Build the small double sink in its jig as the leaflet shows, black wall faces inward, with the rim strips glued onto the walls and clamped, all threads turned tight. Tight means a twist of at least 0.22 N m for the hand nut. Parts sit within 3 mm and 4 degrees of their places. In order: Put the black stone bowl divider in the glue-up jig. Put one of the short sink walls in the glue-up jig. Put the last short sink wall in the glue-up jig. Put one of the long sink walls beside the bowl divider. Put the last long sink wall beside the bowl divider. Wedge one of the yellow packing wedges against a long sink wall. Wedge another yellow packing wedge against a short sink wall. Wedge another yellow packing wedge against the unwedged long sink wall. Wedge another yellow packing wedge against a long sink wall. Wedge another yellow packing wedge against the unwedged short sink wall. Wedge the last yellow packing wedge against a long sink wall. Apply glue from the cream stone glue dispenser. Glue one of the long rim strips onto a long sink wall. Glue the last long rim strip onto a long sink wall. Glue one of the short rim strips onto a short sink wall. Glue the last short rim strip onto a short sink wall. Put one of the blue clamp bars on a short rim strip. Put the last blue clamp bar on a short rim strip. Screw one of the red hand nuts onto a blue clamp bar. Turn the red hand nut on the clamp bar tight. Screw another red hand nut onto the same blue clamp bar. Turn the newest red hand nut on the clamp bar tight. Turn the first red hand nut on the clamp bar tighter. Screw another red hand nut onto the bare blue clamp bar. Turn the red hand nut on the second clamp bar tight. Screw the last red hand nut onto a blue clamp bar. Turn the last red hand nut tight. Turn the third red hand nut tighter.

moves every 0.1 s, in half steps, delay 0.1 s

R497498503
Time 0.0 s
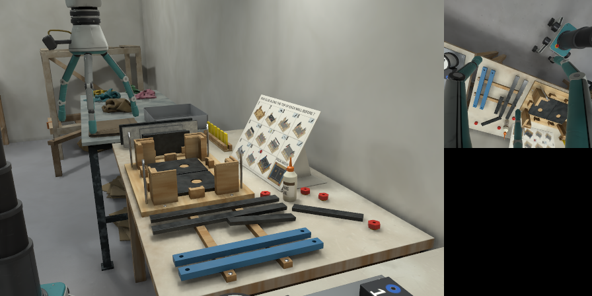C518 R428552466500600500481500598175t500404700i583548700m417548700e363466407

Rt500506500i495497500m505497500
Rt500512500i490494500m510494500
Rt500512500i490494500m510494500
Rt500511500i491495500m509495500
Rt500511500i490495500m510495500
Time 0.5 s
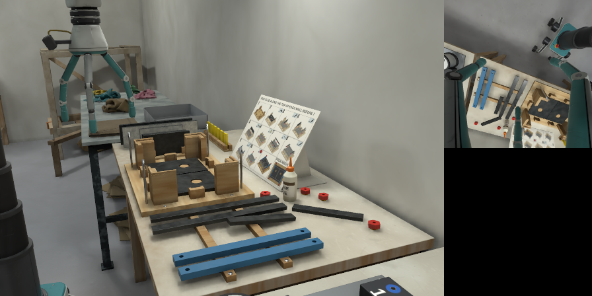C518 R428552466500600500481500598154t500417700i573542700m427542700e363466407

Rt500511500i490495500m510495500
Rt500511500i491495500m509495500
Rt500511500i491494500m509494500
Rt500511500i491494500m509494500
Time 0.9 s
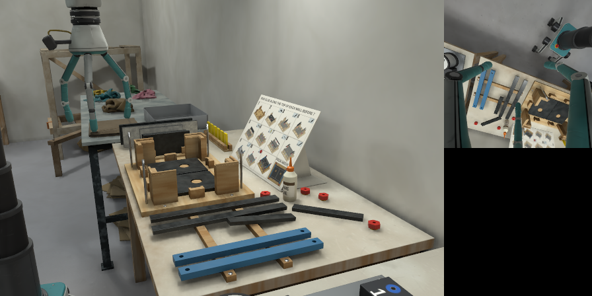C518 R428552466500600500481500598130t500429700i562536700m438536700e363466407

Rt500511500i490494500m510494500
Rt500511500i490495500m510494500
Rt500511500i490494500m510494500
Rt500511500i490494500m510494500
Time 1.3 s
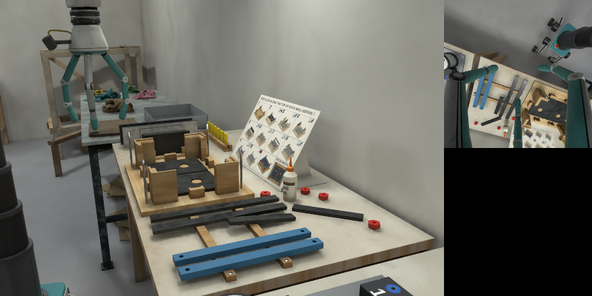C518 R428552466500600500481500598098t500446700i548528700m452528700e363466407

Rt500512500i490494500m510494500
Rt500512500i490494500m510494500
Rt500512500i490494500m511494500
Rt500512500i489494500m511494500
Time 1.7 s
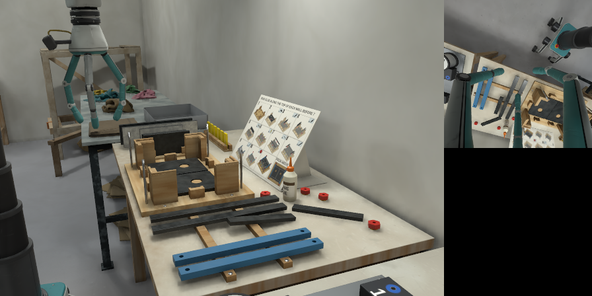C518 R428552466500600500481500598068t500461700i536521700m464520700e363466407

Rt500513500i489494500m511494500
Rt500506500i489494500m510494500
Rt500506500i495497500m505497500
Rt500503499i498499499m502499499
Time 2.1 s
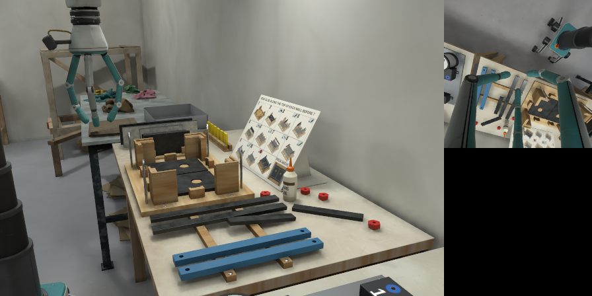C518 R428552466500600500481500598039t500474700i523513700m477513700e363466407

Rt500509498i493496498m507496498
Rt500501500i498499500m502499500
Rt500498501
Rt500496501
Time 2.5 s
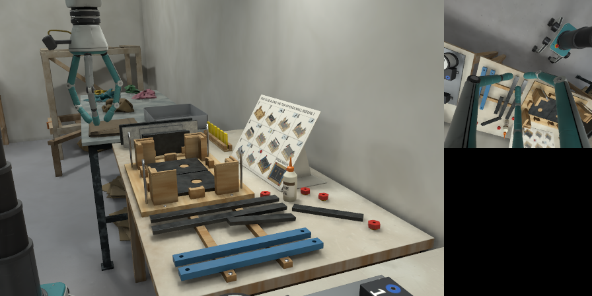C518 R428552466500600500481500598029t500479699i518511699m482510699e363466407

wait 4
R497496503
R496494505
hold
hold
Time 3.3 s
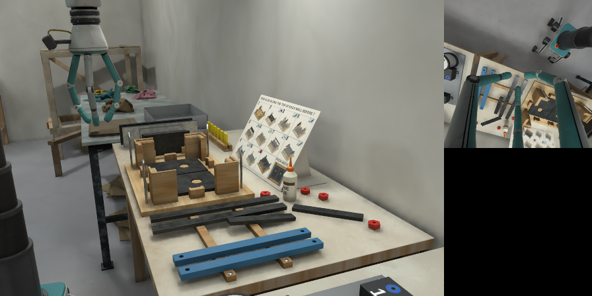C518 R428552466500600500481500598033t500477700i520511700m480511700e363466408

hold
hold
B500503502
B499510508
B497521517
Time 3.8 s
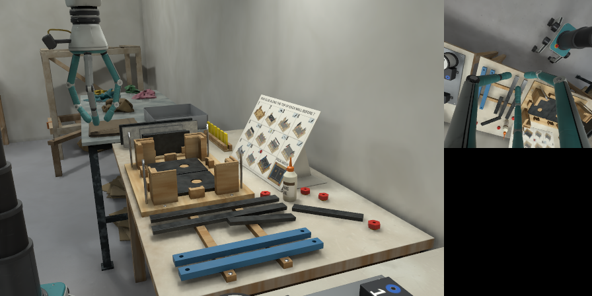C518 R428552467500600500480500598033t500477700i520511700m480511700e363466410

B495533526
B494544534
B492552540
B491558546
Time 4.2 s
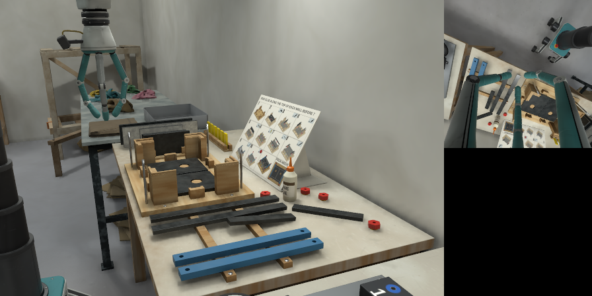C518 R429553485499600501474499596033t500477700i520511700m480511700e369464425

B490563550
B489565553
B489566554
B489565553
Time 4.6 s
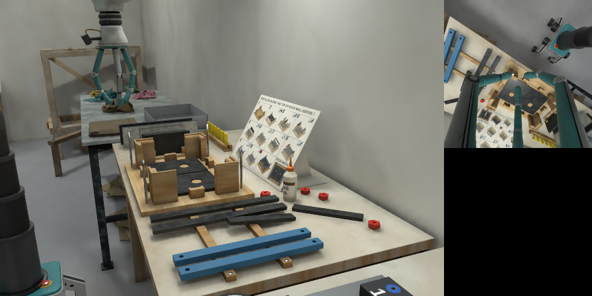C518 R424552535500600500458500591033t500477700i520511700m480511700e376465467

B490563550
B490557546
B492551541
B494542534
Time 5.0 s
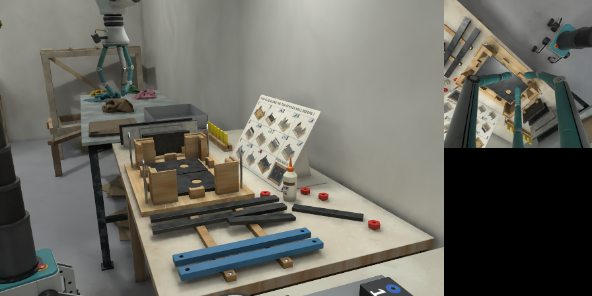C518 R414552575500600500445500584033t500477700i520511700m480511700e376466499

B496532526
B497521517
B498510508
hold
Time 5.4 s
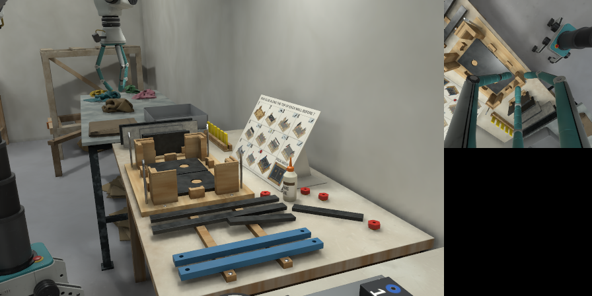C518 R408552594500600500440500580033t500477700i520511700m480511700e375467511

hold
hold
hold
hold
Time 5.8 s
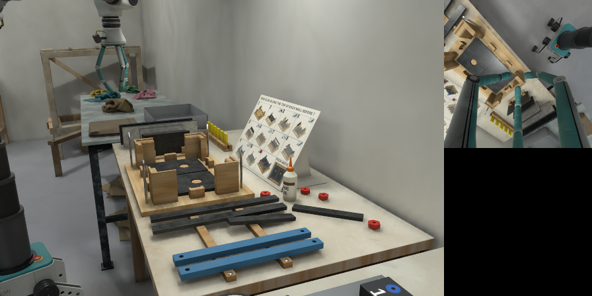C518 R409553592499600500440499580033t500477700i520511700m480511700e375467511

R491494507 B500500500
R493496506500500500500
R495500509506500502500
R491504518513498505500e495524485
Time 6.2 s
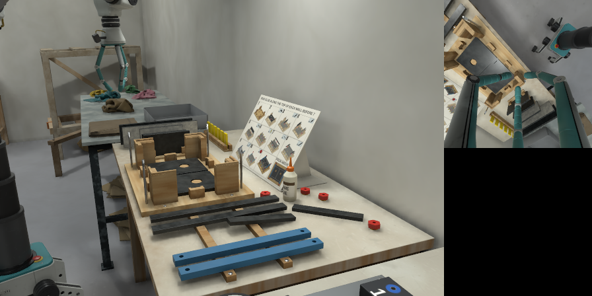C518 R408552593500600500440500580033t500477700i520511700m480511700e375466511

R486506531522494508500e493532480
R481506546532492512500e490538475
R479504561542492514500e490554471
R478502577552490515500e489564468
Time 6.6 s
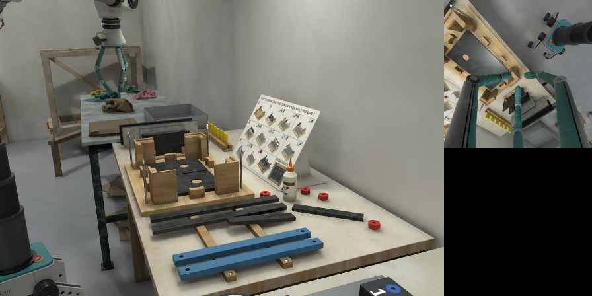C518 R406553598494599512438487577033t500477700i520511700m480511700e374470509

R480494593561490514500e489580466
R485482608572492512500e487588467
R496468620579496511500e490604471
R509454629587500507500e488614474
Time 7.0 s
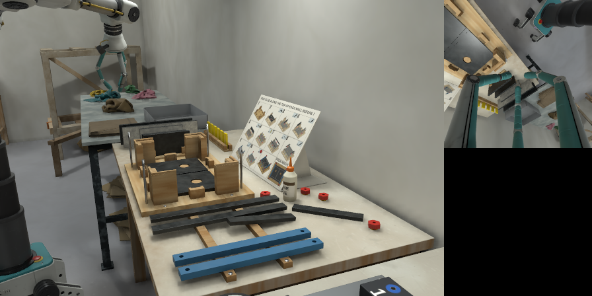C518 R403552614485589543436459565033t500477700i520511700m480511700e372480504

R529442635592506505500e493628485
R549432636596516500500e496638494
R572430632594526499500e502644507
R595432628591534498500e510646525
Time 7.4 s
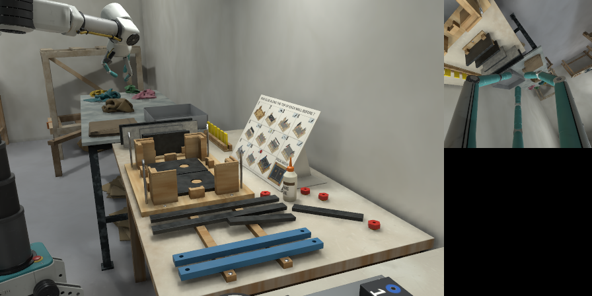C518 R406541637485558580440431540033t500477700i520512700m480511700e372499502

R613452621580544498500e516642542
R623480617568552500500e521636559
R624518615550556504500e525632576
R611562619531556509500e530628592
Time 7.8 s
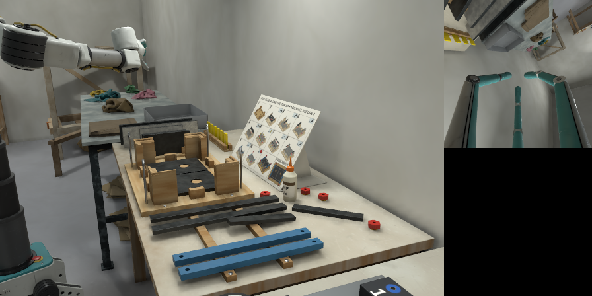C518 R425531657505519598446418519033t500477700i520512700m480511700e375520510

R590606630510552514500e535620611
R560640642490546520500e540604626
R535648639473536526500e545576630
R523634622466528534500e549538621
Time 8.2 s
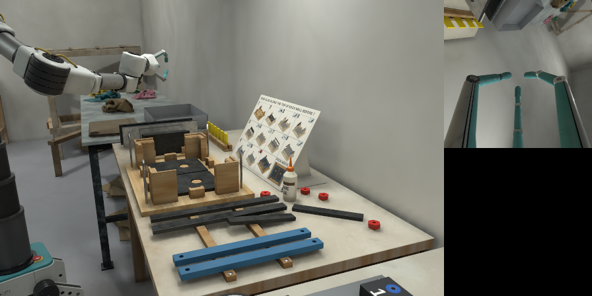C518 R442546676529514595459413526033t500477700i520512700m480511700e382536529

R518606594463520542500e551502603
R517578568465516547500e553472586
R511558549467514549500e554452573
R501546537467510549500e552442566
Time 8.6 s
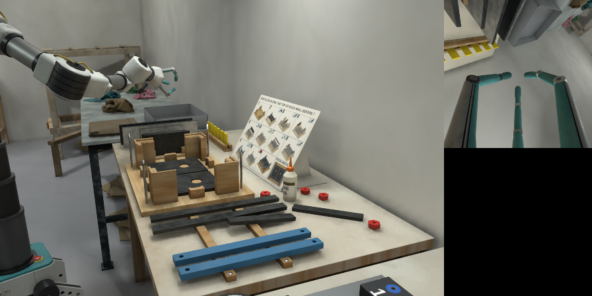C518 R446565691534537587482412545033t500477700i520512700m480511700e389536544

R486542531463506548500e549436563
R474542524458500544500e547432569
R468546518450494537500e544428576
R469546510443490528500e541428586
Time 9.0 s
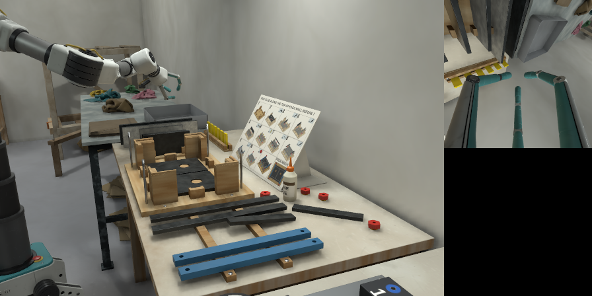C518 R444574695524560576504421561033t500477700i520512700m480511700e396527555

R470544500437484519500e537428595
R474536490434480511500e531430599
R477522481433476507500e525430599
R479506475436474506500e519430599
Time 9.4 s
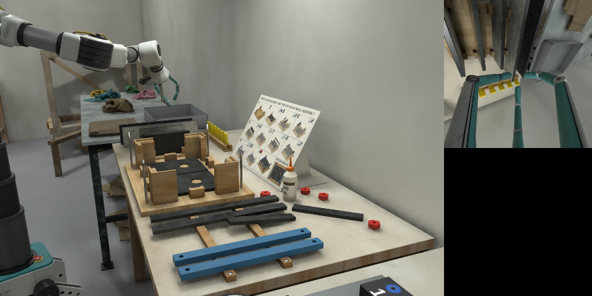C518 R439583693512584554505445584033t500477700i520512700m480511700e401516569

R482492470442474506500e513430590
R482480468447474506500e507434579
R482472468453476506500e503438572
R484466468460480504500e501448560
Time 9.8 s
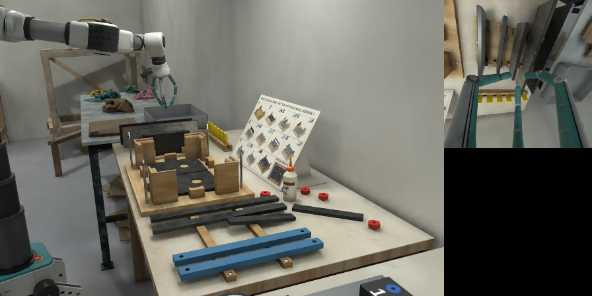C518 R436584687503596527493473596033t500477700i520512700m480511700e403505582

R486464474466484504500e498452551
R489466477473486505500e497460542
R490472481480490503500e498470533
R492480488486492503500e497482525
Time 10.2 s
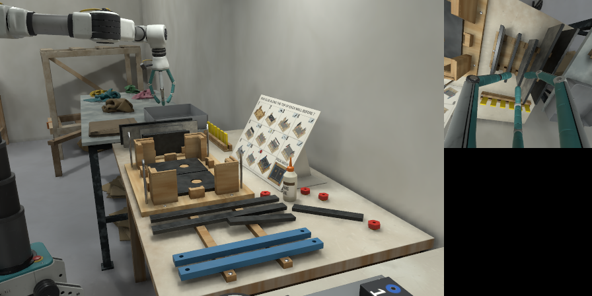C518 R435579681499600510485490598033t500477700i520512700m480511700e403498589

R494486493491496501500
hold
hold
hold
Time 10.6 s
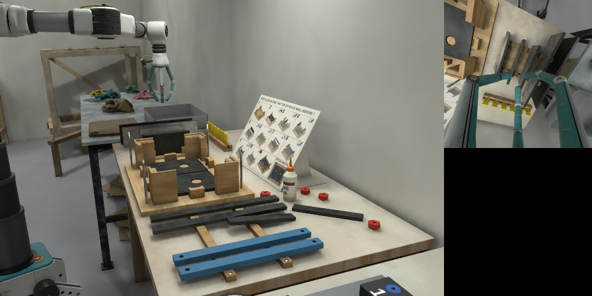C518 R434577680498600505483495598033t500477700i520512700m480511700e403497590

R498514499
R498534499
R496564499
R496586499
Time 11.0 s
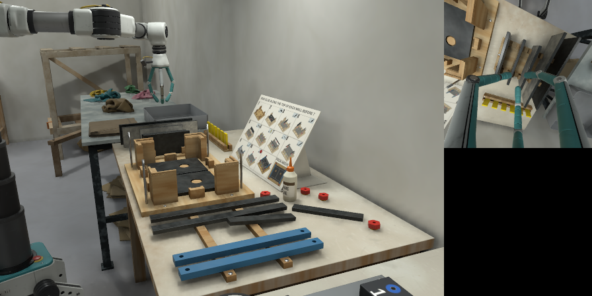C518 R434580680498600505482495598033t500477700i520512700m480511700e402499591

R496600499e495546509
R496602499
R498586499
R498564499
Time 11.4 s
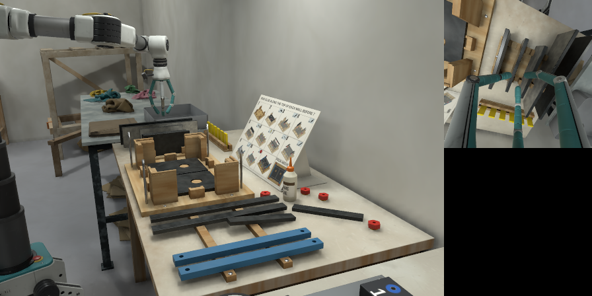C518 R434594680498600504482495598033t500477700i520512700m480511700e402505592

R496540500
hold
hold
R498500499
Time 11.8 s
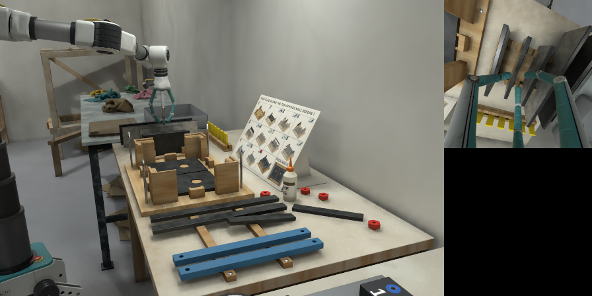C518 R434603680498600505483495598033t500477700i520512700m480511700e401509593

hold
hold
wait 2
R496518500
R496540500500498500500
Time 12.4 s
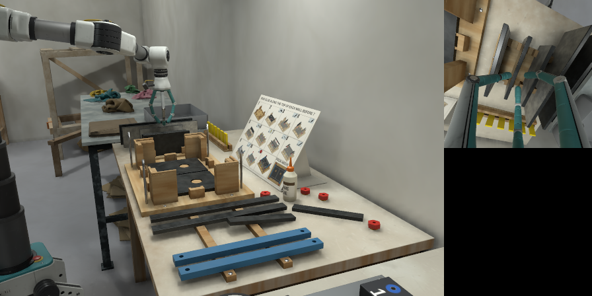C518 R434603680498600505483495598033t500477700i520512700m480511700e401509593

R495560502
R497566503501498498500
R496562500
R496552500
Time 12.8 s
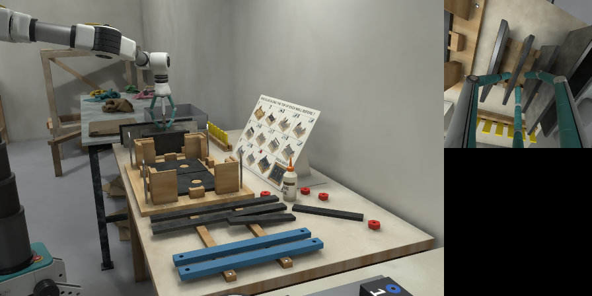C518 R434612680498600505482495598033t500477700i520512700m480511700e400515595

R496534499
hold
hold
hold
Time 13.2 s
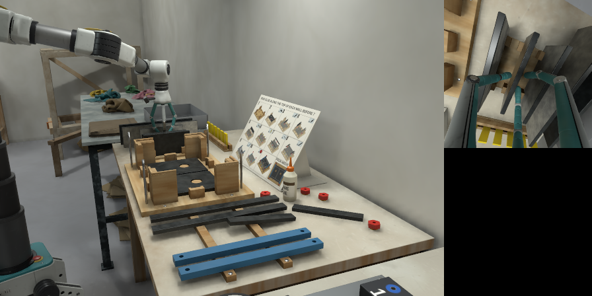C518 R434618680499600505481495598033t500477700i520512700m480511700e399517595

hold
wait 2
Rt500505500i496497500m505497500
hold
Rt500505500i495497500
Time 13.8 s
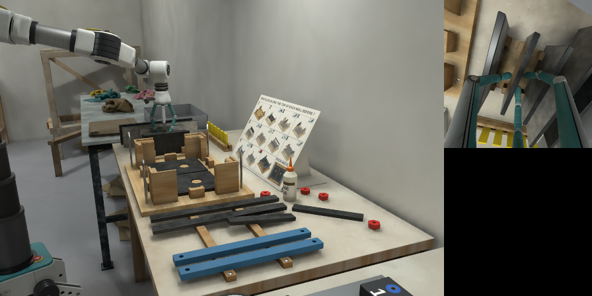C518 R434618680499600505482495598025t500480700i517509700m484509700e399517595

Rt500505500i495498500m505497500
Rt500505500i495498500m505497500
Rt500505500i495497500m505497500
Rt500500499i496497500m505496500
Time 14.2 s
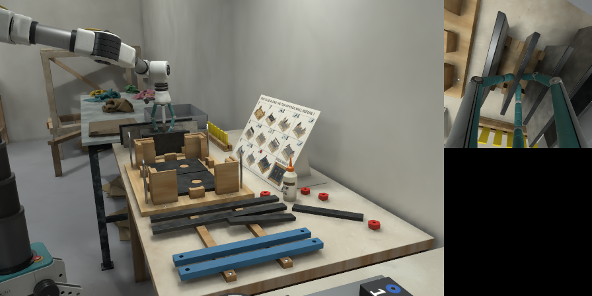C518 R434618680499600505482495598016t500484700i511507700m488508700e399517595

Ri496497500m505495499
Ri495497500m506495499
Ri495497500m506495499
Rt500499500i495497499
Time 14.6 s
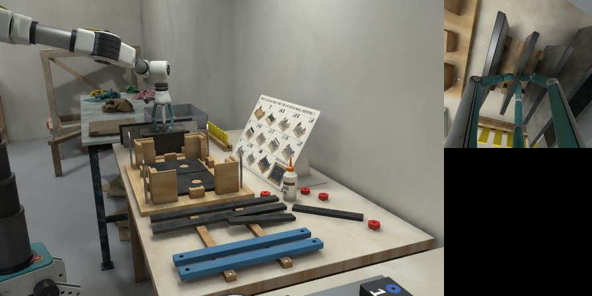C518 R434618680499600505481495598010t500482699i506504700m493505700e399517595

Rt500501500i498499499m501498499
Rt500514495i485491492m515490492
Rt500527490i470482483m529482483
Rt500535485i460477474m539476475
Rt500533486i461477475m538476475
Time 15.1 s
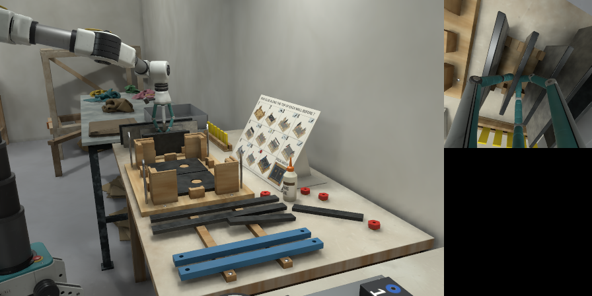C518 R434618680499600505481495598004t500484698i504503699m497504699e399517595

Rt500532486
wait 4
R496494499
R496492499
hold
hold
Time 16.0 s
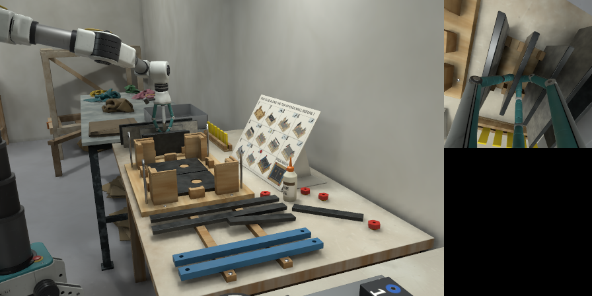C518 R434618680499600505481495598004t500485698i504503699m497504698e399517595

hold
R497478501e502486505
R497460501
R497434501
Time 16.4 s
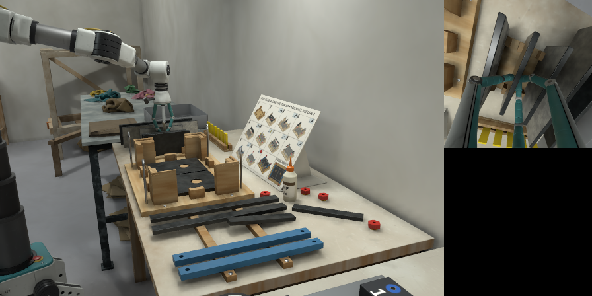C518 R434616680499600505481495598004t500485698i504503699m497504698e399516595

R496416499
R496398499
R496394499
R497404501
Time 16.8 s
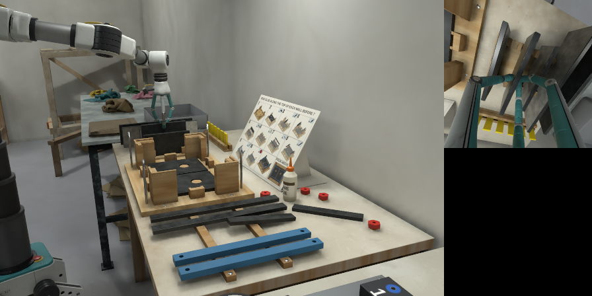C518 R434603680499600505482495598004t500485698i504503699m497504698e401510592

R496426500
R496452500e504474501
hold
hold
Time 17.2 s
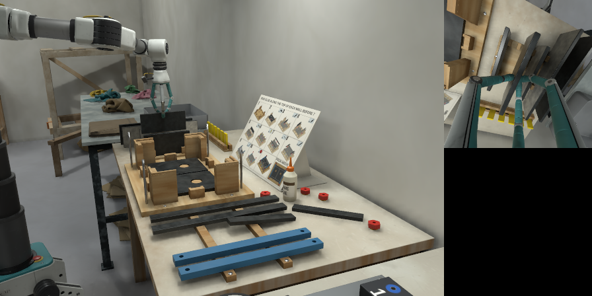C518 R434594680499600505481495598004t500485698i504503699m497504698e402505591

hold
hold
R499474497
R499454491
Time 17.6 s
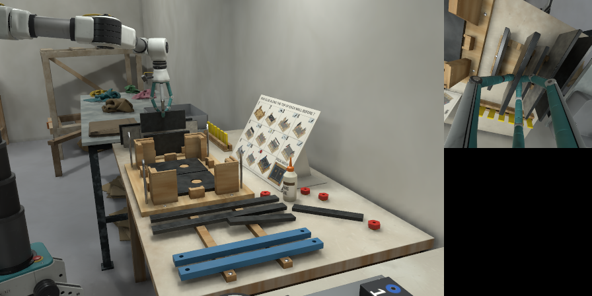C518 R434594680499600505481495598004t500485698i504503699m497504698e402504591

R506432468
R514426441
R521442410
R529462387
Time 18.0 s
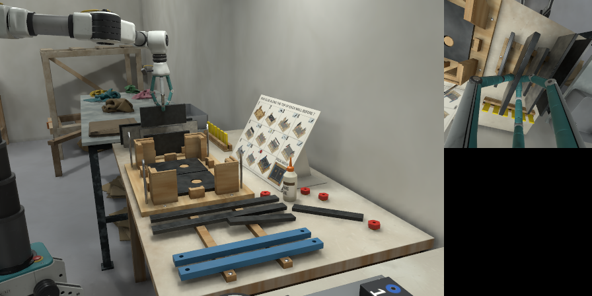C518 R436584673499600505482495598004t500485698i504503699m497504698e403500583

R533480373e504490399
R535490368e498490392
R535492368e492492395
R533494367e487496397
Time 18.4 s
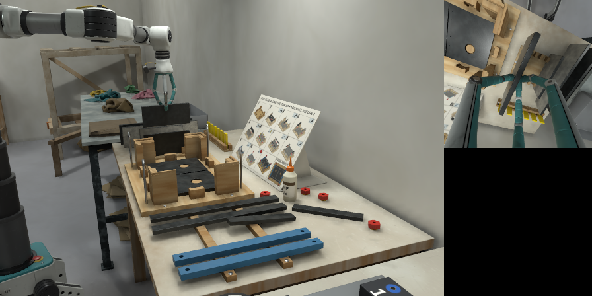C518 R442583653499600505482495598004t500485698i504503699m497504698e404499566

R535492368e483498402
R533492367e479496402
R533494365e476496405
R533494365e477498414
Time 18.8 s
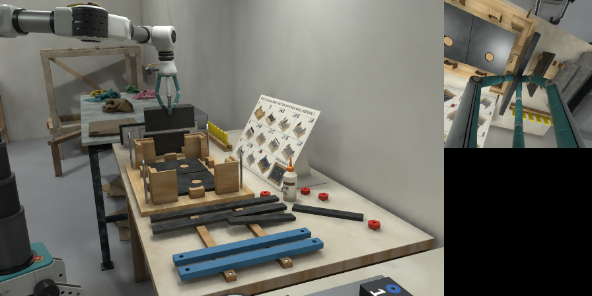C518 R447583634499600505482495598004t500485698i504503699m497504698e402498553

R535492366e474498420
R535492366e470498420
R535492366e470496427
R535494368e470498433
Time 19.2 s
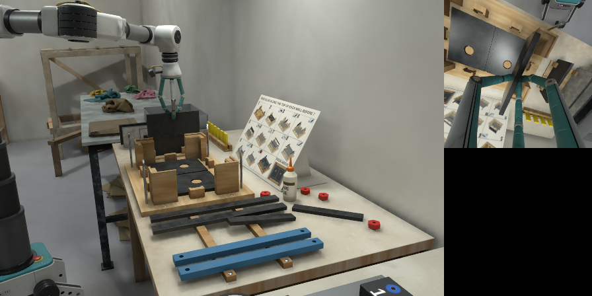C518 R454583613499600505481495598004t500485698i504503699m497504698e397498539

R533506371e469500439
R530522379
R523556404
R515586433
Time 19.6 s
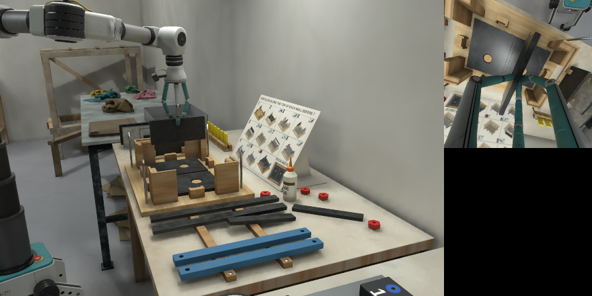C518 R460586592499600505482494598004t500485698i504503699m497504698e392498528

R506608466
R502612484
R498596495
R496572499
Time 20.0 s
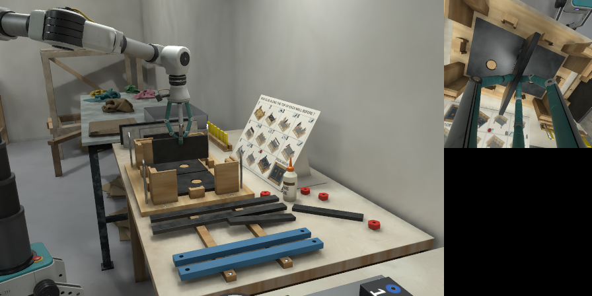C518 R461604587498600505481495598004t500485698i504503699m497504698e392503529

R494542498
R496518500
hold
hold
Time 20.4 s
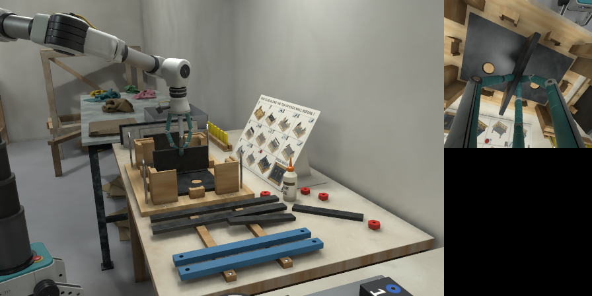C518 R461610587499600505482495598004t500485698i504503699m497504698e393505530

hold
hold
hold
Re502496505
R495494502
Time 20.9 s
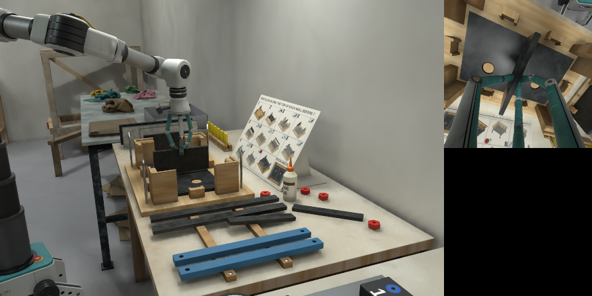C518 R461610587499600505482495598004t500485698i504503699m497504698e393505530

hold
hold
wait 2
R495494502500496500500
R496496505499494502500
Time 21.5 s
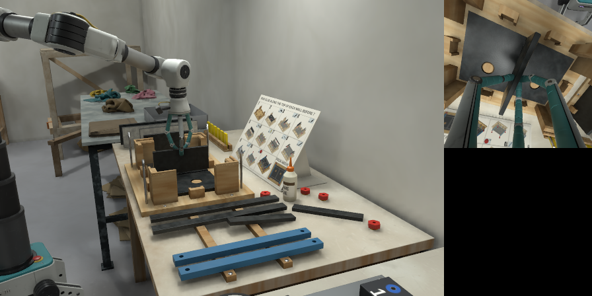C518 R461611587499600505481495598004t500485698i504503699m497504698e393505531

R496498505
R497500503
R495500502
R496500500
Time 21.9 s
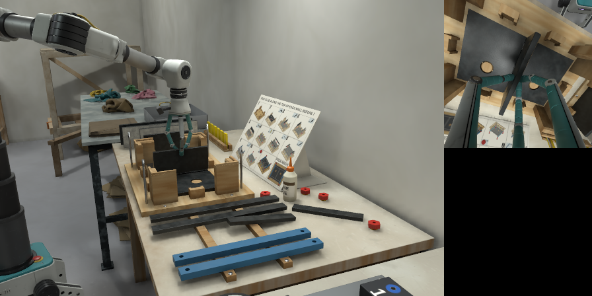C518 R461611588498600505479495598004t500485698i504503699m497504698e393505532

R496502500
R496504500
R496506500
R496506500
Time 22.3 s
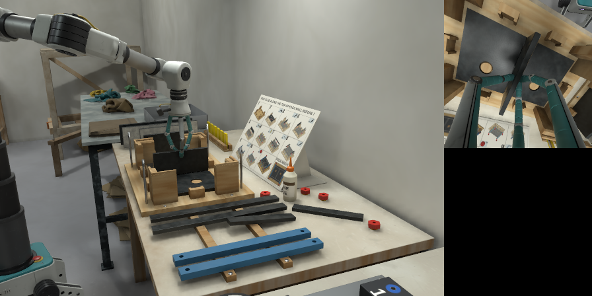C518 R461613588498600505479495598004t500485698i504503699m497504698e394506532

hold
hold
R497496501
hold
hold
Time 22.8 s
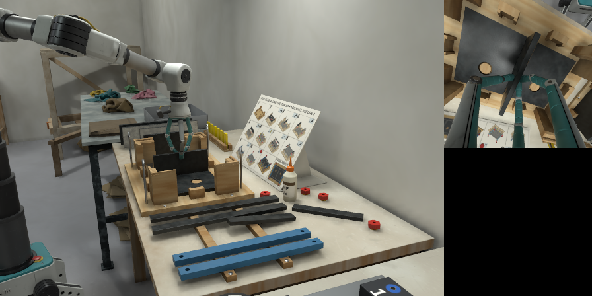C518 R461614588498600505479495598004t500485698i504503699m497504698e394506532

hold
R496498500t500516495i479488490m520487490
Rt500500501i500500501m500500501
Rt500499500i501500500m499500500
Rt500499500i501501500m499500500
Rt500499499i501500499m499500499
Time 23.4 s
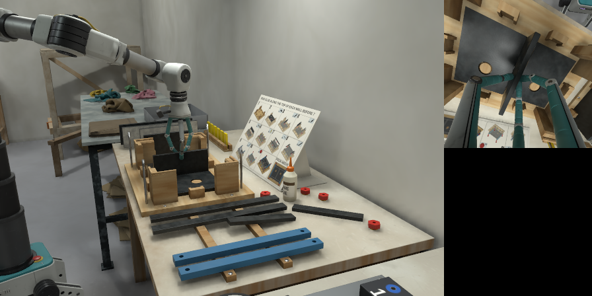C518 R461614588498600505479495598009t500482698i506504700m495506699e394507533

Rt500498499i502501499m498501499
Rt500490500i511506500m488506500
Rt500489501i516508500m483508500
Rt500493501i512506500m487505500
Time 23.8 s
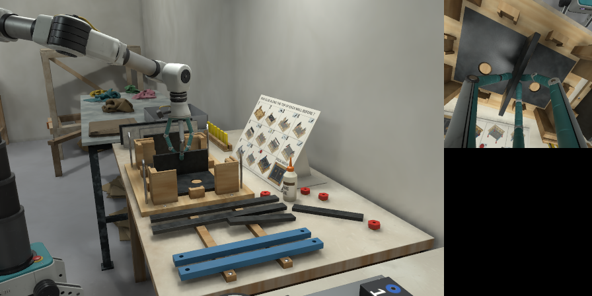C518 R461614588498600505479495598029t500473698i515509699m485511699e394507533

Rt500500501i505502500m495501500
Rt500503501
Rt500504501
Rt500504500
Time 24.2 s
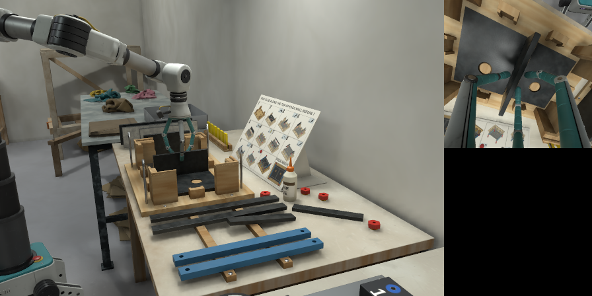C518 R461614588498600505479495598036t500474700i521512699m480512699e394507533

hold
R497488501
R497474501
R496454505
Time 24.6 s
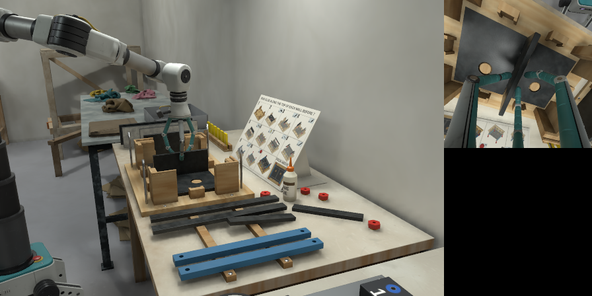C518 R461613588498600505479495598034t500477699i521512699m480512699e394506532

R495432509
R487430534
R476444574e514486525
R465468611e523496547
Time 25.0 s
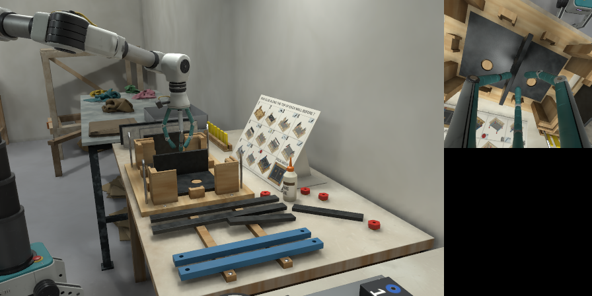C518 R460604592498600505479495598034t500477699i521512699m480512699e394504532

R458482636e529500564
R455490643e530506573
R452492644e531508582
R452492644500502500500e528510585
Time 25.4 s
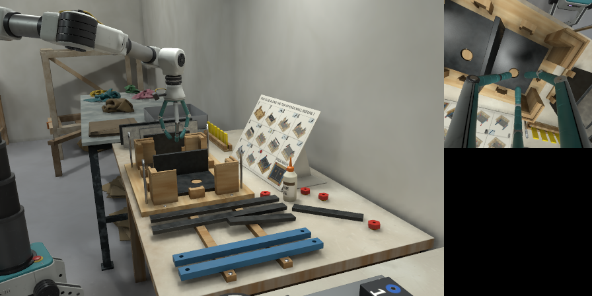C518 R454602613498600504479495598034t500477699i520512699m480512699e398504542

R453492647e526510591
R453492647e524510596
R453492647e520512601
R454492645e516508604
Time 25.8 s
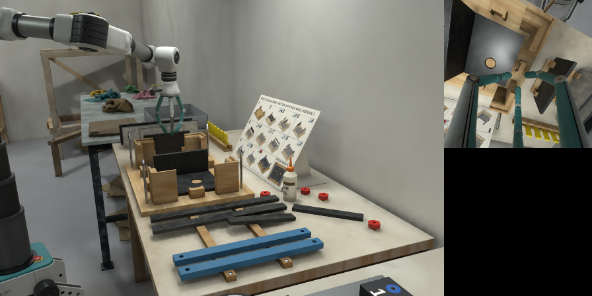C518 R447601636498600504480495598034t500477699i520512699m480512699e402505557

R454492645501500498500
R454494645
R453492647
R453492647
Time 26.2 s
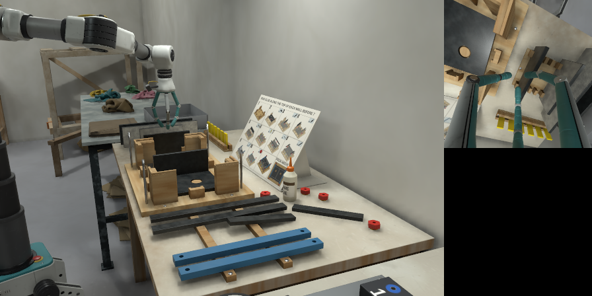C518 R440601659498600504480495598034t500477699i520512699m480512699e403506574

R452492644e489508626
R454492641501502498500e484506629
R455492637e476504626
R461494620
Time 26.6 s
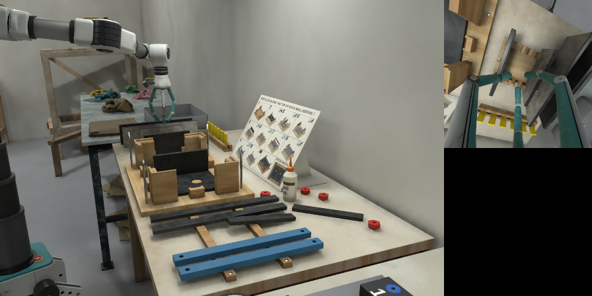C518 R433600681498600504480496598034t500477699i520512699m480512699e401507594

R468494597
R477494566
R484494537
R492496516
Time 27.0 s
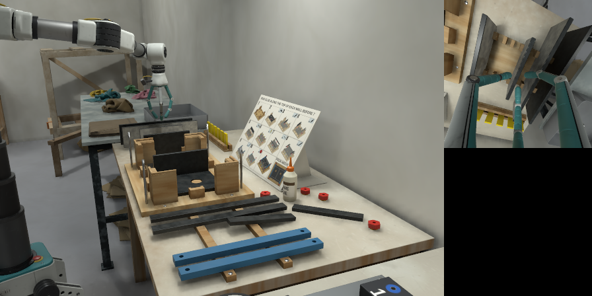C518 R429600694499600504481496598034t500477699i521512699m480512699e398508606

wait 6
R498498499
hold
hold
R496520499
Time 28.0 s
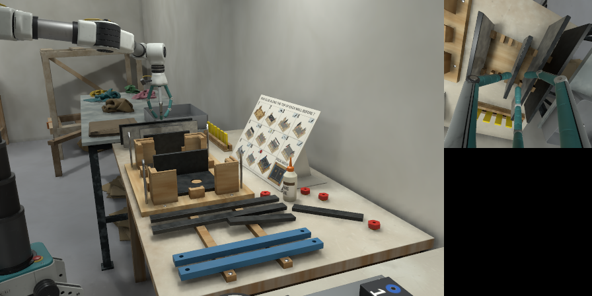C518 R429600695499600505481495598034t500477699i521512699m480512699e397508606

R494540498
R494562498
R494568500500502500500
R496564500
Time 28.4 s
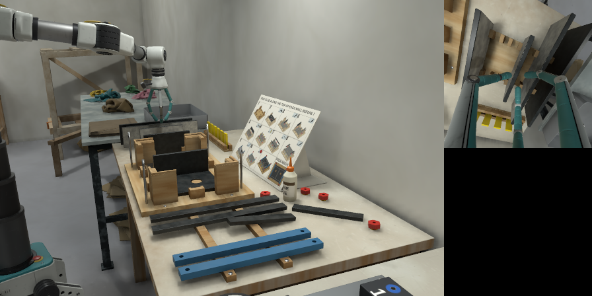C518 R429606694498600505481495598034t500477699i521512699m480512699e396513608

R496554499
R496534499
R496518499
hold
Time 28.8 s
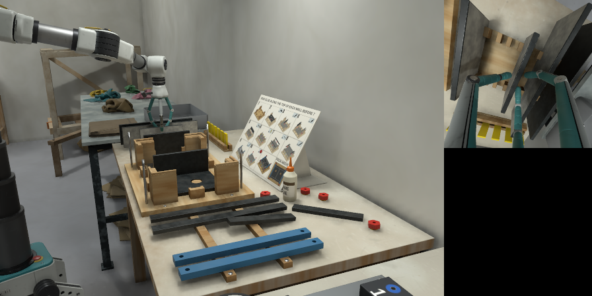C518 R429614694498600504482495598034t500477699i521512699m480512699e395517609

hold
hold
Rt500503500i498499500m501499500
Rt500505500i496498500m503498500
Rt500505500
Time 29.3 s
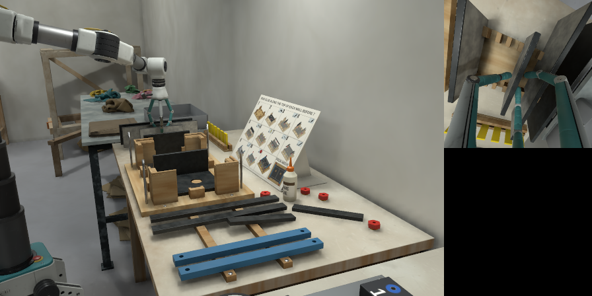C518 R429615694499600505481495598031t500479699i520511699m480511699e395517609

Rt500505500i496498500m503498500
Rt500505500i496498500m503498500
Rt500505500m503498500
Rt500501500i496498500m504498500
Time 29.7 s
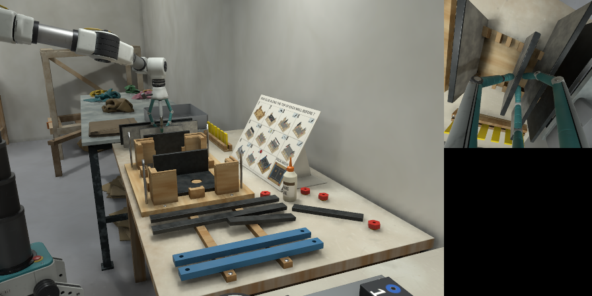C518 R429615694499600505481495598021t500484700i514508699m483510699e395517609

Rt500499500i496498500m504497500
hold
Ri496498501m504496500
Rm504496500
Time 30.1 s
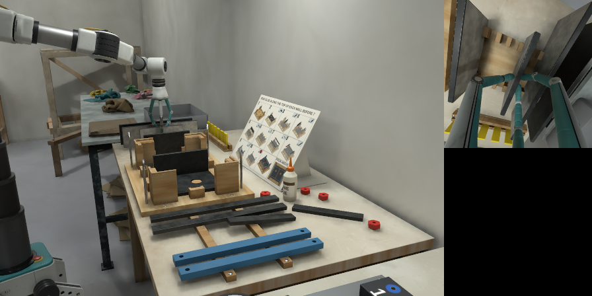C518 R429615694499600505481495598017t500483700i510506699m487509700e395517609

Ri496497500m504496500
Ri495496500m505496500
Ri495496499m505496499
Ri500499499m505496499
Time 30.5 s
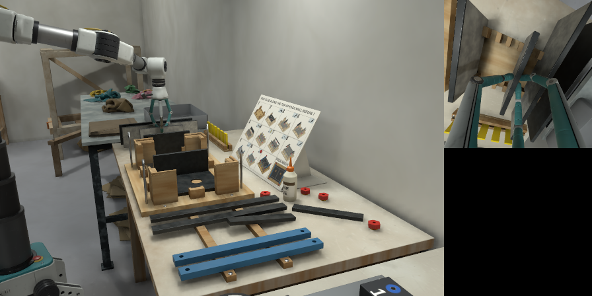C518 R429615694499600505481495598011t500482700i506504700m491506700e395517609

Ri501500499m505496499
Rm505496499
Rt500508497i491494496m508494496
Rt500521492i475485488m522485488
Rt500533486i462478478m535478477
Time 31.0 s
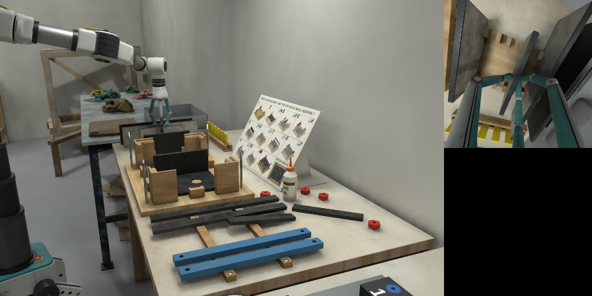C518 R429615694499600505481495598007t500483700i506503699m496505699e395517609

Rt500535484i460477474m538476474
Rt500533485
Ri461476475m537476475
Rt500532486
hold
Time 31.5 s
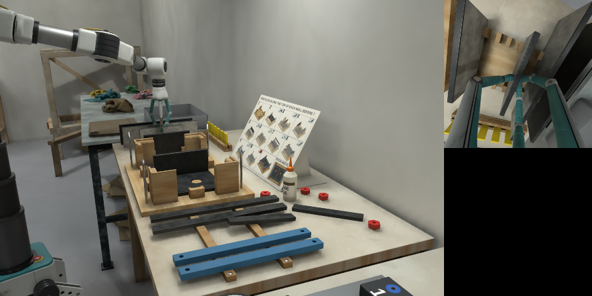C518 R429615694498600505481495598004t500486698i504503699m498505698e395517609

Ri460476474
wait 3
R498494499
R498492499
hold
Rt500532487
hold
hold
R496478500e503486503
R496462500
R496436500
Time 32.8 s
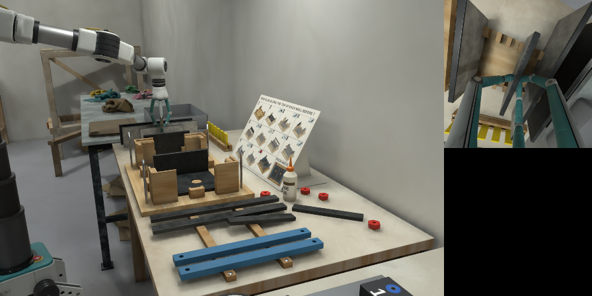C518 R429614694499600505481495598004t500485698i504503699m498505698e395517609

R496418499
R496400499
R496396499
R496408500e510456497
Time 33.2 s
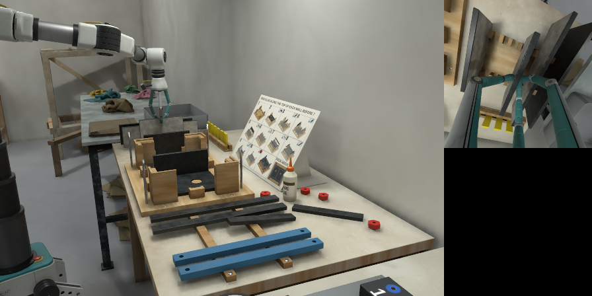C518 R429601694499600505481495598004t500485698i504503699m497505698e398509606

R496428500e505466498
R496454499e503480503
Re501488503
hold
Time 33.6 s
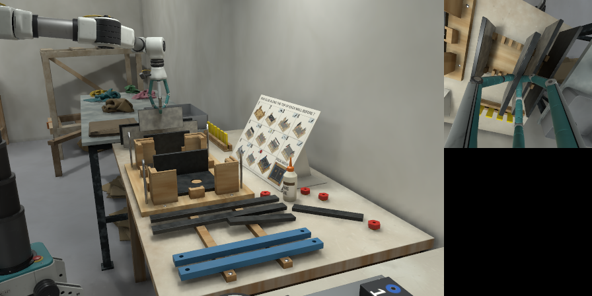C518 R429593694499600505482495598004t500485698i504503699m498505698e399505605

R496490500
hold
R496492500
hold
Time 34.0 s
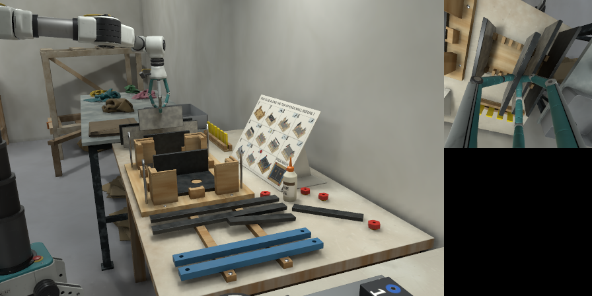C518 R429592694499600505482495598004t500485698i504503699m498505698e399504605

hold
hold
R496494500
hold
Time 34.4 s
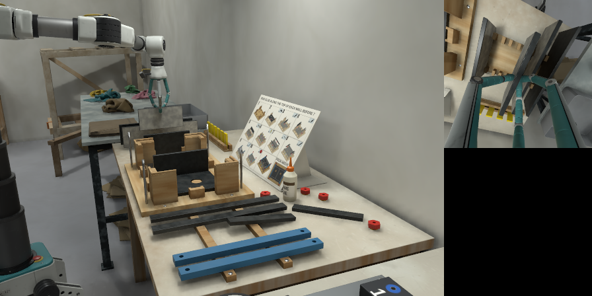C518 R429592694499600505482495598004t500485698i504503699m498505698e399504605

hold
R497476497
R499454491
R506432468
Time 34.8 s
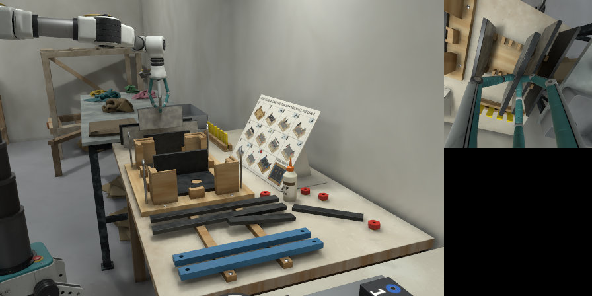C518 R429591694499600505481495598004t500485698i504503699m498505698e399504605

R514426441
R524440408
R532462386e522480397
R535480372e519488392
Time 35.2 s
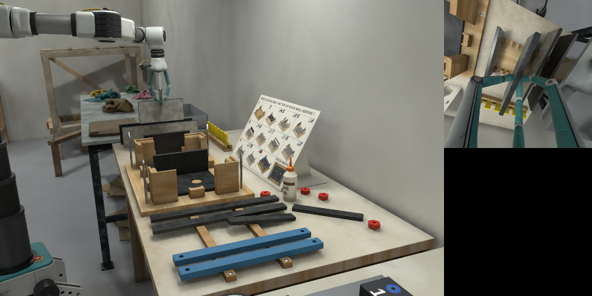C518 R432582683499600505482495598004t500485698i504503699m498505698e402499592

R537488368e512492387
R537492368e506496387
R535492366e502496392
R537492367e497496394
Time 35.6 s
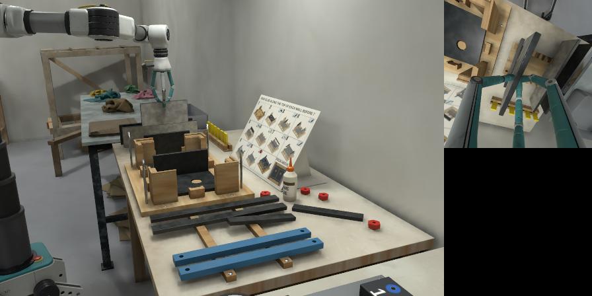C518 R439581662499600505481495598004t500485698i504503699m497505698e404498574

R535492366e493496399
R537492367e489498400
R537492367e483498402
R535494366e481502408
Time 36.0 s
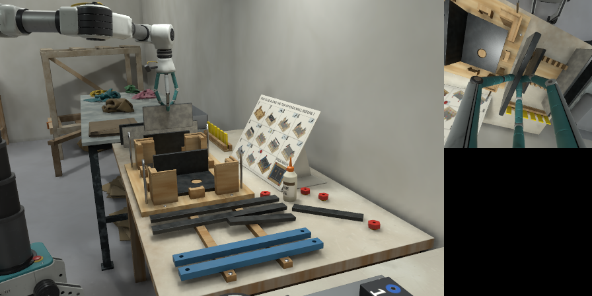C518 R446581641499600505481495598004t500485698i504503699m497505698e402497557

R535492366e479498413
R535494368e477498419
R535494368e473498419
R537492367e472498426
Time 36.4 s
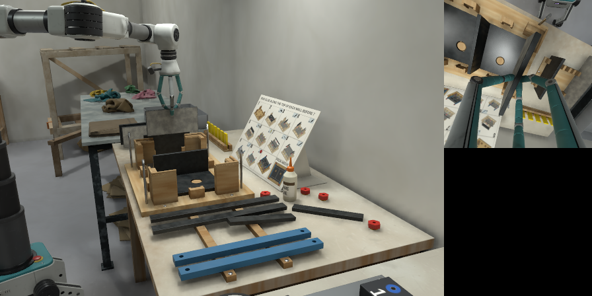C518 R452581620499600505481495598004t500485698i504503699m497505698e399497542

R537492367e472498432
R537492367e471500436
R535492366e471500440
R535492366e472498445
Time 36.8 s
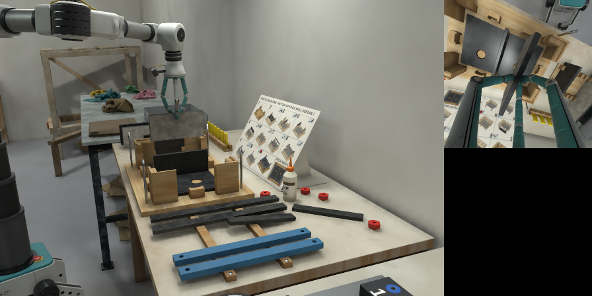C518 R459581599498600505481495598004t500485698i504503699m497505698e394497531

R535492366
R537492367
R537492367
R537492367
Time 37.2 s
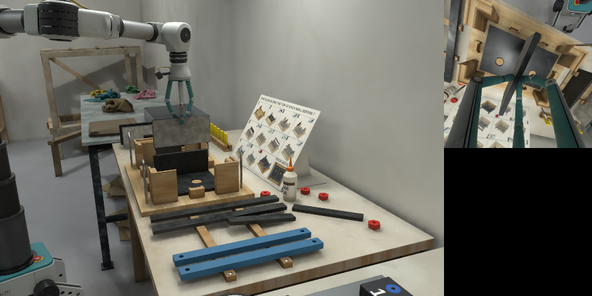C518 R465581579498600505481495598004t500485698i504503699m497505698e389496523

R535492366
R535492368
R533496371
R528516397e503502503
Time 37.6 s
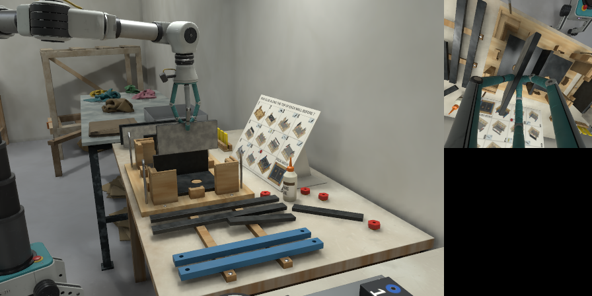C518 R472581558498600505481495598004t500485698i504503699m497505698e387497519

R519540426
R509566459
R504582478
R499590487
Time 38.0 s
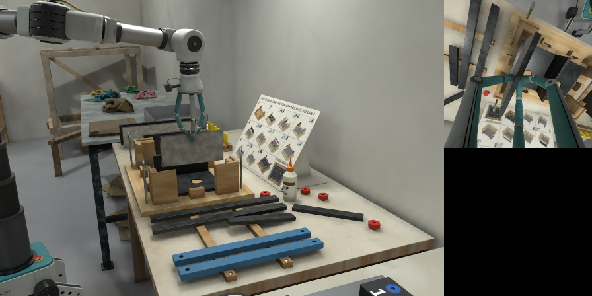C518 R475591548498600505481495598004t500485698i504503699m497505698e387498520

R496590492
R496578494
R495562496
R496538499
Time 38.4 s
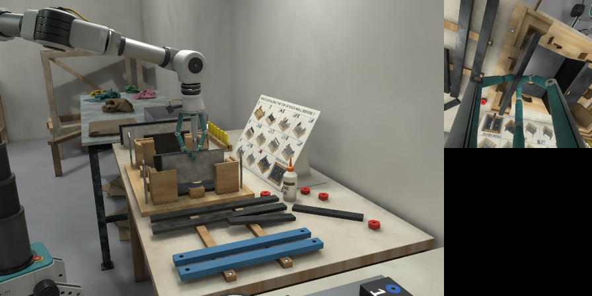C518 R475605547498600505481495598004t500485698i504503699m497505698e389503523

hold
hold
hold
hold
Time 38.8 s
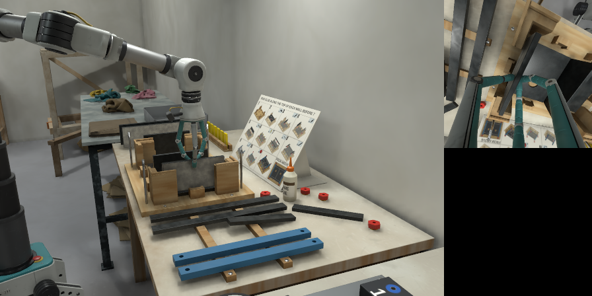C518 R475608547499600505481495598004t500485698i504503699m497505698e389504524

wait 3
R495490502
hold
hold
R494492500498496499500
R494494500497494501500
R495496496497494501500
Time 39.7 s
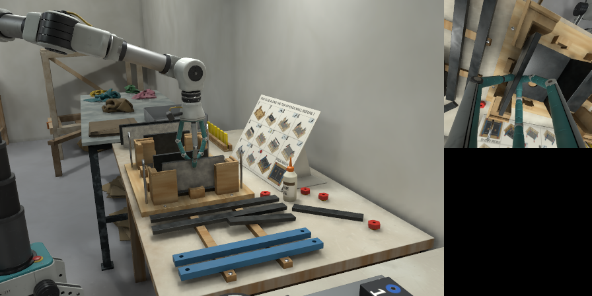C518 R475608547498600504480496598004t500485698i504503699m497505698e390504524

R496500494
R498500495
R496502499
R496502500
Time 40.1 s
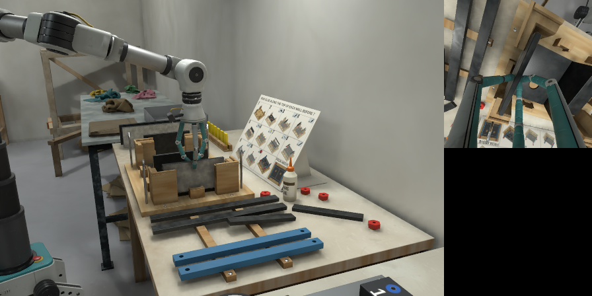C518 R475609546498600504479496598004t500485698i504503699m497505698e390505525

R494504500
R494504500
R494506500
R495506502
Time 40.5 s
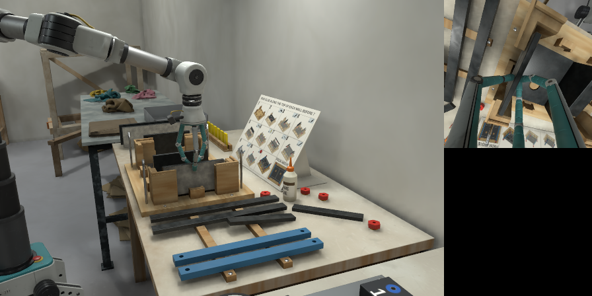C518 R475611546498600504479496598004t500485698i504503699m497505698e390505526

R495506502
R494504504
hold
R495498502
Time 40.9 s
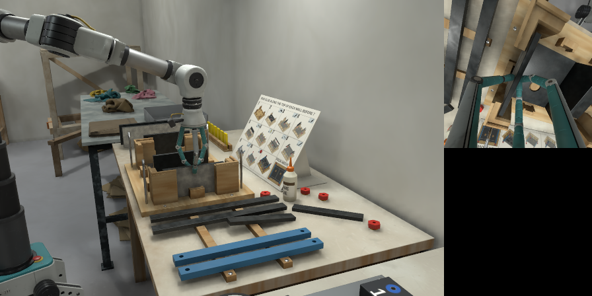C518 R475613546498600504479496598004t500485698i504503699m497505698e391506527

hold
R495494502
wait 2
R495496502t500516494i479487489m520487489
Rt500501500i500500501m500500501
Rt500499500i501500500m499500500
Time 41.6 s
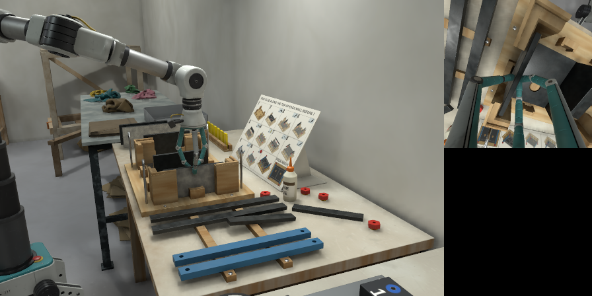C518 R475613546498600504479496598005t500485698i504504699m497505699e391506527

Rt500499500i501501500m499501500
Rt500499499i501501499m499500499
Rt500499499i502501499m498501499
Rt500491500i511506500m489505500
Rt500488501i513507501m486506501
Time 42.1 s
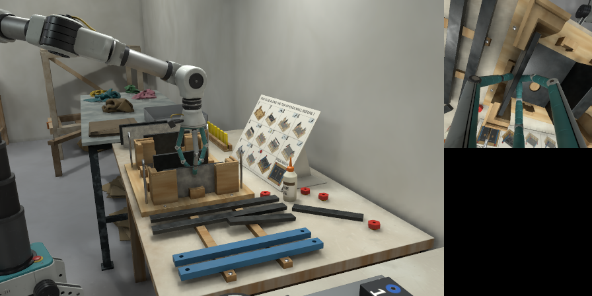C518 R475613546498600504479496598012t500481698i508505699m494507699e391506527

Rt500492501m488504501
Rt500499501i505502500
Rt500503500
Rt500504500m499500500
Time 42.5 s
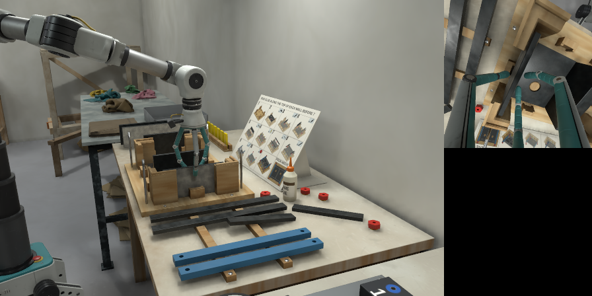C518 R475613546498600504479496598036t500472699i520512700m481512700e391507527

Rt500504500
hold
R496488500
R496474500
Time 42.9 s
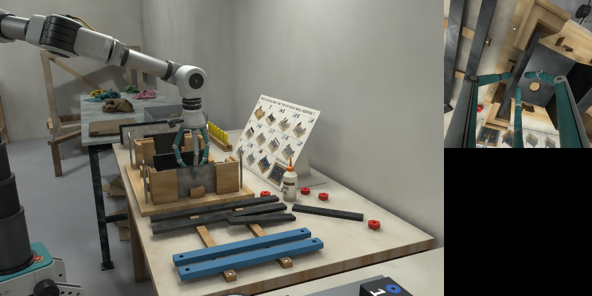C518 R475613546498600504479496598034t500477699i520512699m480512700e391506527

R494452504e498484495
R492430510e499474491
R485428535
R472446575
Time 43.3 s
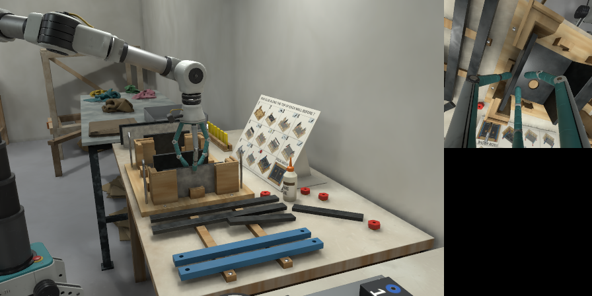C518 R475606547498600504479496598033t500477699i520512699m480512700e390503524

R462470612
R456486635
R454490645
R453492647
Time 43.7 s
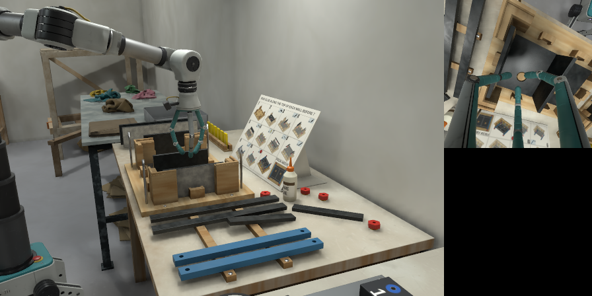C518 R470602564498600503479496598033t500477699i520512699m480512700e390502525

R451494648e521502540
R451494648502502501500e527500548
R452494646
R452494646
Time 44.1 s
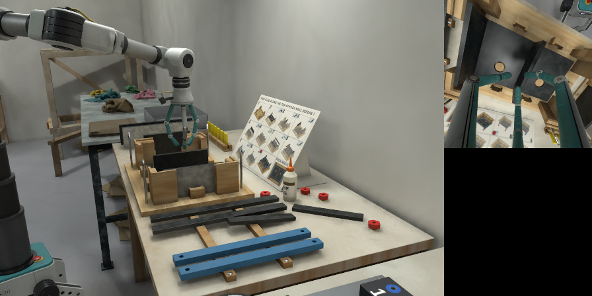C518 R463601586498600503479496598033t500477699i520512699m480512700e394502531

R453492647
R453494647501500498500
R453494647e530506580
R452494646501502498500
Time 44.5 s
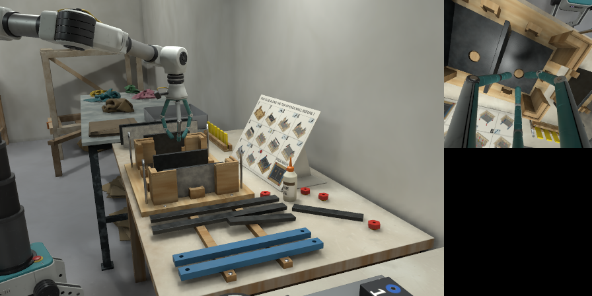C518 R456601609498600504480496598033t500477699i520512699m480512700e398503542

R453492647
R452494646
R452494646
R452494646e516508604
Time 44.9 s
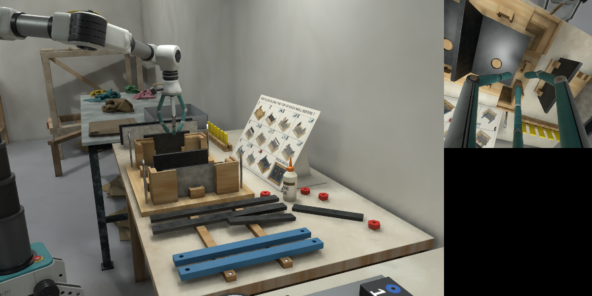C518 R449600632499600504480496598033t500477699i520512699m480512700e402504556

R454494645e512508609
R456494640e508506610
R461496622e502508592
R467496599503502499500e500506575
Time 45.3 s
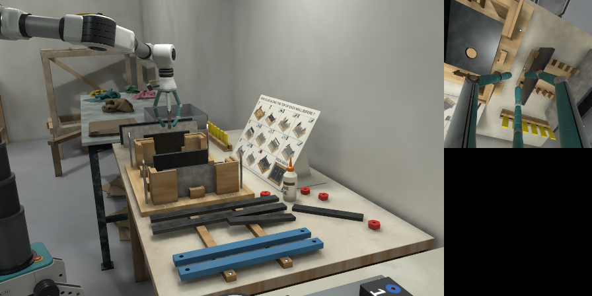C518 R442600654499600504480496598033t500477699i520512699m480512700e403505573

R475496566
R484496537
R492496516
R496496505500500500500
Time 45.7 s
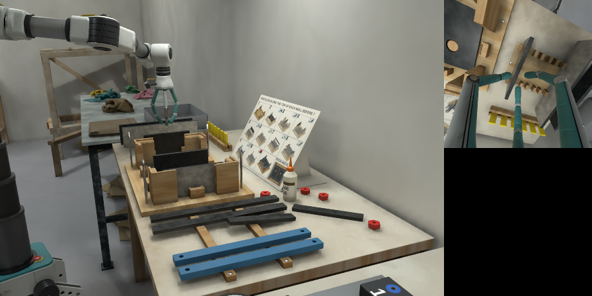C518 R439600665499600504481495598033t500477699i520512699m480512700e403505579

hold
hold
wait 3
R498500499
hold
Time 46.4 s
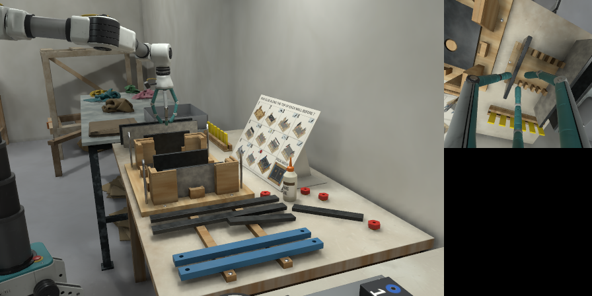C518 R439599665499600504481495598033t500477699i520512699m480512700e403505580

hold
hold
hold
R498518499
R498538499
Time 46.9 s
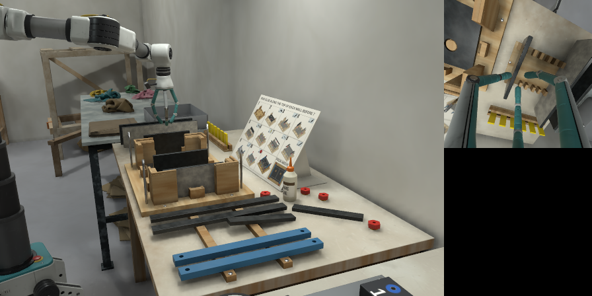C518 R439600665499600504481495598033t500477699i520512699m480512700e403506580

R496560499
R497566501
R496562499
R498552499
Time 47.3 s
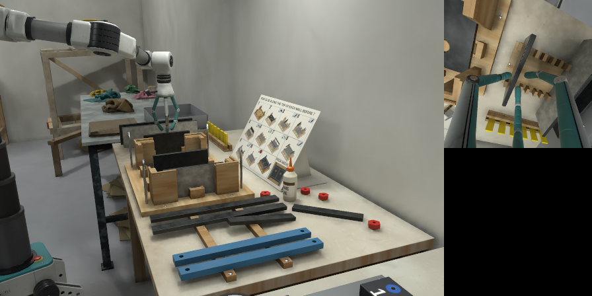C518 R439610665499600504481496598033t500477699i520512699m480512700e402511582

R496534499
R496518499
hold
hold
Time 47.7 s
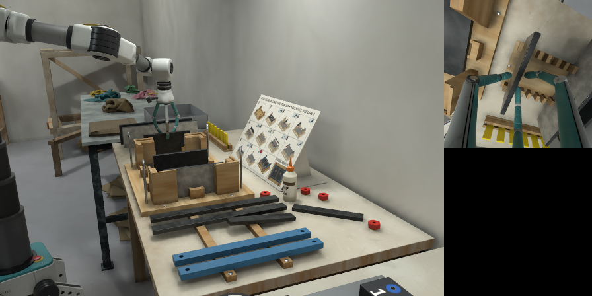C518 R439615665499600504481495598033t500477699i520512699m480512700e402513582

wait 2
Rt500505500i496498500m505497500
hold
Rt500505500i496498500
Rt500505500i496497500m505497500
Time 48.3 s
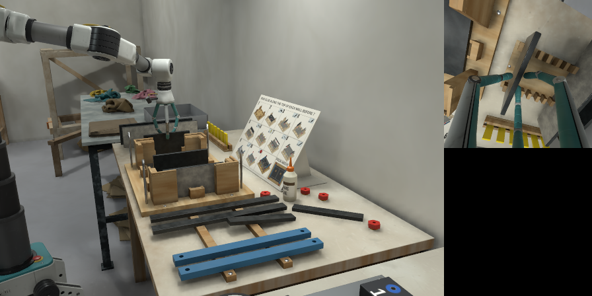C518 R439615665499600504481495598025t500481699i517510699m484510700e402513582

Rt500505500i496497500m505497500
Rt500505500i496497500m505497500
Rt500499500i496498500m505496499
Ri496498500m506495499
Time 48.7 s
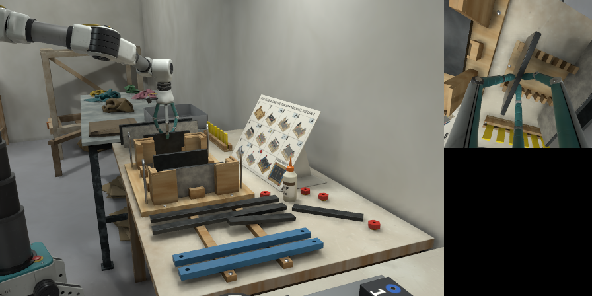C518 R439615665499600504481495598016t500485700i512507699m488509700e402513582

Ri496498500
Ri496498500m505495499
Ri496498500m504496499
Ri496497500m504496500
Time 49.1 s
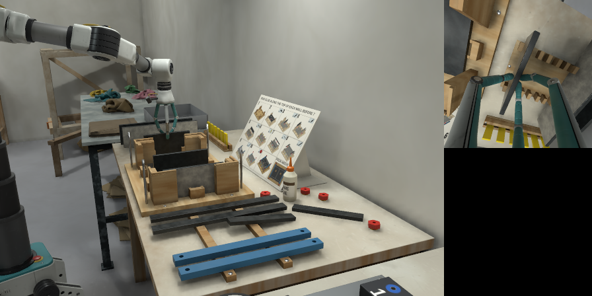C518 R439615665499600504481495598011t500482700i508505699m493506700e402513582

Ri496497500m504496500
Rt500507498i494496497m506495497
Rt500520493i479488489m521486488
Rt500532486i465480478m534478477
Rt500535484i461477474m538476474
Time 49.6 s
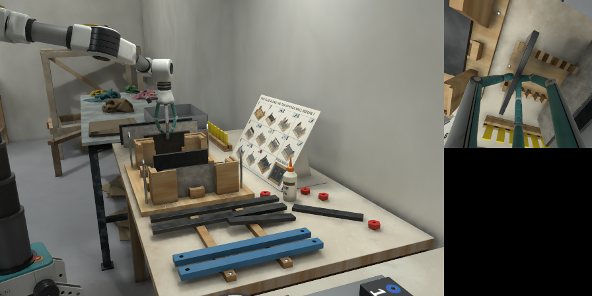C518 R439615665499600504481496598005t500484699i505503699m497504699e402513582

R497496501
Rt500532486
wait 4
R497494501
Ri461477475
hold
hold
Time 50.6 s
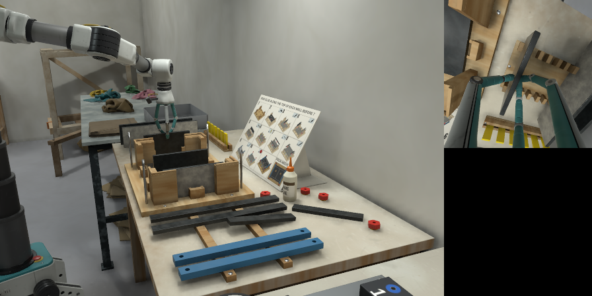C518 R439615665499600504481495598004t500485698i504503699m498505698e402514582

R498478499
R497462501
R497436501e505468487
R496416500e508458490
R496398500e507452486
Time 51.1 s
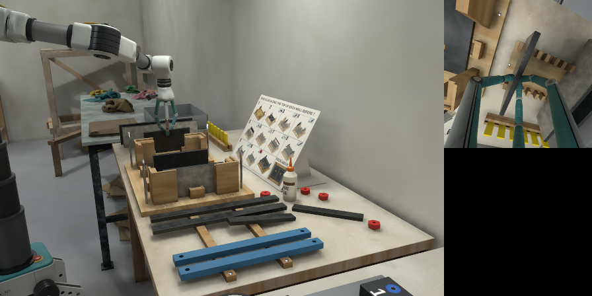C518 R439608665499600505481495598004t500485698i504503699m498505698e403510581

R496396499e507454488
R496408500e505462491
R496428500e503472493
R496454500e502484501
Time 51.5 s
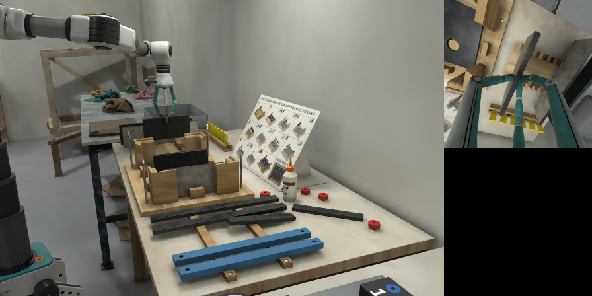C518 R439595665499600505481495598004t500485698i504503699m498505698e404503579

Re500492500
hold
R496490500
hold
hold
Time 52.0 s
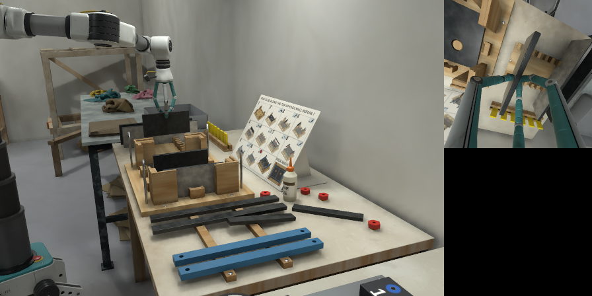C518 R439592665499600504481495598004t500485698i504503699m498505698e404502578

hold
hold
R496494499
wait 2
R496476499
R496456494
R502434473
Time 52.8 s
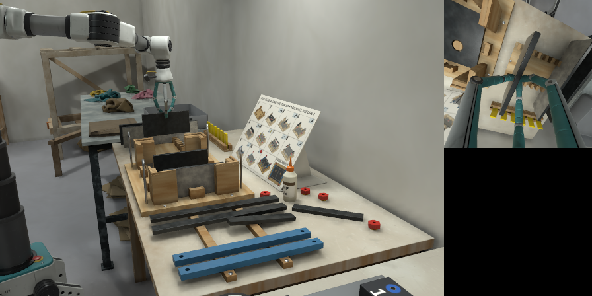C518 R439591665499600504481495598004t500485698i504503699m498505698e404501578

R507426447
R515440414e498472420
R520460390e495480406
R525478375e489488398
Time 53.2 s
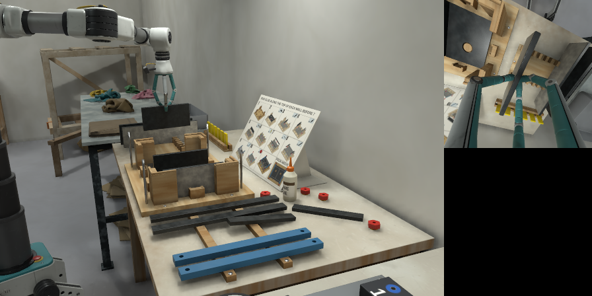C518 R441582657499600505481495598004t500485698i504503699m498505698e404497567

R525488371e485496398
R525490371e480498401
R523496376e480500411
R516520406e485508439
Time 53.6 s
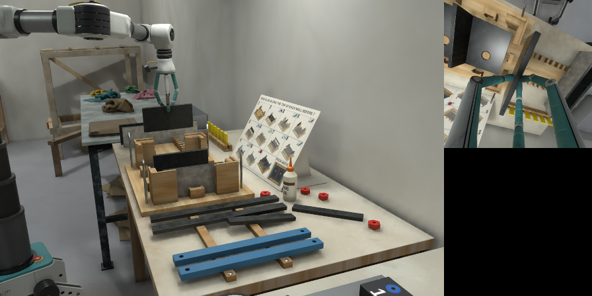C518 R446581636499600505481495598004t500485698i504503699m498505698e401496551

R510550440e488518463
R501572475e496528492
R498584495e501532509
R495590502e504536518
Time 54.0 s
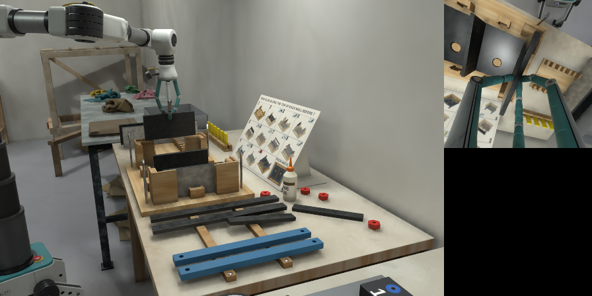C518 R448589627499600505481495598004t500485698i504503699m498505698e400500547

R494588504e503538520
R496578505e504534523
R495560507
R495536502
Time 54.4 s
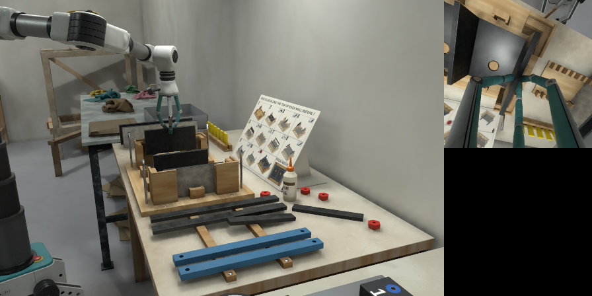C518 R448604627498600504481496598004t500485698i504503699m498505698e400505550

R495516502
hold
hold
hold
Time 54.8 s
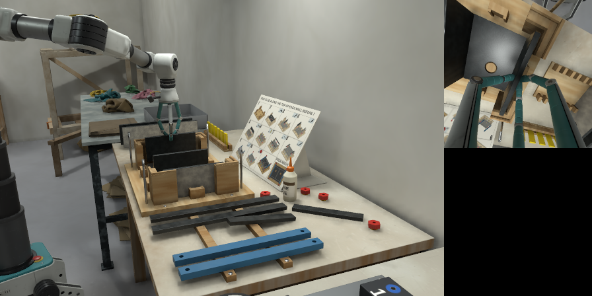C518 R448608628499600504481495598004t500485698i504503699m498505698e400506551

hold
R496494505498498499500
R494494511497498501500
R495498513
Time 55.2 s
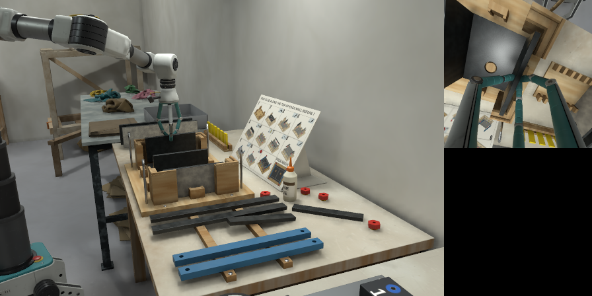C518 R448608628499600504481496598004t500485698i504503699m498505698e401506551

R495500513
R495502509
R493502506
R495502502
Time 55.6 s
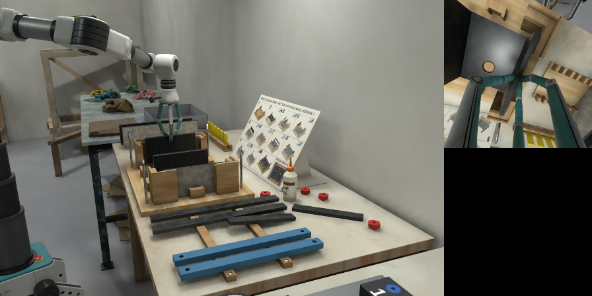C518 R447609630498600503480496598004t500485698i504503699m498505698e401507553

R496504500
R496506500
R496508499
R496508499
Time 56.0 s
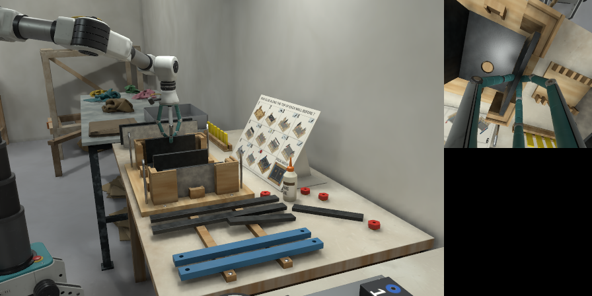C518 R447611630498600503480496598004t500485698i504503699m498505698e401508554

R497506497
R497504497
R498502499
R498500499
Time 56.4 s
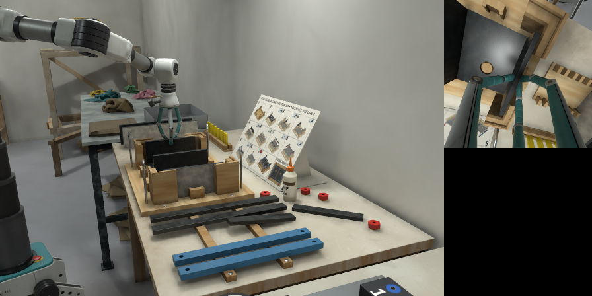C518 R447613629498600503480496598004t500485698i504503699m498505698e401509554

hold
hold
R497500501t500524491i470482483m528481483
Rt500508497i489494495m510493495
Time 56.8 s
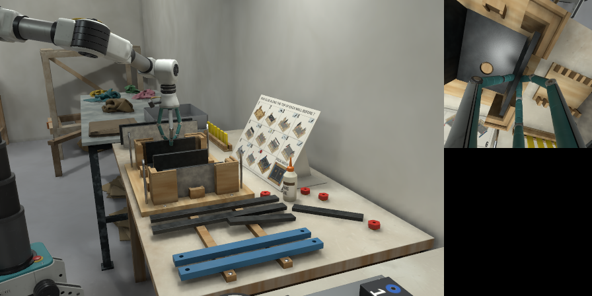C518 R447613629498600503480496598004t500485698i504503699m498505698e401509554

Rt500499500i501500500m499500500
Rt500499500i501501500m499500500
R496500499t500499500i501501500m499500500
Rt500499500i501501500m498500500
R496498499t500494500i505503500m493503500
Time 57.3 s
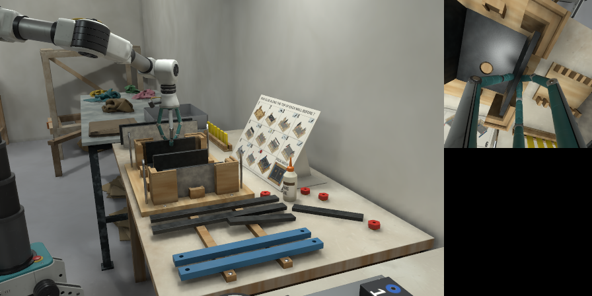C518 R447613630498600503480496598010t500483698i507505699m496506699e401509554

Rt500486501i514507500m482508500
Ri515507500m480508500
Rt500494501m488504500
Rt500501500i504502500m497500500
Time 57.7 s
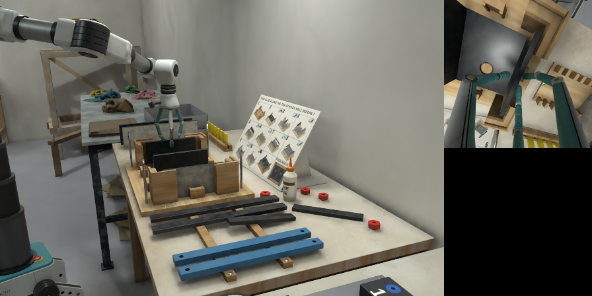C518 R447614629498600503480496598041t500469699i521512699m477514699e401509554

Rt500504500
Rt500504500
hold
R497494501
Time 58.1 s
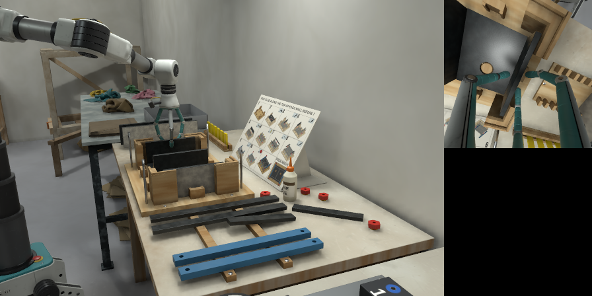C518 R447614629498600503480496598039t500474700i523513699m477513699e401509554

R497482501
R497468503
R494444504
R491428512502498501500
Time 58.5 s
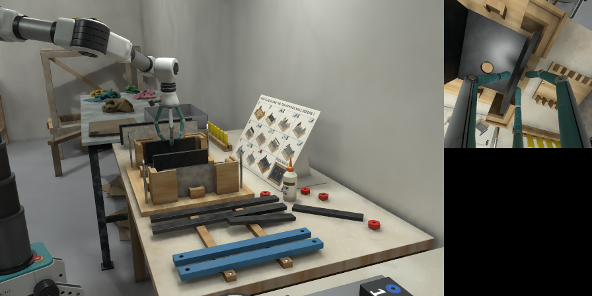C518 R447610630498600503480496598039t500474700i523513699m477513699e401508553

R479434544e506474513
R463450580504496501500
R452468612506494500500
R446476627506494500500
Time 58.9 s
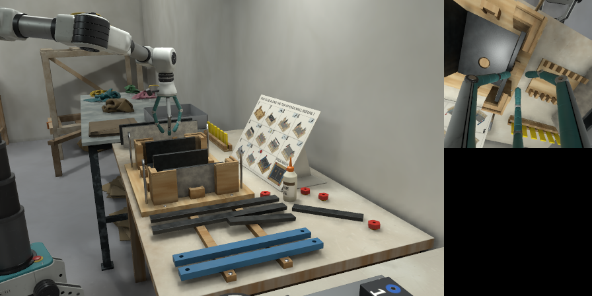C518 R443601639498600505479494598039t500474700i523513699m477513699e402505557

R442480632508494501500
R441482634508494501500e508504586
R443484635508496501500e505502589
R443482635508496501500
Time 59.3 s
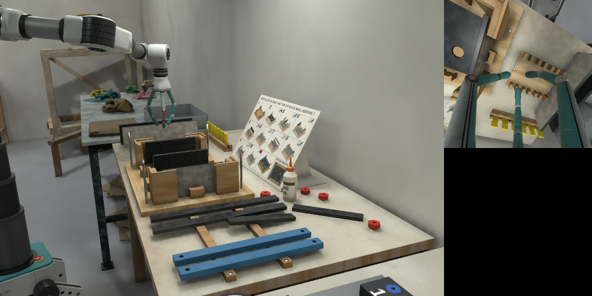C518 R435599660497600509476490596039t500474700i523513699m477513699e403505570

R443482635508496501500
R441482634508494501500
R444484633508494501500
R444482633508494501500e486502599
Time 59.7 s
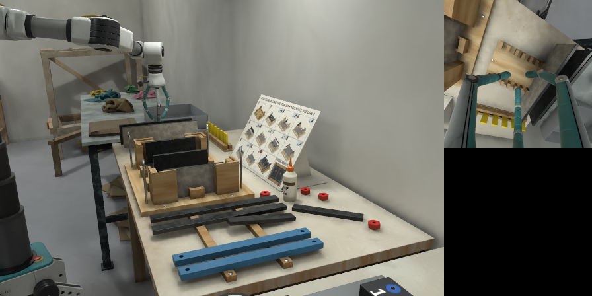C518 R426597681496599513473486595039t500474700i523513699m477513699e403506585

R446484627508494501500
R449484618508496501500
R457486597506496500500
R466488575
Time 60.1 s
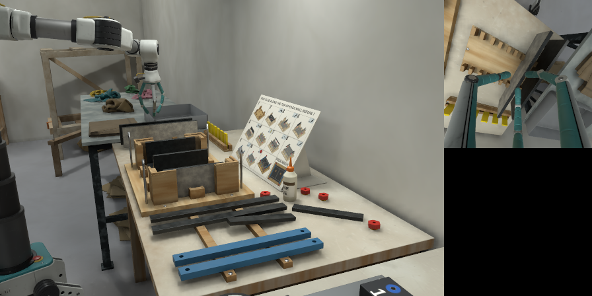C518 R418594700494598517471483594039t500474700i523513699m477513699e400507600

R479492545
R487494523
hold
hold
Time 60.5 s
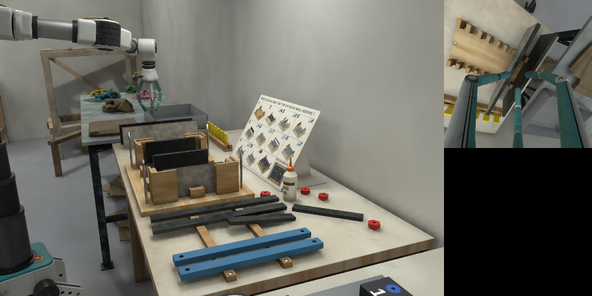C518 R416594706494598517470482594039t500474700i523513699m477513699e398507605

hold
R506512502
R517526506
R532546512502500501500
R543560516
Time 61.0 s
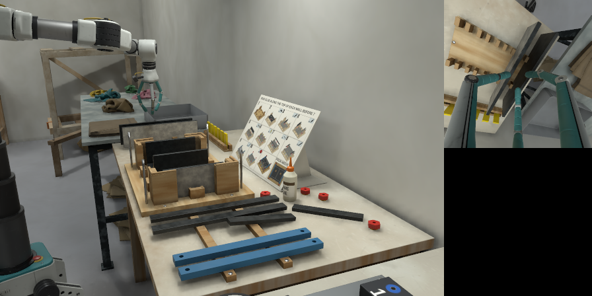C518 R418596707494598518470482594039t500474700i523513699m477513699e397509607

R544568514
R538572512501498498500e472536547
R527566508
R514558503
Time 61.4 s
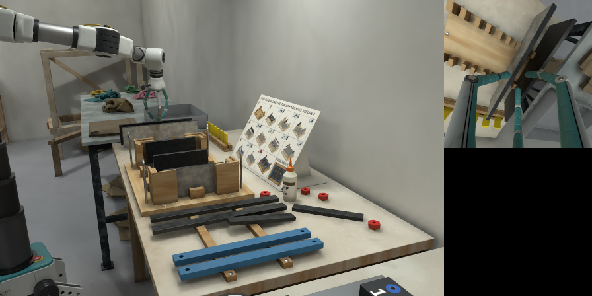C518 R424607709493598518470481593039t500474700i523513699m477513699e393515614

R507544494
R502534488
R502520490
hold
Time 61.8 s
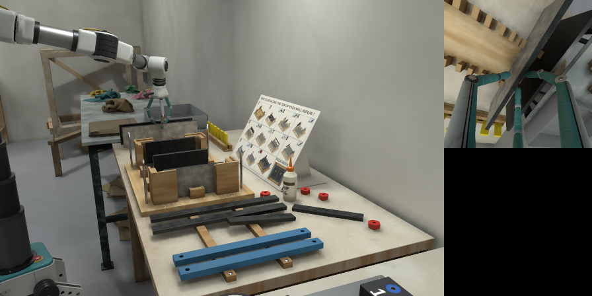C518 R426614708494598518469481593039t500474700i523513699m477513699e392518614

R497502497
R496500499
hold
hold
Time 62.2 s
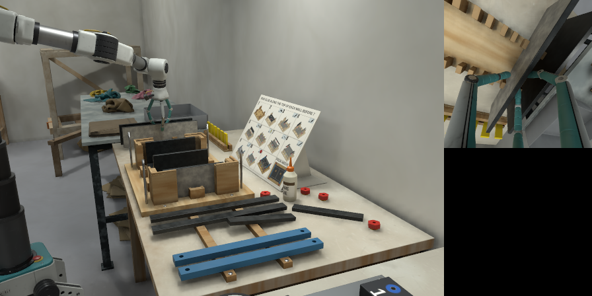C518 R426615708494598518469481593040t500474700i522514699m477514699e392518614

hold
Ri501499500m500499501
hold
R498498499
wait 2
R496498499
Rm500499499
hold
Rt500512500i495497500m505497499
Rt500518496i491494500m508495500
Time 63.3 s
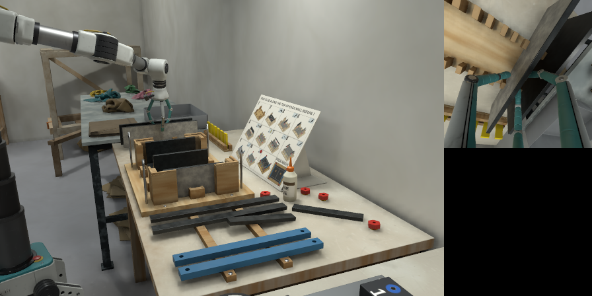C518 R426616708494598518469481593038t500477700i523513700m477513699e392519614

Rt500521493i489492499m511493499
Rt500521492i489491499m510492499
Rt500520491i493492498m507493498
Rt500520491i497492497m502492498
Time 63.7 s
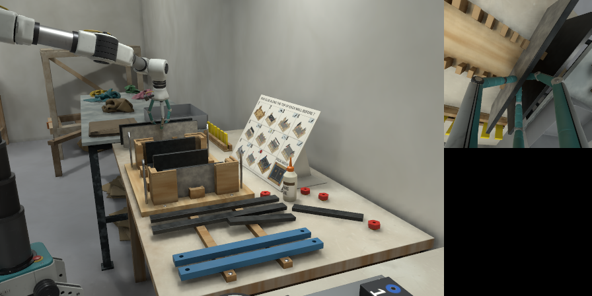C518 R426616708494598518469481593018t500493695i515512701m485513700e392519614

Rt500520491i502491496m498490497
Rt500520491i507490497m495488497
Ri509488496m492487496
hold
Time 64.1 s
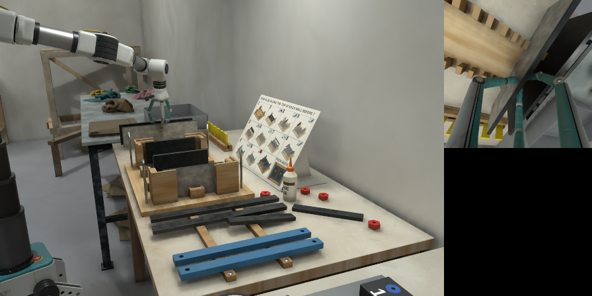C518 R427616708494598518469481593020t500495694i518514699m483514699e392519614

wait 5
R497490501
R497488501
hold
hold
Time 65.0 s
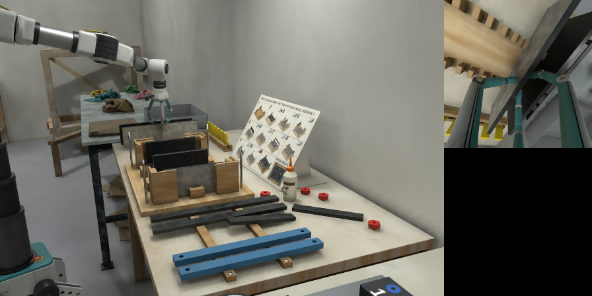C518 R427616708494598518469481593024t500494694i522513697m479513698e392519614

R496476499
R497458497
R497432497
R497412497
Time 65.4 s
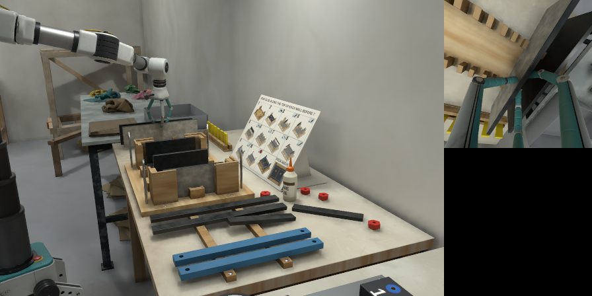C518 R427613708494598518469481593025t500494695i523513698m479513698e393517613

R497392497e519450484
R496390499e516448487
R494402498e512456490
R494424498e508466496
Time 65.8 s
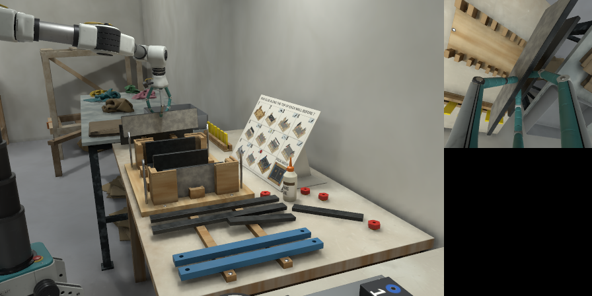C518 R427598708495598518469481593026t500494695i523513698m479513698e396509610

R494450498e504478501
Re501486503
hold
hold
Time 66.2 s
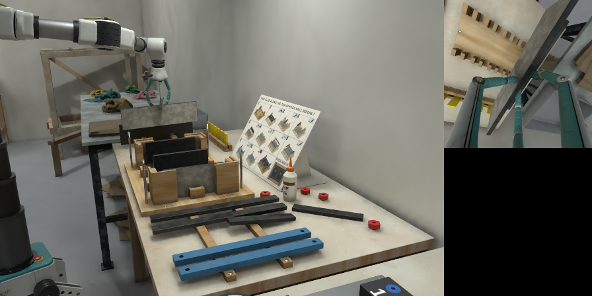C518 R427593708494598518469481593026t500494695i523513698m478513698e397506609

hold
hold
hold
hold
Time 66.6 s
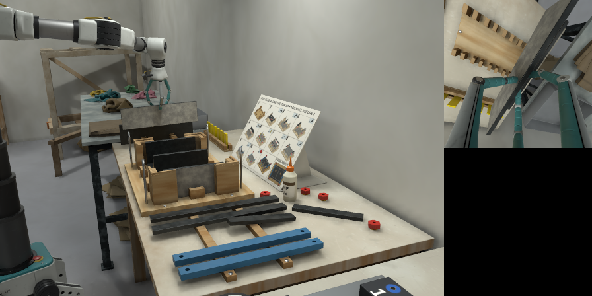C518 R427593708494598518469481593026t500494695i523513698m478513698e397506609

R494492498
hold
hold
R496492499
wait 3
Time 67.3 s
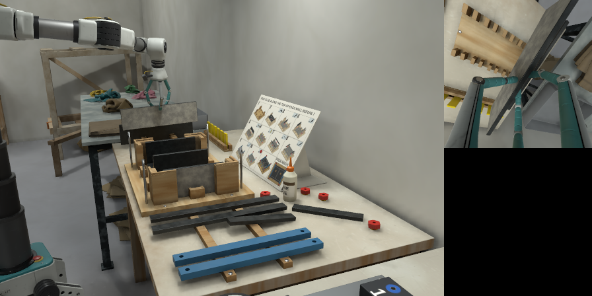C518 R427593708494598518469481593026t500494695i523513698m478513698e397507609

R495470496500502500500
R495448490502504501500
R496428464502512501500
R499422435502522501500
R499436401500532500500e531470388
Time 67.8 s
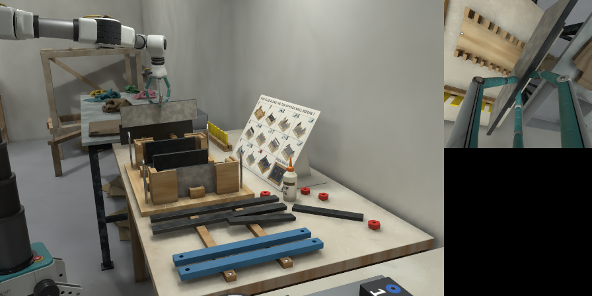C518 R427587705495598519473480594026t500494695i523513698m478513698e399503603

R501458377500540500500e529474366
R500478363502544501500e522486355
R500486359502548501500e513492351
R498490358502548501500e503498354
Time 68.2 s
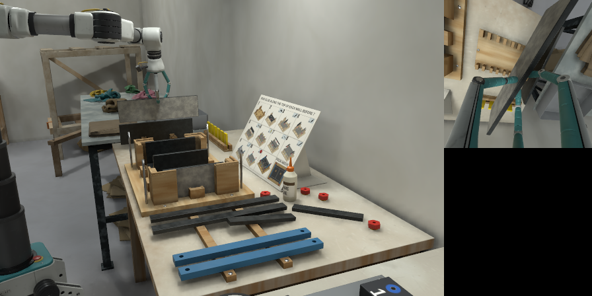C518 R428582687499598520493480598026t500494695i524513698m478513698e404500580

R498490358502548501500e496496362
R498490358502548501500e487498363
R500490359502548501500e481494369
R500490359500548500500e473492368
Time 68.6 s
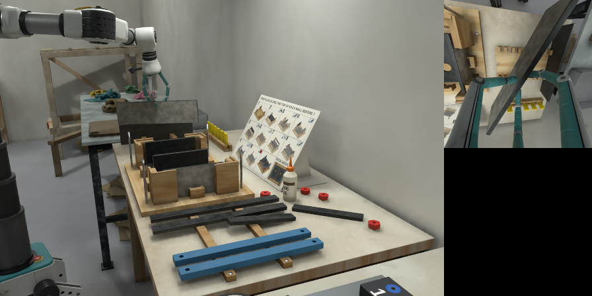C518 R429582665505598521519479596026t500494695i524513698m478513698e403500558

R500490359500548500500
R499490361500548500500
R497490360500548500500
R499490361501548498500
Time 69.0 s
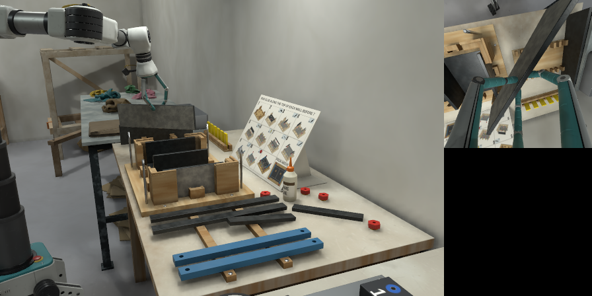C518 R430582645509598520540478589026t500494695i524513698m478513698e399499543

R500490359501548498500
R500490359501548498500
R500490359500548500500
R499490361500548500500
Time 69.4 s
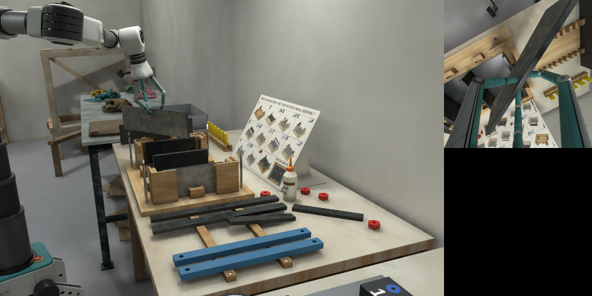C518 R431582620515597517564477574026t500494695i524513698m478513698e388499520

R501490361501548498500
R501490361501548498500
R499490361501548498500
R499490367501548498500
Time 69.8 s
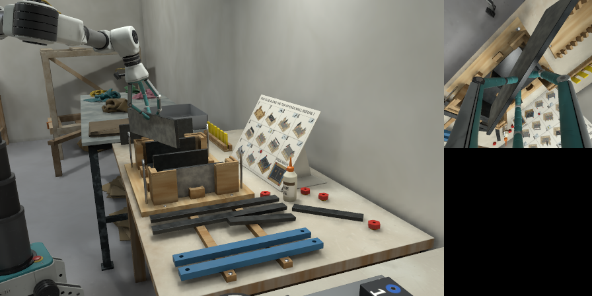C518 R433582598519597513581477555026t500494695i524513698m478513698e376497506

R500494376501544498500
R497508405500534500500
R498518437500522500500
R497516469
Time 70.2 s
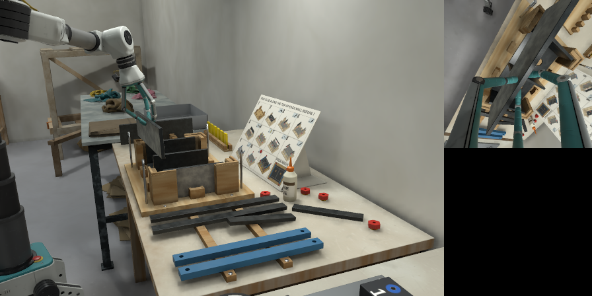C518 R433583579522597509591476535026t500494695i524513698m478513698e366495498

hold
hold
hold
hold
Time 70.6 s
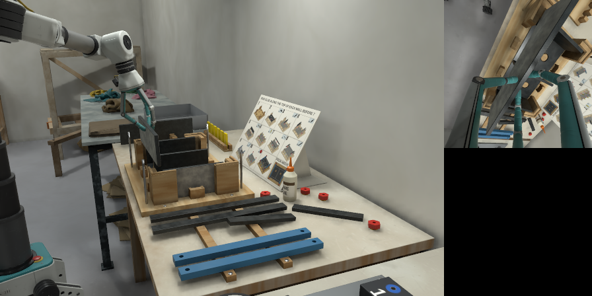C518 R434586577522597508592476532026t500494695i524513698m478513698e366495497

R496490500
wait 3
R497490501
hold
hold
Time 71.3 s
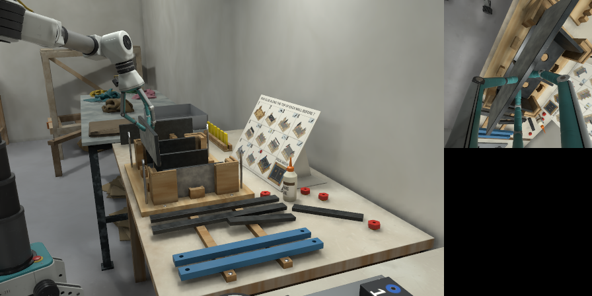C518 R434586577522597508592476532026t500494695i524513698m478513698e366495497

hold
hold
R495492502502502501500
R497496503504502501500
R497502501
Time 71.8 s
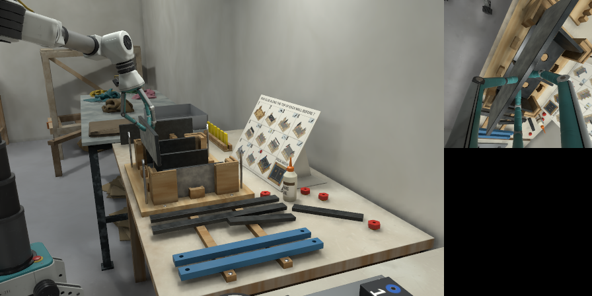C518 R434586577522597508592477532026t500494695i524513698m478513698e366495497

R497508501504500501500
R496512500
R496512500
R496514500
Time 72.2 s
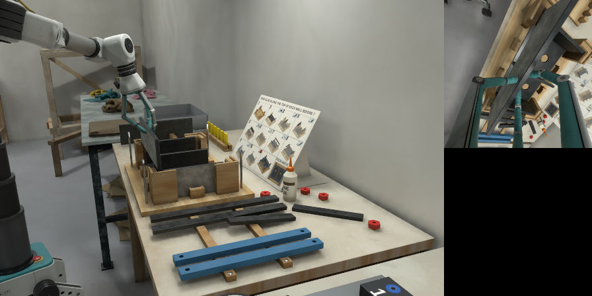C518 R434589577521597510592477531026t500494695i524513698m478513698e366495498

R496514500
hold
hold
hold
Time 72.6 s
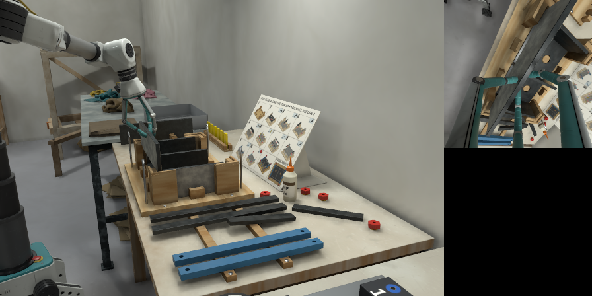C518 R434592577521597510592477531026t500494695i524513698m478513698e367496498

hold
R494502500
R494512500
R494528500
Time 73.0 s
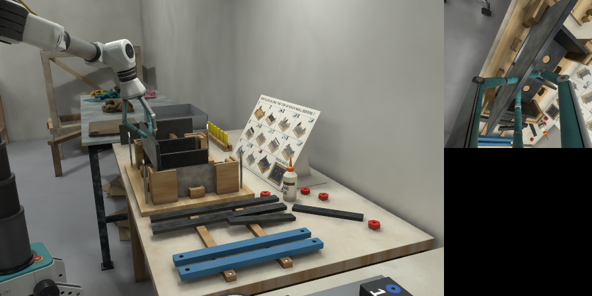C518 R434593577521597510592477531026t500494695i524513698m478513698e367496498

R496538500
R496546500
R496550499
R496550500
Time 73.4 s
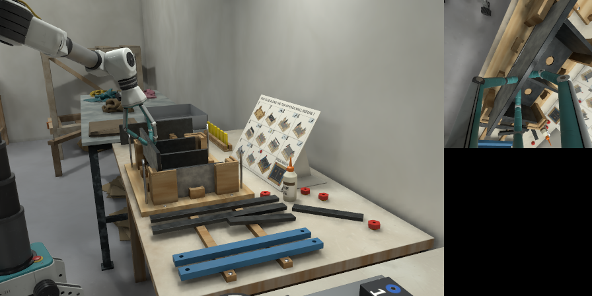C518 R434601577521597510592477531026t500494695i524513698m478513698e369497500

R497548501501498498500
R496542500
R496534500
R496524500
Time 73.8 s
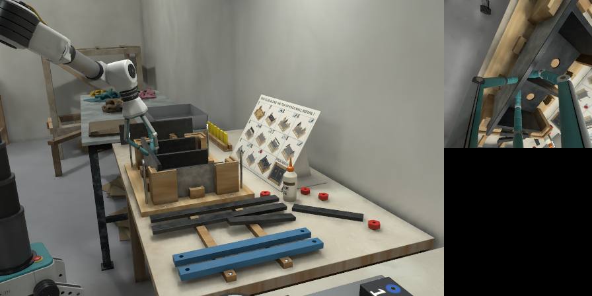C518 R434610577521597510592477532026t500494695i524513698m478513698e371499502

R496516500
R496512500
R496510500
hold
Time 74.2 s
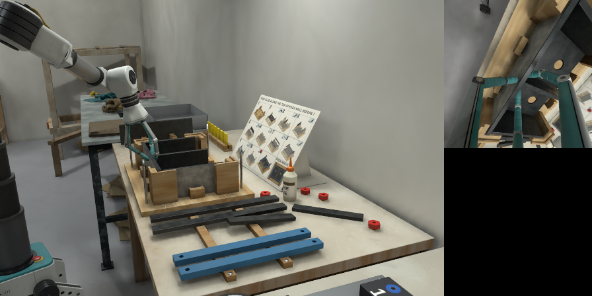C518 R434613577521597510592477532026t500494695i524513698m478513698e372500503

hold
R496496500
hold
hold
R497502501t500510496i497499501m502499501
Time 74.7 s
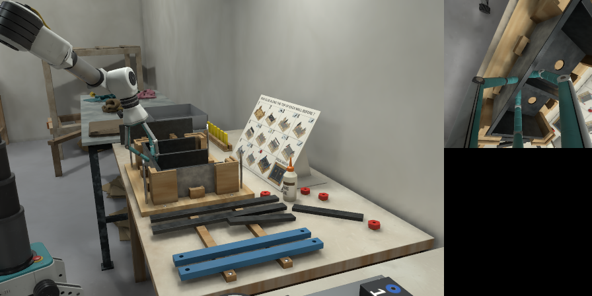C518 R434614577521597510592477532026t500494694i524514698m478513698e372500503

Rt500499500i500499500m499500500
Ri501500500m499500500
R497500501t500498500i502499499m498499499
R499500502
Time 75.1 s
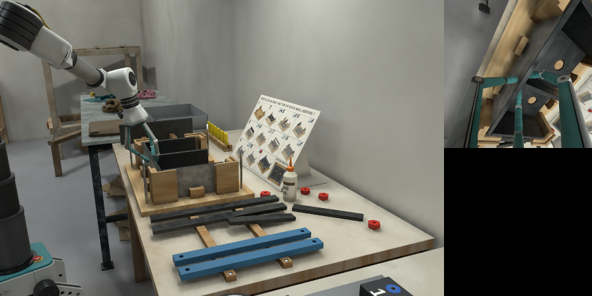C518 R435614577521597510592476532029t500493695i524515698m477515698e372500503

Rm499499500
R499498502i501499500
hold
R500498500t500501500
Ri501499500
R499492502
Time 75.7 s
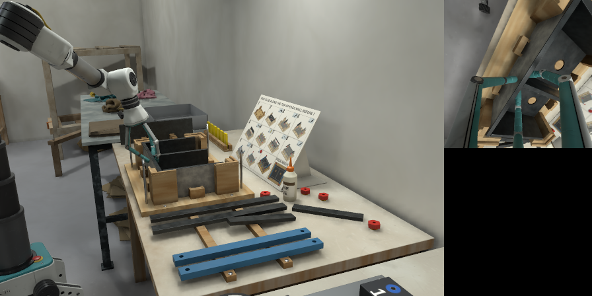C518 R435614577521597510592477532031t500492695i525515698m476515698e373500503

R499484502
R499468502
R497452501i500499500
R497436501
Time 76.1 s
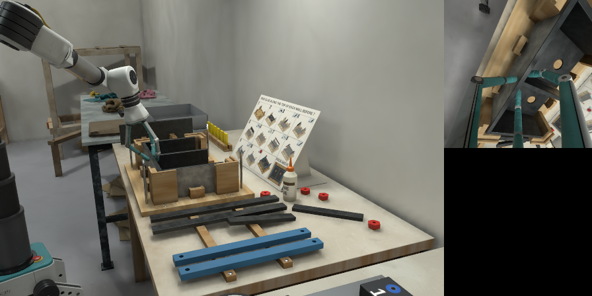C518 R435611577521597510592476532031t500491695i526514698m476514698e372499503

R498426499t500503499m501499500
R497426501t500501500i499500500m502499500
R496436500t500488503i499500501
R496452500t500484504m502499501
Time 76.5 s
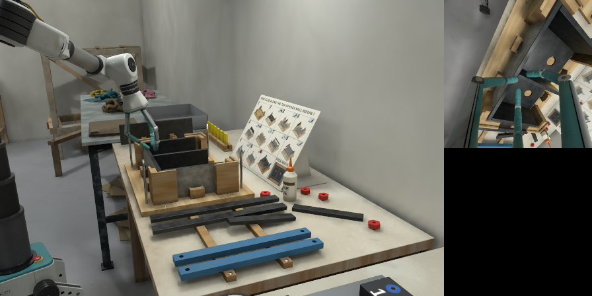C518 R435600577522597510592476532030t500490695i525514698m478513698e369497500

Rt500486503i498499501
Rt500493502
Rt500497501i497499501m500500501
Rt500498501
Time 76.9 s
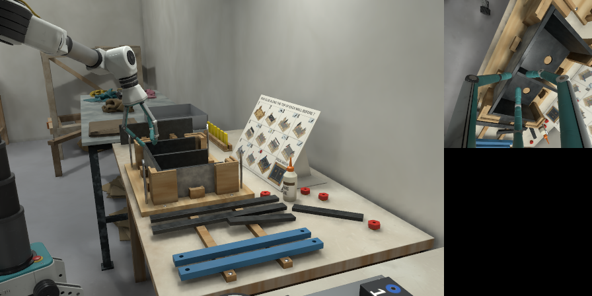C518 R435597577521597510592476532037t500476699i523513699m478513699e368496499

hold
hold
B502499503
B507496514
B515491528
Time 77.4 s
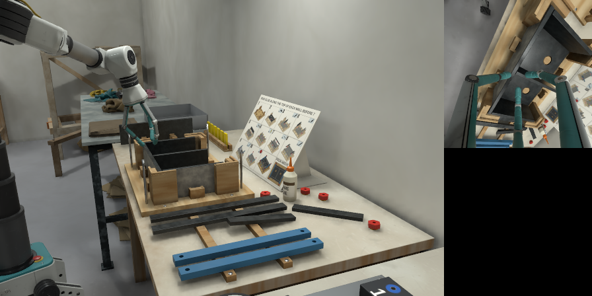C518 R436597580521597511591476533037t500475700i522513700m478513700e372496501

B524487542
B531484555
B536482565
B539480571
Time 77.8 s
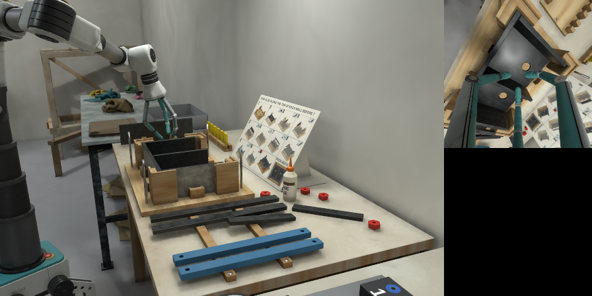C518 R453597608519597514585476547037t500475700i522513700m478513700e401496520

B542479574
B542480574
B540481571
B535483564
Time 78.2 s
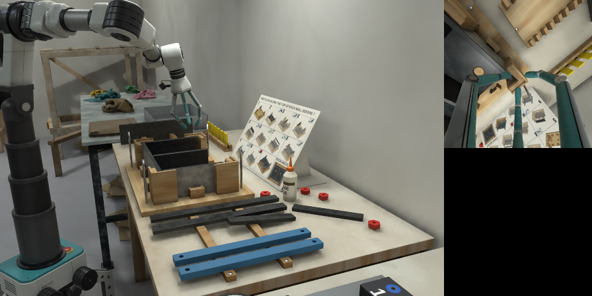C518 R469598651516597517573477564037t500475700i522513700m478513700e436497554

B530485554
B523488542
B515492528
B507496513
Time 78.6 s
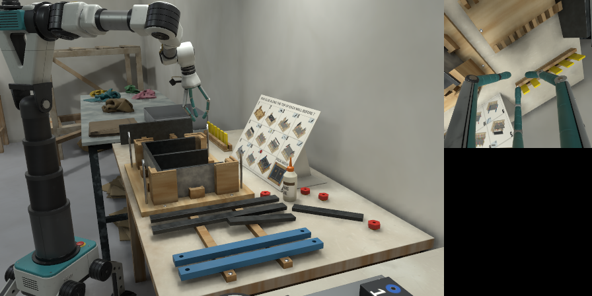C518 R474597678513597519564477573037t500475700i522513700m478513700e453496577

hold
hold
hold
hold
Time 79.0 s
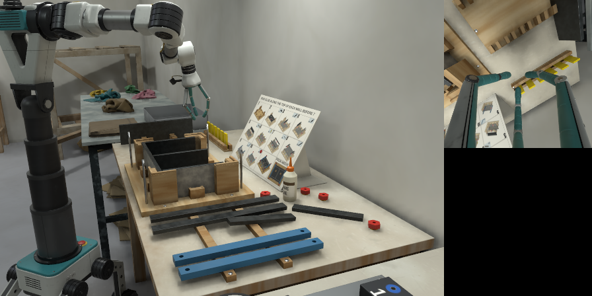C518 R473597679514597520564476573037t500475700i522513700m478513700e454496579

R496498505500486500500t500499500i501500500m499500500
R491496507500472500500
R483496517500450500500
R476496523500432500500
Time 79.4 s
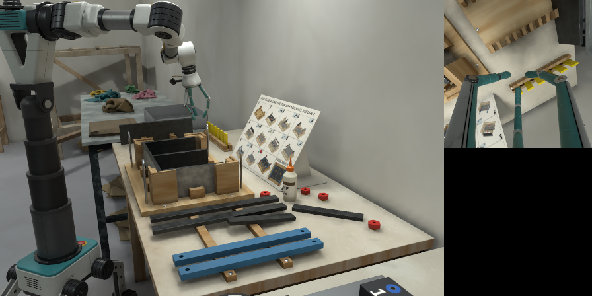C518 R472597680511597521555477580039t500474700i523513700m477513700e454496579

R472496530498418499500
R468494533498408499500
R467494537498404499500
R467494537500402500500
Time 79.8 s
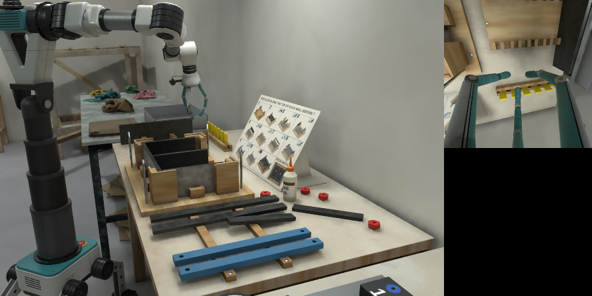C518 R467597685501597523513477597039t500474700i523513700m477513700e455497582

R466494539500402500500
R466494539500402500500
R466494539501402498500
R466494541501402498500
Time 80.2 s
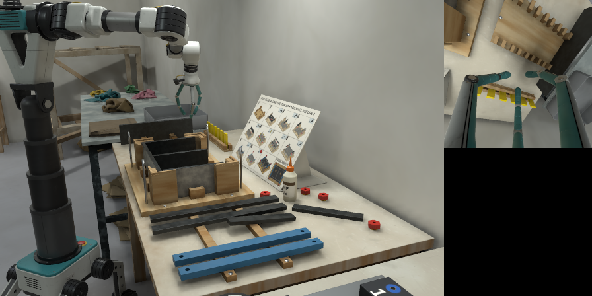C518 R462596691490597520462478590039t500474700i523513700m477513700e457499589

R464494540501400498500e514510565
R464494540498400499500
R464494540499400497500
R463494542501400498500
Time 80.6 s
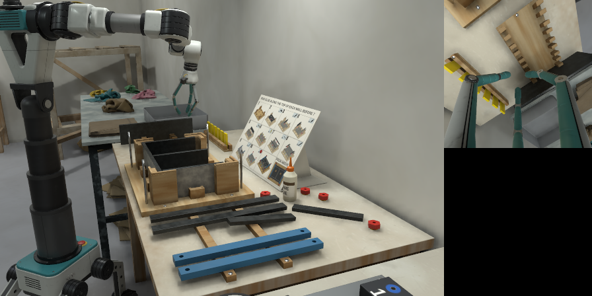C518 R456596697481598512422478558039t500474700i523513700m477513700e459501600

R463494542501400498500
R463494542500402500500
R461494541501402498500e502508586
R459496540501402498500
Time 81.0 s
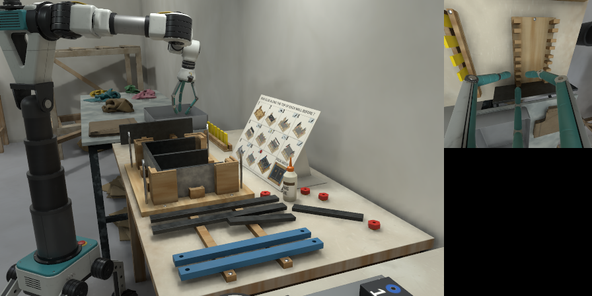C518 R451595703478598501403478510039t500474700i523513700m477513700e460503612

R459496540501400498500
R461494541501400498500
R461494541501400498500
R459494540501400498500
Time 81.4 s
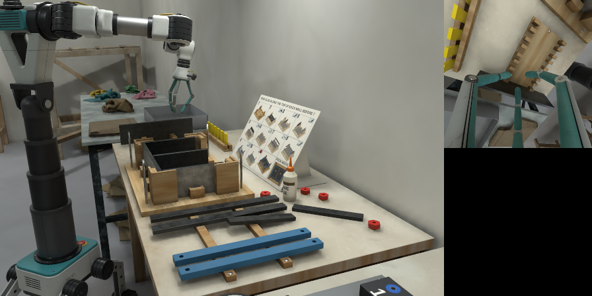C518 R445595709482598490412479458039t500474700i523513700m477513700e459505625

R459494540503400499500e487504574
R457494540502400501500e485500574
R457494540502402501500
R458494538500402500500
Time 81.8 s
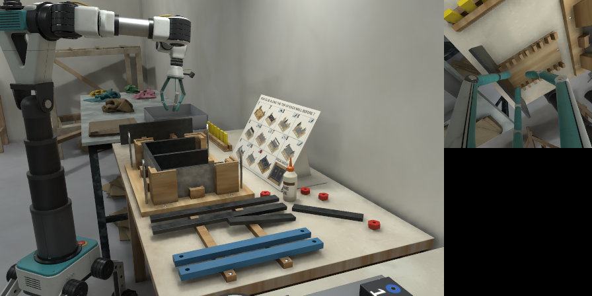C518 R439595715489598483446480419039t500474700i523513700m477513700e457505637

R458496538501400498500
R458494538503400499500
R459494536502404501500
R462494533502412501500
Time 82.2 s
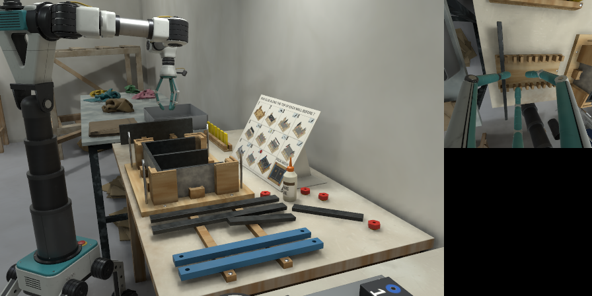C518 R434594720499598480495480402039t500474700i523513700m477513700e454506646

R469496527502426501500e487496534
R474496518500444500500
R483498511500464500500
R490498505
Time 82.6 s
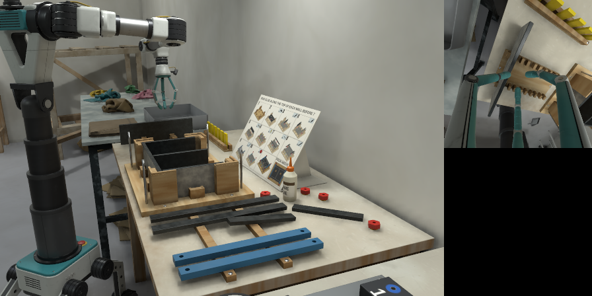C518 R430594724505598481528481406039t500474700i523513700m477513700e452505651

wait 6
R498498499
hold
hold
R486510497
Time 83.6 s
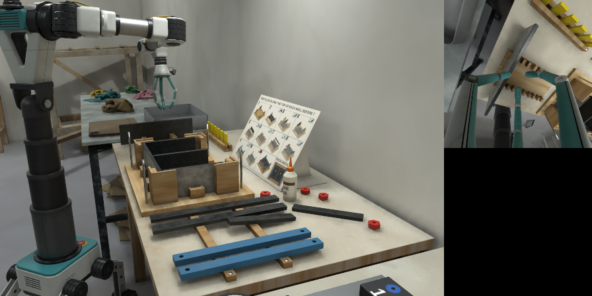C518 R430594725506598482532481407039t500474700i523513700m477513700e452505651

R474526495
R457546488
R447560487
R444568485
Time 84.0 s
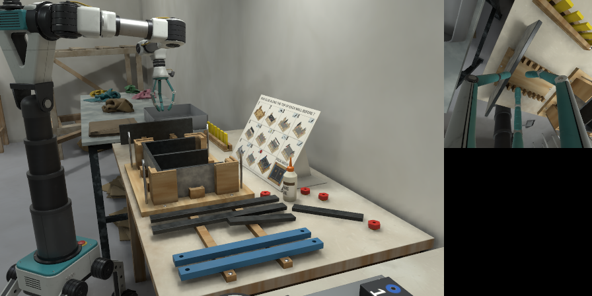C518 R427599724506598481531481407039t500474700i523513700m477513700e451508652

R448568485503500499500
R463564490
R478558496
R488546504
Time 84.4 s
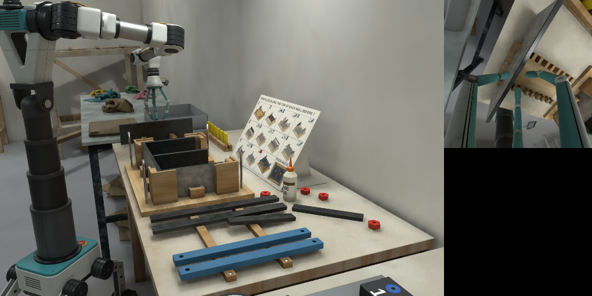C518 R420610722506598482531481407039t500474700i523513700m477513700e449514653

R490536509500500500500
R493522508
hold
R497502501
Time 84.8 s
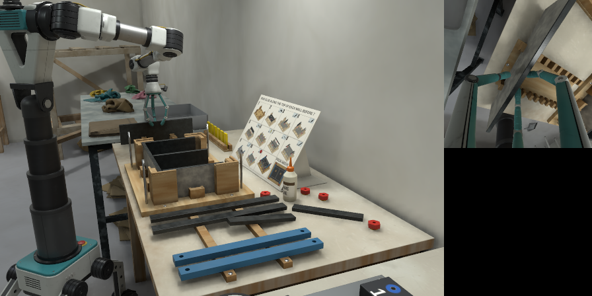C518 R419615723506598482531481407039t500474700i523513700m477513700e448516655

hold
hold
hold
Rt500512500i497498500m504498500
Rt500518496
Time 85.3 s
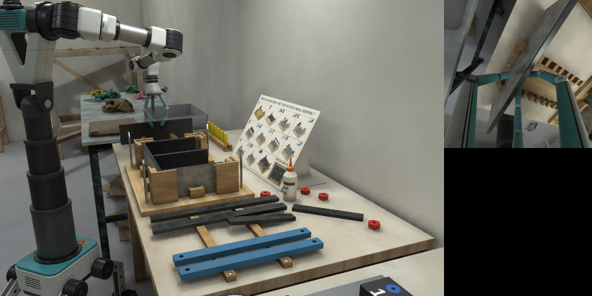C518 R419616723506598482531481407039t500474700i523513700m477513700e448516655

Rt500521494i497498500
Rt500521492
Rt500520491m501498499
Rt500520491i497495499m501495498
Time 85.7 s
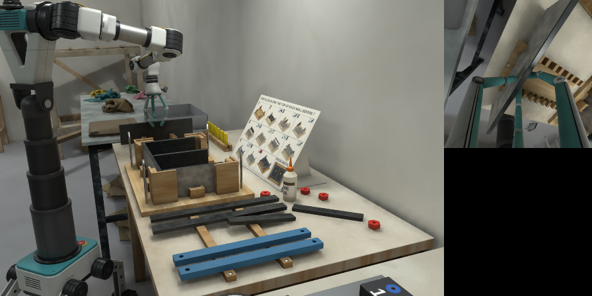C518 R419616723506598482531481407024t500495695i520515700m480515700e448517655

Rt500520490i497490498m502490497
Rt500519490i496485497m502484497
Rt500519490i495480495m504481496
Ri493479495m506479496
hold
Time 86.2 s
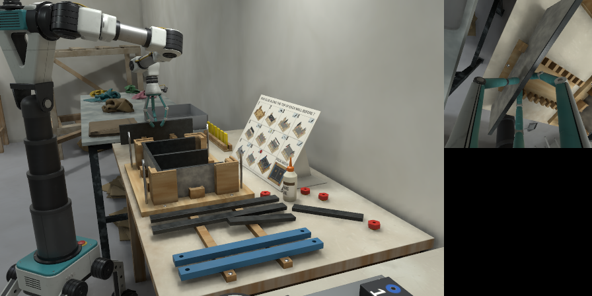C518 R419616723506598482531481407022t500497693i520515700m480515700e448517655

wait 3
R496494500
hold
hold
R497480501
R497464503
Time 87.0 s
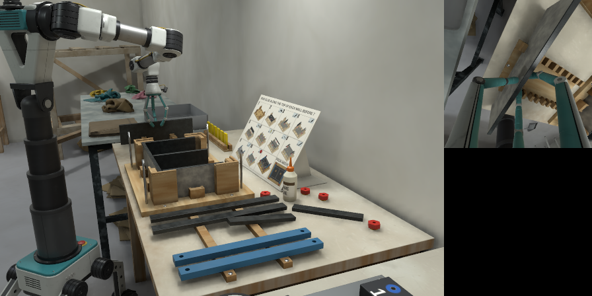C518 R419616723506598482531481407022t500496694i520514700m481514700e448516655

R497436503e510468497
R497412503
R496384500
R496372500
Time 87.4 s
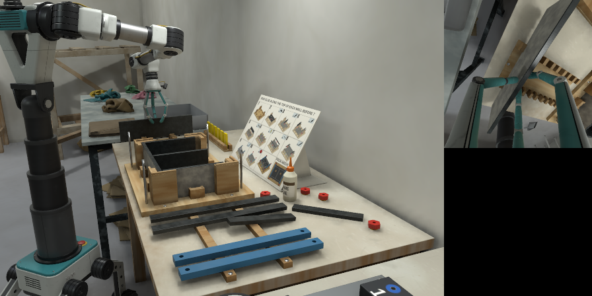C518 R419608724506598482532481407022t500495694i520513700m480513700e449511655

R496372500
R496382499
R496402499
R498422499
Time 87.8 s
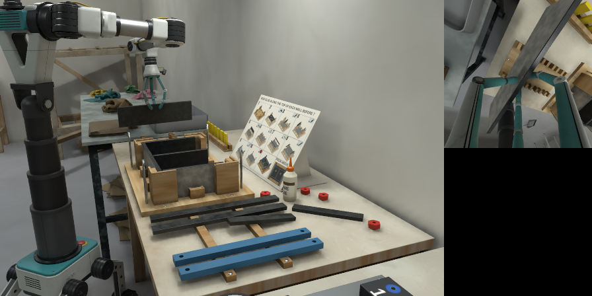C518 R418590724506598483531482407022t500495694i520513700m480513700e451504653

R496448499
Re503484499
hold
hold
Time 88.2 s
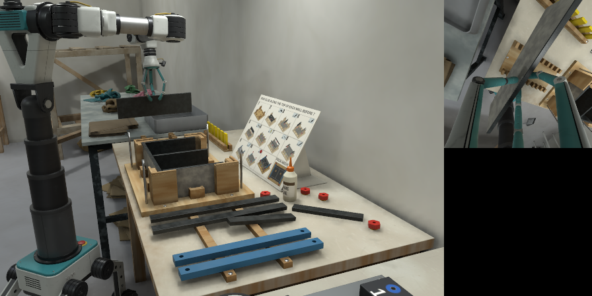C518 R418583724506598482531481407022t500495694i520513700m480513700e452502653

hold
hold
hold
hold
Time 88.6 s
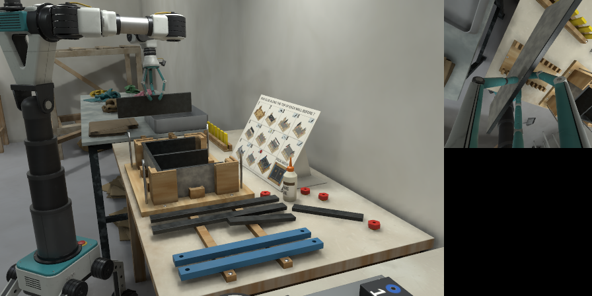C518 R418583724506598482531481407022t500495694i520513700m480513700e452501653

R496492499
hold
hold
R498472495
R502450490500504500500
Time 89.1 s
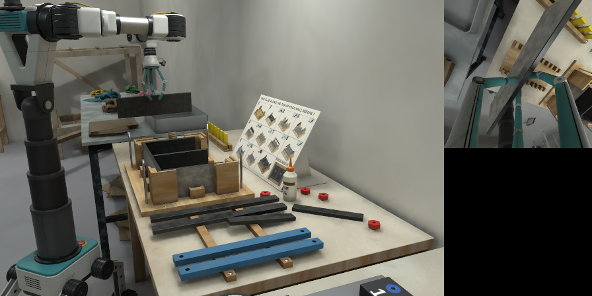C518 R418583724506598482531481407022t500495694i520513700m480513700e452501653

R514430469500512500500
R528424442500520500500
R544440410498530499500
R558460391498538499500e536484381
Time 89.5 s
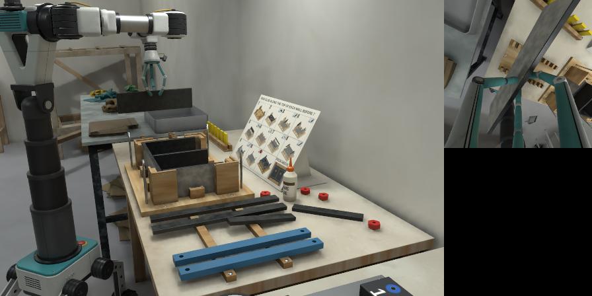C518 R421575719505598482525481405022t500495694i520513700m480513700e455497645

R563478378498542499500e533492367
R566488375496544499500e527494359
R567492373498544499500e519492358
R567490373496544499500
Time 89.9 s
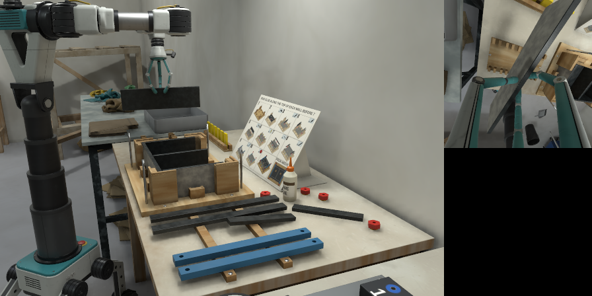C518 R432572700501598481504481402022t500495694i520513700m480513700e460496624

R565490373497544501500
R565490373497544501500
R565490373497544501500
R565492373498544499500
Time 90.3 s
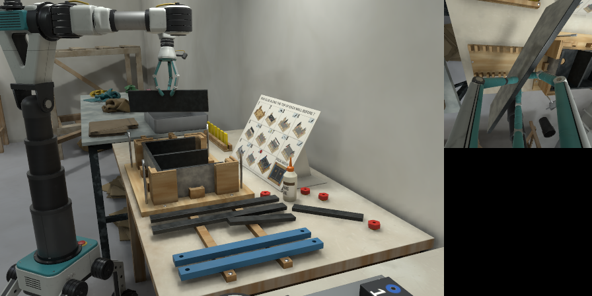C518 R443572681496598481481480404022t500495694i520513700m480513700e460496601

R565490373498544499500
R567490373498544499500
R567490373496544499500
R567490373496544500500
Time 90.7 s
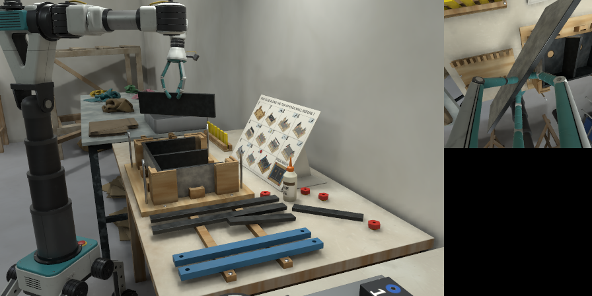C518 R452572663491598482461480410022t500495694i520513700m480513700e456495585

R567492373497544501500
R567490371497544501500e447496397
R566490371498544499500e447502403
R566490371498544499500
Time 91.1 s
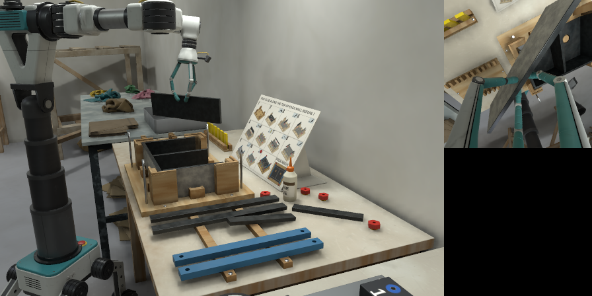C518 R464572641486598483439478424022t500495694i520513700m480513700e447494563

R565490373498544499500
R565492373498544499500
R566492371497544501500
R566490371497544501500e457498450
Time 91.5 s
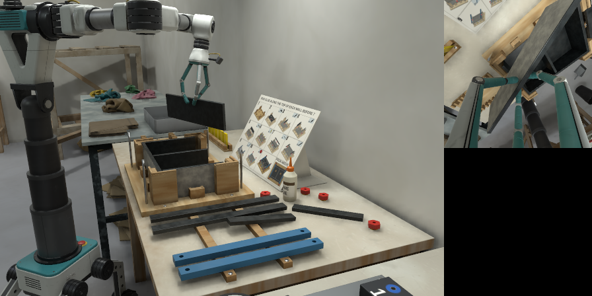C518 R475572622482597487422478441022t500495694i520513700m480513700e438493552

R566492371498544499500e462504458
R563498376498542499500e473502471
R551528399498534499500e485500484
R536556428498524499500e499504497
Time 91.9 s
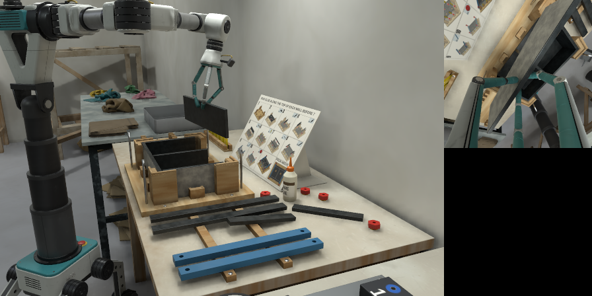C518 R484573605479597490412477459022t500495694i520513700m480513700e434493546

R517568460498514499500
R506562483
R500538496
hold
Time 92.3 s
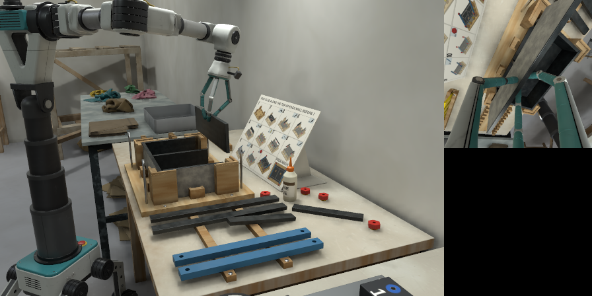C518 R489584596477597492408476469022t500495694i520513700m480512700e433494545

hold
hold
hold
hold
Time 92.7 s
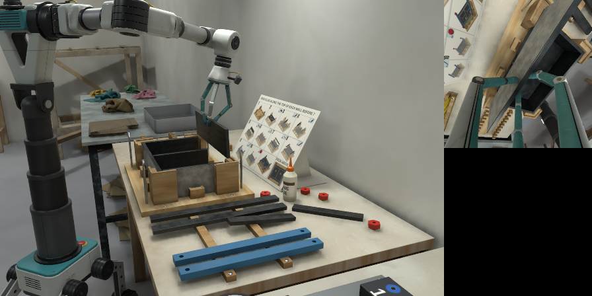C518 R489586595478597492408476469022t500495694i520513700m480513700e433494546

hold
hold
R497488503
hold
hold
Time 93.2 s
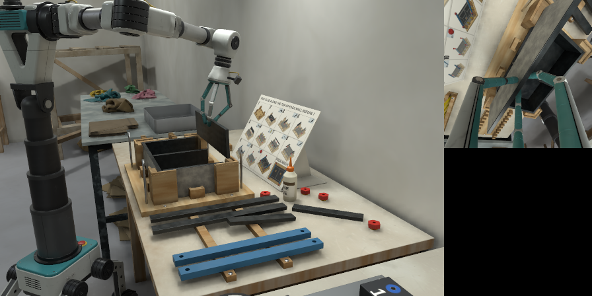C518 R489586596478597492408476469022t500495694i520513700m480513700e433494546

R495492502500500504500
R493494502500500506500
R493500502499500508500
R495506502
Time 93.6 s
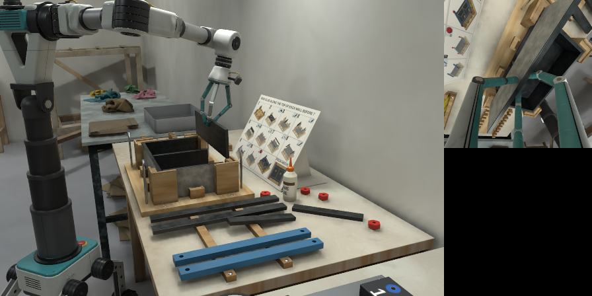C518 R489586596475597492409474469022t500495694i520513700m480512700e434494547

R495510502
R497512501
R497514501
R498514499
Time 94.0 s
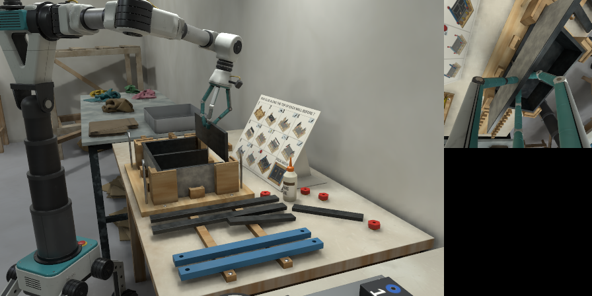C518 R489589596474596492409473469022t500495694i520513700m480512700e435494548

hold
R496500500
hold
hold
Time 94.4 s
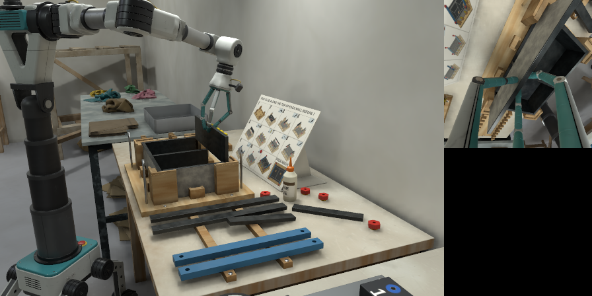C518 R489592596474596492409473469022t500495694i520513700m480513700e436494548

hold
R497500501
R498512499501498498500
R496528499
R496538499
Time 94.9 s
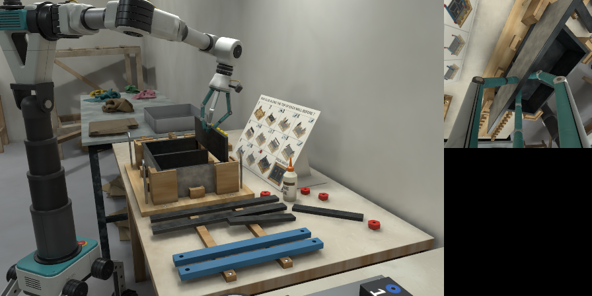C518 R489594596474596492409473468022t500495694i520513700m480513700e436494549

R496546500e518510520
R497550501e521512523
R497550501e521512523
R496548500
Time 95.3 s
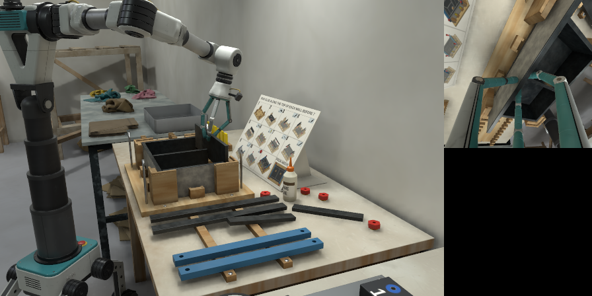C518 R489602596474596492409473468022t500495694i520513700m480513700e438495551

R496542500
R496534499
R496524499
R496516500
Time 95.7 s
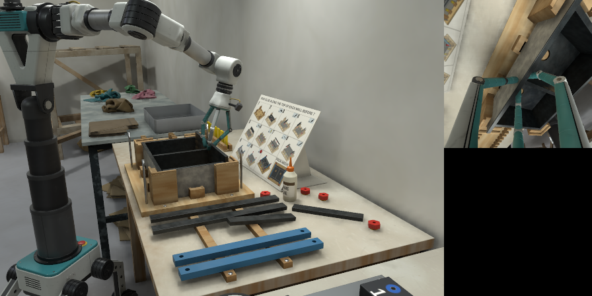C518 R488610596474596492409473468022t500495694i520513700m480512700e440496553

R496512500
R496510500
R497504501
hold
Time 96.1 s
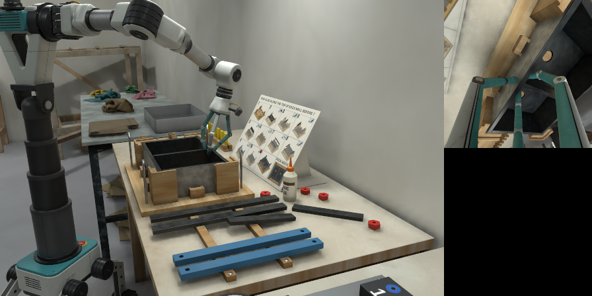C518 R488614596475596492409473468022t500495694i520513700m480512700e441496555

hold
hold
R496500500t500511496i500499500m500499500
Rt500499500i500499500m500499500
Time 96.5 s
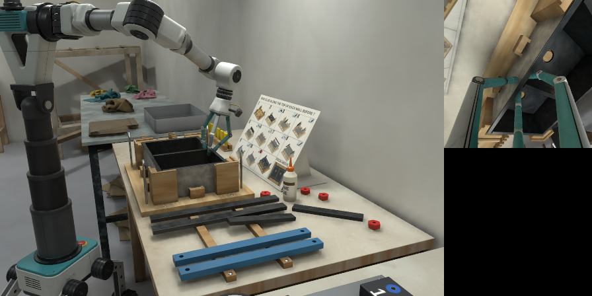C518 R488614596475596492409473468022t500495694i520514700m480513700e441496555

Ri501500500m499500500
Rt500497501i502499500m498499500
R496500499t500498500m497500500
Rt500498500i503500500m497500500
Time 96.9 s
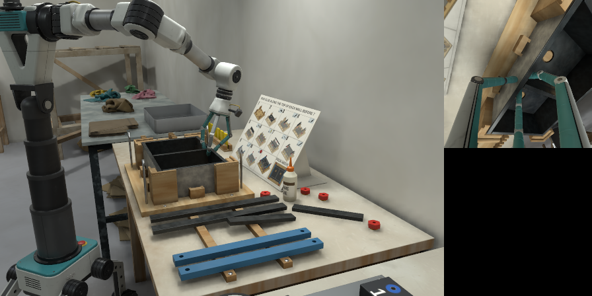C518 R488614596475596492409473468027t500492694i521515700m479514700e441496555

Rt500485502i507502499m493502499
Rt500479504i506502499m495502499
Rt500483504i503501499m498500499
Ri499499500m501499500
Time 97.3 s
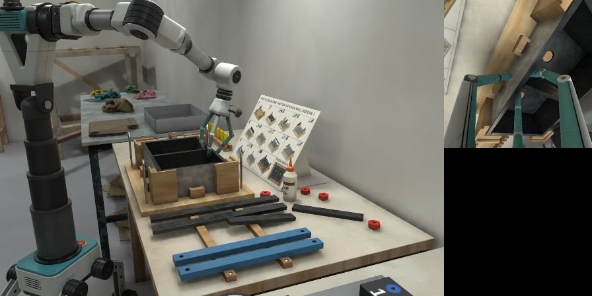C518 R488614596475596492409473468048t500472698i527516699m473516699e441496555

Rt500499501
R496496500
hold
R494496500
hold
R494498500
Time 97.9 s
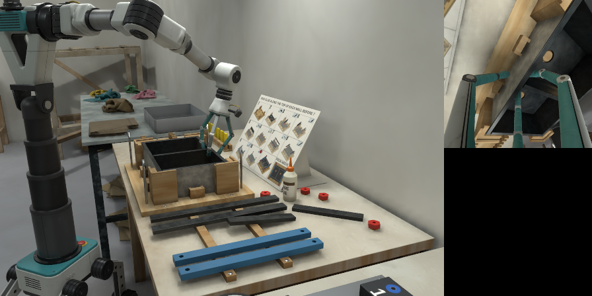C518 R488614596475596492409473468046t500471699i526515700m474515700e441496555

hold
hold
R496490499
R496478499
R496458499
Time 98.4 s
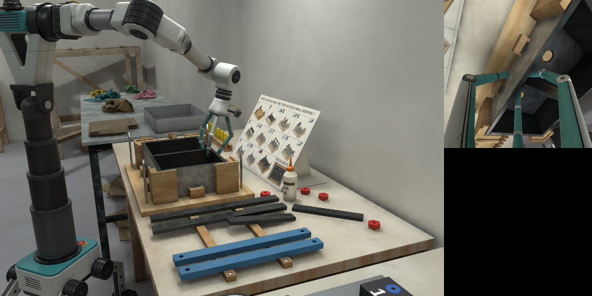C518 R488614596475596492409473468046t500471699i526515700m474515700e441496555

R496438499
R497418507500506500500e485498477
R499402519500514500500e485502482
R507410545501532498500
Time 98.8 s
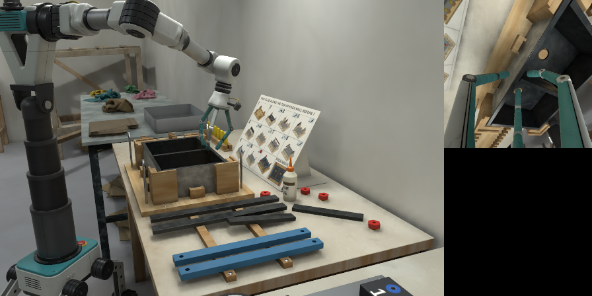C518 R488605596475596492409474469046t500471699i526515700m474515700e437495550

R514438578502554494500
R518468605501574492500
R523486622501584492500
R522494628502590490500
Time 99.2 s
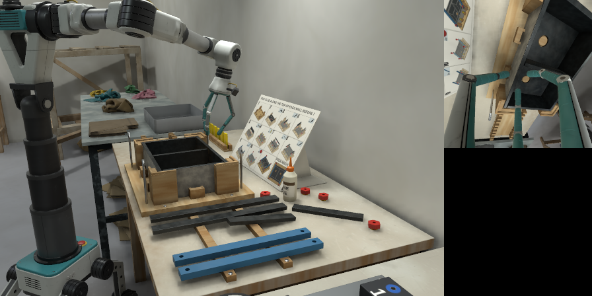C518 R490596608477597500403477497046t500471699i526515700m474515700e439495553

R524496631502592490500e535508549
R523496632500592489500e535508549
R522496634498594489500e538508557
R522496636497594490500e542504565
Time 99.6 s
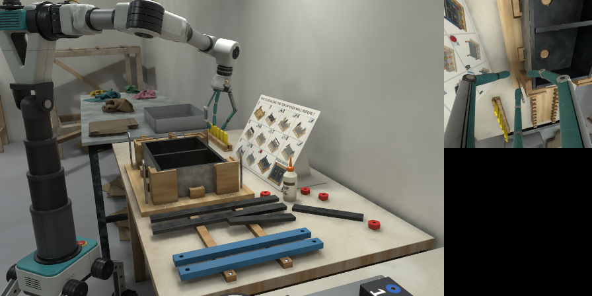C518 R495595629485598509411482543046t500471699i526515700m474515700e444496560

R522496636495594490500e545504574
R521496638495594492500
R523496639495596492500
R524496641493596491500
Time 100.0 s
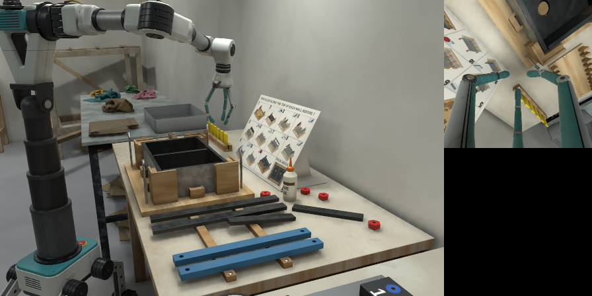C518 R499595650495599511443488581046t500471699i526515700m474515700e451496572

R524496641492596493500
R522506641492594493500
R520522634491590495500e536510648
R516546611493576495500e527512638
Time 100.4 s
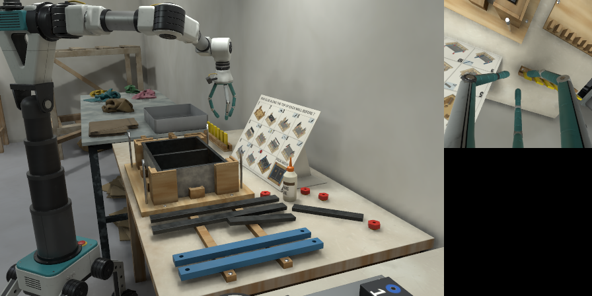C518 R504596672503600507490494599046t500471699i526515700m474515700e458498593

R512572575495552496500
R506582541497530497500
R501576515
R499556504501506498500
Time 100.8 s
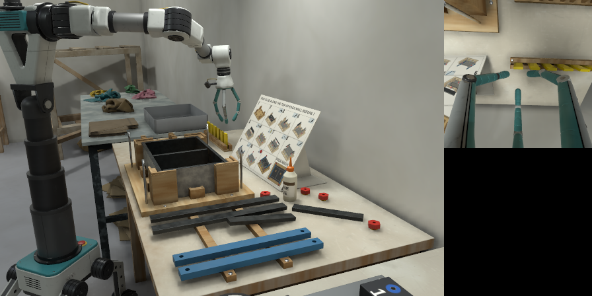C518 R506607684506600502518497598046t500471699i526515700m474515700e460500607

R498532499
hold
hold
hold
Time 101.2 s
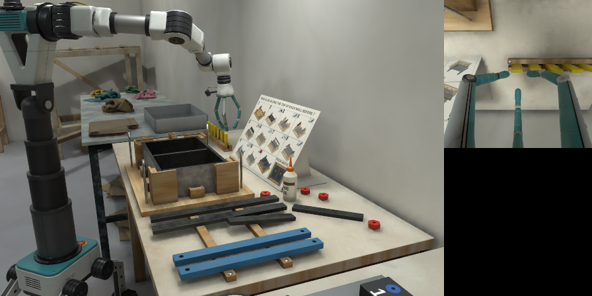C518 R507613685506600502520497598046t500471699i526515700m474515700e460502609

hold
hold
hold
R495498496
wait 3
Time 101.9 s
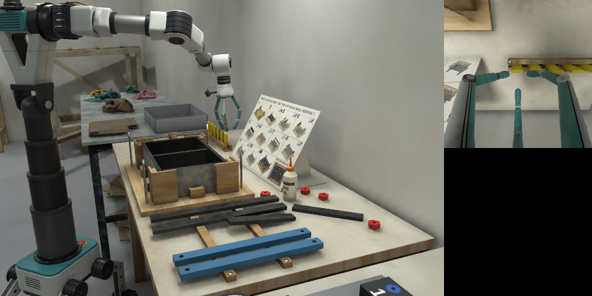C518 R506613684506600502519497598046t500471699i526515700m474515700e460502609

hold
R497510497501500498500
R498524495
R498536495
R497538497501500498500
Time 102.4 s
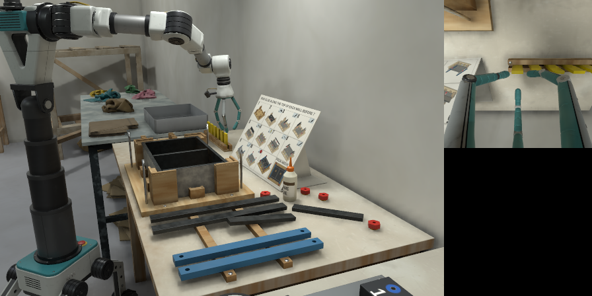C518 R506615684507600502519496598046t500471699i526515700m474515700e460503609

R497526497
R497514497
hold
hold
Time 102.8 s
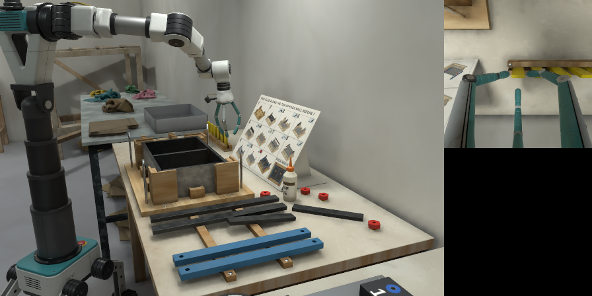C518 R507620684508600502519496598046t500471699i526515700m474515700e460504610

hold
Rt500507501i493496500m510494500
Rm512493500
Rt500505500
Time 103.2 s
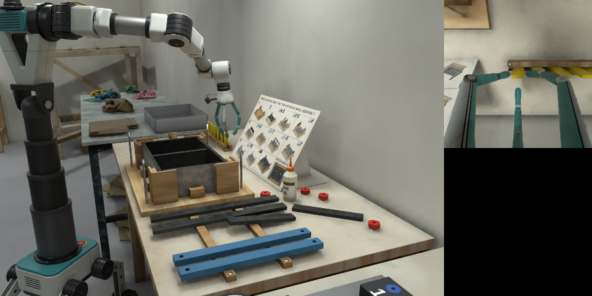C518 R507620684508600503519496598033t500476700i521512700m482510700e460504610

hold
Rt500502499i497497500
Rt500503499i497496499
Rt500504499i496495499
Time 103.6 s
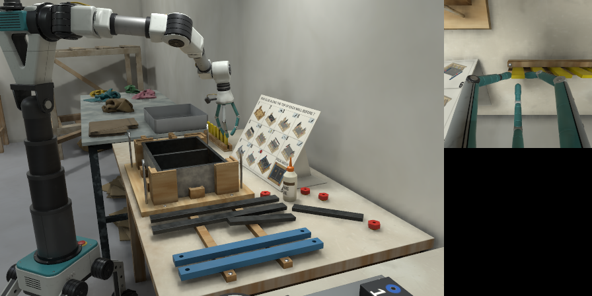C518 R507620684508600503519496598028t500477699i520512700m486508700e460504610

Rt500505499i496495498
Ri496494498
Rt500505500
hold
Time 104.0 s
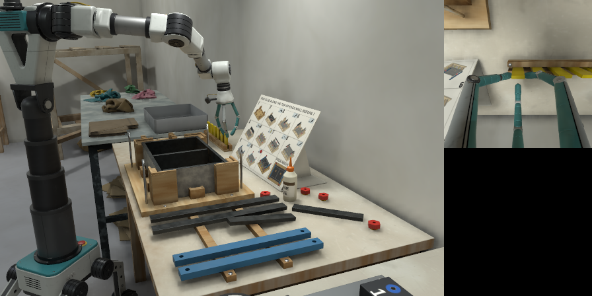C518 R507620684508600503519496598027t500478700i519512700m486508700e460504610

hold
hold
hold
R496484499
R496470499
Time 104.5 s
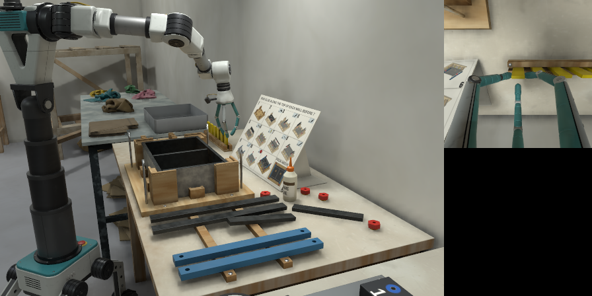C518 R507620684508600502519496598027t500478700i520512700m486508700e460504610

R496452499
R496442499
R496444499
R496452499
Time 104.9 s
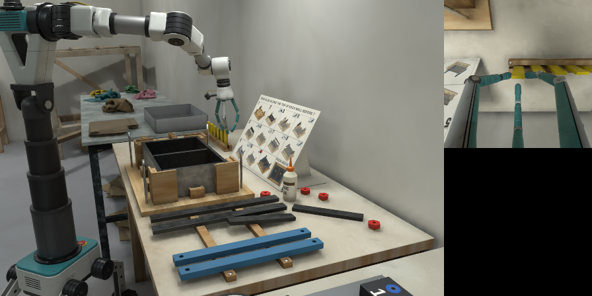C518 R507613684508600503519496598027t500478700i520512700m486508700e460502607

hold
R498480499
hold
hold
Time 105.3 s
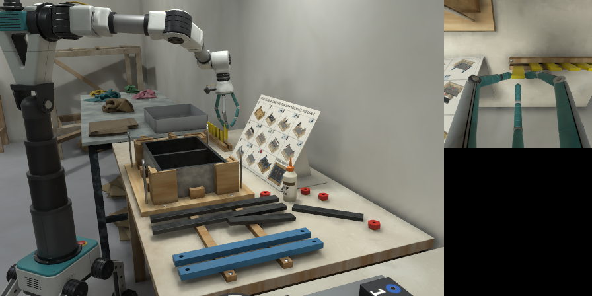C518 R507609684508600503519496598027t500478700i520512700m486508700e460501606

R496496499
hold
R493496497
R479490492
R462484482
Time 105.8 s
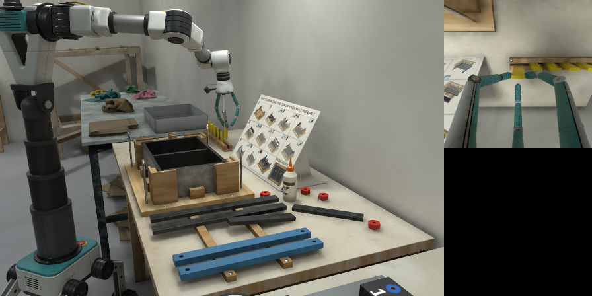C518 R506609683508600502519496598027t500478700i520512700m486508700e460501605

R437474470
R420468462
R420468462
R433472468
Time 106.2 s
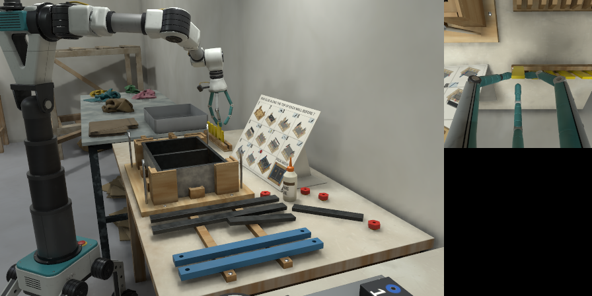C518 R496605678508600503519496598027t500478700i520512700m486508700e459500595

R456480479
hold
hold
hold
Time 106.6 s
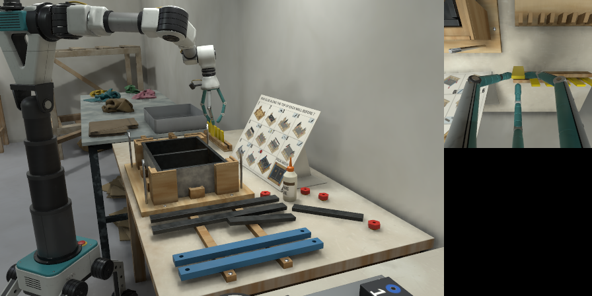C518 R491603676508600503519496598027t500478700i520512700m486508700e458499591

hold
B500501500
B498507496
B494519489
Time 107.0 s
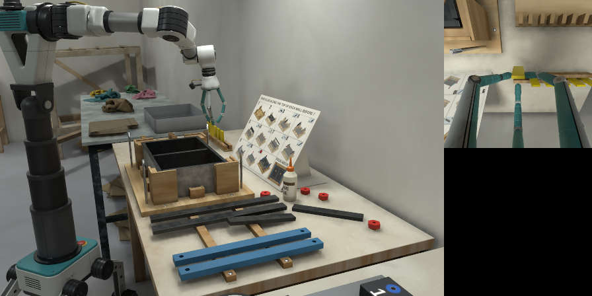C518 R491603675507600502520496598027t500478700i520512700m486508700e457499591

R492494499 B489533480
B485546473
B482554469
B481559466
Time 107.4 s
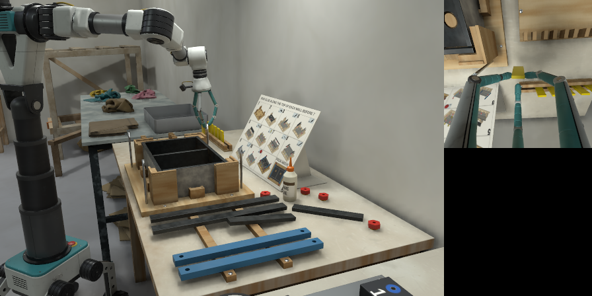C518 R475603664508600502527496596027t500478700i520512700m486508700e435499582

B481559464
B481555466
B483548470
B487538475
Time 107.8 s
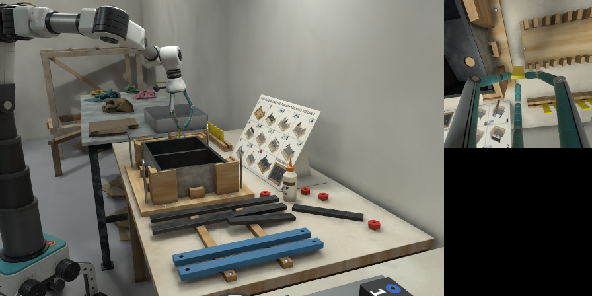C518 R451602652508600501536496593027t500478700i520512700m486508700e405499574

B491527483
B495513491
hold
hold
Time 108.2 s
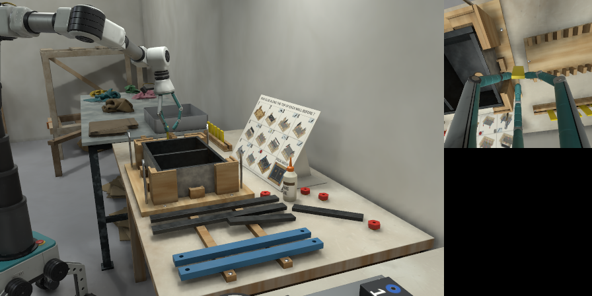C518 R445602647508600501539496592027t500478700i520512700m486508700e396499571

hold
hold
hold
hold
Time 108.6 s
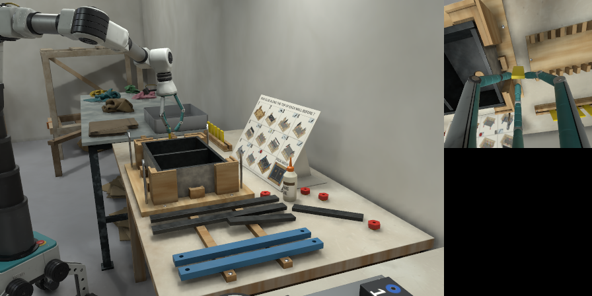C518 R446603646508600501539496592027t500478700i520512700m486508700e396499571

hold
hold
hold
hold
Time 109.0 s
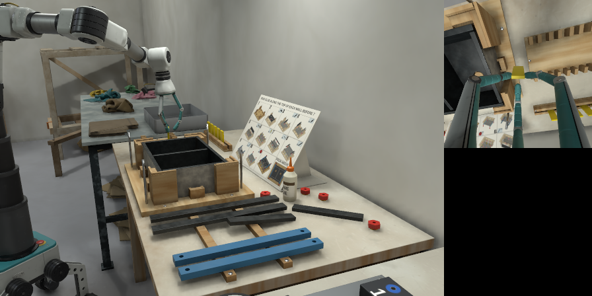C518 R446603647508600501539496592027t500478700i520512700m486508700e396499571

R496478499
R496454499
R495420496
R492400486
R484400458504496500500
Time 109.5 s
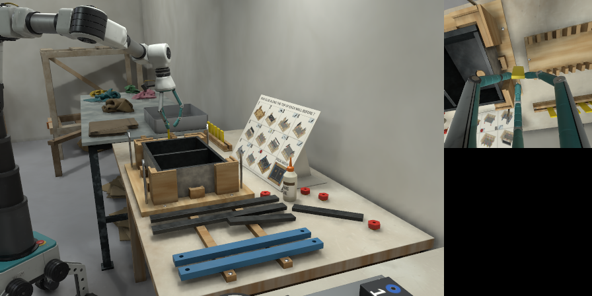C518 R446596647508600501539496592027t500478700i520512700m486508700e395498568

R473414424509492499500
R462444390511488498500
R457468371515488499500e401496375
R454486361515486499500e388500377
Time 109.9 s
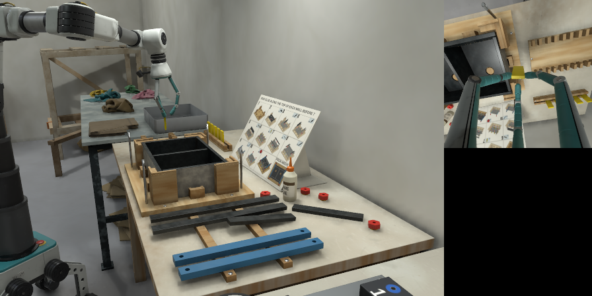C518 R442583635509599506535491593027t500478700i520512700m486508700e384496552

R452494360515486499500e380504382
R451496358515486499500e374506391
R451498358515486499500e372504403
R453500358515486499500e373506416
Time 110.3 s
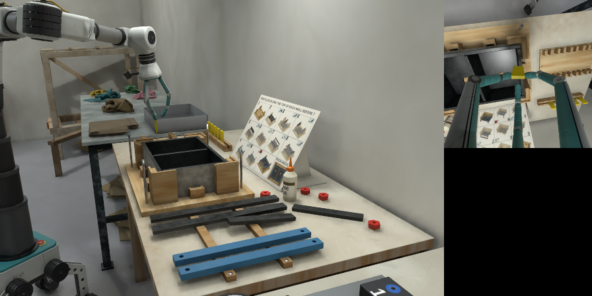C518 R436583614509598515528483594027t500478700i520512700m486508700e365497534

R455508364515486499500e377506428
R461540387513490500500
R471574417510492502500
R484602451
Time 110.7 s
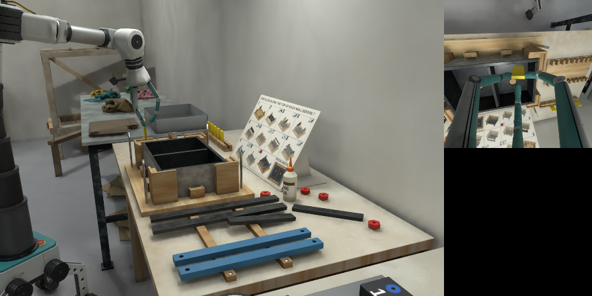C518 R429586594508597524522475594027t500478700i520512700m486508700e349497524

R498612478
R503600493
R506576500e527524514
R503546503499500497500
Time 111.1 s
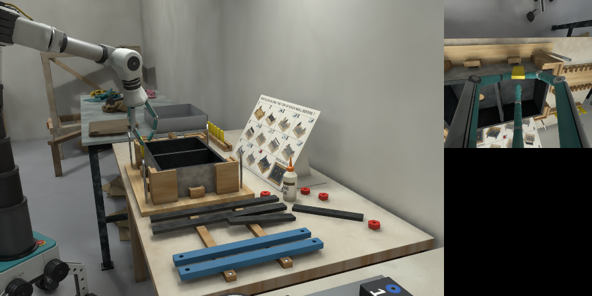C518 R429602590506596526520474594027t500478700i520512700m486508700e351498525

R501522503
hold
hold
hold
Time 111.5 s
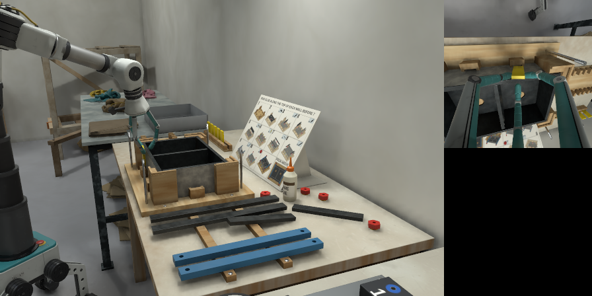C518 R429607590507597525520474594027t500478700i520512700m486508700e351500526

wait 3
R499498504
hold
hold
R502502505501500496500
R506504507500500494500
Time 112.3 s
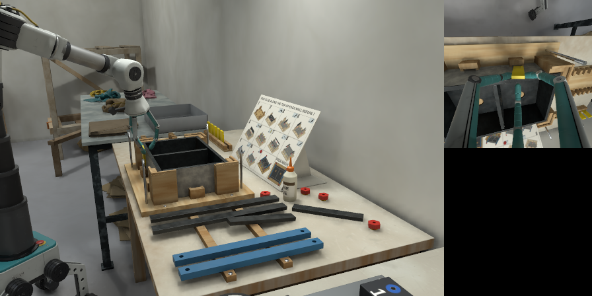C518 R429607590507596525520474594027t500478700i520512700m486508700e352500526

R506508507500502494500
R502510505
R501510503
R500508500
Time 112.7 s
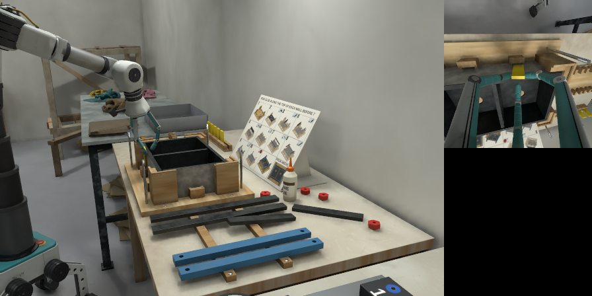C518 R430608591510596525520473594027t500478700i520512700m486508700e352501526

R501506498500500500500
R499506497497498501500
R497508503493498502500
R497510507489498502500
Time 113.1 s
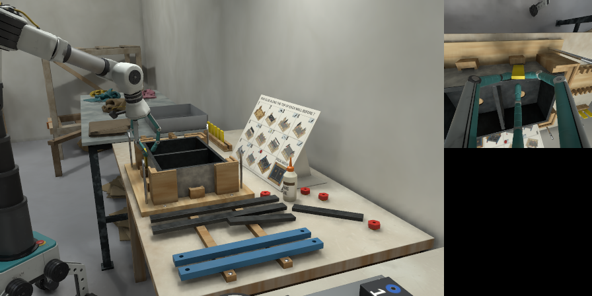C518 R431610591510596525520473594027t500478700i520512700m486508700e353501526

R496508509489500500500
hold
hold
hold
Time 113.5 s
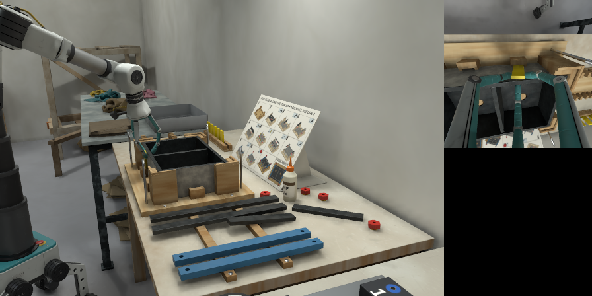C518 R431611591509597520520478596027t500478700i520512700m486508700e356500528

hold
hold
R496504511488500498500
R494512521476500495500
R494520528469500497500
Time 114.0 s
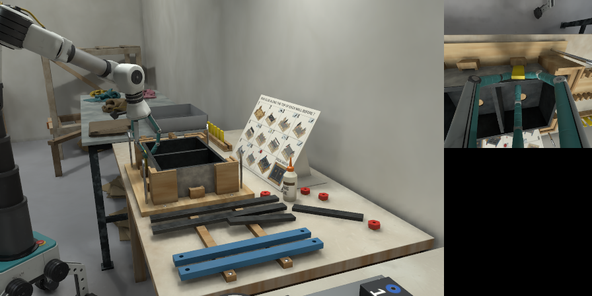C518 R430612591510598518520481596027t500478700i520512700m486508700e358499529

R496524528471500498500
R497524520479500499500
R498522512
R498518506494500500500e523508517
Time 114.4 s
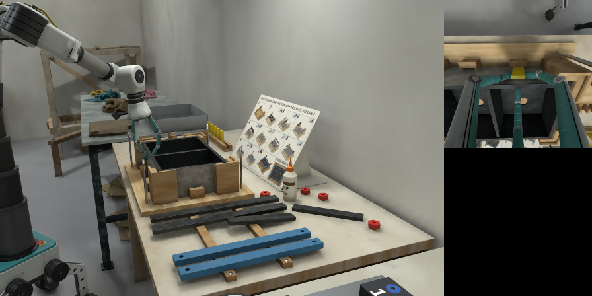C518 R430616594511599503520495598028t500478700i520511700m486508700e366498534

R499514504
R499508502
Rt500500499i499500500
Rt500500498
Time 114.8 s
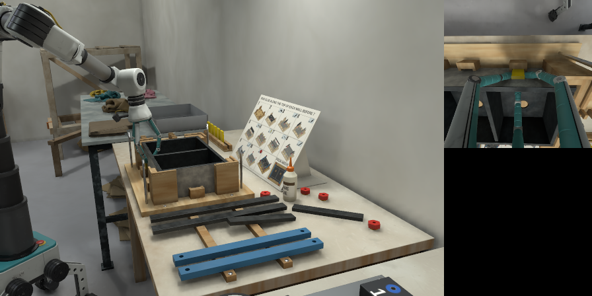C518 R430618594511599501520496598027t500478700i520511699m486508700e367499535

Ri498500500
Rt500502498i497499500
Rt500503499i495498499
Rt500504500i494497499
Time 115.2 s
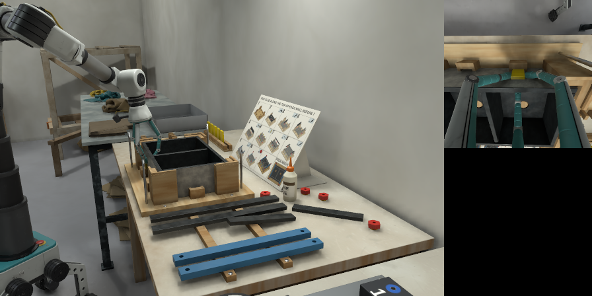C518 R430618594511599501520496598028t500477698i520512700m486508700e367499535

Rt500503501i496498499
Rt500501500i499499500
Rt500499499i501500500m499500500
Rt500498499i502501500m498501500
R497496501t500497500i502501500
R496484500t500497500i502502500m497502500
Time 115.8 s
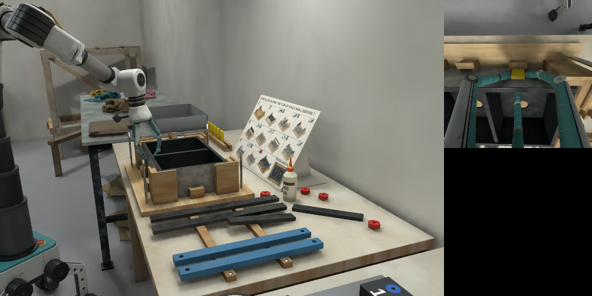C518 R430618594511599502520496598032t500475698i522512700m485509700e367499535

R492468499t500494500i504503500m494504500
R492448499t500493501m490506500
R492430499t500496501
R494418500t500500501e473498481
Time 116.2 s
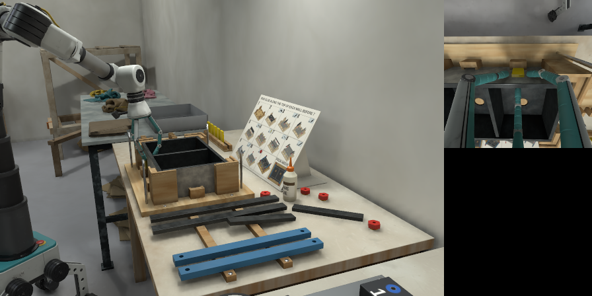C518 R429612594511599502520496598047t500468699i526515700m476514700e364498533

R496414500t500503500i500500499e471500481
R496424500
R497440501
R497462501
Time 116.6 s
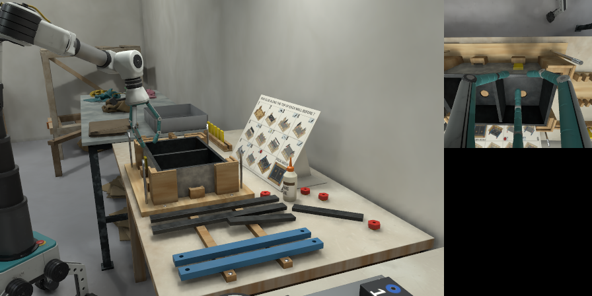C518 R429600594511599502520496598046t500471699i526515699m474515700e360498530

hold
hold
hold
hold
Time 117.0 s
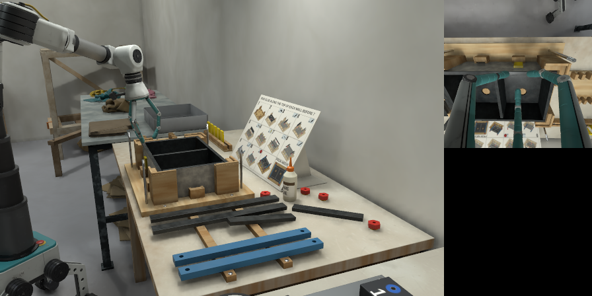C518 R429598594511599502520496598046t500471699i526515699m474515700e359498530

B500500501
B501499510
B504495525
B507491541
B509489554
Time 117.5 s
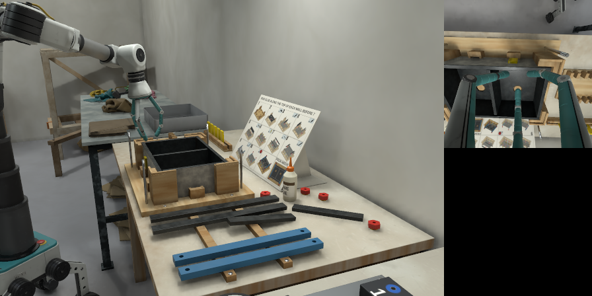C518 R433598605511599502513496599046t500471699i526515699m474515700e369498537

B510487564
B511486570
B511486571
B511487567
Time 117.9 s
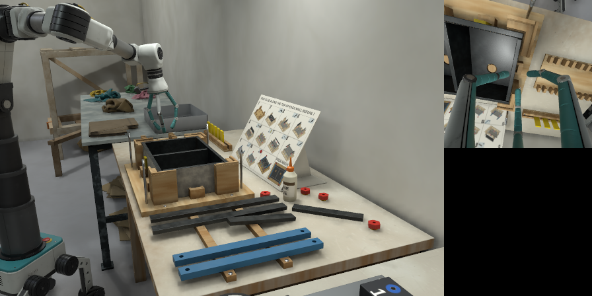C518 R444598640510599504493496600046t500471699i526515699m474515700e394498560

B510488559
B508491547
B505494532
B502497516
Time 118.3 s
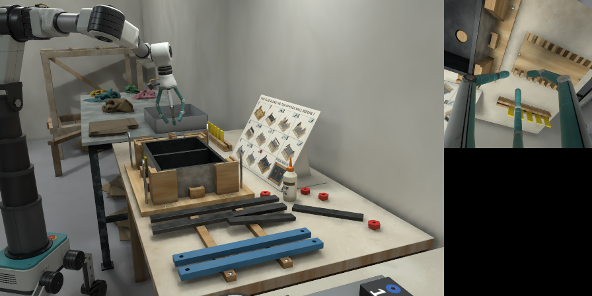C518 R447598666509599505479497598046t500471699i526515699m474515700e408498579

hold
hold
hold
hold
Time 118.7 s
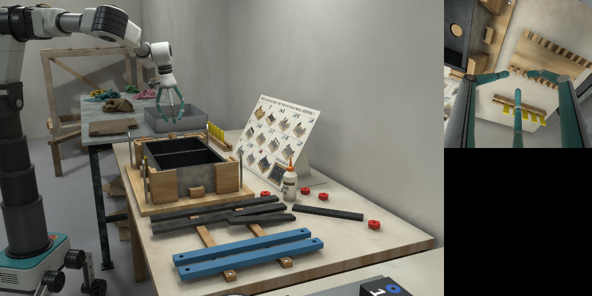C518 R447598667510599506478496598046t500471699i526515699m474515700e409498580

hold
R508502518501502498500
R518504539501506498500
R532510570503510497500
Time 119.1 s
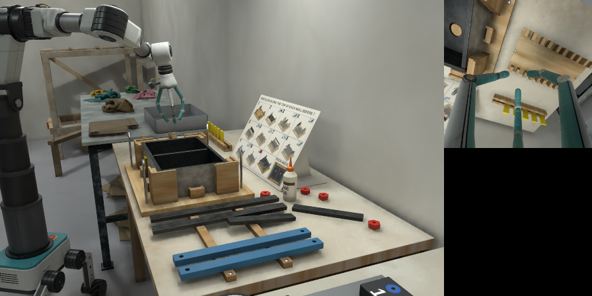C518 R448598669510599506479496598046t500471699i526515699m474515700e410498582

R544516593503514497500
R552520611504516495500e554512608
R557520622504518495500
R559520629507520494500
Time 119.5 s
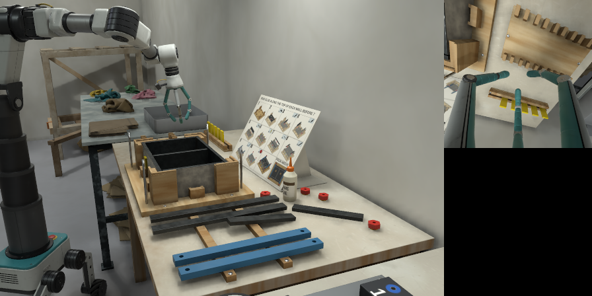C518 R456602685512599507487495599046t500471699i526515699m474515700e418499597

R560520629507520494500
R560520629507520492500
R562520630505520491500
R560520631505520491500
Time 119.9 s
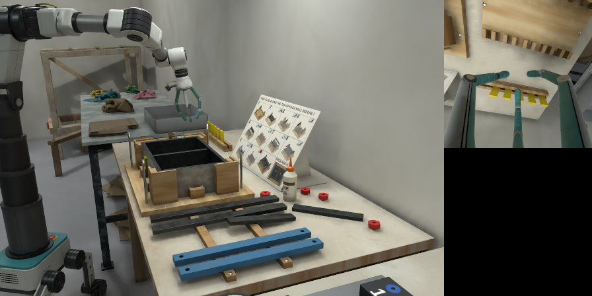C518 R466605705516598508498492600046t500471699i526515699m474515700e425498619

R560520631505520493500
R560520631505520493500
R559520629505520491500
R556520624505518491500
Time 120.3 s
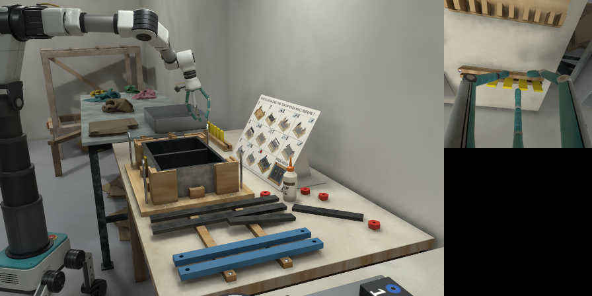C518 R476609726520598508508490599046t500471699i526515699m474515700e426499644

R552518613505518491500
R541514595505514493500e465530634
R531508571504510495500
R518502543501506496500
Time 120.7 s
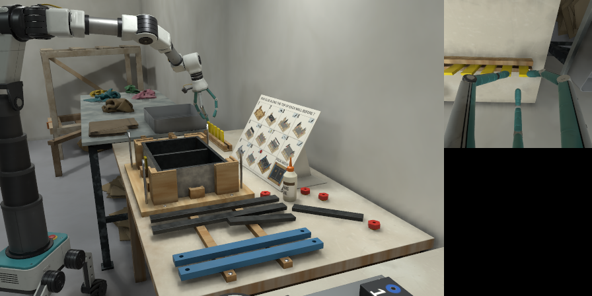C518 R484613742523597508516488598046t500471699i526515699m474515700e421503664

R507498522501504496500
hold
hold
hold
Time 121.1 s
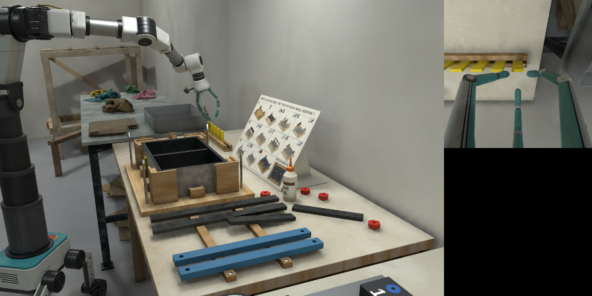C518 R485613746524597508518487598046t500471699i526515699m474515700e420504669

hold
R494510493501500496500
R493524491503500493500
R495534492
R496534494502500494500
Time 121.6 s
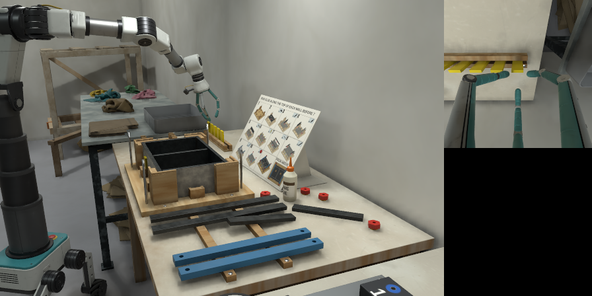C518 R485615745526596509518486597046t500471699i526515699m474515700e420505668

R495524496
hold
R497502497
hold
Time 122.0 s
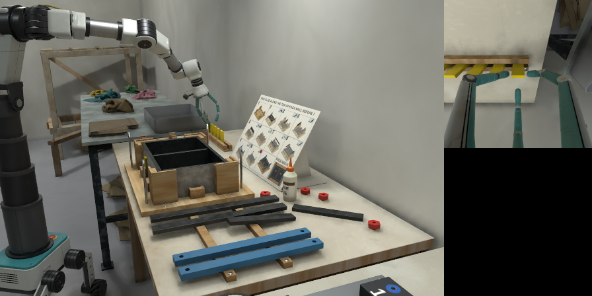C518 R485619745528596509517485597046t500471699i526515699m474515700e419507668

hold
hold
Rt500507500i493496500m510494500
Rm512493500
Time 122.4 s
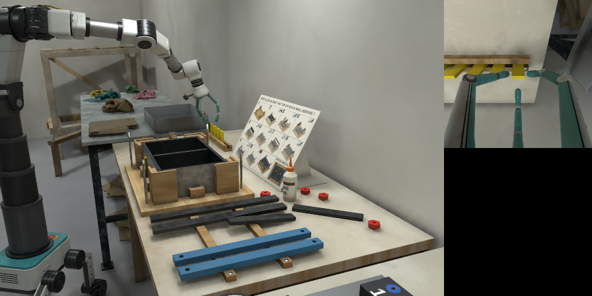C518 R486620745528596509517485597043t500472699i525514699m476514700e419507668

hold
Rt500502500
Rt500503500i498498500
Rt500504500i497497500
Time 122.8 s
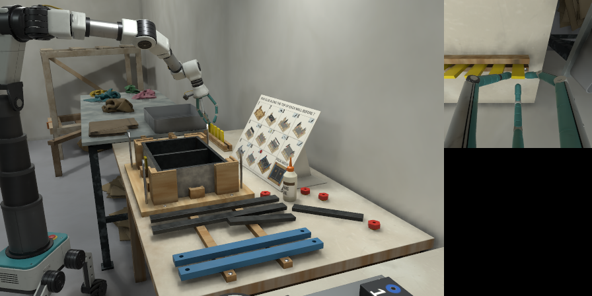C518 R486620745528596509517485597029t500477700i520512700m486508700e419507668

Ri496495500
Ri495494500
Rt500503499i495493499
Rt500504498i495493497
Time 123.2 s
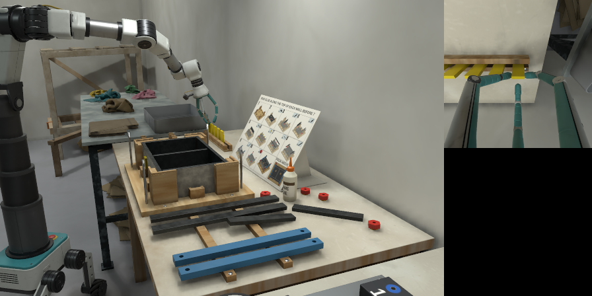C518 R485619745528596509517485597028t500478700i519512701m486508700e419507669

hold
hold
hold
hold
R495480496
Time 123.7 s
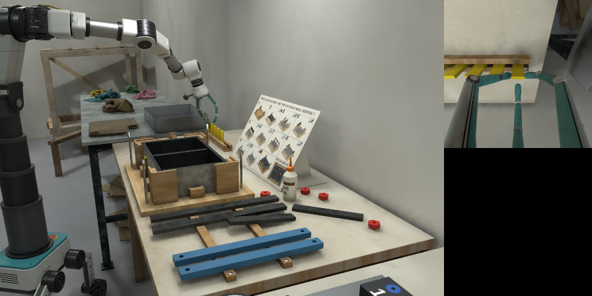C518 R486620745528596509517485597027t500477699i519511700m486508700e419507668

R495464496
R497440497
R495422496
R496410499e509464482
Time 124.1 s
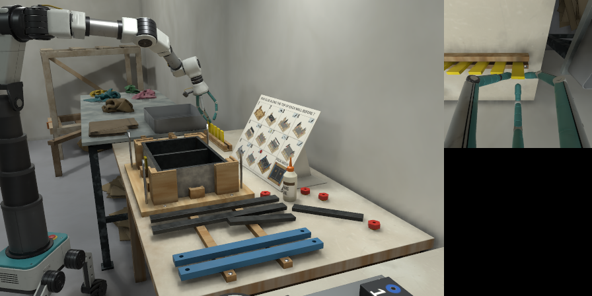C518 R486613745528595510517485597027t500477699i519511700m486508700e421504665

R494410498
R494422498
R495438496
R497460497
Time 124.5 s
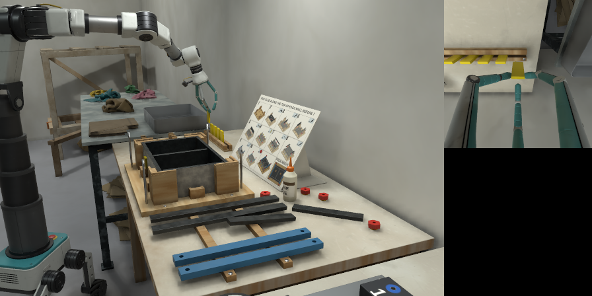C518 R485601745528595510517485597027t500477699i519511700m486508700e422498661

hold
R496488499
hold
hold
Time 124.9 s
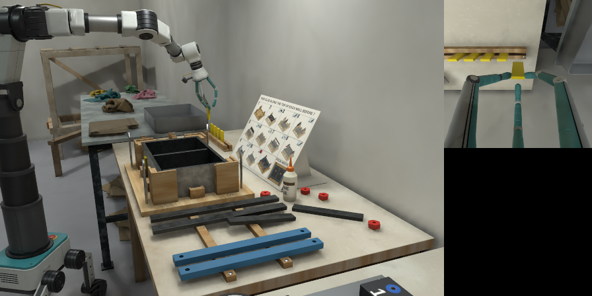C518 R485598745528596509517485597027t500477699i519511700m486508700e423498661

hold
hold
hold
R497496497
R496496494
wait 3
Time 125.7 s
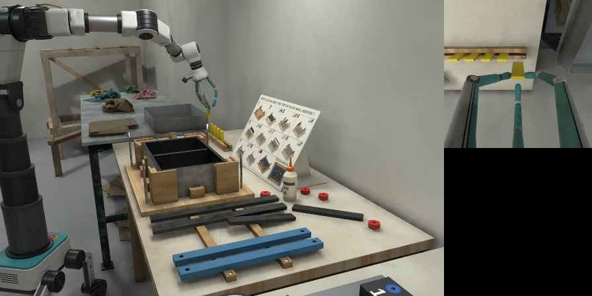C518 R485598745528596509517485597027t500477699i519511700m486508700e423498660

hold
R495476496
R492456488500504500500
R484440464503514499500
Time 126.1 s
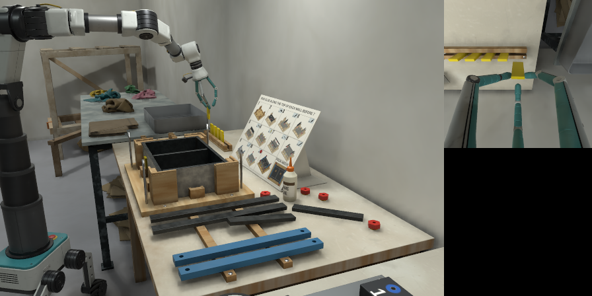C518 R485596744528596509518485597027t500477699i519511700m486508700e423497659

R471438434504526500500
R460452402506538500500
R451470379506546500500
R447486369507552498500
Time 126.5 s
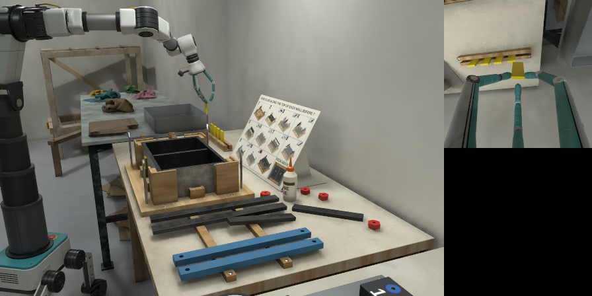C518 R481588732530595507534483592027t500477699i519511700m486508700e426495643

R444494366507554498500
R444496364507554498500
R445496362507554498500
R445496362507556498500e476520382
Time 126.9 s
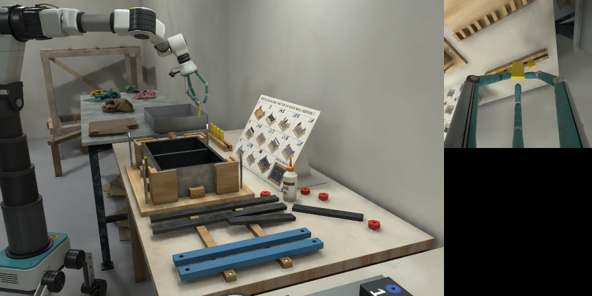C518 R473588711532595502558478578027t500477699i519511700m486508700e425497622

R444498364507556498500
R442498365506556496500
R442500365506554496500
R444498364504554495500e457520392
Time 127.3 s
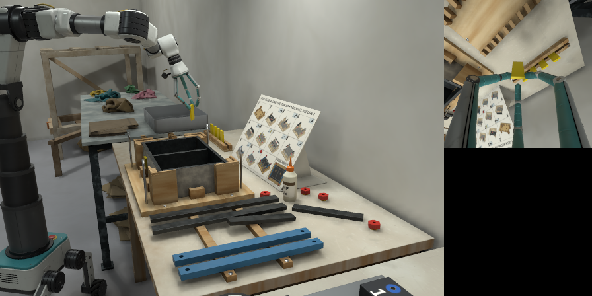C518 R465588689534594496578474556027t500477699i519511700m486508700e421501603

R446498364504554495500e452522394
R446498364504556495500
R446498364504556495500
R446498364505556493500e438514404
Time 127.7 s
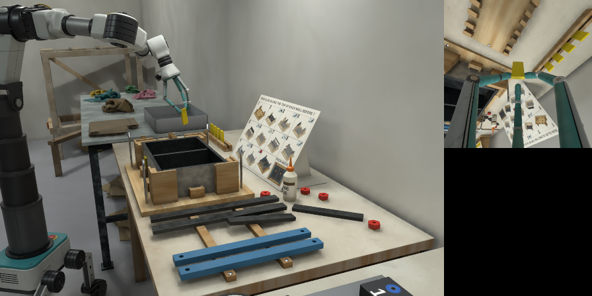C518 R457588667534593489591470530027t500477699i519511700m486508700e413504587

R446496364503556493500e433512405
R446498364503554493500e429510409
R445500366500554494500e427510415
R449514374500552494500e430506425
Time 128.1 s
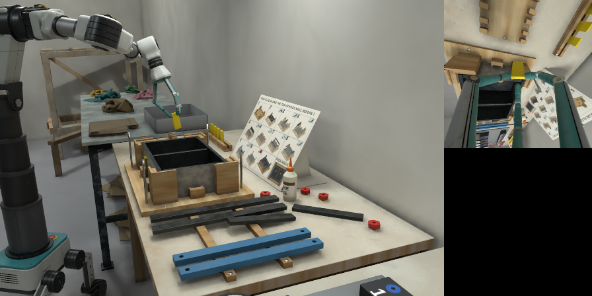C518 R449588645533592481594466502027t500477699i519511700m486508700e402505572

R454534389500546494500e438508438
R468566420500532496500e462508464
R484590451e485514488
R495590474498508499500
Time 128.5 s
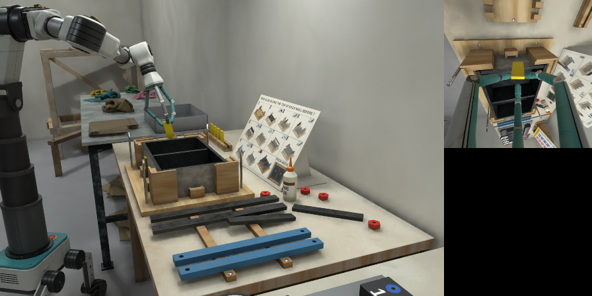C518 R444596630531591474592464483027t500477699i519511700m486508700e394507564

R499576487
R498546493
R499522497
hold
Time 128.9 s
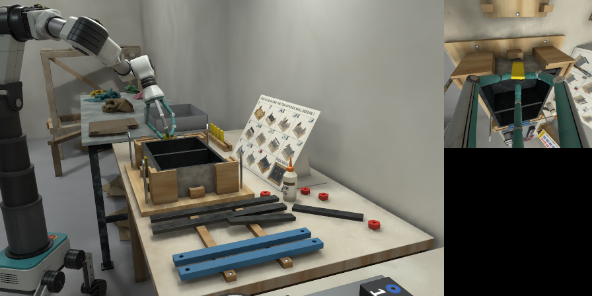C518 R444606628531591473591464482027t500477699i519511700m486508700e395508565

hold
hold
R497498501
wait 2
R499498504
R500500504
hold
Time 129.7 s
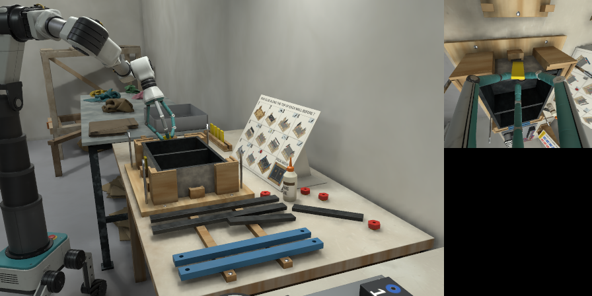C518 R444606628531591473591464482027t500477699i519511700m486508700e395508566

R499500504
hold
hold
R496500500498500499500
R494502498494498498500
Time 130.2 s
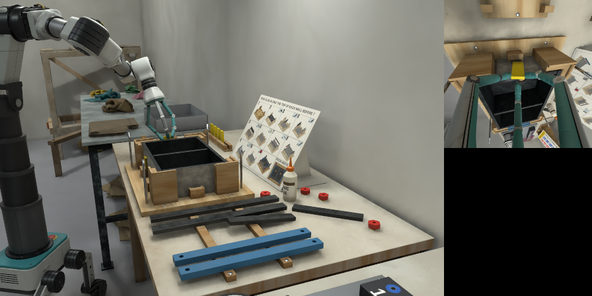C518 R444607629531591473591464482027t500477699i519511700m486508700e396508566

R494506498
R494508500494500498500
R494510500
R494508500501500498500
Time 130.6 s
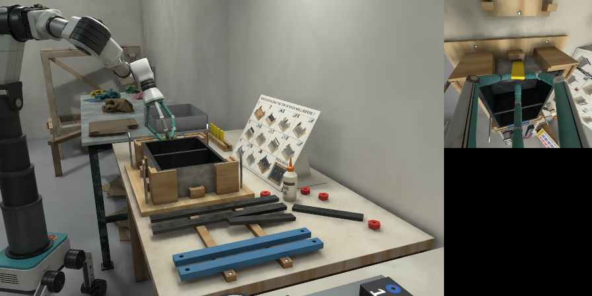C518 R444608628532590471591463483027t500477699i519511700m486508700e397507567

R494508498
R494506498504500501500
R500508500502500507500
R506508502502498511500e504506506
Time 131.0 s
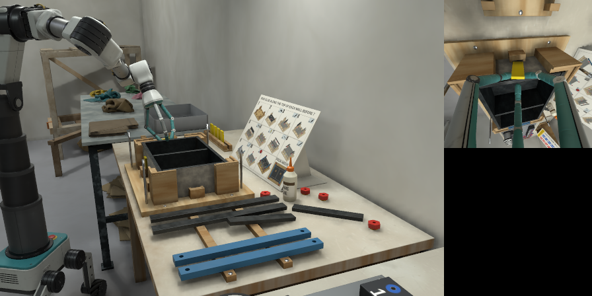C518 R443609628532591472591463483027t500477699i519511700m486508700e397508567

R507506503500498511500e504510506
Re504506506
hold
hold
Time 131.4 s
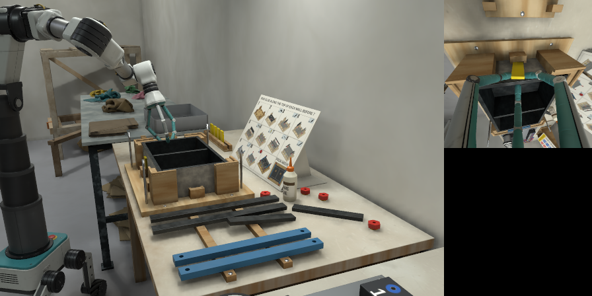C518 R444611628527592472593468484027t500477699i519511699m486508700e397508567

hold
hold
R510506502503500516500
R521512501506498530500
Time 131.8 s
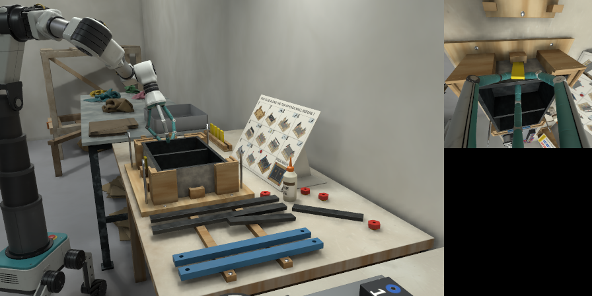C518 R444611628526593472594469484027t500477699i519511699m486508700e398508568

R527520502507498537500
R523524502507498533500
R514524503504500523500e519510522
R507522503
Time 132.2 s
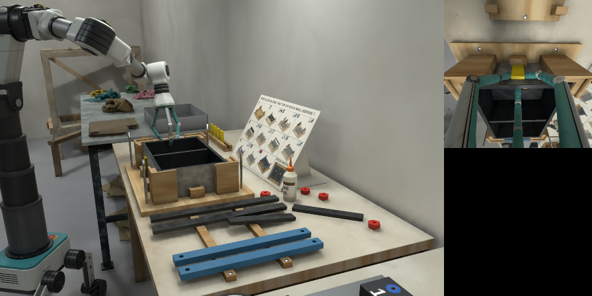C518 R447615628509597476598487484028t500477699i519511699m486508700e400508571

R502518501
R499512502
hold
R497504501t500501500i501500500
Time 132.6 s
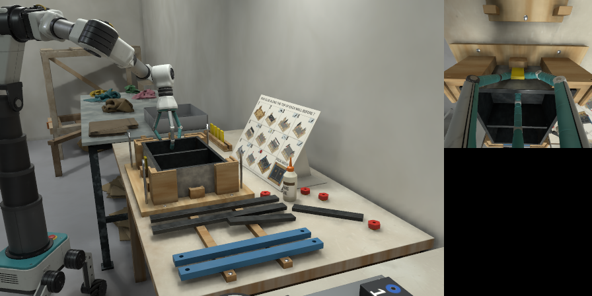C518 R447617629507597476598489484027t500477699i519511699m486508700e401509572

Rt500502501i501500501
Ri502500501
Rt500503501
R498498499t500504500i499497500
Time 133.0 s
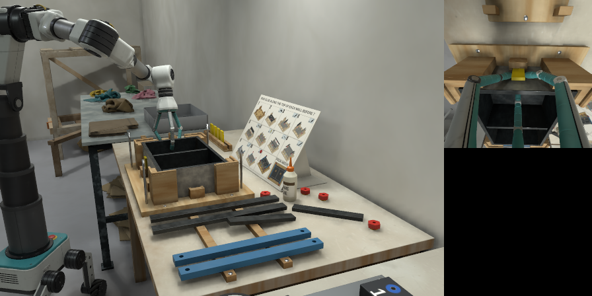C518 R447618629507597476598489484029t500478701i521513700m486508700e402509572

Rt500503498i497496499
hold
hold
R499498497
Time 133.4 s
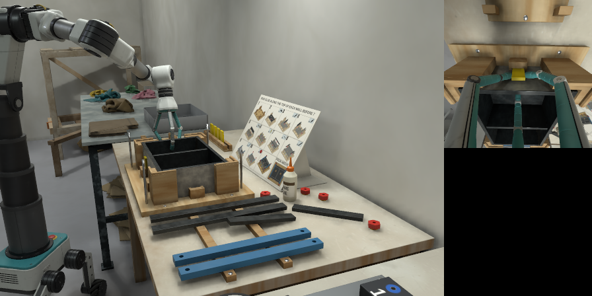C518 R447618629507597476598489484028t500478699i521512700m486508700e402509572

hold
hold
hold
hold
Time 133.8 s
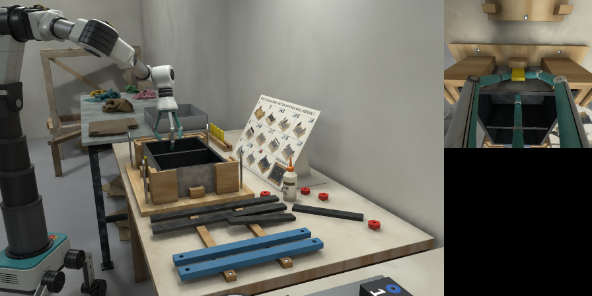C518 R447618628507597476598489484028t500478699i521512700m486508700e401509572

R498502499501500498500
R496506499
R496508499
R496506499t500500501i498499500
Ri497498499
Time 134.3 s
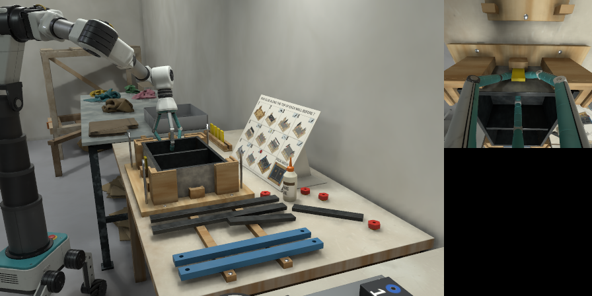C518 R447619628507597476598488483028t500478699i520512700m486508700e401509572

Rt500500501i496497498
Rt500501500i496496498
Rt500503499i496496498
Rt500503499i497497499
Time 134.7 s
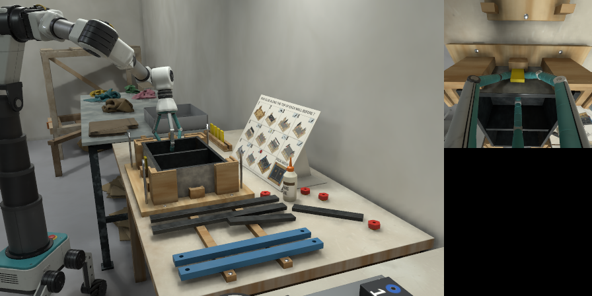C518 R447620628507597476598488483028t500477700i519511699m486508700e401509572

Rt500501500i499499500
Rt500499500i501501500
Rt500498500m499501500
R498496499503500499500t500497500i502501500m498501500
R498484499504502500500t500497500i502501500m497502500
R497474497508502501500t500495500i505503500m493504500
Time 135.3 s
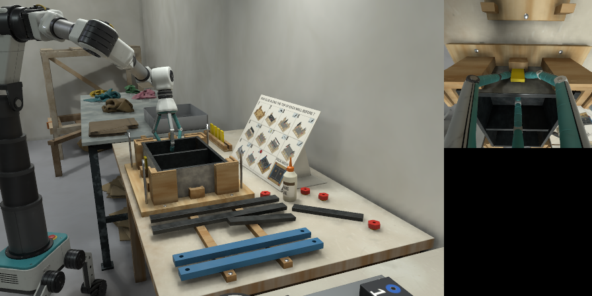C518 R447620628508597477598488483032t500474700i521512699m485509700e401509571

R497474497i506504500m490506500
Rt500498499i505503500
hold
hold
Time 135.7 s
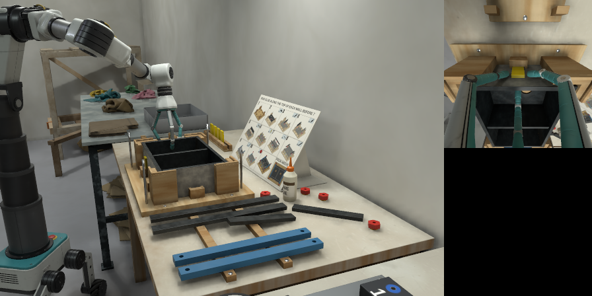C518 R447616628507598480598489482047t500470700i527516699m475515700e399509569

Rt500501500i499499500
Ri498499500
hold
Rt500501500i499499500
hold
R497496503
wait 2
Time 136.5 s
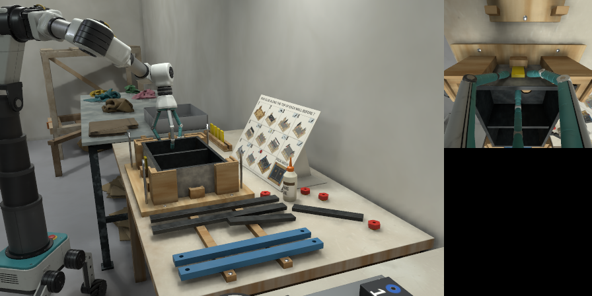C518 R447616628507598480598489482046t500471700i526515699m475515700e399509569

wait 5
R499496502
R499482504e498506499
R498462506
R496432509
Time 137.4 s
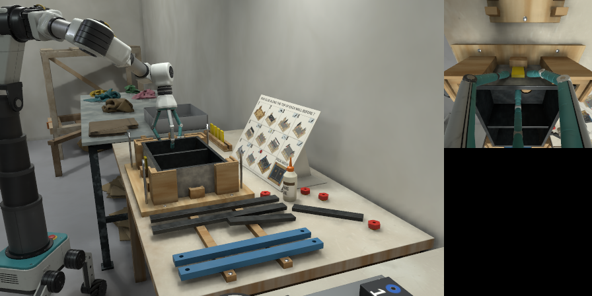C518 R447615628507598480598489482046t500471700i526515699m475515700e398509568

R498412516500496500500e496492494
R514424548500482500500
R530452584498464499500
R544478617498450499500e574492583
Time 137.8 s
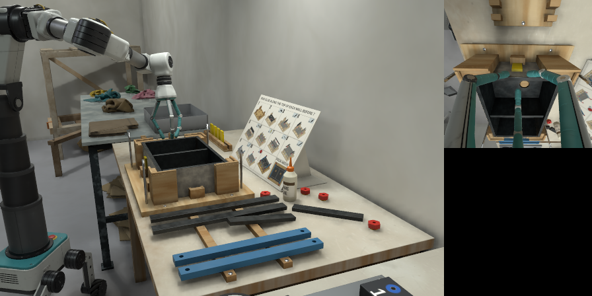C518 R448604632508598481599489487046t500471700i526515699m474515700e400507570

R551492632498444499500
R552496635498442499500
R552496635498442499500
R551496637499440497500e564486609
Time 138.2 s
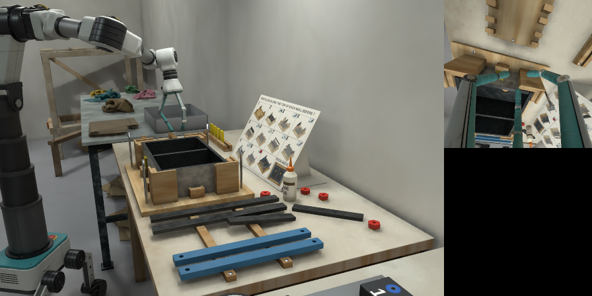C518 R456603652513598483598489516046t500471700i526515699m474515700e412505585

R551496637499440497500e557488611
R552496635501440498500
R553496633501440498500
R553496633501440498500
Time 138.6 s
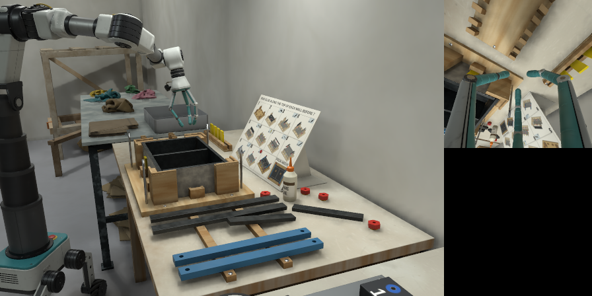C518 R465603673519597487588489547046t500471700i526515699m474515700e420502603

R553496633501440496500
R551496632501440496500
R551496632501440496500
R551496632501440496500
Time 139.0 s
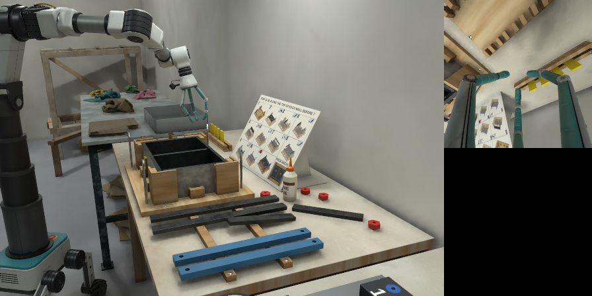C518 R474603695523597494568489572046t500471700i526515699m474515700e425498621

R553496633501440496500
R553496633501442496500
R552500629501442496500
R546516618501448496500
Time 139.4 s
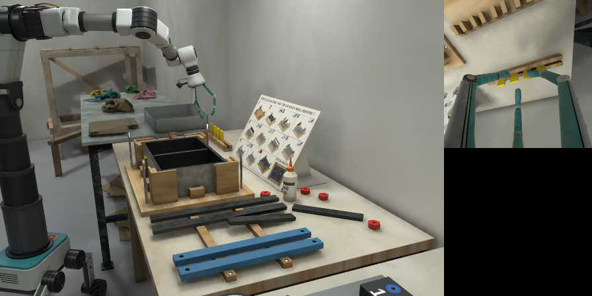C518 R483603716524597501542488590046t500471700i526515699m475515700e426496641

R538536598501454496500
R524550567501468498500
R514552537
R503536516
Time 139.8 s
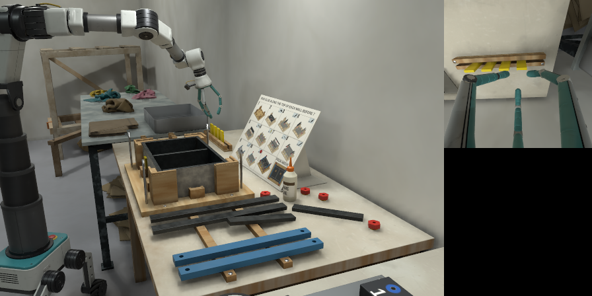C518 R489609732524597507520488597046t500471700i526515699m475515700e423499657

hold
R496504499
hold
hold
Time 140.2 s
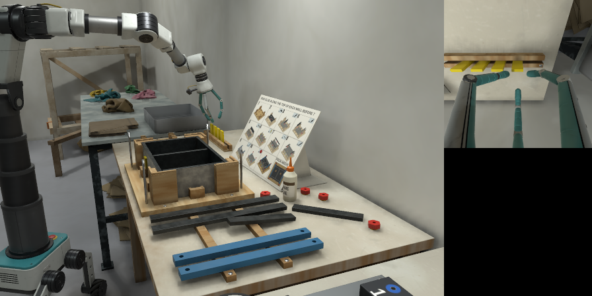C518 R490613733524597508518488598046t500471700i526515699m475515700e423501659

hold
R496510494502500494500
R495526492504500491500
R495536492504500491500
R494536493
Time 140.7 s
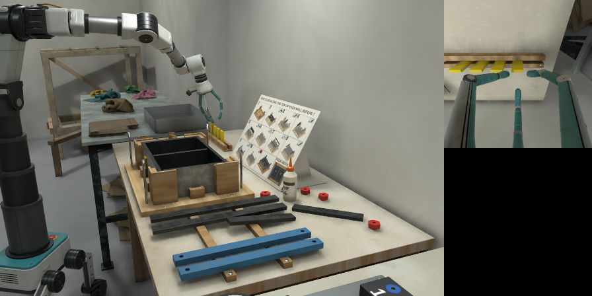C518 R490615733527596509518486597046t500471700i526515699m475515700e423502658

R494526498
hold
hold
hold
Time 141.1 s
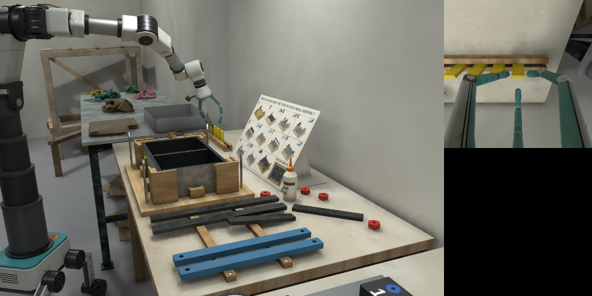C518 R490620733528595509517485597046t500471700i526515699m475515700e423503659

hold
Rt500507500i493496500m510494500
Rm512493500
hold
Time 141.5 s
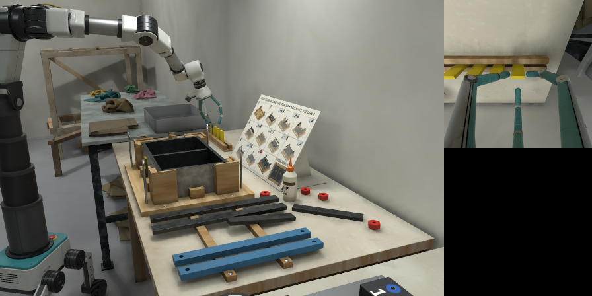C518 R490620733529595510517485597033t500476700i521512699m482511700e423503659

hold
Rt500503500i497498500
Rt500503499i496497500
Rt500504499i496496500
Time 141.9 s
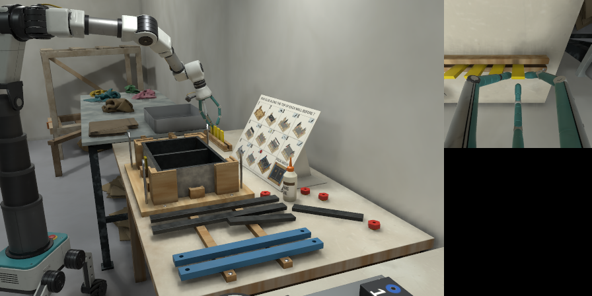C518 R490620733529595510517485597028t500477700i520512700m486508700e423503659

Ri496495499
Rt500504499i496493498
Ri496493497
hold
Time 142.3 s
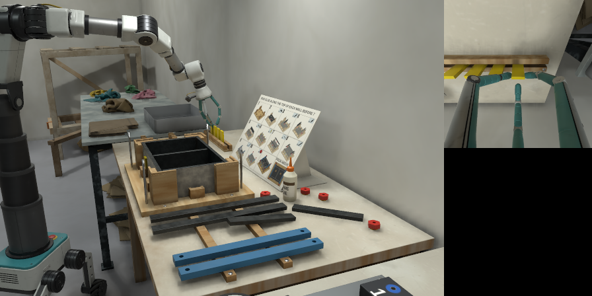C518 R490620733528595510517485597027t500478700i519511700m486508700e423503659

hold
hold
R495480496
R495460496
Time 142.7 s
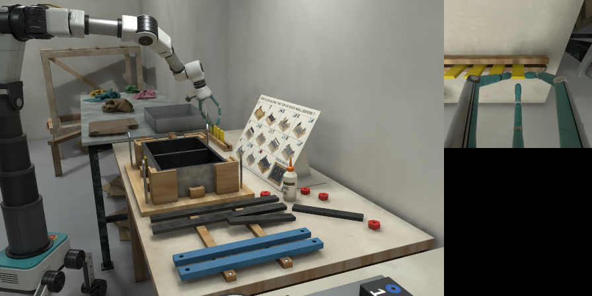C518 R490619733528595510517485597027t500478700i519511699m486508700e423503659

R497432497
R497410497
R496392499
R494382498
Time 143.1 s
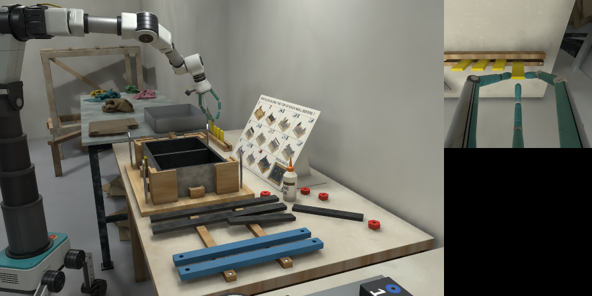C518 R490608733529595510517485597027t500478700i519511699m486508700e424499653

R495382496
R495390496
R497410497
R497432497
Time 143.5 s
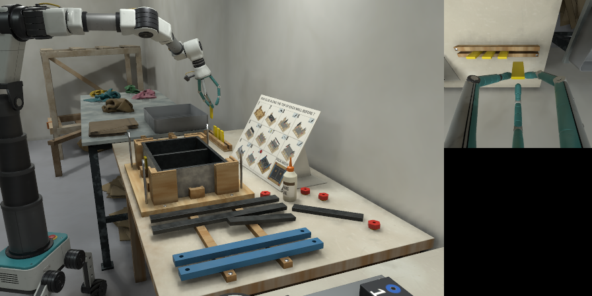C518 R489591733529595510517485597027t500478700i519511699m486508700e425495647

R496456499
R496476499
Re501490509
hold
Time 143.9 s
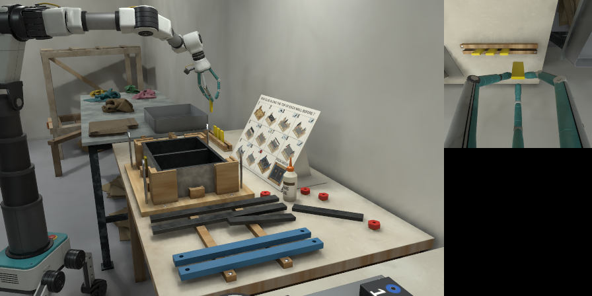C518 R490586733529595510517485597027t500478700i519511699m486508700e426494646

hold
R497496497
hold
hold
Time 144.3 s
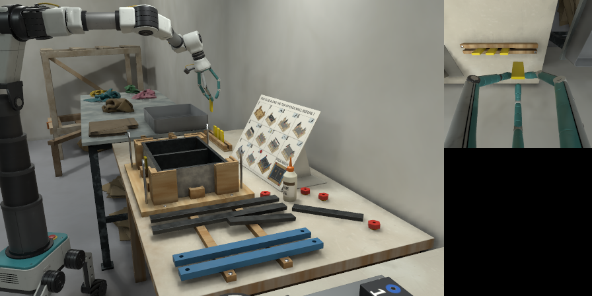C518 R490586733529595510517485597027t500478700i519511699m486508700e425494646

hold
R495496496
R493494495
hold
R495494496
hold
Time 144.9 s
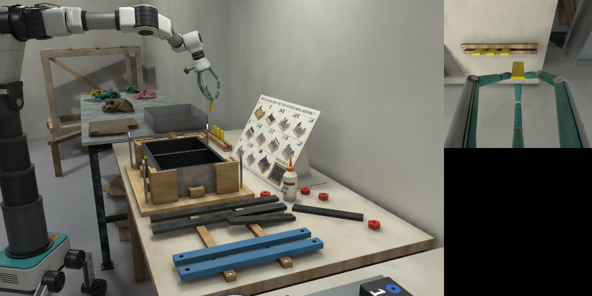C518 R489586732529595510517485597027t500478700i519511699m486508700e426494645

hold
R496478494
R496458488500506500500
R494440466503524499500
R492438441504546500500
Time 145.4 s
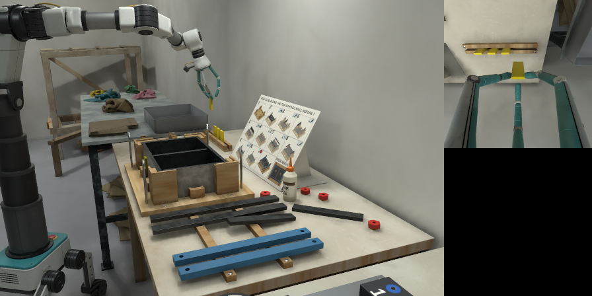C518 R489581731529595509521485597027t500478700i519511699m486508700e426493643

R490452413505568498500
R490472396505582498500
R489486387505590498500
R490494385505594498500
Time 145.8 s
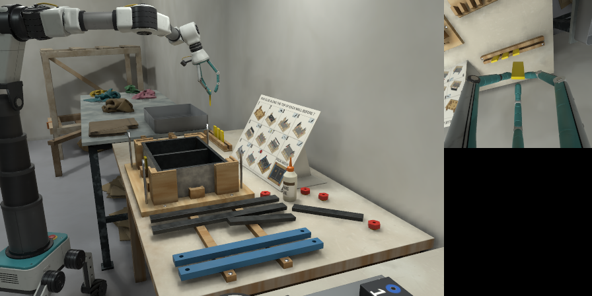C518 R489576716532595500556481581027t500478700i519511699m486508700e426494633

R492496384505594498500
R491496381506594496500
R493496382504594495500
R493496382504594495500e493514455
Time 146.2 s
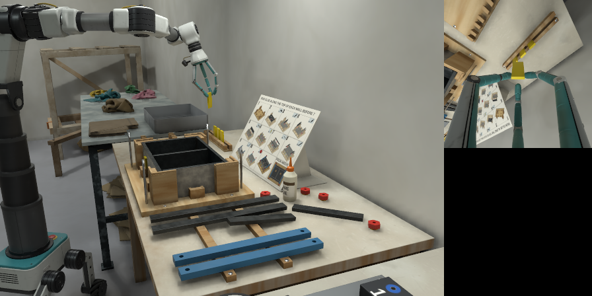C518 R488575697530595487588478543027t500478700i519511699m486508700e425496623

R492498384502594494500e493516463
R492498384502594494500e493518463
R494496385500594494500e492516465
R495496383500592494500e489516466
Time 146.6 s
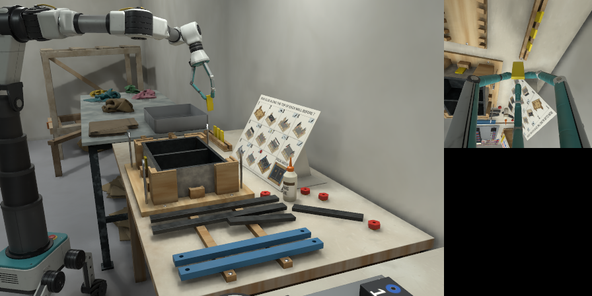C518 R487575678523594475597475495027t500478700i519511699m486508700e424499616

R495498383498592493500
R494498385498592493500
R494498385496592492500
R497498383496592494500
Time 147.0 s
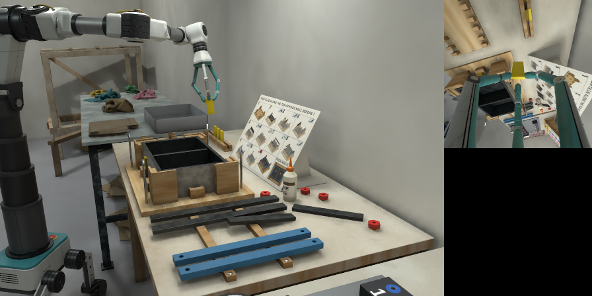C518 R486576660511593466581472449027t500478700i519511699m486508700e422501609

R496496385496590494500
R497496383496590494500
R497496383496588494500e490516475
R495496383495588496500e491512478
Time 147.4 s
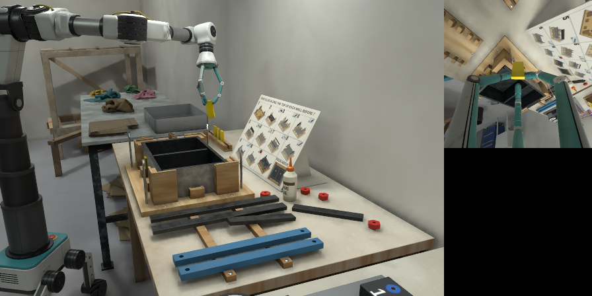C518 R485575642497593462547468418027t500478700i519511699m486508700e421503604

R495498383493588495500e496502483
R494502385493588497500
R496520392493582497500
R496544402494574498500
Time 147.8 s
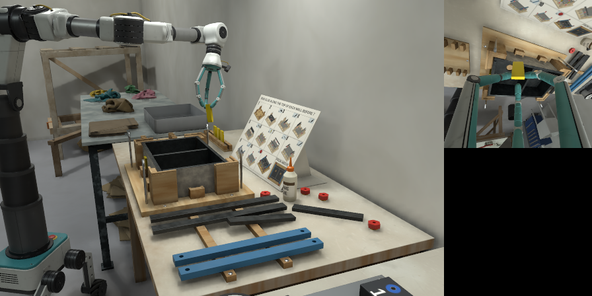C518 R484576624480592465504465406027t500478700i519511699m486508700e419503599

R496580430494552498500
R496608460
R493620485
R490618492e517486551
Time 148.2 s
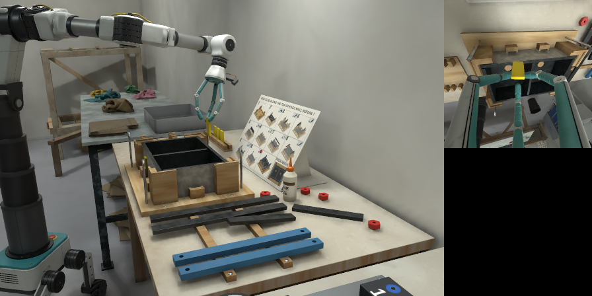C518 R484591616473591468483463409027t500478700i519511699m486508700e420503601

R488598493e517484551
R486574493e515484546
R489544496e511490538
Re508492529
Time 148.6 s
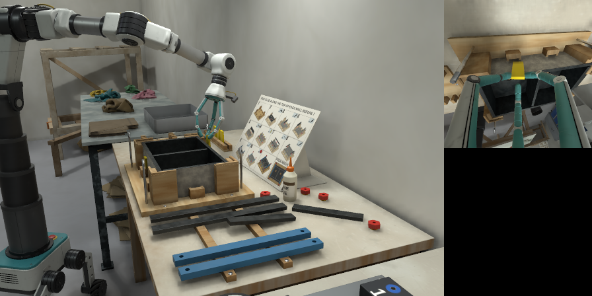C518 R483605615473591468483462409027t500478700i519511699m486508700e422501606

hold
R492498499503500499500
hold
hold
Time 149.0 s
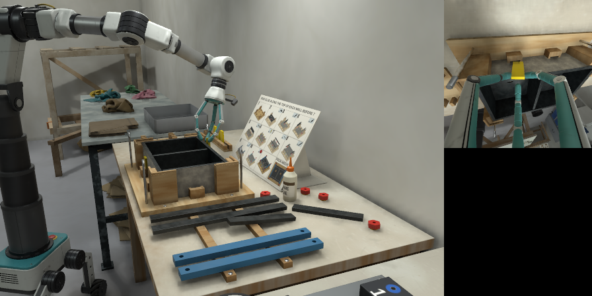C518 R483606615474591469482464409027t500478700i519511699m486508700e421501606

R485502501500502504500
R480506501498502510500
R480508503498502510500
R486506503499502508500
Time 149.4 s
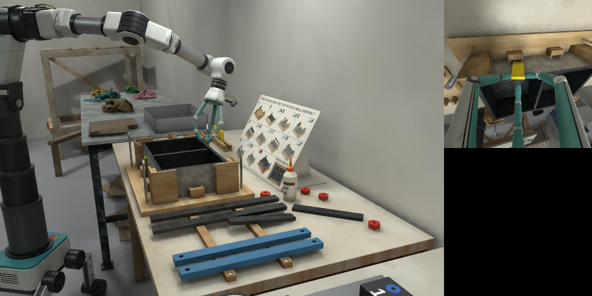C518 R481608615471590469483463409027t500478700i519511699m486508700e422501609

R489506502t500501500i499500500e513492550
R489504502500500500500e509492538
R489504502501500498500
R488504504i498498500
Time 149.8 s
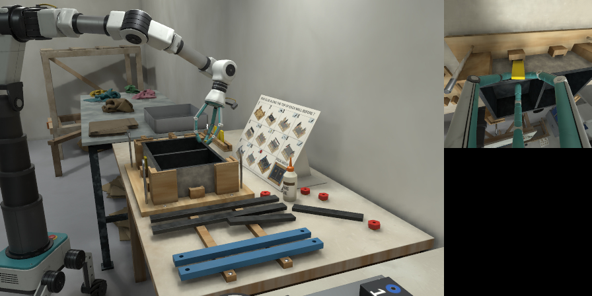C518 R481609616469590469483462409028t500477700i520513700m486508700e423500612

R491506496507500498500t500503499i497496500
R493506491511498498500i497495500
R493502489511498498500
hold
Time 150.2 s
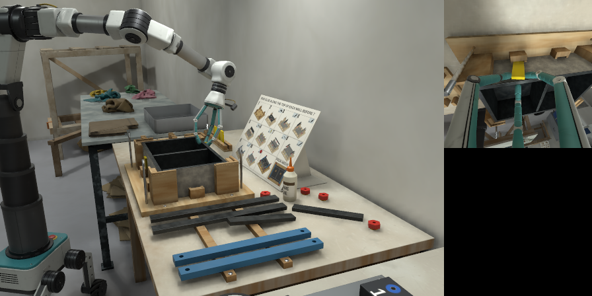C518 R481611615471591472483466407028t500477700i520512701m486508700e423500610

R491496496
R492496499502500501500
hold
hold
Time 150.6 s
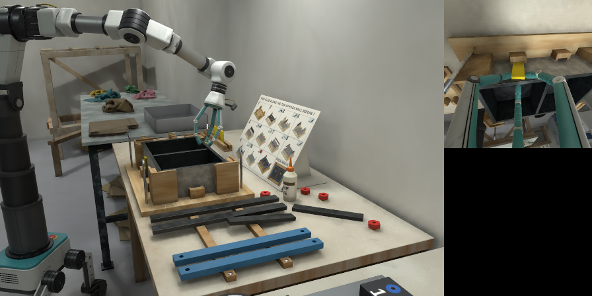C518 R481611615471592474483468407028t500477700i520512701m486508700e423500610

hold
R491502490513500500500e504496512
R492510482523500500500
R491518473530500499500
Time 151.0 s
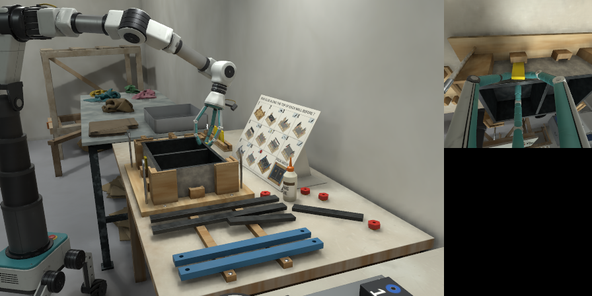C518 R481612614471593478483472405028t500478699i520512701m486508700e422499609

R492522476529500498500
R492522482522500500500t500500501i499499498
R491520490i498499497
R491514496t500501500i497499496e513506550
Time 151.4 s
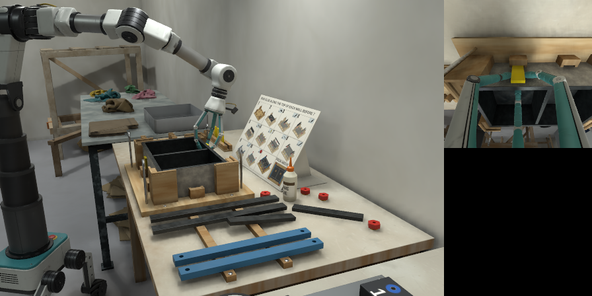C518 R482616612471595490483485403029t500476700i520511699m486508700e422500608

R490508498t500504499i496498497e512504547
R488502498t500505498i497498500
Rt500506497i498497502
R487496500500500500500
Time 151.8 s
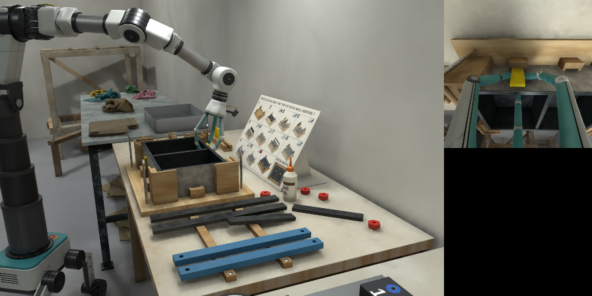C518 R482618612471595491483486402027t500478699i519512698m486508700e423500612

hold
R486494497
hold
Rt500500501i500499500
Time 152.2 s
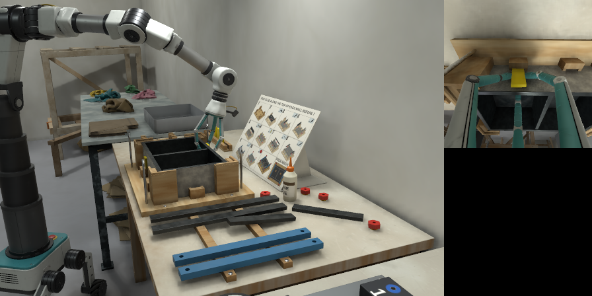C518 R482618612471595491483486402027t500478698i519512700m486508700e423500612

hold
Rt500500499i501500500
Rt500500499i501501500m499501500
R485492499t500499499i502502500m498501500
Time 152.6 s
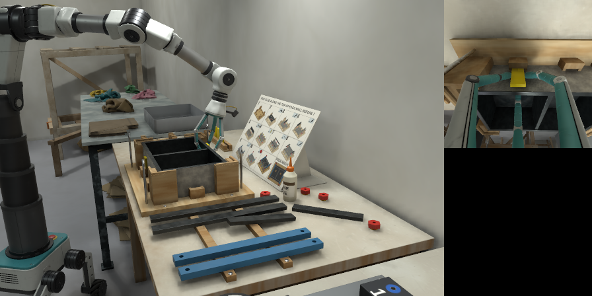C518 R482618612471595491483486402029t500476698i520512700m486508700e423500611

R482484497501500496500t500498500i502502500m497502500
R485472499502500490500t500494500i505503500m493504500
R486462497504502484500t500493501m490506500
R490458498504502482500i503502500e471480423
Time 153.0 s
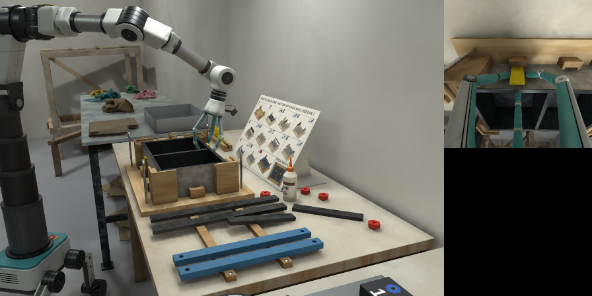C518 R482616612475596492483487402042t500471698i525515700m479512700e420497602

R494466500503500486500t500498501i501500500
Rt500501501
Rt500502500
hold
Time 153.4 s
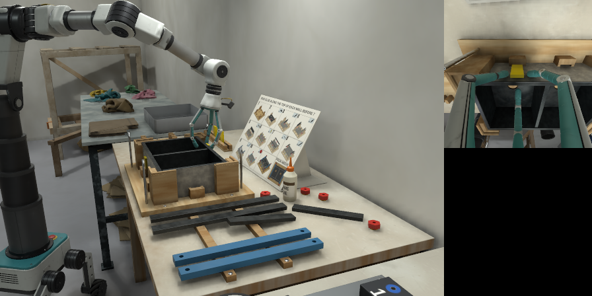C518 R482612612480598493482489402047t500470700i526515700m475515700e417494594

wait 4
R495496502
R494498504
hold
hold
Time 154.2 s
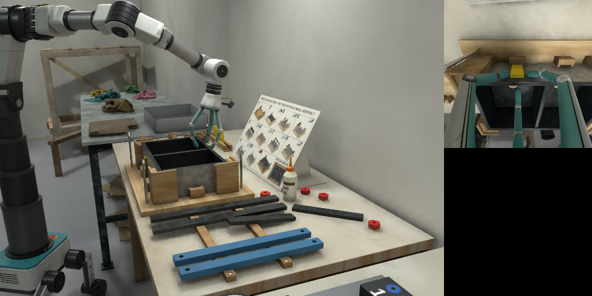C518 R482612612480598493482490402046t500471699i526515700m475515700e417494594

hold
R494496500
hold
hold
Rt500507500i493496500m512493500
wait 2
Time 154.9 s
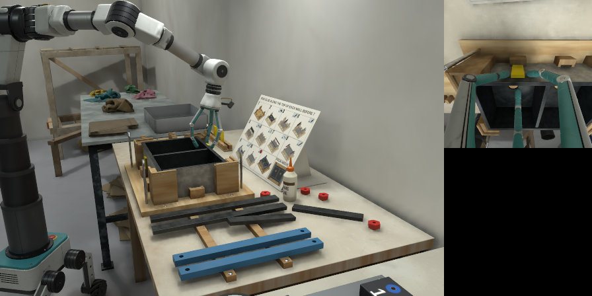C518 R482612612480598493482490402037t500474699i523513700m480512700e417494594

hold
Rt500503500i497498499
Rt500505501i496497499
Rt500506500i494496498
Ri494495498
Rt500505498i493494497
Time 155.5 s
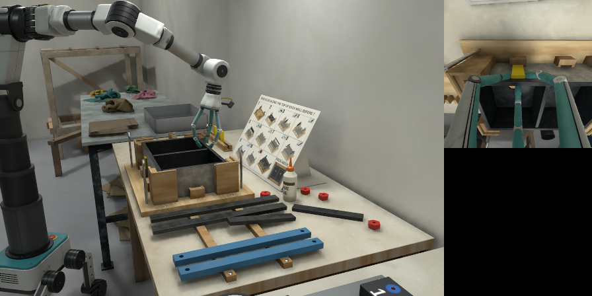C518 R482612612480598493482490402027t500478701i520512700m487508700e417494594

Rt500505497
hold
hold
hold
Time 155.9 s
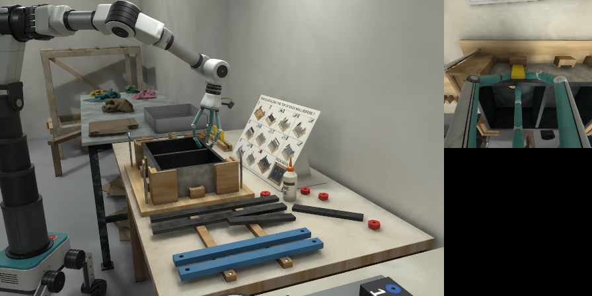C518 R482612612480598493482490402027t500478699i519512699m487508700e417494594

R492502504496500500500
R492508505494500500500
R490512509490500498500
R490514509490500498500t500499501i500499501
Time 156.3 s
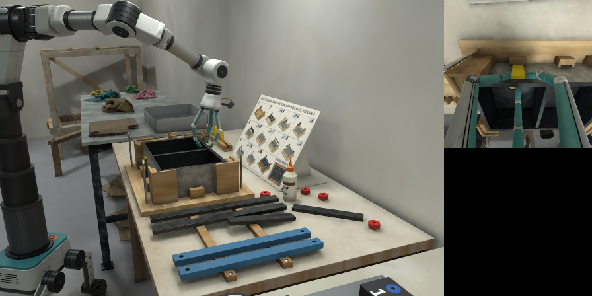C518 R482613612481598490482487402027t500478699i519512699m487508700e418494595

R491516507t500499502i500498501
R492516504t500499502i499497501
R494516500503500499500t500501501i497497500
R493514495509500499500t500503500i496497500
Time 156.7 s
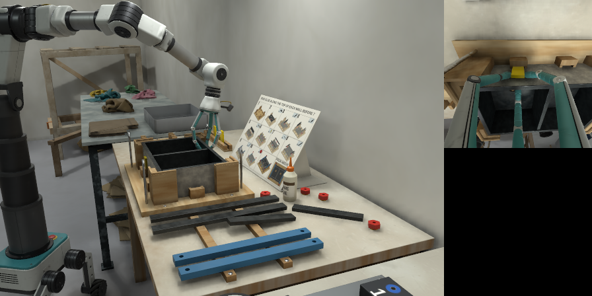C518 R481616613481597488482484403029t500476701i520511700m487508700e419495597

R492514493t500505498i495497499
R494516493508500501500t500506496i494497497
R493516495i494497496
R493518497504500501500t500506496
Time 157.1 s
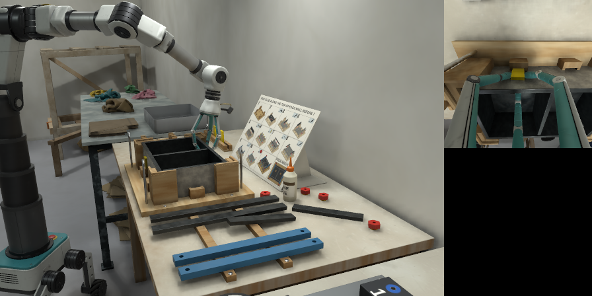C518 R481619613481598492482489402027t500478698i519511699m487508700e419496598

Rt500506498
Rt500505500
Rt500504503i494494501
Ri494493502
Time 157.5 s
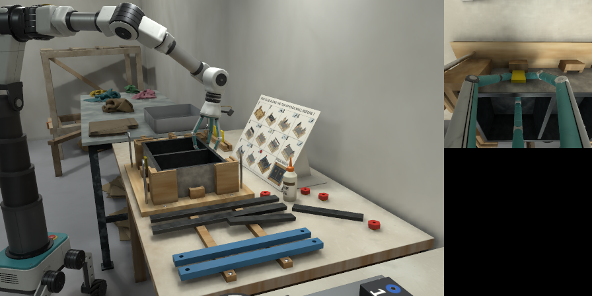C518 R482620612482598493482490402027t500479699i519513698m487508700e419496599

Rt500503503i495491502
hold
Rt500500499i500500499
hold
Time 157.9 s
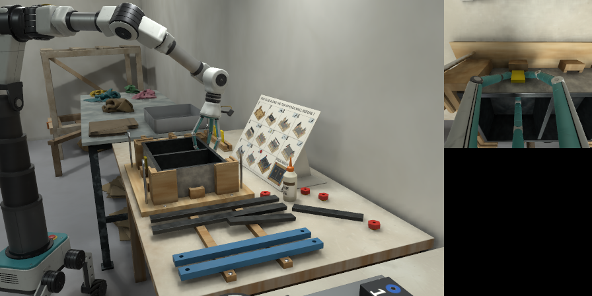C518 R482620612482598493482490402028t500477702i520511702m487508700e419496599

Rt500500499i500501499
R491498501i500501500m499501500
R491496501t500498500i501501500m498501500
R494484500t500498500i502501500m497502500
R495468502t500495499i504503500m493504500
R497442501t500491499i507504499m489506500
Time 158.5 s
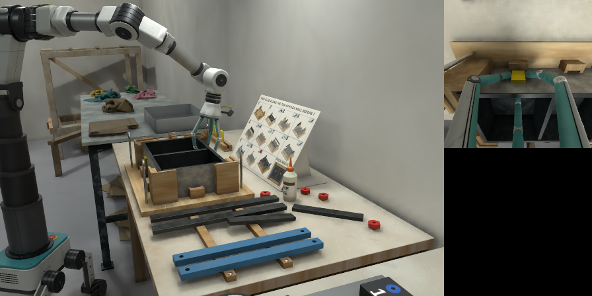C518 R482620612481598493482490402033t500475701i522513701m484510700e419496598

R497420501t500494499i504502499
R498404499t500499499i501500499
R497400501m499500500e483484470
R496410500t500502500i498499500e486490475
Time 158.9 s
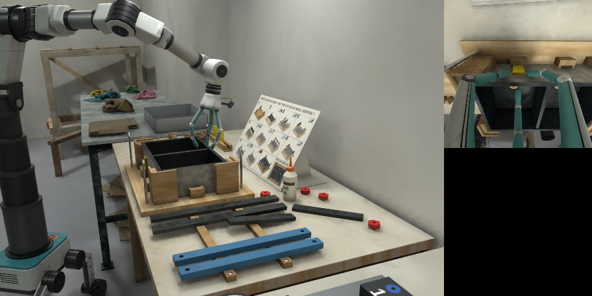C518 R482609612481598493482490402048t500469700i527516700m474515700e416492592

R496428500
R496454500
hold
hold
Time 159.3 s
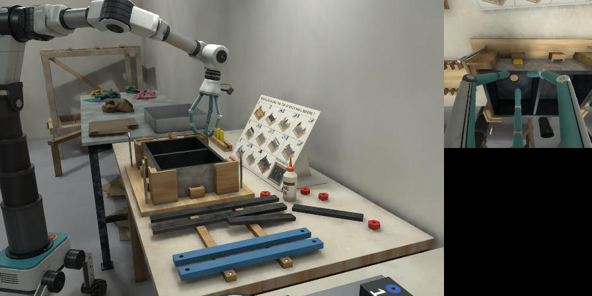C518 R482599613481598493482490402046t500470700i525515700m475515700e414490588

hold
hold
hold
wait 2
B501496492
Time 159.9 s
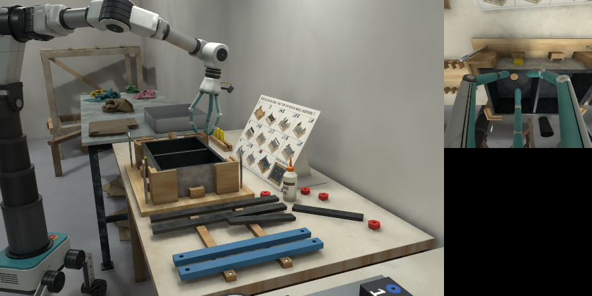C518 R482598612481598493482489402046t500470700i525515700m475515700e414490588

B501488477
B501479461
R504504495 B501471447
B501465437
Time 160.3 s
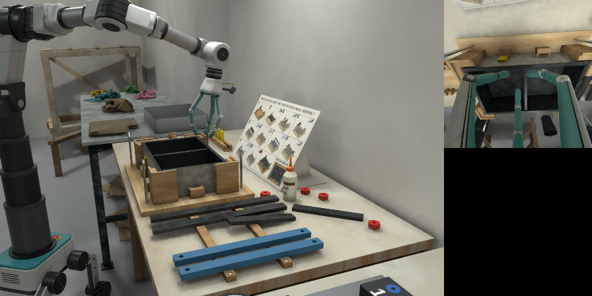C518 R485597591481598495472489405046t500470700i525515700m475515700e416491574

B501462431
B501463430
B500465432
B500470440
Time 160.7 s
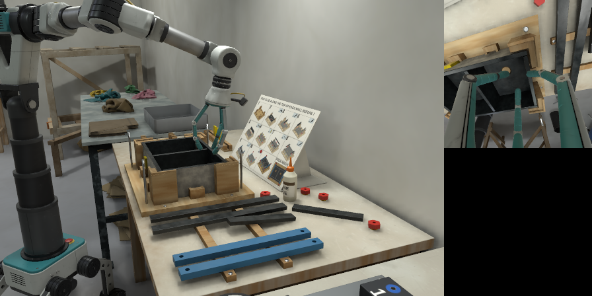C518 R488599546479598499453489412046t500470700i525515700m475515700e415491544

B500476452
B501483466
B500491482
hold
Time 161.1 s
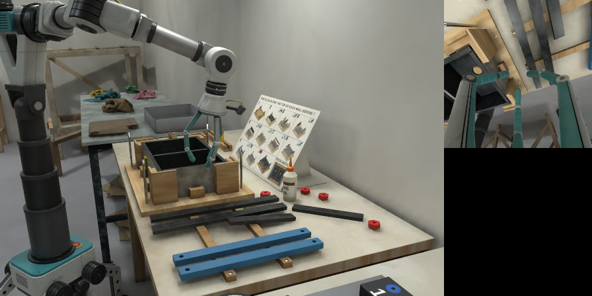C518 R484598523480598502444490418046t500470700i525515700m475515700e410490527

hold
hold
hold
hold
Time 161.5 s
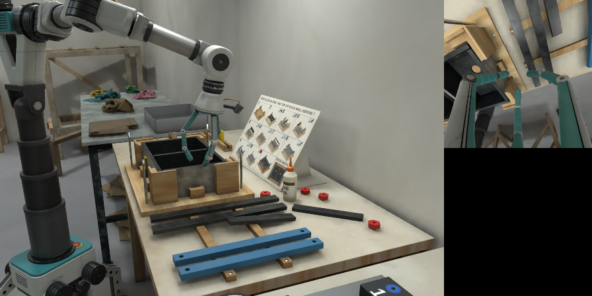C518 R483597523480598501444490418046t500470700i525515700m475515700e410490528

hold
hold
hold
hold
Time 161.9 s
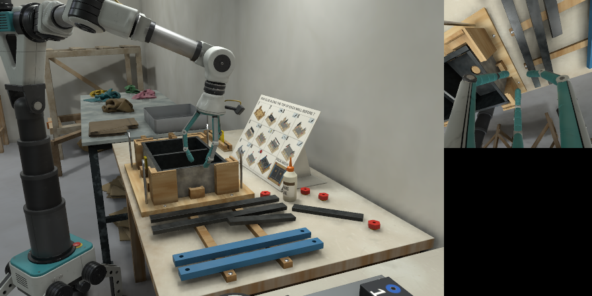C518 R483598523480598501444489418046t500470700i525515700m475515700e411490528

R497476507500498500500
R498458516500492500500
R500450551500476500500
R501454588500456500500
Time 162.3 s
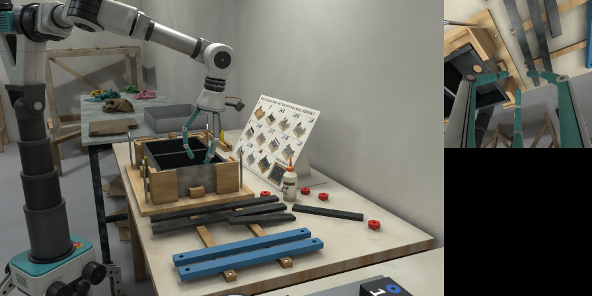C518 R484594525480598500448490415046t500470700i525515700m475515700e410489527

R503468623499440502500
R504482643499430502500
R504492653499424502500e540514530
R504496655499422502500
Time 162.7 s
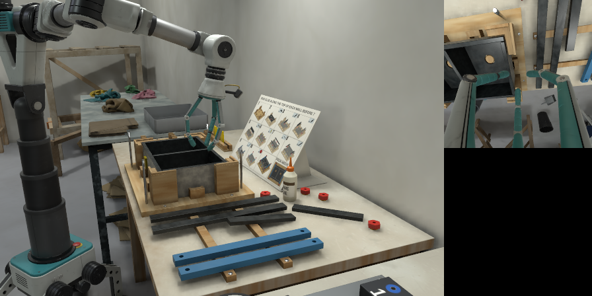C518 R484590545480598493480489403046t500470700i525515700m475515700e412488529

R503496657499422502500
R503498657499422502500
R503498657499422502500
R503498657499422502500
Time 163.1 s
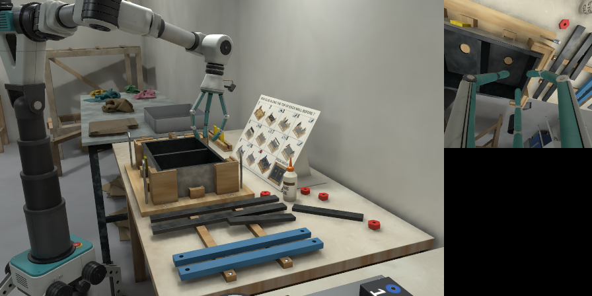C518 R486590568484598484522488403046t500470700i525515700m475515700e420490536

R504498655500422500500
R502498654500422500500
R502498654500422500500
R500498654499422502500
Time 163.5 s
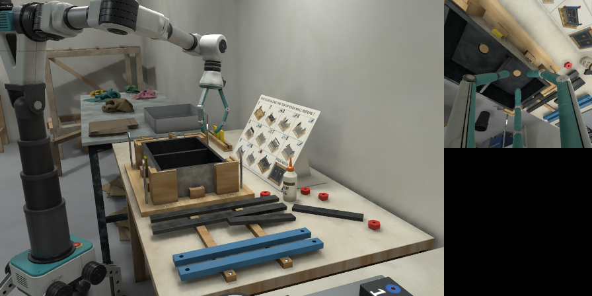C518 R487590592492597479560488421046t500470700i525515700m475515700e429493545

R500496654500422500500
R500496654500422500500
R501496652500422500500
R501498652500422500500
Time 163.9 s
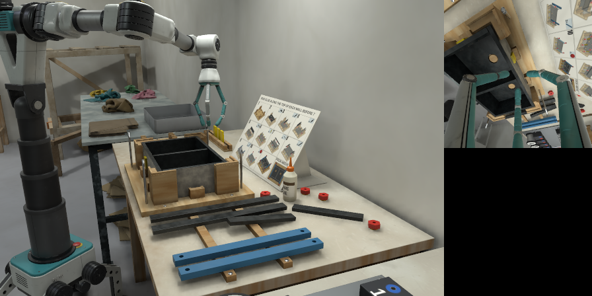C518 R488590616501597477587488453046t500470700i525515700m475515700e437498558

R499498651498422499500
R501498650498422499500
R501496650500422500500e536520597
R501496650500422500500
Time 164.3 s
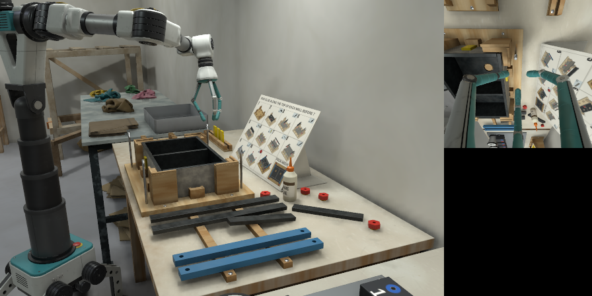C518 R489590640510597478599488493046t500470700i525515700m475515700e444502573

R501496650501420498500
R501496650499420497500
R502496648499420497500
R500498647501422498500
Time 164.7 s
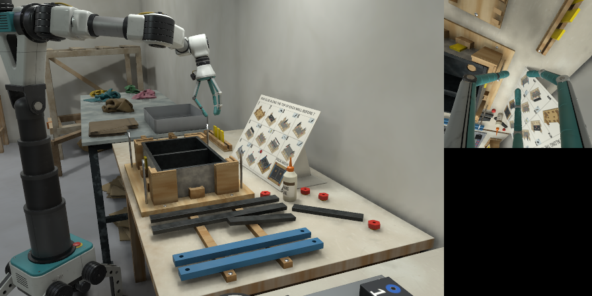C518 R491590664519597484593488535046t500470700i525515700m475515700e448505589

R502496648501422498500
R502496648501422498500e505508596
R502496648501422498500e501504599
R503496646501422498500
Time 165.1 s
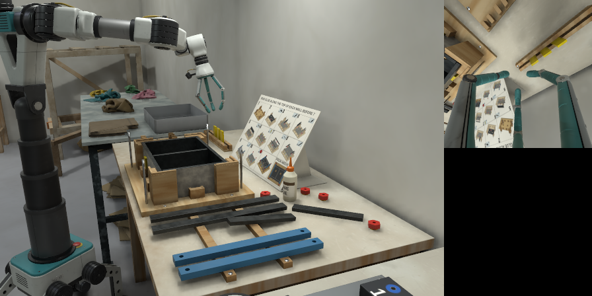C518 R492590688524597493570488570046t500470700i525515700m475515700e449506605

R505496647501420498500
R504502644501422498500
R504526632501428496500
R502554614501438496500
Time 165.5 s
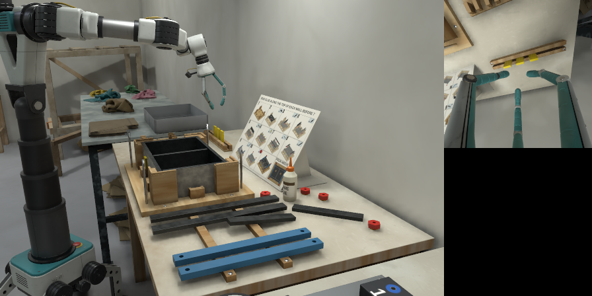C518 R493591711525597503536488593046t500470700i525515700m475515700e447508621

R502588575501458496500
R499606542501476498500e478546552
R499600515
R499580504
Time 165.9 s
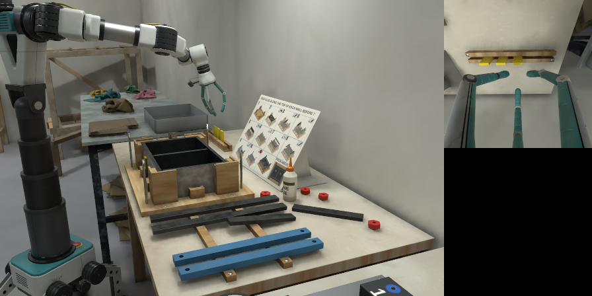C518 R493606721524597507518488598046t500470700i525515700m475515700e444514631

R497548501
hold
hold
hold
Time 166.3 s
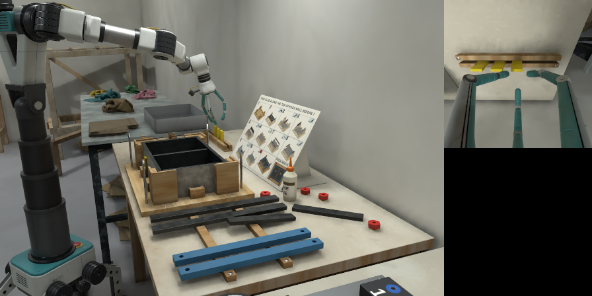C518 R493612721524597508518488598046t500470700i525515700m475515700e443517632

R496498499
R496498499
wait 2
R497496497
R498496495
hold
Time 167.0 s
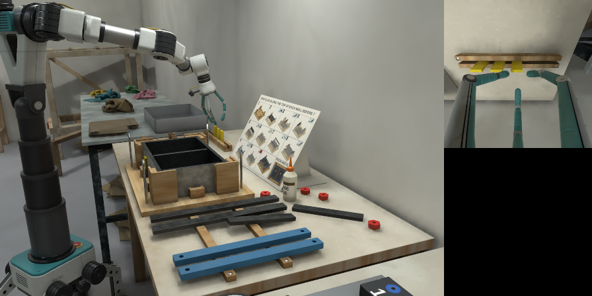C518 R493613721525597508518487598046t500470700i525515700m475515700e443517632

R498496495
hold
hold
hold
R497512497502500494500
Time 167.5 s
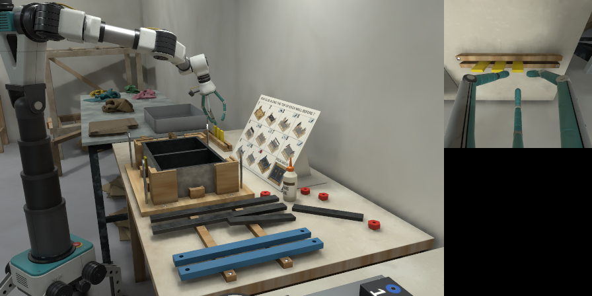C518 R493612721525597508518487598046t500470700i525515700m475515700e443517631

R497526497504500491500
R498538495504500491500
R499538497
R498526499
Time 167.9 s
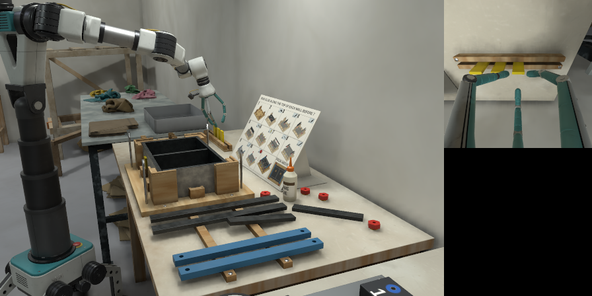C518 R494617720528596509517485597046t500470700i525515700m475515700e443520630

hold
hold
hold
hold
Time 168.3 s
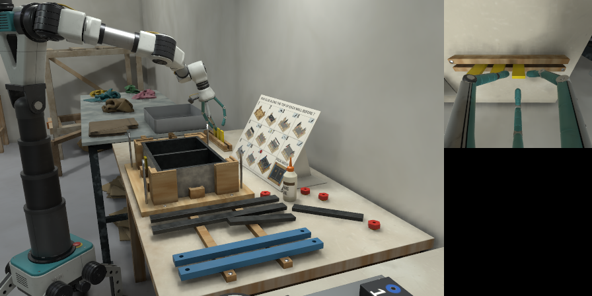C518 R494619720529595510517485597046t500470700i525515700m475515700e442521631

Rt500508500i494496500m512493500
hold
hold
hold
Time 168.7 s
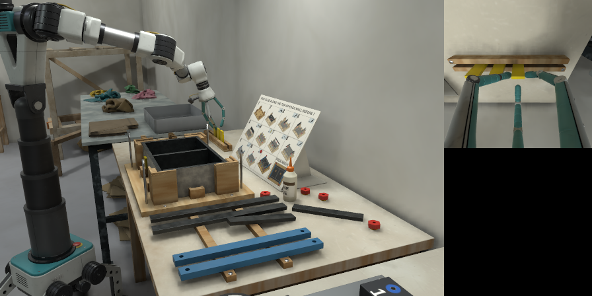C518 R494620720529595510517485597029t500477700i521512700m486508700e442521631

Rt500502499i496498499
Rt500503499i495497498
Ri494496498
Rt500503499i494495498
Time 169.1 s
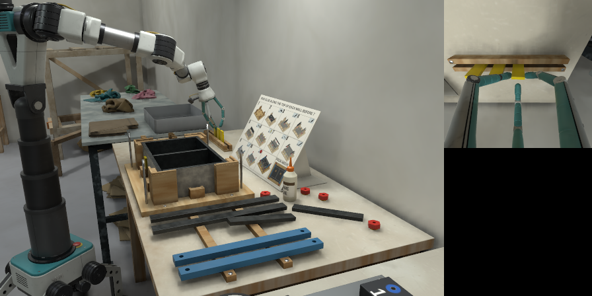C518 R494620720529595510517485597027t500477699i519512699m486508700e442521631

Rt500504499i495493498
Ri496492498
hold
hold
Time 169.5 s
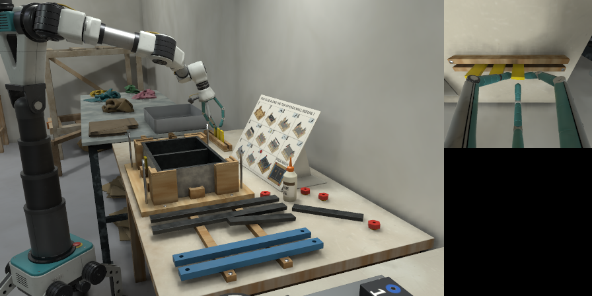C518 R494620720529595510517485597027t500477699i519511699m486508700e442521631

Rt500501500i500501500
Rt500501500
Rt500499500i500501500m499501500
Rt500498500i501500500m498501500
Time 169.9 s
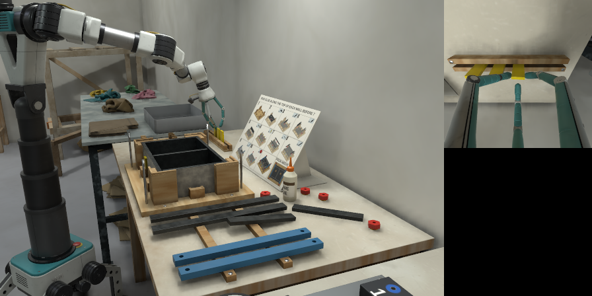C518 R494619720529595510517485597029t500477700i520513700m486508700e442521631

Rt500497500i502500500m497502500
Rt500497500i503501500m497502500
R496486499t500494500i506503500m491505500
R496472499t500496500i504502500m491505500
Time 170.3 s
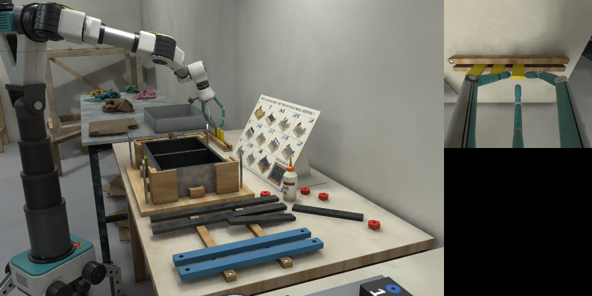C518 R494619720529595510517485597038t500472700i523514700m482511700e442521631

R496458499t500498500
R497454497
R494464498
R496478499
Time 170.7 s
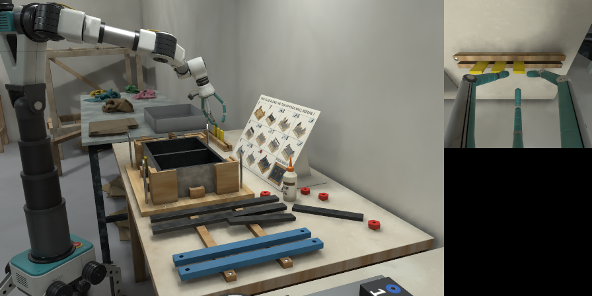C518 R494613720529595510517485597046t500470700i525515700m475514700e444519629

hold
hold
hold
R496496499
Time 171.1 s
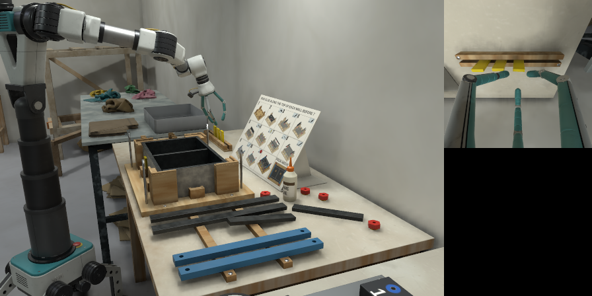C518 R494612720529595510517485597046t500470700i525515700m475514700e444518629

hold
hold
R496512499500502500500
R497526501
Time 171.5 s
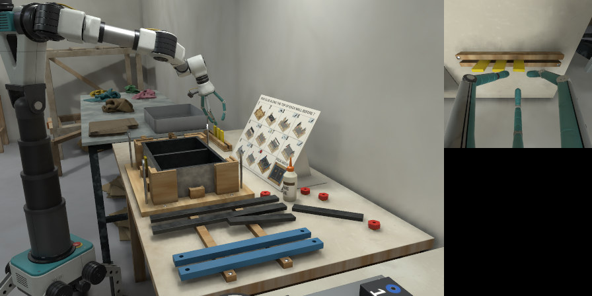C518 R494613720529595510517485597046t500470700i525515700m475514700e444518629

R497536501
R497538501
R497526501
R496514499
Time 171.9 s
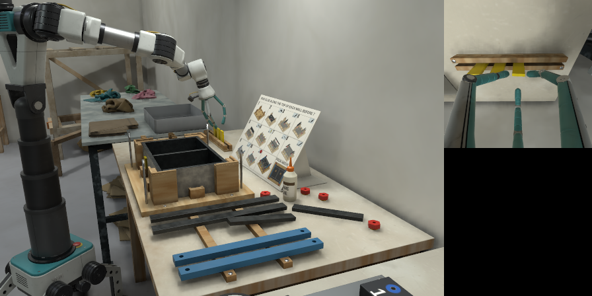C518 R494619720529595509518485597046t500470700i525515700m475514700e442521631

hold
hold
hold
hold
Rt500508500i494496500m512493500
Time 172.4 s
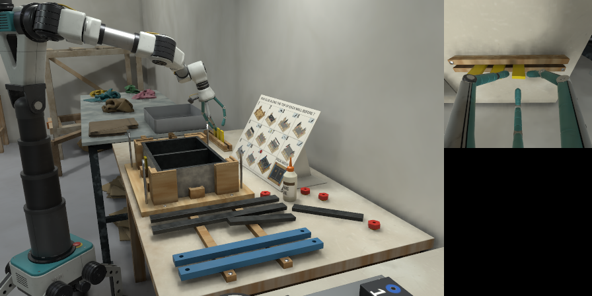C518 R494620720529595509518485597046t500470700i525515700m475514700e442522631

hold
hold
hold
Rt500502499i497497499
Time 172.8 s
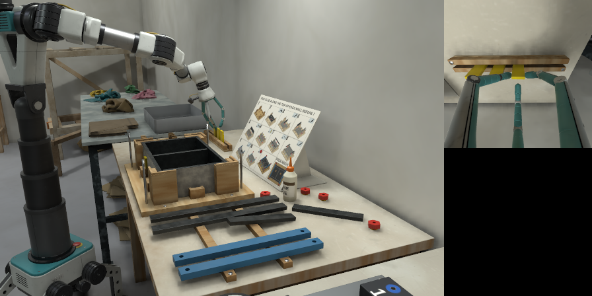C518 R494620720529595509518485597029t500477700i521512700m487508700e442522631

Ri496496499
Rt500503499i495495499
Ri494494498
Rt500504499
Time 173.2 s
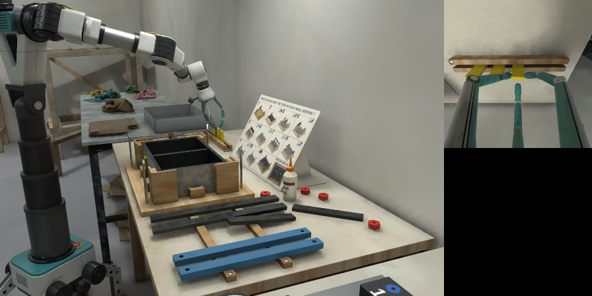C518 R494620720529595509518485597027t500477699i519512700m487508700e442522631

Ri494494498
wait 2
R498482499e503488503
R498464499
R498440499
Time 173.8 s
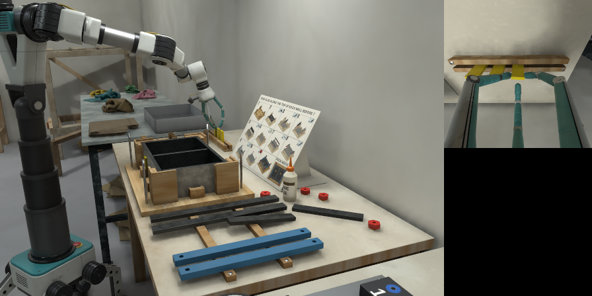C518 R494619720529595509518485597027t500477699i519511700m487508700e443520630

R496420500
R496412500
R496410500
R496422499
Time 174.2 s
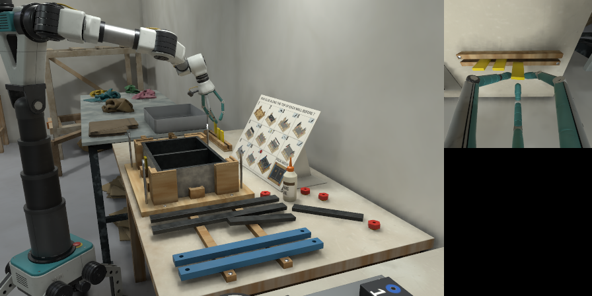C518 R494608720529595510518485597027t500477699i518511700m487508700e445515628

R496438499
R496460499
hold
hold
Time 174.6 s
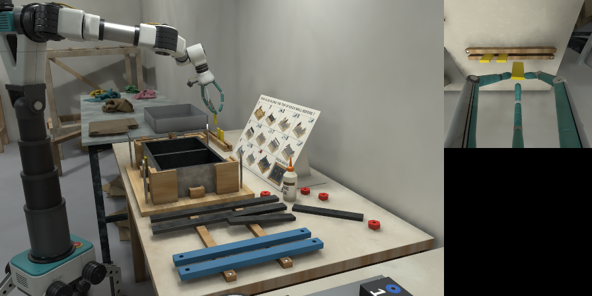C518 R494599720529595510518485597027t500477699i518511700m487508700e446512627

hold
hold
R497478497500502500500
R497458490500508500500
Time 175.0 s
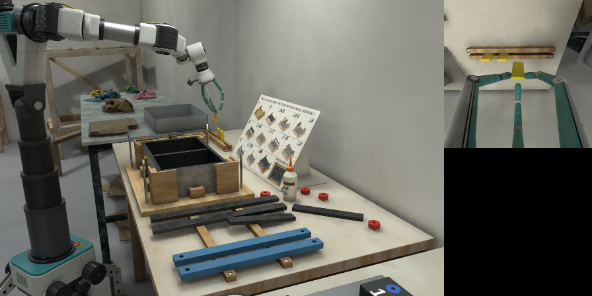C518 R494598720529595509518485597027t500477699i518511700m487508700e446512626

R496440464503524499500e511474472
R495438434503544499500e513472449
R496452402504566500500e513476430
R496472379505580498500
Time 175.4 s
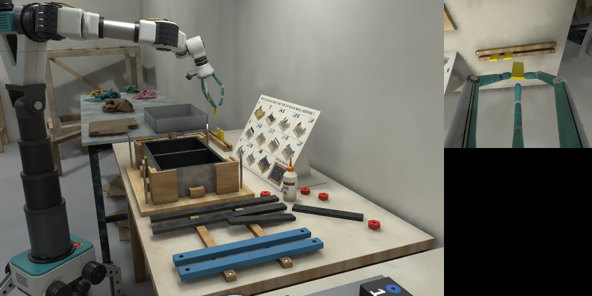C518 R494589712530595505536483592027t500477699i518511700m487508700e448508620

R497488366505590498500
R498494363505594498500
R497496360505594498500
R498496363506594496500
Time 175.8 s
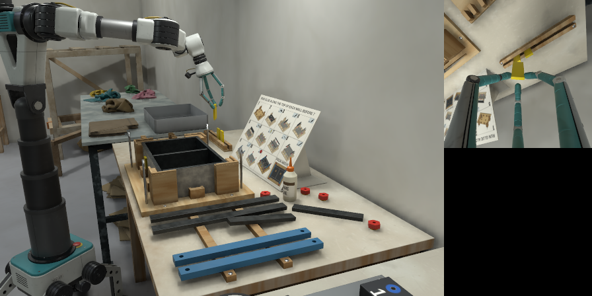C518 R494588693531595495570480568027t500477699i518511700m487508700e449507610

R498496363504594495500
R498496363504594495500e495494428
R500496363502594494500e494488431
R501496361502594494500
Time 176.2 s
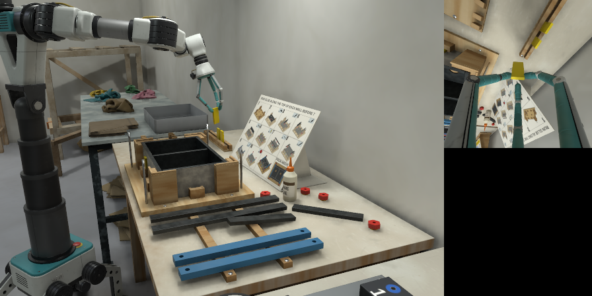C518 R494588668527594481595476519027t500477699i518511700m487508700e448507594

R501498361500594494500
R500498363500594494500
R502498364498592493500
R502496364498592493500
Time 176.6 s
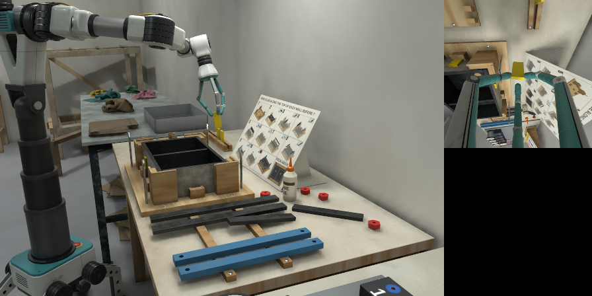C518 R495588646518594470592473470027t500477699i518511700m487508700e446505583

R502496364496592492500
R503496362496592494500
R504496365496590494500
R504496365496590494500
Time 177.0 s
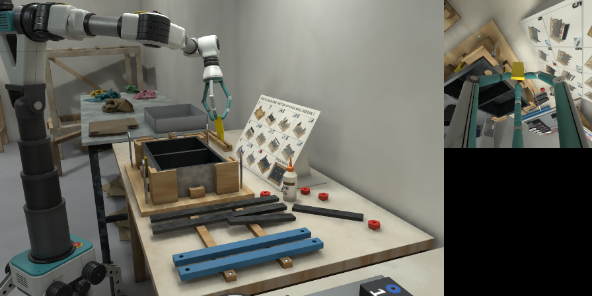C518 R495588624504593463566470431027t500477699i518511700m487508700e444503573

R504496365493590495500
R504496365493590495500
R504496365493588495500
R504500365493586495500
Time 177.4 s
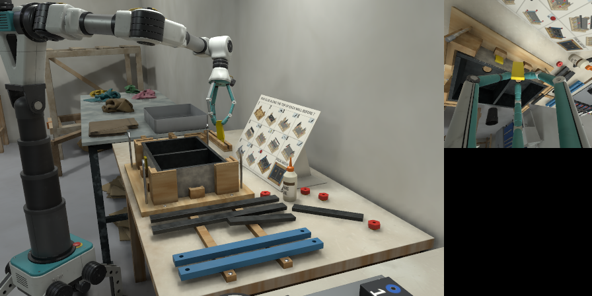C518 R495588603488592462525466409027t500477699i518511700m487508700e440501565

R502512370495582496500
R500532385494574498500
R497562418496552499500
R494586453496530499500
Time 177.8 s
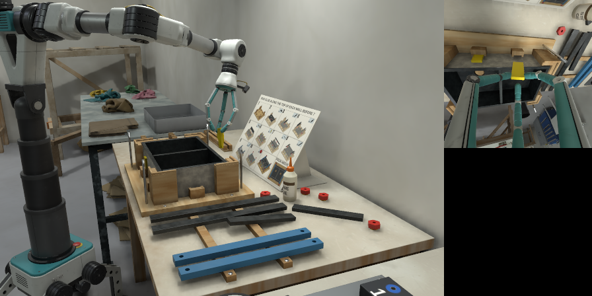C518 R495593585474591468487464408027t500477699i518511700m487508700e438500560

R491588479
R488572491
R489544496501500498500
hold
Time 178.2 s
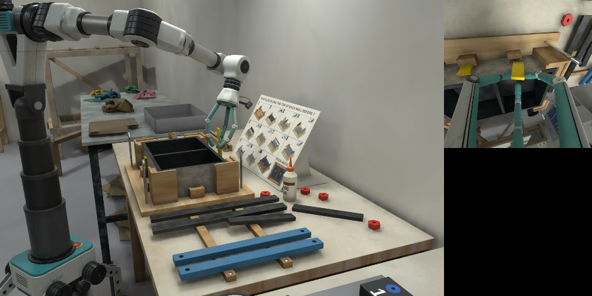C518 R494605582473591468481463409027t500477699i518511700m487508700e439502562

hold
hold
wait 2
R494502500500500504500
R491506501502500507500
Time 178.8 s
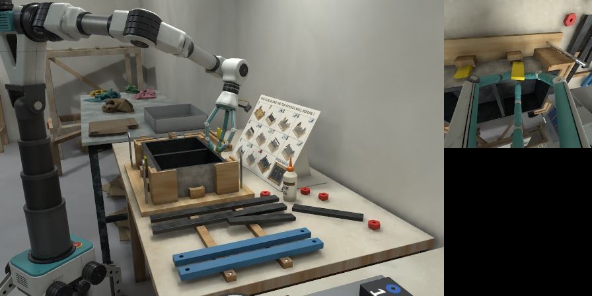C518 R494606582473591469482463409027t500477699i518511700m487508700e439502562

R491510501501500509500
R493510502
R495508502
R495506502
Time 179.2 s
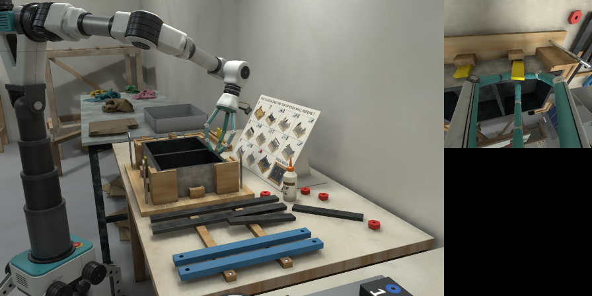C518 R493608582470590469483463409027t500477699i518511700m487508700e440504564

R494506504501500498500
R495506502503500497500
R496506499507498498500
R499506491511498498500
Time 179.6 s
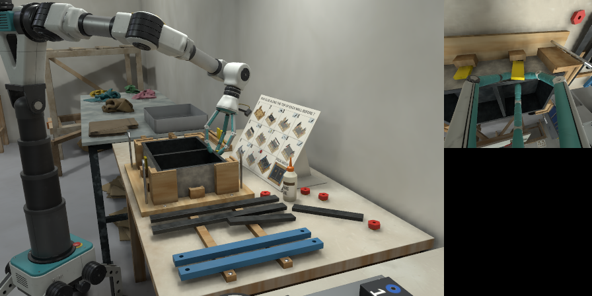C518 R493610583470590470483463408027t500477699i518511700m487508700e440504564

R499504491511500500500
R498502493
R497500497504500500500
hold
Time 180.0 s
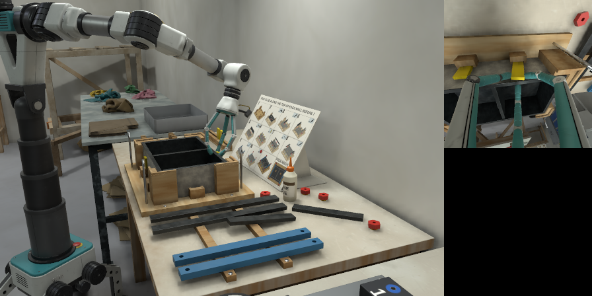C518 R493611582470592474483468407027t500477699i519511700m487508700e439503562

hold
hold
R497504490513500499500
R499512480526500499500
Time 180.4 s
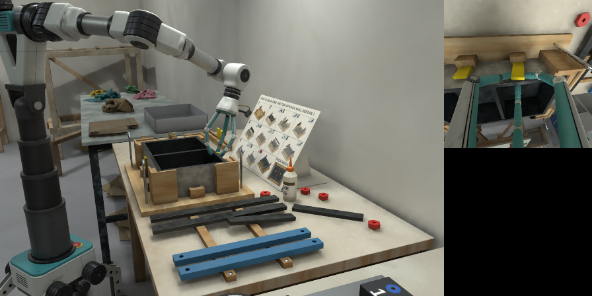C518 R493611582471592475484469406027t500477699i519511700m486508700e439503562

R499520474532500499500
R500524477530500499500
R500524483522500498500
R500520489t500501500i501500500
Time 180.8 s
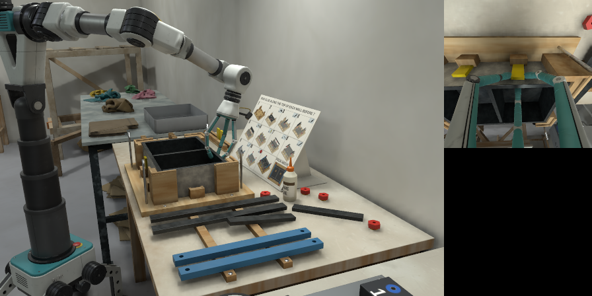C518 R493615579471595489484484403027t500477699i519511700m487508700e437501558

R498516495t500502501
R496514499i502499500
Rt500503500
Rt500503499i499496500
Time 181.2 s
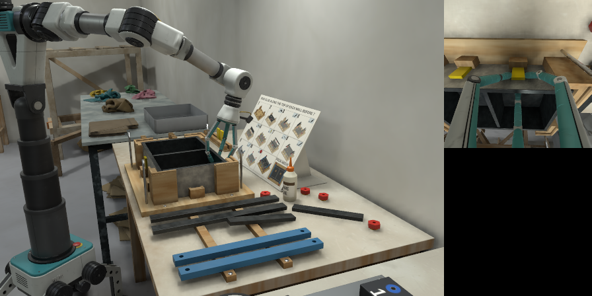C518 R494618579471596493484488402028t500478701i520512700m487508700e437502558

Rt500503498i498495499
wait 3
Rt500500501i499500500
Rt500500501
Rt500499500i501500500m499500500
R496494499i501500500m499501500
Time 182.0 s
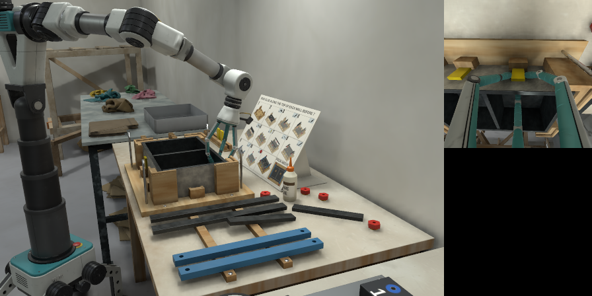C518 R494618579471596493484487402029t500477700i521512700m486508700e437502558

R498482499t500498499i502501500m498501500
R502462501t500498500i503501500m497502500
R503432503t500494500i505503500m493504500
R500404504500498500500m489506500
R498382510500494500500t500497500i502501500
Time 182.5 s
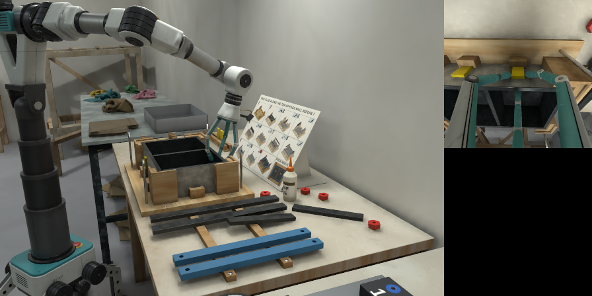C518 R494612579472596493484488402039t500472700i525514700m481511700e436499556

R498376523500484500500m495503500
R498400557501462498500i499500500
R497434593501438498500
R496466618501420498500
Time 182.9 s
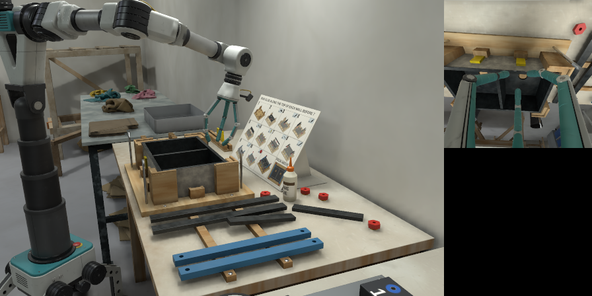C518 R495595584473596490495488401047t500470700i526515700m474515700e434496553

R498484632501412498500
R496492635503408497500
R496496637503408497500
R494496636505406498500
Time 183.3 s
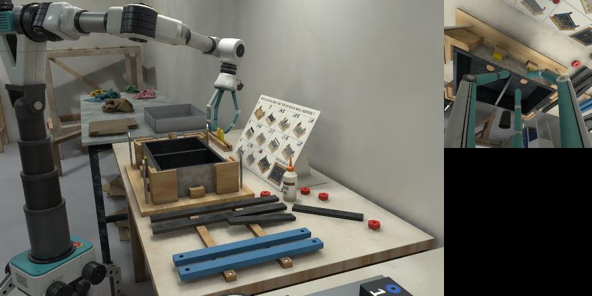C518 R495593603482596480540489409046t500470700i525515700m474515700e439500561

R494496636505406498500
R496496635505406498500e526526567
R496496635505406498500e523526569
R496496635505406498500e523522570
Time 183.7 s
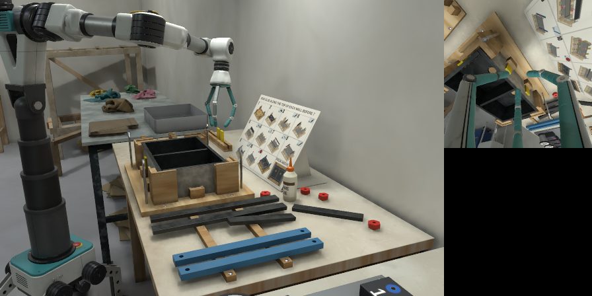C518 R496593624494597476580490440046t500470700i525515700m474515700e443505572

R496496635505406498500e522520572
R496498635504404500500e518524573
R496496635506404500500e516524572
R496496635506404502500e514520576
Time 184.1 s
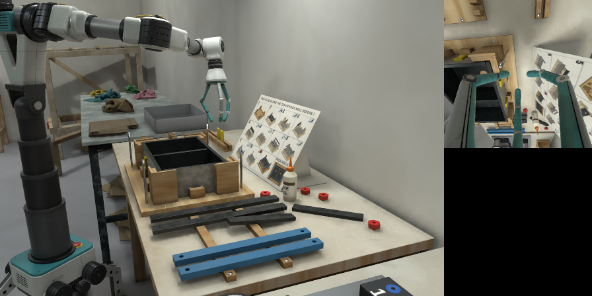C518 R496593645506598479599491487046t500470700i525515700m474515700e446508583

R496498635506404502500
R498496636506402502500
R498496636506402502500
R500496637503402503500
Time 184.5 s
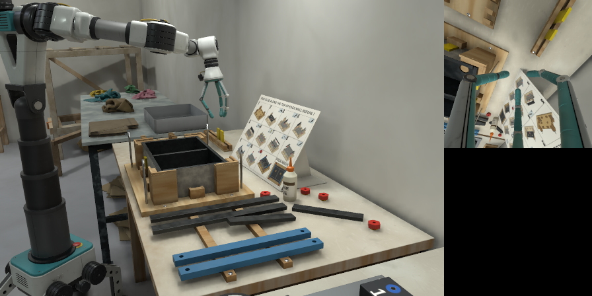C518 R497593667514598487592492538046t500470700i525515700m474515700e448511595

R500496637503402503500
R500496637503400503500
R501500635503402503500e496508601
R502520627503408503500e491510603
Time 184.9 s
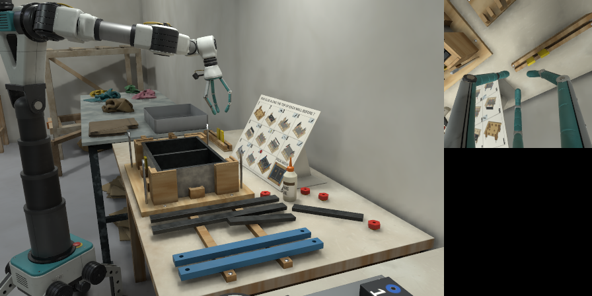C518 R497593689515599497561493579046t500470700i525515700m474515700e448513610

R502544614503418503500
R500576581501440503500
R500592547502464501500
R497590518
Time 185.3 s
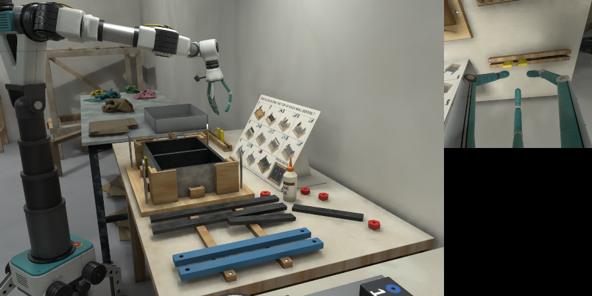C518 R498601707513599503524494597046t500470700i525515700m474515700e445517624

R497574503
R496546500
hold
R496506500
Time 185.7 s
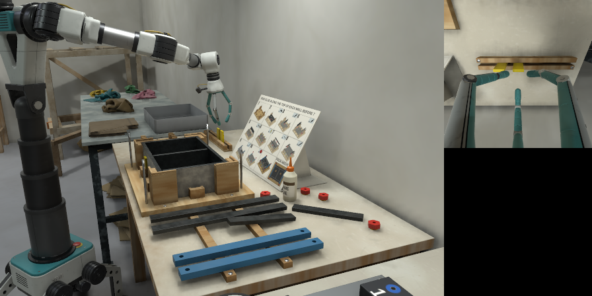C518 R498612708513599504519493598046t500470700i525515700m474515700e443521626

hold
hold
hold
R499512497501500498500
R499526497501500496500
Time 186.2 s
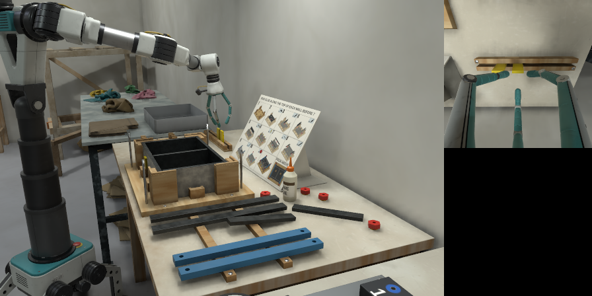C518 R498613708513599505519493598046t500470700i525515700m474515700e443521626

R499536497
R498536499
R498526499
hold
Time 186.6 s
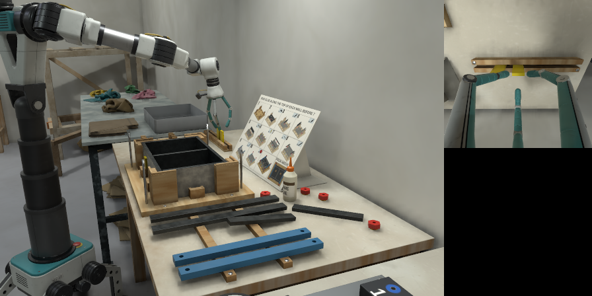C518 R498618708514599505519492598046t500470700i525515700m474515700e443524626

R496504499
hold
hold
hold
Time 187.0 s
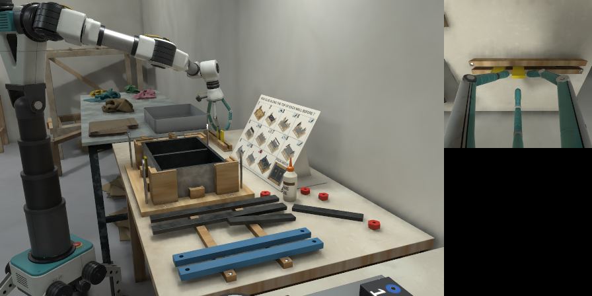C518 R498620708514599505519492598046t500470700i525515700m474515700e442525627

Rt500507500i494496500m513493500
hold
Rt500506500
Rm503498499
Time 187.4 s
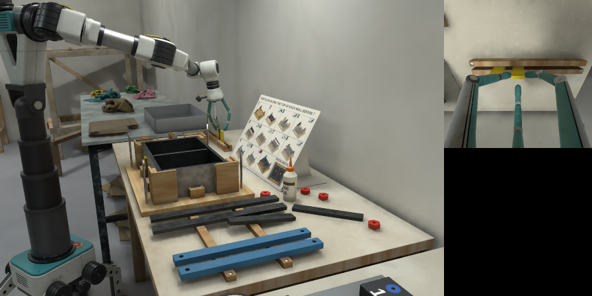C518 R498620708514599505519492598029t500477700i521512700m486508700e442525627

Rt500502500i497498499
Rt500503500i496497499
Rt500504499i495496498
Ri494495498
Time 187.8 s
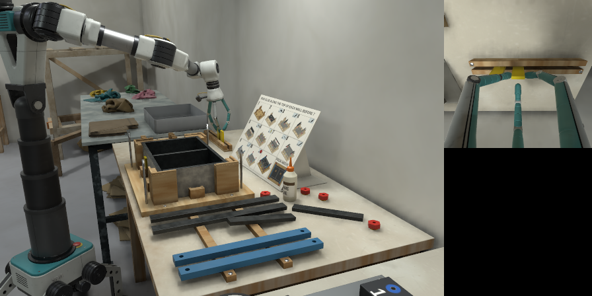C518 R498620708514599505519492598028t500478700i520512700m487508699e442525627

Rt500504498i494494497
Ri495492497
hold
hold
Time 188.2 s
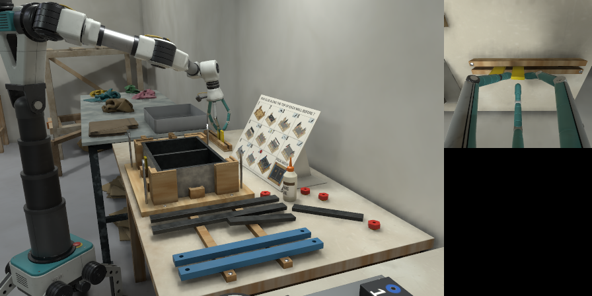C518 R498620708514599505519492598027t500477699i518511699m487508699e442525627

hold
R496480499
R496460499e508480496
R496432499
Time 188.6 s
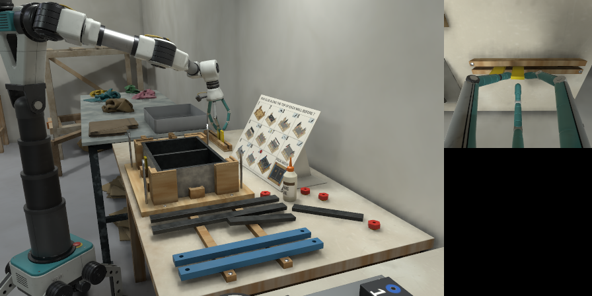C518 R498618708514599505519492598027t500477699i519511699m487508699e443524626

R496412499
R496394499
R496382499
R498380499
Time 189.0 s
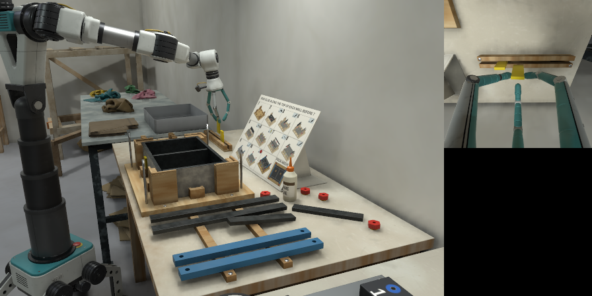C518 R498606708515599505519492598027t500477699i519511699m487508699e445519624

R496390499
R496410499e508462496
R496430500
R496456500
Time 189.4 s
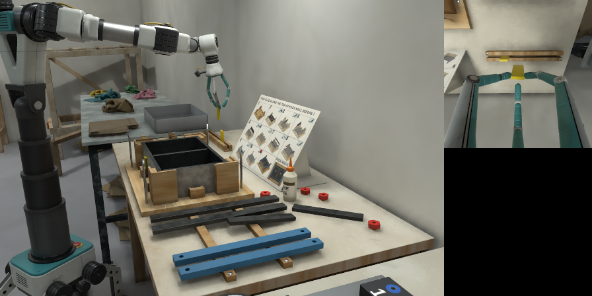C518 R498589708515599505519492598027t500477699i519511699m487508699e447511621

hold
R496490499498500499500
hold
hold
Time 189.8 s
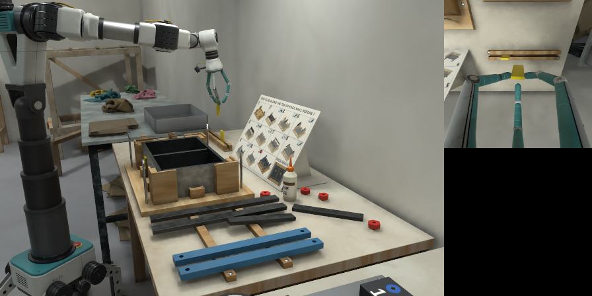C518 R498586708515599505519493598027t500477699i519511699m487508699e447510621

hold
R497476497
R496456488500496500500
R493440461502490501500
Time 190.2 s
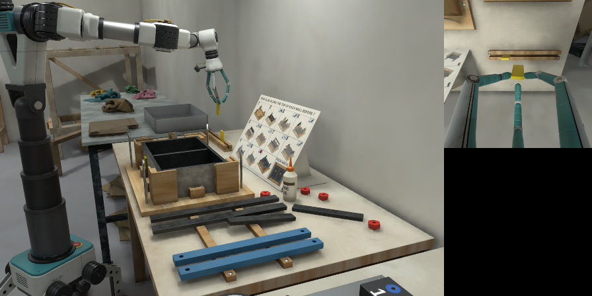C518 R498584708515599505519493598027t500477699i519511699m487508699e447509621

R488438429504482501500
R484454394504472500500
R482472371504466500500
R481486358504462501500
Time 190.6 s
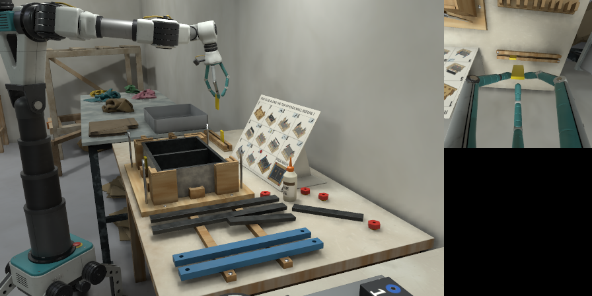C518 R497577695514599509506490599027t500477699i519511699m487508699e449506604

R480494354506462502500
R480496354506462502500
R479496351506460502500
R479496351504460501500
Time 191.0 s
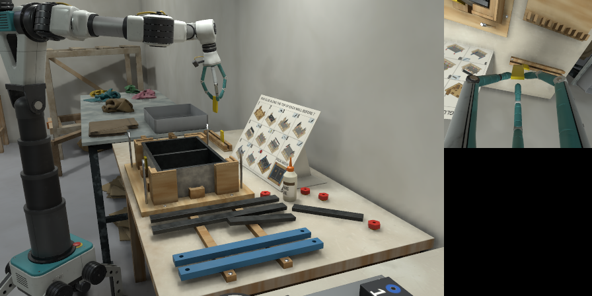C518 R494576672512598514486487598027t500477699i519511699m487508699e445503579

R481496352503460503500
R480496354503460503500
R480496354505460504500
R480496354505460504500
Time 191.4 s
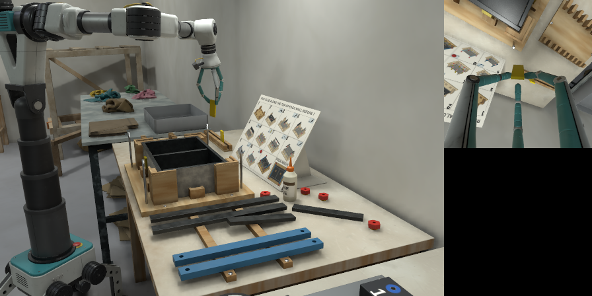C518 R492576649507598518465485592027t500477699i519511699m487508699e437497558

R481496352505462504500e435462401
R481496352505462504500e436470414
R482496354505462504500
R482496354503460503500
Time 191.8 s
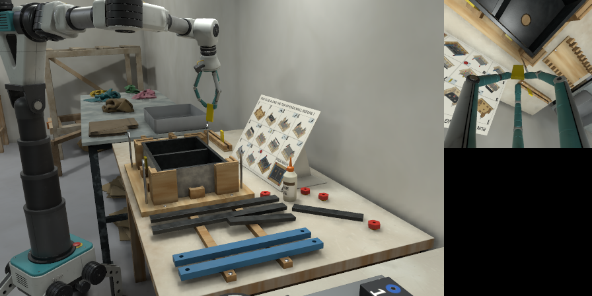C518 R489576626501598522447482583027t500477699i519511699m487508699e427491543

R482496354503460503500
R482498354502460505500
R482498354502460505500
R482496354502460505500e455492462
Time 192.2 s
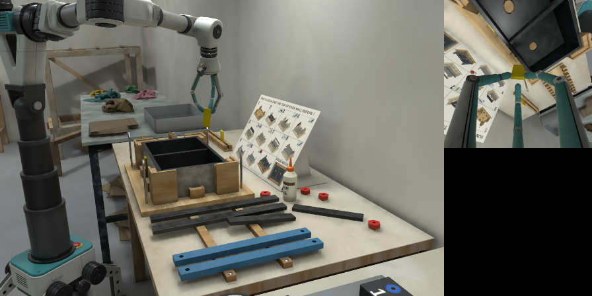C518 R487576604494597523431479569027t500477699i519511699m487508699e417487534

R482496354502460505500
R482496354502460505500
R482498354502460505500
R481498356502460505500
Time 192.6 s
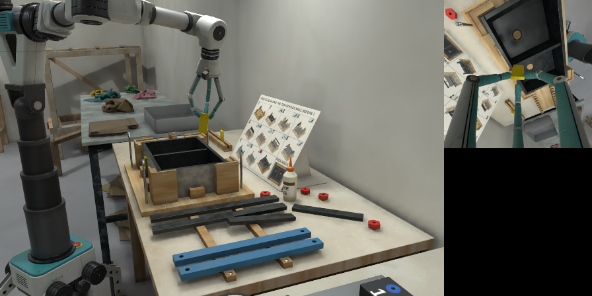C518 R484576581486596523418476553027t500477699i519511699m487508699e410486528

R481498356502460505500
R481496356500460504500
R482500359500460504500
R483516368500464504500
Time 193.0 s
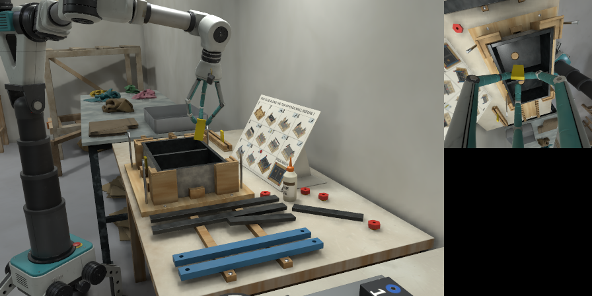C518 R481576558479596520410473534027t500477699i519511699m487508699e407485526

R484542383500468504500
R488578419499476504500e528532517
R492608454e536536524
R495622485
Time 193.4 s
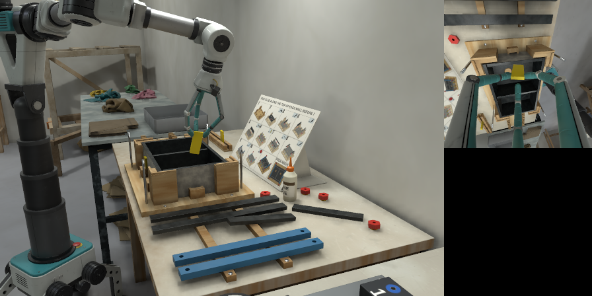C518 R479586543474595518406471520027t500477699i519511699m487508699e409488527

R496622500
R495602507
R495576509
R495546507
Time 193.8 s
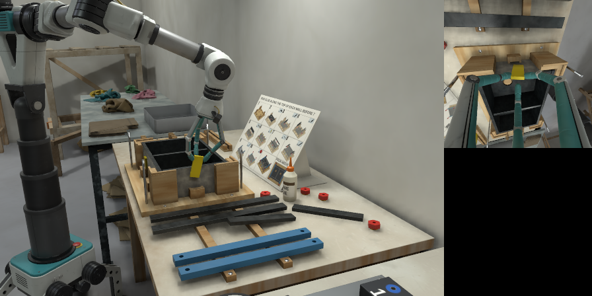C518 R479604543474595517406471519027t500477699i519511699m487508699e414492531

hold
hold
hold
hold
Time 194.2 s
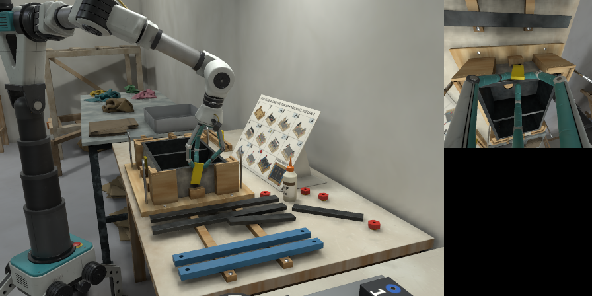C518 R479607543474595516406471520027t500477699i519511699m487508699e415492531

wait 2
R497496503
R496496505
hold
R496498505
hold
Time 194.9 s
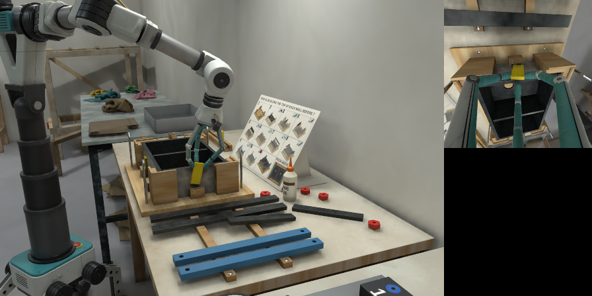C518 R479607543474595516406471520027t500477699i519511699m487508699e415492531

hold
R495500507503498499500
R496504511504496500500
R496508511506496500500
R497510507
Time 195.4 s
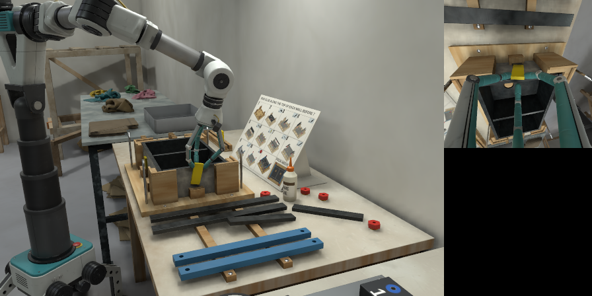C518 R479608544474595518406471518027t500477699i519511699m487508699e415493532

R498508506
R499508504500500500500
R500506504498500499500
R500506504497500497500
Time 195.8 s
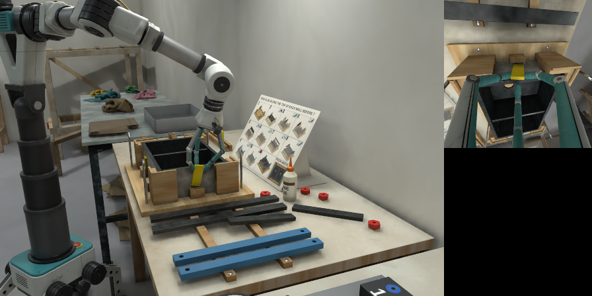C518 R479610545474595518406471517027t500477699i519511699m487508699e417493533

R495508502496500492500
R489508500498500489500
R487504500500500489500
hold
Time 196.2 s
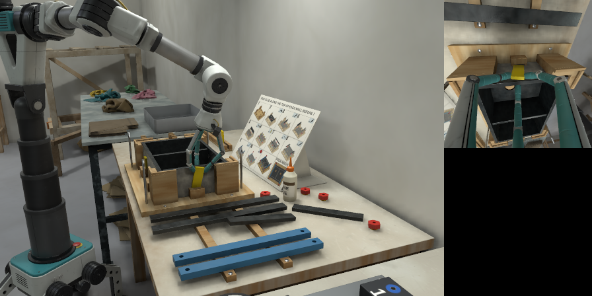C518 R479611545478596517405475517027t500477699i519511698m486508699e414492531

hold
hold
hold
R485506499500498483500
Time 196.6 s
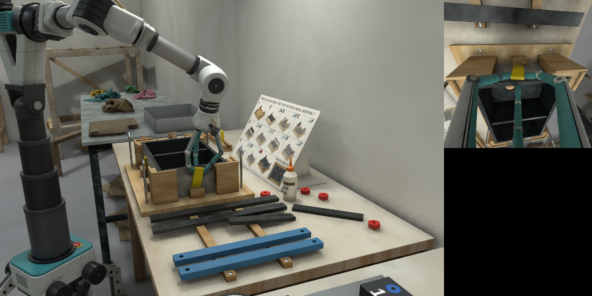C518 R479611545479596517404476517027t500477699i518511698m486508699e413492530

R475514497500498470500
R470520495501498464500
R470522500501498468500
R480522503502500477500
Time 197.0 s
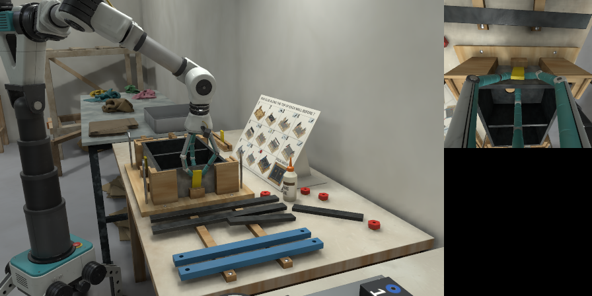C518 R476615544494598517402491516027t500477699i518511698m486508699e404488524

R488522504500500487500
R493518502
R495514502
hold
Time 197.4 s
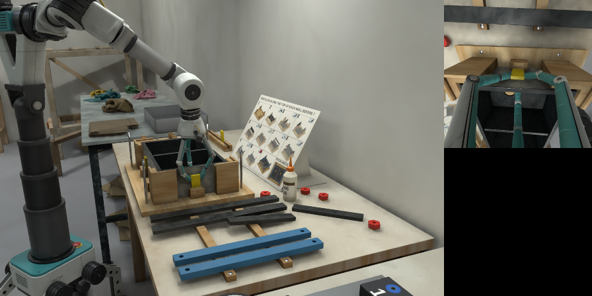C518 R475618544500598518401497516027t500477699i518511698m486508699e403488523

hold
Rt500502500i502501502
Rt500503501i503501504
Rt500504501
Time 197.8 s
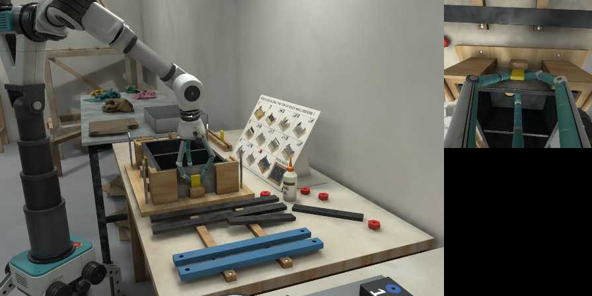C518 R475619544500598518401497516029t500477700i521512700m486508699e403488523

Rt500505501i500498502
Rt500503500i499498500
Rt500500499i499499499
Rt500498499i500500499m499500500
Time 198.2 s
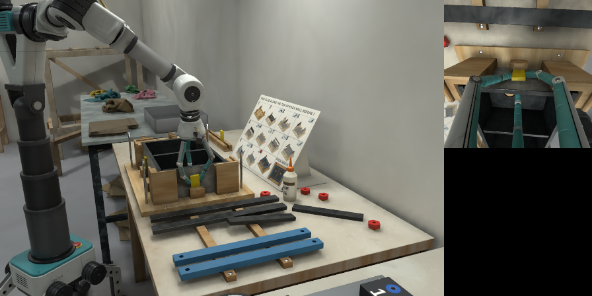C518 R475619544500598518401497516029t500478701i522513702m486508699e403488523

Rt500498499i501501499m499501500
R499494502t500497500i502501500m498501500
R500480500t500497500i503502500m497502500
R499462497t500495500i505503500m493504500
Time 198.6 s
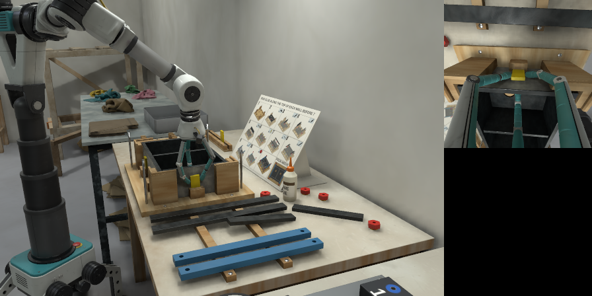C518 R475618544500598518401497516034t500475700i523514701m484509699e403488523

R500432496t500495500i504502499m490506500
R499406497i502501498
R499382504i500499499
R501372515500504500500i499499499
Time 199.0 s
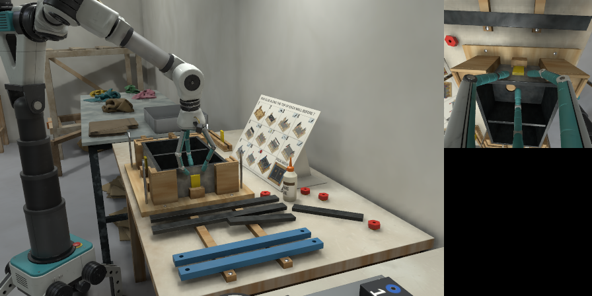C518 R476606544500598517401497516047t500470700i527515700m475515699e397484520

R505388549500514500500
R511416585499526502500t500501500e504480506
R518452618497534501500e532490518
R522476636497540501500e548502525
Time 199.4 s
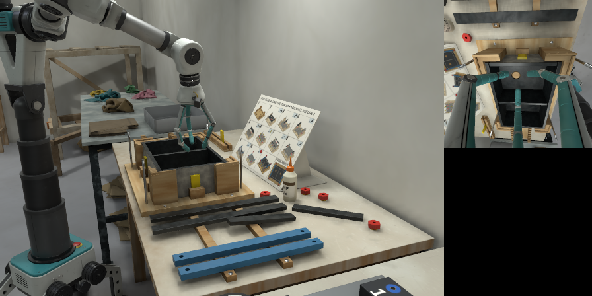C518 R477591553502599517404497527046t500471700i526515700m474515699e395478520

R523490643497542501500
R524494648499542502500
R524498648499544502500
R524498648497544501500
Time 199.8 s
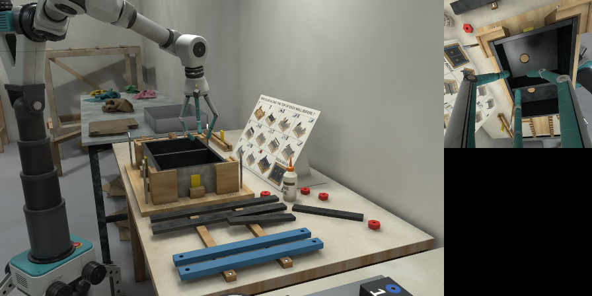C518 R481590575504599515412497548046t500471700i526515700m474515699e404479525

R524498648497544501500
R522498647497544501500
R522498647499544502500
R521498649499544502500
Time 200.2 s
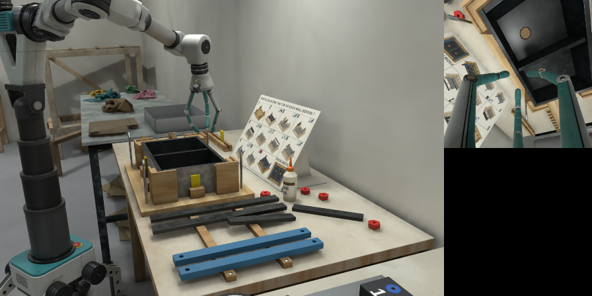C518 R485590595506599512424497565046t500471700i526515700m474515699e413481531

R522498647499544502500
R522498647499544502500
R522498647499544502500
R522498645499544502500
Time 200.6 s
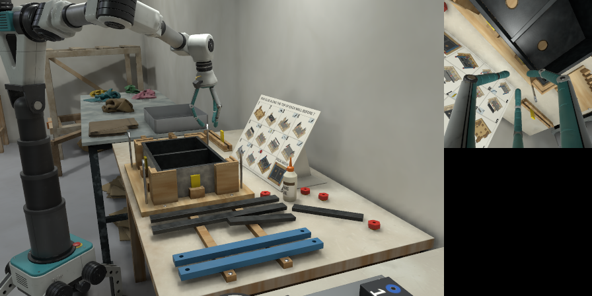C518 R489591621507599509444496583046t500471700i526515700m474515699e428491545

R522496645499544502500
R522496645499544502500
R521496644499544502500
R521496644499542502500e554550623
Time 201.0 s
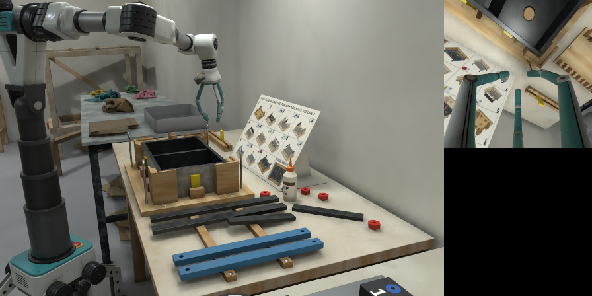C518 R493591643508599507465496593046t500471700i526515700m474515699e439500562

R521496644499542502500e549546632
R522496645499542502500e542538638
R522496645499544502500e535538646
R522496645500544500500e527532649
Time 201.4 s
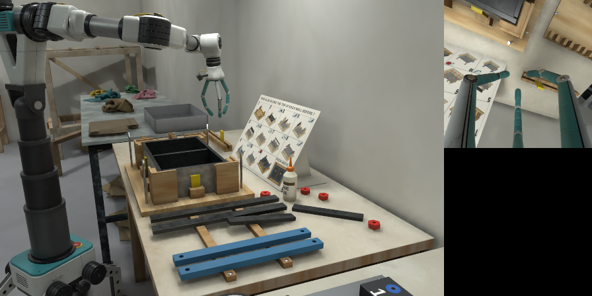C518 R497591666507600505487496599046t500471700i526515700m474515699e446507583

R521496644500544500500
R520504640500542500500
R518528624500538500500
R515560604500532500500
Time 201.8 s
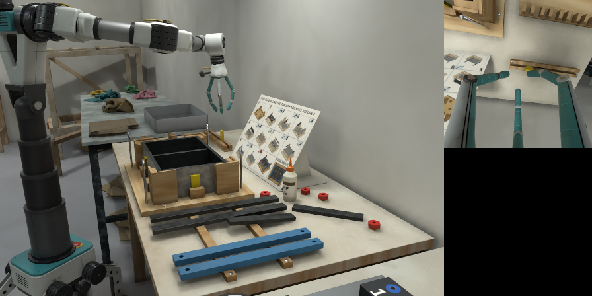C518 R501592688507600503510497599046t500471700i526515700m474515699e448511607

R509590567
R504606536
R500596513501504498500
R497576501
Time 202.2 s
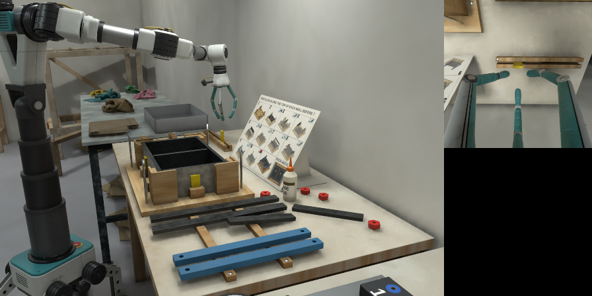C518 R502607696506600502519497598046t500471700i526515700m474515699e445519620

R496546499
hold
hold
hold
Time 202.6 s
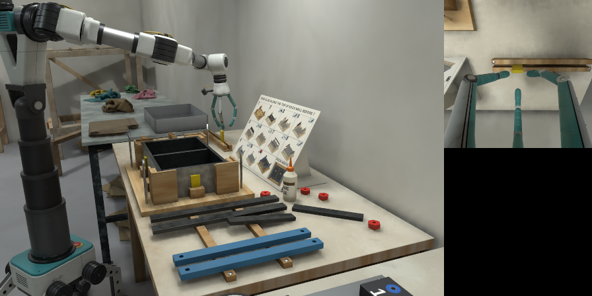C518 R502613697507600502519497598046t500471700i526515700m474515699e444521621

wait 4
R497496497
hold
hold
hold
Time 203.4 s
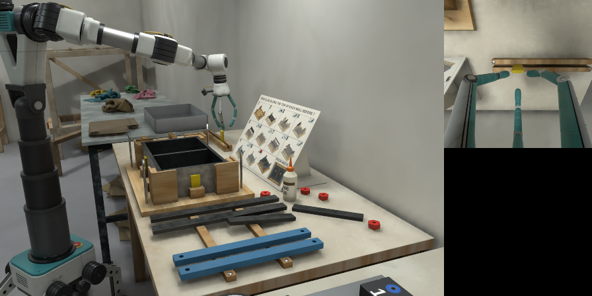C518 R503613696507600502519497598046t500471700i526515700m474515699e445521620

hold
R494510498501500498500e500500506
R495524496
R495534496
R494536498501500498500
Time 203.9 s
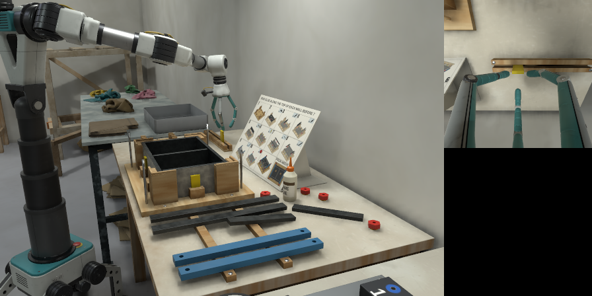C518 R503615696507600502519496598046t500471700i526515700m474515699e444522620

R496526499
R496514499
hold
hold
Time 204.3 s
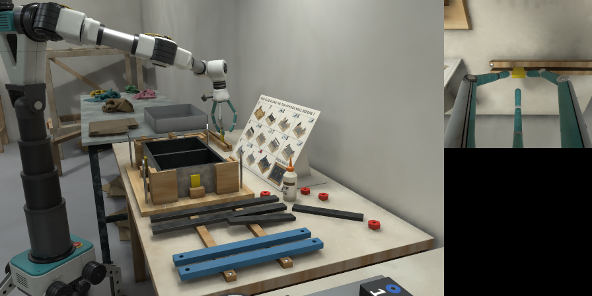C518 R502620696508600503519496598046t500471700i526515700m474515699e444523621

hold
Rt500507500i493496500m510494500
Rm511493500
Rm511494500
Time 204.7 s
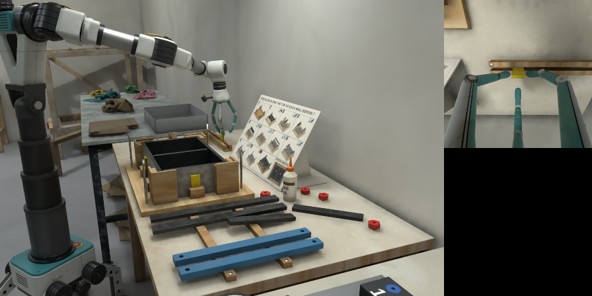C518 R502620696508600503519496598033t500476700i521512700m482510700e444523621

Rt500502499
Rt500502499i497498500
Rt500503498i496497499
Rt500504499i495496499
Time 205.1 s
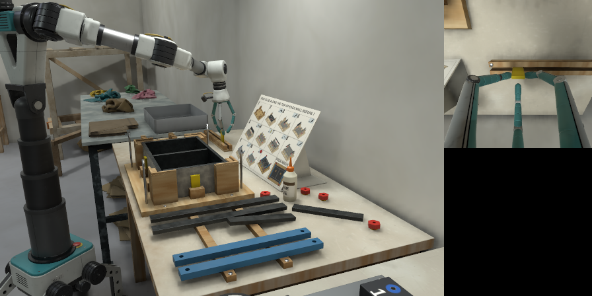C518 R502620696508600503519496598028t500477699i520512700m487508699e444523621

Ri495495498
Rt500504500i496494498
Ri496493497
hold
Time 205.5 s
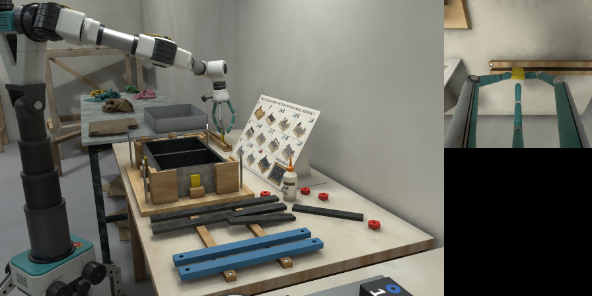C518 R502620696508600503519496598027t500477700i519512699m487508699e444523621

hold
R496476499
R496452499
R496418499
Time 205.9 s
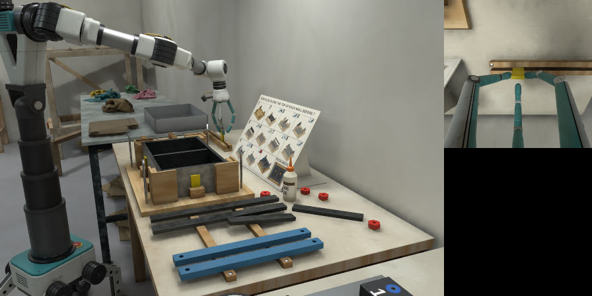C518 R502618696508600503519496598027t500477700i519511699m487508699e444522620

R496392499
R496372500
R496360499
R496360499e513442488
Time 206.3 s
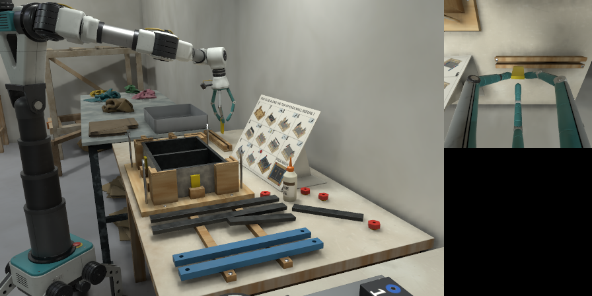C518 R502600696508600503519495598027t500477700i519511699m487508699e447516616

R496366499
R496388499
R496414499
R496446499
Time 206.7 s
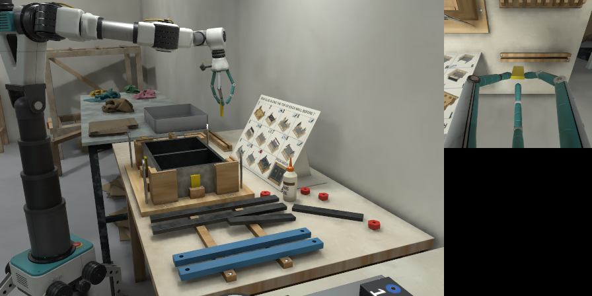C518 R502582696508600503519496598027t500477700i519511699m487508699e448508614

R496470500
hold
hold
hold
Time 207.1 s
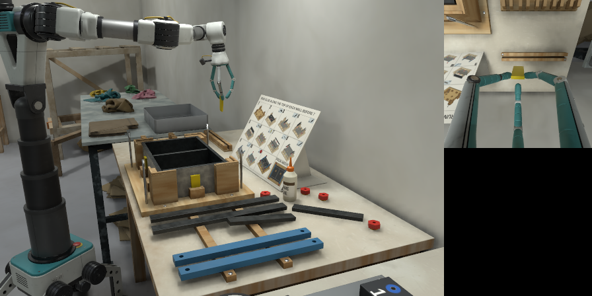C518 R502579696508600503519496598027t500477700i519511699m487508699e448507615

hold
B499499500
B497495500
B494490499
B491484498
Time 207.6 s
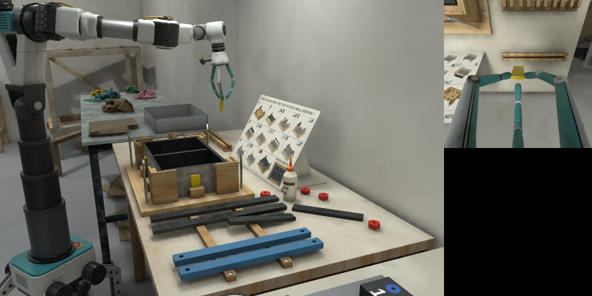C518 R503578694508600502519496598027t500477700i519511699m487508699e449507612

B487479498
B484474498
R500498496 B481470497
B479465496
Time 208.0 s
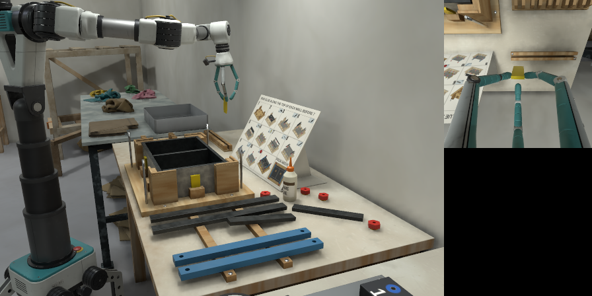C518 R509579681508600503520496598027t500477700i519511699m487508699e454507600

B476461496
B473457496
B470454496
B468450495
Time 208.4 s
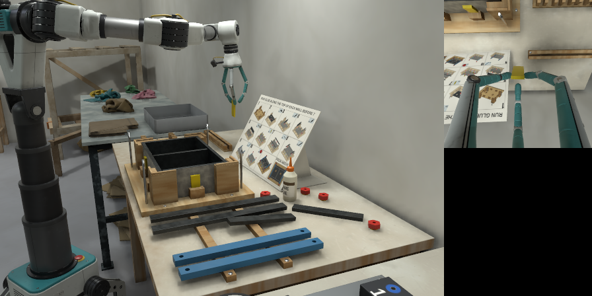C518 R516579662508600502521496598027t500477700i519511699m487508699e459507585

B466446495
B465443494
B463441494
B462440494
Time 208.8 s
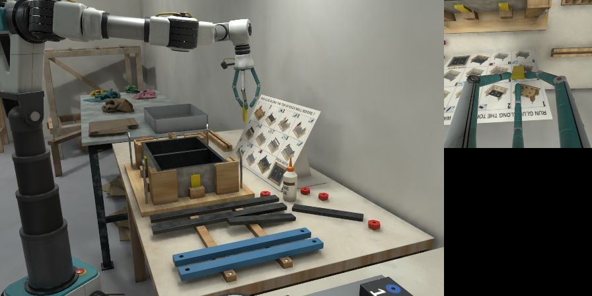C518 R529579630508600502523496597027t500477700i519511699m487508699e471507550

B461438494
B460437494
B460436494
B460436494
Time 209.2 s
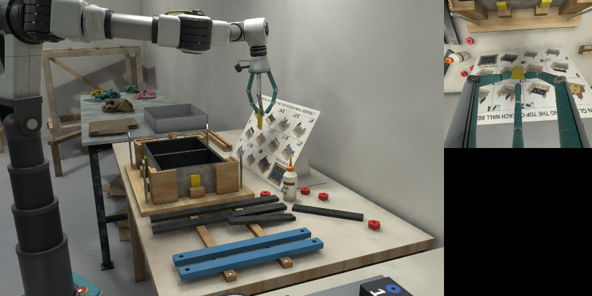C518 R541579596508600502524496597027t500477700i519511699m487508699e482507518

B460436493
B460437493
B461439494
B462440494
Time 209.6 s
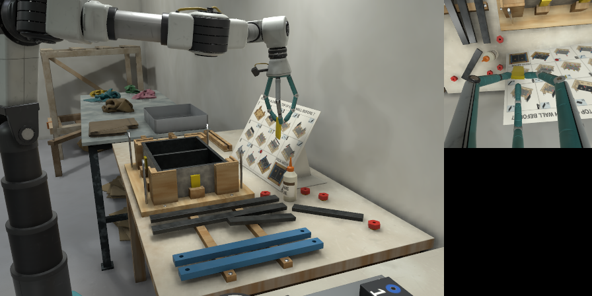C518 R552579563508600502526496596027t500477700i519511699m487508699e492507486

B463442494
B465444495
B467447495
B469450495
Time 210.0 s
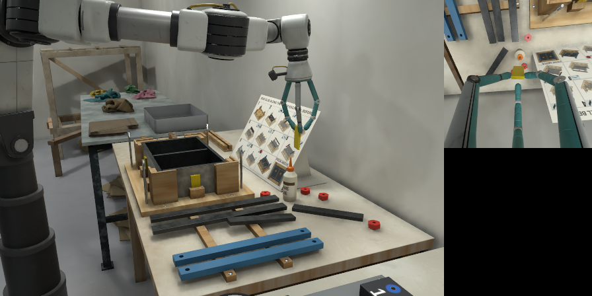C518 R562579533508600502528496596027t500477700i519511699m487508699e500507457

B471453495
B473457496
B476462496
B479466497
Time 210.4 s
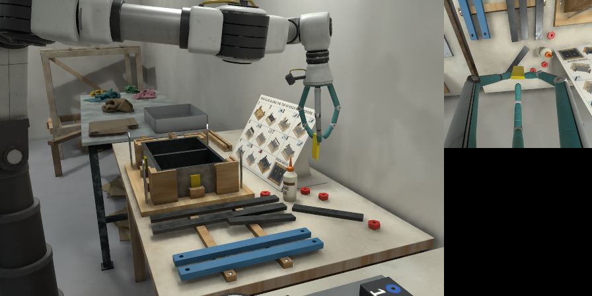C518 R569579509508600502529496596027t500477700i519511699m487508699e507507434

B482471497
B484475497
B487480498
B491485499
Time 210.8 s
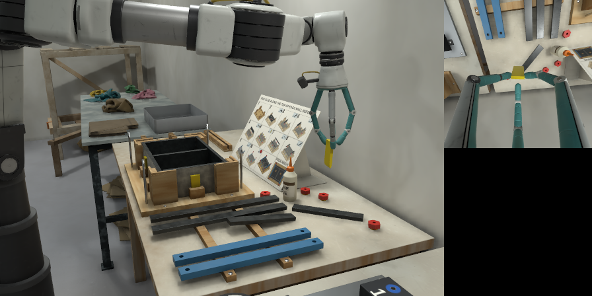C518 R573579495508600502530496595027t500477700i519511699m487508699e510507421

B495491499
hold
hold
hold
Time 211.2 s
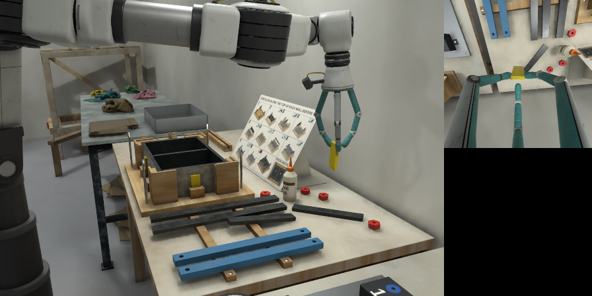C518 R574579492508600502530496595027t500477700i519511699m487508699e511507418

hold
hold
hold
hold
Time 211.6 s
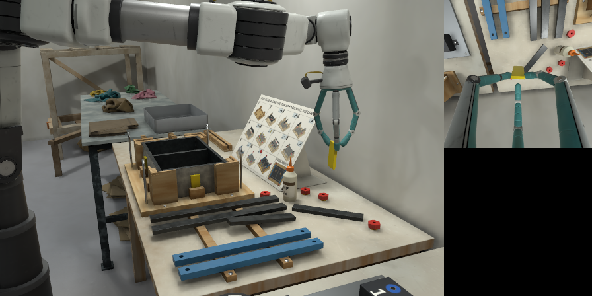C518 R574579493508600502530496595027t500477700i519511699m487508699e511507418

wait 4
R496496499
Re500508504
Re500514504
R496494500e502518505
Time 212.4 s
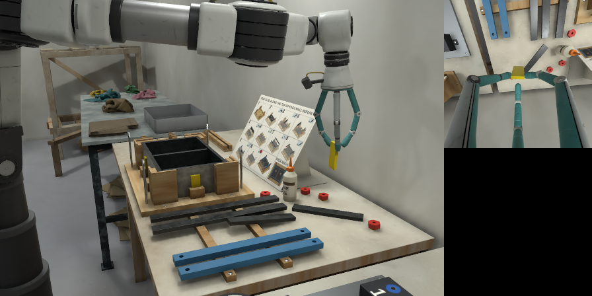C518 R574579492508600502530496595027t500477700i519511699m487508699e511508418

Re502522505
Re502524505
Re502526505
Re502528505
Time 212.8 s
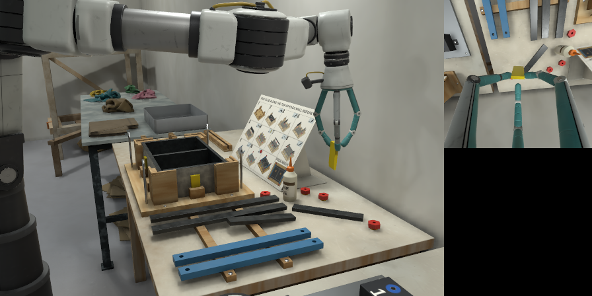C518 R574579492508600502530496595027t500477700i519511699m487508699e511511418

Re504528506
Re504534506
Re504536506
Re504538506
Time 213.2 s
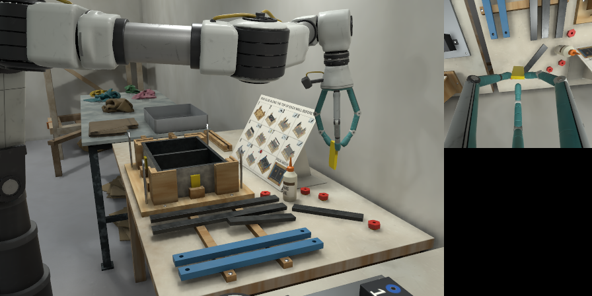C518 R574579492508600502530496595027t500477700i519511699m487508699e512516418

Re505538508
Re505538508
Re505538508
Re505538508
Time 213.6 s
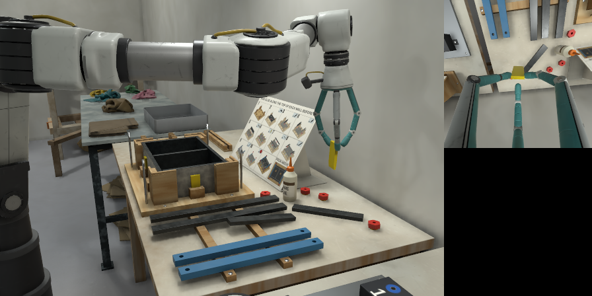C518 R574579493508600502530496595027t500477700i519511699m487508699e513521418

Re505536508
Re507536509
Re507538509
Re509540510
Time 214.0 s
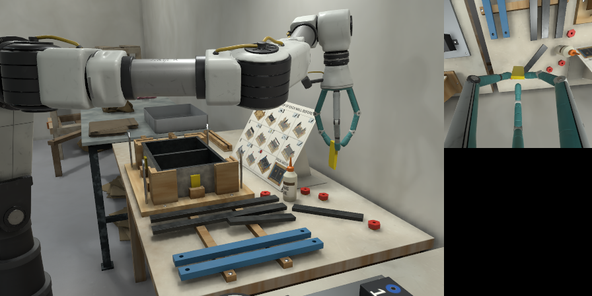C518 R574578493508600502530496595027t500477700i519511699m487508699e514527419

Re508542512
Re508540512
Re508538512
Re508534512
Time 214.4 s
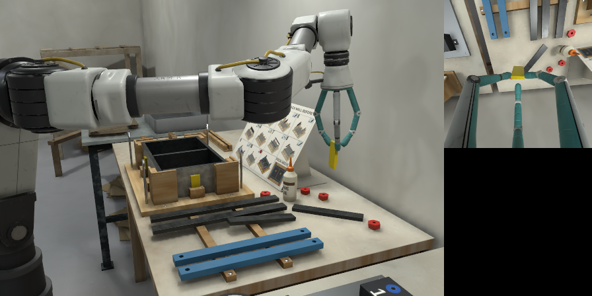C518 R574578493508600502530496595027t500477700i519511699m487508699e515533420

Re507530511
R498498499e505524508
Re505520508
R496500499
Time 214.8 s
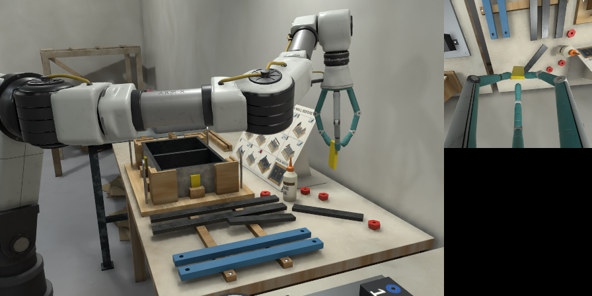C518 R574578493508600502530496595027t500477700i519511699m487508699e516537421

hold
hold
hold
hold
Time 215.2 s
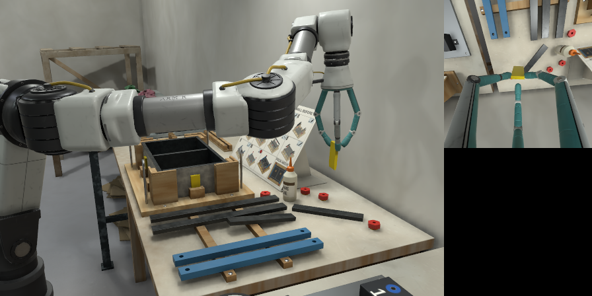C518 R574578492508600502530496595027t500477700i519511699m487508699e516538421

hold
hold
Re499486497
Re498468493
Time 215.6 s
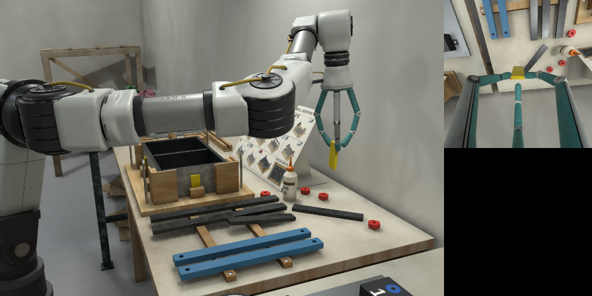C518 R574579492508600502530496595027t500477700i519511699m487508699e516537421

R496496500e494458487
Re495456490
Re493452491
Re494454493
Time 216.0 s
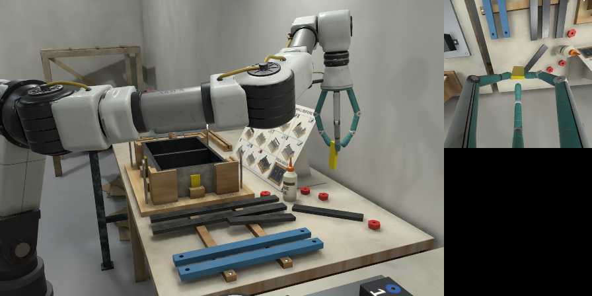C518 R574579493508600502530496595027t500477700i519511699m487508699e515530419

R498496499
hold
hold
hold
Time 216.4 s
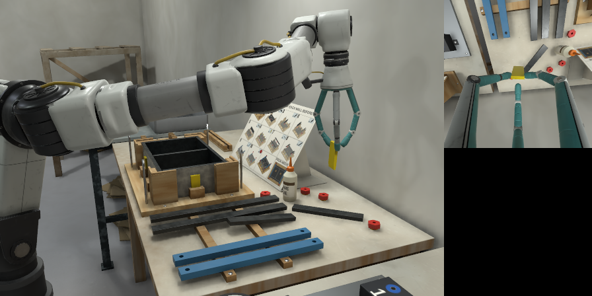C518 R574579493508600502530496595027t500477700i519511699m487508699e515526418

hold
R493498502
R478498509
R456498520503500499500
R425498534504498500500
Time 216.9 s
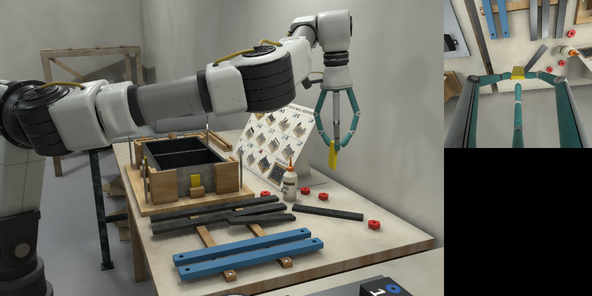C518 R573579493508600502530496595027t500477700i519511699m487508699e515526417

R400500546504498500500
R381500556506496500500
R369500564506496500500
R362500566506496500500
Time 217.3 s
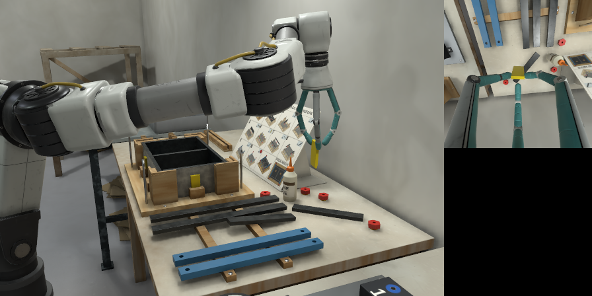C518 R558579500509599505529493596027t500477700i519511699m487508699e515527415

R360500565506498500500
R360500565506498500500
R360502565508498501500
R360502567508496501500
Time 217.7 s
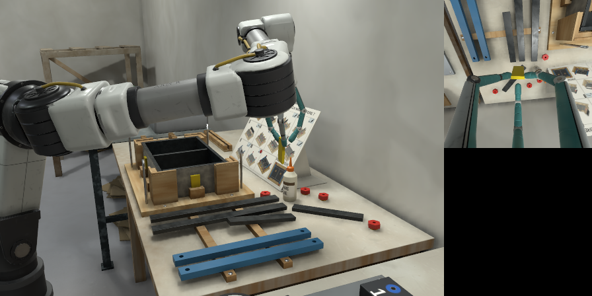C518 R537580511510599508527490596027t500477700i519511699m487508699e515527417

R360502567508496501500
R362500566506496500500
R362500566506496500500
R362502566506496500500
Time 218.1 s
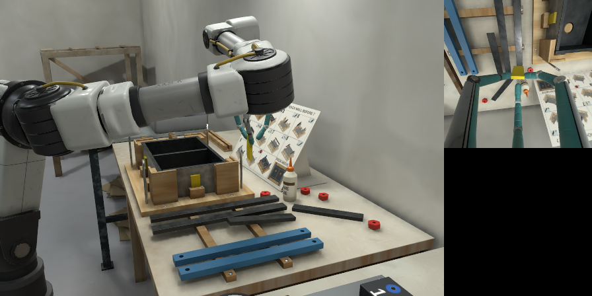C518 R516580522510599512526486596027t500477700i519511699m487508699e515527425

R360502565508496501500
R360502565508498501500
R360500565508498501500
R360502567506496500500
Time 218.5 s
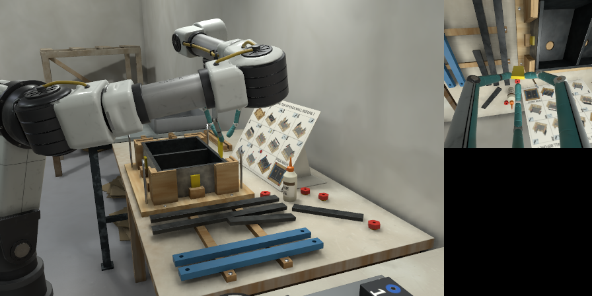C518 R494581532510598516524482595027t500477700i519511699m487508699e514526437

R361502568506496500500
R361502568506496500500e460414577
R362500566508496501500e454408577
R363498564509498499500
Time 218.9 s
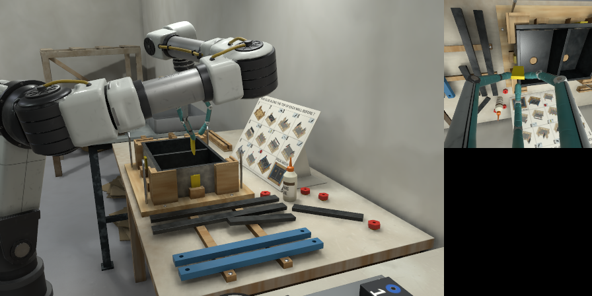C518 R473581543510598519522479595027t500477700i519511699m487508699e509517451

R361504563508498501500
R364506566508498501500
R367512563508496501500
R387540552
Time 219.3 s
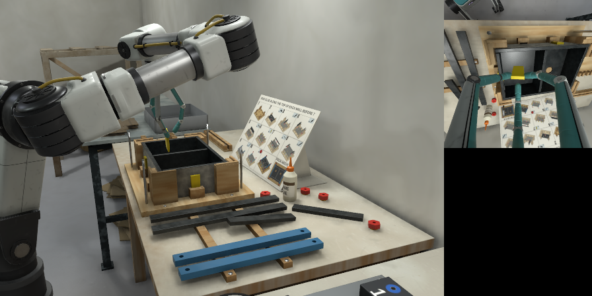C518 R452582553510597523521475595027t500477700i519511699m487508699e501512467

R414576541e471530570
R450606524
R478618513
R494606504
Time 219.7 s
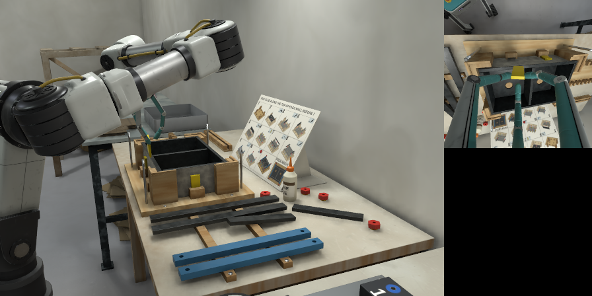C518 R439593560509596525520474594027t500477700i519511699m487508699e497518477

R504584501
R502552501
hold
R498508499503500499500
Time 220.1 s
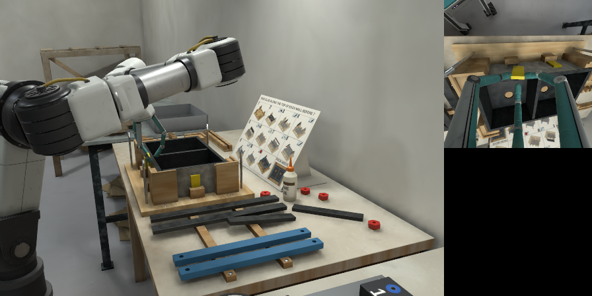C518 R439606560509596525520473594027t500477700i519511699m487508699e498524478

hold
hold
hold
R505502491497498497500
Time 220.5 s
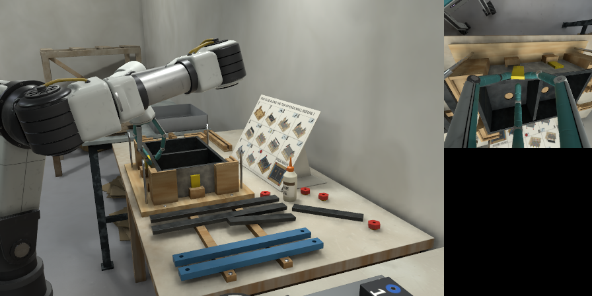C518 R440607560509596526520472594027t500477700i519511699m487508699e498525478

R512504485496498494500
R513508483496498492500
R507508488
R501510492
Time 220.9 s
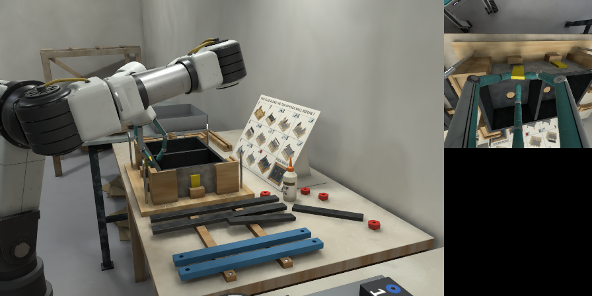C518 R441608558511596525518473595027t500477700i519511699m487508699e498524478

R500510496498500499500
R500508496
R499508497497500501500
R497508501493500502500
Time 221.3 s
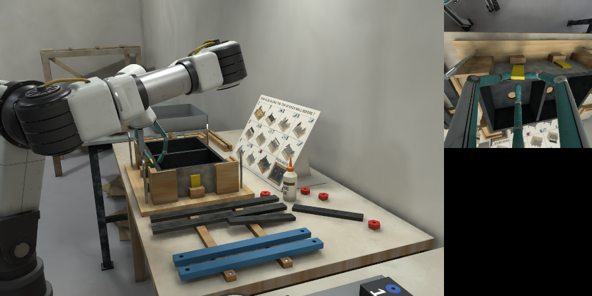C518 R442610557512596524518474595027t500477700i519511699m487508699e499525477

R495510507489500502500e487496517
R495506509489498500500e487496517
hold
hold
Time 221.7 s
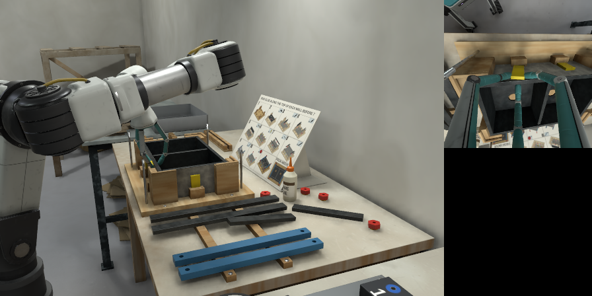C518 R442611558511597519518479596027t500477700i519511699m487508699e497525480

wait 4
R497500501
hold
hold
hold
R496506509488500498500
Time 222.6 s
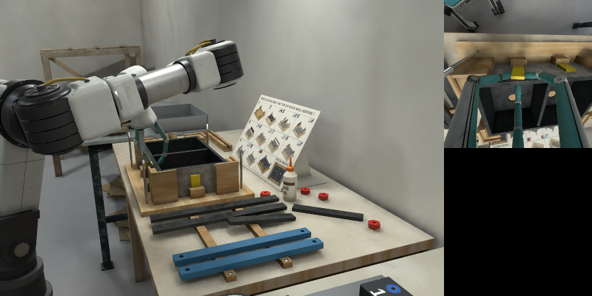C518 R442612558511598519517479596027t500477700i519511699m487508699e497525480

R493514519476500495500
R493522525470500495500
R493526525471500498500
R496526518479500499500
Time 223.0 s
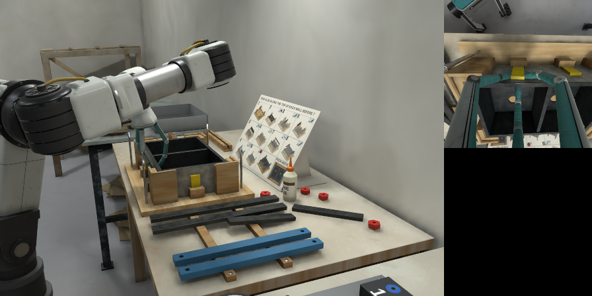C518 R441615560513599506517492598027t500477700i519511699m487508699e490526488

R496522509
R497518503
R497514501t500501499i500500501
Rt500502499i500501502
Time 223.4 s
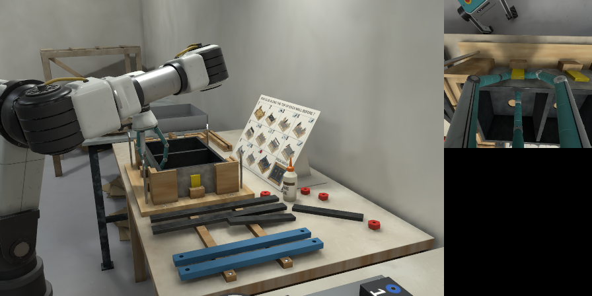C518 R441618561513599501517497598027t500477700i519511699m487508699e488528491

Rt500503499
Rt500504499i498499501
Ri496498500
Rt500505500i495497499
Ri495495497
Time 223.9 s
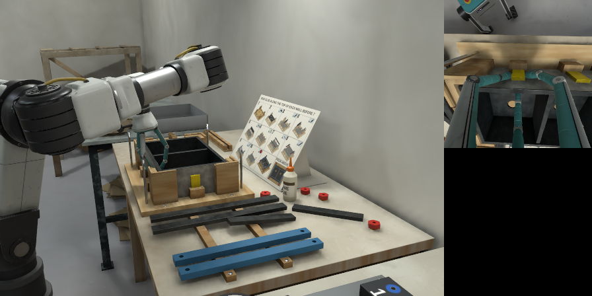C518 R441619561513599501517497598028t500478699i520512701m487508699e488528491

Rt500504500i496496497
Rt500501499i499499499
Rt500499499i501501501
Rt500498499i501501501m499501500
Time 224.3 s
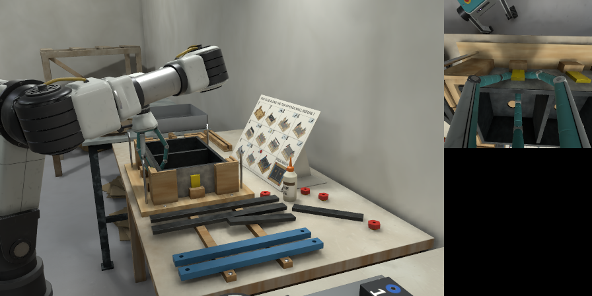C518 R441619561513599501517497598028t500477700i520512700m487508699e488528491

Rt500498500i502501501m498501500
Rt500498500i502502500m497502500
Rt500495500i504503500m494503500
Rt500495500i502501499m492504500
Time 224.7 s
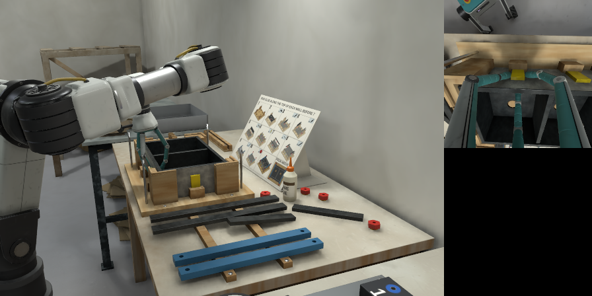C518 R441619561513599501517497598033t500475699i523514701m485509699e488528491

Rt500496500
Rt500500501i499499499
Rt500503500i499499499
hold
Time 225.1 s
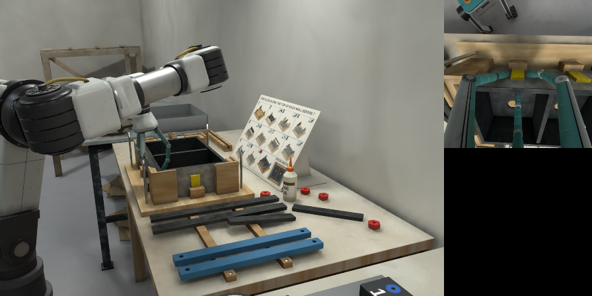C518 R441619561513599501517497598042t500470700i523514700m477513700e488528491

R496496499
R494482498t500501500
R493462497
R493430497e496462494
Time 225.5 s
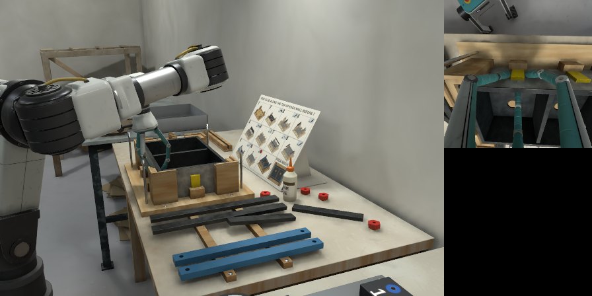C518 R441618561513599501517497598040t500473699i523513699m477513700e488527491

R493404497e496446488
R494378498e492436486
R499366497
R525372490502506505500
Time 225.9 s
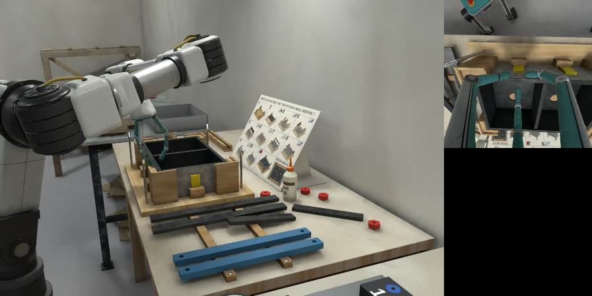C518 R440603561513599501517497598040t500474699i523513699m477513700e487518489

R556392481505514510500
R595428469508524518500e566486409
R622460460511530521500e583508388
R636482455512532524500e586522374
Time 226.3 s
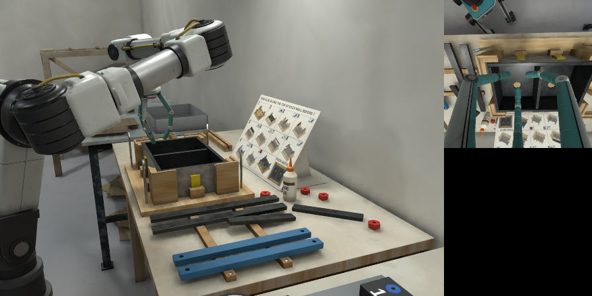C518 R449588558507600503525495597040t500474699i523513699m477513700e496514476

R641492455515534523500
R642498453518534520500
R640500452519534518500
R640500450522534515500
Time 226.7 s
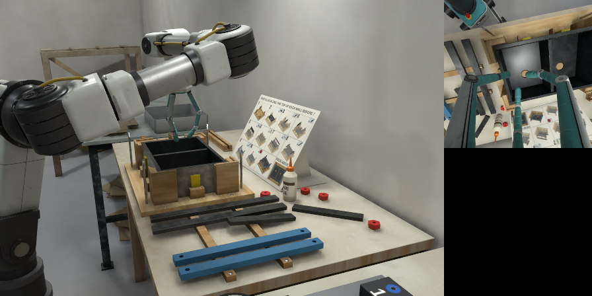C518 R471586552496599511543491590040t500474699i523513699m477513700e508519456

R640498450524536515500e542542364
R640500450525536518500e534540359
R640500450527534519500
R641500448528534521500
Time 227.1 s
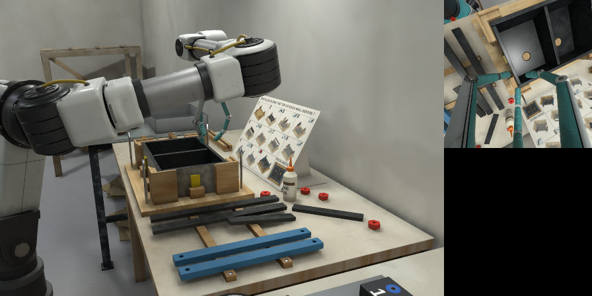C518 R493586546490596525560485579040t500474699i523513699m477513700e514526434

R641500448528534521500
R641500448529534524500
R641502448531532526500e497546394
R641504448534530530500e493542405
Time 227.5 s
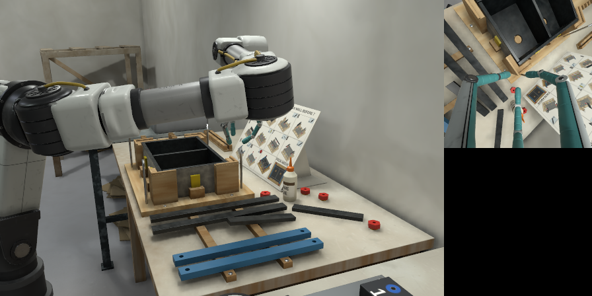C518 R515586539484589542575483564040t500474699i523513699m477513700e515533416

R643508449536530530500e490538417
R641514448535528532500
R639522449537528533500
R636534451538526536500
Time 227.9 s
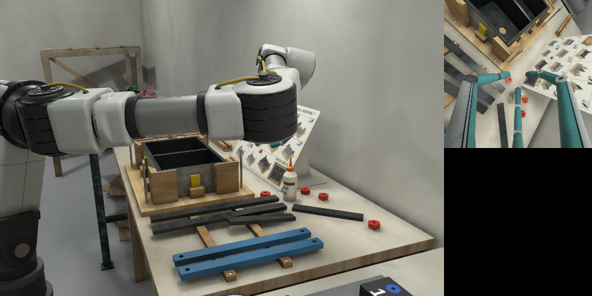C518 R537587533478577560587487548040t500474699i523513699m477513700e514539404

R630544455538524536500
R613560461541518534500
R590576472542514531500
R559596486546510526500
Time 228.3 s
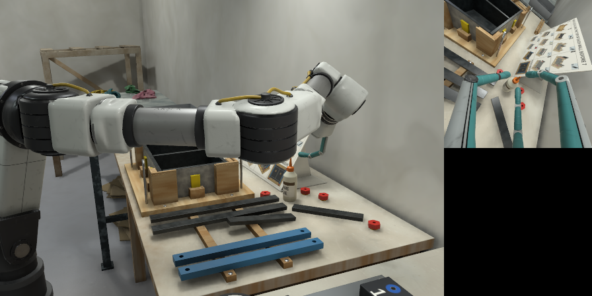C518 R557594527472558577593497536040t500474699i523513699m477513700e514548404

R532610499547508522500
R512616509547504518500e488618549
R500614513544502514500e483628562
R494598511536502511500e481620563
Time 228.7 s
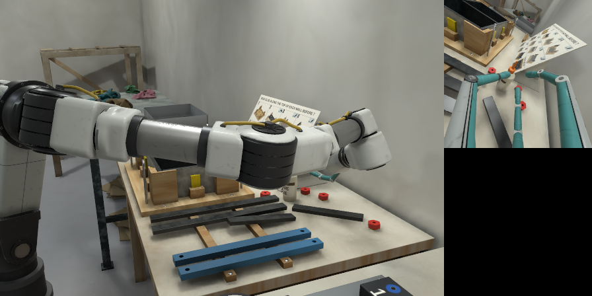C518 R562609528469533589594500533040t500474699i523513699m477513700e513564410

R492576505528502511500e480598559
R492548504519502507500
hold
hold
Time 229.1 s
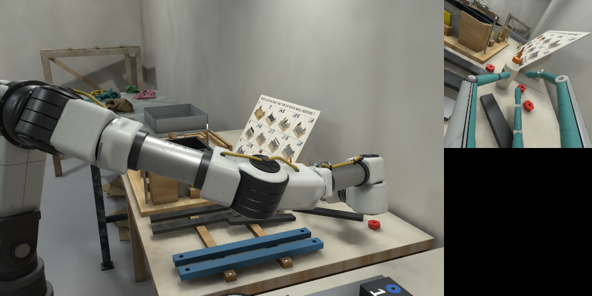C518 R562620529468518593595500532040t500474699i523513699m477513700e511576416

hold
hold
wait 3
R496492499
hold
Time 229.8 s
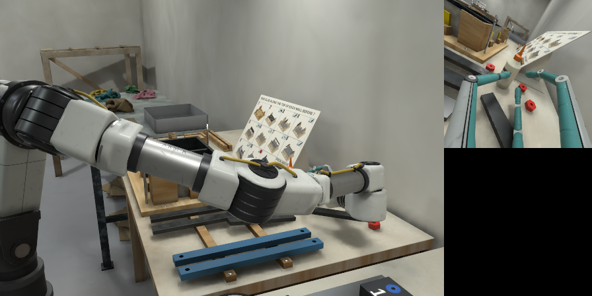C518 R562621530468517593595500532040t500474699i523513699m477513700e510576416

hold
R496494500
hold
hold
Rt500482501
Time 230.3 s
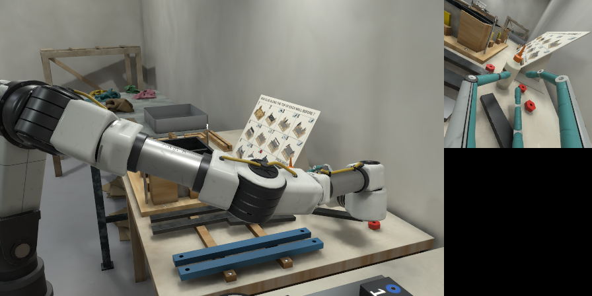C518 R562620530468517593595500532040t500474699i523513699m477513700e510576416

Rt500481502
Rt500481501
Rt500484499
Rt500487498
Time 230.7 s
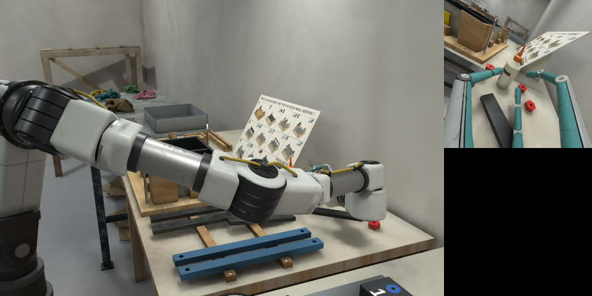C518 R562620530468517593595500532055t500450701i523513699m477513700e510576416

Rt500492499
hold
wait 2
R491500512
R485504524e493520523
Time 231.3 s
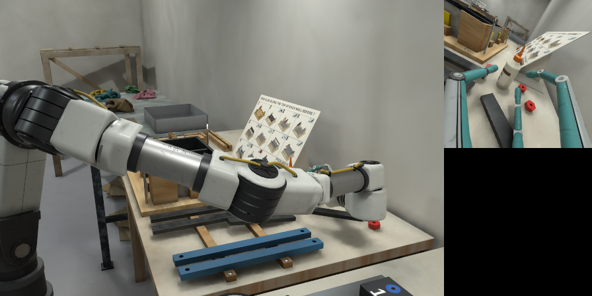C518 R562620530468517593595500532061t500442700i523513699m477513700e510576416

R478510541e491530531
R475514548e487536534
R474512548e491530531
R474508540
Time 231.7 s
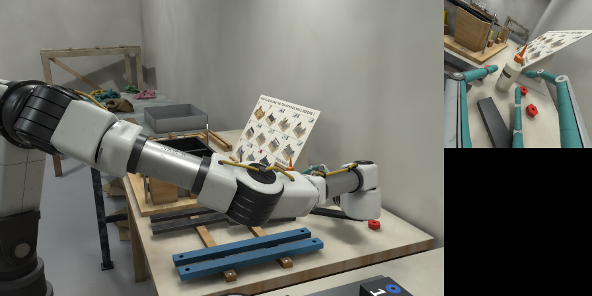C518 R559622536468517593595500532061t500442700i523513699m477513700e509581419

R482502525
R489500513
hold
hold
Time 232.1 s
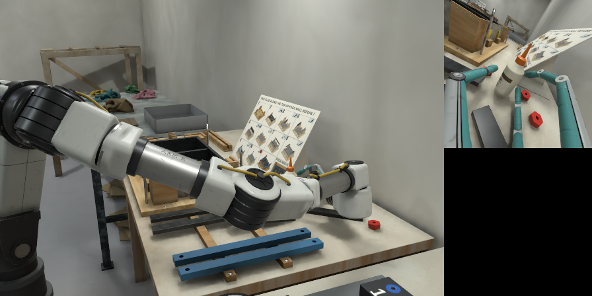C518 R557623540468517593595500532061t500442700i523513699m477513700e508582420

hold
hold
Rt500520500i490494500m509495500
Rt500515501
Rt500514501i492495500
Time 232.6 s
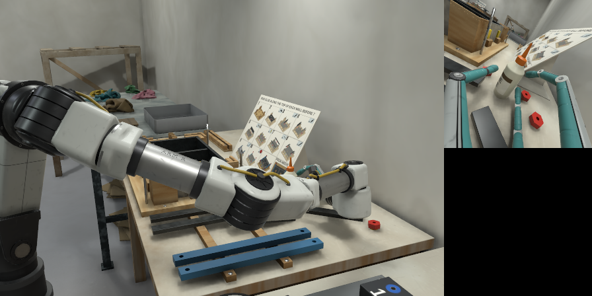C518 R557624540468517593595500532047t500453700i518511699m481511700e508582420

Rt500511502m504498500
Rt500512501i496496499m505496499
Rt500514501i495494499m506494499
Rt500514499i493490498m507491498
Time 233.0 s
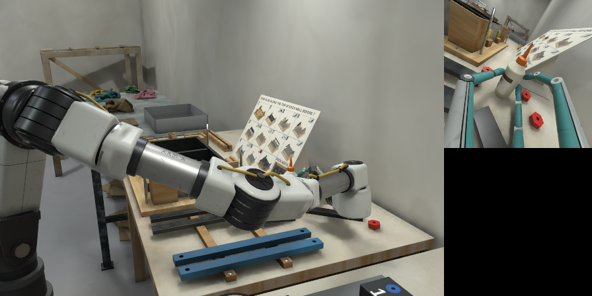C518 R557624540468517593595500532039t500459703i515511700m486511700e508582420

Ri492488497m508489497
Ri492485495m508487495
Ri491483494m508485494
hold
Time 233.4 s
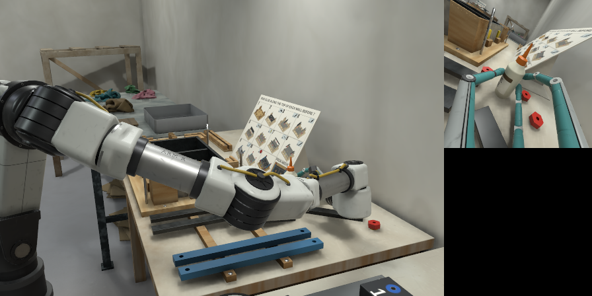C518 R557624540468517593595500532037t500458703i514509700m487509700e508582420

hold
hold
hold
hold
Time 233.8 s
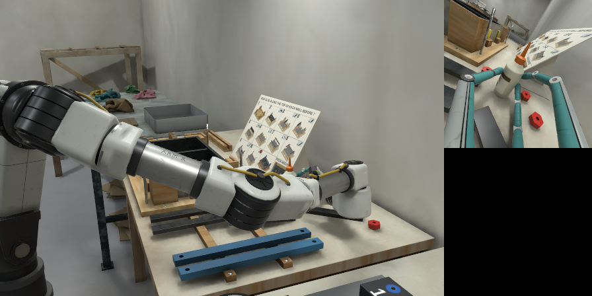C518 R557624540468517593595500532036t500456703i514506699m488506699e508582420

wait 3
R494478498
R494454498e500498489
R496418499e503486475
R496390499
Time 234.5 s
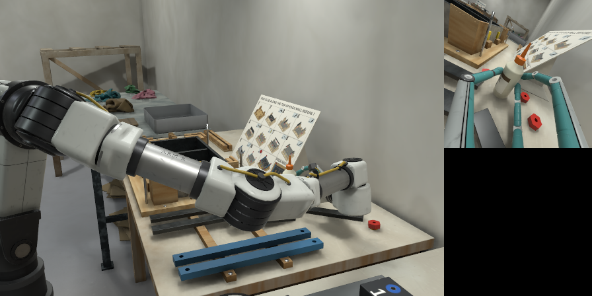C518 R557619540468517593595500532035t500455703i513506699m488506699e508581418

R496368499
R496356499
R494352498
R496348500e516444480
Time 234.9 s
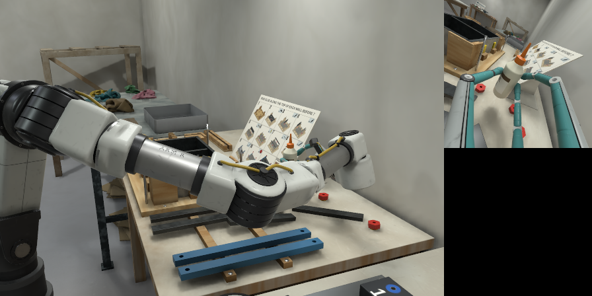C518 R557598540468517593595500532035t500455703i513506699m488506699e510575411

R496350499e516442485
R496350499
R494356498
R496364499
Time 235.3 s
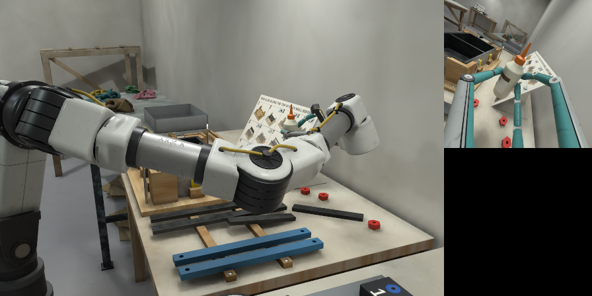C518 R557576540468517593595500532035t500455703i513506699m488506699e513566408

R494388500
R496414500
R496446500
R496468499
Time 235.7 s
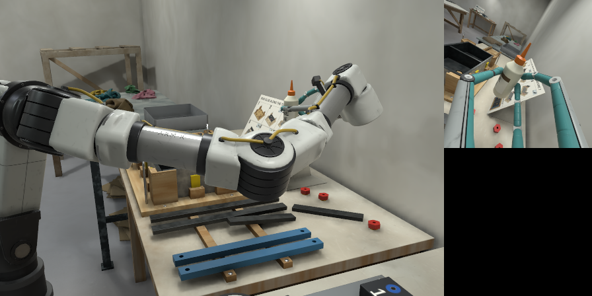C518 R557561540468517593595500532035t500455703i513506699m488506699e514561408

hold
hold
hold
hold
hold
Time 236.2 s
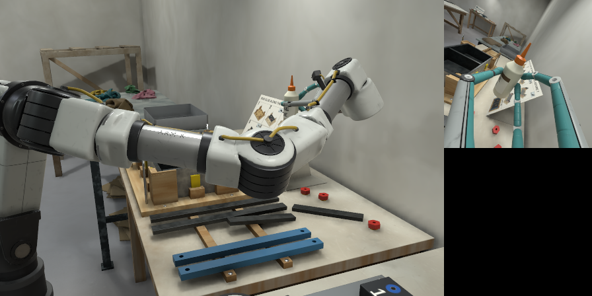C518 R557560540468517593595500532035t500455703i513506699m488506699e514560408

B499504498
B497511494
B496519489
B494527485
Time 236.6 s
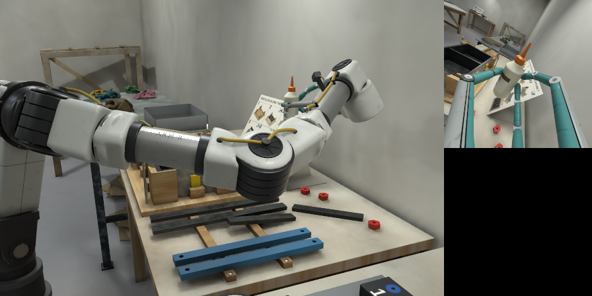C518 R556560538469517594595500531035t500455703i513506699m488506699e512560408

B492535481
B491542477
B490548473
R495496502 B488554470
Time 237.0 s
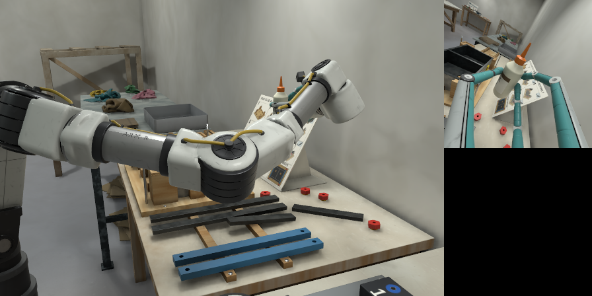C518 R545560535476517596597500524035t500455703i513506699m488506699e491560408

B487559467
B487563465
B487566463
B486569461
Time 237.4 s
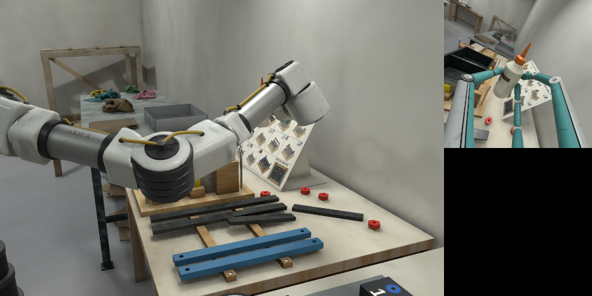C518 R530560531486517598599500514035t500455703i513506699m488506699e463560410

B485571460
B485572460
B486571460
B486570461
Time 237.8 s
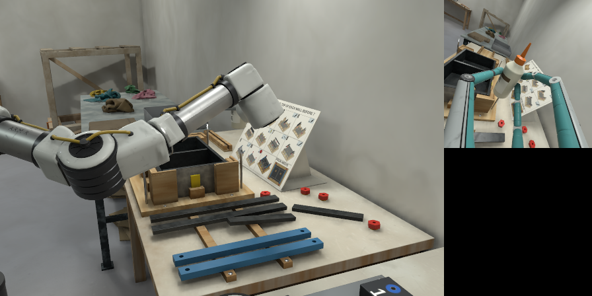C518 R512559528498517598600500502035t500455703i513506699m488506699e432560416

B486568462
B486565464
B487561466
B488556469
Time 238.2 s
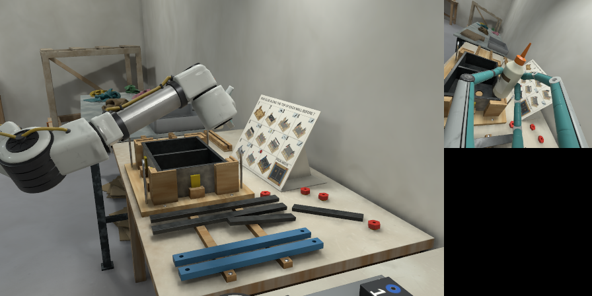C518 R495559528508517598600500492035t500455703i513506699m488506699e404561424

B490550472
B491544475
B492538478
B493531483
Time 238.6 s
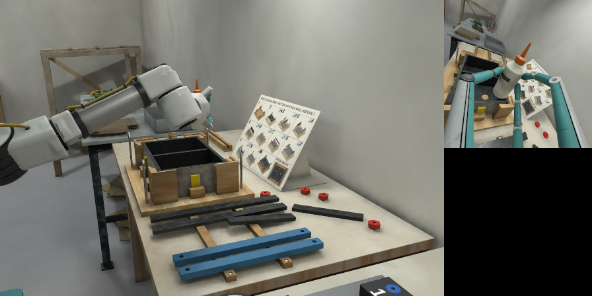C518 R484560528516517597599500484035t500455703i513506699m488506699e385561432

B495523487
B496515492
B498507496
hold
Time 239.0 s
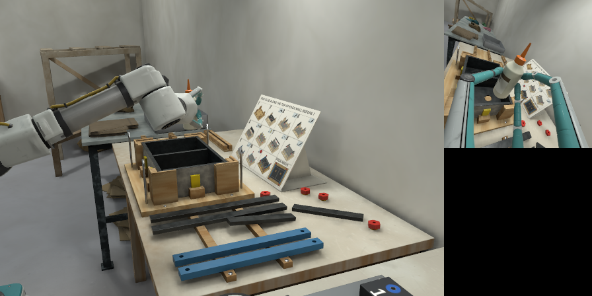C518 R480559529519517597598500481035t500455703i513506699m488506699e378561436

hold
hold
hold
hold
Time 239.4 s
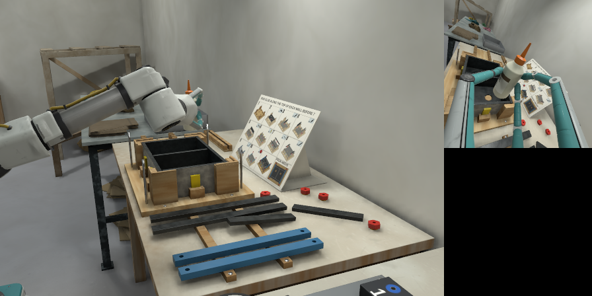C518 R480560528518517597598500481035t500455703i513506699m488506699e378561435

hold
hold
hold
hold
R492496504497500490500
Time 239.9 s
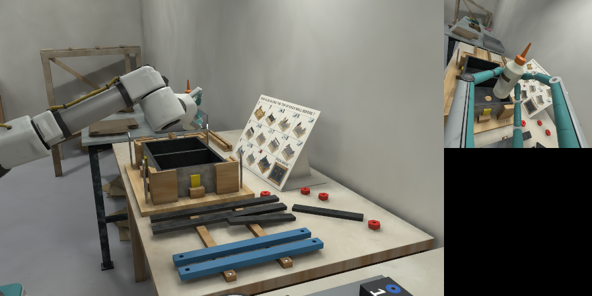C518 R480560529518517597598500481035t500455703i513506699m488506699e378560436

R489496507493500480500
R483494511487500465500
R480494514483500455500
R477494517480500445500
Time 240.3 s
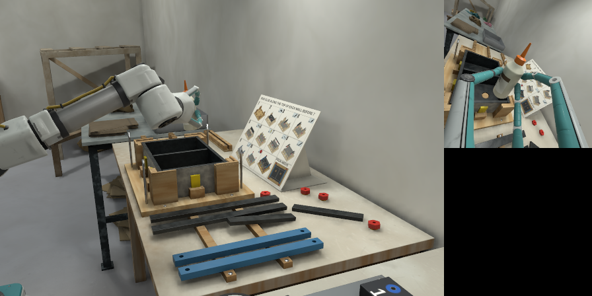C518 R478560530521519596597485482035t500455703i513506699m488505699e376561433

R475494516478498440500
R475496516476498438500
R474496518474498437500
R474494518473498436500
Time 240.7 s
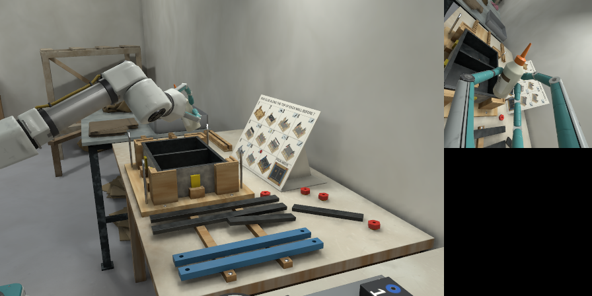C518 R476560532528523593587452486035t500455703i513506699m488505698e372561429

R472494517473496436500
R472492517470496438500e479490477
R472494517470494438500e480490480
R474494518469494439500
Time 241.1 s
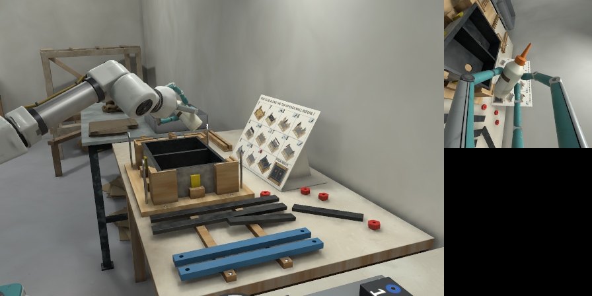C518 R472560534534527590565424497035t500455703i512506699m488505698e368560425

R474496518467494439500
R474496518467494441500
R474494518464494442500
R473494520464492442500
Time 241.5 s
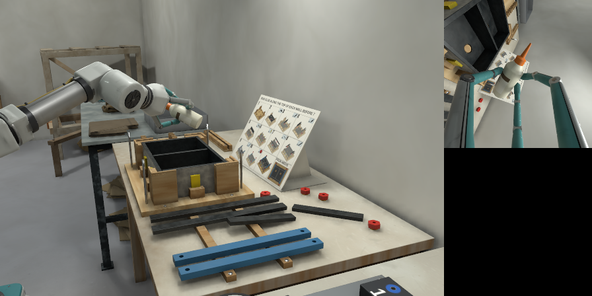C518 R469560536541530586538408514035t500455703i512506699m488505698e366558423

R473494520462492443500
R473494520462490443500
R473494520461490445500
R473494520461490445500
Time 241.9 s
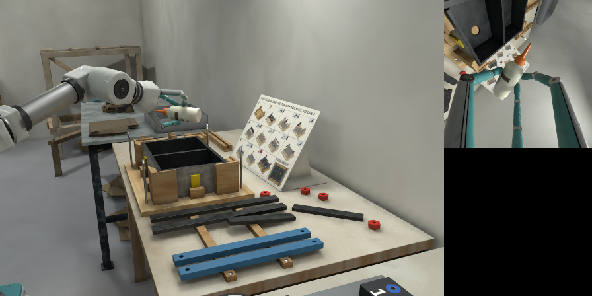C518 R467560538546534582511406532035t500455703i512505699m488505698e364558422

R473496520460490447500
R473494520458488446500
R473496520458488448500
R473498520455486449500
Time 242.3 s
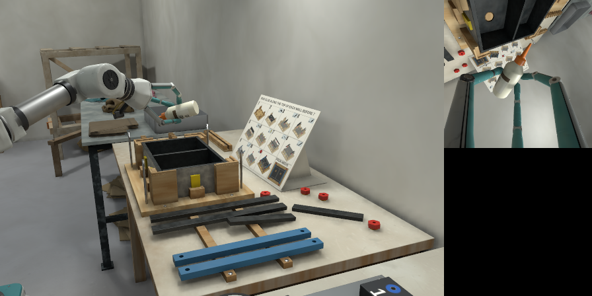C518 R463560541552537577479418554035t500455703i512505699m488505698e364558421

R473504520454486451500
R473514520454486451500
R473528520452486452500e500502500
R474546518452484452500
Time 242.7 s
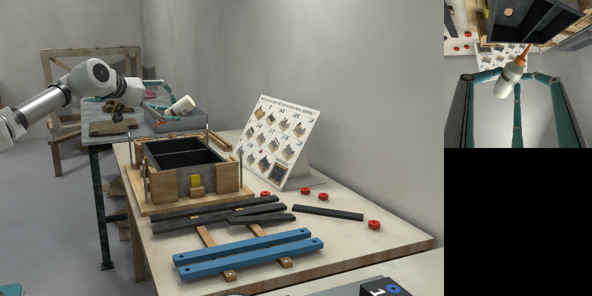C518 R460562543557541571455443569035t500455703i512506699m488505698e365558422

R476556519451484454500
R473568520450482456500
R475574521452484456500
R477582517458486463500
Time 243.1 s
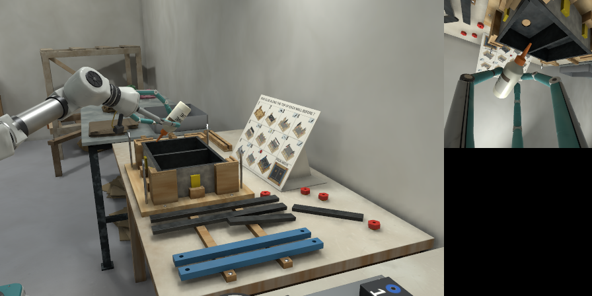C518 R457573545562544565439475575035t500455703i512506699m488505698e365561423

R482584513466488470500
R486580508479492482500
R491566507489496489500
R494544504
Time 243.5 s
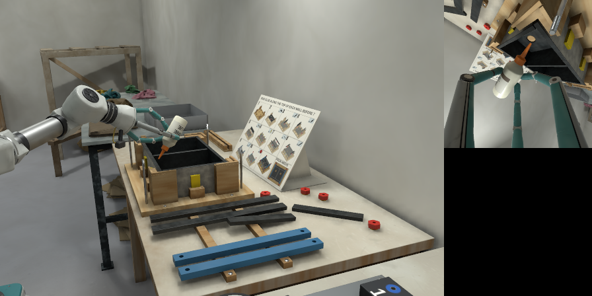C518 R455586546564545562433494574035t500455703i512506699m488505698e364566423

hold
hold
hold
hold
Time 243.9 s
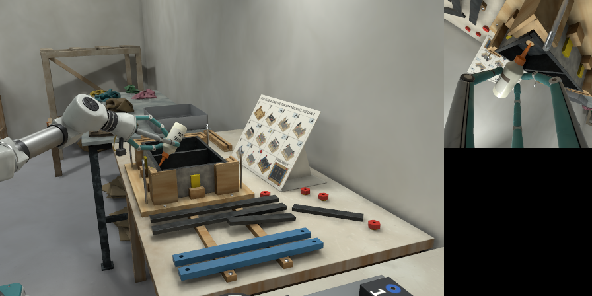C518 R455589547564545562433495574035t500455703i512506699m488505698e364567423

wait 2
R497506501
R500514500
R504518501
R509516504
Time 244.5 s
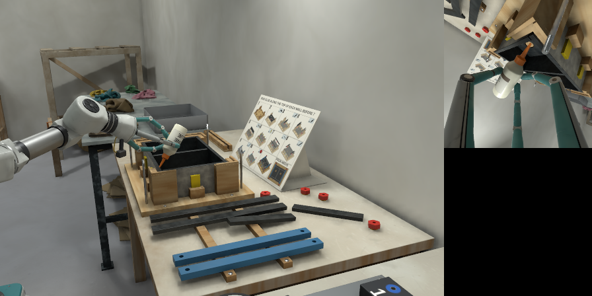C518 R455591547564545562433495574035t500455703i512506699m488505698e363568423

R520508510
R533502515
R546498519
R555498523
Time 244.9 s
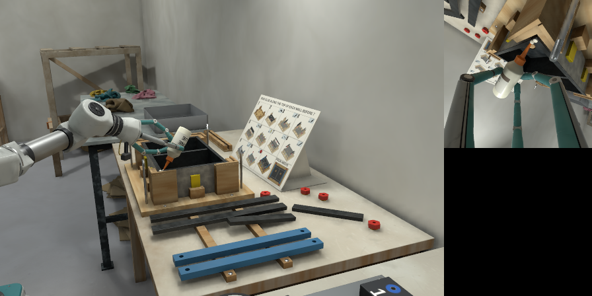C518 R460592548564545562433495574035t500455703i512506699m488505698e366570426

R558498522498498499500
R560496522498498495500
R555496523497494490500
R550496525497492486500
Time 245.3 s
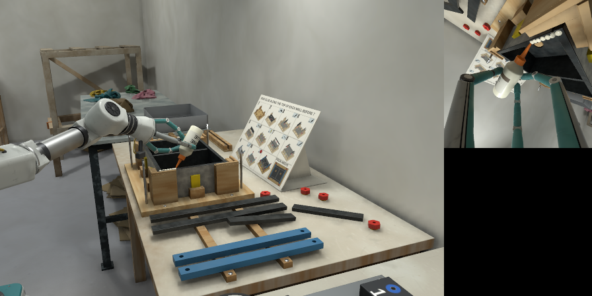C518 R469592552564545562432497573035t500455703i512506699m488505698e371572432

R546496526496488482500
R542498524496486477500
R541498526495484474500
R540498524495484474500
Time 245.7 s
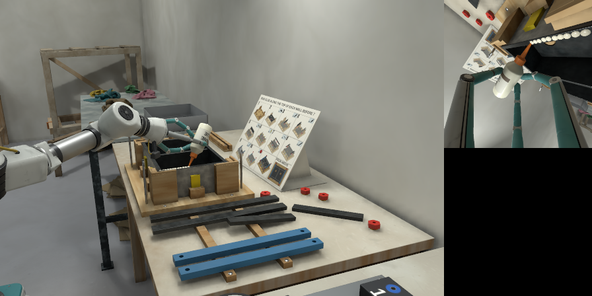C518 R477592556564539566427506568035t500455703i512506699m488505698e374573436

R541500526495484474500
R542500524496486475500
R547500524497488480500
R549500523499492487500
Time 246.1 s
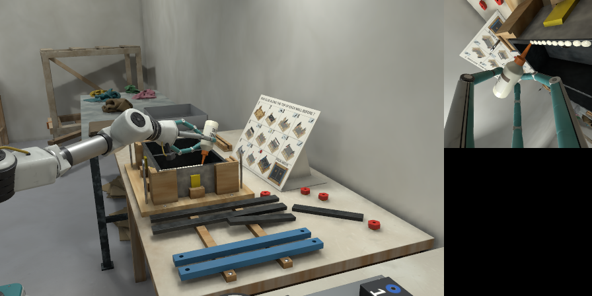C518 R484592560563533571423517561035t500455703i512506699m488505698e377574441

R556496521499496491500
R558496522
R562494523
R557496526
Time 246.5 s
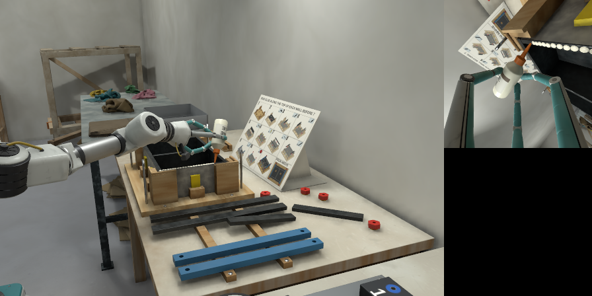C518 R493592563562531572422520559035t500455703i512506699m488505698e382572447

R541496534
R518496548
R497496559
R485496563
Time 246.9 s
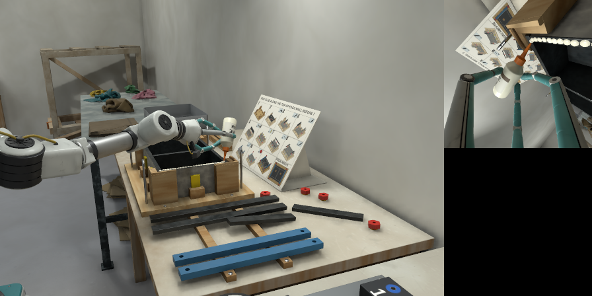C518 R499592568563531572422520559035t500455703i512506699m488505698e386571452

R479496567497500503500
R477496568494498504500
R477496573492498505500
R476498574490496505500
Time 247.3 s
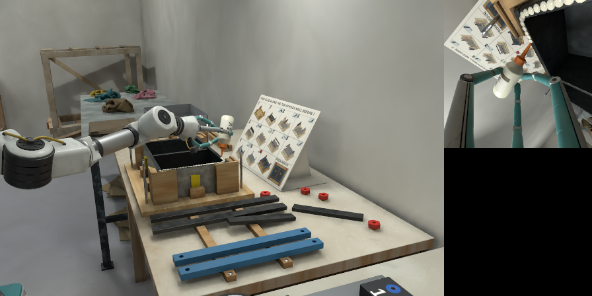C518 R495592580562534571421520559035t500455703i512506699m488505698e389574461

R477498573490496505500
R476498570490494503500
R475498567493494502500
R473498567496492499500
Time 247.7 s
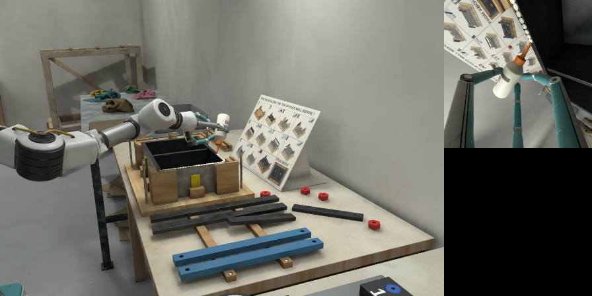C518 R492593591559538571419521555035t500455703i512506699m488505698e392572468

R471498566496492499500
R471498566497492497500
R468496567497492497500
R471498566499492497500
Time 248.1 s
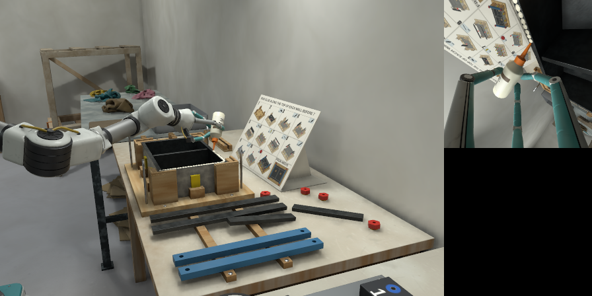C518 R488593601556539573417523552035t500455703i512506699m488505698e394573474

R471496566499492497500
R471498566499492497500
R471498566497492497500
R471498566497492497500
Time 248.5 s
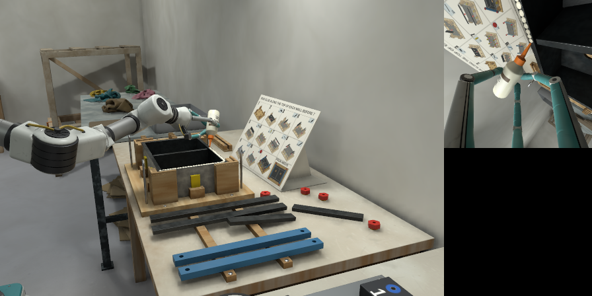C518 R484594612553539575415524548035t500455703i512506699m488505698e395573481

R471498566498492495500
R469498565
R470498563500494496500
R469498565499494497500
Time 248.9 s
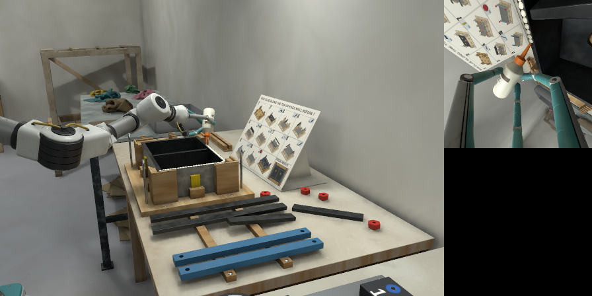C518 R479594622551539577414526544035t500455703i512506699m488505698e396574488

R470496563500492496500
R470496563502494494500
R471496560507494492500
R469498559510496491500
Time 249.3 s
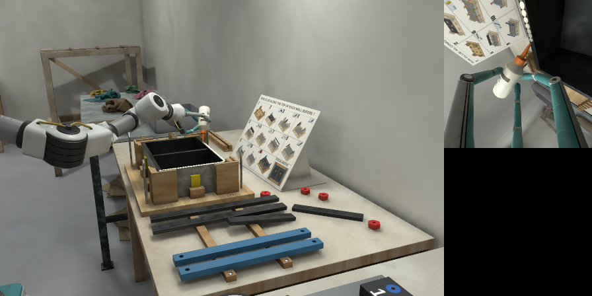C518 R475594632549537579413528541035t500455703i512506699m488505698e395576495

R469496559510496491500
R469498561
R471496562506498496500
R472498562
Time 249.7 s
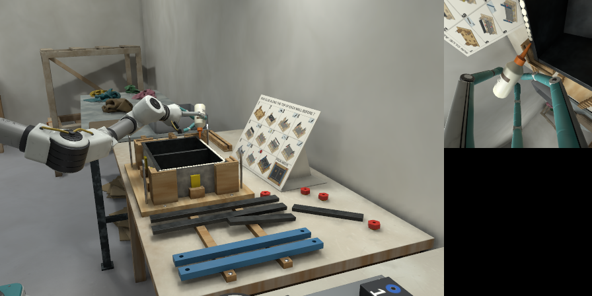C518 R471593641549532581414529541035t500455703i512506699m488505698e393581502

R476498557
R479496550
R485496533
R491496518
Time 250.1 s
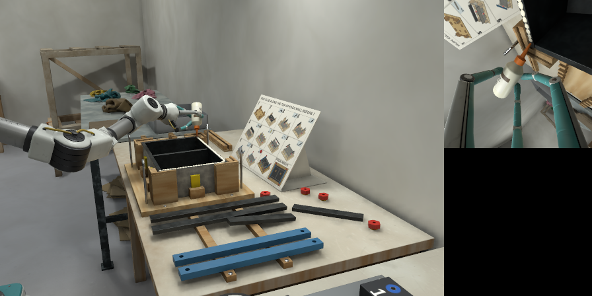C518 R468593649549531581414529541035t500455703i512506699m488505698e392582509

hold
hold
hold
R497478501
R497458497
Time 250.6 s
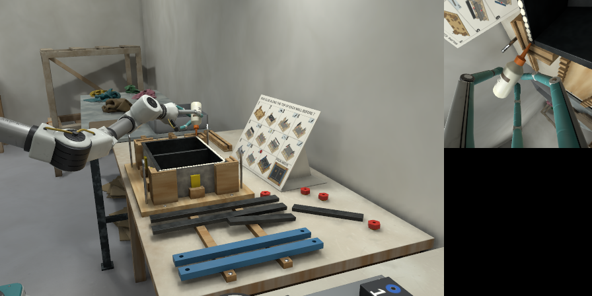C518 R467593650549531581414529541035t500455703i512506699m488505698e392582509

R494440476500502500500
R489436449500506504500
R485450415501510509500
R482468389502512511500
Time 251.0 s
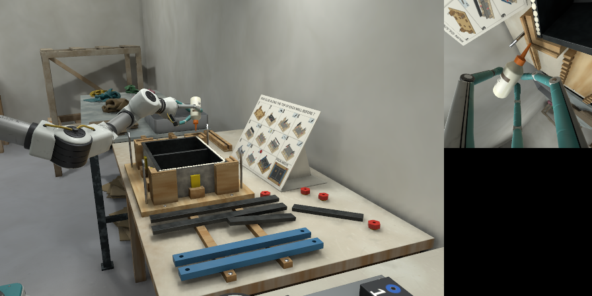C518 R467585645550531581414528543035t500455703i512506699m488505698e394579503

R478484372504514512500
R476490365504514512500
R477492363503514514500
R477494361503516514500
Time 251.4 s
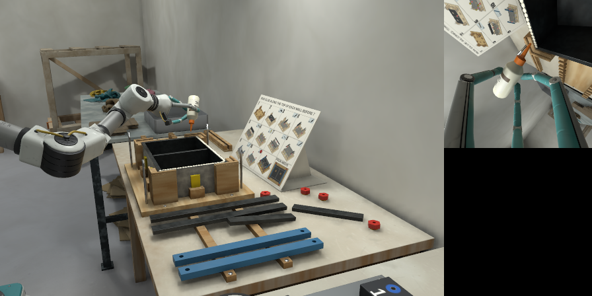C518 R465583625554533577416521550035t500455703i512506699m488505698e393581485

R477492361503516514500
R477494363503516514500
R477492363503516514500
R477494363503514514500
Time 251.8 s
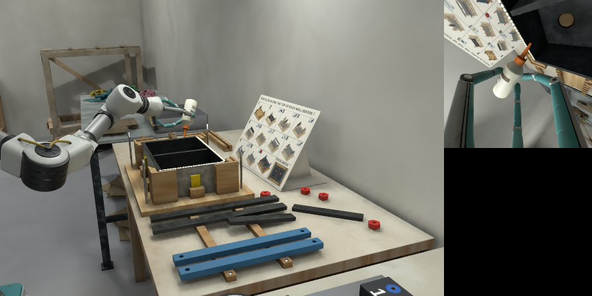C518 R462582603558536573419514557035t500455703i512506699m488505698e388581466

R477492361503514514500
R479492362503516514500
R478494364503516514500
R478494364503516514500
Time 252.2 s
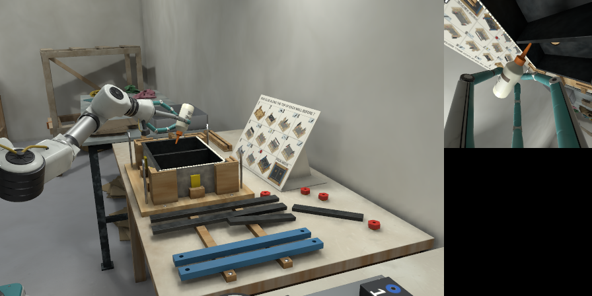C518 R459582581561540569423506564035t500455703i512506699m488505698e381578448

R477494363503516514500
R478494364503516514500
R479506375503514514500
R482518393502512511500
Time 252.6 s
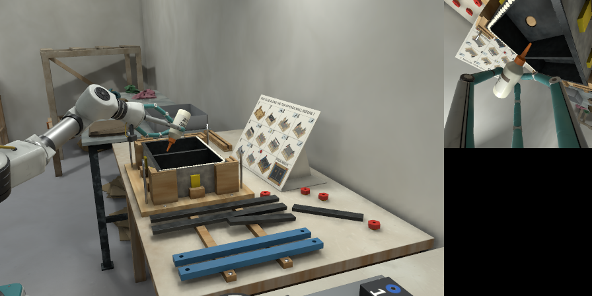C518 R457582559564543564429499571035t500455703i512506699m488505698e370571431

R487534427
R491538460
R495532485
hold
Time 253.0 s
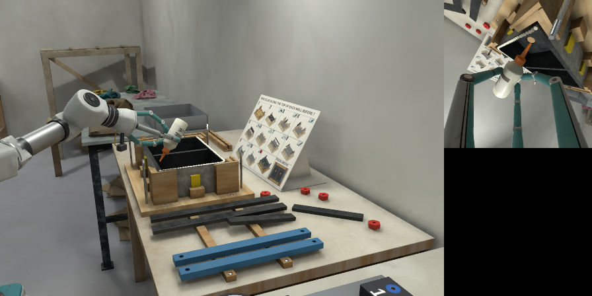C518 R455587547564545562432496573035t500455703i512506699m488505698e364569424

hold
hold
hold
hold
hold
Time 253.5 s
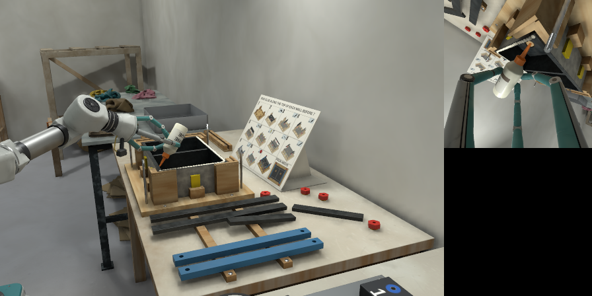C518 R455589547564545562432495574035t500455703i512506699m488505698e363569424

R497496501500500500500
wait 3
R499506504
R498514506
R496520509
R495516513
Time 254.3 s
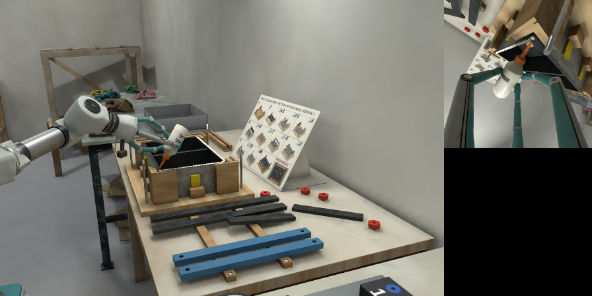C518 R455591547564545562432495574035t500455703i512506699m488505698e364570424

R490508526
R485502539
R480498552
R478498560
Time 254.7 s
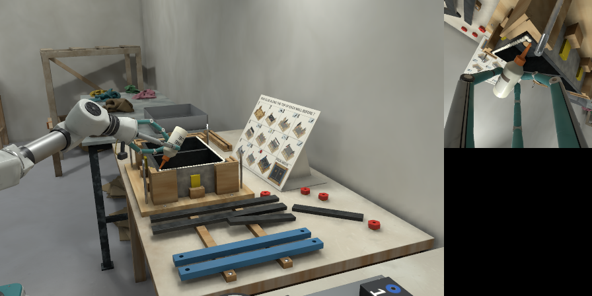C518 R454592552564545562432495574035t500455703i512505699m488505698e366574428

R476496564502502501500
R478496564504502501500
R478494564505504504500
R481496563505504504500
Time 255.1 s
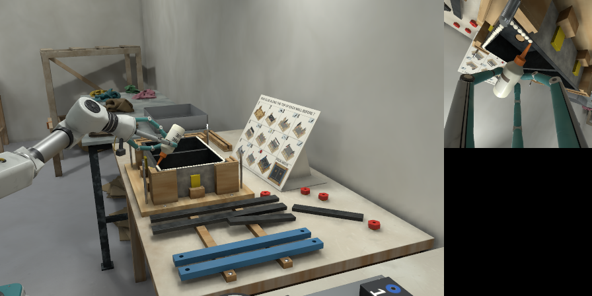C518 R451592562564545562433494574035t500455703i512505699m488505698e370580435

R481496561507504505500
R481496561509506505500
R480496559510506508500
R480496559510506508500
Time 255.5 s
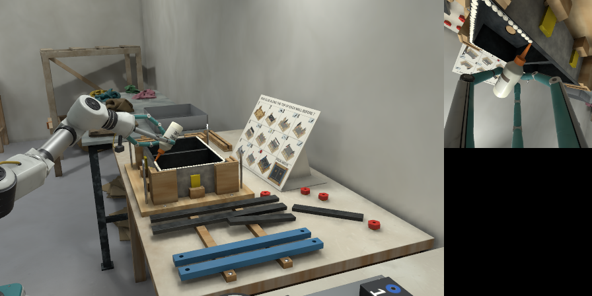C518 R448592571564545562436488576035t500455703i512505699m488505698e374585444

R483496558510506508500
R483496558510506508500
R482496559510506508500
R482496559510506508500
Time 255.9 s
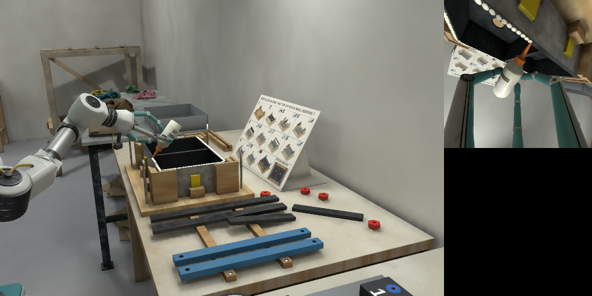C518 R446592580564545562439481577035t500455703i512505699m488505698e377590452

R482496559510506508500
R483496558510508508500
R483496558510508508500
R481496557510508508500e511520555
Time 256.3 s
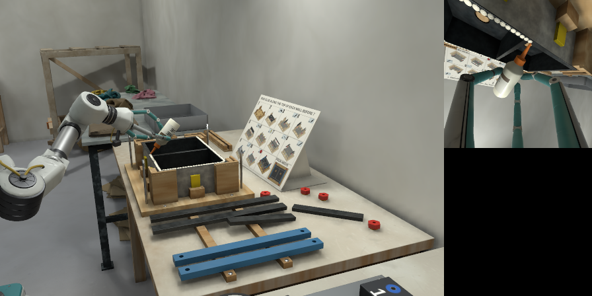C518 R443592589564544562443474578035t500455703i512505699m488505698e379595462

R483498558510506508500
R483498558510506508500
R480498559510506508500
R480498559510506508500
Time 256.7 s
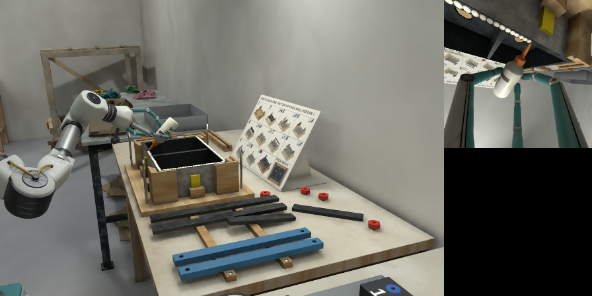C518 R441592598564544562447468578035t500455703i512505699m488505698e381598472

R480498559509506505500
R480498559509506505500
R480498559507504505500
R479498561507504505500
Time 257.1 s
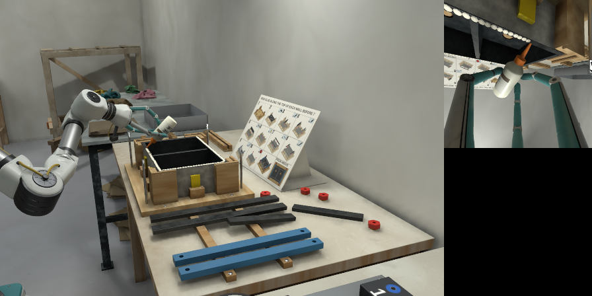C518 R438592607565544562451462578035t500455703i512505699m488505698e381601481

R479496563
R476498564503502503500
R475496566
R478498564
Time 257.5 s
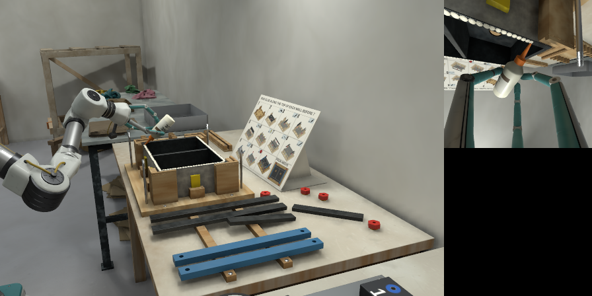C518 R435592616565544562452459578035t500455703i512505699m488505698e381602491

R491498559
R506498551
R528496540
R543496533
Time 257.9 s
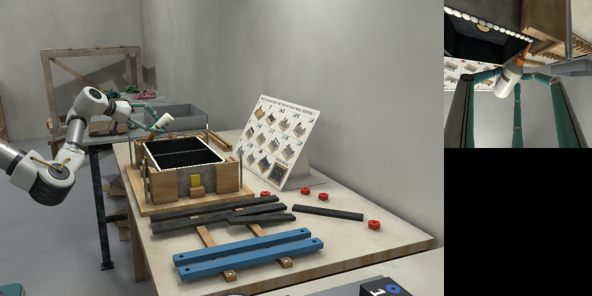C518 R436592625565544562452459578035t500455703i512505699m488505698e381602500

R557496526
R559496524499498497500
R554494527495492490500
R546494530491486484500
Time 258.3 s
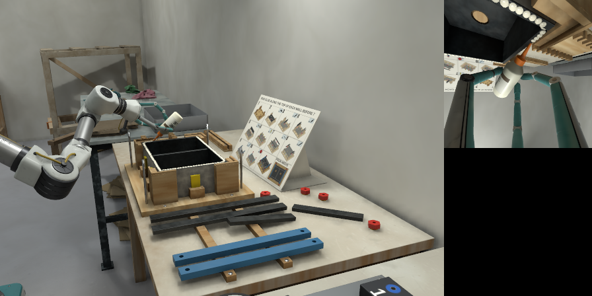C518 R445592629564544563451460578035t500455703i512505699m488505698e383599503

R534494534486478475500
R523492534482474470500
R515494533480470467500
R511494532479468464500
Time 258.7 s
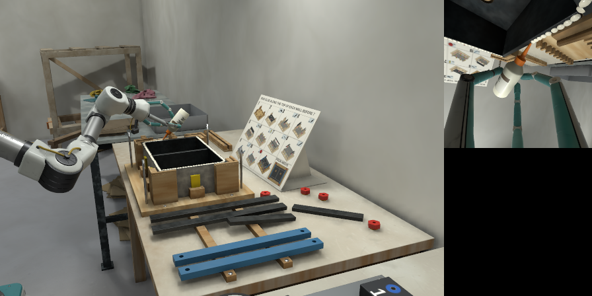C518 R450591635562540567437475573035t500455703i512505699m488505698e387594503

R510498531479468464500
R508498529480468463500
R507502528480468463500
R505502526481468461500
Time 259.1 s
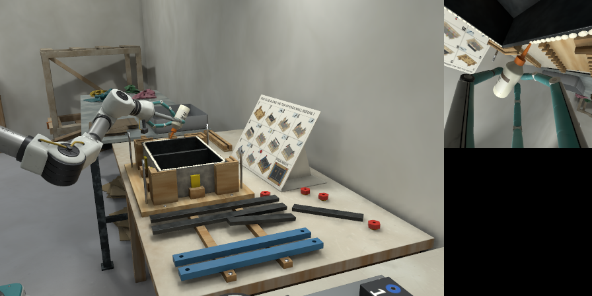C518 R451591640558536573422496563035t500455703i512505699m488505698e390589501

R506504524481468461500
R507506522482470461500
R514508520484472464500
R524508522486476469500
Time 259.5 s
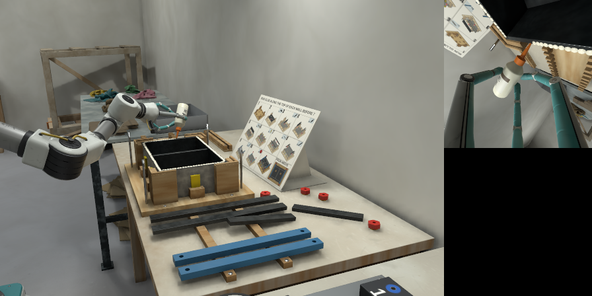C518 R452592644552532579415519549035t500455703i512505699m488505698e392584500

R537504522489482477500
R549500523
R555498523
R558496522
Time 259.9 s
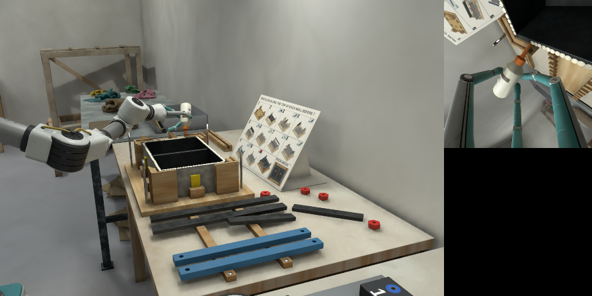C518 R459593647549531582414529541035t500455703i512505699m488505698e394579502

R552496520
R545496517
R528498511
hold
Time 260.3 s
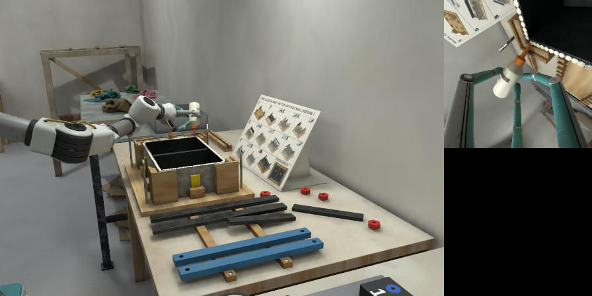C518 R467593650549531582414530541035t500455703i512505699m488505698e395576507

R504496501
hold
hold
hold
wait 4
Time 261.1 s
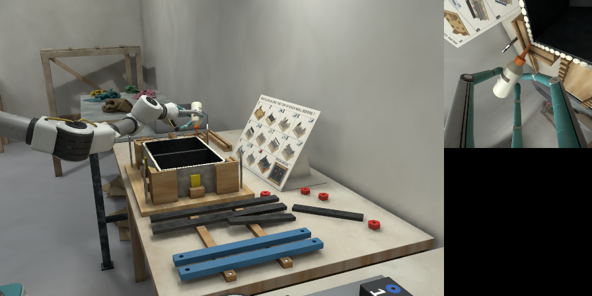C518 R468593650549531582414530541035t500455703i512505699m488505698e395576508

R496482500
R496464500
R496438500
R496424500
R497424501
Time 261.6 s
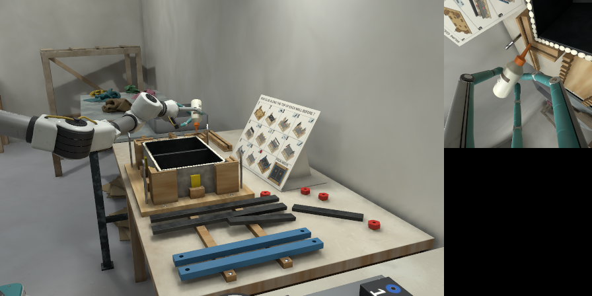C518 R468588650549531582414530541035t500455703i512505699m488505698e396571507

R497438501
R497458501
hold
hold
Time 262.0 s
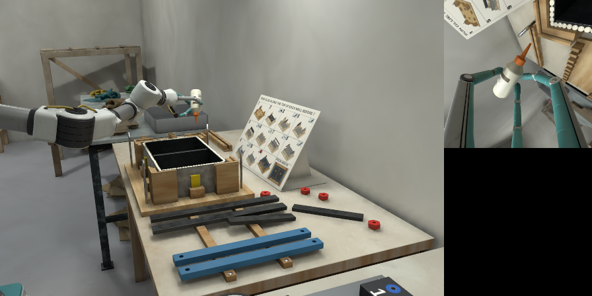C518 R468579650549531581414530541035t500455703i512505699m488505698e398565507

hold
hold
hold
B500498501
B501493505
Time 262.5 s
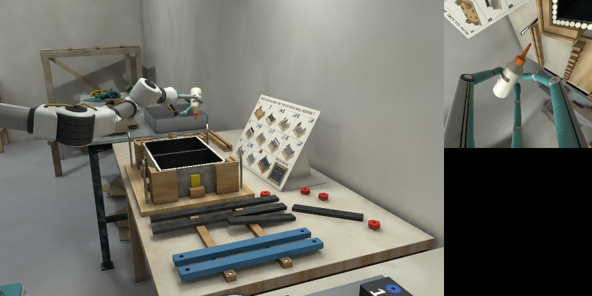C518 R468578650549531581414530541035t500455703i512505699m488505698e398565506

B503485510
B504477515
B505469520
B507462526
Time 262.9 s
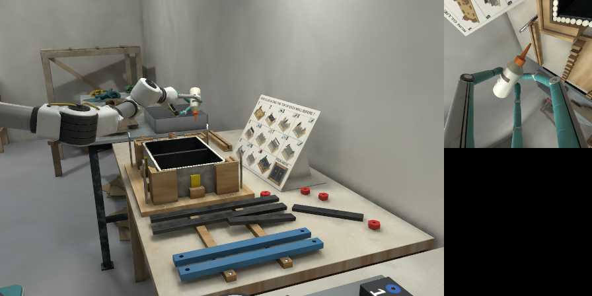C518 R467579651546531583412530538035t500455703i512505699m488505698e404565503

B508455530
B509449534
B511444538
B512440541
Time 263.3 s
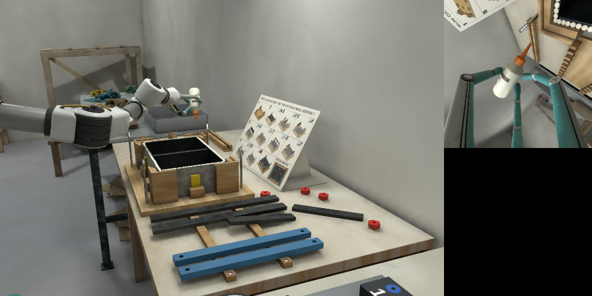C518 R466578650538531587409530530035t500455703i512505699m488505698e418565497

B513436544
B514432546
B514430547
B514429548
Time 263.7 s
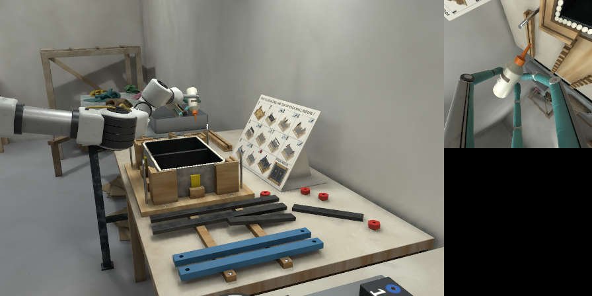C518 R465578650527531591406530517035t500455703i512505699m488505698e437565492

B515428549
B515428548
B514430547
B513433546
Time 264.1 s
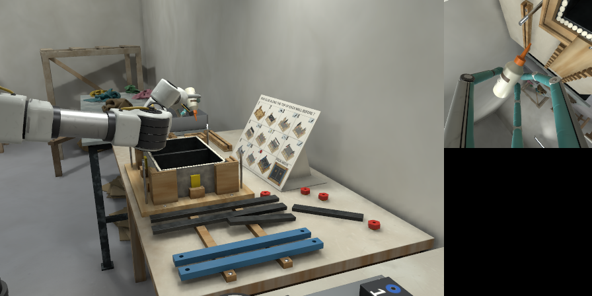C518 R464578649513531594405530504035t500455703i512505699m488505698e458565489

B513436544
B512439541
B511444537
B509450534
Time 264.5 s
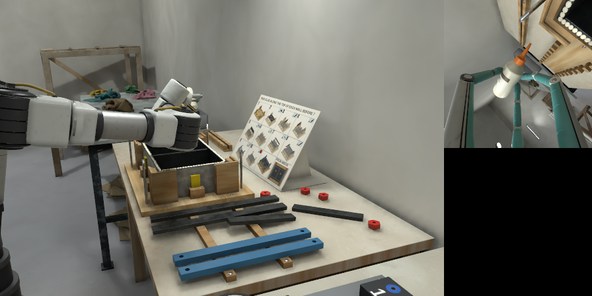C518 R463578649501531595405529492035t500455703i512505699m488505698e477565490

B508456530
B507462525
B506470520
B504477515
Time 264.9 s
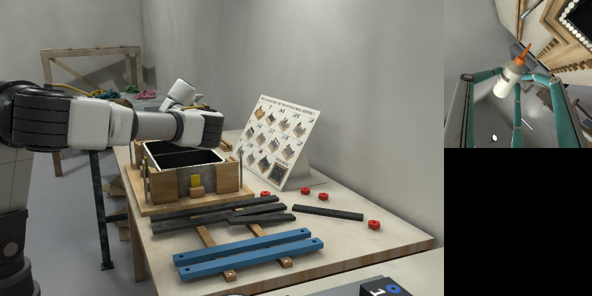C518 R462578648493531595406530484035t500455703i512505699m488505698e488565491

B502485510
B501493505
hold
hold
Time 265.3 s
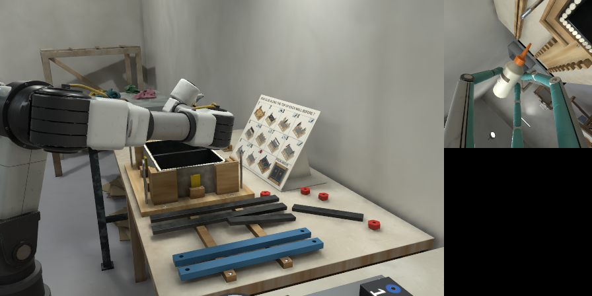C518 R462578648491531595406530481035t500455703i512505699m488505698e491565492

hold
hold
hold
R499476497
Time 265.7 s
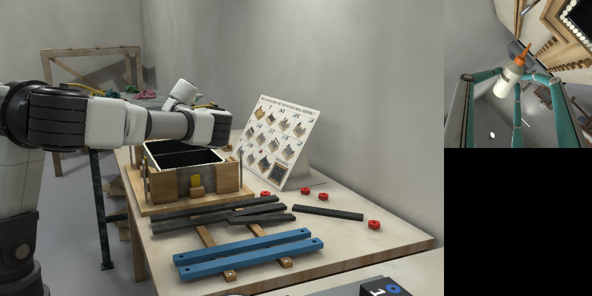C518 R461578649491531595406530481035t500455703i512505699m488505698e491565492

R500454496499500502500
R511434483500504513500
R525430467498506527500
R543446448497510542500
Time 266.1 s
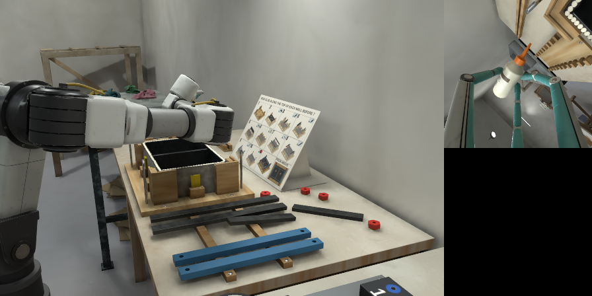C518 R463572647491531595405527482035t500455703i512505699m488505698e493561490

R554466435495512554500
R563486428494516562500
R567494423494516566500
R567496423494516566500
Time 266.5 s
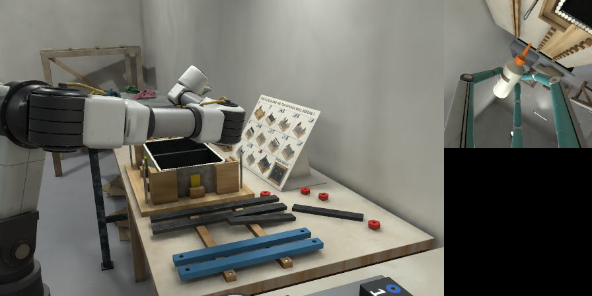C518 R471567638489530595401498489035t500455703i512505699m488505698e501563480

R566496422494516566500
R566496422493516566500
R566498422493516566500
R566498422493516566500
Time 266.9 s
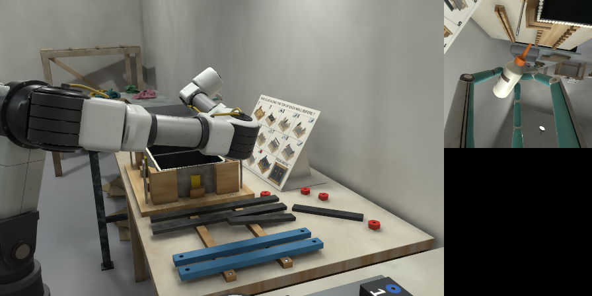C518 R482567626486529595407462498035t500455703i512505699m488505698e507567467

R566498422493514566500
R567498423490514567500
R567496423490514567500
R566496422490514567500
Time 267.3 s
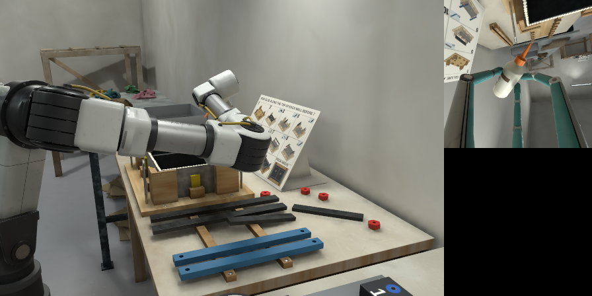C518 R494567614484529594427432508035t500455703i512505699m488505698e511568455

R566496422491516565500
R566496422491516565500
R566498422488514566500
R567496423488514566500e515482425
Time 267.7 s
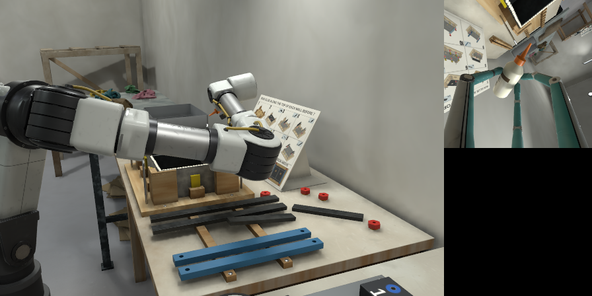C518 R504567602482527594457412517035t500455703i512505699m488505698e514568442

R567496423488514566500e512480428
R566496422488514566500e510482429
R566496422488514566500
R566498422486514565500
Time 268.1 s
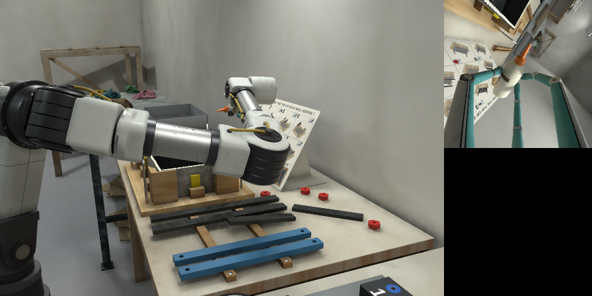C518 R515567590479527594492404525035t500455703i512505699m488505698e516565431

R567496423486512565500
R565496424486512565500
R565496424486512565500
R565496424484512565500
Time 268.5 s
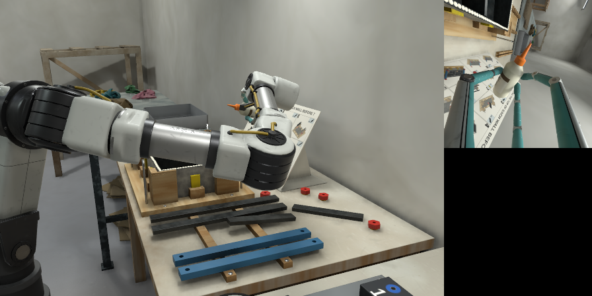C518 R525567579477526594524408531035t500454703i512505699m488505698e517564424

R566498422484512565500
R566502422484512565500e499488463
R566510422484512566500e498488465
R566520422484512566500
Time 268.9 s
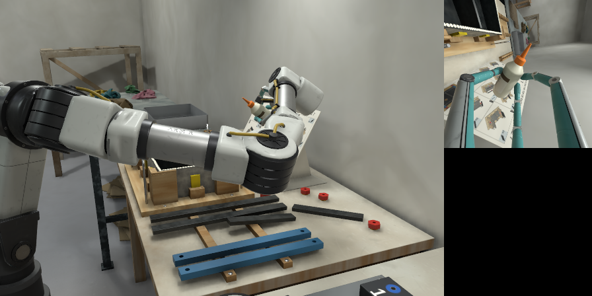C518 R537568566474525593560428536035t500454703i512505699m488505698e516562415

R567530423482512566500
R567538423482512566500
R567546423482512564500
R565554424482512564500
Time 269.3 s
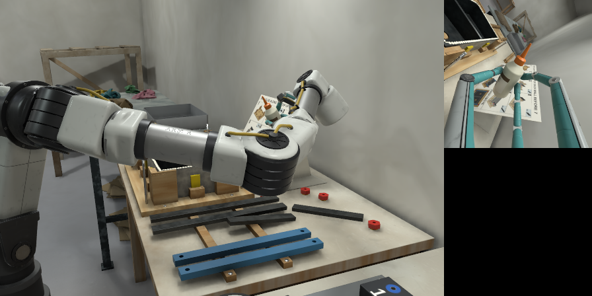C518 R548573554471524593583458537035t500455703i512505699m488505698e516562411

R564564426482512564500
R554584437484510554500
R542610452486508542500e497530520
R524630471493504525500e495540530
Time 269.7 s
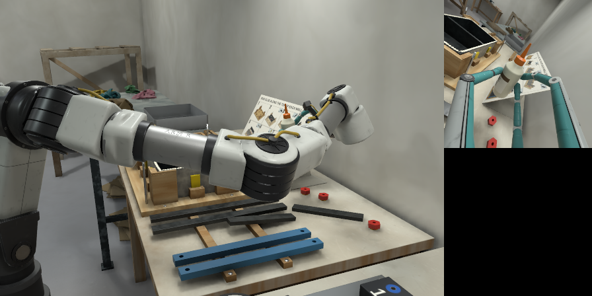C518 R558584543469523592594491533035t500455703i512505699m488505698e515564411

R510640485
R501638492
R497630497
R496608499
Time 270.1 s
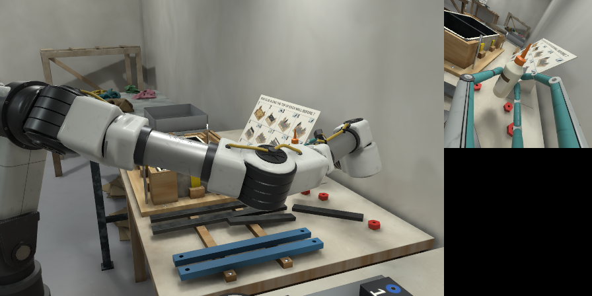C518 R561606540468522592595499533035t500455703i512505699m488505698e514572416

R496582499498502499500e488550538
R494548500
R494522498
hold
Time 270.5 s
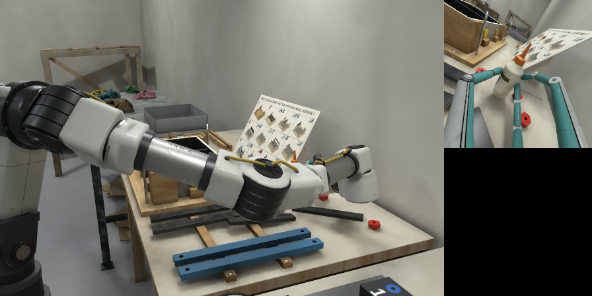C518 R561619541469523592595499532035t500455703i512505699m488505698e512578419

hold
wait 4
R496494500
R496492500
hold
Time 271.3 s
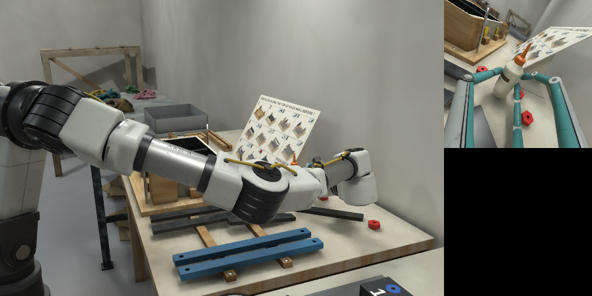C518 R561620541469523592595499532035t500455703i512505699m488505698e512578419

hold
hold
R497502497504500501500
R497508497
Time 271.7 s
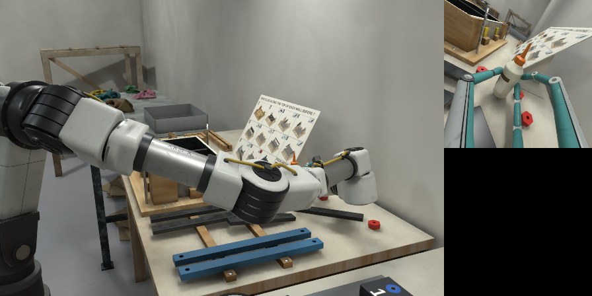C518 R561620541469523592595499532035t500455703i512505699m488505698e512578419

R497512497504500501500
R497510497
R496508499
R496508499
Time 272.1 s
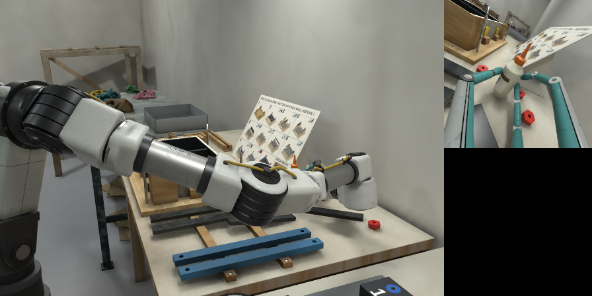C518 R561622540469521593595499532035t500455703i512505699m488505698e512580420

R496506499
hold
hold
hold
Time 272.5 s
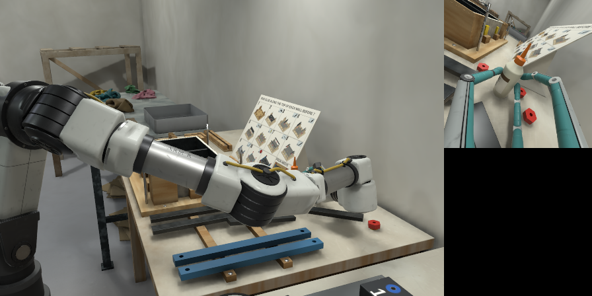C518 R561623540469521593595499532035t500455703i512505699m488505698e511580421

Rt500486499i511506500m489506500
Rt500477499i509505499m491505499
Rt500477499i508505498m492505498
Rt500483497i511508500m490507500
Rt500501498i506505502m494505502
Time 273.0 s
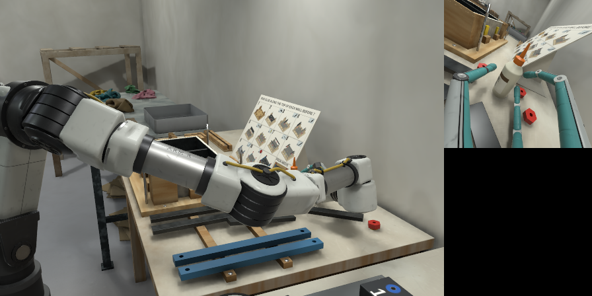C518 R561623540469521593595499532063t500432702i520510697m479510697e511580421

Rt500507498i504503502m496504502
Rt500511499i499500501m501501501
Rt500507499m502500501
Rt500505500m501500501
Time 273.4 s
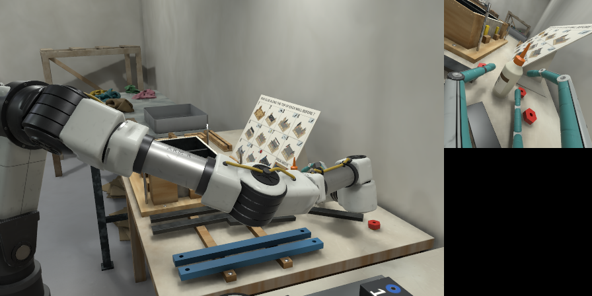C518 R561623540469521593595499532067t500438700i526514699m474514699e511580421

hold
Rt500501500
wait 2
R500492487
R507488475
R513482460
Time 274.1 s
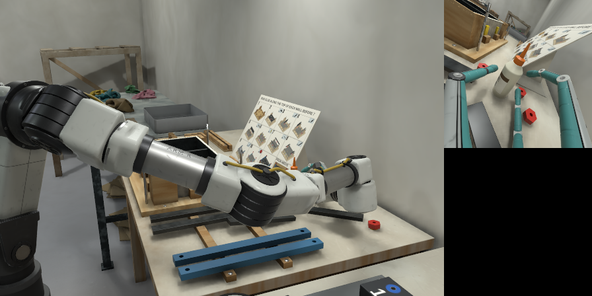C518 R561623540469521593595499532065t500442700i526514699m475514700e511580421

R516476452
R515476454
R510476463
R505482476
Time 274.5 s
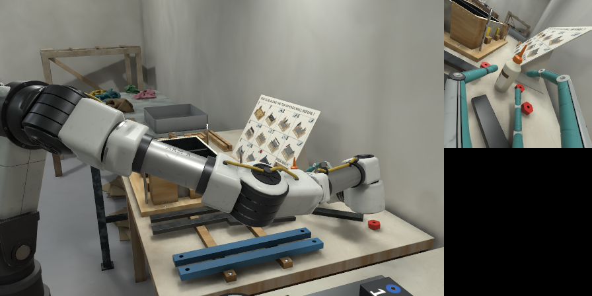C518 R564620533469521593595499532065t500442700i525514699m475514700e512578416

R500488487
hold
hold
R496496499
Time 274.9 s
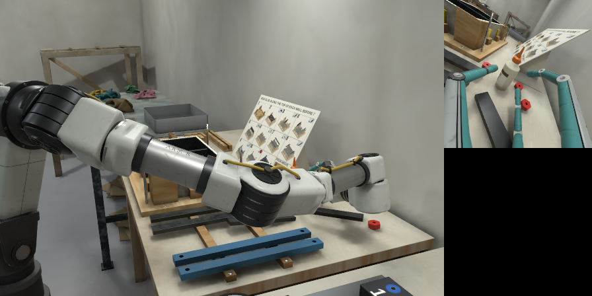C518 R565619531469521593595499532065t500442700i525514699m475514700e512578415

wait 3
R498476495t500505500i504503500m495503500
R500452487t500511500
R503416480t500512500
R504390474t500512500m499501500e510452463
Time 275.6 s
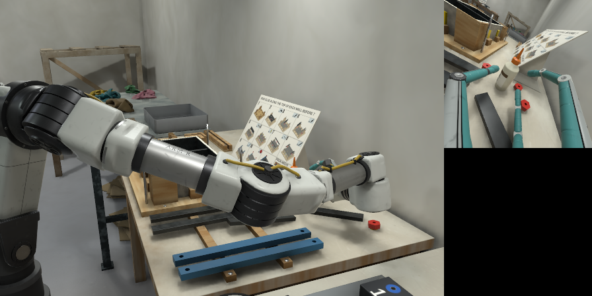C518 R565615530469521593595499532066t500450700i529517699m471517700e512575413

R503366475t500512500e510442461
R501356479t500501500i499499500m502499500e510442467
R500356487t500508498i488493497m512493497e508448478
R498362493t500503500i501500500m499500500e507456486
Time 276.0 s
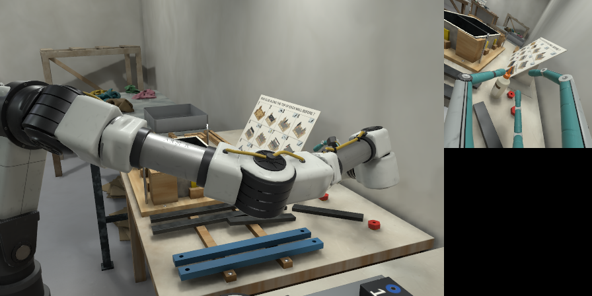C518 R566596526469521593595499532059t500459700i529517699m471517700e514566406

R497384497t500505500m497502500e507466494
R496410499t500501501i507504502e504476500
R494442498
R496468500t500501500
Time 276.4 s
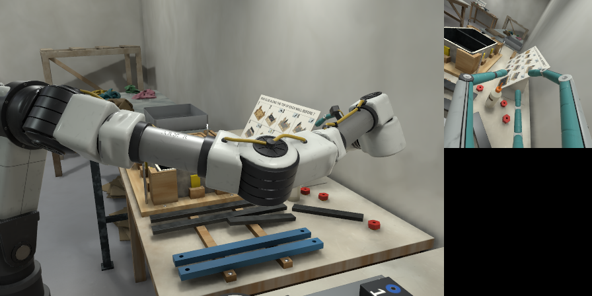C518 R566580526469521593595499532055t500465699i529517699m471517699e514561404

hold
hold
hold
R496496499
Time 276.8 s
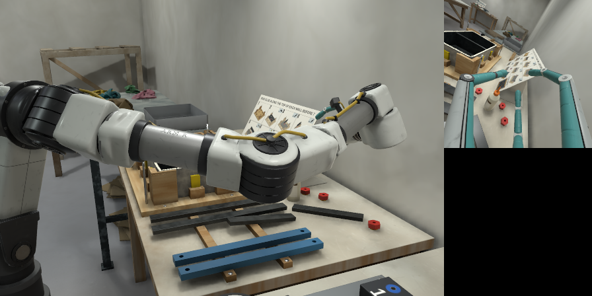C518 R566576526469521593595499532056t500465699i530517700m471517699e514560403

hold
R491496501501498498500
R478492507500494496500
R457488518497486490500
R434482529495478485500e506490519
R408478534491470478500e509486522
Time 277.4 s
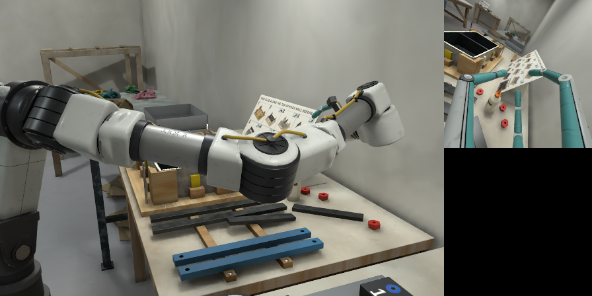C518 R561576528465523591593496537056t500465699i530517700m471517699e515560404

R385474538489460472500e509476527
R366474537485454465500e510474529
R351476532483448460500e511468532
R342478522482442452500e511464534
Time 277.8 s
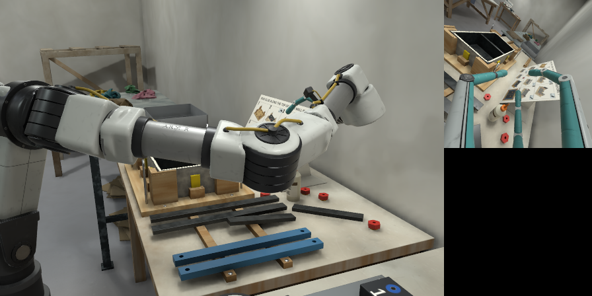C518 R542573533450536579580484558056t500465699i530517700m471517699e516556407

R338482510479438447500e511456534
R341488496478436445500e510448531
R349496480476436440500e508444529
R363500466474436437500e505444526
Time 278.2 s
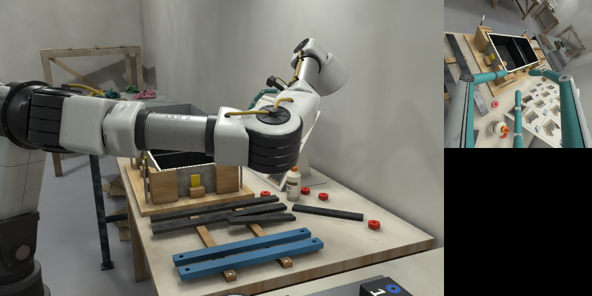C518 R516573532442560555550473582056t500465699i530517700m471517699e517548412

R377502452473438434500e503442520
R396506442473442434500e501438520
R418506435473446434500e500442513
R436504431475450435500e497440507
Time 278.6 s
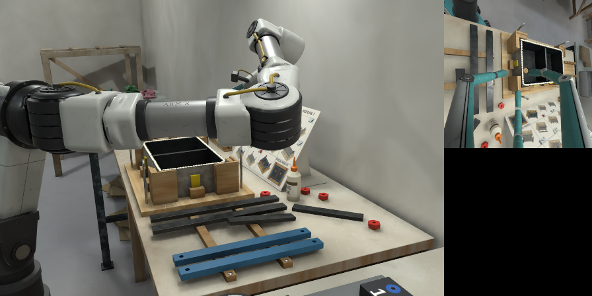C518 R500576522454584528511474596056t500465699i530517700m471517699e518539415

R453502431476454440500e497446507
R465500434479458443500e492446504
R476498438478464449500e493452502
R484496445483470455500e493456497
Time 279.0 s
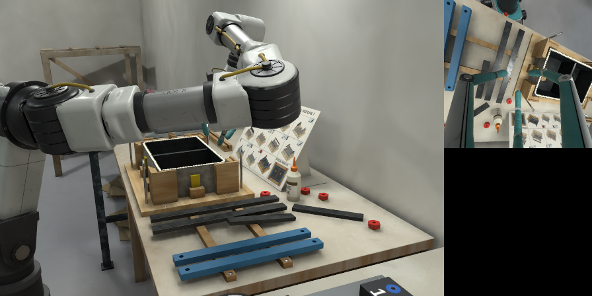C518 R496577510479597509482487597056t500465699i530517700m471517699e517530415

R490494452484476462500e494468493
R493494461488482470500e495476492
R495494473491488478500e496484499
R496494483494492487500e497488497
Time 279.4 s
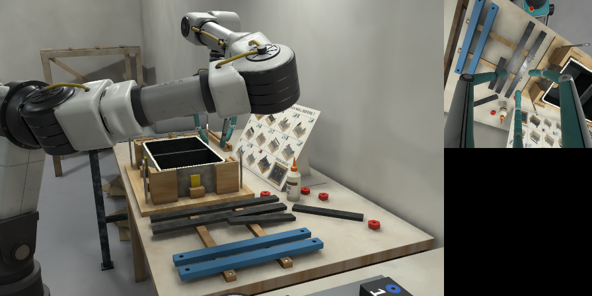C518 R496577503497600501470498595056t500465699i530517700m471517699e516525415

Re499496497
R497496497499498497500
hold
hold
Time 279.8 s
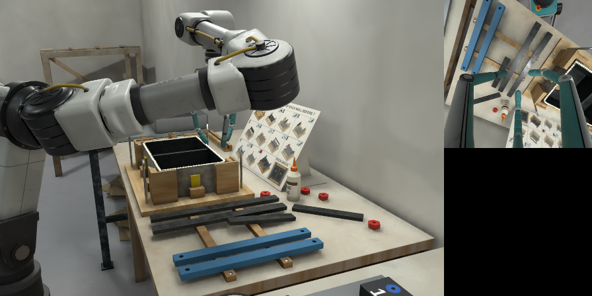C518 R496577502500600500468500595056t500465699i530517700m471517699e516524415

hold
hold
R497500501
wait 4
R496514499
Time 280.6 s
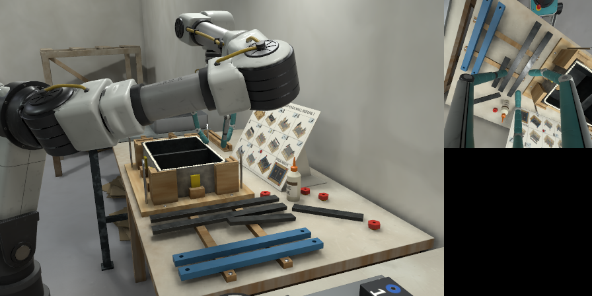C518 R496577502500600500468500595056t500465699i530517700m471517699e516524415

R496532499
R496558499
R498576499
R498594499
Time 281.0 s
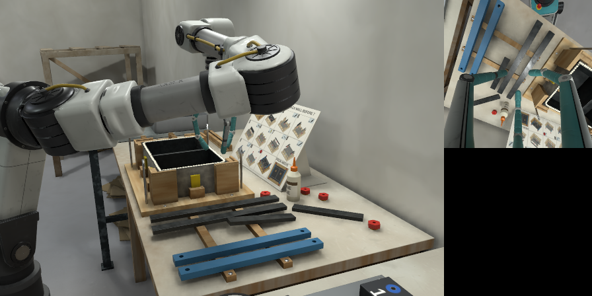C518 R496584502500600500468500595056t500465699i530517700m471517699e516527415

R498606499
R496608499e503538486
R496598499
R496580499
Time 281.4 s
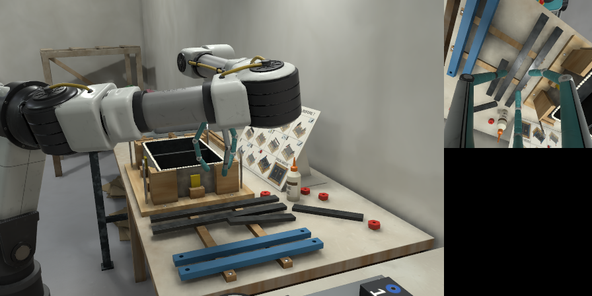C518 R496601502500600500468500595056t500465699i530517700m471517699e517533413

R496560499
R498536499
hold
hold
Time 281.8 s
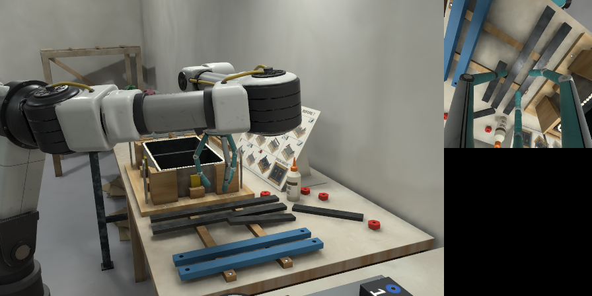C518 R496609502500600500468500595056t500465699i530517700m471517699e517536413

R496500499
hold
hold
R509498504499500504500
R522500508497498507500
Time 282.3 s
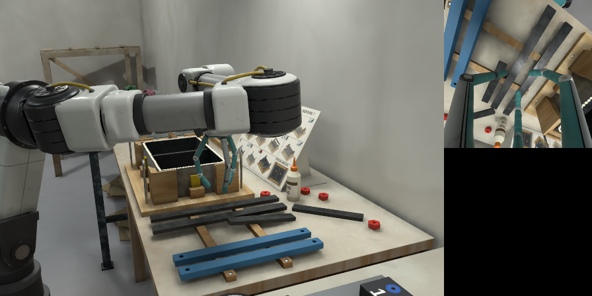C518 R497609502499600500468500595056t500465699i530517700m471517699e517536413

R532502512496498509500
R534502513496498509500
R522500508
hold
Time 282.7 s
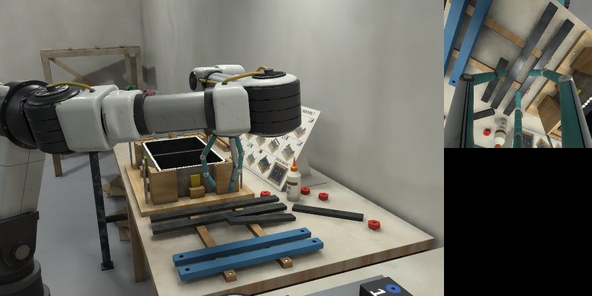C518 R501610504494600498467500594056t500465699i530517700m471517699e518536414

hold
hold
hold
R498480499
R498458499
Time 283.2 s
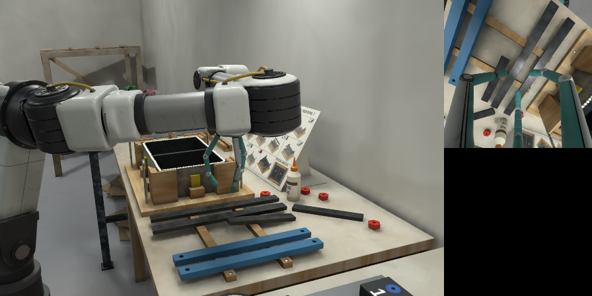C518 R502610504494600498467500594056t500465699i530517700m471517699e518536415

R498428499
R497404501e497468501
R497384501e498460506
R496370500e495456509
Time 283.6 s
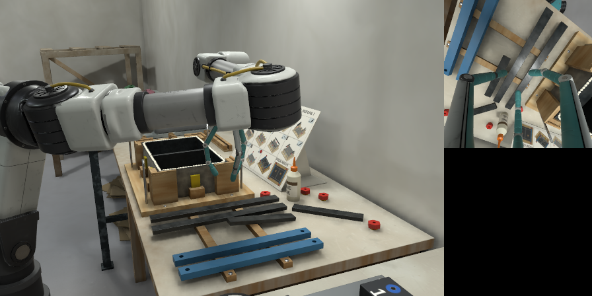C518 R502597504494600498467500594056t500465699i530517700m471517699e517532415

R496362500e494454511
R496362499e493450514
R496368499
R496378499
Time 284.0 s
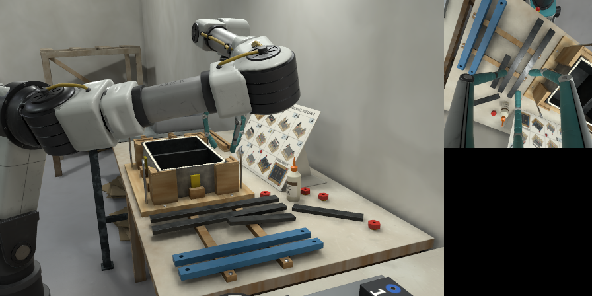C518 R502576504494600498467500594056t500465699i530517700m471517699e516524417

R496400499
R496424499
R496452499
hold
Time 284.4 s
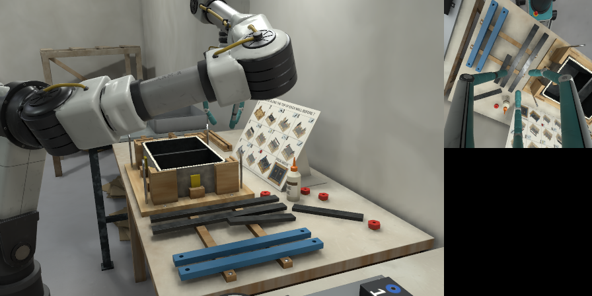C518 R502563504494600498467500594056t500465699i530517700m471517699e515519419

hold
hold
hold
hold
B499503494
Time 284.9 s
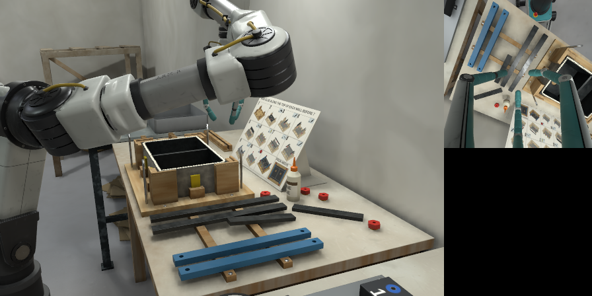C518 R502562504494600498467500594056t500465699i530517700m471517699e515519420

B498508483
B498513471
B497518460
B496522449
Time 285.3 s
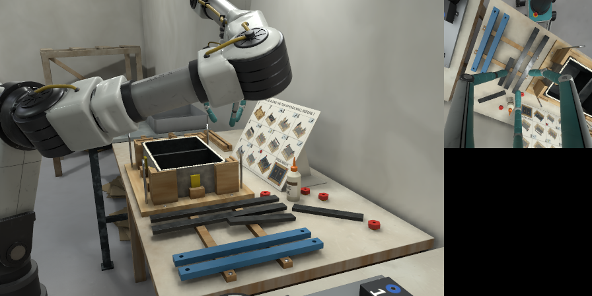C518 R502562496494600498474500597056t500465699i530517700m471517699e508518411

B495526440
B494529432
B494531426
B494533422
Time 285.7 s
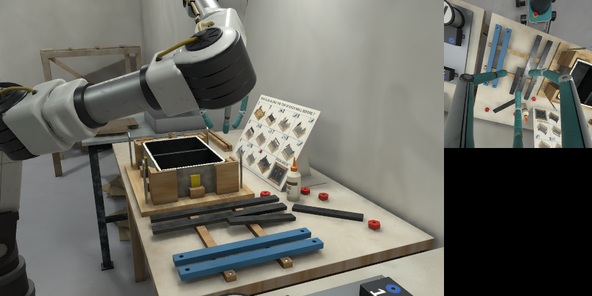C518 R498562475494600499494500600056t500465699i530517700m471517699e488518391

B494534421
B494534421
B495533423
B495532427
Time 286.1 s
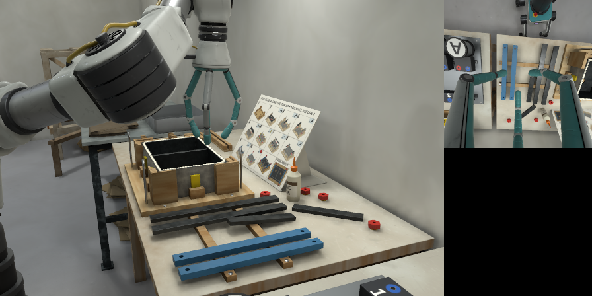C518 R489562453494600501517500599056t500465699i530517700m471517699e459519373

B495529433
B495525440
B496521450
B496517461
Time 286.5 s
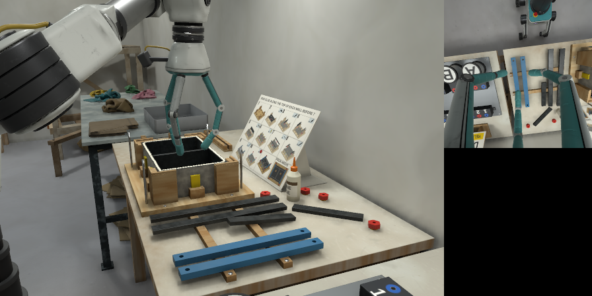C518 R478562437494600502534500594056t500465699i530517700m471517699e435519363

B497512472
B499507484
hold
hold
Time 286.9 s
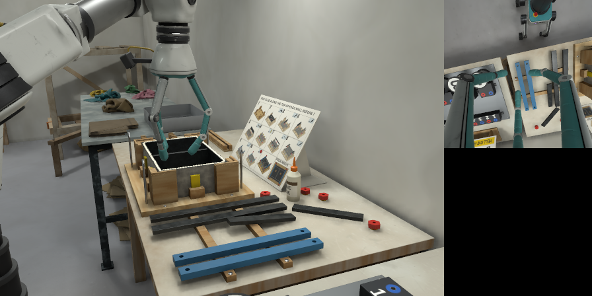C518 R474562433494600502539500592056t500465699i530517700m471517699e427519361

hold
hold
hold
hold
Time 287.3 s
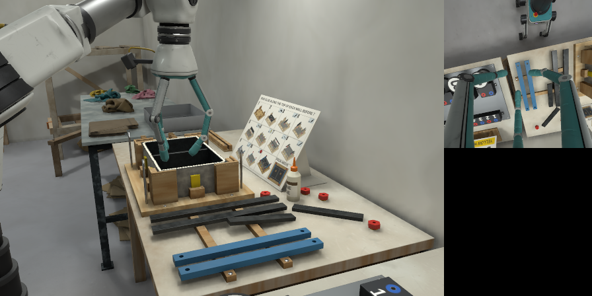C518 R475562432494600502539500592056t500465699i530517700m471517699e427519361

R503506516498514499500
R510518531498530499500
R519536556497552497500
R528548574497572497500
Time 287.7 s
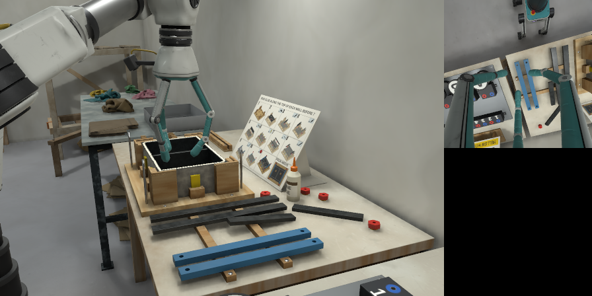C518 R476564436495600502551501586056t500465699i530517700m471517699e429519363

R531558588497586497500
R536564597498596495500e546496554
R539568602496600494500e549492563
R540568605495602496500e552490573
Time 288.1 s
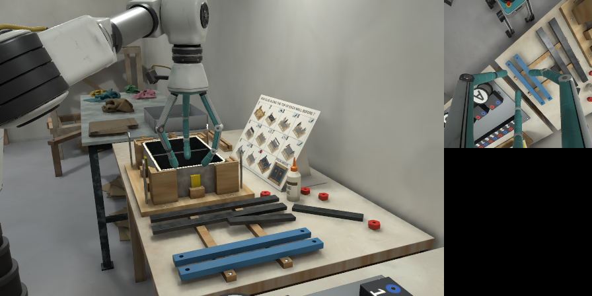C518 R482574450497600502585501553056t500465699i530517700m471517699e437517372

R539568607495604496500
R540570605495604496500
R540570605494604498500
R540570605494604498500e551506598
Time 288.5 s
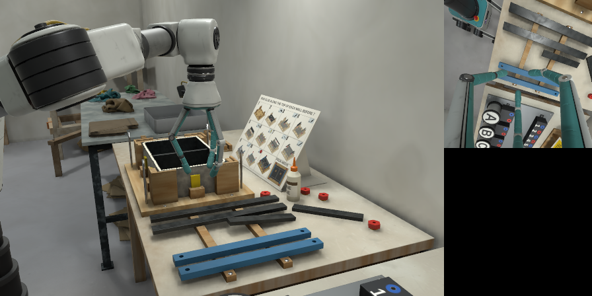C518 R489585466499600499600501499056t500465699i530517700m471517699e446516387

R540570605496604499500e549508604
R540568605496604499500e545512607
R541568603496604500500e540518609
R542568603496602500500e536524614
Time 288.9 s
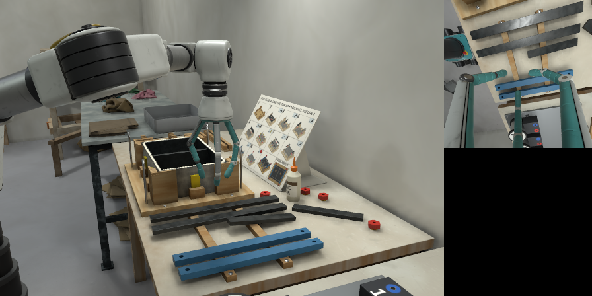C518 R495596482497600497584501446056t500465699i530517700m471517699e453518404

R540566598495598502500e531526616
R536560592497592501500
R530550575497576501500
R523538558498558499500
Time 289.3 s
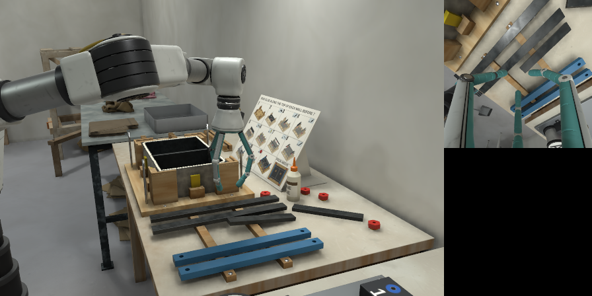C518 R501607497493600497548500412056t500465699i530517700m471517699e457522422

R513522535498536499500
hold
R499502508
hold
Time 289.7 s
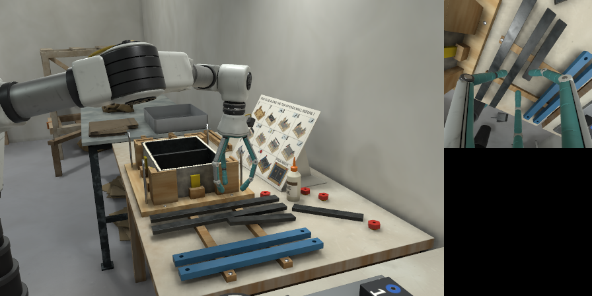C518 R503610501493600497534499406056t500465699i530517700m471517699e458523427

hold
R497498501
hold
hold
R498498499
R499498497
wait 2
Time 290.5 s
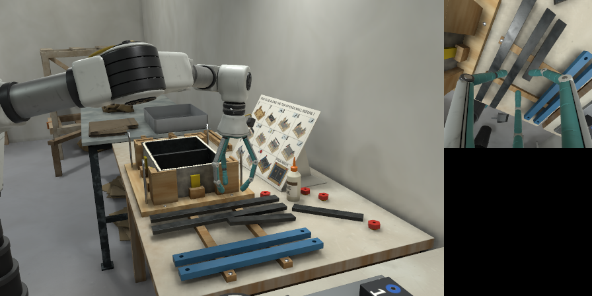C518 R503610501493600497533499406056t500465699i530517700m471517699e458523426

hold
hold
R495516502t500501500i498499500m501499500
R493538502t500507499i491495498m508495499
R489562500501502498500t500502500i498499500m501499500
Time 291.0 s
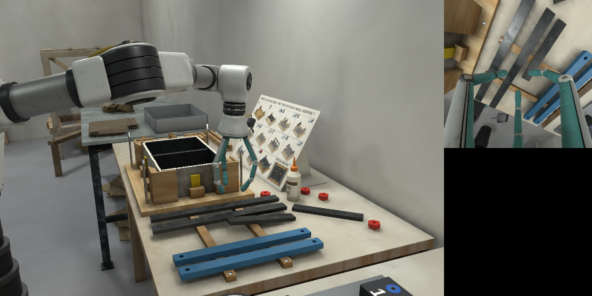C518 R503611501493600497533499406054t500466699i529517700m471517699e458525426

R490576498t500505499i493496499m506496499
R490582498503502499500t500498501i504502501m497502501e507542494
R490580498m498501501e506538500
R492564499
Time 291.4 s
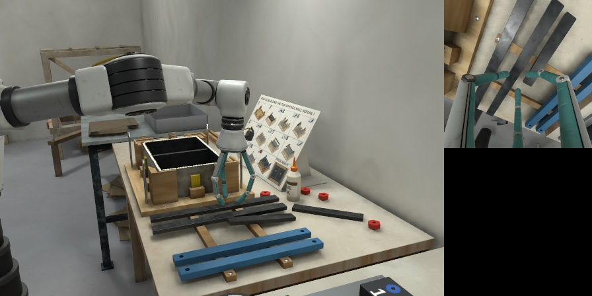C518 R502623500494600498533500405046t500470699i525514699m475515699e459530425

R492550499500502500500
R493534502
R496528500
R497518501
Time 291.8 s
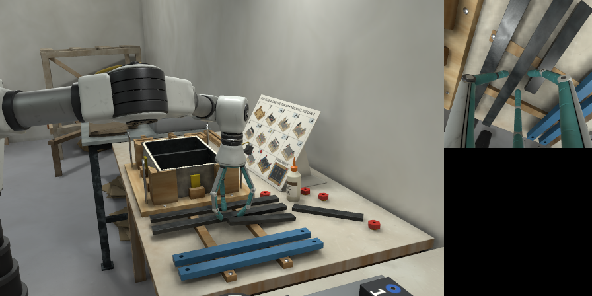C518 R501631500493600498532500405050t500468700i528516700m473516700e460534426

hold
R497502501i500501500
hold
hold
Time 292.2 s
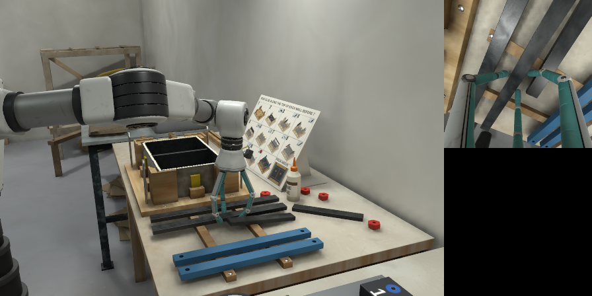C518 R501633500493600498532500405050t500468700i528515699m473516700e460534426

Rt500512500i494497500m504498500
Ri489496500
Ri489495500
Rt500511499i494497500m503498500
Rt500515497i499496499m504496499
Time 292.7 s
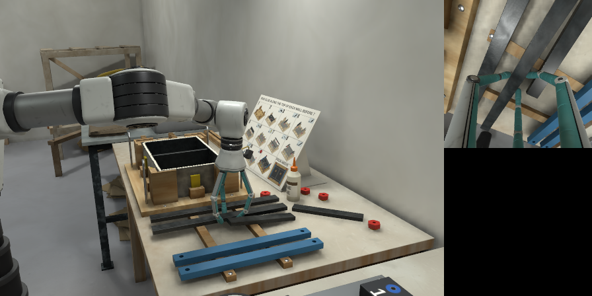C518 R501633500493600498532500405039t500475701i520514700m476515700e460534426

Rt500519495i503495498m504495499
Rt500519494i506493497m505493498
Rt500519494i508490497m505490498
Ri509488497m505486497
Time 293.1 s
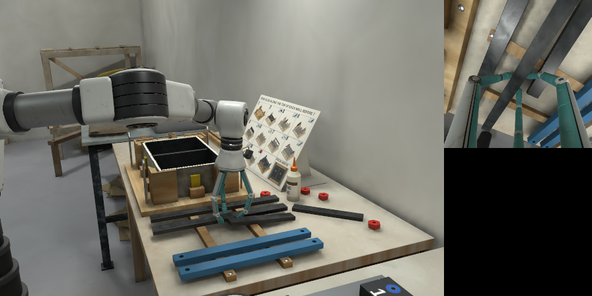C518 R501633500493600498532500405038t500479700i522516699m477517700e460534426

hold
hold
hold
R497478501
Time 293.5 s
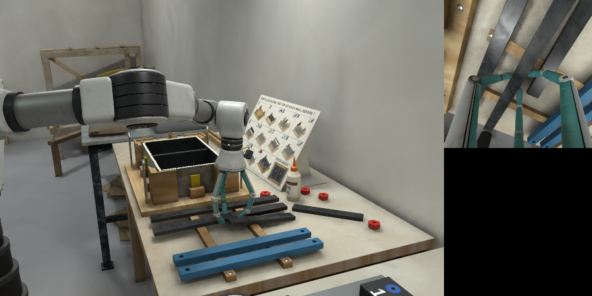C518 R501633500493600498531500405040t500479700i527515697m478517699e460534426

R497458501
R497426501
R497400503t500502499i494499503m497495500
R497378503t500504498i490500503m495491500e491444496
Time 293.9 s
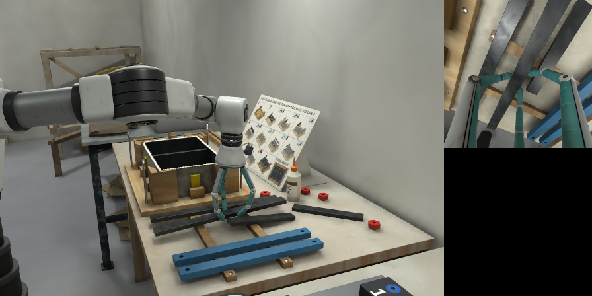C518 R501629500493600498532500405040t500478700i528514697m479517699e459532425

R499364504t500506497i490501503m494488500e486434497
R497360501t500510497i489498502m496486499e486432503
R496362500t500503499i498497500m501497499
R496372500t500498501i504498499m504506500
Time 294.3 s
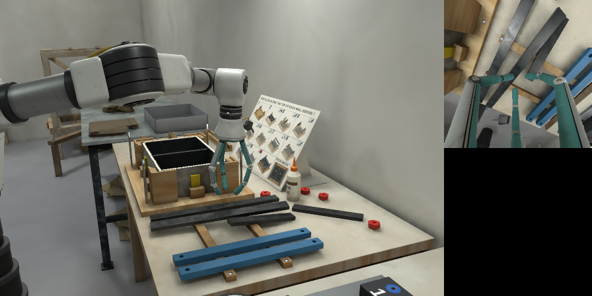C518 R501607500494600498532500405030t500485697i516514701m472504699e457520424

R497380501t500496502i507499498m504509500
R497400503t500496502i505501499
R497424503
R497454503
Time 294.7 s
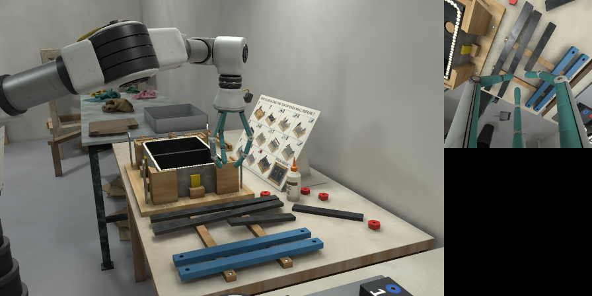C518 R501589500494600498532500405035t500481700i522513700m477513699e455513425

R497474501i501500500
hold
hold
hold
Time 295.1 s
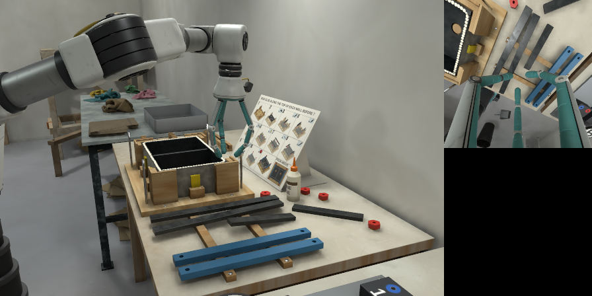C518 R501585500493600498532500405036t500480700i523513700m477513699e455512425

hold
R495514502501498498500t500491500i502501500m498502501
R490534503501496496500t500486500i507504500m494504501
R486562503502494494500i506504500m494504500e506522483
R483582504502492494500t500494500e509530482
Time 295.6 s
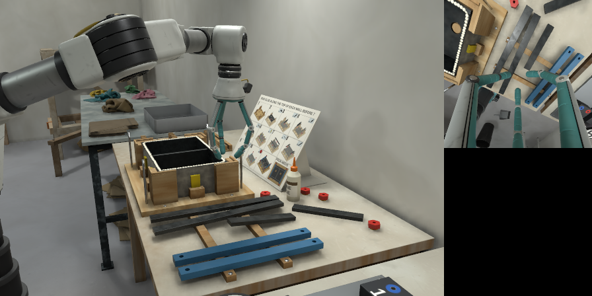C518 R501588500494600498533500406049t500469700i527516700m473515700e455514424

R480594503501490492500e509534482
R479598505501490492500e511542483
R482584504503492493500e509538482
R486564503502494494500e507530488
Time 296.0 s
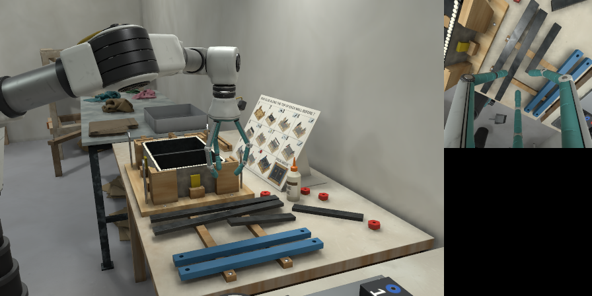C518 R498602501498600499537499407055t500466700i530517700m470517699e456519421

R490538503
hold
hold
hold
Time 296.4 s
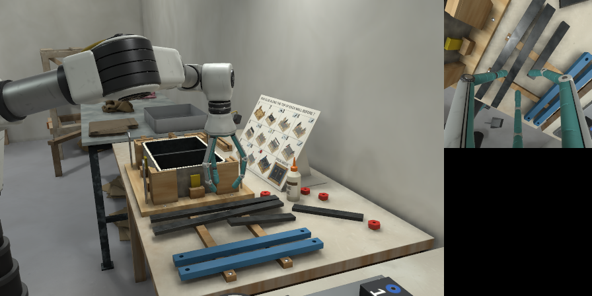C518 R497609501500600500539499408055t500466700i530517700m470517699e457521420

hold
hold
R497518501t500502500i498498500m502499500
R497540501500498500500t500508498i491495498m508495498
R498564499t500502500i498498500m502499500
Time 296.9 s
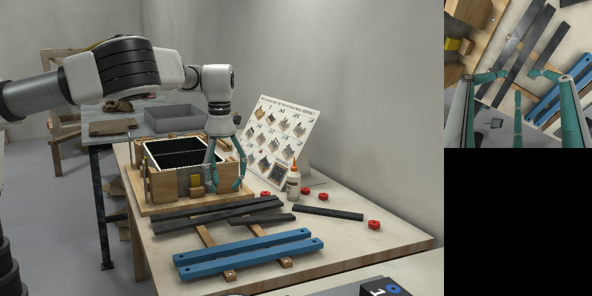C518 R497610501500600500539500408053t500467700i529516700m471516699e457522420

R500578500i501501500
R499582502i504502501e509544505
R499582502e508544507
R499566502e506536507
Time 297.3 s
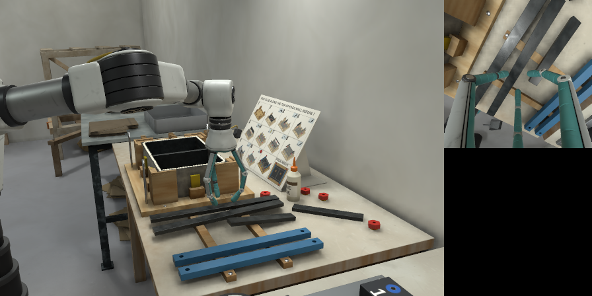C518 R498622501500600500540500408050t500469700i527516699m473515699e459528421

R497552501e504528506
R497536501
R497528501
R497518501
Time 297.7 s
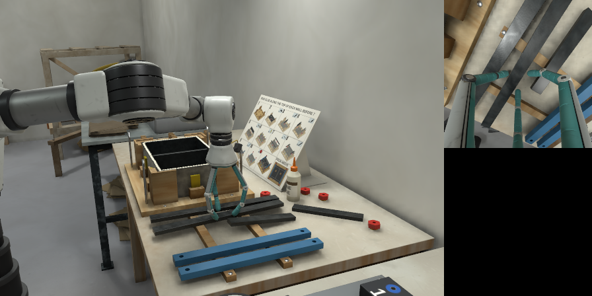C518 R498631501500600500540500408050t500469700i528516700m473515699e459532422

hold
R497502501
hold
hold
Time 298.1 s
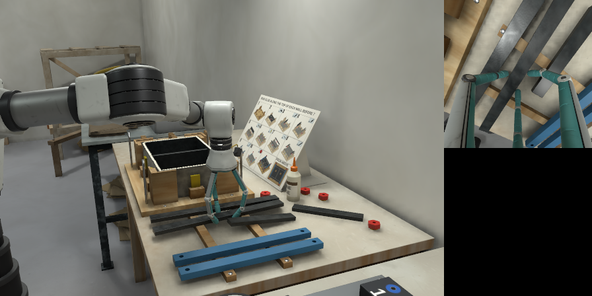C518 R498633501500600500540500408050t500469700i528516700m473515699e459533422

Rt500512500i495498500m504498500
hold
Ri496498500
Rt500511498i498498500m503498500
Rt500515496i497496499m504496500
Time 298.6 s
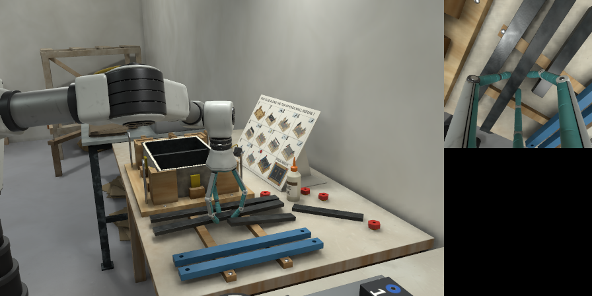C518 R498633501500600500540500408042t500475701i524515700m475515699e459533422

Rt500518495i496494499m505494500
Rt500519494i496491498m505491499
Rt500520494i495488498m506488499
Rt500520493i494485497m506485497
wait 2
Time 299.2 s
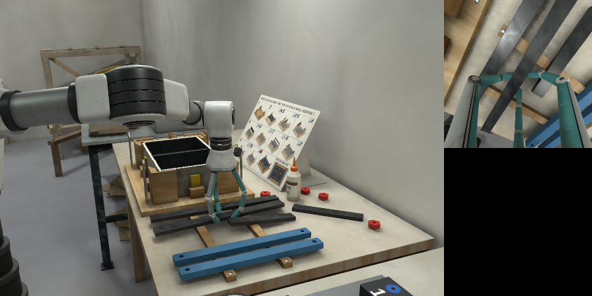C518 R498633501500600500540500408039t500478700i524516700m477516700e459533422

R497480501
R497462501
R497432501
R497406501
R497382501e489446489
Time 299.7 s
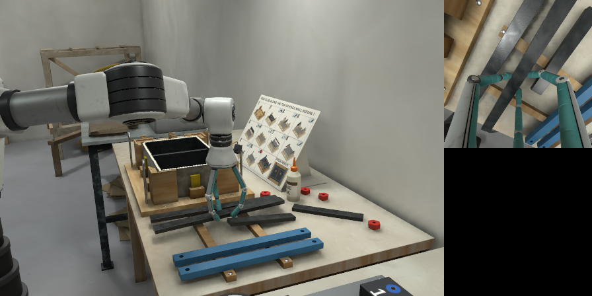C518 R498629501500600500540500408039t500478700i524515700m477516700e459531421

R497372503e487438495
R499364504e486440497
R497366503e485440499
R497372503e483446500
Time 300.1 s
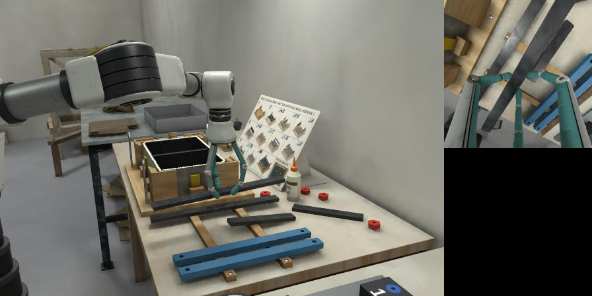C518 R498608501500600500540500408039t500478700i524515700m477516700e457519420

R496384500e486452503
R497404503e488464504
R497428501e492474505
R497454501e495486502
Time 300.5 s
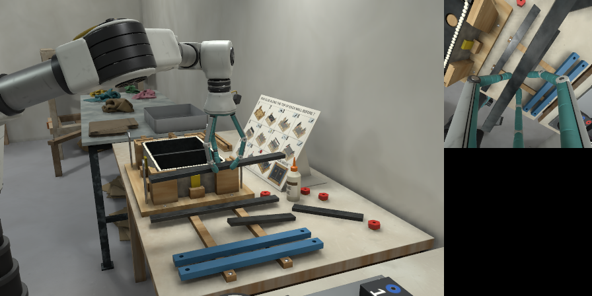C518 R498592501500600500540500408039t500478700i524515700m477516700e454512420

R497472501e497494501
Re499498502
hold
hold
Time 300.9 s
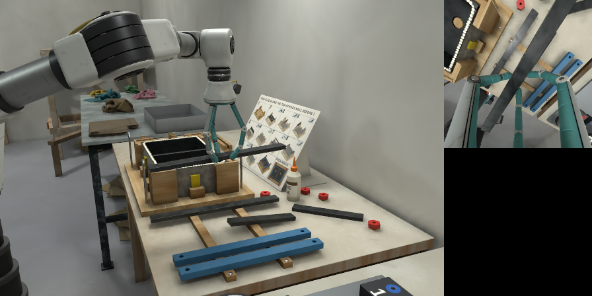C518 R498587501500600500540500408039t500478700i524515700m477516700e454511420

hold
hold
B501497506
B502493517
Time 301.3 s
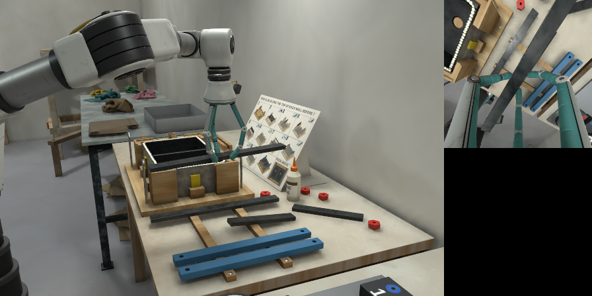C518 R498587502500600500541500409039t500478700i524515700m477516700e454511421

B503488530
B505484541
B507480552
B508477561
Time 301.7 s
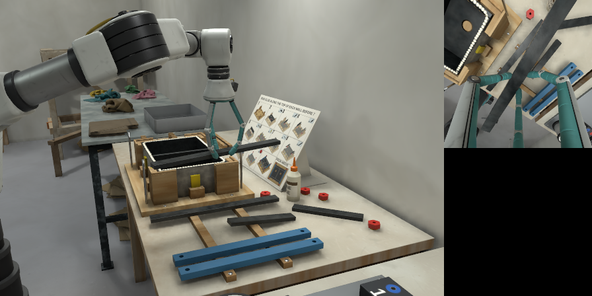C518 R497587514500600500551500414039t500478700i524515700m477516700e464511428

B508474569
B509472574
B511471578
B511470579
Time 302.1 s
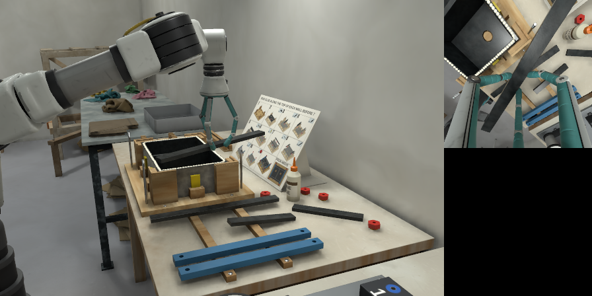C518 R492587536500600500568500427039t500478700i524515700m477516700e478511445

B511470578
R496496500502500501500 B510472576
B509474571
B508476564
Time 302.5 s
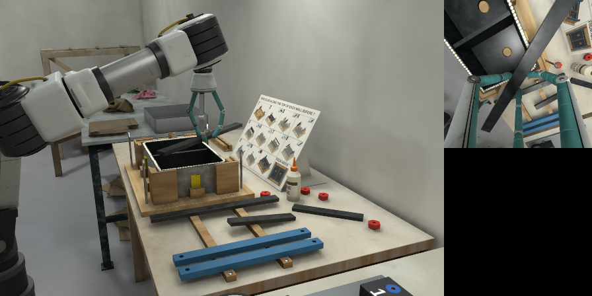C518 R483588558500600500583500444039t500478700i524515700m477516700e488511466

B507479556
B506482546
B504487535
B503491522
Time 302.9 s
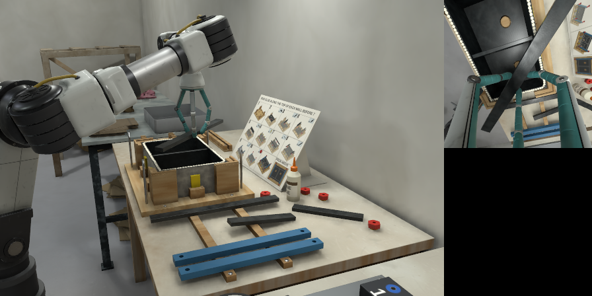C518 R474588571500600500590500456039t500478700i524515700m477516700e492511481

B501496510
hold
hold
hold
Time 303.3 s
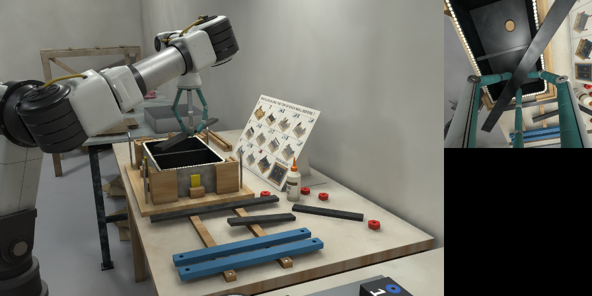C518 R472588572500600500591500457039t500478700i524515700m477516700e493511482

hold
hold
hold
hold
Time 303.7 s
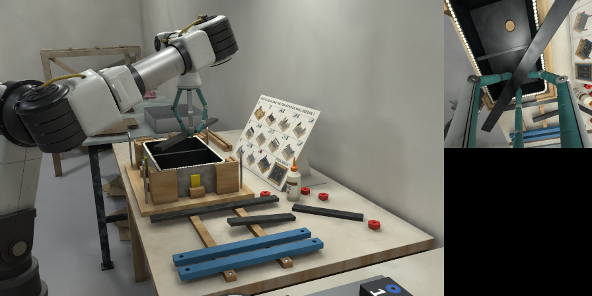C518 R472588572500600500590501457039t500478700i524515700m477516700e493511482

hold
R483500500500492500500
R464506504500482500500
R440516507500466500500
R419522510501456498500
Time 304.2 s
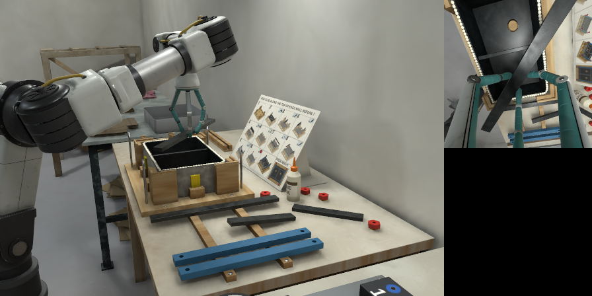C518 R469589573499600500593501464039t500478700i524515700m477516700e492512483

R403528513501446498500
R394532514501440498500
R390534514500438500500e469518548
R388536514500436500500
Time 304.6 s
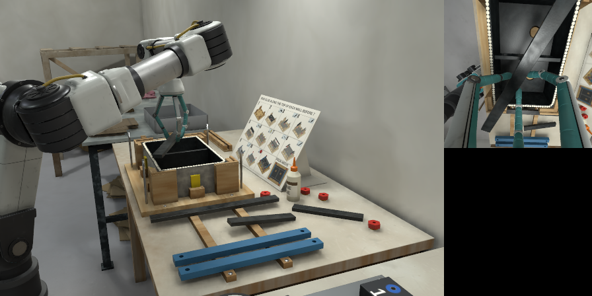C518 R454594575500600500600500494039t500478700i524515700m477516700e489515490

R392532515500438500500
R401530512500444500500
R422532509500456500500
R445532505500470500500
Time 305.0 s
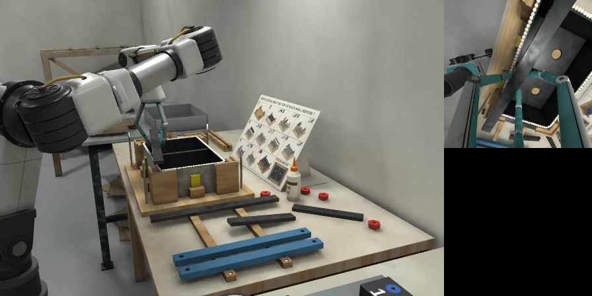C518 R438600577500600500597500525039t500478700i524515700m477516700e483518497

R469524503
hold
hold
hold
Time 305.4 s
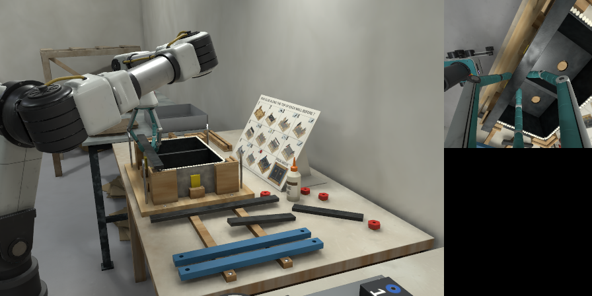C518 R435604577500600500595500532039t500478700i524515700m477516700e482520499

hold
R499500497
R499504497
R499506497
R497508497
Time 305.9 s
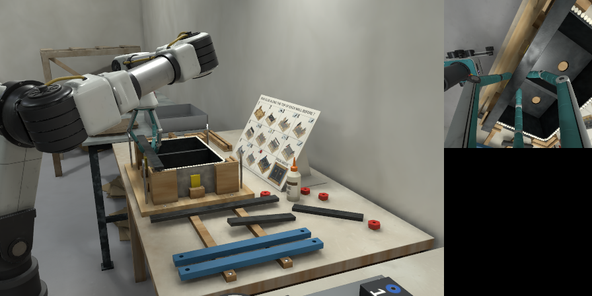C518 R435605577500600500595500532039t500478700i524515700m477516700e482520499

R496508499
R496508499
R496506499
R494504498
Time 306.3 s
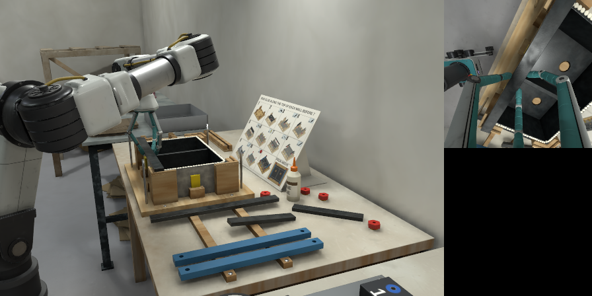C518 R435606577500600500595500532039t500478700i524515700m477516700e482521499

R493502497
R493504497
Rt500503500i499496500m500496499
R494504498t500504500i498494499m500493498
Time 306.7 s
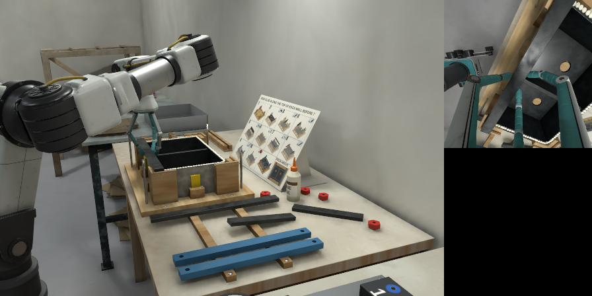C518 R435607577501600500595499532039t500478700i524516700m477516700e482522499

Rt500506499i497492498m500491497
R496502499t500510498i496490498m500489497
Rt500513497i496489497m501487497
Rt500516496i495487498m501486498
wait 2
Rt500502500i500499500m501499501
Rt500499500i500500499m501500500
Ri501500500m499500500
R496502499t500498500i501500500m498500500
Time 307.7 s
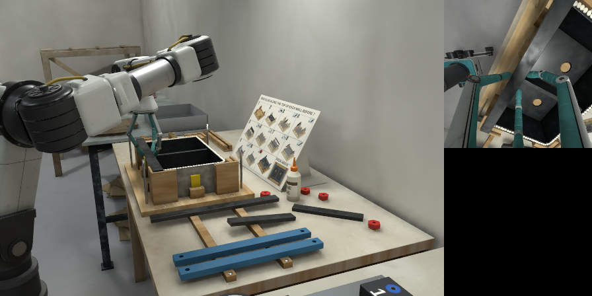C518 R434607577500600500595500532041t500476701i524516699m476516699e482522499

Rt500498500i502500500m497500500
Rt500497500i503500500m496500500
Rt500489499i508503500m490503500
Rt500491499i509503500m489503500
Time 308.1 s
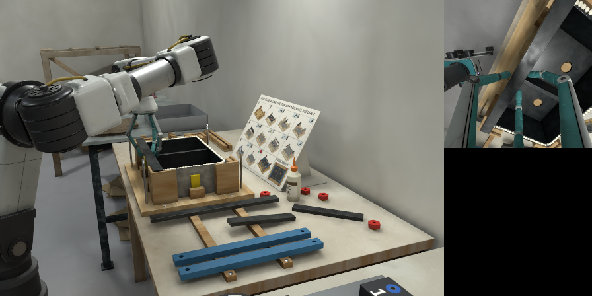C518 R434608577500600500595500532047t500473701i526517699m473518699e482522499

Ri508502500
Rt500500499i501500500m499500500
Rt500501500i497498500m503499500
Ri496498500m505498500
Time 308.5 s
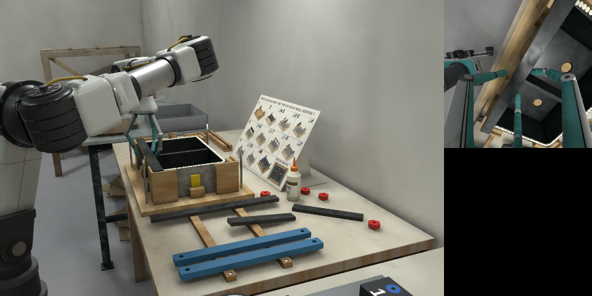C518 R434608577500600500595500532063t500465699i534519700m464520699e482522499

Ri497498500m505498500
hold
R498490499
R498476499m501499500e496488500
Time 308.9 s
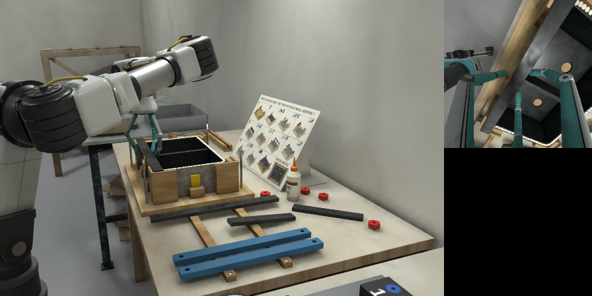C518 R434608577500600500595500532057t500466700i530518700m469518699e482522499

R503460493500494500500e501478492
R513446482500486500500
R534450459500470500500
R563464434500452500500
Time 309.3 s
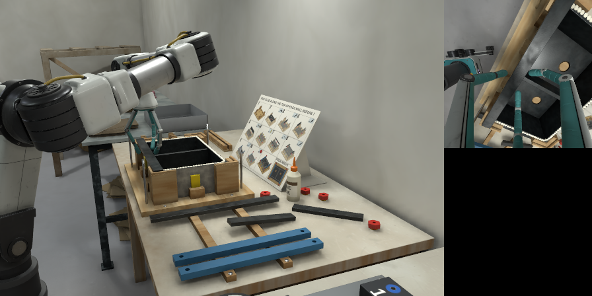C518 R435602575500600500593500536056t500466700i530517700m470517699e484518496

R585482410500434500500
R598492398500426500500e585510393
R602496393498420499500e581512385
R602498393498420499500e575514381
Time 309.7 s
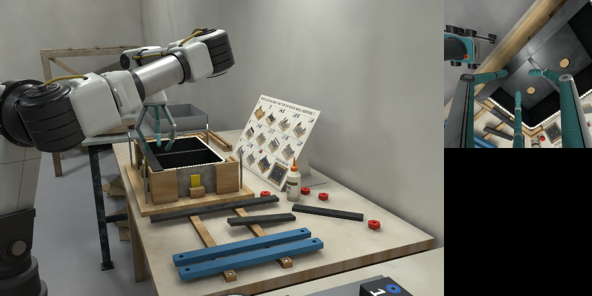C518 R449599562500600501576499565056t500466700i530517700m470517699e497519480

R600498392498420499500e567518378
R600498392498420499500
R600496392498418499500
R601498390498418499500
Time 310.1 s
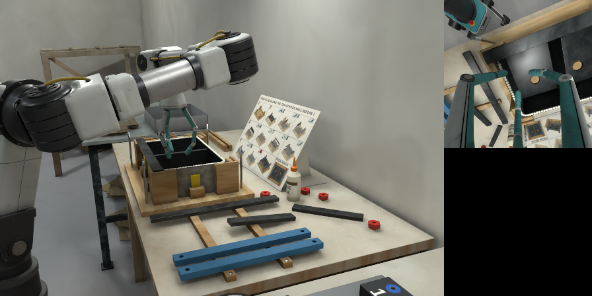C518 R465599546500600501542499591056t500466700i530517700m470517699e507522461

R603500391498418499500
R602500393498418499500
R595510399498424499500e522530374
R585528410498432499500e514532388
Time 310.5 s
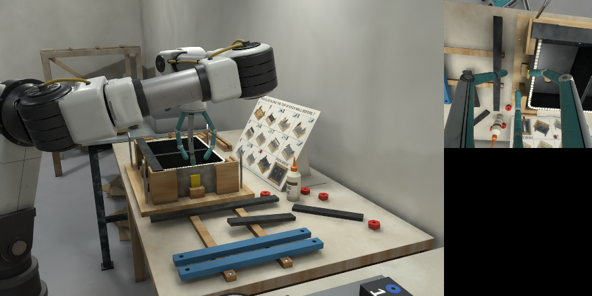C518 R482599529500600501499499600056t500466700i530517700m470517699e513527440

R565546430499446497500e509534414
R540554455499466497500e505530446
R517548477499482497500e504528474
R505530491e502516490
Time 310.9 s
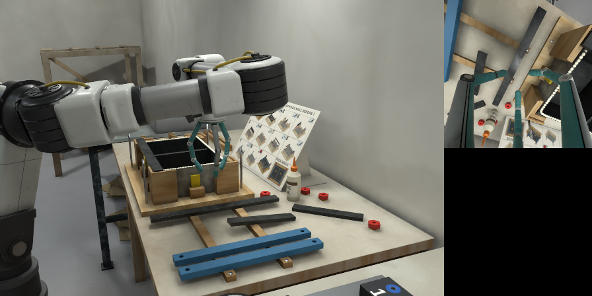C518 R492606518500600501472499596056t500466700i530517700m470517699e514532429

hold
hold
R496498499500500500500
hold
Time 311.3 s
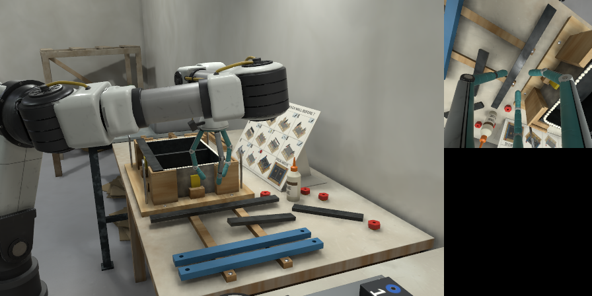C518 R493609518500600500470500595056t500466700i530517700m470517699e514532429

hold
R497516501
R497536501
R497566501
R497586501
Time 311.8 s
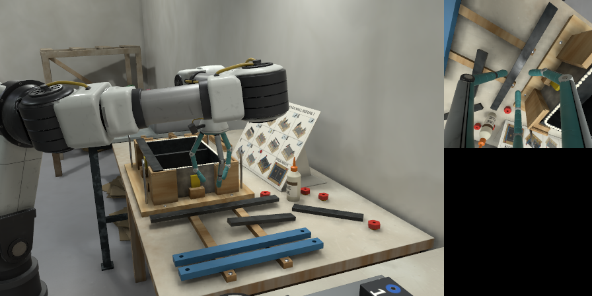C518 R493614518500600500470500595056t500466700i530517700m470517699e515535429

R497594501500498500500
R498592499
R498576499e501528503
R497558497
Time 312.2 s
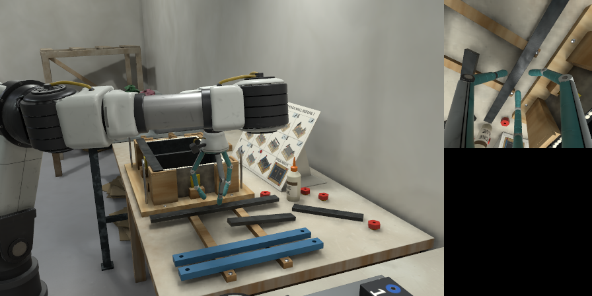C518 R493628518500600499469500595056t500466700i530517700m470517699e515541431

R496534499
hold
hold
hold
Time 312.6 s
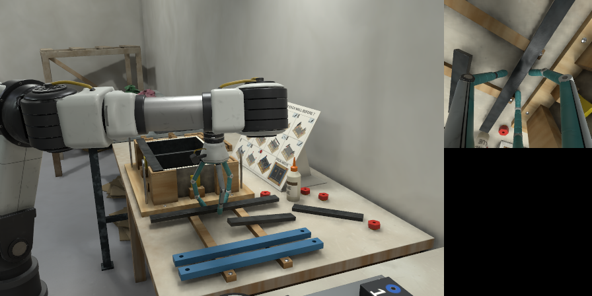C518 R493633518500600500469500595056t500466700i530517700m470517699e515542431

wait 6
Rt500513500i493496500m507496500
hold
Rt500512500
Rt500509499i497498500
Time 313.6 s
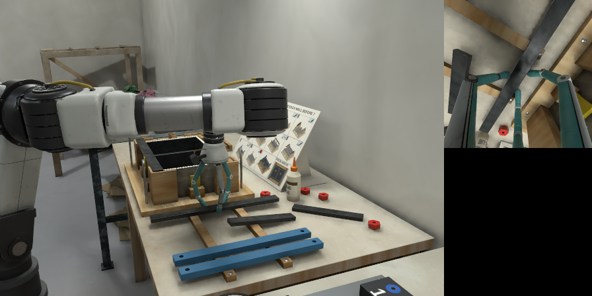C518 R493633518500600500469500595042t500474700i525515700m476515699e515542431

Rt500514497i496497499m503497500
Rt500517496i495496499m504496500
Rt500520495i495493499m505493500
Rt500520494i494490498m505490499
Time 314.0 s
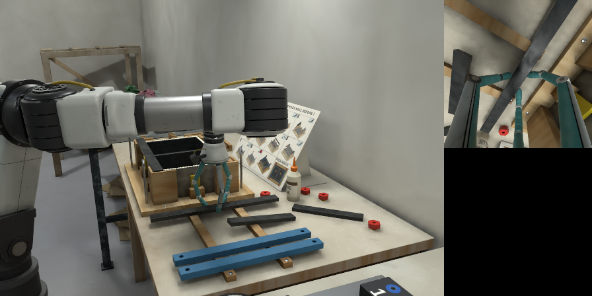C518 R493633518500600500469500595040t500479700i524517700m476517700e515542431

Ri494486497m506487497
Rt500518494i494482496m506484496
R497498501
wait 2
R496476499
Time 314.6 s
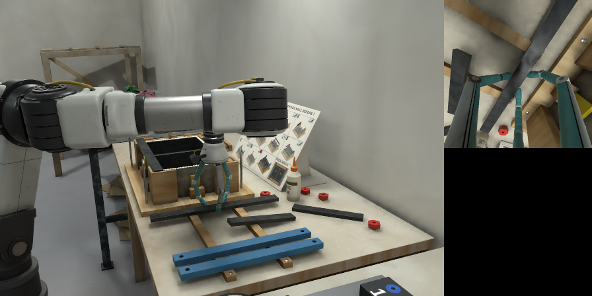C518 R493633518500600500469500595039t500478700i524515700m477515700e515542431

R496452499
R497414501
R498386499
R496368499e497450486
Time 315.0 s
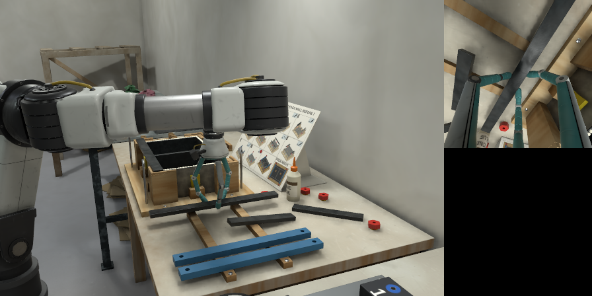C518 R493628518500600500469500595039t500477700i524514700m477515700e515540430

R496366499e496448488
R496382499e495456496
R496408500e496466499
R496442499e497478497
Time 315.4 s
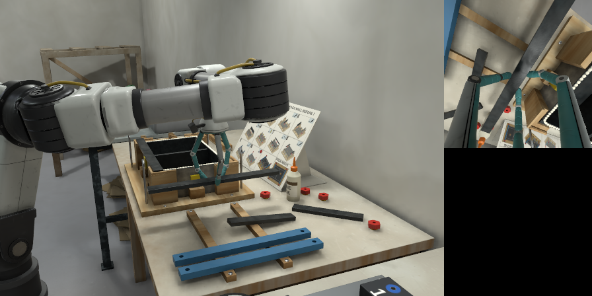C518 R493606518500600500469500595039t500477700i524514700m477515700e514531429

R497468501
hold
hold
hold
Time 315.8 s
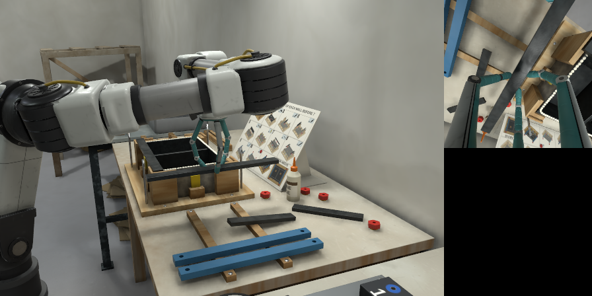C518 R492602518500600500469500595039t500477700i524514700m477515700e514529429

hold
R496474500
R495454509500494500500
R494438534500480500500
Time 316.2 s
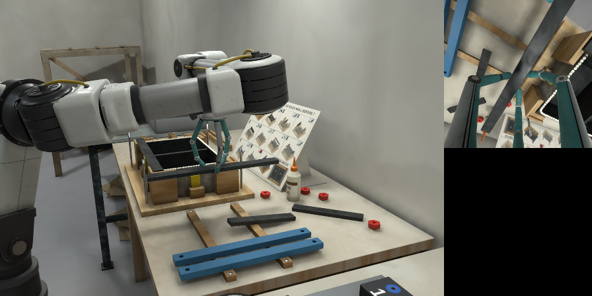C518 R493600518500600500469500595039t500477700i524514700m477515700e514529429

R492436561500464500500
R492452589500448500500
R490472605500438500500
R489486614501432498500e483490607
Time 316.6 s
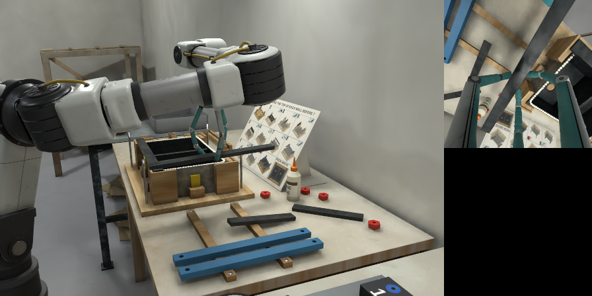C518 R492592528499600500451500587039t500477700i524514700m477515700e513525441

R491494616501430498500
R491494616501430498500
R491494616501430498500
R488494617501430498500
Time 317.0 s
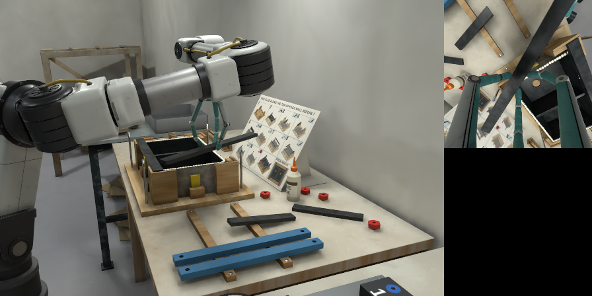C518 R491592546500600499423500564039t500477700i524514700m477515700e509525459

R488494617503430499500
R490496618502430501500e452504606
R491496616502430501500
R491496616503430499500
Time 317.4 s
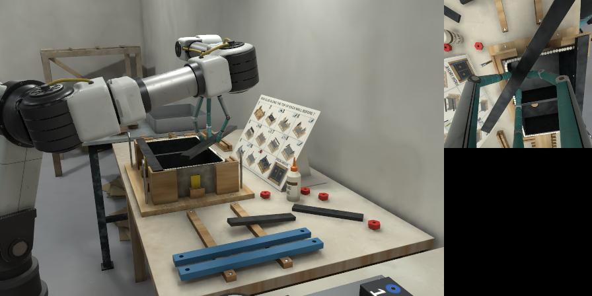C518 R490591564499600499405500530039t500477700i524514700m477515700e501525476

R489496615503430499500
R490494618501430498500
R489498614501432498500
R489524596501440498500
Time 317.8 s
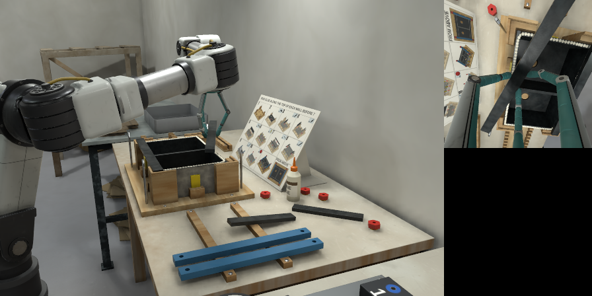C518 R489591583499600499400499493039t500477700i524514700m477515700e489527494

R491550576503454499500
R496564545503470497500
R496562522
R498540506e497522507
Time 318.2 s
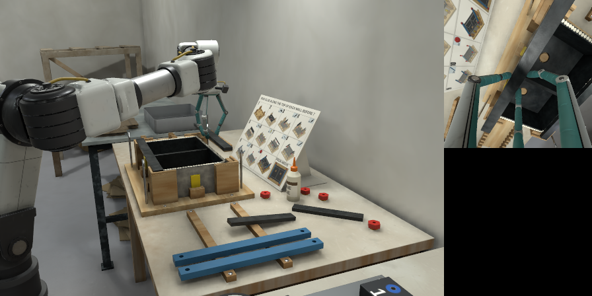C518 R488599595500600499405499469039t500477700i524514700m477515700e481533503

Re499510504
hold
hold
R496496499
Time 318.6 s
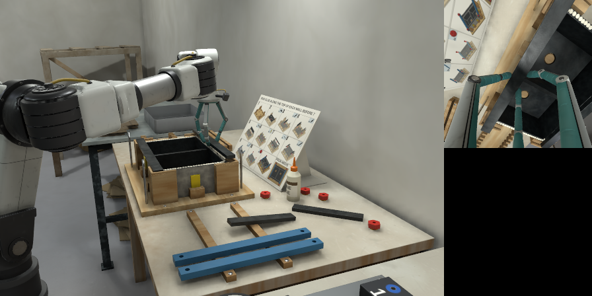C518 R488603595500600500405500467039t500477700i524514700m477515700e481534503

hold
hold
R496500499500502500500
R494504498501504498500
R494508498
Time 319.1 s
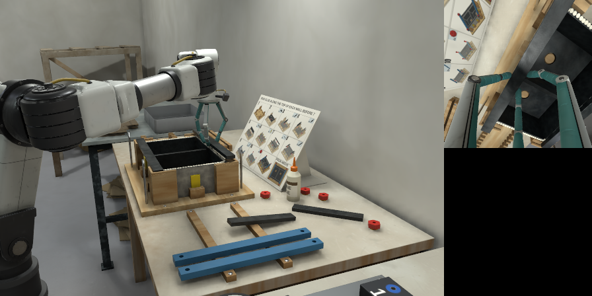C518 R488604595500600500405500468039t500477700i524514700m477515700e481534503

R494508498
R496508499
R498508499500500500500
R500506500
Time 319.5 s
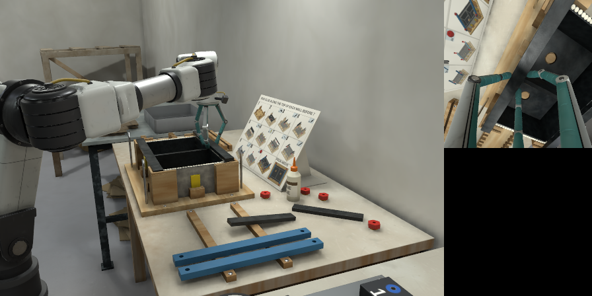C518 R488606596501600500405501469039t500477700i524514700m477515700e482535503

R500504500
R500502500
hold
R499500497
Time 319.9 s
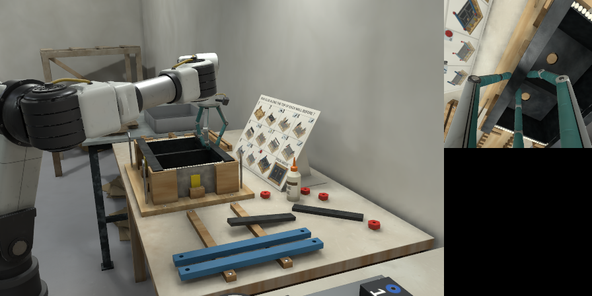C518 R488607596501600500405501469039t500477700i524514700m477515700e481536503

R499502497
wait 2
R498504499t500501500i500499500m500499500
Rt500500501i500500501m500500501
Rt500499500i501500500m499500500
R498502499t500499500i502500500m498500500
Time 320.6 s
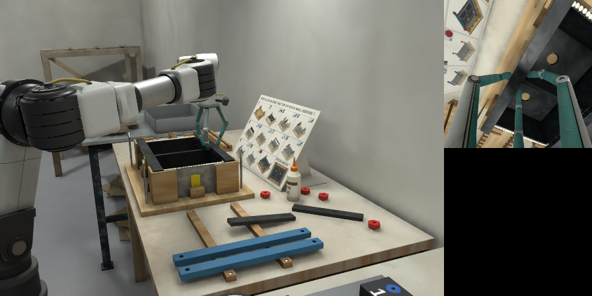C518 R488608596501600500405501469041t500476701i524516700m477516700e481537503

Rt500498499m498500499
R496494499t500498500i503500500m497500500
R496482499t500490499i508503500m492503500
R496464499i510504499m490503499
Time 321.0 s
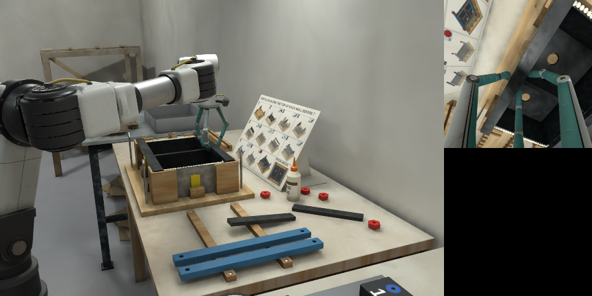C518 R488608596501600500405501469049t500472701i528517700m473518700e481536503

R497438497i507503499m493502499
R500416494500502500500i501500500m499499500e490460505
R522412476500518500500i496498501m503498501e507454488
R546422451500538500500t500501500m504498501e532460465
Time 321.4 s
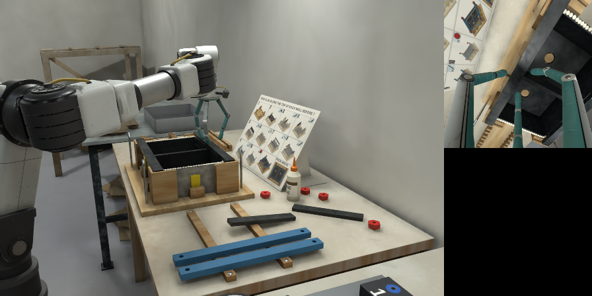C518 R489597595501600500404501471061t500465700i533519700m467519700e481531502

R573448425500558500500i497498500e558470436
R590472408499570502500
R600488399499578502500
R603496396499582502500
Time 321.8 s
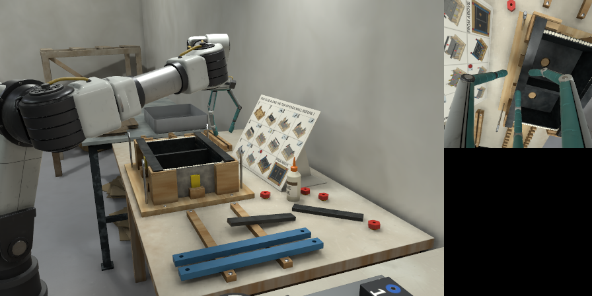C518 R502591583500600500400500505056t500466700i530517700m470518700e492527491

R603498396500582500500e564498409
R603496397500582500500
R603496397500582500500
R603496397500582500500
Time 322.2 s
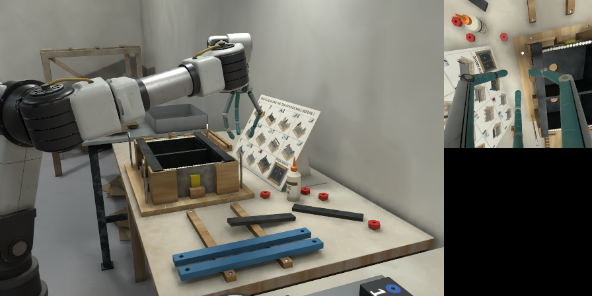C518 R519591567500600501412500547056t500466700i530517700m470518700e502527476

R603498396498582499500
R603498396498582499500e532502426
R605496396500582500500e527498427
R605496396500582500500
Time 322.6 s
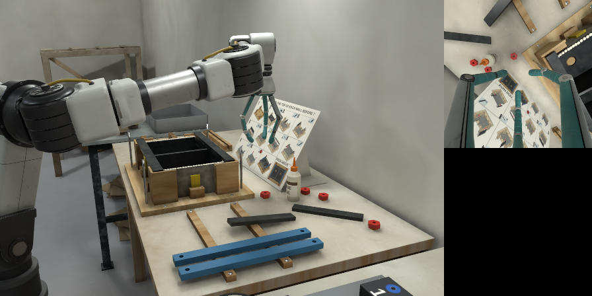C518 R536591551500600500441500581056t500466700i530517700m470518700e508527463

R603496396500582500500
R603498396500582500500
R603498397500582500500
R603498397500582500500e511506455
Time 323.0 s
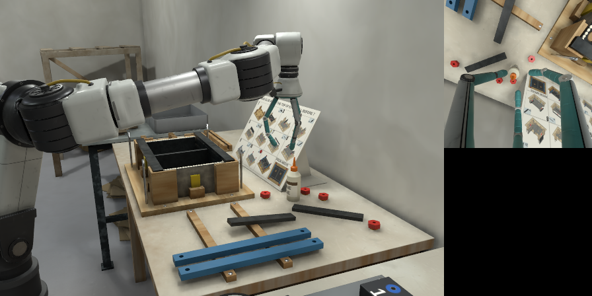C518 R553591535500600500482500598056t500466700i530517700m470518700e511528452

R603498396500582500500e509502465
R600504399500580500500
R588532409500570500500
R570566426499558497500
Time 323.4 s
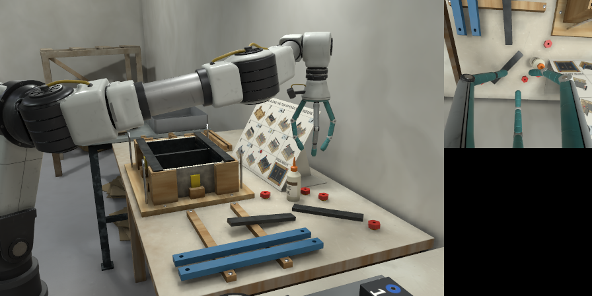C518 R569592520499600501525499597056t500466700i530517700m470518700e513529446

R545602453499538497500
R524622475
R508630490e505552504
R500626496
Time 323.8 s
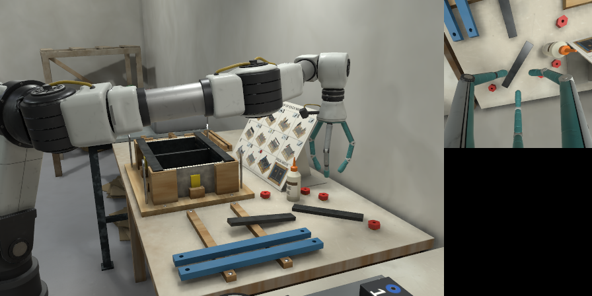C518 R575610514500600500540500592056t500466700i530517700m470518700e514536443

R496606499
R494582498
R496548499
R496522499
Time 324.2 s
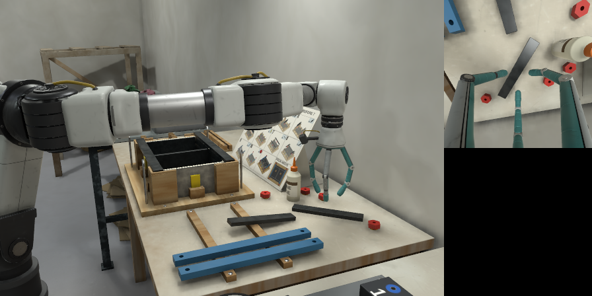C518 R575625514500600500540500592056t500466700i530517700m470518700e514542443

hold
hold
hold
R497510501
R497524501
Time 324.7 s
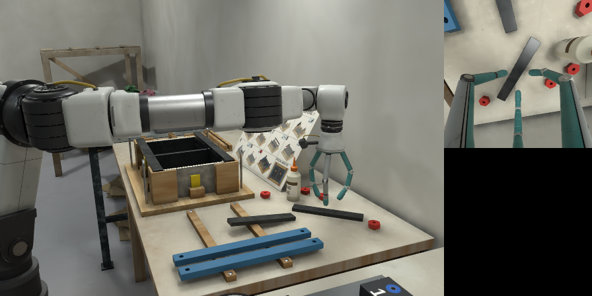C518 R575626514500600500540500592056t500466700i530517700m470518700e514542443

R499538502
R499544502499500502500
R498542499
R498534499
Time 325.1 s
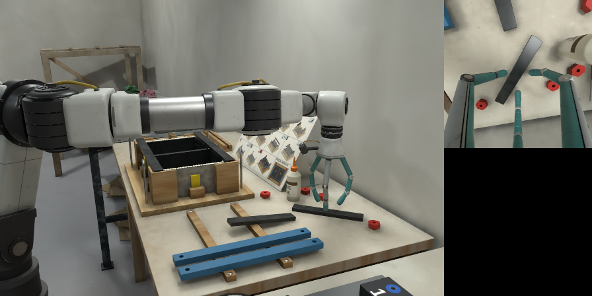C518 R576632514500600500540500592056t500466700i530517700m470518700e514546446

R496522499
hold
hold
hold
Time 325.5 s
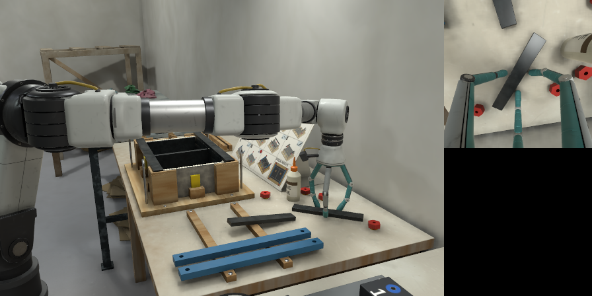C518 R576636514499600500540500592056t500466700i530517700m470518700e514547446

hold
Rt500506500i495497500m506496500
Rt500512500i490494500m510494500
Rt500513500i489494500m511493500
Rt500501500i489494500m511493500
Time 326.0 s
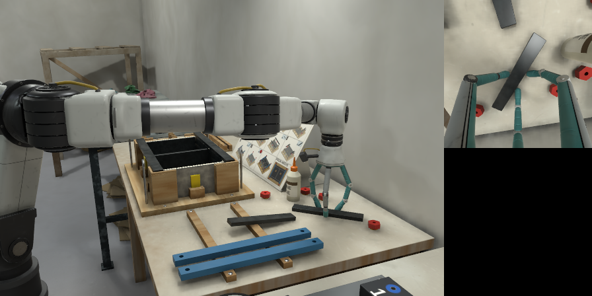C518 R576636514499600500540500592039t500474700i522513700m478513700e514547446

Rt500504498i498498499m503497498
Rt500511496i494494497m507493496
Rt500518495i491492495m510491495
Rt500518495i488489495m512489495
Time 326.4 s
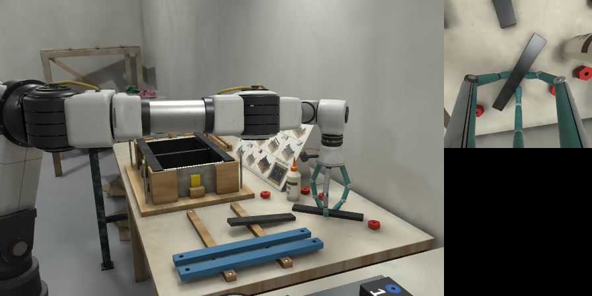C518 R576636514499600500540500592033t500474699i518512699m483512699e514547446

Ri490489495m511488495
Rt500515496i493488497m508487496
Ri494488497m506487497
hold
Rt500516496i496487497m505487497
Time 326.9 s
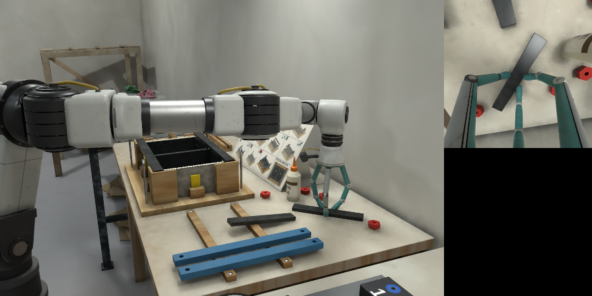C518 R576636514499600500540500592030t500474699i515511698m485511698e514547446

hold
hold
Ri497488497m504487496
hold
Ri497487497m503487497
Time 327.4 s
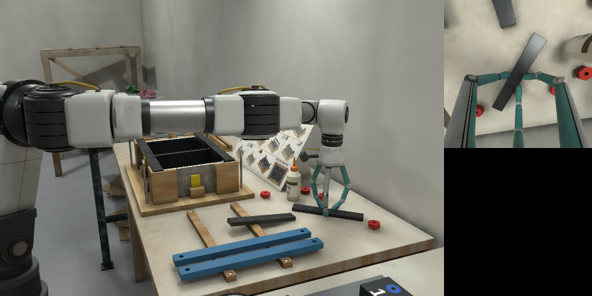C518 R576636514499600500540500592030t500473700i516511698m485511698e514547446

hold
Ri498488498m502487498
hold
hold
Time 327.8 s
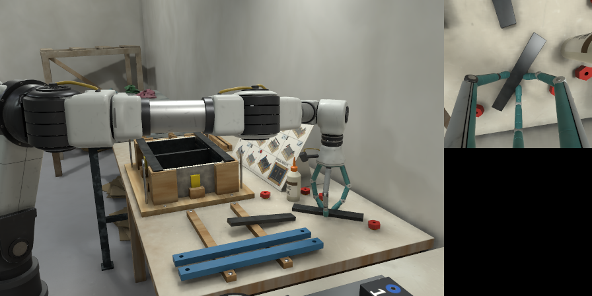C518 R576636514499600500540500592030t500473700i516510698m485511698e514547446

hold
R494494498
hold
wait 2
R496476499
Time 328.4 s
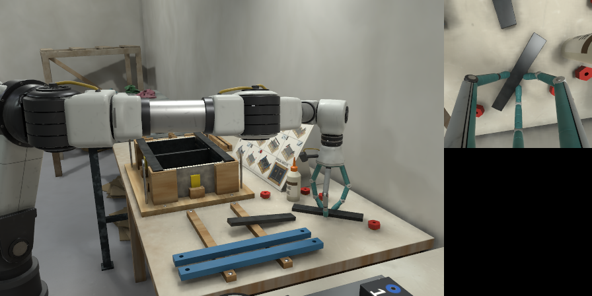C518 R576636514499600500540500592030t500473700i516510698m485510698e514547446

R496452499
R496420499e499470497
R496394499e498456499
R496380499
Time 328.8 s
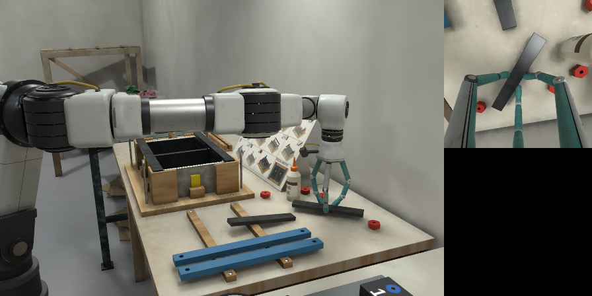C518 R576629514500600500540500592030t500473700i516510698m485510698e514543444

R494376498
R494392500t500518495
R494416498
R496446499
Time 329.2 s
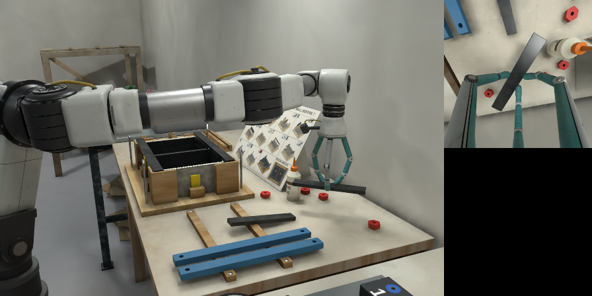C518 R576612514500600500540500592030t500473700i516510698m485510698e514536444

hold
hold
hold
hold
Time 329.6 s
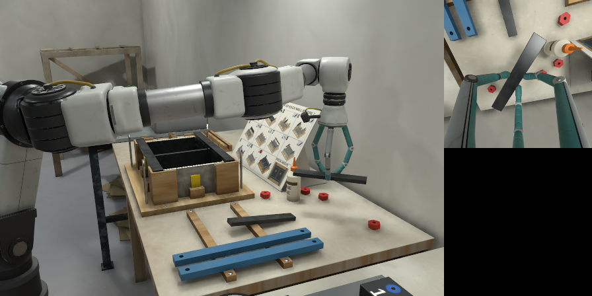C518 R576607514500600500540500592030t500473700i516510698m485510698e514535444

hold
R492474499
R484454503500498500500
R455438511500492500500e499478491
R424438521500484500500e500472478
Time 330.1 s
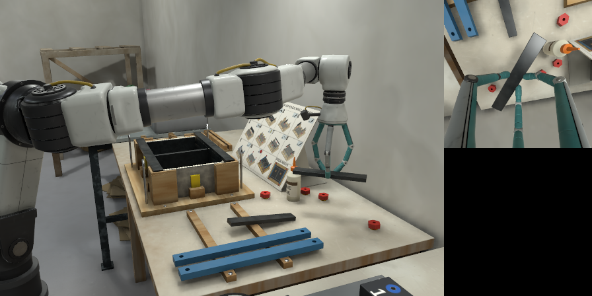C518 R575604514499600500540500592030t500473700i516510698m485510698e514533443

R392454532500478500500
R371472537501474503500
R358486543501472503500
R353494543500470504500e501498485
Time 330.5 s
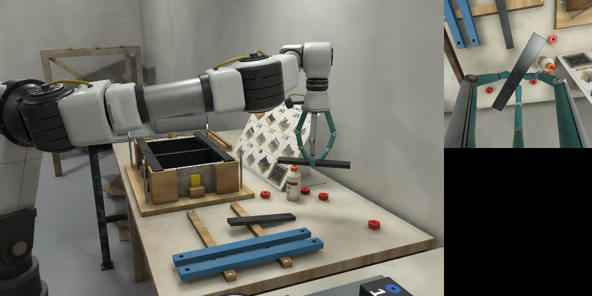C518 R559597519499600500529500596030t500473700i516510698m485510698e514531437

R351496544500470504500e500498494
R349496544500470504500e499496502
R351496544500470504500e499496515
R351496544499470504500e497492520
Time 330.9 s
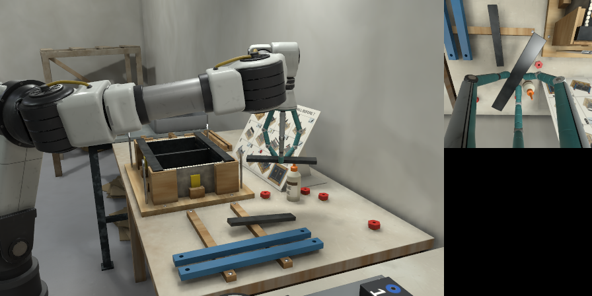C518 R536597526498600500513500599030t500473700i516510698m485510698e514530437

R351496544499468504500
R351496544499468504500
R352496543500470504500
R352496543500470504500e493494548
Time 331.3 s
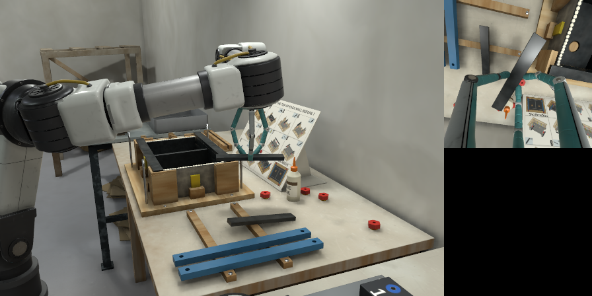C518 R514597533497600499496501600030t500473700i516510698m485510698e513528442

R353496543500470504500t500519494e490492556
R353496545499470502500e486490565
R357496545499470504500e484488566
R368500540499474502500
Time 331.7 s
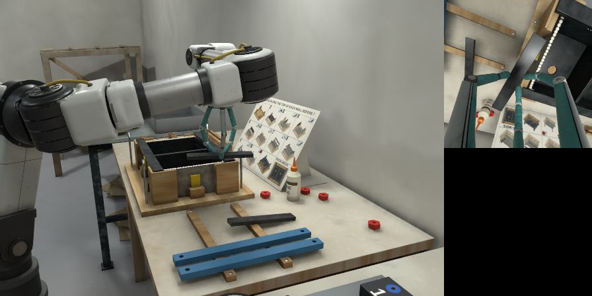C518 R491597540495600499480500598030t500473699i516510698m485510698e511527452

R397510530501480503500
R427522519501486503500
R460520511
hold
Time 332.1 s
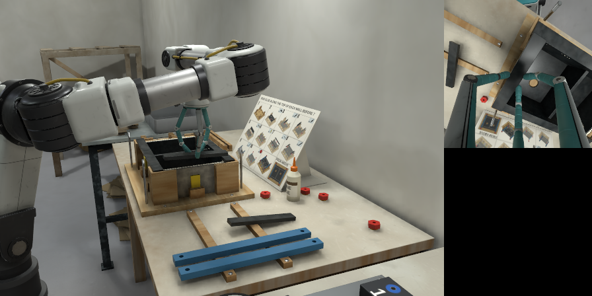C518 R475599544495600498470500595030t500473699i516510698m485510698e509527459

hold
hold
hold
hold
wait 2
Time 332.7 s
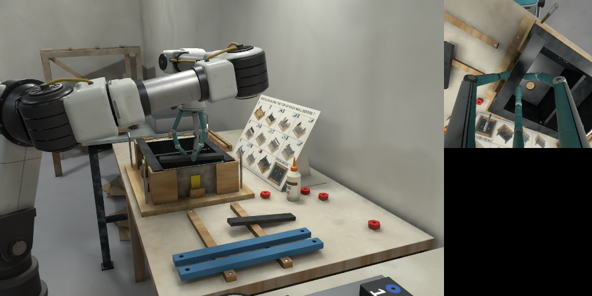C518 R474601545494600498469500595030t500473699i516510698m485510698e509527459

R498498499
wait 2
R500502500498498499500
R503506499
R503510499
R500510500
R500508500
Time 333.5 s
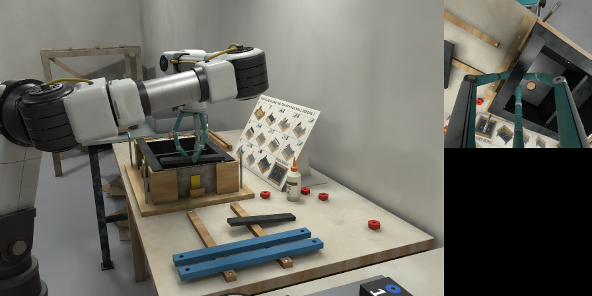C518 R475602545494600497468501595030t500473699i516510698m485510698e509528460

R502506501
R504506501
R504506501
R502506501501500496500
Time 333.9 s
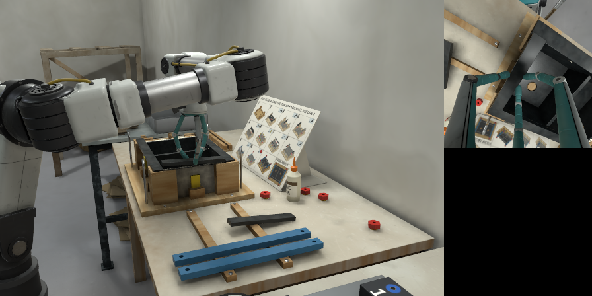C518 R475604545494600497468501595030t500473699i516510698m485510698e509529460

R499506497
R497506497503500493500
R497506497
R495506496503500493500
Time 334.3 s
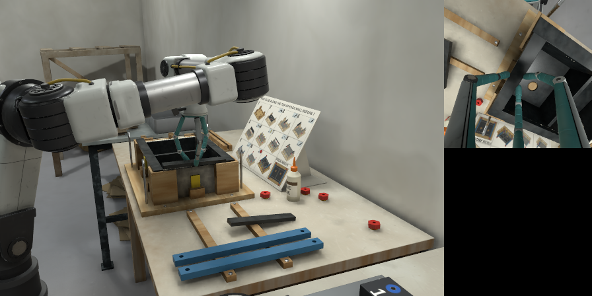C518 R476605545496600498468500595030t500473699i516510698m485510698e509530460

R495506496
R495506496500500494500
R497506497
hold
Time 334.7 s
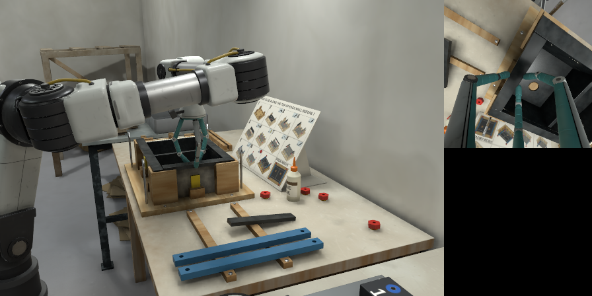C518 R476607544499600499468501595030t500473699i516510698m485510698e509530460

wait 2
Rt500509498i499494499m501494499
Rt500499500i500499500m500499500
Ri501500500m499500500
Rt500499500i502501500m498501500
Rt500499500i503501500m497501500
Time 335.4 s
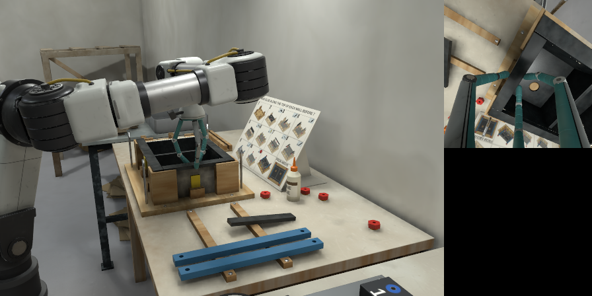C518 R476607544500600499468501595033t500471699i517512698m484512698e509530460

Rt500498500i503501500m497501500
Rt500492500i512505501m487505501
Rt500493500m487505501
Rt500497500m491504501
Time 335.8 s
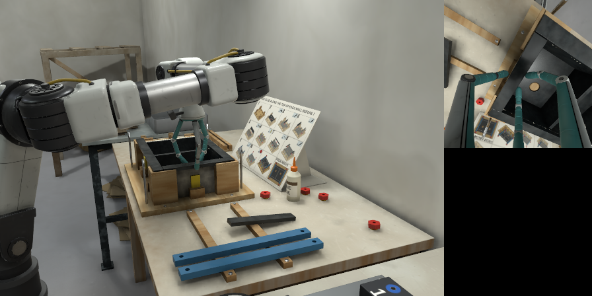C518 R476607544500600499468501595052t500464699i527516699m473516699e509530460

Rt500501500m497501500
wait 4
R496490499
R496478499
R505464493
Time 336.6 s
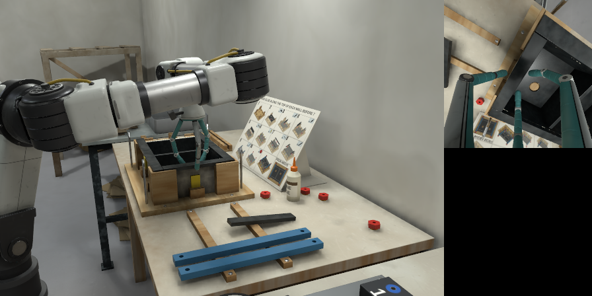C518 R476607544500600499468501595056t500465699i529517699m470517699e509530460

R520454480501498503500
R543458460500498504500e514484441
R569472436498498506500
R588486420498498506500
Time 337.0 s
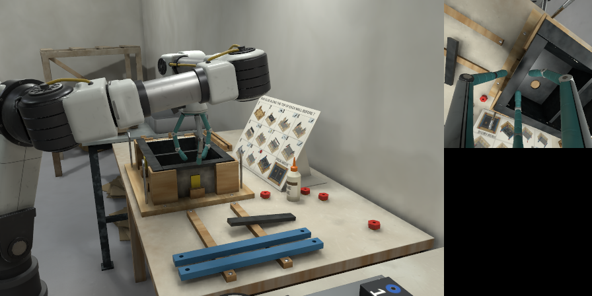C518 R480601541499600499467500595056t500465699i529517699m470517699e511527453

R598494409497498507500
R603498406497498507500
R604498404497498507500
R604498404498498506500e506516400
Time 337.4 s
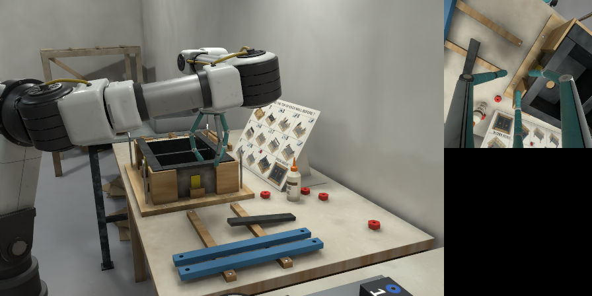C518 R493600529495600498466500594056t500465699i529517699m470517699e514529440

R604498404498498506500
R604500404498498506500
R604502404495498507500
R595522412495498507500
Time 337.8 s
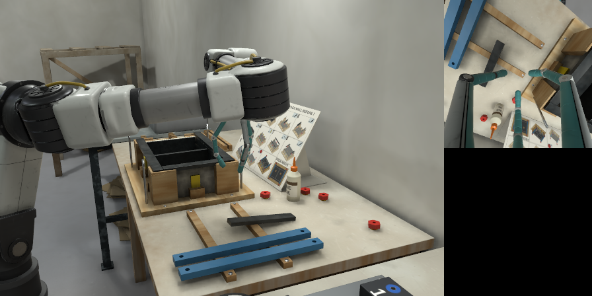C518 R512600512491600497465499594056t500465699i529517699m470517699e514533421

R579552425
R557582445e497528463
R533600468
R515600484500498500500
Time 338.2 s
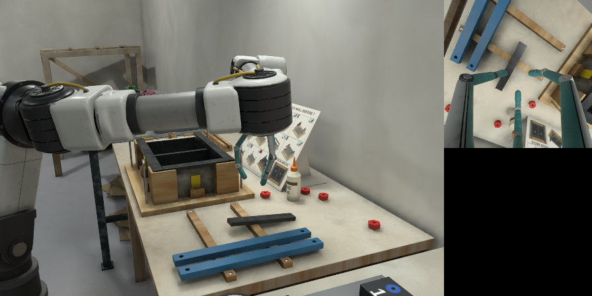C518 R524609501488599496465500594056t500465699i529517699m470517699e514537414

R502584494
R497560497
R496532499
hold
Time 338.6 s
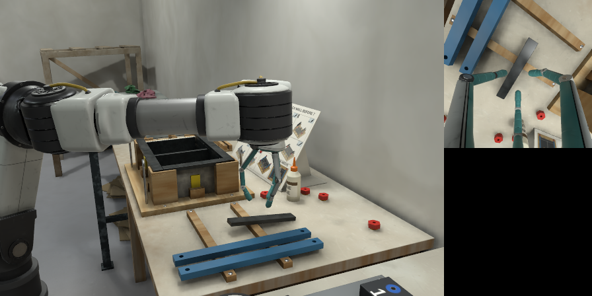C518 R525622500487599495464500593056t500465699i529517699m470517699e514541414

hold
hold
hold
R498510499
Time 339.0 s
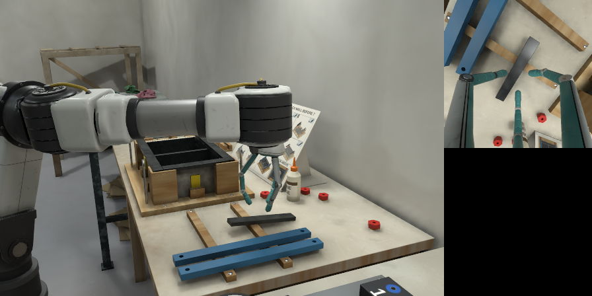C518 R525623500488599496464500593056t500465699i529517699m470517699e514541414

R500524500
R500540500
R500546500
R498544499
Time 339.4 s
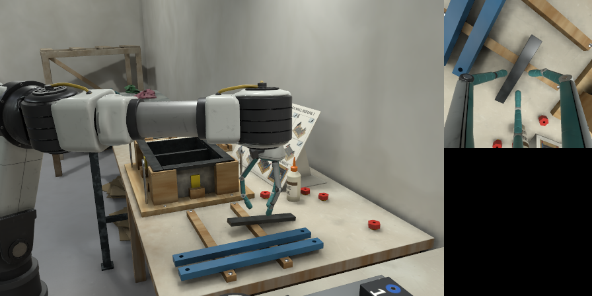C518 R526628500488599496464500593056t500465699i529517699m470517699e514542414

R497536497
R496524499
hold
hold
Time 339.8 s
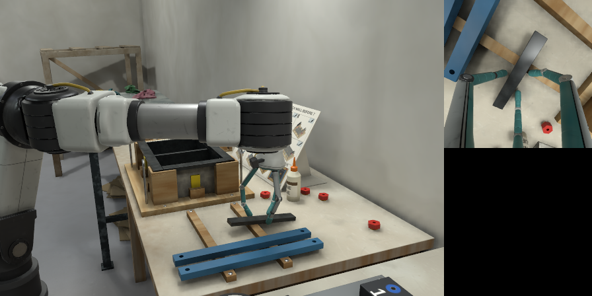C518 R526633500488599496464500593056t500465699i529517699m470517699e514544414

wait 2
Rt500502500i498499500m502499500
Rt500508500i493496500m507496500
Rt500511500i490494500m510494500
Rt500511500i490494500m510494500
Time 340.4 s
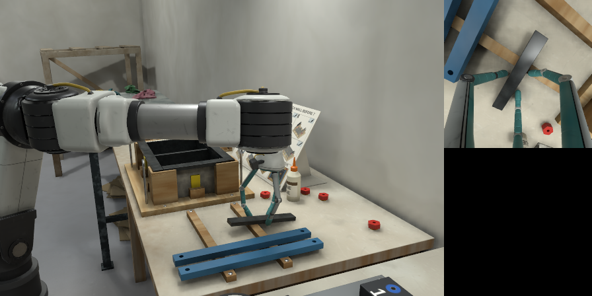C518 R526633500488599496464500593047t500470699i526515699m474515699e514544414

Rt500499500i490494500m510494500
Rt500501500i500499500m502498500
R496498499498500499500t500508498i496496498m504495498
Rt500516496i493493496m507493496
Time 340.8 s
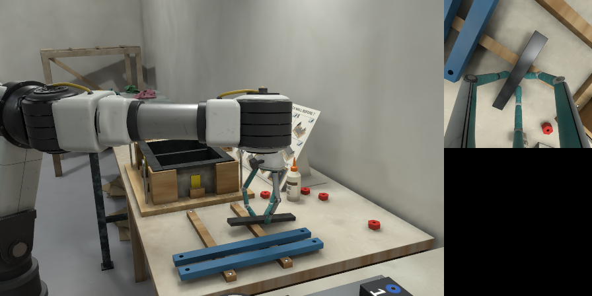C518 R526633500488599496464500593035t500472700i519512699m482512700e514544414

Rt500518495i487490495m512490495
Ri489489495m511489495
Rt500515496i492489497m509488496
Ri495488497m506488496
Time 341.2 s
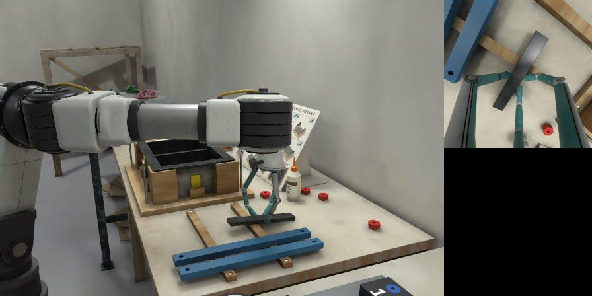C518 R525633500488599495464500593029t500474699i514512697m486512698e514544415

Rm505487497
hold
Ri496488497
hold
Ri497487498m504487497
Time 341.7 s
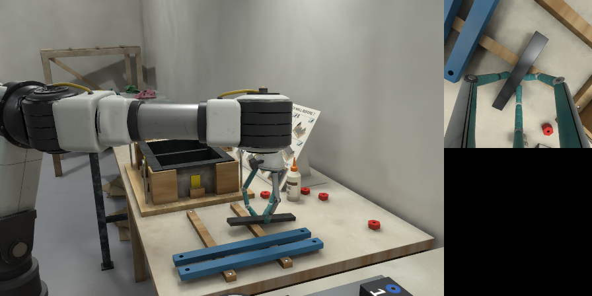C518 R525633500488599495464500593029t500474699i514511698m486511698e514544415

hold
hold
R498478499i498488497m503487497
R498458499e499484497
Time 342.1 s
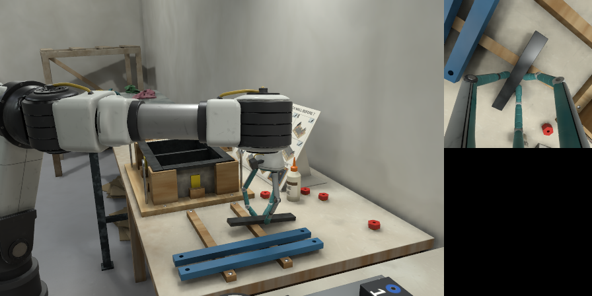C518 R525633500488599495464500593029t500473699i515510698m485510698e514544415

R497426501i499488497m502487497
R496400500
R496380500
R496368499
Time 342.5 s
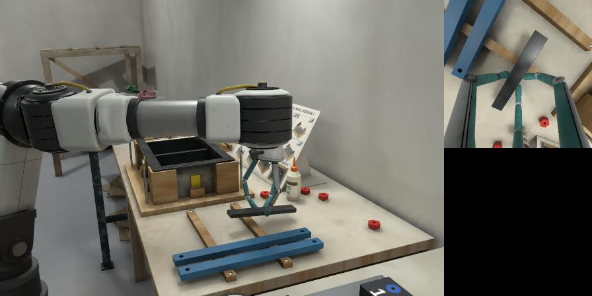C518 R526623500488599495464500593029t500472699i515510698m485510698e514540414

R498362499i489493496m511492496
R498360499e497460501
R496366499e498458506
R496376500i494490497m507490496
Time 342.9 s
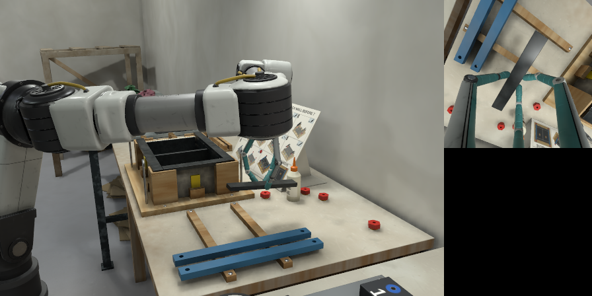C518 R526602500488599496464500593026t500473699i511511697m489511697e513534413

R496398500i494491497m507491496
R496422500
R496450499
hold
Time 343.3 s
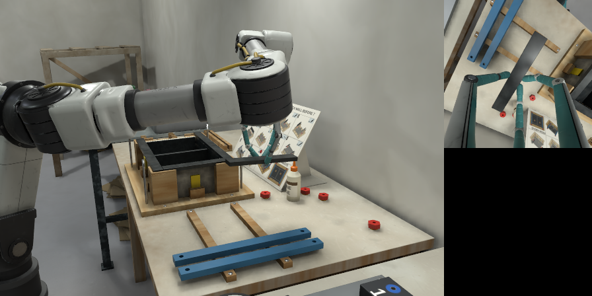C518 R525587500488599495464500593025t500474699i511511697m490511697e513530415

hold
hold
hold
B500501500
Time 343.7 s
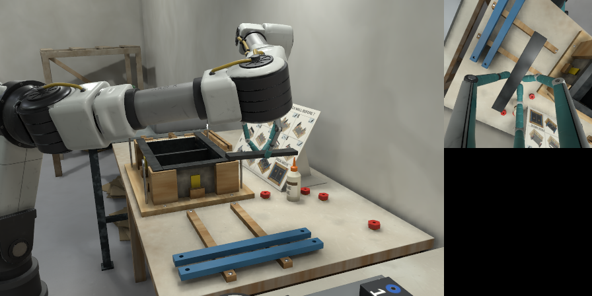C518 R526585500488599495464500593025t500474699i511511697m490511697e513530415

B503507500
Rm505490498 B507519501
B511533501
B515545502
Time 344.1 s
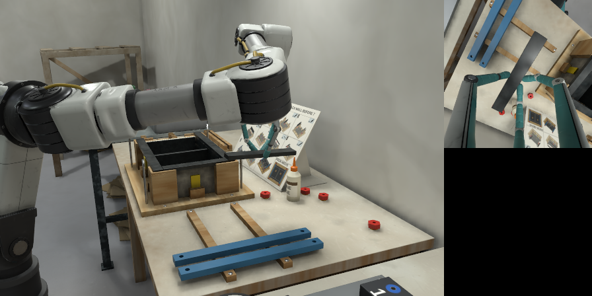C518 R523586505487599495464500593025t500473699i511511697m490511697e509529422

Rm507491497 B518554502
B520558502
B520558503
R501498496 B519554503
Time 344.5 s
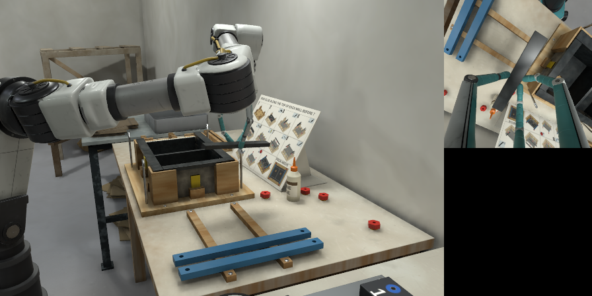C518 R507585525488599495463501593025t500474699i511511697m490511697e498529439

B517548502
B514539501
B510527501
B505513501
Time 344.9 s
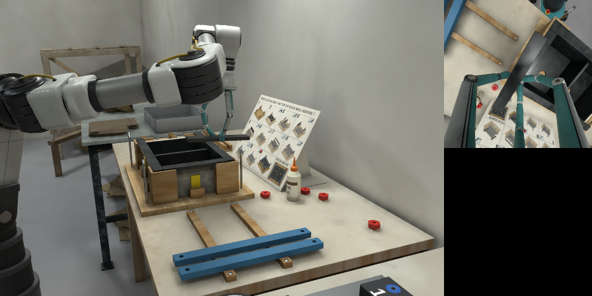C518 R495585543488599494463501593025t500474699i511511697m490511697e485530456

hold
hold
hold
Rt500515496m505490497
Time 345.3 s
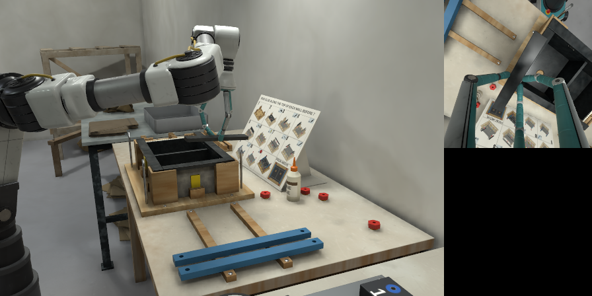C518 R496585543488599495463500593025t500474699i511511697m490511697e484530459

hold
hold
hold
hold
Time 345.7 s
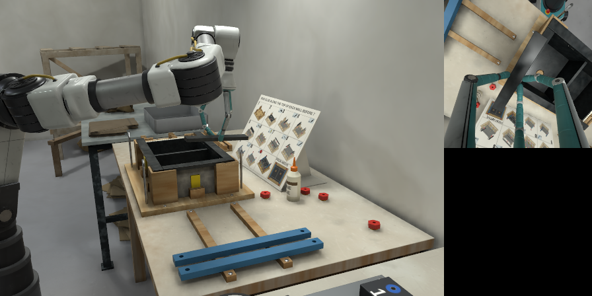C518 R495585544488599495462500593025t500473699i511511697m490511697e483530460

hold
R487498517
R474502540
R457508569501502498500
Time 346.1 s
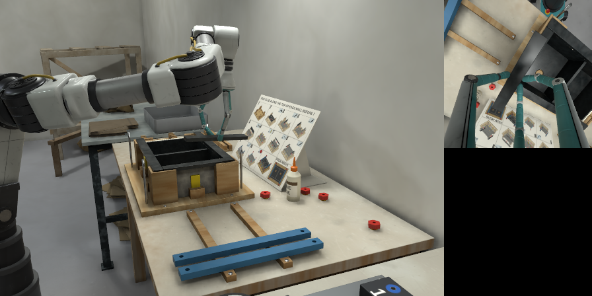C518 R494585546488599495462500593025t500473699i511511697m490511697e484529461

R443512594
R434514614501502496500e502488597
R428516625501502496500e499490606
R424516629501502496500e493490615
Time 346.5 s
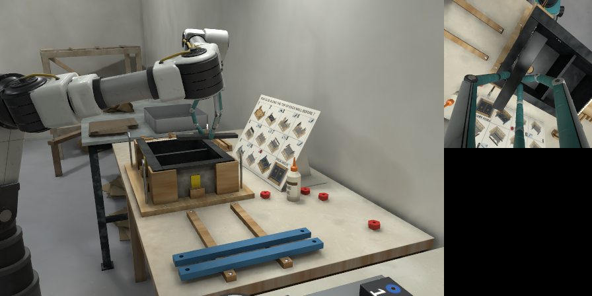C518 R485588562489599495463501593025t500473699i511511697m490511697e484528475

R424516629501504496500e487492619
R423518631e481492619
R423518631503504497500
R423518631503502497500
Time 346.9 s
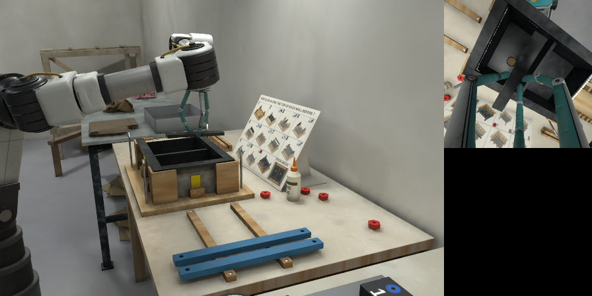C518 R473591583491599495465501594025t500473699i511511697m490511697e481526494

R423518631503502497500
R423518631503502497500e453502625
R423518631
R424516629504502495500
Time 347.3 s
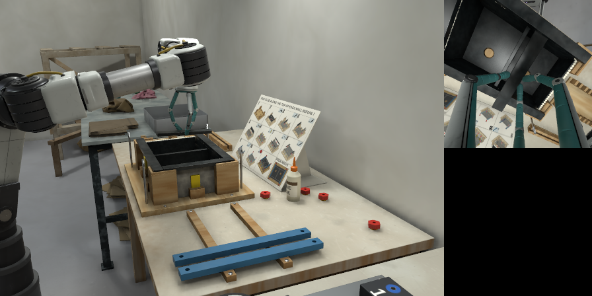C518 R462595603492600496466501594025t500473699i511511697m490511697e474526514

R422518629502504494500
R426518624
R430516617e415512613
R445520590503502497500
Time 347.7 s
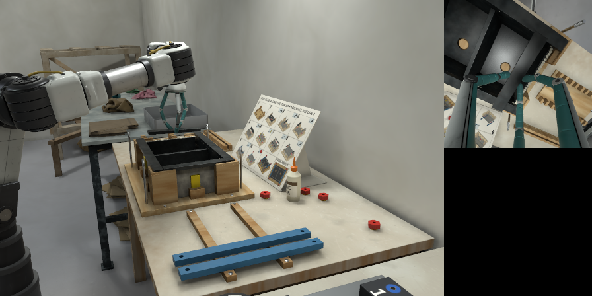C518 R451598623494600497468501595025t500473699i511511697m490511697e462528534

R460524562
R477518534
hold
R494502504
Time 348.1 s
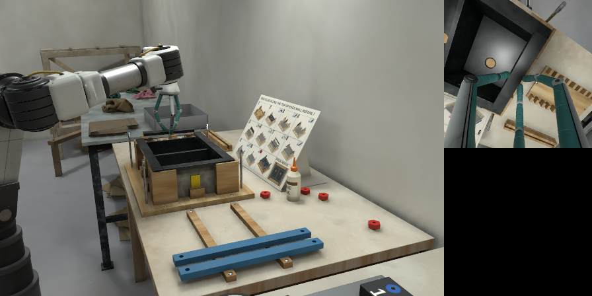C518 R446601632495600498468501595025t500473699i511511697m490511697e456529541

hold
hold
hold
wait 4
Rm505489496
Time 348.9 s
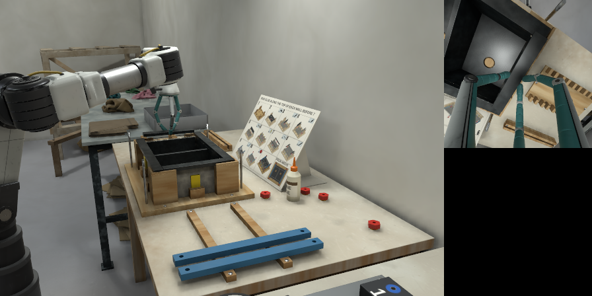C518 R446602632495600498468500595025t500473699i511511697m490511697e456530541

hold
hold
R494498500m506491497
R494500500
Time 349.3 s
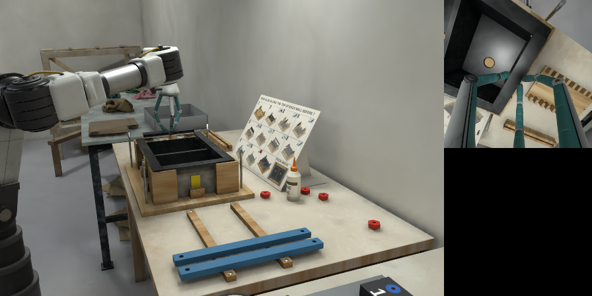C518 R446602632495600498468500595025t500473699i510511697m490511697e456530541

R494504498
R496508499498500499500
R500508500
R502508501
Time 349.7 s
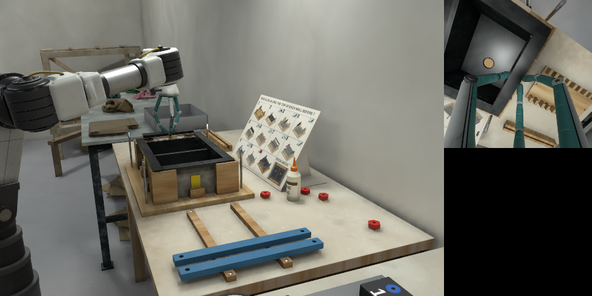C518 R446603632495600498468501595025t500473699i510511697m490511697e456530541

R504506501
R504506501
R502506501501500498500
R497506501501500496500
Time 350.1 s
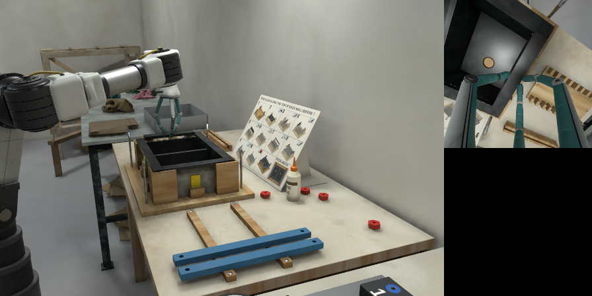C518 R447605632495600497468501595025t500473699i510511697m490511697e456531541

R496506500502500494500
R494504500503500493500
R494504500503500493500
R492504499
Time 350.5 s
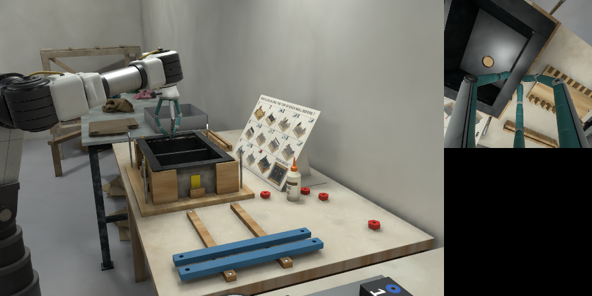C518 R446606632498600499468501595025t500473699i510511697m490511697e456532541

R494504500501500496500
R494506500
R494504500501500498500
hold
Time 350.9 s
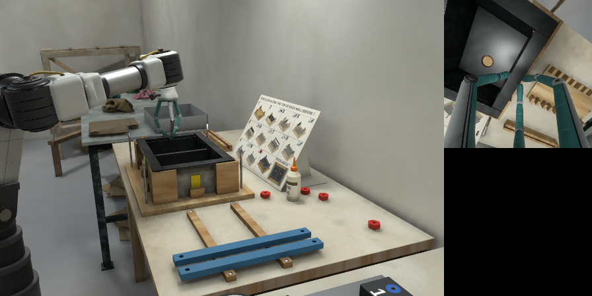C518 R446607633500600499468501595025t500473699i510511697m490511697e456532541

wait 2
R496500499t500512497i496494498m505493498
Rt500504499i499498499m502498499
Rt500499500i501500500m499500500
Rt500499500i502500500m498500500
Rt500498500i502501500m498501500
Rt500498500i503501500m497501500
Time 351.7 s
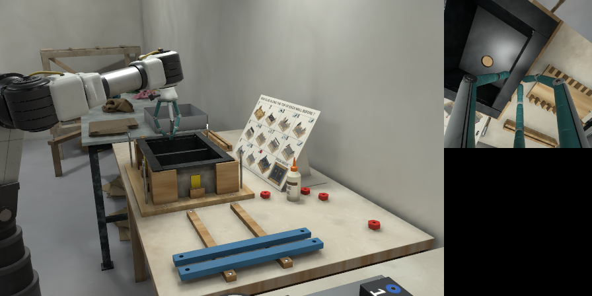C518 R446607632500600499468501595028t500471699i511512696m489512697e456532541

Rt500495500i508503501m492503501
Rt500492500i515505502m485505502
Rt500495500i514504502m486504502
Rt500499500i510502502m490502501
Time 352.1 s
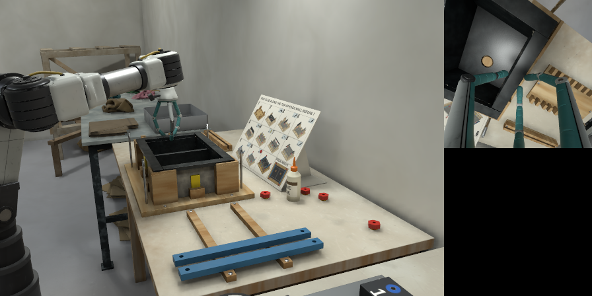C518 R446608632500600499468501595042t500466699i519515697m481515698e456532541

Rt500502500m495500501
Ri502500501
Ri501500500
Ri501500500
R498494499
R498482499
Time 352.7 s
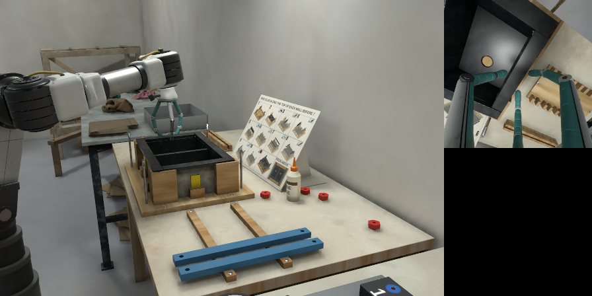C518 R446607632500600499468501595055t500466699i529517699m470517700e456532541

R497468497500502500500
R502452484500508500500
R509444465500518500500e521470472
R524454430500536500500e548470439
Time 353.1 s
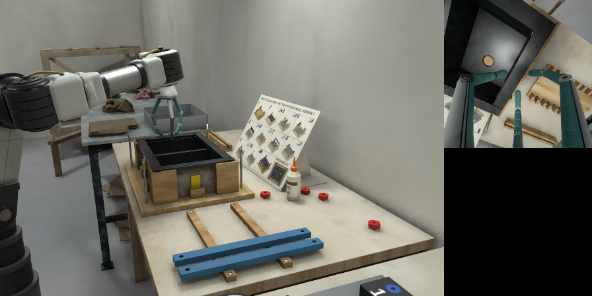C518 R446604632500600499469500595055t500466699i529517699m470517700e457530540

R537470396500552500500e570470404
R544486371500564500500
R548494360500572500500
R547498357500574500500
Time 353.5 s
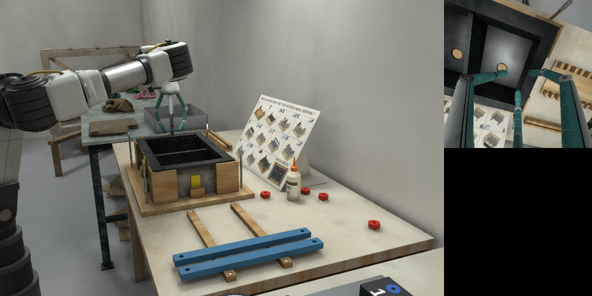C518 R452598616500600500497500600055t500466699i529517699m470517700e470525522

R549498358499574502500
R549498358497574501500e554494362
R547498357497574501500
R547498357497574501500
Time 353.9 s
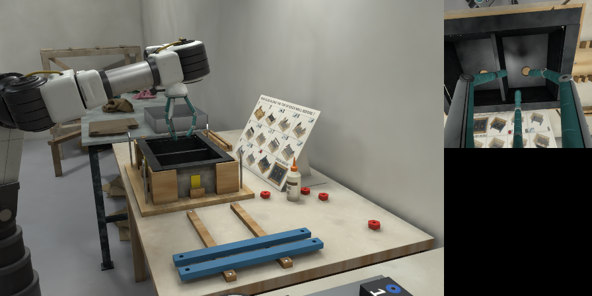C518 R461598594500600500536500593055t500466699i529517699m470517700e479524501

R547498357497574501500
R549498358498574499500
R549496358500574500500
R547498357500574500500
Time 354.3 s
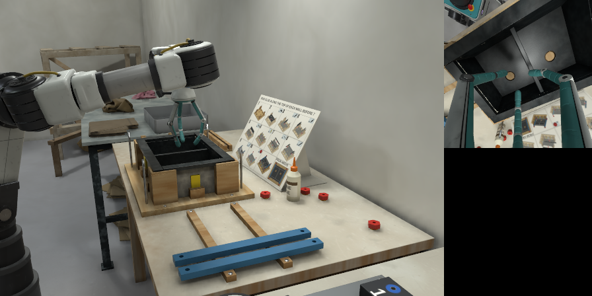C518 R469598572500600500570500572055t500466699i529517699m470517700e484526478

R547498357497574501500e495524355
R549498358497574501500e488526357
R549498358498574499500
R547498357498572499500
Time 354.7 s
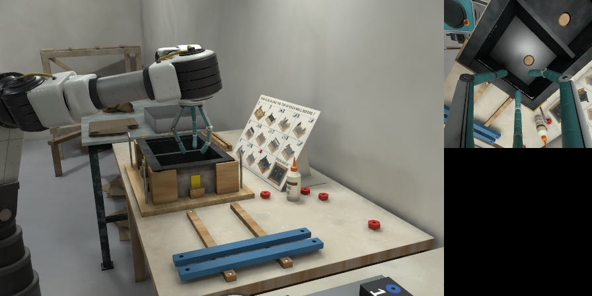C518 R477598550500600501592500538055t500466699i529517699m470517700e483530455

R547498357498572499500
R547496357498572499500
R549498358498574499500
R549498358498574499500
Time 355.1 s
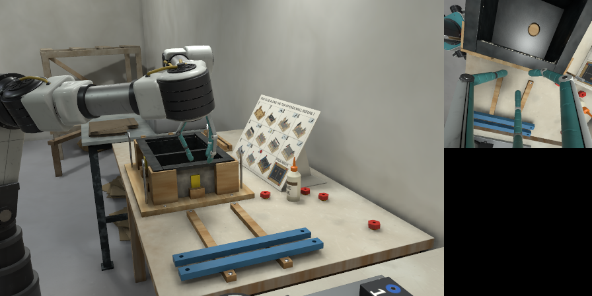C518 R486598528500600501600500500055t500466699i529517699m470517700e477538434

R549498358498574499500
R549496358498574499500
R549498358498574499500e433556406
R549496358498574499500
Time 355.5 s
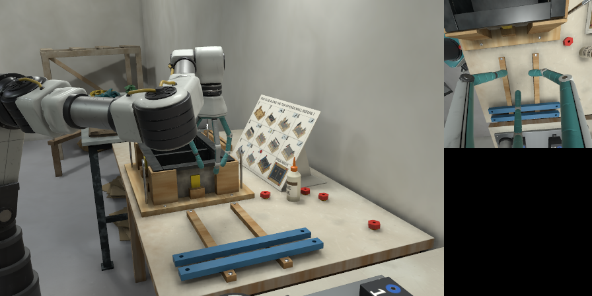C518 R494598506500600501592500461055t500466699i529517699m470517700e468546417

R546498359500574500500
R546498359499574502500
R547500357497574501500e435520433
R547504357497572501500e435498435
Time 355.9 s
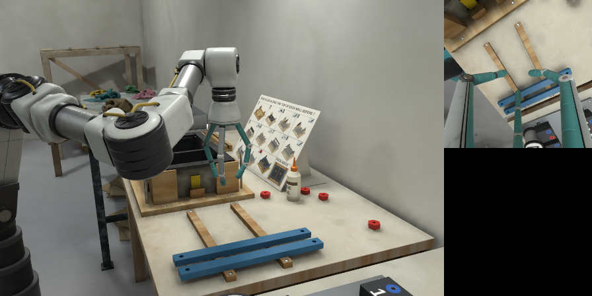C518 R502598484500600501569501428055t500466699i529517699m470517700e457553405

R547514364498570499500
R538540388499558497500
R526568418499542497500e451472460
R516578452498524499500
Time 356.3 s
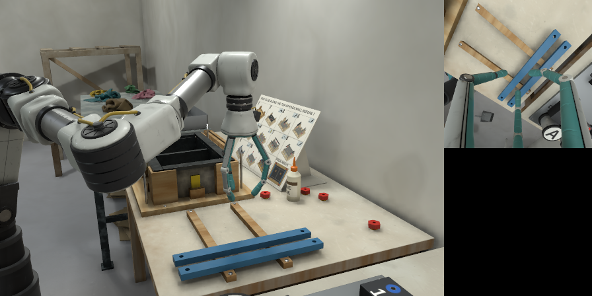C518 R509601466499600501542501409055t500466699i529517699m470517700e450552399

R505568476
R500544489
R498522495499502497500
hold
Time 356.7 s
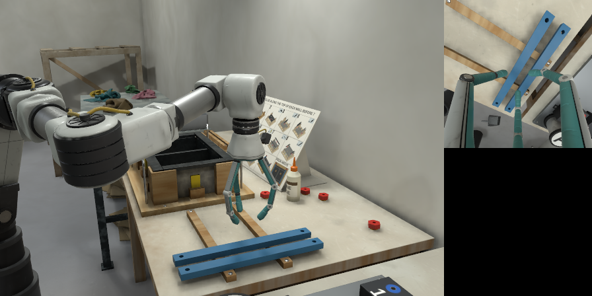C518 R511613459499600500532500405055t500466699i529517699m470517700e445549395

hold
R497498501
hold
hold
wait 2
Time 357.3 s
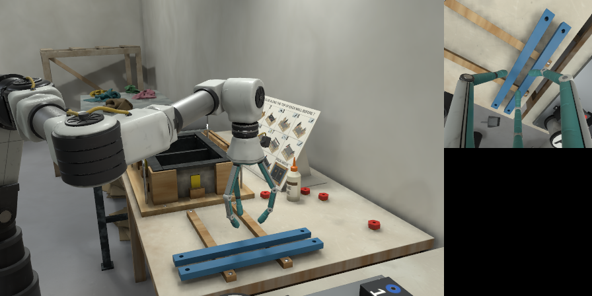C518 R511613459500600500532500405055t500466699i529517699m470517700e445548395

R497496501
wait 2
R497512501
R497530501
R496554500
R496570499e500504500
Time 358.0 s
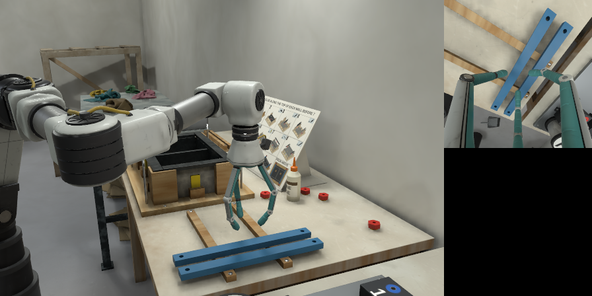C518 R511617460500600500532500405055t500466699i529517699m470517700e445548395

R496574499e500506500
R496570500
R496558500
R496544500
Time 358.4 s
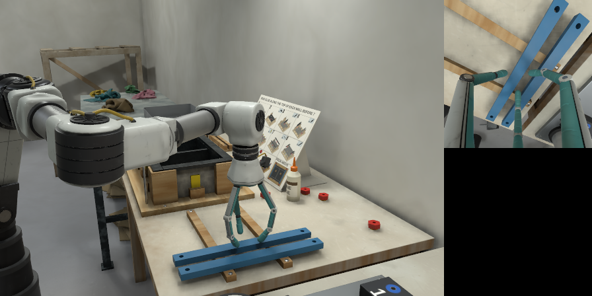C518 R511629460500600500532500405055t500466699i529517699m470517700e446549395

R497526501
hold
R497502501
hold
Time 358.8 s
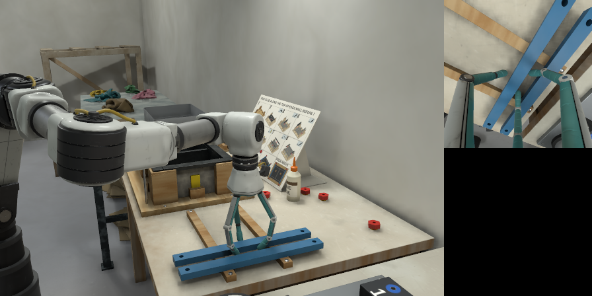C518 R511632460500600500532500405055t500466699i529517699m470517700e446548395

hold
Rt500512500i494496500m506496500
Rt500512501
Rt500512500
Rt500511500i498499500m503498500
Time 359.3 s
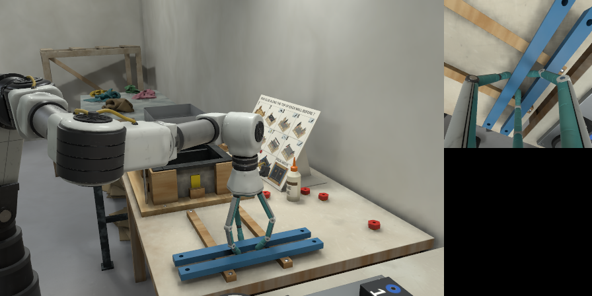C518 R511632460500600500532500405041t500476700i525514699m475514700e446548395

Rt500514499i497498501m504498500
R498498499t500514498i496496500m505496499
Rt500517496i495493499m506493498
Rt500520494i494489498m507489497
Rt500521493i493486497m507486496
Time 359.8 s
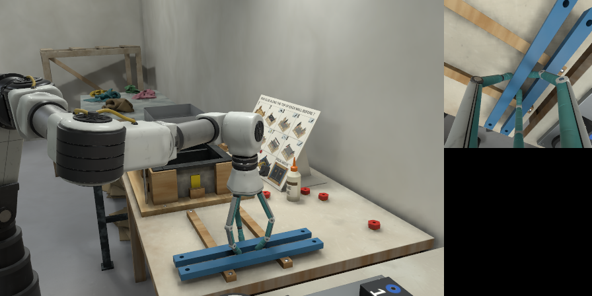C518 R511632460500600500532500405038t500481701i524516700m477517700e446548395

Ri493483496m507482496
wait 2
R497476501t500505498i499497499m500496500
R497452501t500509497i499495499m501494500
R497416501t500512495i499492498m501492499e495504496
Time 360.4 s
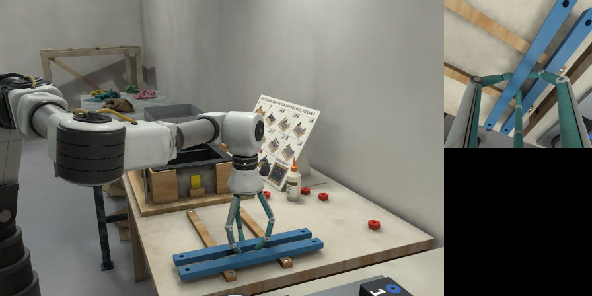C518 R511630460500600500532500405039t500480701i524516700m476516700e446548395

R496388500t500516494i498489498m502489498e500502500
R496372499t500518493i498487497m503487497e505502504
R496368499t500520493i497485497m504485496e512500509
R496386499e512502509
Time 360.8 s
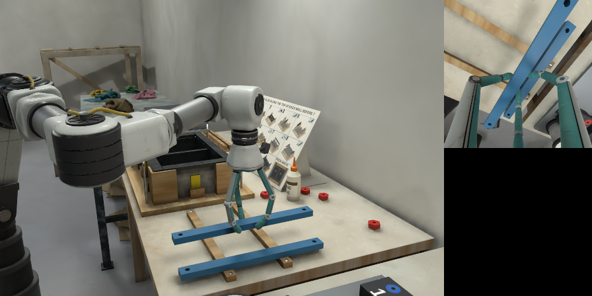C518 R511613460500600500532500405038t500480700i524515699m476515699e445549395

R497410501
R496442500
hold
hold
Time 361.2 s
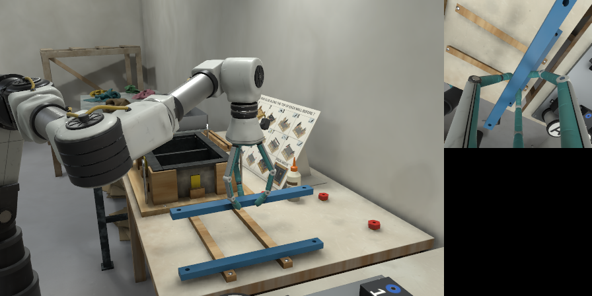C518 R511602460500600500532500405038t500480700i524515699m477515699e447549396

R498494499
hold
hold
hold
R495476502500498500500
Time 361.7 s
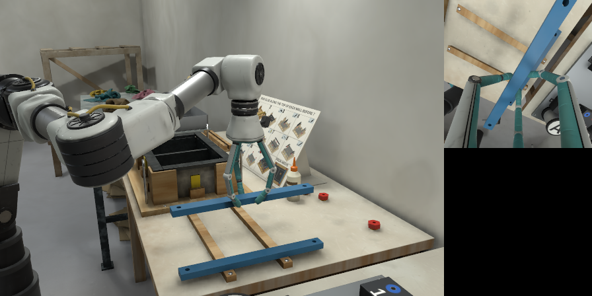C518 R511601460500600500532500405038t500480700i524515699m477515699e447548396

R492456510500494500500
R485440535500482500500
R474438563500468500500
R463454593500452500500
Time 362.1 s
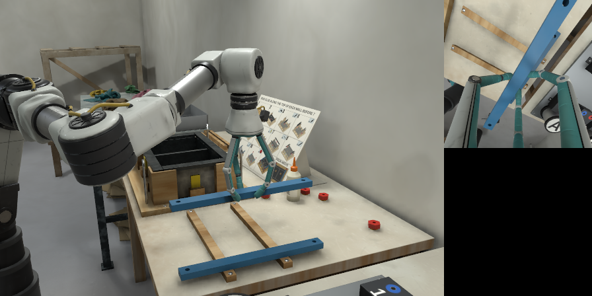C518 R510595462500600500537500407038t500480700i524515699m476515699e450548398

R455472614500442500500
R449486624500434500500
R448492628500432500500
R448496628502432501500
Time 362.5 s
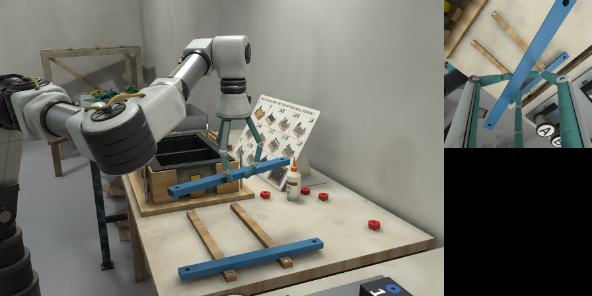C518 R504591479500600499563499423038t500480700i524515699m477515699e459545406

R448496628502432501500
R450496629502432501500
R450496629502432501500
R447498630500432500500
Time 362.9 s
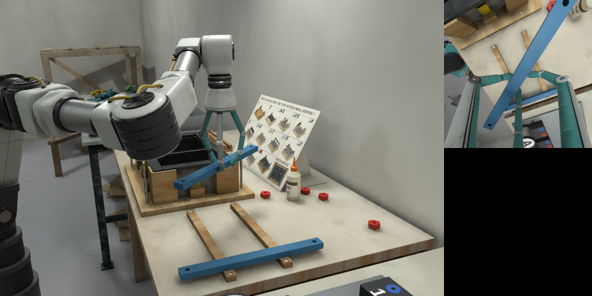C518 R496591500500600500587500451038t500480700i524515699m477515699e468543418

R448498628500432500500
R448496628500432500500e555484599
R448496628502432501500e549480604
R448496628502432501500
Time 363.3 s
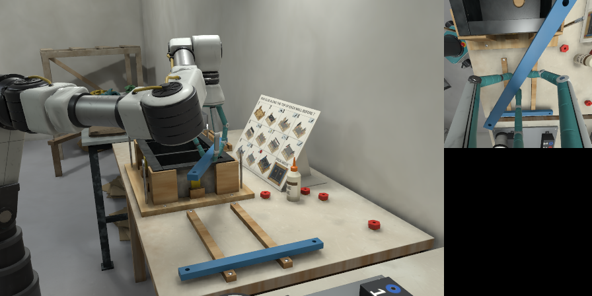C518 R489591520500600499599500486038t500480700i524515699m477515699e477540434

R448496628502432501500
R450496629500432500500
R449496630500432500500
R447496630502432501500
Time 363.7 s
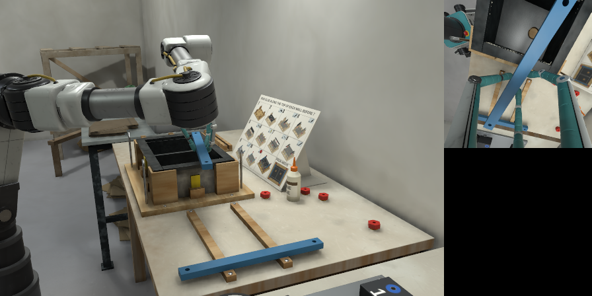C518 R482591537500600499598500518038t500480700i524515699m477515699e482538448

R447498630502432501500e515490625
R448498628502432501500e508488621
R448496628503432499500
R448496628503432499500
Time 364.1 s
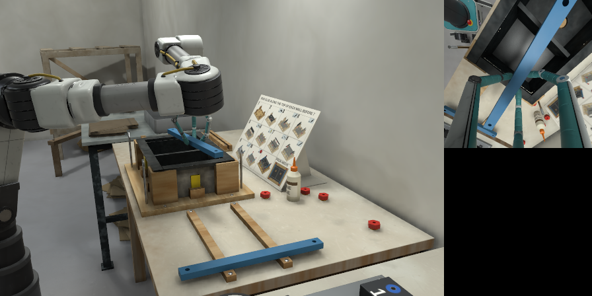C518 R474591558500600499585501552038t500480700i524515699m477515699e485537469

R448498628503432499500
R448498628500432500500
R448496628500432500500
R448496628501432498500
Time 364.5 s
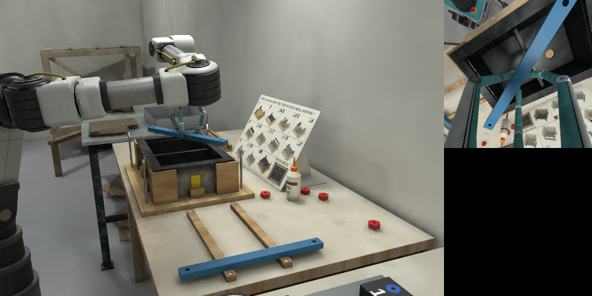C518 R467591578500600500560500580038t500480700i524515699m477515699e484536490

R448496628503432499500e461494620
R448498628503432499500
R448496628502432501500
R448496628502432501500
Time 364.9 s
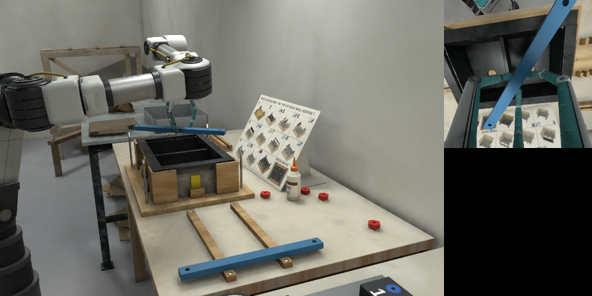C518 R458591600500600499523501597038t500480700i524515699m477515699e475535515

R449496626503432499500
R451496620503434499500
R453498613503440499500
R463504588501452498500
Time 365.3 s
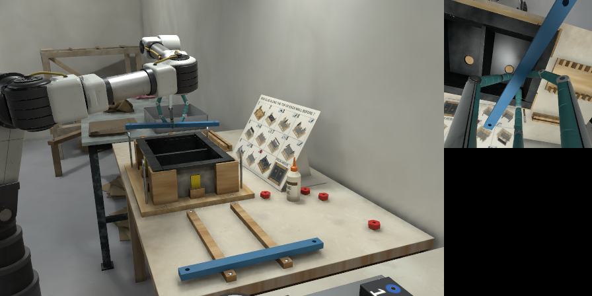C518 R450591620499600500487500599038t500480700i524515699m477515699e464534533

R472512564501464498500
R482510536
hold
hold
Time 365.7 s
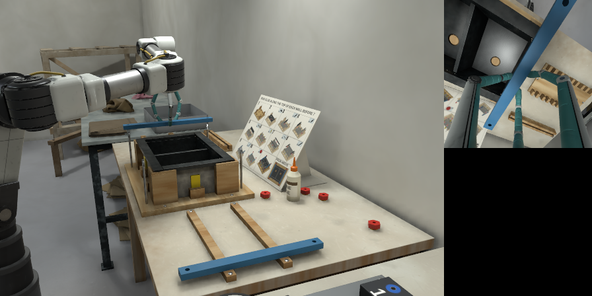C518 R446593630500600499468501595038t500480700i524515699m477515699e457535540

R498498499
hold
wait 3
R497496497
hold
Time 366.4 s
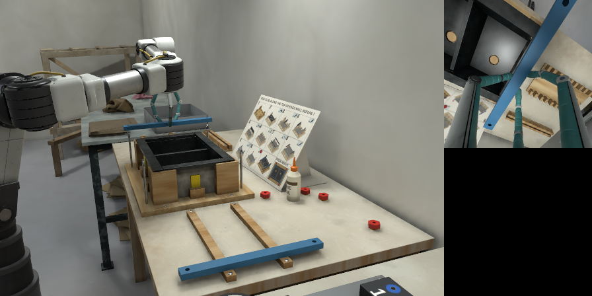C518 R446593631500600500468500595038t500480700i524515699m477515699e458535540

hold
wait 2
R496500500502500501500
R494504500
R494508500
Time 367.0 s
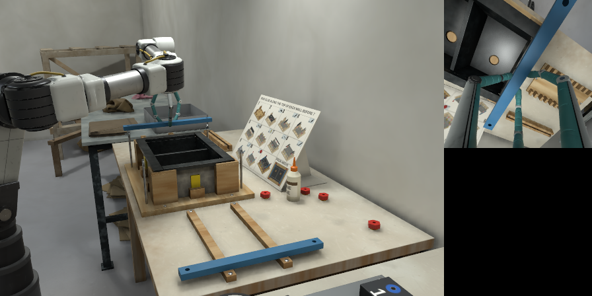C518 R446593631500600500468500595038t500480700i524515699m477515699e458536540

R496508499
R496506499
R498504499
R497504501e497498501
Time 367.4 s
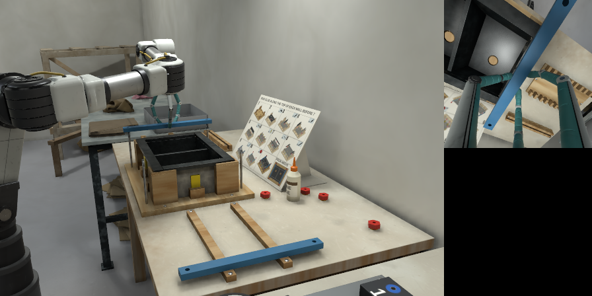C518 R446595630500600501468499595038t500480700i524515699m477515699e458536539

hold
R498502499
R497500497500502500500
R497500497500500500500
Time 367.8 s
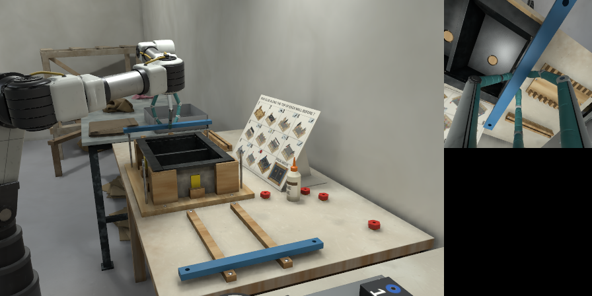C518 R446596631500600501468499595038t500480700i524515699m477515699e458536539

R494500498
hold
R494500500500500500500
R496500500
R496500499
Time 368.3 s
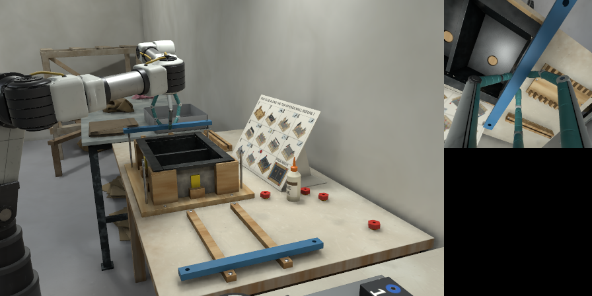C518 R446596631500600501468499595038t500480700i524515699m476515699e459536539

R496500499
hold
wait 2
R494504498
R494510498
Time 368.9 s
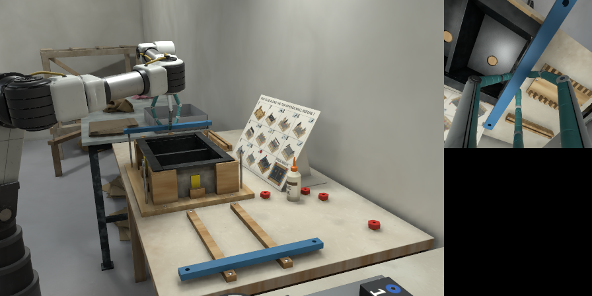C518 R446597631500600501468499595038t500480700i524515699m476515699e459536539

R494520498
R494526498
R494528498
R494526498
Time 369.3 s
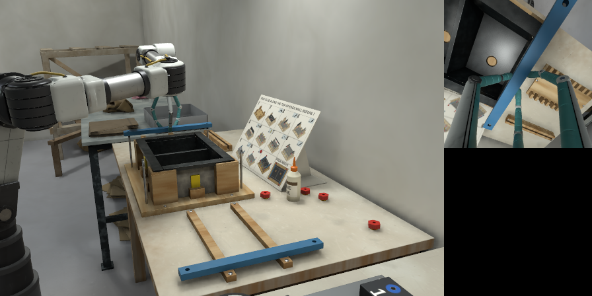C518 R446600630500600501468499595038t500480700i524515699m476515699e459539539

R494520498
R494516498
hold
hold
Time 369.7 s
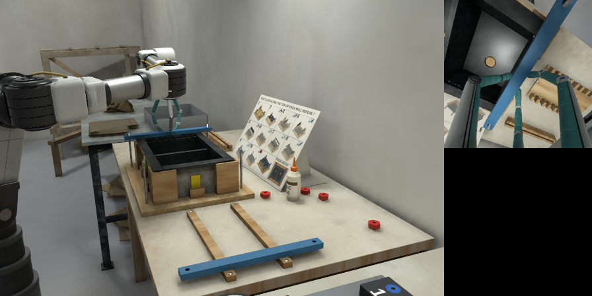C518 R446603630500600501468499595038t500480700i524515699m476515699e459540539

hold
hold
Rt500504500i500499501m501499501
Rt500501500i500499500m500499500
Rt500499500i501500500m499500500
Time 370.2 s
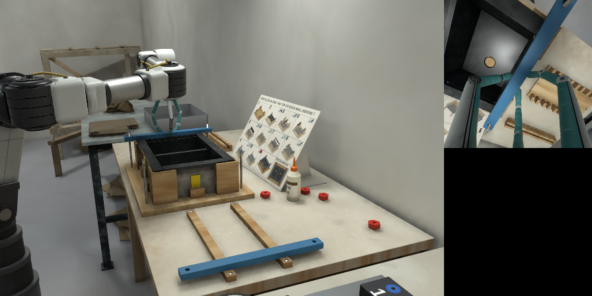C518 R446604630500600501468499595039t500479700i524516699m476516699e459540539

hold
Rt500499500i503500500m499500500
R496496499t500498500i503501500m498501500
R496484499t500493499i507502500m495503500
R499470497t500488499i510504500m491504500
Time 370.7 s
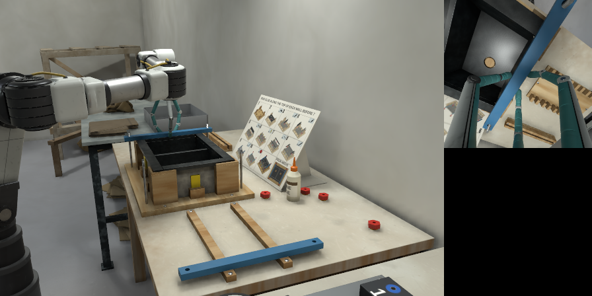C518 R446604630500600501468499595043t500477700i525517699m474517699e459540539

R504454482i507502500
R512448462t500495500i502500500m497500500
R526460426i497498500m502498500e551482438
R537474394i496498500m504497500
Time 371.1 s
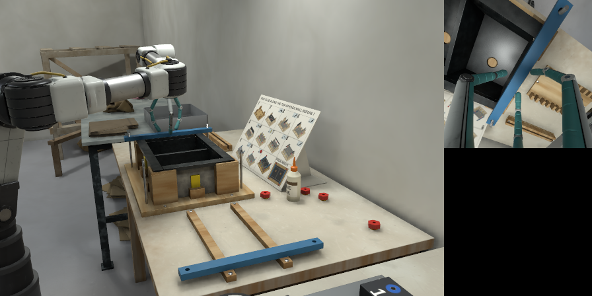C518 R447598627500600501468499595062t500465699i533519699m466520699e463537535

R547488370
R548494360
R549496358
R547498357e559508371
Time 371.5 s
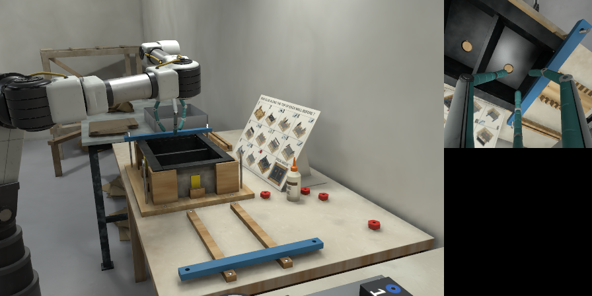C518 R454596608500600502468498595057t500465699i530517699m470517699e475538516

R549498358e551504365
R549498358
R549498358
R547498357
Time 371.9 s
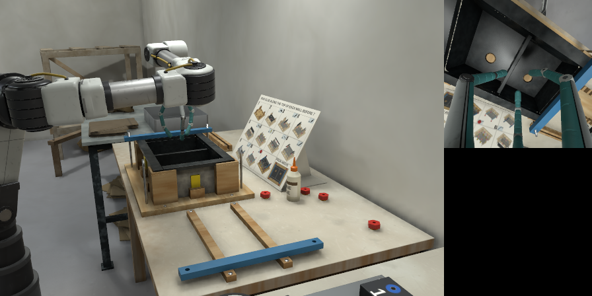C518 R463596586500600502468498595057t500465699i530517699m470517699e483539494

R549498358
R549498358
R549498358
R549498358
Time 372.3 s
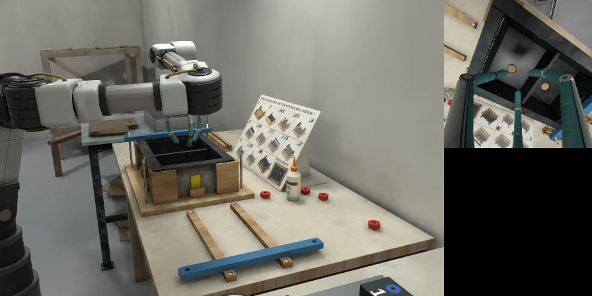C518 R471596564500600502468498595057t500465699i530517699m470517699e485540471

R549496358
R549496358
R549496358
R548496360
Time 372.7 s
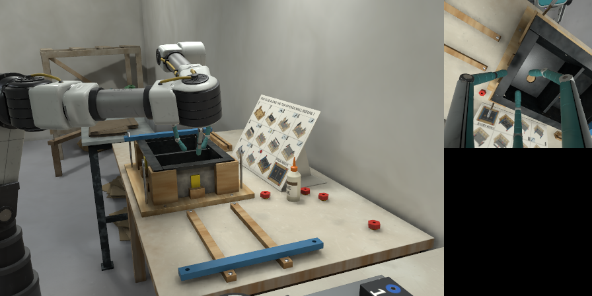C518 R479596542500600501468499595057t500465699i530517699m470517699e482542448

R548498360498500499500
R548498360
R549498358
R549498358
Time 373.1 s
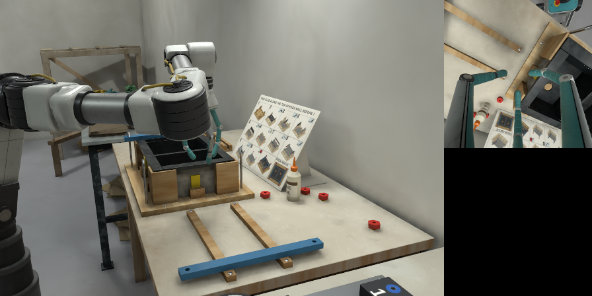C518 R488596520500600501468499595057t500465699i530517699m470517699e474542428

R549496358e434508392
R549496358498500499500
R549496358
R549498358
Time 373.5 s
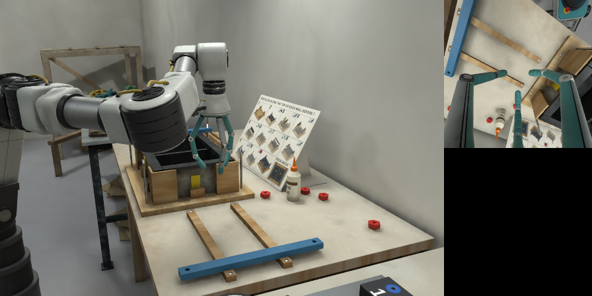C518 R496596498500600501468499595057t500465699i530517699m470517699e463543411

R549498358
R549498358
R549498358e434506441
R549498358e440508450
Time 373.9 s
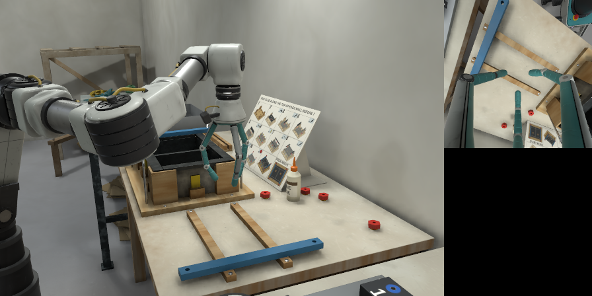C518 R504596476499600501468499595057t500465699i530517699m470517699e452543400

R548508362e447510459
R544526371e453508465
R533558399
R521582433
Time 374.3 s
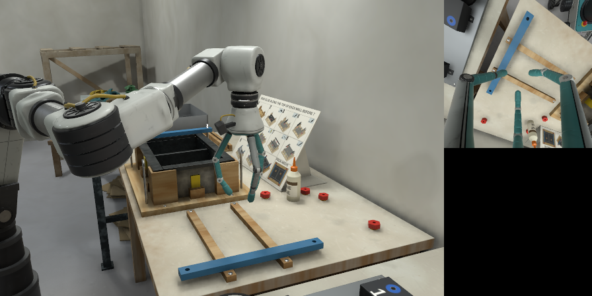C518 R512598455499600501468499595057t500465699i530517699m470517699e444545394

R509588465
R501574485
R498548495
hold
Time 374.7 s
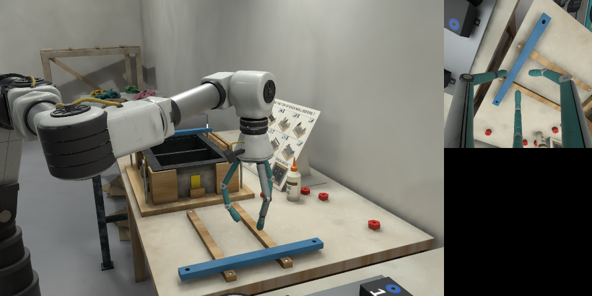C518 R515611449499600500468499595056t500465699i530517699m470517699e442544392

hold
hold
hold
hold
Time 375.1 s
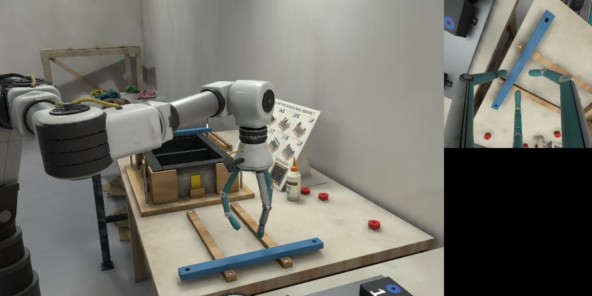C518 R515613449500600500468500595056t500465699i530517699m470517699e441544392

hold
hold
R499496502
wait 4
R498512499e502508501
R498530499
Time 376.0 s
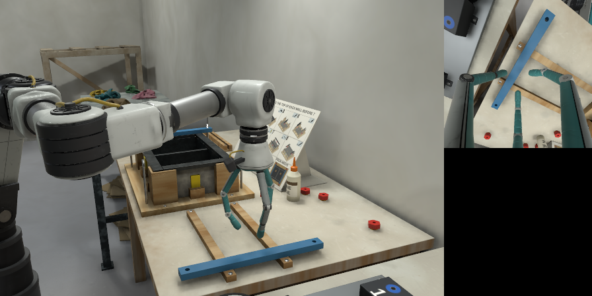C518 R515613449500600500468500595056t500465699i530517699m470517699e442544392

R497552501
R497570501
R496574500
R496570499e507504505
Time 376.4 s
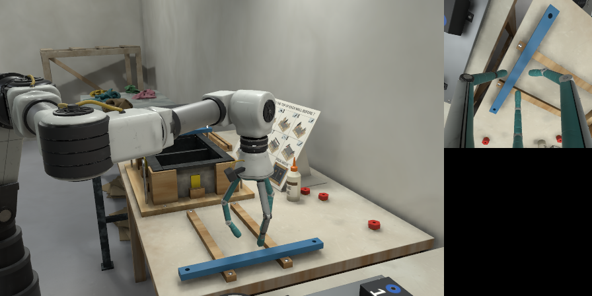C518 R515622449499600500468500595056t500465699i530517699m470517699e442545392

R496558499e507504505
R496544499e505504504
R498526499499500497500e507502505
Re505506504
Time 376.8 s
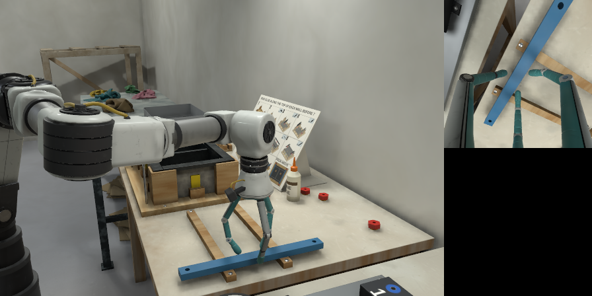C518 R515631449500600500468500595056t500465699i530517699m470517699e442545393

hold
hold
hold
hold
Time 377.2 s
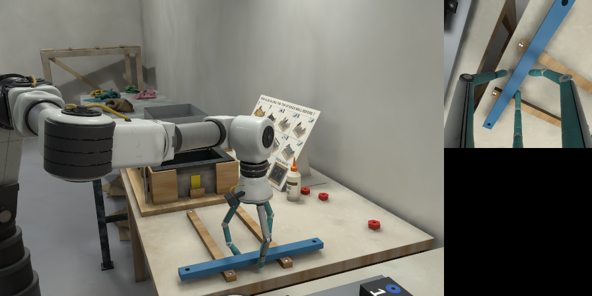C518 R515632449500600500468500595056t500465699i530517699m470517699e442546393

Rt500513500i493496500m507496500
Rt500512501
Rt500512500
Rt500511499m503498500
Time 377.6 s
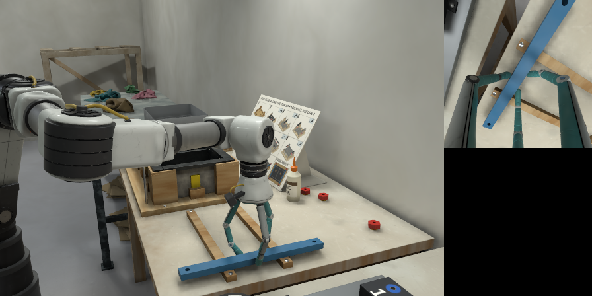C518 R515632449500600500468501595041t500476700i524514699m476514699e442546393

Rt500514499i498498501m503497501
Rt500514498i497496500m504496500
Rt500515498i497492500m505493500
Rt500519495i496489498m505489498
Rt500521493i496486497m506487497
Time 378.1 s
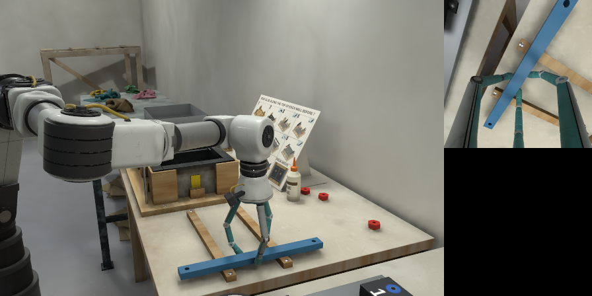C518 R515632449500600500468501595038t500481702i524516700m477516701e442546393

Rt500520493i496484496m505484495
hold
hold
Rt500506498i500497500m500497500
Rt500510496i499496500m500496501
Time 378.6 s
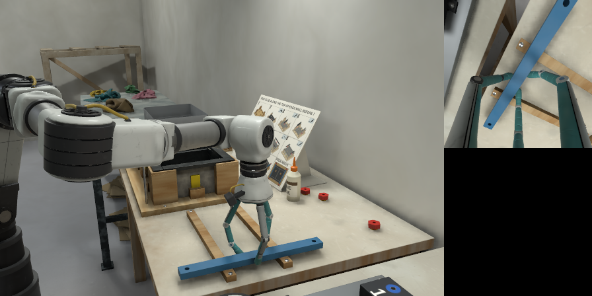C518 R515632449500600499468501595038t500480701i523515699m477515699e442546393

R496496499t500513495i499493500m501494501
R496478499t500516494i498490499m502490500
R496452500t500520493i498487498m503487498
R497416501i497485498m504485497
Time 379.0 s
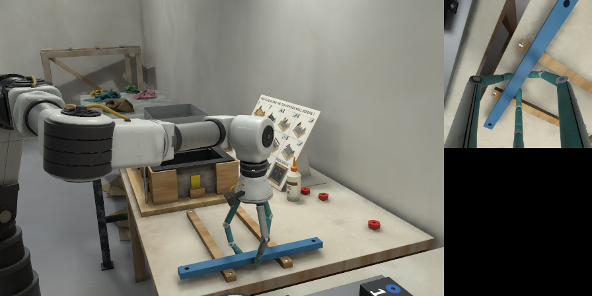C518 R515631449500600500468500595038t500481700i524516700m476516701e442545392

R497388501
R497372501e502500501
R497370501e509502505
R498386499
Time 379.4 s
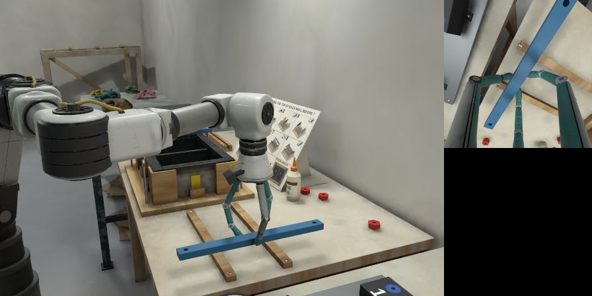C518 R515615449501600500468501595038t500481700i524516700m477516701e441545392

R496410499
R496442499
hold
hold
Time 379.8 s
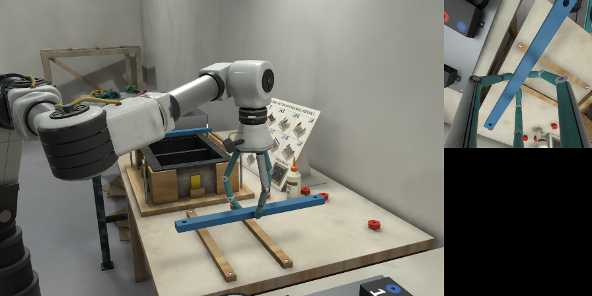C518 R515602449501600500468500595038t500480700i524516700m477516701e442544393

hold
hold
R497476503
R494456511e509488505
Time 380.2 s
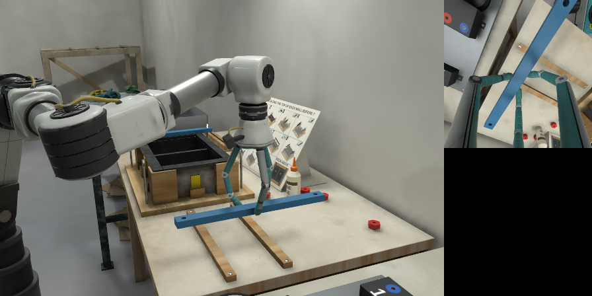C518 R515601449500600500468501595038t500480700i524516700m477516701e443544393

R483440534e514468509
R470438563e523460517
R458454595
R451472618
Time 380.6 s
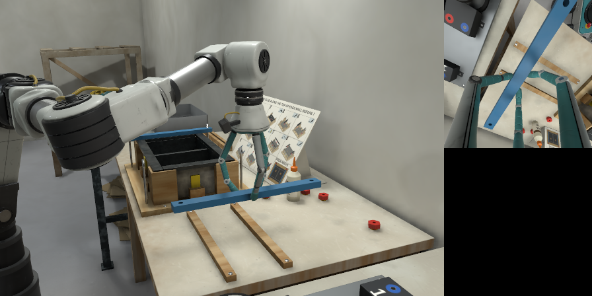C518 R512592457501600499468501595038t500480700i524516700m477516701e446540395

R445488629
R441494634
R441496636
R441496636
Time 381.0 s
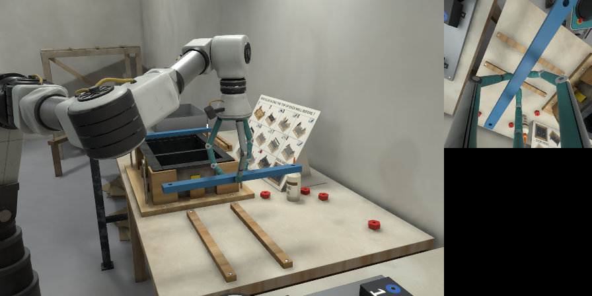C518 R503591477501600499468501595038t500480700i524516700m477516701e454539402

R441496636
R441496634
R441496634
R441496634
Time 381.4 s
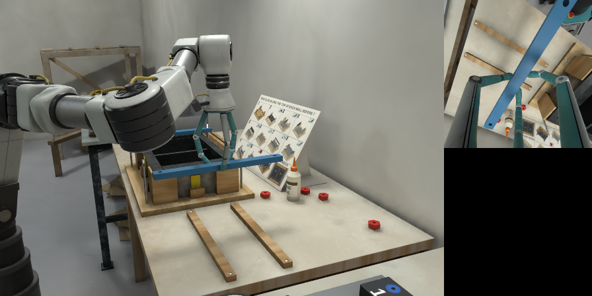C518 R495591498501600499468501595038t500480700i524516700m477516701e465540414

R441496636
R441496636
R441496636e561510617
R441496634e553506620
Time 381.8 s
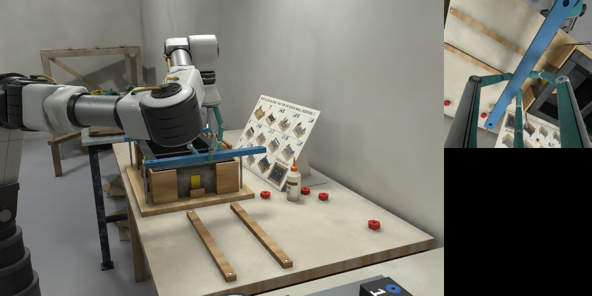C518 R486591519500600499468501595038t500480700i524516700m477516701e476543432

R443496628e545502619
R447498619e536504614
R458504595e525504588
R468508567
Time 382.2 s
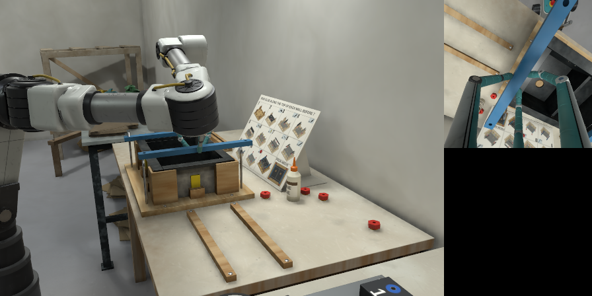C518 R478591538501600499468501595038t500481700i524516700m477516701e483543451

R482508538
R489504517
hold
hold
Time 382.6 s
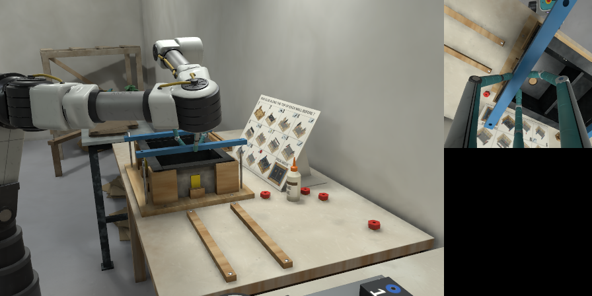C518 R476593543500600499468501595038t500480700i524516700m477516701e484543455

hold
hold
R496502499504500501500
R497506497506500502500
R497508497
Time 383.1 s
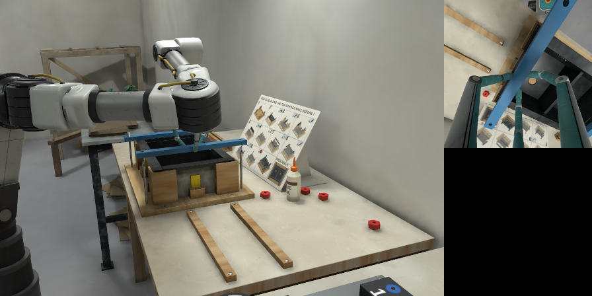C518 R476593543500600500468500595038t500480700i524516700m477516701e484543455

R497506497
R498506499
R497506501
R498504499
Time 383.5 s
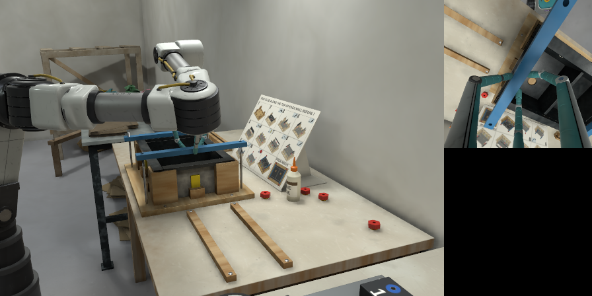C518 R476595543499600502468498595038t500480700i524516700m477516701e483544453

R498502499
R498500499
R497500501501502498500
R496500500
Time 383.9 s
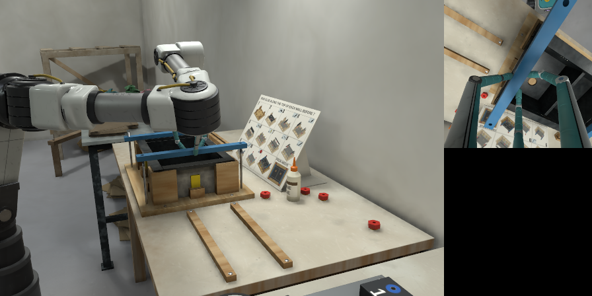C518 R476596543499600502468498595038t500480700i524516700m477516701e483544453

R494500500500500500500
hold
R496500499500500500500
hold
hold
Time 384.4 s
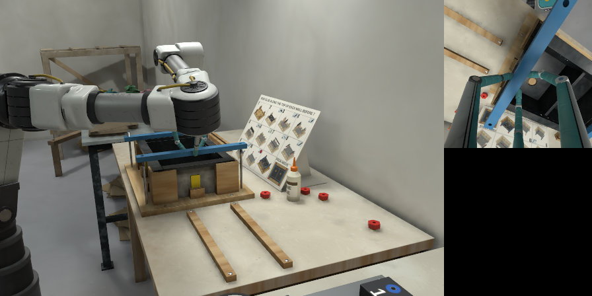C518 R476596543499600502468498595038t500480700i524516700m477516701e483544453

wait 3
R496498499
hold
hold
R496504499502498501500
R496510499504498501500
R496518499
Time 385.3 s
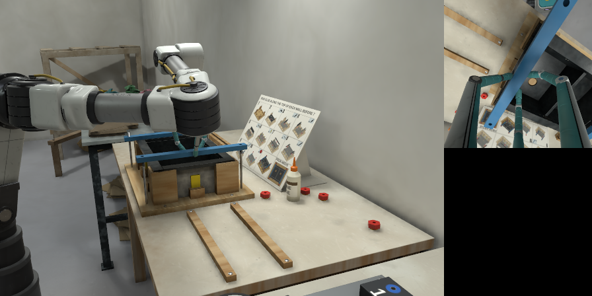C518 R476597543499600503468497595038t500480700i524516700m476516701e483545452

R496524499504500501500
R496526499
R496524499
R496520499
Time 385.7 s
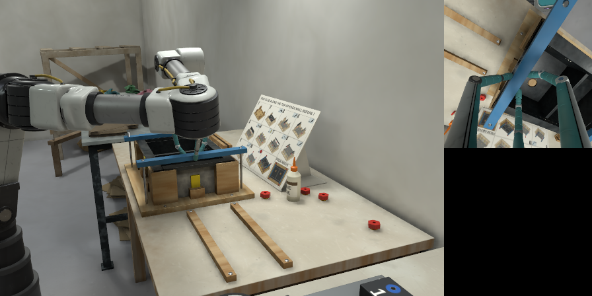C518 R476601543499600504468496595038t500480700i524516700m476516701e483546450

R496516499
hold
hold
hold
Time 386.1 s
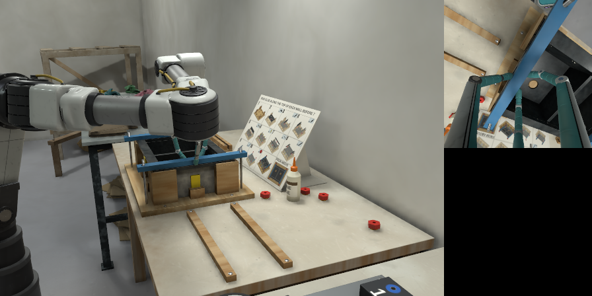C518 R476604543499600504468495595038t500480700i524516700m476516700e483547450

R496500500t500503500i500498499m500498499
Rt500501500i500499500m500499500
Rt500499500i501500500m499500500
Ri502500500m499500500
Rt500499499i502500500m498500500
Rt500499499i503501500m498501500
Rt500494500i505502500m495502500
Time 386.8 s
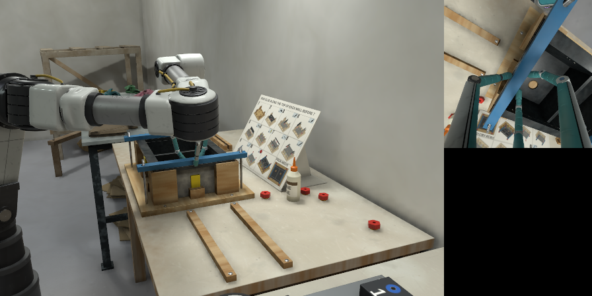C518 R476604543499600504468495595043t500477700i525517700m475517700e483547450

Rt500492500i504501500m496501500
Rt500494500i501499499m499499499
Ri498497499m502497499
Ri497497500m503497500
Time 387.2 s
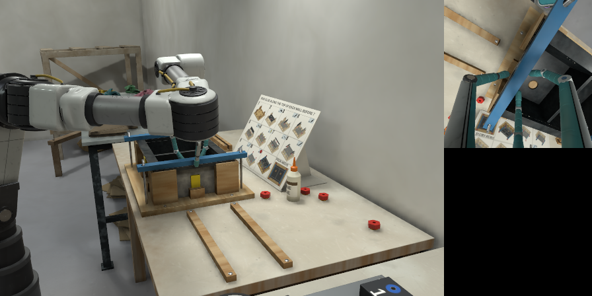C518 R476604543499600504468495595050t500470700i528517700m472517700e483547450

Rt500501500i497498500m503498500
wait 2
R498494499i499499499m501498499
R496482499i499498499
R498466499
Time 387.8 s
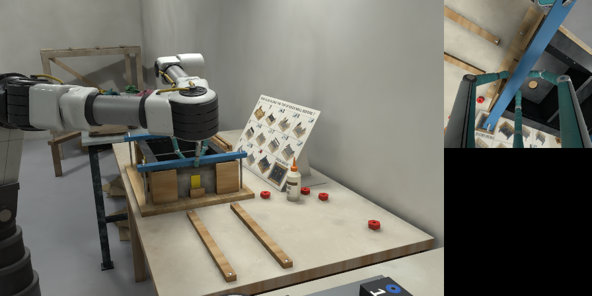C518 R476604543498600504468495595046t500471700i525516699m474516699e483547450

R503440499501498498500m501498500
R515424499499494497500i500498500
R551436500499480497500i500500501m500499500
R591458502497466497500m499501500
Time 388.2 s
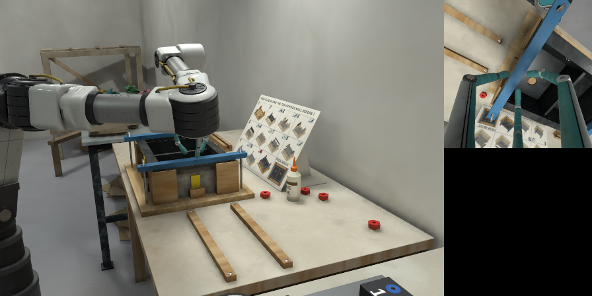C518 R478594543499600505465496594045t500471700i525514699m475514699e483544451

R623482503495456496500i500501500
R640492503496450494500e505496521
R642496502496448492500e505498526
R644496503497446490500
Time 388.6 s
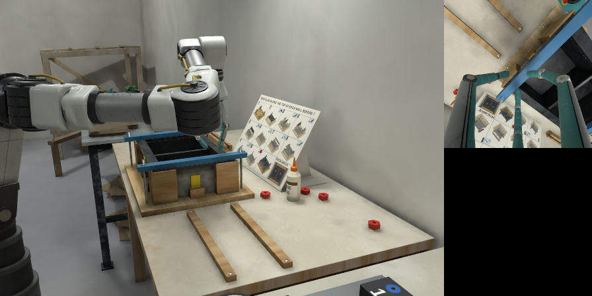C518 R499592544500600502443498582046t500471700i525515699m474515699e484544455

R644496503497446490500
R642502502497448490500
R632524500499452491500
R615550500499458491500
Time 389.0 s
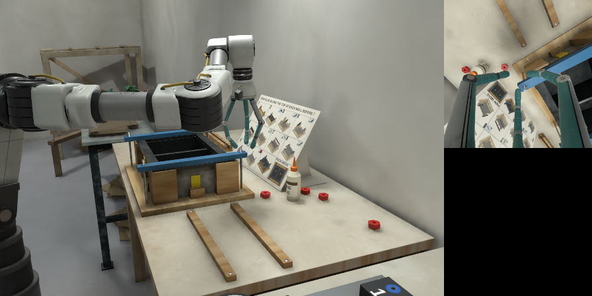C518 R522593545503600502422501563046t500471700i525515699m474515699e485545461

R581586500498470493500
R547614500500482494500
R519628501e498536493
R504626500501496496500
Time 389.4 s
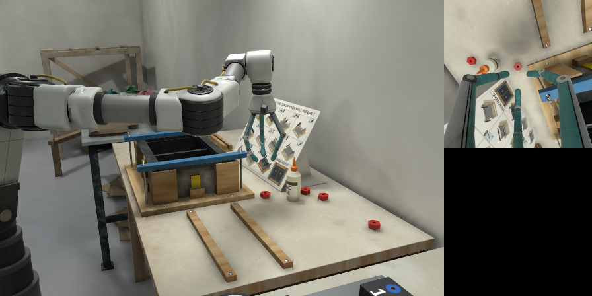C518 R533609545505600502415503552046t500471700i525515699m474515699e485549463

R499606497
R496582499
R496550499
hold
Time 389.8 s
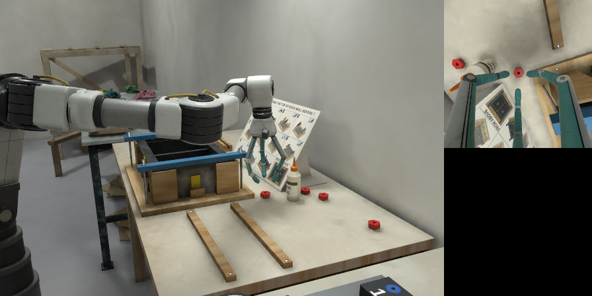C518 R533623545506600502414504551046t500471700i525515699m474515699e484553462

hold
hold
hold
hold
R498510499
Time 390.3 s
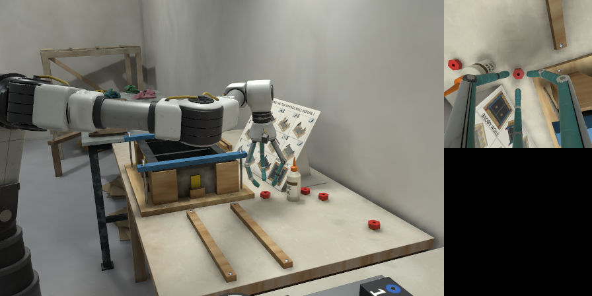C518 R533625545506600502414504551046t500471700i525515699m474515699e484554462

R498524499
R498538499
R498544499
R498542499
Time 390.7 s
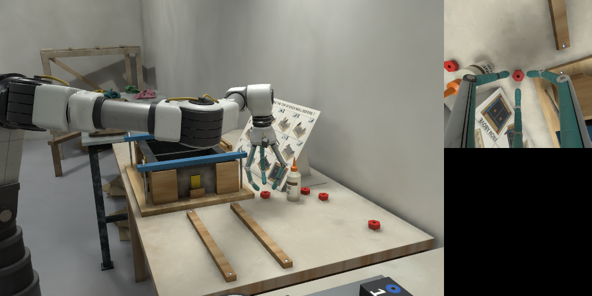C518 R533630545506600502414504551046t500471700i525515699m474515699e484555462

R498538499
R497526501
hold
hold
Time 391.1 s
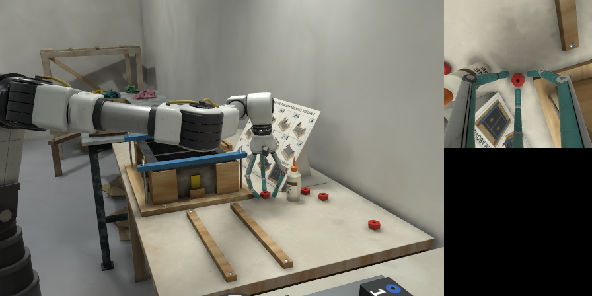C518 R533635545506600502414504551046t500471700i525515699m474515699e484557462

hold
R496498499
hold
Rt500503500i498499500m502499500
Rt500508500i493496500m507496500
Rt500512500i490494500m510494500
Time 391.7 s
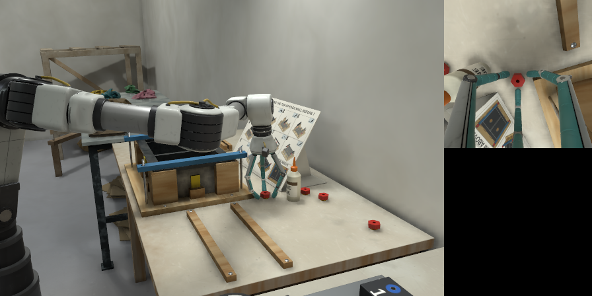C518 R533635545506600502414504551040t500474700i523513699m476514699e484557462

Rt500510500i490494500m510494500
Rt500505500i496498500m504498500
Rt500504498i496497498m504498498
Rt500508497i491494496m510494496
Rt500511495i486491494m514491494
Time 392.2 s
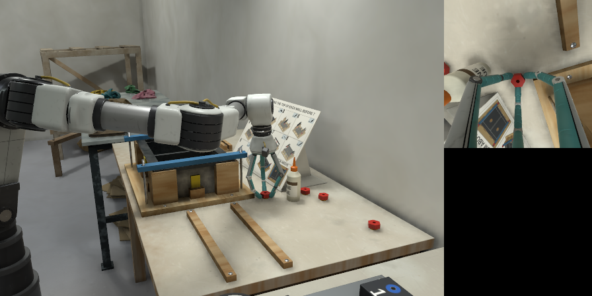C518 R533635545506600502414504551029t500480700i518511700m481511700e484557462

Rt500511496
hold
hold
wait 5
R498476499
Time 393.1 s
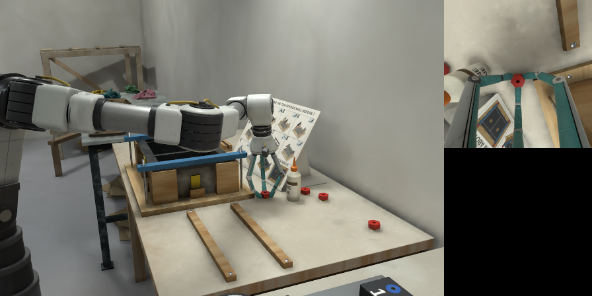C518 R533635545506600502414504551027t500481699i518511699m482511699e484557462

R498452499
R498416499
R496388499e506462507
R496364500
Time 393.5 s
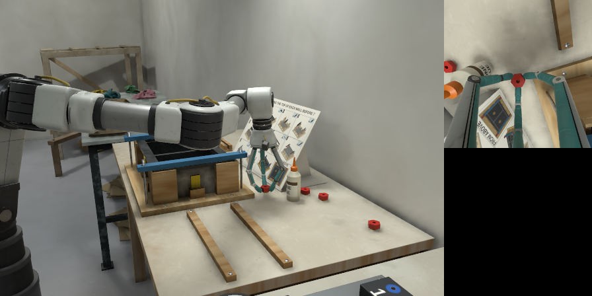C518 R533626545506600502414504551027t500481699i518511699m482511699e484554462

R496354499
R496354499
R496362499497500501500
R496384500
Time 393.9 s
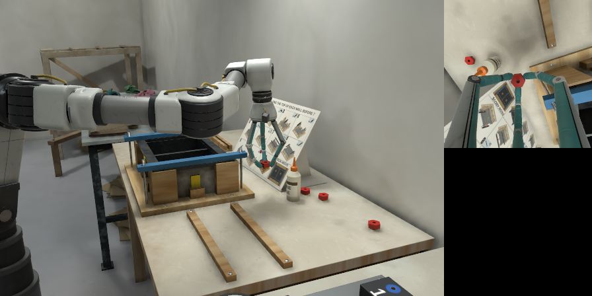C518 R533604545506600502414504551027t500481699i518511699m482511699e485547463

R496410500
R496444500
R498468499
hold
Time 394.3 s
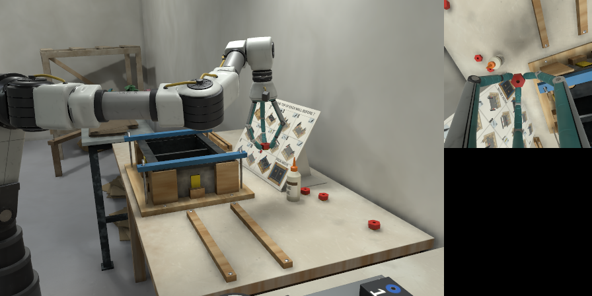C518 R533593545505600502414504551027t500481699i518511699m482511699e485544466

hold
hold
hold
R494478500500498500500t500510498m512491496
R488458504500496500500
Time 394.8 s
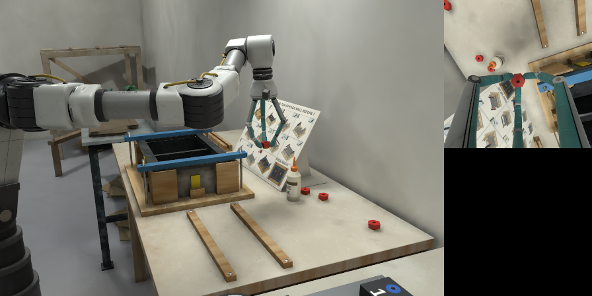C518 R533592545505600501414504551027t500481699i518511699m482511699e485544466

R463442518500488500500
R436438534500478500500
R408454551500468500500e501484520
R391470562500460500500
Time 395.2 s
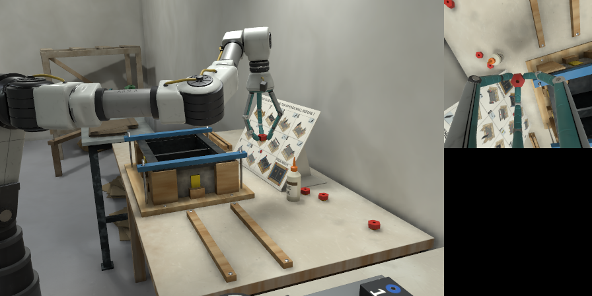C518 R528585548505600502411504545027t500480699i517510699m482510699e485542468

R379486568499456502500
R373494570499454502500t500511497i488491496e500484528
R371496571499452504500e499480536
R371496571499452502500
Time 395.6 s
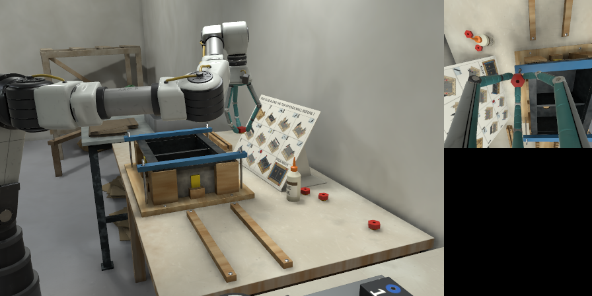C518 R510582559505600503403504523027t500480699i517510699m482510699e485539473

R371496571499452502500
R371498571499452502500e497486554
R371498571499452504500e494476555
R371498569499452502500e492474561
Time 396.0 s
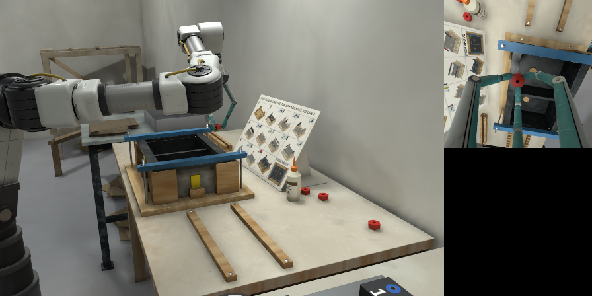C518 R490582570503600503400503497027t500480699i517510699m482510699e485537481

R371496571499452502500
R371498571497454501500
R371498571497454501500
R371498571499454502500e478484588
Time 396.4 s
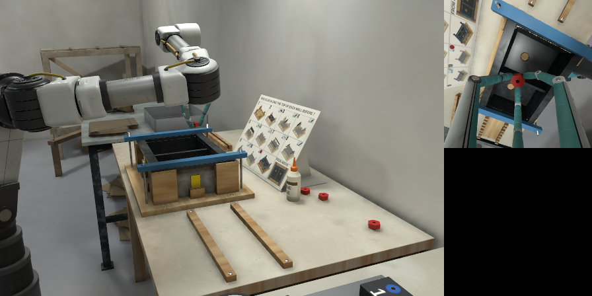C518 R470582581502600502404502472027t500480699i517510699m482510699e483534494

R371496571499452502500e473470584
R371496571499452502500e468468586
R373496572499452502500e461474592
R373498572499452502500
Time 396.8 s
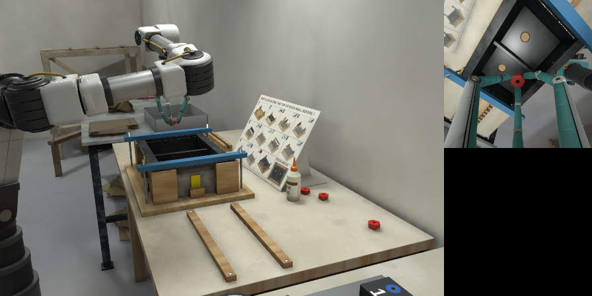C518 R453582591501600502413502451027t500480699i517510699m482510699e479530505

R373498572500454500500
R371498571500454500500
R371498571500454500500
R371498571500452500500e432496601
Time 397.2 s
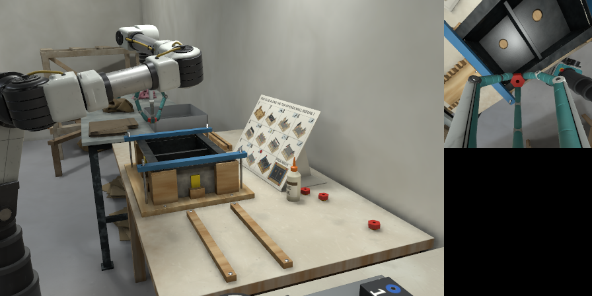C518 R431582603500600501430501428027t500480699i517510699m482510699e469528524

R376498569500454500500e431496592
R384500563500458500500e430494585
R409504549500468500500
R434510533500476500500
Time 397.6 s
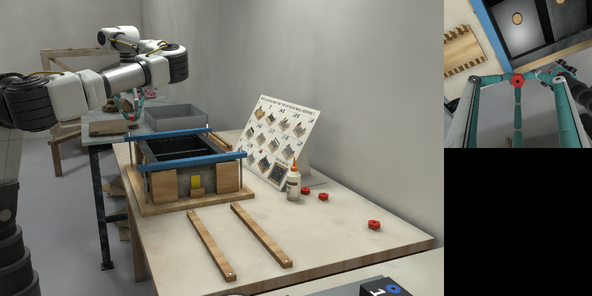C518 R412583614500600500450500414027t500480699i517510699m482510699e458527538

R463510518
R482508508i488490496
hold
hold
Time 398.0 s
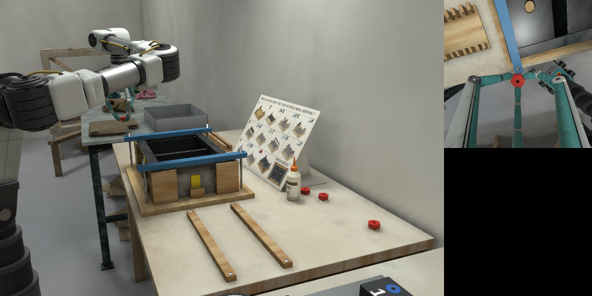C518 R406584617500600500457500410027t500480699i518510699m482510699e455528541

hold
hold
R503510499
R509524499
R513540499
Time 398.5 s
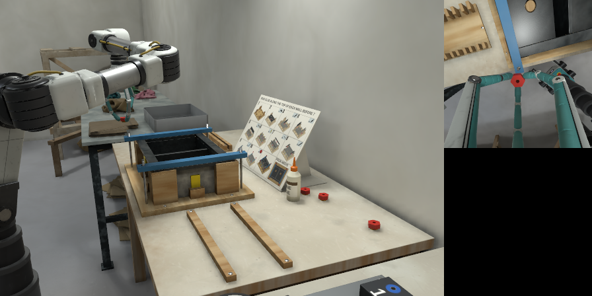C518 R406585617500600500457500410027t500480699i518509699m482510699e456529541

R515546499
R508544501
R502536501
R498528499
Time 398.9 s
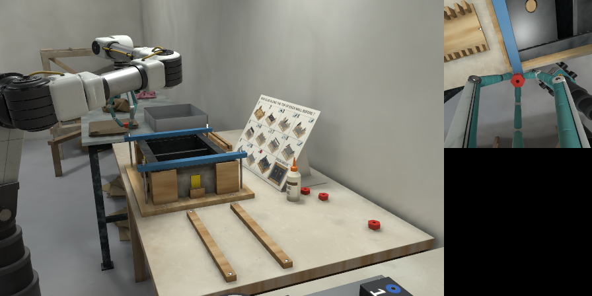C518 R408592617500600500457500410027t500480699i518509699m482510699e457533540

R498520499
R498514499
hold
hold
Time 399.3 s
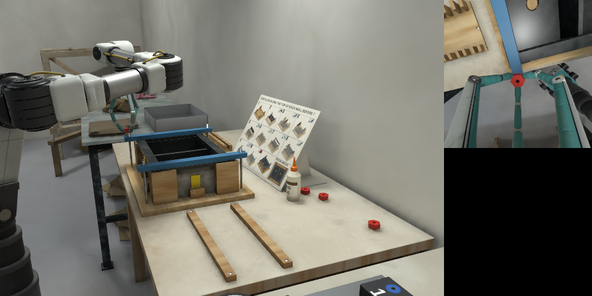C518 R409596617500600500457500410027t500480699i518509699m482510699e457535540

hold
Ri487492495m511491496
hold
hold
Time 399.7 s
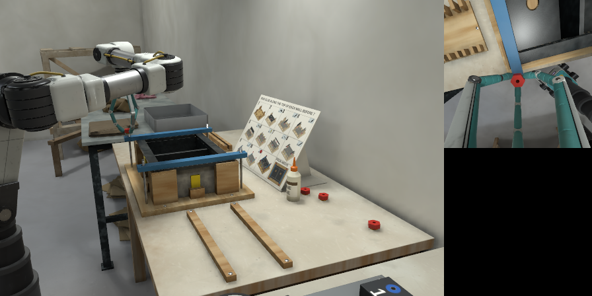C518 R408596617500600500457500410027t500480699i517510699m482510699e457535540

R498502499
R498506499
R498510499
R498510499
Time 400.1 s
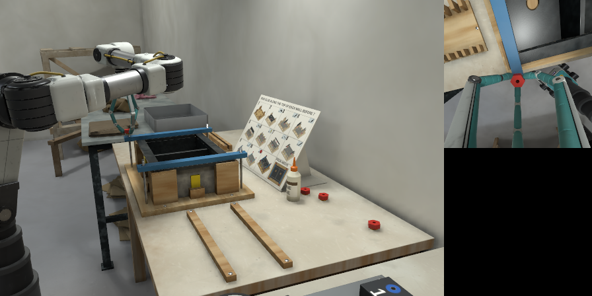C518 R409597617500600500457500410027t500480699i517510699m482509699e458536540

Ri489491496
R496504500500502500500
R497500501500512500500
R497500501500526500500
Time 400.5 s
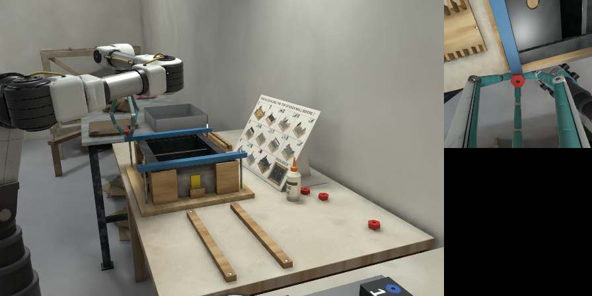C518 R409598617500600500455500411027t500480699i518510699m482510699e458536540

R497500501500548500500i488490495e500494500
R498500499500570500500
R498500499498598499500
R498500499498620499500
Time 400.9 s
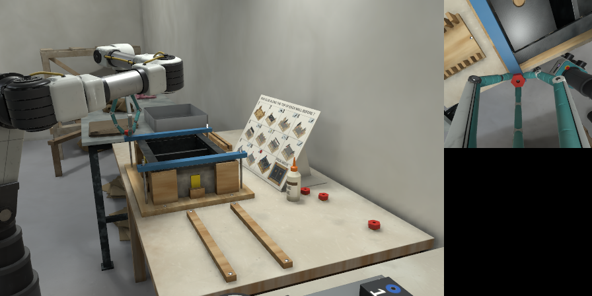C518 R409598617500600500429500429027t500480699i518509699m483511699e458535540

R498500499498636499500i486492495m510489496e497488501
R498500499500644500500
R498500499500646500500
R498500499500648500500
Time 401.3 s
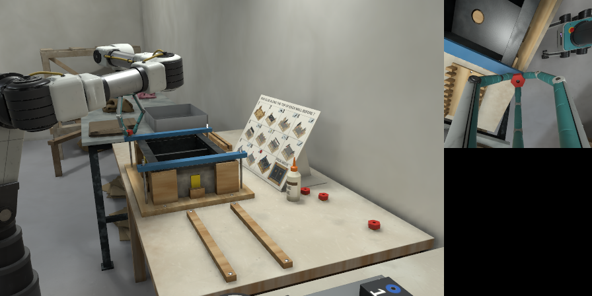C518 R409598617500600500400500496027t500480699i518510699m482510699e458534540

R497500501500648500500e497488501
R497500501500648500500
R498500499500648500500
R498500499500648500500e498484499
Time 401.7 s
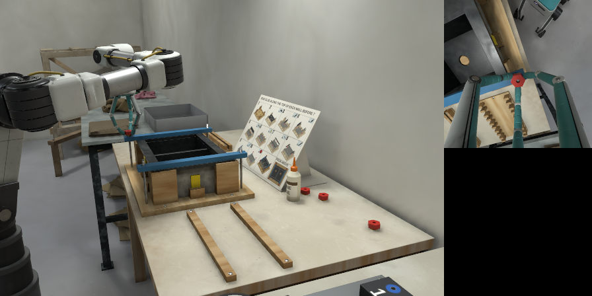C518 R409598617500600500427500568027t500480699i518510699m483510699e457532540

R498500499500648500500
R498500499500648500500
R498500499500648500500
R498500499500648500500e499484497
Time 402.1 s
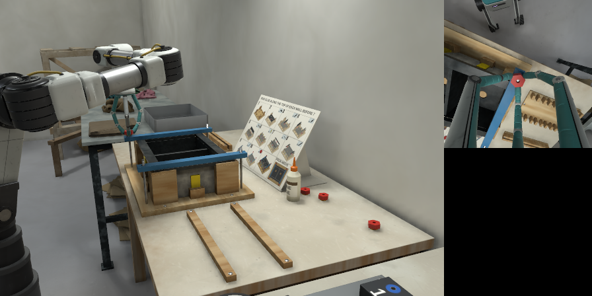C518 R409598617501600500498500600027t500480699i518510699m483510699e457529540

R498500499502648501500
R498500499502648501500
R498500499502648501500e499484497
R498500499500648500500
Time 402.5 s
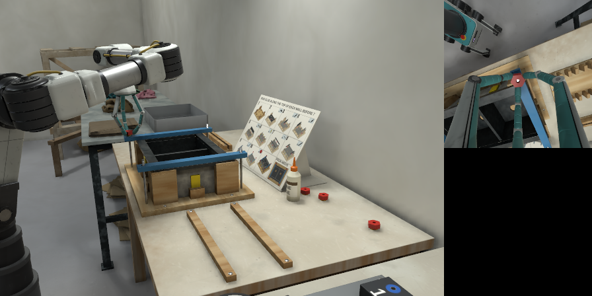C518 R409598617500600500570500572027t500480699i518510699m483510699e457526539

R496498499500648500500
R496500499500648500500e496482499
R498500499500648500500
R498498499500640500500
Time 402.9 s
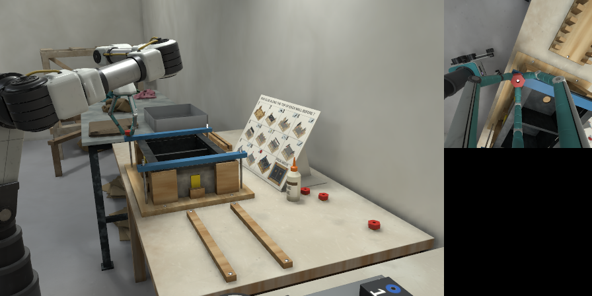C518 R409598617500600500599500510027t500480699i518510699m482510699e456524539

R498498499500604500500e496484499
hold
hold
R496500500
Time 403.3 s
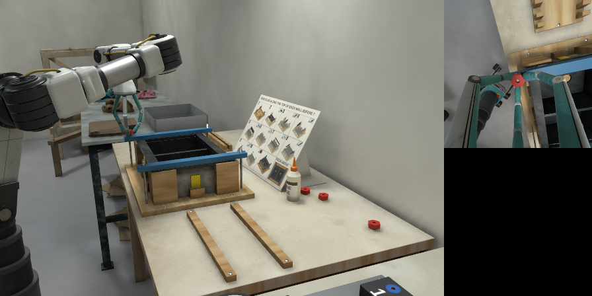C518 R409598617500600499590500457027t500480699i518510699m482510699e456521539

hold
hold
Rt500508498i490494496m507492497
R496498499501496498500t500503499i496498499m503497499
R496498499501484498500t500499500i501500500m499500500
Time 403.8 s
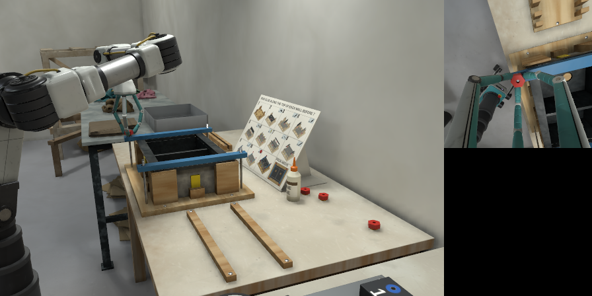C518 R409598617500600500590500457028t500480699i518510699m482510699e456521539

R496498499501464498500t500498500i501500500m499500500
R498500499500428500500t500498500i502500500m498501500
R498498499500394500500t500498500i502500500
R498498499500370500500t500496500i504502500m497502500e506524502
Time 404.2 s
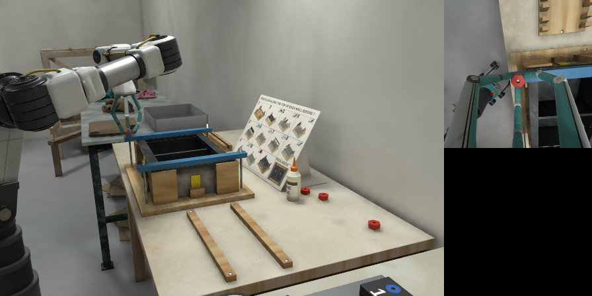C518 R408598617500600500599500486033t500477699i520511700m480511699e456523539

R498498499500358500500t500496500i503502500m497502500
R498498499500354500500e504518501
R497498501500352500500
R498498499500350500500
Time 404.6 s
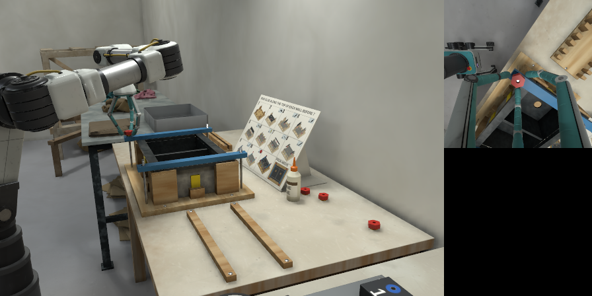C518 R409598617500600500581500559040t500473699i523513700m477513699e457526539

R496498499500350500500e504520501
R496498499500350500500
R498498499500352500500
R498498499500352500500e500518504
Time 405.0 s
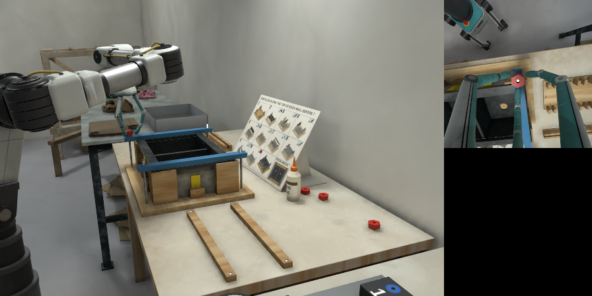C518 R409598617500600500513500599040t500473699i523513700m477513699e457529539

R497498501500352500500
R496498500500350500500
R496498500501350498500e502516501
R496498499501350498500
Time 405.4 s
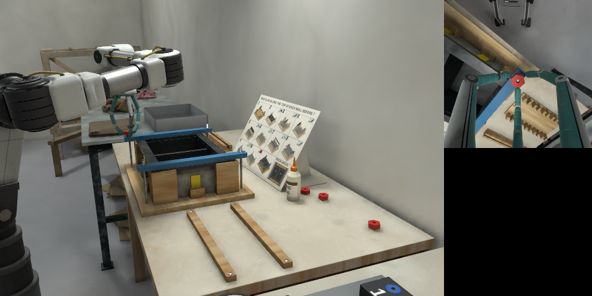C518 R409598617500600500438500578040t500473699i523513700m477513699e458532540

R496498499501352498500
R496498499500352500500e499512504
R498500499500352500500
R498498499500350500500
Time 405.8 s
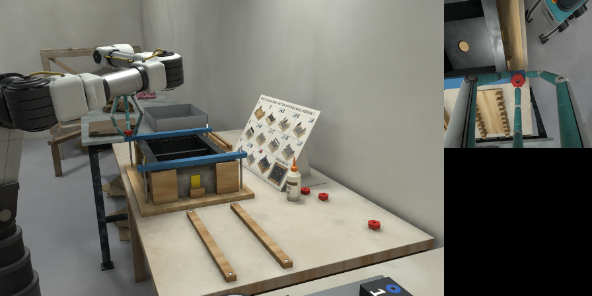C518 R408598617500600500402500520040t500473699i523513700m477513699e458533540

R498498499501350498500
R498498499501350498500e499508504
R496498499500350500500
R496498499500352500500
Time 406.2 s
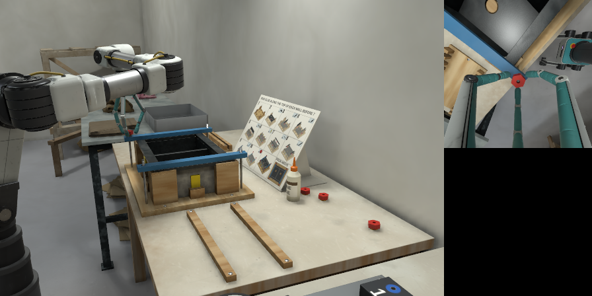C518 R409598617500600500424500435040t500473699i523513700m477513699e458535540

R496498499500352500500
R498498499500352500500e499510502
R498498499501358498500
R497498501501394498500
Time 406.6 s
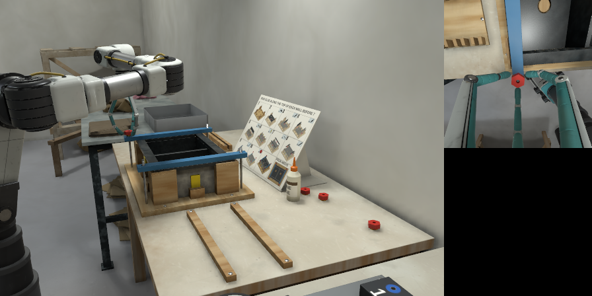C518 R409598617500600500492500400040t500473699i523513700m477513699e458537540

hold
hold
hold
hold
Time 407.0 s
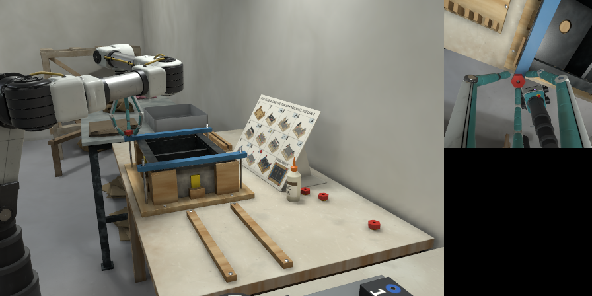C518 R409598617500600500519500402040t500473699i523513700m477513699e457537541

hold
Rt500502500i497499500m502499500
R496500499t500508500i492496500m507497500
R497502497500504500500t500503500i499500500m501500500
R497502497500510500500t500505499i494496498m506497499
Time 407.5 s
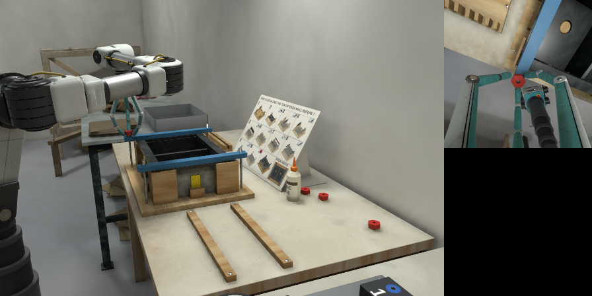C518 R408598617500600500519500402031t500479699i519511700m480511699e457537540

R496502499500522500500t500508497i488493495m511493496
R496500499500540500500t500514496i481489494m518489494
R496498499500574500500e500494500
R496498499500608500500i483491495m516491495
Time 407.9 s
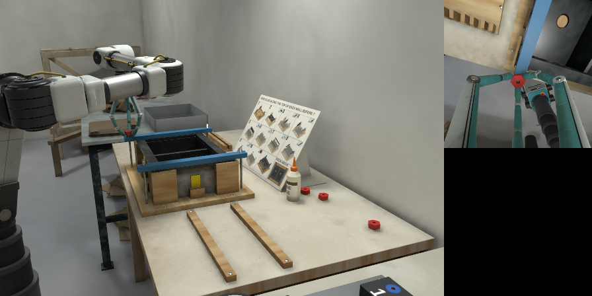C518 R408599617500600500500500400027t500480698i518509699m483510698e458537540

R498498499500632500500m515491495
R498498499500642500500i482492494e501492498
R498498499500646500500
R498498499500648500500
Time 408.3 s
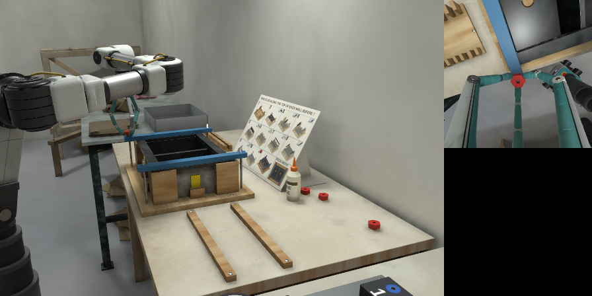C518 R408599617500600500434500425027t500480699i518509699m483510699e458536540

R496498499500648500500e501490498
R496498499500648500500
R496498499500648500500
R496498499500648500500e501488496
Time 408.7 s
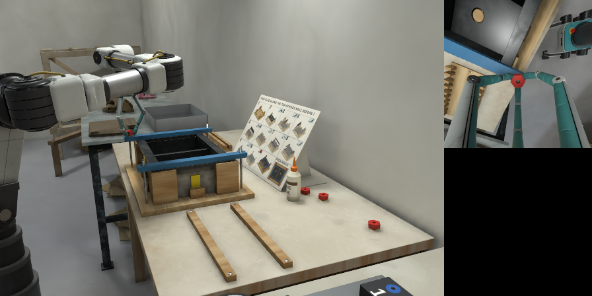C518 R408599617500600500400500495027t500480699i517509699m482510699e458534540

R496498499500648500500
R496498499500648500500
R496498499500648500500e501490496
R496498499500648500500
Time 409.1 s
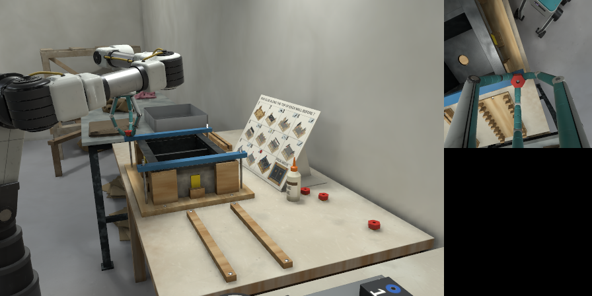C518 R409599617500600500426500568027t500480699i517510699m482510699e458532540

R496498499500648500500
R496498499500648500500e499484497
R496498499500648500500
R496496499500648500500
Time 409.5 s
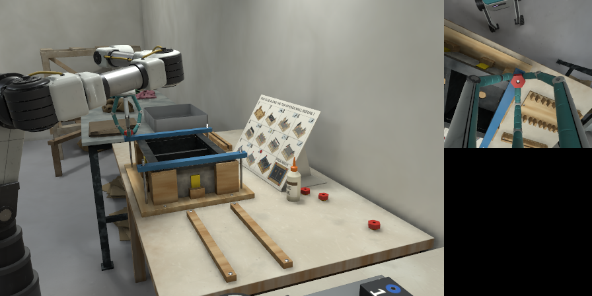C518 R409599617500600500497500600027t500480698i517510699m482510699e457530539

R496498499500648500500
R496498500500648500500e499484497
R496498500500648500500i483490494m517491494
R496496500500648500500
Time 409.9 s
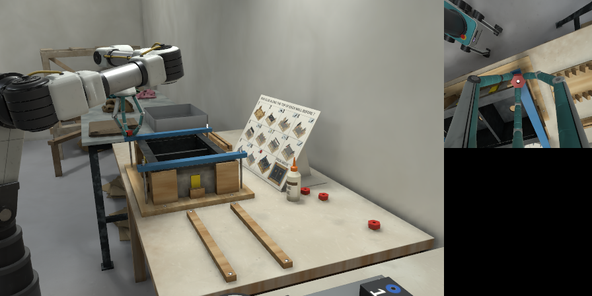C518 R408599617500600500561500579027t500481698i517510699m482510699e457528539

R496496500500648500500e496480499
R496496499500650500500
R496496499500650500500
R496496500501642498500
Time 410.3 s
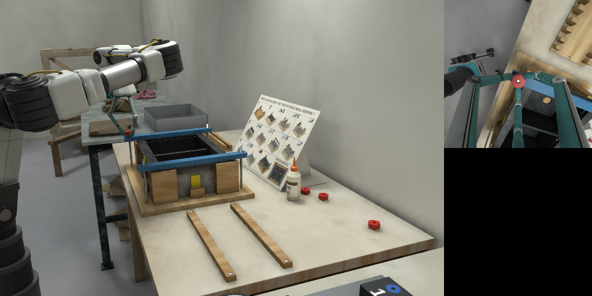C518 R408599617500600500600500501027t500481698i518510699m483511699e457524539

R498498499501604498500
Re498492499
R498496499500526500500
hold
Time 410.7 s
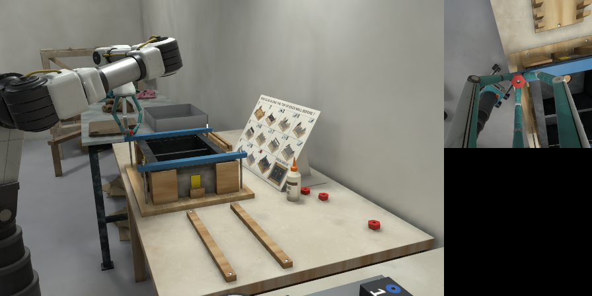C518 R408599617500600500591500458027t500481699i518510699m483510699e456523539

hold
hold
Rt500508498i486493496m512493496
R498496499500496500500t500503499i495498499m504498499
R498496499500482500500t500499500i501500500m499500500
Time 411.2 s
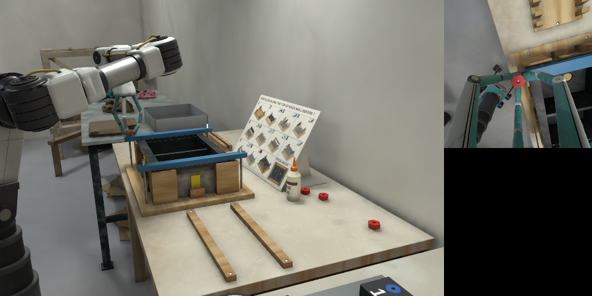C518 R408599617500600500590500457028t500480699i518510699m482511699e456522539

R496498499500464500500t500499500i501501500m499501500
R496498499500428500500t500498500i502501500m499501500
R496498499500396500500t500498500i502501500m499501500e504514500
R498498499500370500500t500497500i503501500m498502500
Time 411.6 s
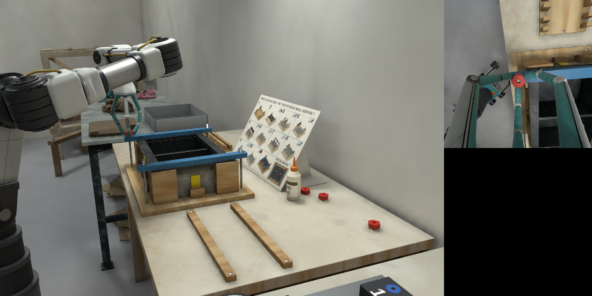C518 R408599617500600500599500486033t500478699i521512700m481512699e457524539

R497500501500358500500
R497498501500354500500t500498500m498501500e503522503
R498498499500354500500t500498500i501501500
R496498499500354500500m498500500
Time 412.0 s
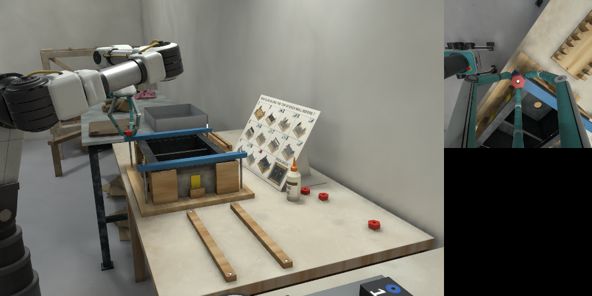C518 R408599617500600500581500559038t500475699i523513700m478513699e457527539

R496498499500352500500e501516503
R496498499500352500500t500499501
R498498499501352498500
R496498499500352500500
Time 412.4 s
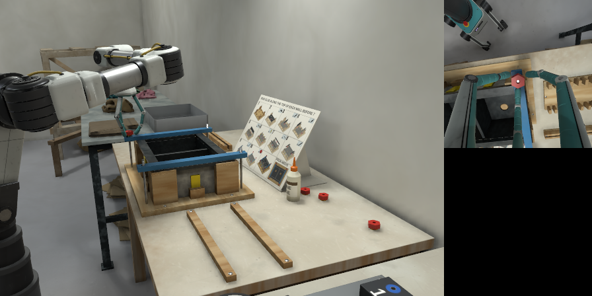C518 R408599617500600500514500599040t500473700i523513700m477513699e457529539

R498500499500352500500e501518503
R497498501500352500500
R498498499501352498500
R496498499501352498500e502514501
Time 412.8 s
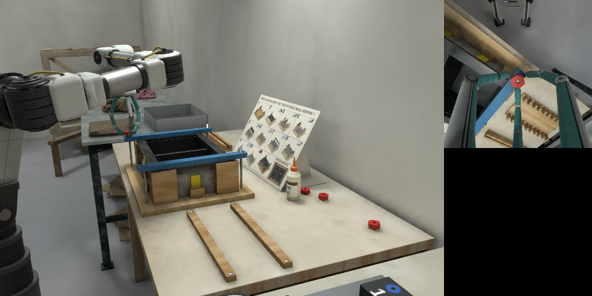C518 R408599617500600500439500580041t500473700i523513700m477513699e458532540

R496500499500352500500
R498498499500352500500
R498498499500352500500e499510504
R498496499501352498500
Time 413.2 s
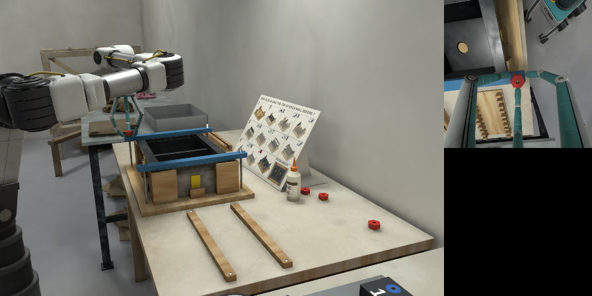C518 R408599617500600500401500512041t500473700i523513700m477513699e458534540

R496498499501352498500
R496498500501352498500
R496500500500352500500e499512502
R497498501500352500500
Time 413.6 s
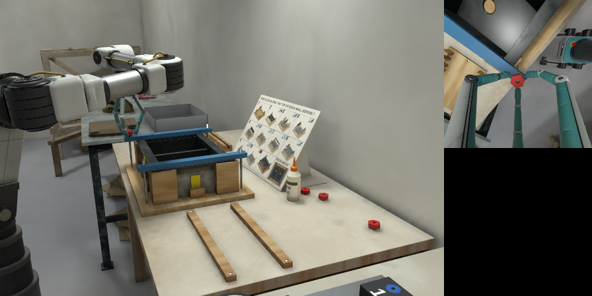C518 R408599617500600500422500438041t500473700i523513700m477513699e458536540

R498496499500352500500
R498498499500352500500
R498498499500360500500e499508502
R496500499501396498500
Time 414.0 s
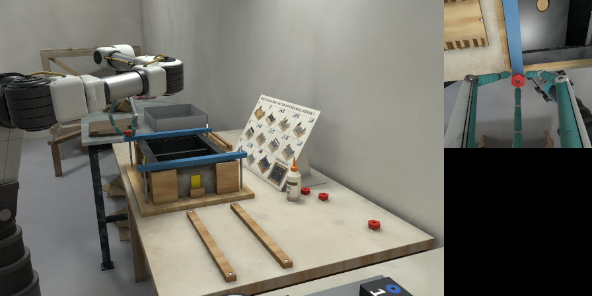C518 R408599617500600500480500402041t500473700i523513700m477513699e458537540

R496498499
hold
R498498499500492500500
hold
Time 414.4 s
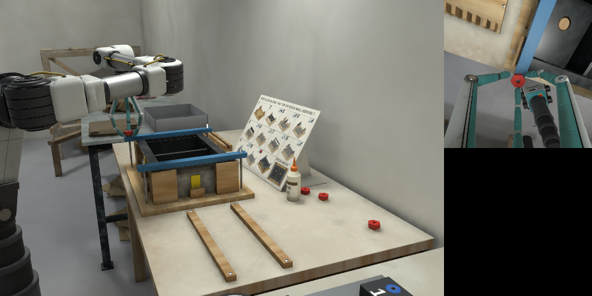C518 R408599617500600500515500401041t500473700i523513700m477513699e458537540

hold
hold
Rt500504500i497499500m502499500
R496498499500502500500t500509500i492496500m507496500
R496498499500504500500t500502499i498499499m502499499
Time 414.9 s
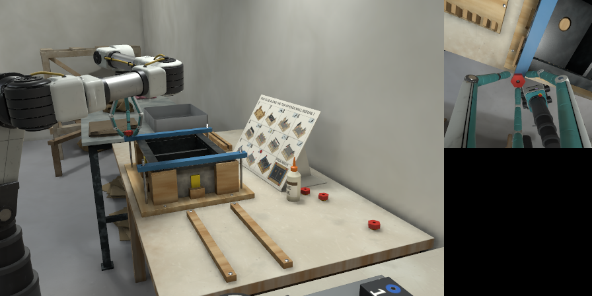C518 R408599617500600500515500401037t500475700i522513700m478513699e458537540

R496498499500510500500t500506498i493496498m507496498
R496498499500522500500t500510496i488493495m512494496
R496496499500540500500t500515496i482490494m516491495
R496496499500574500500t500511497i486492496m511493497
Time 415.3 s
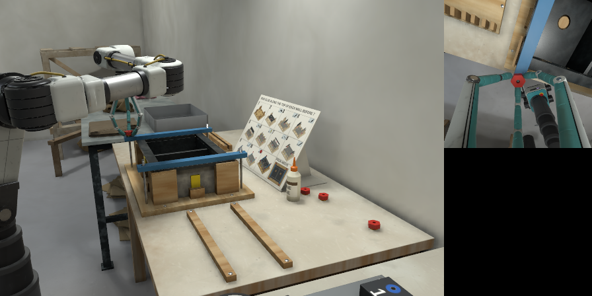C518 R408599617500600500508500400028t500479699i519510699m484510698e458537540

R498496499500606500500t500509498i488495497m508494498e500492500
R496496499500630500500
R496496499500640500500
R496496499500644500500m508494497
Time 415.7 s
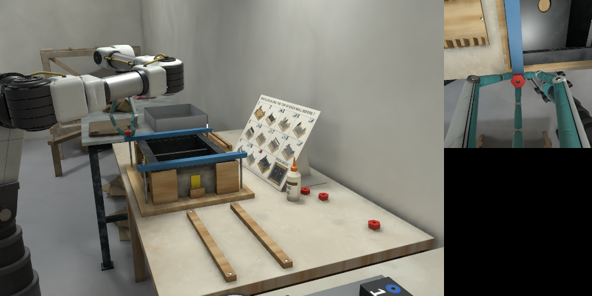C518 R408599617500600500455500411028t500479699i518509699m483510699e458536540

R496496499500646500500e501490498
R496496499500648500500
R496496499498648499500
R496498499500648500500e497488503
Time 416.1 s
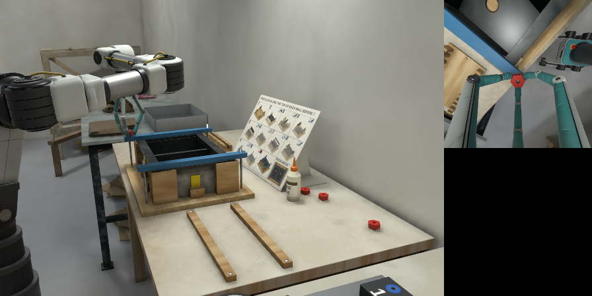C518 R408599617500600500405500468028t500479699i518509699m483510699e458535540

R496498500500646500500i489497497m509493497
R496496499500646500500
R496496499500646500500e497488501
R496496500500648500500
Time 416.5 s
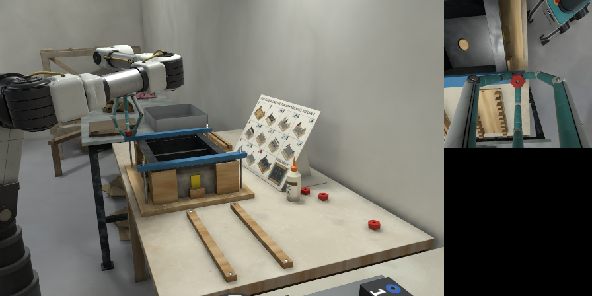C518 R408599617500600500411500545028t500479699i517510699m482510699e458533540

R496496500500648500500
R496498500500648500500e498486499
R498496499500648500500
R498496499500648500500
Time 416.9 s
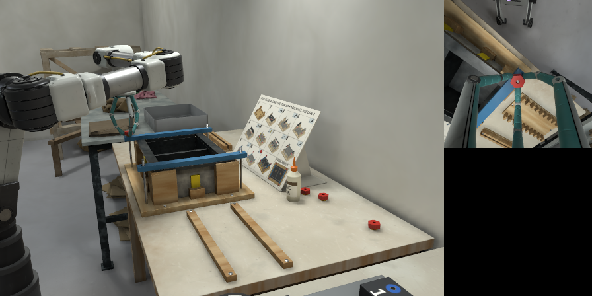C518 R408599617500600500469500595028t500479699i517510699m482510699e457531540

R498496499500646500500e499482497
R498496499500646500500t500508498m511492496
R496496499500646500500
R496496499500648500500
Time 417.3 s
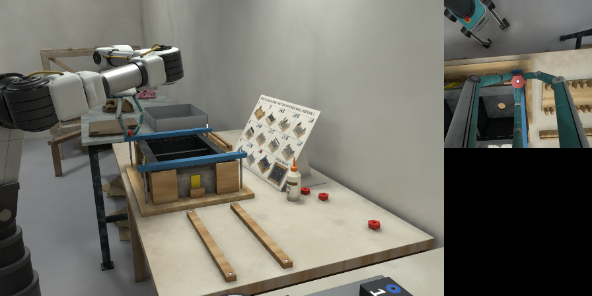C518 R408599617500600500546500589028t500480699i517510699m482510699e457528539

R496496499500648500500e499484497
R496496499500648500500
R496496499501648498500
R496496499501648498500e497480497
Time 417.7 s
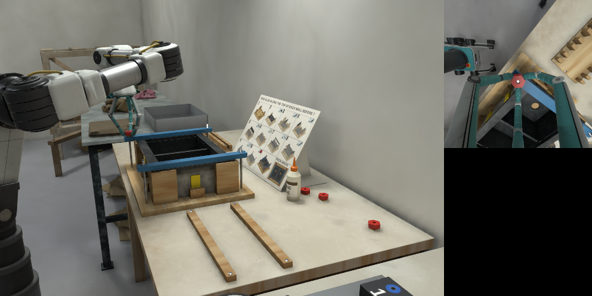C518 R408599617500600500595500530028t500480699i517511699m482510699e457526539

R496496499501640498500t500507498i488496496
R496496499502602501500
R496496499502560501500t500509497i485494495m513490494
Rt500510497i483493494m515489494
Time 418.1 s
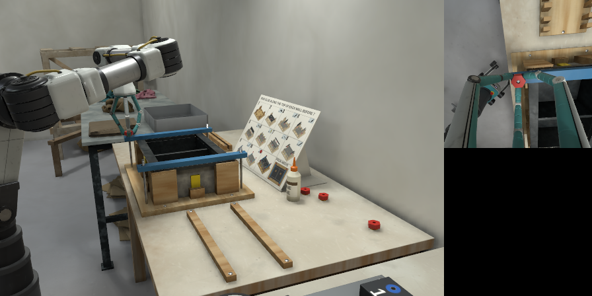C518 R408599617500600500593500463028t500480699i518511699m483510699e456523539

Rt500511497
Rm515488494
hold
Rt500508498i487495496m512491496
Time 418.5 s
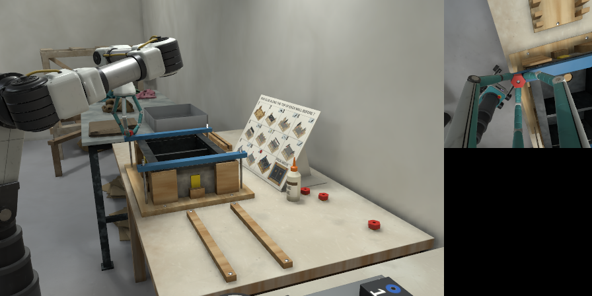C518 R408599617500600500590500456027t500480699i517511699m483510699e456523539

Rt500503500i496498499m504497499
R496496499500496500500t500499500i501500500m499500500
R496496499500482500500t500499500i501501500m499501500
R498498499498464499500t500498500i501501500m498501500
R498498499498428499500t500498500i501501500m498501500e502510501
R498498499500396500500t500496500i503501500m497501500
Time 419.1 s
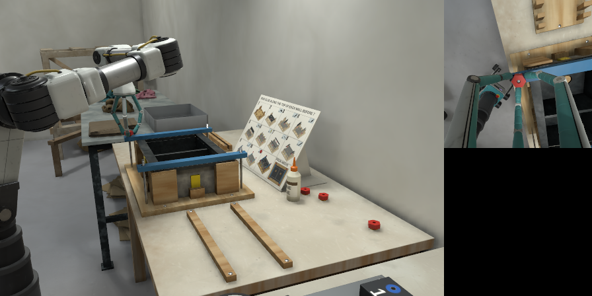C518 R408599617500600500594500467032t500478699i520512700m481512699e456524539

R498498499500370500500
R498498499500358500500t500497500m498501500e504520501
R498498499500354500500i501501500
R498498499501354498500m499501500
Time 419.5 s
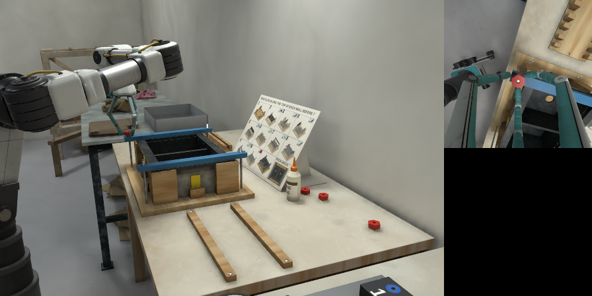C518 R408599617500600500594500533039t500474699i522513700m478513699e457526539

R496500499500352500500e500518504
R498500499500352500500
R498498499500352500500
R496498499500352500500
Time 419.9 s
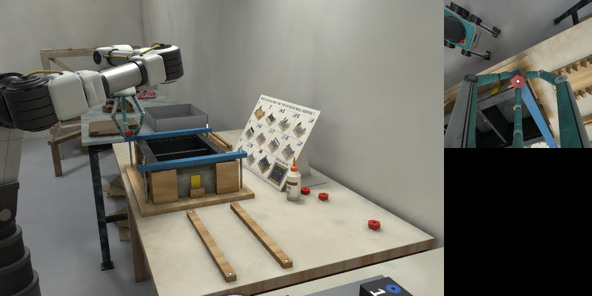C518 R408599617500600500543500590040t500474699i523514700m477514699e457529539

R496498499500352500500e501516503
R496498500501352498500
R497498501501352498500
R498498499501352498500
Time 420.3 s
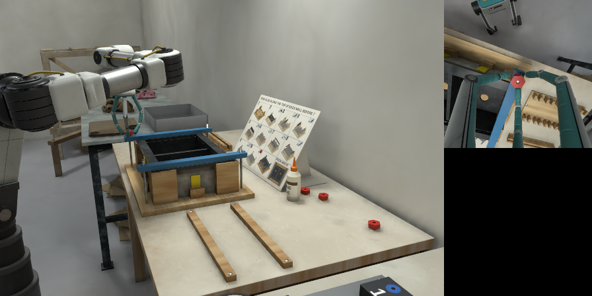C518 R408599617500600500465500594040t500474699i523514700m477514699e458532540

R498498499500352500500e502514501
R496498499500352500500
R496498499500352500500
R496498499500352500500e499512504
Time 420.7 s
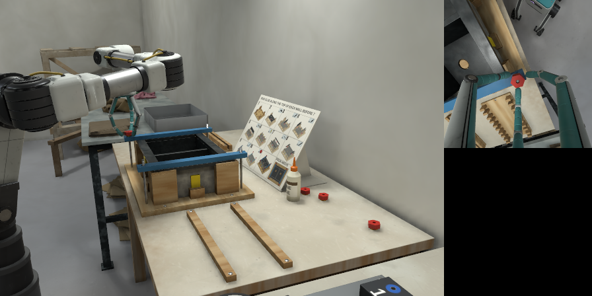C518 R408599617500600500409500541040t500474699i523514700m477514699e458534540

R498498499501352498500
R498498499501352498500
R498498499501352498500
R496498499500352500500e499510502
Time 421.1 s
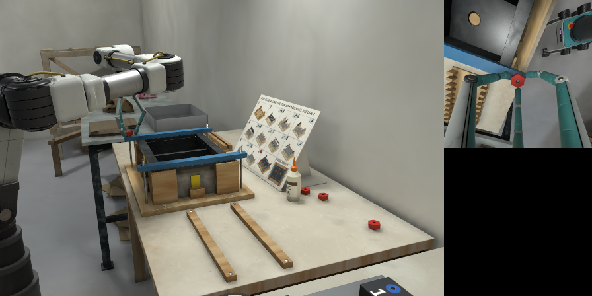C518 R408599617500600500407500463040t500474699i523514700m477514699e458536540

R496498500500352500500
R496496500500352500500
R498498499501352498500e499508502
R498498499501360498500
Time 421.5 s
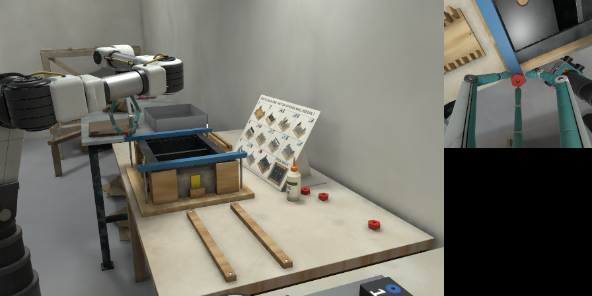C518 R408599617500600500461500408040t500474699i523514700m477514699e458537540

R498498499500396500500
R496498499500438500500
hold
hold
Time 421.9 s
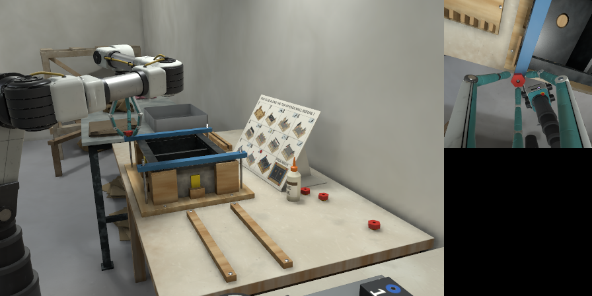C518 R408599617500600500514500401040t500474699i523514700m477514699e458538540

hold
R498498499
hold
Rt500502500i497498499m502499500
R498498499500502500500t500508500i492495499m506496500
Rt500501500i498498500m501499500
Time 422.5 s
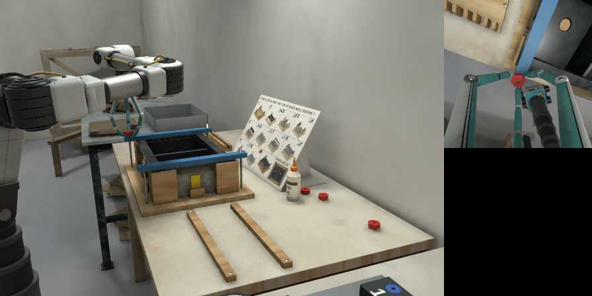C518 R408599617500600500517500401039t500474699i522513700m477514699e458538540

R498498499500506500500t500504499i494496499m506496499
R497498501500510500500t500507497i489493496m510494496
R497498501500522500500t500509497i488493495m511493496
R497498501500540500500t500506498i489494496m508495497
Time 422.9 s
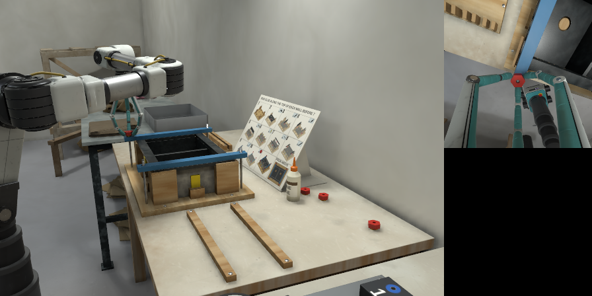C518 R409599617500600500513500401028t500479698i518511699m483510698e458538540

R497498501500574500500e500494500
R497498501501606498500
R498498499501630498500t500506499i489493497m508493497
R498498499500640500500t500507498i487492496m510492496e500490500
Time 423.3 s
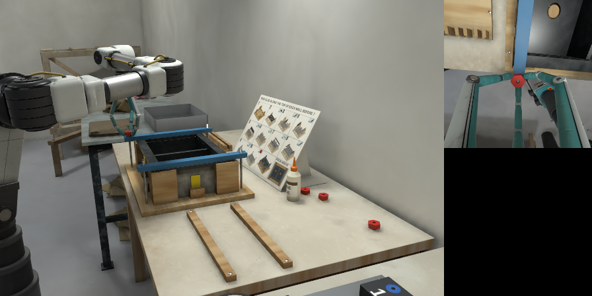C518 R409599617500600500473500404028t500480698i518511699m483511698e458537540

R498498499500646500500t500509498i485492495m512491496
R498498499500646500500i484492494m512490495
R497498501500648500500t500508498i486493495m510491496
R497498501500648500500t500505499i490494497m507493498e501492498
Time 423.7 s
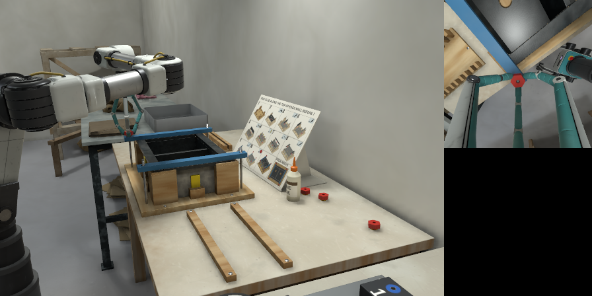C518 R408599617500600500414500450027t500480698i518511699m483511698e458536540

R497496501500648500500i489494496m508493497
R498496499500648500500t500507498i487493496m510492497
R498498499500648500500t500509497i485492495m511491496e501486496
R498498499500646500500t500510497i484492495
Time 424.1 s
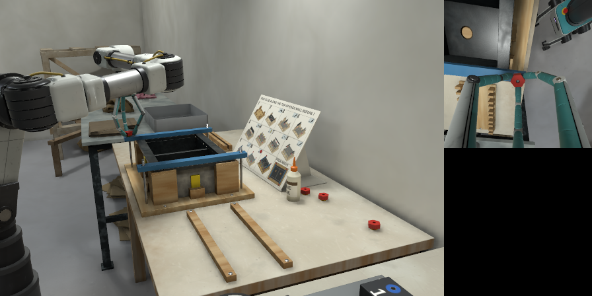C518 R408599617500600500401500517028t500479698i518510699m483510698e458534540

R498496499500646500500t500505499i489495497m506494498
R498496499500646500500
R498498499500648500500m507493497e498486499
R498498499500648500500t500506498
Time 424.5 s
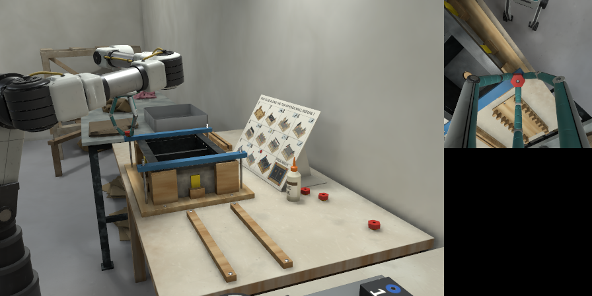C518 R408599617500600500451500587028t500479699i518510699m483510699e458532540

R496498499500648500500
R496498499500648500500e499484497
R496496499500648500500
R496496499500648500500
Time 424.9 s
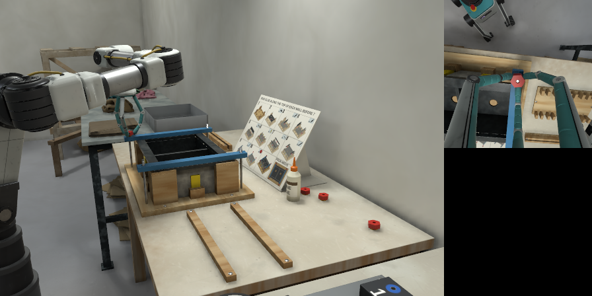C518 R409599617500600500528500596028t500479698i517510699m483510698e457529540

R496496499500646500500
R496496499500646500500e500482496
R496496499500646500500
R496496499500648500500
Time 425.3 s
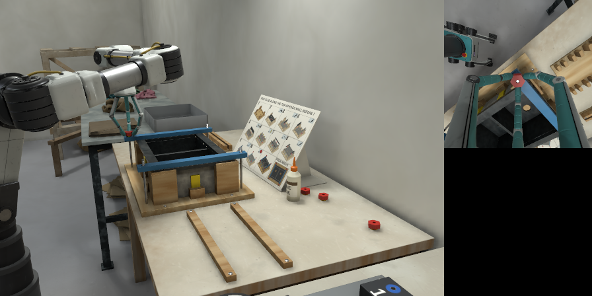C518 R409599617500600500588500548028t500479698i517511699m483510698e457527539

R496496499500648500500e497478497
R496496499500640500500t500507498i489493496m509492496
R496496499501604498500t500506499i491494497m508493497
hold
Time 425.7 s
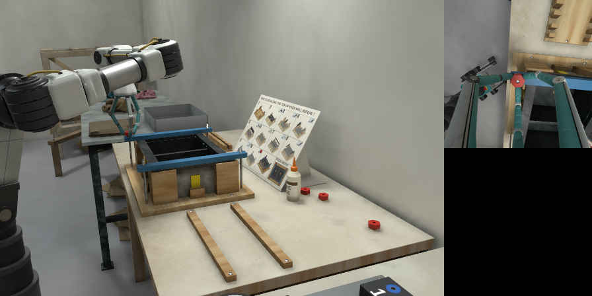C518 R409599617500600500596500473028t500480698i517511699m483510698e456523539

Rt500507498i489494496m509492496
R496496500500510500500t500506498i490495496m507493497
hold
hold
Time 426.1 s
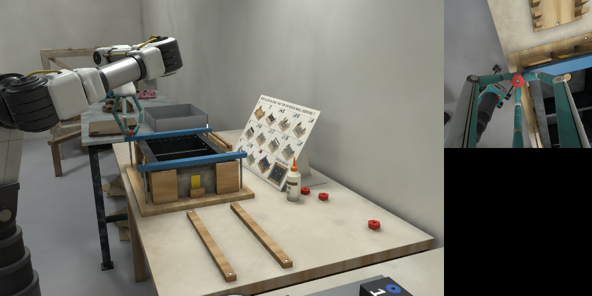C518 R409599617500600500590500456028t500479698i517511699m483510698e456523539

Ri491494497
Rt500504499i493496498m506495498
Rt500501499i498498499m502498499
Rt500499500i501500500m499500500
Rt500499500i501501500m499500500
Rt500498500i501501500m498501500
Rt500497500i502501500m498501500
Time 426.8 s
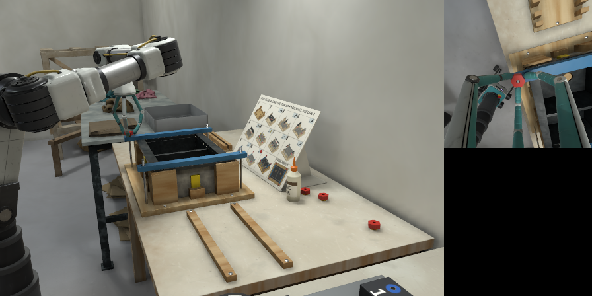C518 R408599617500600500590500456033t500477698i519512699m480512699e456523539

Rt500495500i505502500m495502500
Rt500495501i505502500m495502500
Rt500496501
Ri502501500m498501501
hold
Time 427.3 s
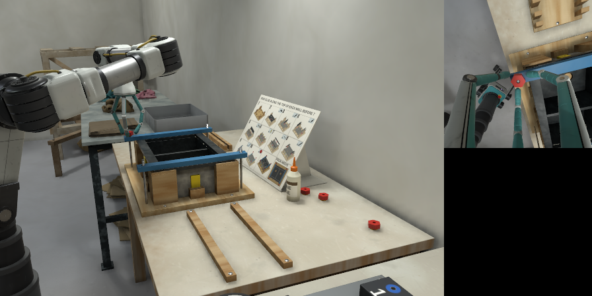C518 R408599617500600500590500456044t500472699i525515699m475514699e456523539

Rt500499500
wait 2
R498496499
R498486499
R498472499
R496454499
R496440499
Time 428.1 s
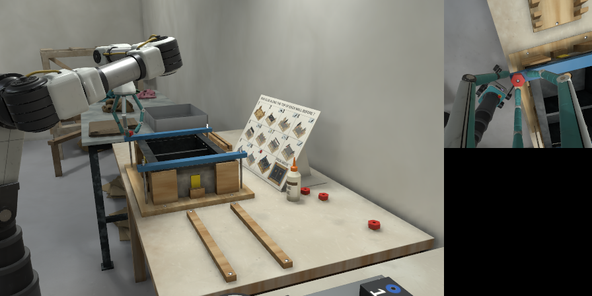C518 R409597617500600500590500456045t500471699i525515699m475514700e456521539

R496438499
R496444499
R496462499
hold
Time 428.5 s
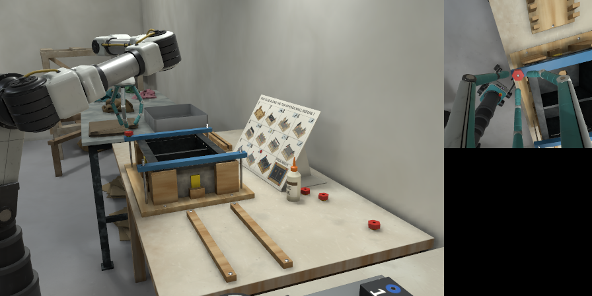C518 R408588617500600500590500456045t500471699i525515699m475514700e455518538

hold
hold
hold
hold
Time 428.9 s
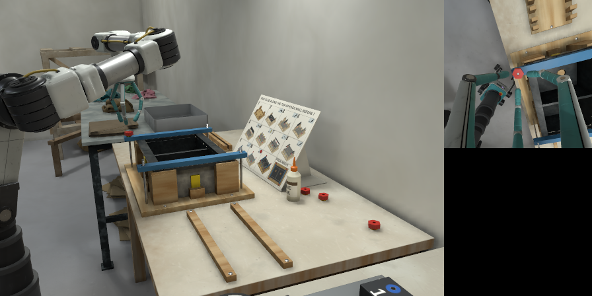C518 R408586617500600500590500456045t500471699i525515699m475514700e455517538

B503498503
B513490512
B526480523
B534474530
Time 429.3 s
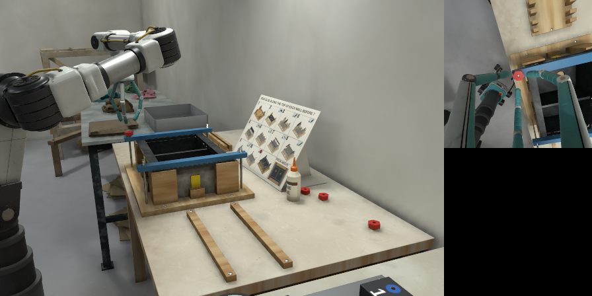C518 R409586622501600500591499459045t500471699i525515699m475514700e460517544

B534474530
B527479524
B514489513
hold
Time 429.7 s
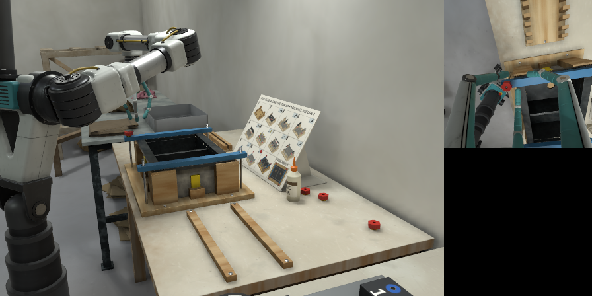C518 R417587630499600500594501465045t500471699i525515699m475514700e469517556

hold
hold
hold
hold
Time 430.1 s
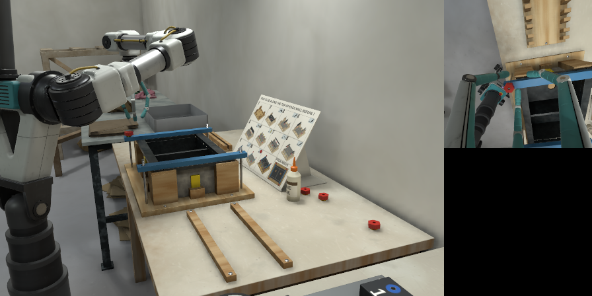C518 R413586631500600500594500465045t500471699i525515699m475514700e468517557

hold
hold
hold
hold
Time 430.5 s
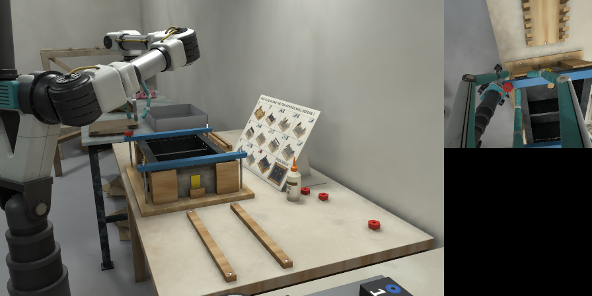C518 R415586630500600500594500465045t500471699i525515699m475514700e469517556

hold
R515498489500490500500
R537498475500478500500
R569498458500462500500
R593498445500450500500
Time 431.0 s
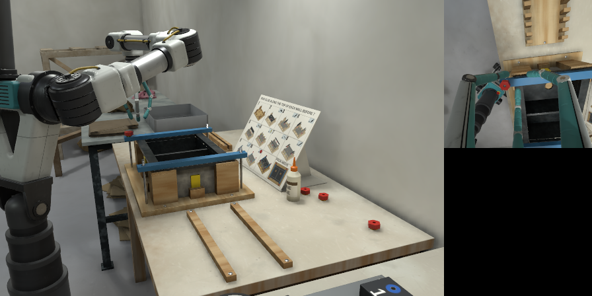C518 R419586627500600500597500474045t500471699i525515699m475514700e473518553

R612498435500440500500
R623500429500434500500e584524408
R627500424500430500500e580522402
R628498422498430499500e575524396
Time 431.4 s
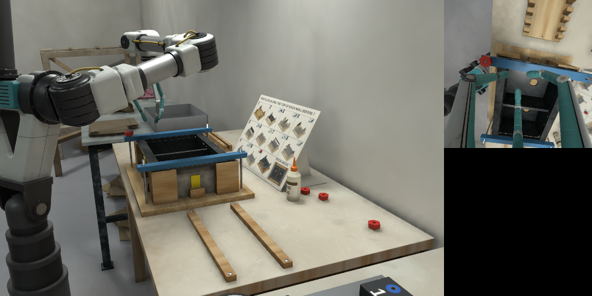C518 R438586617500600500600500508045t500471699i525515699m475514700e486521539

R628498422498428499500e567522395
R629498424499428497500
R629498423499428497500
R629498424501428498500
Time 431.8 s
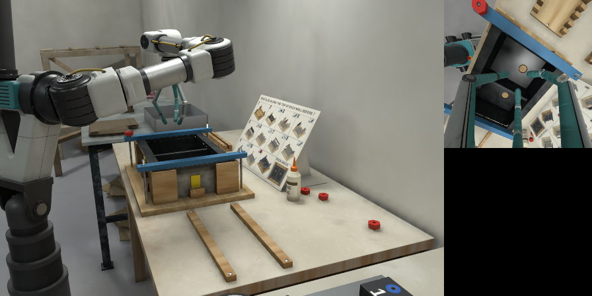C518 R459586606500600500589500545045t500471699i525515699m475514700e497525522

R629500424498428499500
R629500423498428499500
R629498423498428499500e528524402
R629498423498428499500e523518400
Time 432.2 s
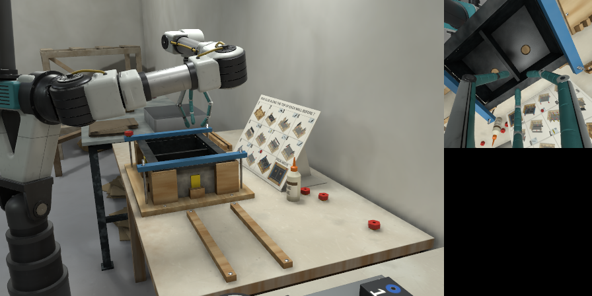C518 R479587594500600500566500575045t500471699i525515699m475514700e503530506

R629498423501430498500
R629496424501430498500
R629498423499428497500
R629500424498428499500
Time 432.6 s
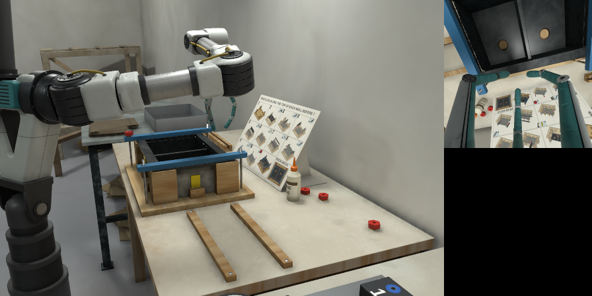C518 R500587582500600501533500594045t500471699i525515699m475514700e505532492

R629498424498428499500
R629498423501428498500
R628498422501428498500e501510447
R629498423501428498500e499504452
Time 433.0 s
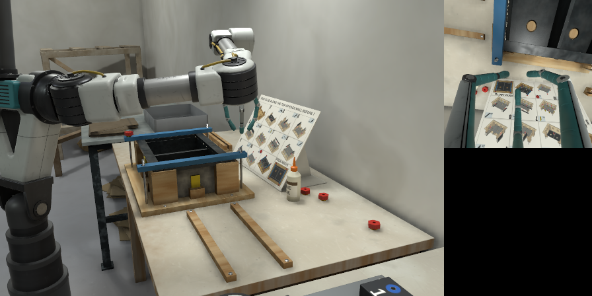C518 R521587571499600501495499600045t500471699i525515699m475514700e506535482

R629496424499428497500
R629498423499428497500
R629498423499428497500
R629498423499428497500
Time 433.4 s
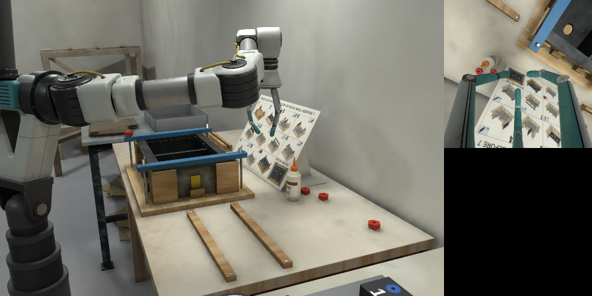C518 R542587559499600500458499591045t500471699i525515699m475514700e506536476

R629498423501428498500
R627498424501428498500
R627500424501428498500
R624508427499430497500e499496536
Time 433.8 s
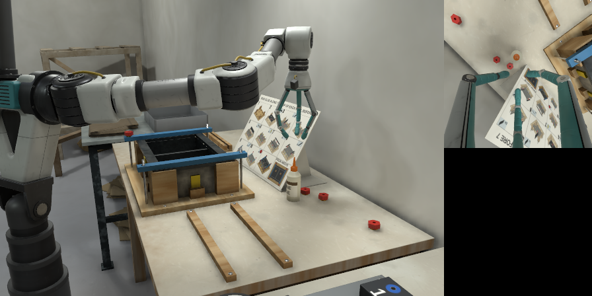C518 R563587547499600501427499568045t500471699i525515699m475514700e506536477

R605540437499440497500e500500534
R581576449500452496500
R549610467
R524630481
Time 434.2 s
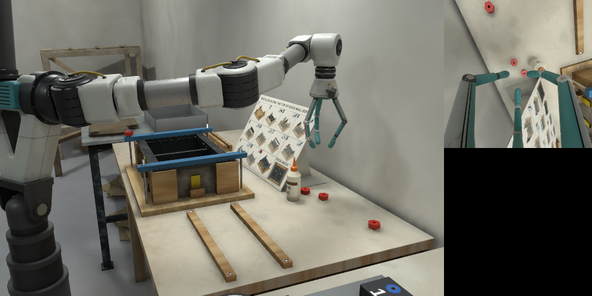C518 R578597539499600500411499545045t500471699i525515699m475514700e506538481

R507636492499494497500
R499632497
R496610499
R496584499
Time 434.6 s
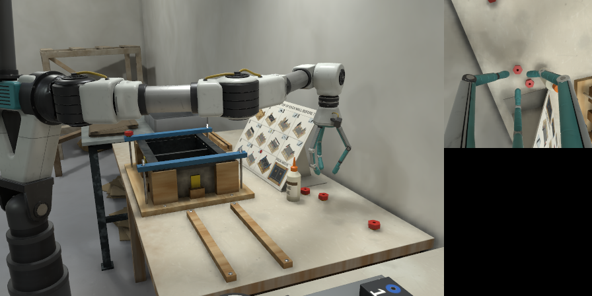C518 R579618538500600499409500542045t500471699i525515699m475514700e506545480

R496550499
hold
hold
hold
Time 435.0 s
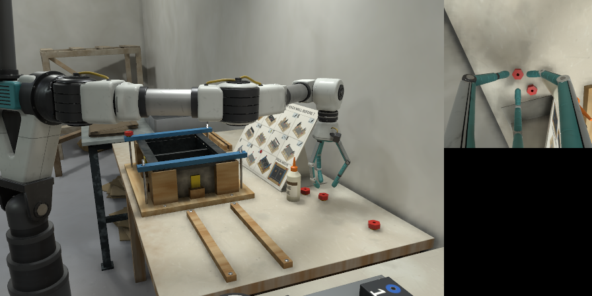C518 R579625538500600500409500542045t500471699i525515699m475514700e506547480

hold
R496510499
R496522499
R496538499500502500500
R497544501e497512518
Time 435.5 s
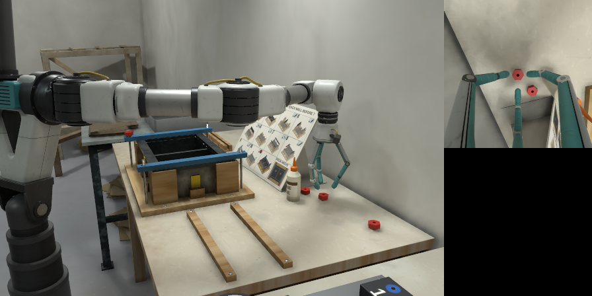C518 R579627538500600500409500542045t500471699i525515699m475514700e506548480

R497544501
R496536500
R496524499
hold
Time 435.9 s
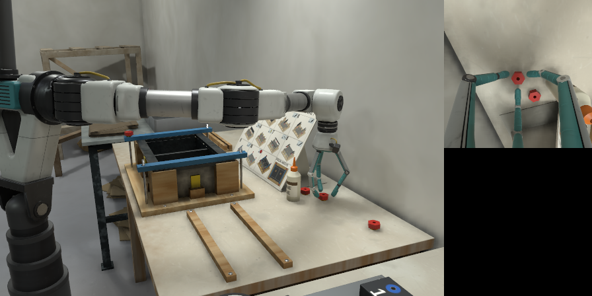C518 R579634538500600500410500543045t500471699i525515699m475514700e506549481

hold
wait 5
R497494497
hold
hold
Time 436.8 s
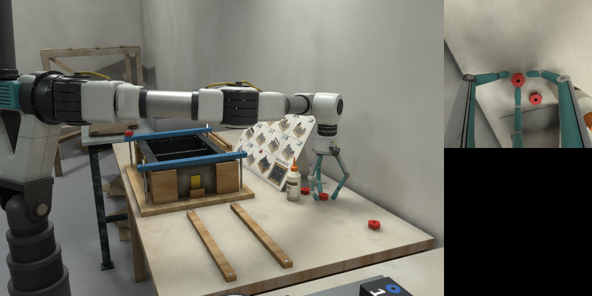C518 R579635538500600500410500543045t500471699i525515699m475514700e506549481

R496496499
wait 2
Rt500505500i496497500m505497500
Rt500510500i491494500m510494500
Rt500511501i490494501m511494500
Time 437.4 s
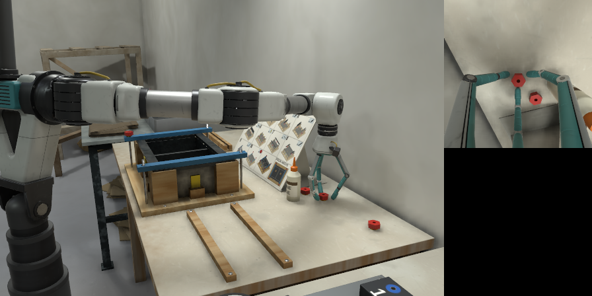C518 R580635538500600500410500543040t500474699i523514699m477513700e506549481

Rt500501500i499499500m502499499
Rt500503498i495497497m506497497
Rt500507496i490494495m511494495
Rt500510497i487493496m513493496
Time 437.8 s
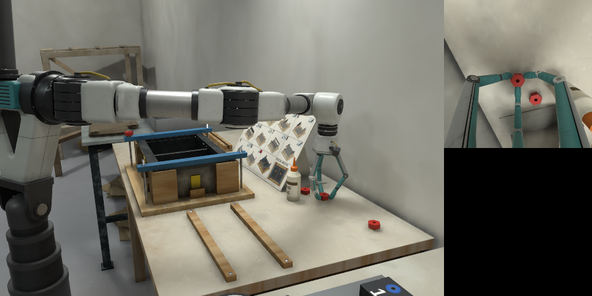C518 R580635538500600500410500543028t500479698i518510698m482510699e506549481

hold
Rt500508498m512493496
hold
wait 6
R496476499
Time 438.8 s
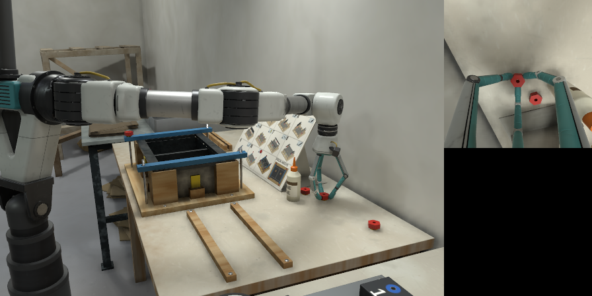C518 R580635538500600500410500543028t500480698i518510699m483510699e506549481

R496450499
R496416500
R496388500
R496366500
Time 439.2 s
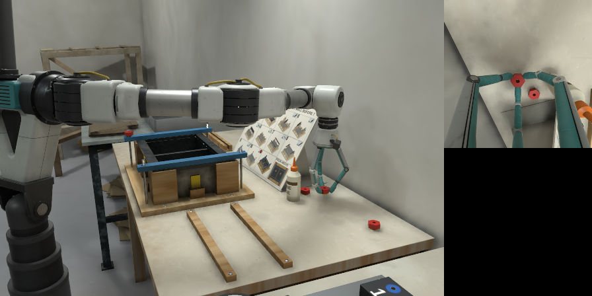C518 R580625538500600500410500543028t500480698i518510699m483510699e506547480

R494356498
R494354498e499454519
R494362498
R496384500
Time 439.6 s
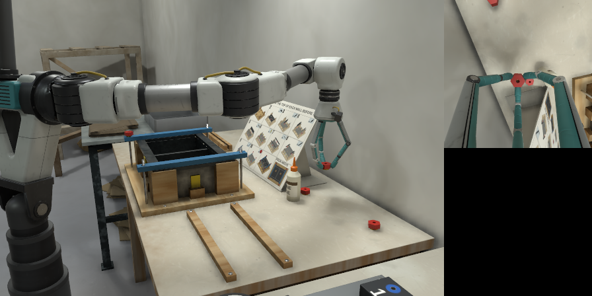C518 R580604538500600500410500543028t500480698i518510699m483510699e506540480

R496410500
R494444498500500500500i488495496m512492496
hold
hold
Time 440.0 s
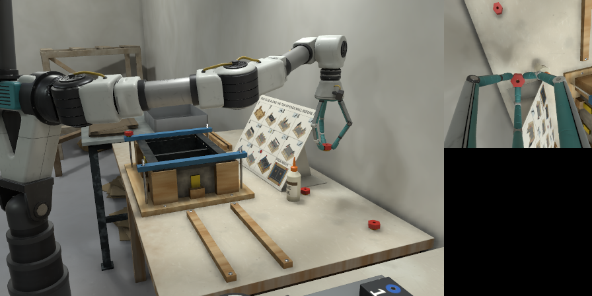C518 R579593538500600500410500543027t500480698i517510699m482509699e506536482

hold
hold
R493476502
R488454508500496500500
R467440530500486500500
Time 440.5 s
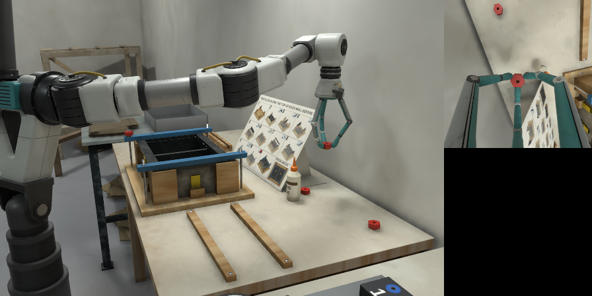C518 R579591538500600500410500543027t500480698i517511699m482509699e506535483

R443438555500474500500
R421454579500464500500e497488518
R407472595500456500500i489493496m513493496e497490518
R397486604500452500500
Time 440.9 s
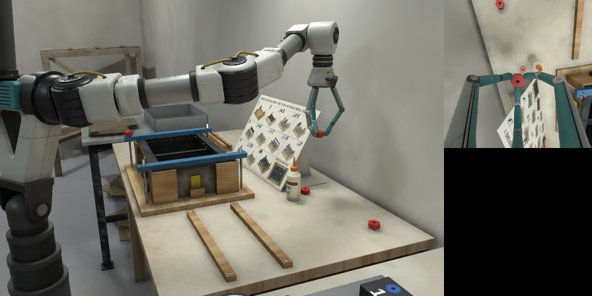C518 R572583547500600500405500530027t500480698i517511699m482509699e506533484

R393494609500450500500
R392496611499450502500
R392498611499450502500
R392498611499450502500e494496555
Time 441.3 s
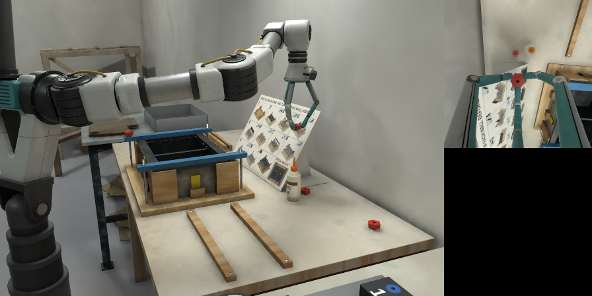C518 R556582564500600500400500504027t500480698i518510699m482510699e506533490

R393498609500450500500e494492562
R393496609502450501500
R393496609502450501500
R392496611502448501500
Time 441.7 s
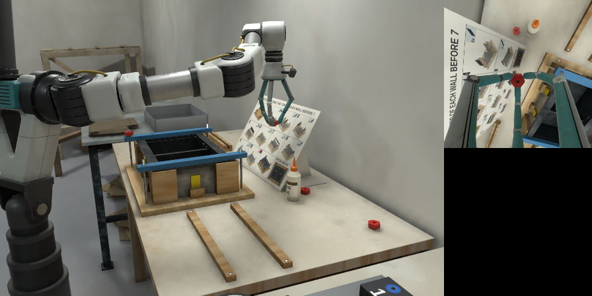C518 R539582581500600500403500477027t500480698i518510699m482510699e504532500

R392498611502450501500
R392498611500450500500e477490590
R390496611500450500500
R393496609502450501500
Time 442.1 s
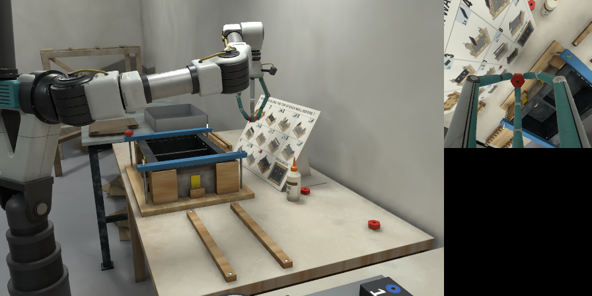C518 R525582596500600500411500454027t500480698i518510699m482510699e502531509

R393496609502450501500
R393498609502450501500
R392498611500448500500e447494606
R392496611500450500500e440494610
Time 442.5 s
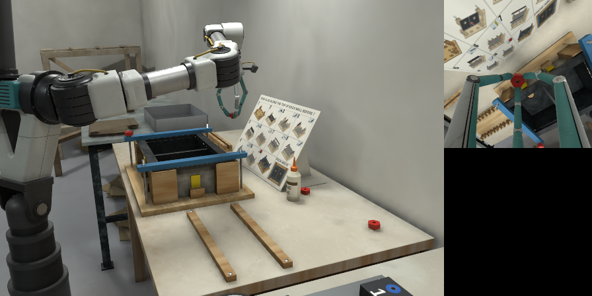C518 R506582616500600500429500430027t500480698i518510699m482510699e495530528

R395496610501450498500e433490605
R397496604503452499500
R404498596503454499500
R422506577502464501500
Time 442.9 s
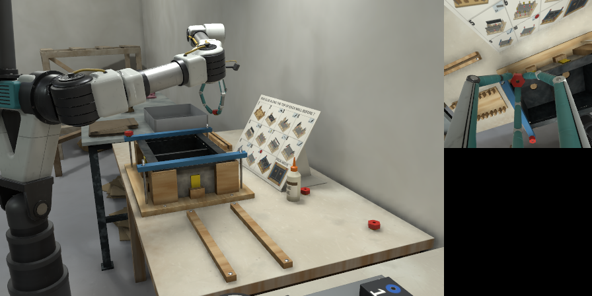C518 R490582633500600500450500413027t500480698i518510699m482510699e484528544

R443512555500474500500
R467510532
R482506513503492499500
R492500504
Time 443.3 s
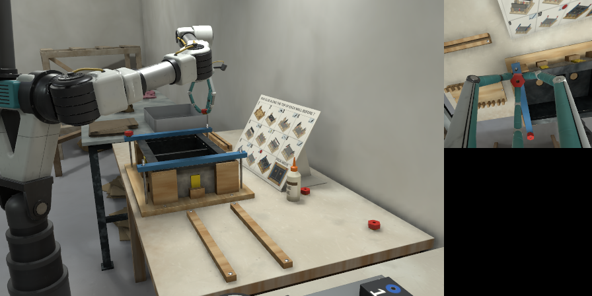C518 R482584642500600500463500407027t500480698i518510699m482510699e478529551

hold
R498498499500500500500
hold
hold
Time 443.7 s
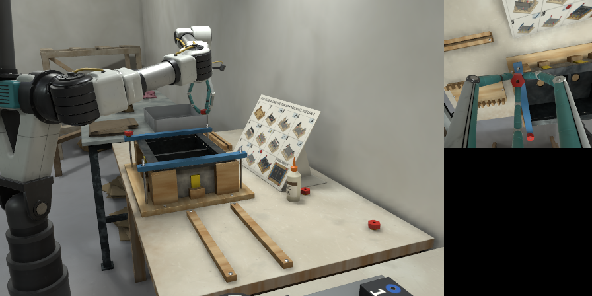C518 R482584642500600501464501407027t500480698i518510699m482510699e478529551

hold
R503510499
R509524499
R513538500
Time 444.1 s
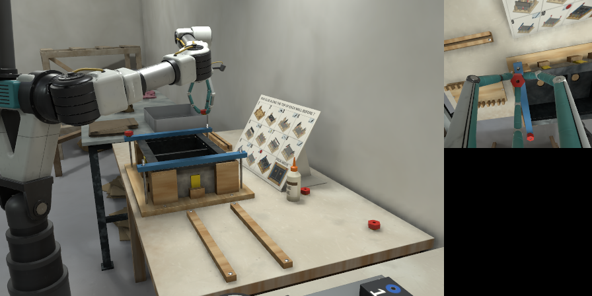C518 R482585643500600500464500407027t500480698i518510699m482510699e478530551

R515544501
R508540501
R503536499e502516505
R498528499
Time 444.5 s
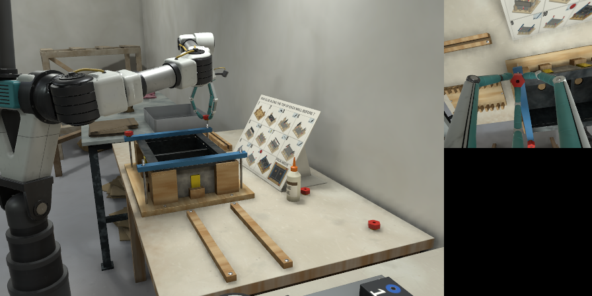C518 R484592643500600500464500407027t500480698i518510699m482510699e479533551

R498520499
hold
R497504497
hold
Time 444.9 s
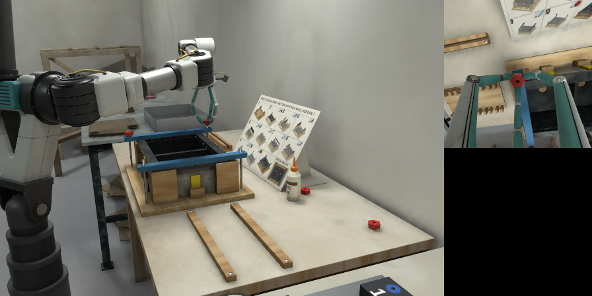C518 R484595643500600500464500407027t500480698i518510699m482510699e480534551

hold
hold
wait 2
R498502499
R498506499
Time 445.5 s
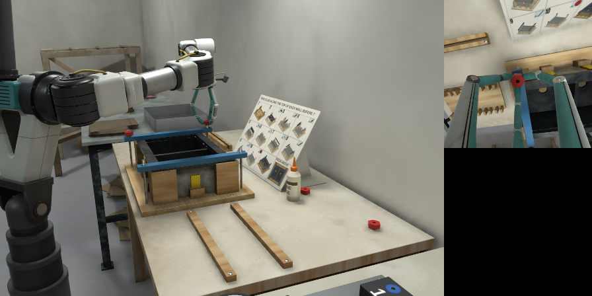C518 R484596643500600500464500407027t500480698i518510699m482510699e480534551

R496510499
R496510500
hold
R496502500500502500500
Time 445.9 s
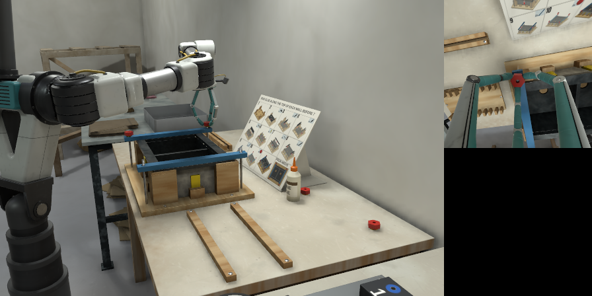C518 R484597643500600500464500407027t500480698i518510699m482510699e480535551

R496500499500512500500
R496498499500526500500
R496498499500548500500
R496498499500570500500
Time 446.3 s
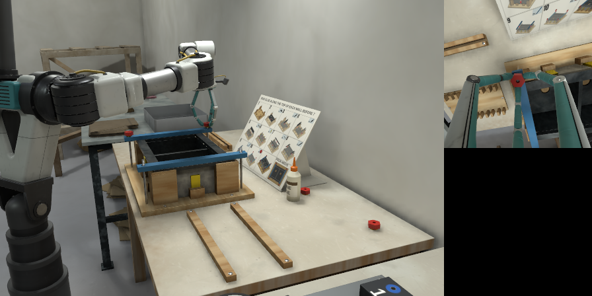C518 R484598643500600500454500411027t500480698i518510699m483510699e480536551

R496498499500596500500e496498505
R496498499500618500500
R498498499500634500500
R498498499500640500500i487495496e495498507
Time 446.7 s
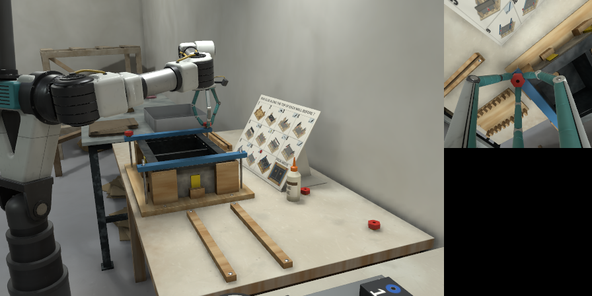C518 R484598643500600500413500450027t500480698i518509699m483510699e480535551

R498498499500644500500
R498498499500644500500
R498498499500646500500e496498505
R498498499500646500500m511491496
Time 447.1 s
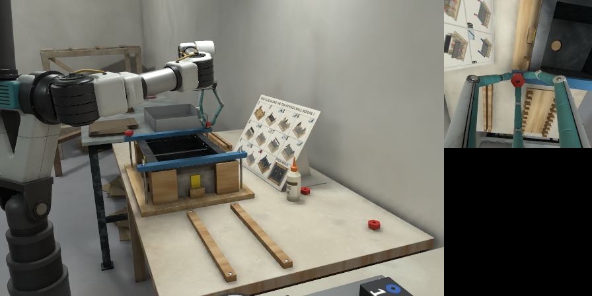C518 R484598643500600500403500525027t500480698i518510699m483510699e480535551

R498498499500646500500
R498498499500644500500
R498498499500644500500e495500507
R498498499500644500500
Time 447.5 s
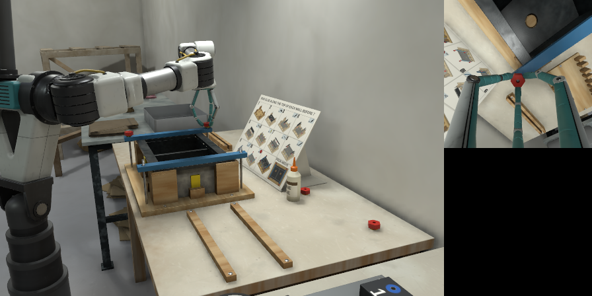C518 R484598643500600500449500586027t500480698i518510699m483510699e480535551

R496498499500646500500e496494505
R497498497500646500500
R497498497500646500500
R497498497500644500500e497498503
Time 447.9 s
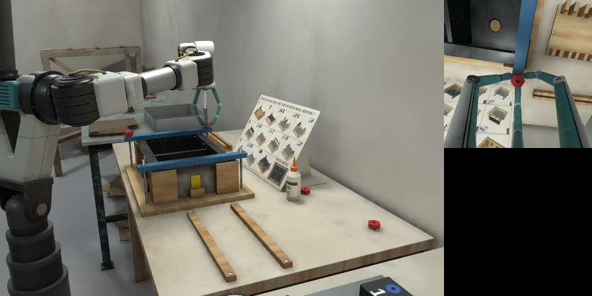C518 R484598643500600500515500599027t500480698i518510699m483510699e480534551

R497498497500644500500
R496498499500644500500
R496498499500646500500e495500507
R496498499500646500500
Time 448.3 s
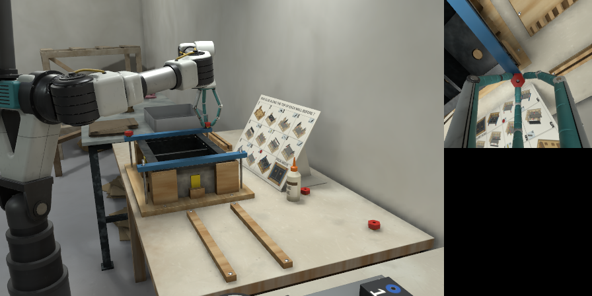C518 R484598643500600500585500552027t500480698i518510699m483510699e479534551

R496496499500646500500e496494500
R496496499500644500500
R497496497500644500500
R496498499500644500500
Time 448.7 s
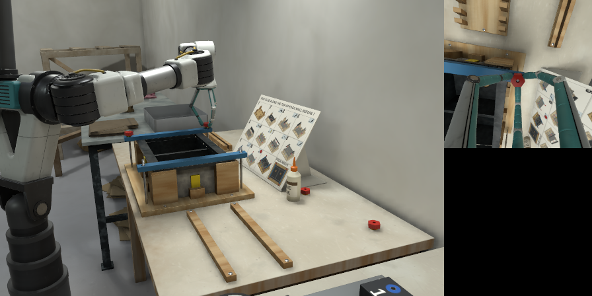C518 R484598643500600500597500477028t500480698i518510699m483510699e479533551

R496498499500646500500t500507499i487496496m511490496e497496503
R496496499500638500500
R496496499501602498500
R496496499500560500500
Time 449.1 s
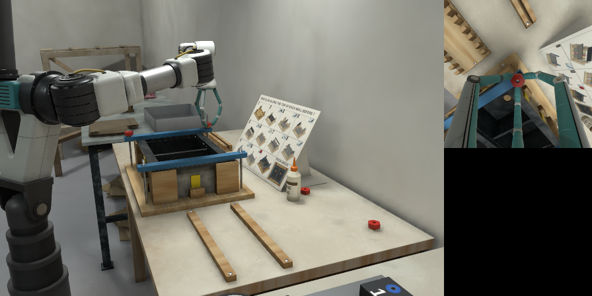C518 R484598643500600500558500418028t500479699i517511698m482509699e479532551

hold
hold
hold
hold
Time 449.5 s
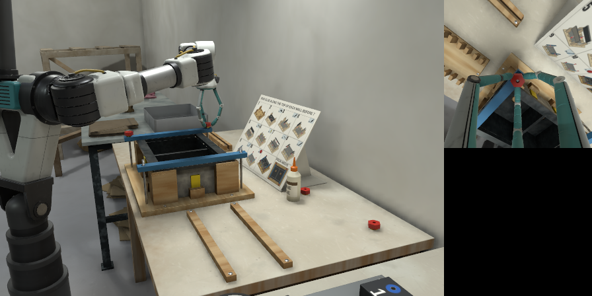C518 R484598643500600500548500412028t500479699i517511699m482509699e479532551

Rt500506498i491495497m509494497
R496498499501496498500t500502499i497498499m503498499
R496498499501482498500t500499500i501500500m499500500
R496498499501464498500t500498500i501501500m499500500
R496498499500430500500t500498500i501501500m498501500
R496498499500398500500t500498500i502501500m498501500e496504505
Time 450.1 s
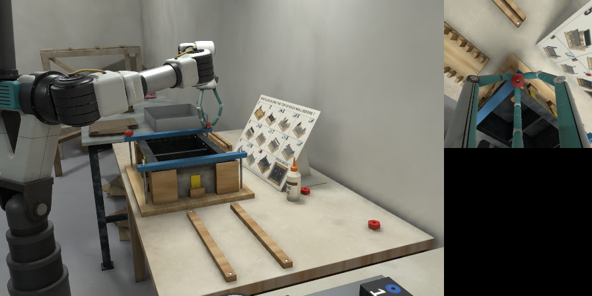C518 R484598643500600500557500418031t500478699i519511699m480510699e480532551

R496498499500374500500t500497500i503502500m498502500
R497496497500362500500m497502500
R497496497500358500500m498502500
R499498497500356500500t500499501i501500501e497504503
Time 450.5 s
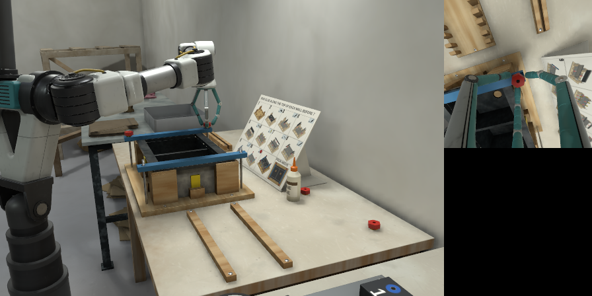C518 R484598643500600500595500470038t500474699i522513699m477512699e480533551

R498498499500356500500i501500501
R496498499500356500500m500501500
R496496499501356498500t500499500
R496498499501356498500e499506504
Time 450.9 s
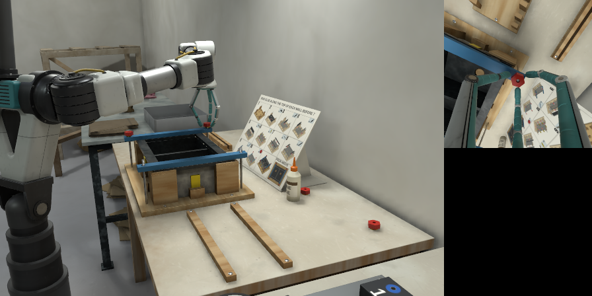C518 R484598643500600500589500545040t500474700i523514700m477513699e479534551

R498498499500356500500
R498496499500356500500
R496496499500356500500e495504507
R496498499500356500500
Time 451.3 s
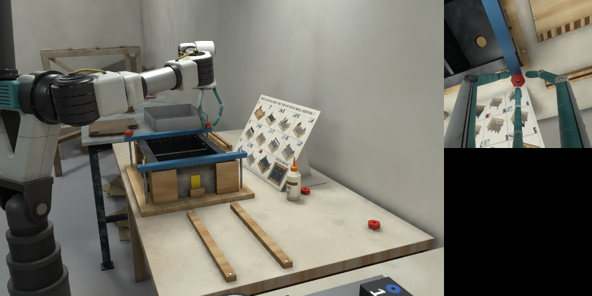C518 R484598643500600500532500595041t500473700i523514700m477513699e480534551

R496496499501356498500
R496498499501356498500e497504507
R496498499501356498500
R499498497500356500500
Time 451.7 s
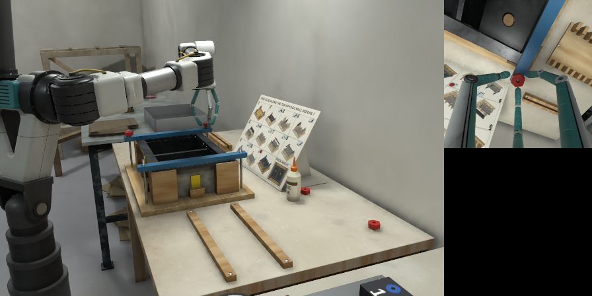C518 R484598643500600500456500590041t500473700i523514700m477513699e480535551

R498496499500356500500e495502502
R496496499498356499500
R496498499499356497500
R496498499501356498500
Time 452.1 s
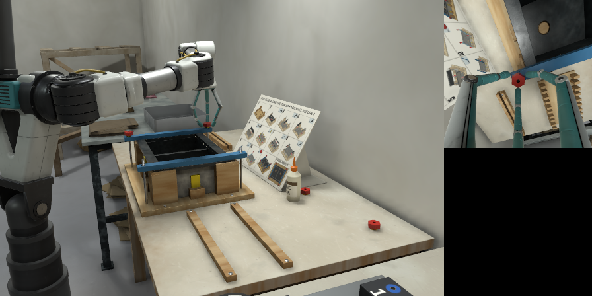C518 R484598643500600500406500534041t500473700i523514700m477513699e479535551

R496498499500356500500e497504501
R497498497500356500500
R496496499500356500500
R496498499500362500500
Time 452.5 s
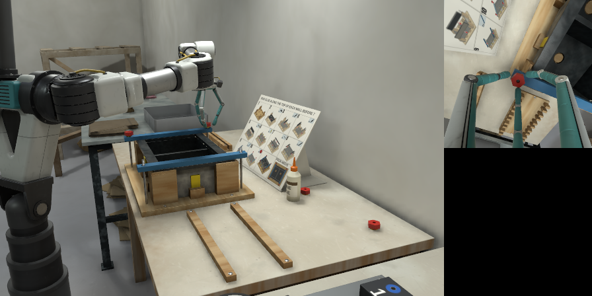C518 R484598643500600500409500458041t500473700i523514700m477513699e480535551

R498498499500398500500e495502507
hold
hold
hold
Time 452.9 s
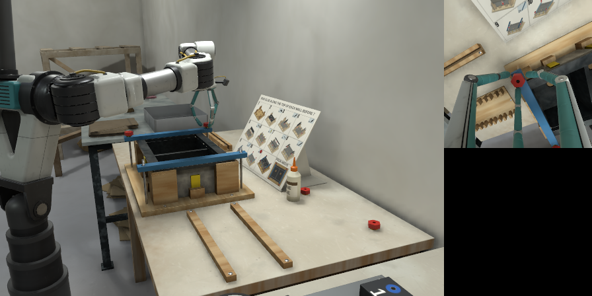C518 R484598643500600500442500418041t500473700i523514700m477513699e479535551

hold
hold
R497498497t500503500i497498500m502499500
R497500497t500509500i492495500m507496500
R496502499500504500500t500502500i498499500m502499500
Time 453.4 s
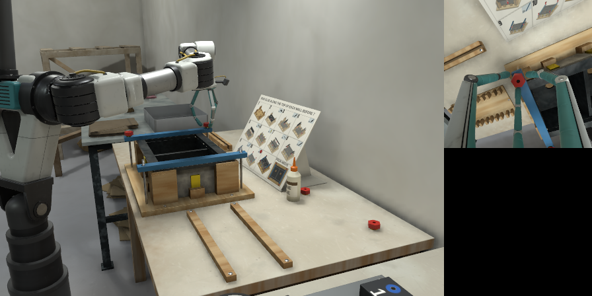C518 R484598643500600500444500417038t500475700i521513700m478513699e480535551

R496502499500508500500t500506498i493496498m508496498
R496500499500522500500t500510496i487492495m513492495
R496500499501540498500t500514496i482489494m518489494
R496498499501574498500i482490494
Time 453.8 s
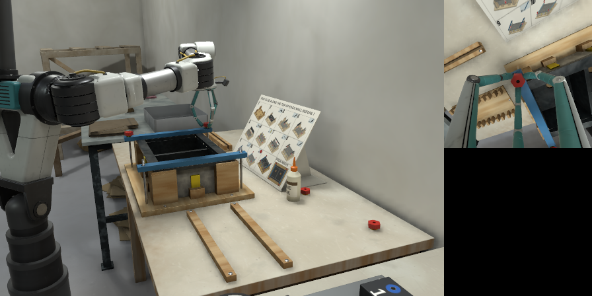C518 R484598643500600500439500421028t500480698i518510699m482511699e480536551

R496498499500604500500e496500505
R499498497500626500500i482491494
R499498497500636500500i482492494m515491495
R497498497500642500500e497498503
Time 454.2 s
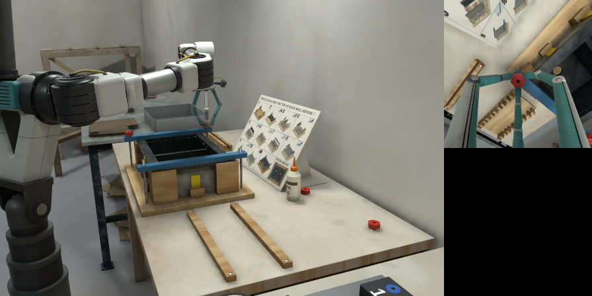C518 R484598643500600500407500464027t500480698i518509699m483510699e480536551

R497498497500644500500
R496498499500644500500
R496498499500644500500
R496498499500642500500e496498505
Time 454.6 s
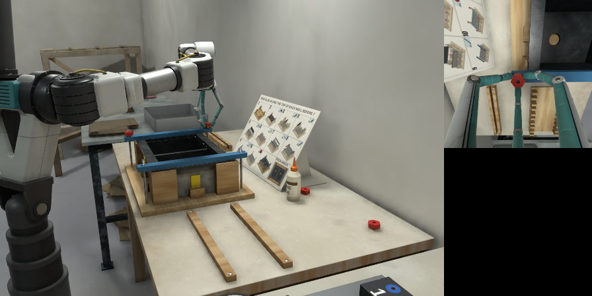C518 R484598643500600500408500539027t500480698i517510699m482510699e480536551

R496498499500642500500
R496496499500644500500
R496496499500644500500
R496496499500644500500e496498500
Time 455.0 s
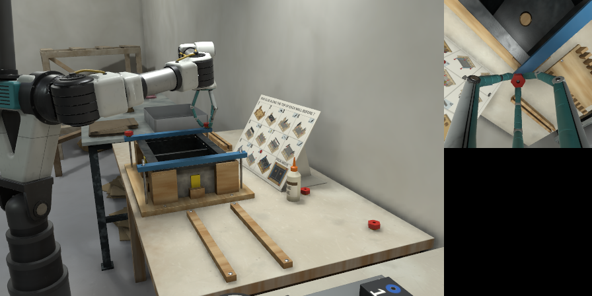C518 R484598643500600500461500592027t500480698i517510699m482510699e480535551

R496498499500644500500m517491494
R496496499500644500500
R496498499500644500500e496500505
R496496499500642500500
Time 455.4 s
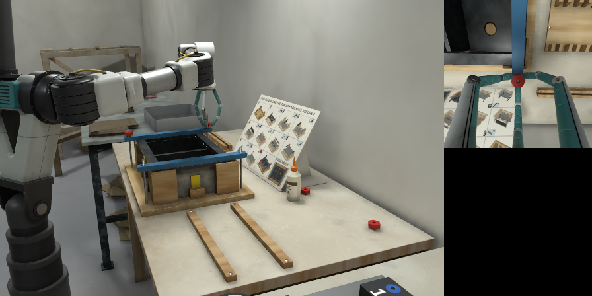C518 R484599643500600500536500593027t500480698i517510699m483511699e479535551

R496496499500642500500e497496501
R496496499500642500500
R496496499501644498500
R496496499501644498500e497496503
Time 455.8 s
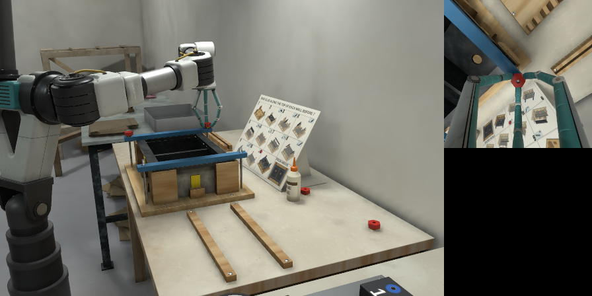C518 R484599643500600500591500542027t500480698i517510699m483511699e480534551

R496496499500644500500
R496496499502644501500
R498496499500644500500e495498502
R498496499500644500500
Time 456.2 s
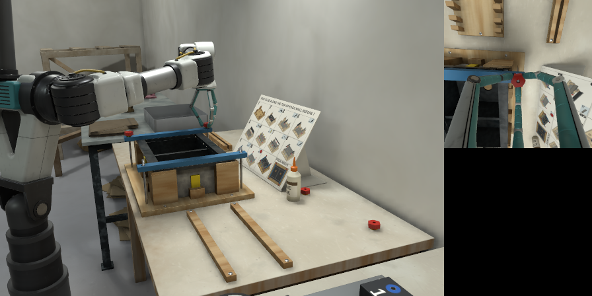C518 R484599643500600500594500467027t500481698i517510699m483511699e480534551

R498496499500636500500
R496496499501600498500
R498496499501560498500
hold
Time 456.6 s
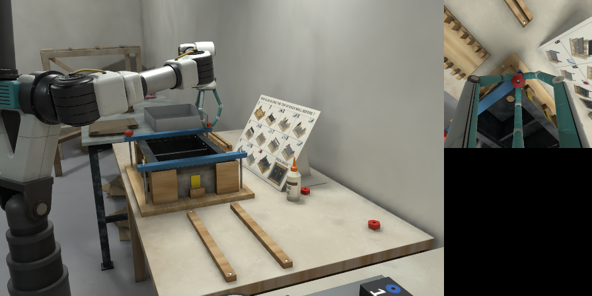C518 R484599643500600500554500416027t500480698i517510699m483511699e480533551

hold
R498496499500502500500
hold
hold
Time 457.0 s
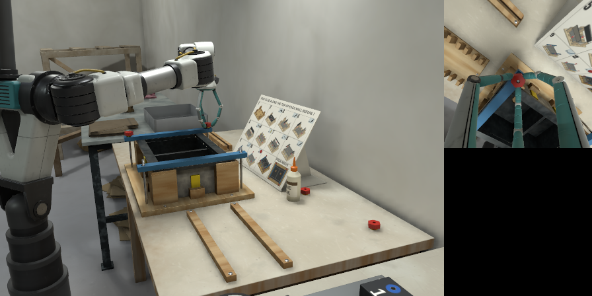C518 R484599643500600500548500412027t500481698i517510699m483511699e479533551

Rt500508498i486494496m513493496
R497496497500496500500t500503500i495498499m504498499
R497496497500482500500t500499500i501500500m499500500
R497496497500464500500t500499500i501500500m499501500e497498503
R496498499500428500500t500498500i502501500m499501500
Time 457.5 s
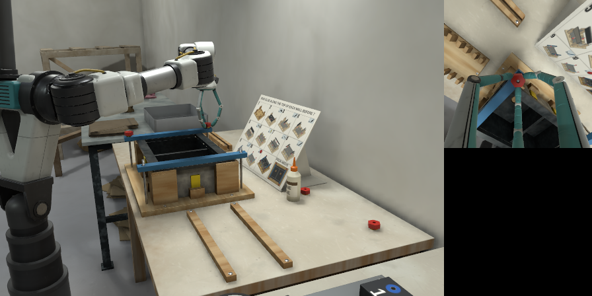C518 R484598643500600500554500416031t500479699i519511700m481511699e480533551

R496498499500394500500t500498500m499501500
R496498499500370500500t500497500i503501500m497501500e496504505
R498498499500360500500t500498500
R498496499500356500500i502501500m498501500
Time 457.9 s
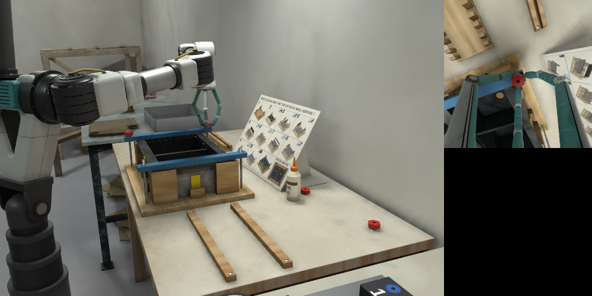C518 R484599643500600500593500462036t500476699i521512700m478513699e479533551

R496496499500354500500t500499500i502501500
R496498499500352500500t500498500m499501500e497506503
R496498499500352500500
R496498499500352500500m499500500
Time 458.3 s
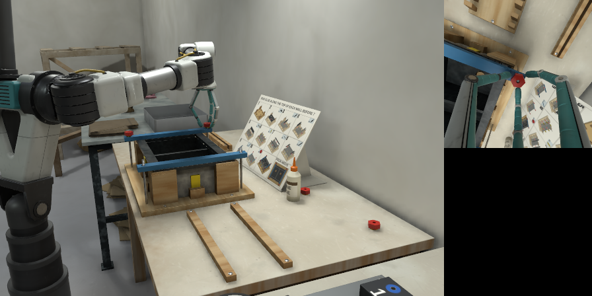C518 R484599643500600500592500539040t500474699i523513700m477514699e479534551

R496496499500352500500e497504503
R496498499500352500500
R498496499500352500500
R496496499500354500500e496504505
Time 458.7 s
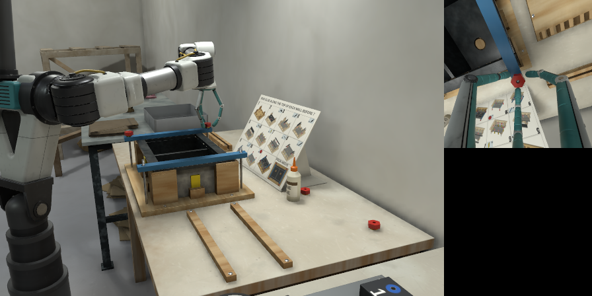C518 R484598643500600500536500593040t500474699i523513700m477513699e480535551

R496498499500354500500
R496498499500354500500
R496498499500352500500e496502500
R499498497500352500500
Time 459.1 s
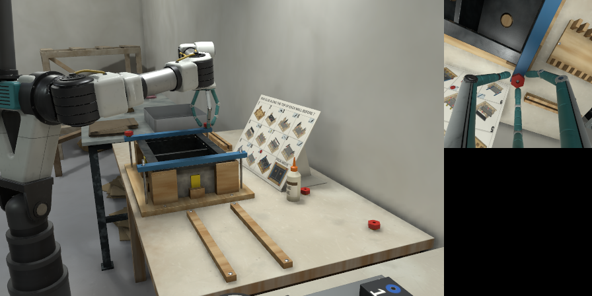C518 R484599643500600500460500591040t500474699i523513700m477513699e480535551

R499496497501352498500
R496496499501352498500
R496498499500352500500e496504505
R496498499500352500500
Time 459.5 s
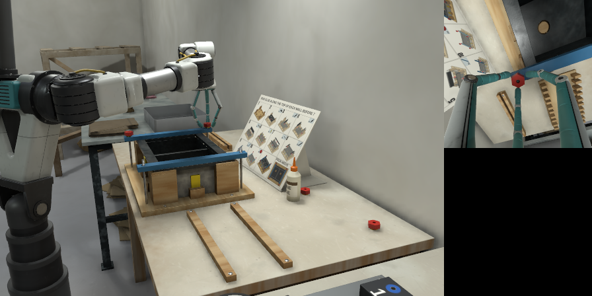C518 R484598643500600500406500535040t500474699i523513700m477513699e480536551

R496498499500354500500
R496498499500354500500e496502505
R497498497500354500500
R496496499501352498500
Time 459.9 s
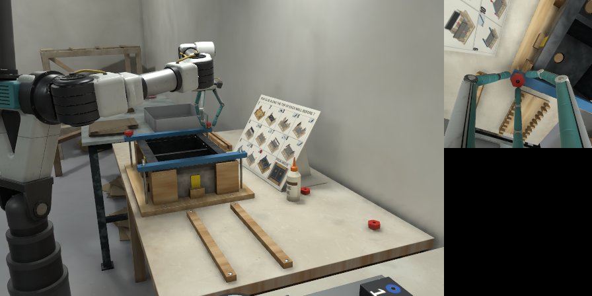C518 R484599643500600500409500458040t500474699i523513700m477513699e480536551

R496496499501360498500
R498498499501396498500
R498498499500440500500e495500502
R498498499500474500500
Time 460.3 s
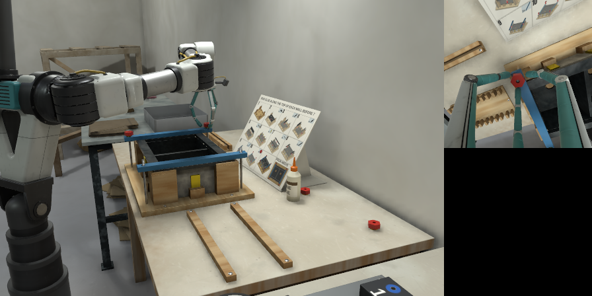C518 R484599643500600500450500413040t500474699i523513700m477513699e480537551

R496496499
hold
hold
Rt500502501i497499500m502499500
Rt500507501i492496500m507496500
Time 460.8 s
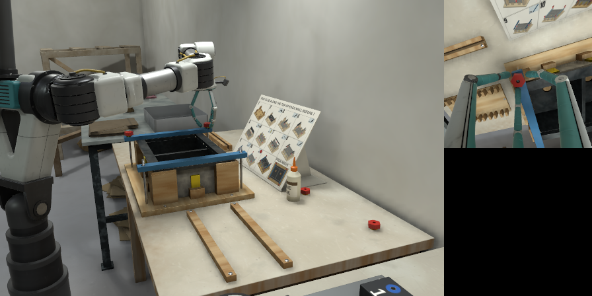C518 R484599643500600500454500411040t500474699i523513700m477513699e480536551

R498498499500504500500t500503500i498499500m501499500
R498498499500510500500t500505498i493496498m507496498
R496498499500522500500t500509496i488493495m512493496
R496496499500540500500t500507498i490494497m510495497
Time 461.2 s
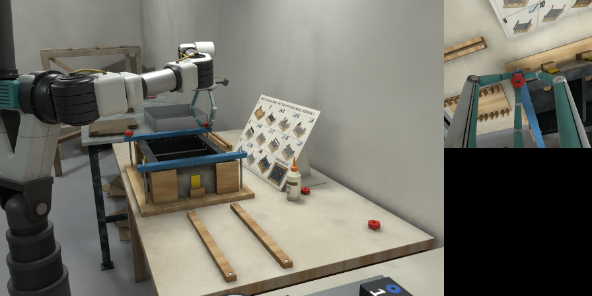C518 R484599643500600500451500413030t500478699i518511699m482510699e479536551

R496496499500574500500t500508498i489494496m509494497
R496496499500606500500i487495496m509493497e497498503
R496496499500630500500t500508498
R496496499500640500500i486496496m510492497
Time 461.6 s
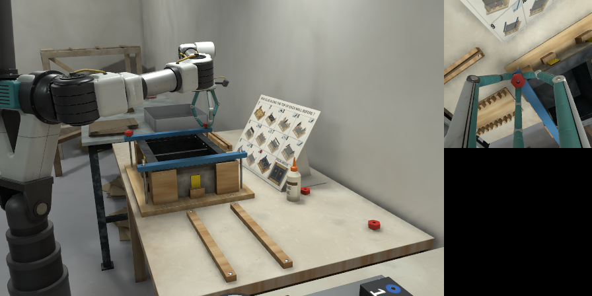C518 R484599643500600500421500439028t500479698i518509699m483511699e480536551

R496496499500644500500
R496496499500646500500t500509498e496498505
R496496499500646500500i485495496m511491496
R496496499500646500500
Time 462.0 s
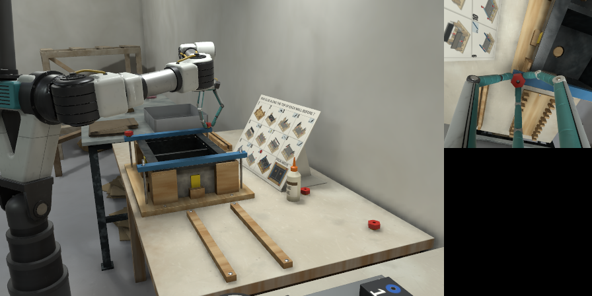C518 R484599643500600500401500511027t500480699i518509699m483510699e480536551

R496496499500646500500e496498505
R496496499500646500500t500510497i484495495m512491495
R498496499500648500500t500511497m513490495
R498496499500648500500i483495495m514490495e495498509
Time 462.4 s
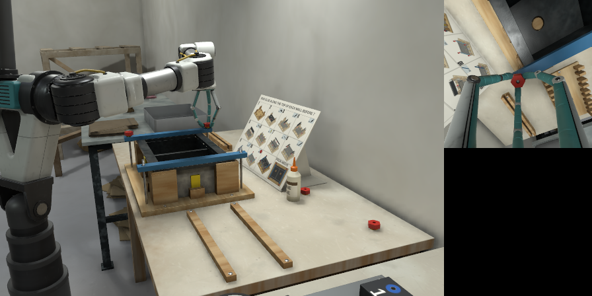C518 R484599643500600500438500578027t500479699i517509699m483510699e480535551

R498496499500648500500
R498496499500646500500t500512496i482494494m515490494
R498496499500646500500m515489494e496498505
R498496499500646500500
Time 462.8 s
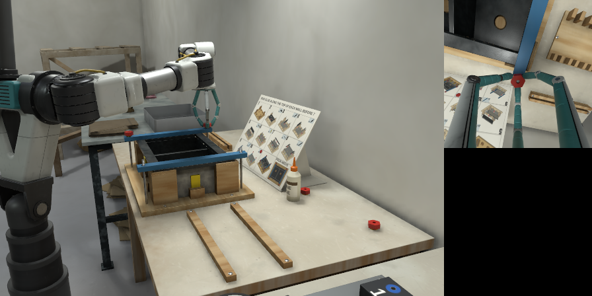C518 R484599643500600500512500599027t500480698i517509699m483510699e480535551

R498496499500646500500
R498496499500646500500e496496500
R498496499500646500500
R496494499500648500500
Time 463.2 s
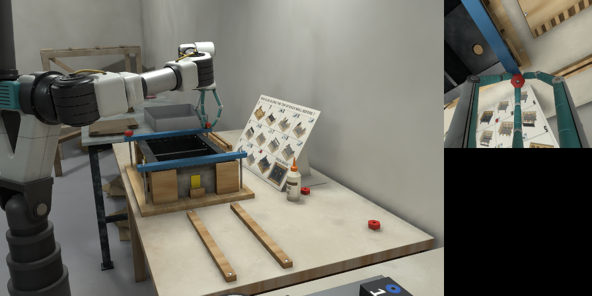C518 R484599643500600500578500562027t500480698i517509699m482509699e479534551

R496496499500648500500
R497496497500648500500t500510497i486496495m513491495e498496506
R497494497501646498500t500507498i488497496m511493496
R497494497501646498500
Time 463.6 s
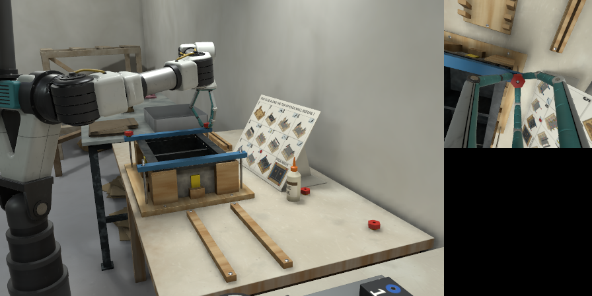C518 R484599643500600500599500488027t500480698i517510699m482510699e479534551

R497494497500646500500
R497496497500640500500m511492496e495494502
R496496499500604500500
hold
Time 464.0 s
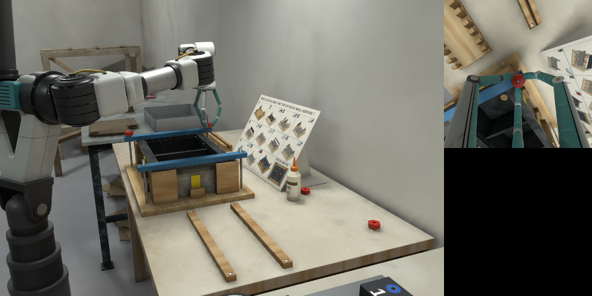C518 R484599643500600500563500422027t500479698i517510699m482510699e479533551

hold
R496494499
hold
hold
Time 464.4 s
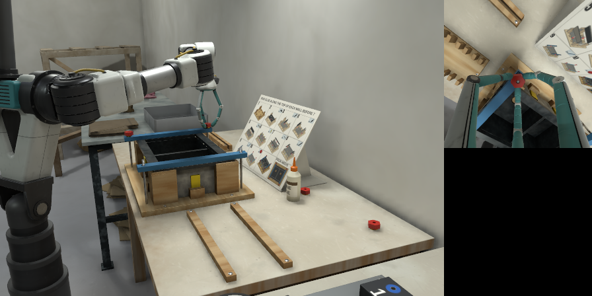C518 R484599643500600500548500412027t500480698i517510699m482510699e479532551

Rt500505499i491498498m508494497
R496494499500496500500t500502499i497499499m503498499
R496494499500484500500t500499500i501500500m499500500
R496496499500464500500t500499500i501501500m499501500
R497496497500428500500t500498500i502501500m499501500
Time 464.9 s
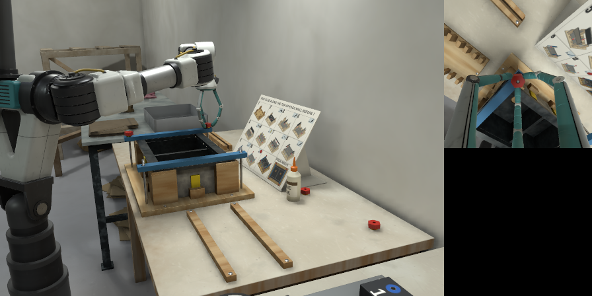C518 R484598643500600500554500416031t500478699i518511699m480510699e479532551

R497498497500394500500t500498500i502501500m498501500
R497498497500370500500t500497500m498501500
R496500499500360500500t500499500e497506503
R496498499500356500500t500499500i502501500m499501500
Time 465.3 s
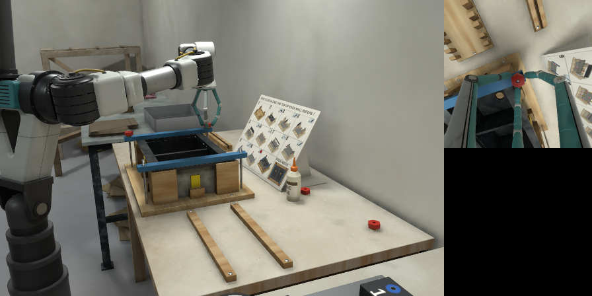C518 R484599643500600500593500463036t500475699i520512699m478512699e479534551

R496496499500354500500t500499501i503502500m499501500
R498496499500352500500t500498501m499501500
R498498499500352500500m499501500e496506505
R498498499500352500500
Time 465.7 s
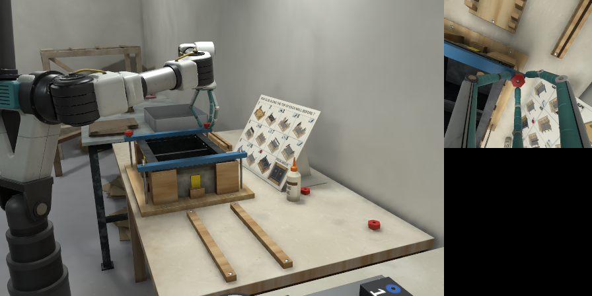C518 R484598643500600500595500530040t500474699i523513699m477513699e479534551

R496498499500352500500
R496496499500352500500e496502500
R496498499500352500500
R496496499500354500500
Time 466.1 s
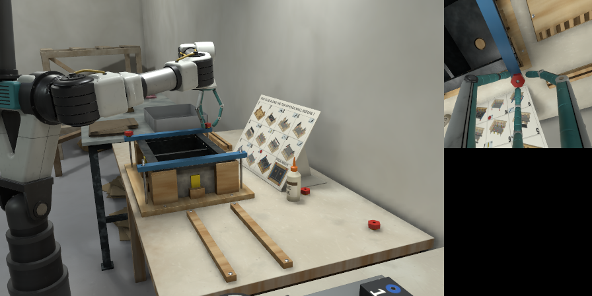C518 R484598643500600500536500593040t500474699i523514699m477513699e479535551

R496498499500354500500
R498498499500352500500e496504505
R499498497500352500500
R497496497500352500500
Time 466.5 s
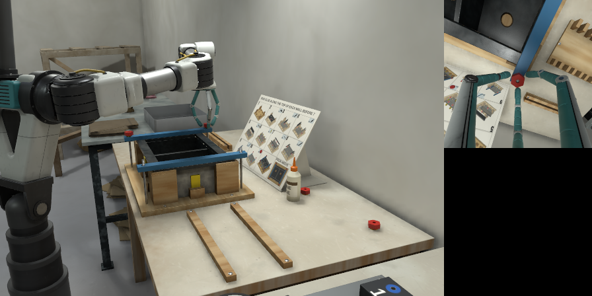C518 R484599643500600500459500591040t500474699i523514699m477513699e479535551

R496496499501352498500e499502504
R496498499501352498500
R496498499500352500500
R496496499500354500500e496502505
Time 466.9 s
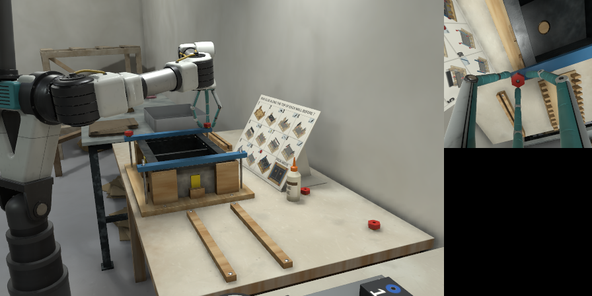C518 R484599643500600500406500534040t500474699i523514699m477513699e480536551

R496496499500354500500
R496498499500352500500
R497498497500352500500e497504503
R499498497500352500500
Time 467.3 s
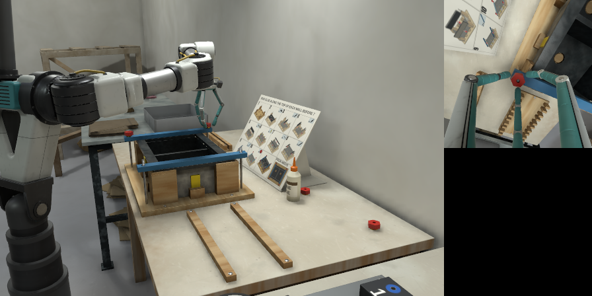C518 R484599643500600500410500457040t500474699i523514699m477513699e479536551

R498498499500360500500
R496498499501396498500
R496498499
hold
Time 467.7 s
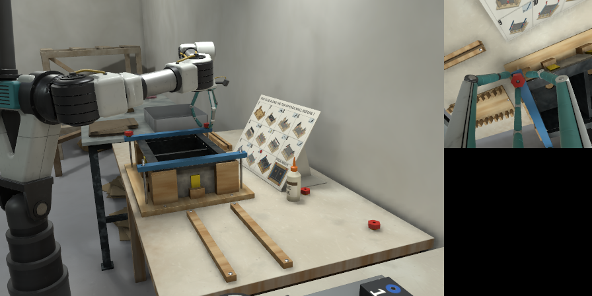C518 R484599643500600500451500413040t500474699i523514699m477513699e479536551

hold
hold
hold
Rt500503500i498499500m502499500
Rt500508500i493496500m507496500
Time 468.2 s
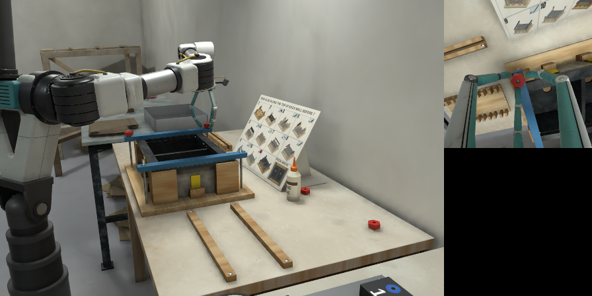C518 R484599643500600500454500411040t500474699i523514699m477513699e480537551

R496496499500504500500t500501500i499499500m501500500
R496496500500510500500t500505498i493496498m507496498
R496496500500522500500t500510497i487492496m513493496
R496498500500540500500t500515496i481489494m518490494e495496502
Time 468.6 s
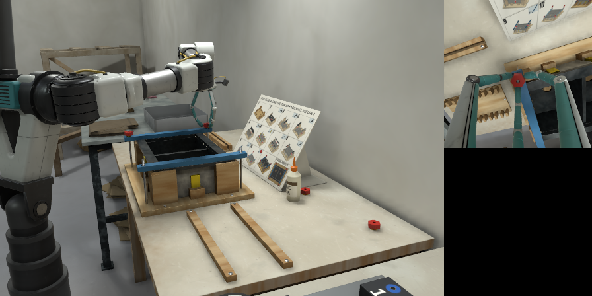C518 R484599643500600500450500413029t500480698i519511699m482511699e479537551

R496496499500574500500t500511497i485491495m514491495
R496496499500606500500i484492495
R496496499500630500500m512490496
R496496499500640500500e496498505
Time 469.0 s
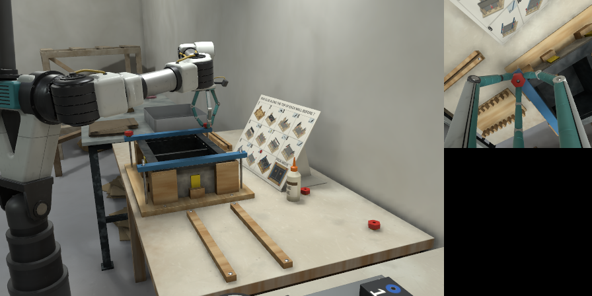C518 R484599643500600500416500446027t500481698i519510699m484511699e479536551

R496496499500644500500
R496496499500646500500
R496496499500646500500e496498500
R496496499500646500500
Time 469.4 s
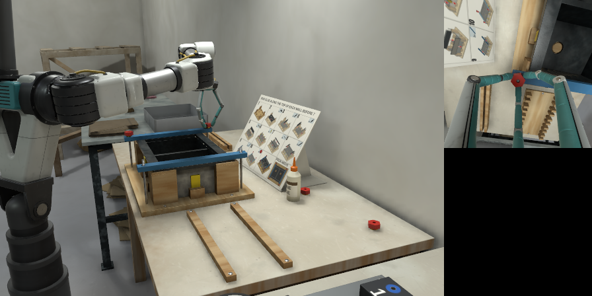C518 R484599643500600500402500520027t500480698i518510699m484511699e479536551

R496496499500646500500i484493495m511490495
R496498499500648500500e497500503
R496496499500648500500
R496496499500648500500t500509498i487495496m509492497
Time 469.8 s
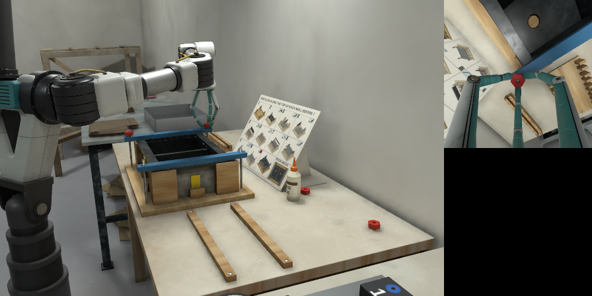C518 R484599643500600500445500584027t500480698i518510699m483510699e479535551

R496496499500646500500i488495496e497498503
R496496499500646500500
R496496499500646500500
R498496499500648500500e496498500
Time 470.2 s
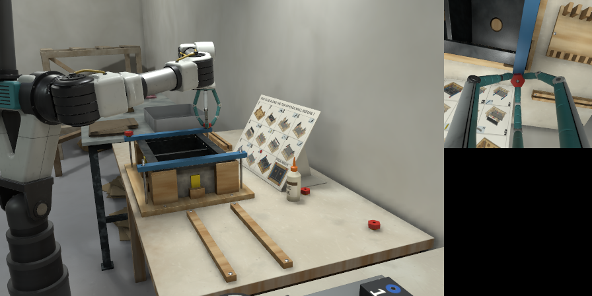C518 R484599643500600500521500598027t500480699i517511699m482510699e479535551

R496496499500648500500
R496496499501648498500i490493497m511492496
R496496499501646498500e497496501
R496496499500646500500
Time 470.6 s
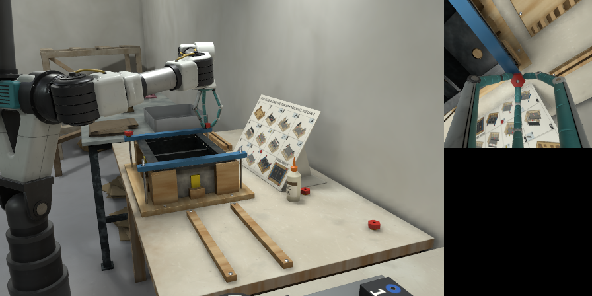C518 R484599643500600500584500554027t500480699i517511699m482510699e479534551

R496496499500646500500
R496496499500646500500
R496496499500646500500e496500505
R496496499500648500500
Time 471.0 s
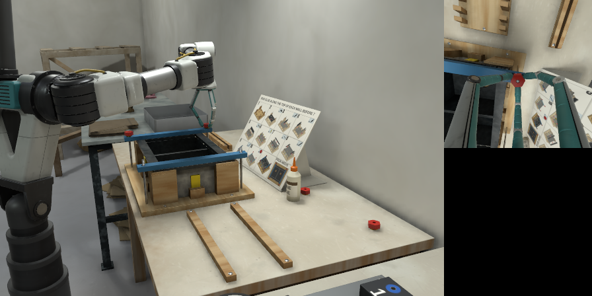C518 R484599643500600500598500479027t500480699i518511699m482510699e479534551

R496496499500648500500e496496505
R496496499501640498500
R496496499501602498500
R496496499501560498500
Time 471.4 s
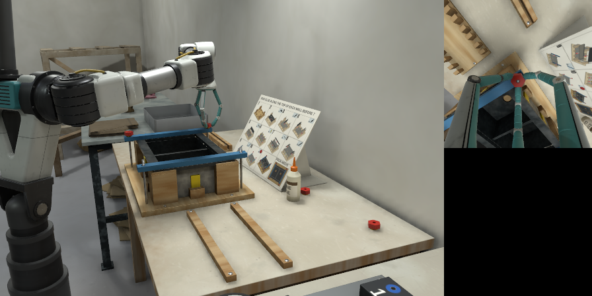C518 R484599643500600500558500419027t500480699i518511699m483511699e479533551

hold
hold
hold
Ri488492496m511490496
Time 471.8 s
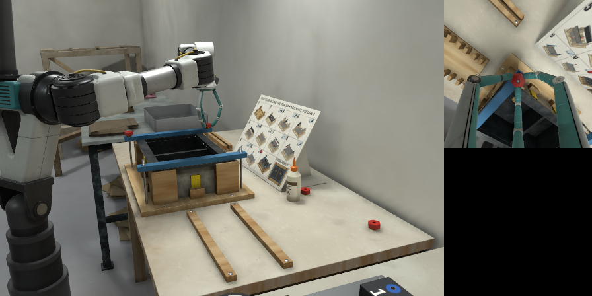C518 R484599643500600500548500413028t500480699i518511699m483511699e479533551

Rt500507498i490494496m509492496
Rt500502499i497498499m503497499
R496496499500496500500t500499500i501500500m499500500
R496496499500484500500t500499500i501501500m499501500
R496496499500464500500t500498500i502501500m498501500
R496498499500428500500t500498500i502501500m498501500e496500505
R498498499500394500500t500496500i503501500m497502500
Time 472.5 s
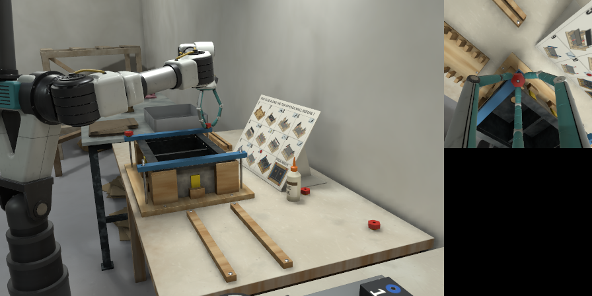C518 R484598643500600500558500418032t500478699i520512699m481512699e479533551

R498498499500370500500
R498498499500360500500i502501500m498501500
R496498499500354500500t500499500e496506505
R496498499500352500500t500499501m499500500
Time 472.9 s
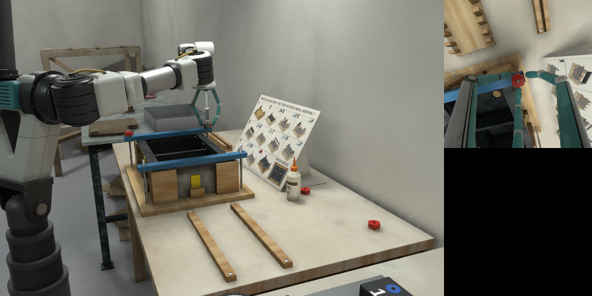C518 R484599643500600500596500472039t500475699i523514700m478513699e479534551

R496496499500352500500
R496496499500352500500e497504503
R498498499500352500500
R498496499500352500500
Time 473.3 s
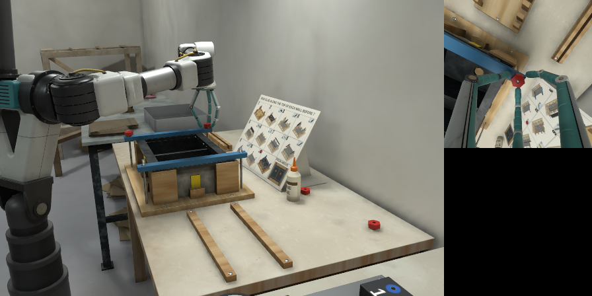C518 R484599643500600500587500549040t500474700i523514700m477513699e479534551

R496496499500352500500e496506505
R497496497500352500500
R496498499500352500500e496502500
R496498499500352500500
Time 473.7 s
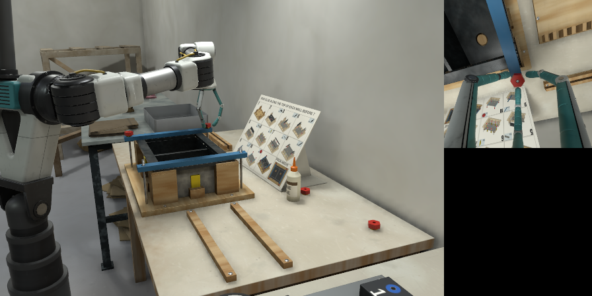C518 R484598643500600500526500597040t500474700i523514700m477513699e479535551

R496498499501352498500
R496498499501352498500
R498498499500352500500e496502500
R499498497500354500500
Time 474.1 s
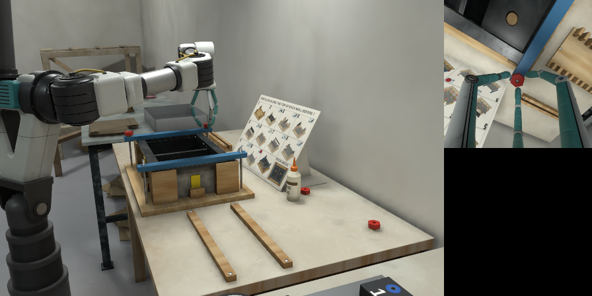C518 R484598643500600500449500586040t500474700i523514700m477513699e480536551

R496496499500354500500
R496496499501352498500
R496498499501352498500e497504507
R496498499501352498500
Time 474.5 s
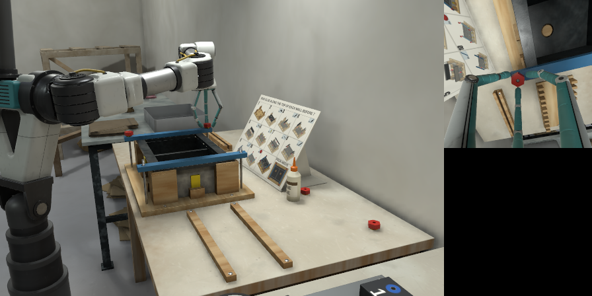C518 R484598643500600500403500524040t500474700i523514700m477513699e480536551

R496496499500352500500
R497496497500352500500e497502503
R497498497500352500500
R496498499501360498500
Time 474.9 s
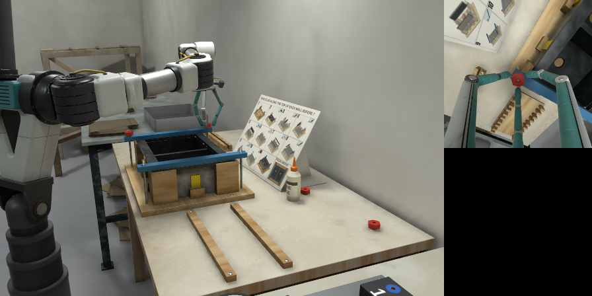C518 R484598643500600500410500456040t500474700i523514700m477513699e480536551

R496498499501396498500
hold
R498496499
R498496499500490500500
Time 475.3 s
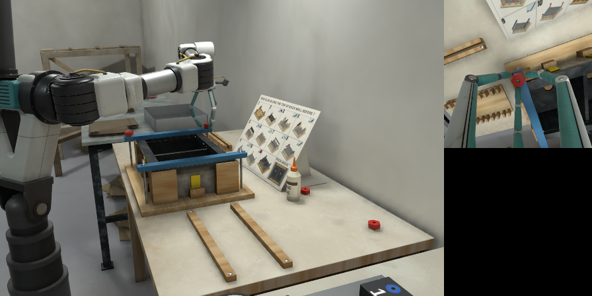C518 R484599643500600500454500411040t500474700i523514700m477513699e480537551

hold
hold
hold
Rt500504500i498498500m502499500
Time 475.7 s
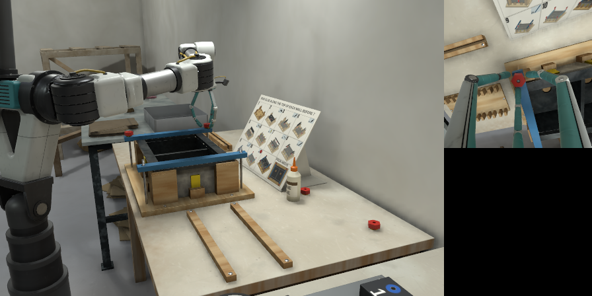C518 R484599643500600500456500410040t500474700i523514700m477513699e479537551

R497496497500502500500t500509500i493495500m507496500
Rt500502499i498498499m502499499
R497496497500504500500t500507498i491495498m508495498
R497498497500504500500t500512496i486492495m514492495
R496498499501508498500t500515496i482490494m518489494
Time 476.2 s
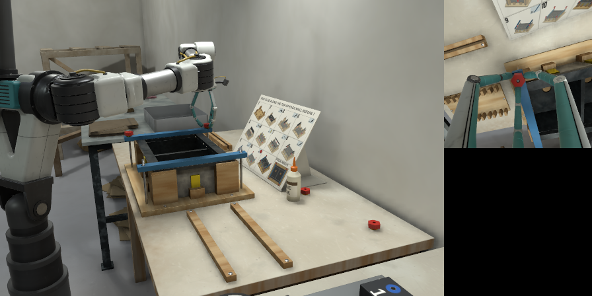C518 R484598643500600500455500411030t500479699i519511699m481511699e480537551

R496498499501522498500
R498496499500540500500e496496505
R499496497500570500500m516491495
R499496497500598500500
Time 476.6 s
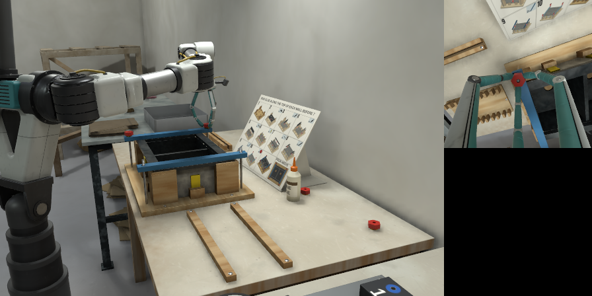C518 R484599643500600500444500417027t500481699i518509699m483510699e480536551

R497496497500620500500e497498503
R497498497500630500500
R497498497500634500500
R497498497500628500500i481492494m515489494e496498505
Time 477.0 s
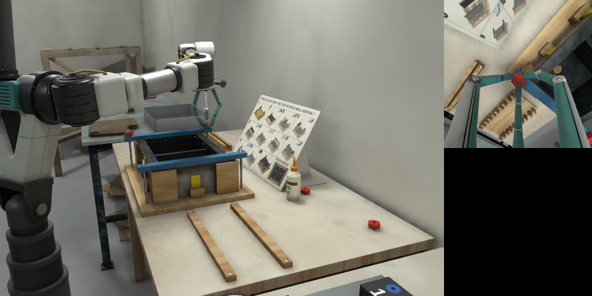C518 R484599643500600500406500466027t500481699i519509699m484511699e480536551

R497496497500596500500
hold
hold
Ri480494494m514488495
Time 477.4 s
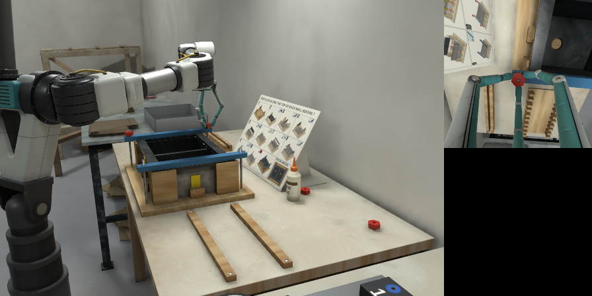C518 R484599643500600500401500512027t500481699i519509699m484511699e480535551

hold
hold
R495496496500542500500t500515495i477492492m517486493
R495498496500582500500t500522492i469487487m526481488
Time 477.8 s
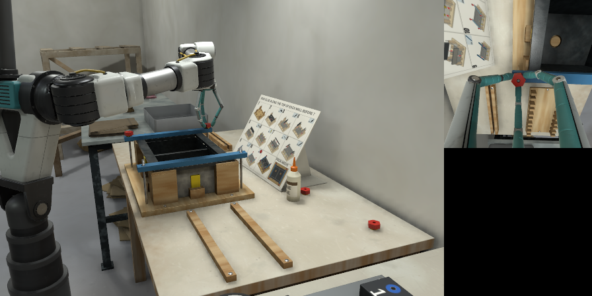C518 R484599643500600500401500516027t500481699i519509699m484511699e480535551

R495498496500616500500t500523491i467486486m527481487
R494496498500622500500e494500504
R494496498500594500500
hold
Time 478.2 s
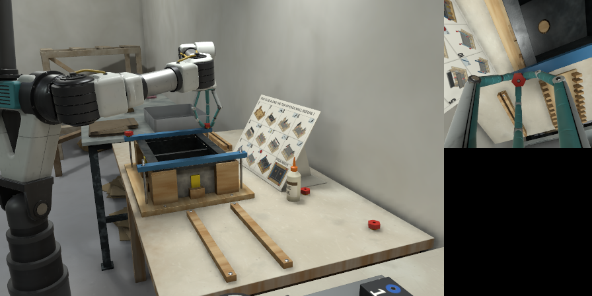C518 R485599643500600500425500566026t500482698i519509699m485511698e480535550

hold
Rt500522492i466488486m525479487
hold
hold
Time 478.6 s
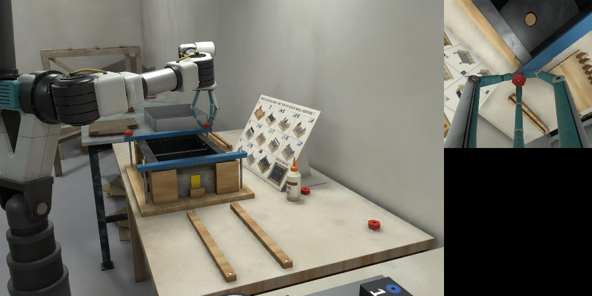C518 R485599643500600500437500578026t500482698i519509699m485511698e480535551

R493496497500530500500i465489486m524478487
R493496497500560500500
R492496499500584500500
R492496499500588500500e494496504
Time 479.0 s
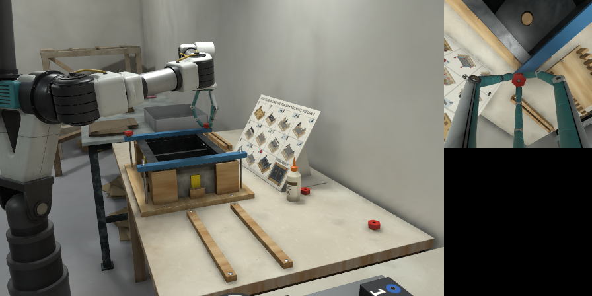C518 R485599643500600500451500587026t500482698i519509699m485511698e480535551

R492496499500568500500e495496509
Rt501522492i464491486m524478488
hold
hold
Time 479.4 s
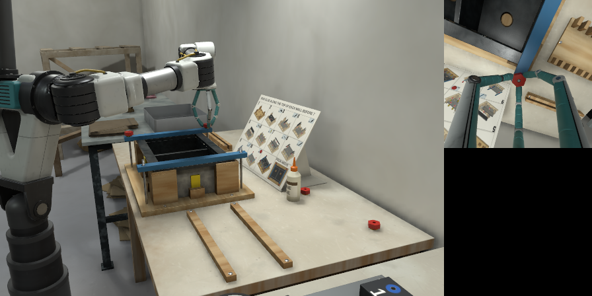C518 R485599643500600500483500599025t500482698i519509699m485511698e480535551

hold
hold
R493496502500530500500t501521493i463492486m523477488
R493496502500560500500
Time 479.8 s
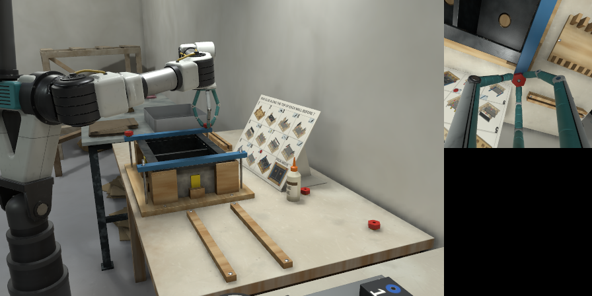C518 R485599643500600500484500599025t500482698i519509699m485511698e480535551

R493496502500584500500
R493496502500588500500
R493496502502568501500
Rt501522492i462493485
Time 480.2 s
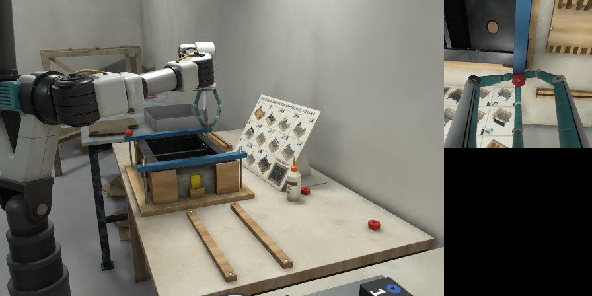C518 R485599643500600500524500597025t500482698i520508699m485509698e480535551

Rt501522492
Rt501522492m523479488
Rt501521492
Rt501521493i461494485
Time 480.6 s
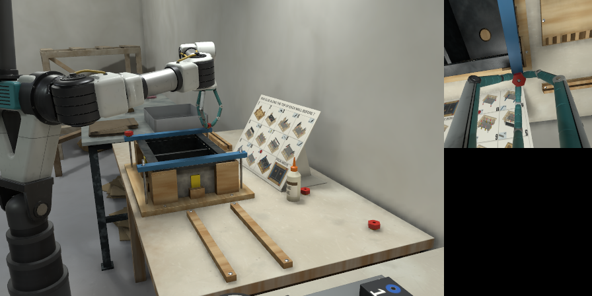C518 R485599643500600500535500594025t500482698i520509699m485509698e480535551

R493496502500510500500t501521493
R493496502500544500500t501521493e494492504
R493496502500580500500t501521493
R494496504500576500500t502521493
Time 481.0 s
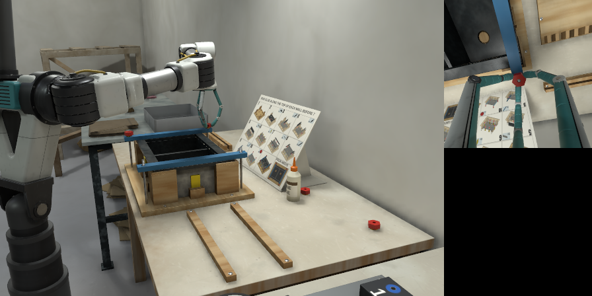C518 R485599642500600500550500587025t500482698i520509699m485510698e480535550

R494496504501552498500t502521493i461495485
Rt502521493i460495485
Rt502521493i460496485
Rt502521493
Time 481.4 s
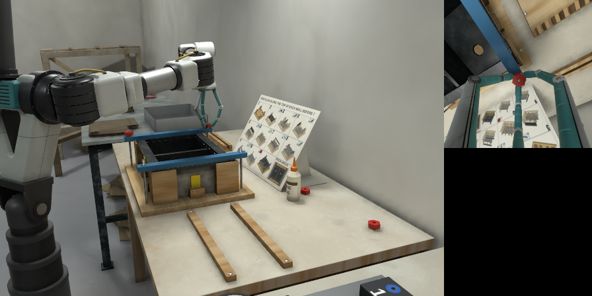C518 R484599642500600500567500574025t500482698i520508699m485510698e480534551

Rt502521493
R496496505502508501500t502521493
R496496505502530501500t502521493i459497485
R496496505502552501500t502521493
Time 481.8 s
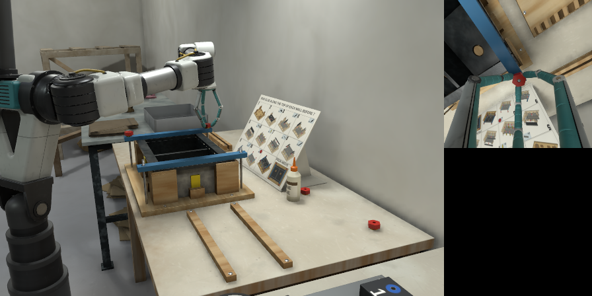C518 R484599642500600500570500571025t500482698i520509699m485510698e480534551

R496496505500550500500t502521493
Rt502521493
Rt502521493
Rt502521493i459497484m523478488
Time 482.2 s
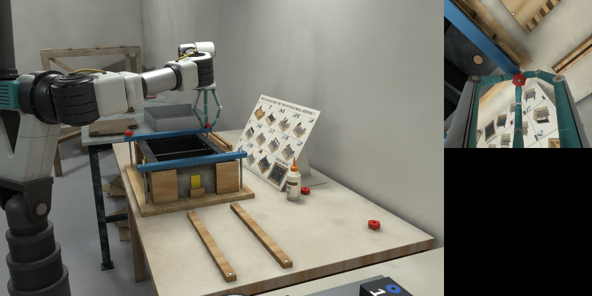C518 R484599643500600500583500556026t500482698i518509699m484511698e479535551

R499496502t502521493i459497484m525476487
Rt502520494i462497485
R501496498503508499500t502520493
R501496498503530499500t502520493
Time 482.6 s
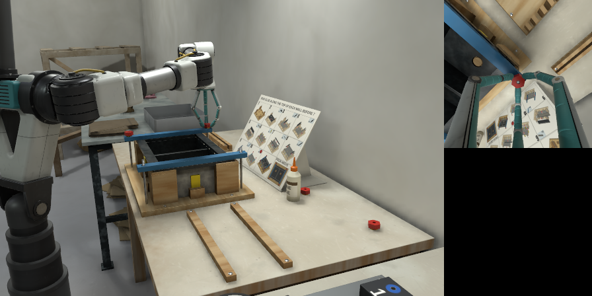C518 R484599643500600500584500555025t500482698i516508698m482511699e479535551

R501496498500550500500t502520493i462498485
R501496498500548500500t502520493e496498505
R501496498500534500500t502519493i462499485
Rt502519493m525472486
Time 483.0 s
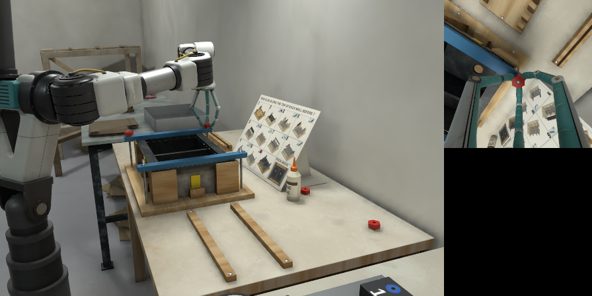C518 R484599643500600500594500535025t500483698i517506698m483514699e479534551

Rt502519494i462501486m525471486
Rt502519494m524470486
Rt502519494m524469486
R501496496t501514496i473495490m521482491
R501496496500500500500t500505499i490500498m506492498
R501496496500498500500t500499500i500501500m499500500
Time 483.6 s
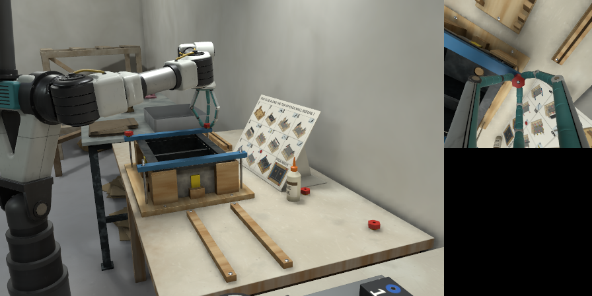C518 R484599643500600500594500533025t500482698i518504698m484515699e480534551

R501496498500484500500i500502500m498500500
R501496498501464498500t500499499i500503499m497501500
R499498497501430498500t500499499i500503499m497501500
R499498497500398500500t500496500i504505500m495502500e496502500
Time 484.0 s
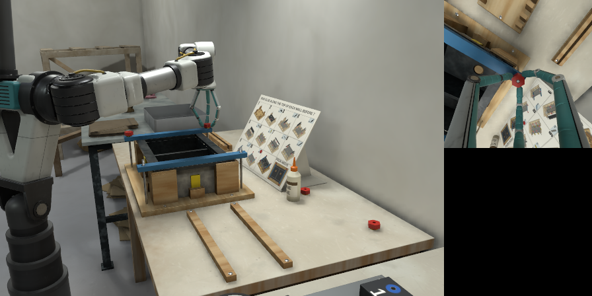C518 R484598643500600500590500543031t500479698i520506698m482515699e480534551

R497498497500374500500t500494501i505506501m496500500
R496496499500364500500t500493501i504505501m497499500
R496498500500360500500t500496501i501503501m498498501
R496498500500358500500e495504507
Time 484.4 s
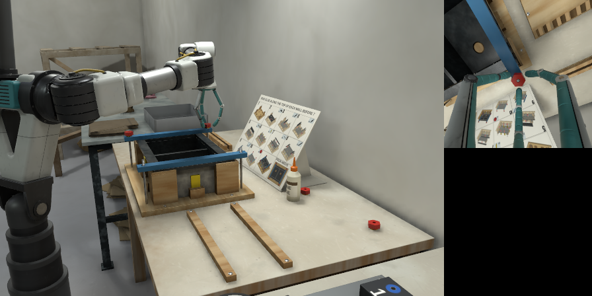C518 R484598643500600500546500589042t500472699i525513699m477515699e480535551

R496498500500358500500
R496496499500358500500t500501500i500501500
R496496499500358500500e495502502
R496496499500356500500
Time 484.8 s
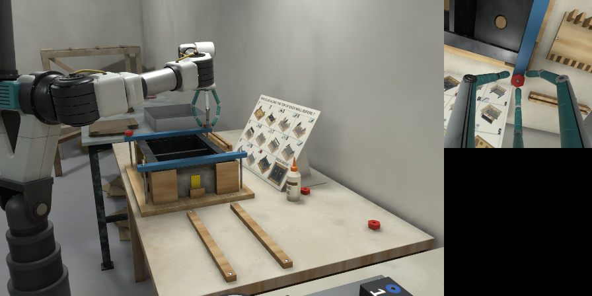C518 R484599643500600500472500596043t500472699i524514699m476514700e480535551

R496496499501356498500
R496498499501356498500
R498498499500358500500e496504505
R499498497500358500500
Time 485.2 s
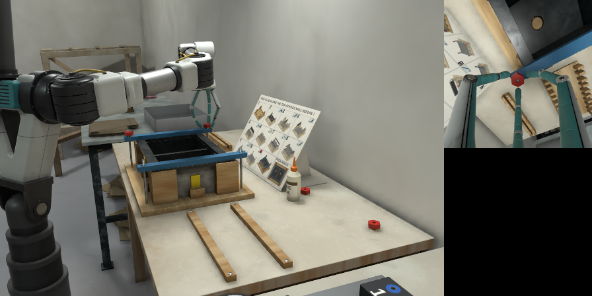C518 R484598643500600500413500549043t500472699i524514699m476514700e480536551

R496496499500358500500
R496498499501358498500e497502501
R496498499501358498500
R496496499501364498500
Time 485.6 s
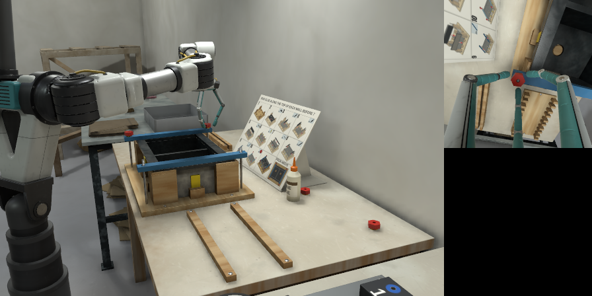C518 R484598643500600500403500475043t500472699i524514699m476514700e480536551

R497482497500400500500
R493468497500440500500
R470458489500466500500
R437460479500472500500e509482486
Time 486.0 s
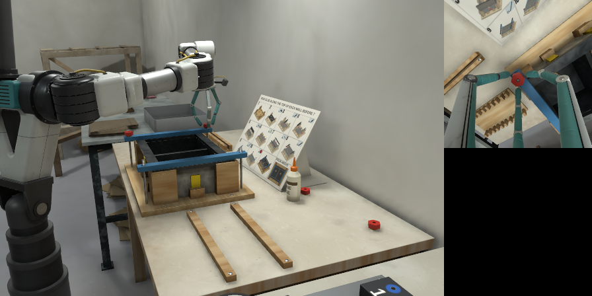C518 R484596643500600500428500430043t500472699i524514699m476514700e480535551

R403474468500466500500e518490479
R379484459500460500500e519490477
R363494455500454500500
R358496451498452499500
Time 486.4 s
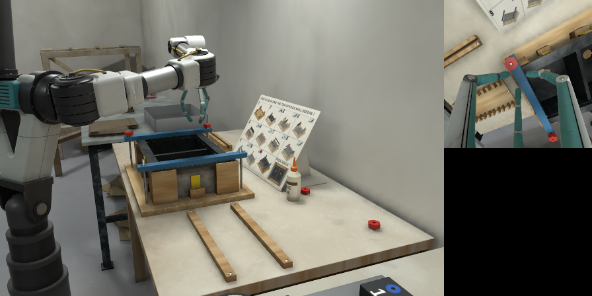C518 R470592639500600501442501418043t500472699i524514699m476514700e483533547

R356498450498452499500
R356500450498452499500
R354500452499452502500
R354498452499450502500e488502515
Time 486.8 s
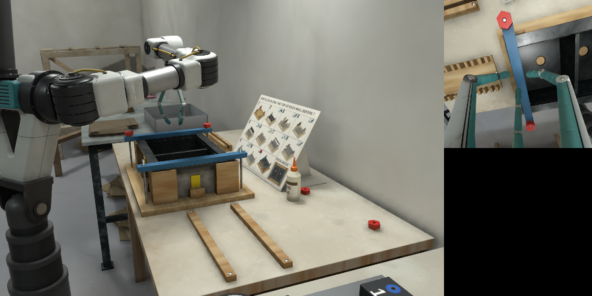C518 R448592631501600500465501406043t500472699i524514699m476514700e483533547

R354498452499450502500e482496521
R356498452499452502500
R362500452497454501500
R371500456497458501500
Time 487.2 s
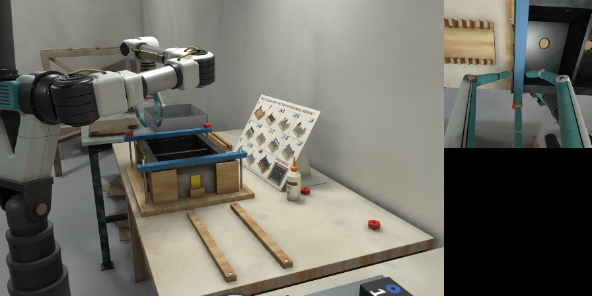C518 R426592624500600501491501400043t500472699i524514699m476514700e479532551

R396506465498466499500
R424510476500474500500
R452508484
hold
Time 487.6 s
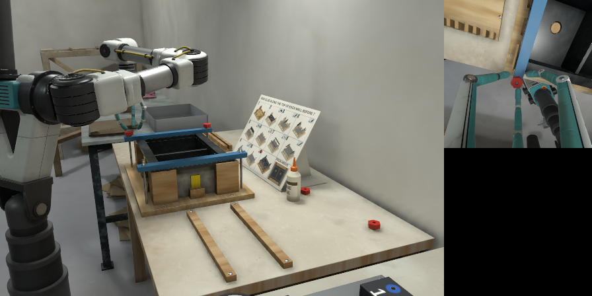C518 R410594618501600500510500400043t500472699i524514699m476514700e475533555

hold
hold
hold
hold
hold
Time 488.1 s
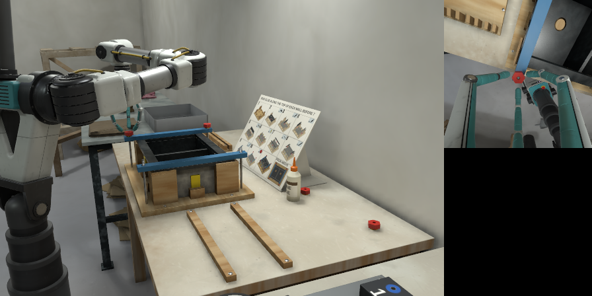C518 R408594618500600500512500401043t500472699i524514699m476514700e475533555

hold
R498500499
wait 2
R498510499
R498518499
R499524497
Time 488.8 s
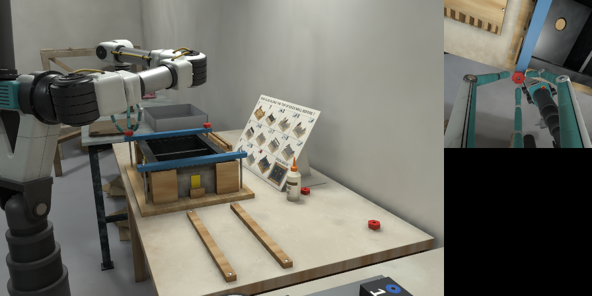C518 R408595618500600500512500401043t500472699i524514699m476514700e475534555

R499524497
R499516497
hold
R498502499500500500500
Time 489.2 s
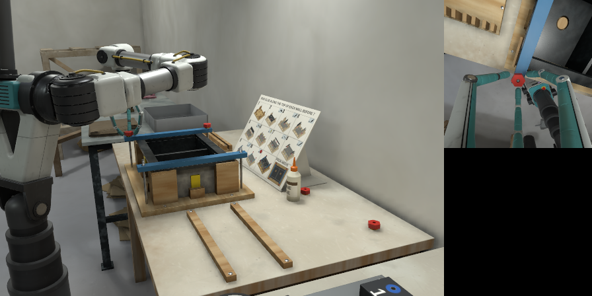C518 R409598617500600500512500401043t500472699i524514699m476514700e475536555

hold
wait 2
Rt500505500i495497500m505496500
Rt500511500i490494500m510493500
R497498501500502500500t500511500i490494500
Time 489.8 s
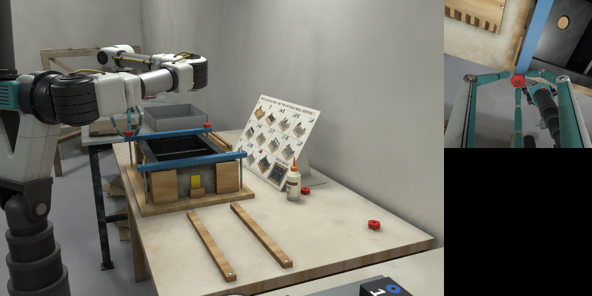C518 R409599617500600500512500401037t500475699i522513699m479512700e475536555

Rt500504499i494496498m507496497
R497498501500504500500t500511495i485491493m518490492
R498498499500508500500t500514494i480488491m523487490
R498496499500522500500t500515494i479488491m524486490
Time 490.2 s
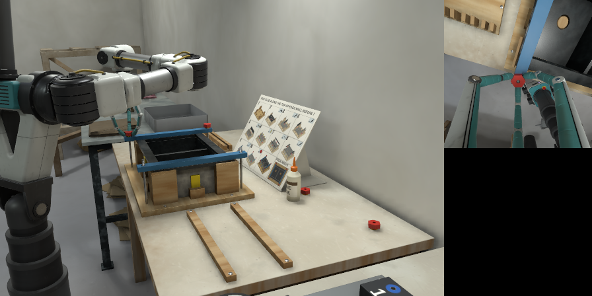C518 R409599617500600500510500401027t500481698i517510699m482511699e475537555

R498496499500540500500t500517494i477486490m526485489e501490498
R498496499500576500500t500513496i481490493m521488492
R498496499500608500500t500515495i477489491m523485491
R498496499500632500500t500518494i472489489m524482489
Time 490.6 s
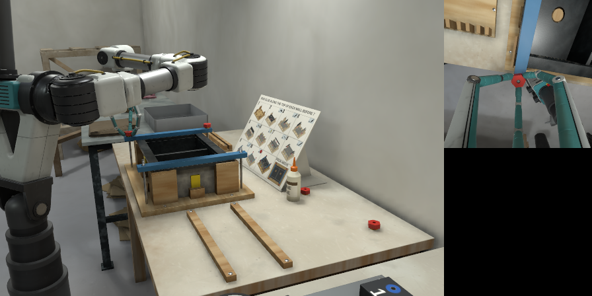C518 R408599618500600500485500401027t500481698i519508699m484512699e475535555

R498496499500644500500t500520493i468488487m526479487e501484496
R499496497500648500500
R499494497500650500500m525479488
R499494497500650500500i468489487e499480497
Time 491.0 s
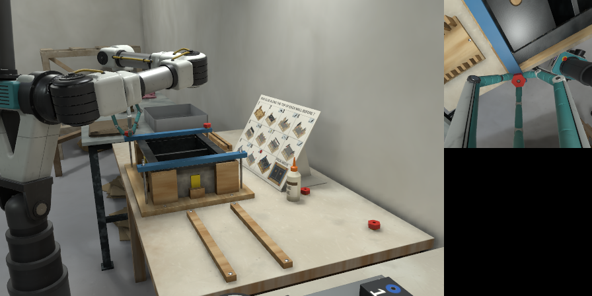C518 R408599618500600500428500431026t500481698i519508699m485511699e475533555

R498494499500650500500
R496494499500650500500
R496496499500652500500e499482497
R496494499500652500500i467490487m524479488
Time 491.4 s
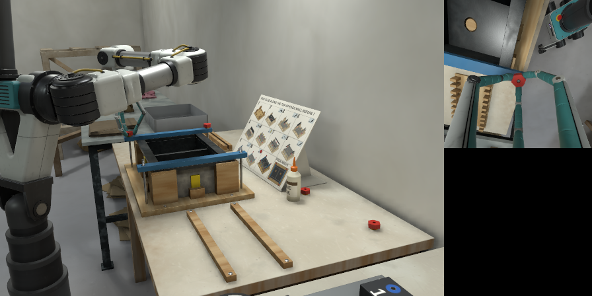C518 R409599618500600500401500513026t500481698i519508699m485511699e475530554

R496494499500644500500
R496494499500606500500
R496494499500562500500i466491487
R496494500500528500500
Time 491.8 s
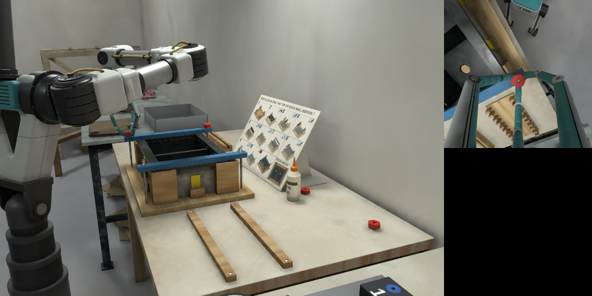C518 R409599617500600500433500574026t500481698i519508699m484510699e475528554

Re498490499
hold
Ri465492486m523479488
hold
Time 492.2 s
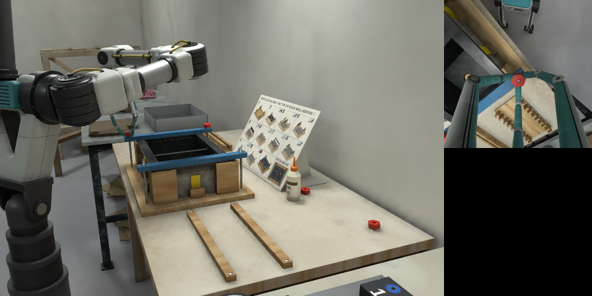C518 R409599617500600500438500579026t500481698i519508699m484510699e475527554

R496494500500508500500
R496494500500542500500
R496494500500580500500
R496494500500612500500
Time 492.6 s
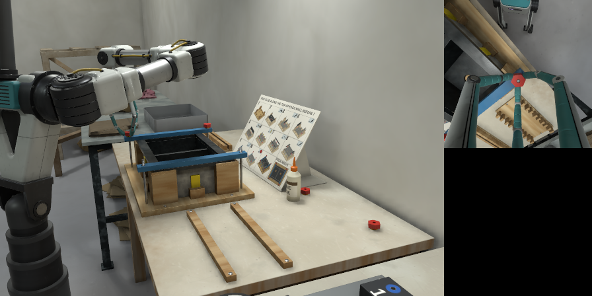C518 R409599617500600500446500584026t500481698i518509699m483508699e475526554

R496494500500622500500
R496494500500594500500e496484499
R495494502500558500500t501520493i465492486m525482488
hold
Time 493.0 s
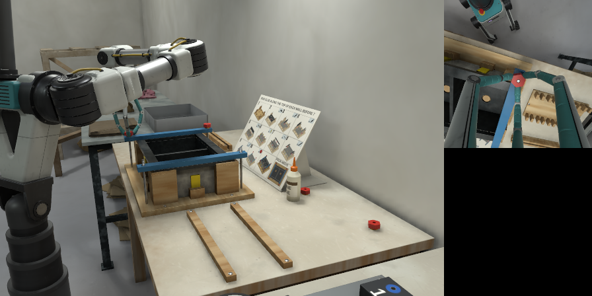C518 R409599617500600500499500600026t500481698i518508699m483508699e474524553

hold
hold
hold
R495494502500542500500
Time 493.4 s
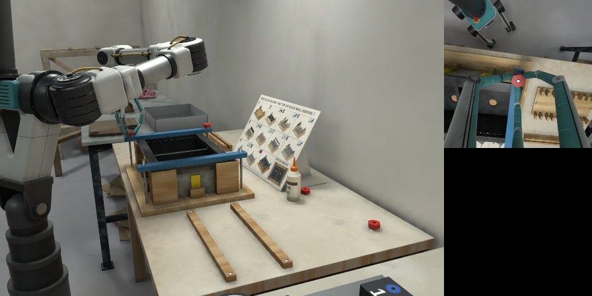C518 R409599617500600500506500600026t500481698i518508699m484509699e474524553

R495494502500582500500
R495494502500616500500t501520493i465493486e497480497
R495494502500624500500
R497494503500596500500
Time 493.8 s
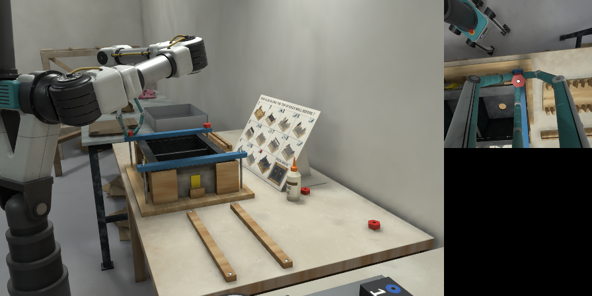C518 R409599617500600500545500589026t500481698i518509699m484509699e474521553

R497494503
Rt501520493i464494485
R497494503501512498500
hold
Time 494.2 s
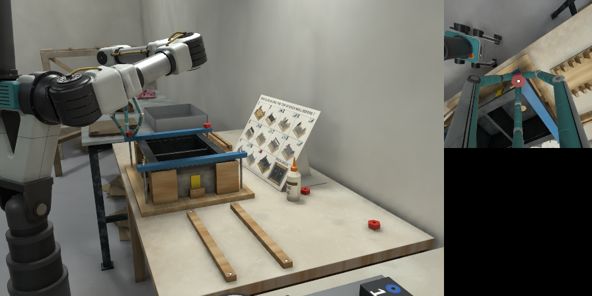C518 R409599617500600499570501571026t500481698i519508699m484510699e474520553

hold
hold
R497494503502526501500t501519493i464495486m524480488
R497494503502548501500t501519493
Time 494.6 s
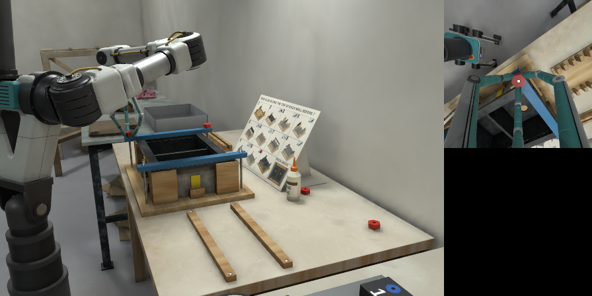C518 R409599617500600499572500570026t500481698i519509699m484510699e473520553

R499494504502568501500t501519493i463495485
R499494504500572500500t501519493
R499494504500556500500t501519493
Rt501519493i463496485e499490497
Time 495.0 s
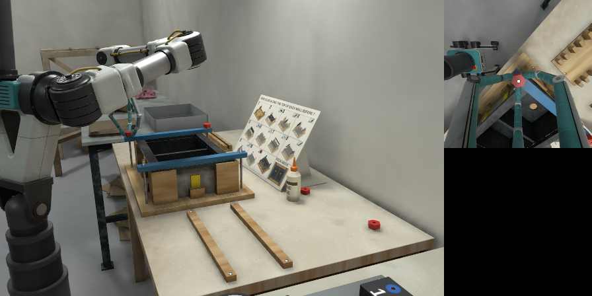C518 R408599617500600500590500544026t500481698i519509699m484510699e473519553

R499494504t501519493
Rt501519493
Rt501519493
Rt501519493m523479488
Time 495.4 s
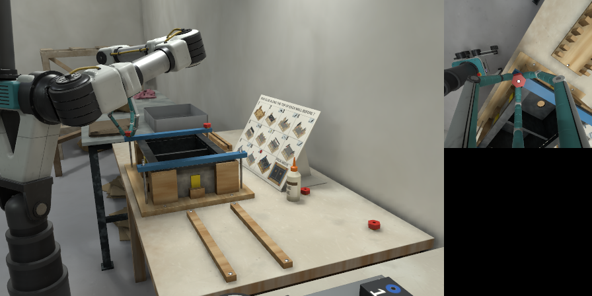C518 R408599617500600499593500536026t500481698i519509699m484510699e473518553

R499494504500508500500t502519493i463497485
R499494504500526500500t502519493
R499494504500548500500t502519493i462497485
R499494504503566499500t502519494
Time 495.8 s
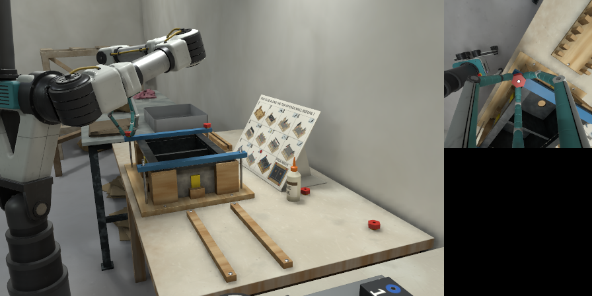C518 R408599617500600499595501530026t500481698i518509698m484510699e473517553

R499494504503572499500t502519494
R499494504503556499500t502519494
R501494503500536500500t502519494
Rt502519494
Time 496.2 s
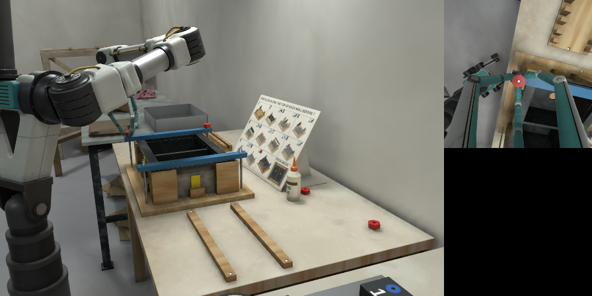C518 R408599617500600500600500499026t500482698i518510698m484510699e472516553

R501494503t502519493m523478488
Rt502519493
Rt502519494i466495487m527477487
Rt501514496i475496491m521482491
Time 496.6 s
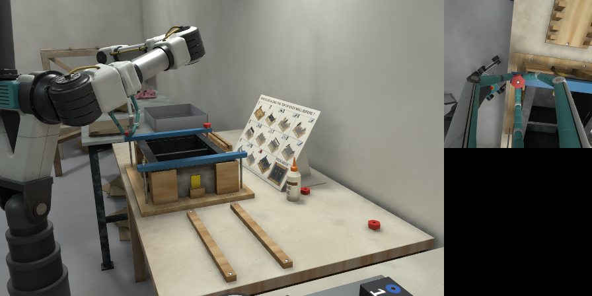C518 R408599618499600500600501494026t500482698i515510698m482511699e472516553

R499494497501500498500t500505499i491499498m507494498
R499494497501496498500t500499500i500501500m499500500
R499496497501484498500t500499500i501501500m499500500
R499496497500464500500t500499499i501501499m498501499e504504500
R499498497500428500500t500499499i501501499
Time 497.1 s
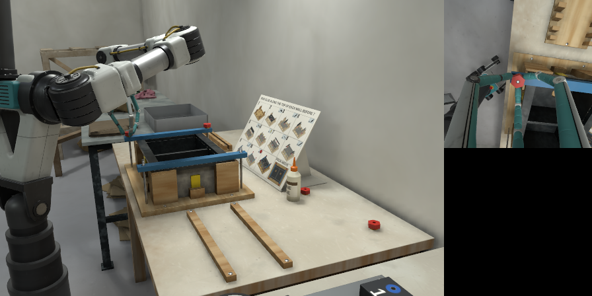C518 R408599618500600500600500498030t500479698i517511698m480512700e473516552

R499498497500396500500t500498500i502501500m498502500
R498500499500372500500t500499500e507528505
R498500499500360500500
R498498499500354500500t500499501i502501501m499500500
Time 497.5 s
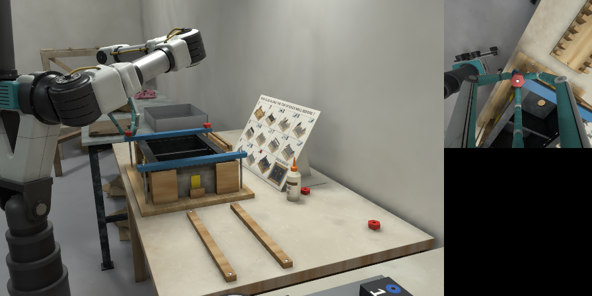C518 R409599617500600500587500550035t500477698i519512698m478513699e474519553

R496498499500360500500t500498501i503501501m499500500e505526504
R496498499500396500500
Rt500498500i502500500
R496498499500474500500i502500500
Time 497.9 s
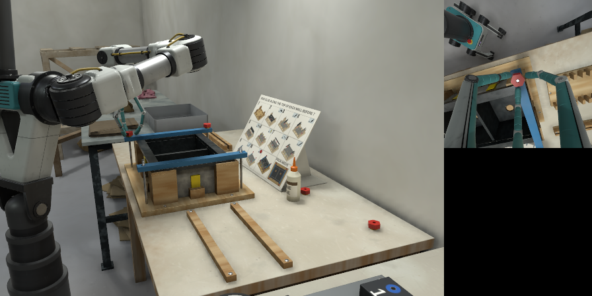C518 R409598617500600500540500592038t500475699i521513699m477513700e474522553

hold
Rt500499501
hold
Rt500501501i498499501m502499500
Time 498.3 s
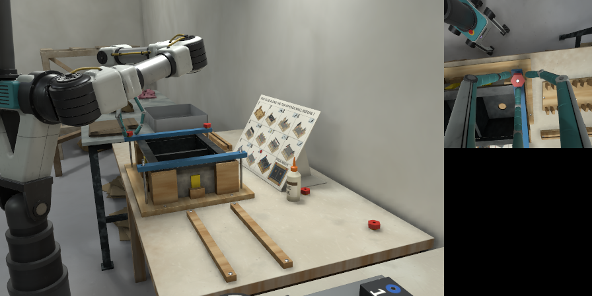C518 R409599617500600500529500596040t500473700i523513699m477513700e474523553

Rt500507500i494496501m507496500
Rt500507500i495497500m505497500
R496498499t500508498i492495498m509495498
Rt500515495i481489493m519489493
R496498499500502500500t500524491i471483487m529483487
Rt500524491i470483486m530482486
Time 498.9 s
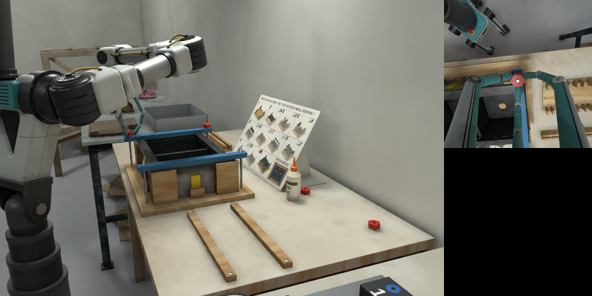C518 R409599617500600500530500595027t500480699i518510699m483510699e474523553

R496496499500504500500i471482486
R496496499500508500500t500516495i480486492m521487492
R496496499500522500500t500515495i481487492m520487492
R496496499500536500500
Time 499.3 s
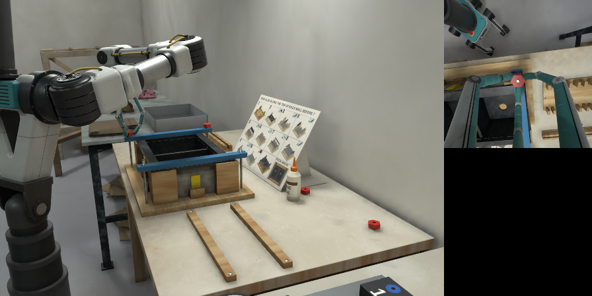C518 R408599617500600500532500595026t500481699i517510699m484511699e474522553

R496496499500554500500
R496496499500566500500t500518494i476487490m522483490
R496496499500574500500t500520493i471487488m523480488e496486499
R496496500500574500500t500523492i467488487m524476487
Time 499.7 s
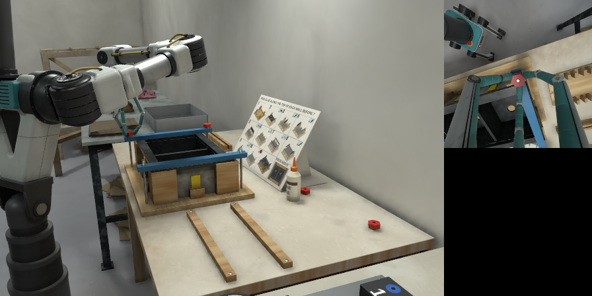C518 R409599617500600500557500582026t500481698i520507699m487514699e474521553

R496496500501556498500i465490487m521473488
Ri464493486m518470488
Ri462495486m515468488
Ri462496487m515467488
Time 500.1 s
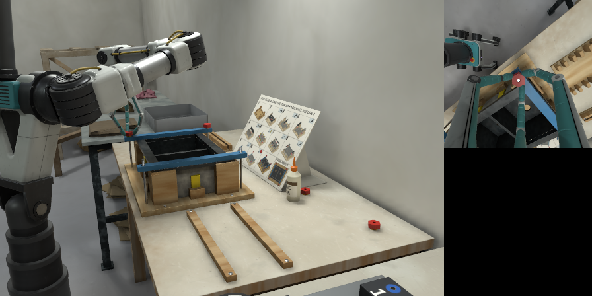C518 R409599617500600500577500564026t500481698i521504699m491516698e474520553

R495496502i462497487m515466488
Rt501523492i462498486m514464487
Rt501517494i473493490m515476490
Rt500506499i490500498m504491498
Rt500499500i501500500m499500500
Rt500499500i501501500m499500500
Rt500499500i502501500m498500500
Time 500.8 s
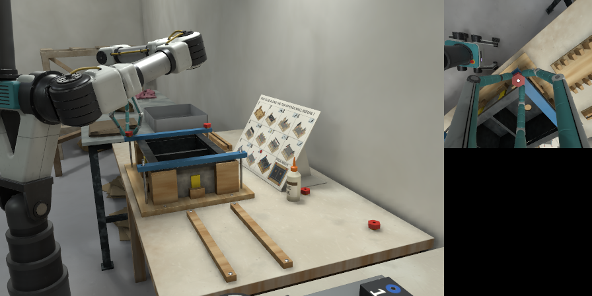C518 R409599617500600500578500562031t500478699i522504699m489518699e473519553

R496496499500502500500t500499500i502502500
Rt500495500i504504500m493501500
R498498499t500492500i503507500m488500500
Rt500494500i502507500m486498500
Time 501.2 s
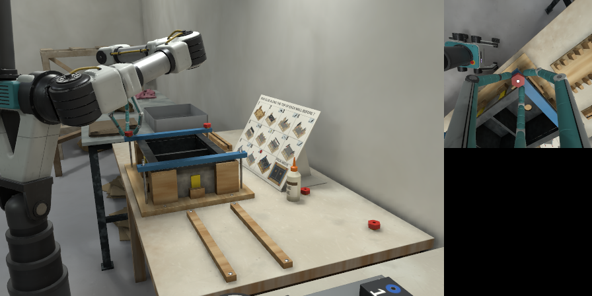C518 R408598617500600500579500562040t500473699i525509699m482519699e473519553

Rm493497500
Ri500503501m498497501
hold
hold
R496498499
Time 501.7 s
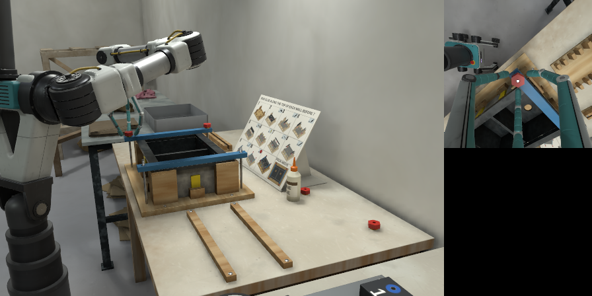C518 R409598617500600500579500562046t500470699i526514700m475515700e473519553

R496494499
R496482499
R496464499
R498434499
R506412496500498500500
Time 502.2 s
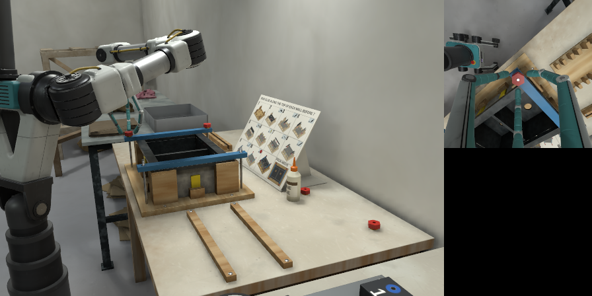C518 R408596617500600500579500562046t500470699i526514700m475515700e473519553

R537414482500490500500
R573432465500482500500e546476440
R606458452501476498500
R624478444501472498500
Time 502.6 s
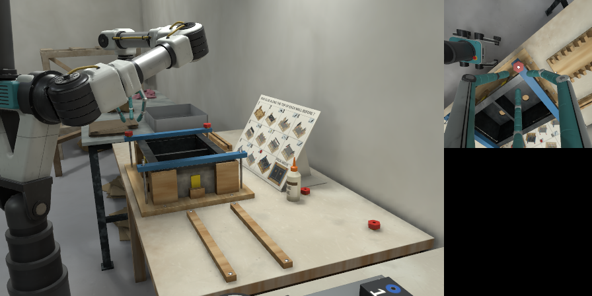C518 R417583614500600501574500567046t500470699i526514700m475515700e479513545

R631490440501470498500
R633496441501468498500
R634498439501468498500e569528396
R634498439499468497500e562526393
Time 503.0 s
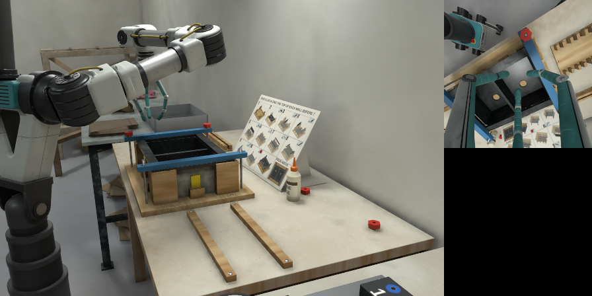C518 R439582605500600502562499579046t500470699i526514700m475515700e491517529

R634498439499468497500e555528394
R634498439499468497500e548528396
R634498439501468498500
R634498439501468498500
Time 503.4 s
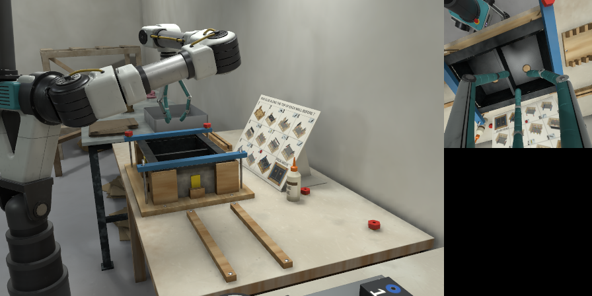C518 R460582596500600502547498588046t500470699i526514700m475515700e499521512

R634498439501468498500
R634498439501468498500
R634498439501468498500e519528409
R634496439501468496500e513522413
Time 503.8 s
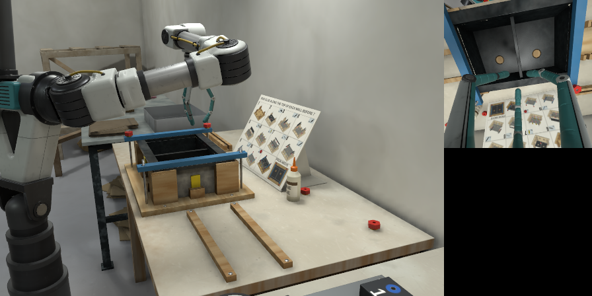C518 R482582587500600503531497595046t500470699i526514700m475515700e504526497

R634496439501468496500
R634498439501468498500
R636498440501468498500
R634498439501468498500
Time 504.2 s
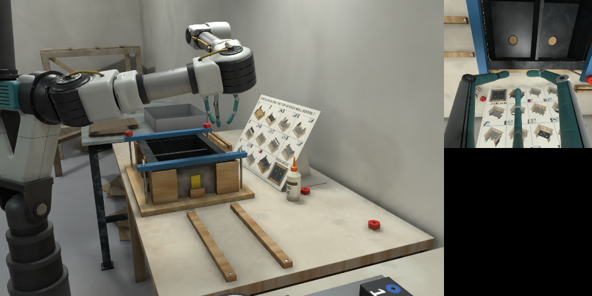C518 R503582578500600504514496599046t500470699i526514700m475515700e505530485

R635496437501468498500
R634496439501468498500e501512458
R634496439501468498500e500506466
R635498437501468498500
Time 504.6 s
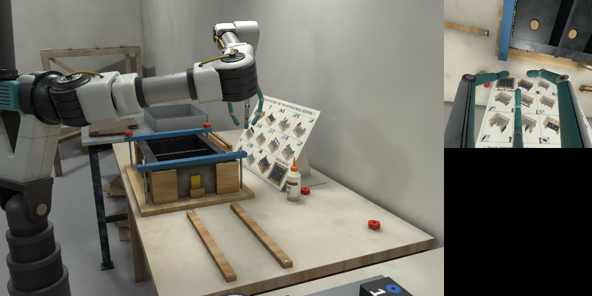C518 R525582568499600504497496600046t500470699i526514700m475515700e505532478

R634496439501468498500
R635498437501468498500
R636498440501468496500
R634500439503468497500
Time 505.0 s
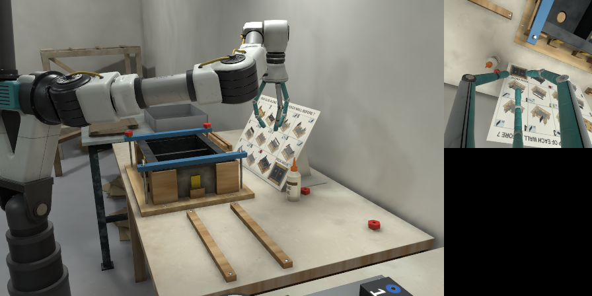C518 R546582559498600505479495598046t500470699i526514700m475515700e505533477

R629514441503470497500e504500525
R617536445501472498500e500504528
R586572459501478498500e504516523
R550606476e504530508
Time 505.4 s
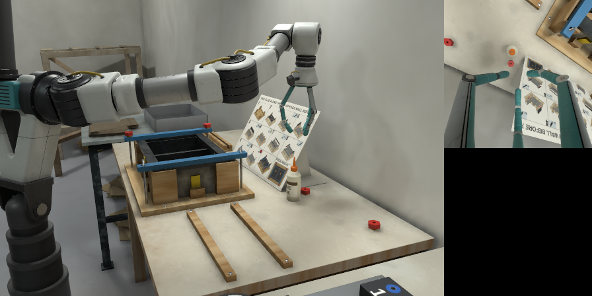C518 R564585552497600506466493594046t500470699i526514700m475515700e506533479

R522630487
R507640494
R500638496
R496630499
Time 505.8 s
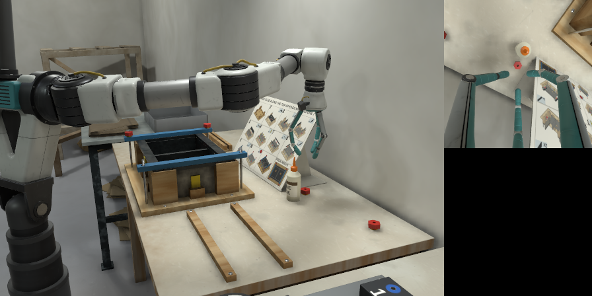C518 R569608550497600506462494592046t500470699i526514700m475515700e506540478

R496608499501500498500
R496580499
R496548499
hold
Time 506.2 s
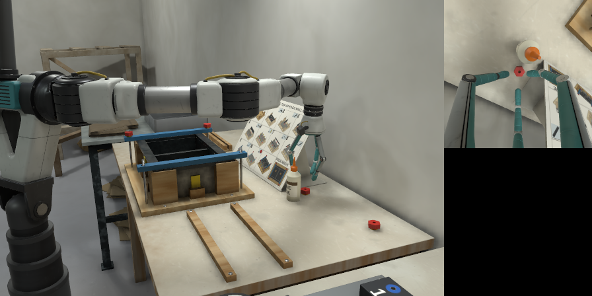C518 R569622550498600506462494592046t500470699i526514700m475515700e506544478

hold
R496500499
hold
hold
R494510500
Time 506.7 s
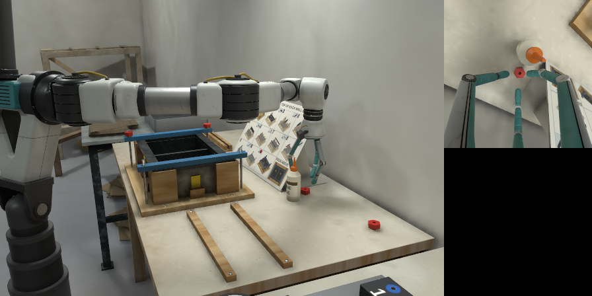C518 R569625550498600506462494592046t500470699i526514700m475515700e506545478

R489522500
R487536501
R487542501e501506509
R490542503e501508513
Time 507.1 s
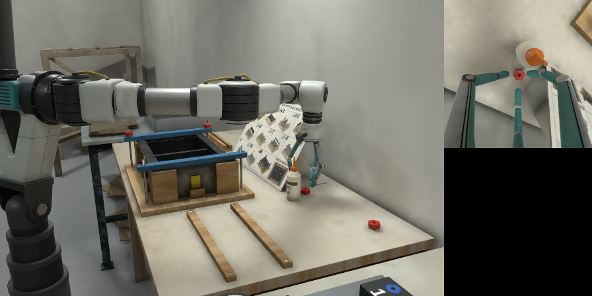C518 R568628550498600506462494592046t500470699i526514700m475515700e506546478

R493538502
R496526500
hold
hold
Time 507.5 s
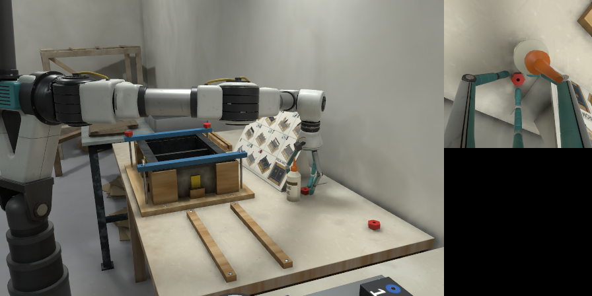C518 R567635550498600506462494592046t500470699i526514700m475515700e506547478

hold
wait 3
R494496498
hold
hold
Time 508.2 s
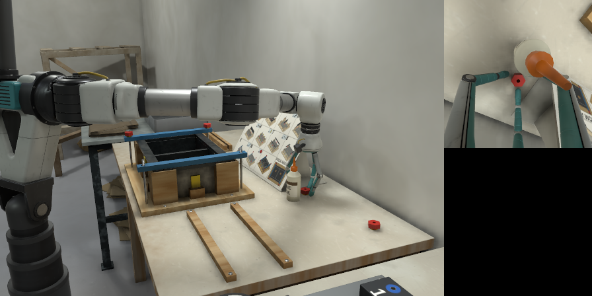C518 R567635550498600506462494592046t500470699i526514700m475515700e506547478

hold
hold
Rt500504501i494497500m505497500
Rt500510501i489494500m510494500
Rt500511501i489494500m511493500
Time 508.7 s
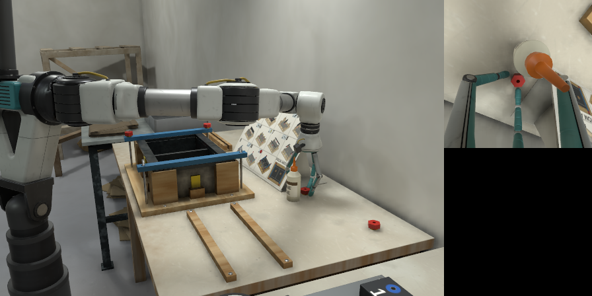C518 R567635550498600506462494592036t500475700i521512700m479512700e506547478

Rt500506500i495497500m505497500
Rt500503498i496498498m503498498
Rt500507497i490495496m509495496
Rt500511496i485492494m514492494
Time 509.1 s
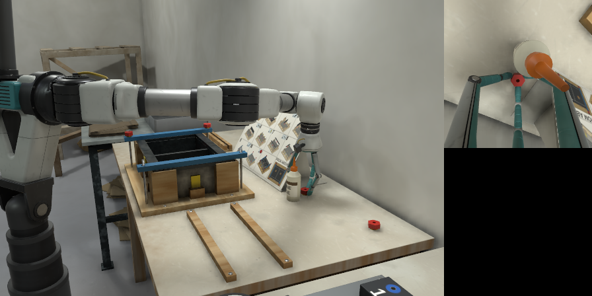C518 R567635550498600506462494592029t500479699i517510700m482511700e506547478

Rt500512497i485491495m515491495
hold
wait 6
Ri487490495
hold
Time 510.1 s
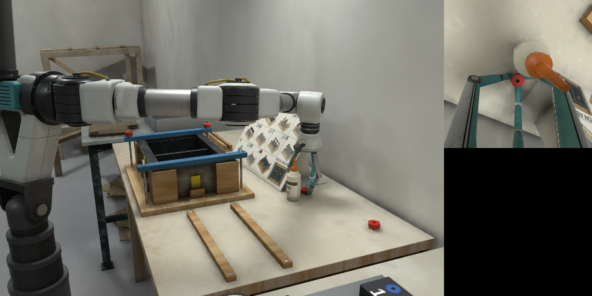C518 R567635550498600506462494592027t500479699i516510699m483510699e506547478

hold
R500478496
R500460494
R503432493
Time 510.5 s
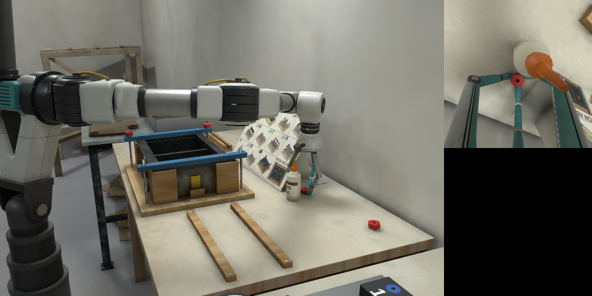C518 R567634550498600506462494592027t500479699i517510699m483510699e506546477

R502410494
R500390496
R497380497
R496378499
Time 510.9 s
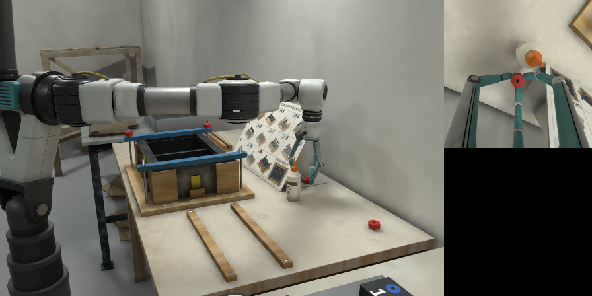C518 R568621549498600506462494592027t500479699i517510699m483510699e506543476

R496386499e502468518
R496406499e502472518
R496428499e499476515
R496456499
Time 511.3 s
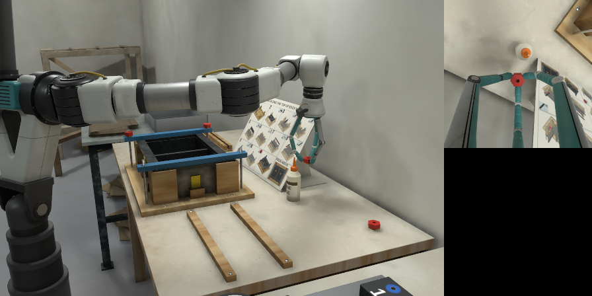C518 R568604549498600506462494592027t500479699i517510699m483510699e506539477

hold
hold
R496494499
hold
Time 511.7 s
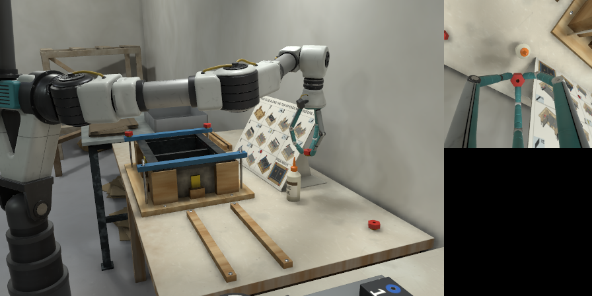C518 R568600549498600506462494592027t500479699i517510699m483510699e506537477

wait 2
R493476497
R485456494
R459440485
R429438473
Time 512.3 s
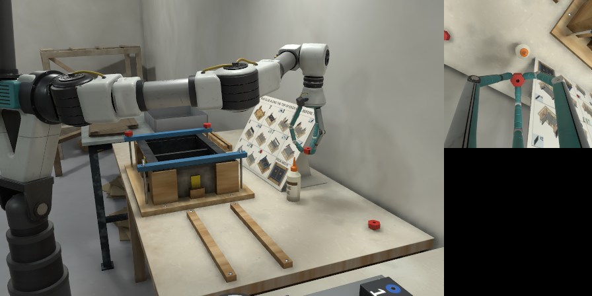C518 R567597549498600506462494592027t500479699i517510699m483510699e506537475

R398454460
R375472451
R362488446
R357494444
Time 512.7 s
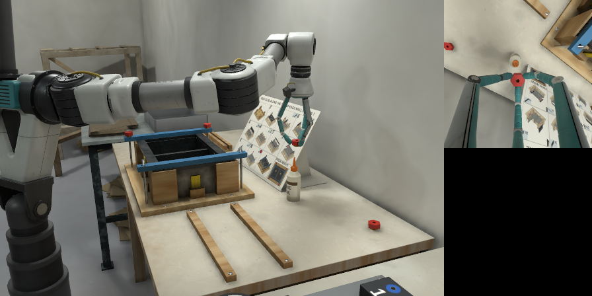C518 R555591544499600506462494592027t500479699i517510699m483510699e504537465

R357498444
R358504445
R371530450i487489495m513491496
R390562457
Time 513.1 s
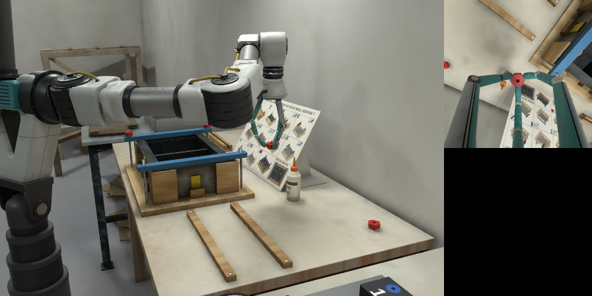C518 R531591534500600506462494592027t500479699i517509699m483510699e498542445

R423598471499500504500e472524445
R457622484e480520463
R481632493e489516479
R493628497e493510489
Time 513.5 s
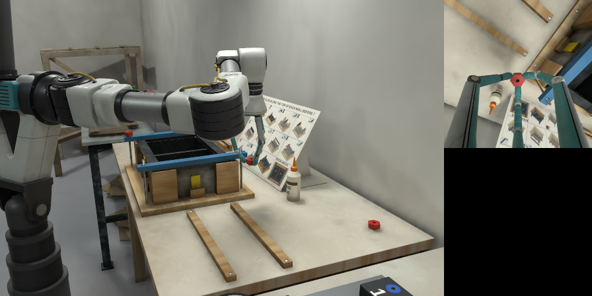C518 R520603530499600506462494592027t500479699i517509699m483510699e495544438

R495608496e496506494
R497582497e497504497
R496550499e499504497
hold
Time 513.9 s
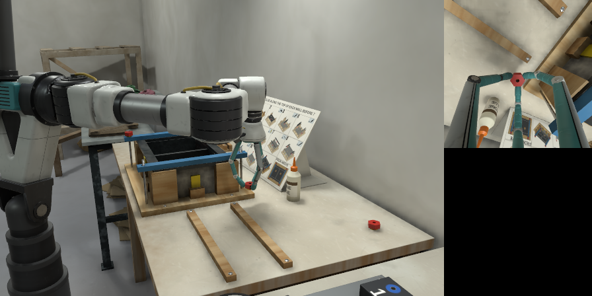C518 R519623529498600505462494592027t500479699i517509699m483510699e494546437

hold
hold
hold
hold
hold
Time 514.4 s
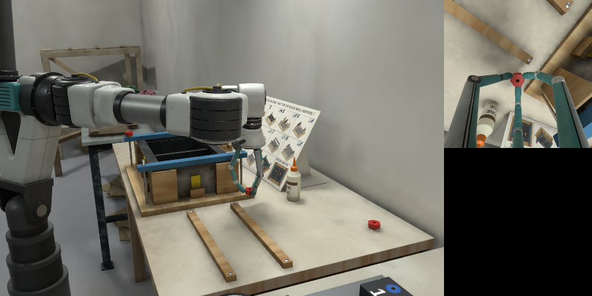C518 R519625529498600505462494592027t500479699i517509699m483510699e494546437

R497498501
Ri486491495
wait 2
B500499500
B496496501
B489489503
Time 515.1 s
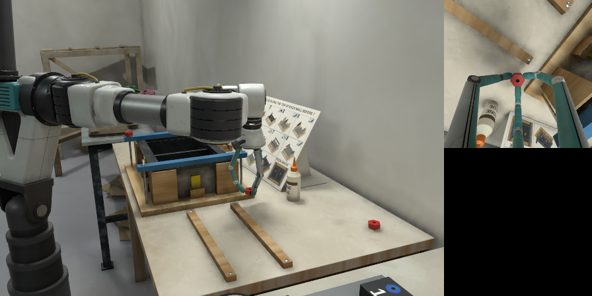C518 R519625529498600505462494592027t500479699i517509699m483510699e494546437

B480480505
R502498494 B473471507
B466464509
B461459511
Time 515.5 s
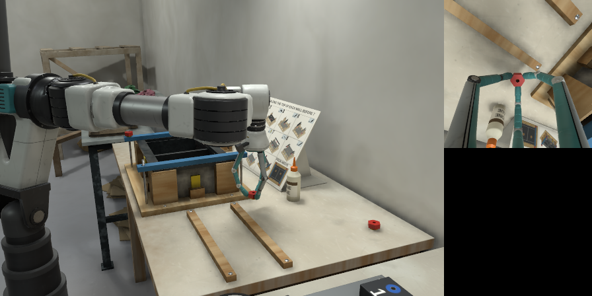C518 R523625517498600505460494592027t500479699i517509699m483510699e500546424

B456456512
B454454512
B453452512
B453452512
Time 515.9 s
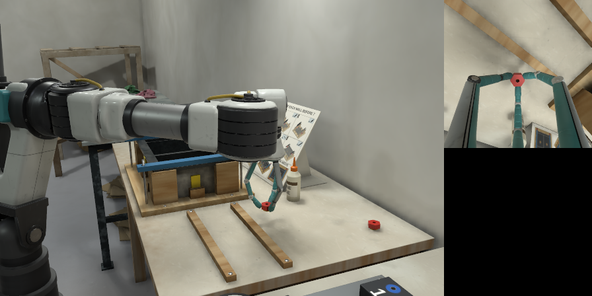C518 R531625497498600505457494590027t500479699i517509699m483510699e510546403

B454454512
B458457511
Ri487490495m513490495 B463461510
B469468508
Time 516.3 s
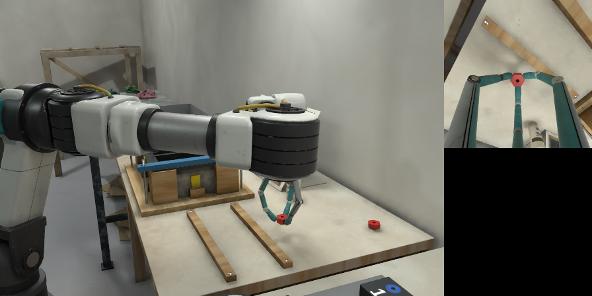C518 R538625478497600505454494589027t500479699i517509699m483510699e521546384

B475475506
B483483504
B491491502
hold
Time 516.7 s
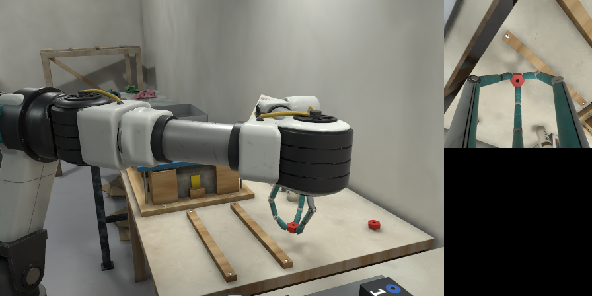C518 R542625469497600506453494588027t500479700i517509699m483509699e526546376

hold
hold
hold
hold
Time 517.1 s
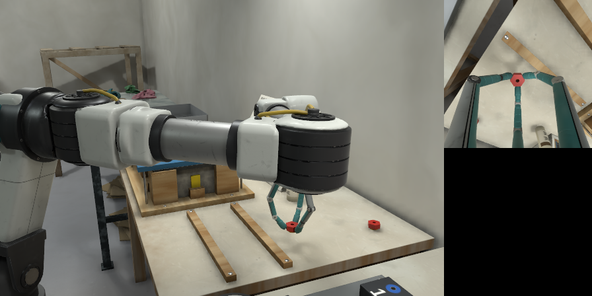C518 R541625470498600505453494588027t500479700i517509699m483509699e526546376

hold
hold
hold
hold
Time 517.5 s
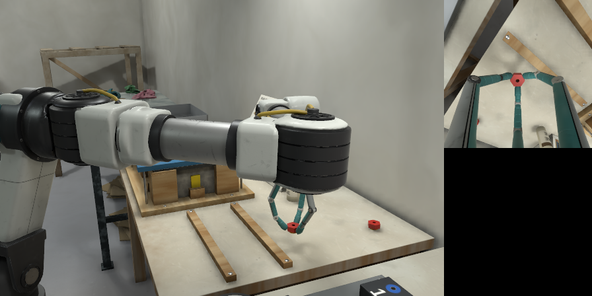C518 R542625470497600505453494588027t500479700i517509699m483509699e526546375

R498476499
R498452499
R498416499
R496388499
R496366499
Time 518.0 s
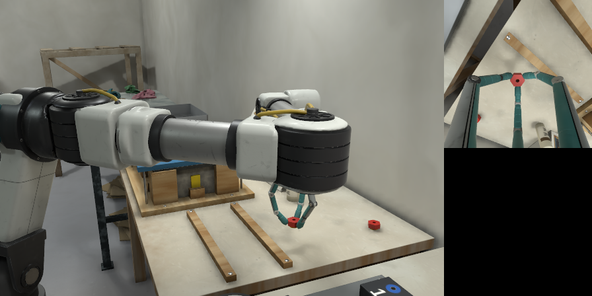C518 R542617470497600505453494588027t500479700i517509699m483509699e526545375

R494354500
R488350504500496500500
R477354511498492499500
R446384529498478499500
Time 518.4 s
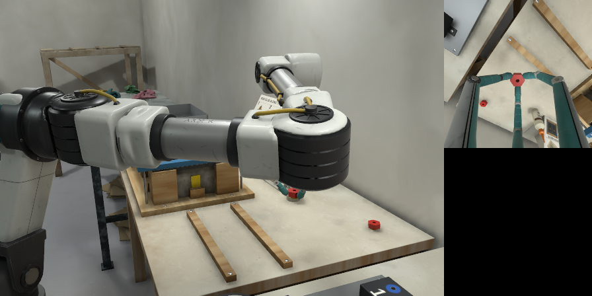C518 R541596470498600506452494588027t500479700i517509699m483509699e527543378

R415418549498462499500
R389454563498450499500
R375476571498444499500
R368490574498442499500e521478587
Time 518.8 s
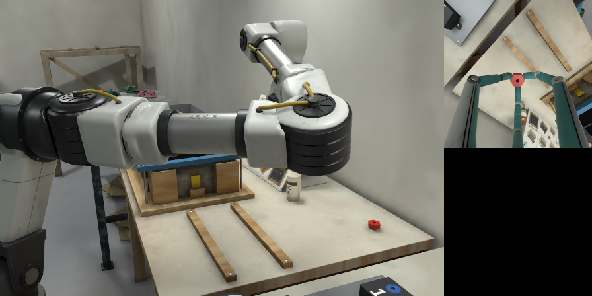C518 R529583477497600505436495577027t500479700i517509699m483509699e530541389

R367496576498442499500e518474594
R364498577498440499500e517472598
R367498576498440499500e512474605
R367496576498440499500e507474614
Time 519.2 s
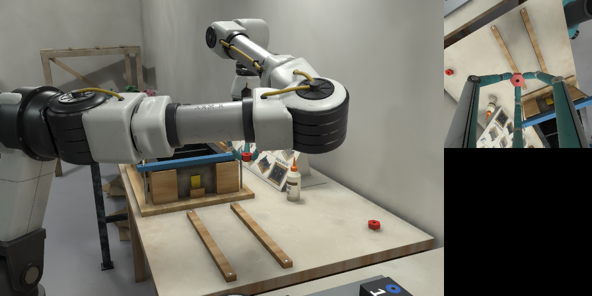C518 R508583489497600502415497553027t500479700i517509699m483509699e533536406

R367496576500440500500e501478618
R365498575500442500500e492474623
R365498575500442500500e486480627
R365498575501442498500e478482633
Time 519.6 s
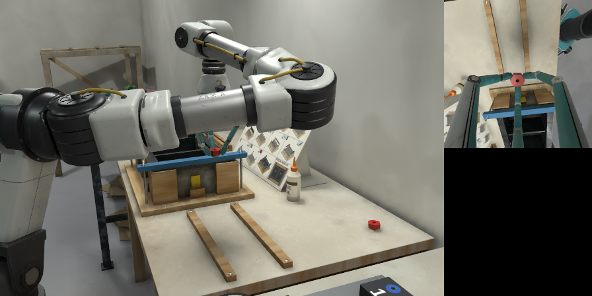C518 R488583501498600501403498523027t500479700i517509699m483509699e532532426

R365498575501440498500e468484637
R365498575501440498500e460484636
R365498575500440500500e449486637
R365498575500440500500m513492495e441490634
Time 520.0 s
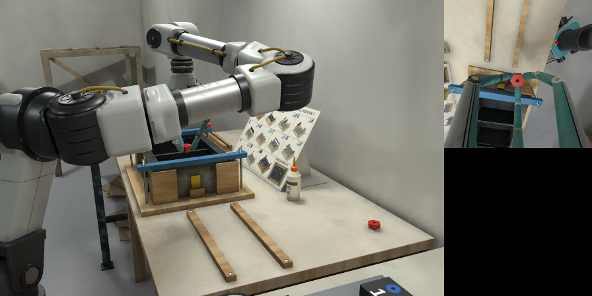C518 R468583513499600500400499491027t500479700i517509699m483509699e526528449

R366498574503442499500e433490629
R371498571503444499500
R379500566503448499500
R403506553503458499500
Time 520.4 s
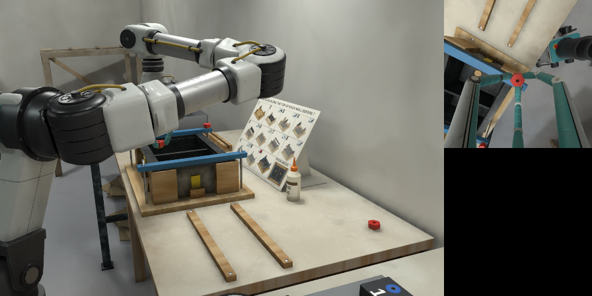C518 R447583525500600499408500461027t500479699i517509699m483510699e514527469

R428512537502468501500
R458510521
hold
hold
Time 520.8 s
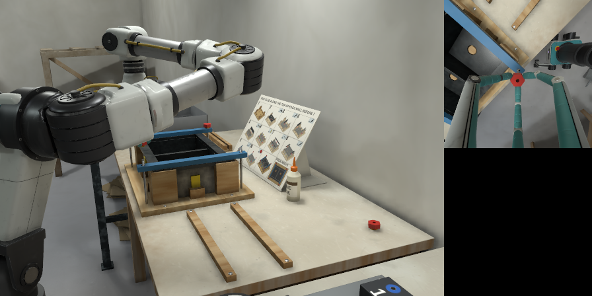C518 R436584531500600500416500446027t500479699i517509699m483510699e508528477

hold
hold
hold
R500512494
R504524491
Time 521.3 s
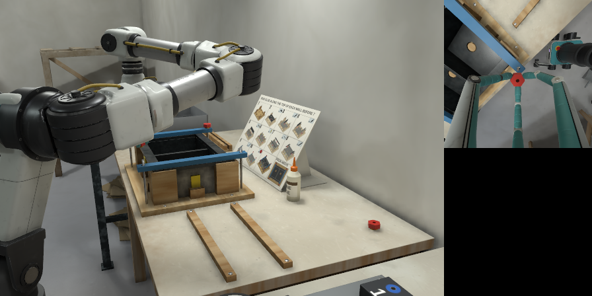C518 R436585531500600500416500445027t500479700i517509699m483510699e509528477

R505540487
R507544488
R504542489
R500536494
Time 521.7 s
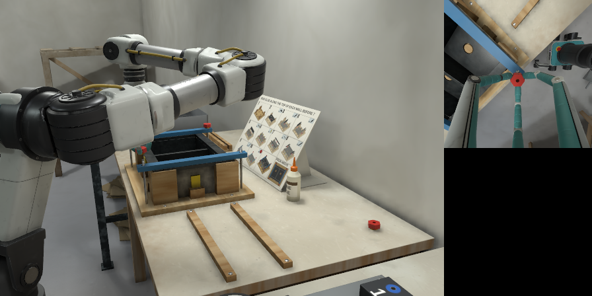C518 R437591529500600500416500445027t500479700i517509699m483510699e511532476

R497528497e506514496
R496520499e503506497
R498512499
hold
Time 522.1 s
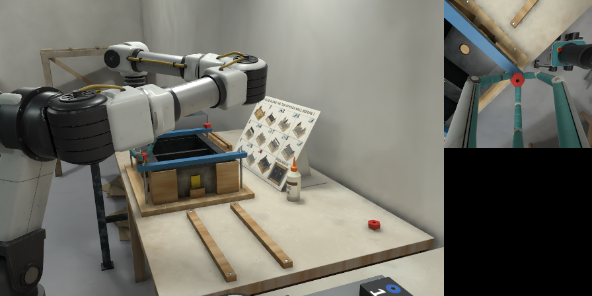C518 R437595529500600500416500445027t500479699i517509699m484510699e511533475

R498508499
Ri487490495m512490496
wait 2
R498500499
R498494499
R500492500
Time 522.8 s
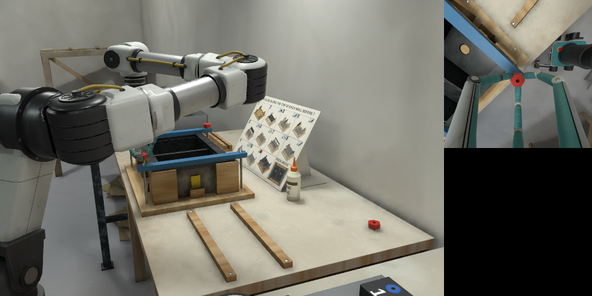C518 R437595529500600500416500445027t500479699i517509699m483510699e511533475

R503492499e500492494
hold
R501496498
R498504499
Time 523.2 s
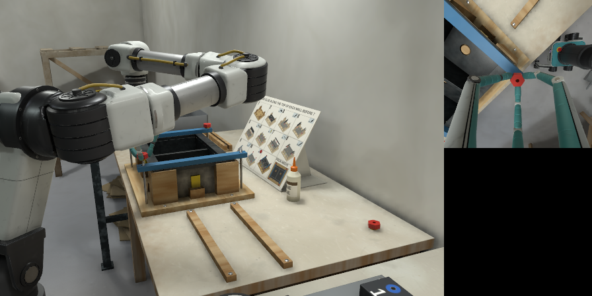C518 R438594529500600500416500445027t500479700i517509699m483510699e511532475

R498508499
R496508499
R496508499
R496510499
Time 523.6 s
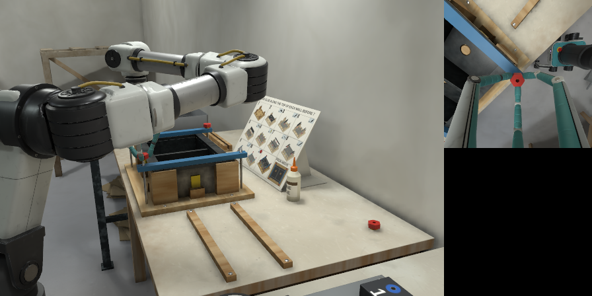C518 R438594529500600500416500445027t500479700i517509699m483509699e511532474

hold
hold
hold
R496500499
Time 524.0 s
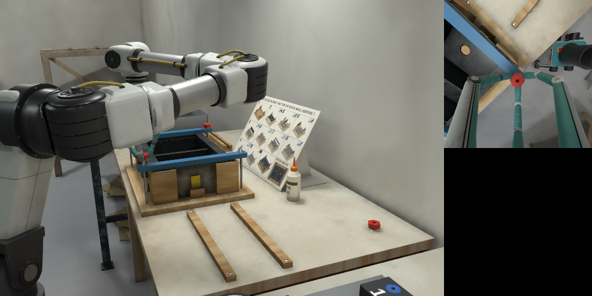C518 R438595529500600501416500445027t500479700i517509699m484509699e511533474

R496494499
R494492500
R491492501
hold
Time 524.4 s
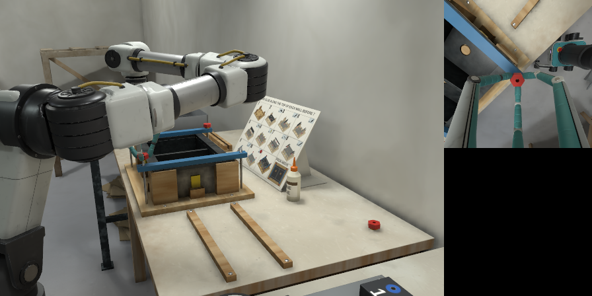C518 R438594529500600500416500445027t500478700i517509699m483510699e511532475

R494496500
R496502499
R496506499
R496508499t500513496m511490496
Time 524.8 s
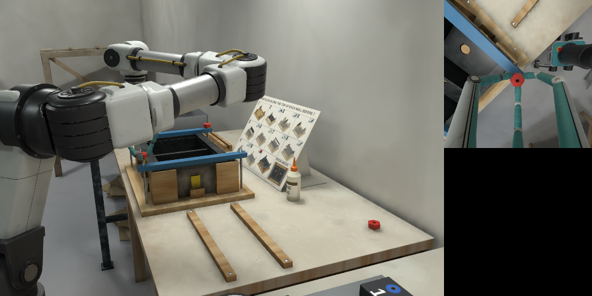C518 R437594529500600500416500445027t500478700i517509699m483510699e511532475

R498508499
R498508499
hold
hold
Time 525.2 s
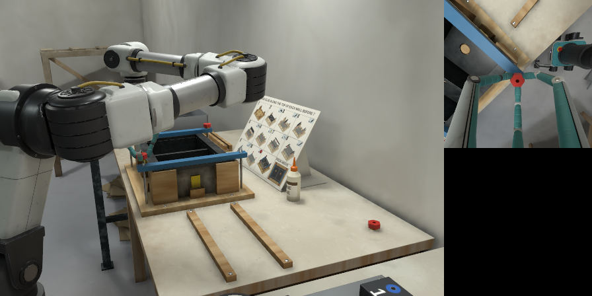C518 R437595529500600500416500445027t500479699i517509699m483510699e511533475

R498500499
R498494499
R497492497
R495492496
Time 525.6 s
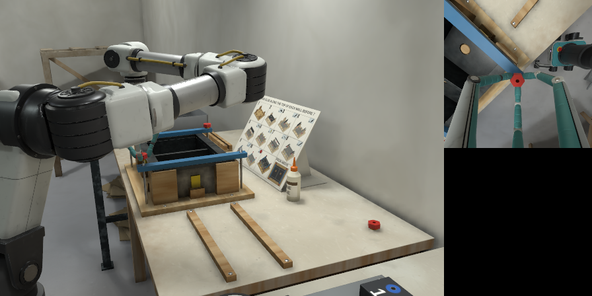C518 R437594529500600500416500445027t500479699i516509699m483509699e511532475

hold
R495496496
R496502499
R496506499
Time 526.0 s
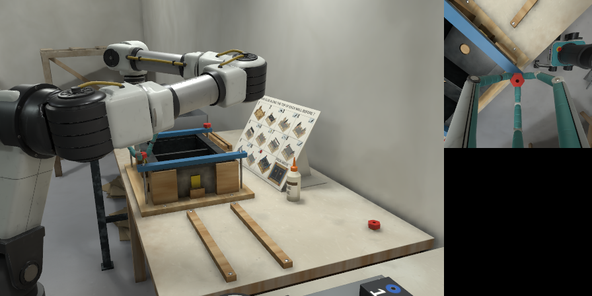C518 R437594529500600500416500445027t500479699i516509699m483509699e511532475

R498510499
R498508499
R498508499
Ri489490496
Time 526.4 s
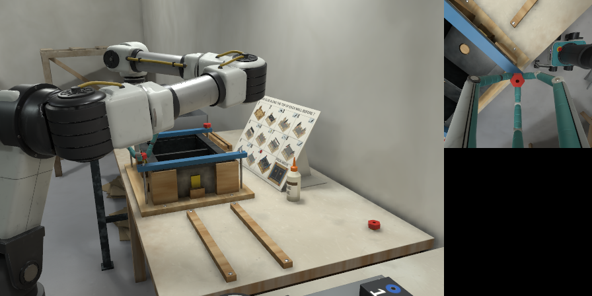C518 R437595529500600500416500445027t500479699i516509699m483510699e511533475

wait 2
R498500499
R499494497
R500492496
R502492494
Ri489489496m513491495
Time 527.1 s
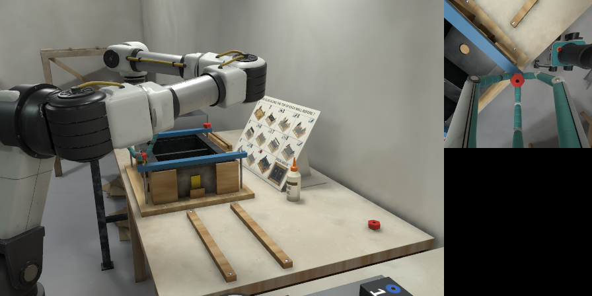C518 R437594529500600500416500445027t500479699i516509699m483509699e511532475

R499496497
R498502499
R496506499
R496508499
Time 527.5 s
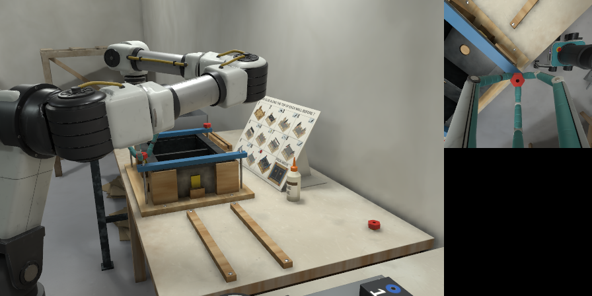C518 R438594528500600500416500445027t500479699i517509699m483510699e511533475

R496508499
R496508499
hold
Rm511490496
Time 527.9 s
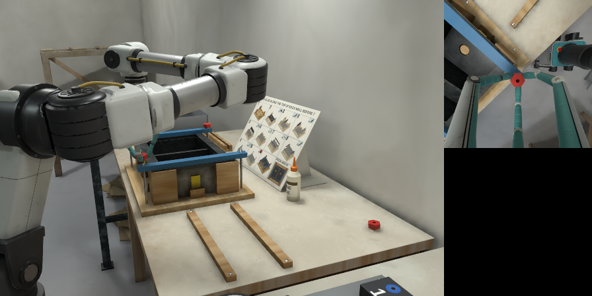C518 R438595528500600501416500445027t500479699i517509699m484510699e511533475

hold
R498506499
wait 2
R498500499
R498492499
R500492500
R499492502
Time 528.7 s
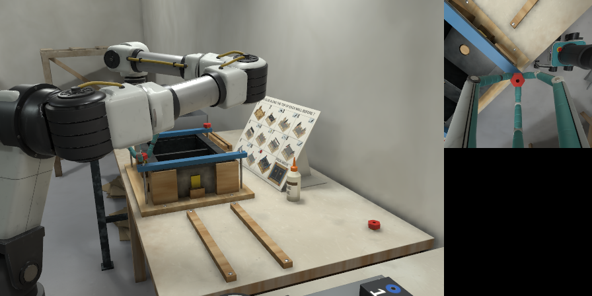C518 R438594528500600500416500445027t500479699i517509699m483510699e511533475

R499494502
hold
R498502499
R498506499i487490496m510489496
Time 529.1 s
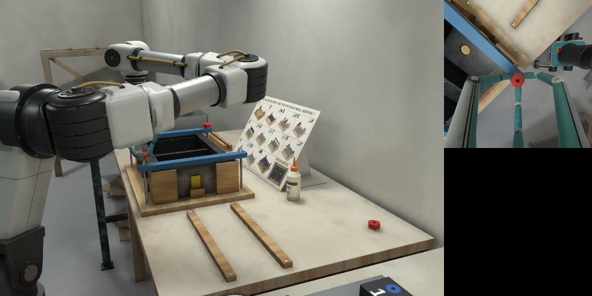C518 R438594529500600500416500445027t500479699i517509699m483510699e511533475

R498510499
R498508499
R498508499
hold
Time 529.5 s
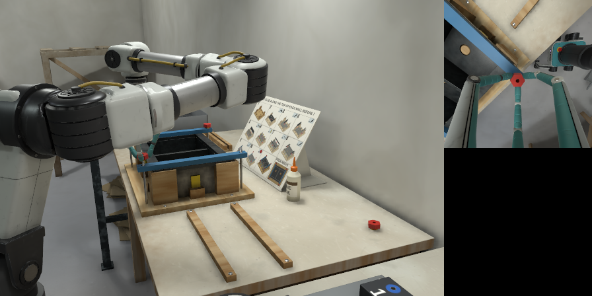C518 R438595529500600500416500445027t500479699i517509700m483510699e511533475

hold
R498498499
R497492501
R497490503
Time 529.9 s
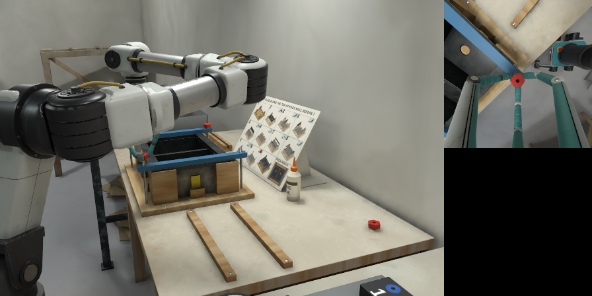C518 R438595529499600500416500445027t500479699i517509700m483510699e511533475

R496492505
hold
R496498500
R496502500
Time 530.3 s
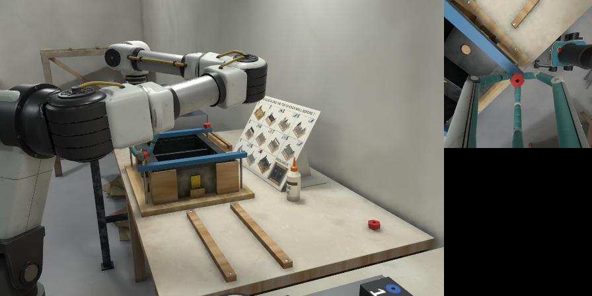C518 R438594529500600500416500445027t500479699i516509700m482509699e511533475

R496506499t500512497i489489495m512491496
R496510499e501500498
R498510499
R498508499
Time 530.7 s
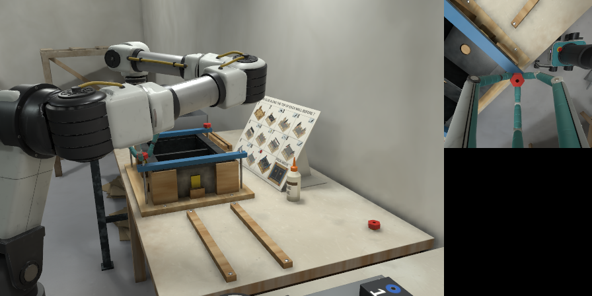C518 R438595529500600500416500445027t500478699i517509700m483509699e511533475

hold
hold
hold
hold
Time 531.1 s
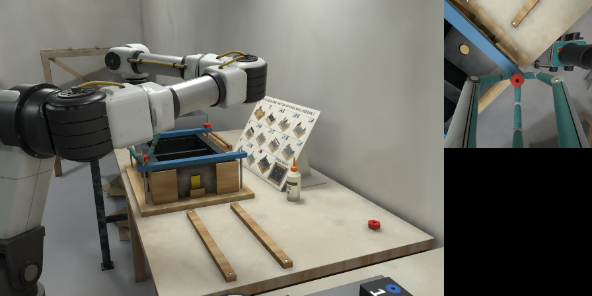C518 R438596529500600500416500445027t500478699i517509700m483509699e511533475

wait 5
R498504499
R498508499
R498510499
R498508499
R499506502
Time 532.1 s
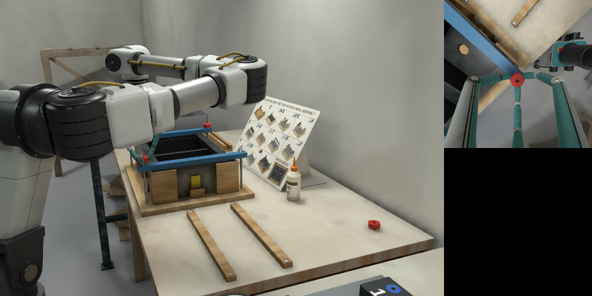C518 R438597529499600500416500445027t500478699i517509700m483509699e511534475

R499502502501502498500
R499502502501512498500
R499502502501526498500
R500502500500548500500
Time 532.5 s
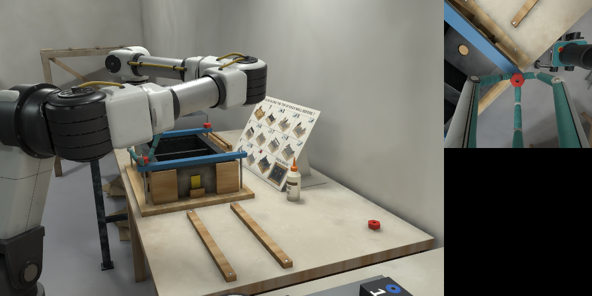C518 R438598530500600500415500448027t500479699i517509699m483510699e511534475

R500502500500570500500
R500502500500596500500
R500502500500618500500e502486494
R500502500500634500500
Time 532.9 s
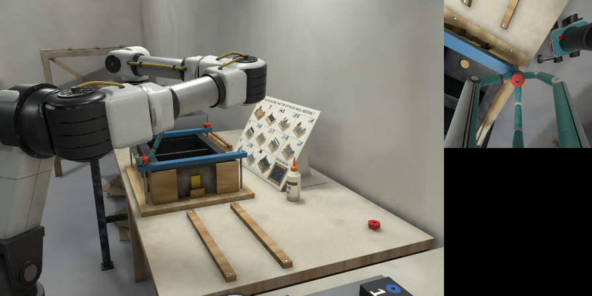C518 R438598530500600500401500483027t500479699i517508699m483510699e511533475

R501502498500642500500
R501502498500644500500
R501502498498644499500m510489495e502484494
R499502497498644499500
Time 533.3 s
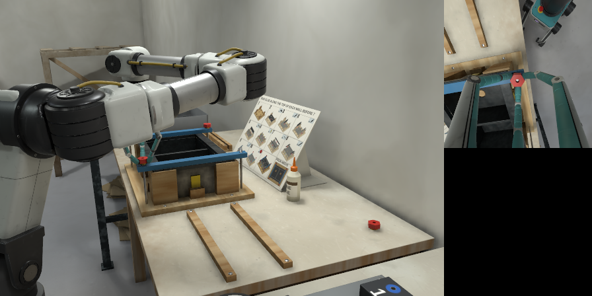C518 R438598530500600500416499554027t500479699i517508699m483510699e511530474

R499502497498644499500
R499502497500644500500
R500500496500646500500e500482494
R498500495500646500500
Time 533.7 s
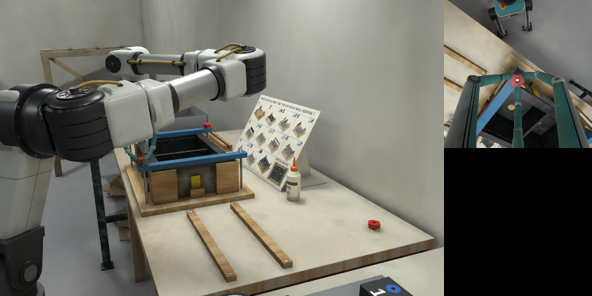C518 R438598530500600500477500597027t500478699i517508699m483510699e511527474

R497500497500646500500
R497500497500644500500e500480494
R495500496498644499500
R495500496498644499500
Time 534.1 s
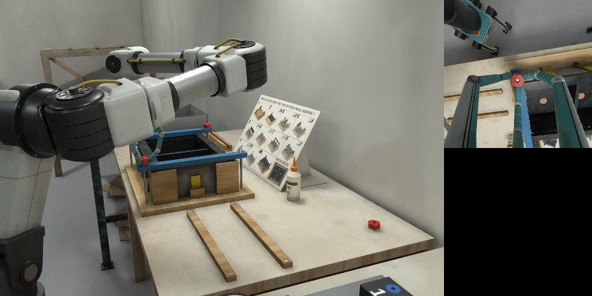C518 R439598530500600500552500585027t500479699i517508699m483510699e511524473

R494500498500644500500
R494500498500644500500e498478495
R494500498500636500500
R494500498500600500500
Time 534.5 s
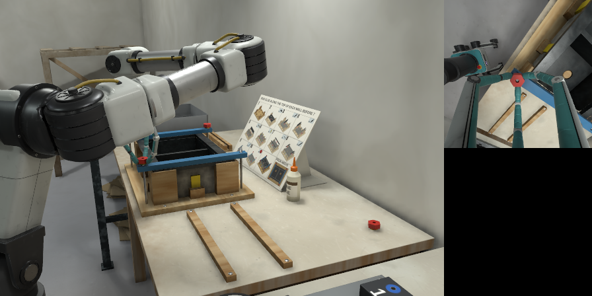C518 R439598530500600500597500525027t500479699i517509699m483510699e510521473

R494500498500558500500i488491496m511488496
hold
R494500500
hold
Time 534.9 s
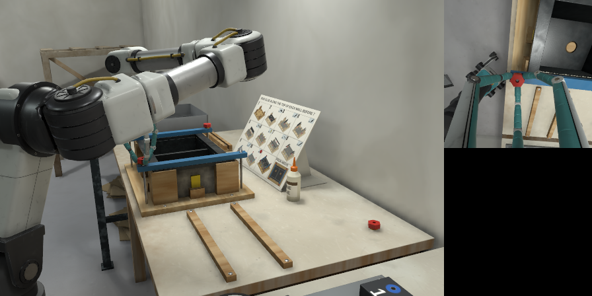C518 R439598530500600500600500491027t500479699i516509699m482509699e510519473

hold
Rt500509498i491492497m509492497
R494500500500496500500t500503499i497497499m503497499
R494500500500482500500t500499500i501500500m499500500
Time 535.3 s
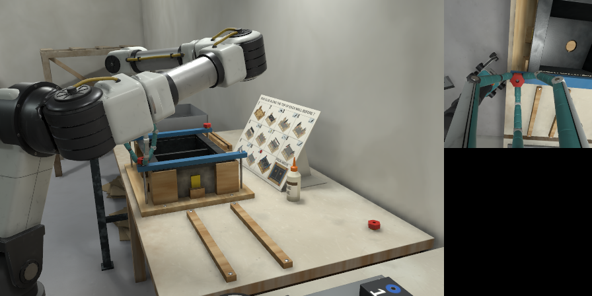C518 R439598530500600500600500491028t500479699i516510699m482510700e509519473

R496500500500462500500t500498500i501500500m499500500
R496500499500428500500t500498500i502500500m499500500
R496500499500396500500t500497500i502500500m498501500
R496498499500372500500t500496500i505502500m496503500e506522500
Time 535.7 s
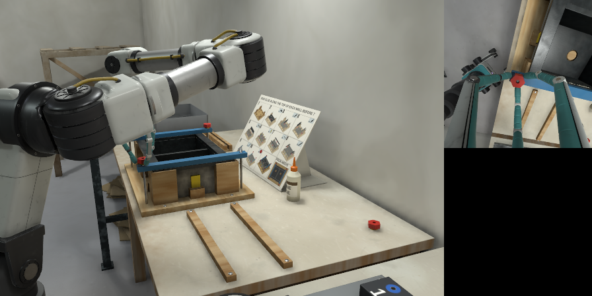C518 R438598530500600500598500521033t500476699i519511700m480511700e510521473

R496498499500362500500i505502500
R498498499500358500500i503502500
R498498499500356500500e507520498
R499498497500356500500
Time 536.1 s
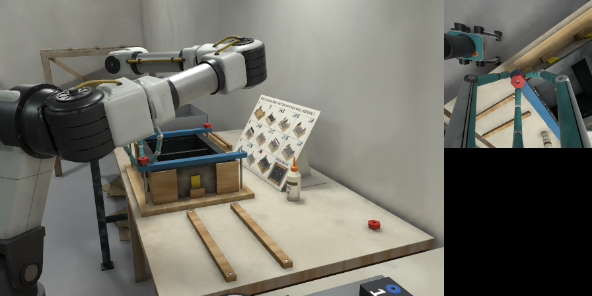C518 R438598530500600500557500582041t500473699i523513700m476513700e510525473

R498498499500356500500
R498498499500356500500
R498498499501356498500e501520503
R496498499501356498500
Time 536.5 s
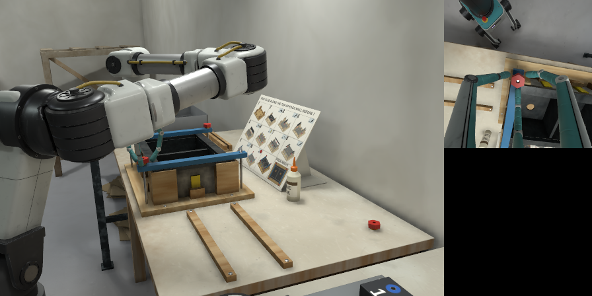C518 R438598530500600500483500599041t500473699i523513700m476513700e511528474

R496498499501356498500
R496500499498356499500
R498498499498356499500e501518503
R498498499500356500500
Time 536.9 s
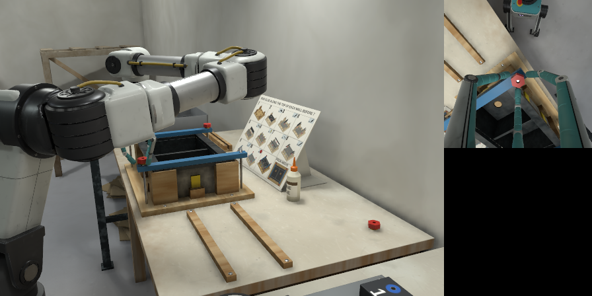C518 R438598530500600500419500558041t500473699i523513700m476513700e511531474

R498498499500356500500
R498498499500356500500
R496498499500354500500e502516501
R496498499500354500500
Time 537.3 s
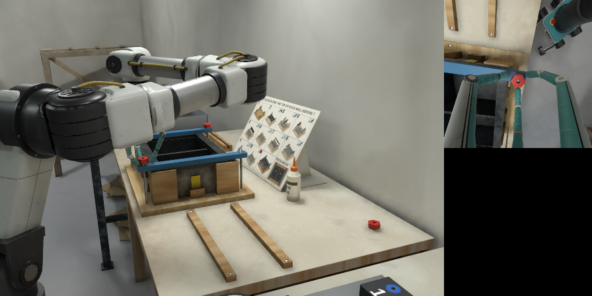C518 R438598530500600500401500485041t500473699i523513700m476513700e511534475

R496496499500356500500
R498498499500356500500
R498498499500356500500e503516499
R496500499500356500500
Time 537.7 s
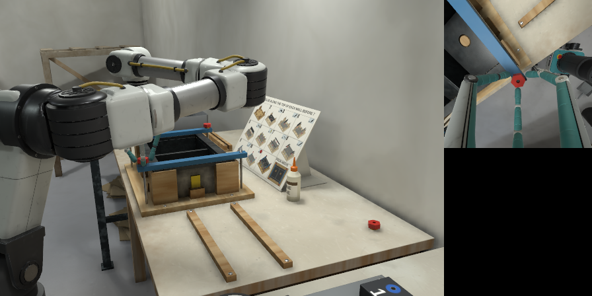C518 R438598530500600499440499420041t500473699i523513700m476513700e511536475

R496498499502356501500
R496498499502356501500e503514499
R498498499502362501500
R498498499501398498500
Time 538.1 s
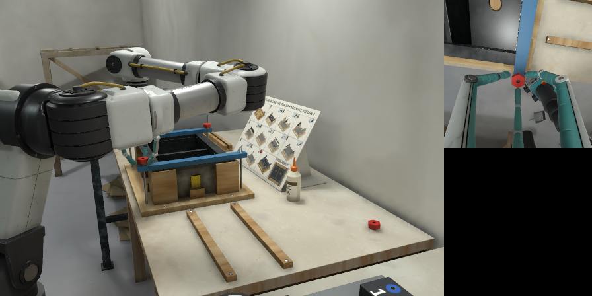C518 R438598530500600500513500401041t500473699i523513700m476513700e511538476

R498498499501440498500
hold
hold
hold
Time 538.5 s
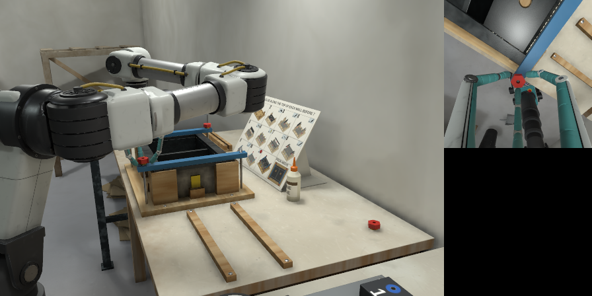C518 R438598530500600500538500407041t500473699i523513700m476513700e511539476

hold
Rt500503500i497499500m503498500
R496498499500502500500t500508500i493496500m508496500
R496498499500504500500t500501500i498499500m502499500
R496498499500510500500t500505499i493495498m508496498
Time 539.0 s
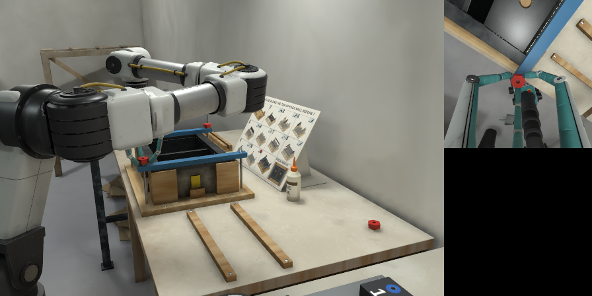C518 R438598530500600500538500407031t500478700i519511700m481511700e511539476

R496500499500522500500t500510497i487493496m513493496
R496500499500540500500t500515495i482489493m518489493
R496498499500574500500i482491494
R496498499500604500500t500512497e505488493
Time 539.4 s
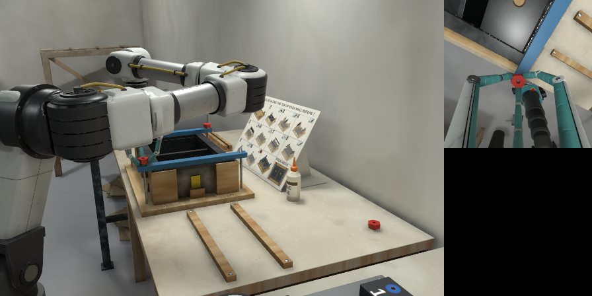C518 R438599530500600500520500402027t500480698i518508699m484511699e511539476

R498498499500626500500t500512497i481493494m515489494
R496498499500638500500
R496498499500642500500
R496498499500644500500e501488496
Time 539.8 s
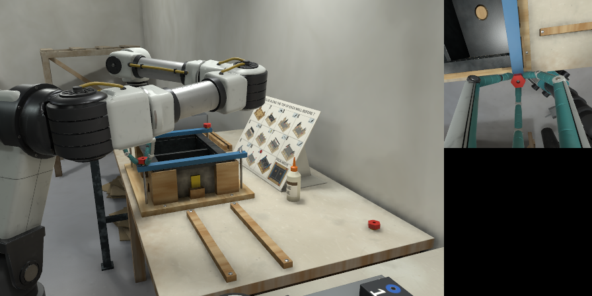C518 R438599530500600500452500412027t500480699i518509699m484511699e511536475

R496498499500642500500
R496498499500642500500i480494494
R496498499500644500500e502482494
R496498499500644500500
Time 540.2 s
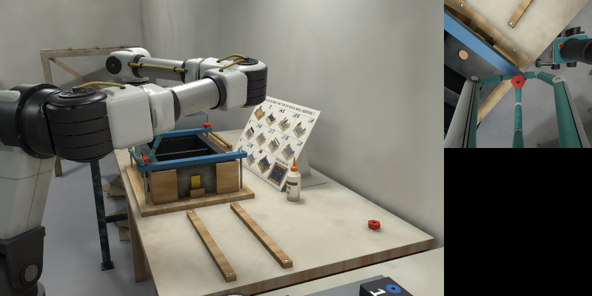C518 R438599530500600500405500470027t500480699i518509699m483510699e511534475

R496496499500644500500
R496498499500644500500
R496496499500644500500e502486494
R496496500500644500500i481495494m516489494
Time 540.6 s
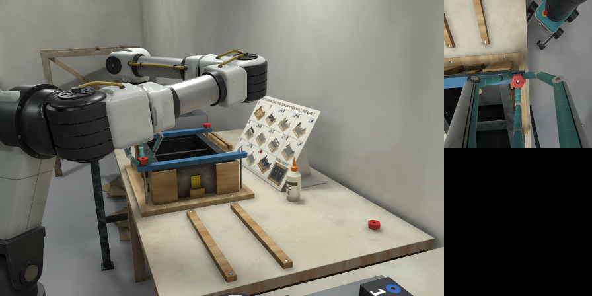C518 R438599530500600500411500546027t500480699i517509699m483510699e511532475

R496496500500644500500
R497498501500644500500e500478494
R497496501500644500500
R498496499500644500500
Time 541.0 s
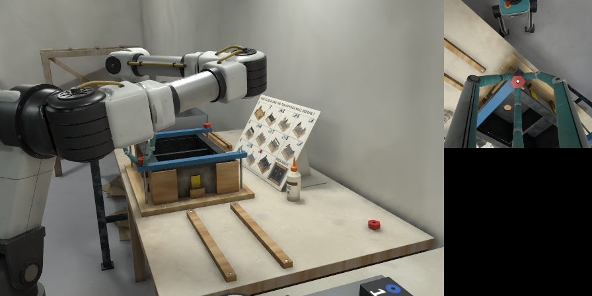C518 R438599530500600500468500595027t500480699i517509699m482509699e511528474

R498496499500642500500
R498496499500642500500
R498496499500644500500e500482494
R498496499501644498500
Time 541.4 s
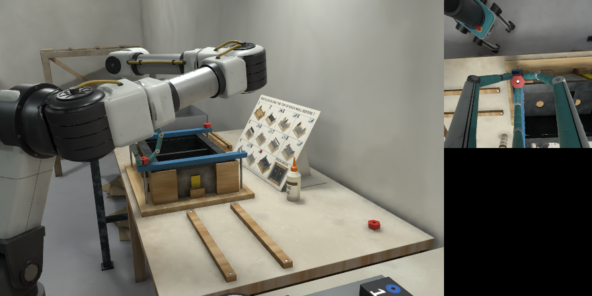C518 R438599530500600500543500590027t500480699i517510699m482510699e511526474

R498496499501644498500
R498496499500644500500e498480495
R498496499500644500500
R498496499500636500500
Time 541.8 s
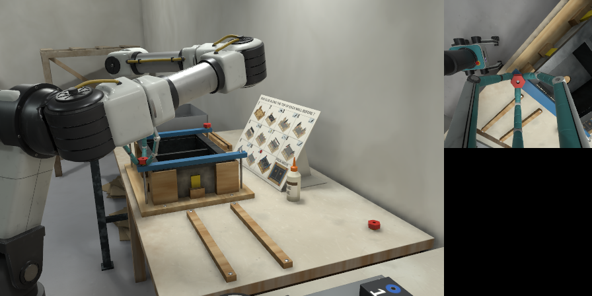C518 R438599530500600500594500535027t500480699i517510699m482510699e510522473

R496496499500600500500
R496496499500560500500
hold
hold
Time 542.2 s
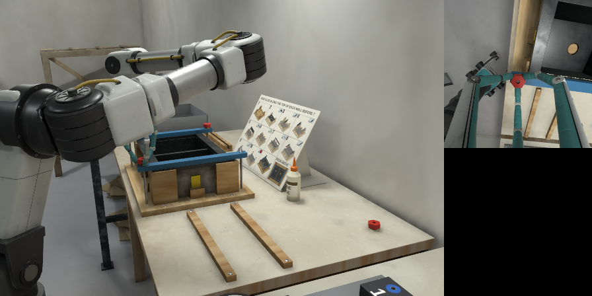C518 R438599530500600500600500492027t500480699i517510699m482510699e510521473

Ri482493494m517490494
hold
Rt500509498i487495496m513493496
R499496497501498498500t500503499i495498499m504497499
R499496497501494498500t500499500i501500500m499500500
R499496497500482500500t500499500i501501500m499500500
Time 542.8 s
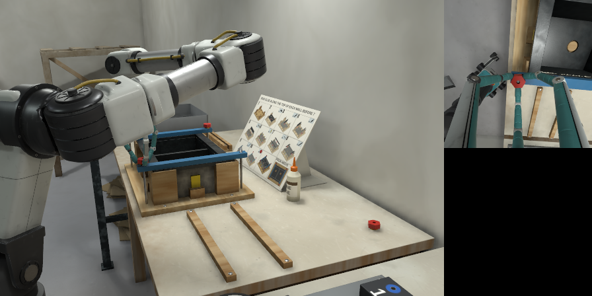C518 R438599530500600500600500491028t500480699i517510699m482511700e510521473

R498498499500464500500t500498500i501501500m498501500e503502497
R498498499500430500500t500498500i501501500
R498498499500396500500t500497500i503502500m497502500
R496498499500372500500
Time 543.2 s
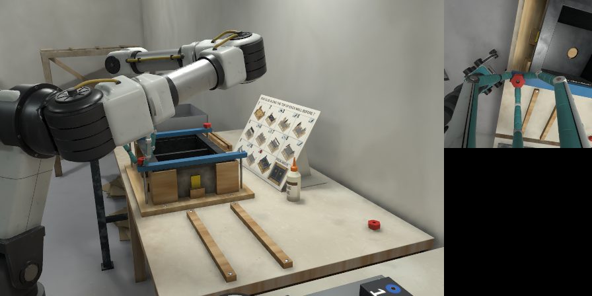C518 R438598530500600500599500514033t500477699i519512699m479511700e510521473

R496498499500360500500i503501500
R496498499500356500500t500499500e506522500
R496498499500354500500t500499500m499501500
R498498499500352500500i501500500
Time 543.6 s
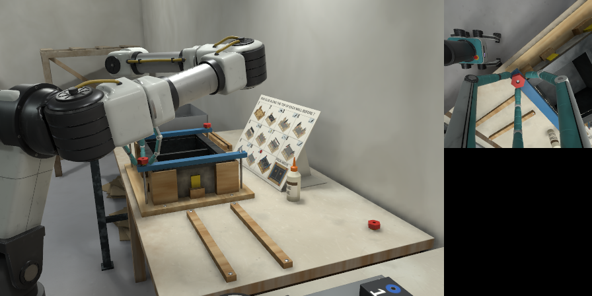C518 R438598530500600500563500577039t500475699i522513700m477513700e510525474

R498498499500352500500e504522501
R498498499500352500500t500499501
R498498499500354500500
R496498499500354500500e504518500
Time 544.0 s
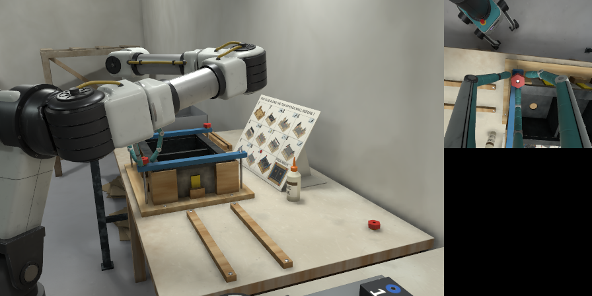C518 R438598530500600500499500600040t500474699i523513700m477514700e511527474

R496500499500354500500
R496498499501354498500
R496498499501354498500
R496498499500352500500e502518501
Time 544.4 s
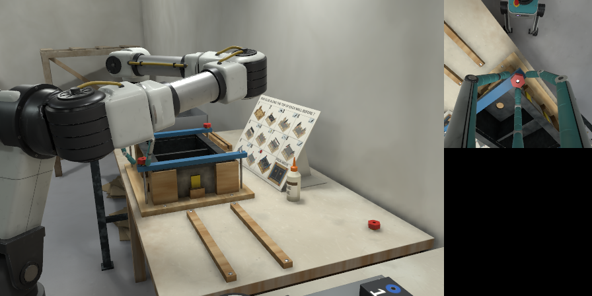C518 R438598530500600500422500563041t500473700i523513700m477514700e511531475

R498498499500352500500
R498498499500352500500
R498498499500354500500
R498498499500354500500e502516501
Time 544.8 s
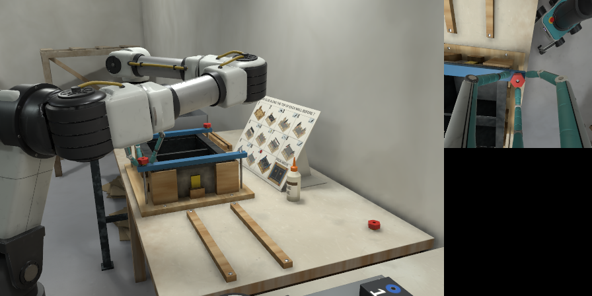C518 R438599530500600500401500488041t500473700i523513700m477514700e511534475

R498498499501354498500
R496498499501354498500
R496498499500354500500
R496498499500352500500e503514499
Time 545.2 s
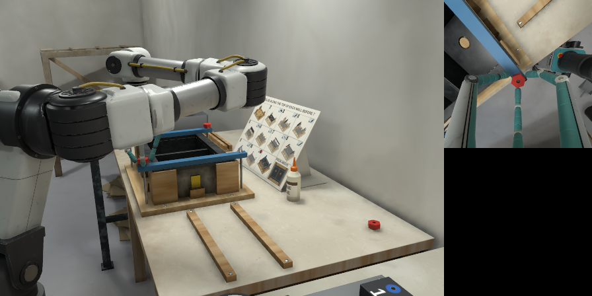C518 R438599530500600500438500422041t500473700i523513700m477514700e511536476

R498498499500352500500
R498498499500352500500
R496498499500360500500
R496498499500398500500
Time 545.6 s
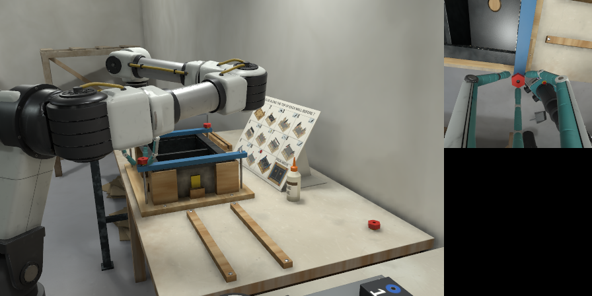C518 R438598530500600500512500401041t500473700i523513700m477514700e511539476

R498498499500440500500
hold
hold
hold
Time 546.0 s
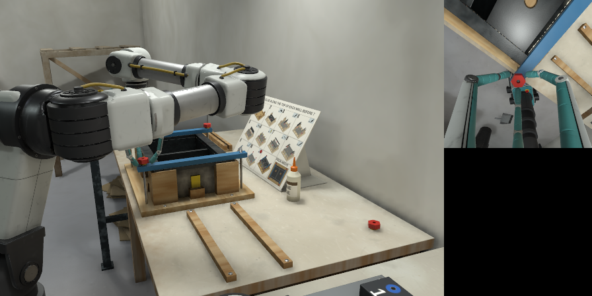C518 R438599530500600500546500411041t500473700i523513700m477514700e511540476

hold
Rt500504500i497499500m503498500
R496498499500502500500t500510500i493496500m508495500
R496498499500504500500t500503499i497499499m503498499
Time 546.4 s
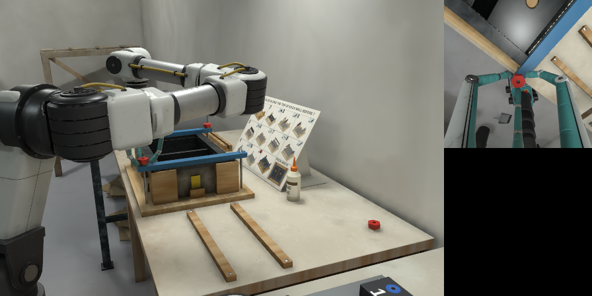C518 R438599530500600500546500411033t500477700i520512700m480512700e511540476

R496498499500510500500t500507498i491495498m509495498
R496498499500522500500t500510496i487492495m512493495
R496498499500540500500t500508498i490494497m509495497e501492496
R496498499501574498500t500508498i488494497m510493497
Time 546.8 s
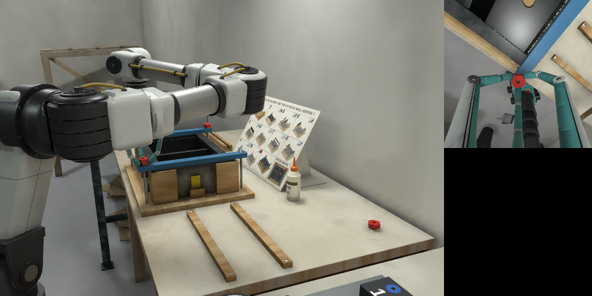C518 R438599530500600499537500407028t500481699i519510699m483511699e511539476

R496496499501606498500i486494496m510492497
R496496499501630498500
R496498499502640501500t500509497m510492496e505486493
R498498499502644501500
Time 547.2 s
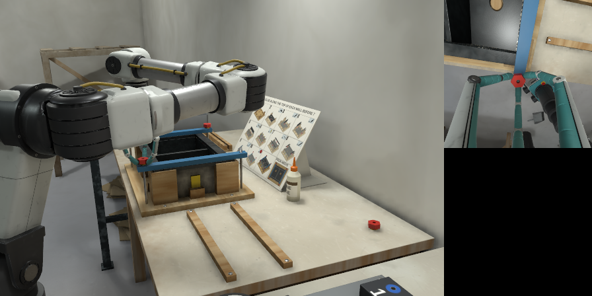C518 R438599530500600500477500403028t500480699i519510699m483510699e511537476

R498496499500646500500
R498496499500646500500
R496496499500646500500e502484494
R496496499500646500500
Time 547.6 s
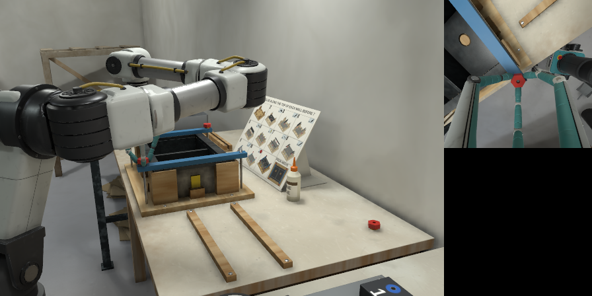C518 R438599530500600500415500447028t500480699i519510699m483510699e511535475

R496496499500646500500
R496496499500646500500e502484494
R496496499500646500500t500509498i487496496m509493497
R496496499500646500500
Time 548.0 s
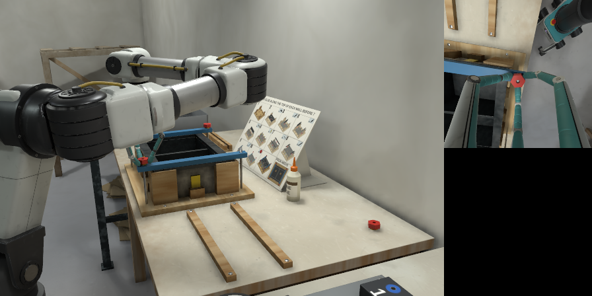C518 R438599530500600500403500523028t500480699i518510699m483510699e511532475

R496496499500646500500e502482494
R496496499500646500500
R498496499500646500500i490493496m510493496
R496496499500646500500
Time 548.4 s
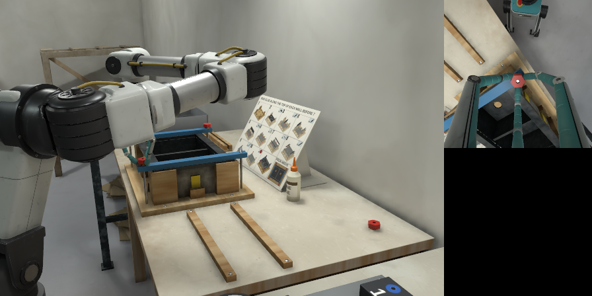C518 R438599530500600500447500585027t500480699i517511699m482510699e511530474

R496496499500646500500e500478494
R496496499500646500500
R496496499500646500500
R496496499500646500500
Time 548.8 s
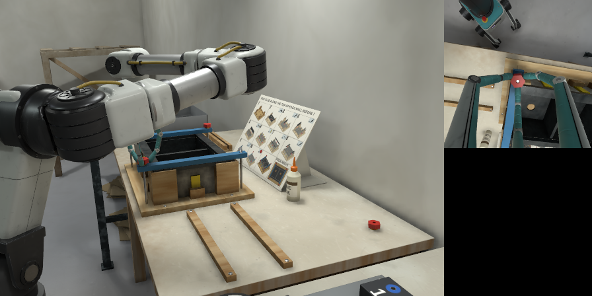C518 R438599530500600500522500597027t500480699i517511699m482510699e511526474

R496496499500646500500t500510497i489491496m513492495
R496496499500646500500t500509498i491492497m511493496e501478492
R496496499500646500500
R496496499500646500500t500510497i488491496m512491496
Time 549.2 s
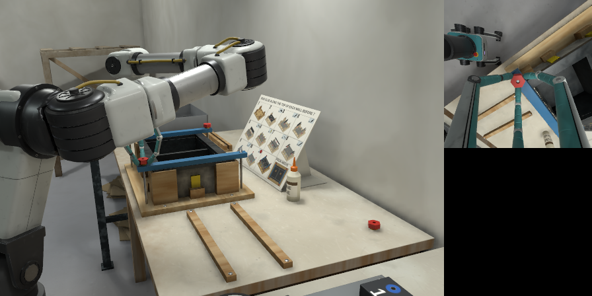C518 R438599530500600500585500553027t500480699i518511699m483511699e510523473

R496496499500640500500t500511496i486490495m514489495
R496496499500604500500t500510497i488491496m511490496
Rt500511497i486490495m513489495
Rt500512496i484489494m515488494
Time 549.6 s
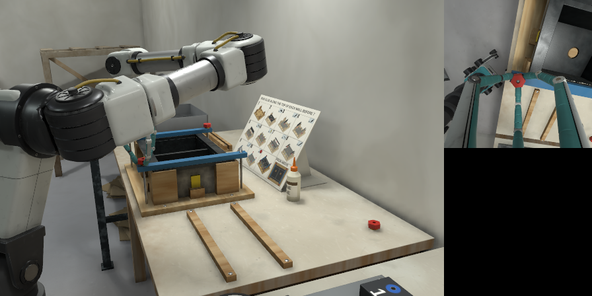C518 R438599530500600500600500498027t500480699i518511699m483510699e510521473

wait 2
Rm514488494
Rt500509498i488491496m511491496
Rt500503499i496497499m504497499
R496496500500496500500t500499500i501500500m499500500
R496496500500484500500t500499500i501501500m499501500
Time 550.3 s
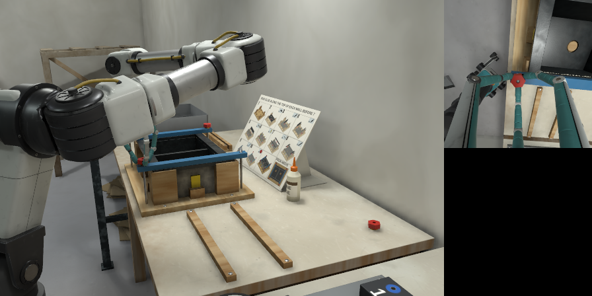C518 R438599530500600500600500491028t500480699i518511699m483511699e510521473

R496498499500464500500t500498500i502501500m499501500e501500498
R498498499501428498500t500497500m499501500
R498498499501394498500t500496500i503501500m497501500
R498498499500370500500
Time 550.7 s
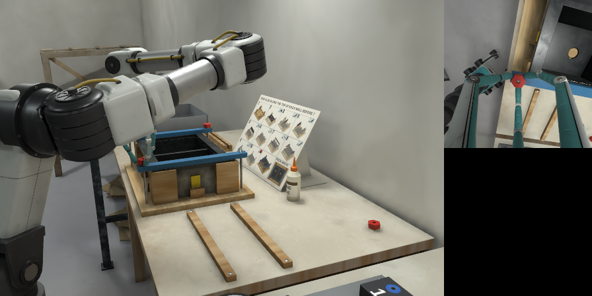C518 R438598530500600500599500514034t500477699i520513699m481512700e510521473

R498498499500360500500t500498500
R498498499500356500500m498501500
R499498497500354500500t500499501i501500500e504522501
R496498499500352500500m499500500
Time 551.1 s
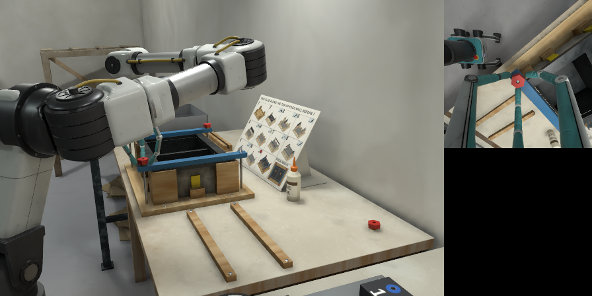C518 R438598530500600500563500578039t500474699i523514700m477513700e511525474

R496498499500352500500t500499500
R498498499500352500500e504518500
R498498499500352500500
R498498499500352500500
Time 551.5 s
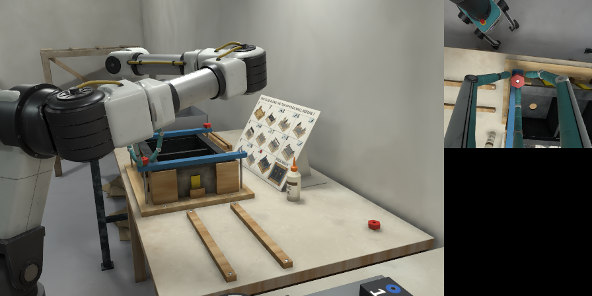C518 R438598530500600500489500599041t500473699i523513700m477513700e511528474

R496498499501352498500
R498498499501352498500
R496498499501352498500e501520503
R496498499500352500500
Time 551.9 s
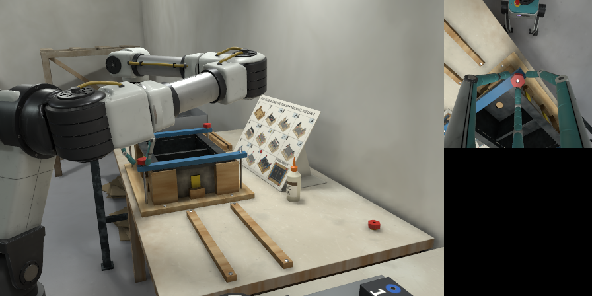C518 R438598530500600500421500561041t500473699i523513700m477513700e511532475

R498498499500352500500e503514499
R496498499500352500500
R498498499500352500500
R496498499500352500500
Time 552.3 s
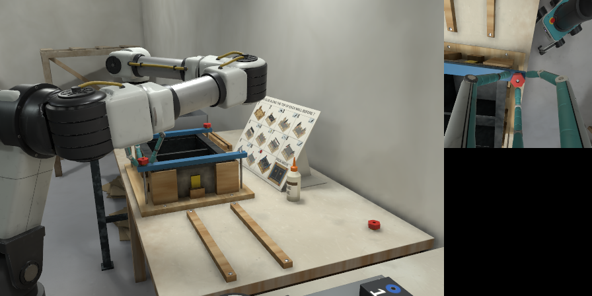C518 R438598530500600500401500487041t500473699i523513700m477513700e511534475

R498498499500352500500e502516501
R498498499501352498500
R498498499501352498500
R496498499500352500500
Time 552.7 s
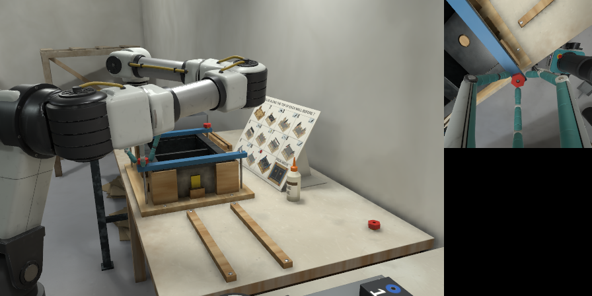C518 R438599530500600500440500420041t500473699i523513700m477513700e511536476

R496498499500352500500e503514499
R496498499500352500500
R498498499500360500500
R496498499500396500500
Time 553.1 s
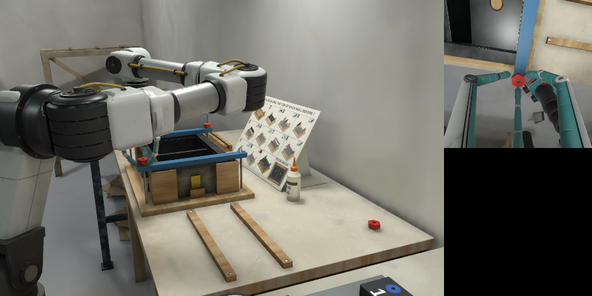C518 R438599530500600500516500401041t500473699i523513700m477513700e511539476

R498498499
hold
hold
hold
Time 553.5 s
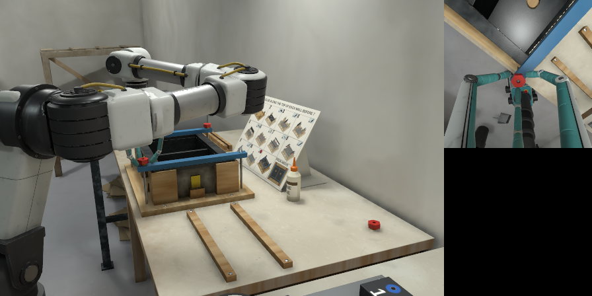C518 R438598530500600500549500413041t500473699i523513700m477513700e511540476

hold
Rt500502500i497498500m503498500
Rt500508500i493496500m508496500
R498498499500504500500t500503500i499499499m502499499
R498498499500508500500t500505499i493496498m507496498
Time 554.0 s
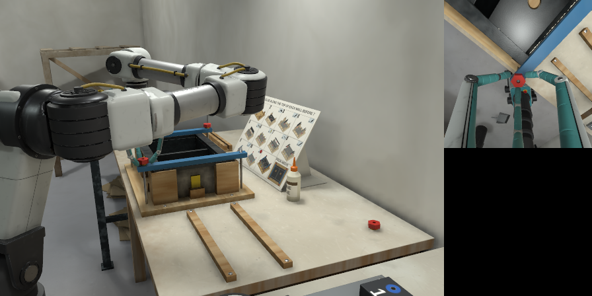C518 R438599530500600500549500413031t500478699i519511700m481511700e511540476

R498498499500522500500t500507498i488493496m512493496
R496498499500540500500t500509497i487493496m514492496
R496498499500574500500t500507498i489494497m512493496e505490493
R498498499501606498500
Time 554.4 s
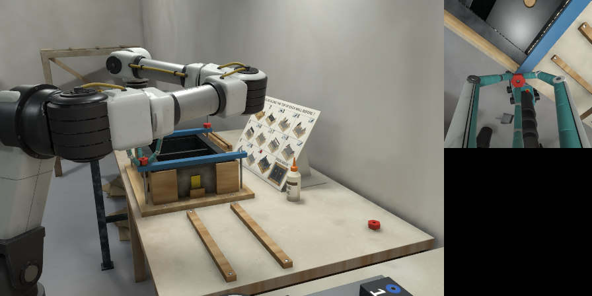C518 R438599530500600500537500407027t500480698i518509699m483510699e511539476

R498498499501630498500i488495497m510493497
R498498499501640498500
R498498499500646500500e505486493
R498498499500646500500
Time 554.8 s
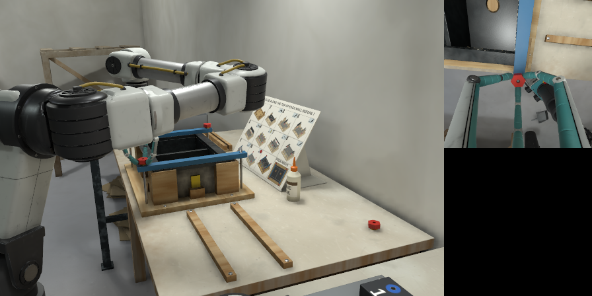C518 R438599530500600500471500404028t500480698i518509699m482510699e511537476

R498498499500648500500
R496498499500646500500
R496498499500648500500e502484494
R497498497500646500500
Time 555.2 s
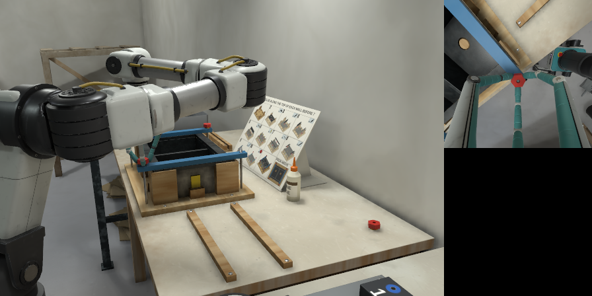C518 R438599530500600500417500445028t500480698i518509699m482510699e511535475

R497498497500648500500
R496498499500646500500
R496498499500648500500e502482494
R496498499500646500500
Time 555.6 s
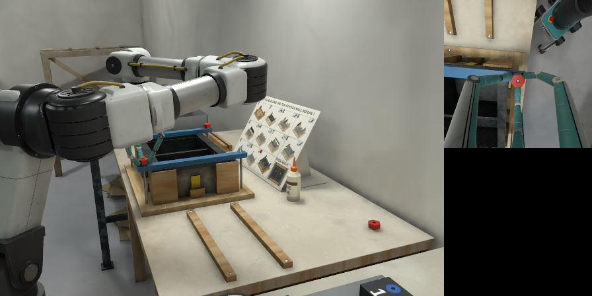C518 R438599530500600500405500530028t500480699i518509699m482510699e511532475

R496498499500648500500
R496498499500646500500
R496498499500648500500e500482496
R496498499500646500500
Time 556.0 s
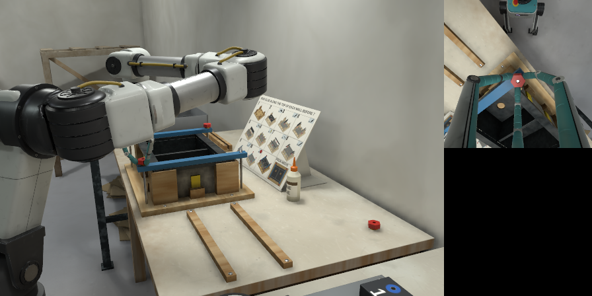C518 R438599530500600500454500589028t500479699i518509699m482510699e511529474

R496496499500648500500
R496498499500646500500t500508498i487495496m513493496
R496498499500648500500t500507498i489496496m511494496e500478494
R496496499500648500500
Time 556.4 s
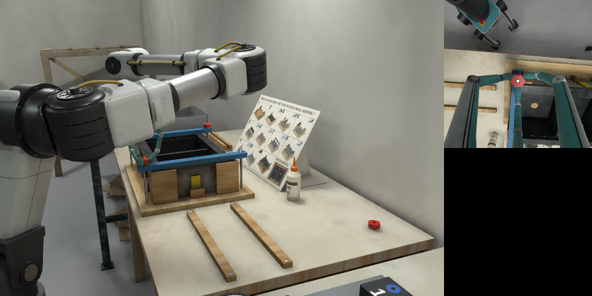C518 R438599530500600500531500595027t500480699i517510699m482510699e511526474

R496496499500648500500i488495496m513493496
R496496499500646500500i489495496m511494496
R498496499500646500500i488495496m512493495
R498496499500640500500e501480492
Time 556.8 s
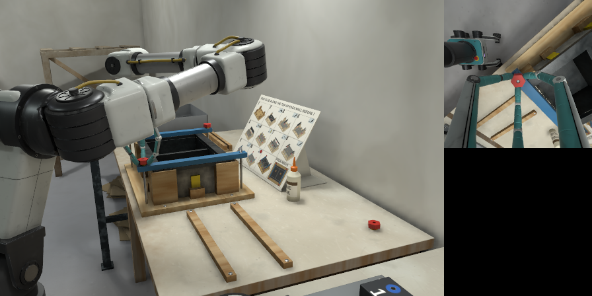C518 R438599530500600500589500545028t500480698i518510699m482510699e510523473

R496496500500604500500m511493496
hold
hold
R498496499
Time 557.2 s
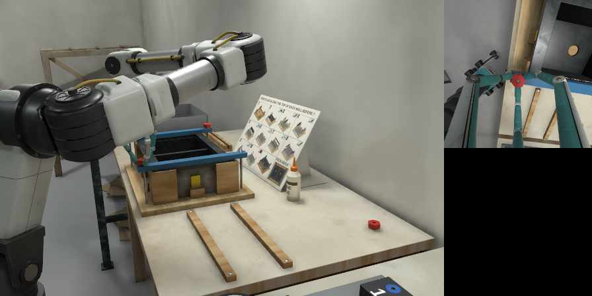C518 R438599530500600500600500494028t500480698i518510699m482510699e510521473

hold
Rt500508498i486493495m514492495
Rt500506498i488495496m511494496
hold
hold
R496494499t500506499
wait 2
Rt500503499i494497498m506497498
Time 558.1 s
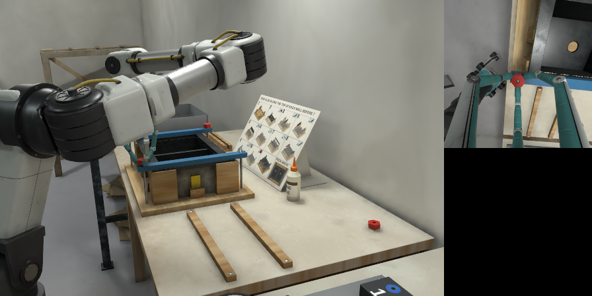C518 R438599530500600500600500492028t500480699i518510699m482510699e510521473

R498494499500496500500t500500499i499500500m500499500
R498496499500484500500t500499500i501500500m499500500
R498496499500464500500t500498500i501501500m499501500
R498498499500428500500t500498500i502501500m499502500
R498498499500394500500t500497500i502501500m498502500
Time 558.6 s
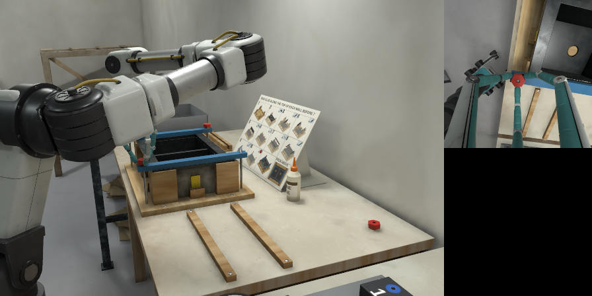C518 R438598530500600500600500508032t500478699i519511699m480511699e510521473

R496498499500370500500t500498500e503522503
R496498499500358500500t500498500i502501500m498501500
R496498499501354498500t500498501i502501500
R496498499500352500500m499501500e504520501
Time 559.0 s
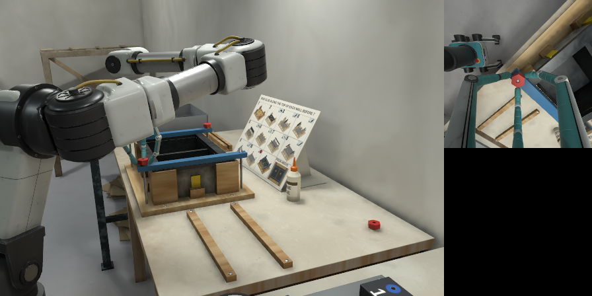C518 R438598530500600500569500572038t500475699i522513699m478513699e510525474

R498498499500352500500
R498500499500350500500t500499500
R498500499500350500500e504518500
R496498499500358500500
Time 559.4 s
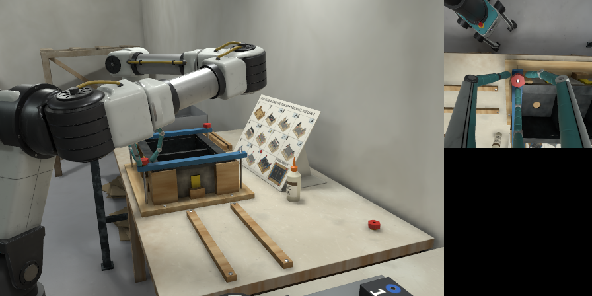C518 R438598530500600500496500600040t500473699i523513699m477513699e511528474

R496498499500396500500
R496498499500438500500
R498498499
hold
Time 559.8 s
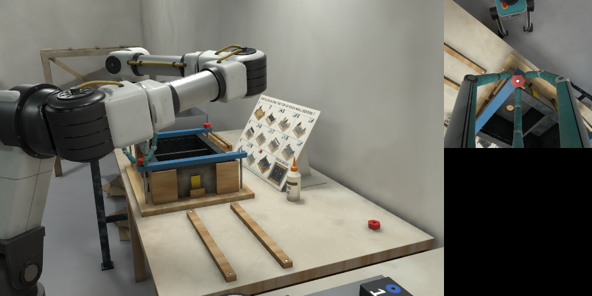C518 R438598530500600500453500588040t500473699i523513699m477513699e511529474

hold
hold
Rt500503500i498499500m502499500
R497498497500502500500t500508500i494496500m507496500
R497498497500506500500t500501500i499500500m501499500
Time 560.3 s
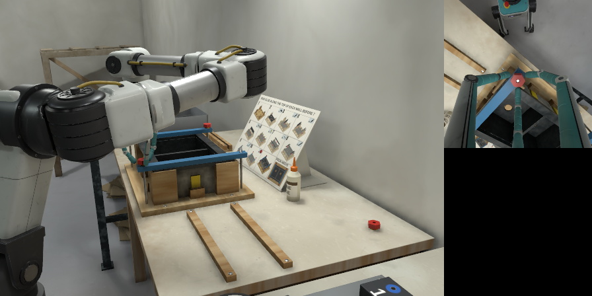C518 R438598530500600500452500588034t500476699i521512699m479512699e511529474

R497498497501510498500t500505498i493496498m507496498
R496498499501522498500t500509497i488493496m512493496
R498498499501540498500t500514496i484491495m517491494
R498498499500572500500t500511497
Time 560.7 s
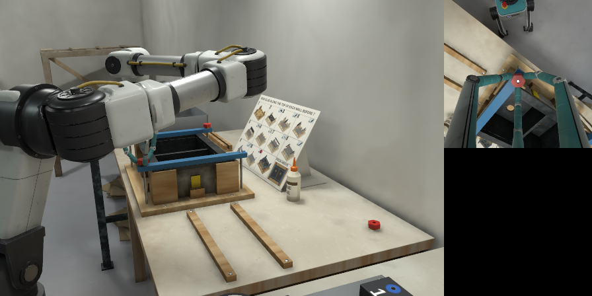C518 R438599530500600500461500592027t500480698i518509698m483511699e511529474

R498498499500600500500m515490495
R498498499500620500500t500507499i488496497m510492497e500484496
R498498499500630500500
R496498499500634500500i487497497
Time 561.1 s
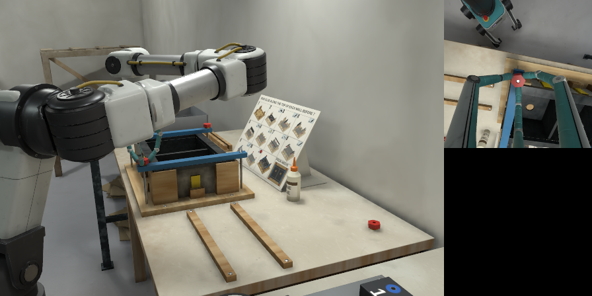C518 R438598530500600500518500598027t500480699i518509699m483511699e511527474

R498498499500636500500t500508498
R498498499500636500500e500482494
R498498499500636500500
R499498497501636498500i486496496m511491496
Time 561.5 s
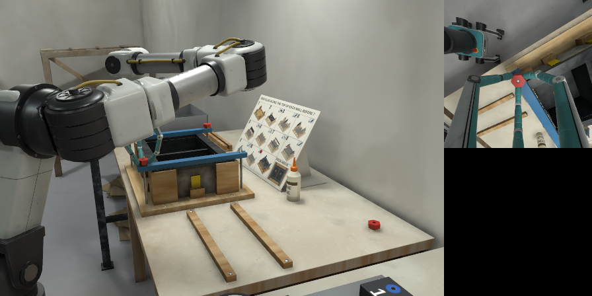C518 R438598530500600500579500562027t500480699i518509699m483511699e510524473

R499498497501630498500
R499498497501596498500i487497496m510491496
R499498497500556500500t500509497i485496495m512491495
Rt500511497i483495495m514490495
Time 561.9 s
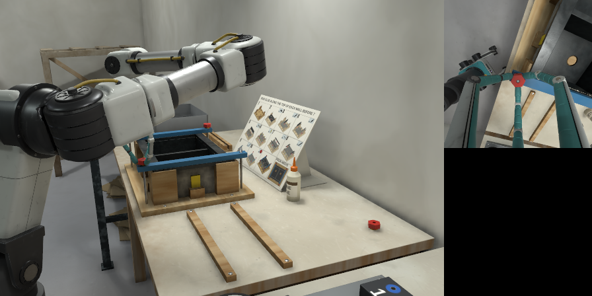C518 R438599530500600500600500509027t500480699i517509699m482510699e510522473

Rt500512496i482494494m516489494
hold
hold
Rt500509498i486496496m512491496
R497498497500496500500t500503499i495499499m504497499
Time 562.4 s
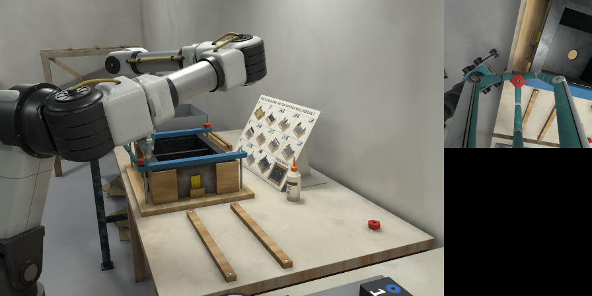C518 R438599530500600500600500505027t500480699i517509699m483510699e510522473

R497498497500482500500t500499500i501500500m499500500
R497498497500462500500t500499500i501501500m499501500e500502500
R499498497500430500500t500498500i501501500m498501500
R498498499500398500500t500498500i501501500
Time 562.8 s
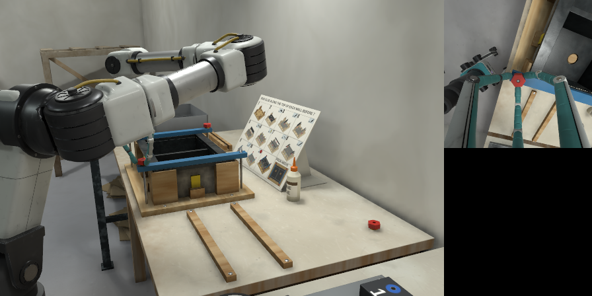C518 R438599529500600500598500522031t500478699i519511699m481511699e510522473

R498498499500376500500t500494500i505503500m495503500
R496498499500364500500i506503500m495503500e504518501
R496498499500362500500m495503500
R496494499500366500500t500498500
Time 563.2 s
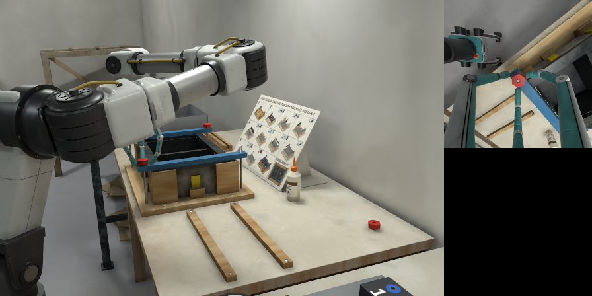C518 R438599529500600500562500579043t500472699i525514699m476514699e511525473

R496482499500402500500
R501468498501442498500i500501500
R517452496501470498500
R540446489500480500500
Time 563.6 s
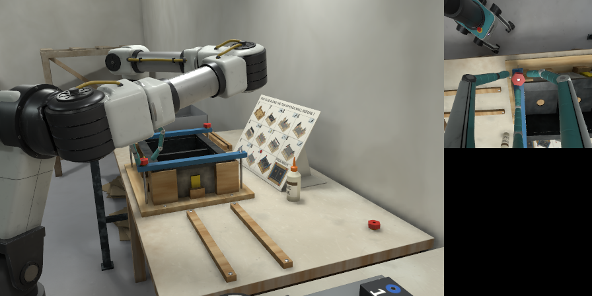C518 R439595529500600500523500597046t500471699i525515699m474515699e511525473

R579458478500476500500
R609474470500468500500e558508415
R631488464500462500500e567518395
R641494461500460500500e562522391
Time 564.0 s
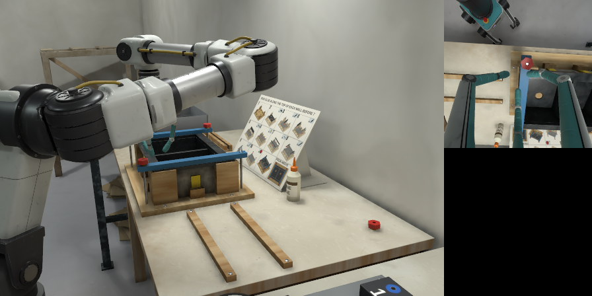C518 R454590526500600500508500600046t500471699i525515699m474515699e519525462

R643496462500460500500e556524391
R645498460499460497500
R645498460499458497500
R645498460499458497500
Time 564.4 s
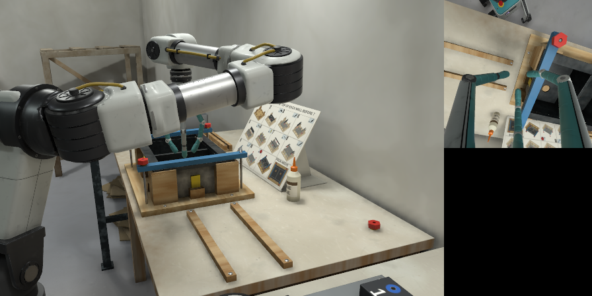C518 R477590520499600500486500599046t500471699i525515699m474515699e527529445

R643498460499458497500
R644498462501460498500e523518404
R644496462501460498500e518518413
R645496460501460498500e513516419
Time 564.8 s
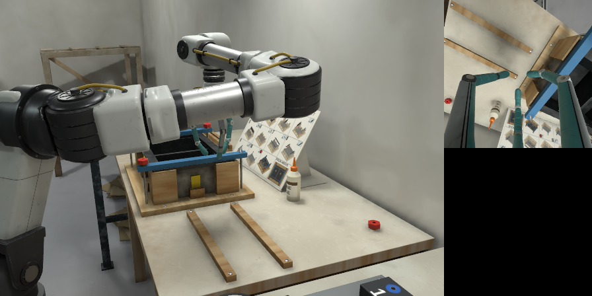C518 R500590515499600500465500594046t500471699i525515699m474515699e532532430

R645498460499458497500e510516427
R645498460499458497500
R643498460499458497500
R645496460501458498500
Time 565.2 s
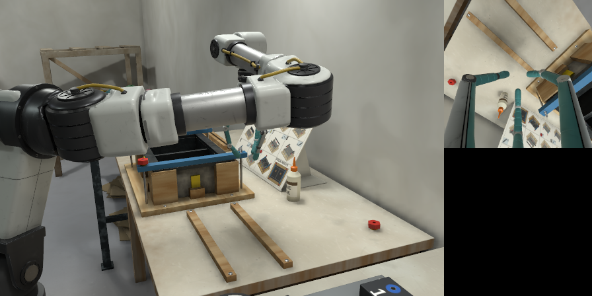C518 R520590510500600500447500585046t500471699i525515699m474515699e533534421

R644496462500458500500
R644498462501458498500
R645498460501460498500
R643498460501460498500
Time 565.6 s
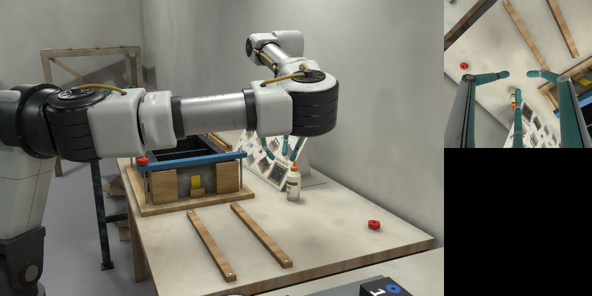C518 R546590503499600500427499569046t500471699i525515699m474515699e533537414

R643496460499460497500e500498500
R643496460499458497500
R645496460499458497500
R643496460501458498500
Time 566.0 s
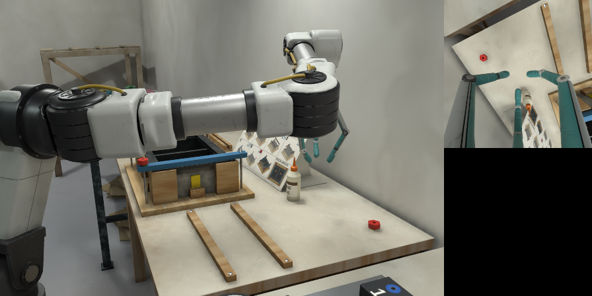C518 R566590498499600500416499554046t500471699i525515699m474515699e533537414

R643498460501458496500
R640502463501458496500
R626528466500464496500e496496569
R605560471499468497500
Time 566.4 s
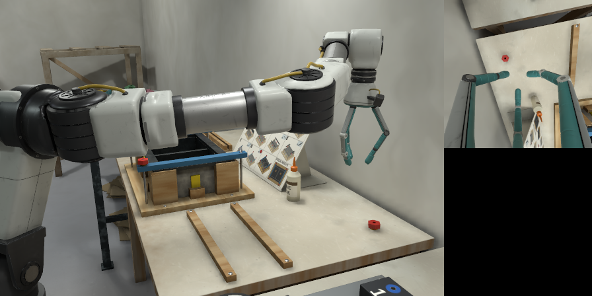C518 R592591492499600500405499531046t500471699i525515699m474515699e533536423

R570598479
R539622487
R514634492
R501630496501498496500
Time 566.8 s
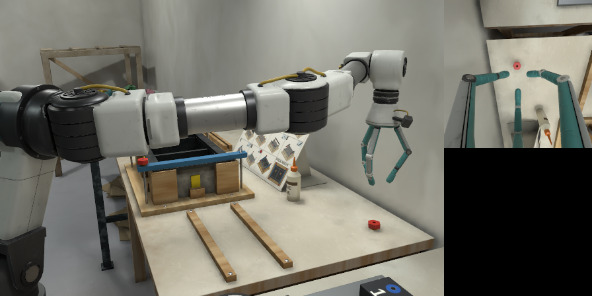C518 R601608490499600499403499523046t500471699i525515699m474515699e533541427

R496610499
R496584499
R496550499
hold
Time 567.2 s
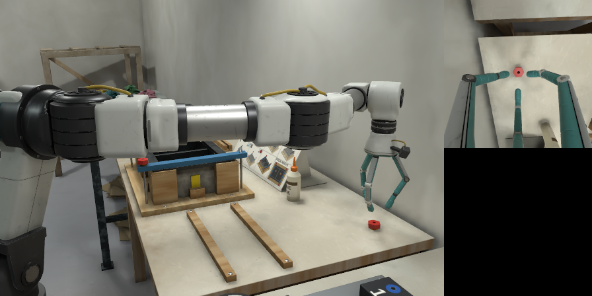C518 R601624490500600500403500523046t500471699i525515699m474515699e533547426

hold
R494500498
hold
hold
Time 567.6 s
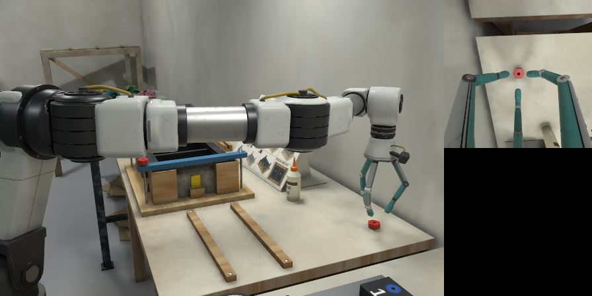C518 R601625490500600500403500523046t500471699i525515699m474515699e533547426

hold
hold
R494496498
hold
hold
R494496498
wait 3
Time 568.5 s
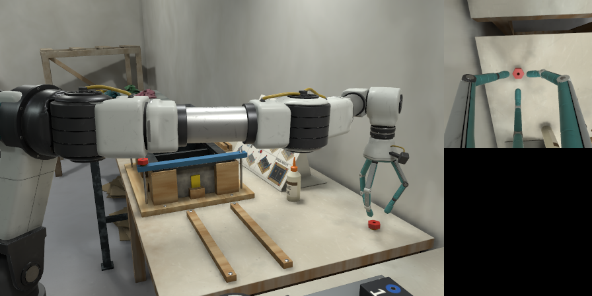C518 R601625490500600500403500523046t500471699i525515699m474515699e533547425

R494508498
R495522496
R496536494e498512516
R498544495e499514521
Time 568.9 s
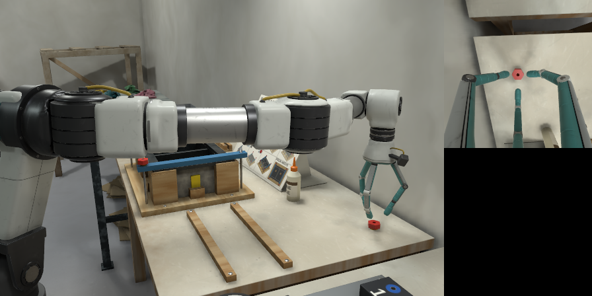C518 R601628489500600500403500523046t500471699i525515699m474515699e533548425

R497542497
R495538496
R495524496
hold
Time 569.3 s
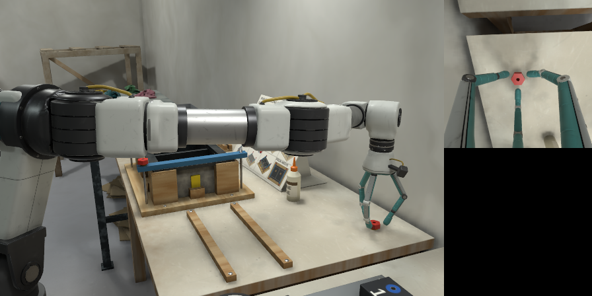C518 R601635489500600500403500523046t500471699i525515699m474515699e533550426

hold
R496498499
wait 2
Rt500501500i498499500m502499500
Rt500507500i494496500m507496500
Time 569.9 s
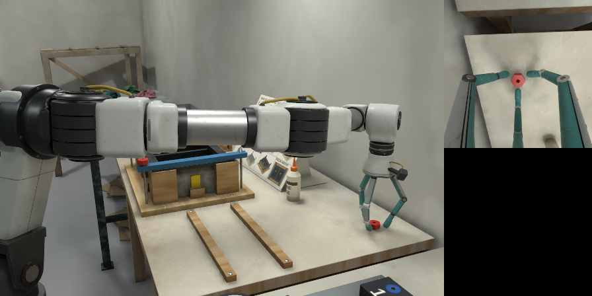C518 R601635489500600500403500523045t500471699i525515699m475515699e533550426

Rt500511500i491494500m510494500
Rt500511500i491494500m510494500
Rt500501500i497499499m503498499
Rt500503498i493496497m507496497
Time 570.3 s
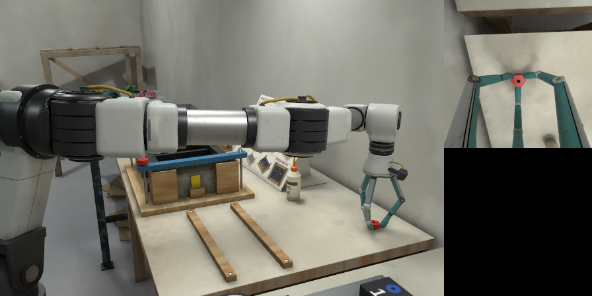C518 R601635489500600500403500523029t500479700i519511700m482510700e533550426

Rt500508497i488493495m512493495
Rt500509497i488493496m513493496
Rm512494496
hold
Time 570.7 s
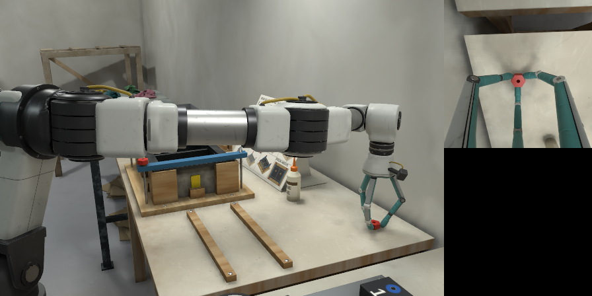C518 R601635489500600500403500523027t500480698i518510699m483510699e533550426

hold
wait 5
R496474499
R496450499
R496416499
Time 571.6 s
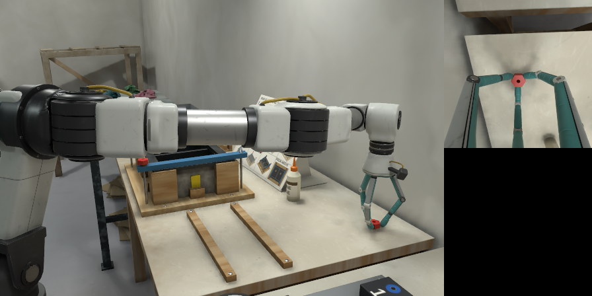C518 R601633489500600500403500523027t500480698i518510699m483510699e533549426

R494388498
R494368500
R494356500e498452516
R496354499
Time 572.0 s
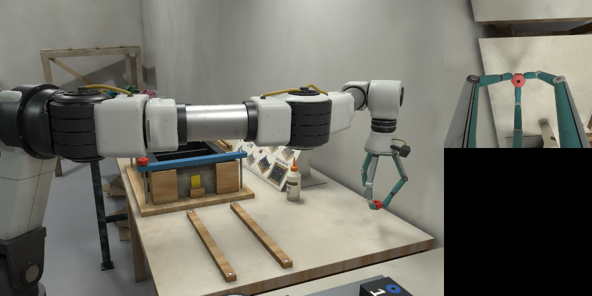C518 R601615489500600500403500522027t500480698i518510699m483510699e533543424

R494362498
R494384498
R494412498
R496444499
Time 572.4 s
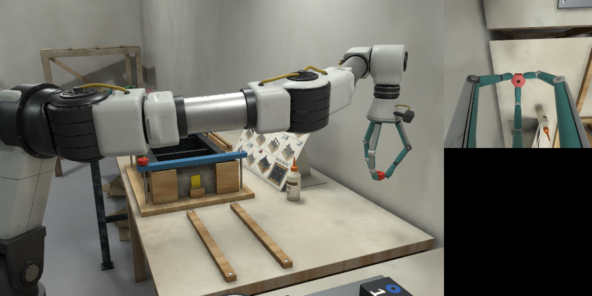C518 R601596489500600500403500523027t500480698i518510699m483510699e533537426

hold
R494486498
hold
hold
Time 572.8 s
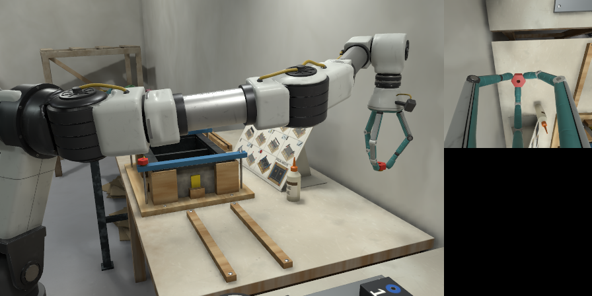C518 R601593489500600500403500523027t500480698i518510699m483510699e532535427

hold
R494478500
R488458504500496500500
R466440522500486500500
R441438538500474500500
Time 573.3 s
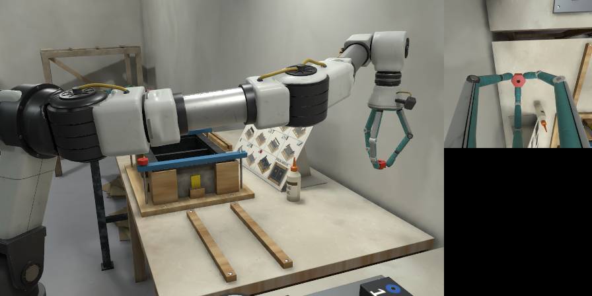C518 R601589489500600500402500522027t500480698i518510699m483510699e532534428

R416452558500460500500e498482506
R397472570500450500500
R387486579499446502500
R381494584499444502500
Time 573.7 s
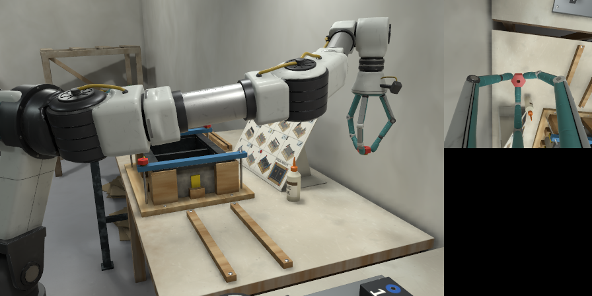C518 R589583498501600500400501501027t500480698i518510699m483510699e532532427

R379494585499442502500
R379496585500442500500
R379498583500442500500
R381498584502442501500e492494544
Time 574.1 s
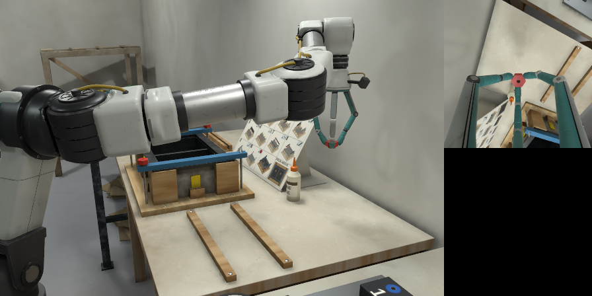C518 R570582512501600499405500470027t500480698i518510699m483510699e531533431

R381498584501442503500
R381496584501442503500
R379496585500442500500
R380498585500444500500
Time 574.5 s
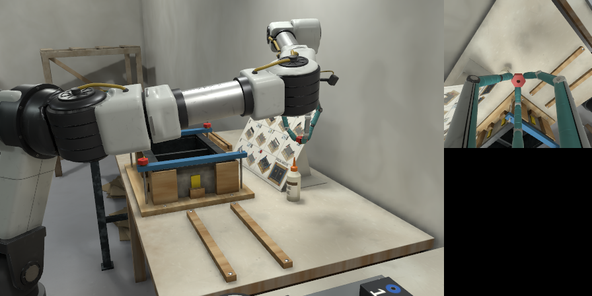C518 R552582525500600500418500442027t500480698i518510699m483510699e529531439

R379498585500444500500e477496568
R381498584501444503500e473494571
R381496584501442503500e469494576
R383496584502442501500e465496581
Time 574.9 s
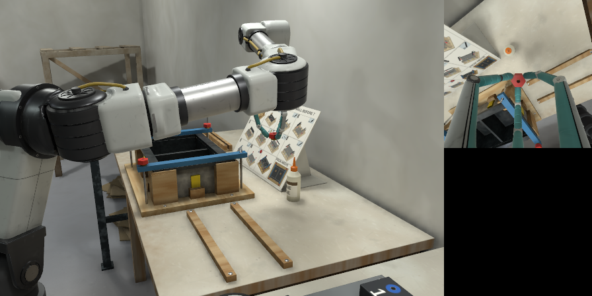C518 R534582538500600500440500420027t500480698i518510699m483510699e525530450

R386498581502444501500e463498582
R395498574502450501500e463496571
R415504556502460501500
R438510539500472500500
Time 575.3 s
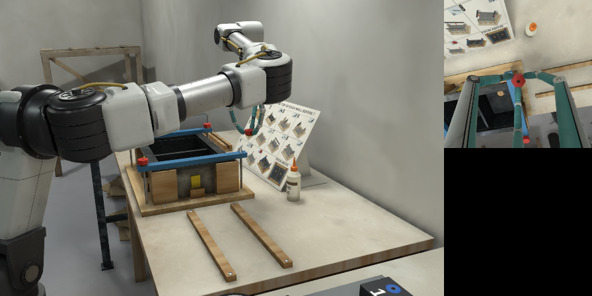C518 R517583551500600500466500406027t500480698i518510699m483510699e520529462

R464512521500484500500
R483506511
hold
hold
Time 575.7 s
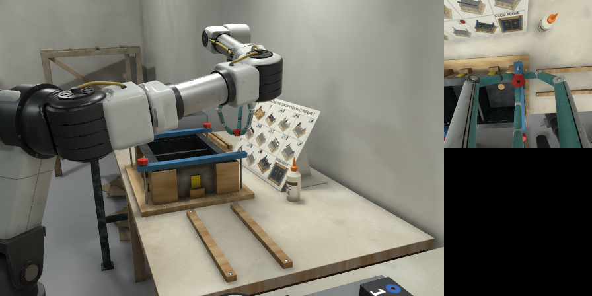C518 R511584555500600500475500403027t500480698i518510699m483510699e518530465

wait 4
R499498497
hold
hold
R504512500
R508524501
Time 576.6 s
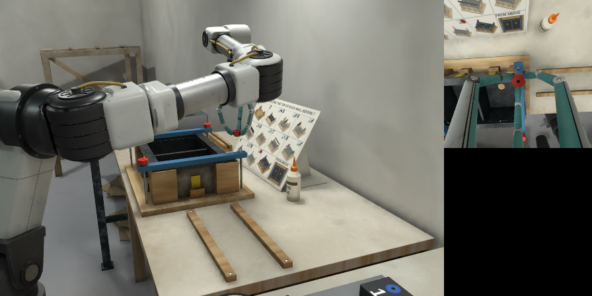C518 R511585555500600500475500403027t500480698i518510699m483510699e518530465

R514540503
R514546503
R510542502
R504536500
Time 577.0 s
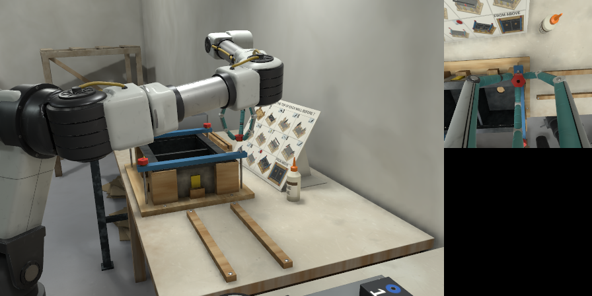C518 R514591556499600500475500403027t500480698i518510699m483510699e519534464

R501528498
R498520499
R496512499
hold
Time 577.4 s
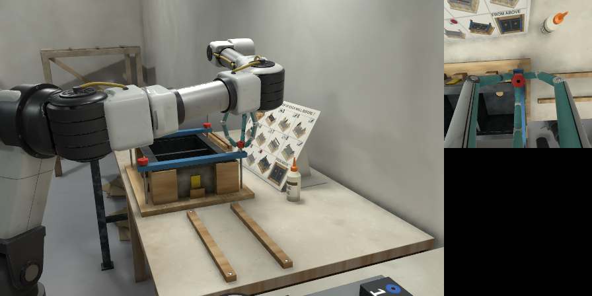C518 R514595556500600500475500403027t500480698i518510699m483510699e519536464

hold
hold
hold
R498502499
R498506499
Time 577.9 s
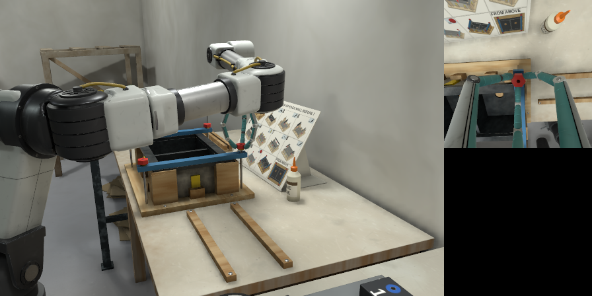C518 R514596556500600500475500403027t500480698i518510699m483510699e519536464

R498510499
R497510497
R497506497
Ri488494496m513494496
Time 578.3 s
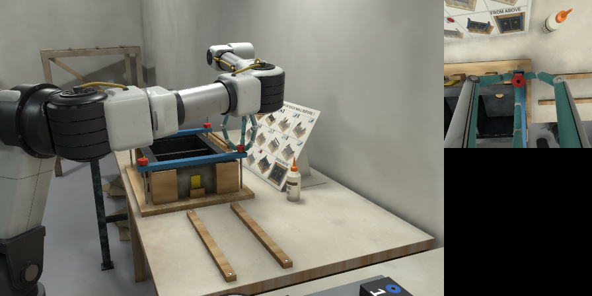C518 R514598556500600500475500403027t500480698i518510698m483509699e519537464

R499504497500510500500
R499504497500526500500
R499502497500548500500e500498500
R499502497500570500500
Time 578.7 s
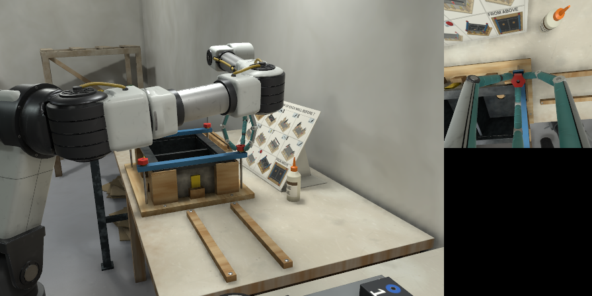C518 R514598556500600500465500406027t500480698i518509698m483510699e519537464

R499502497498598499500
R497502497498620499500
R497502497498636499500e499502504
R496502499500642500500i487497497m512492496
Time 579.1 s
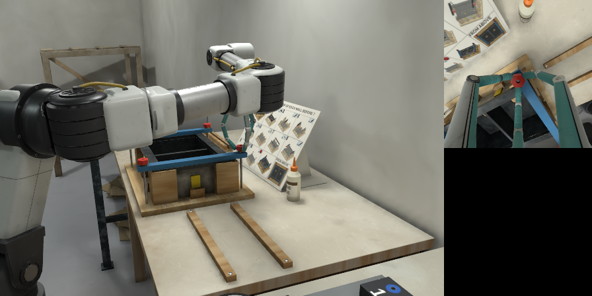C518 R514598556500600500420500440027t500480698i518508698m483511699e519537464

R496502499500646500500e500496500
R498502499500646500500
R496502499500646500500i487498497m511491496
R496502499500646500500e499498502
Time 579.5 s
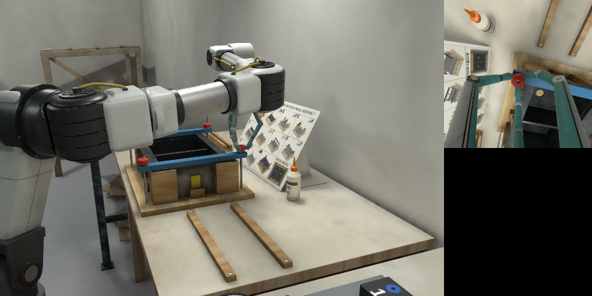C518 R514598556500600500401500513027t500480698i518508698m483511699e519536464

R496502499500646500500
R498502499500646500500i486498497m511491496
R498502499500648500500
R498502499500648500500e499500504
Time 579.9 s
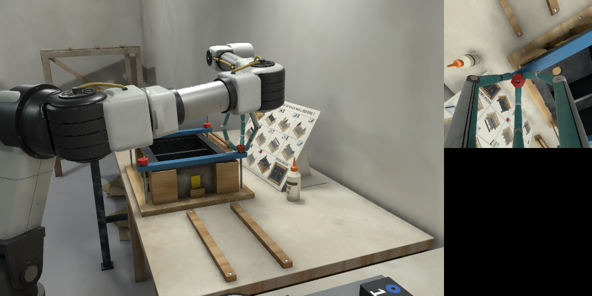C518 R514598555500600500439500579027t500480698i518509698m483511699e519536464

R498502499500648500500
R498502499500646500500i486499496m510490495e499494504
R498502499500646500500
R498502499500646500500
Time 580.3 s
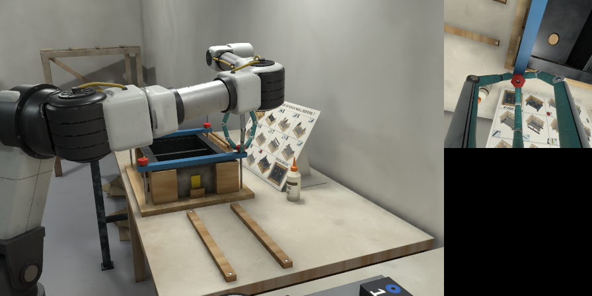C518 R514598555500600500512500599027t500480698i517509698m482510698e519535464

R498500499500646500500e499500504
R499500497500648500500
R499500497500648500500e499492497
R499500497500648500500
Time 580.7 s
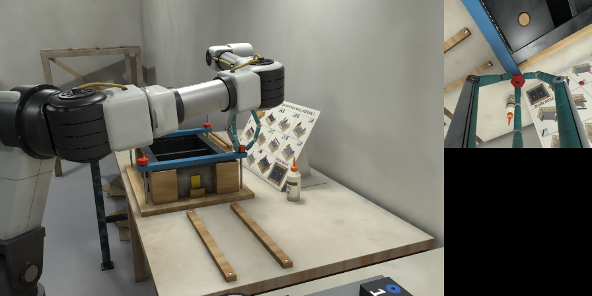C518 R514598556500600500579500562027t500480698i517509698m482510698e519534464

R499500497500646500500
R499500497500646500500
R499500497500646500500e499498502
R499500497500646500500
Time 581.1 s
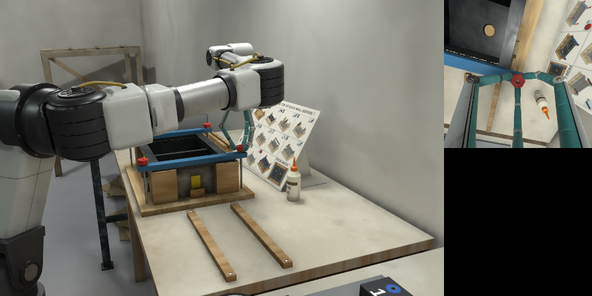C518 R514598556500600500599500489027t500480698i517509698m482510698e519534464

R499500497500648500500
R497500497500640500500e499498502
R497500497500604500500
Ri488499497m513492496
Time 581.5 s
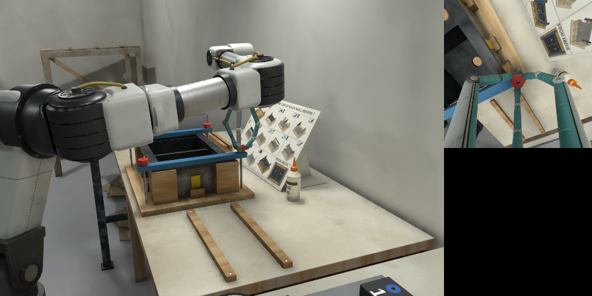C518 R514598556500600500566500425027t500480698i517510698m481509698e519533463

R497500497
hold
hold
hold
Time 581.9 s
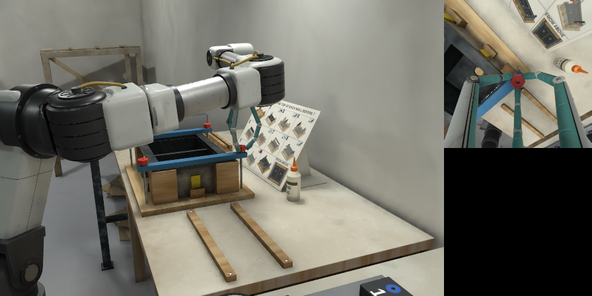C518 R514598556500600500557500418027t500480698i517510698m482510698e519532463

Rt500506499i491499498m510494497
R497500497500496500500t500502499i497500499m503498499
R497500497500484500500t500499500i501500500m499500500
R497500497500464500500t500499500i501501500m499501500
R497500497500428500500t500499500i502501500m499501500
R496498499500394500500t500499500m499501500e499504504
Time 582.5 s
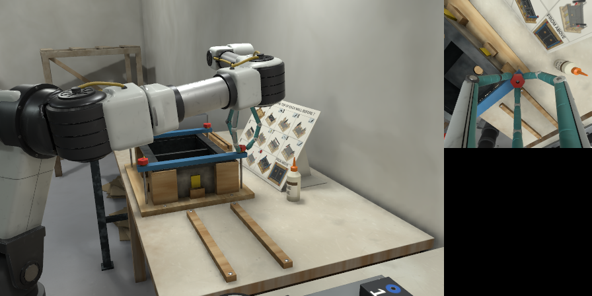C518 R514599556500600500566500425031t500477698i518510698m480510698e519533463

R496496499500370500500i501501500
R496496499500360500500
R496496499500356500500t500499500i502501500m499501500e499506504
R496498499500354500500
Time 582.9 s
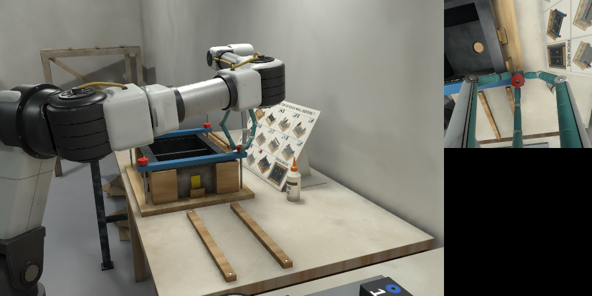C518 R514599555500600500598500482033t500476698i519512698m479511698e519534463

R498498499500354500500
R496498499500354500500t500498501i502501501m499501501e498508506
R498498499500354500500m499501501
R496496499500354500500t500498501m499501501e498502499
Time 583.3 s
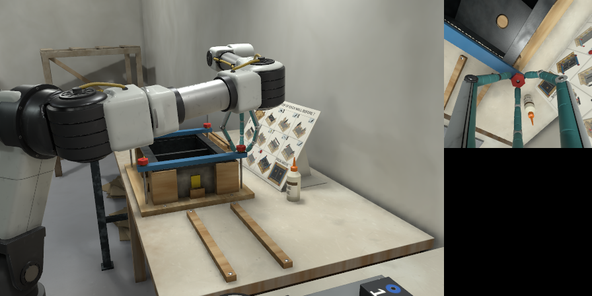C518 R514599555500600500582500557037t500475699i522512699m478512699e519535463

R496496499500352500500m499501500
R496496499500352500500
R498498499500352500500i501501500e499506502
R498498499500354500500
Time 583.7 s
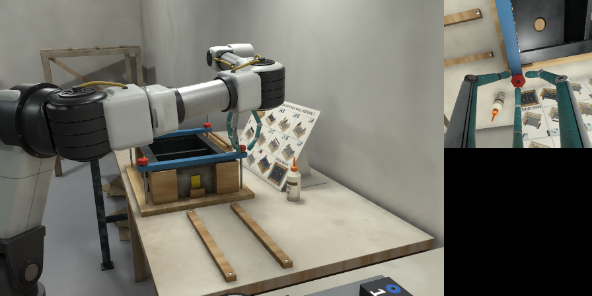C518 R514598555500600500517500598040t500473700i522513699m477513699e519535464

R498498499500354500500
R496496499500354500500e499506504
R496496499500354500500
R496496499500354500500e498502499
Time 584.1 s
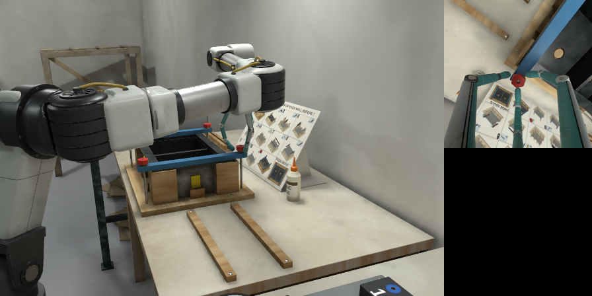C518 R514599555500600500443500582041t500473700i523514699m477513699e519536464

R496498499500354500500
R496498499500352500500
R496498499500352500500e499504502
R498498499500352500500
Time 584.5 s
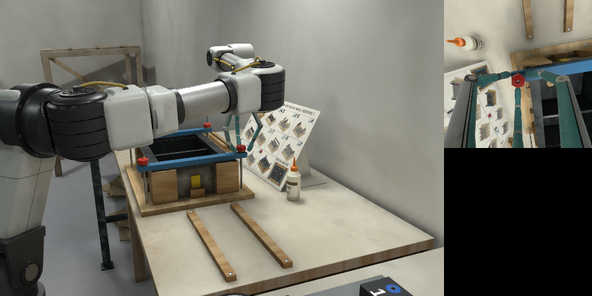C518 R514599555500600500401500517041t500473700i523514699m477513699e519536464

R498496499500354500500
R499496497500354500500e499504502
R496498499502354501500
R496498499502360501500
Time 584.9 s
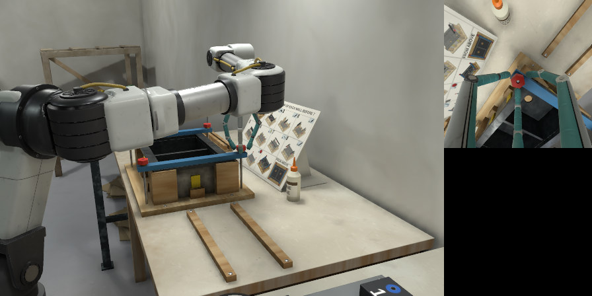C518 R514599555500600499419499442041t500473700i523514699m477513699e519537464

R496498499500396500500
R498496499501440498500
hold
hold
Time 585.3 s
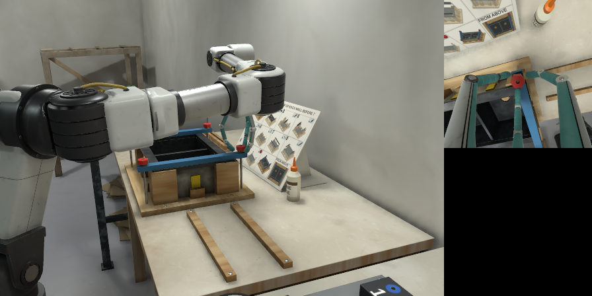C518 R514599556500600500460500409041t500473700i523514699m477513699e519537464

hold
R496498499
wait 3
R496498499
hold
hold
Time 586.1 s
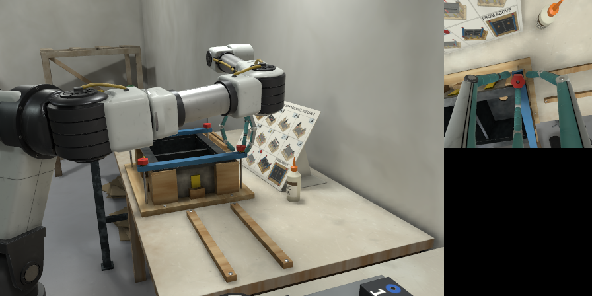C518 R514599556500600500461500408041t500473700i523514699m477513699e519537464

Rt500506500i496498500m504498500
R496498499t500511500i491495500m509495500
R496498499500504500500t500506500i491494500m509495500
R496498499500510500500t500503499i496497499m504498499
R496500499500522500500t500508496i491494496m509495496e499496504
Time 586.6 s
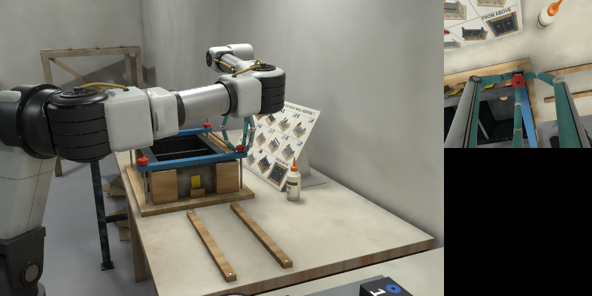C518 R514599555500600500460500409029t500479700i519511700m482510700e519537464

R496500499500540500500t500514495i484491494m515491494
R496498499500574500500i484492494
R496498499500606500500t500512496m513490495
R496498499500628500500t500508498i489496497m507493497e498498499
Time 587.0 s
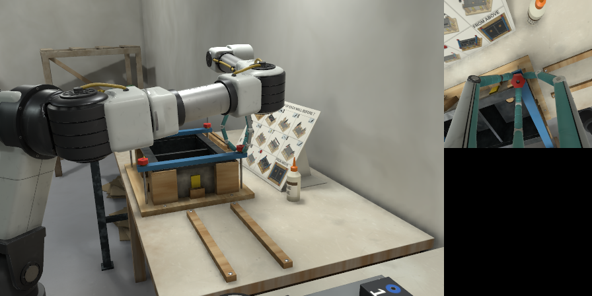C518 R514599556500600500432500426027t500480699i518510699m484511699e519537464

R496496499500638500500i490496497
R496496499500644500500m507493497
R496498499500646500500
R496496499500646500500e499498502
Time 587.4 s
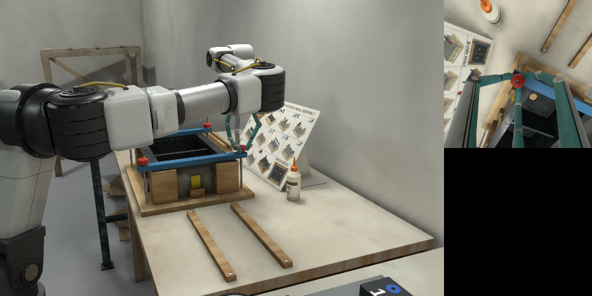C518 R514599556500600500400500493028t500480699i518510699m483510699e519537464

R496496499500646500500
R496496499500646500500
R496496499500646500500e499496502
R496496499500646500500
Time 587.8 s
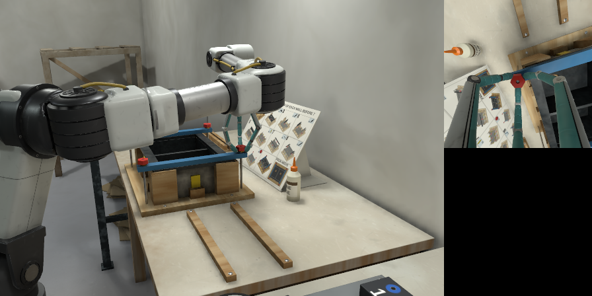C518 R514599556500600500424500565028t500480699i518511699m483510699e519536464

R496496499500646500500
R496496499500646500500i491494497m508492497e499500504
R496496499500646500500
R496496499500646500500e498494499
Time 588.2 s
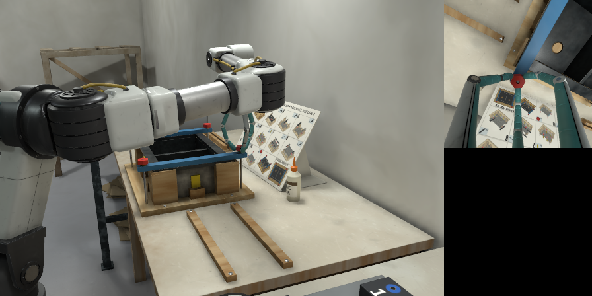C518 R514599556500600500492500600028t500480699i518511699m482510699e519536464

R496496499500646500500
R496496499500646500500
R496496499500646500500
R496496499500646500500e499496502
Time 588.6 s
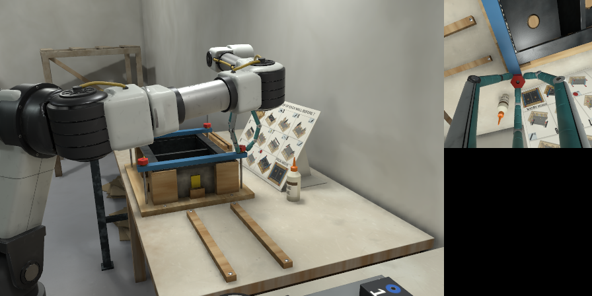C518 R514599556500600500565500576028t500480699i518511699m482510699e519535464

R496496499500644500500t500508498
R496496499500644500500
R496496499501646498500t500509497i489492496m510490496
R496496499501646498500t500510497i488491495m512489495e499498504
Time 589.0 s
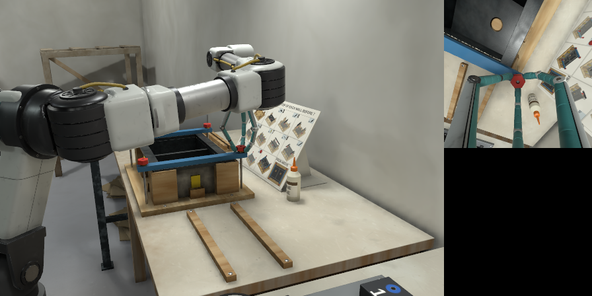C518 R514599556500600500600500509028t500480699i518511699m482510699e519534464

R496496499500646500500t500512496i486490494m513488494
R496496499500646500500e498492499
R496496499500638500500t500510497i488491495m511489495
R494494498500602500500t500512497i486490495m513488495
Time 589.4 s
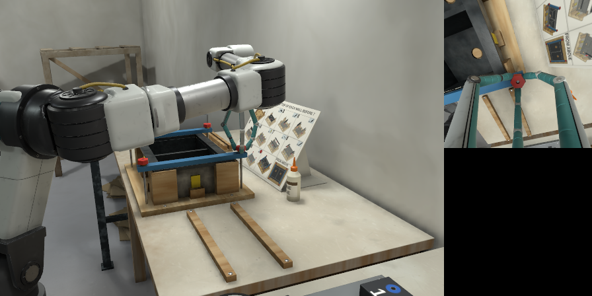C518 R514599555500600500577500436027t500480699i518510698m483510698e519533463

R494496498500560500500t500510497i489492496m510490496
Rt500511497i487491495m511489495
Rt500512497i486491495m512488495
hold
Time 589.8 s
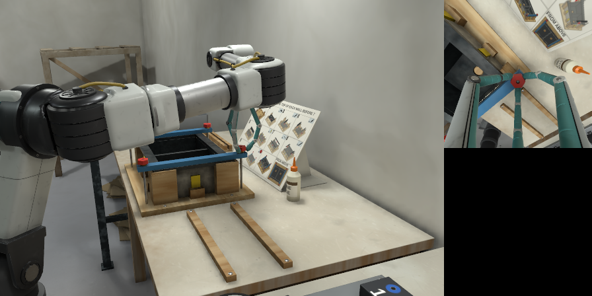C518 R514599555500600500558500419027t500480699i518510698m483510698e519533463

hold
Rt500509497i489493496m509491496
R496496500500496500500t500503499i496498499m503497499
R496494500500482500500t500499500i501500500m499500500
R496496500500462500500t500499500i501501500m499500500
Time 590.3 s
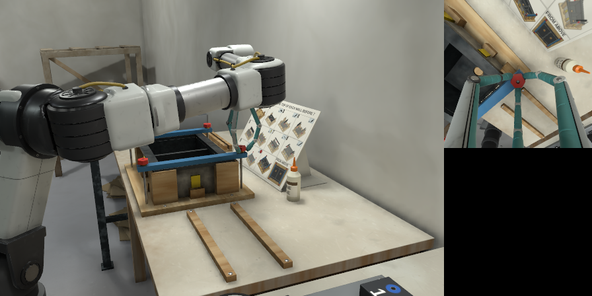C518 R514599556500600500559500419029t500479699i519511699m482511699e519533463

R496496499500428500500t500498500i501500500m498500500
R496496499500394500500t500497500i502500500m498501500e499504504
R497496497500370500500t500497500i502501500m498502500
R499498497501360498500t500497500i502501500m498502500
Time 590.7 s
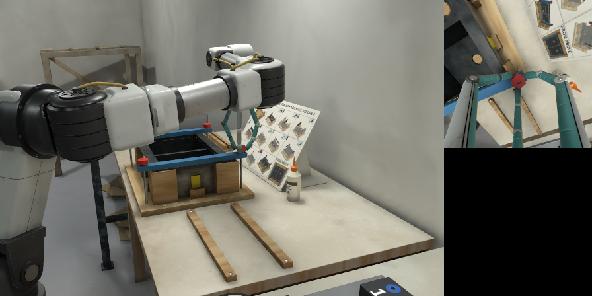C518 R514599556500600500585500447034t500477699i521512699m480511699e519534464

R499498497500356500500m498501500e500506500
R499498497500354500500t500498500i501501500m498501500
R498498499500352500500t500499501
R496498499500352500500e499506502
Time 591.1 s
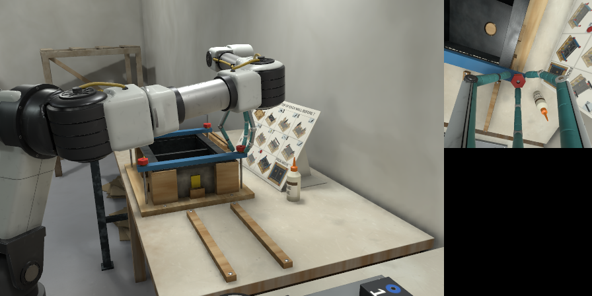C518 R514599555500600500595500531039t500474699i523513699m477513699e519534464

R496498499500352500500
R496496499500352500500
R498496499500352500500e499506504
R498496499500352500500
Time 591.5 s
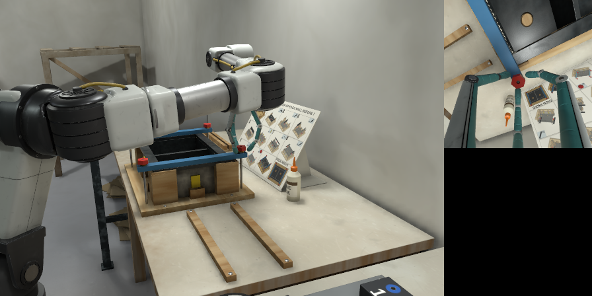C518 R514599556500600500544500590040t500474700i523513699m477513699e519535464

R498496499500352500500
R496496499500354500500e499506504
R496498499500354500500
R496498499500352500500e499504504
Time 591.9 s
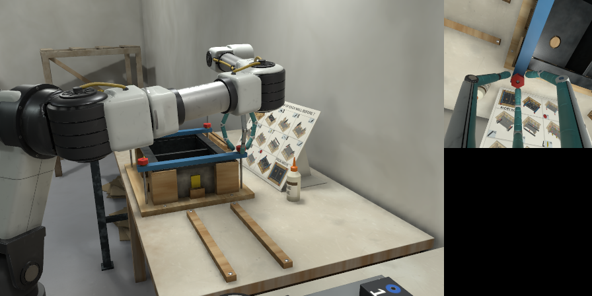C518 R514599556500600500467500594040t500474700i523513699m477513699e519536464

R496498499500352500500
R498498499500352500500e499502504
R498496499500352500500
R496496499500352500500
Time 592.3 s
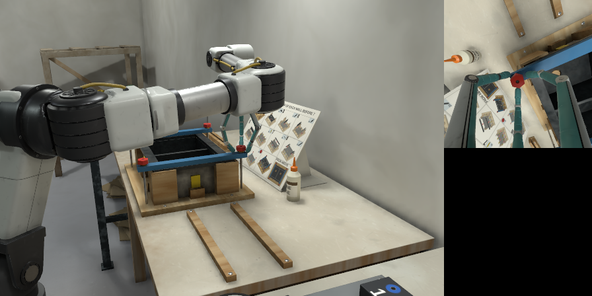C518 R514599556500600500409500543040t500474700i523513699m477513699e519536464

R496496499500352500500e498504499
R497498497501354498500
R497498497501354498500
R496498499500352500500e499504504
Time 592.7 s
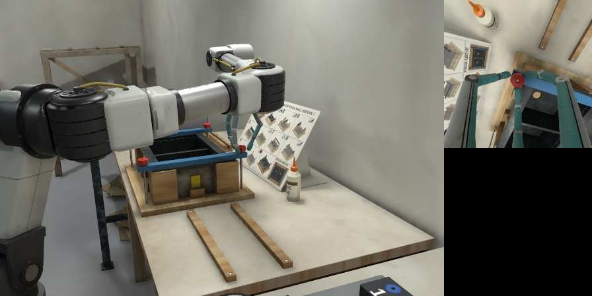C518 R514599556500600500403500475040t500474700i523513699m477513699e519536464

R498498499500352500500
R498496499500360500500
R498496499500396500500
hold
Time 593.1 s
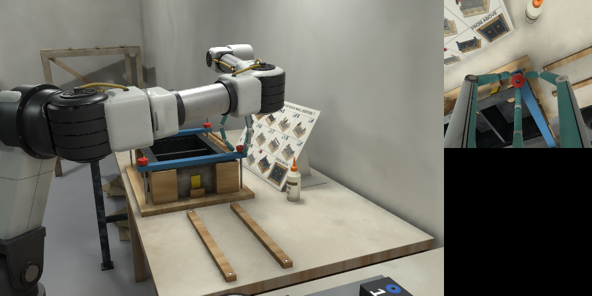C518 R514599555500600500454500411040t500474700i523513699m477513699e519537464

hold
hold
hold
hold
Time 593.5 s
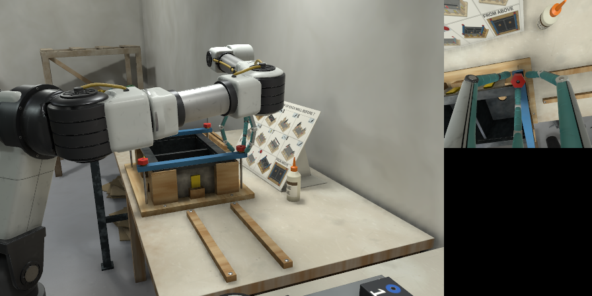C518 R514599556500600500464500407040t500474700i523513699m477513699e519538464

Rt500504500i499499501m501499501
Rt500509500i494496501m506496501
R496496499500504500500t500506499i491494500m510495500
R496496499500510500500t500506500i495497500m505497500
R496496499500522500500t500504499i497498499m503498499e499496497
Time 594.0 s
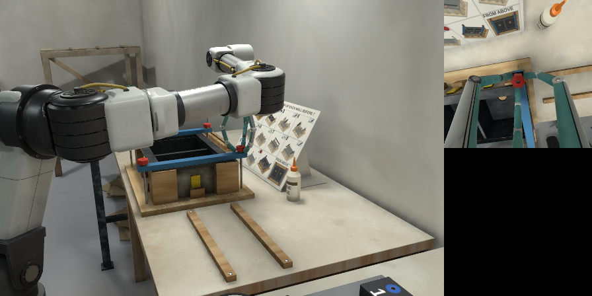C518 R514599556500600499463499407029t500479700i519510700m482510700e519538464

R496496499501540498500t500509497i490495496m509495496
R497498497501574498500t500514495i483491494m516491494
R497498497501606498500t500516495i480490493m517490494
R497496497500630500500m516490494e499500502
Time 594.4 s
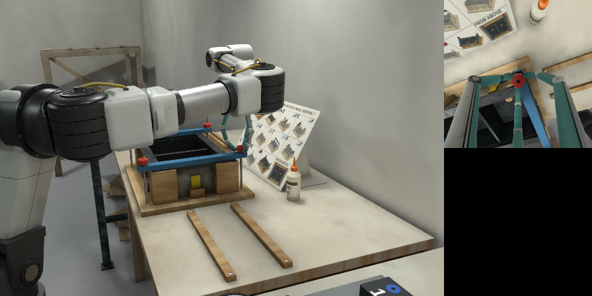C518 R514599556500600500441500419027t500481699i518510700m483510699e519537464

R497496497500640500500t500515495
R497496497500646500500m516491494
R497496497500646500500e499498502
R497496497500646500500
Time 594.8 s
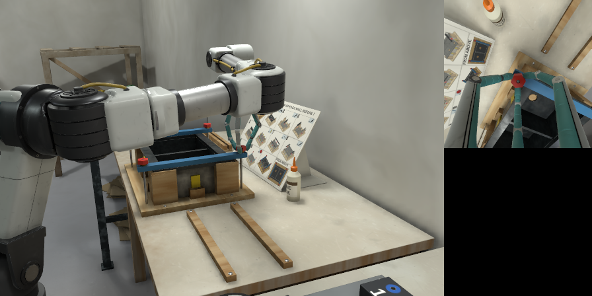C518 R514599556500600500401500490026t500481699i518510700m483509699e519537464

R495496496500646500500
R495496496500648500500e499498504
R494496498500648500500
R494496498500648500500e498492499
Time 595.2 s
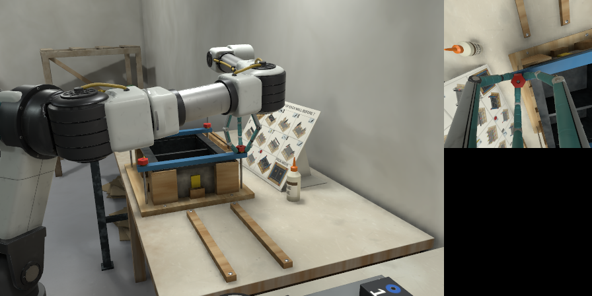C518 R514599556500600500423500563026t500481699i518510700m483509699e519536464

R494496498500648500500
R494494498500646500500
R494496500500646500500
R494496500500646500500e498500506
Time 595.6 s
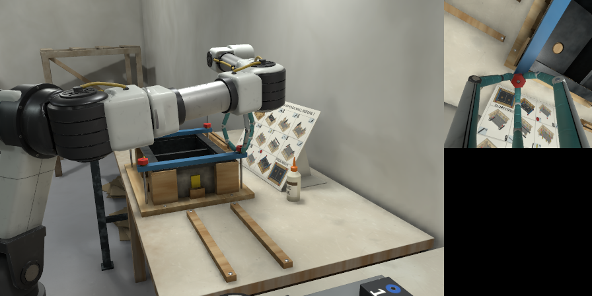C518 R514599555500600500490500600026t500481699i518510700m483509699e519536464

R494494500500646500500
R494494500500648500500e499496504
R496494500500648500500t500514496i482489493m517492494
R496494500501648498500e498492499
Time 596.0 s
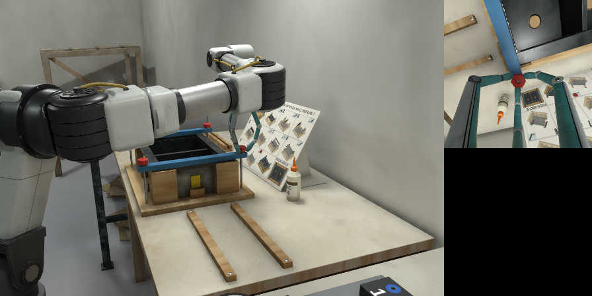C518 R514599555500600500556500583026t500481699i518510700m482509699e519535464

R496494500501646498500
R496494500501646498500
R496494500500646500500e498496499
R496494500500646500500
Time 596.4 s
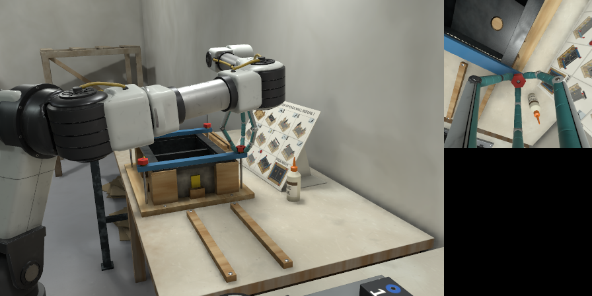C518 R514599555500600500600500509026t500481699i518510700m483510699e519534464

R497494501500648500500
R498494499501648498500e499498504
R498494499501640498500
R498494499501602498500
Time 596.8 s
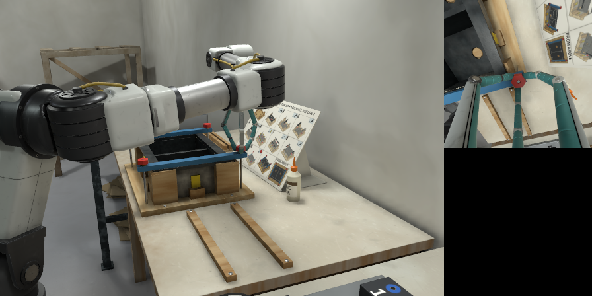C518 R514599555500600500577500436026t500481699i518510700m483510699e519533464

R498494499502560501500
hold
hold
hold
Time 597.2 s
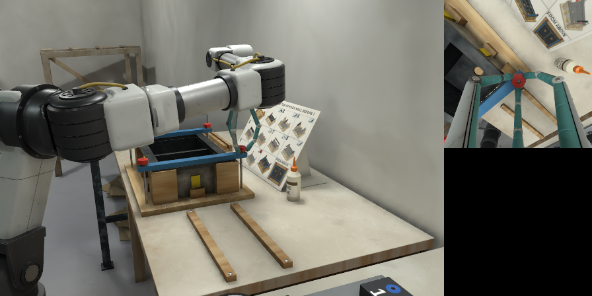C518 R514599556500600500558500418026t500481699i518510700m483510699e519534463

hold
Rt500510497i486492495m513493496
R498494499500496500500t500503499i495497499m504497499
R498494499500484500500t500499500i501500500m499500500
R498494499500464500500t500499500i501501500m499501500e497496501
R496496499500428500500t500498500i502501500m499501500
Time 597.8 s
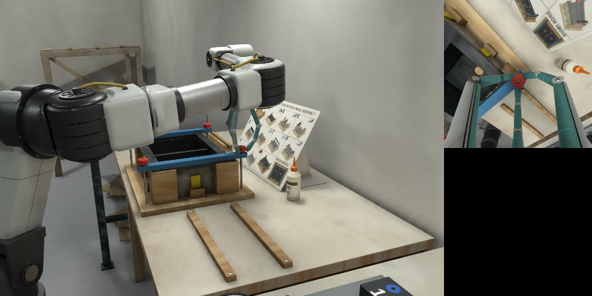C518 R514599556500600500561500421030t500480699i519511700m481510700e519533463

R497498497501394498500t500498500i502501500
R497498497500370500500t500495500i504502500m497503499
R496500499500360500500t500495500e499506504
R496498499500354500500
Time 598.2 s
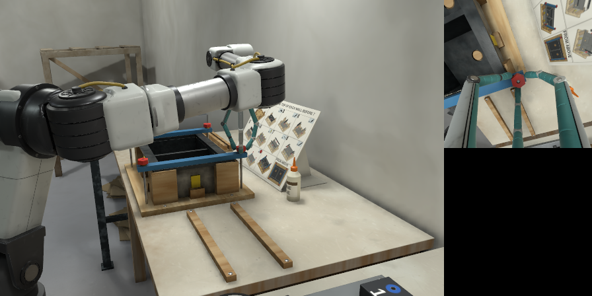C518 R514599556500600500593500464037t500476699i522513700m479512699e519534463

R496498499500352500500
R496498499501352498500
R499498497501352498500e500506506
R498496499500352500500
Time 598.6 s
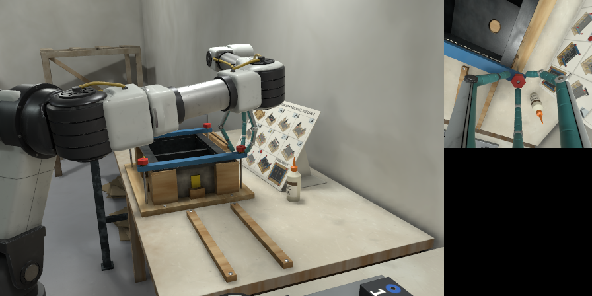C518 R514599556500600500591500541041t500473699i524514700m477514699e519535463

R498496499500352500500i500500499
R496496499500352500500e499504504
R496498499500352500500
R496496499500354500500
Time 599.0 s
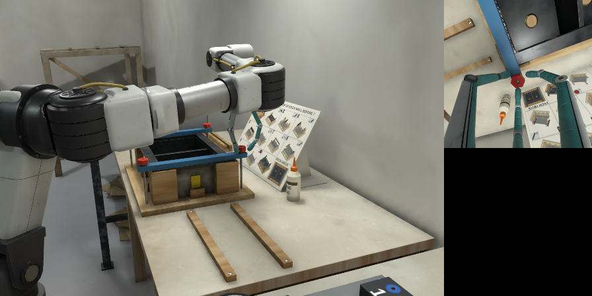C518 R514599556500600500534500594041t500473699i523513699m477514699e519535463

R496496499500354500500e498506506
R498498499500352500500
R498498499500352500500e498502499
R496498499501352498500
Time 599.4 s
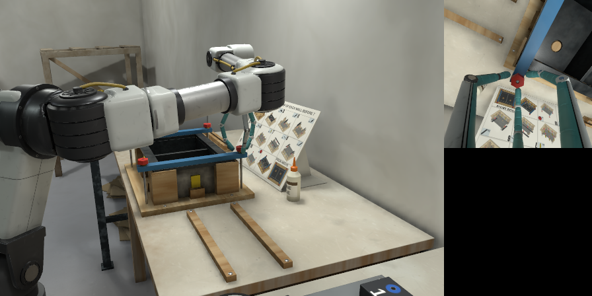C518 R514599556500600500457500591041t500473699i523513699m477514699e519536464

R496496499501352498500
R496498499500352500500
R499498497500352500500e499502502
R499498497500352500500
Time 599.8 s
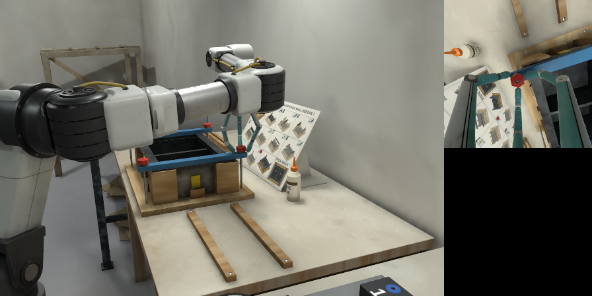C518 R514599556500600500406500533041t500473699i523513699m477514699e519537464

R496496499501352498500
R496496499501352498500
R496498499500352500500e499504504
R498496499500352500500
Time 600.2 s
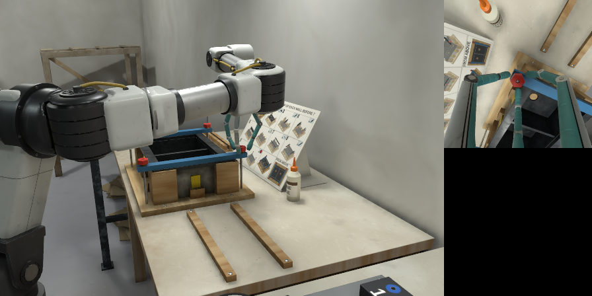C518 R514599556500600500410500456041t500473699i523513699m477514699e519537464

R496496499500360500500
R496496499500396500500
hold
hold
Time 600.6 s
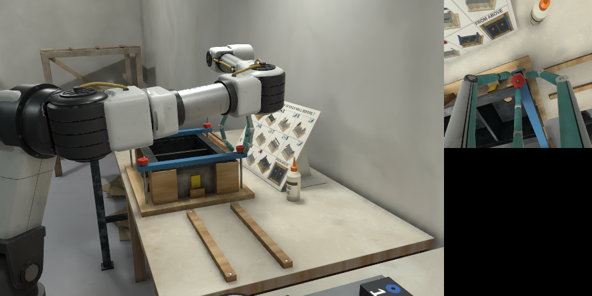C518 R514599555500600500455500411041t500473699i523513699m477514699e519537464

hold
hold
hold
Rt500502500i498499500m501499500
Rt500508500i493496500m506496500
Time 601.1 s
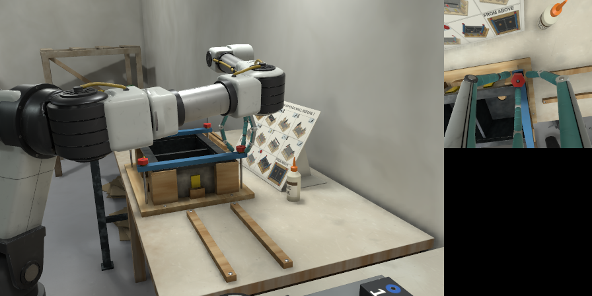C518 R514599556500600500465500406041t500473699i523513699m477514699e519537464

R498496499501504498500t500511500i490494500m509494500
R498496499501510498500t500501500i498499500m501499500
R498498499500522500500t500504498i495497498m504498498
R499498497500540500500t500509496i488493495m510494496e499498502
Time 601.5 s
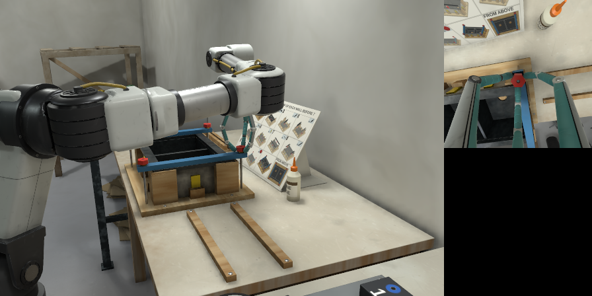C518 R514599556500600500462500407031t500478700i519511700m481511699e519537464

R498498499500574500500i487493495m512493496
R496496499500606500500t500507498i490495497m508495498
R496496499500630500500i490496497m508494497e499496497
R496496499500640500500
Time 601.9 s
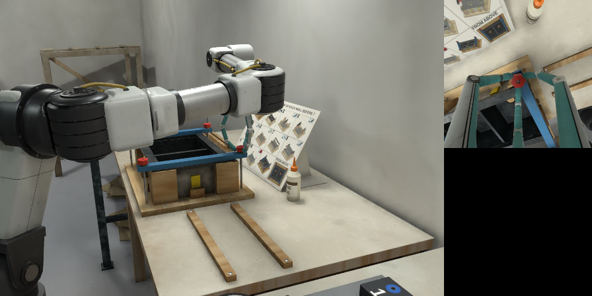C518 R514599556500600500436500423028t500480698i518509699m483511698e519537464

R496496499501644498500i489496497
R496496499501646498500t500507498i488496496m508493497
R496496499500648500500e499498502
R496496499500648500500t500508498i487496496m509493497
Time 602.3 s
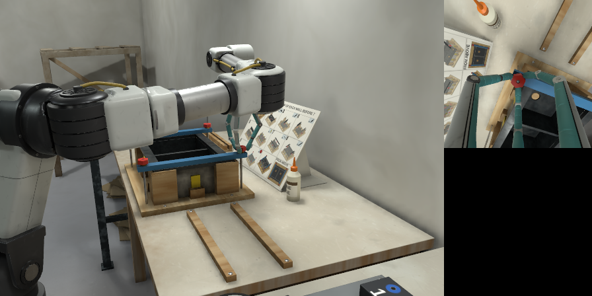C518 R514599556500600500400500499028t500479698i518509699m483510698e519537464

R496496499500648500500
R496496499500646500500m510493496e499496502
R496496499500646500500t500509497i487496496
R496496499500646500500
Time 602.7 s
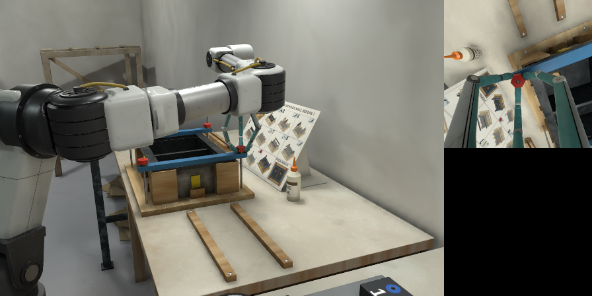C518 R514599556500600500429500570027t500479699i518509699m483510698e519536464

R496496499500648500500i486496496m511492496
R496494499500648500500i486495496e498494499
R498494499500648500500m512492496
R498494499500648500500
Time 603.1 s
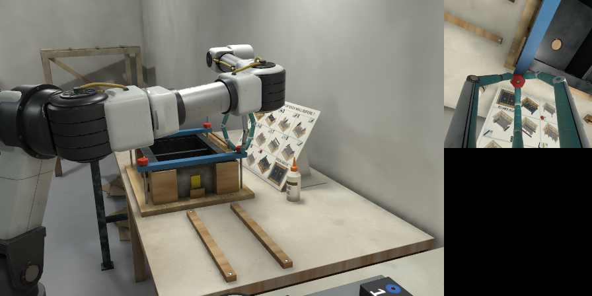C518 R514599555500600500500500600027t500480698i517510699m482510698e519535464

R498496499500646500500
R498496499501646498500e499498502
R496494499501646498500
R496494499500648500500
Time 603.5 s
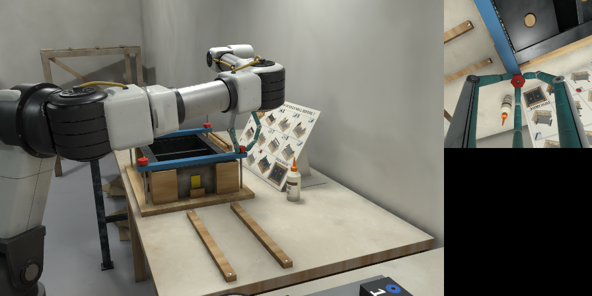C518 R514599556500600500571500571027t500480698i517510699m482510698e519535464

R498494499500648500500e498496499
R498494499500648500500t500510497i486495495m513491495
R496494499500648500500
R496494499501646498500e499496504
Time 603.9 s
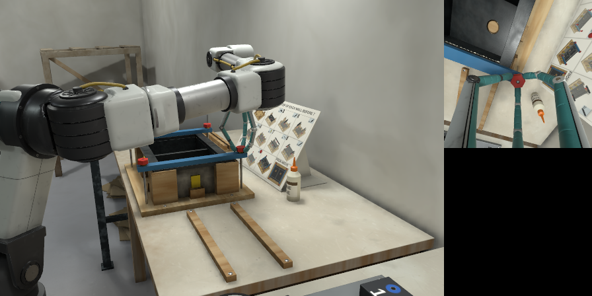C518 R514599556500600500600500499027t500480698i517510699m482510698e519534464

R497494497501646498500
R497494497501640498500
R497494497500604500500e498492499
hold
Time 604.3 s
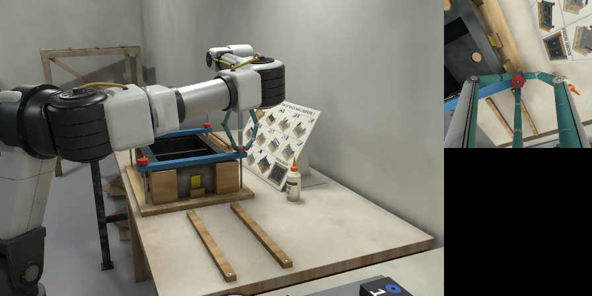C518 R514599556500600500571500430027t500480698i517510699m482510698e519534463

R496494499500526500500
hold
hold
hold
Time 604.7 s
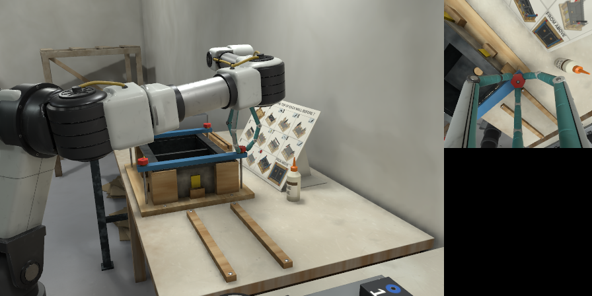C518 R514599556500600500558500418027t500480698i517510699m482510698e519532463

Rt500507498i489496496m510493496
R496494499500496500500t500502500i496499499m504498499
R496494499500482500500t500499500i501500500m499500500
R496494499500464500500t500499500i501501500m499501500
R497496497500428500500t500498500i501501500m499501500
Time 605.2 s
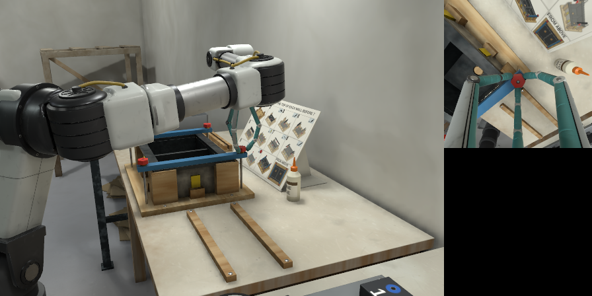C518 R514599556500600500564500423031t500478698i519511699m480511699e519532464

R497498497500394500500t500498500i502501500m498501500
R499498497500370500500
R498498499500358500500e499506502
R498498499500354500500t500499500i502501500m499501500
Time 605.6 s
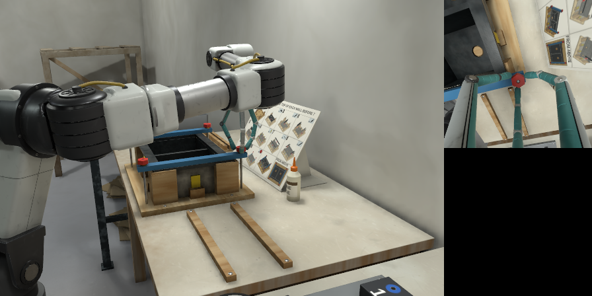C518 R514599556500600500596500474035t500476698i520512699m479512699e519534464

R496498499500352500500t500498500i502501500m499501500
R496498499500352500500t500498501
R496498499500352500500t500498501m499501501e499506502
R498496499500352500500i501501501
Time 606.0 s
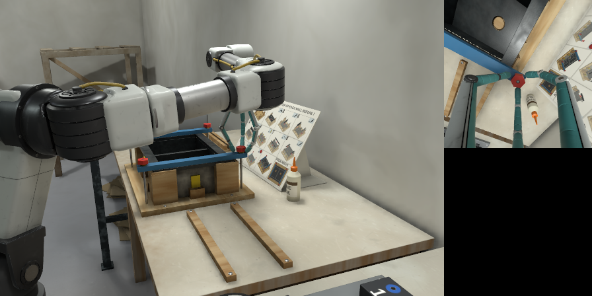C518 R514599556500600500586500550039t500474699i522513699m478513699e519535464

R496496499500352500500
R496496499500352500500e499504502
R496498499500352500500
R498496499500352500500
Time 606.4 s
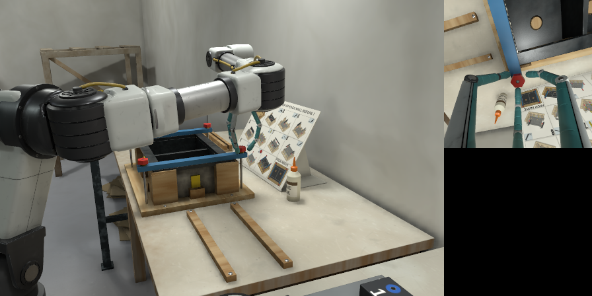C518 R514599556500600500524500597040t500474699i523514700m477513700e519535464

R498496499500352500500e499506504
R499498497500352500500
R497498497500352500500
R497498497500352500500e499502502
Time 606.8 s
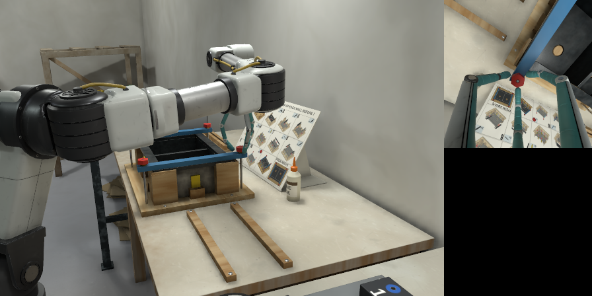C518 R514599556500600500456500590040t500474699i523514700m477513700e519536464

R496496499500352500500
R496496499500352500500
R496496499500352500500
R498498499501352498500e499504504
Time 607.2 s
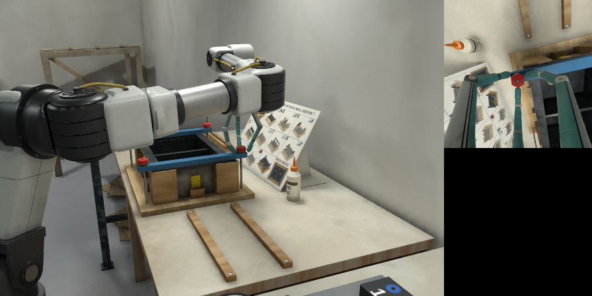C518 R514599556499600500403500522040t500474699i523514700m477513700e519536464

R498498499501352498500
R498496499501352498500
R496496499500352500500e499502504
R496498499500352500500
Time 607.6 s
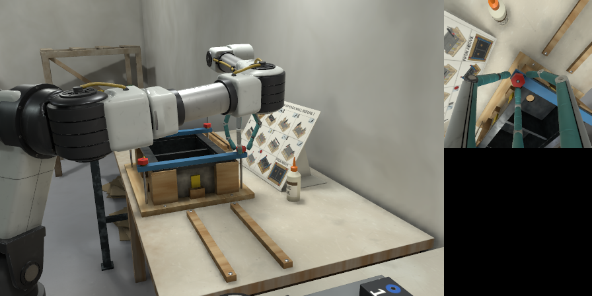C518 R514599556500600500411500455040t500474699i523514700m477513700e519537464

R496498499500358500500
R496496499500396500500
R498496499500438500500
R498496499
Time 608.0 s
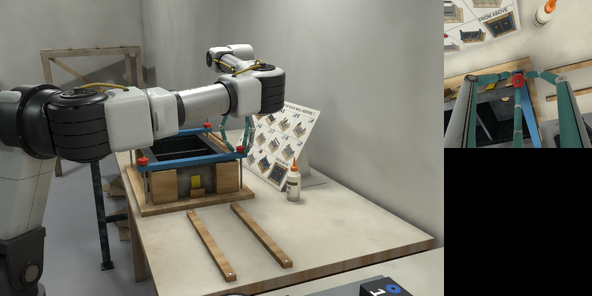C518 R514599556500600500463500407040t500474699i523514700m477513700e519537464

hold
hold
hold
R496498499t500503500i497498500m503498500
Rt500508500i492495500m508496500
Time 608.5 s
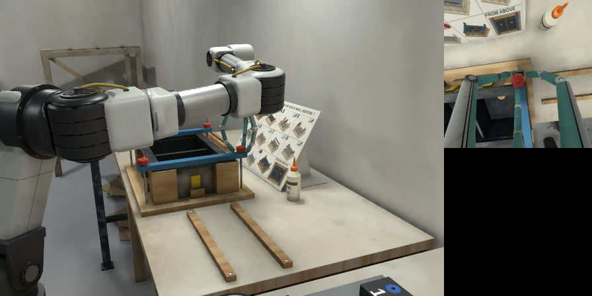C518 R514599556500600500467500406040t500474699i523514700m477513700e519537464

R496498499500502500500t500502500i497498499m503499499
R496498499500504500500t500506498i491495497m509495497
R496498499500506500500t500509497i487492495m512493495
R496496499500508500500t500507498i490494497m509495497
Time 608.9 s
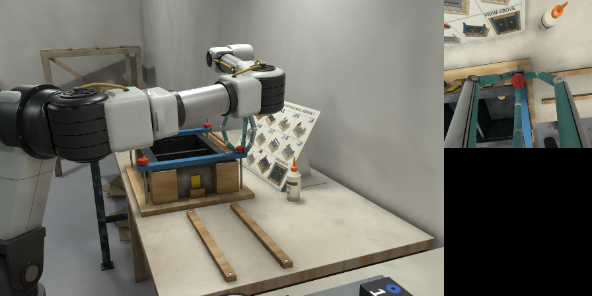C518 R514599556500600500466500406029t500479699i519511699m482510699e519538464

R496496499500520500500t500507498i489493496m510494497
R496496499501538498500t500507498i488493496m511493497e499496497
R496496499501570498500m510493497
R496496499501600498500i487494496
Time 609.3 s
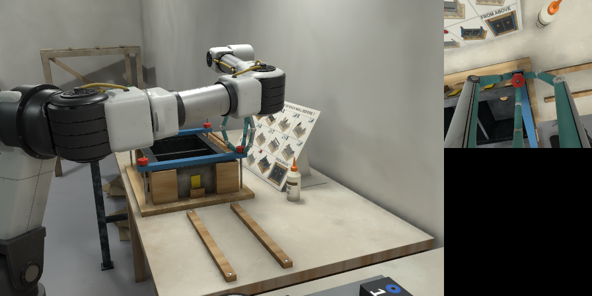C518 R514599555500600500454500411028t500480699i519510699m484511699e519537464

R498496499500622500500t500508498e499498504
R498496499500632500500
R498496499500636500500
R496496499500630500500e499498504
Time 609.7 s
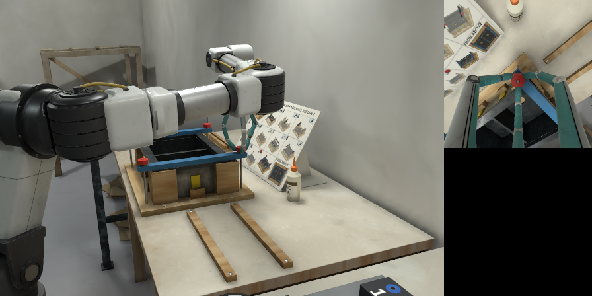C518 R514599556500600500411500455028t500480699i519510699m484511699e519537464

R496496499500596500500
R496496499500556500500i487495496m509492497
hold
hold
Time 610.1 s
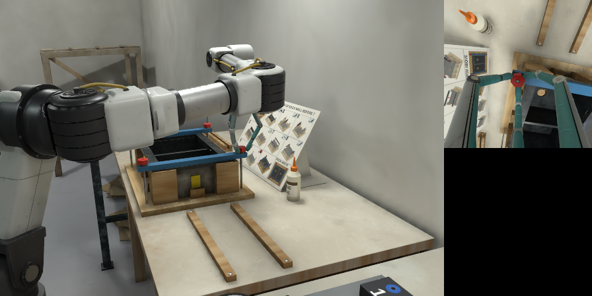C518 R514599556500600500400500503027t500479699i518510699m484510699e519536464

hold
hold
R496496499500546500500t500510497i486493495m512491495
R496496499501590498500t500515495i480489492m518487492
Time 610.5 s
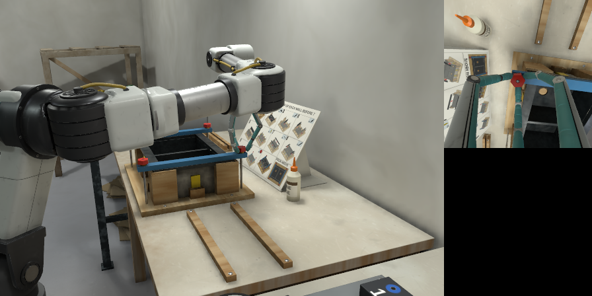C518 R514599556500600500400500506027t500479699i518511699m484510699e519536464

R496496499501624498500t500516495i479488492e499500504
R497496497500638500500
R497494497500644500500m518487492e499494504
R497494497500640500500i480489493
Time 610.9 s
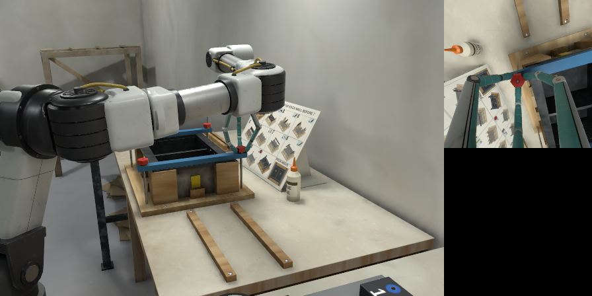C518 R514599556500600500423500563026t500480699i517510699m484510699e519536464

R497494497500604500500t500517495i479487492m520486492
Rt500519493i476485490m523484489
R497494497500526500500t500522492i473484488m526482488
Rt500523492i472483487m527480487
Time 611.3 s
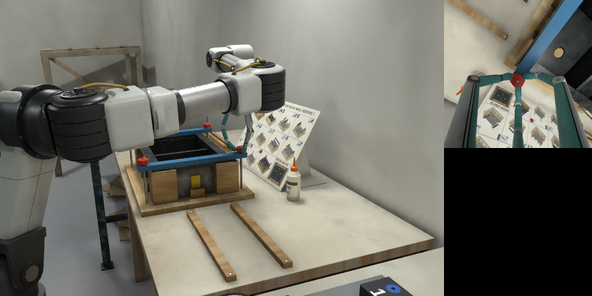C518 R514599556500600500465500594026t500480698i517510699m484510698e519536464

hold
hold
R496494499500544500500
R496494499500588500500e497496501
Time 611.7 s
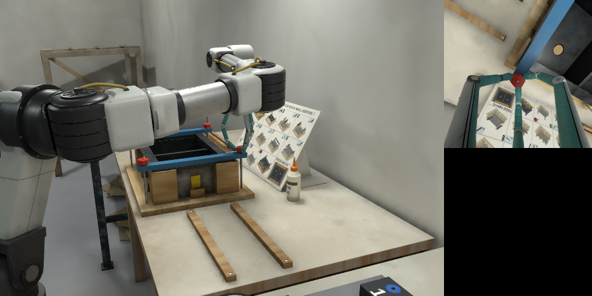C518 R514599556500600500468500595026t500480698i517510699m484510698e519536464

R496494499500624500500
R494494498500638500500
R494494498500644500500e499498504
R494494498500640500500i471484487m525478487
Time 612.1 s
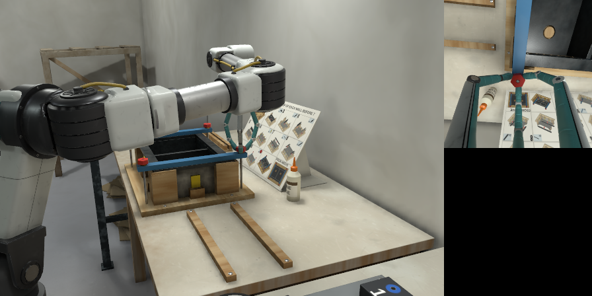C518 R514599556500600500529500596026t500480698i517509699m485511698e519535464

R494494498500604500500
R494494500500562500500
Ri469486487m523476487
R494494500
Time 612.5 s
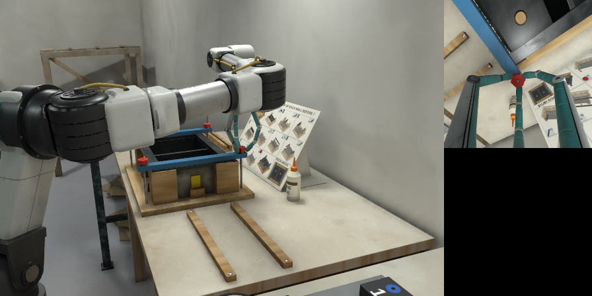C518 R514599555500600500574500567026t500480698i519508699m487512698e519535464

Rt500522492i468487487m522474487
hold
R494494500501506498500
R494494500501530498500i468488487m521473487
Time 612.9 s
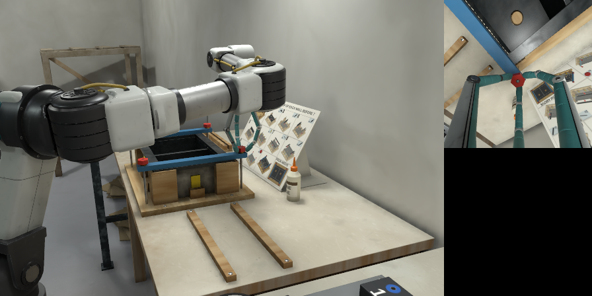C518 R514599555500600500576500565025t500480698i518508699m486512698e519535464

R494494500500558500500e497496501
R494494500500580500500
R494494500500586500500
R494494500500566500500i467489487m520472487
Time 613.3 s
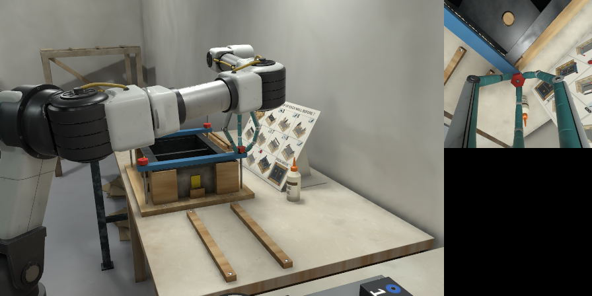C518 R514599555500600499591500541025t500480698i518508699m486511698e519534464

R494494500502540501500
Ri467490487m520470486
hold
hold
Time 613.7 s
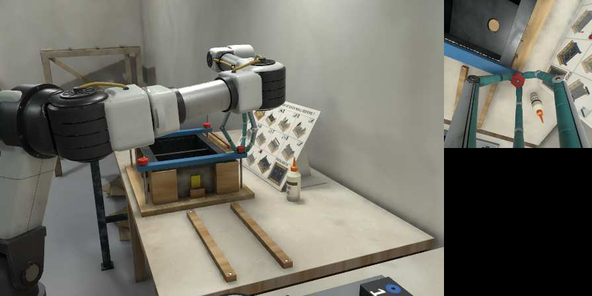C518 R514599555500600500598500520026t500480698i518508699m486512698e519535463

Ri467491487m519469486
R494494500500510500500
R494494500500544500500
R494494500500578500500i466492487m519468486e498496506
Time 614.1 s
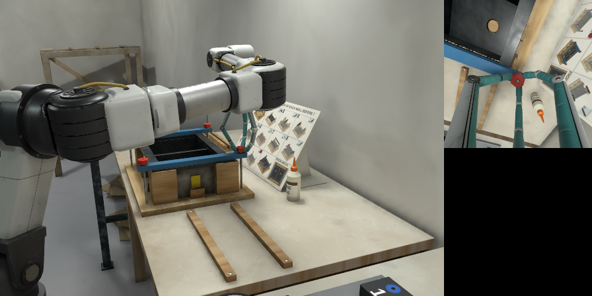C518 R514599555500600500598500518026t500480698i518508699m486511698e519535463

R494494500500576500500
R493494502500552500500
Rt501522493i467492488m518467486
hold
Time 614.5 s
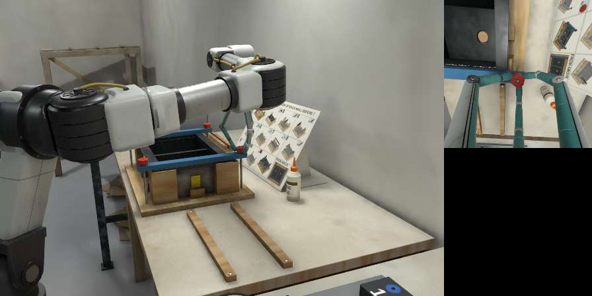C518 R514599555500600500599500484025t500480698i517509699m486512698e519534464

hold
hold
R494494500501544498500
R494494500501580498500
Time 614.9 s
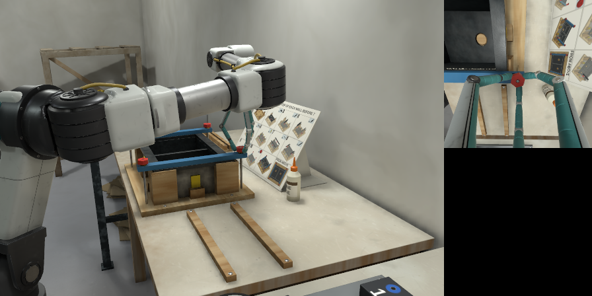C518 R514599555500600500598500481025t500480698i517509699m486512698e519534464

R494494500501580498500
R495494502502554501500
hold
hold
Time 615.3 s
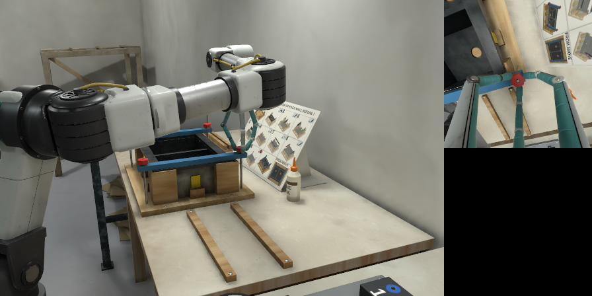C518 R514599555500600500586500449026t500480698i517509699m487512698e519534463

R495494502500506500500
Rt501522492i467493487m517465486
hold
Rt501517494i476492491m518478490
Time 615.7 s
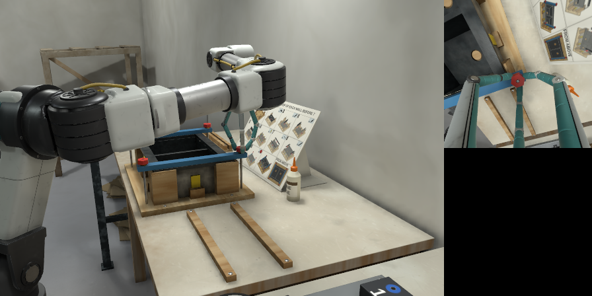C518 R514599555500600500585500447026t500480698i517509699m487513698e519534464

Rt500506499i491498498m505491498
R495494502500498500500t500499500i501500500m499500500
R496494500500486500500i501501500m498500500e497496501
R496496500500464500500t500498500i501501500m498499500
R496496499500428500500t500498500i501501500m498499500
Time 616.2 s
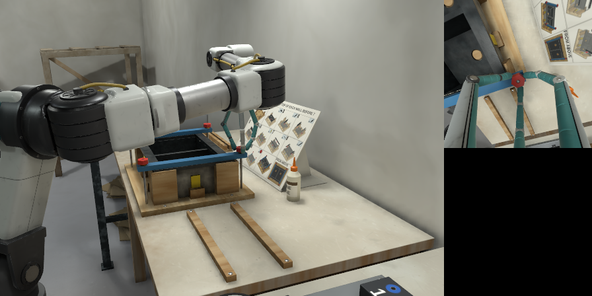C518 R514599556500600500588500452031t500478698i519510699m485516699e519533464

R496498499500394500500t500495500i504502500m494500500
R498498499500368500500t500496501i505503500m492500500e500506500
R498498499500356500500t500497501m494500500
R498496499502352501500m497499500
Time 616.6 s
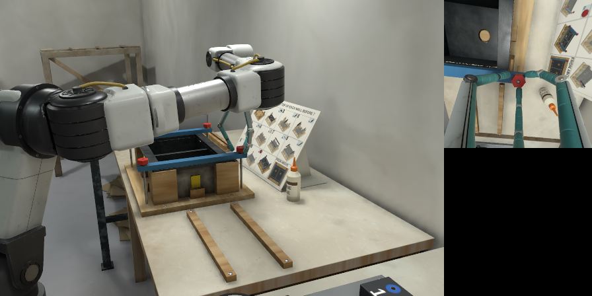C518 R514599556500600500599500512042t500473699i524513699m477515699e519534464

R497496497500350500500t500499500e501506498
R497498497500350500500
R496496499500350500500
R498498499500350500500e499504502
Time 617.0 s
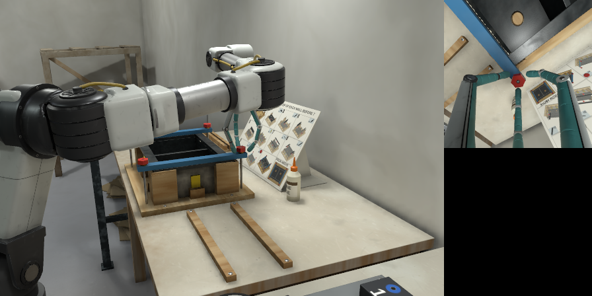C518 R514599556500600500560500580043t500472699i525514699m476514699e519535464

R498498499500348500500
R498498499500348500500
R496496499500348500500
R496496499500350500500e499506504
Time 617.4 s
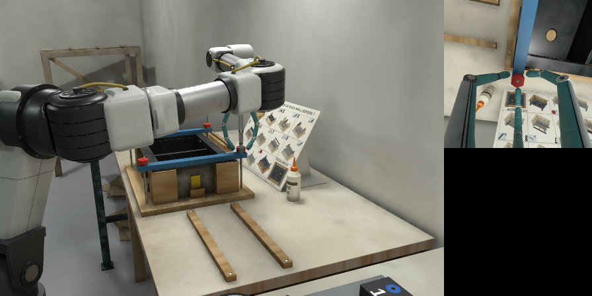C518 R514599556500600500483500599043t500472699i525514699m476514699e519536464

R496496499500350500500
R496496499500350500500e498500499
R497498497500348500500
R499498497500348500500
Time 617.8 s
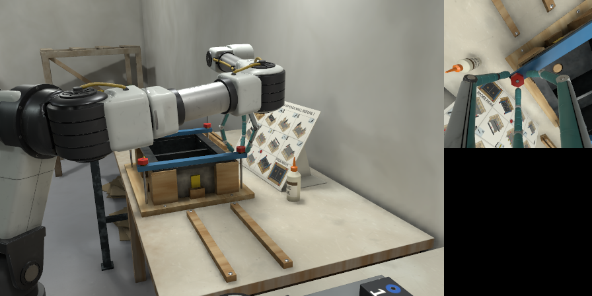C518 R514599556500600500417500556043t500472699i525514699m476514699e519536464

R498498499500348500500
R498498499501350498500e499502502
R496496499501350498500
R496496499501350498500
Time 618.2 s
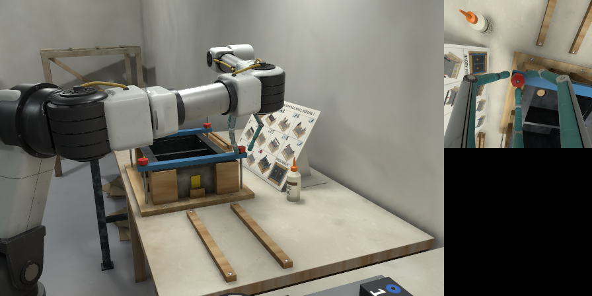C518 R514599556500600500402500478043t500472699i525514699m476514699e519537464

R496494499500356500500
R498482499500394500500
R493468497500434500500
R468460488500458500500e501484498
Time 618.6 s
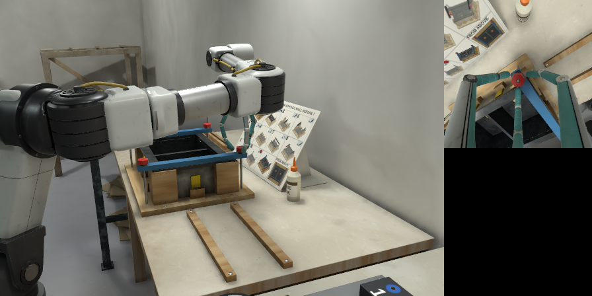C518 R514597556500600500434500424043t500472699i525514699m476514699e519537464

R437462479500460500500e504480489
R403474468500450500500
R379484459500440500500
R364492453500434500500
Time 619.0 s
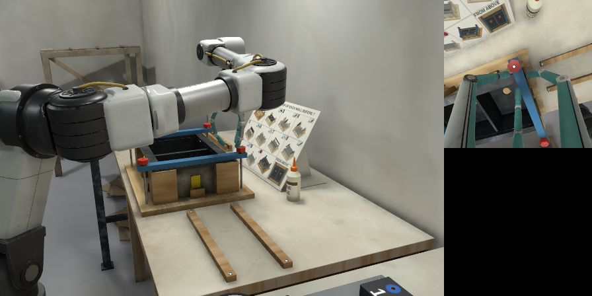C518 R502593552500600500455500410043t500472699i525514699m476514699e520534462

R358498451500430500500
R356500450499428502500
R354500452499428502500e493502512
R354500452497428501500e488498521
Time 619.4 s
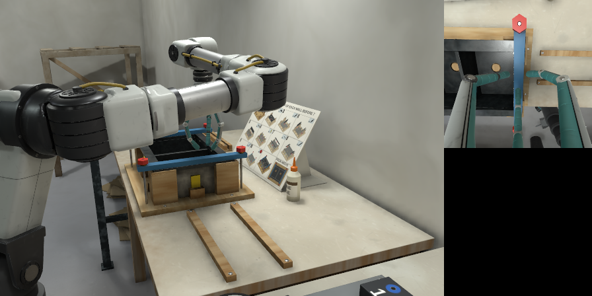C518 R480593544500600501492501400043t500472699i525514699m476514699e520535462

R354500452498428499500e483496528
R354500450498428499500e479496533
R356500450499428502500
R362500452499430502500
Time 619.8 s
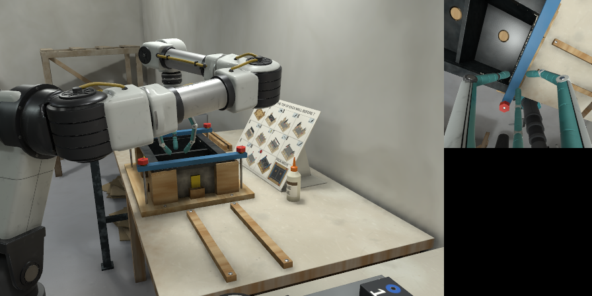C518 R458593537501600500531500405043t500472699i525514699m476514699e516534468

R371502456499436502500
R396506465499448502500
R423510473499462502500
R455508483
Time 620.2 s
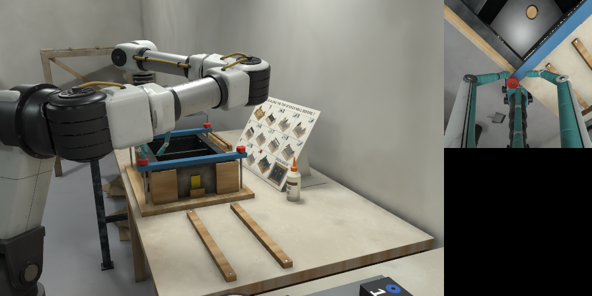C518 R442594531500600500556500417043t500472699i525514699m476514699e512534473

hold
R491500496500496500500
hold
hold
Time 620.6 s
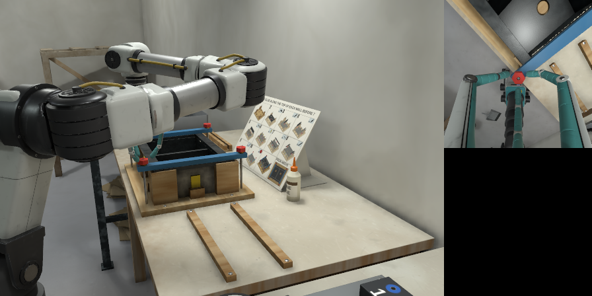C518 R438595530500600500562500422043t500472699i525514699m476514699e511535475

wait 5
R498508499
R500516500
R501522498
R501520498
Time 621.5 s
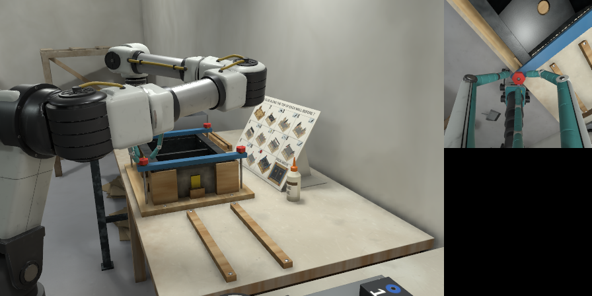C518 R438597530500600500562500422043t500472699i525514699m476514699e511536475

R498514499
hold
hold
hold
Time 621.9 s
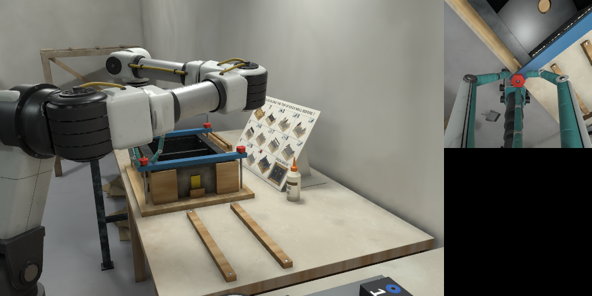C518 R438599530500600500562500422043t500472699i525514699m476514699e511537475

hold
R497498497500502500500t500505500i495498500m504497500
Rt500511500i491495500m509494500
Rt500511500i490495500m510494500
R496496499500502500500t500503499i496498499m504498499
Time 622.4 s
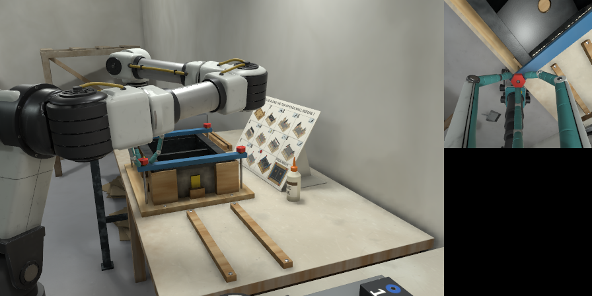C518 R438599530500600500562500421029t500480700i519511700m482510700e511537475

R496496499498504499500t500508496i488493495m511494495
R496498499500510500500t500515494i479488491m519489492
R496496499500522500500t500516494i478487491m520488491
R496496499500540500500t500516495i478487491m520487492e504492495
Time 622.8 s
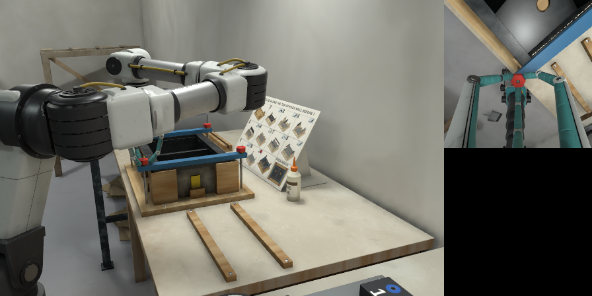C518 R438599530500600500558500418027t500481698i519510699m484511698e511537475

R496496499500572500500i477487491
R498496499500604500500t500516495i476488491m519485492
R498496499501628498500t500519494i471488489m520482491
R498496499501640498500t500521493i468487487m522480489e502482494
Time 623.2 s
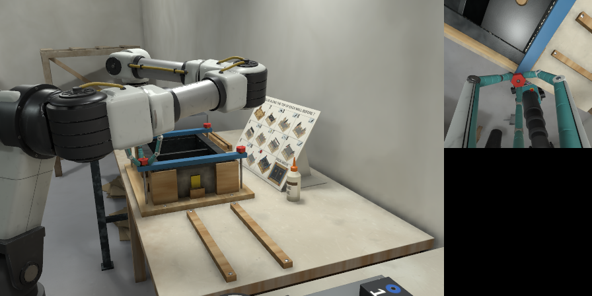C518 R438599530500600500515500401026t500481698i519509699m486512698e511536475

R498496499501644498500t500522492m523479488
R499496497500646500500
R499496497500646500500i468487487
R499496497500640500500e502482494
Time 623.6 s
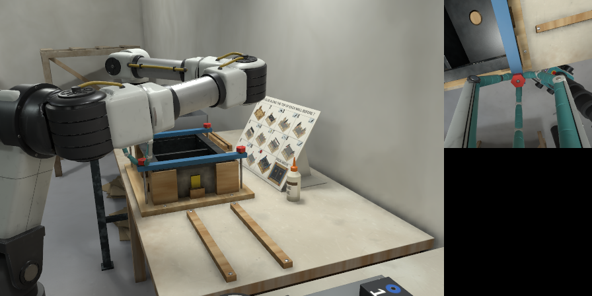C518 R438599530500600500442500419026t500481698i519509699m485511698e511533475

R499494497500602500500
R497494497500560500500m523478488
hold
hold
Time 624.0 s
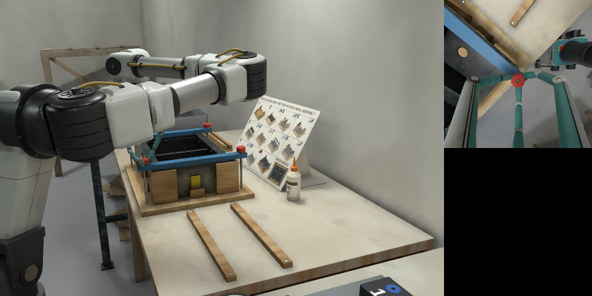C518 R438599530500600500413500451026t500481698i518509699m485511698e511531474

hold
hold
R497496497500542500500i469488487m522478488
R497496497500582500500
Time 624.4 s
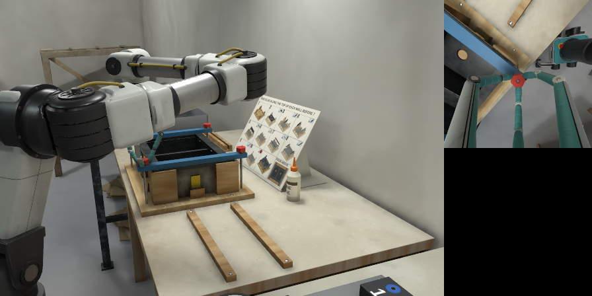C518 R438599530500600500410500456026t500481698i518509699m485510698e511531474

R497494497500616500500
R497494497500622500500e500484496
R497494497500594500500
Rm523477488
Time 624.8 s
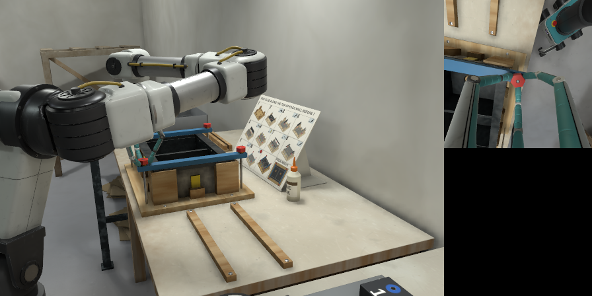C518 R438599530500600500401500513026t500481698i517510699m484510698e511529474

hold
hold
hold
hold
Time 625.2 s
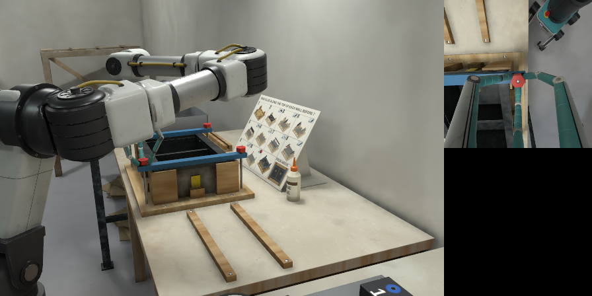C518 R438599530500600500403500523026t500481698i517510699m484510698e511529474

R497494497500534500500
R497494497500568500500
R497494497498596499500
R496494499498608499500i471485487m523476487e499484497
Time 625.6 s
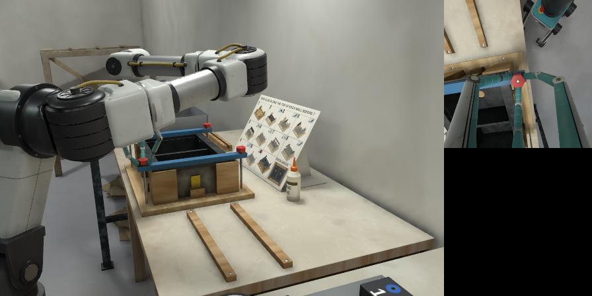C518 R438599530500600500412500548026t500481698i517511699m484510699e511528474

R496494499498612499500
R497494497501606498500
R497494497501580498500
hold
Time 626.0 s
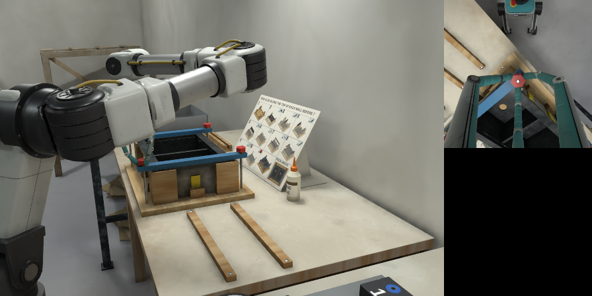C518 R438599530500600500447500585026t500481698i517510699m484510698e511526474

hold
hold
hold
Rt500521493m522475487
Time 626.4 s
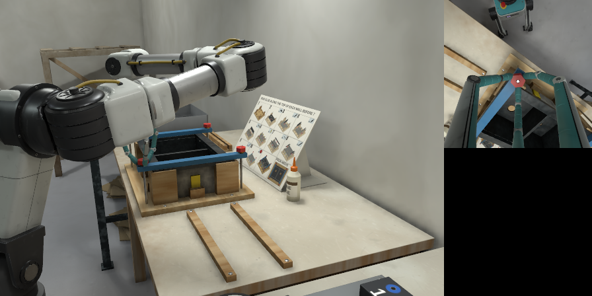C518 R438599530500600500459500591026t500481698i517510699m484510698e510525474

R495494496500508500500
R495494496500540500500
R495494496500580500500e500484496
R495494496500612500500
R495494496500622500500
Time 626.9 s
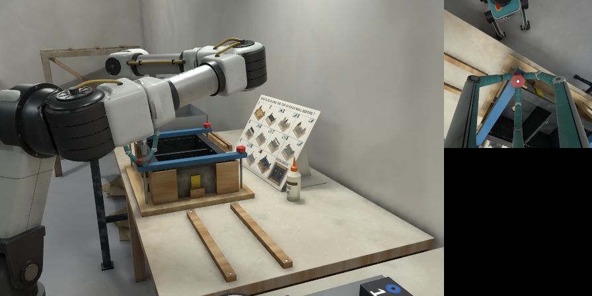C518 R438599530500600500481500598026t500481698i517510698m484510698e510524473

R495494496500594500500
R494494498500556500500m522474487
Rm520472487
R494494498i468490487m519470487
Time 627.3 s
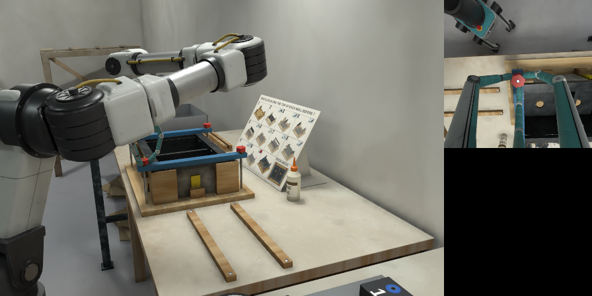C518 R439599530500600500526500596026t500481698i519508698m486512698e510522473

hold
Rt501521493i468491487m518469487
R494494498500506500500
R494494498500530500500t501521493i467492488m517468487
R494494498500552500500
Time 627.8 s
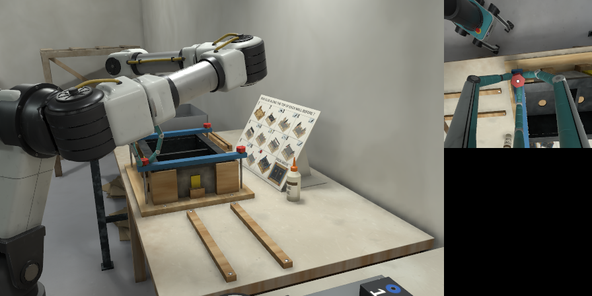C518 R439599530500600500531500595026t500480698i519507698m486512698e510522473

R494494498500550500500t501521493i467494488m517466487e499490497
hold
Rt501522493i466497488
hold
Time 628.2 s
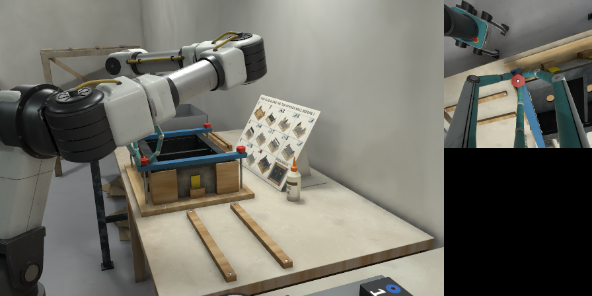C518 R439599530500600499550500586026t500480698i520505698m488514698e510521473

Rt501522493i465499488m514464487
Rt501524492i466499488
Rt501517494i480494492m518476489
Rt500506498i493499498m506491497
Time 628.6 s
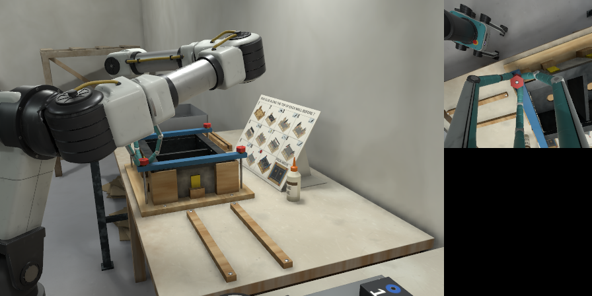C518 R438599530500600500552500585025t500480698i515507698m485515699e509521473

Rt500499500i502500500m501500500
Rt500498500i502501500m499500500
Rt500498500i501501500m498499500
Rt500498500i501501500m497499500
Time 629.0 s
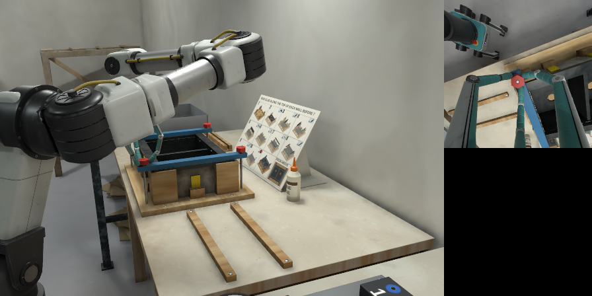C518 R438599530500600500553500585031t500478698i519507699m485518699e510520473

Rt500494500i505504500m493501500
Rt500488501i511509500m487503500
Rt500484501i515512500m484504500
Rt500487501i512509501m487503500
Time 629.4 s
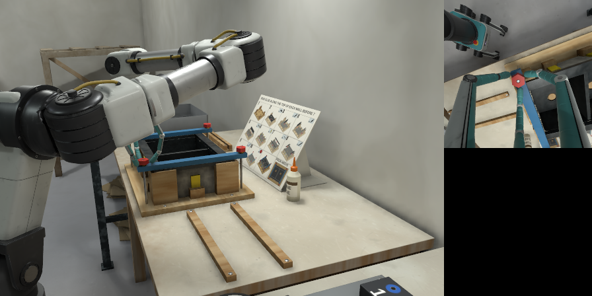C518 R438599530500600500553500585049t500468699i527514699m475519699e510520473

Rt500494500m492502500
Rt500498500
hold
hold
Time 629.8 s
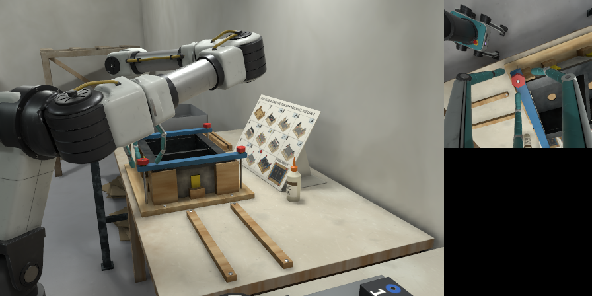C518 R438599530500600500553500585070t500459699i536520700m464521699e510520473

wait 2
R496496499
R496486499
R497470497
R496450488
R497432473
R497418452
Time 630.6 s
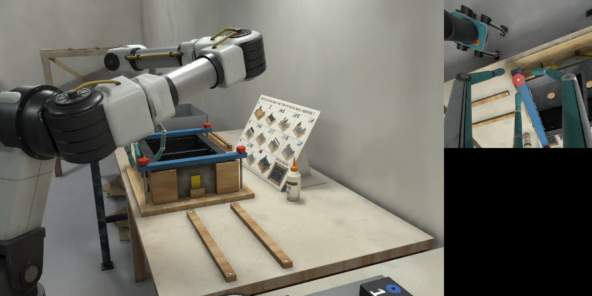C518 R438594529500600500552500585070t500459699i536520700m464521699e510518472

R497410435
R496410426e517452449
R495416428e515452448
R495430438
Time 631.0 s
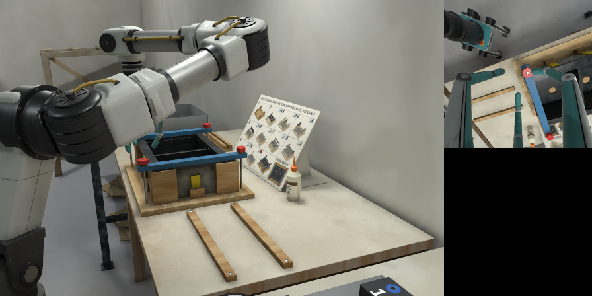C518 R438581520500600500553500585070t500459699i536520700m464521699e512510465

R496448454
R496466471
hold
hold
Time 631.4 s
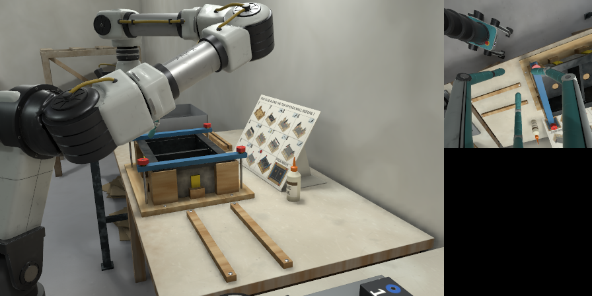C518 R438573513500600500553500585070t500459699i536520700m464521699e513506461

hold
hold
hold
hold
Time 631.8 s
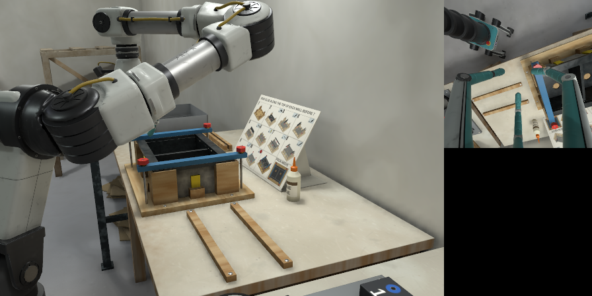C518 R438573512500600500553500585070t500459699i536520700m464521699e513506461

hold
hold
hold
hold
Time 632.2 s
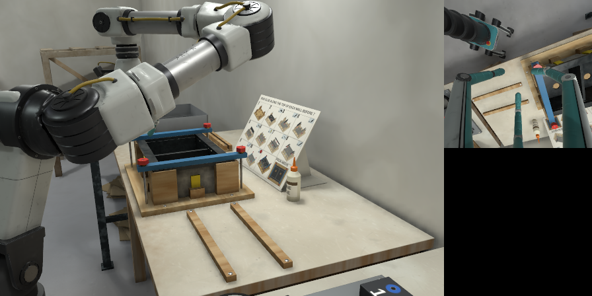C518 R438573512500600500553500585070t500459699i536520700m464521699e512506461

hold
hold
hold
hold
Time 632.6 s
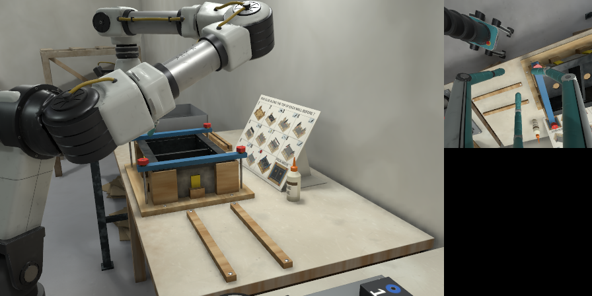C518 R438573512500600500553500585070t500459699i536520700m464521699e512506461

done
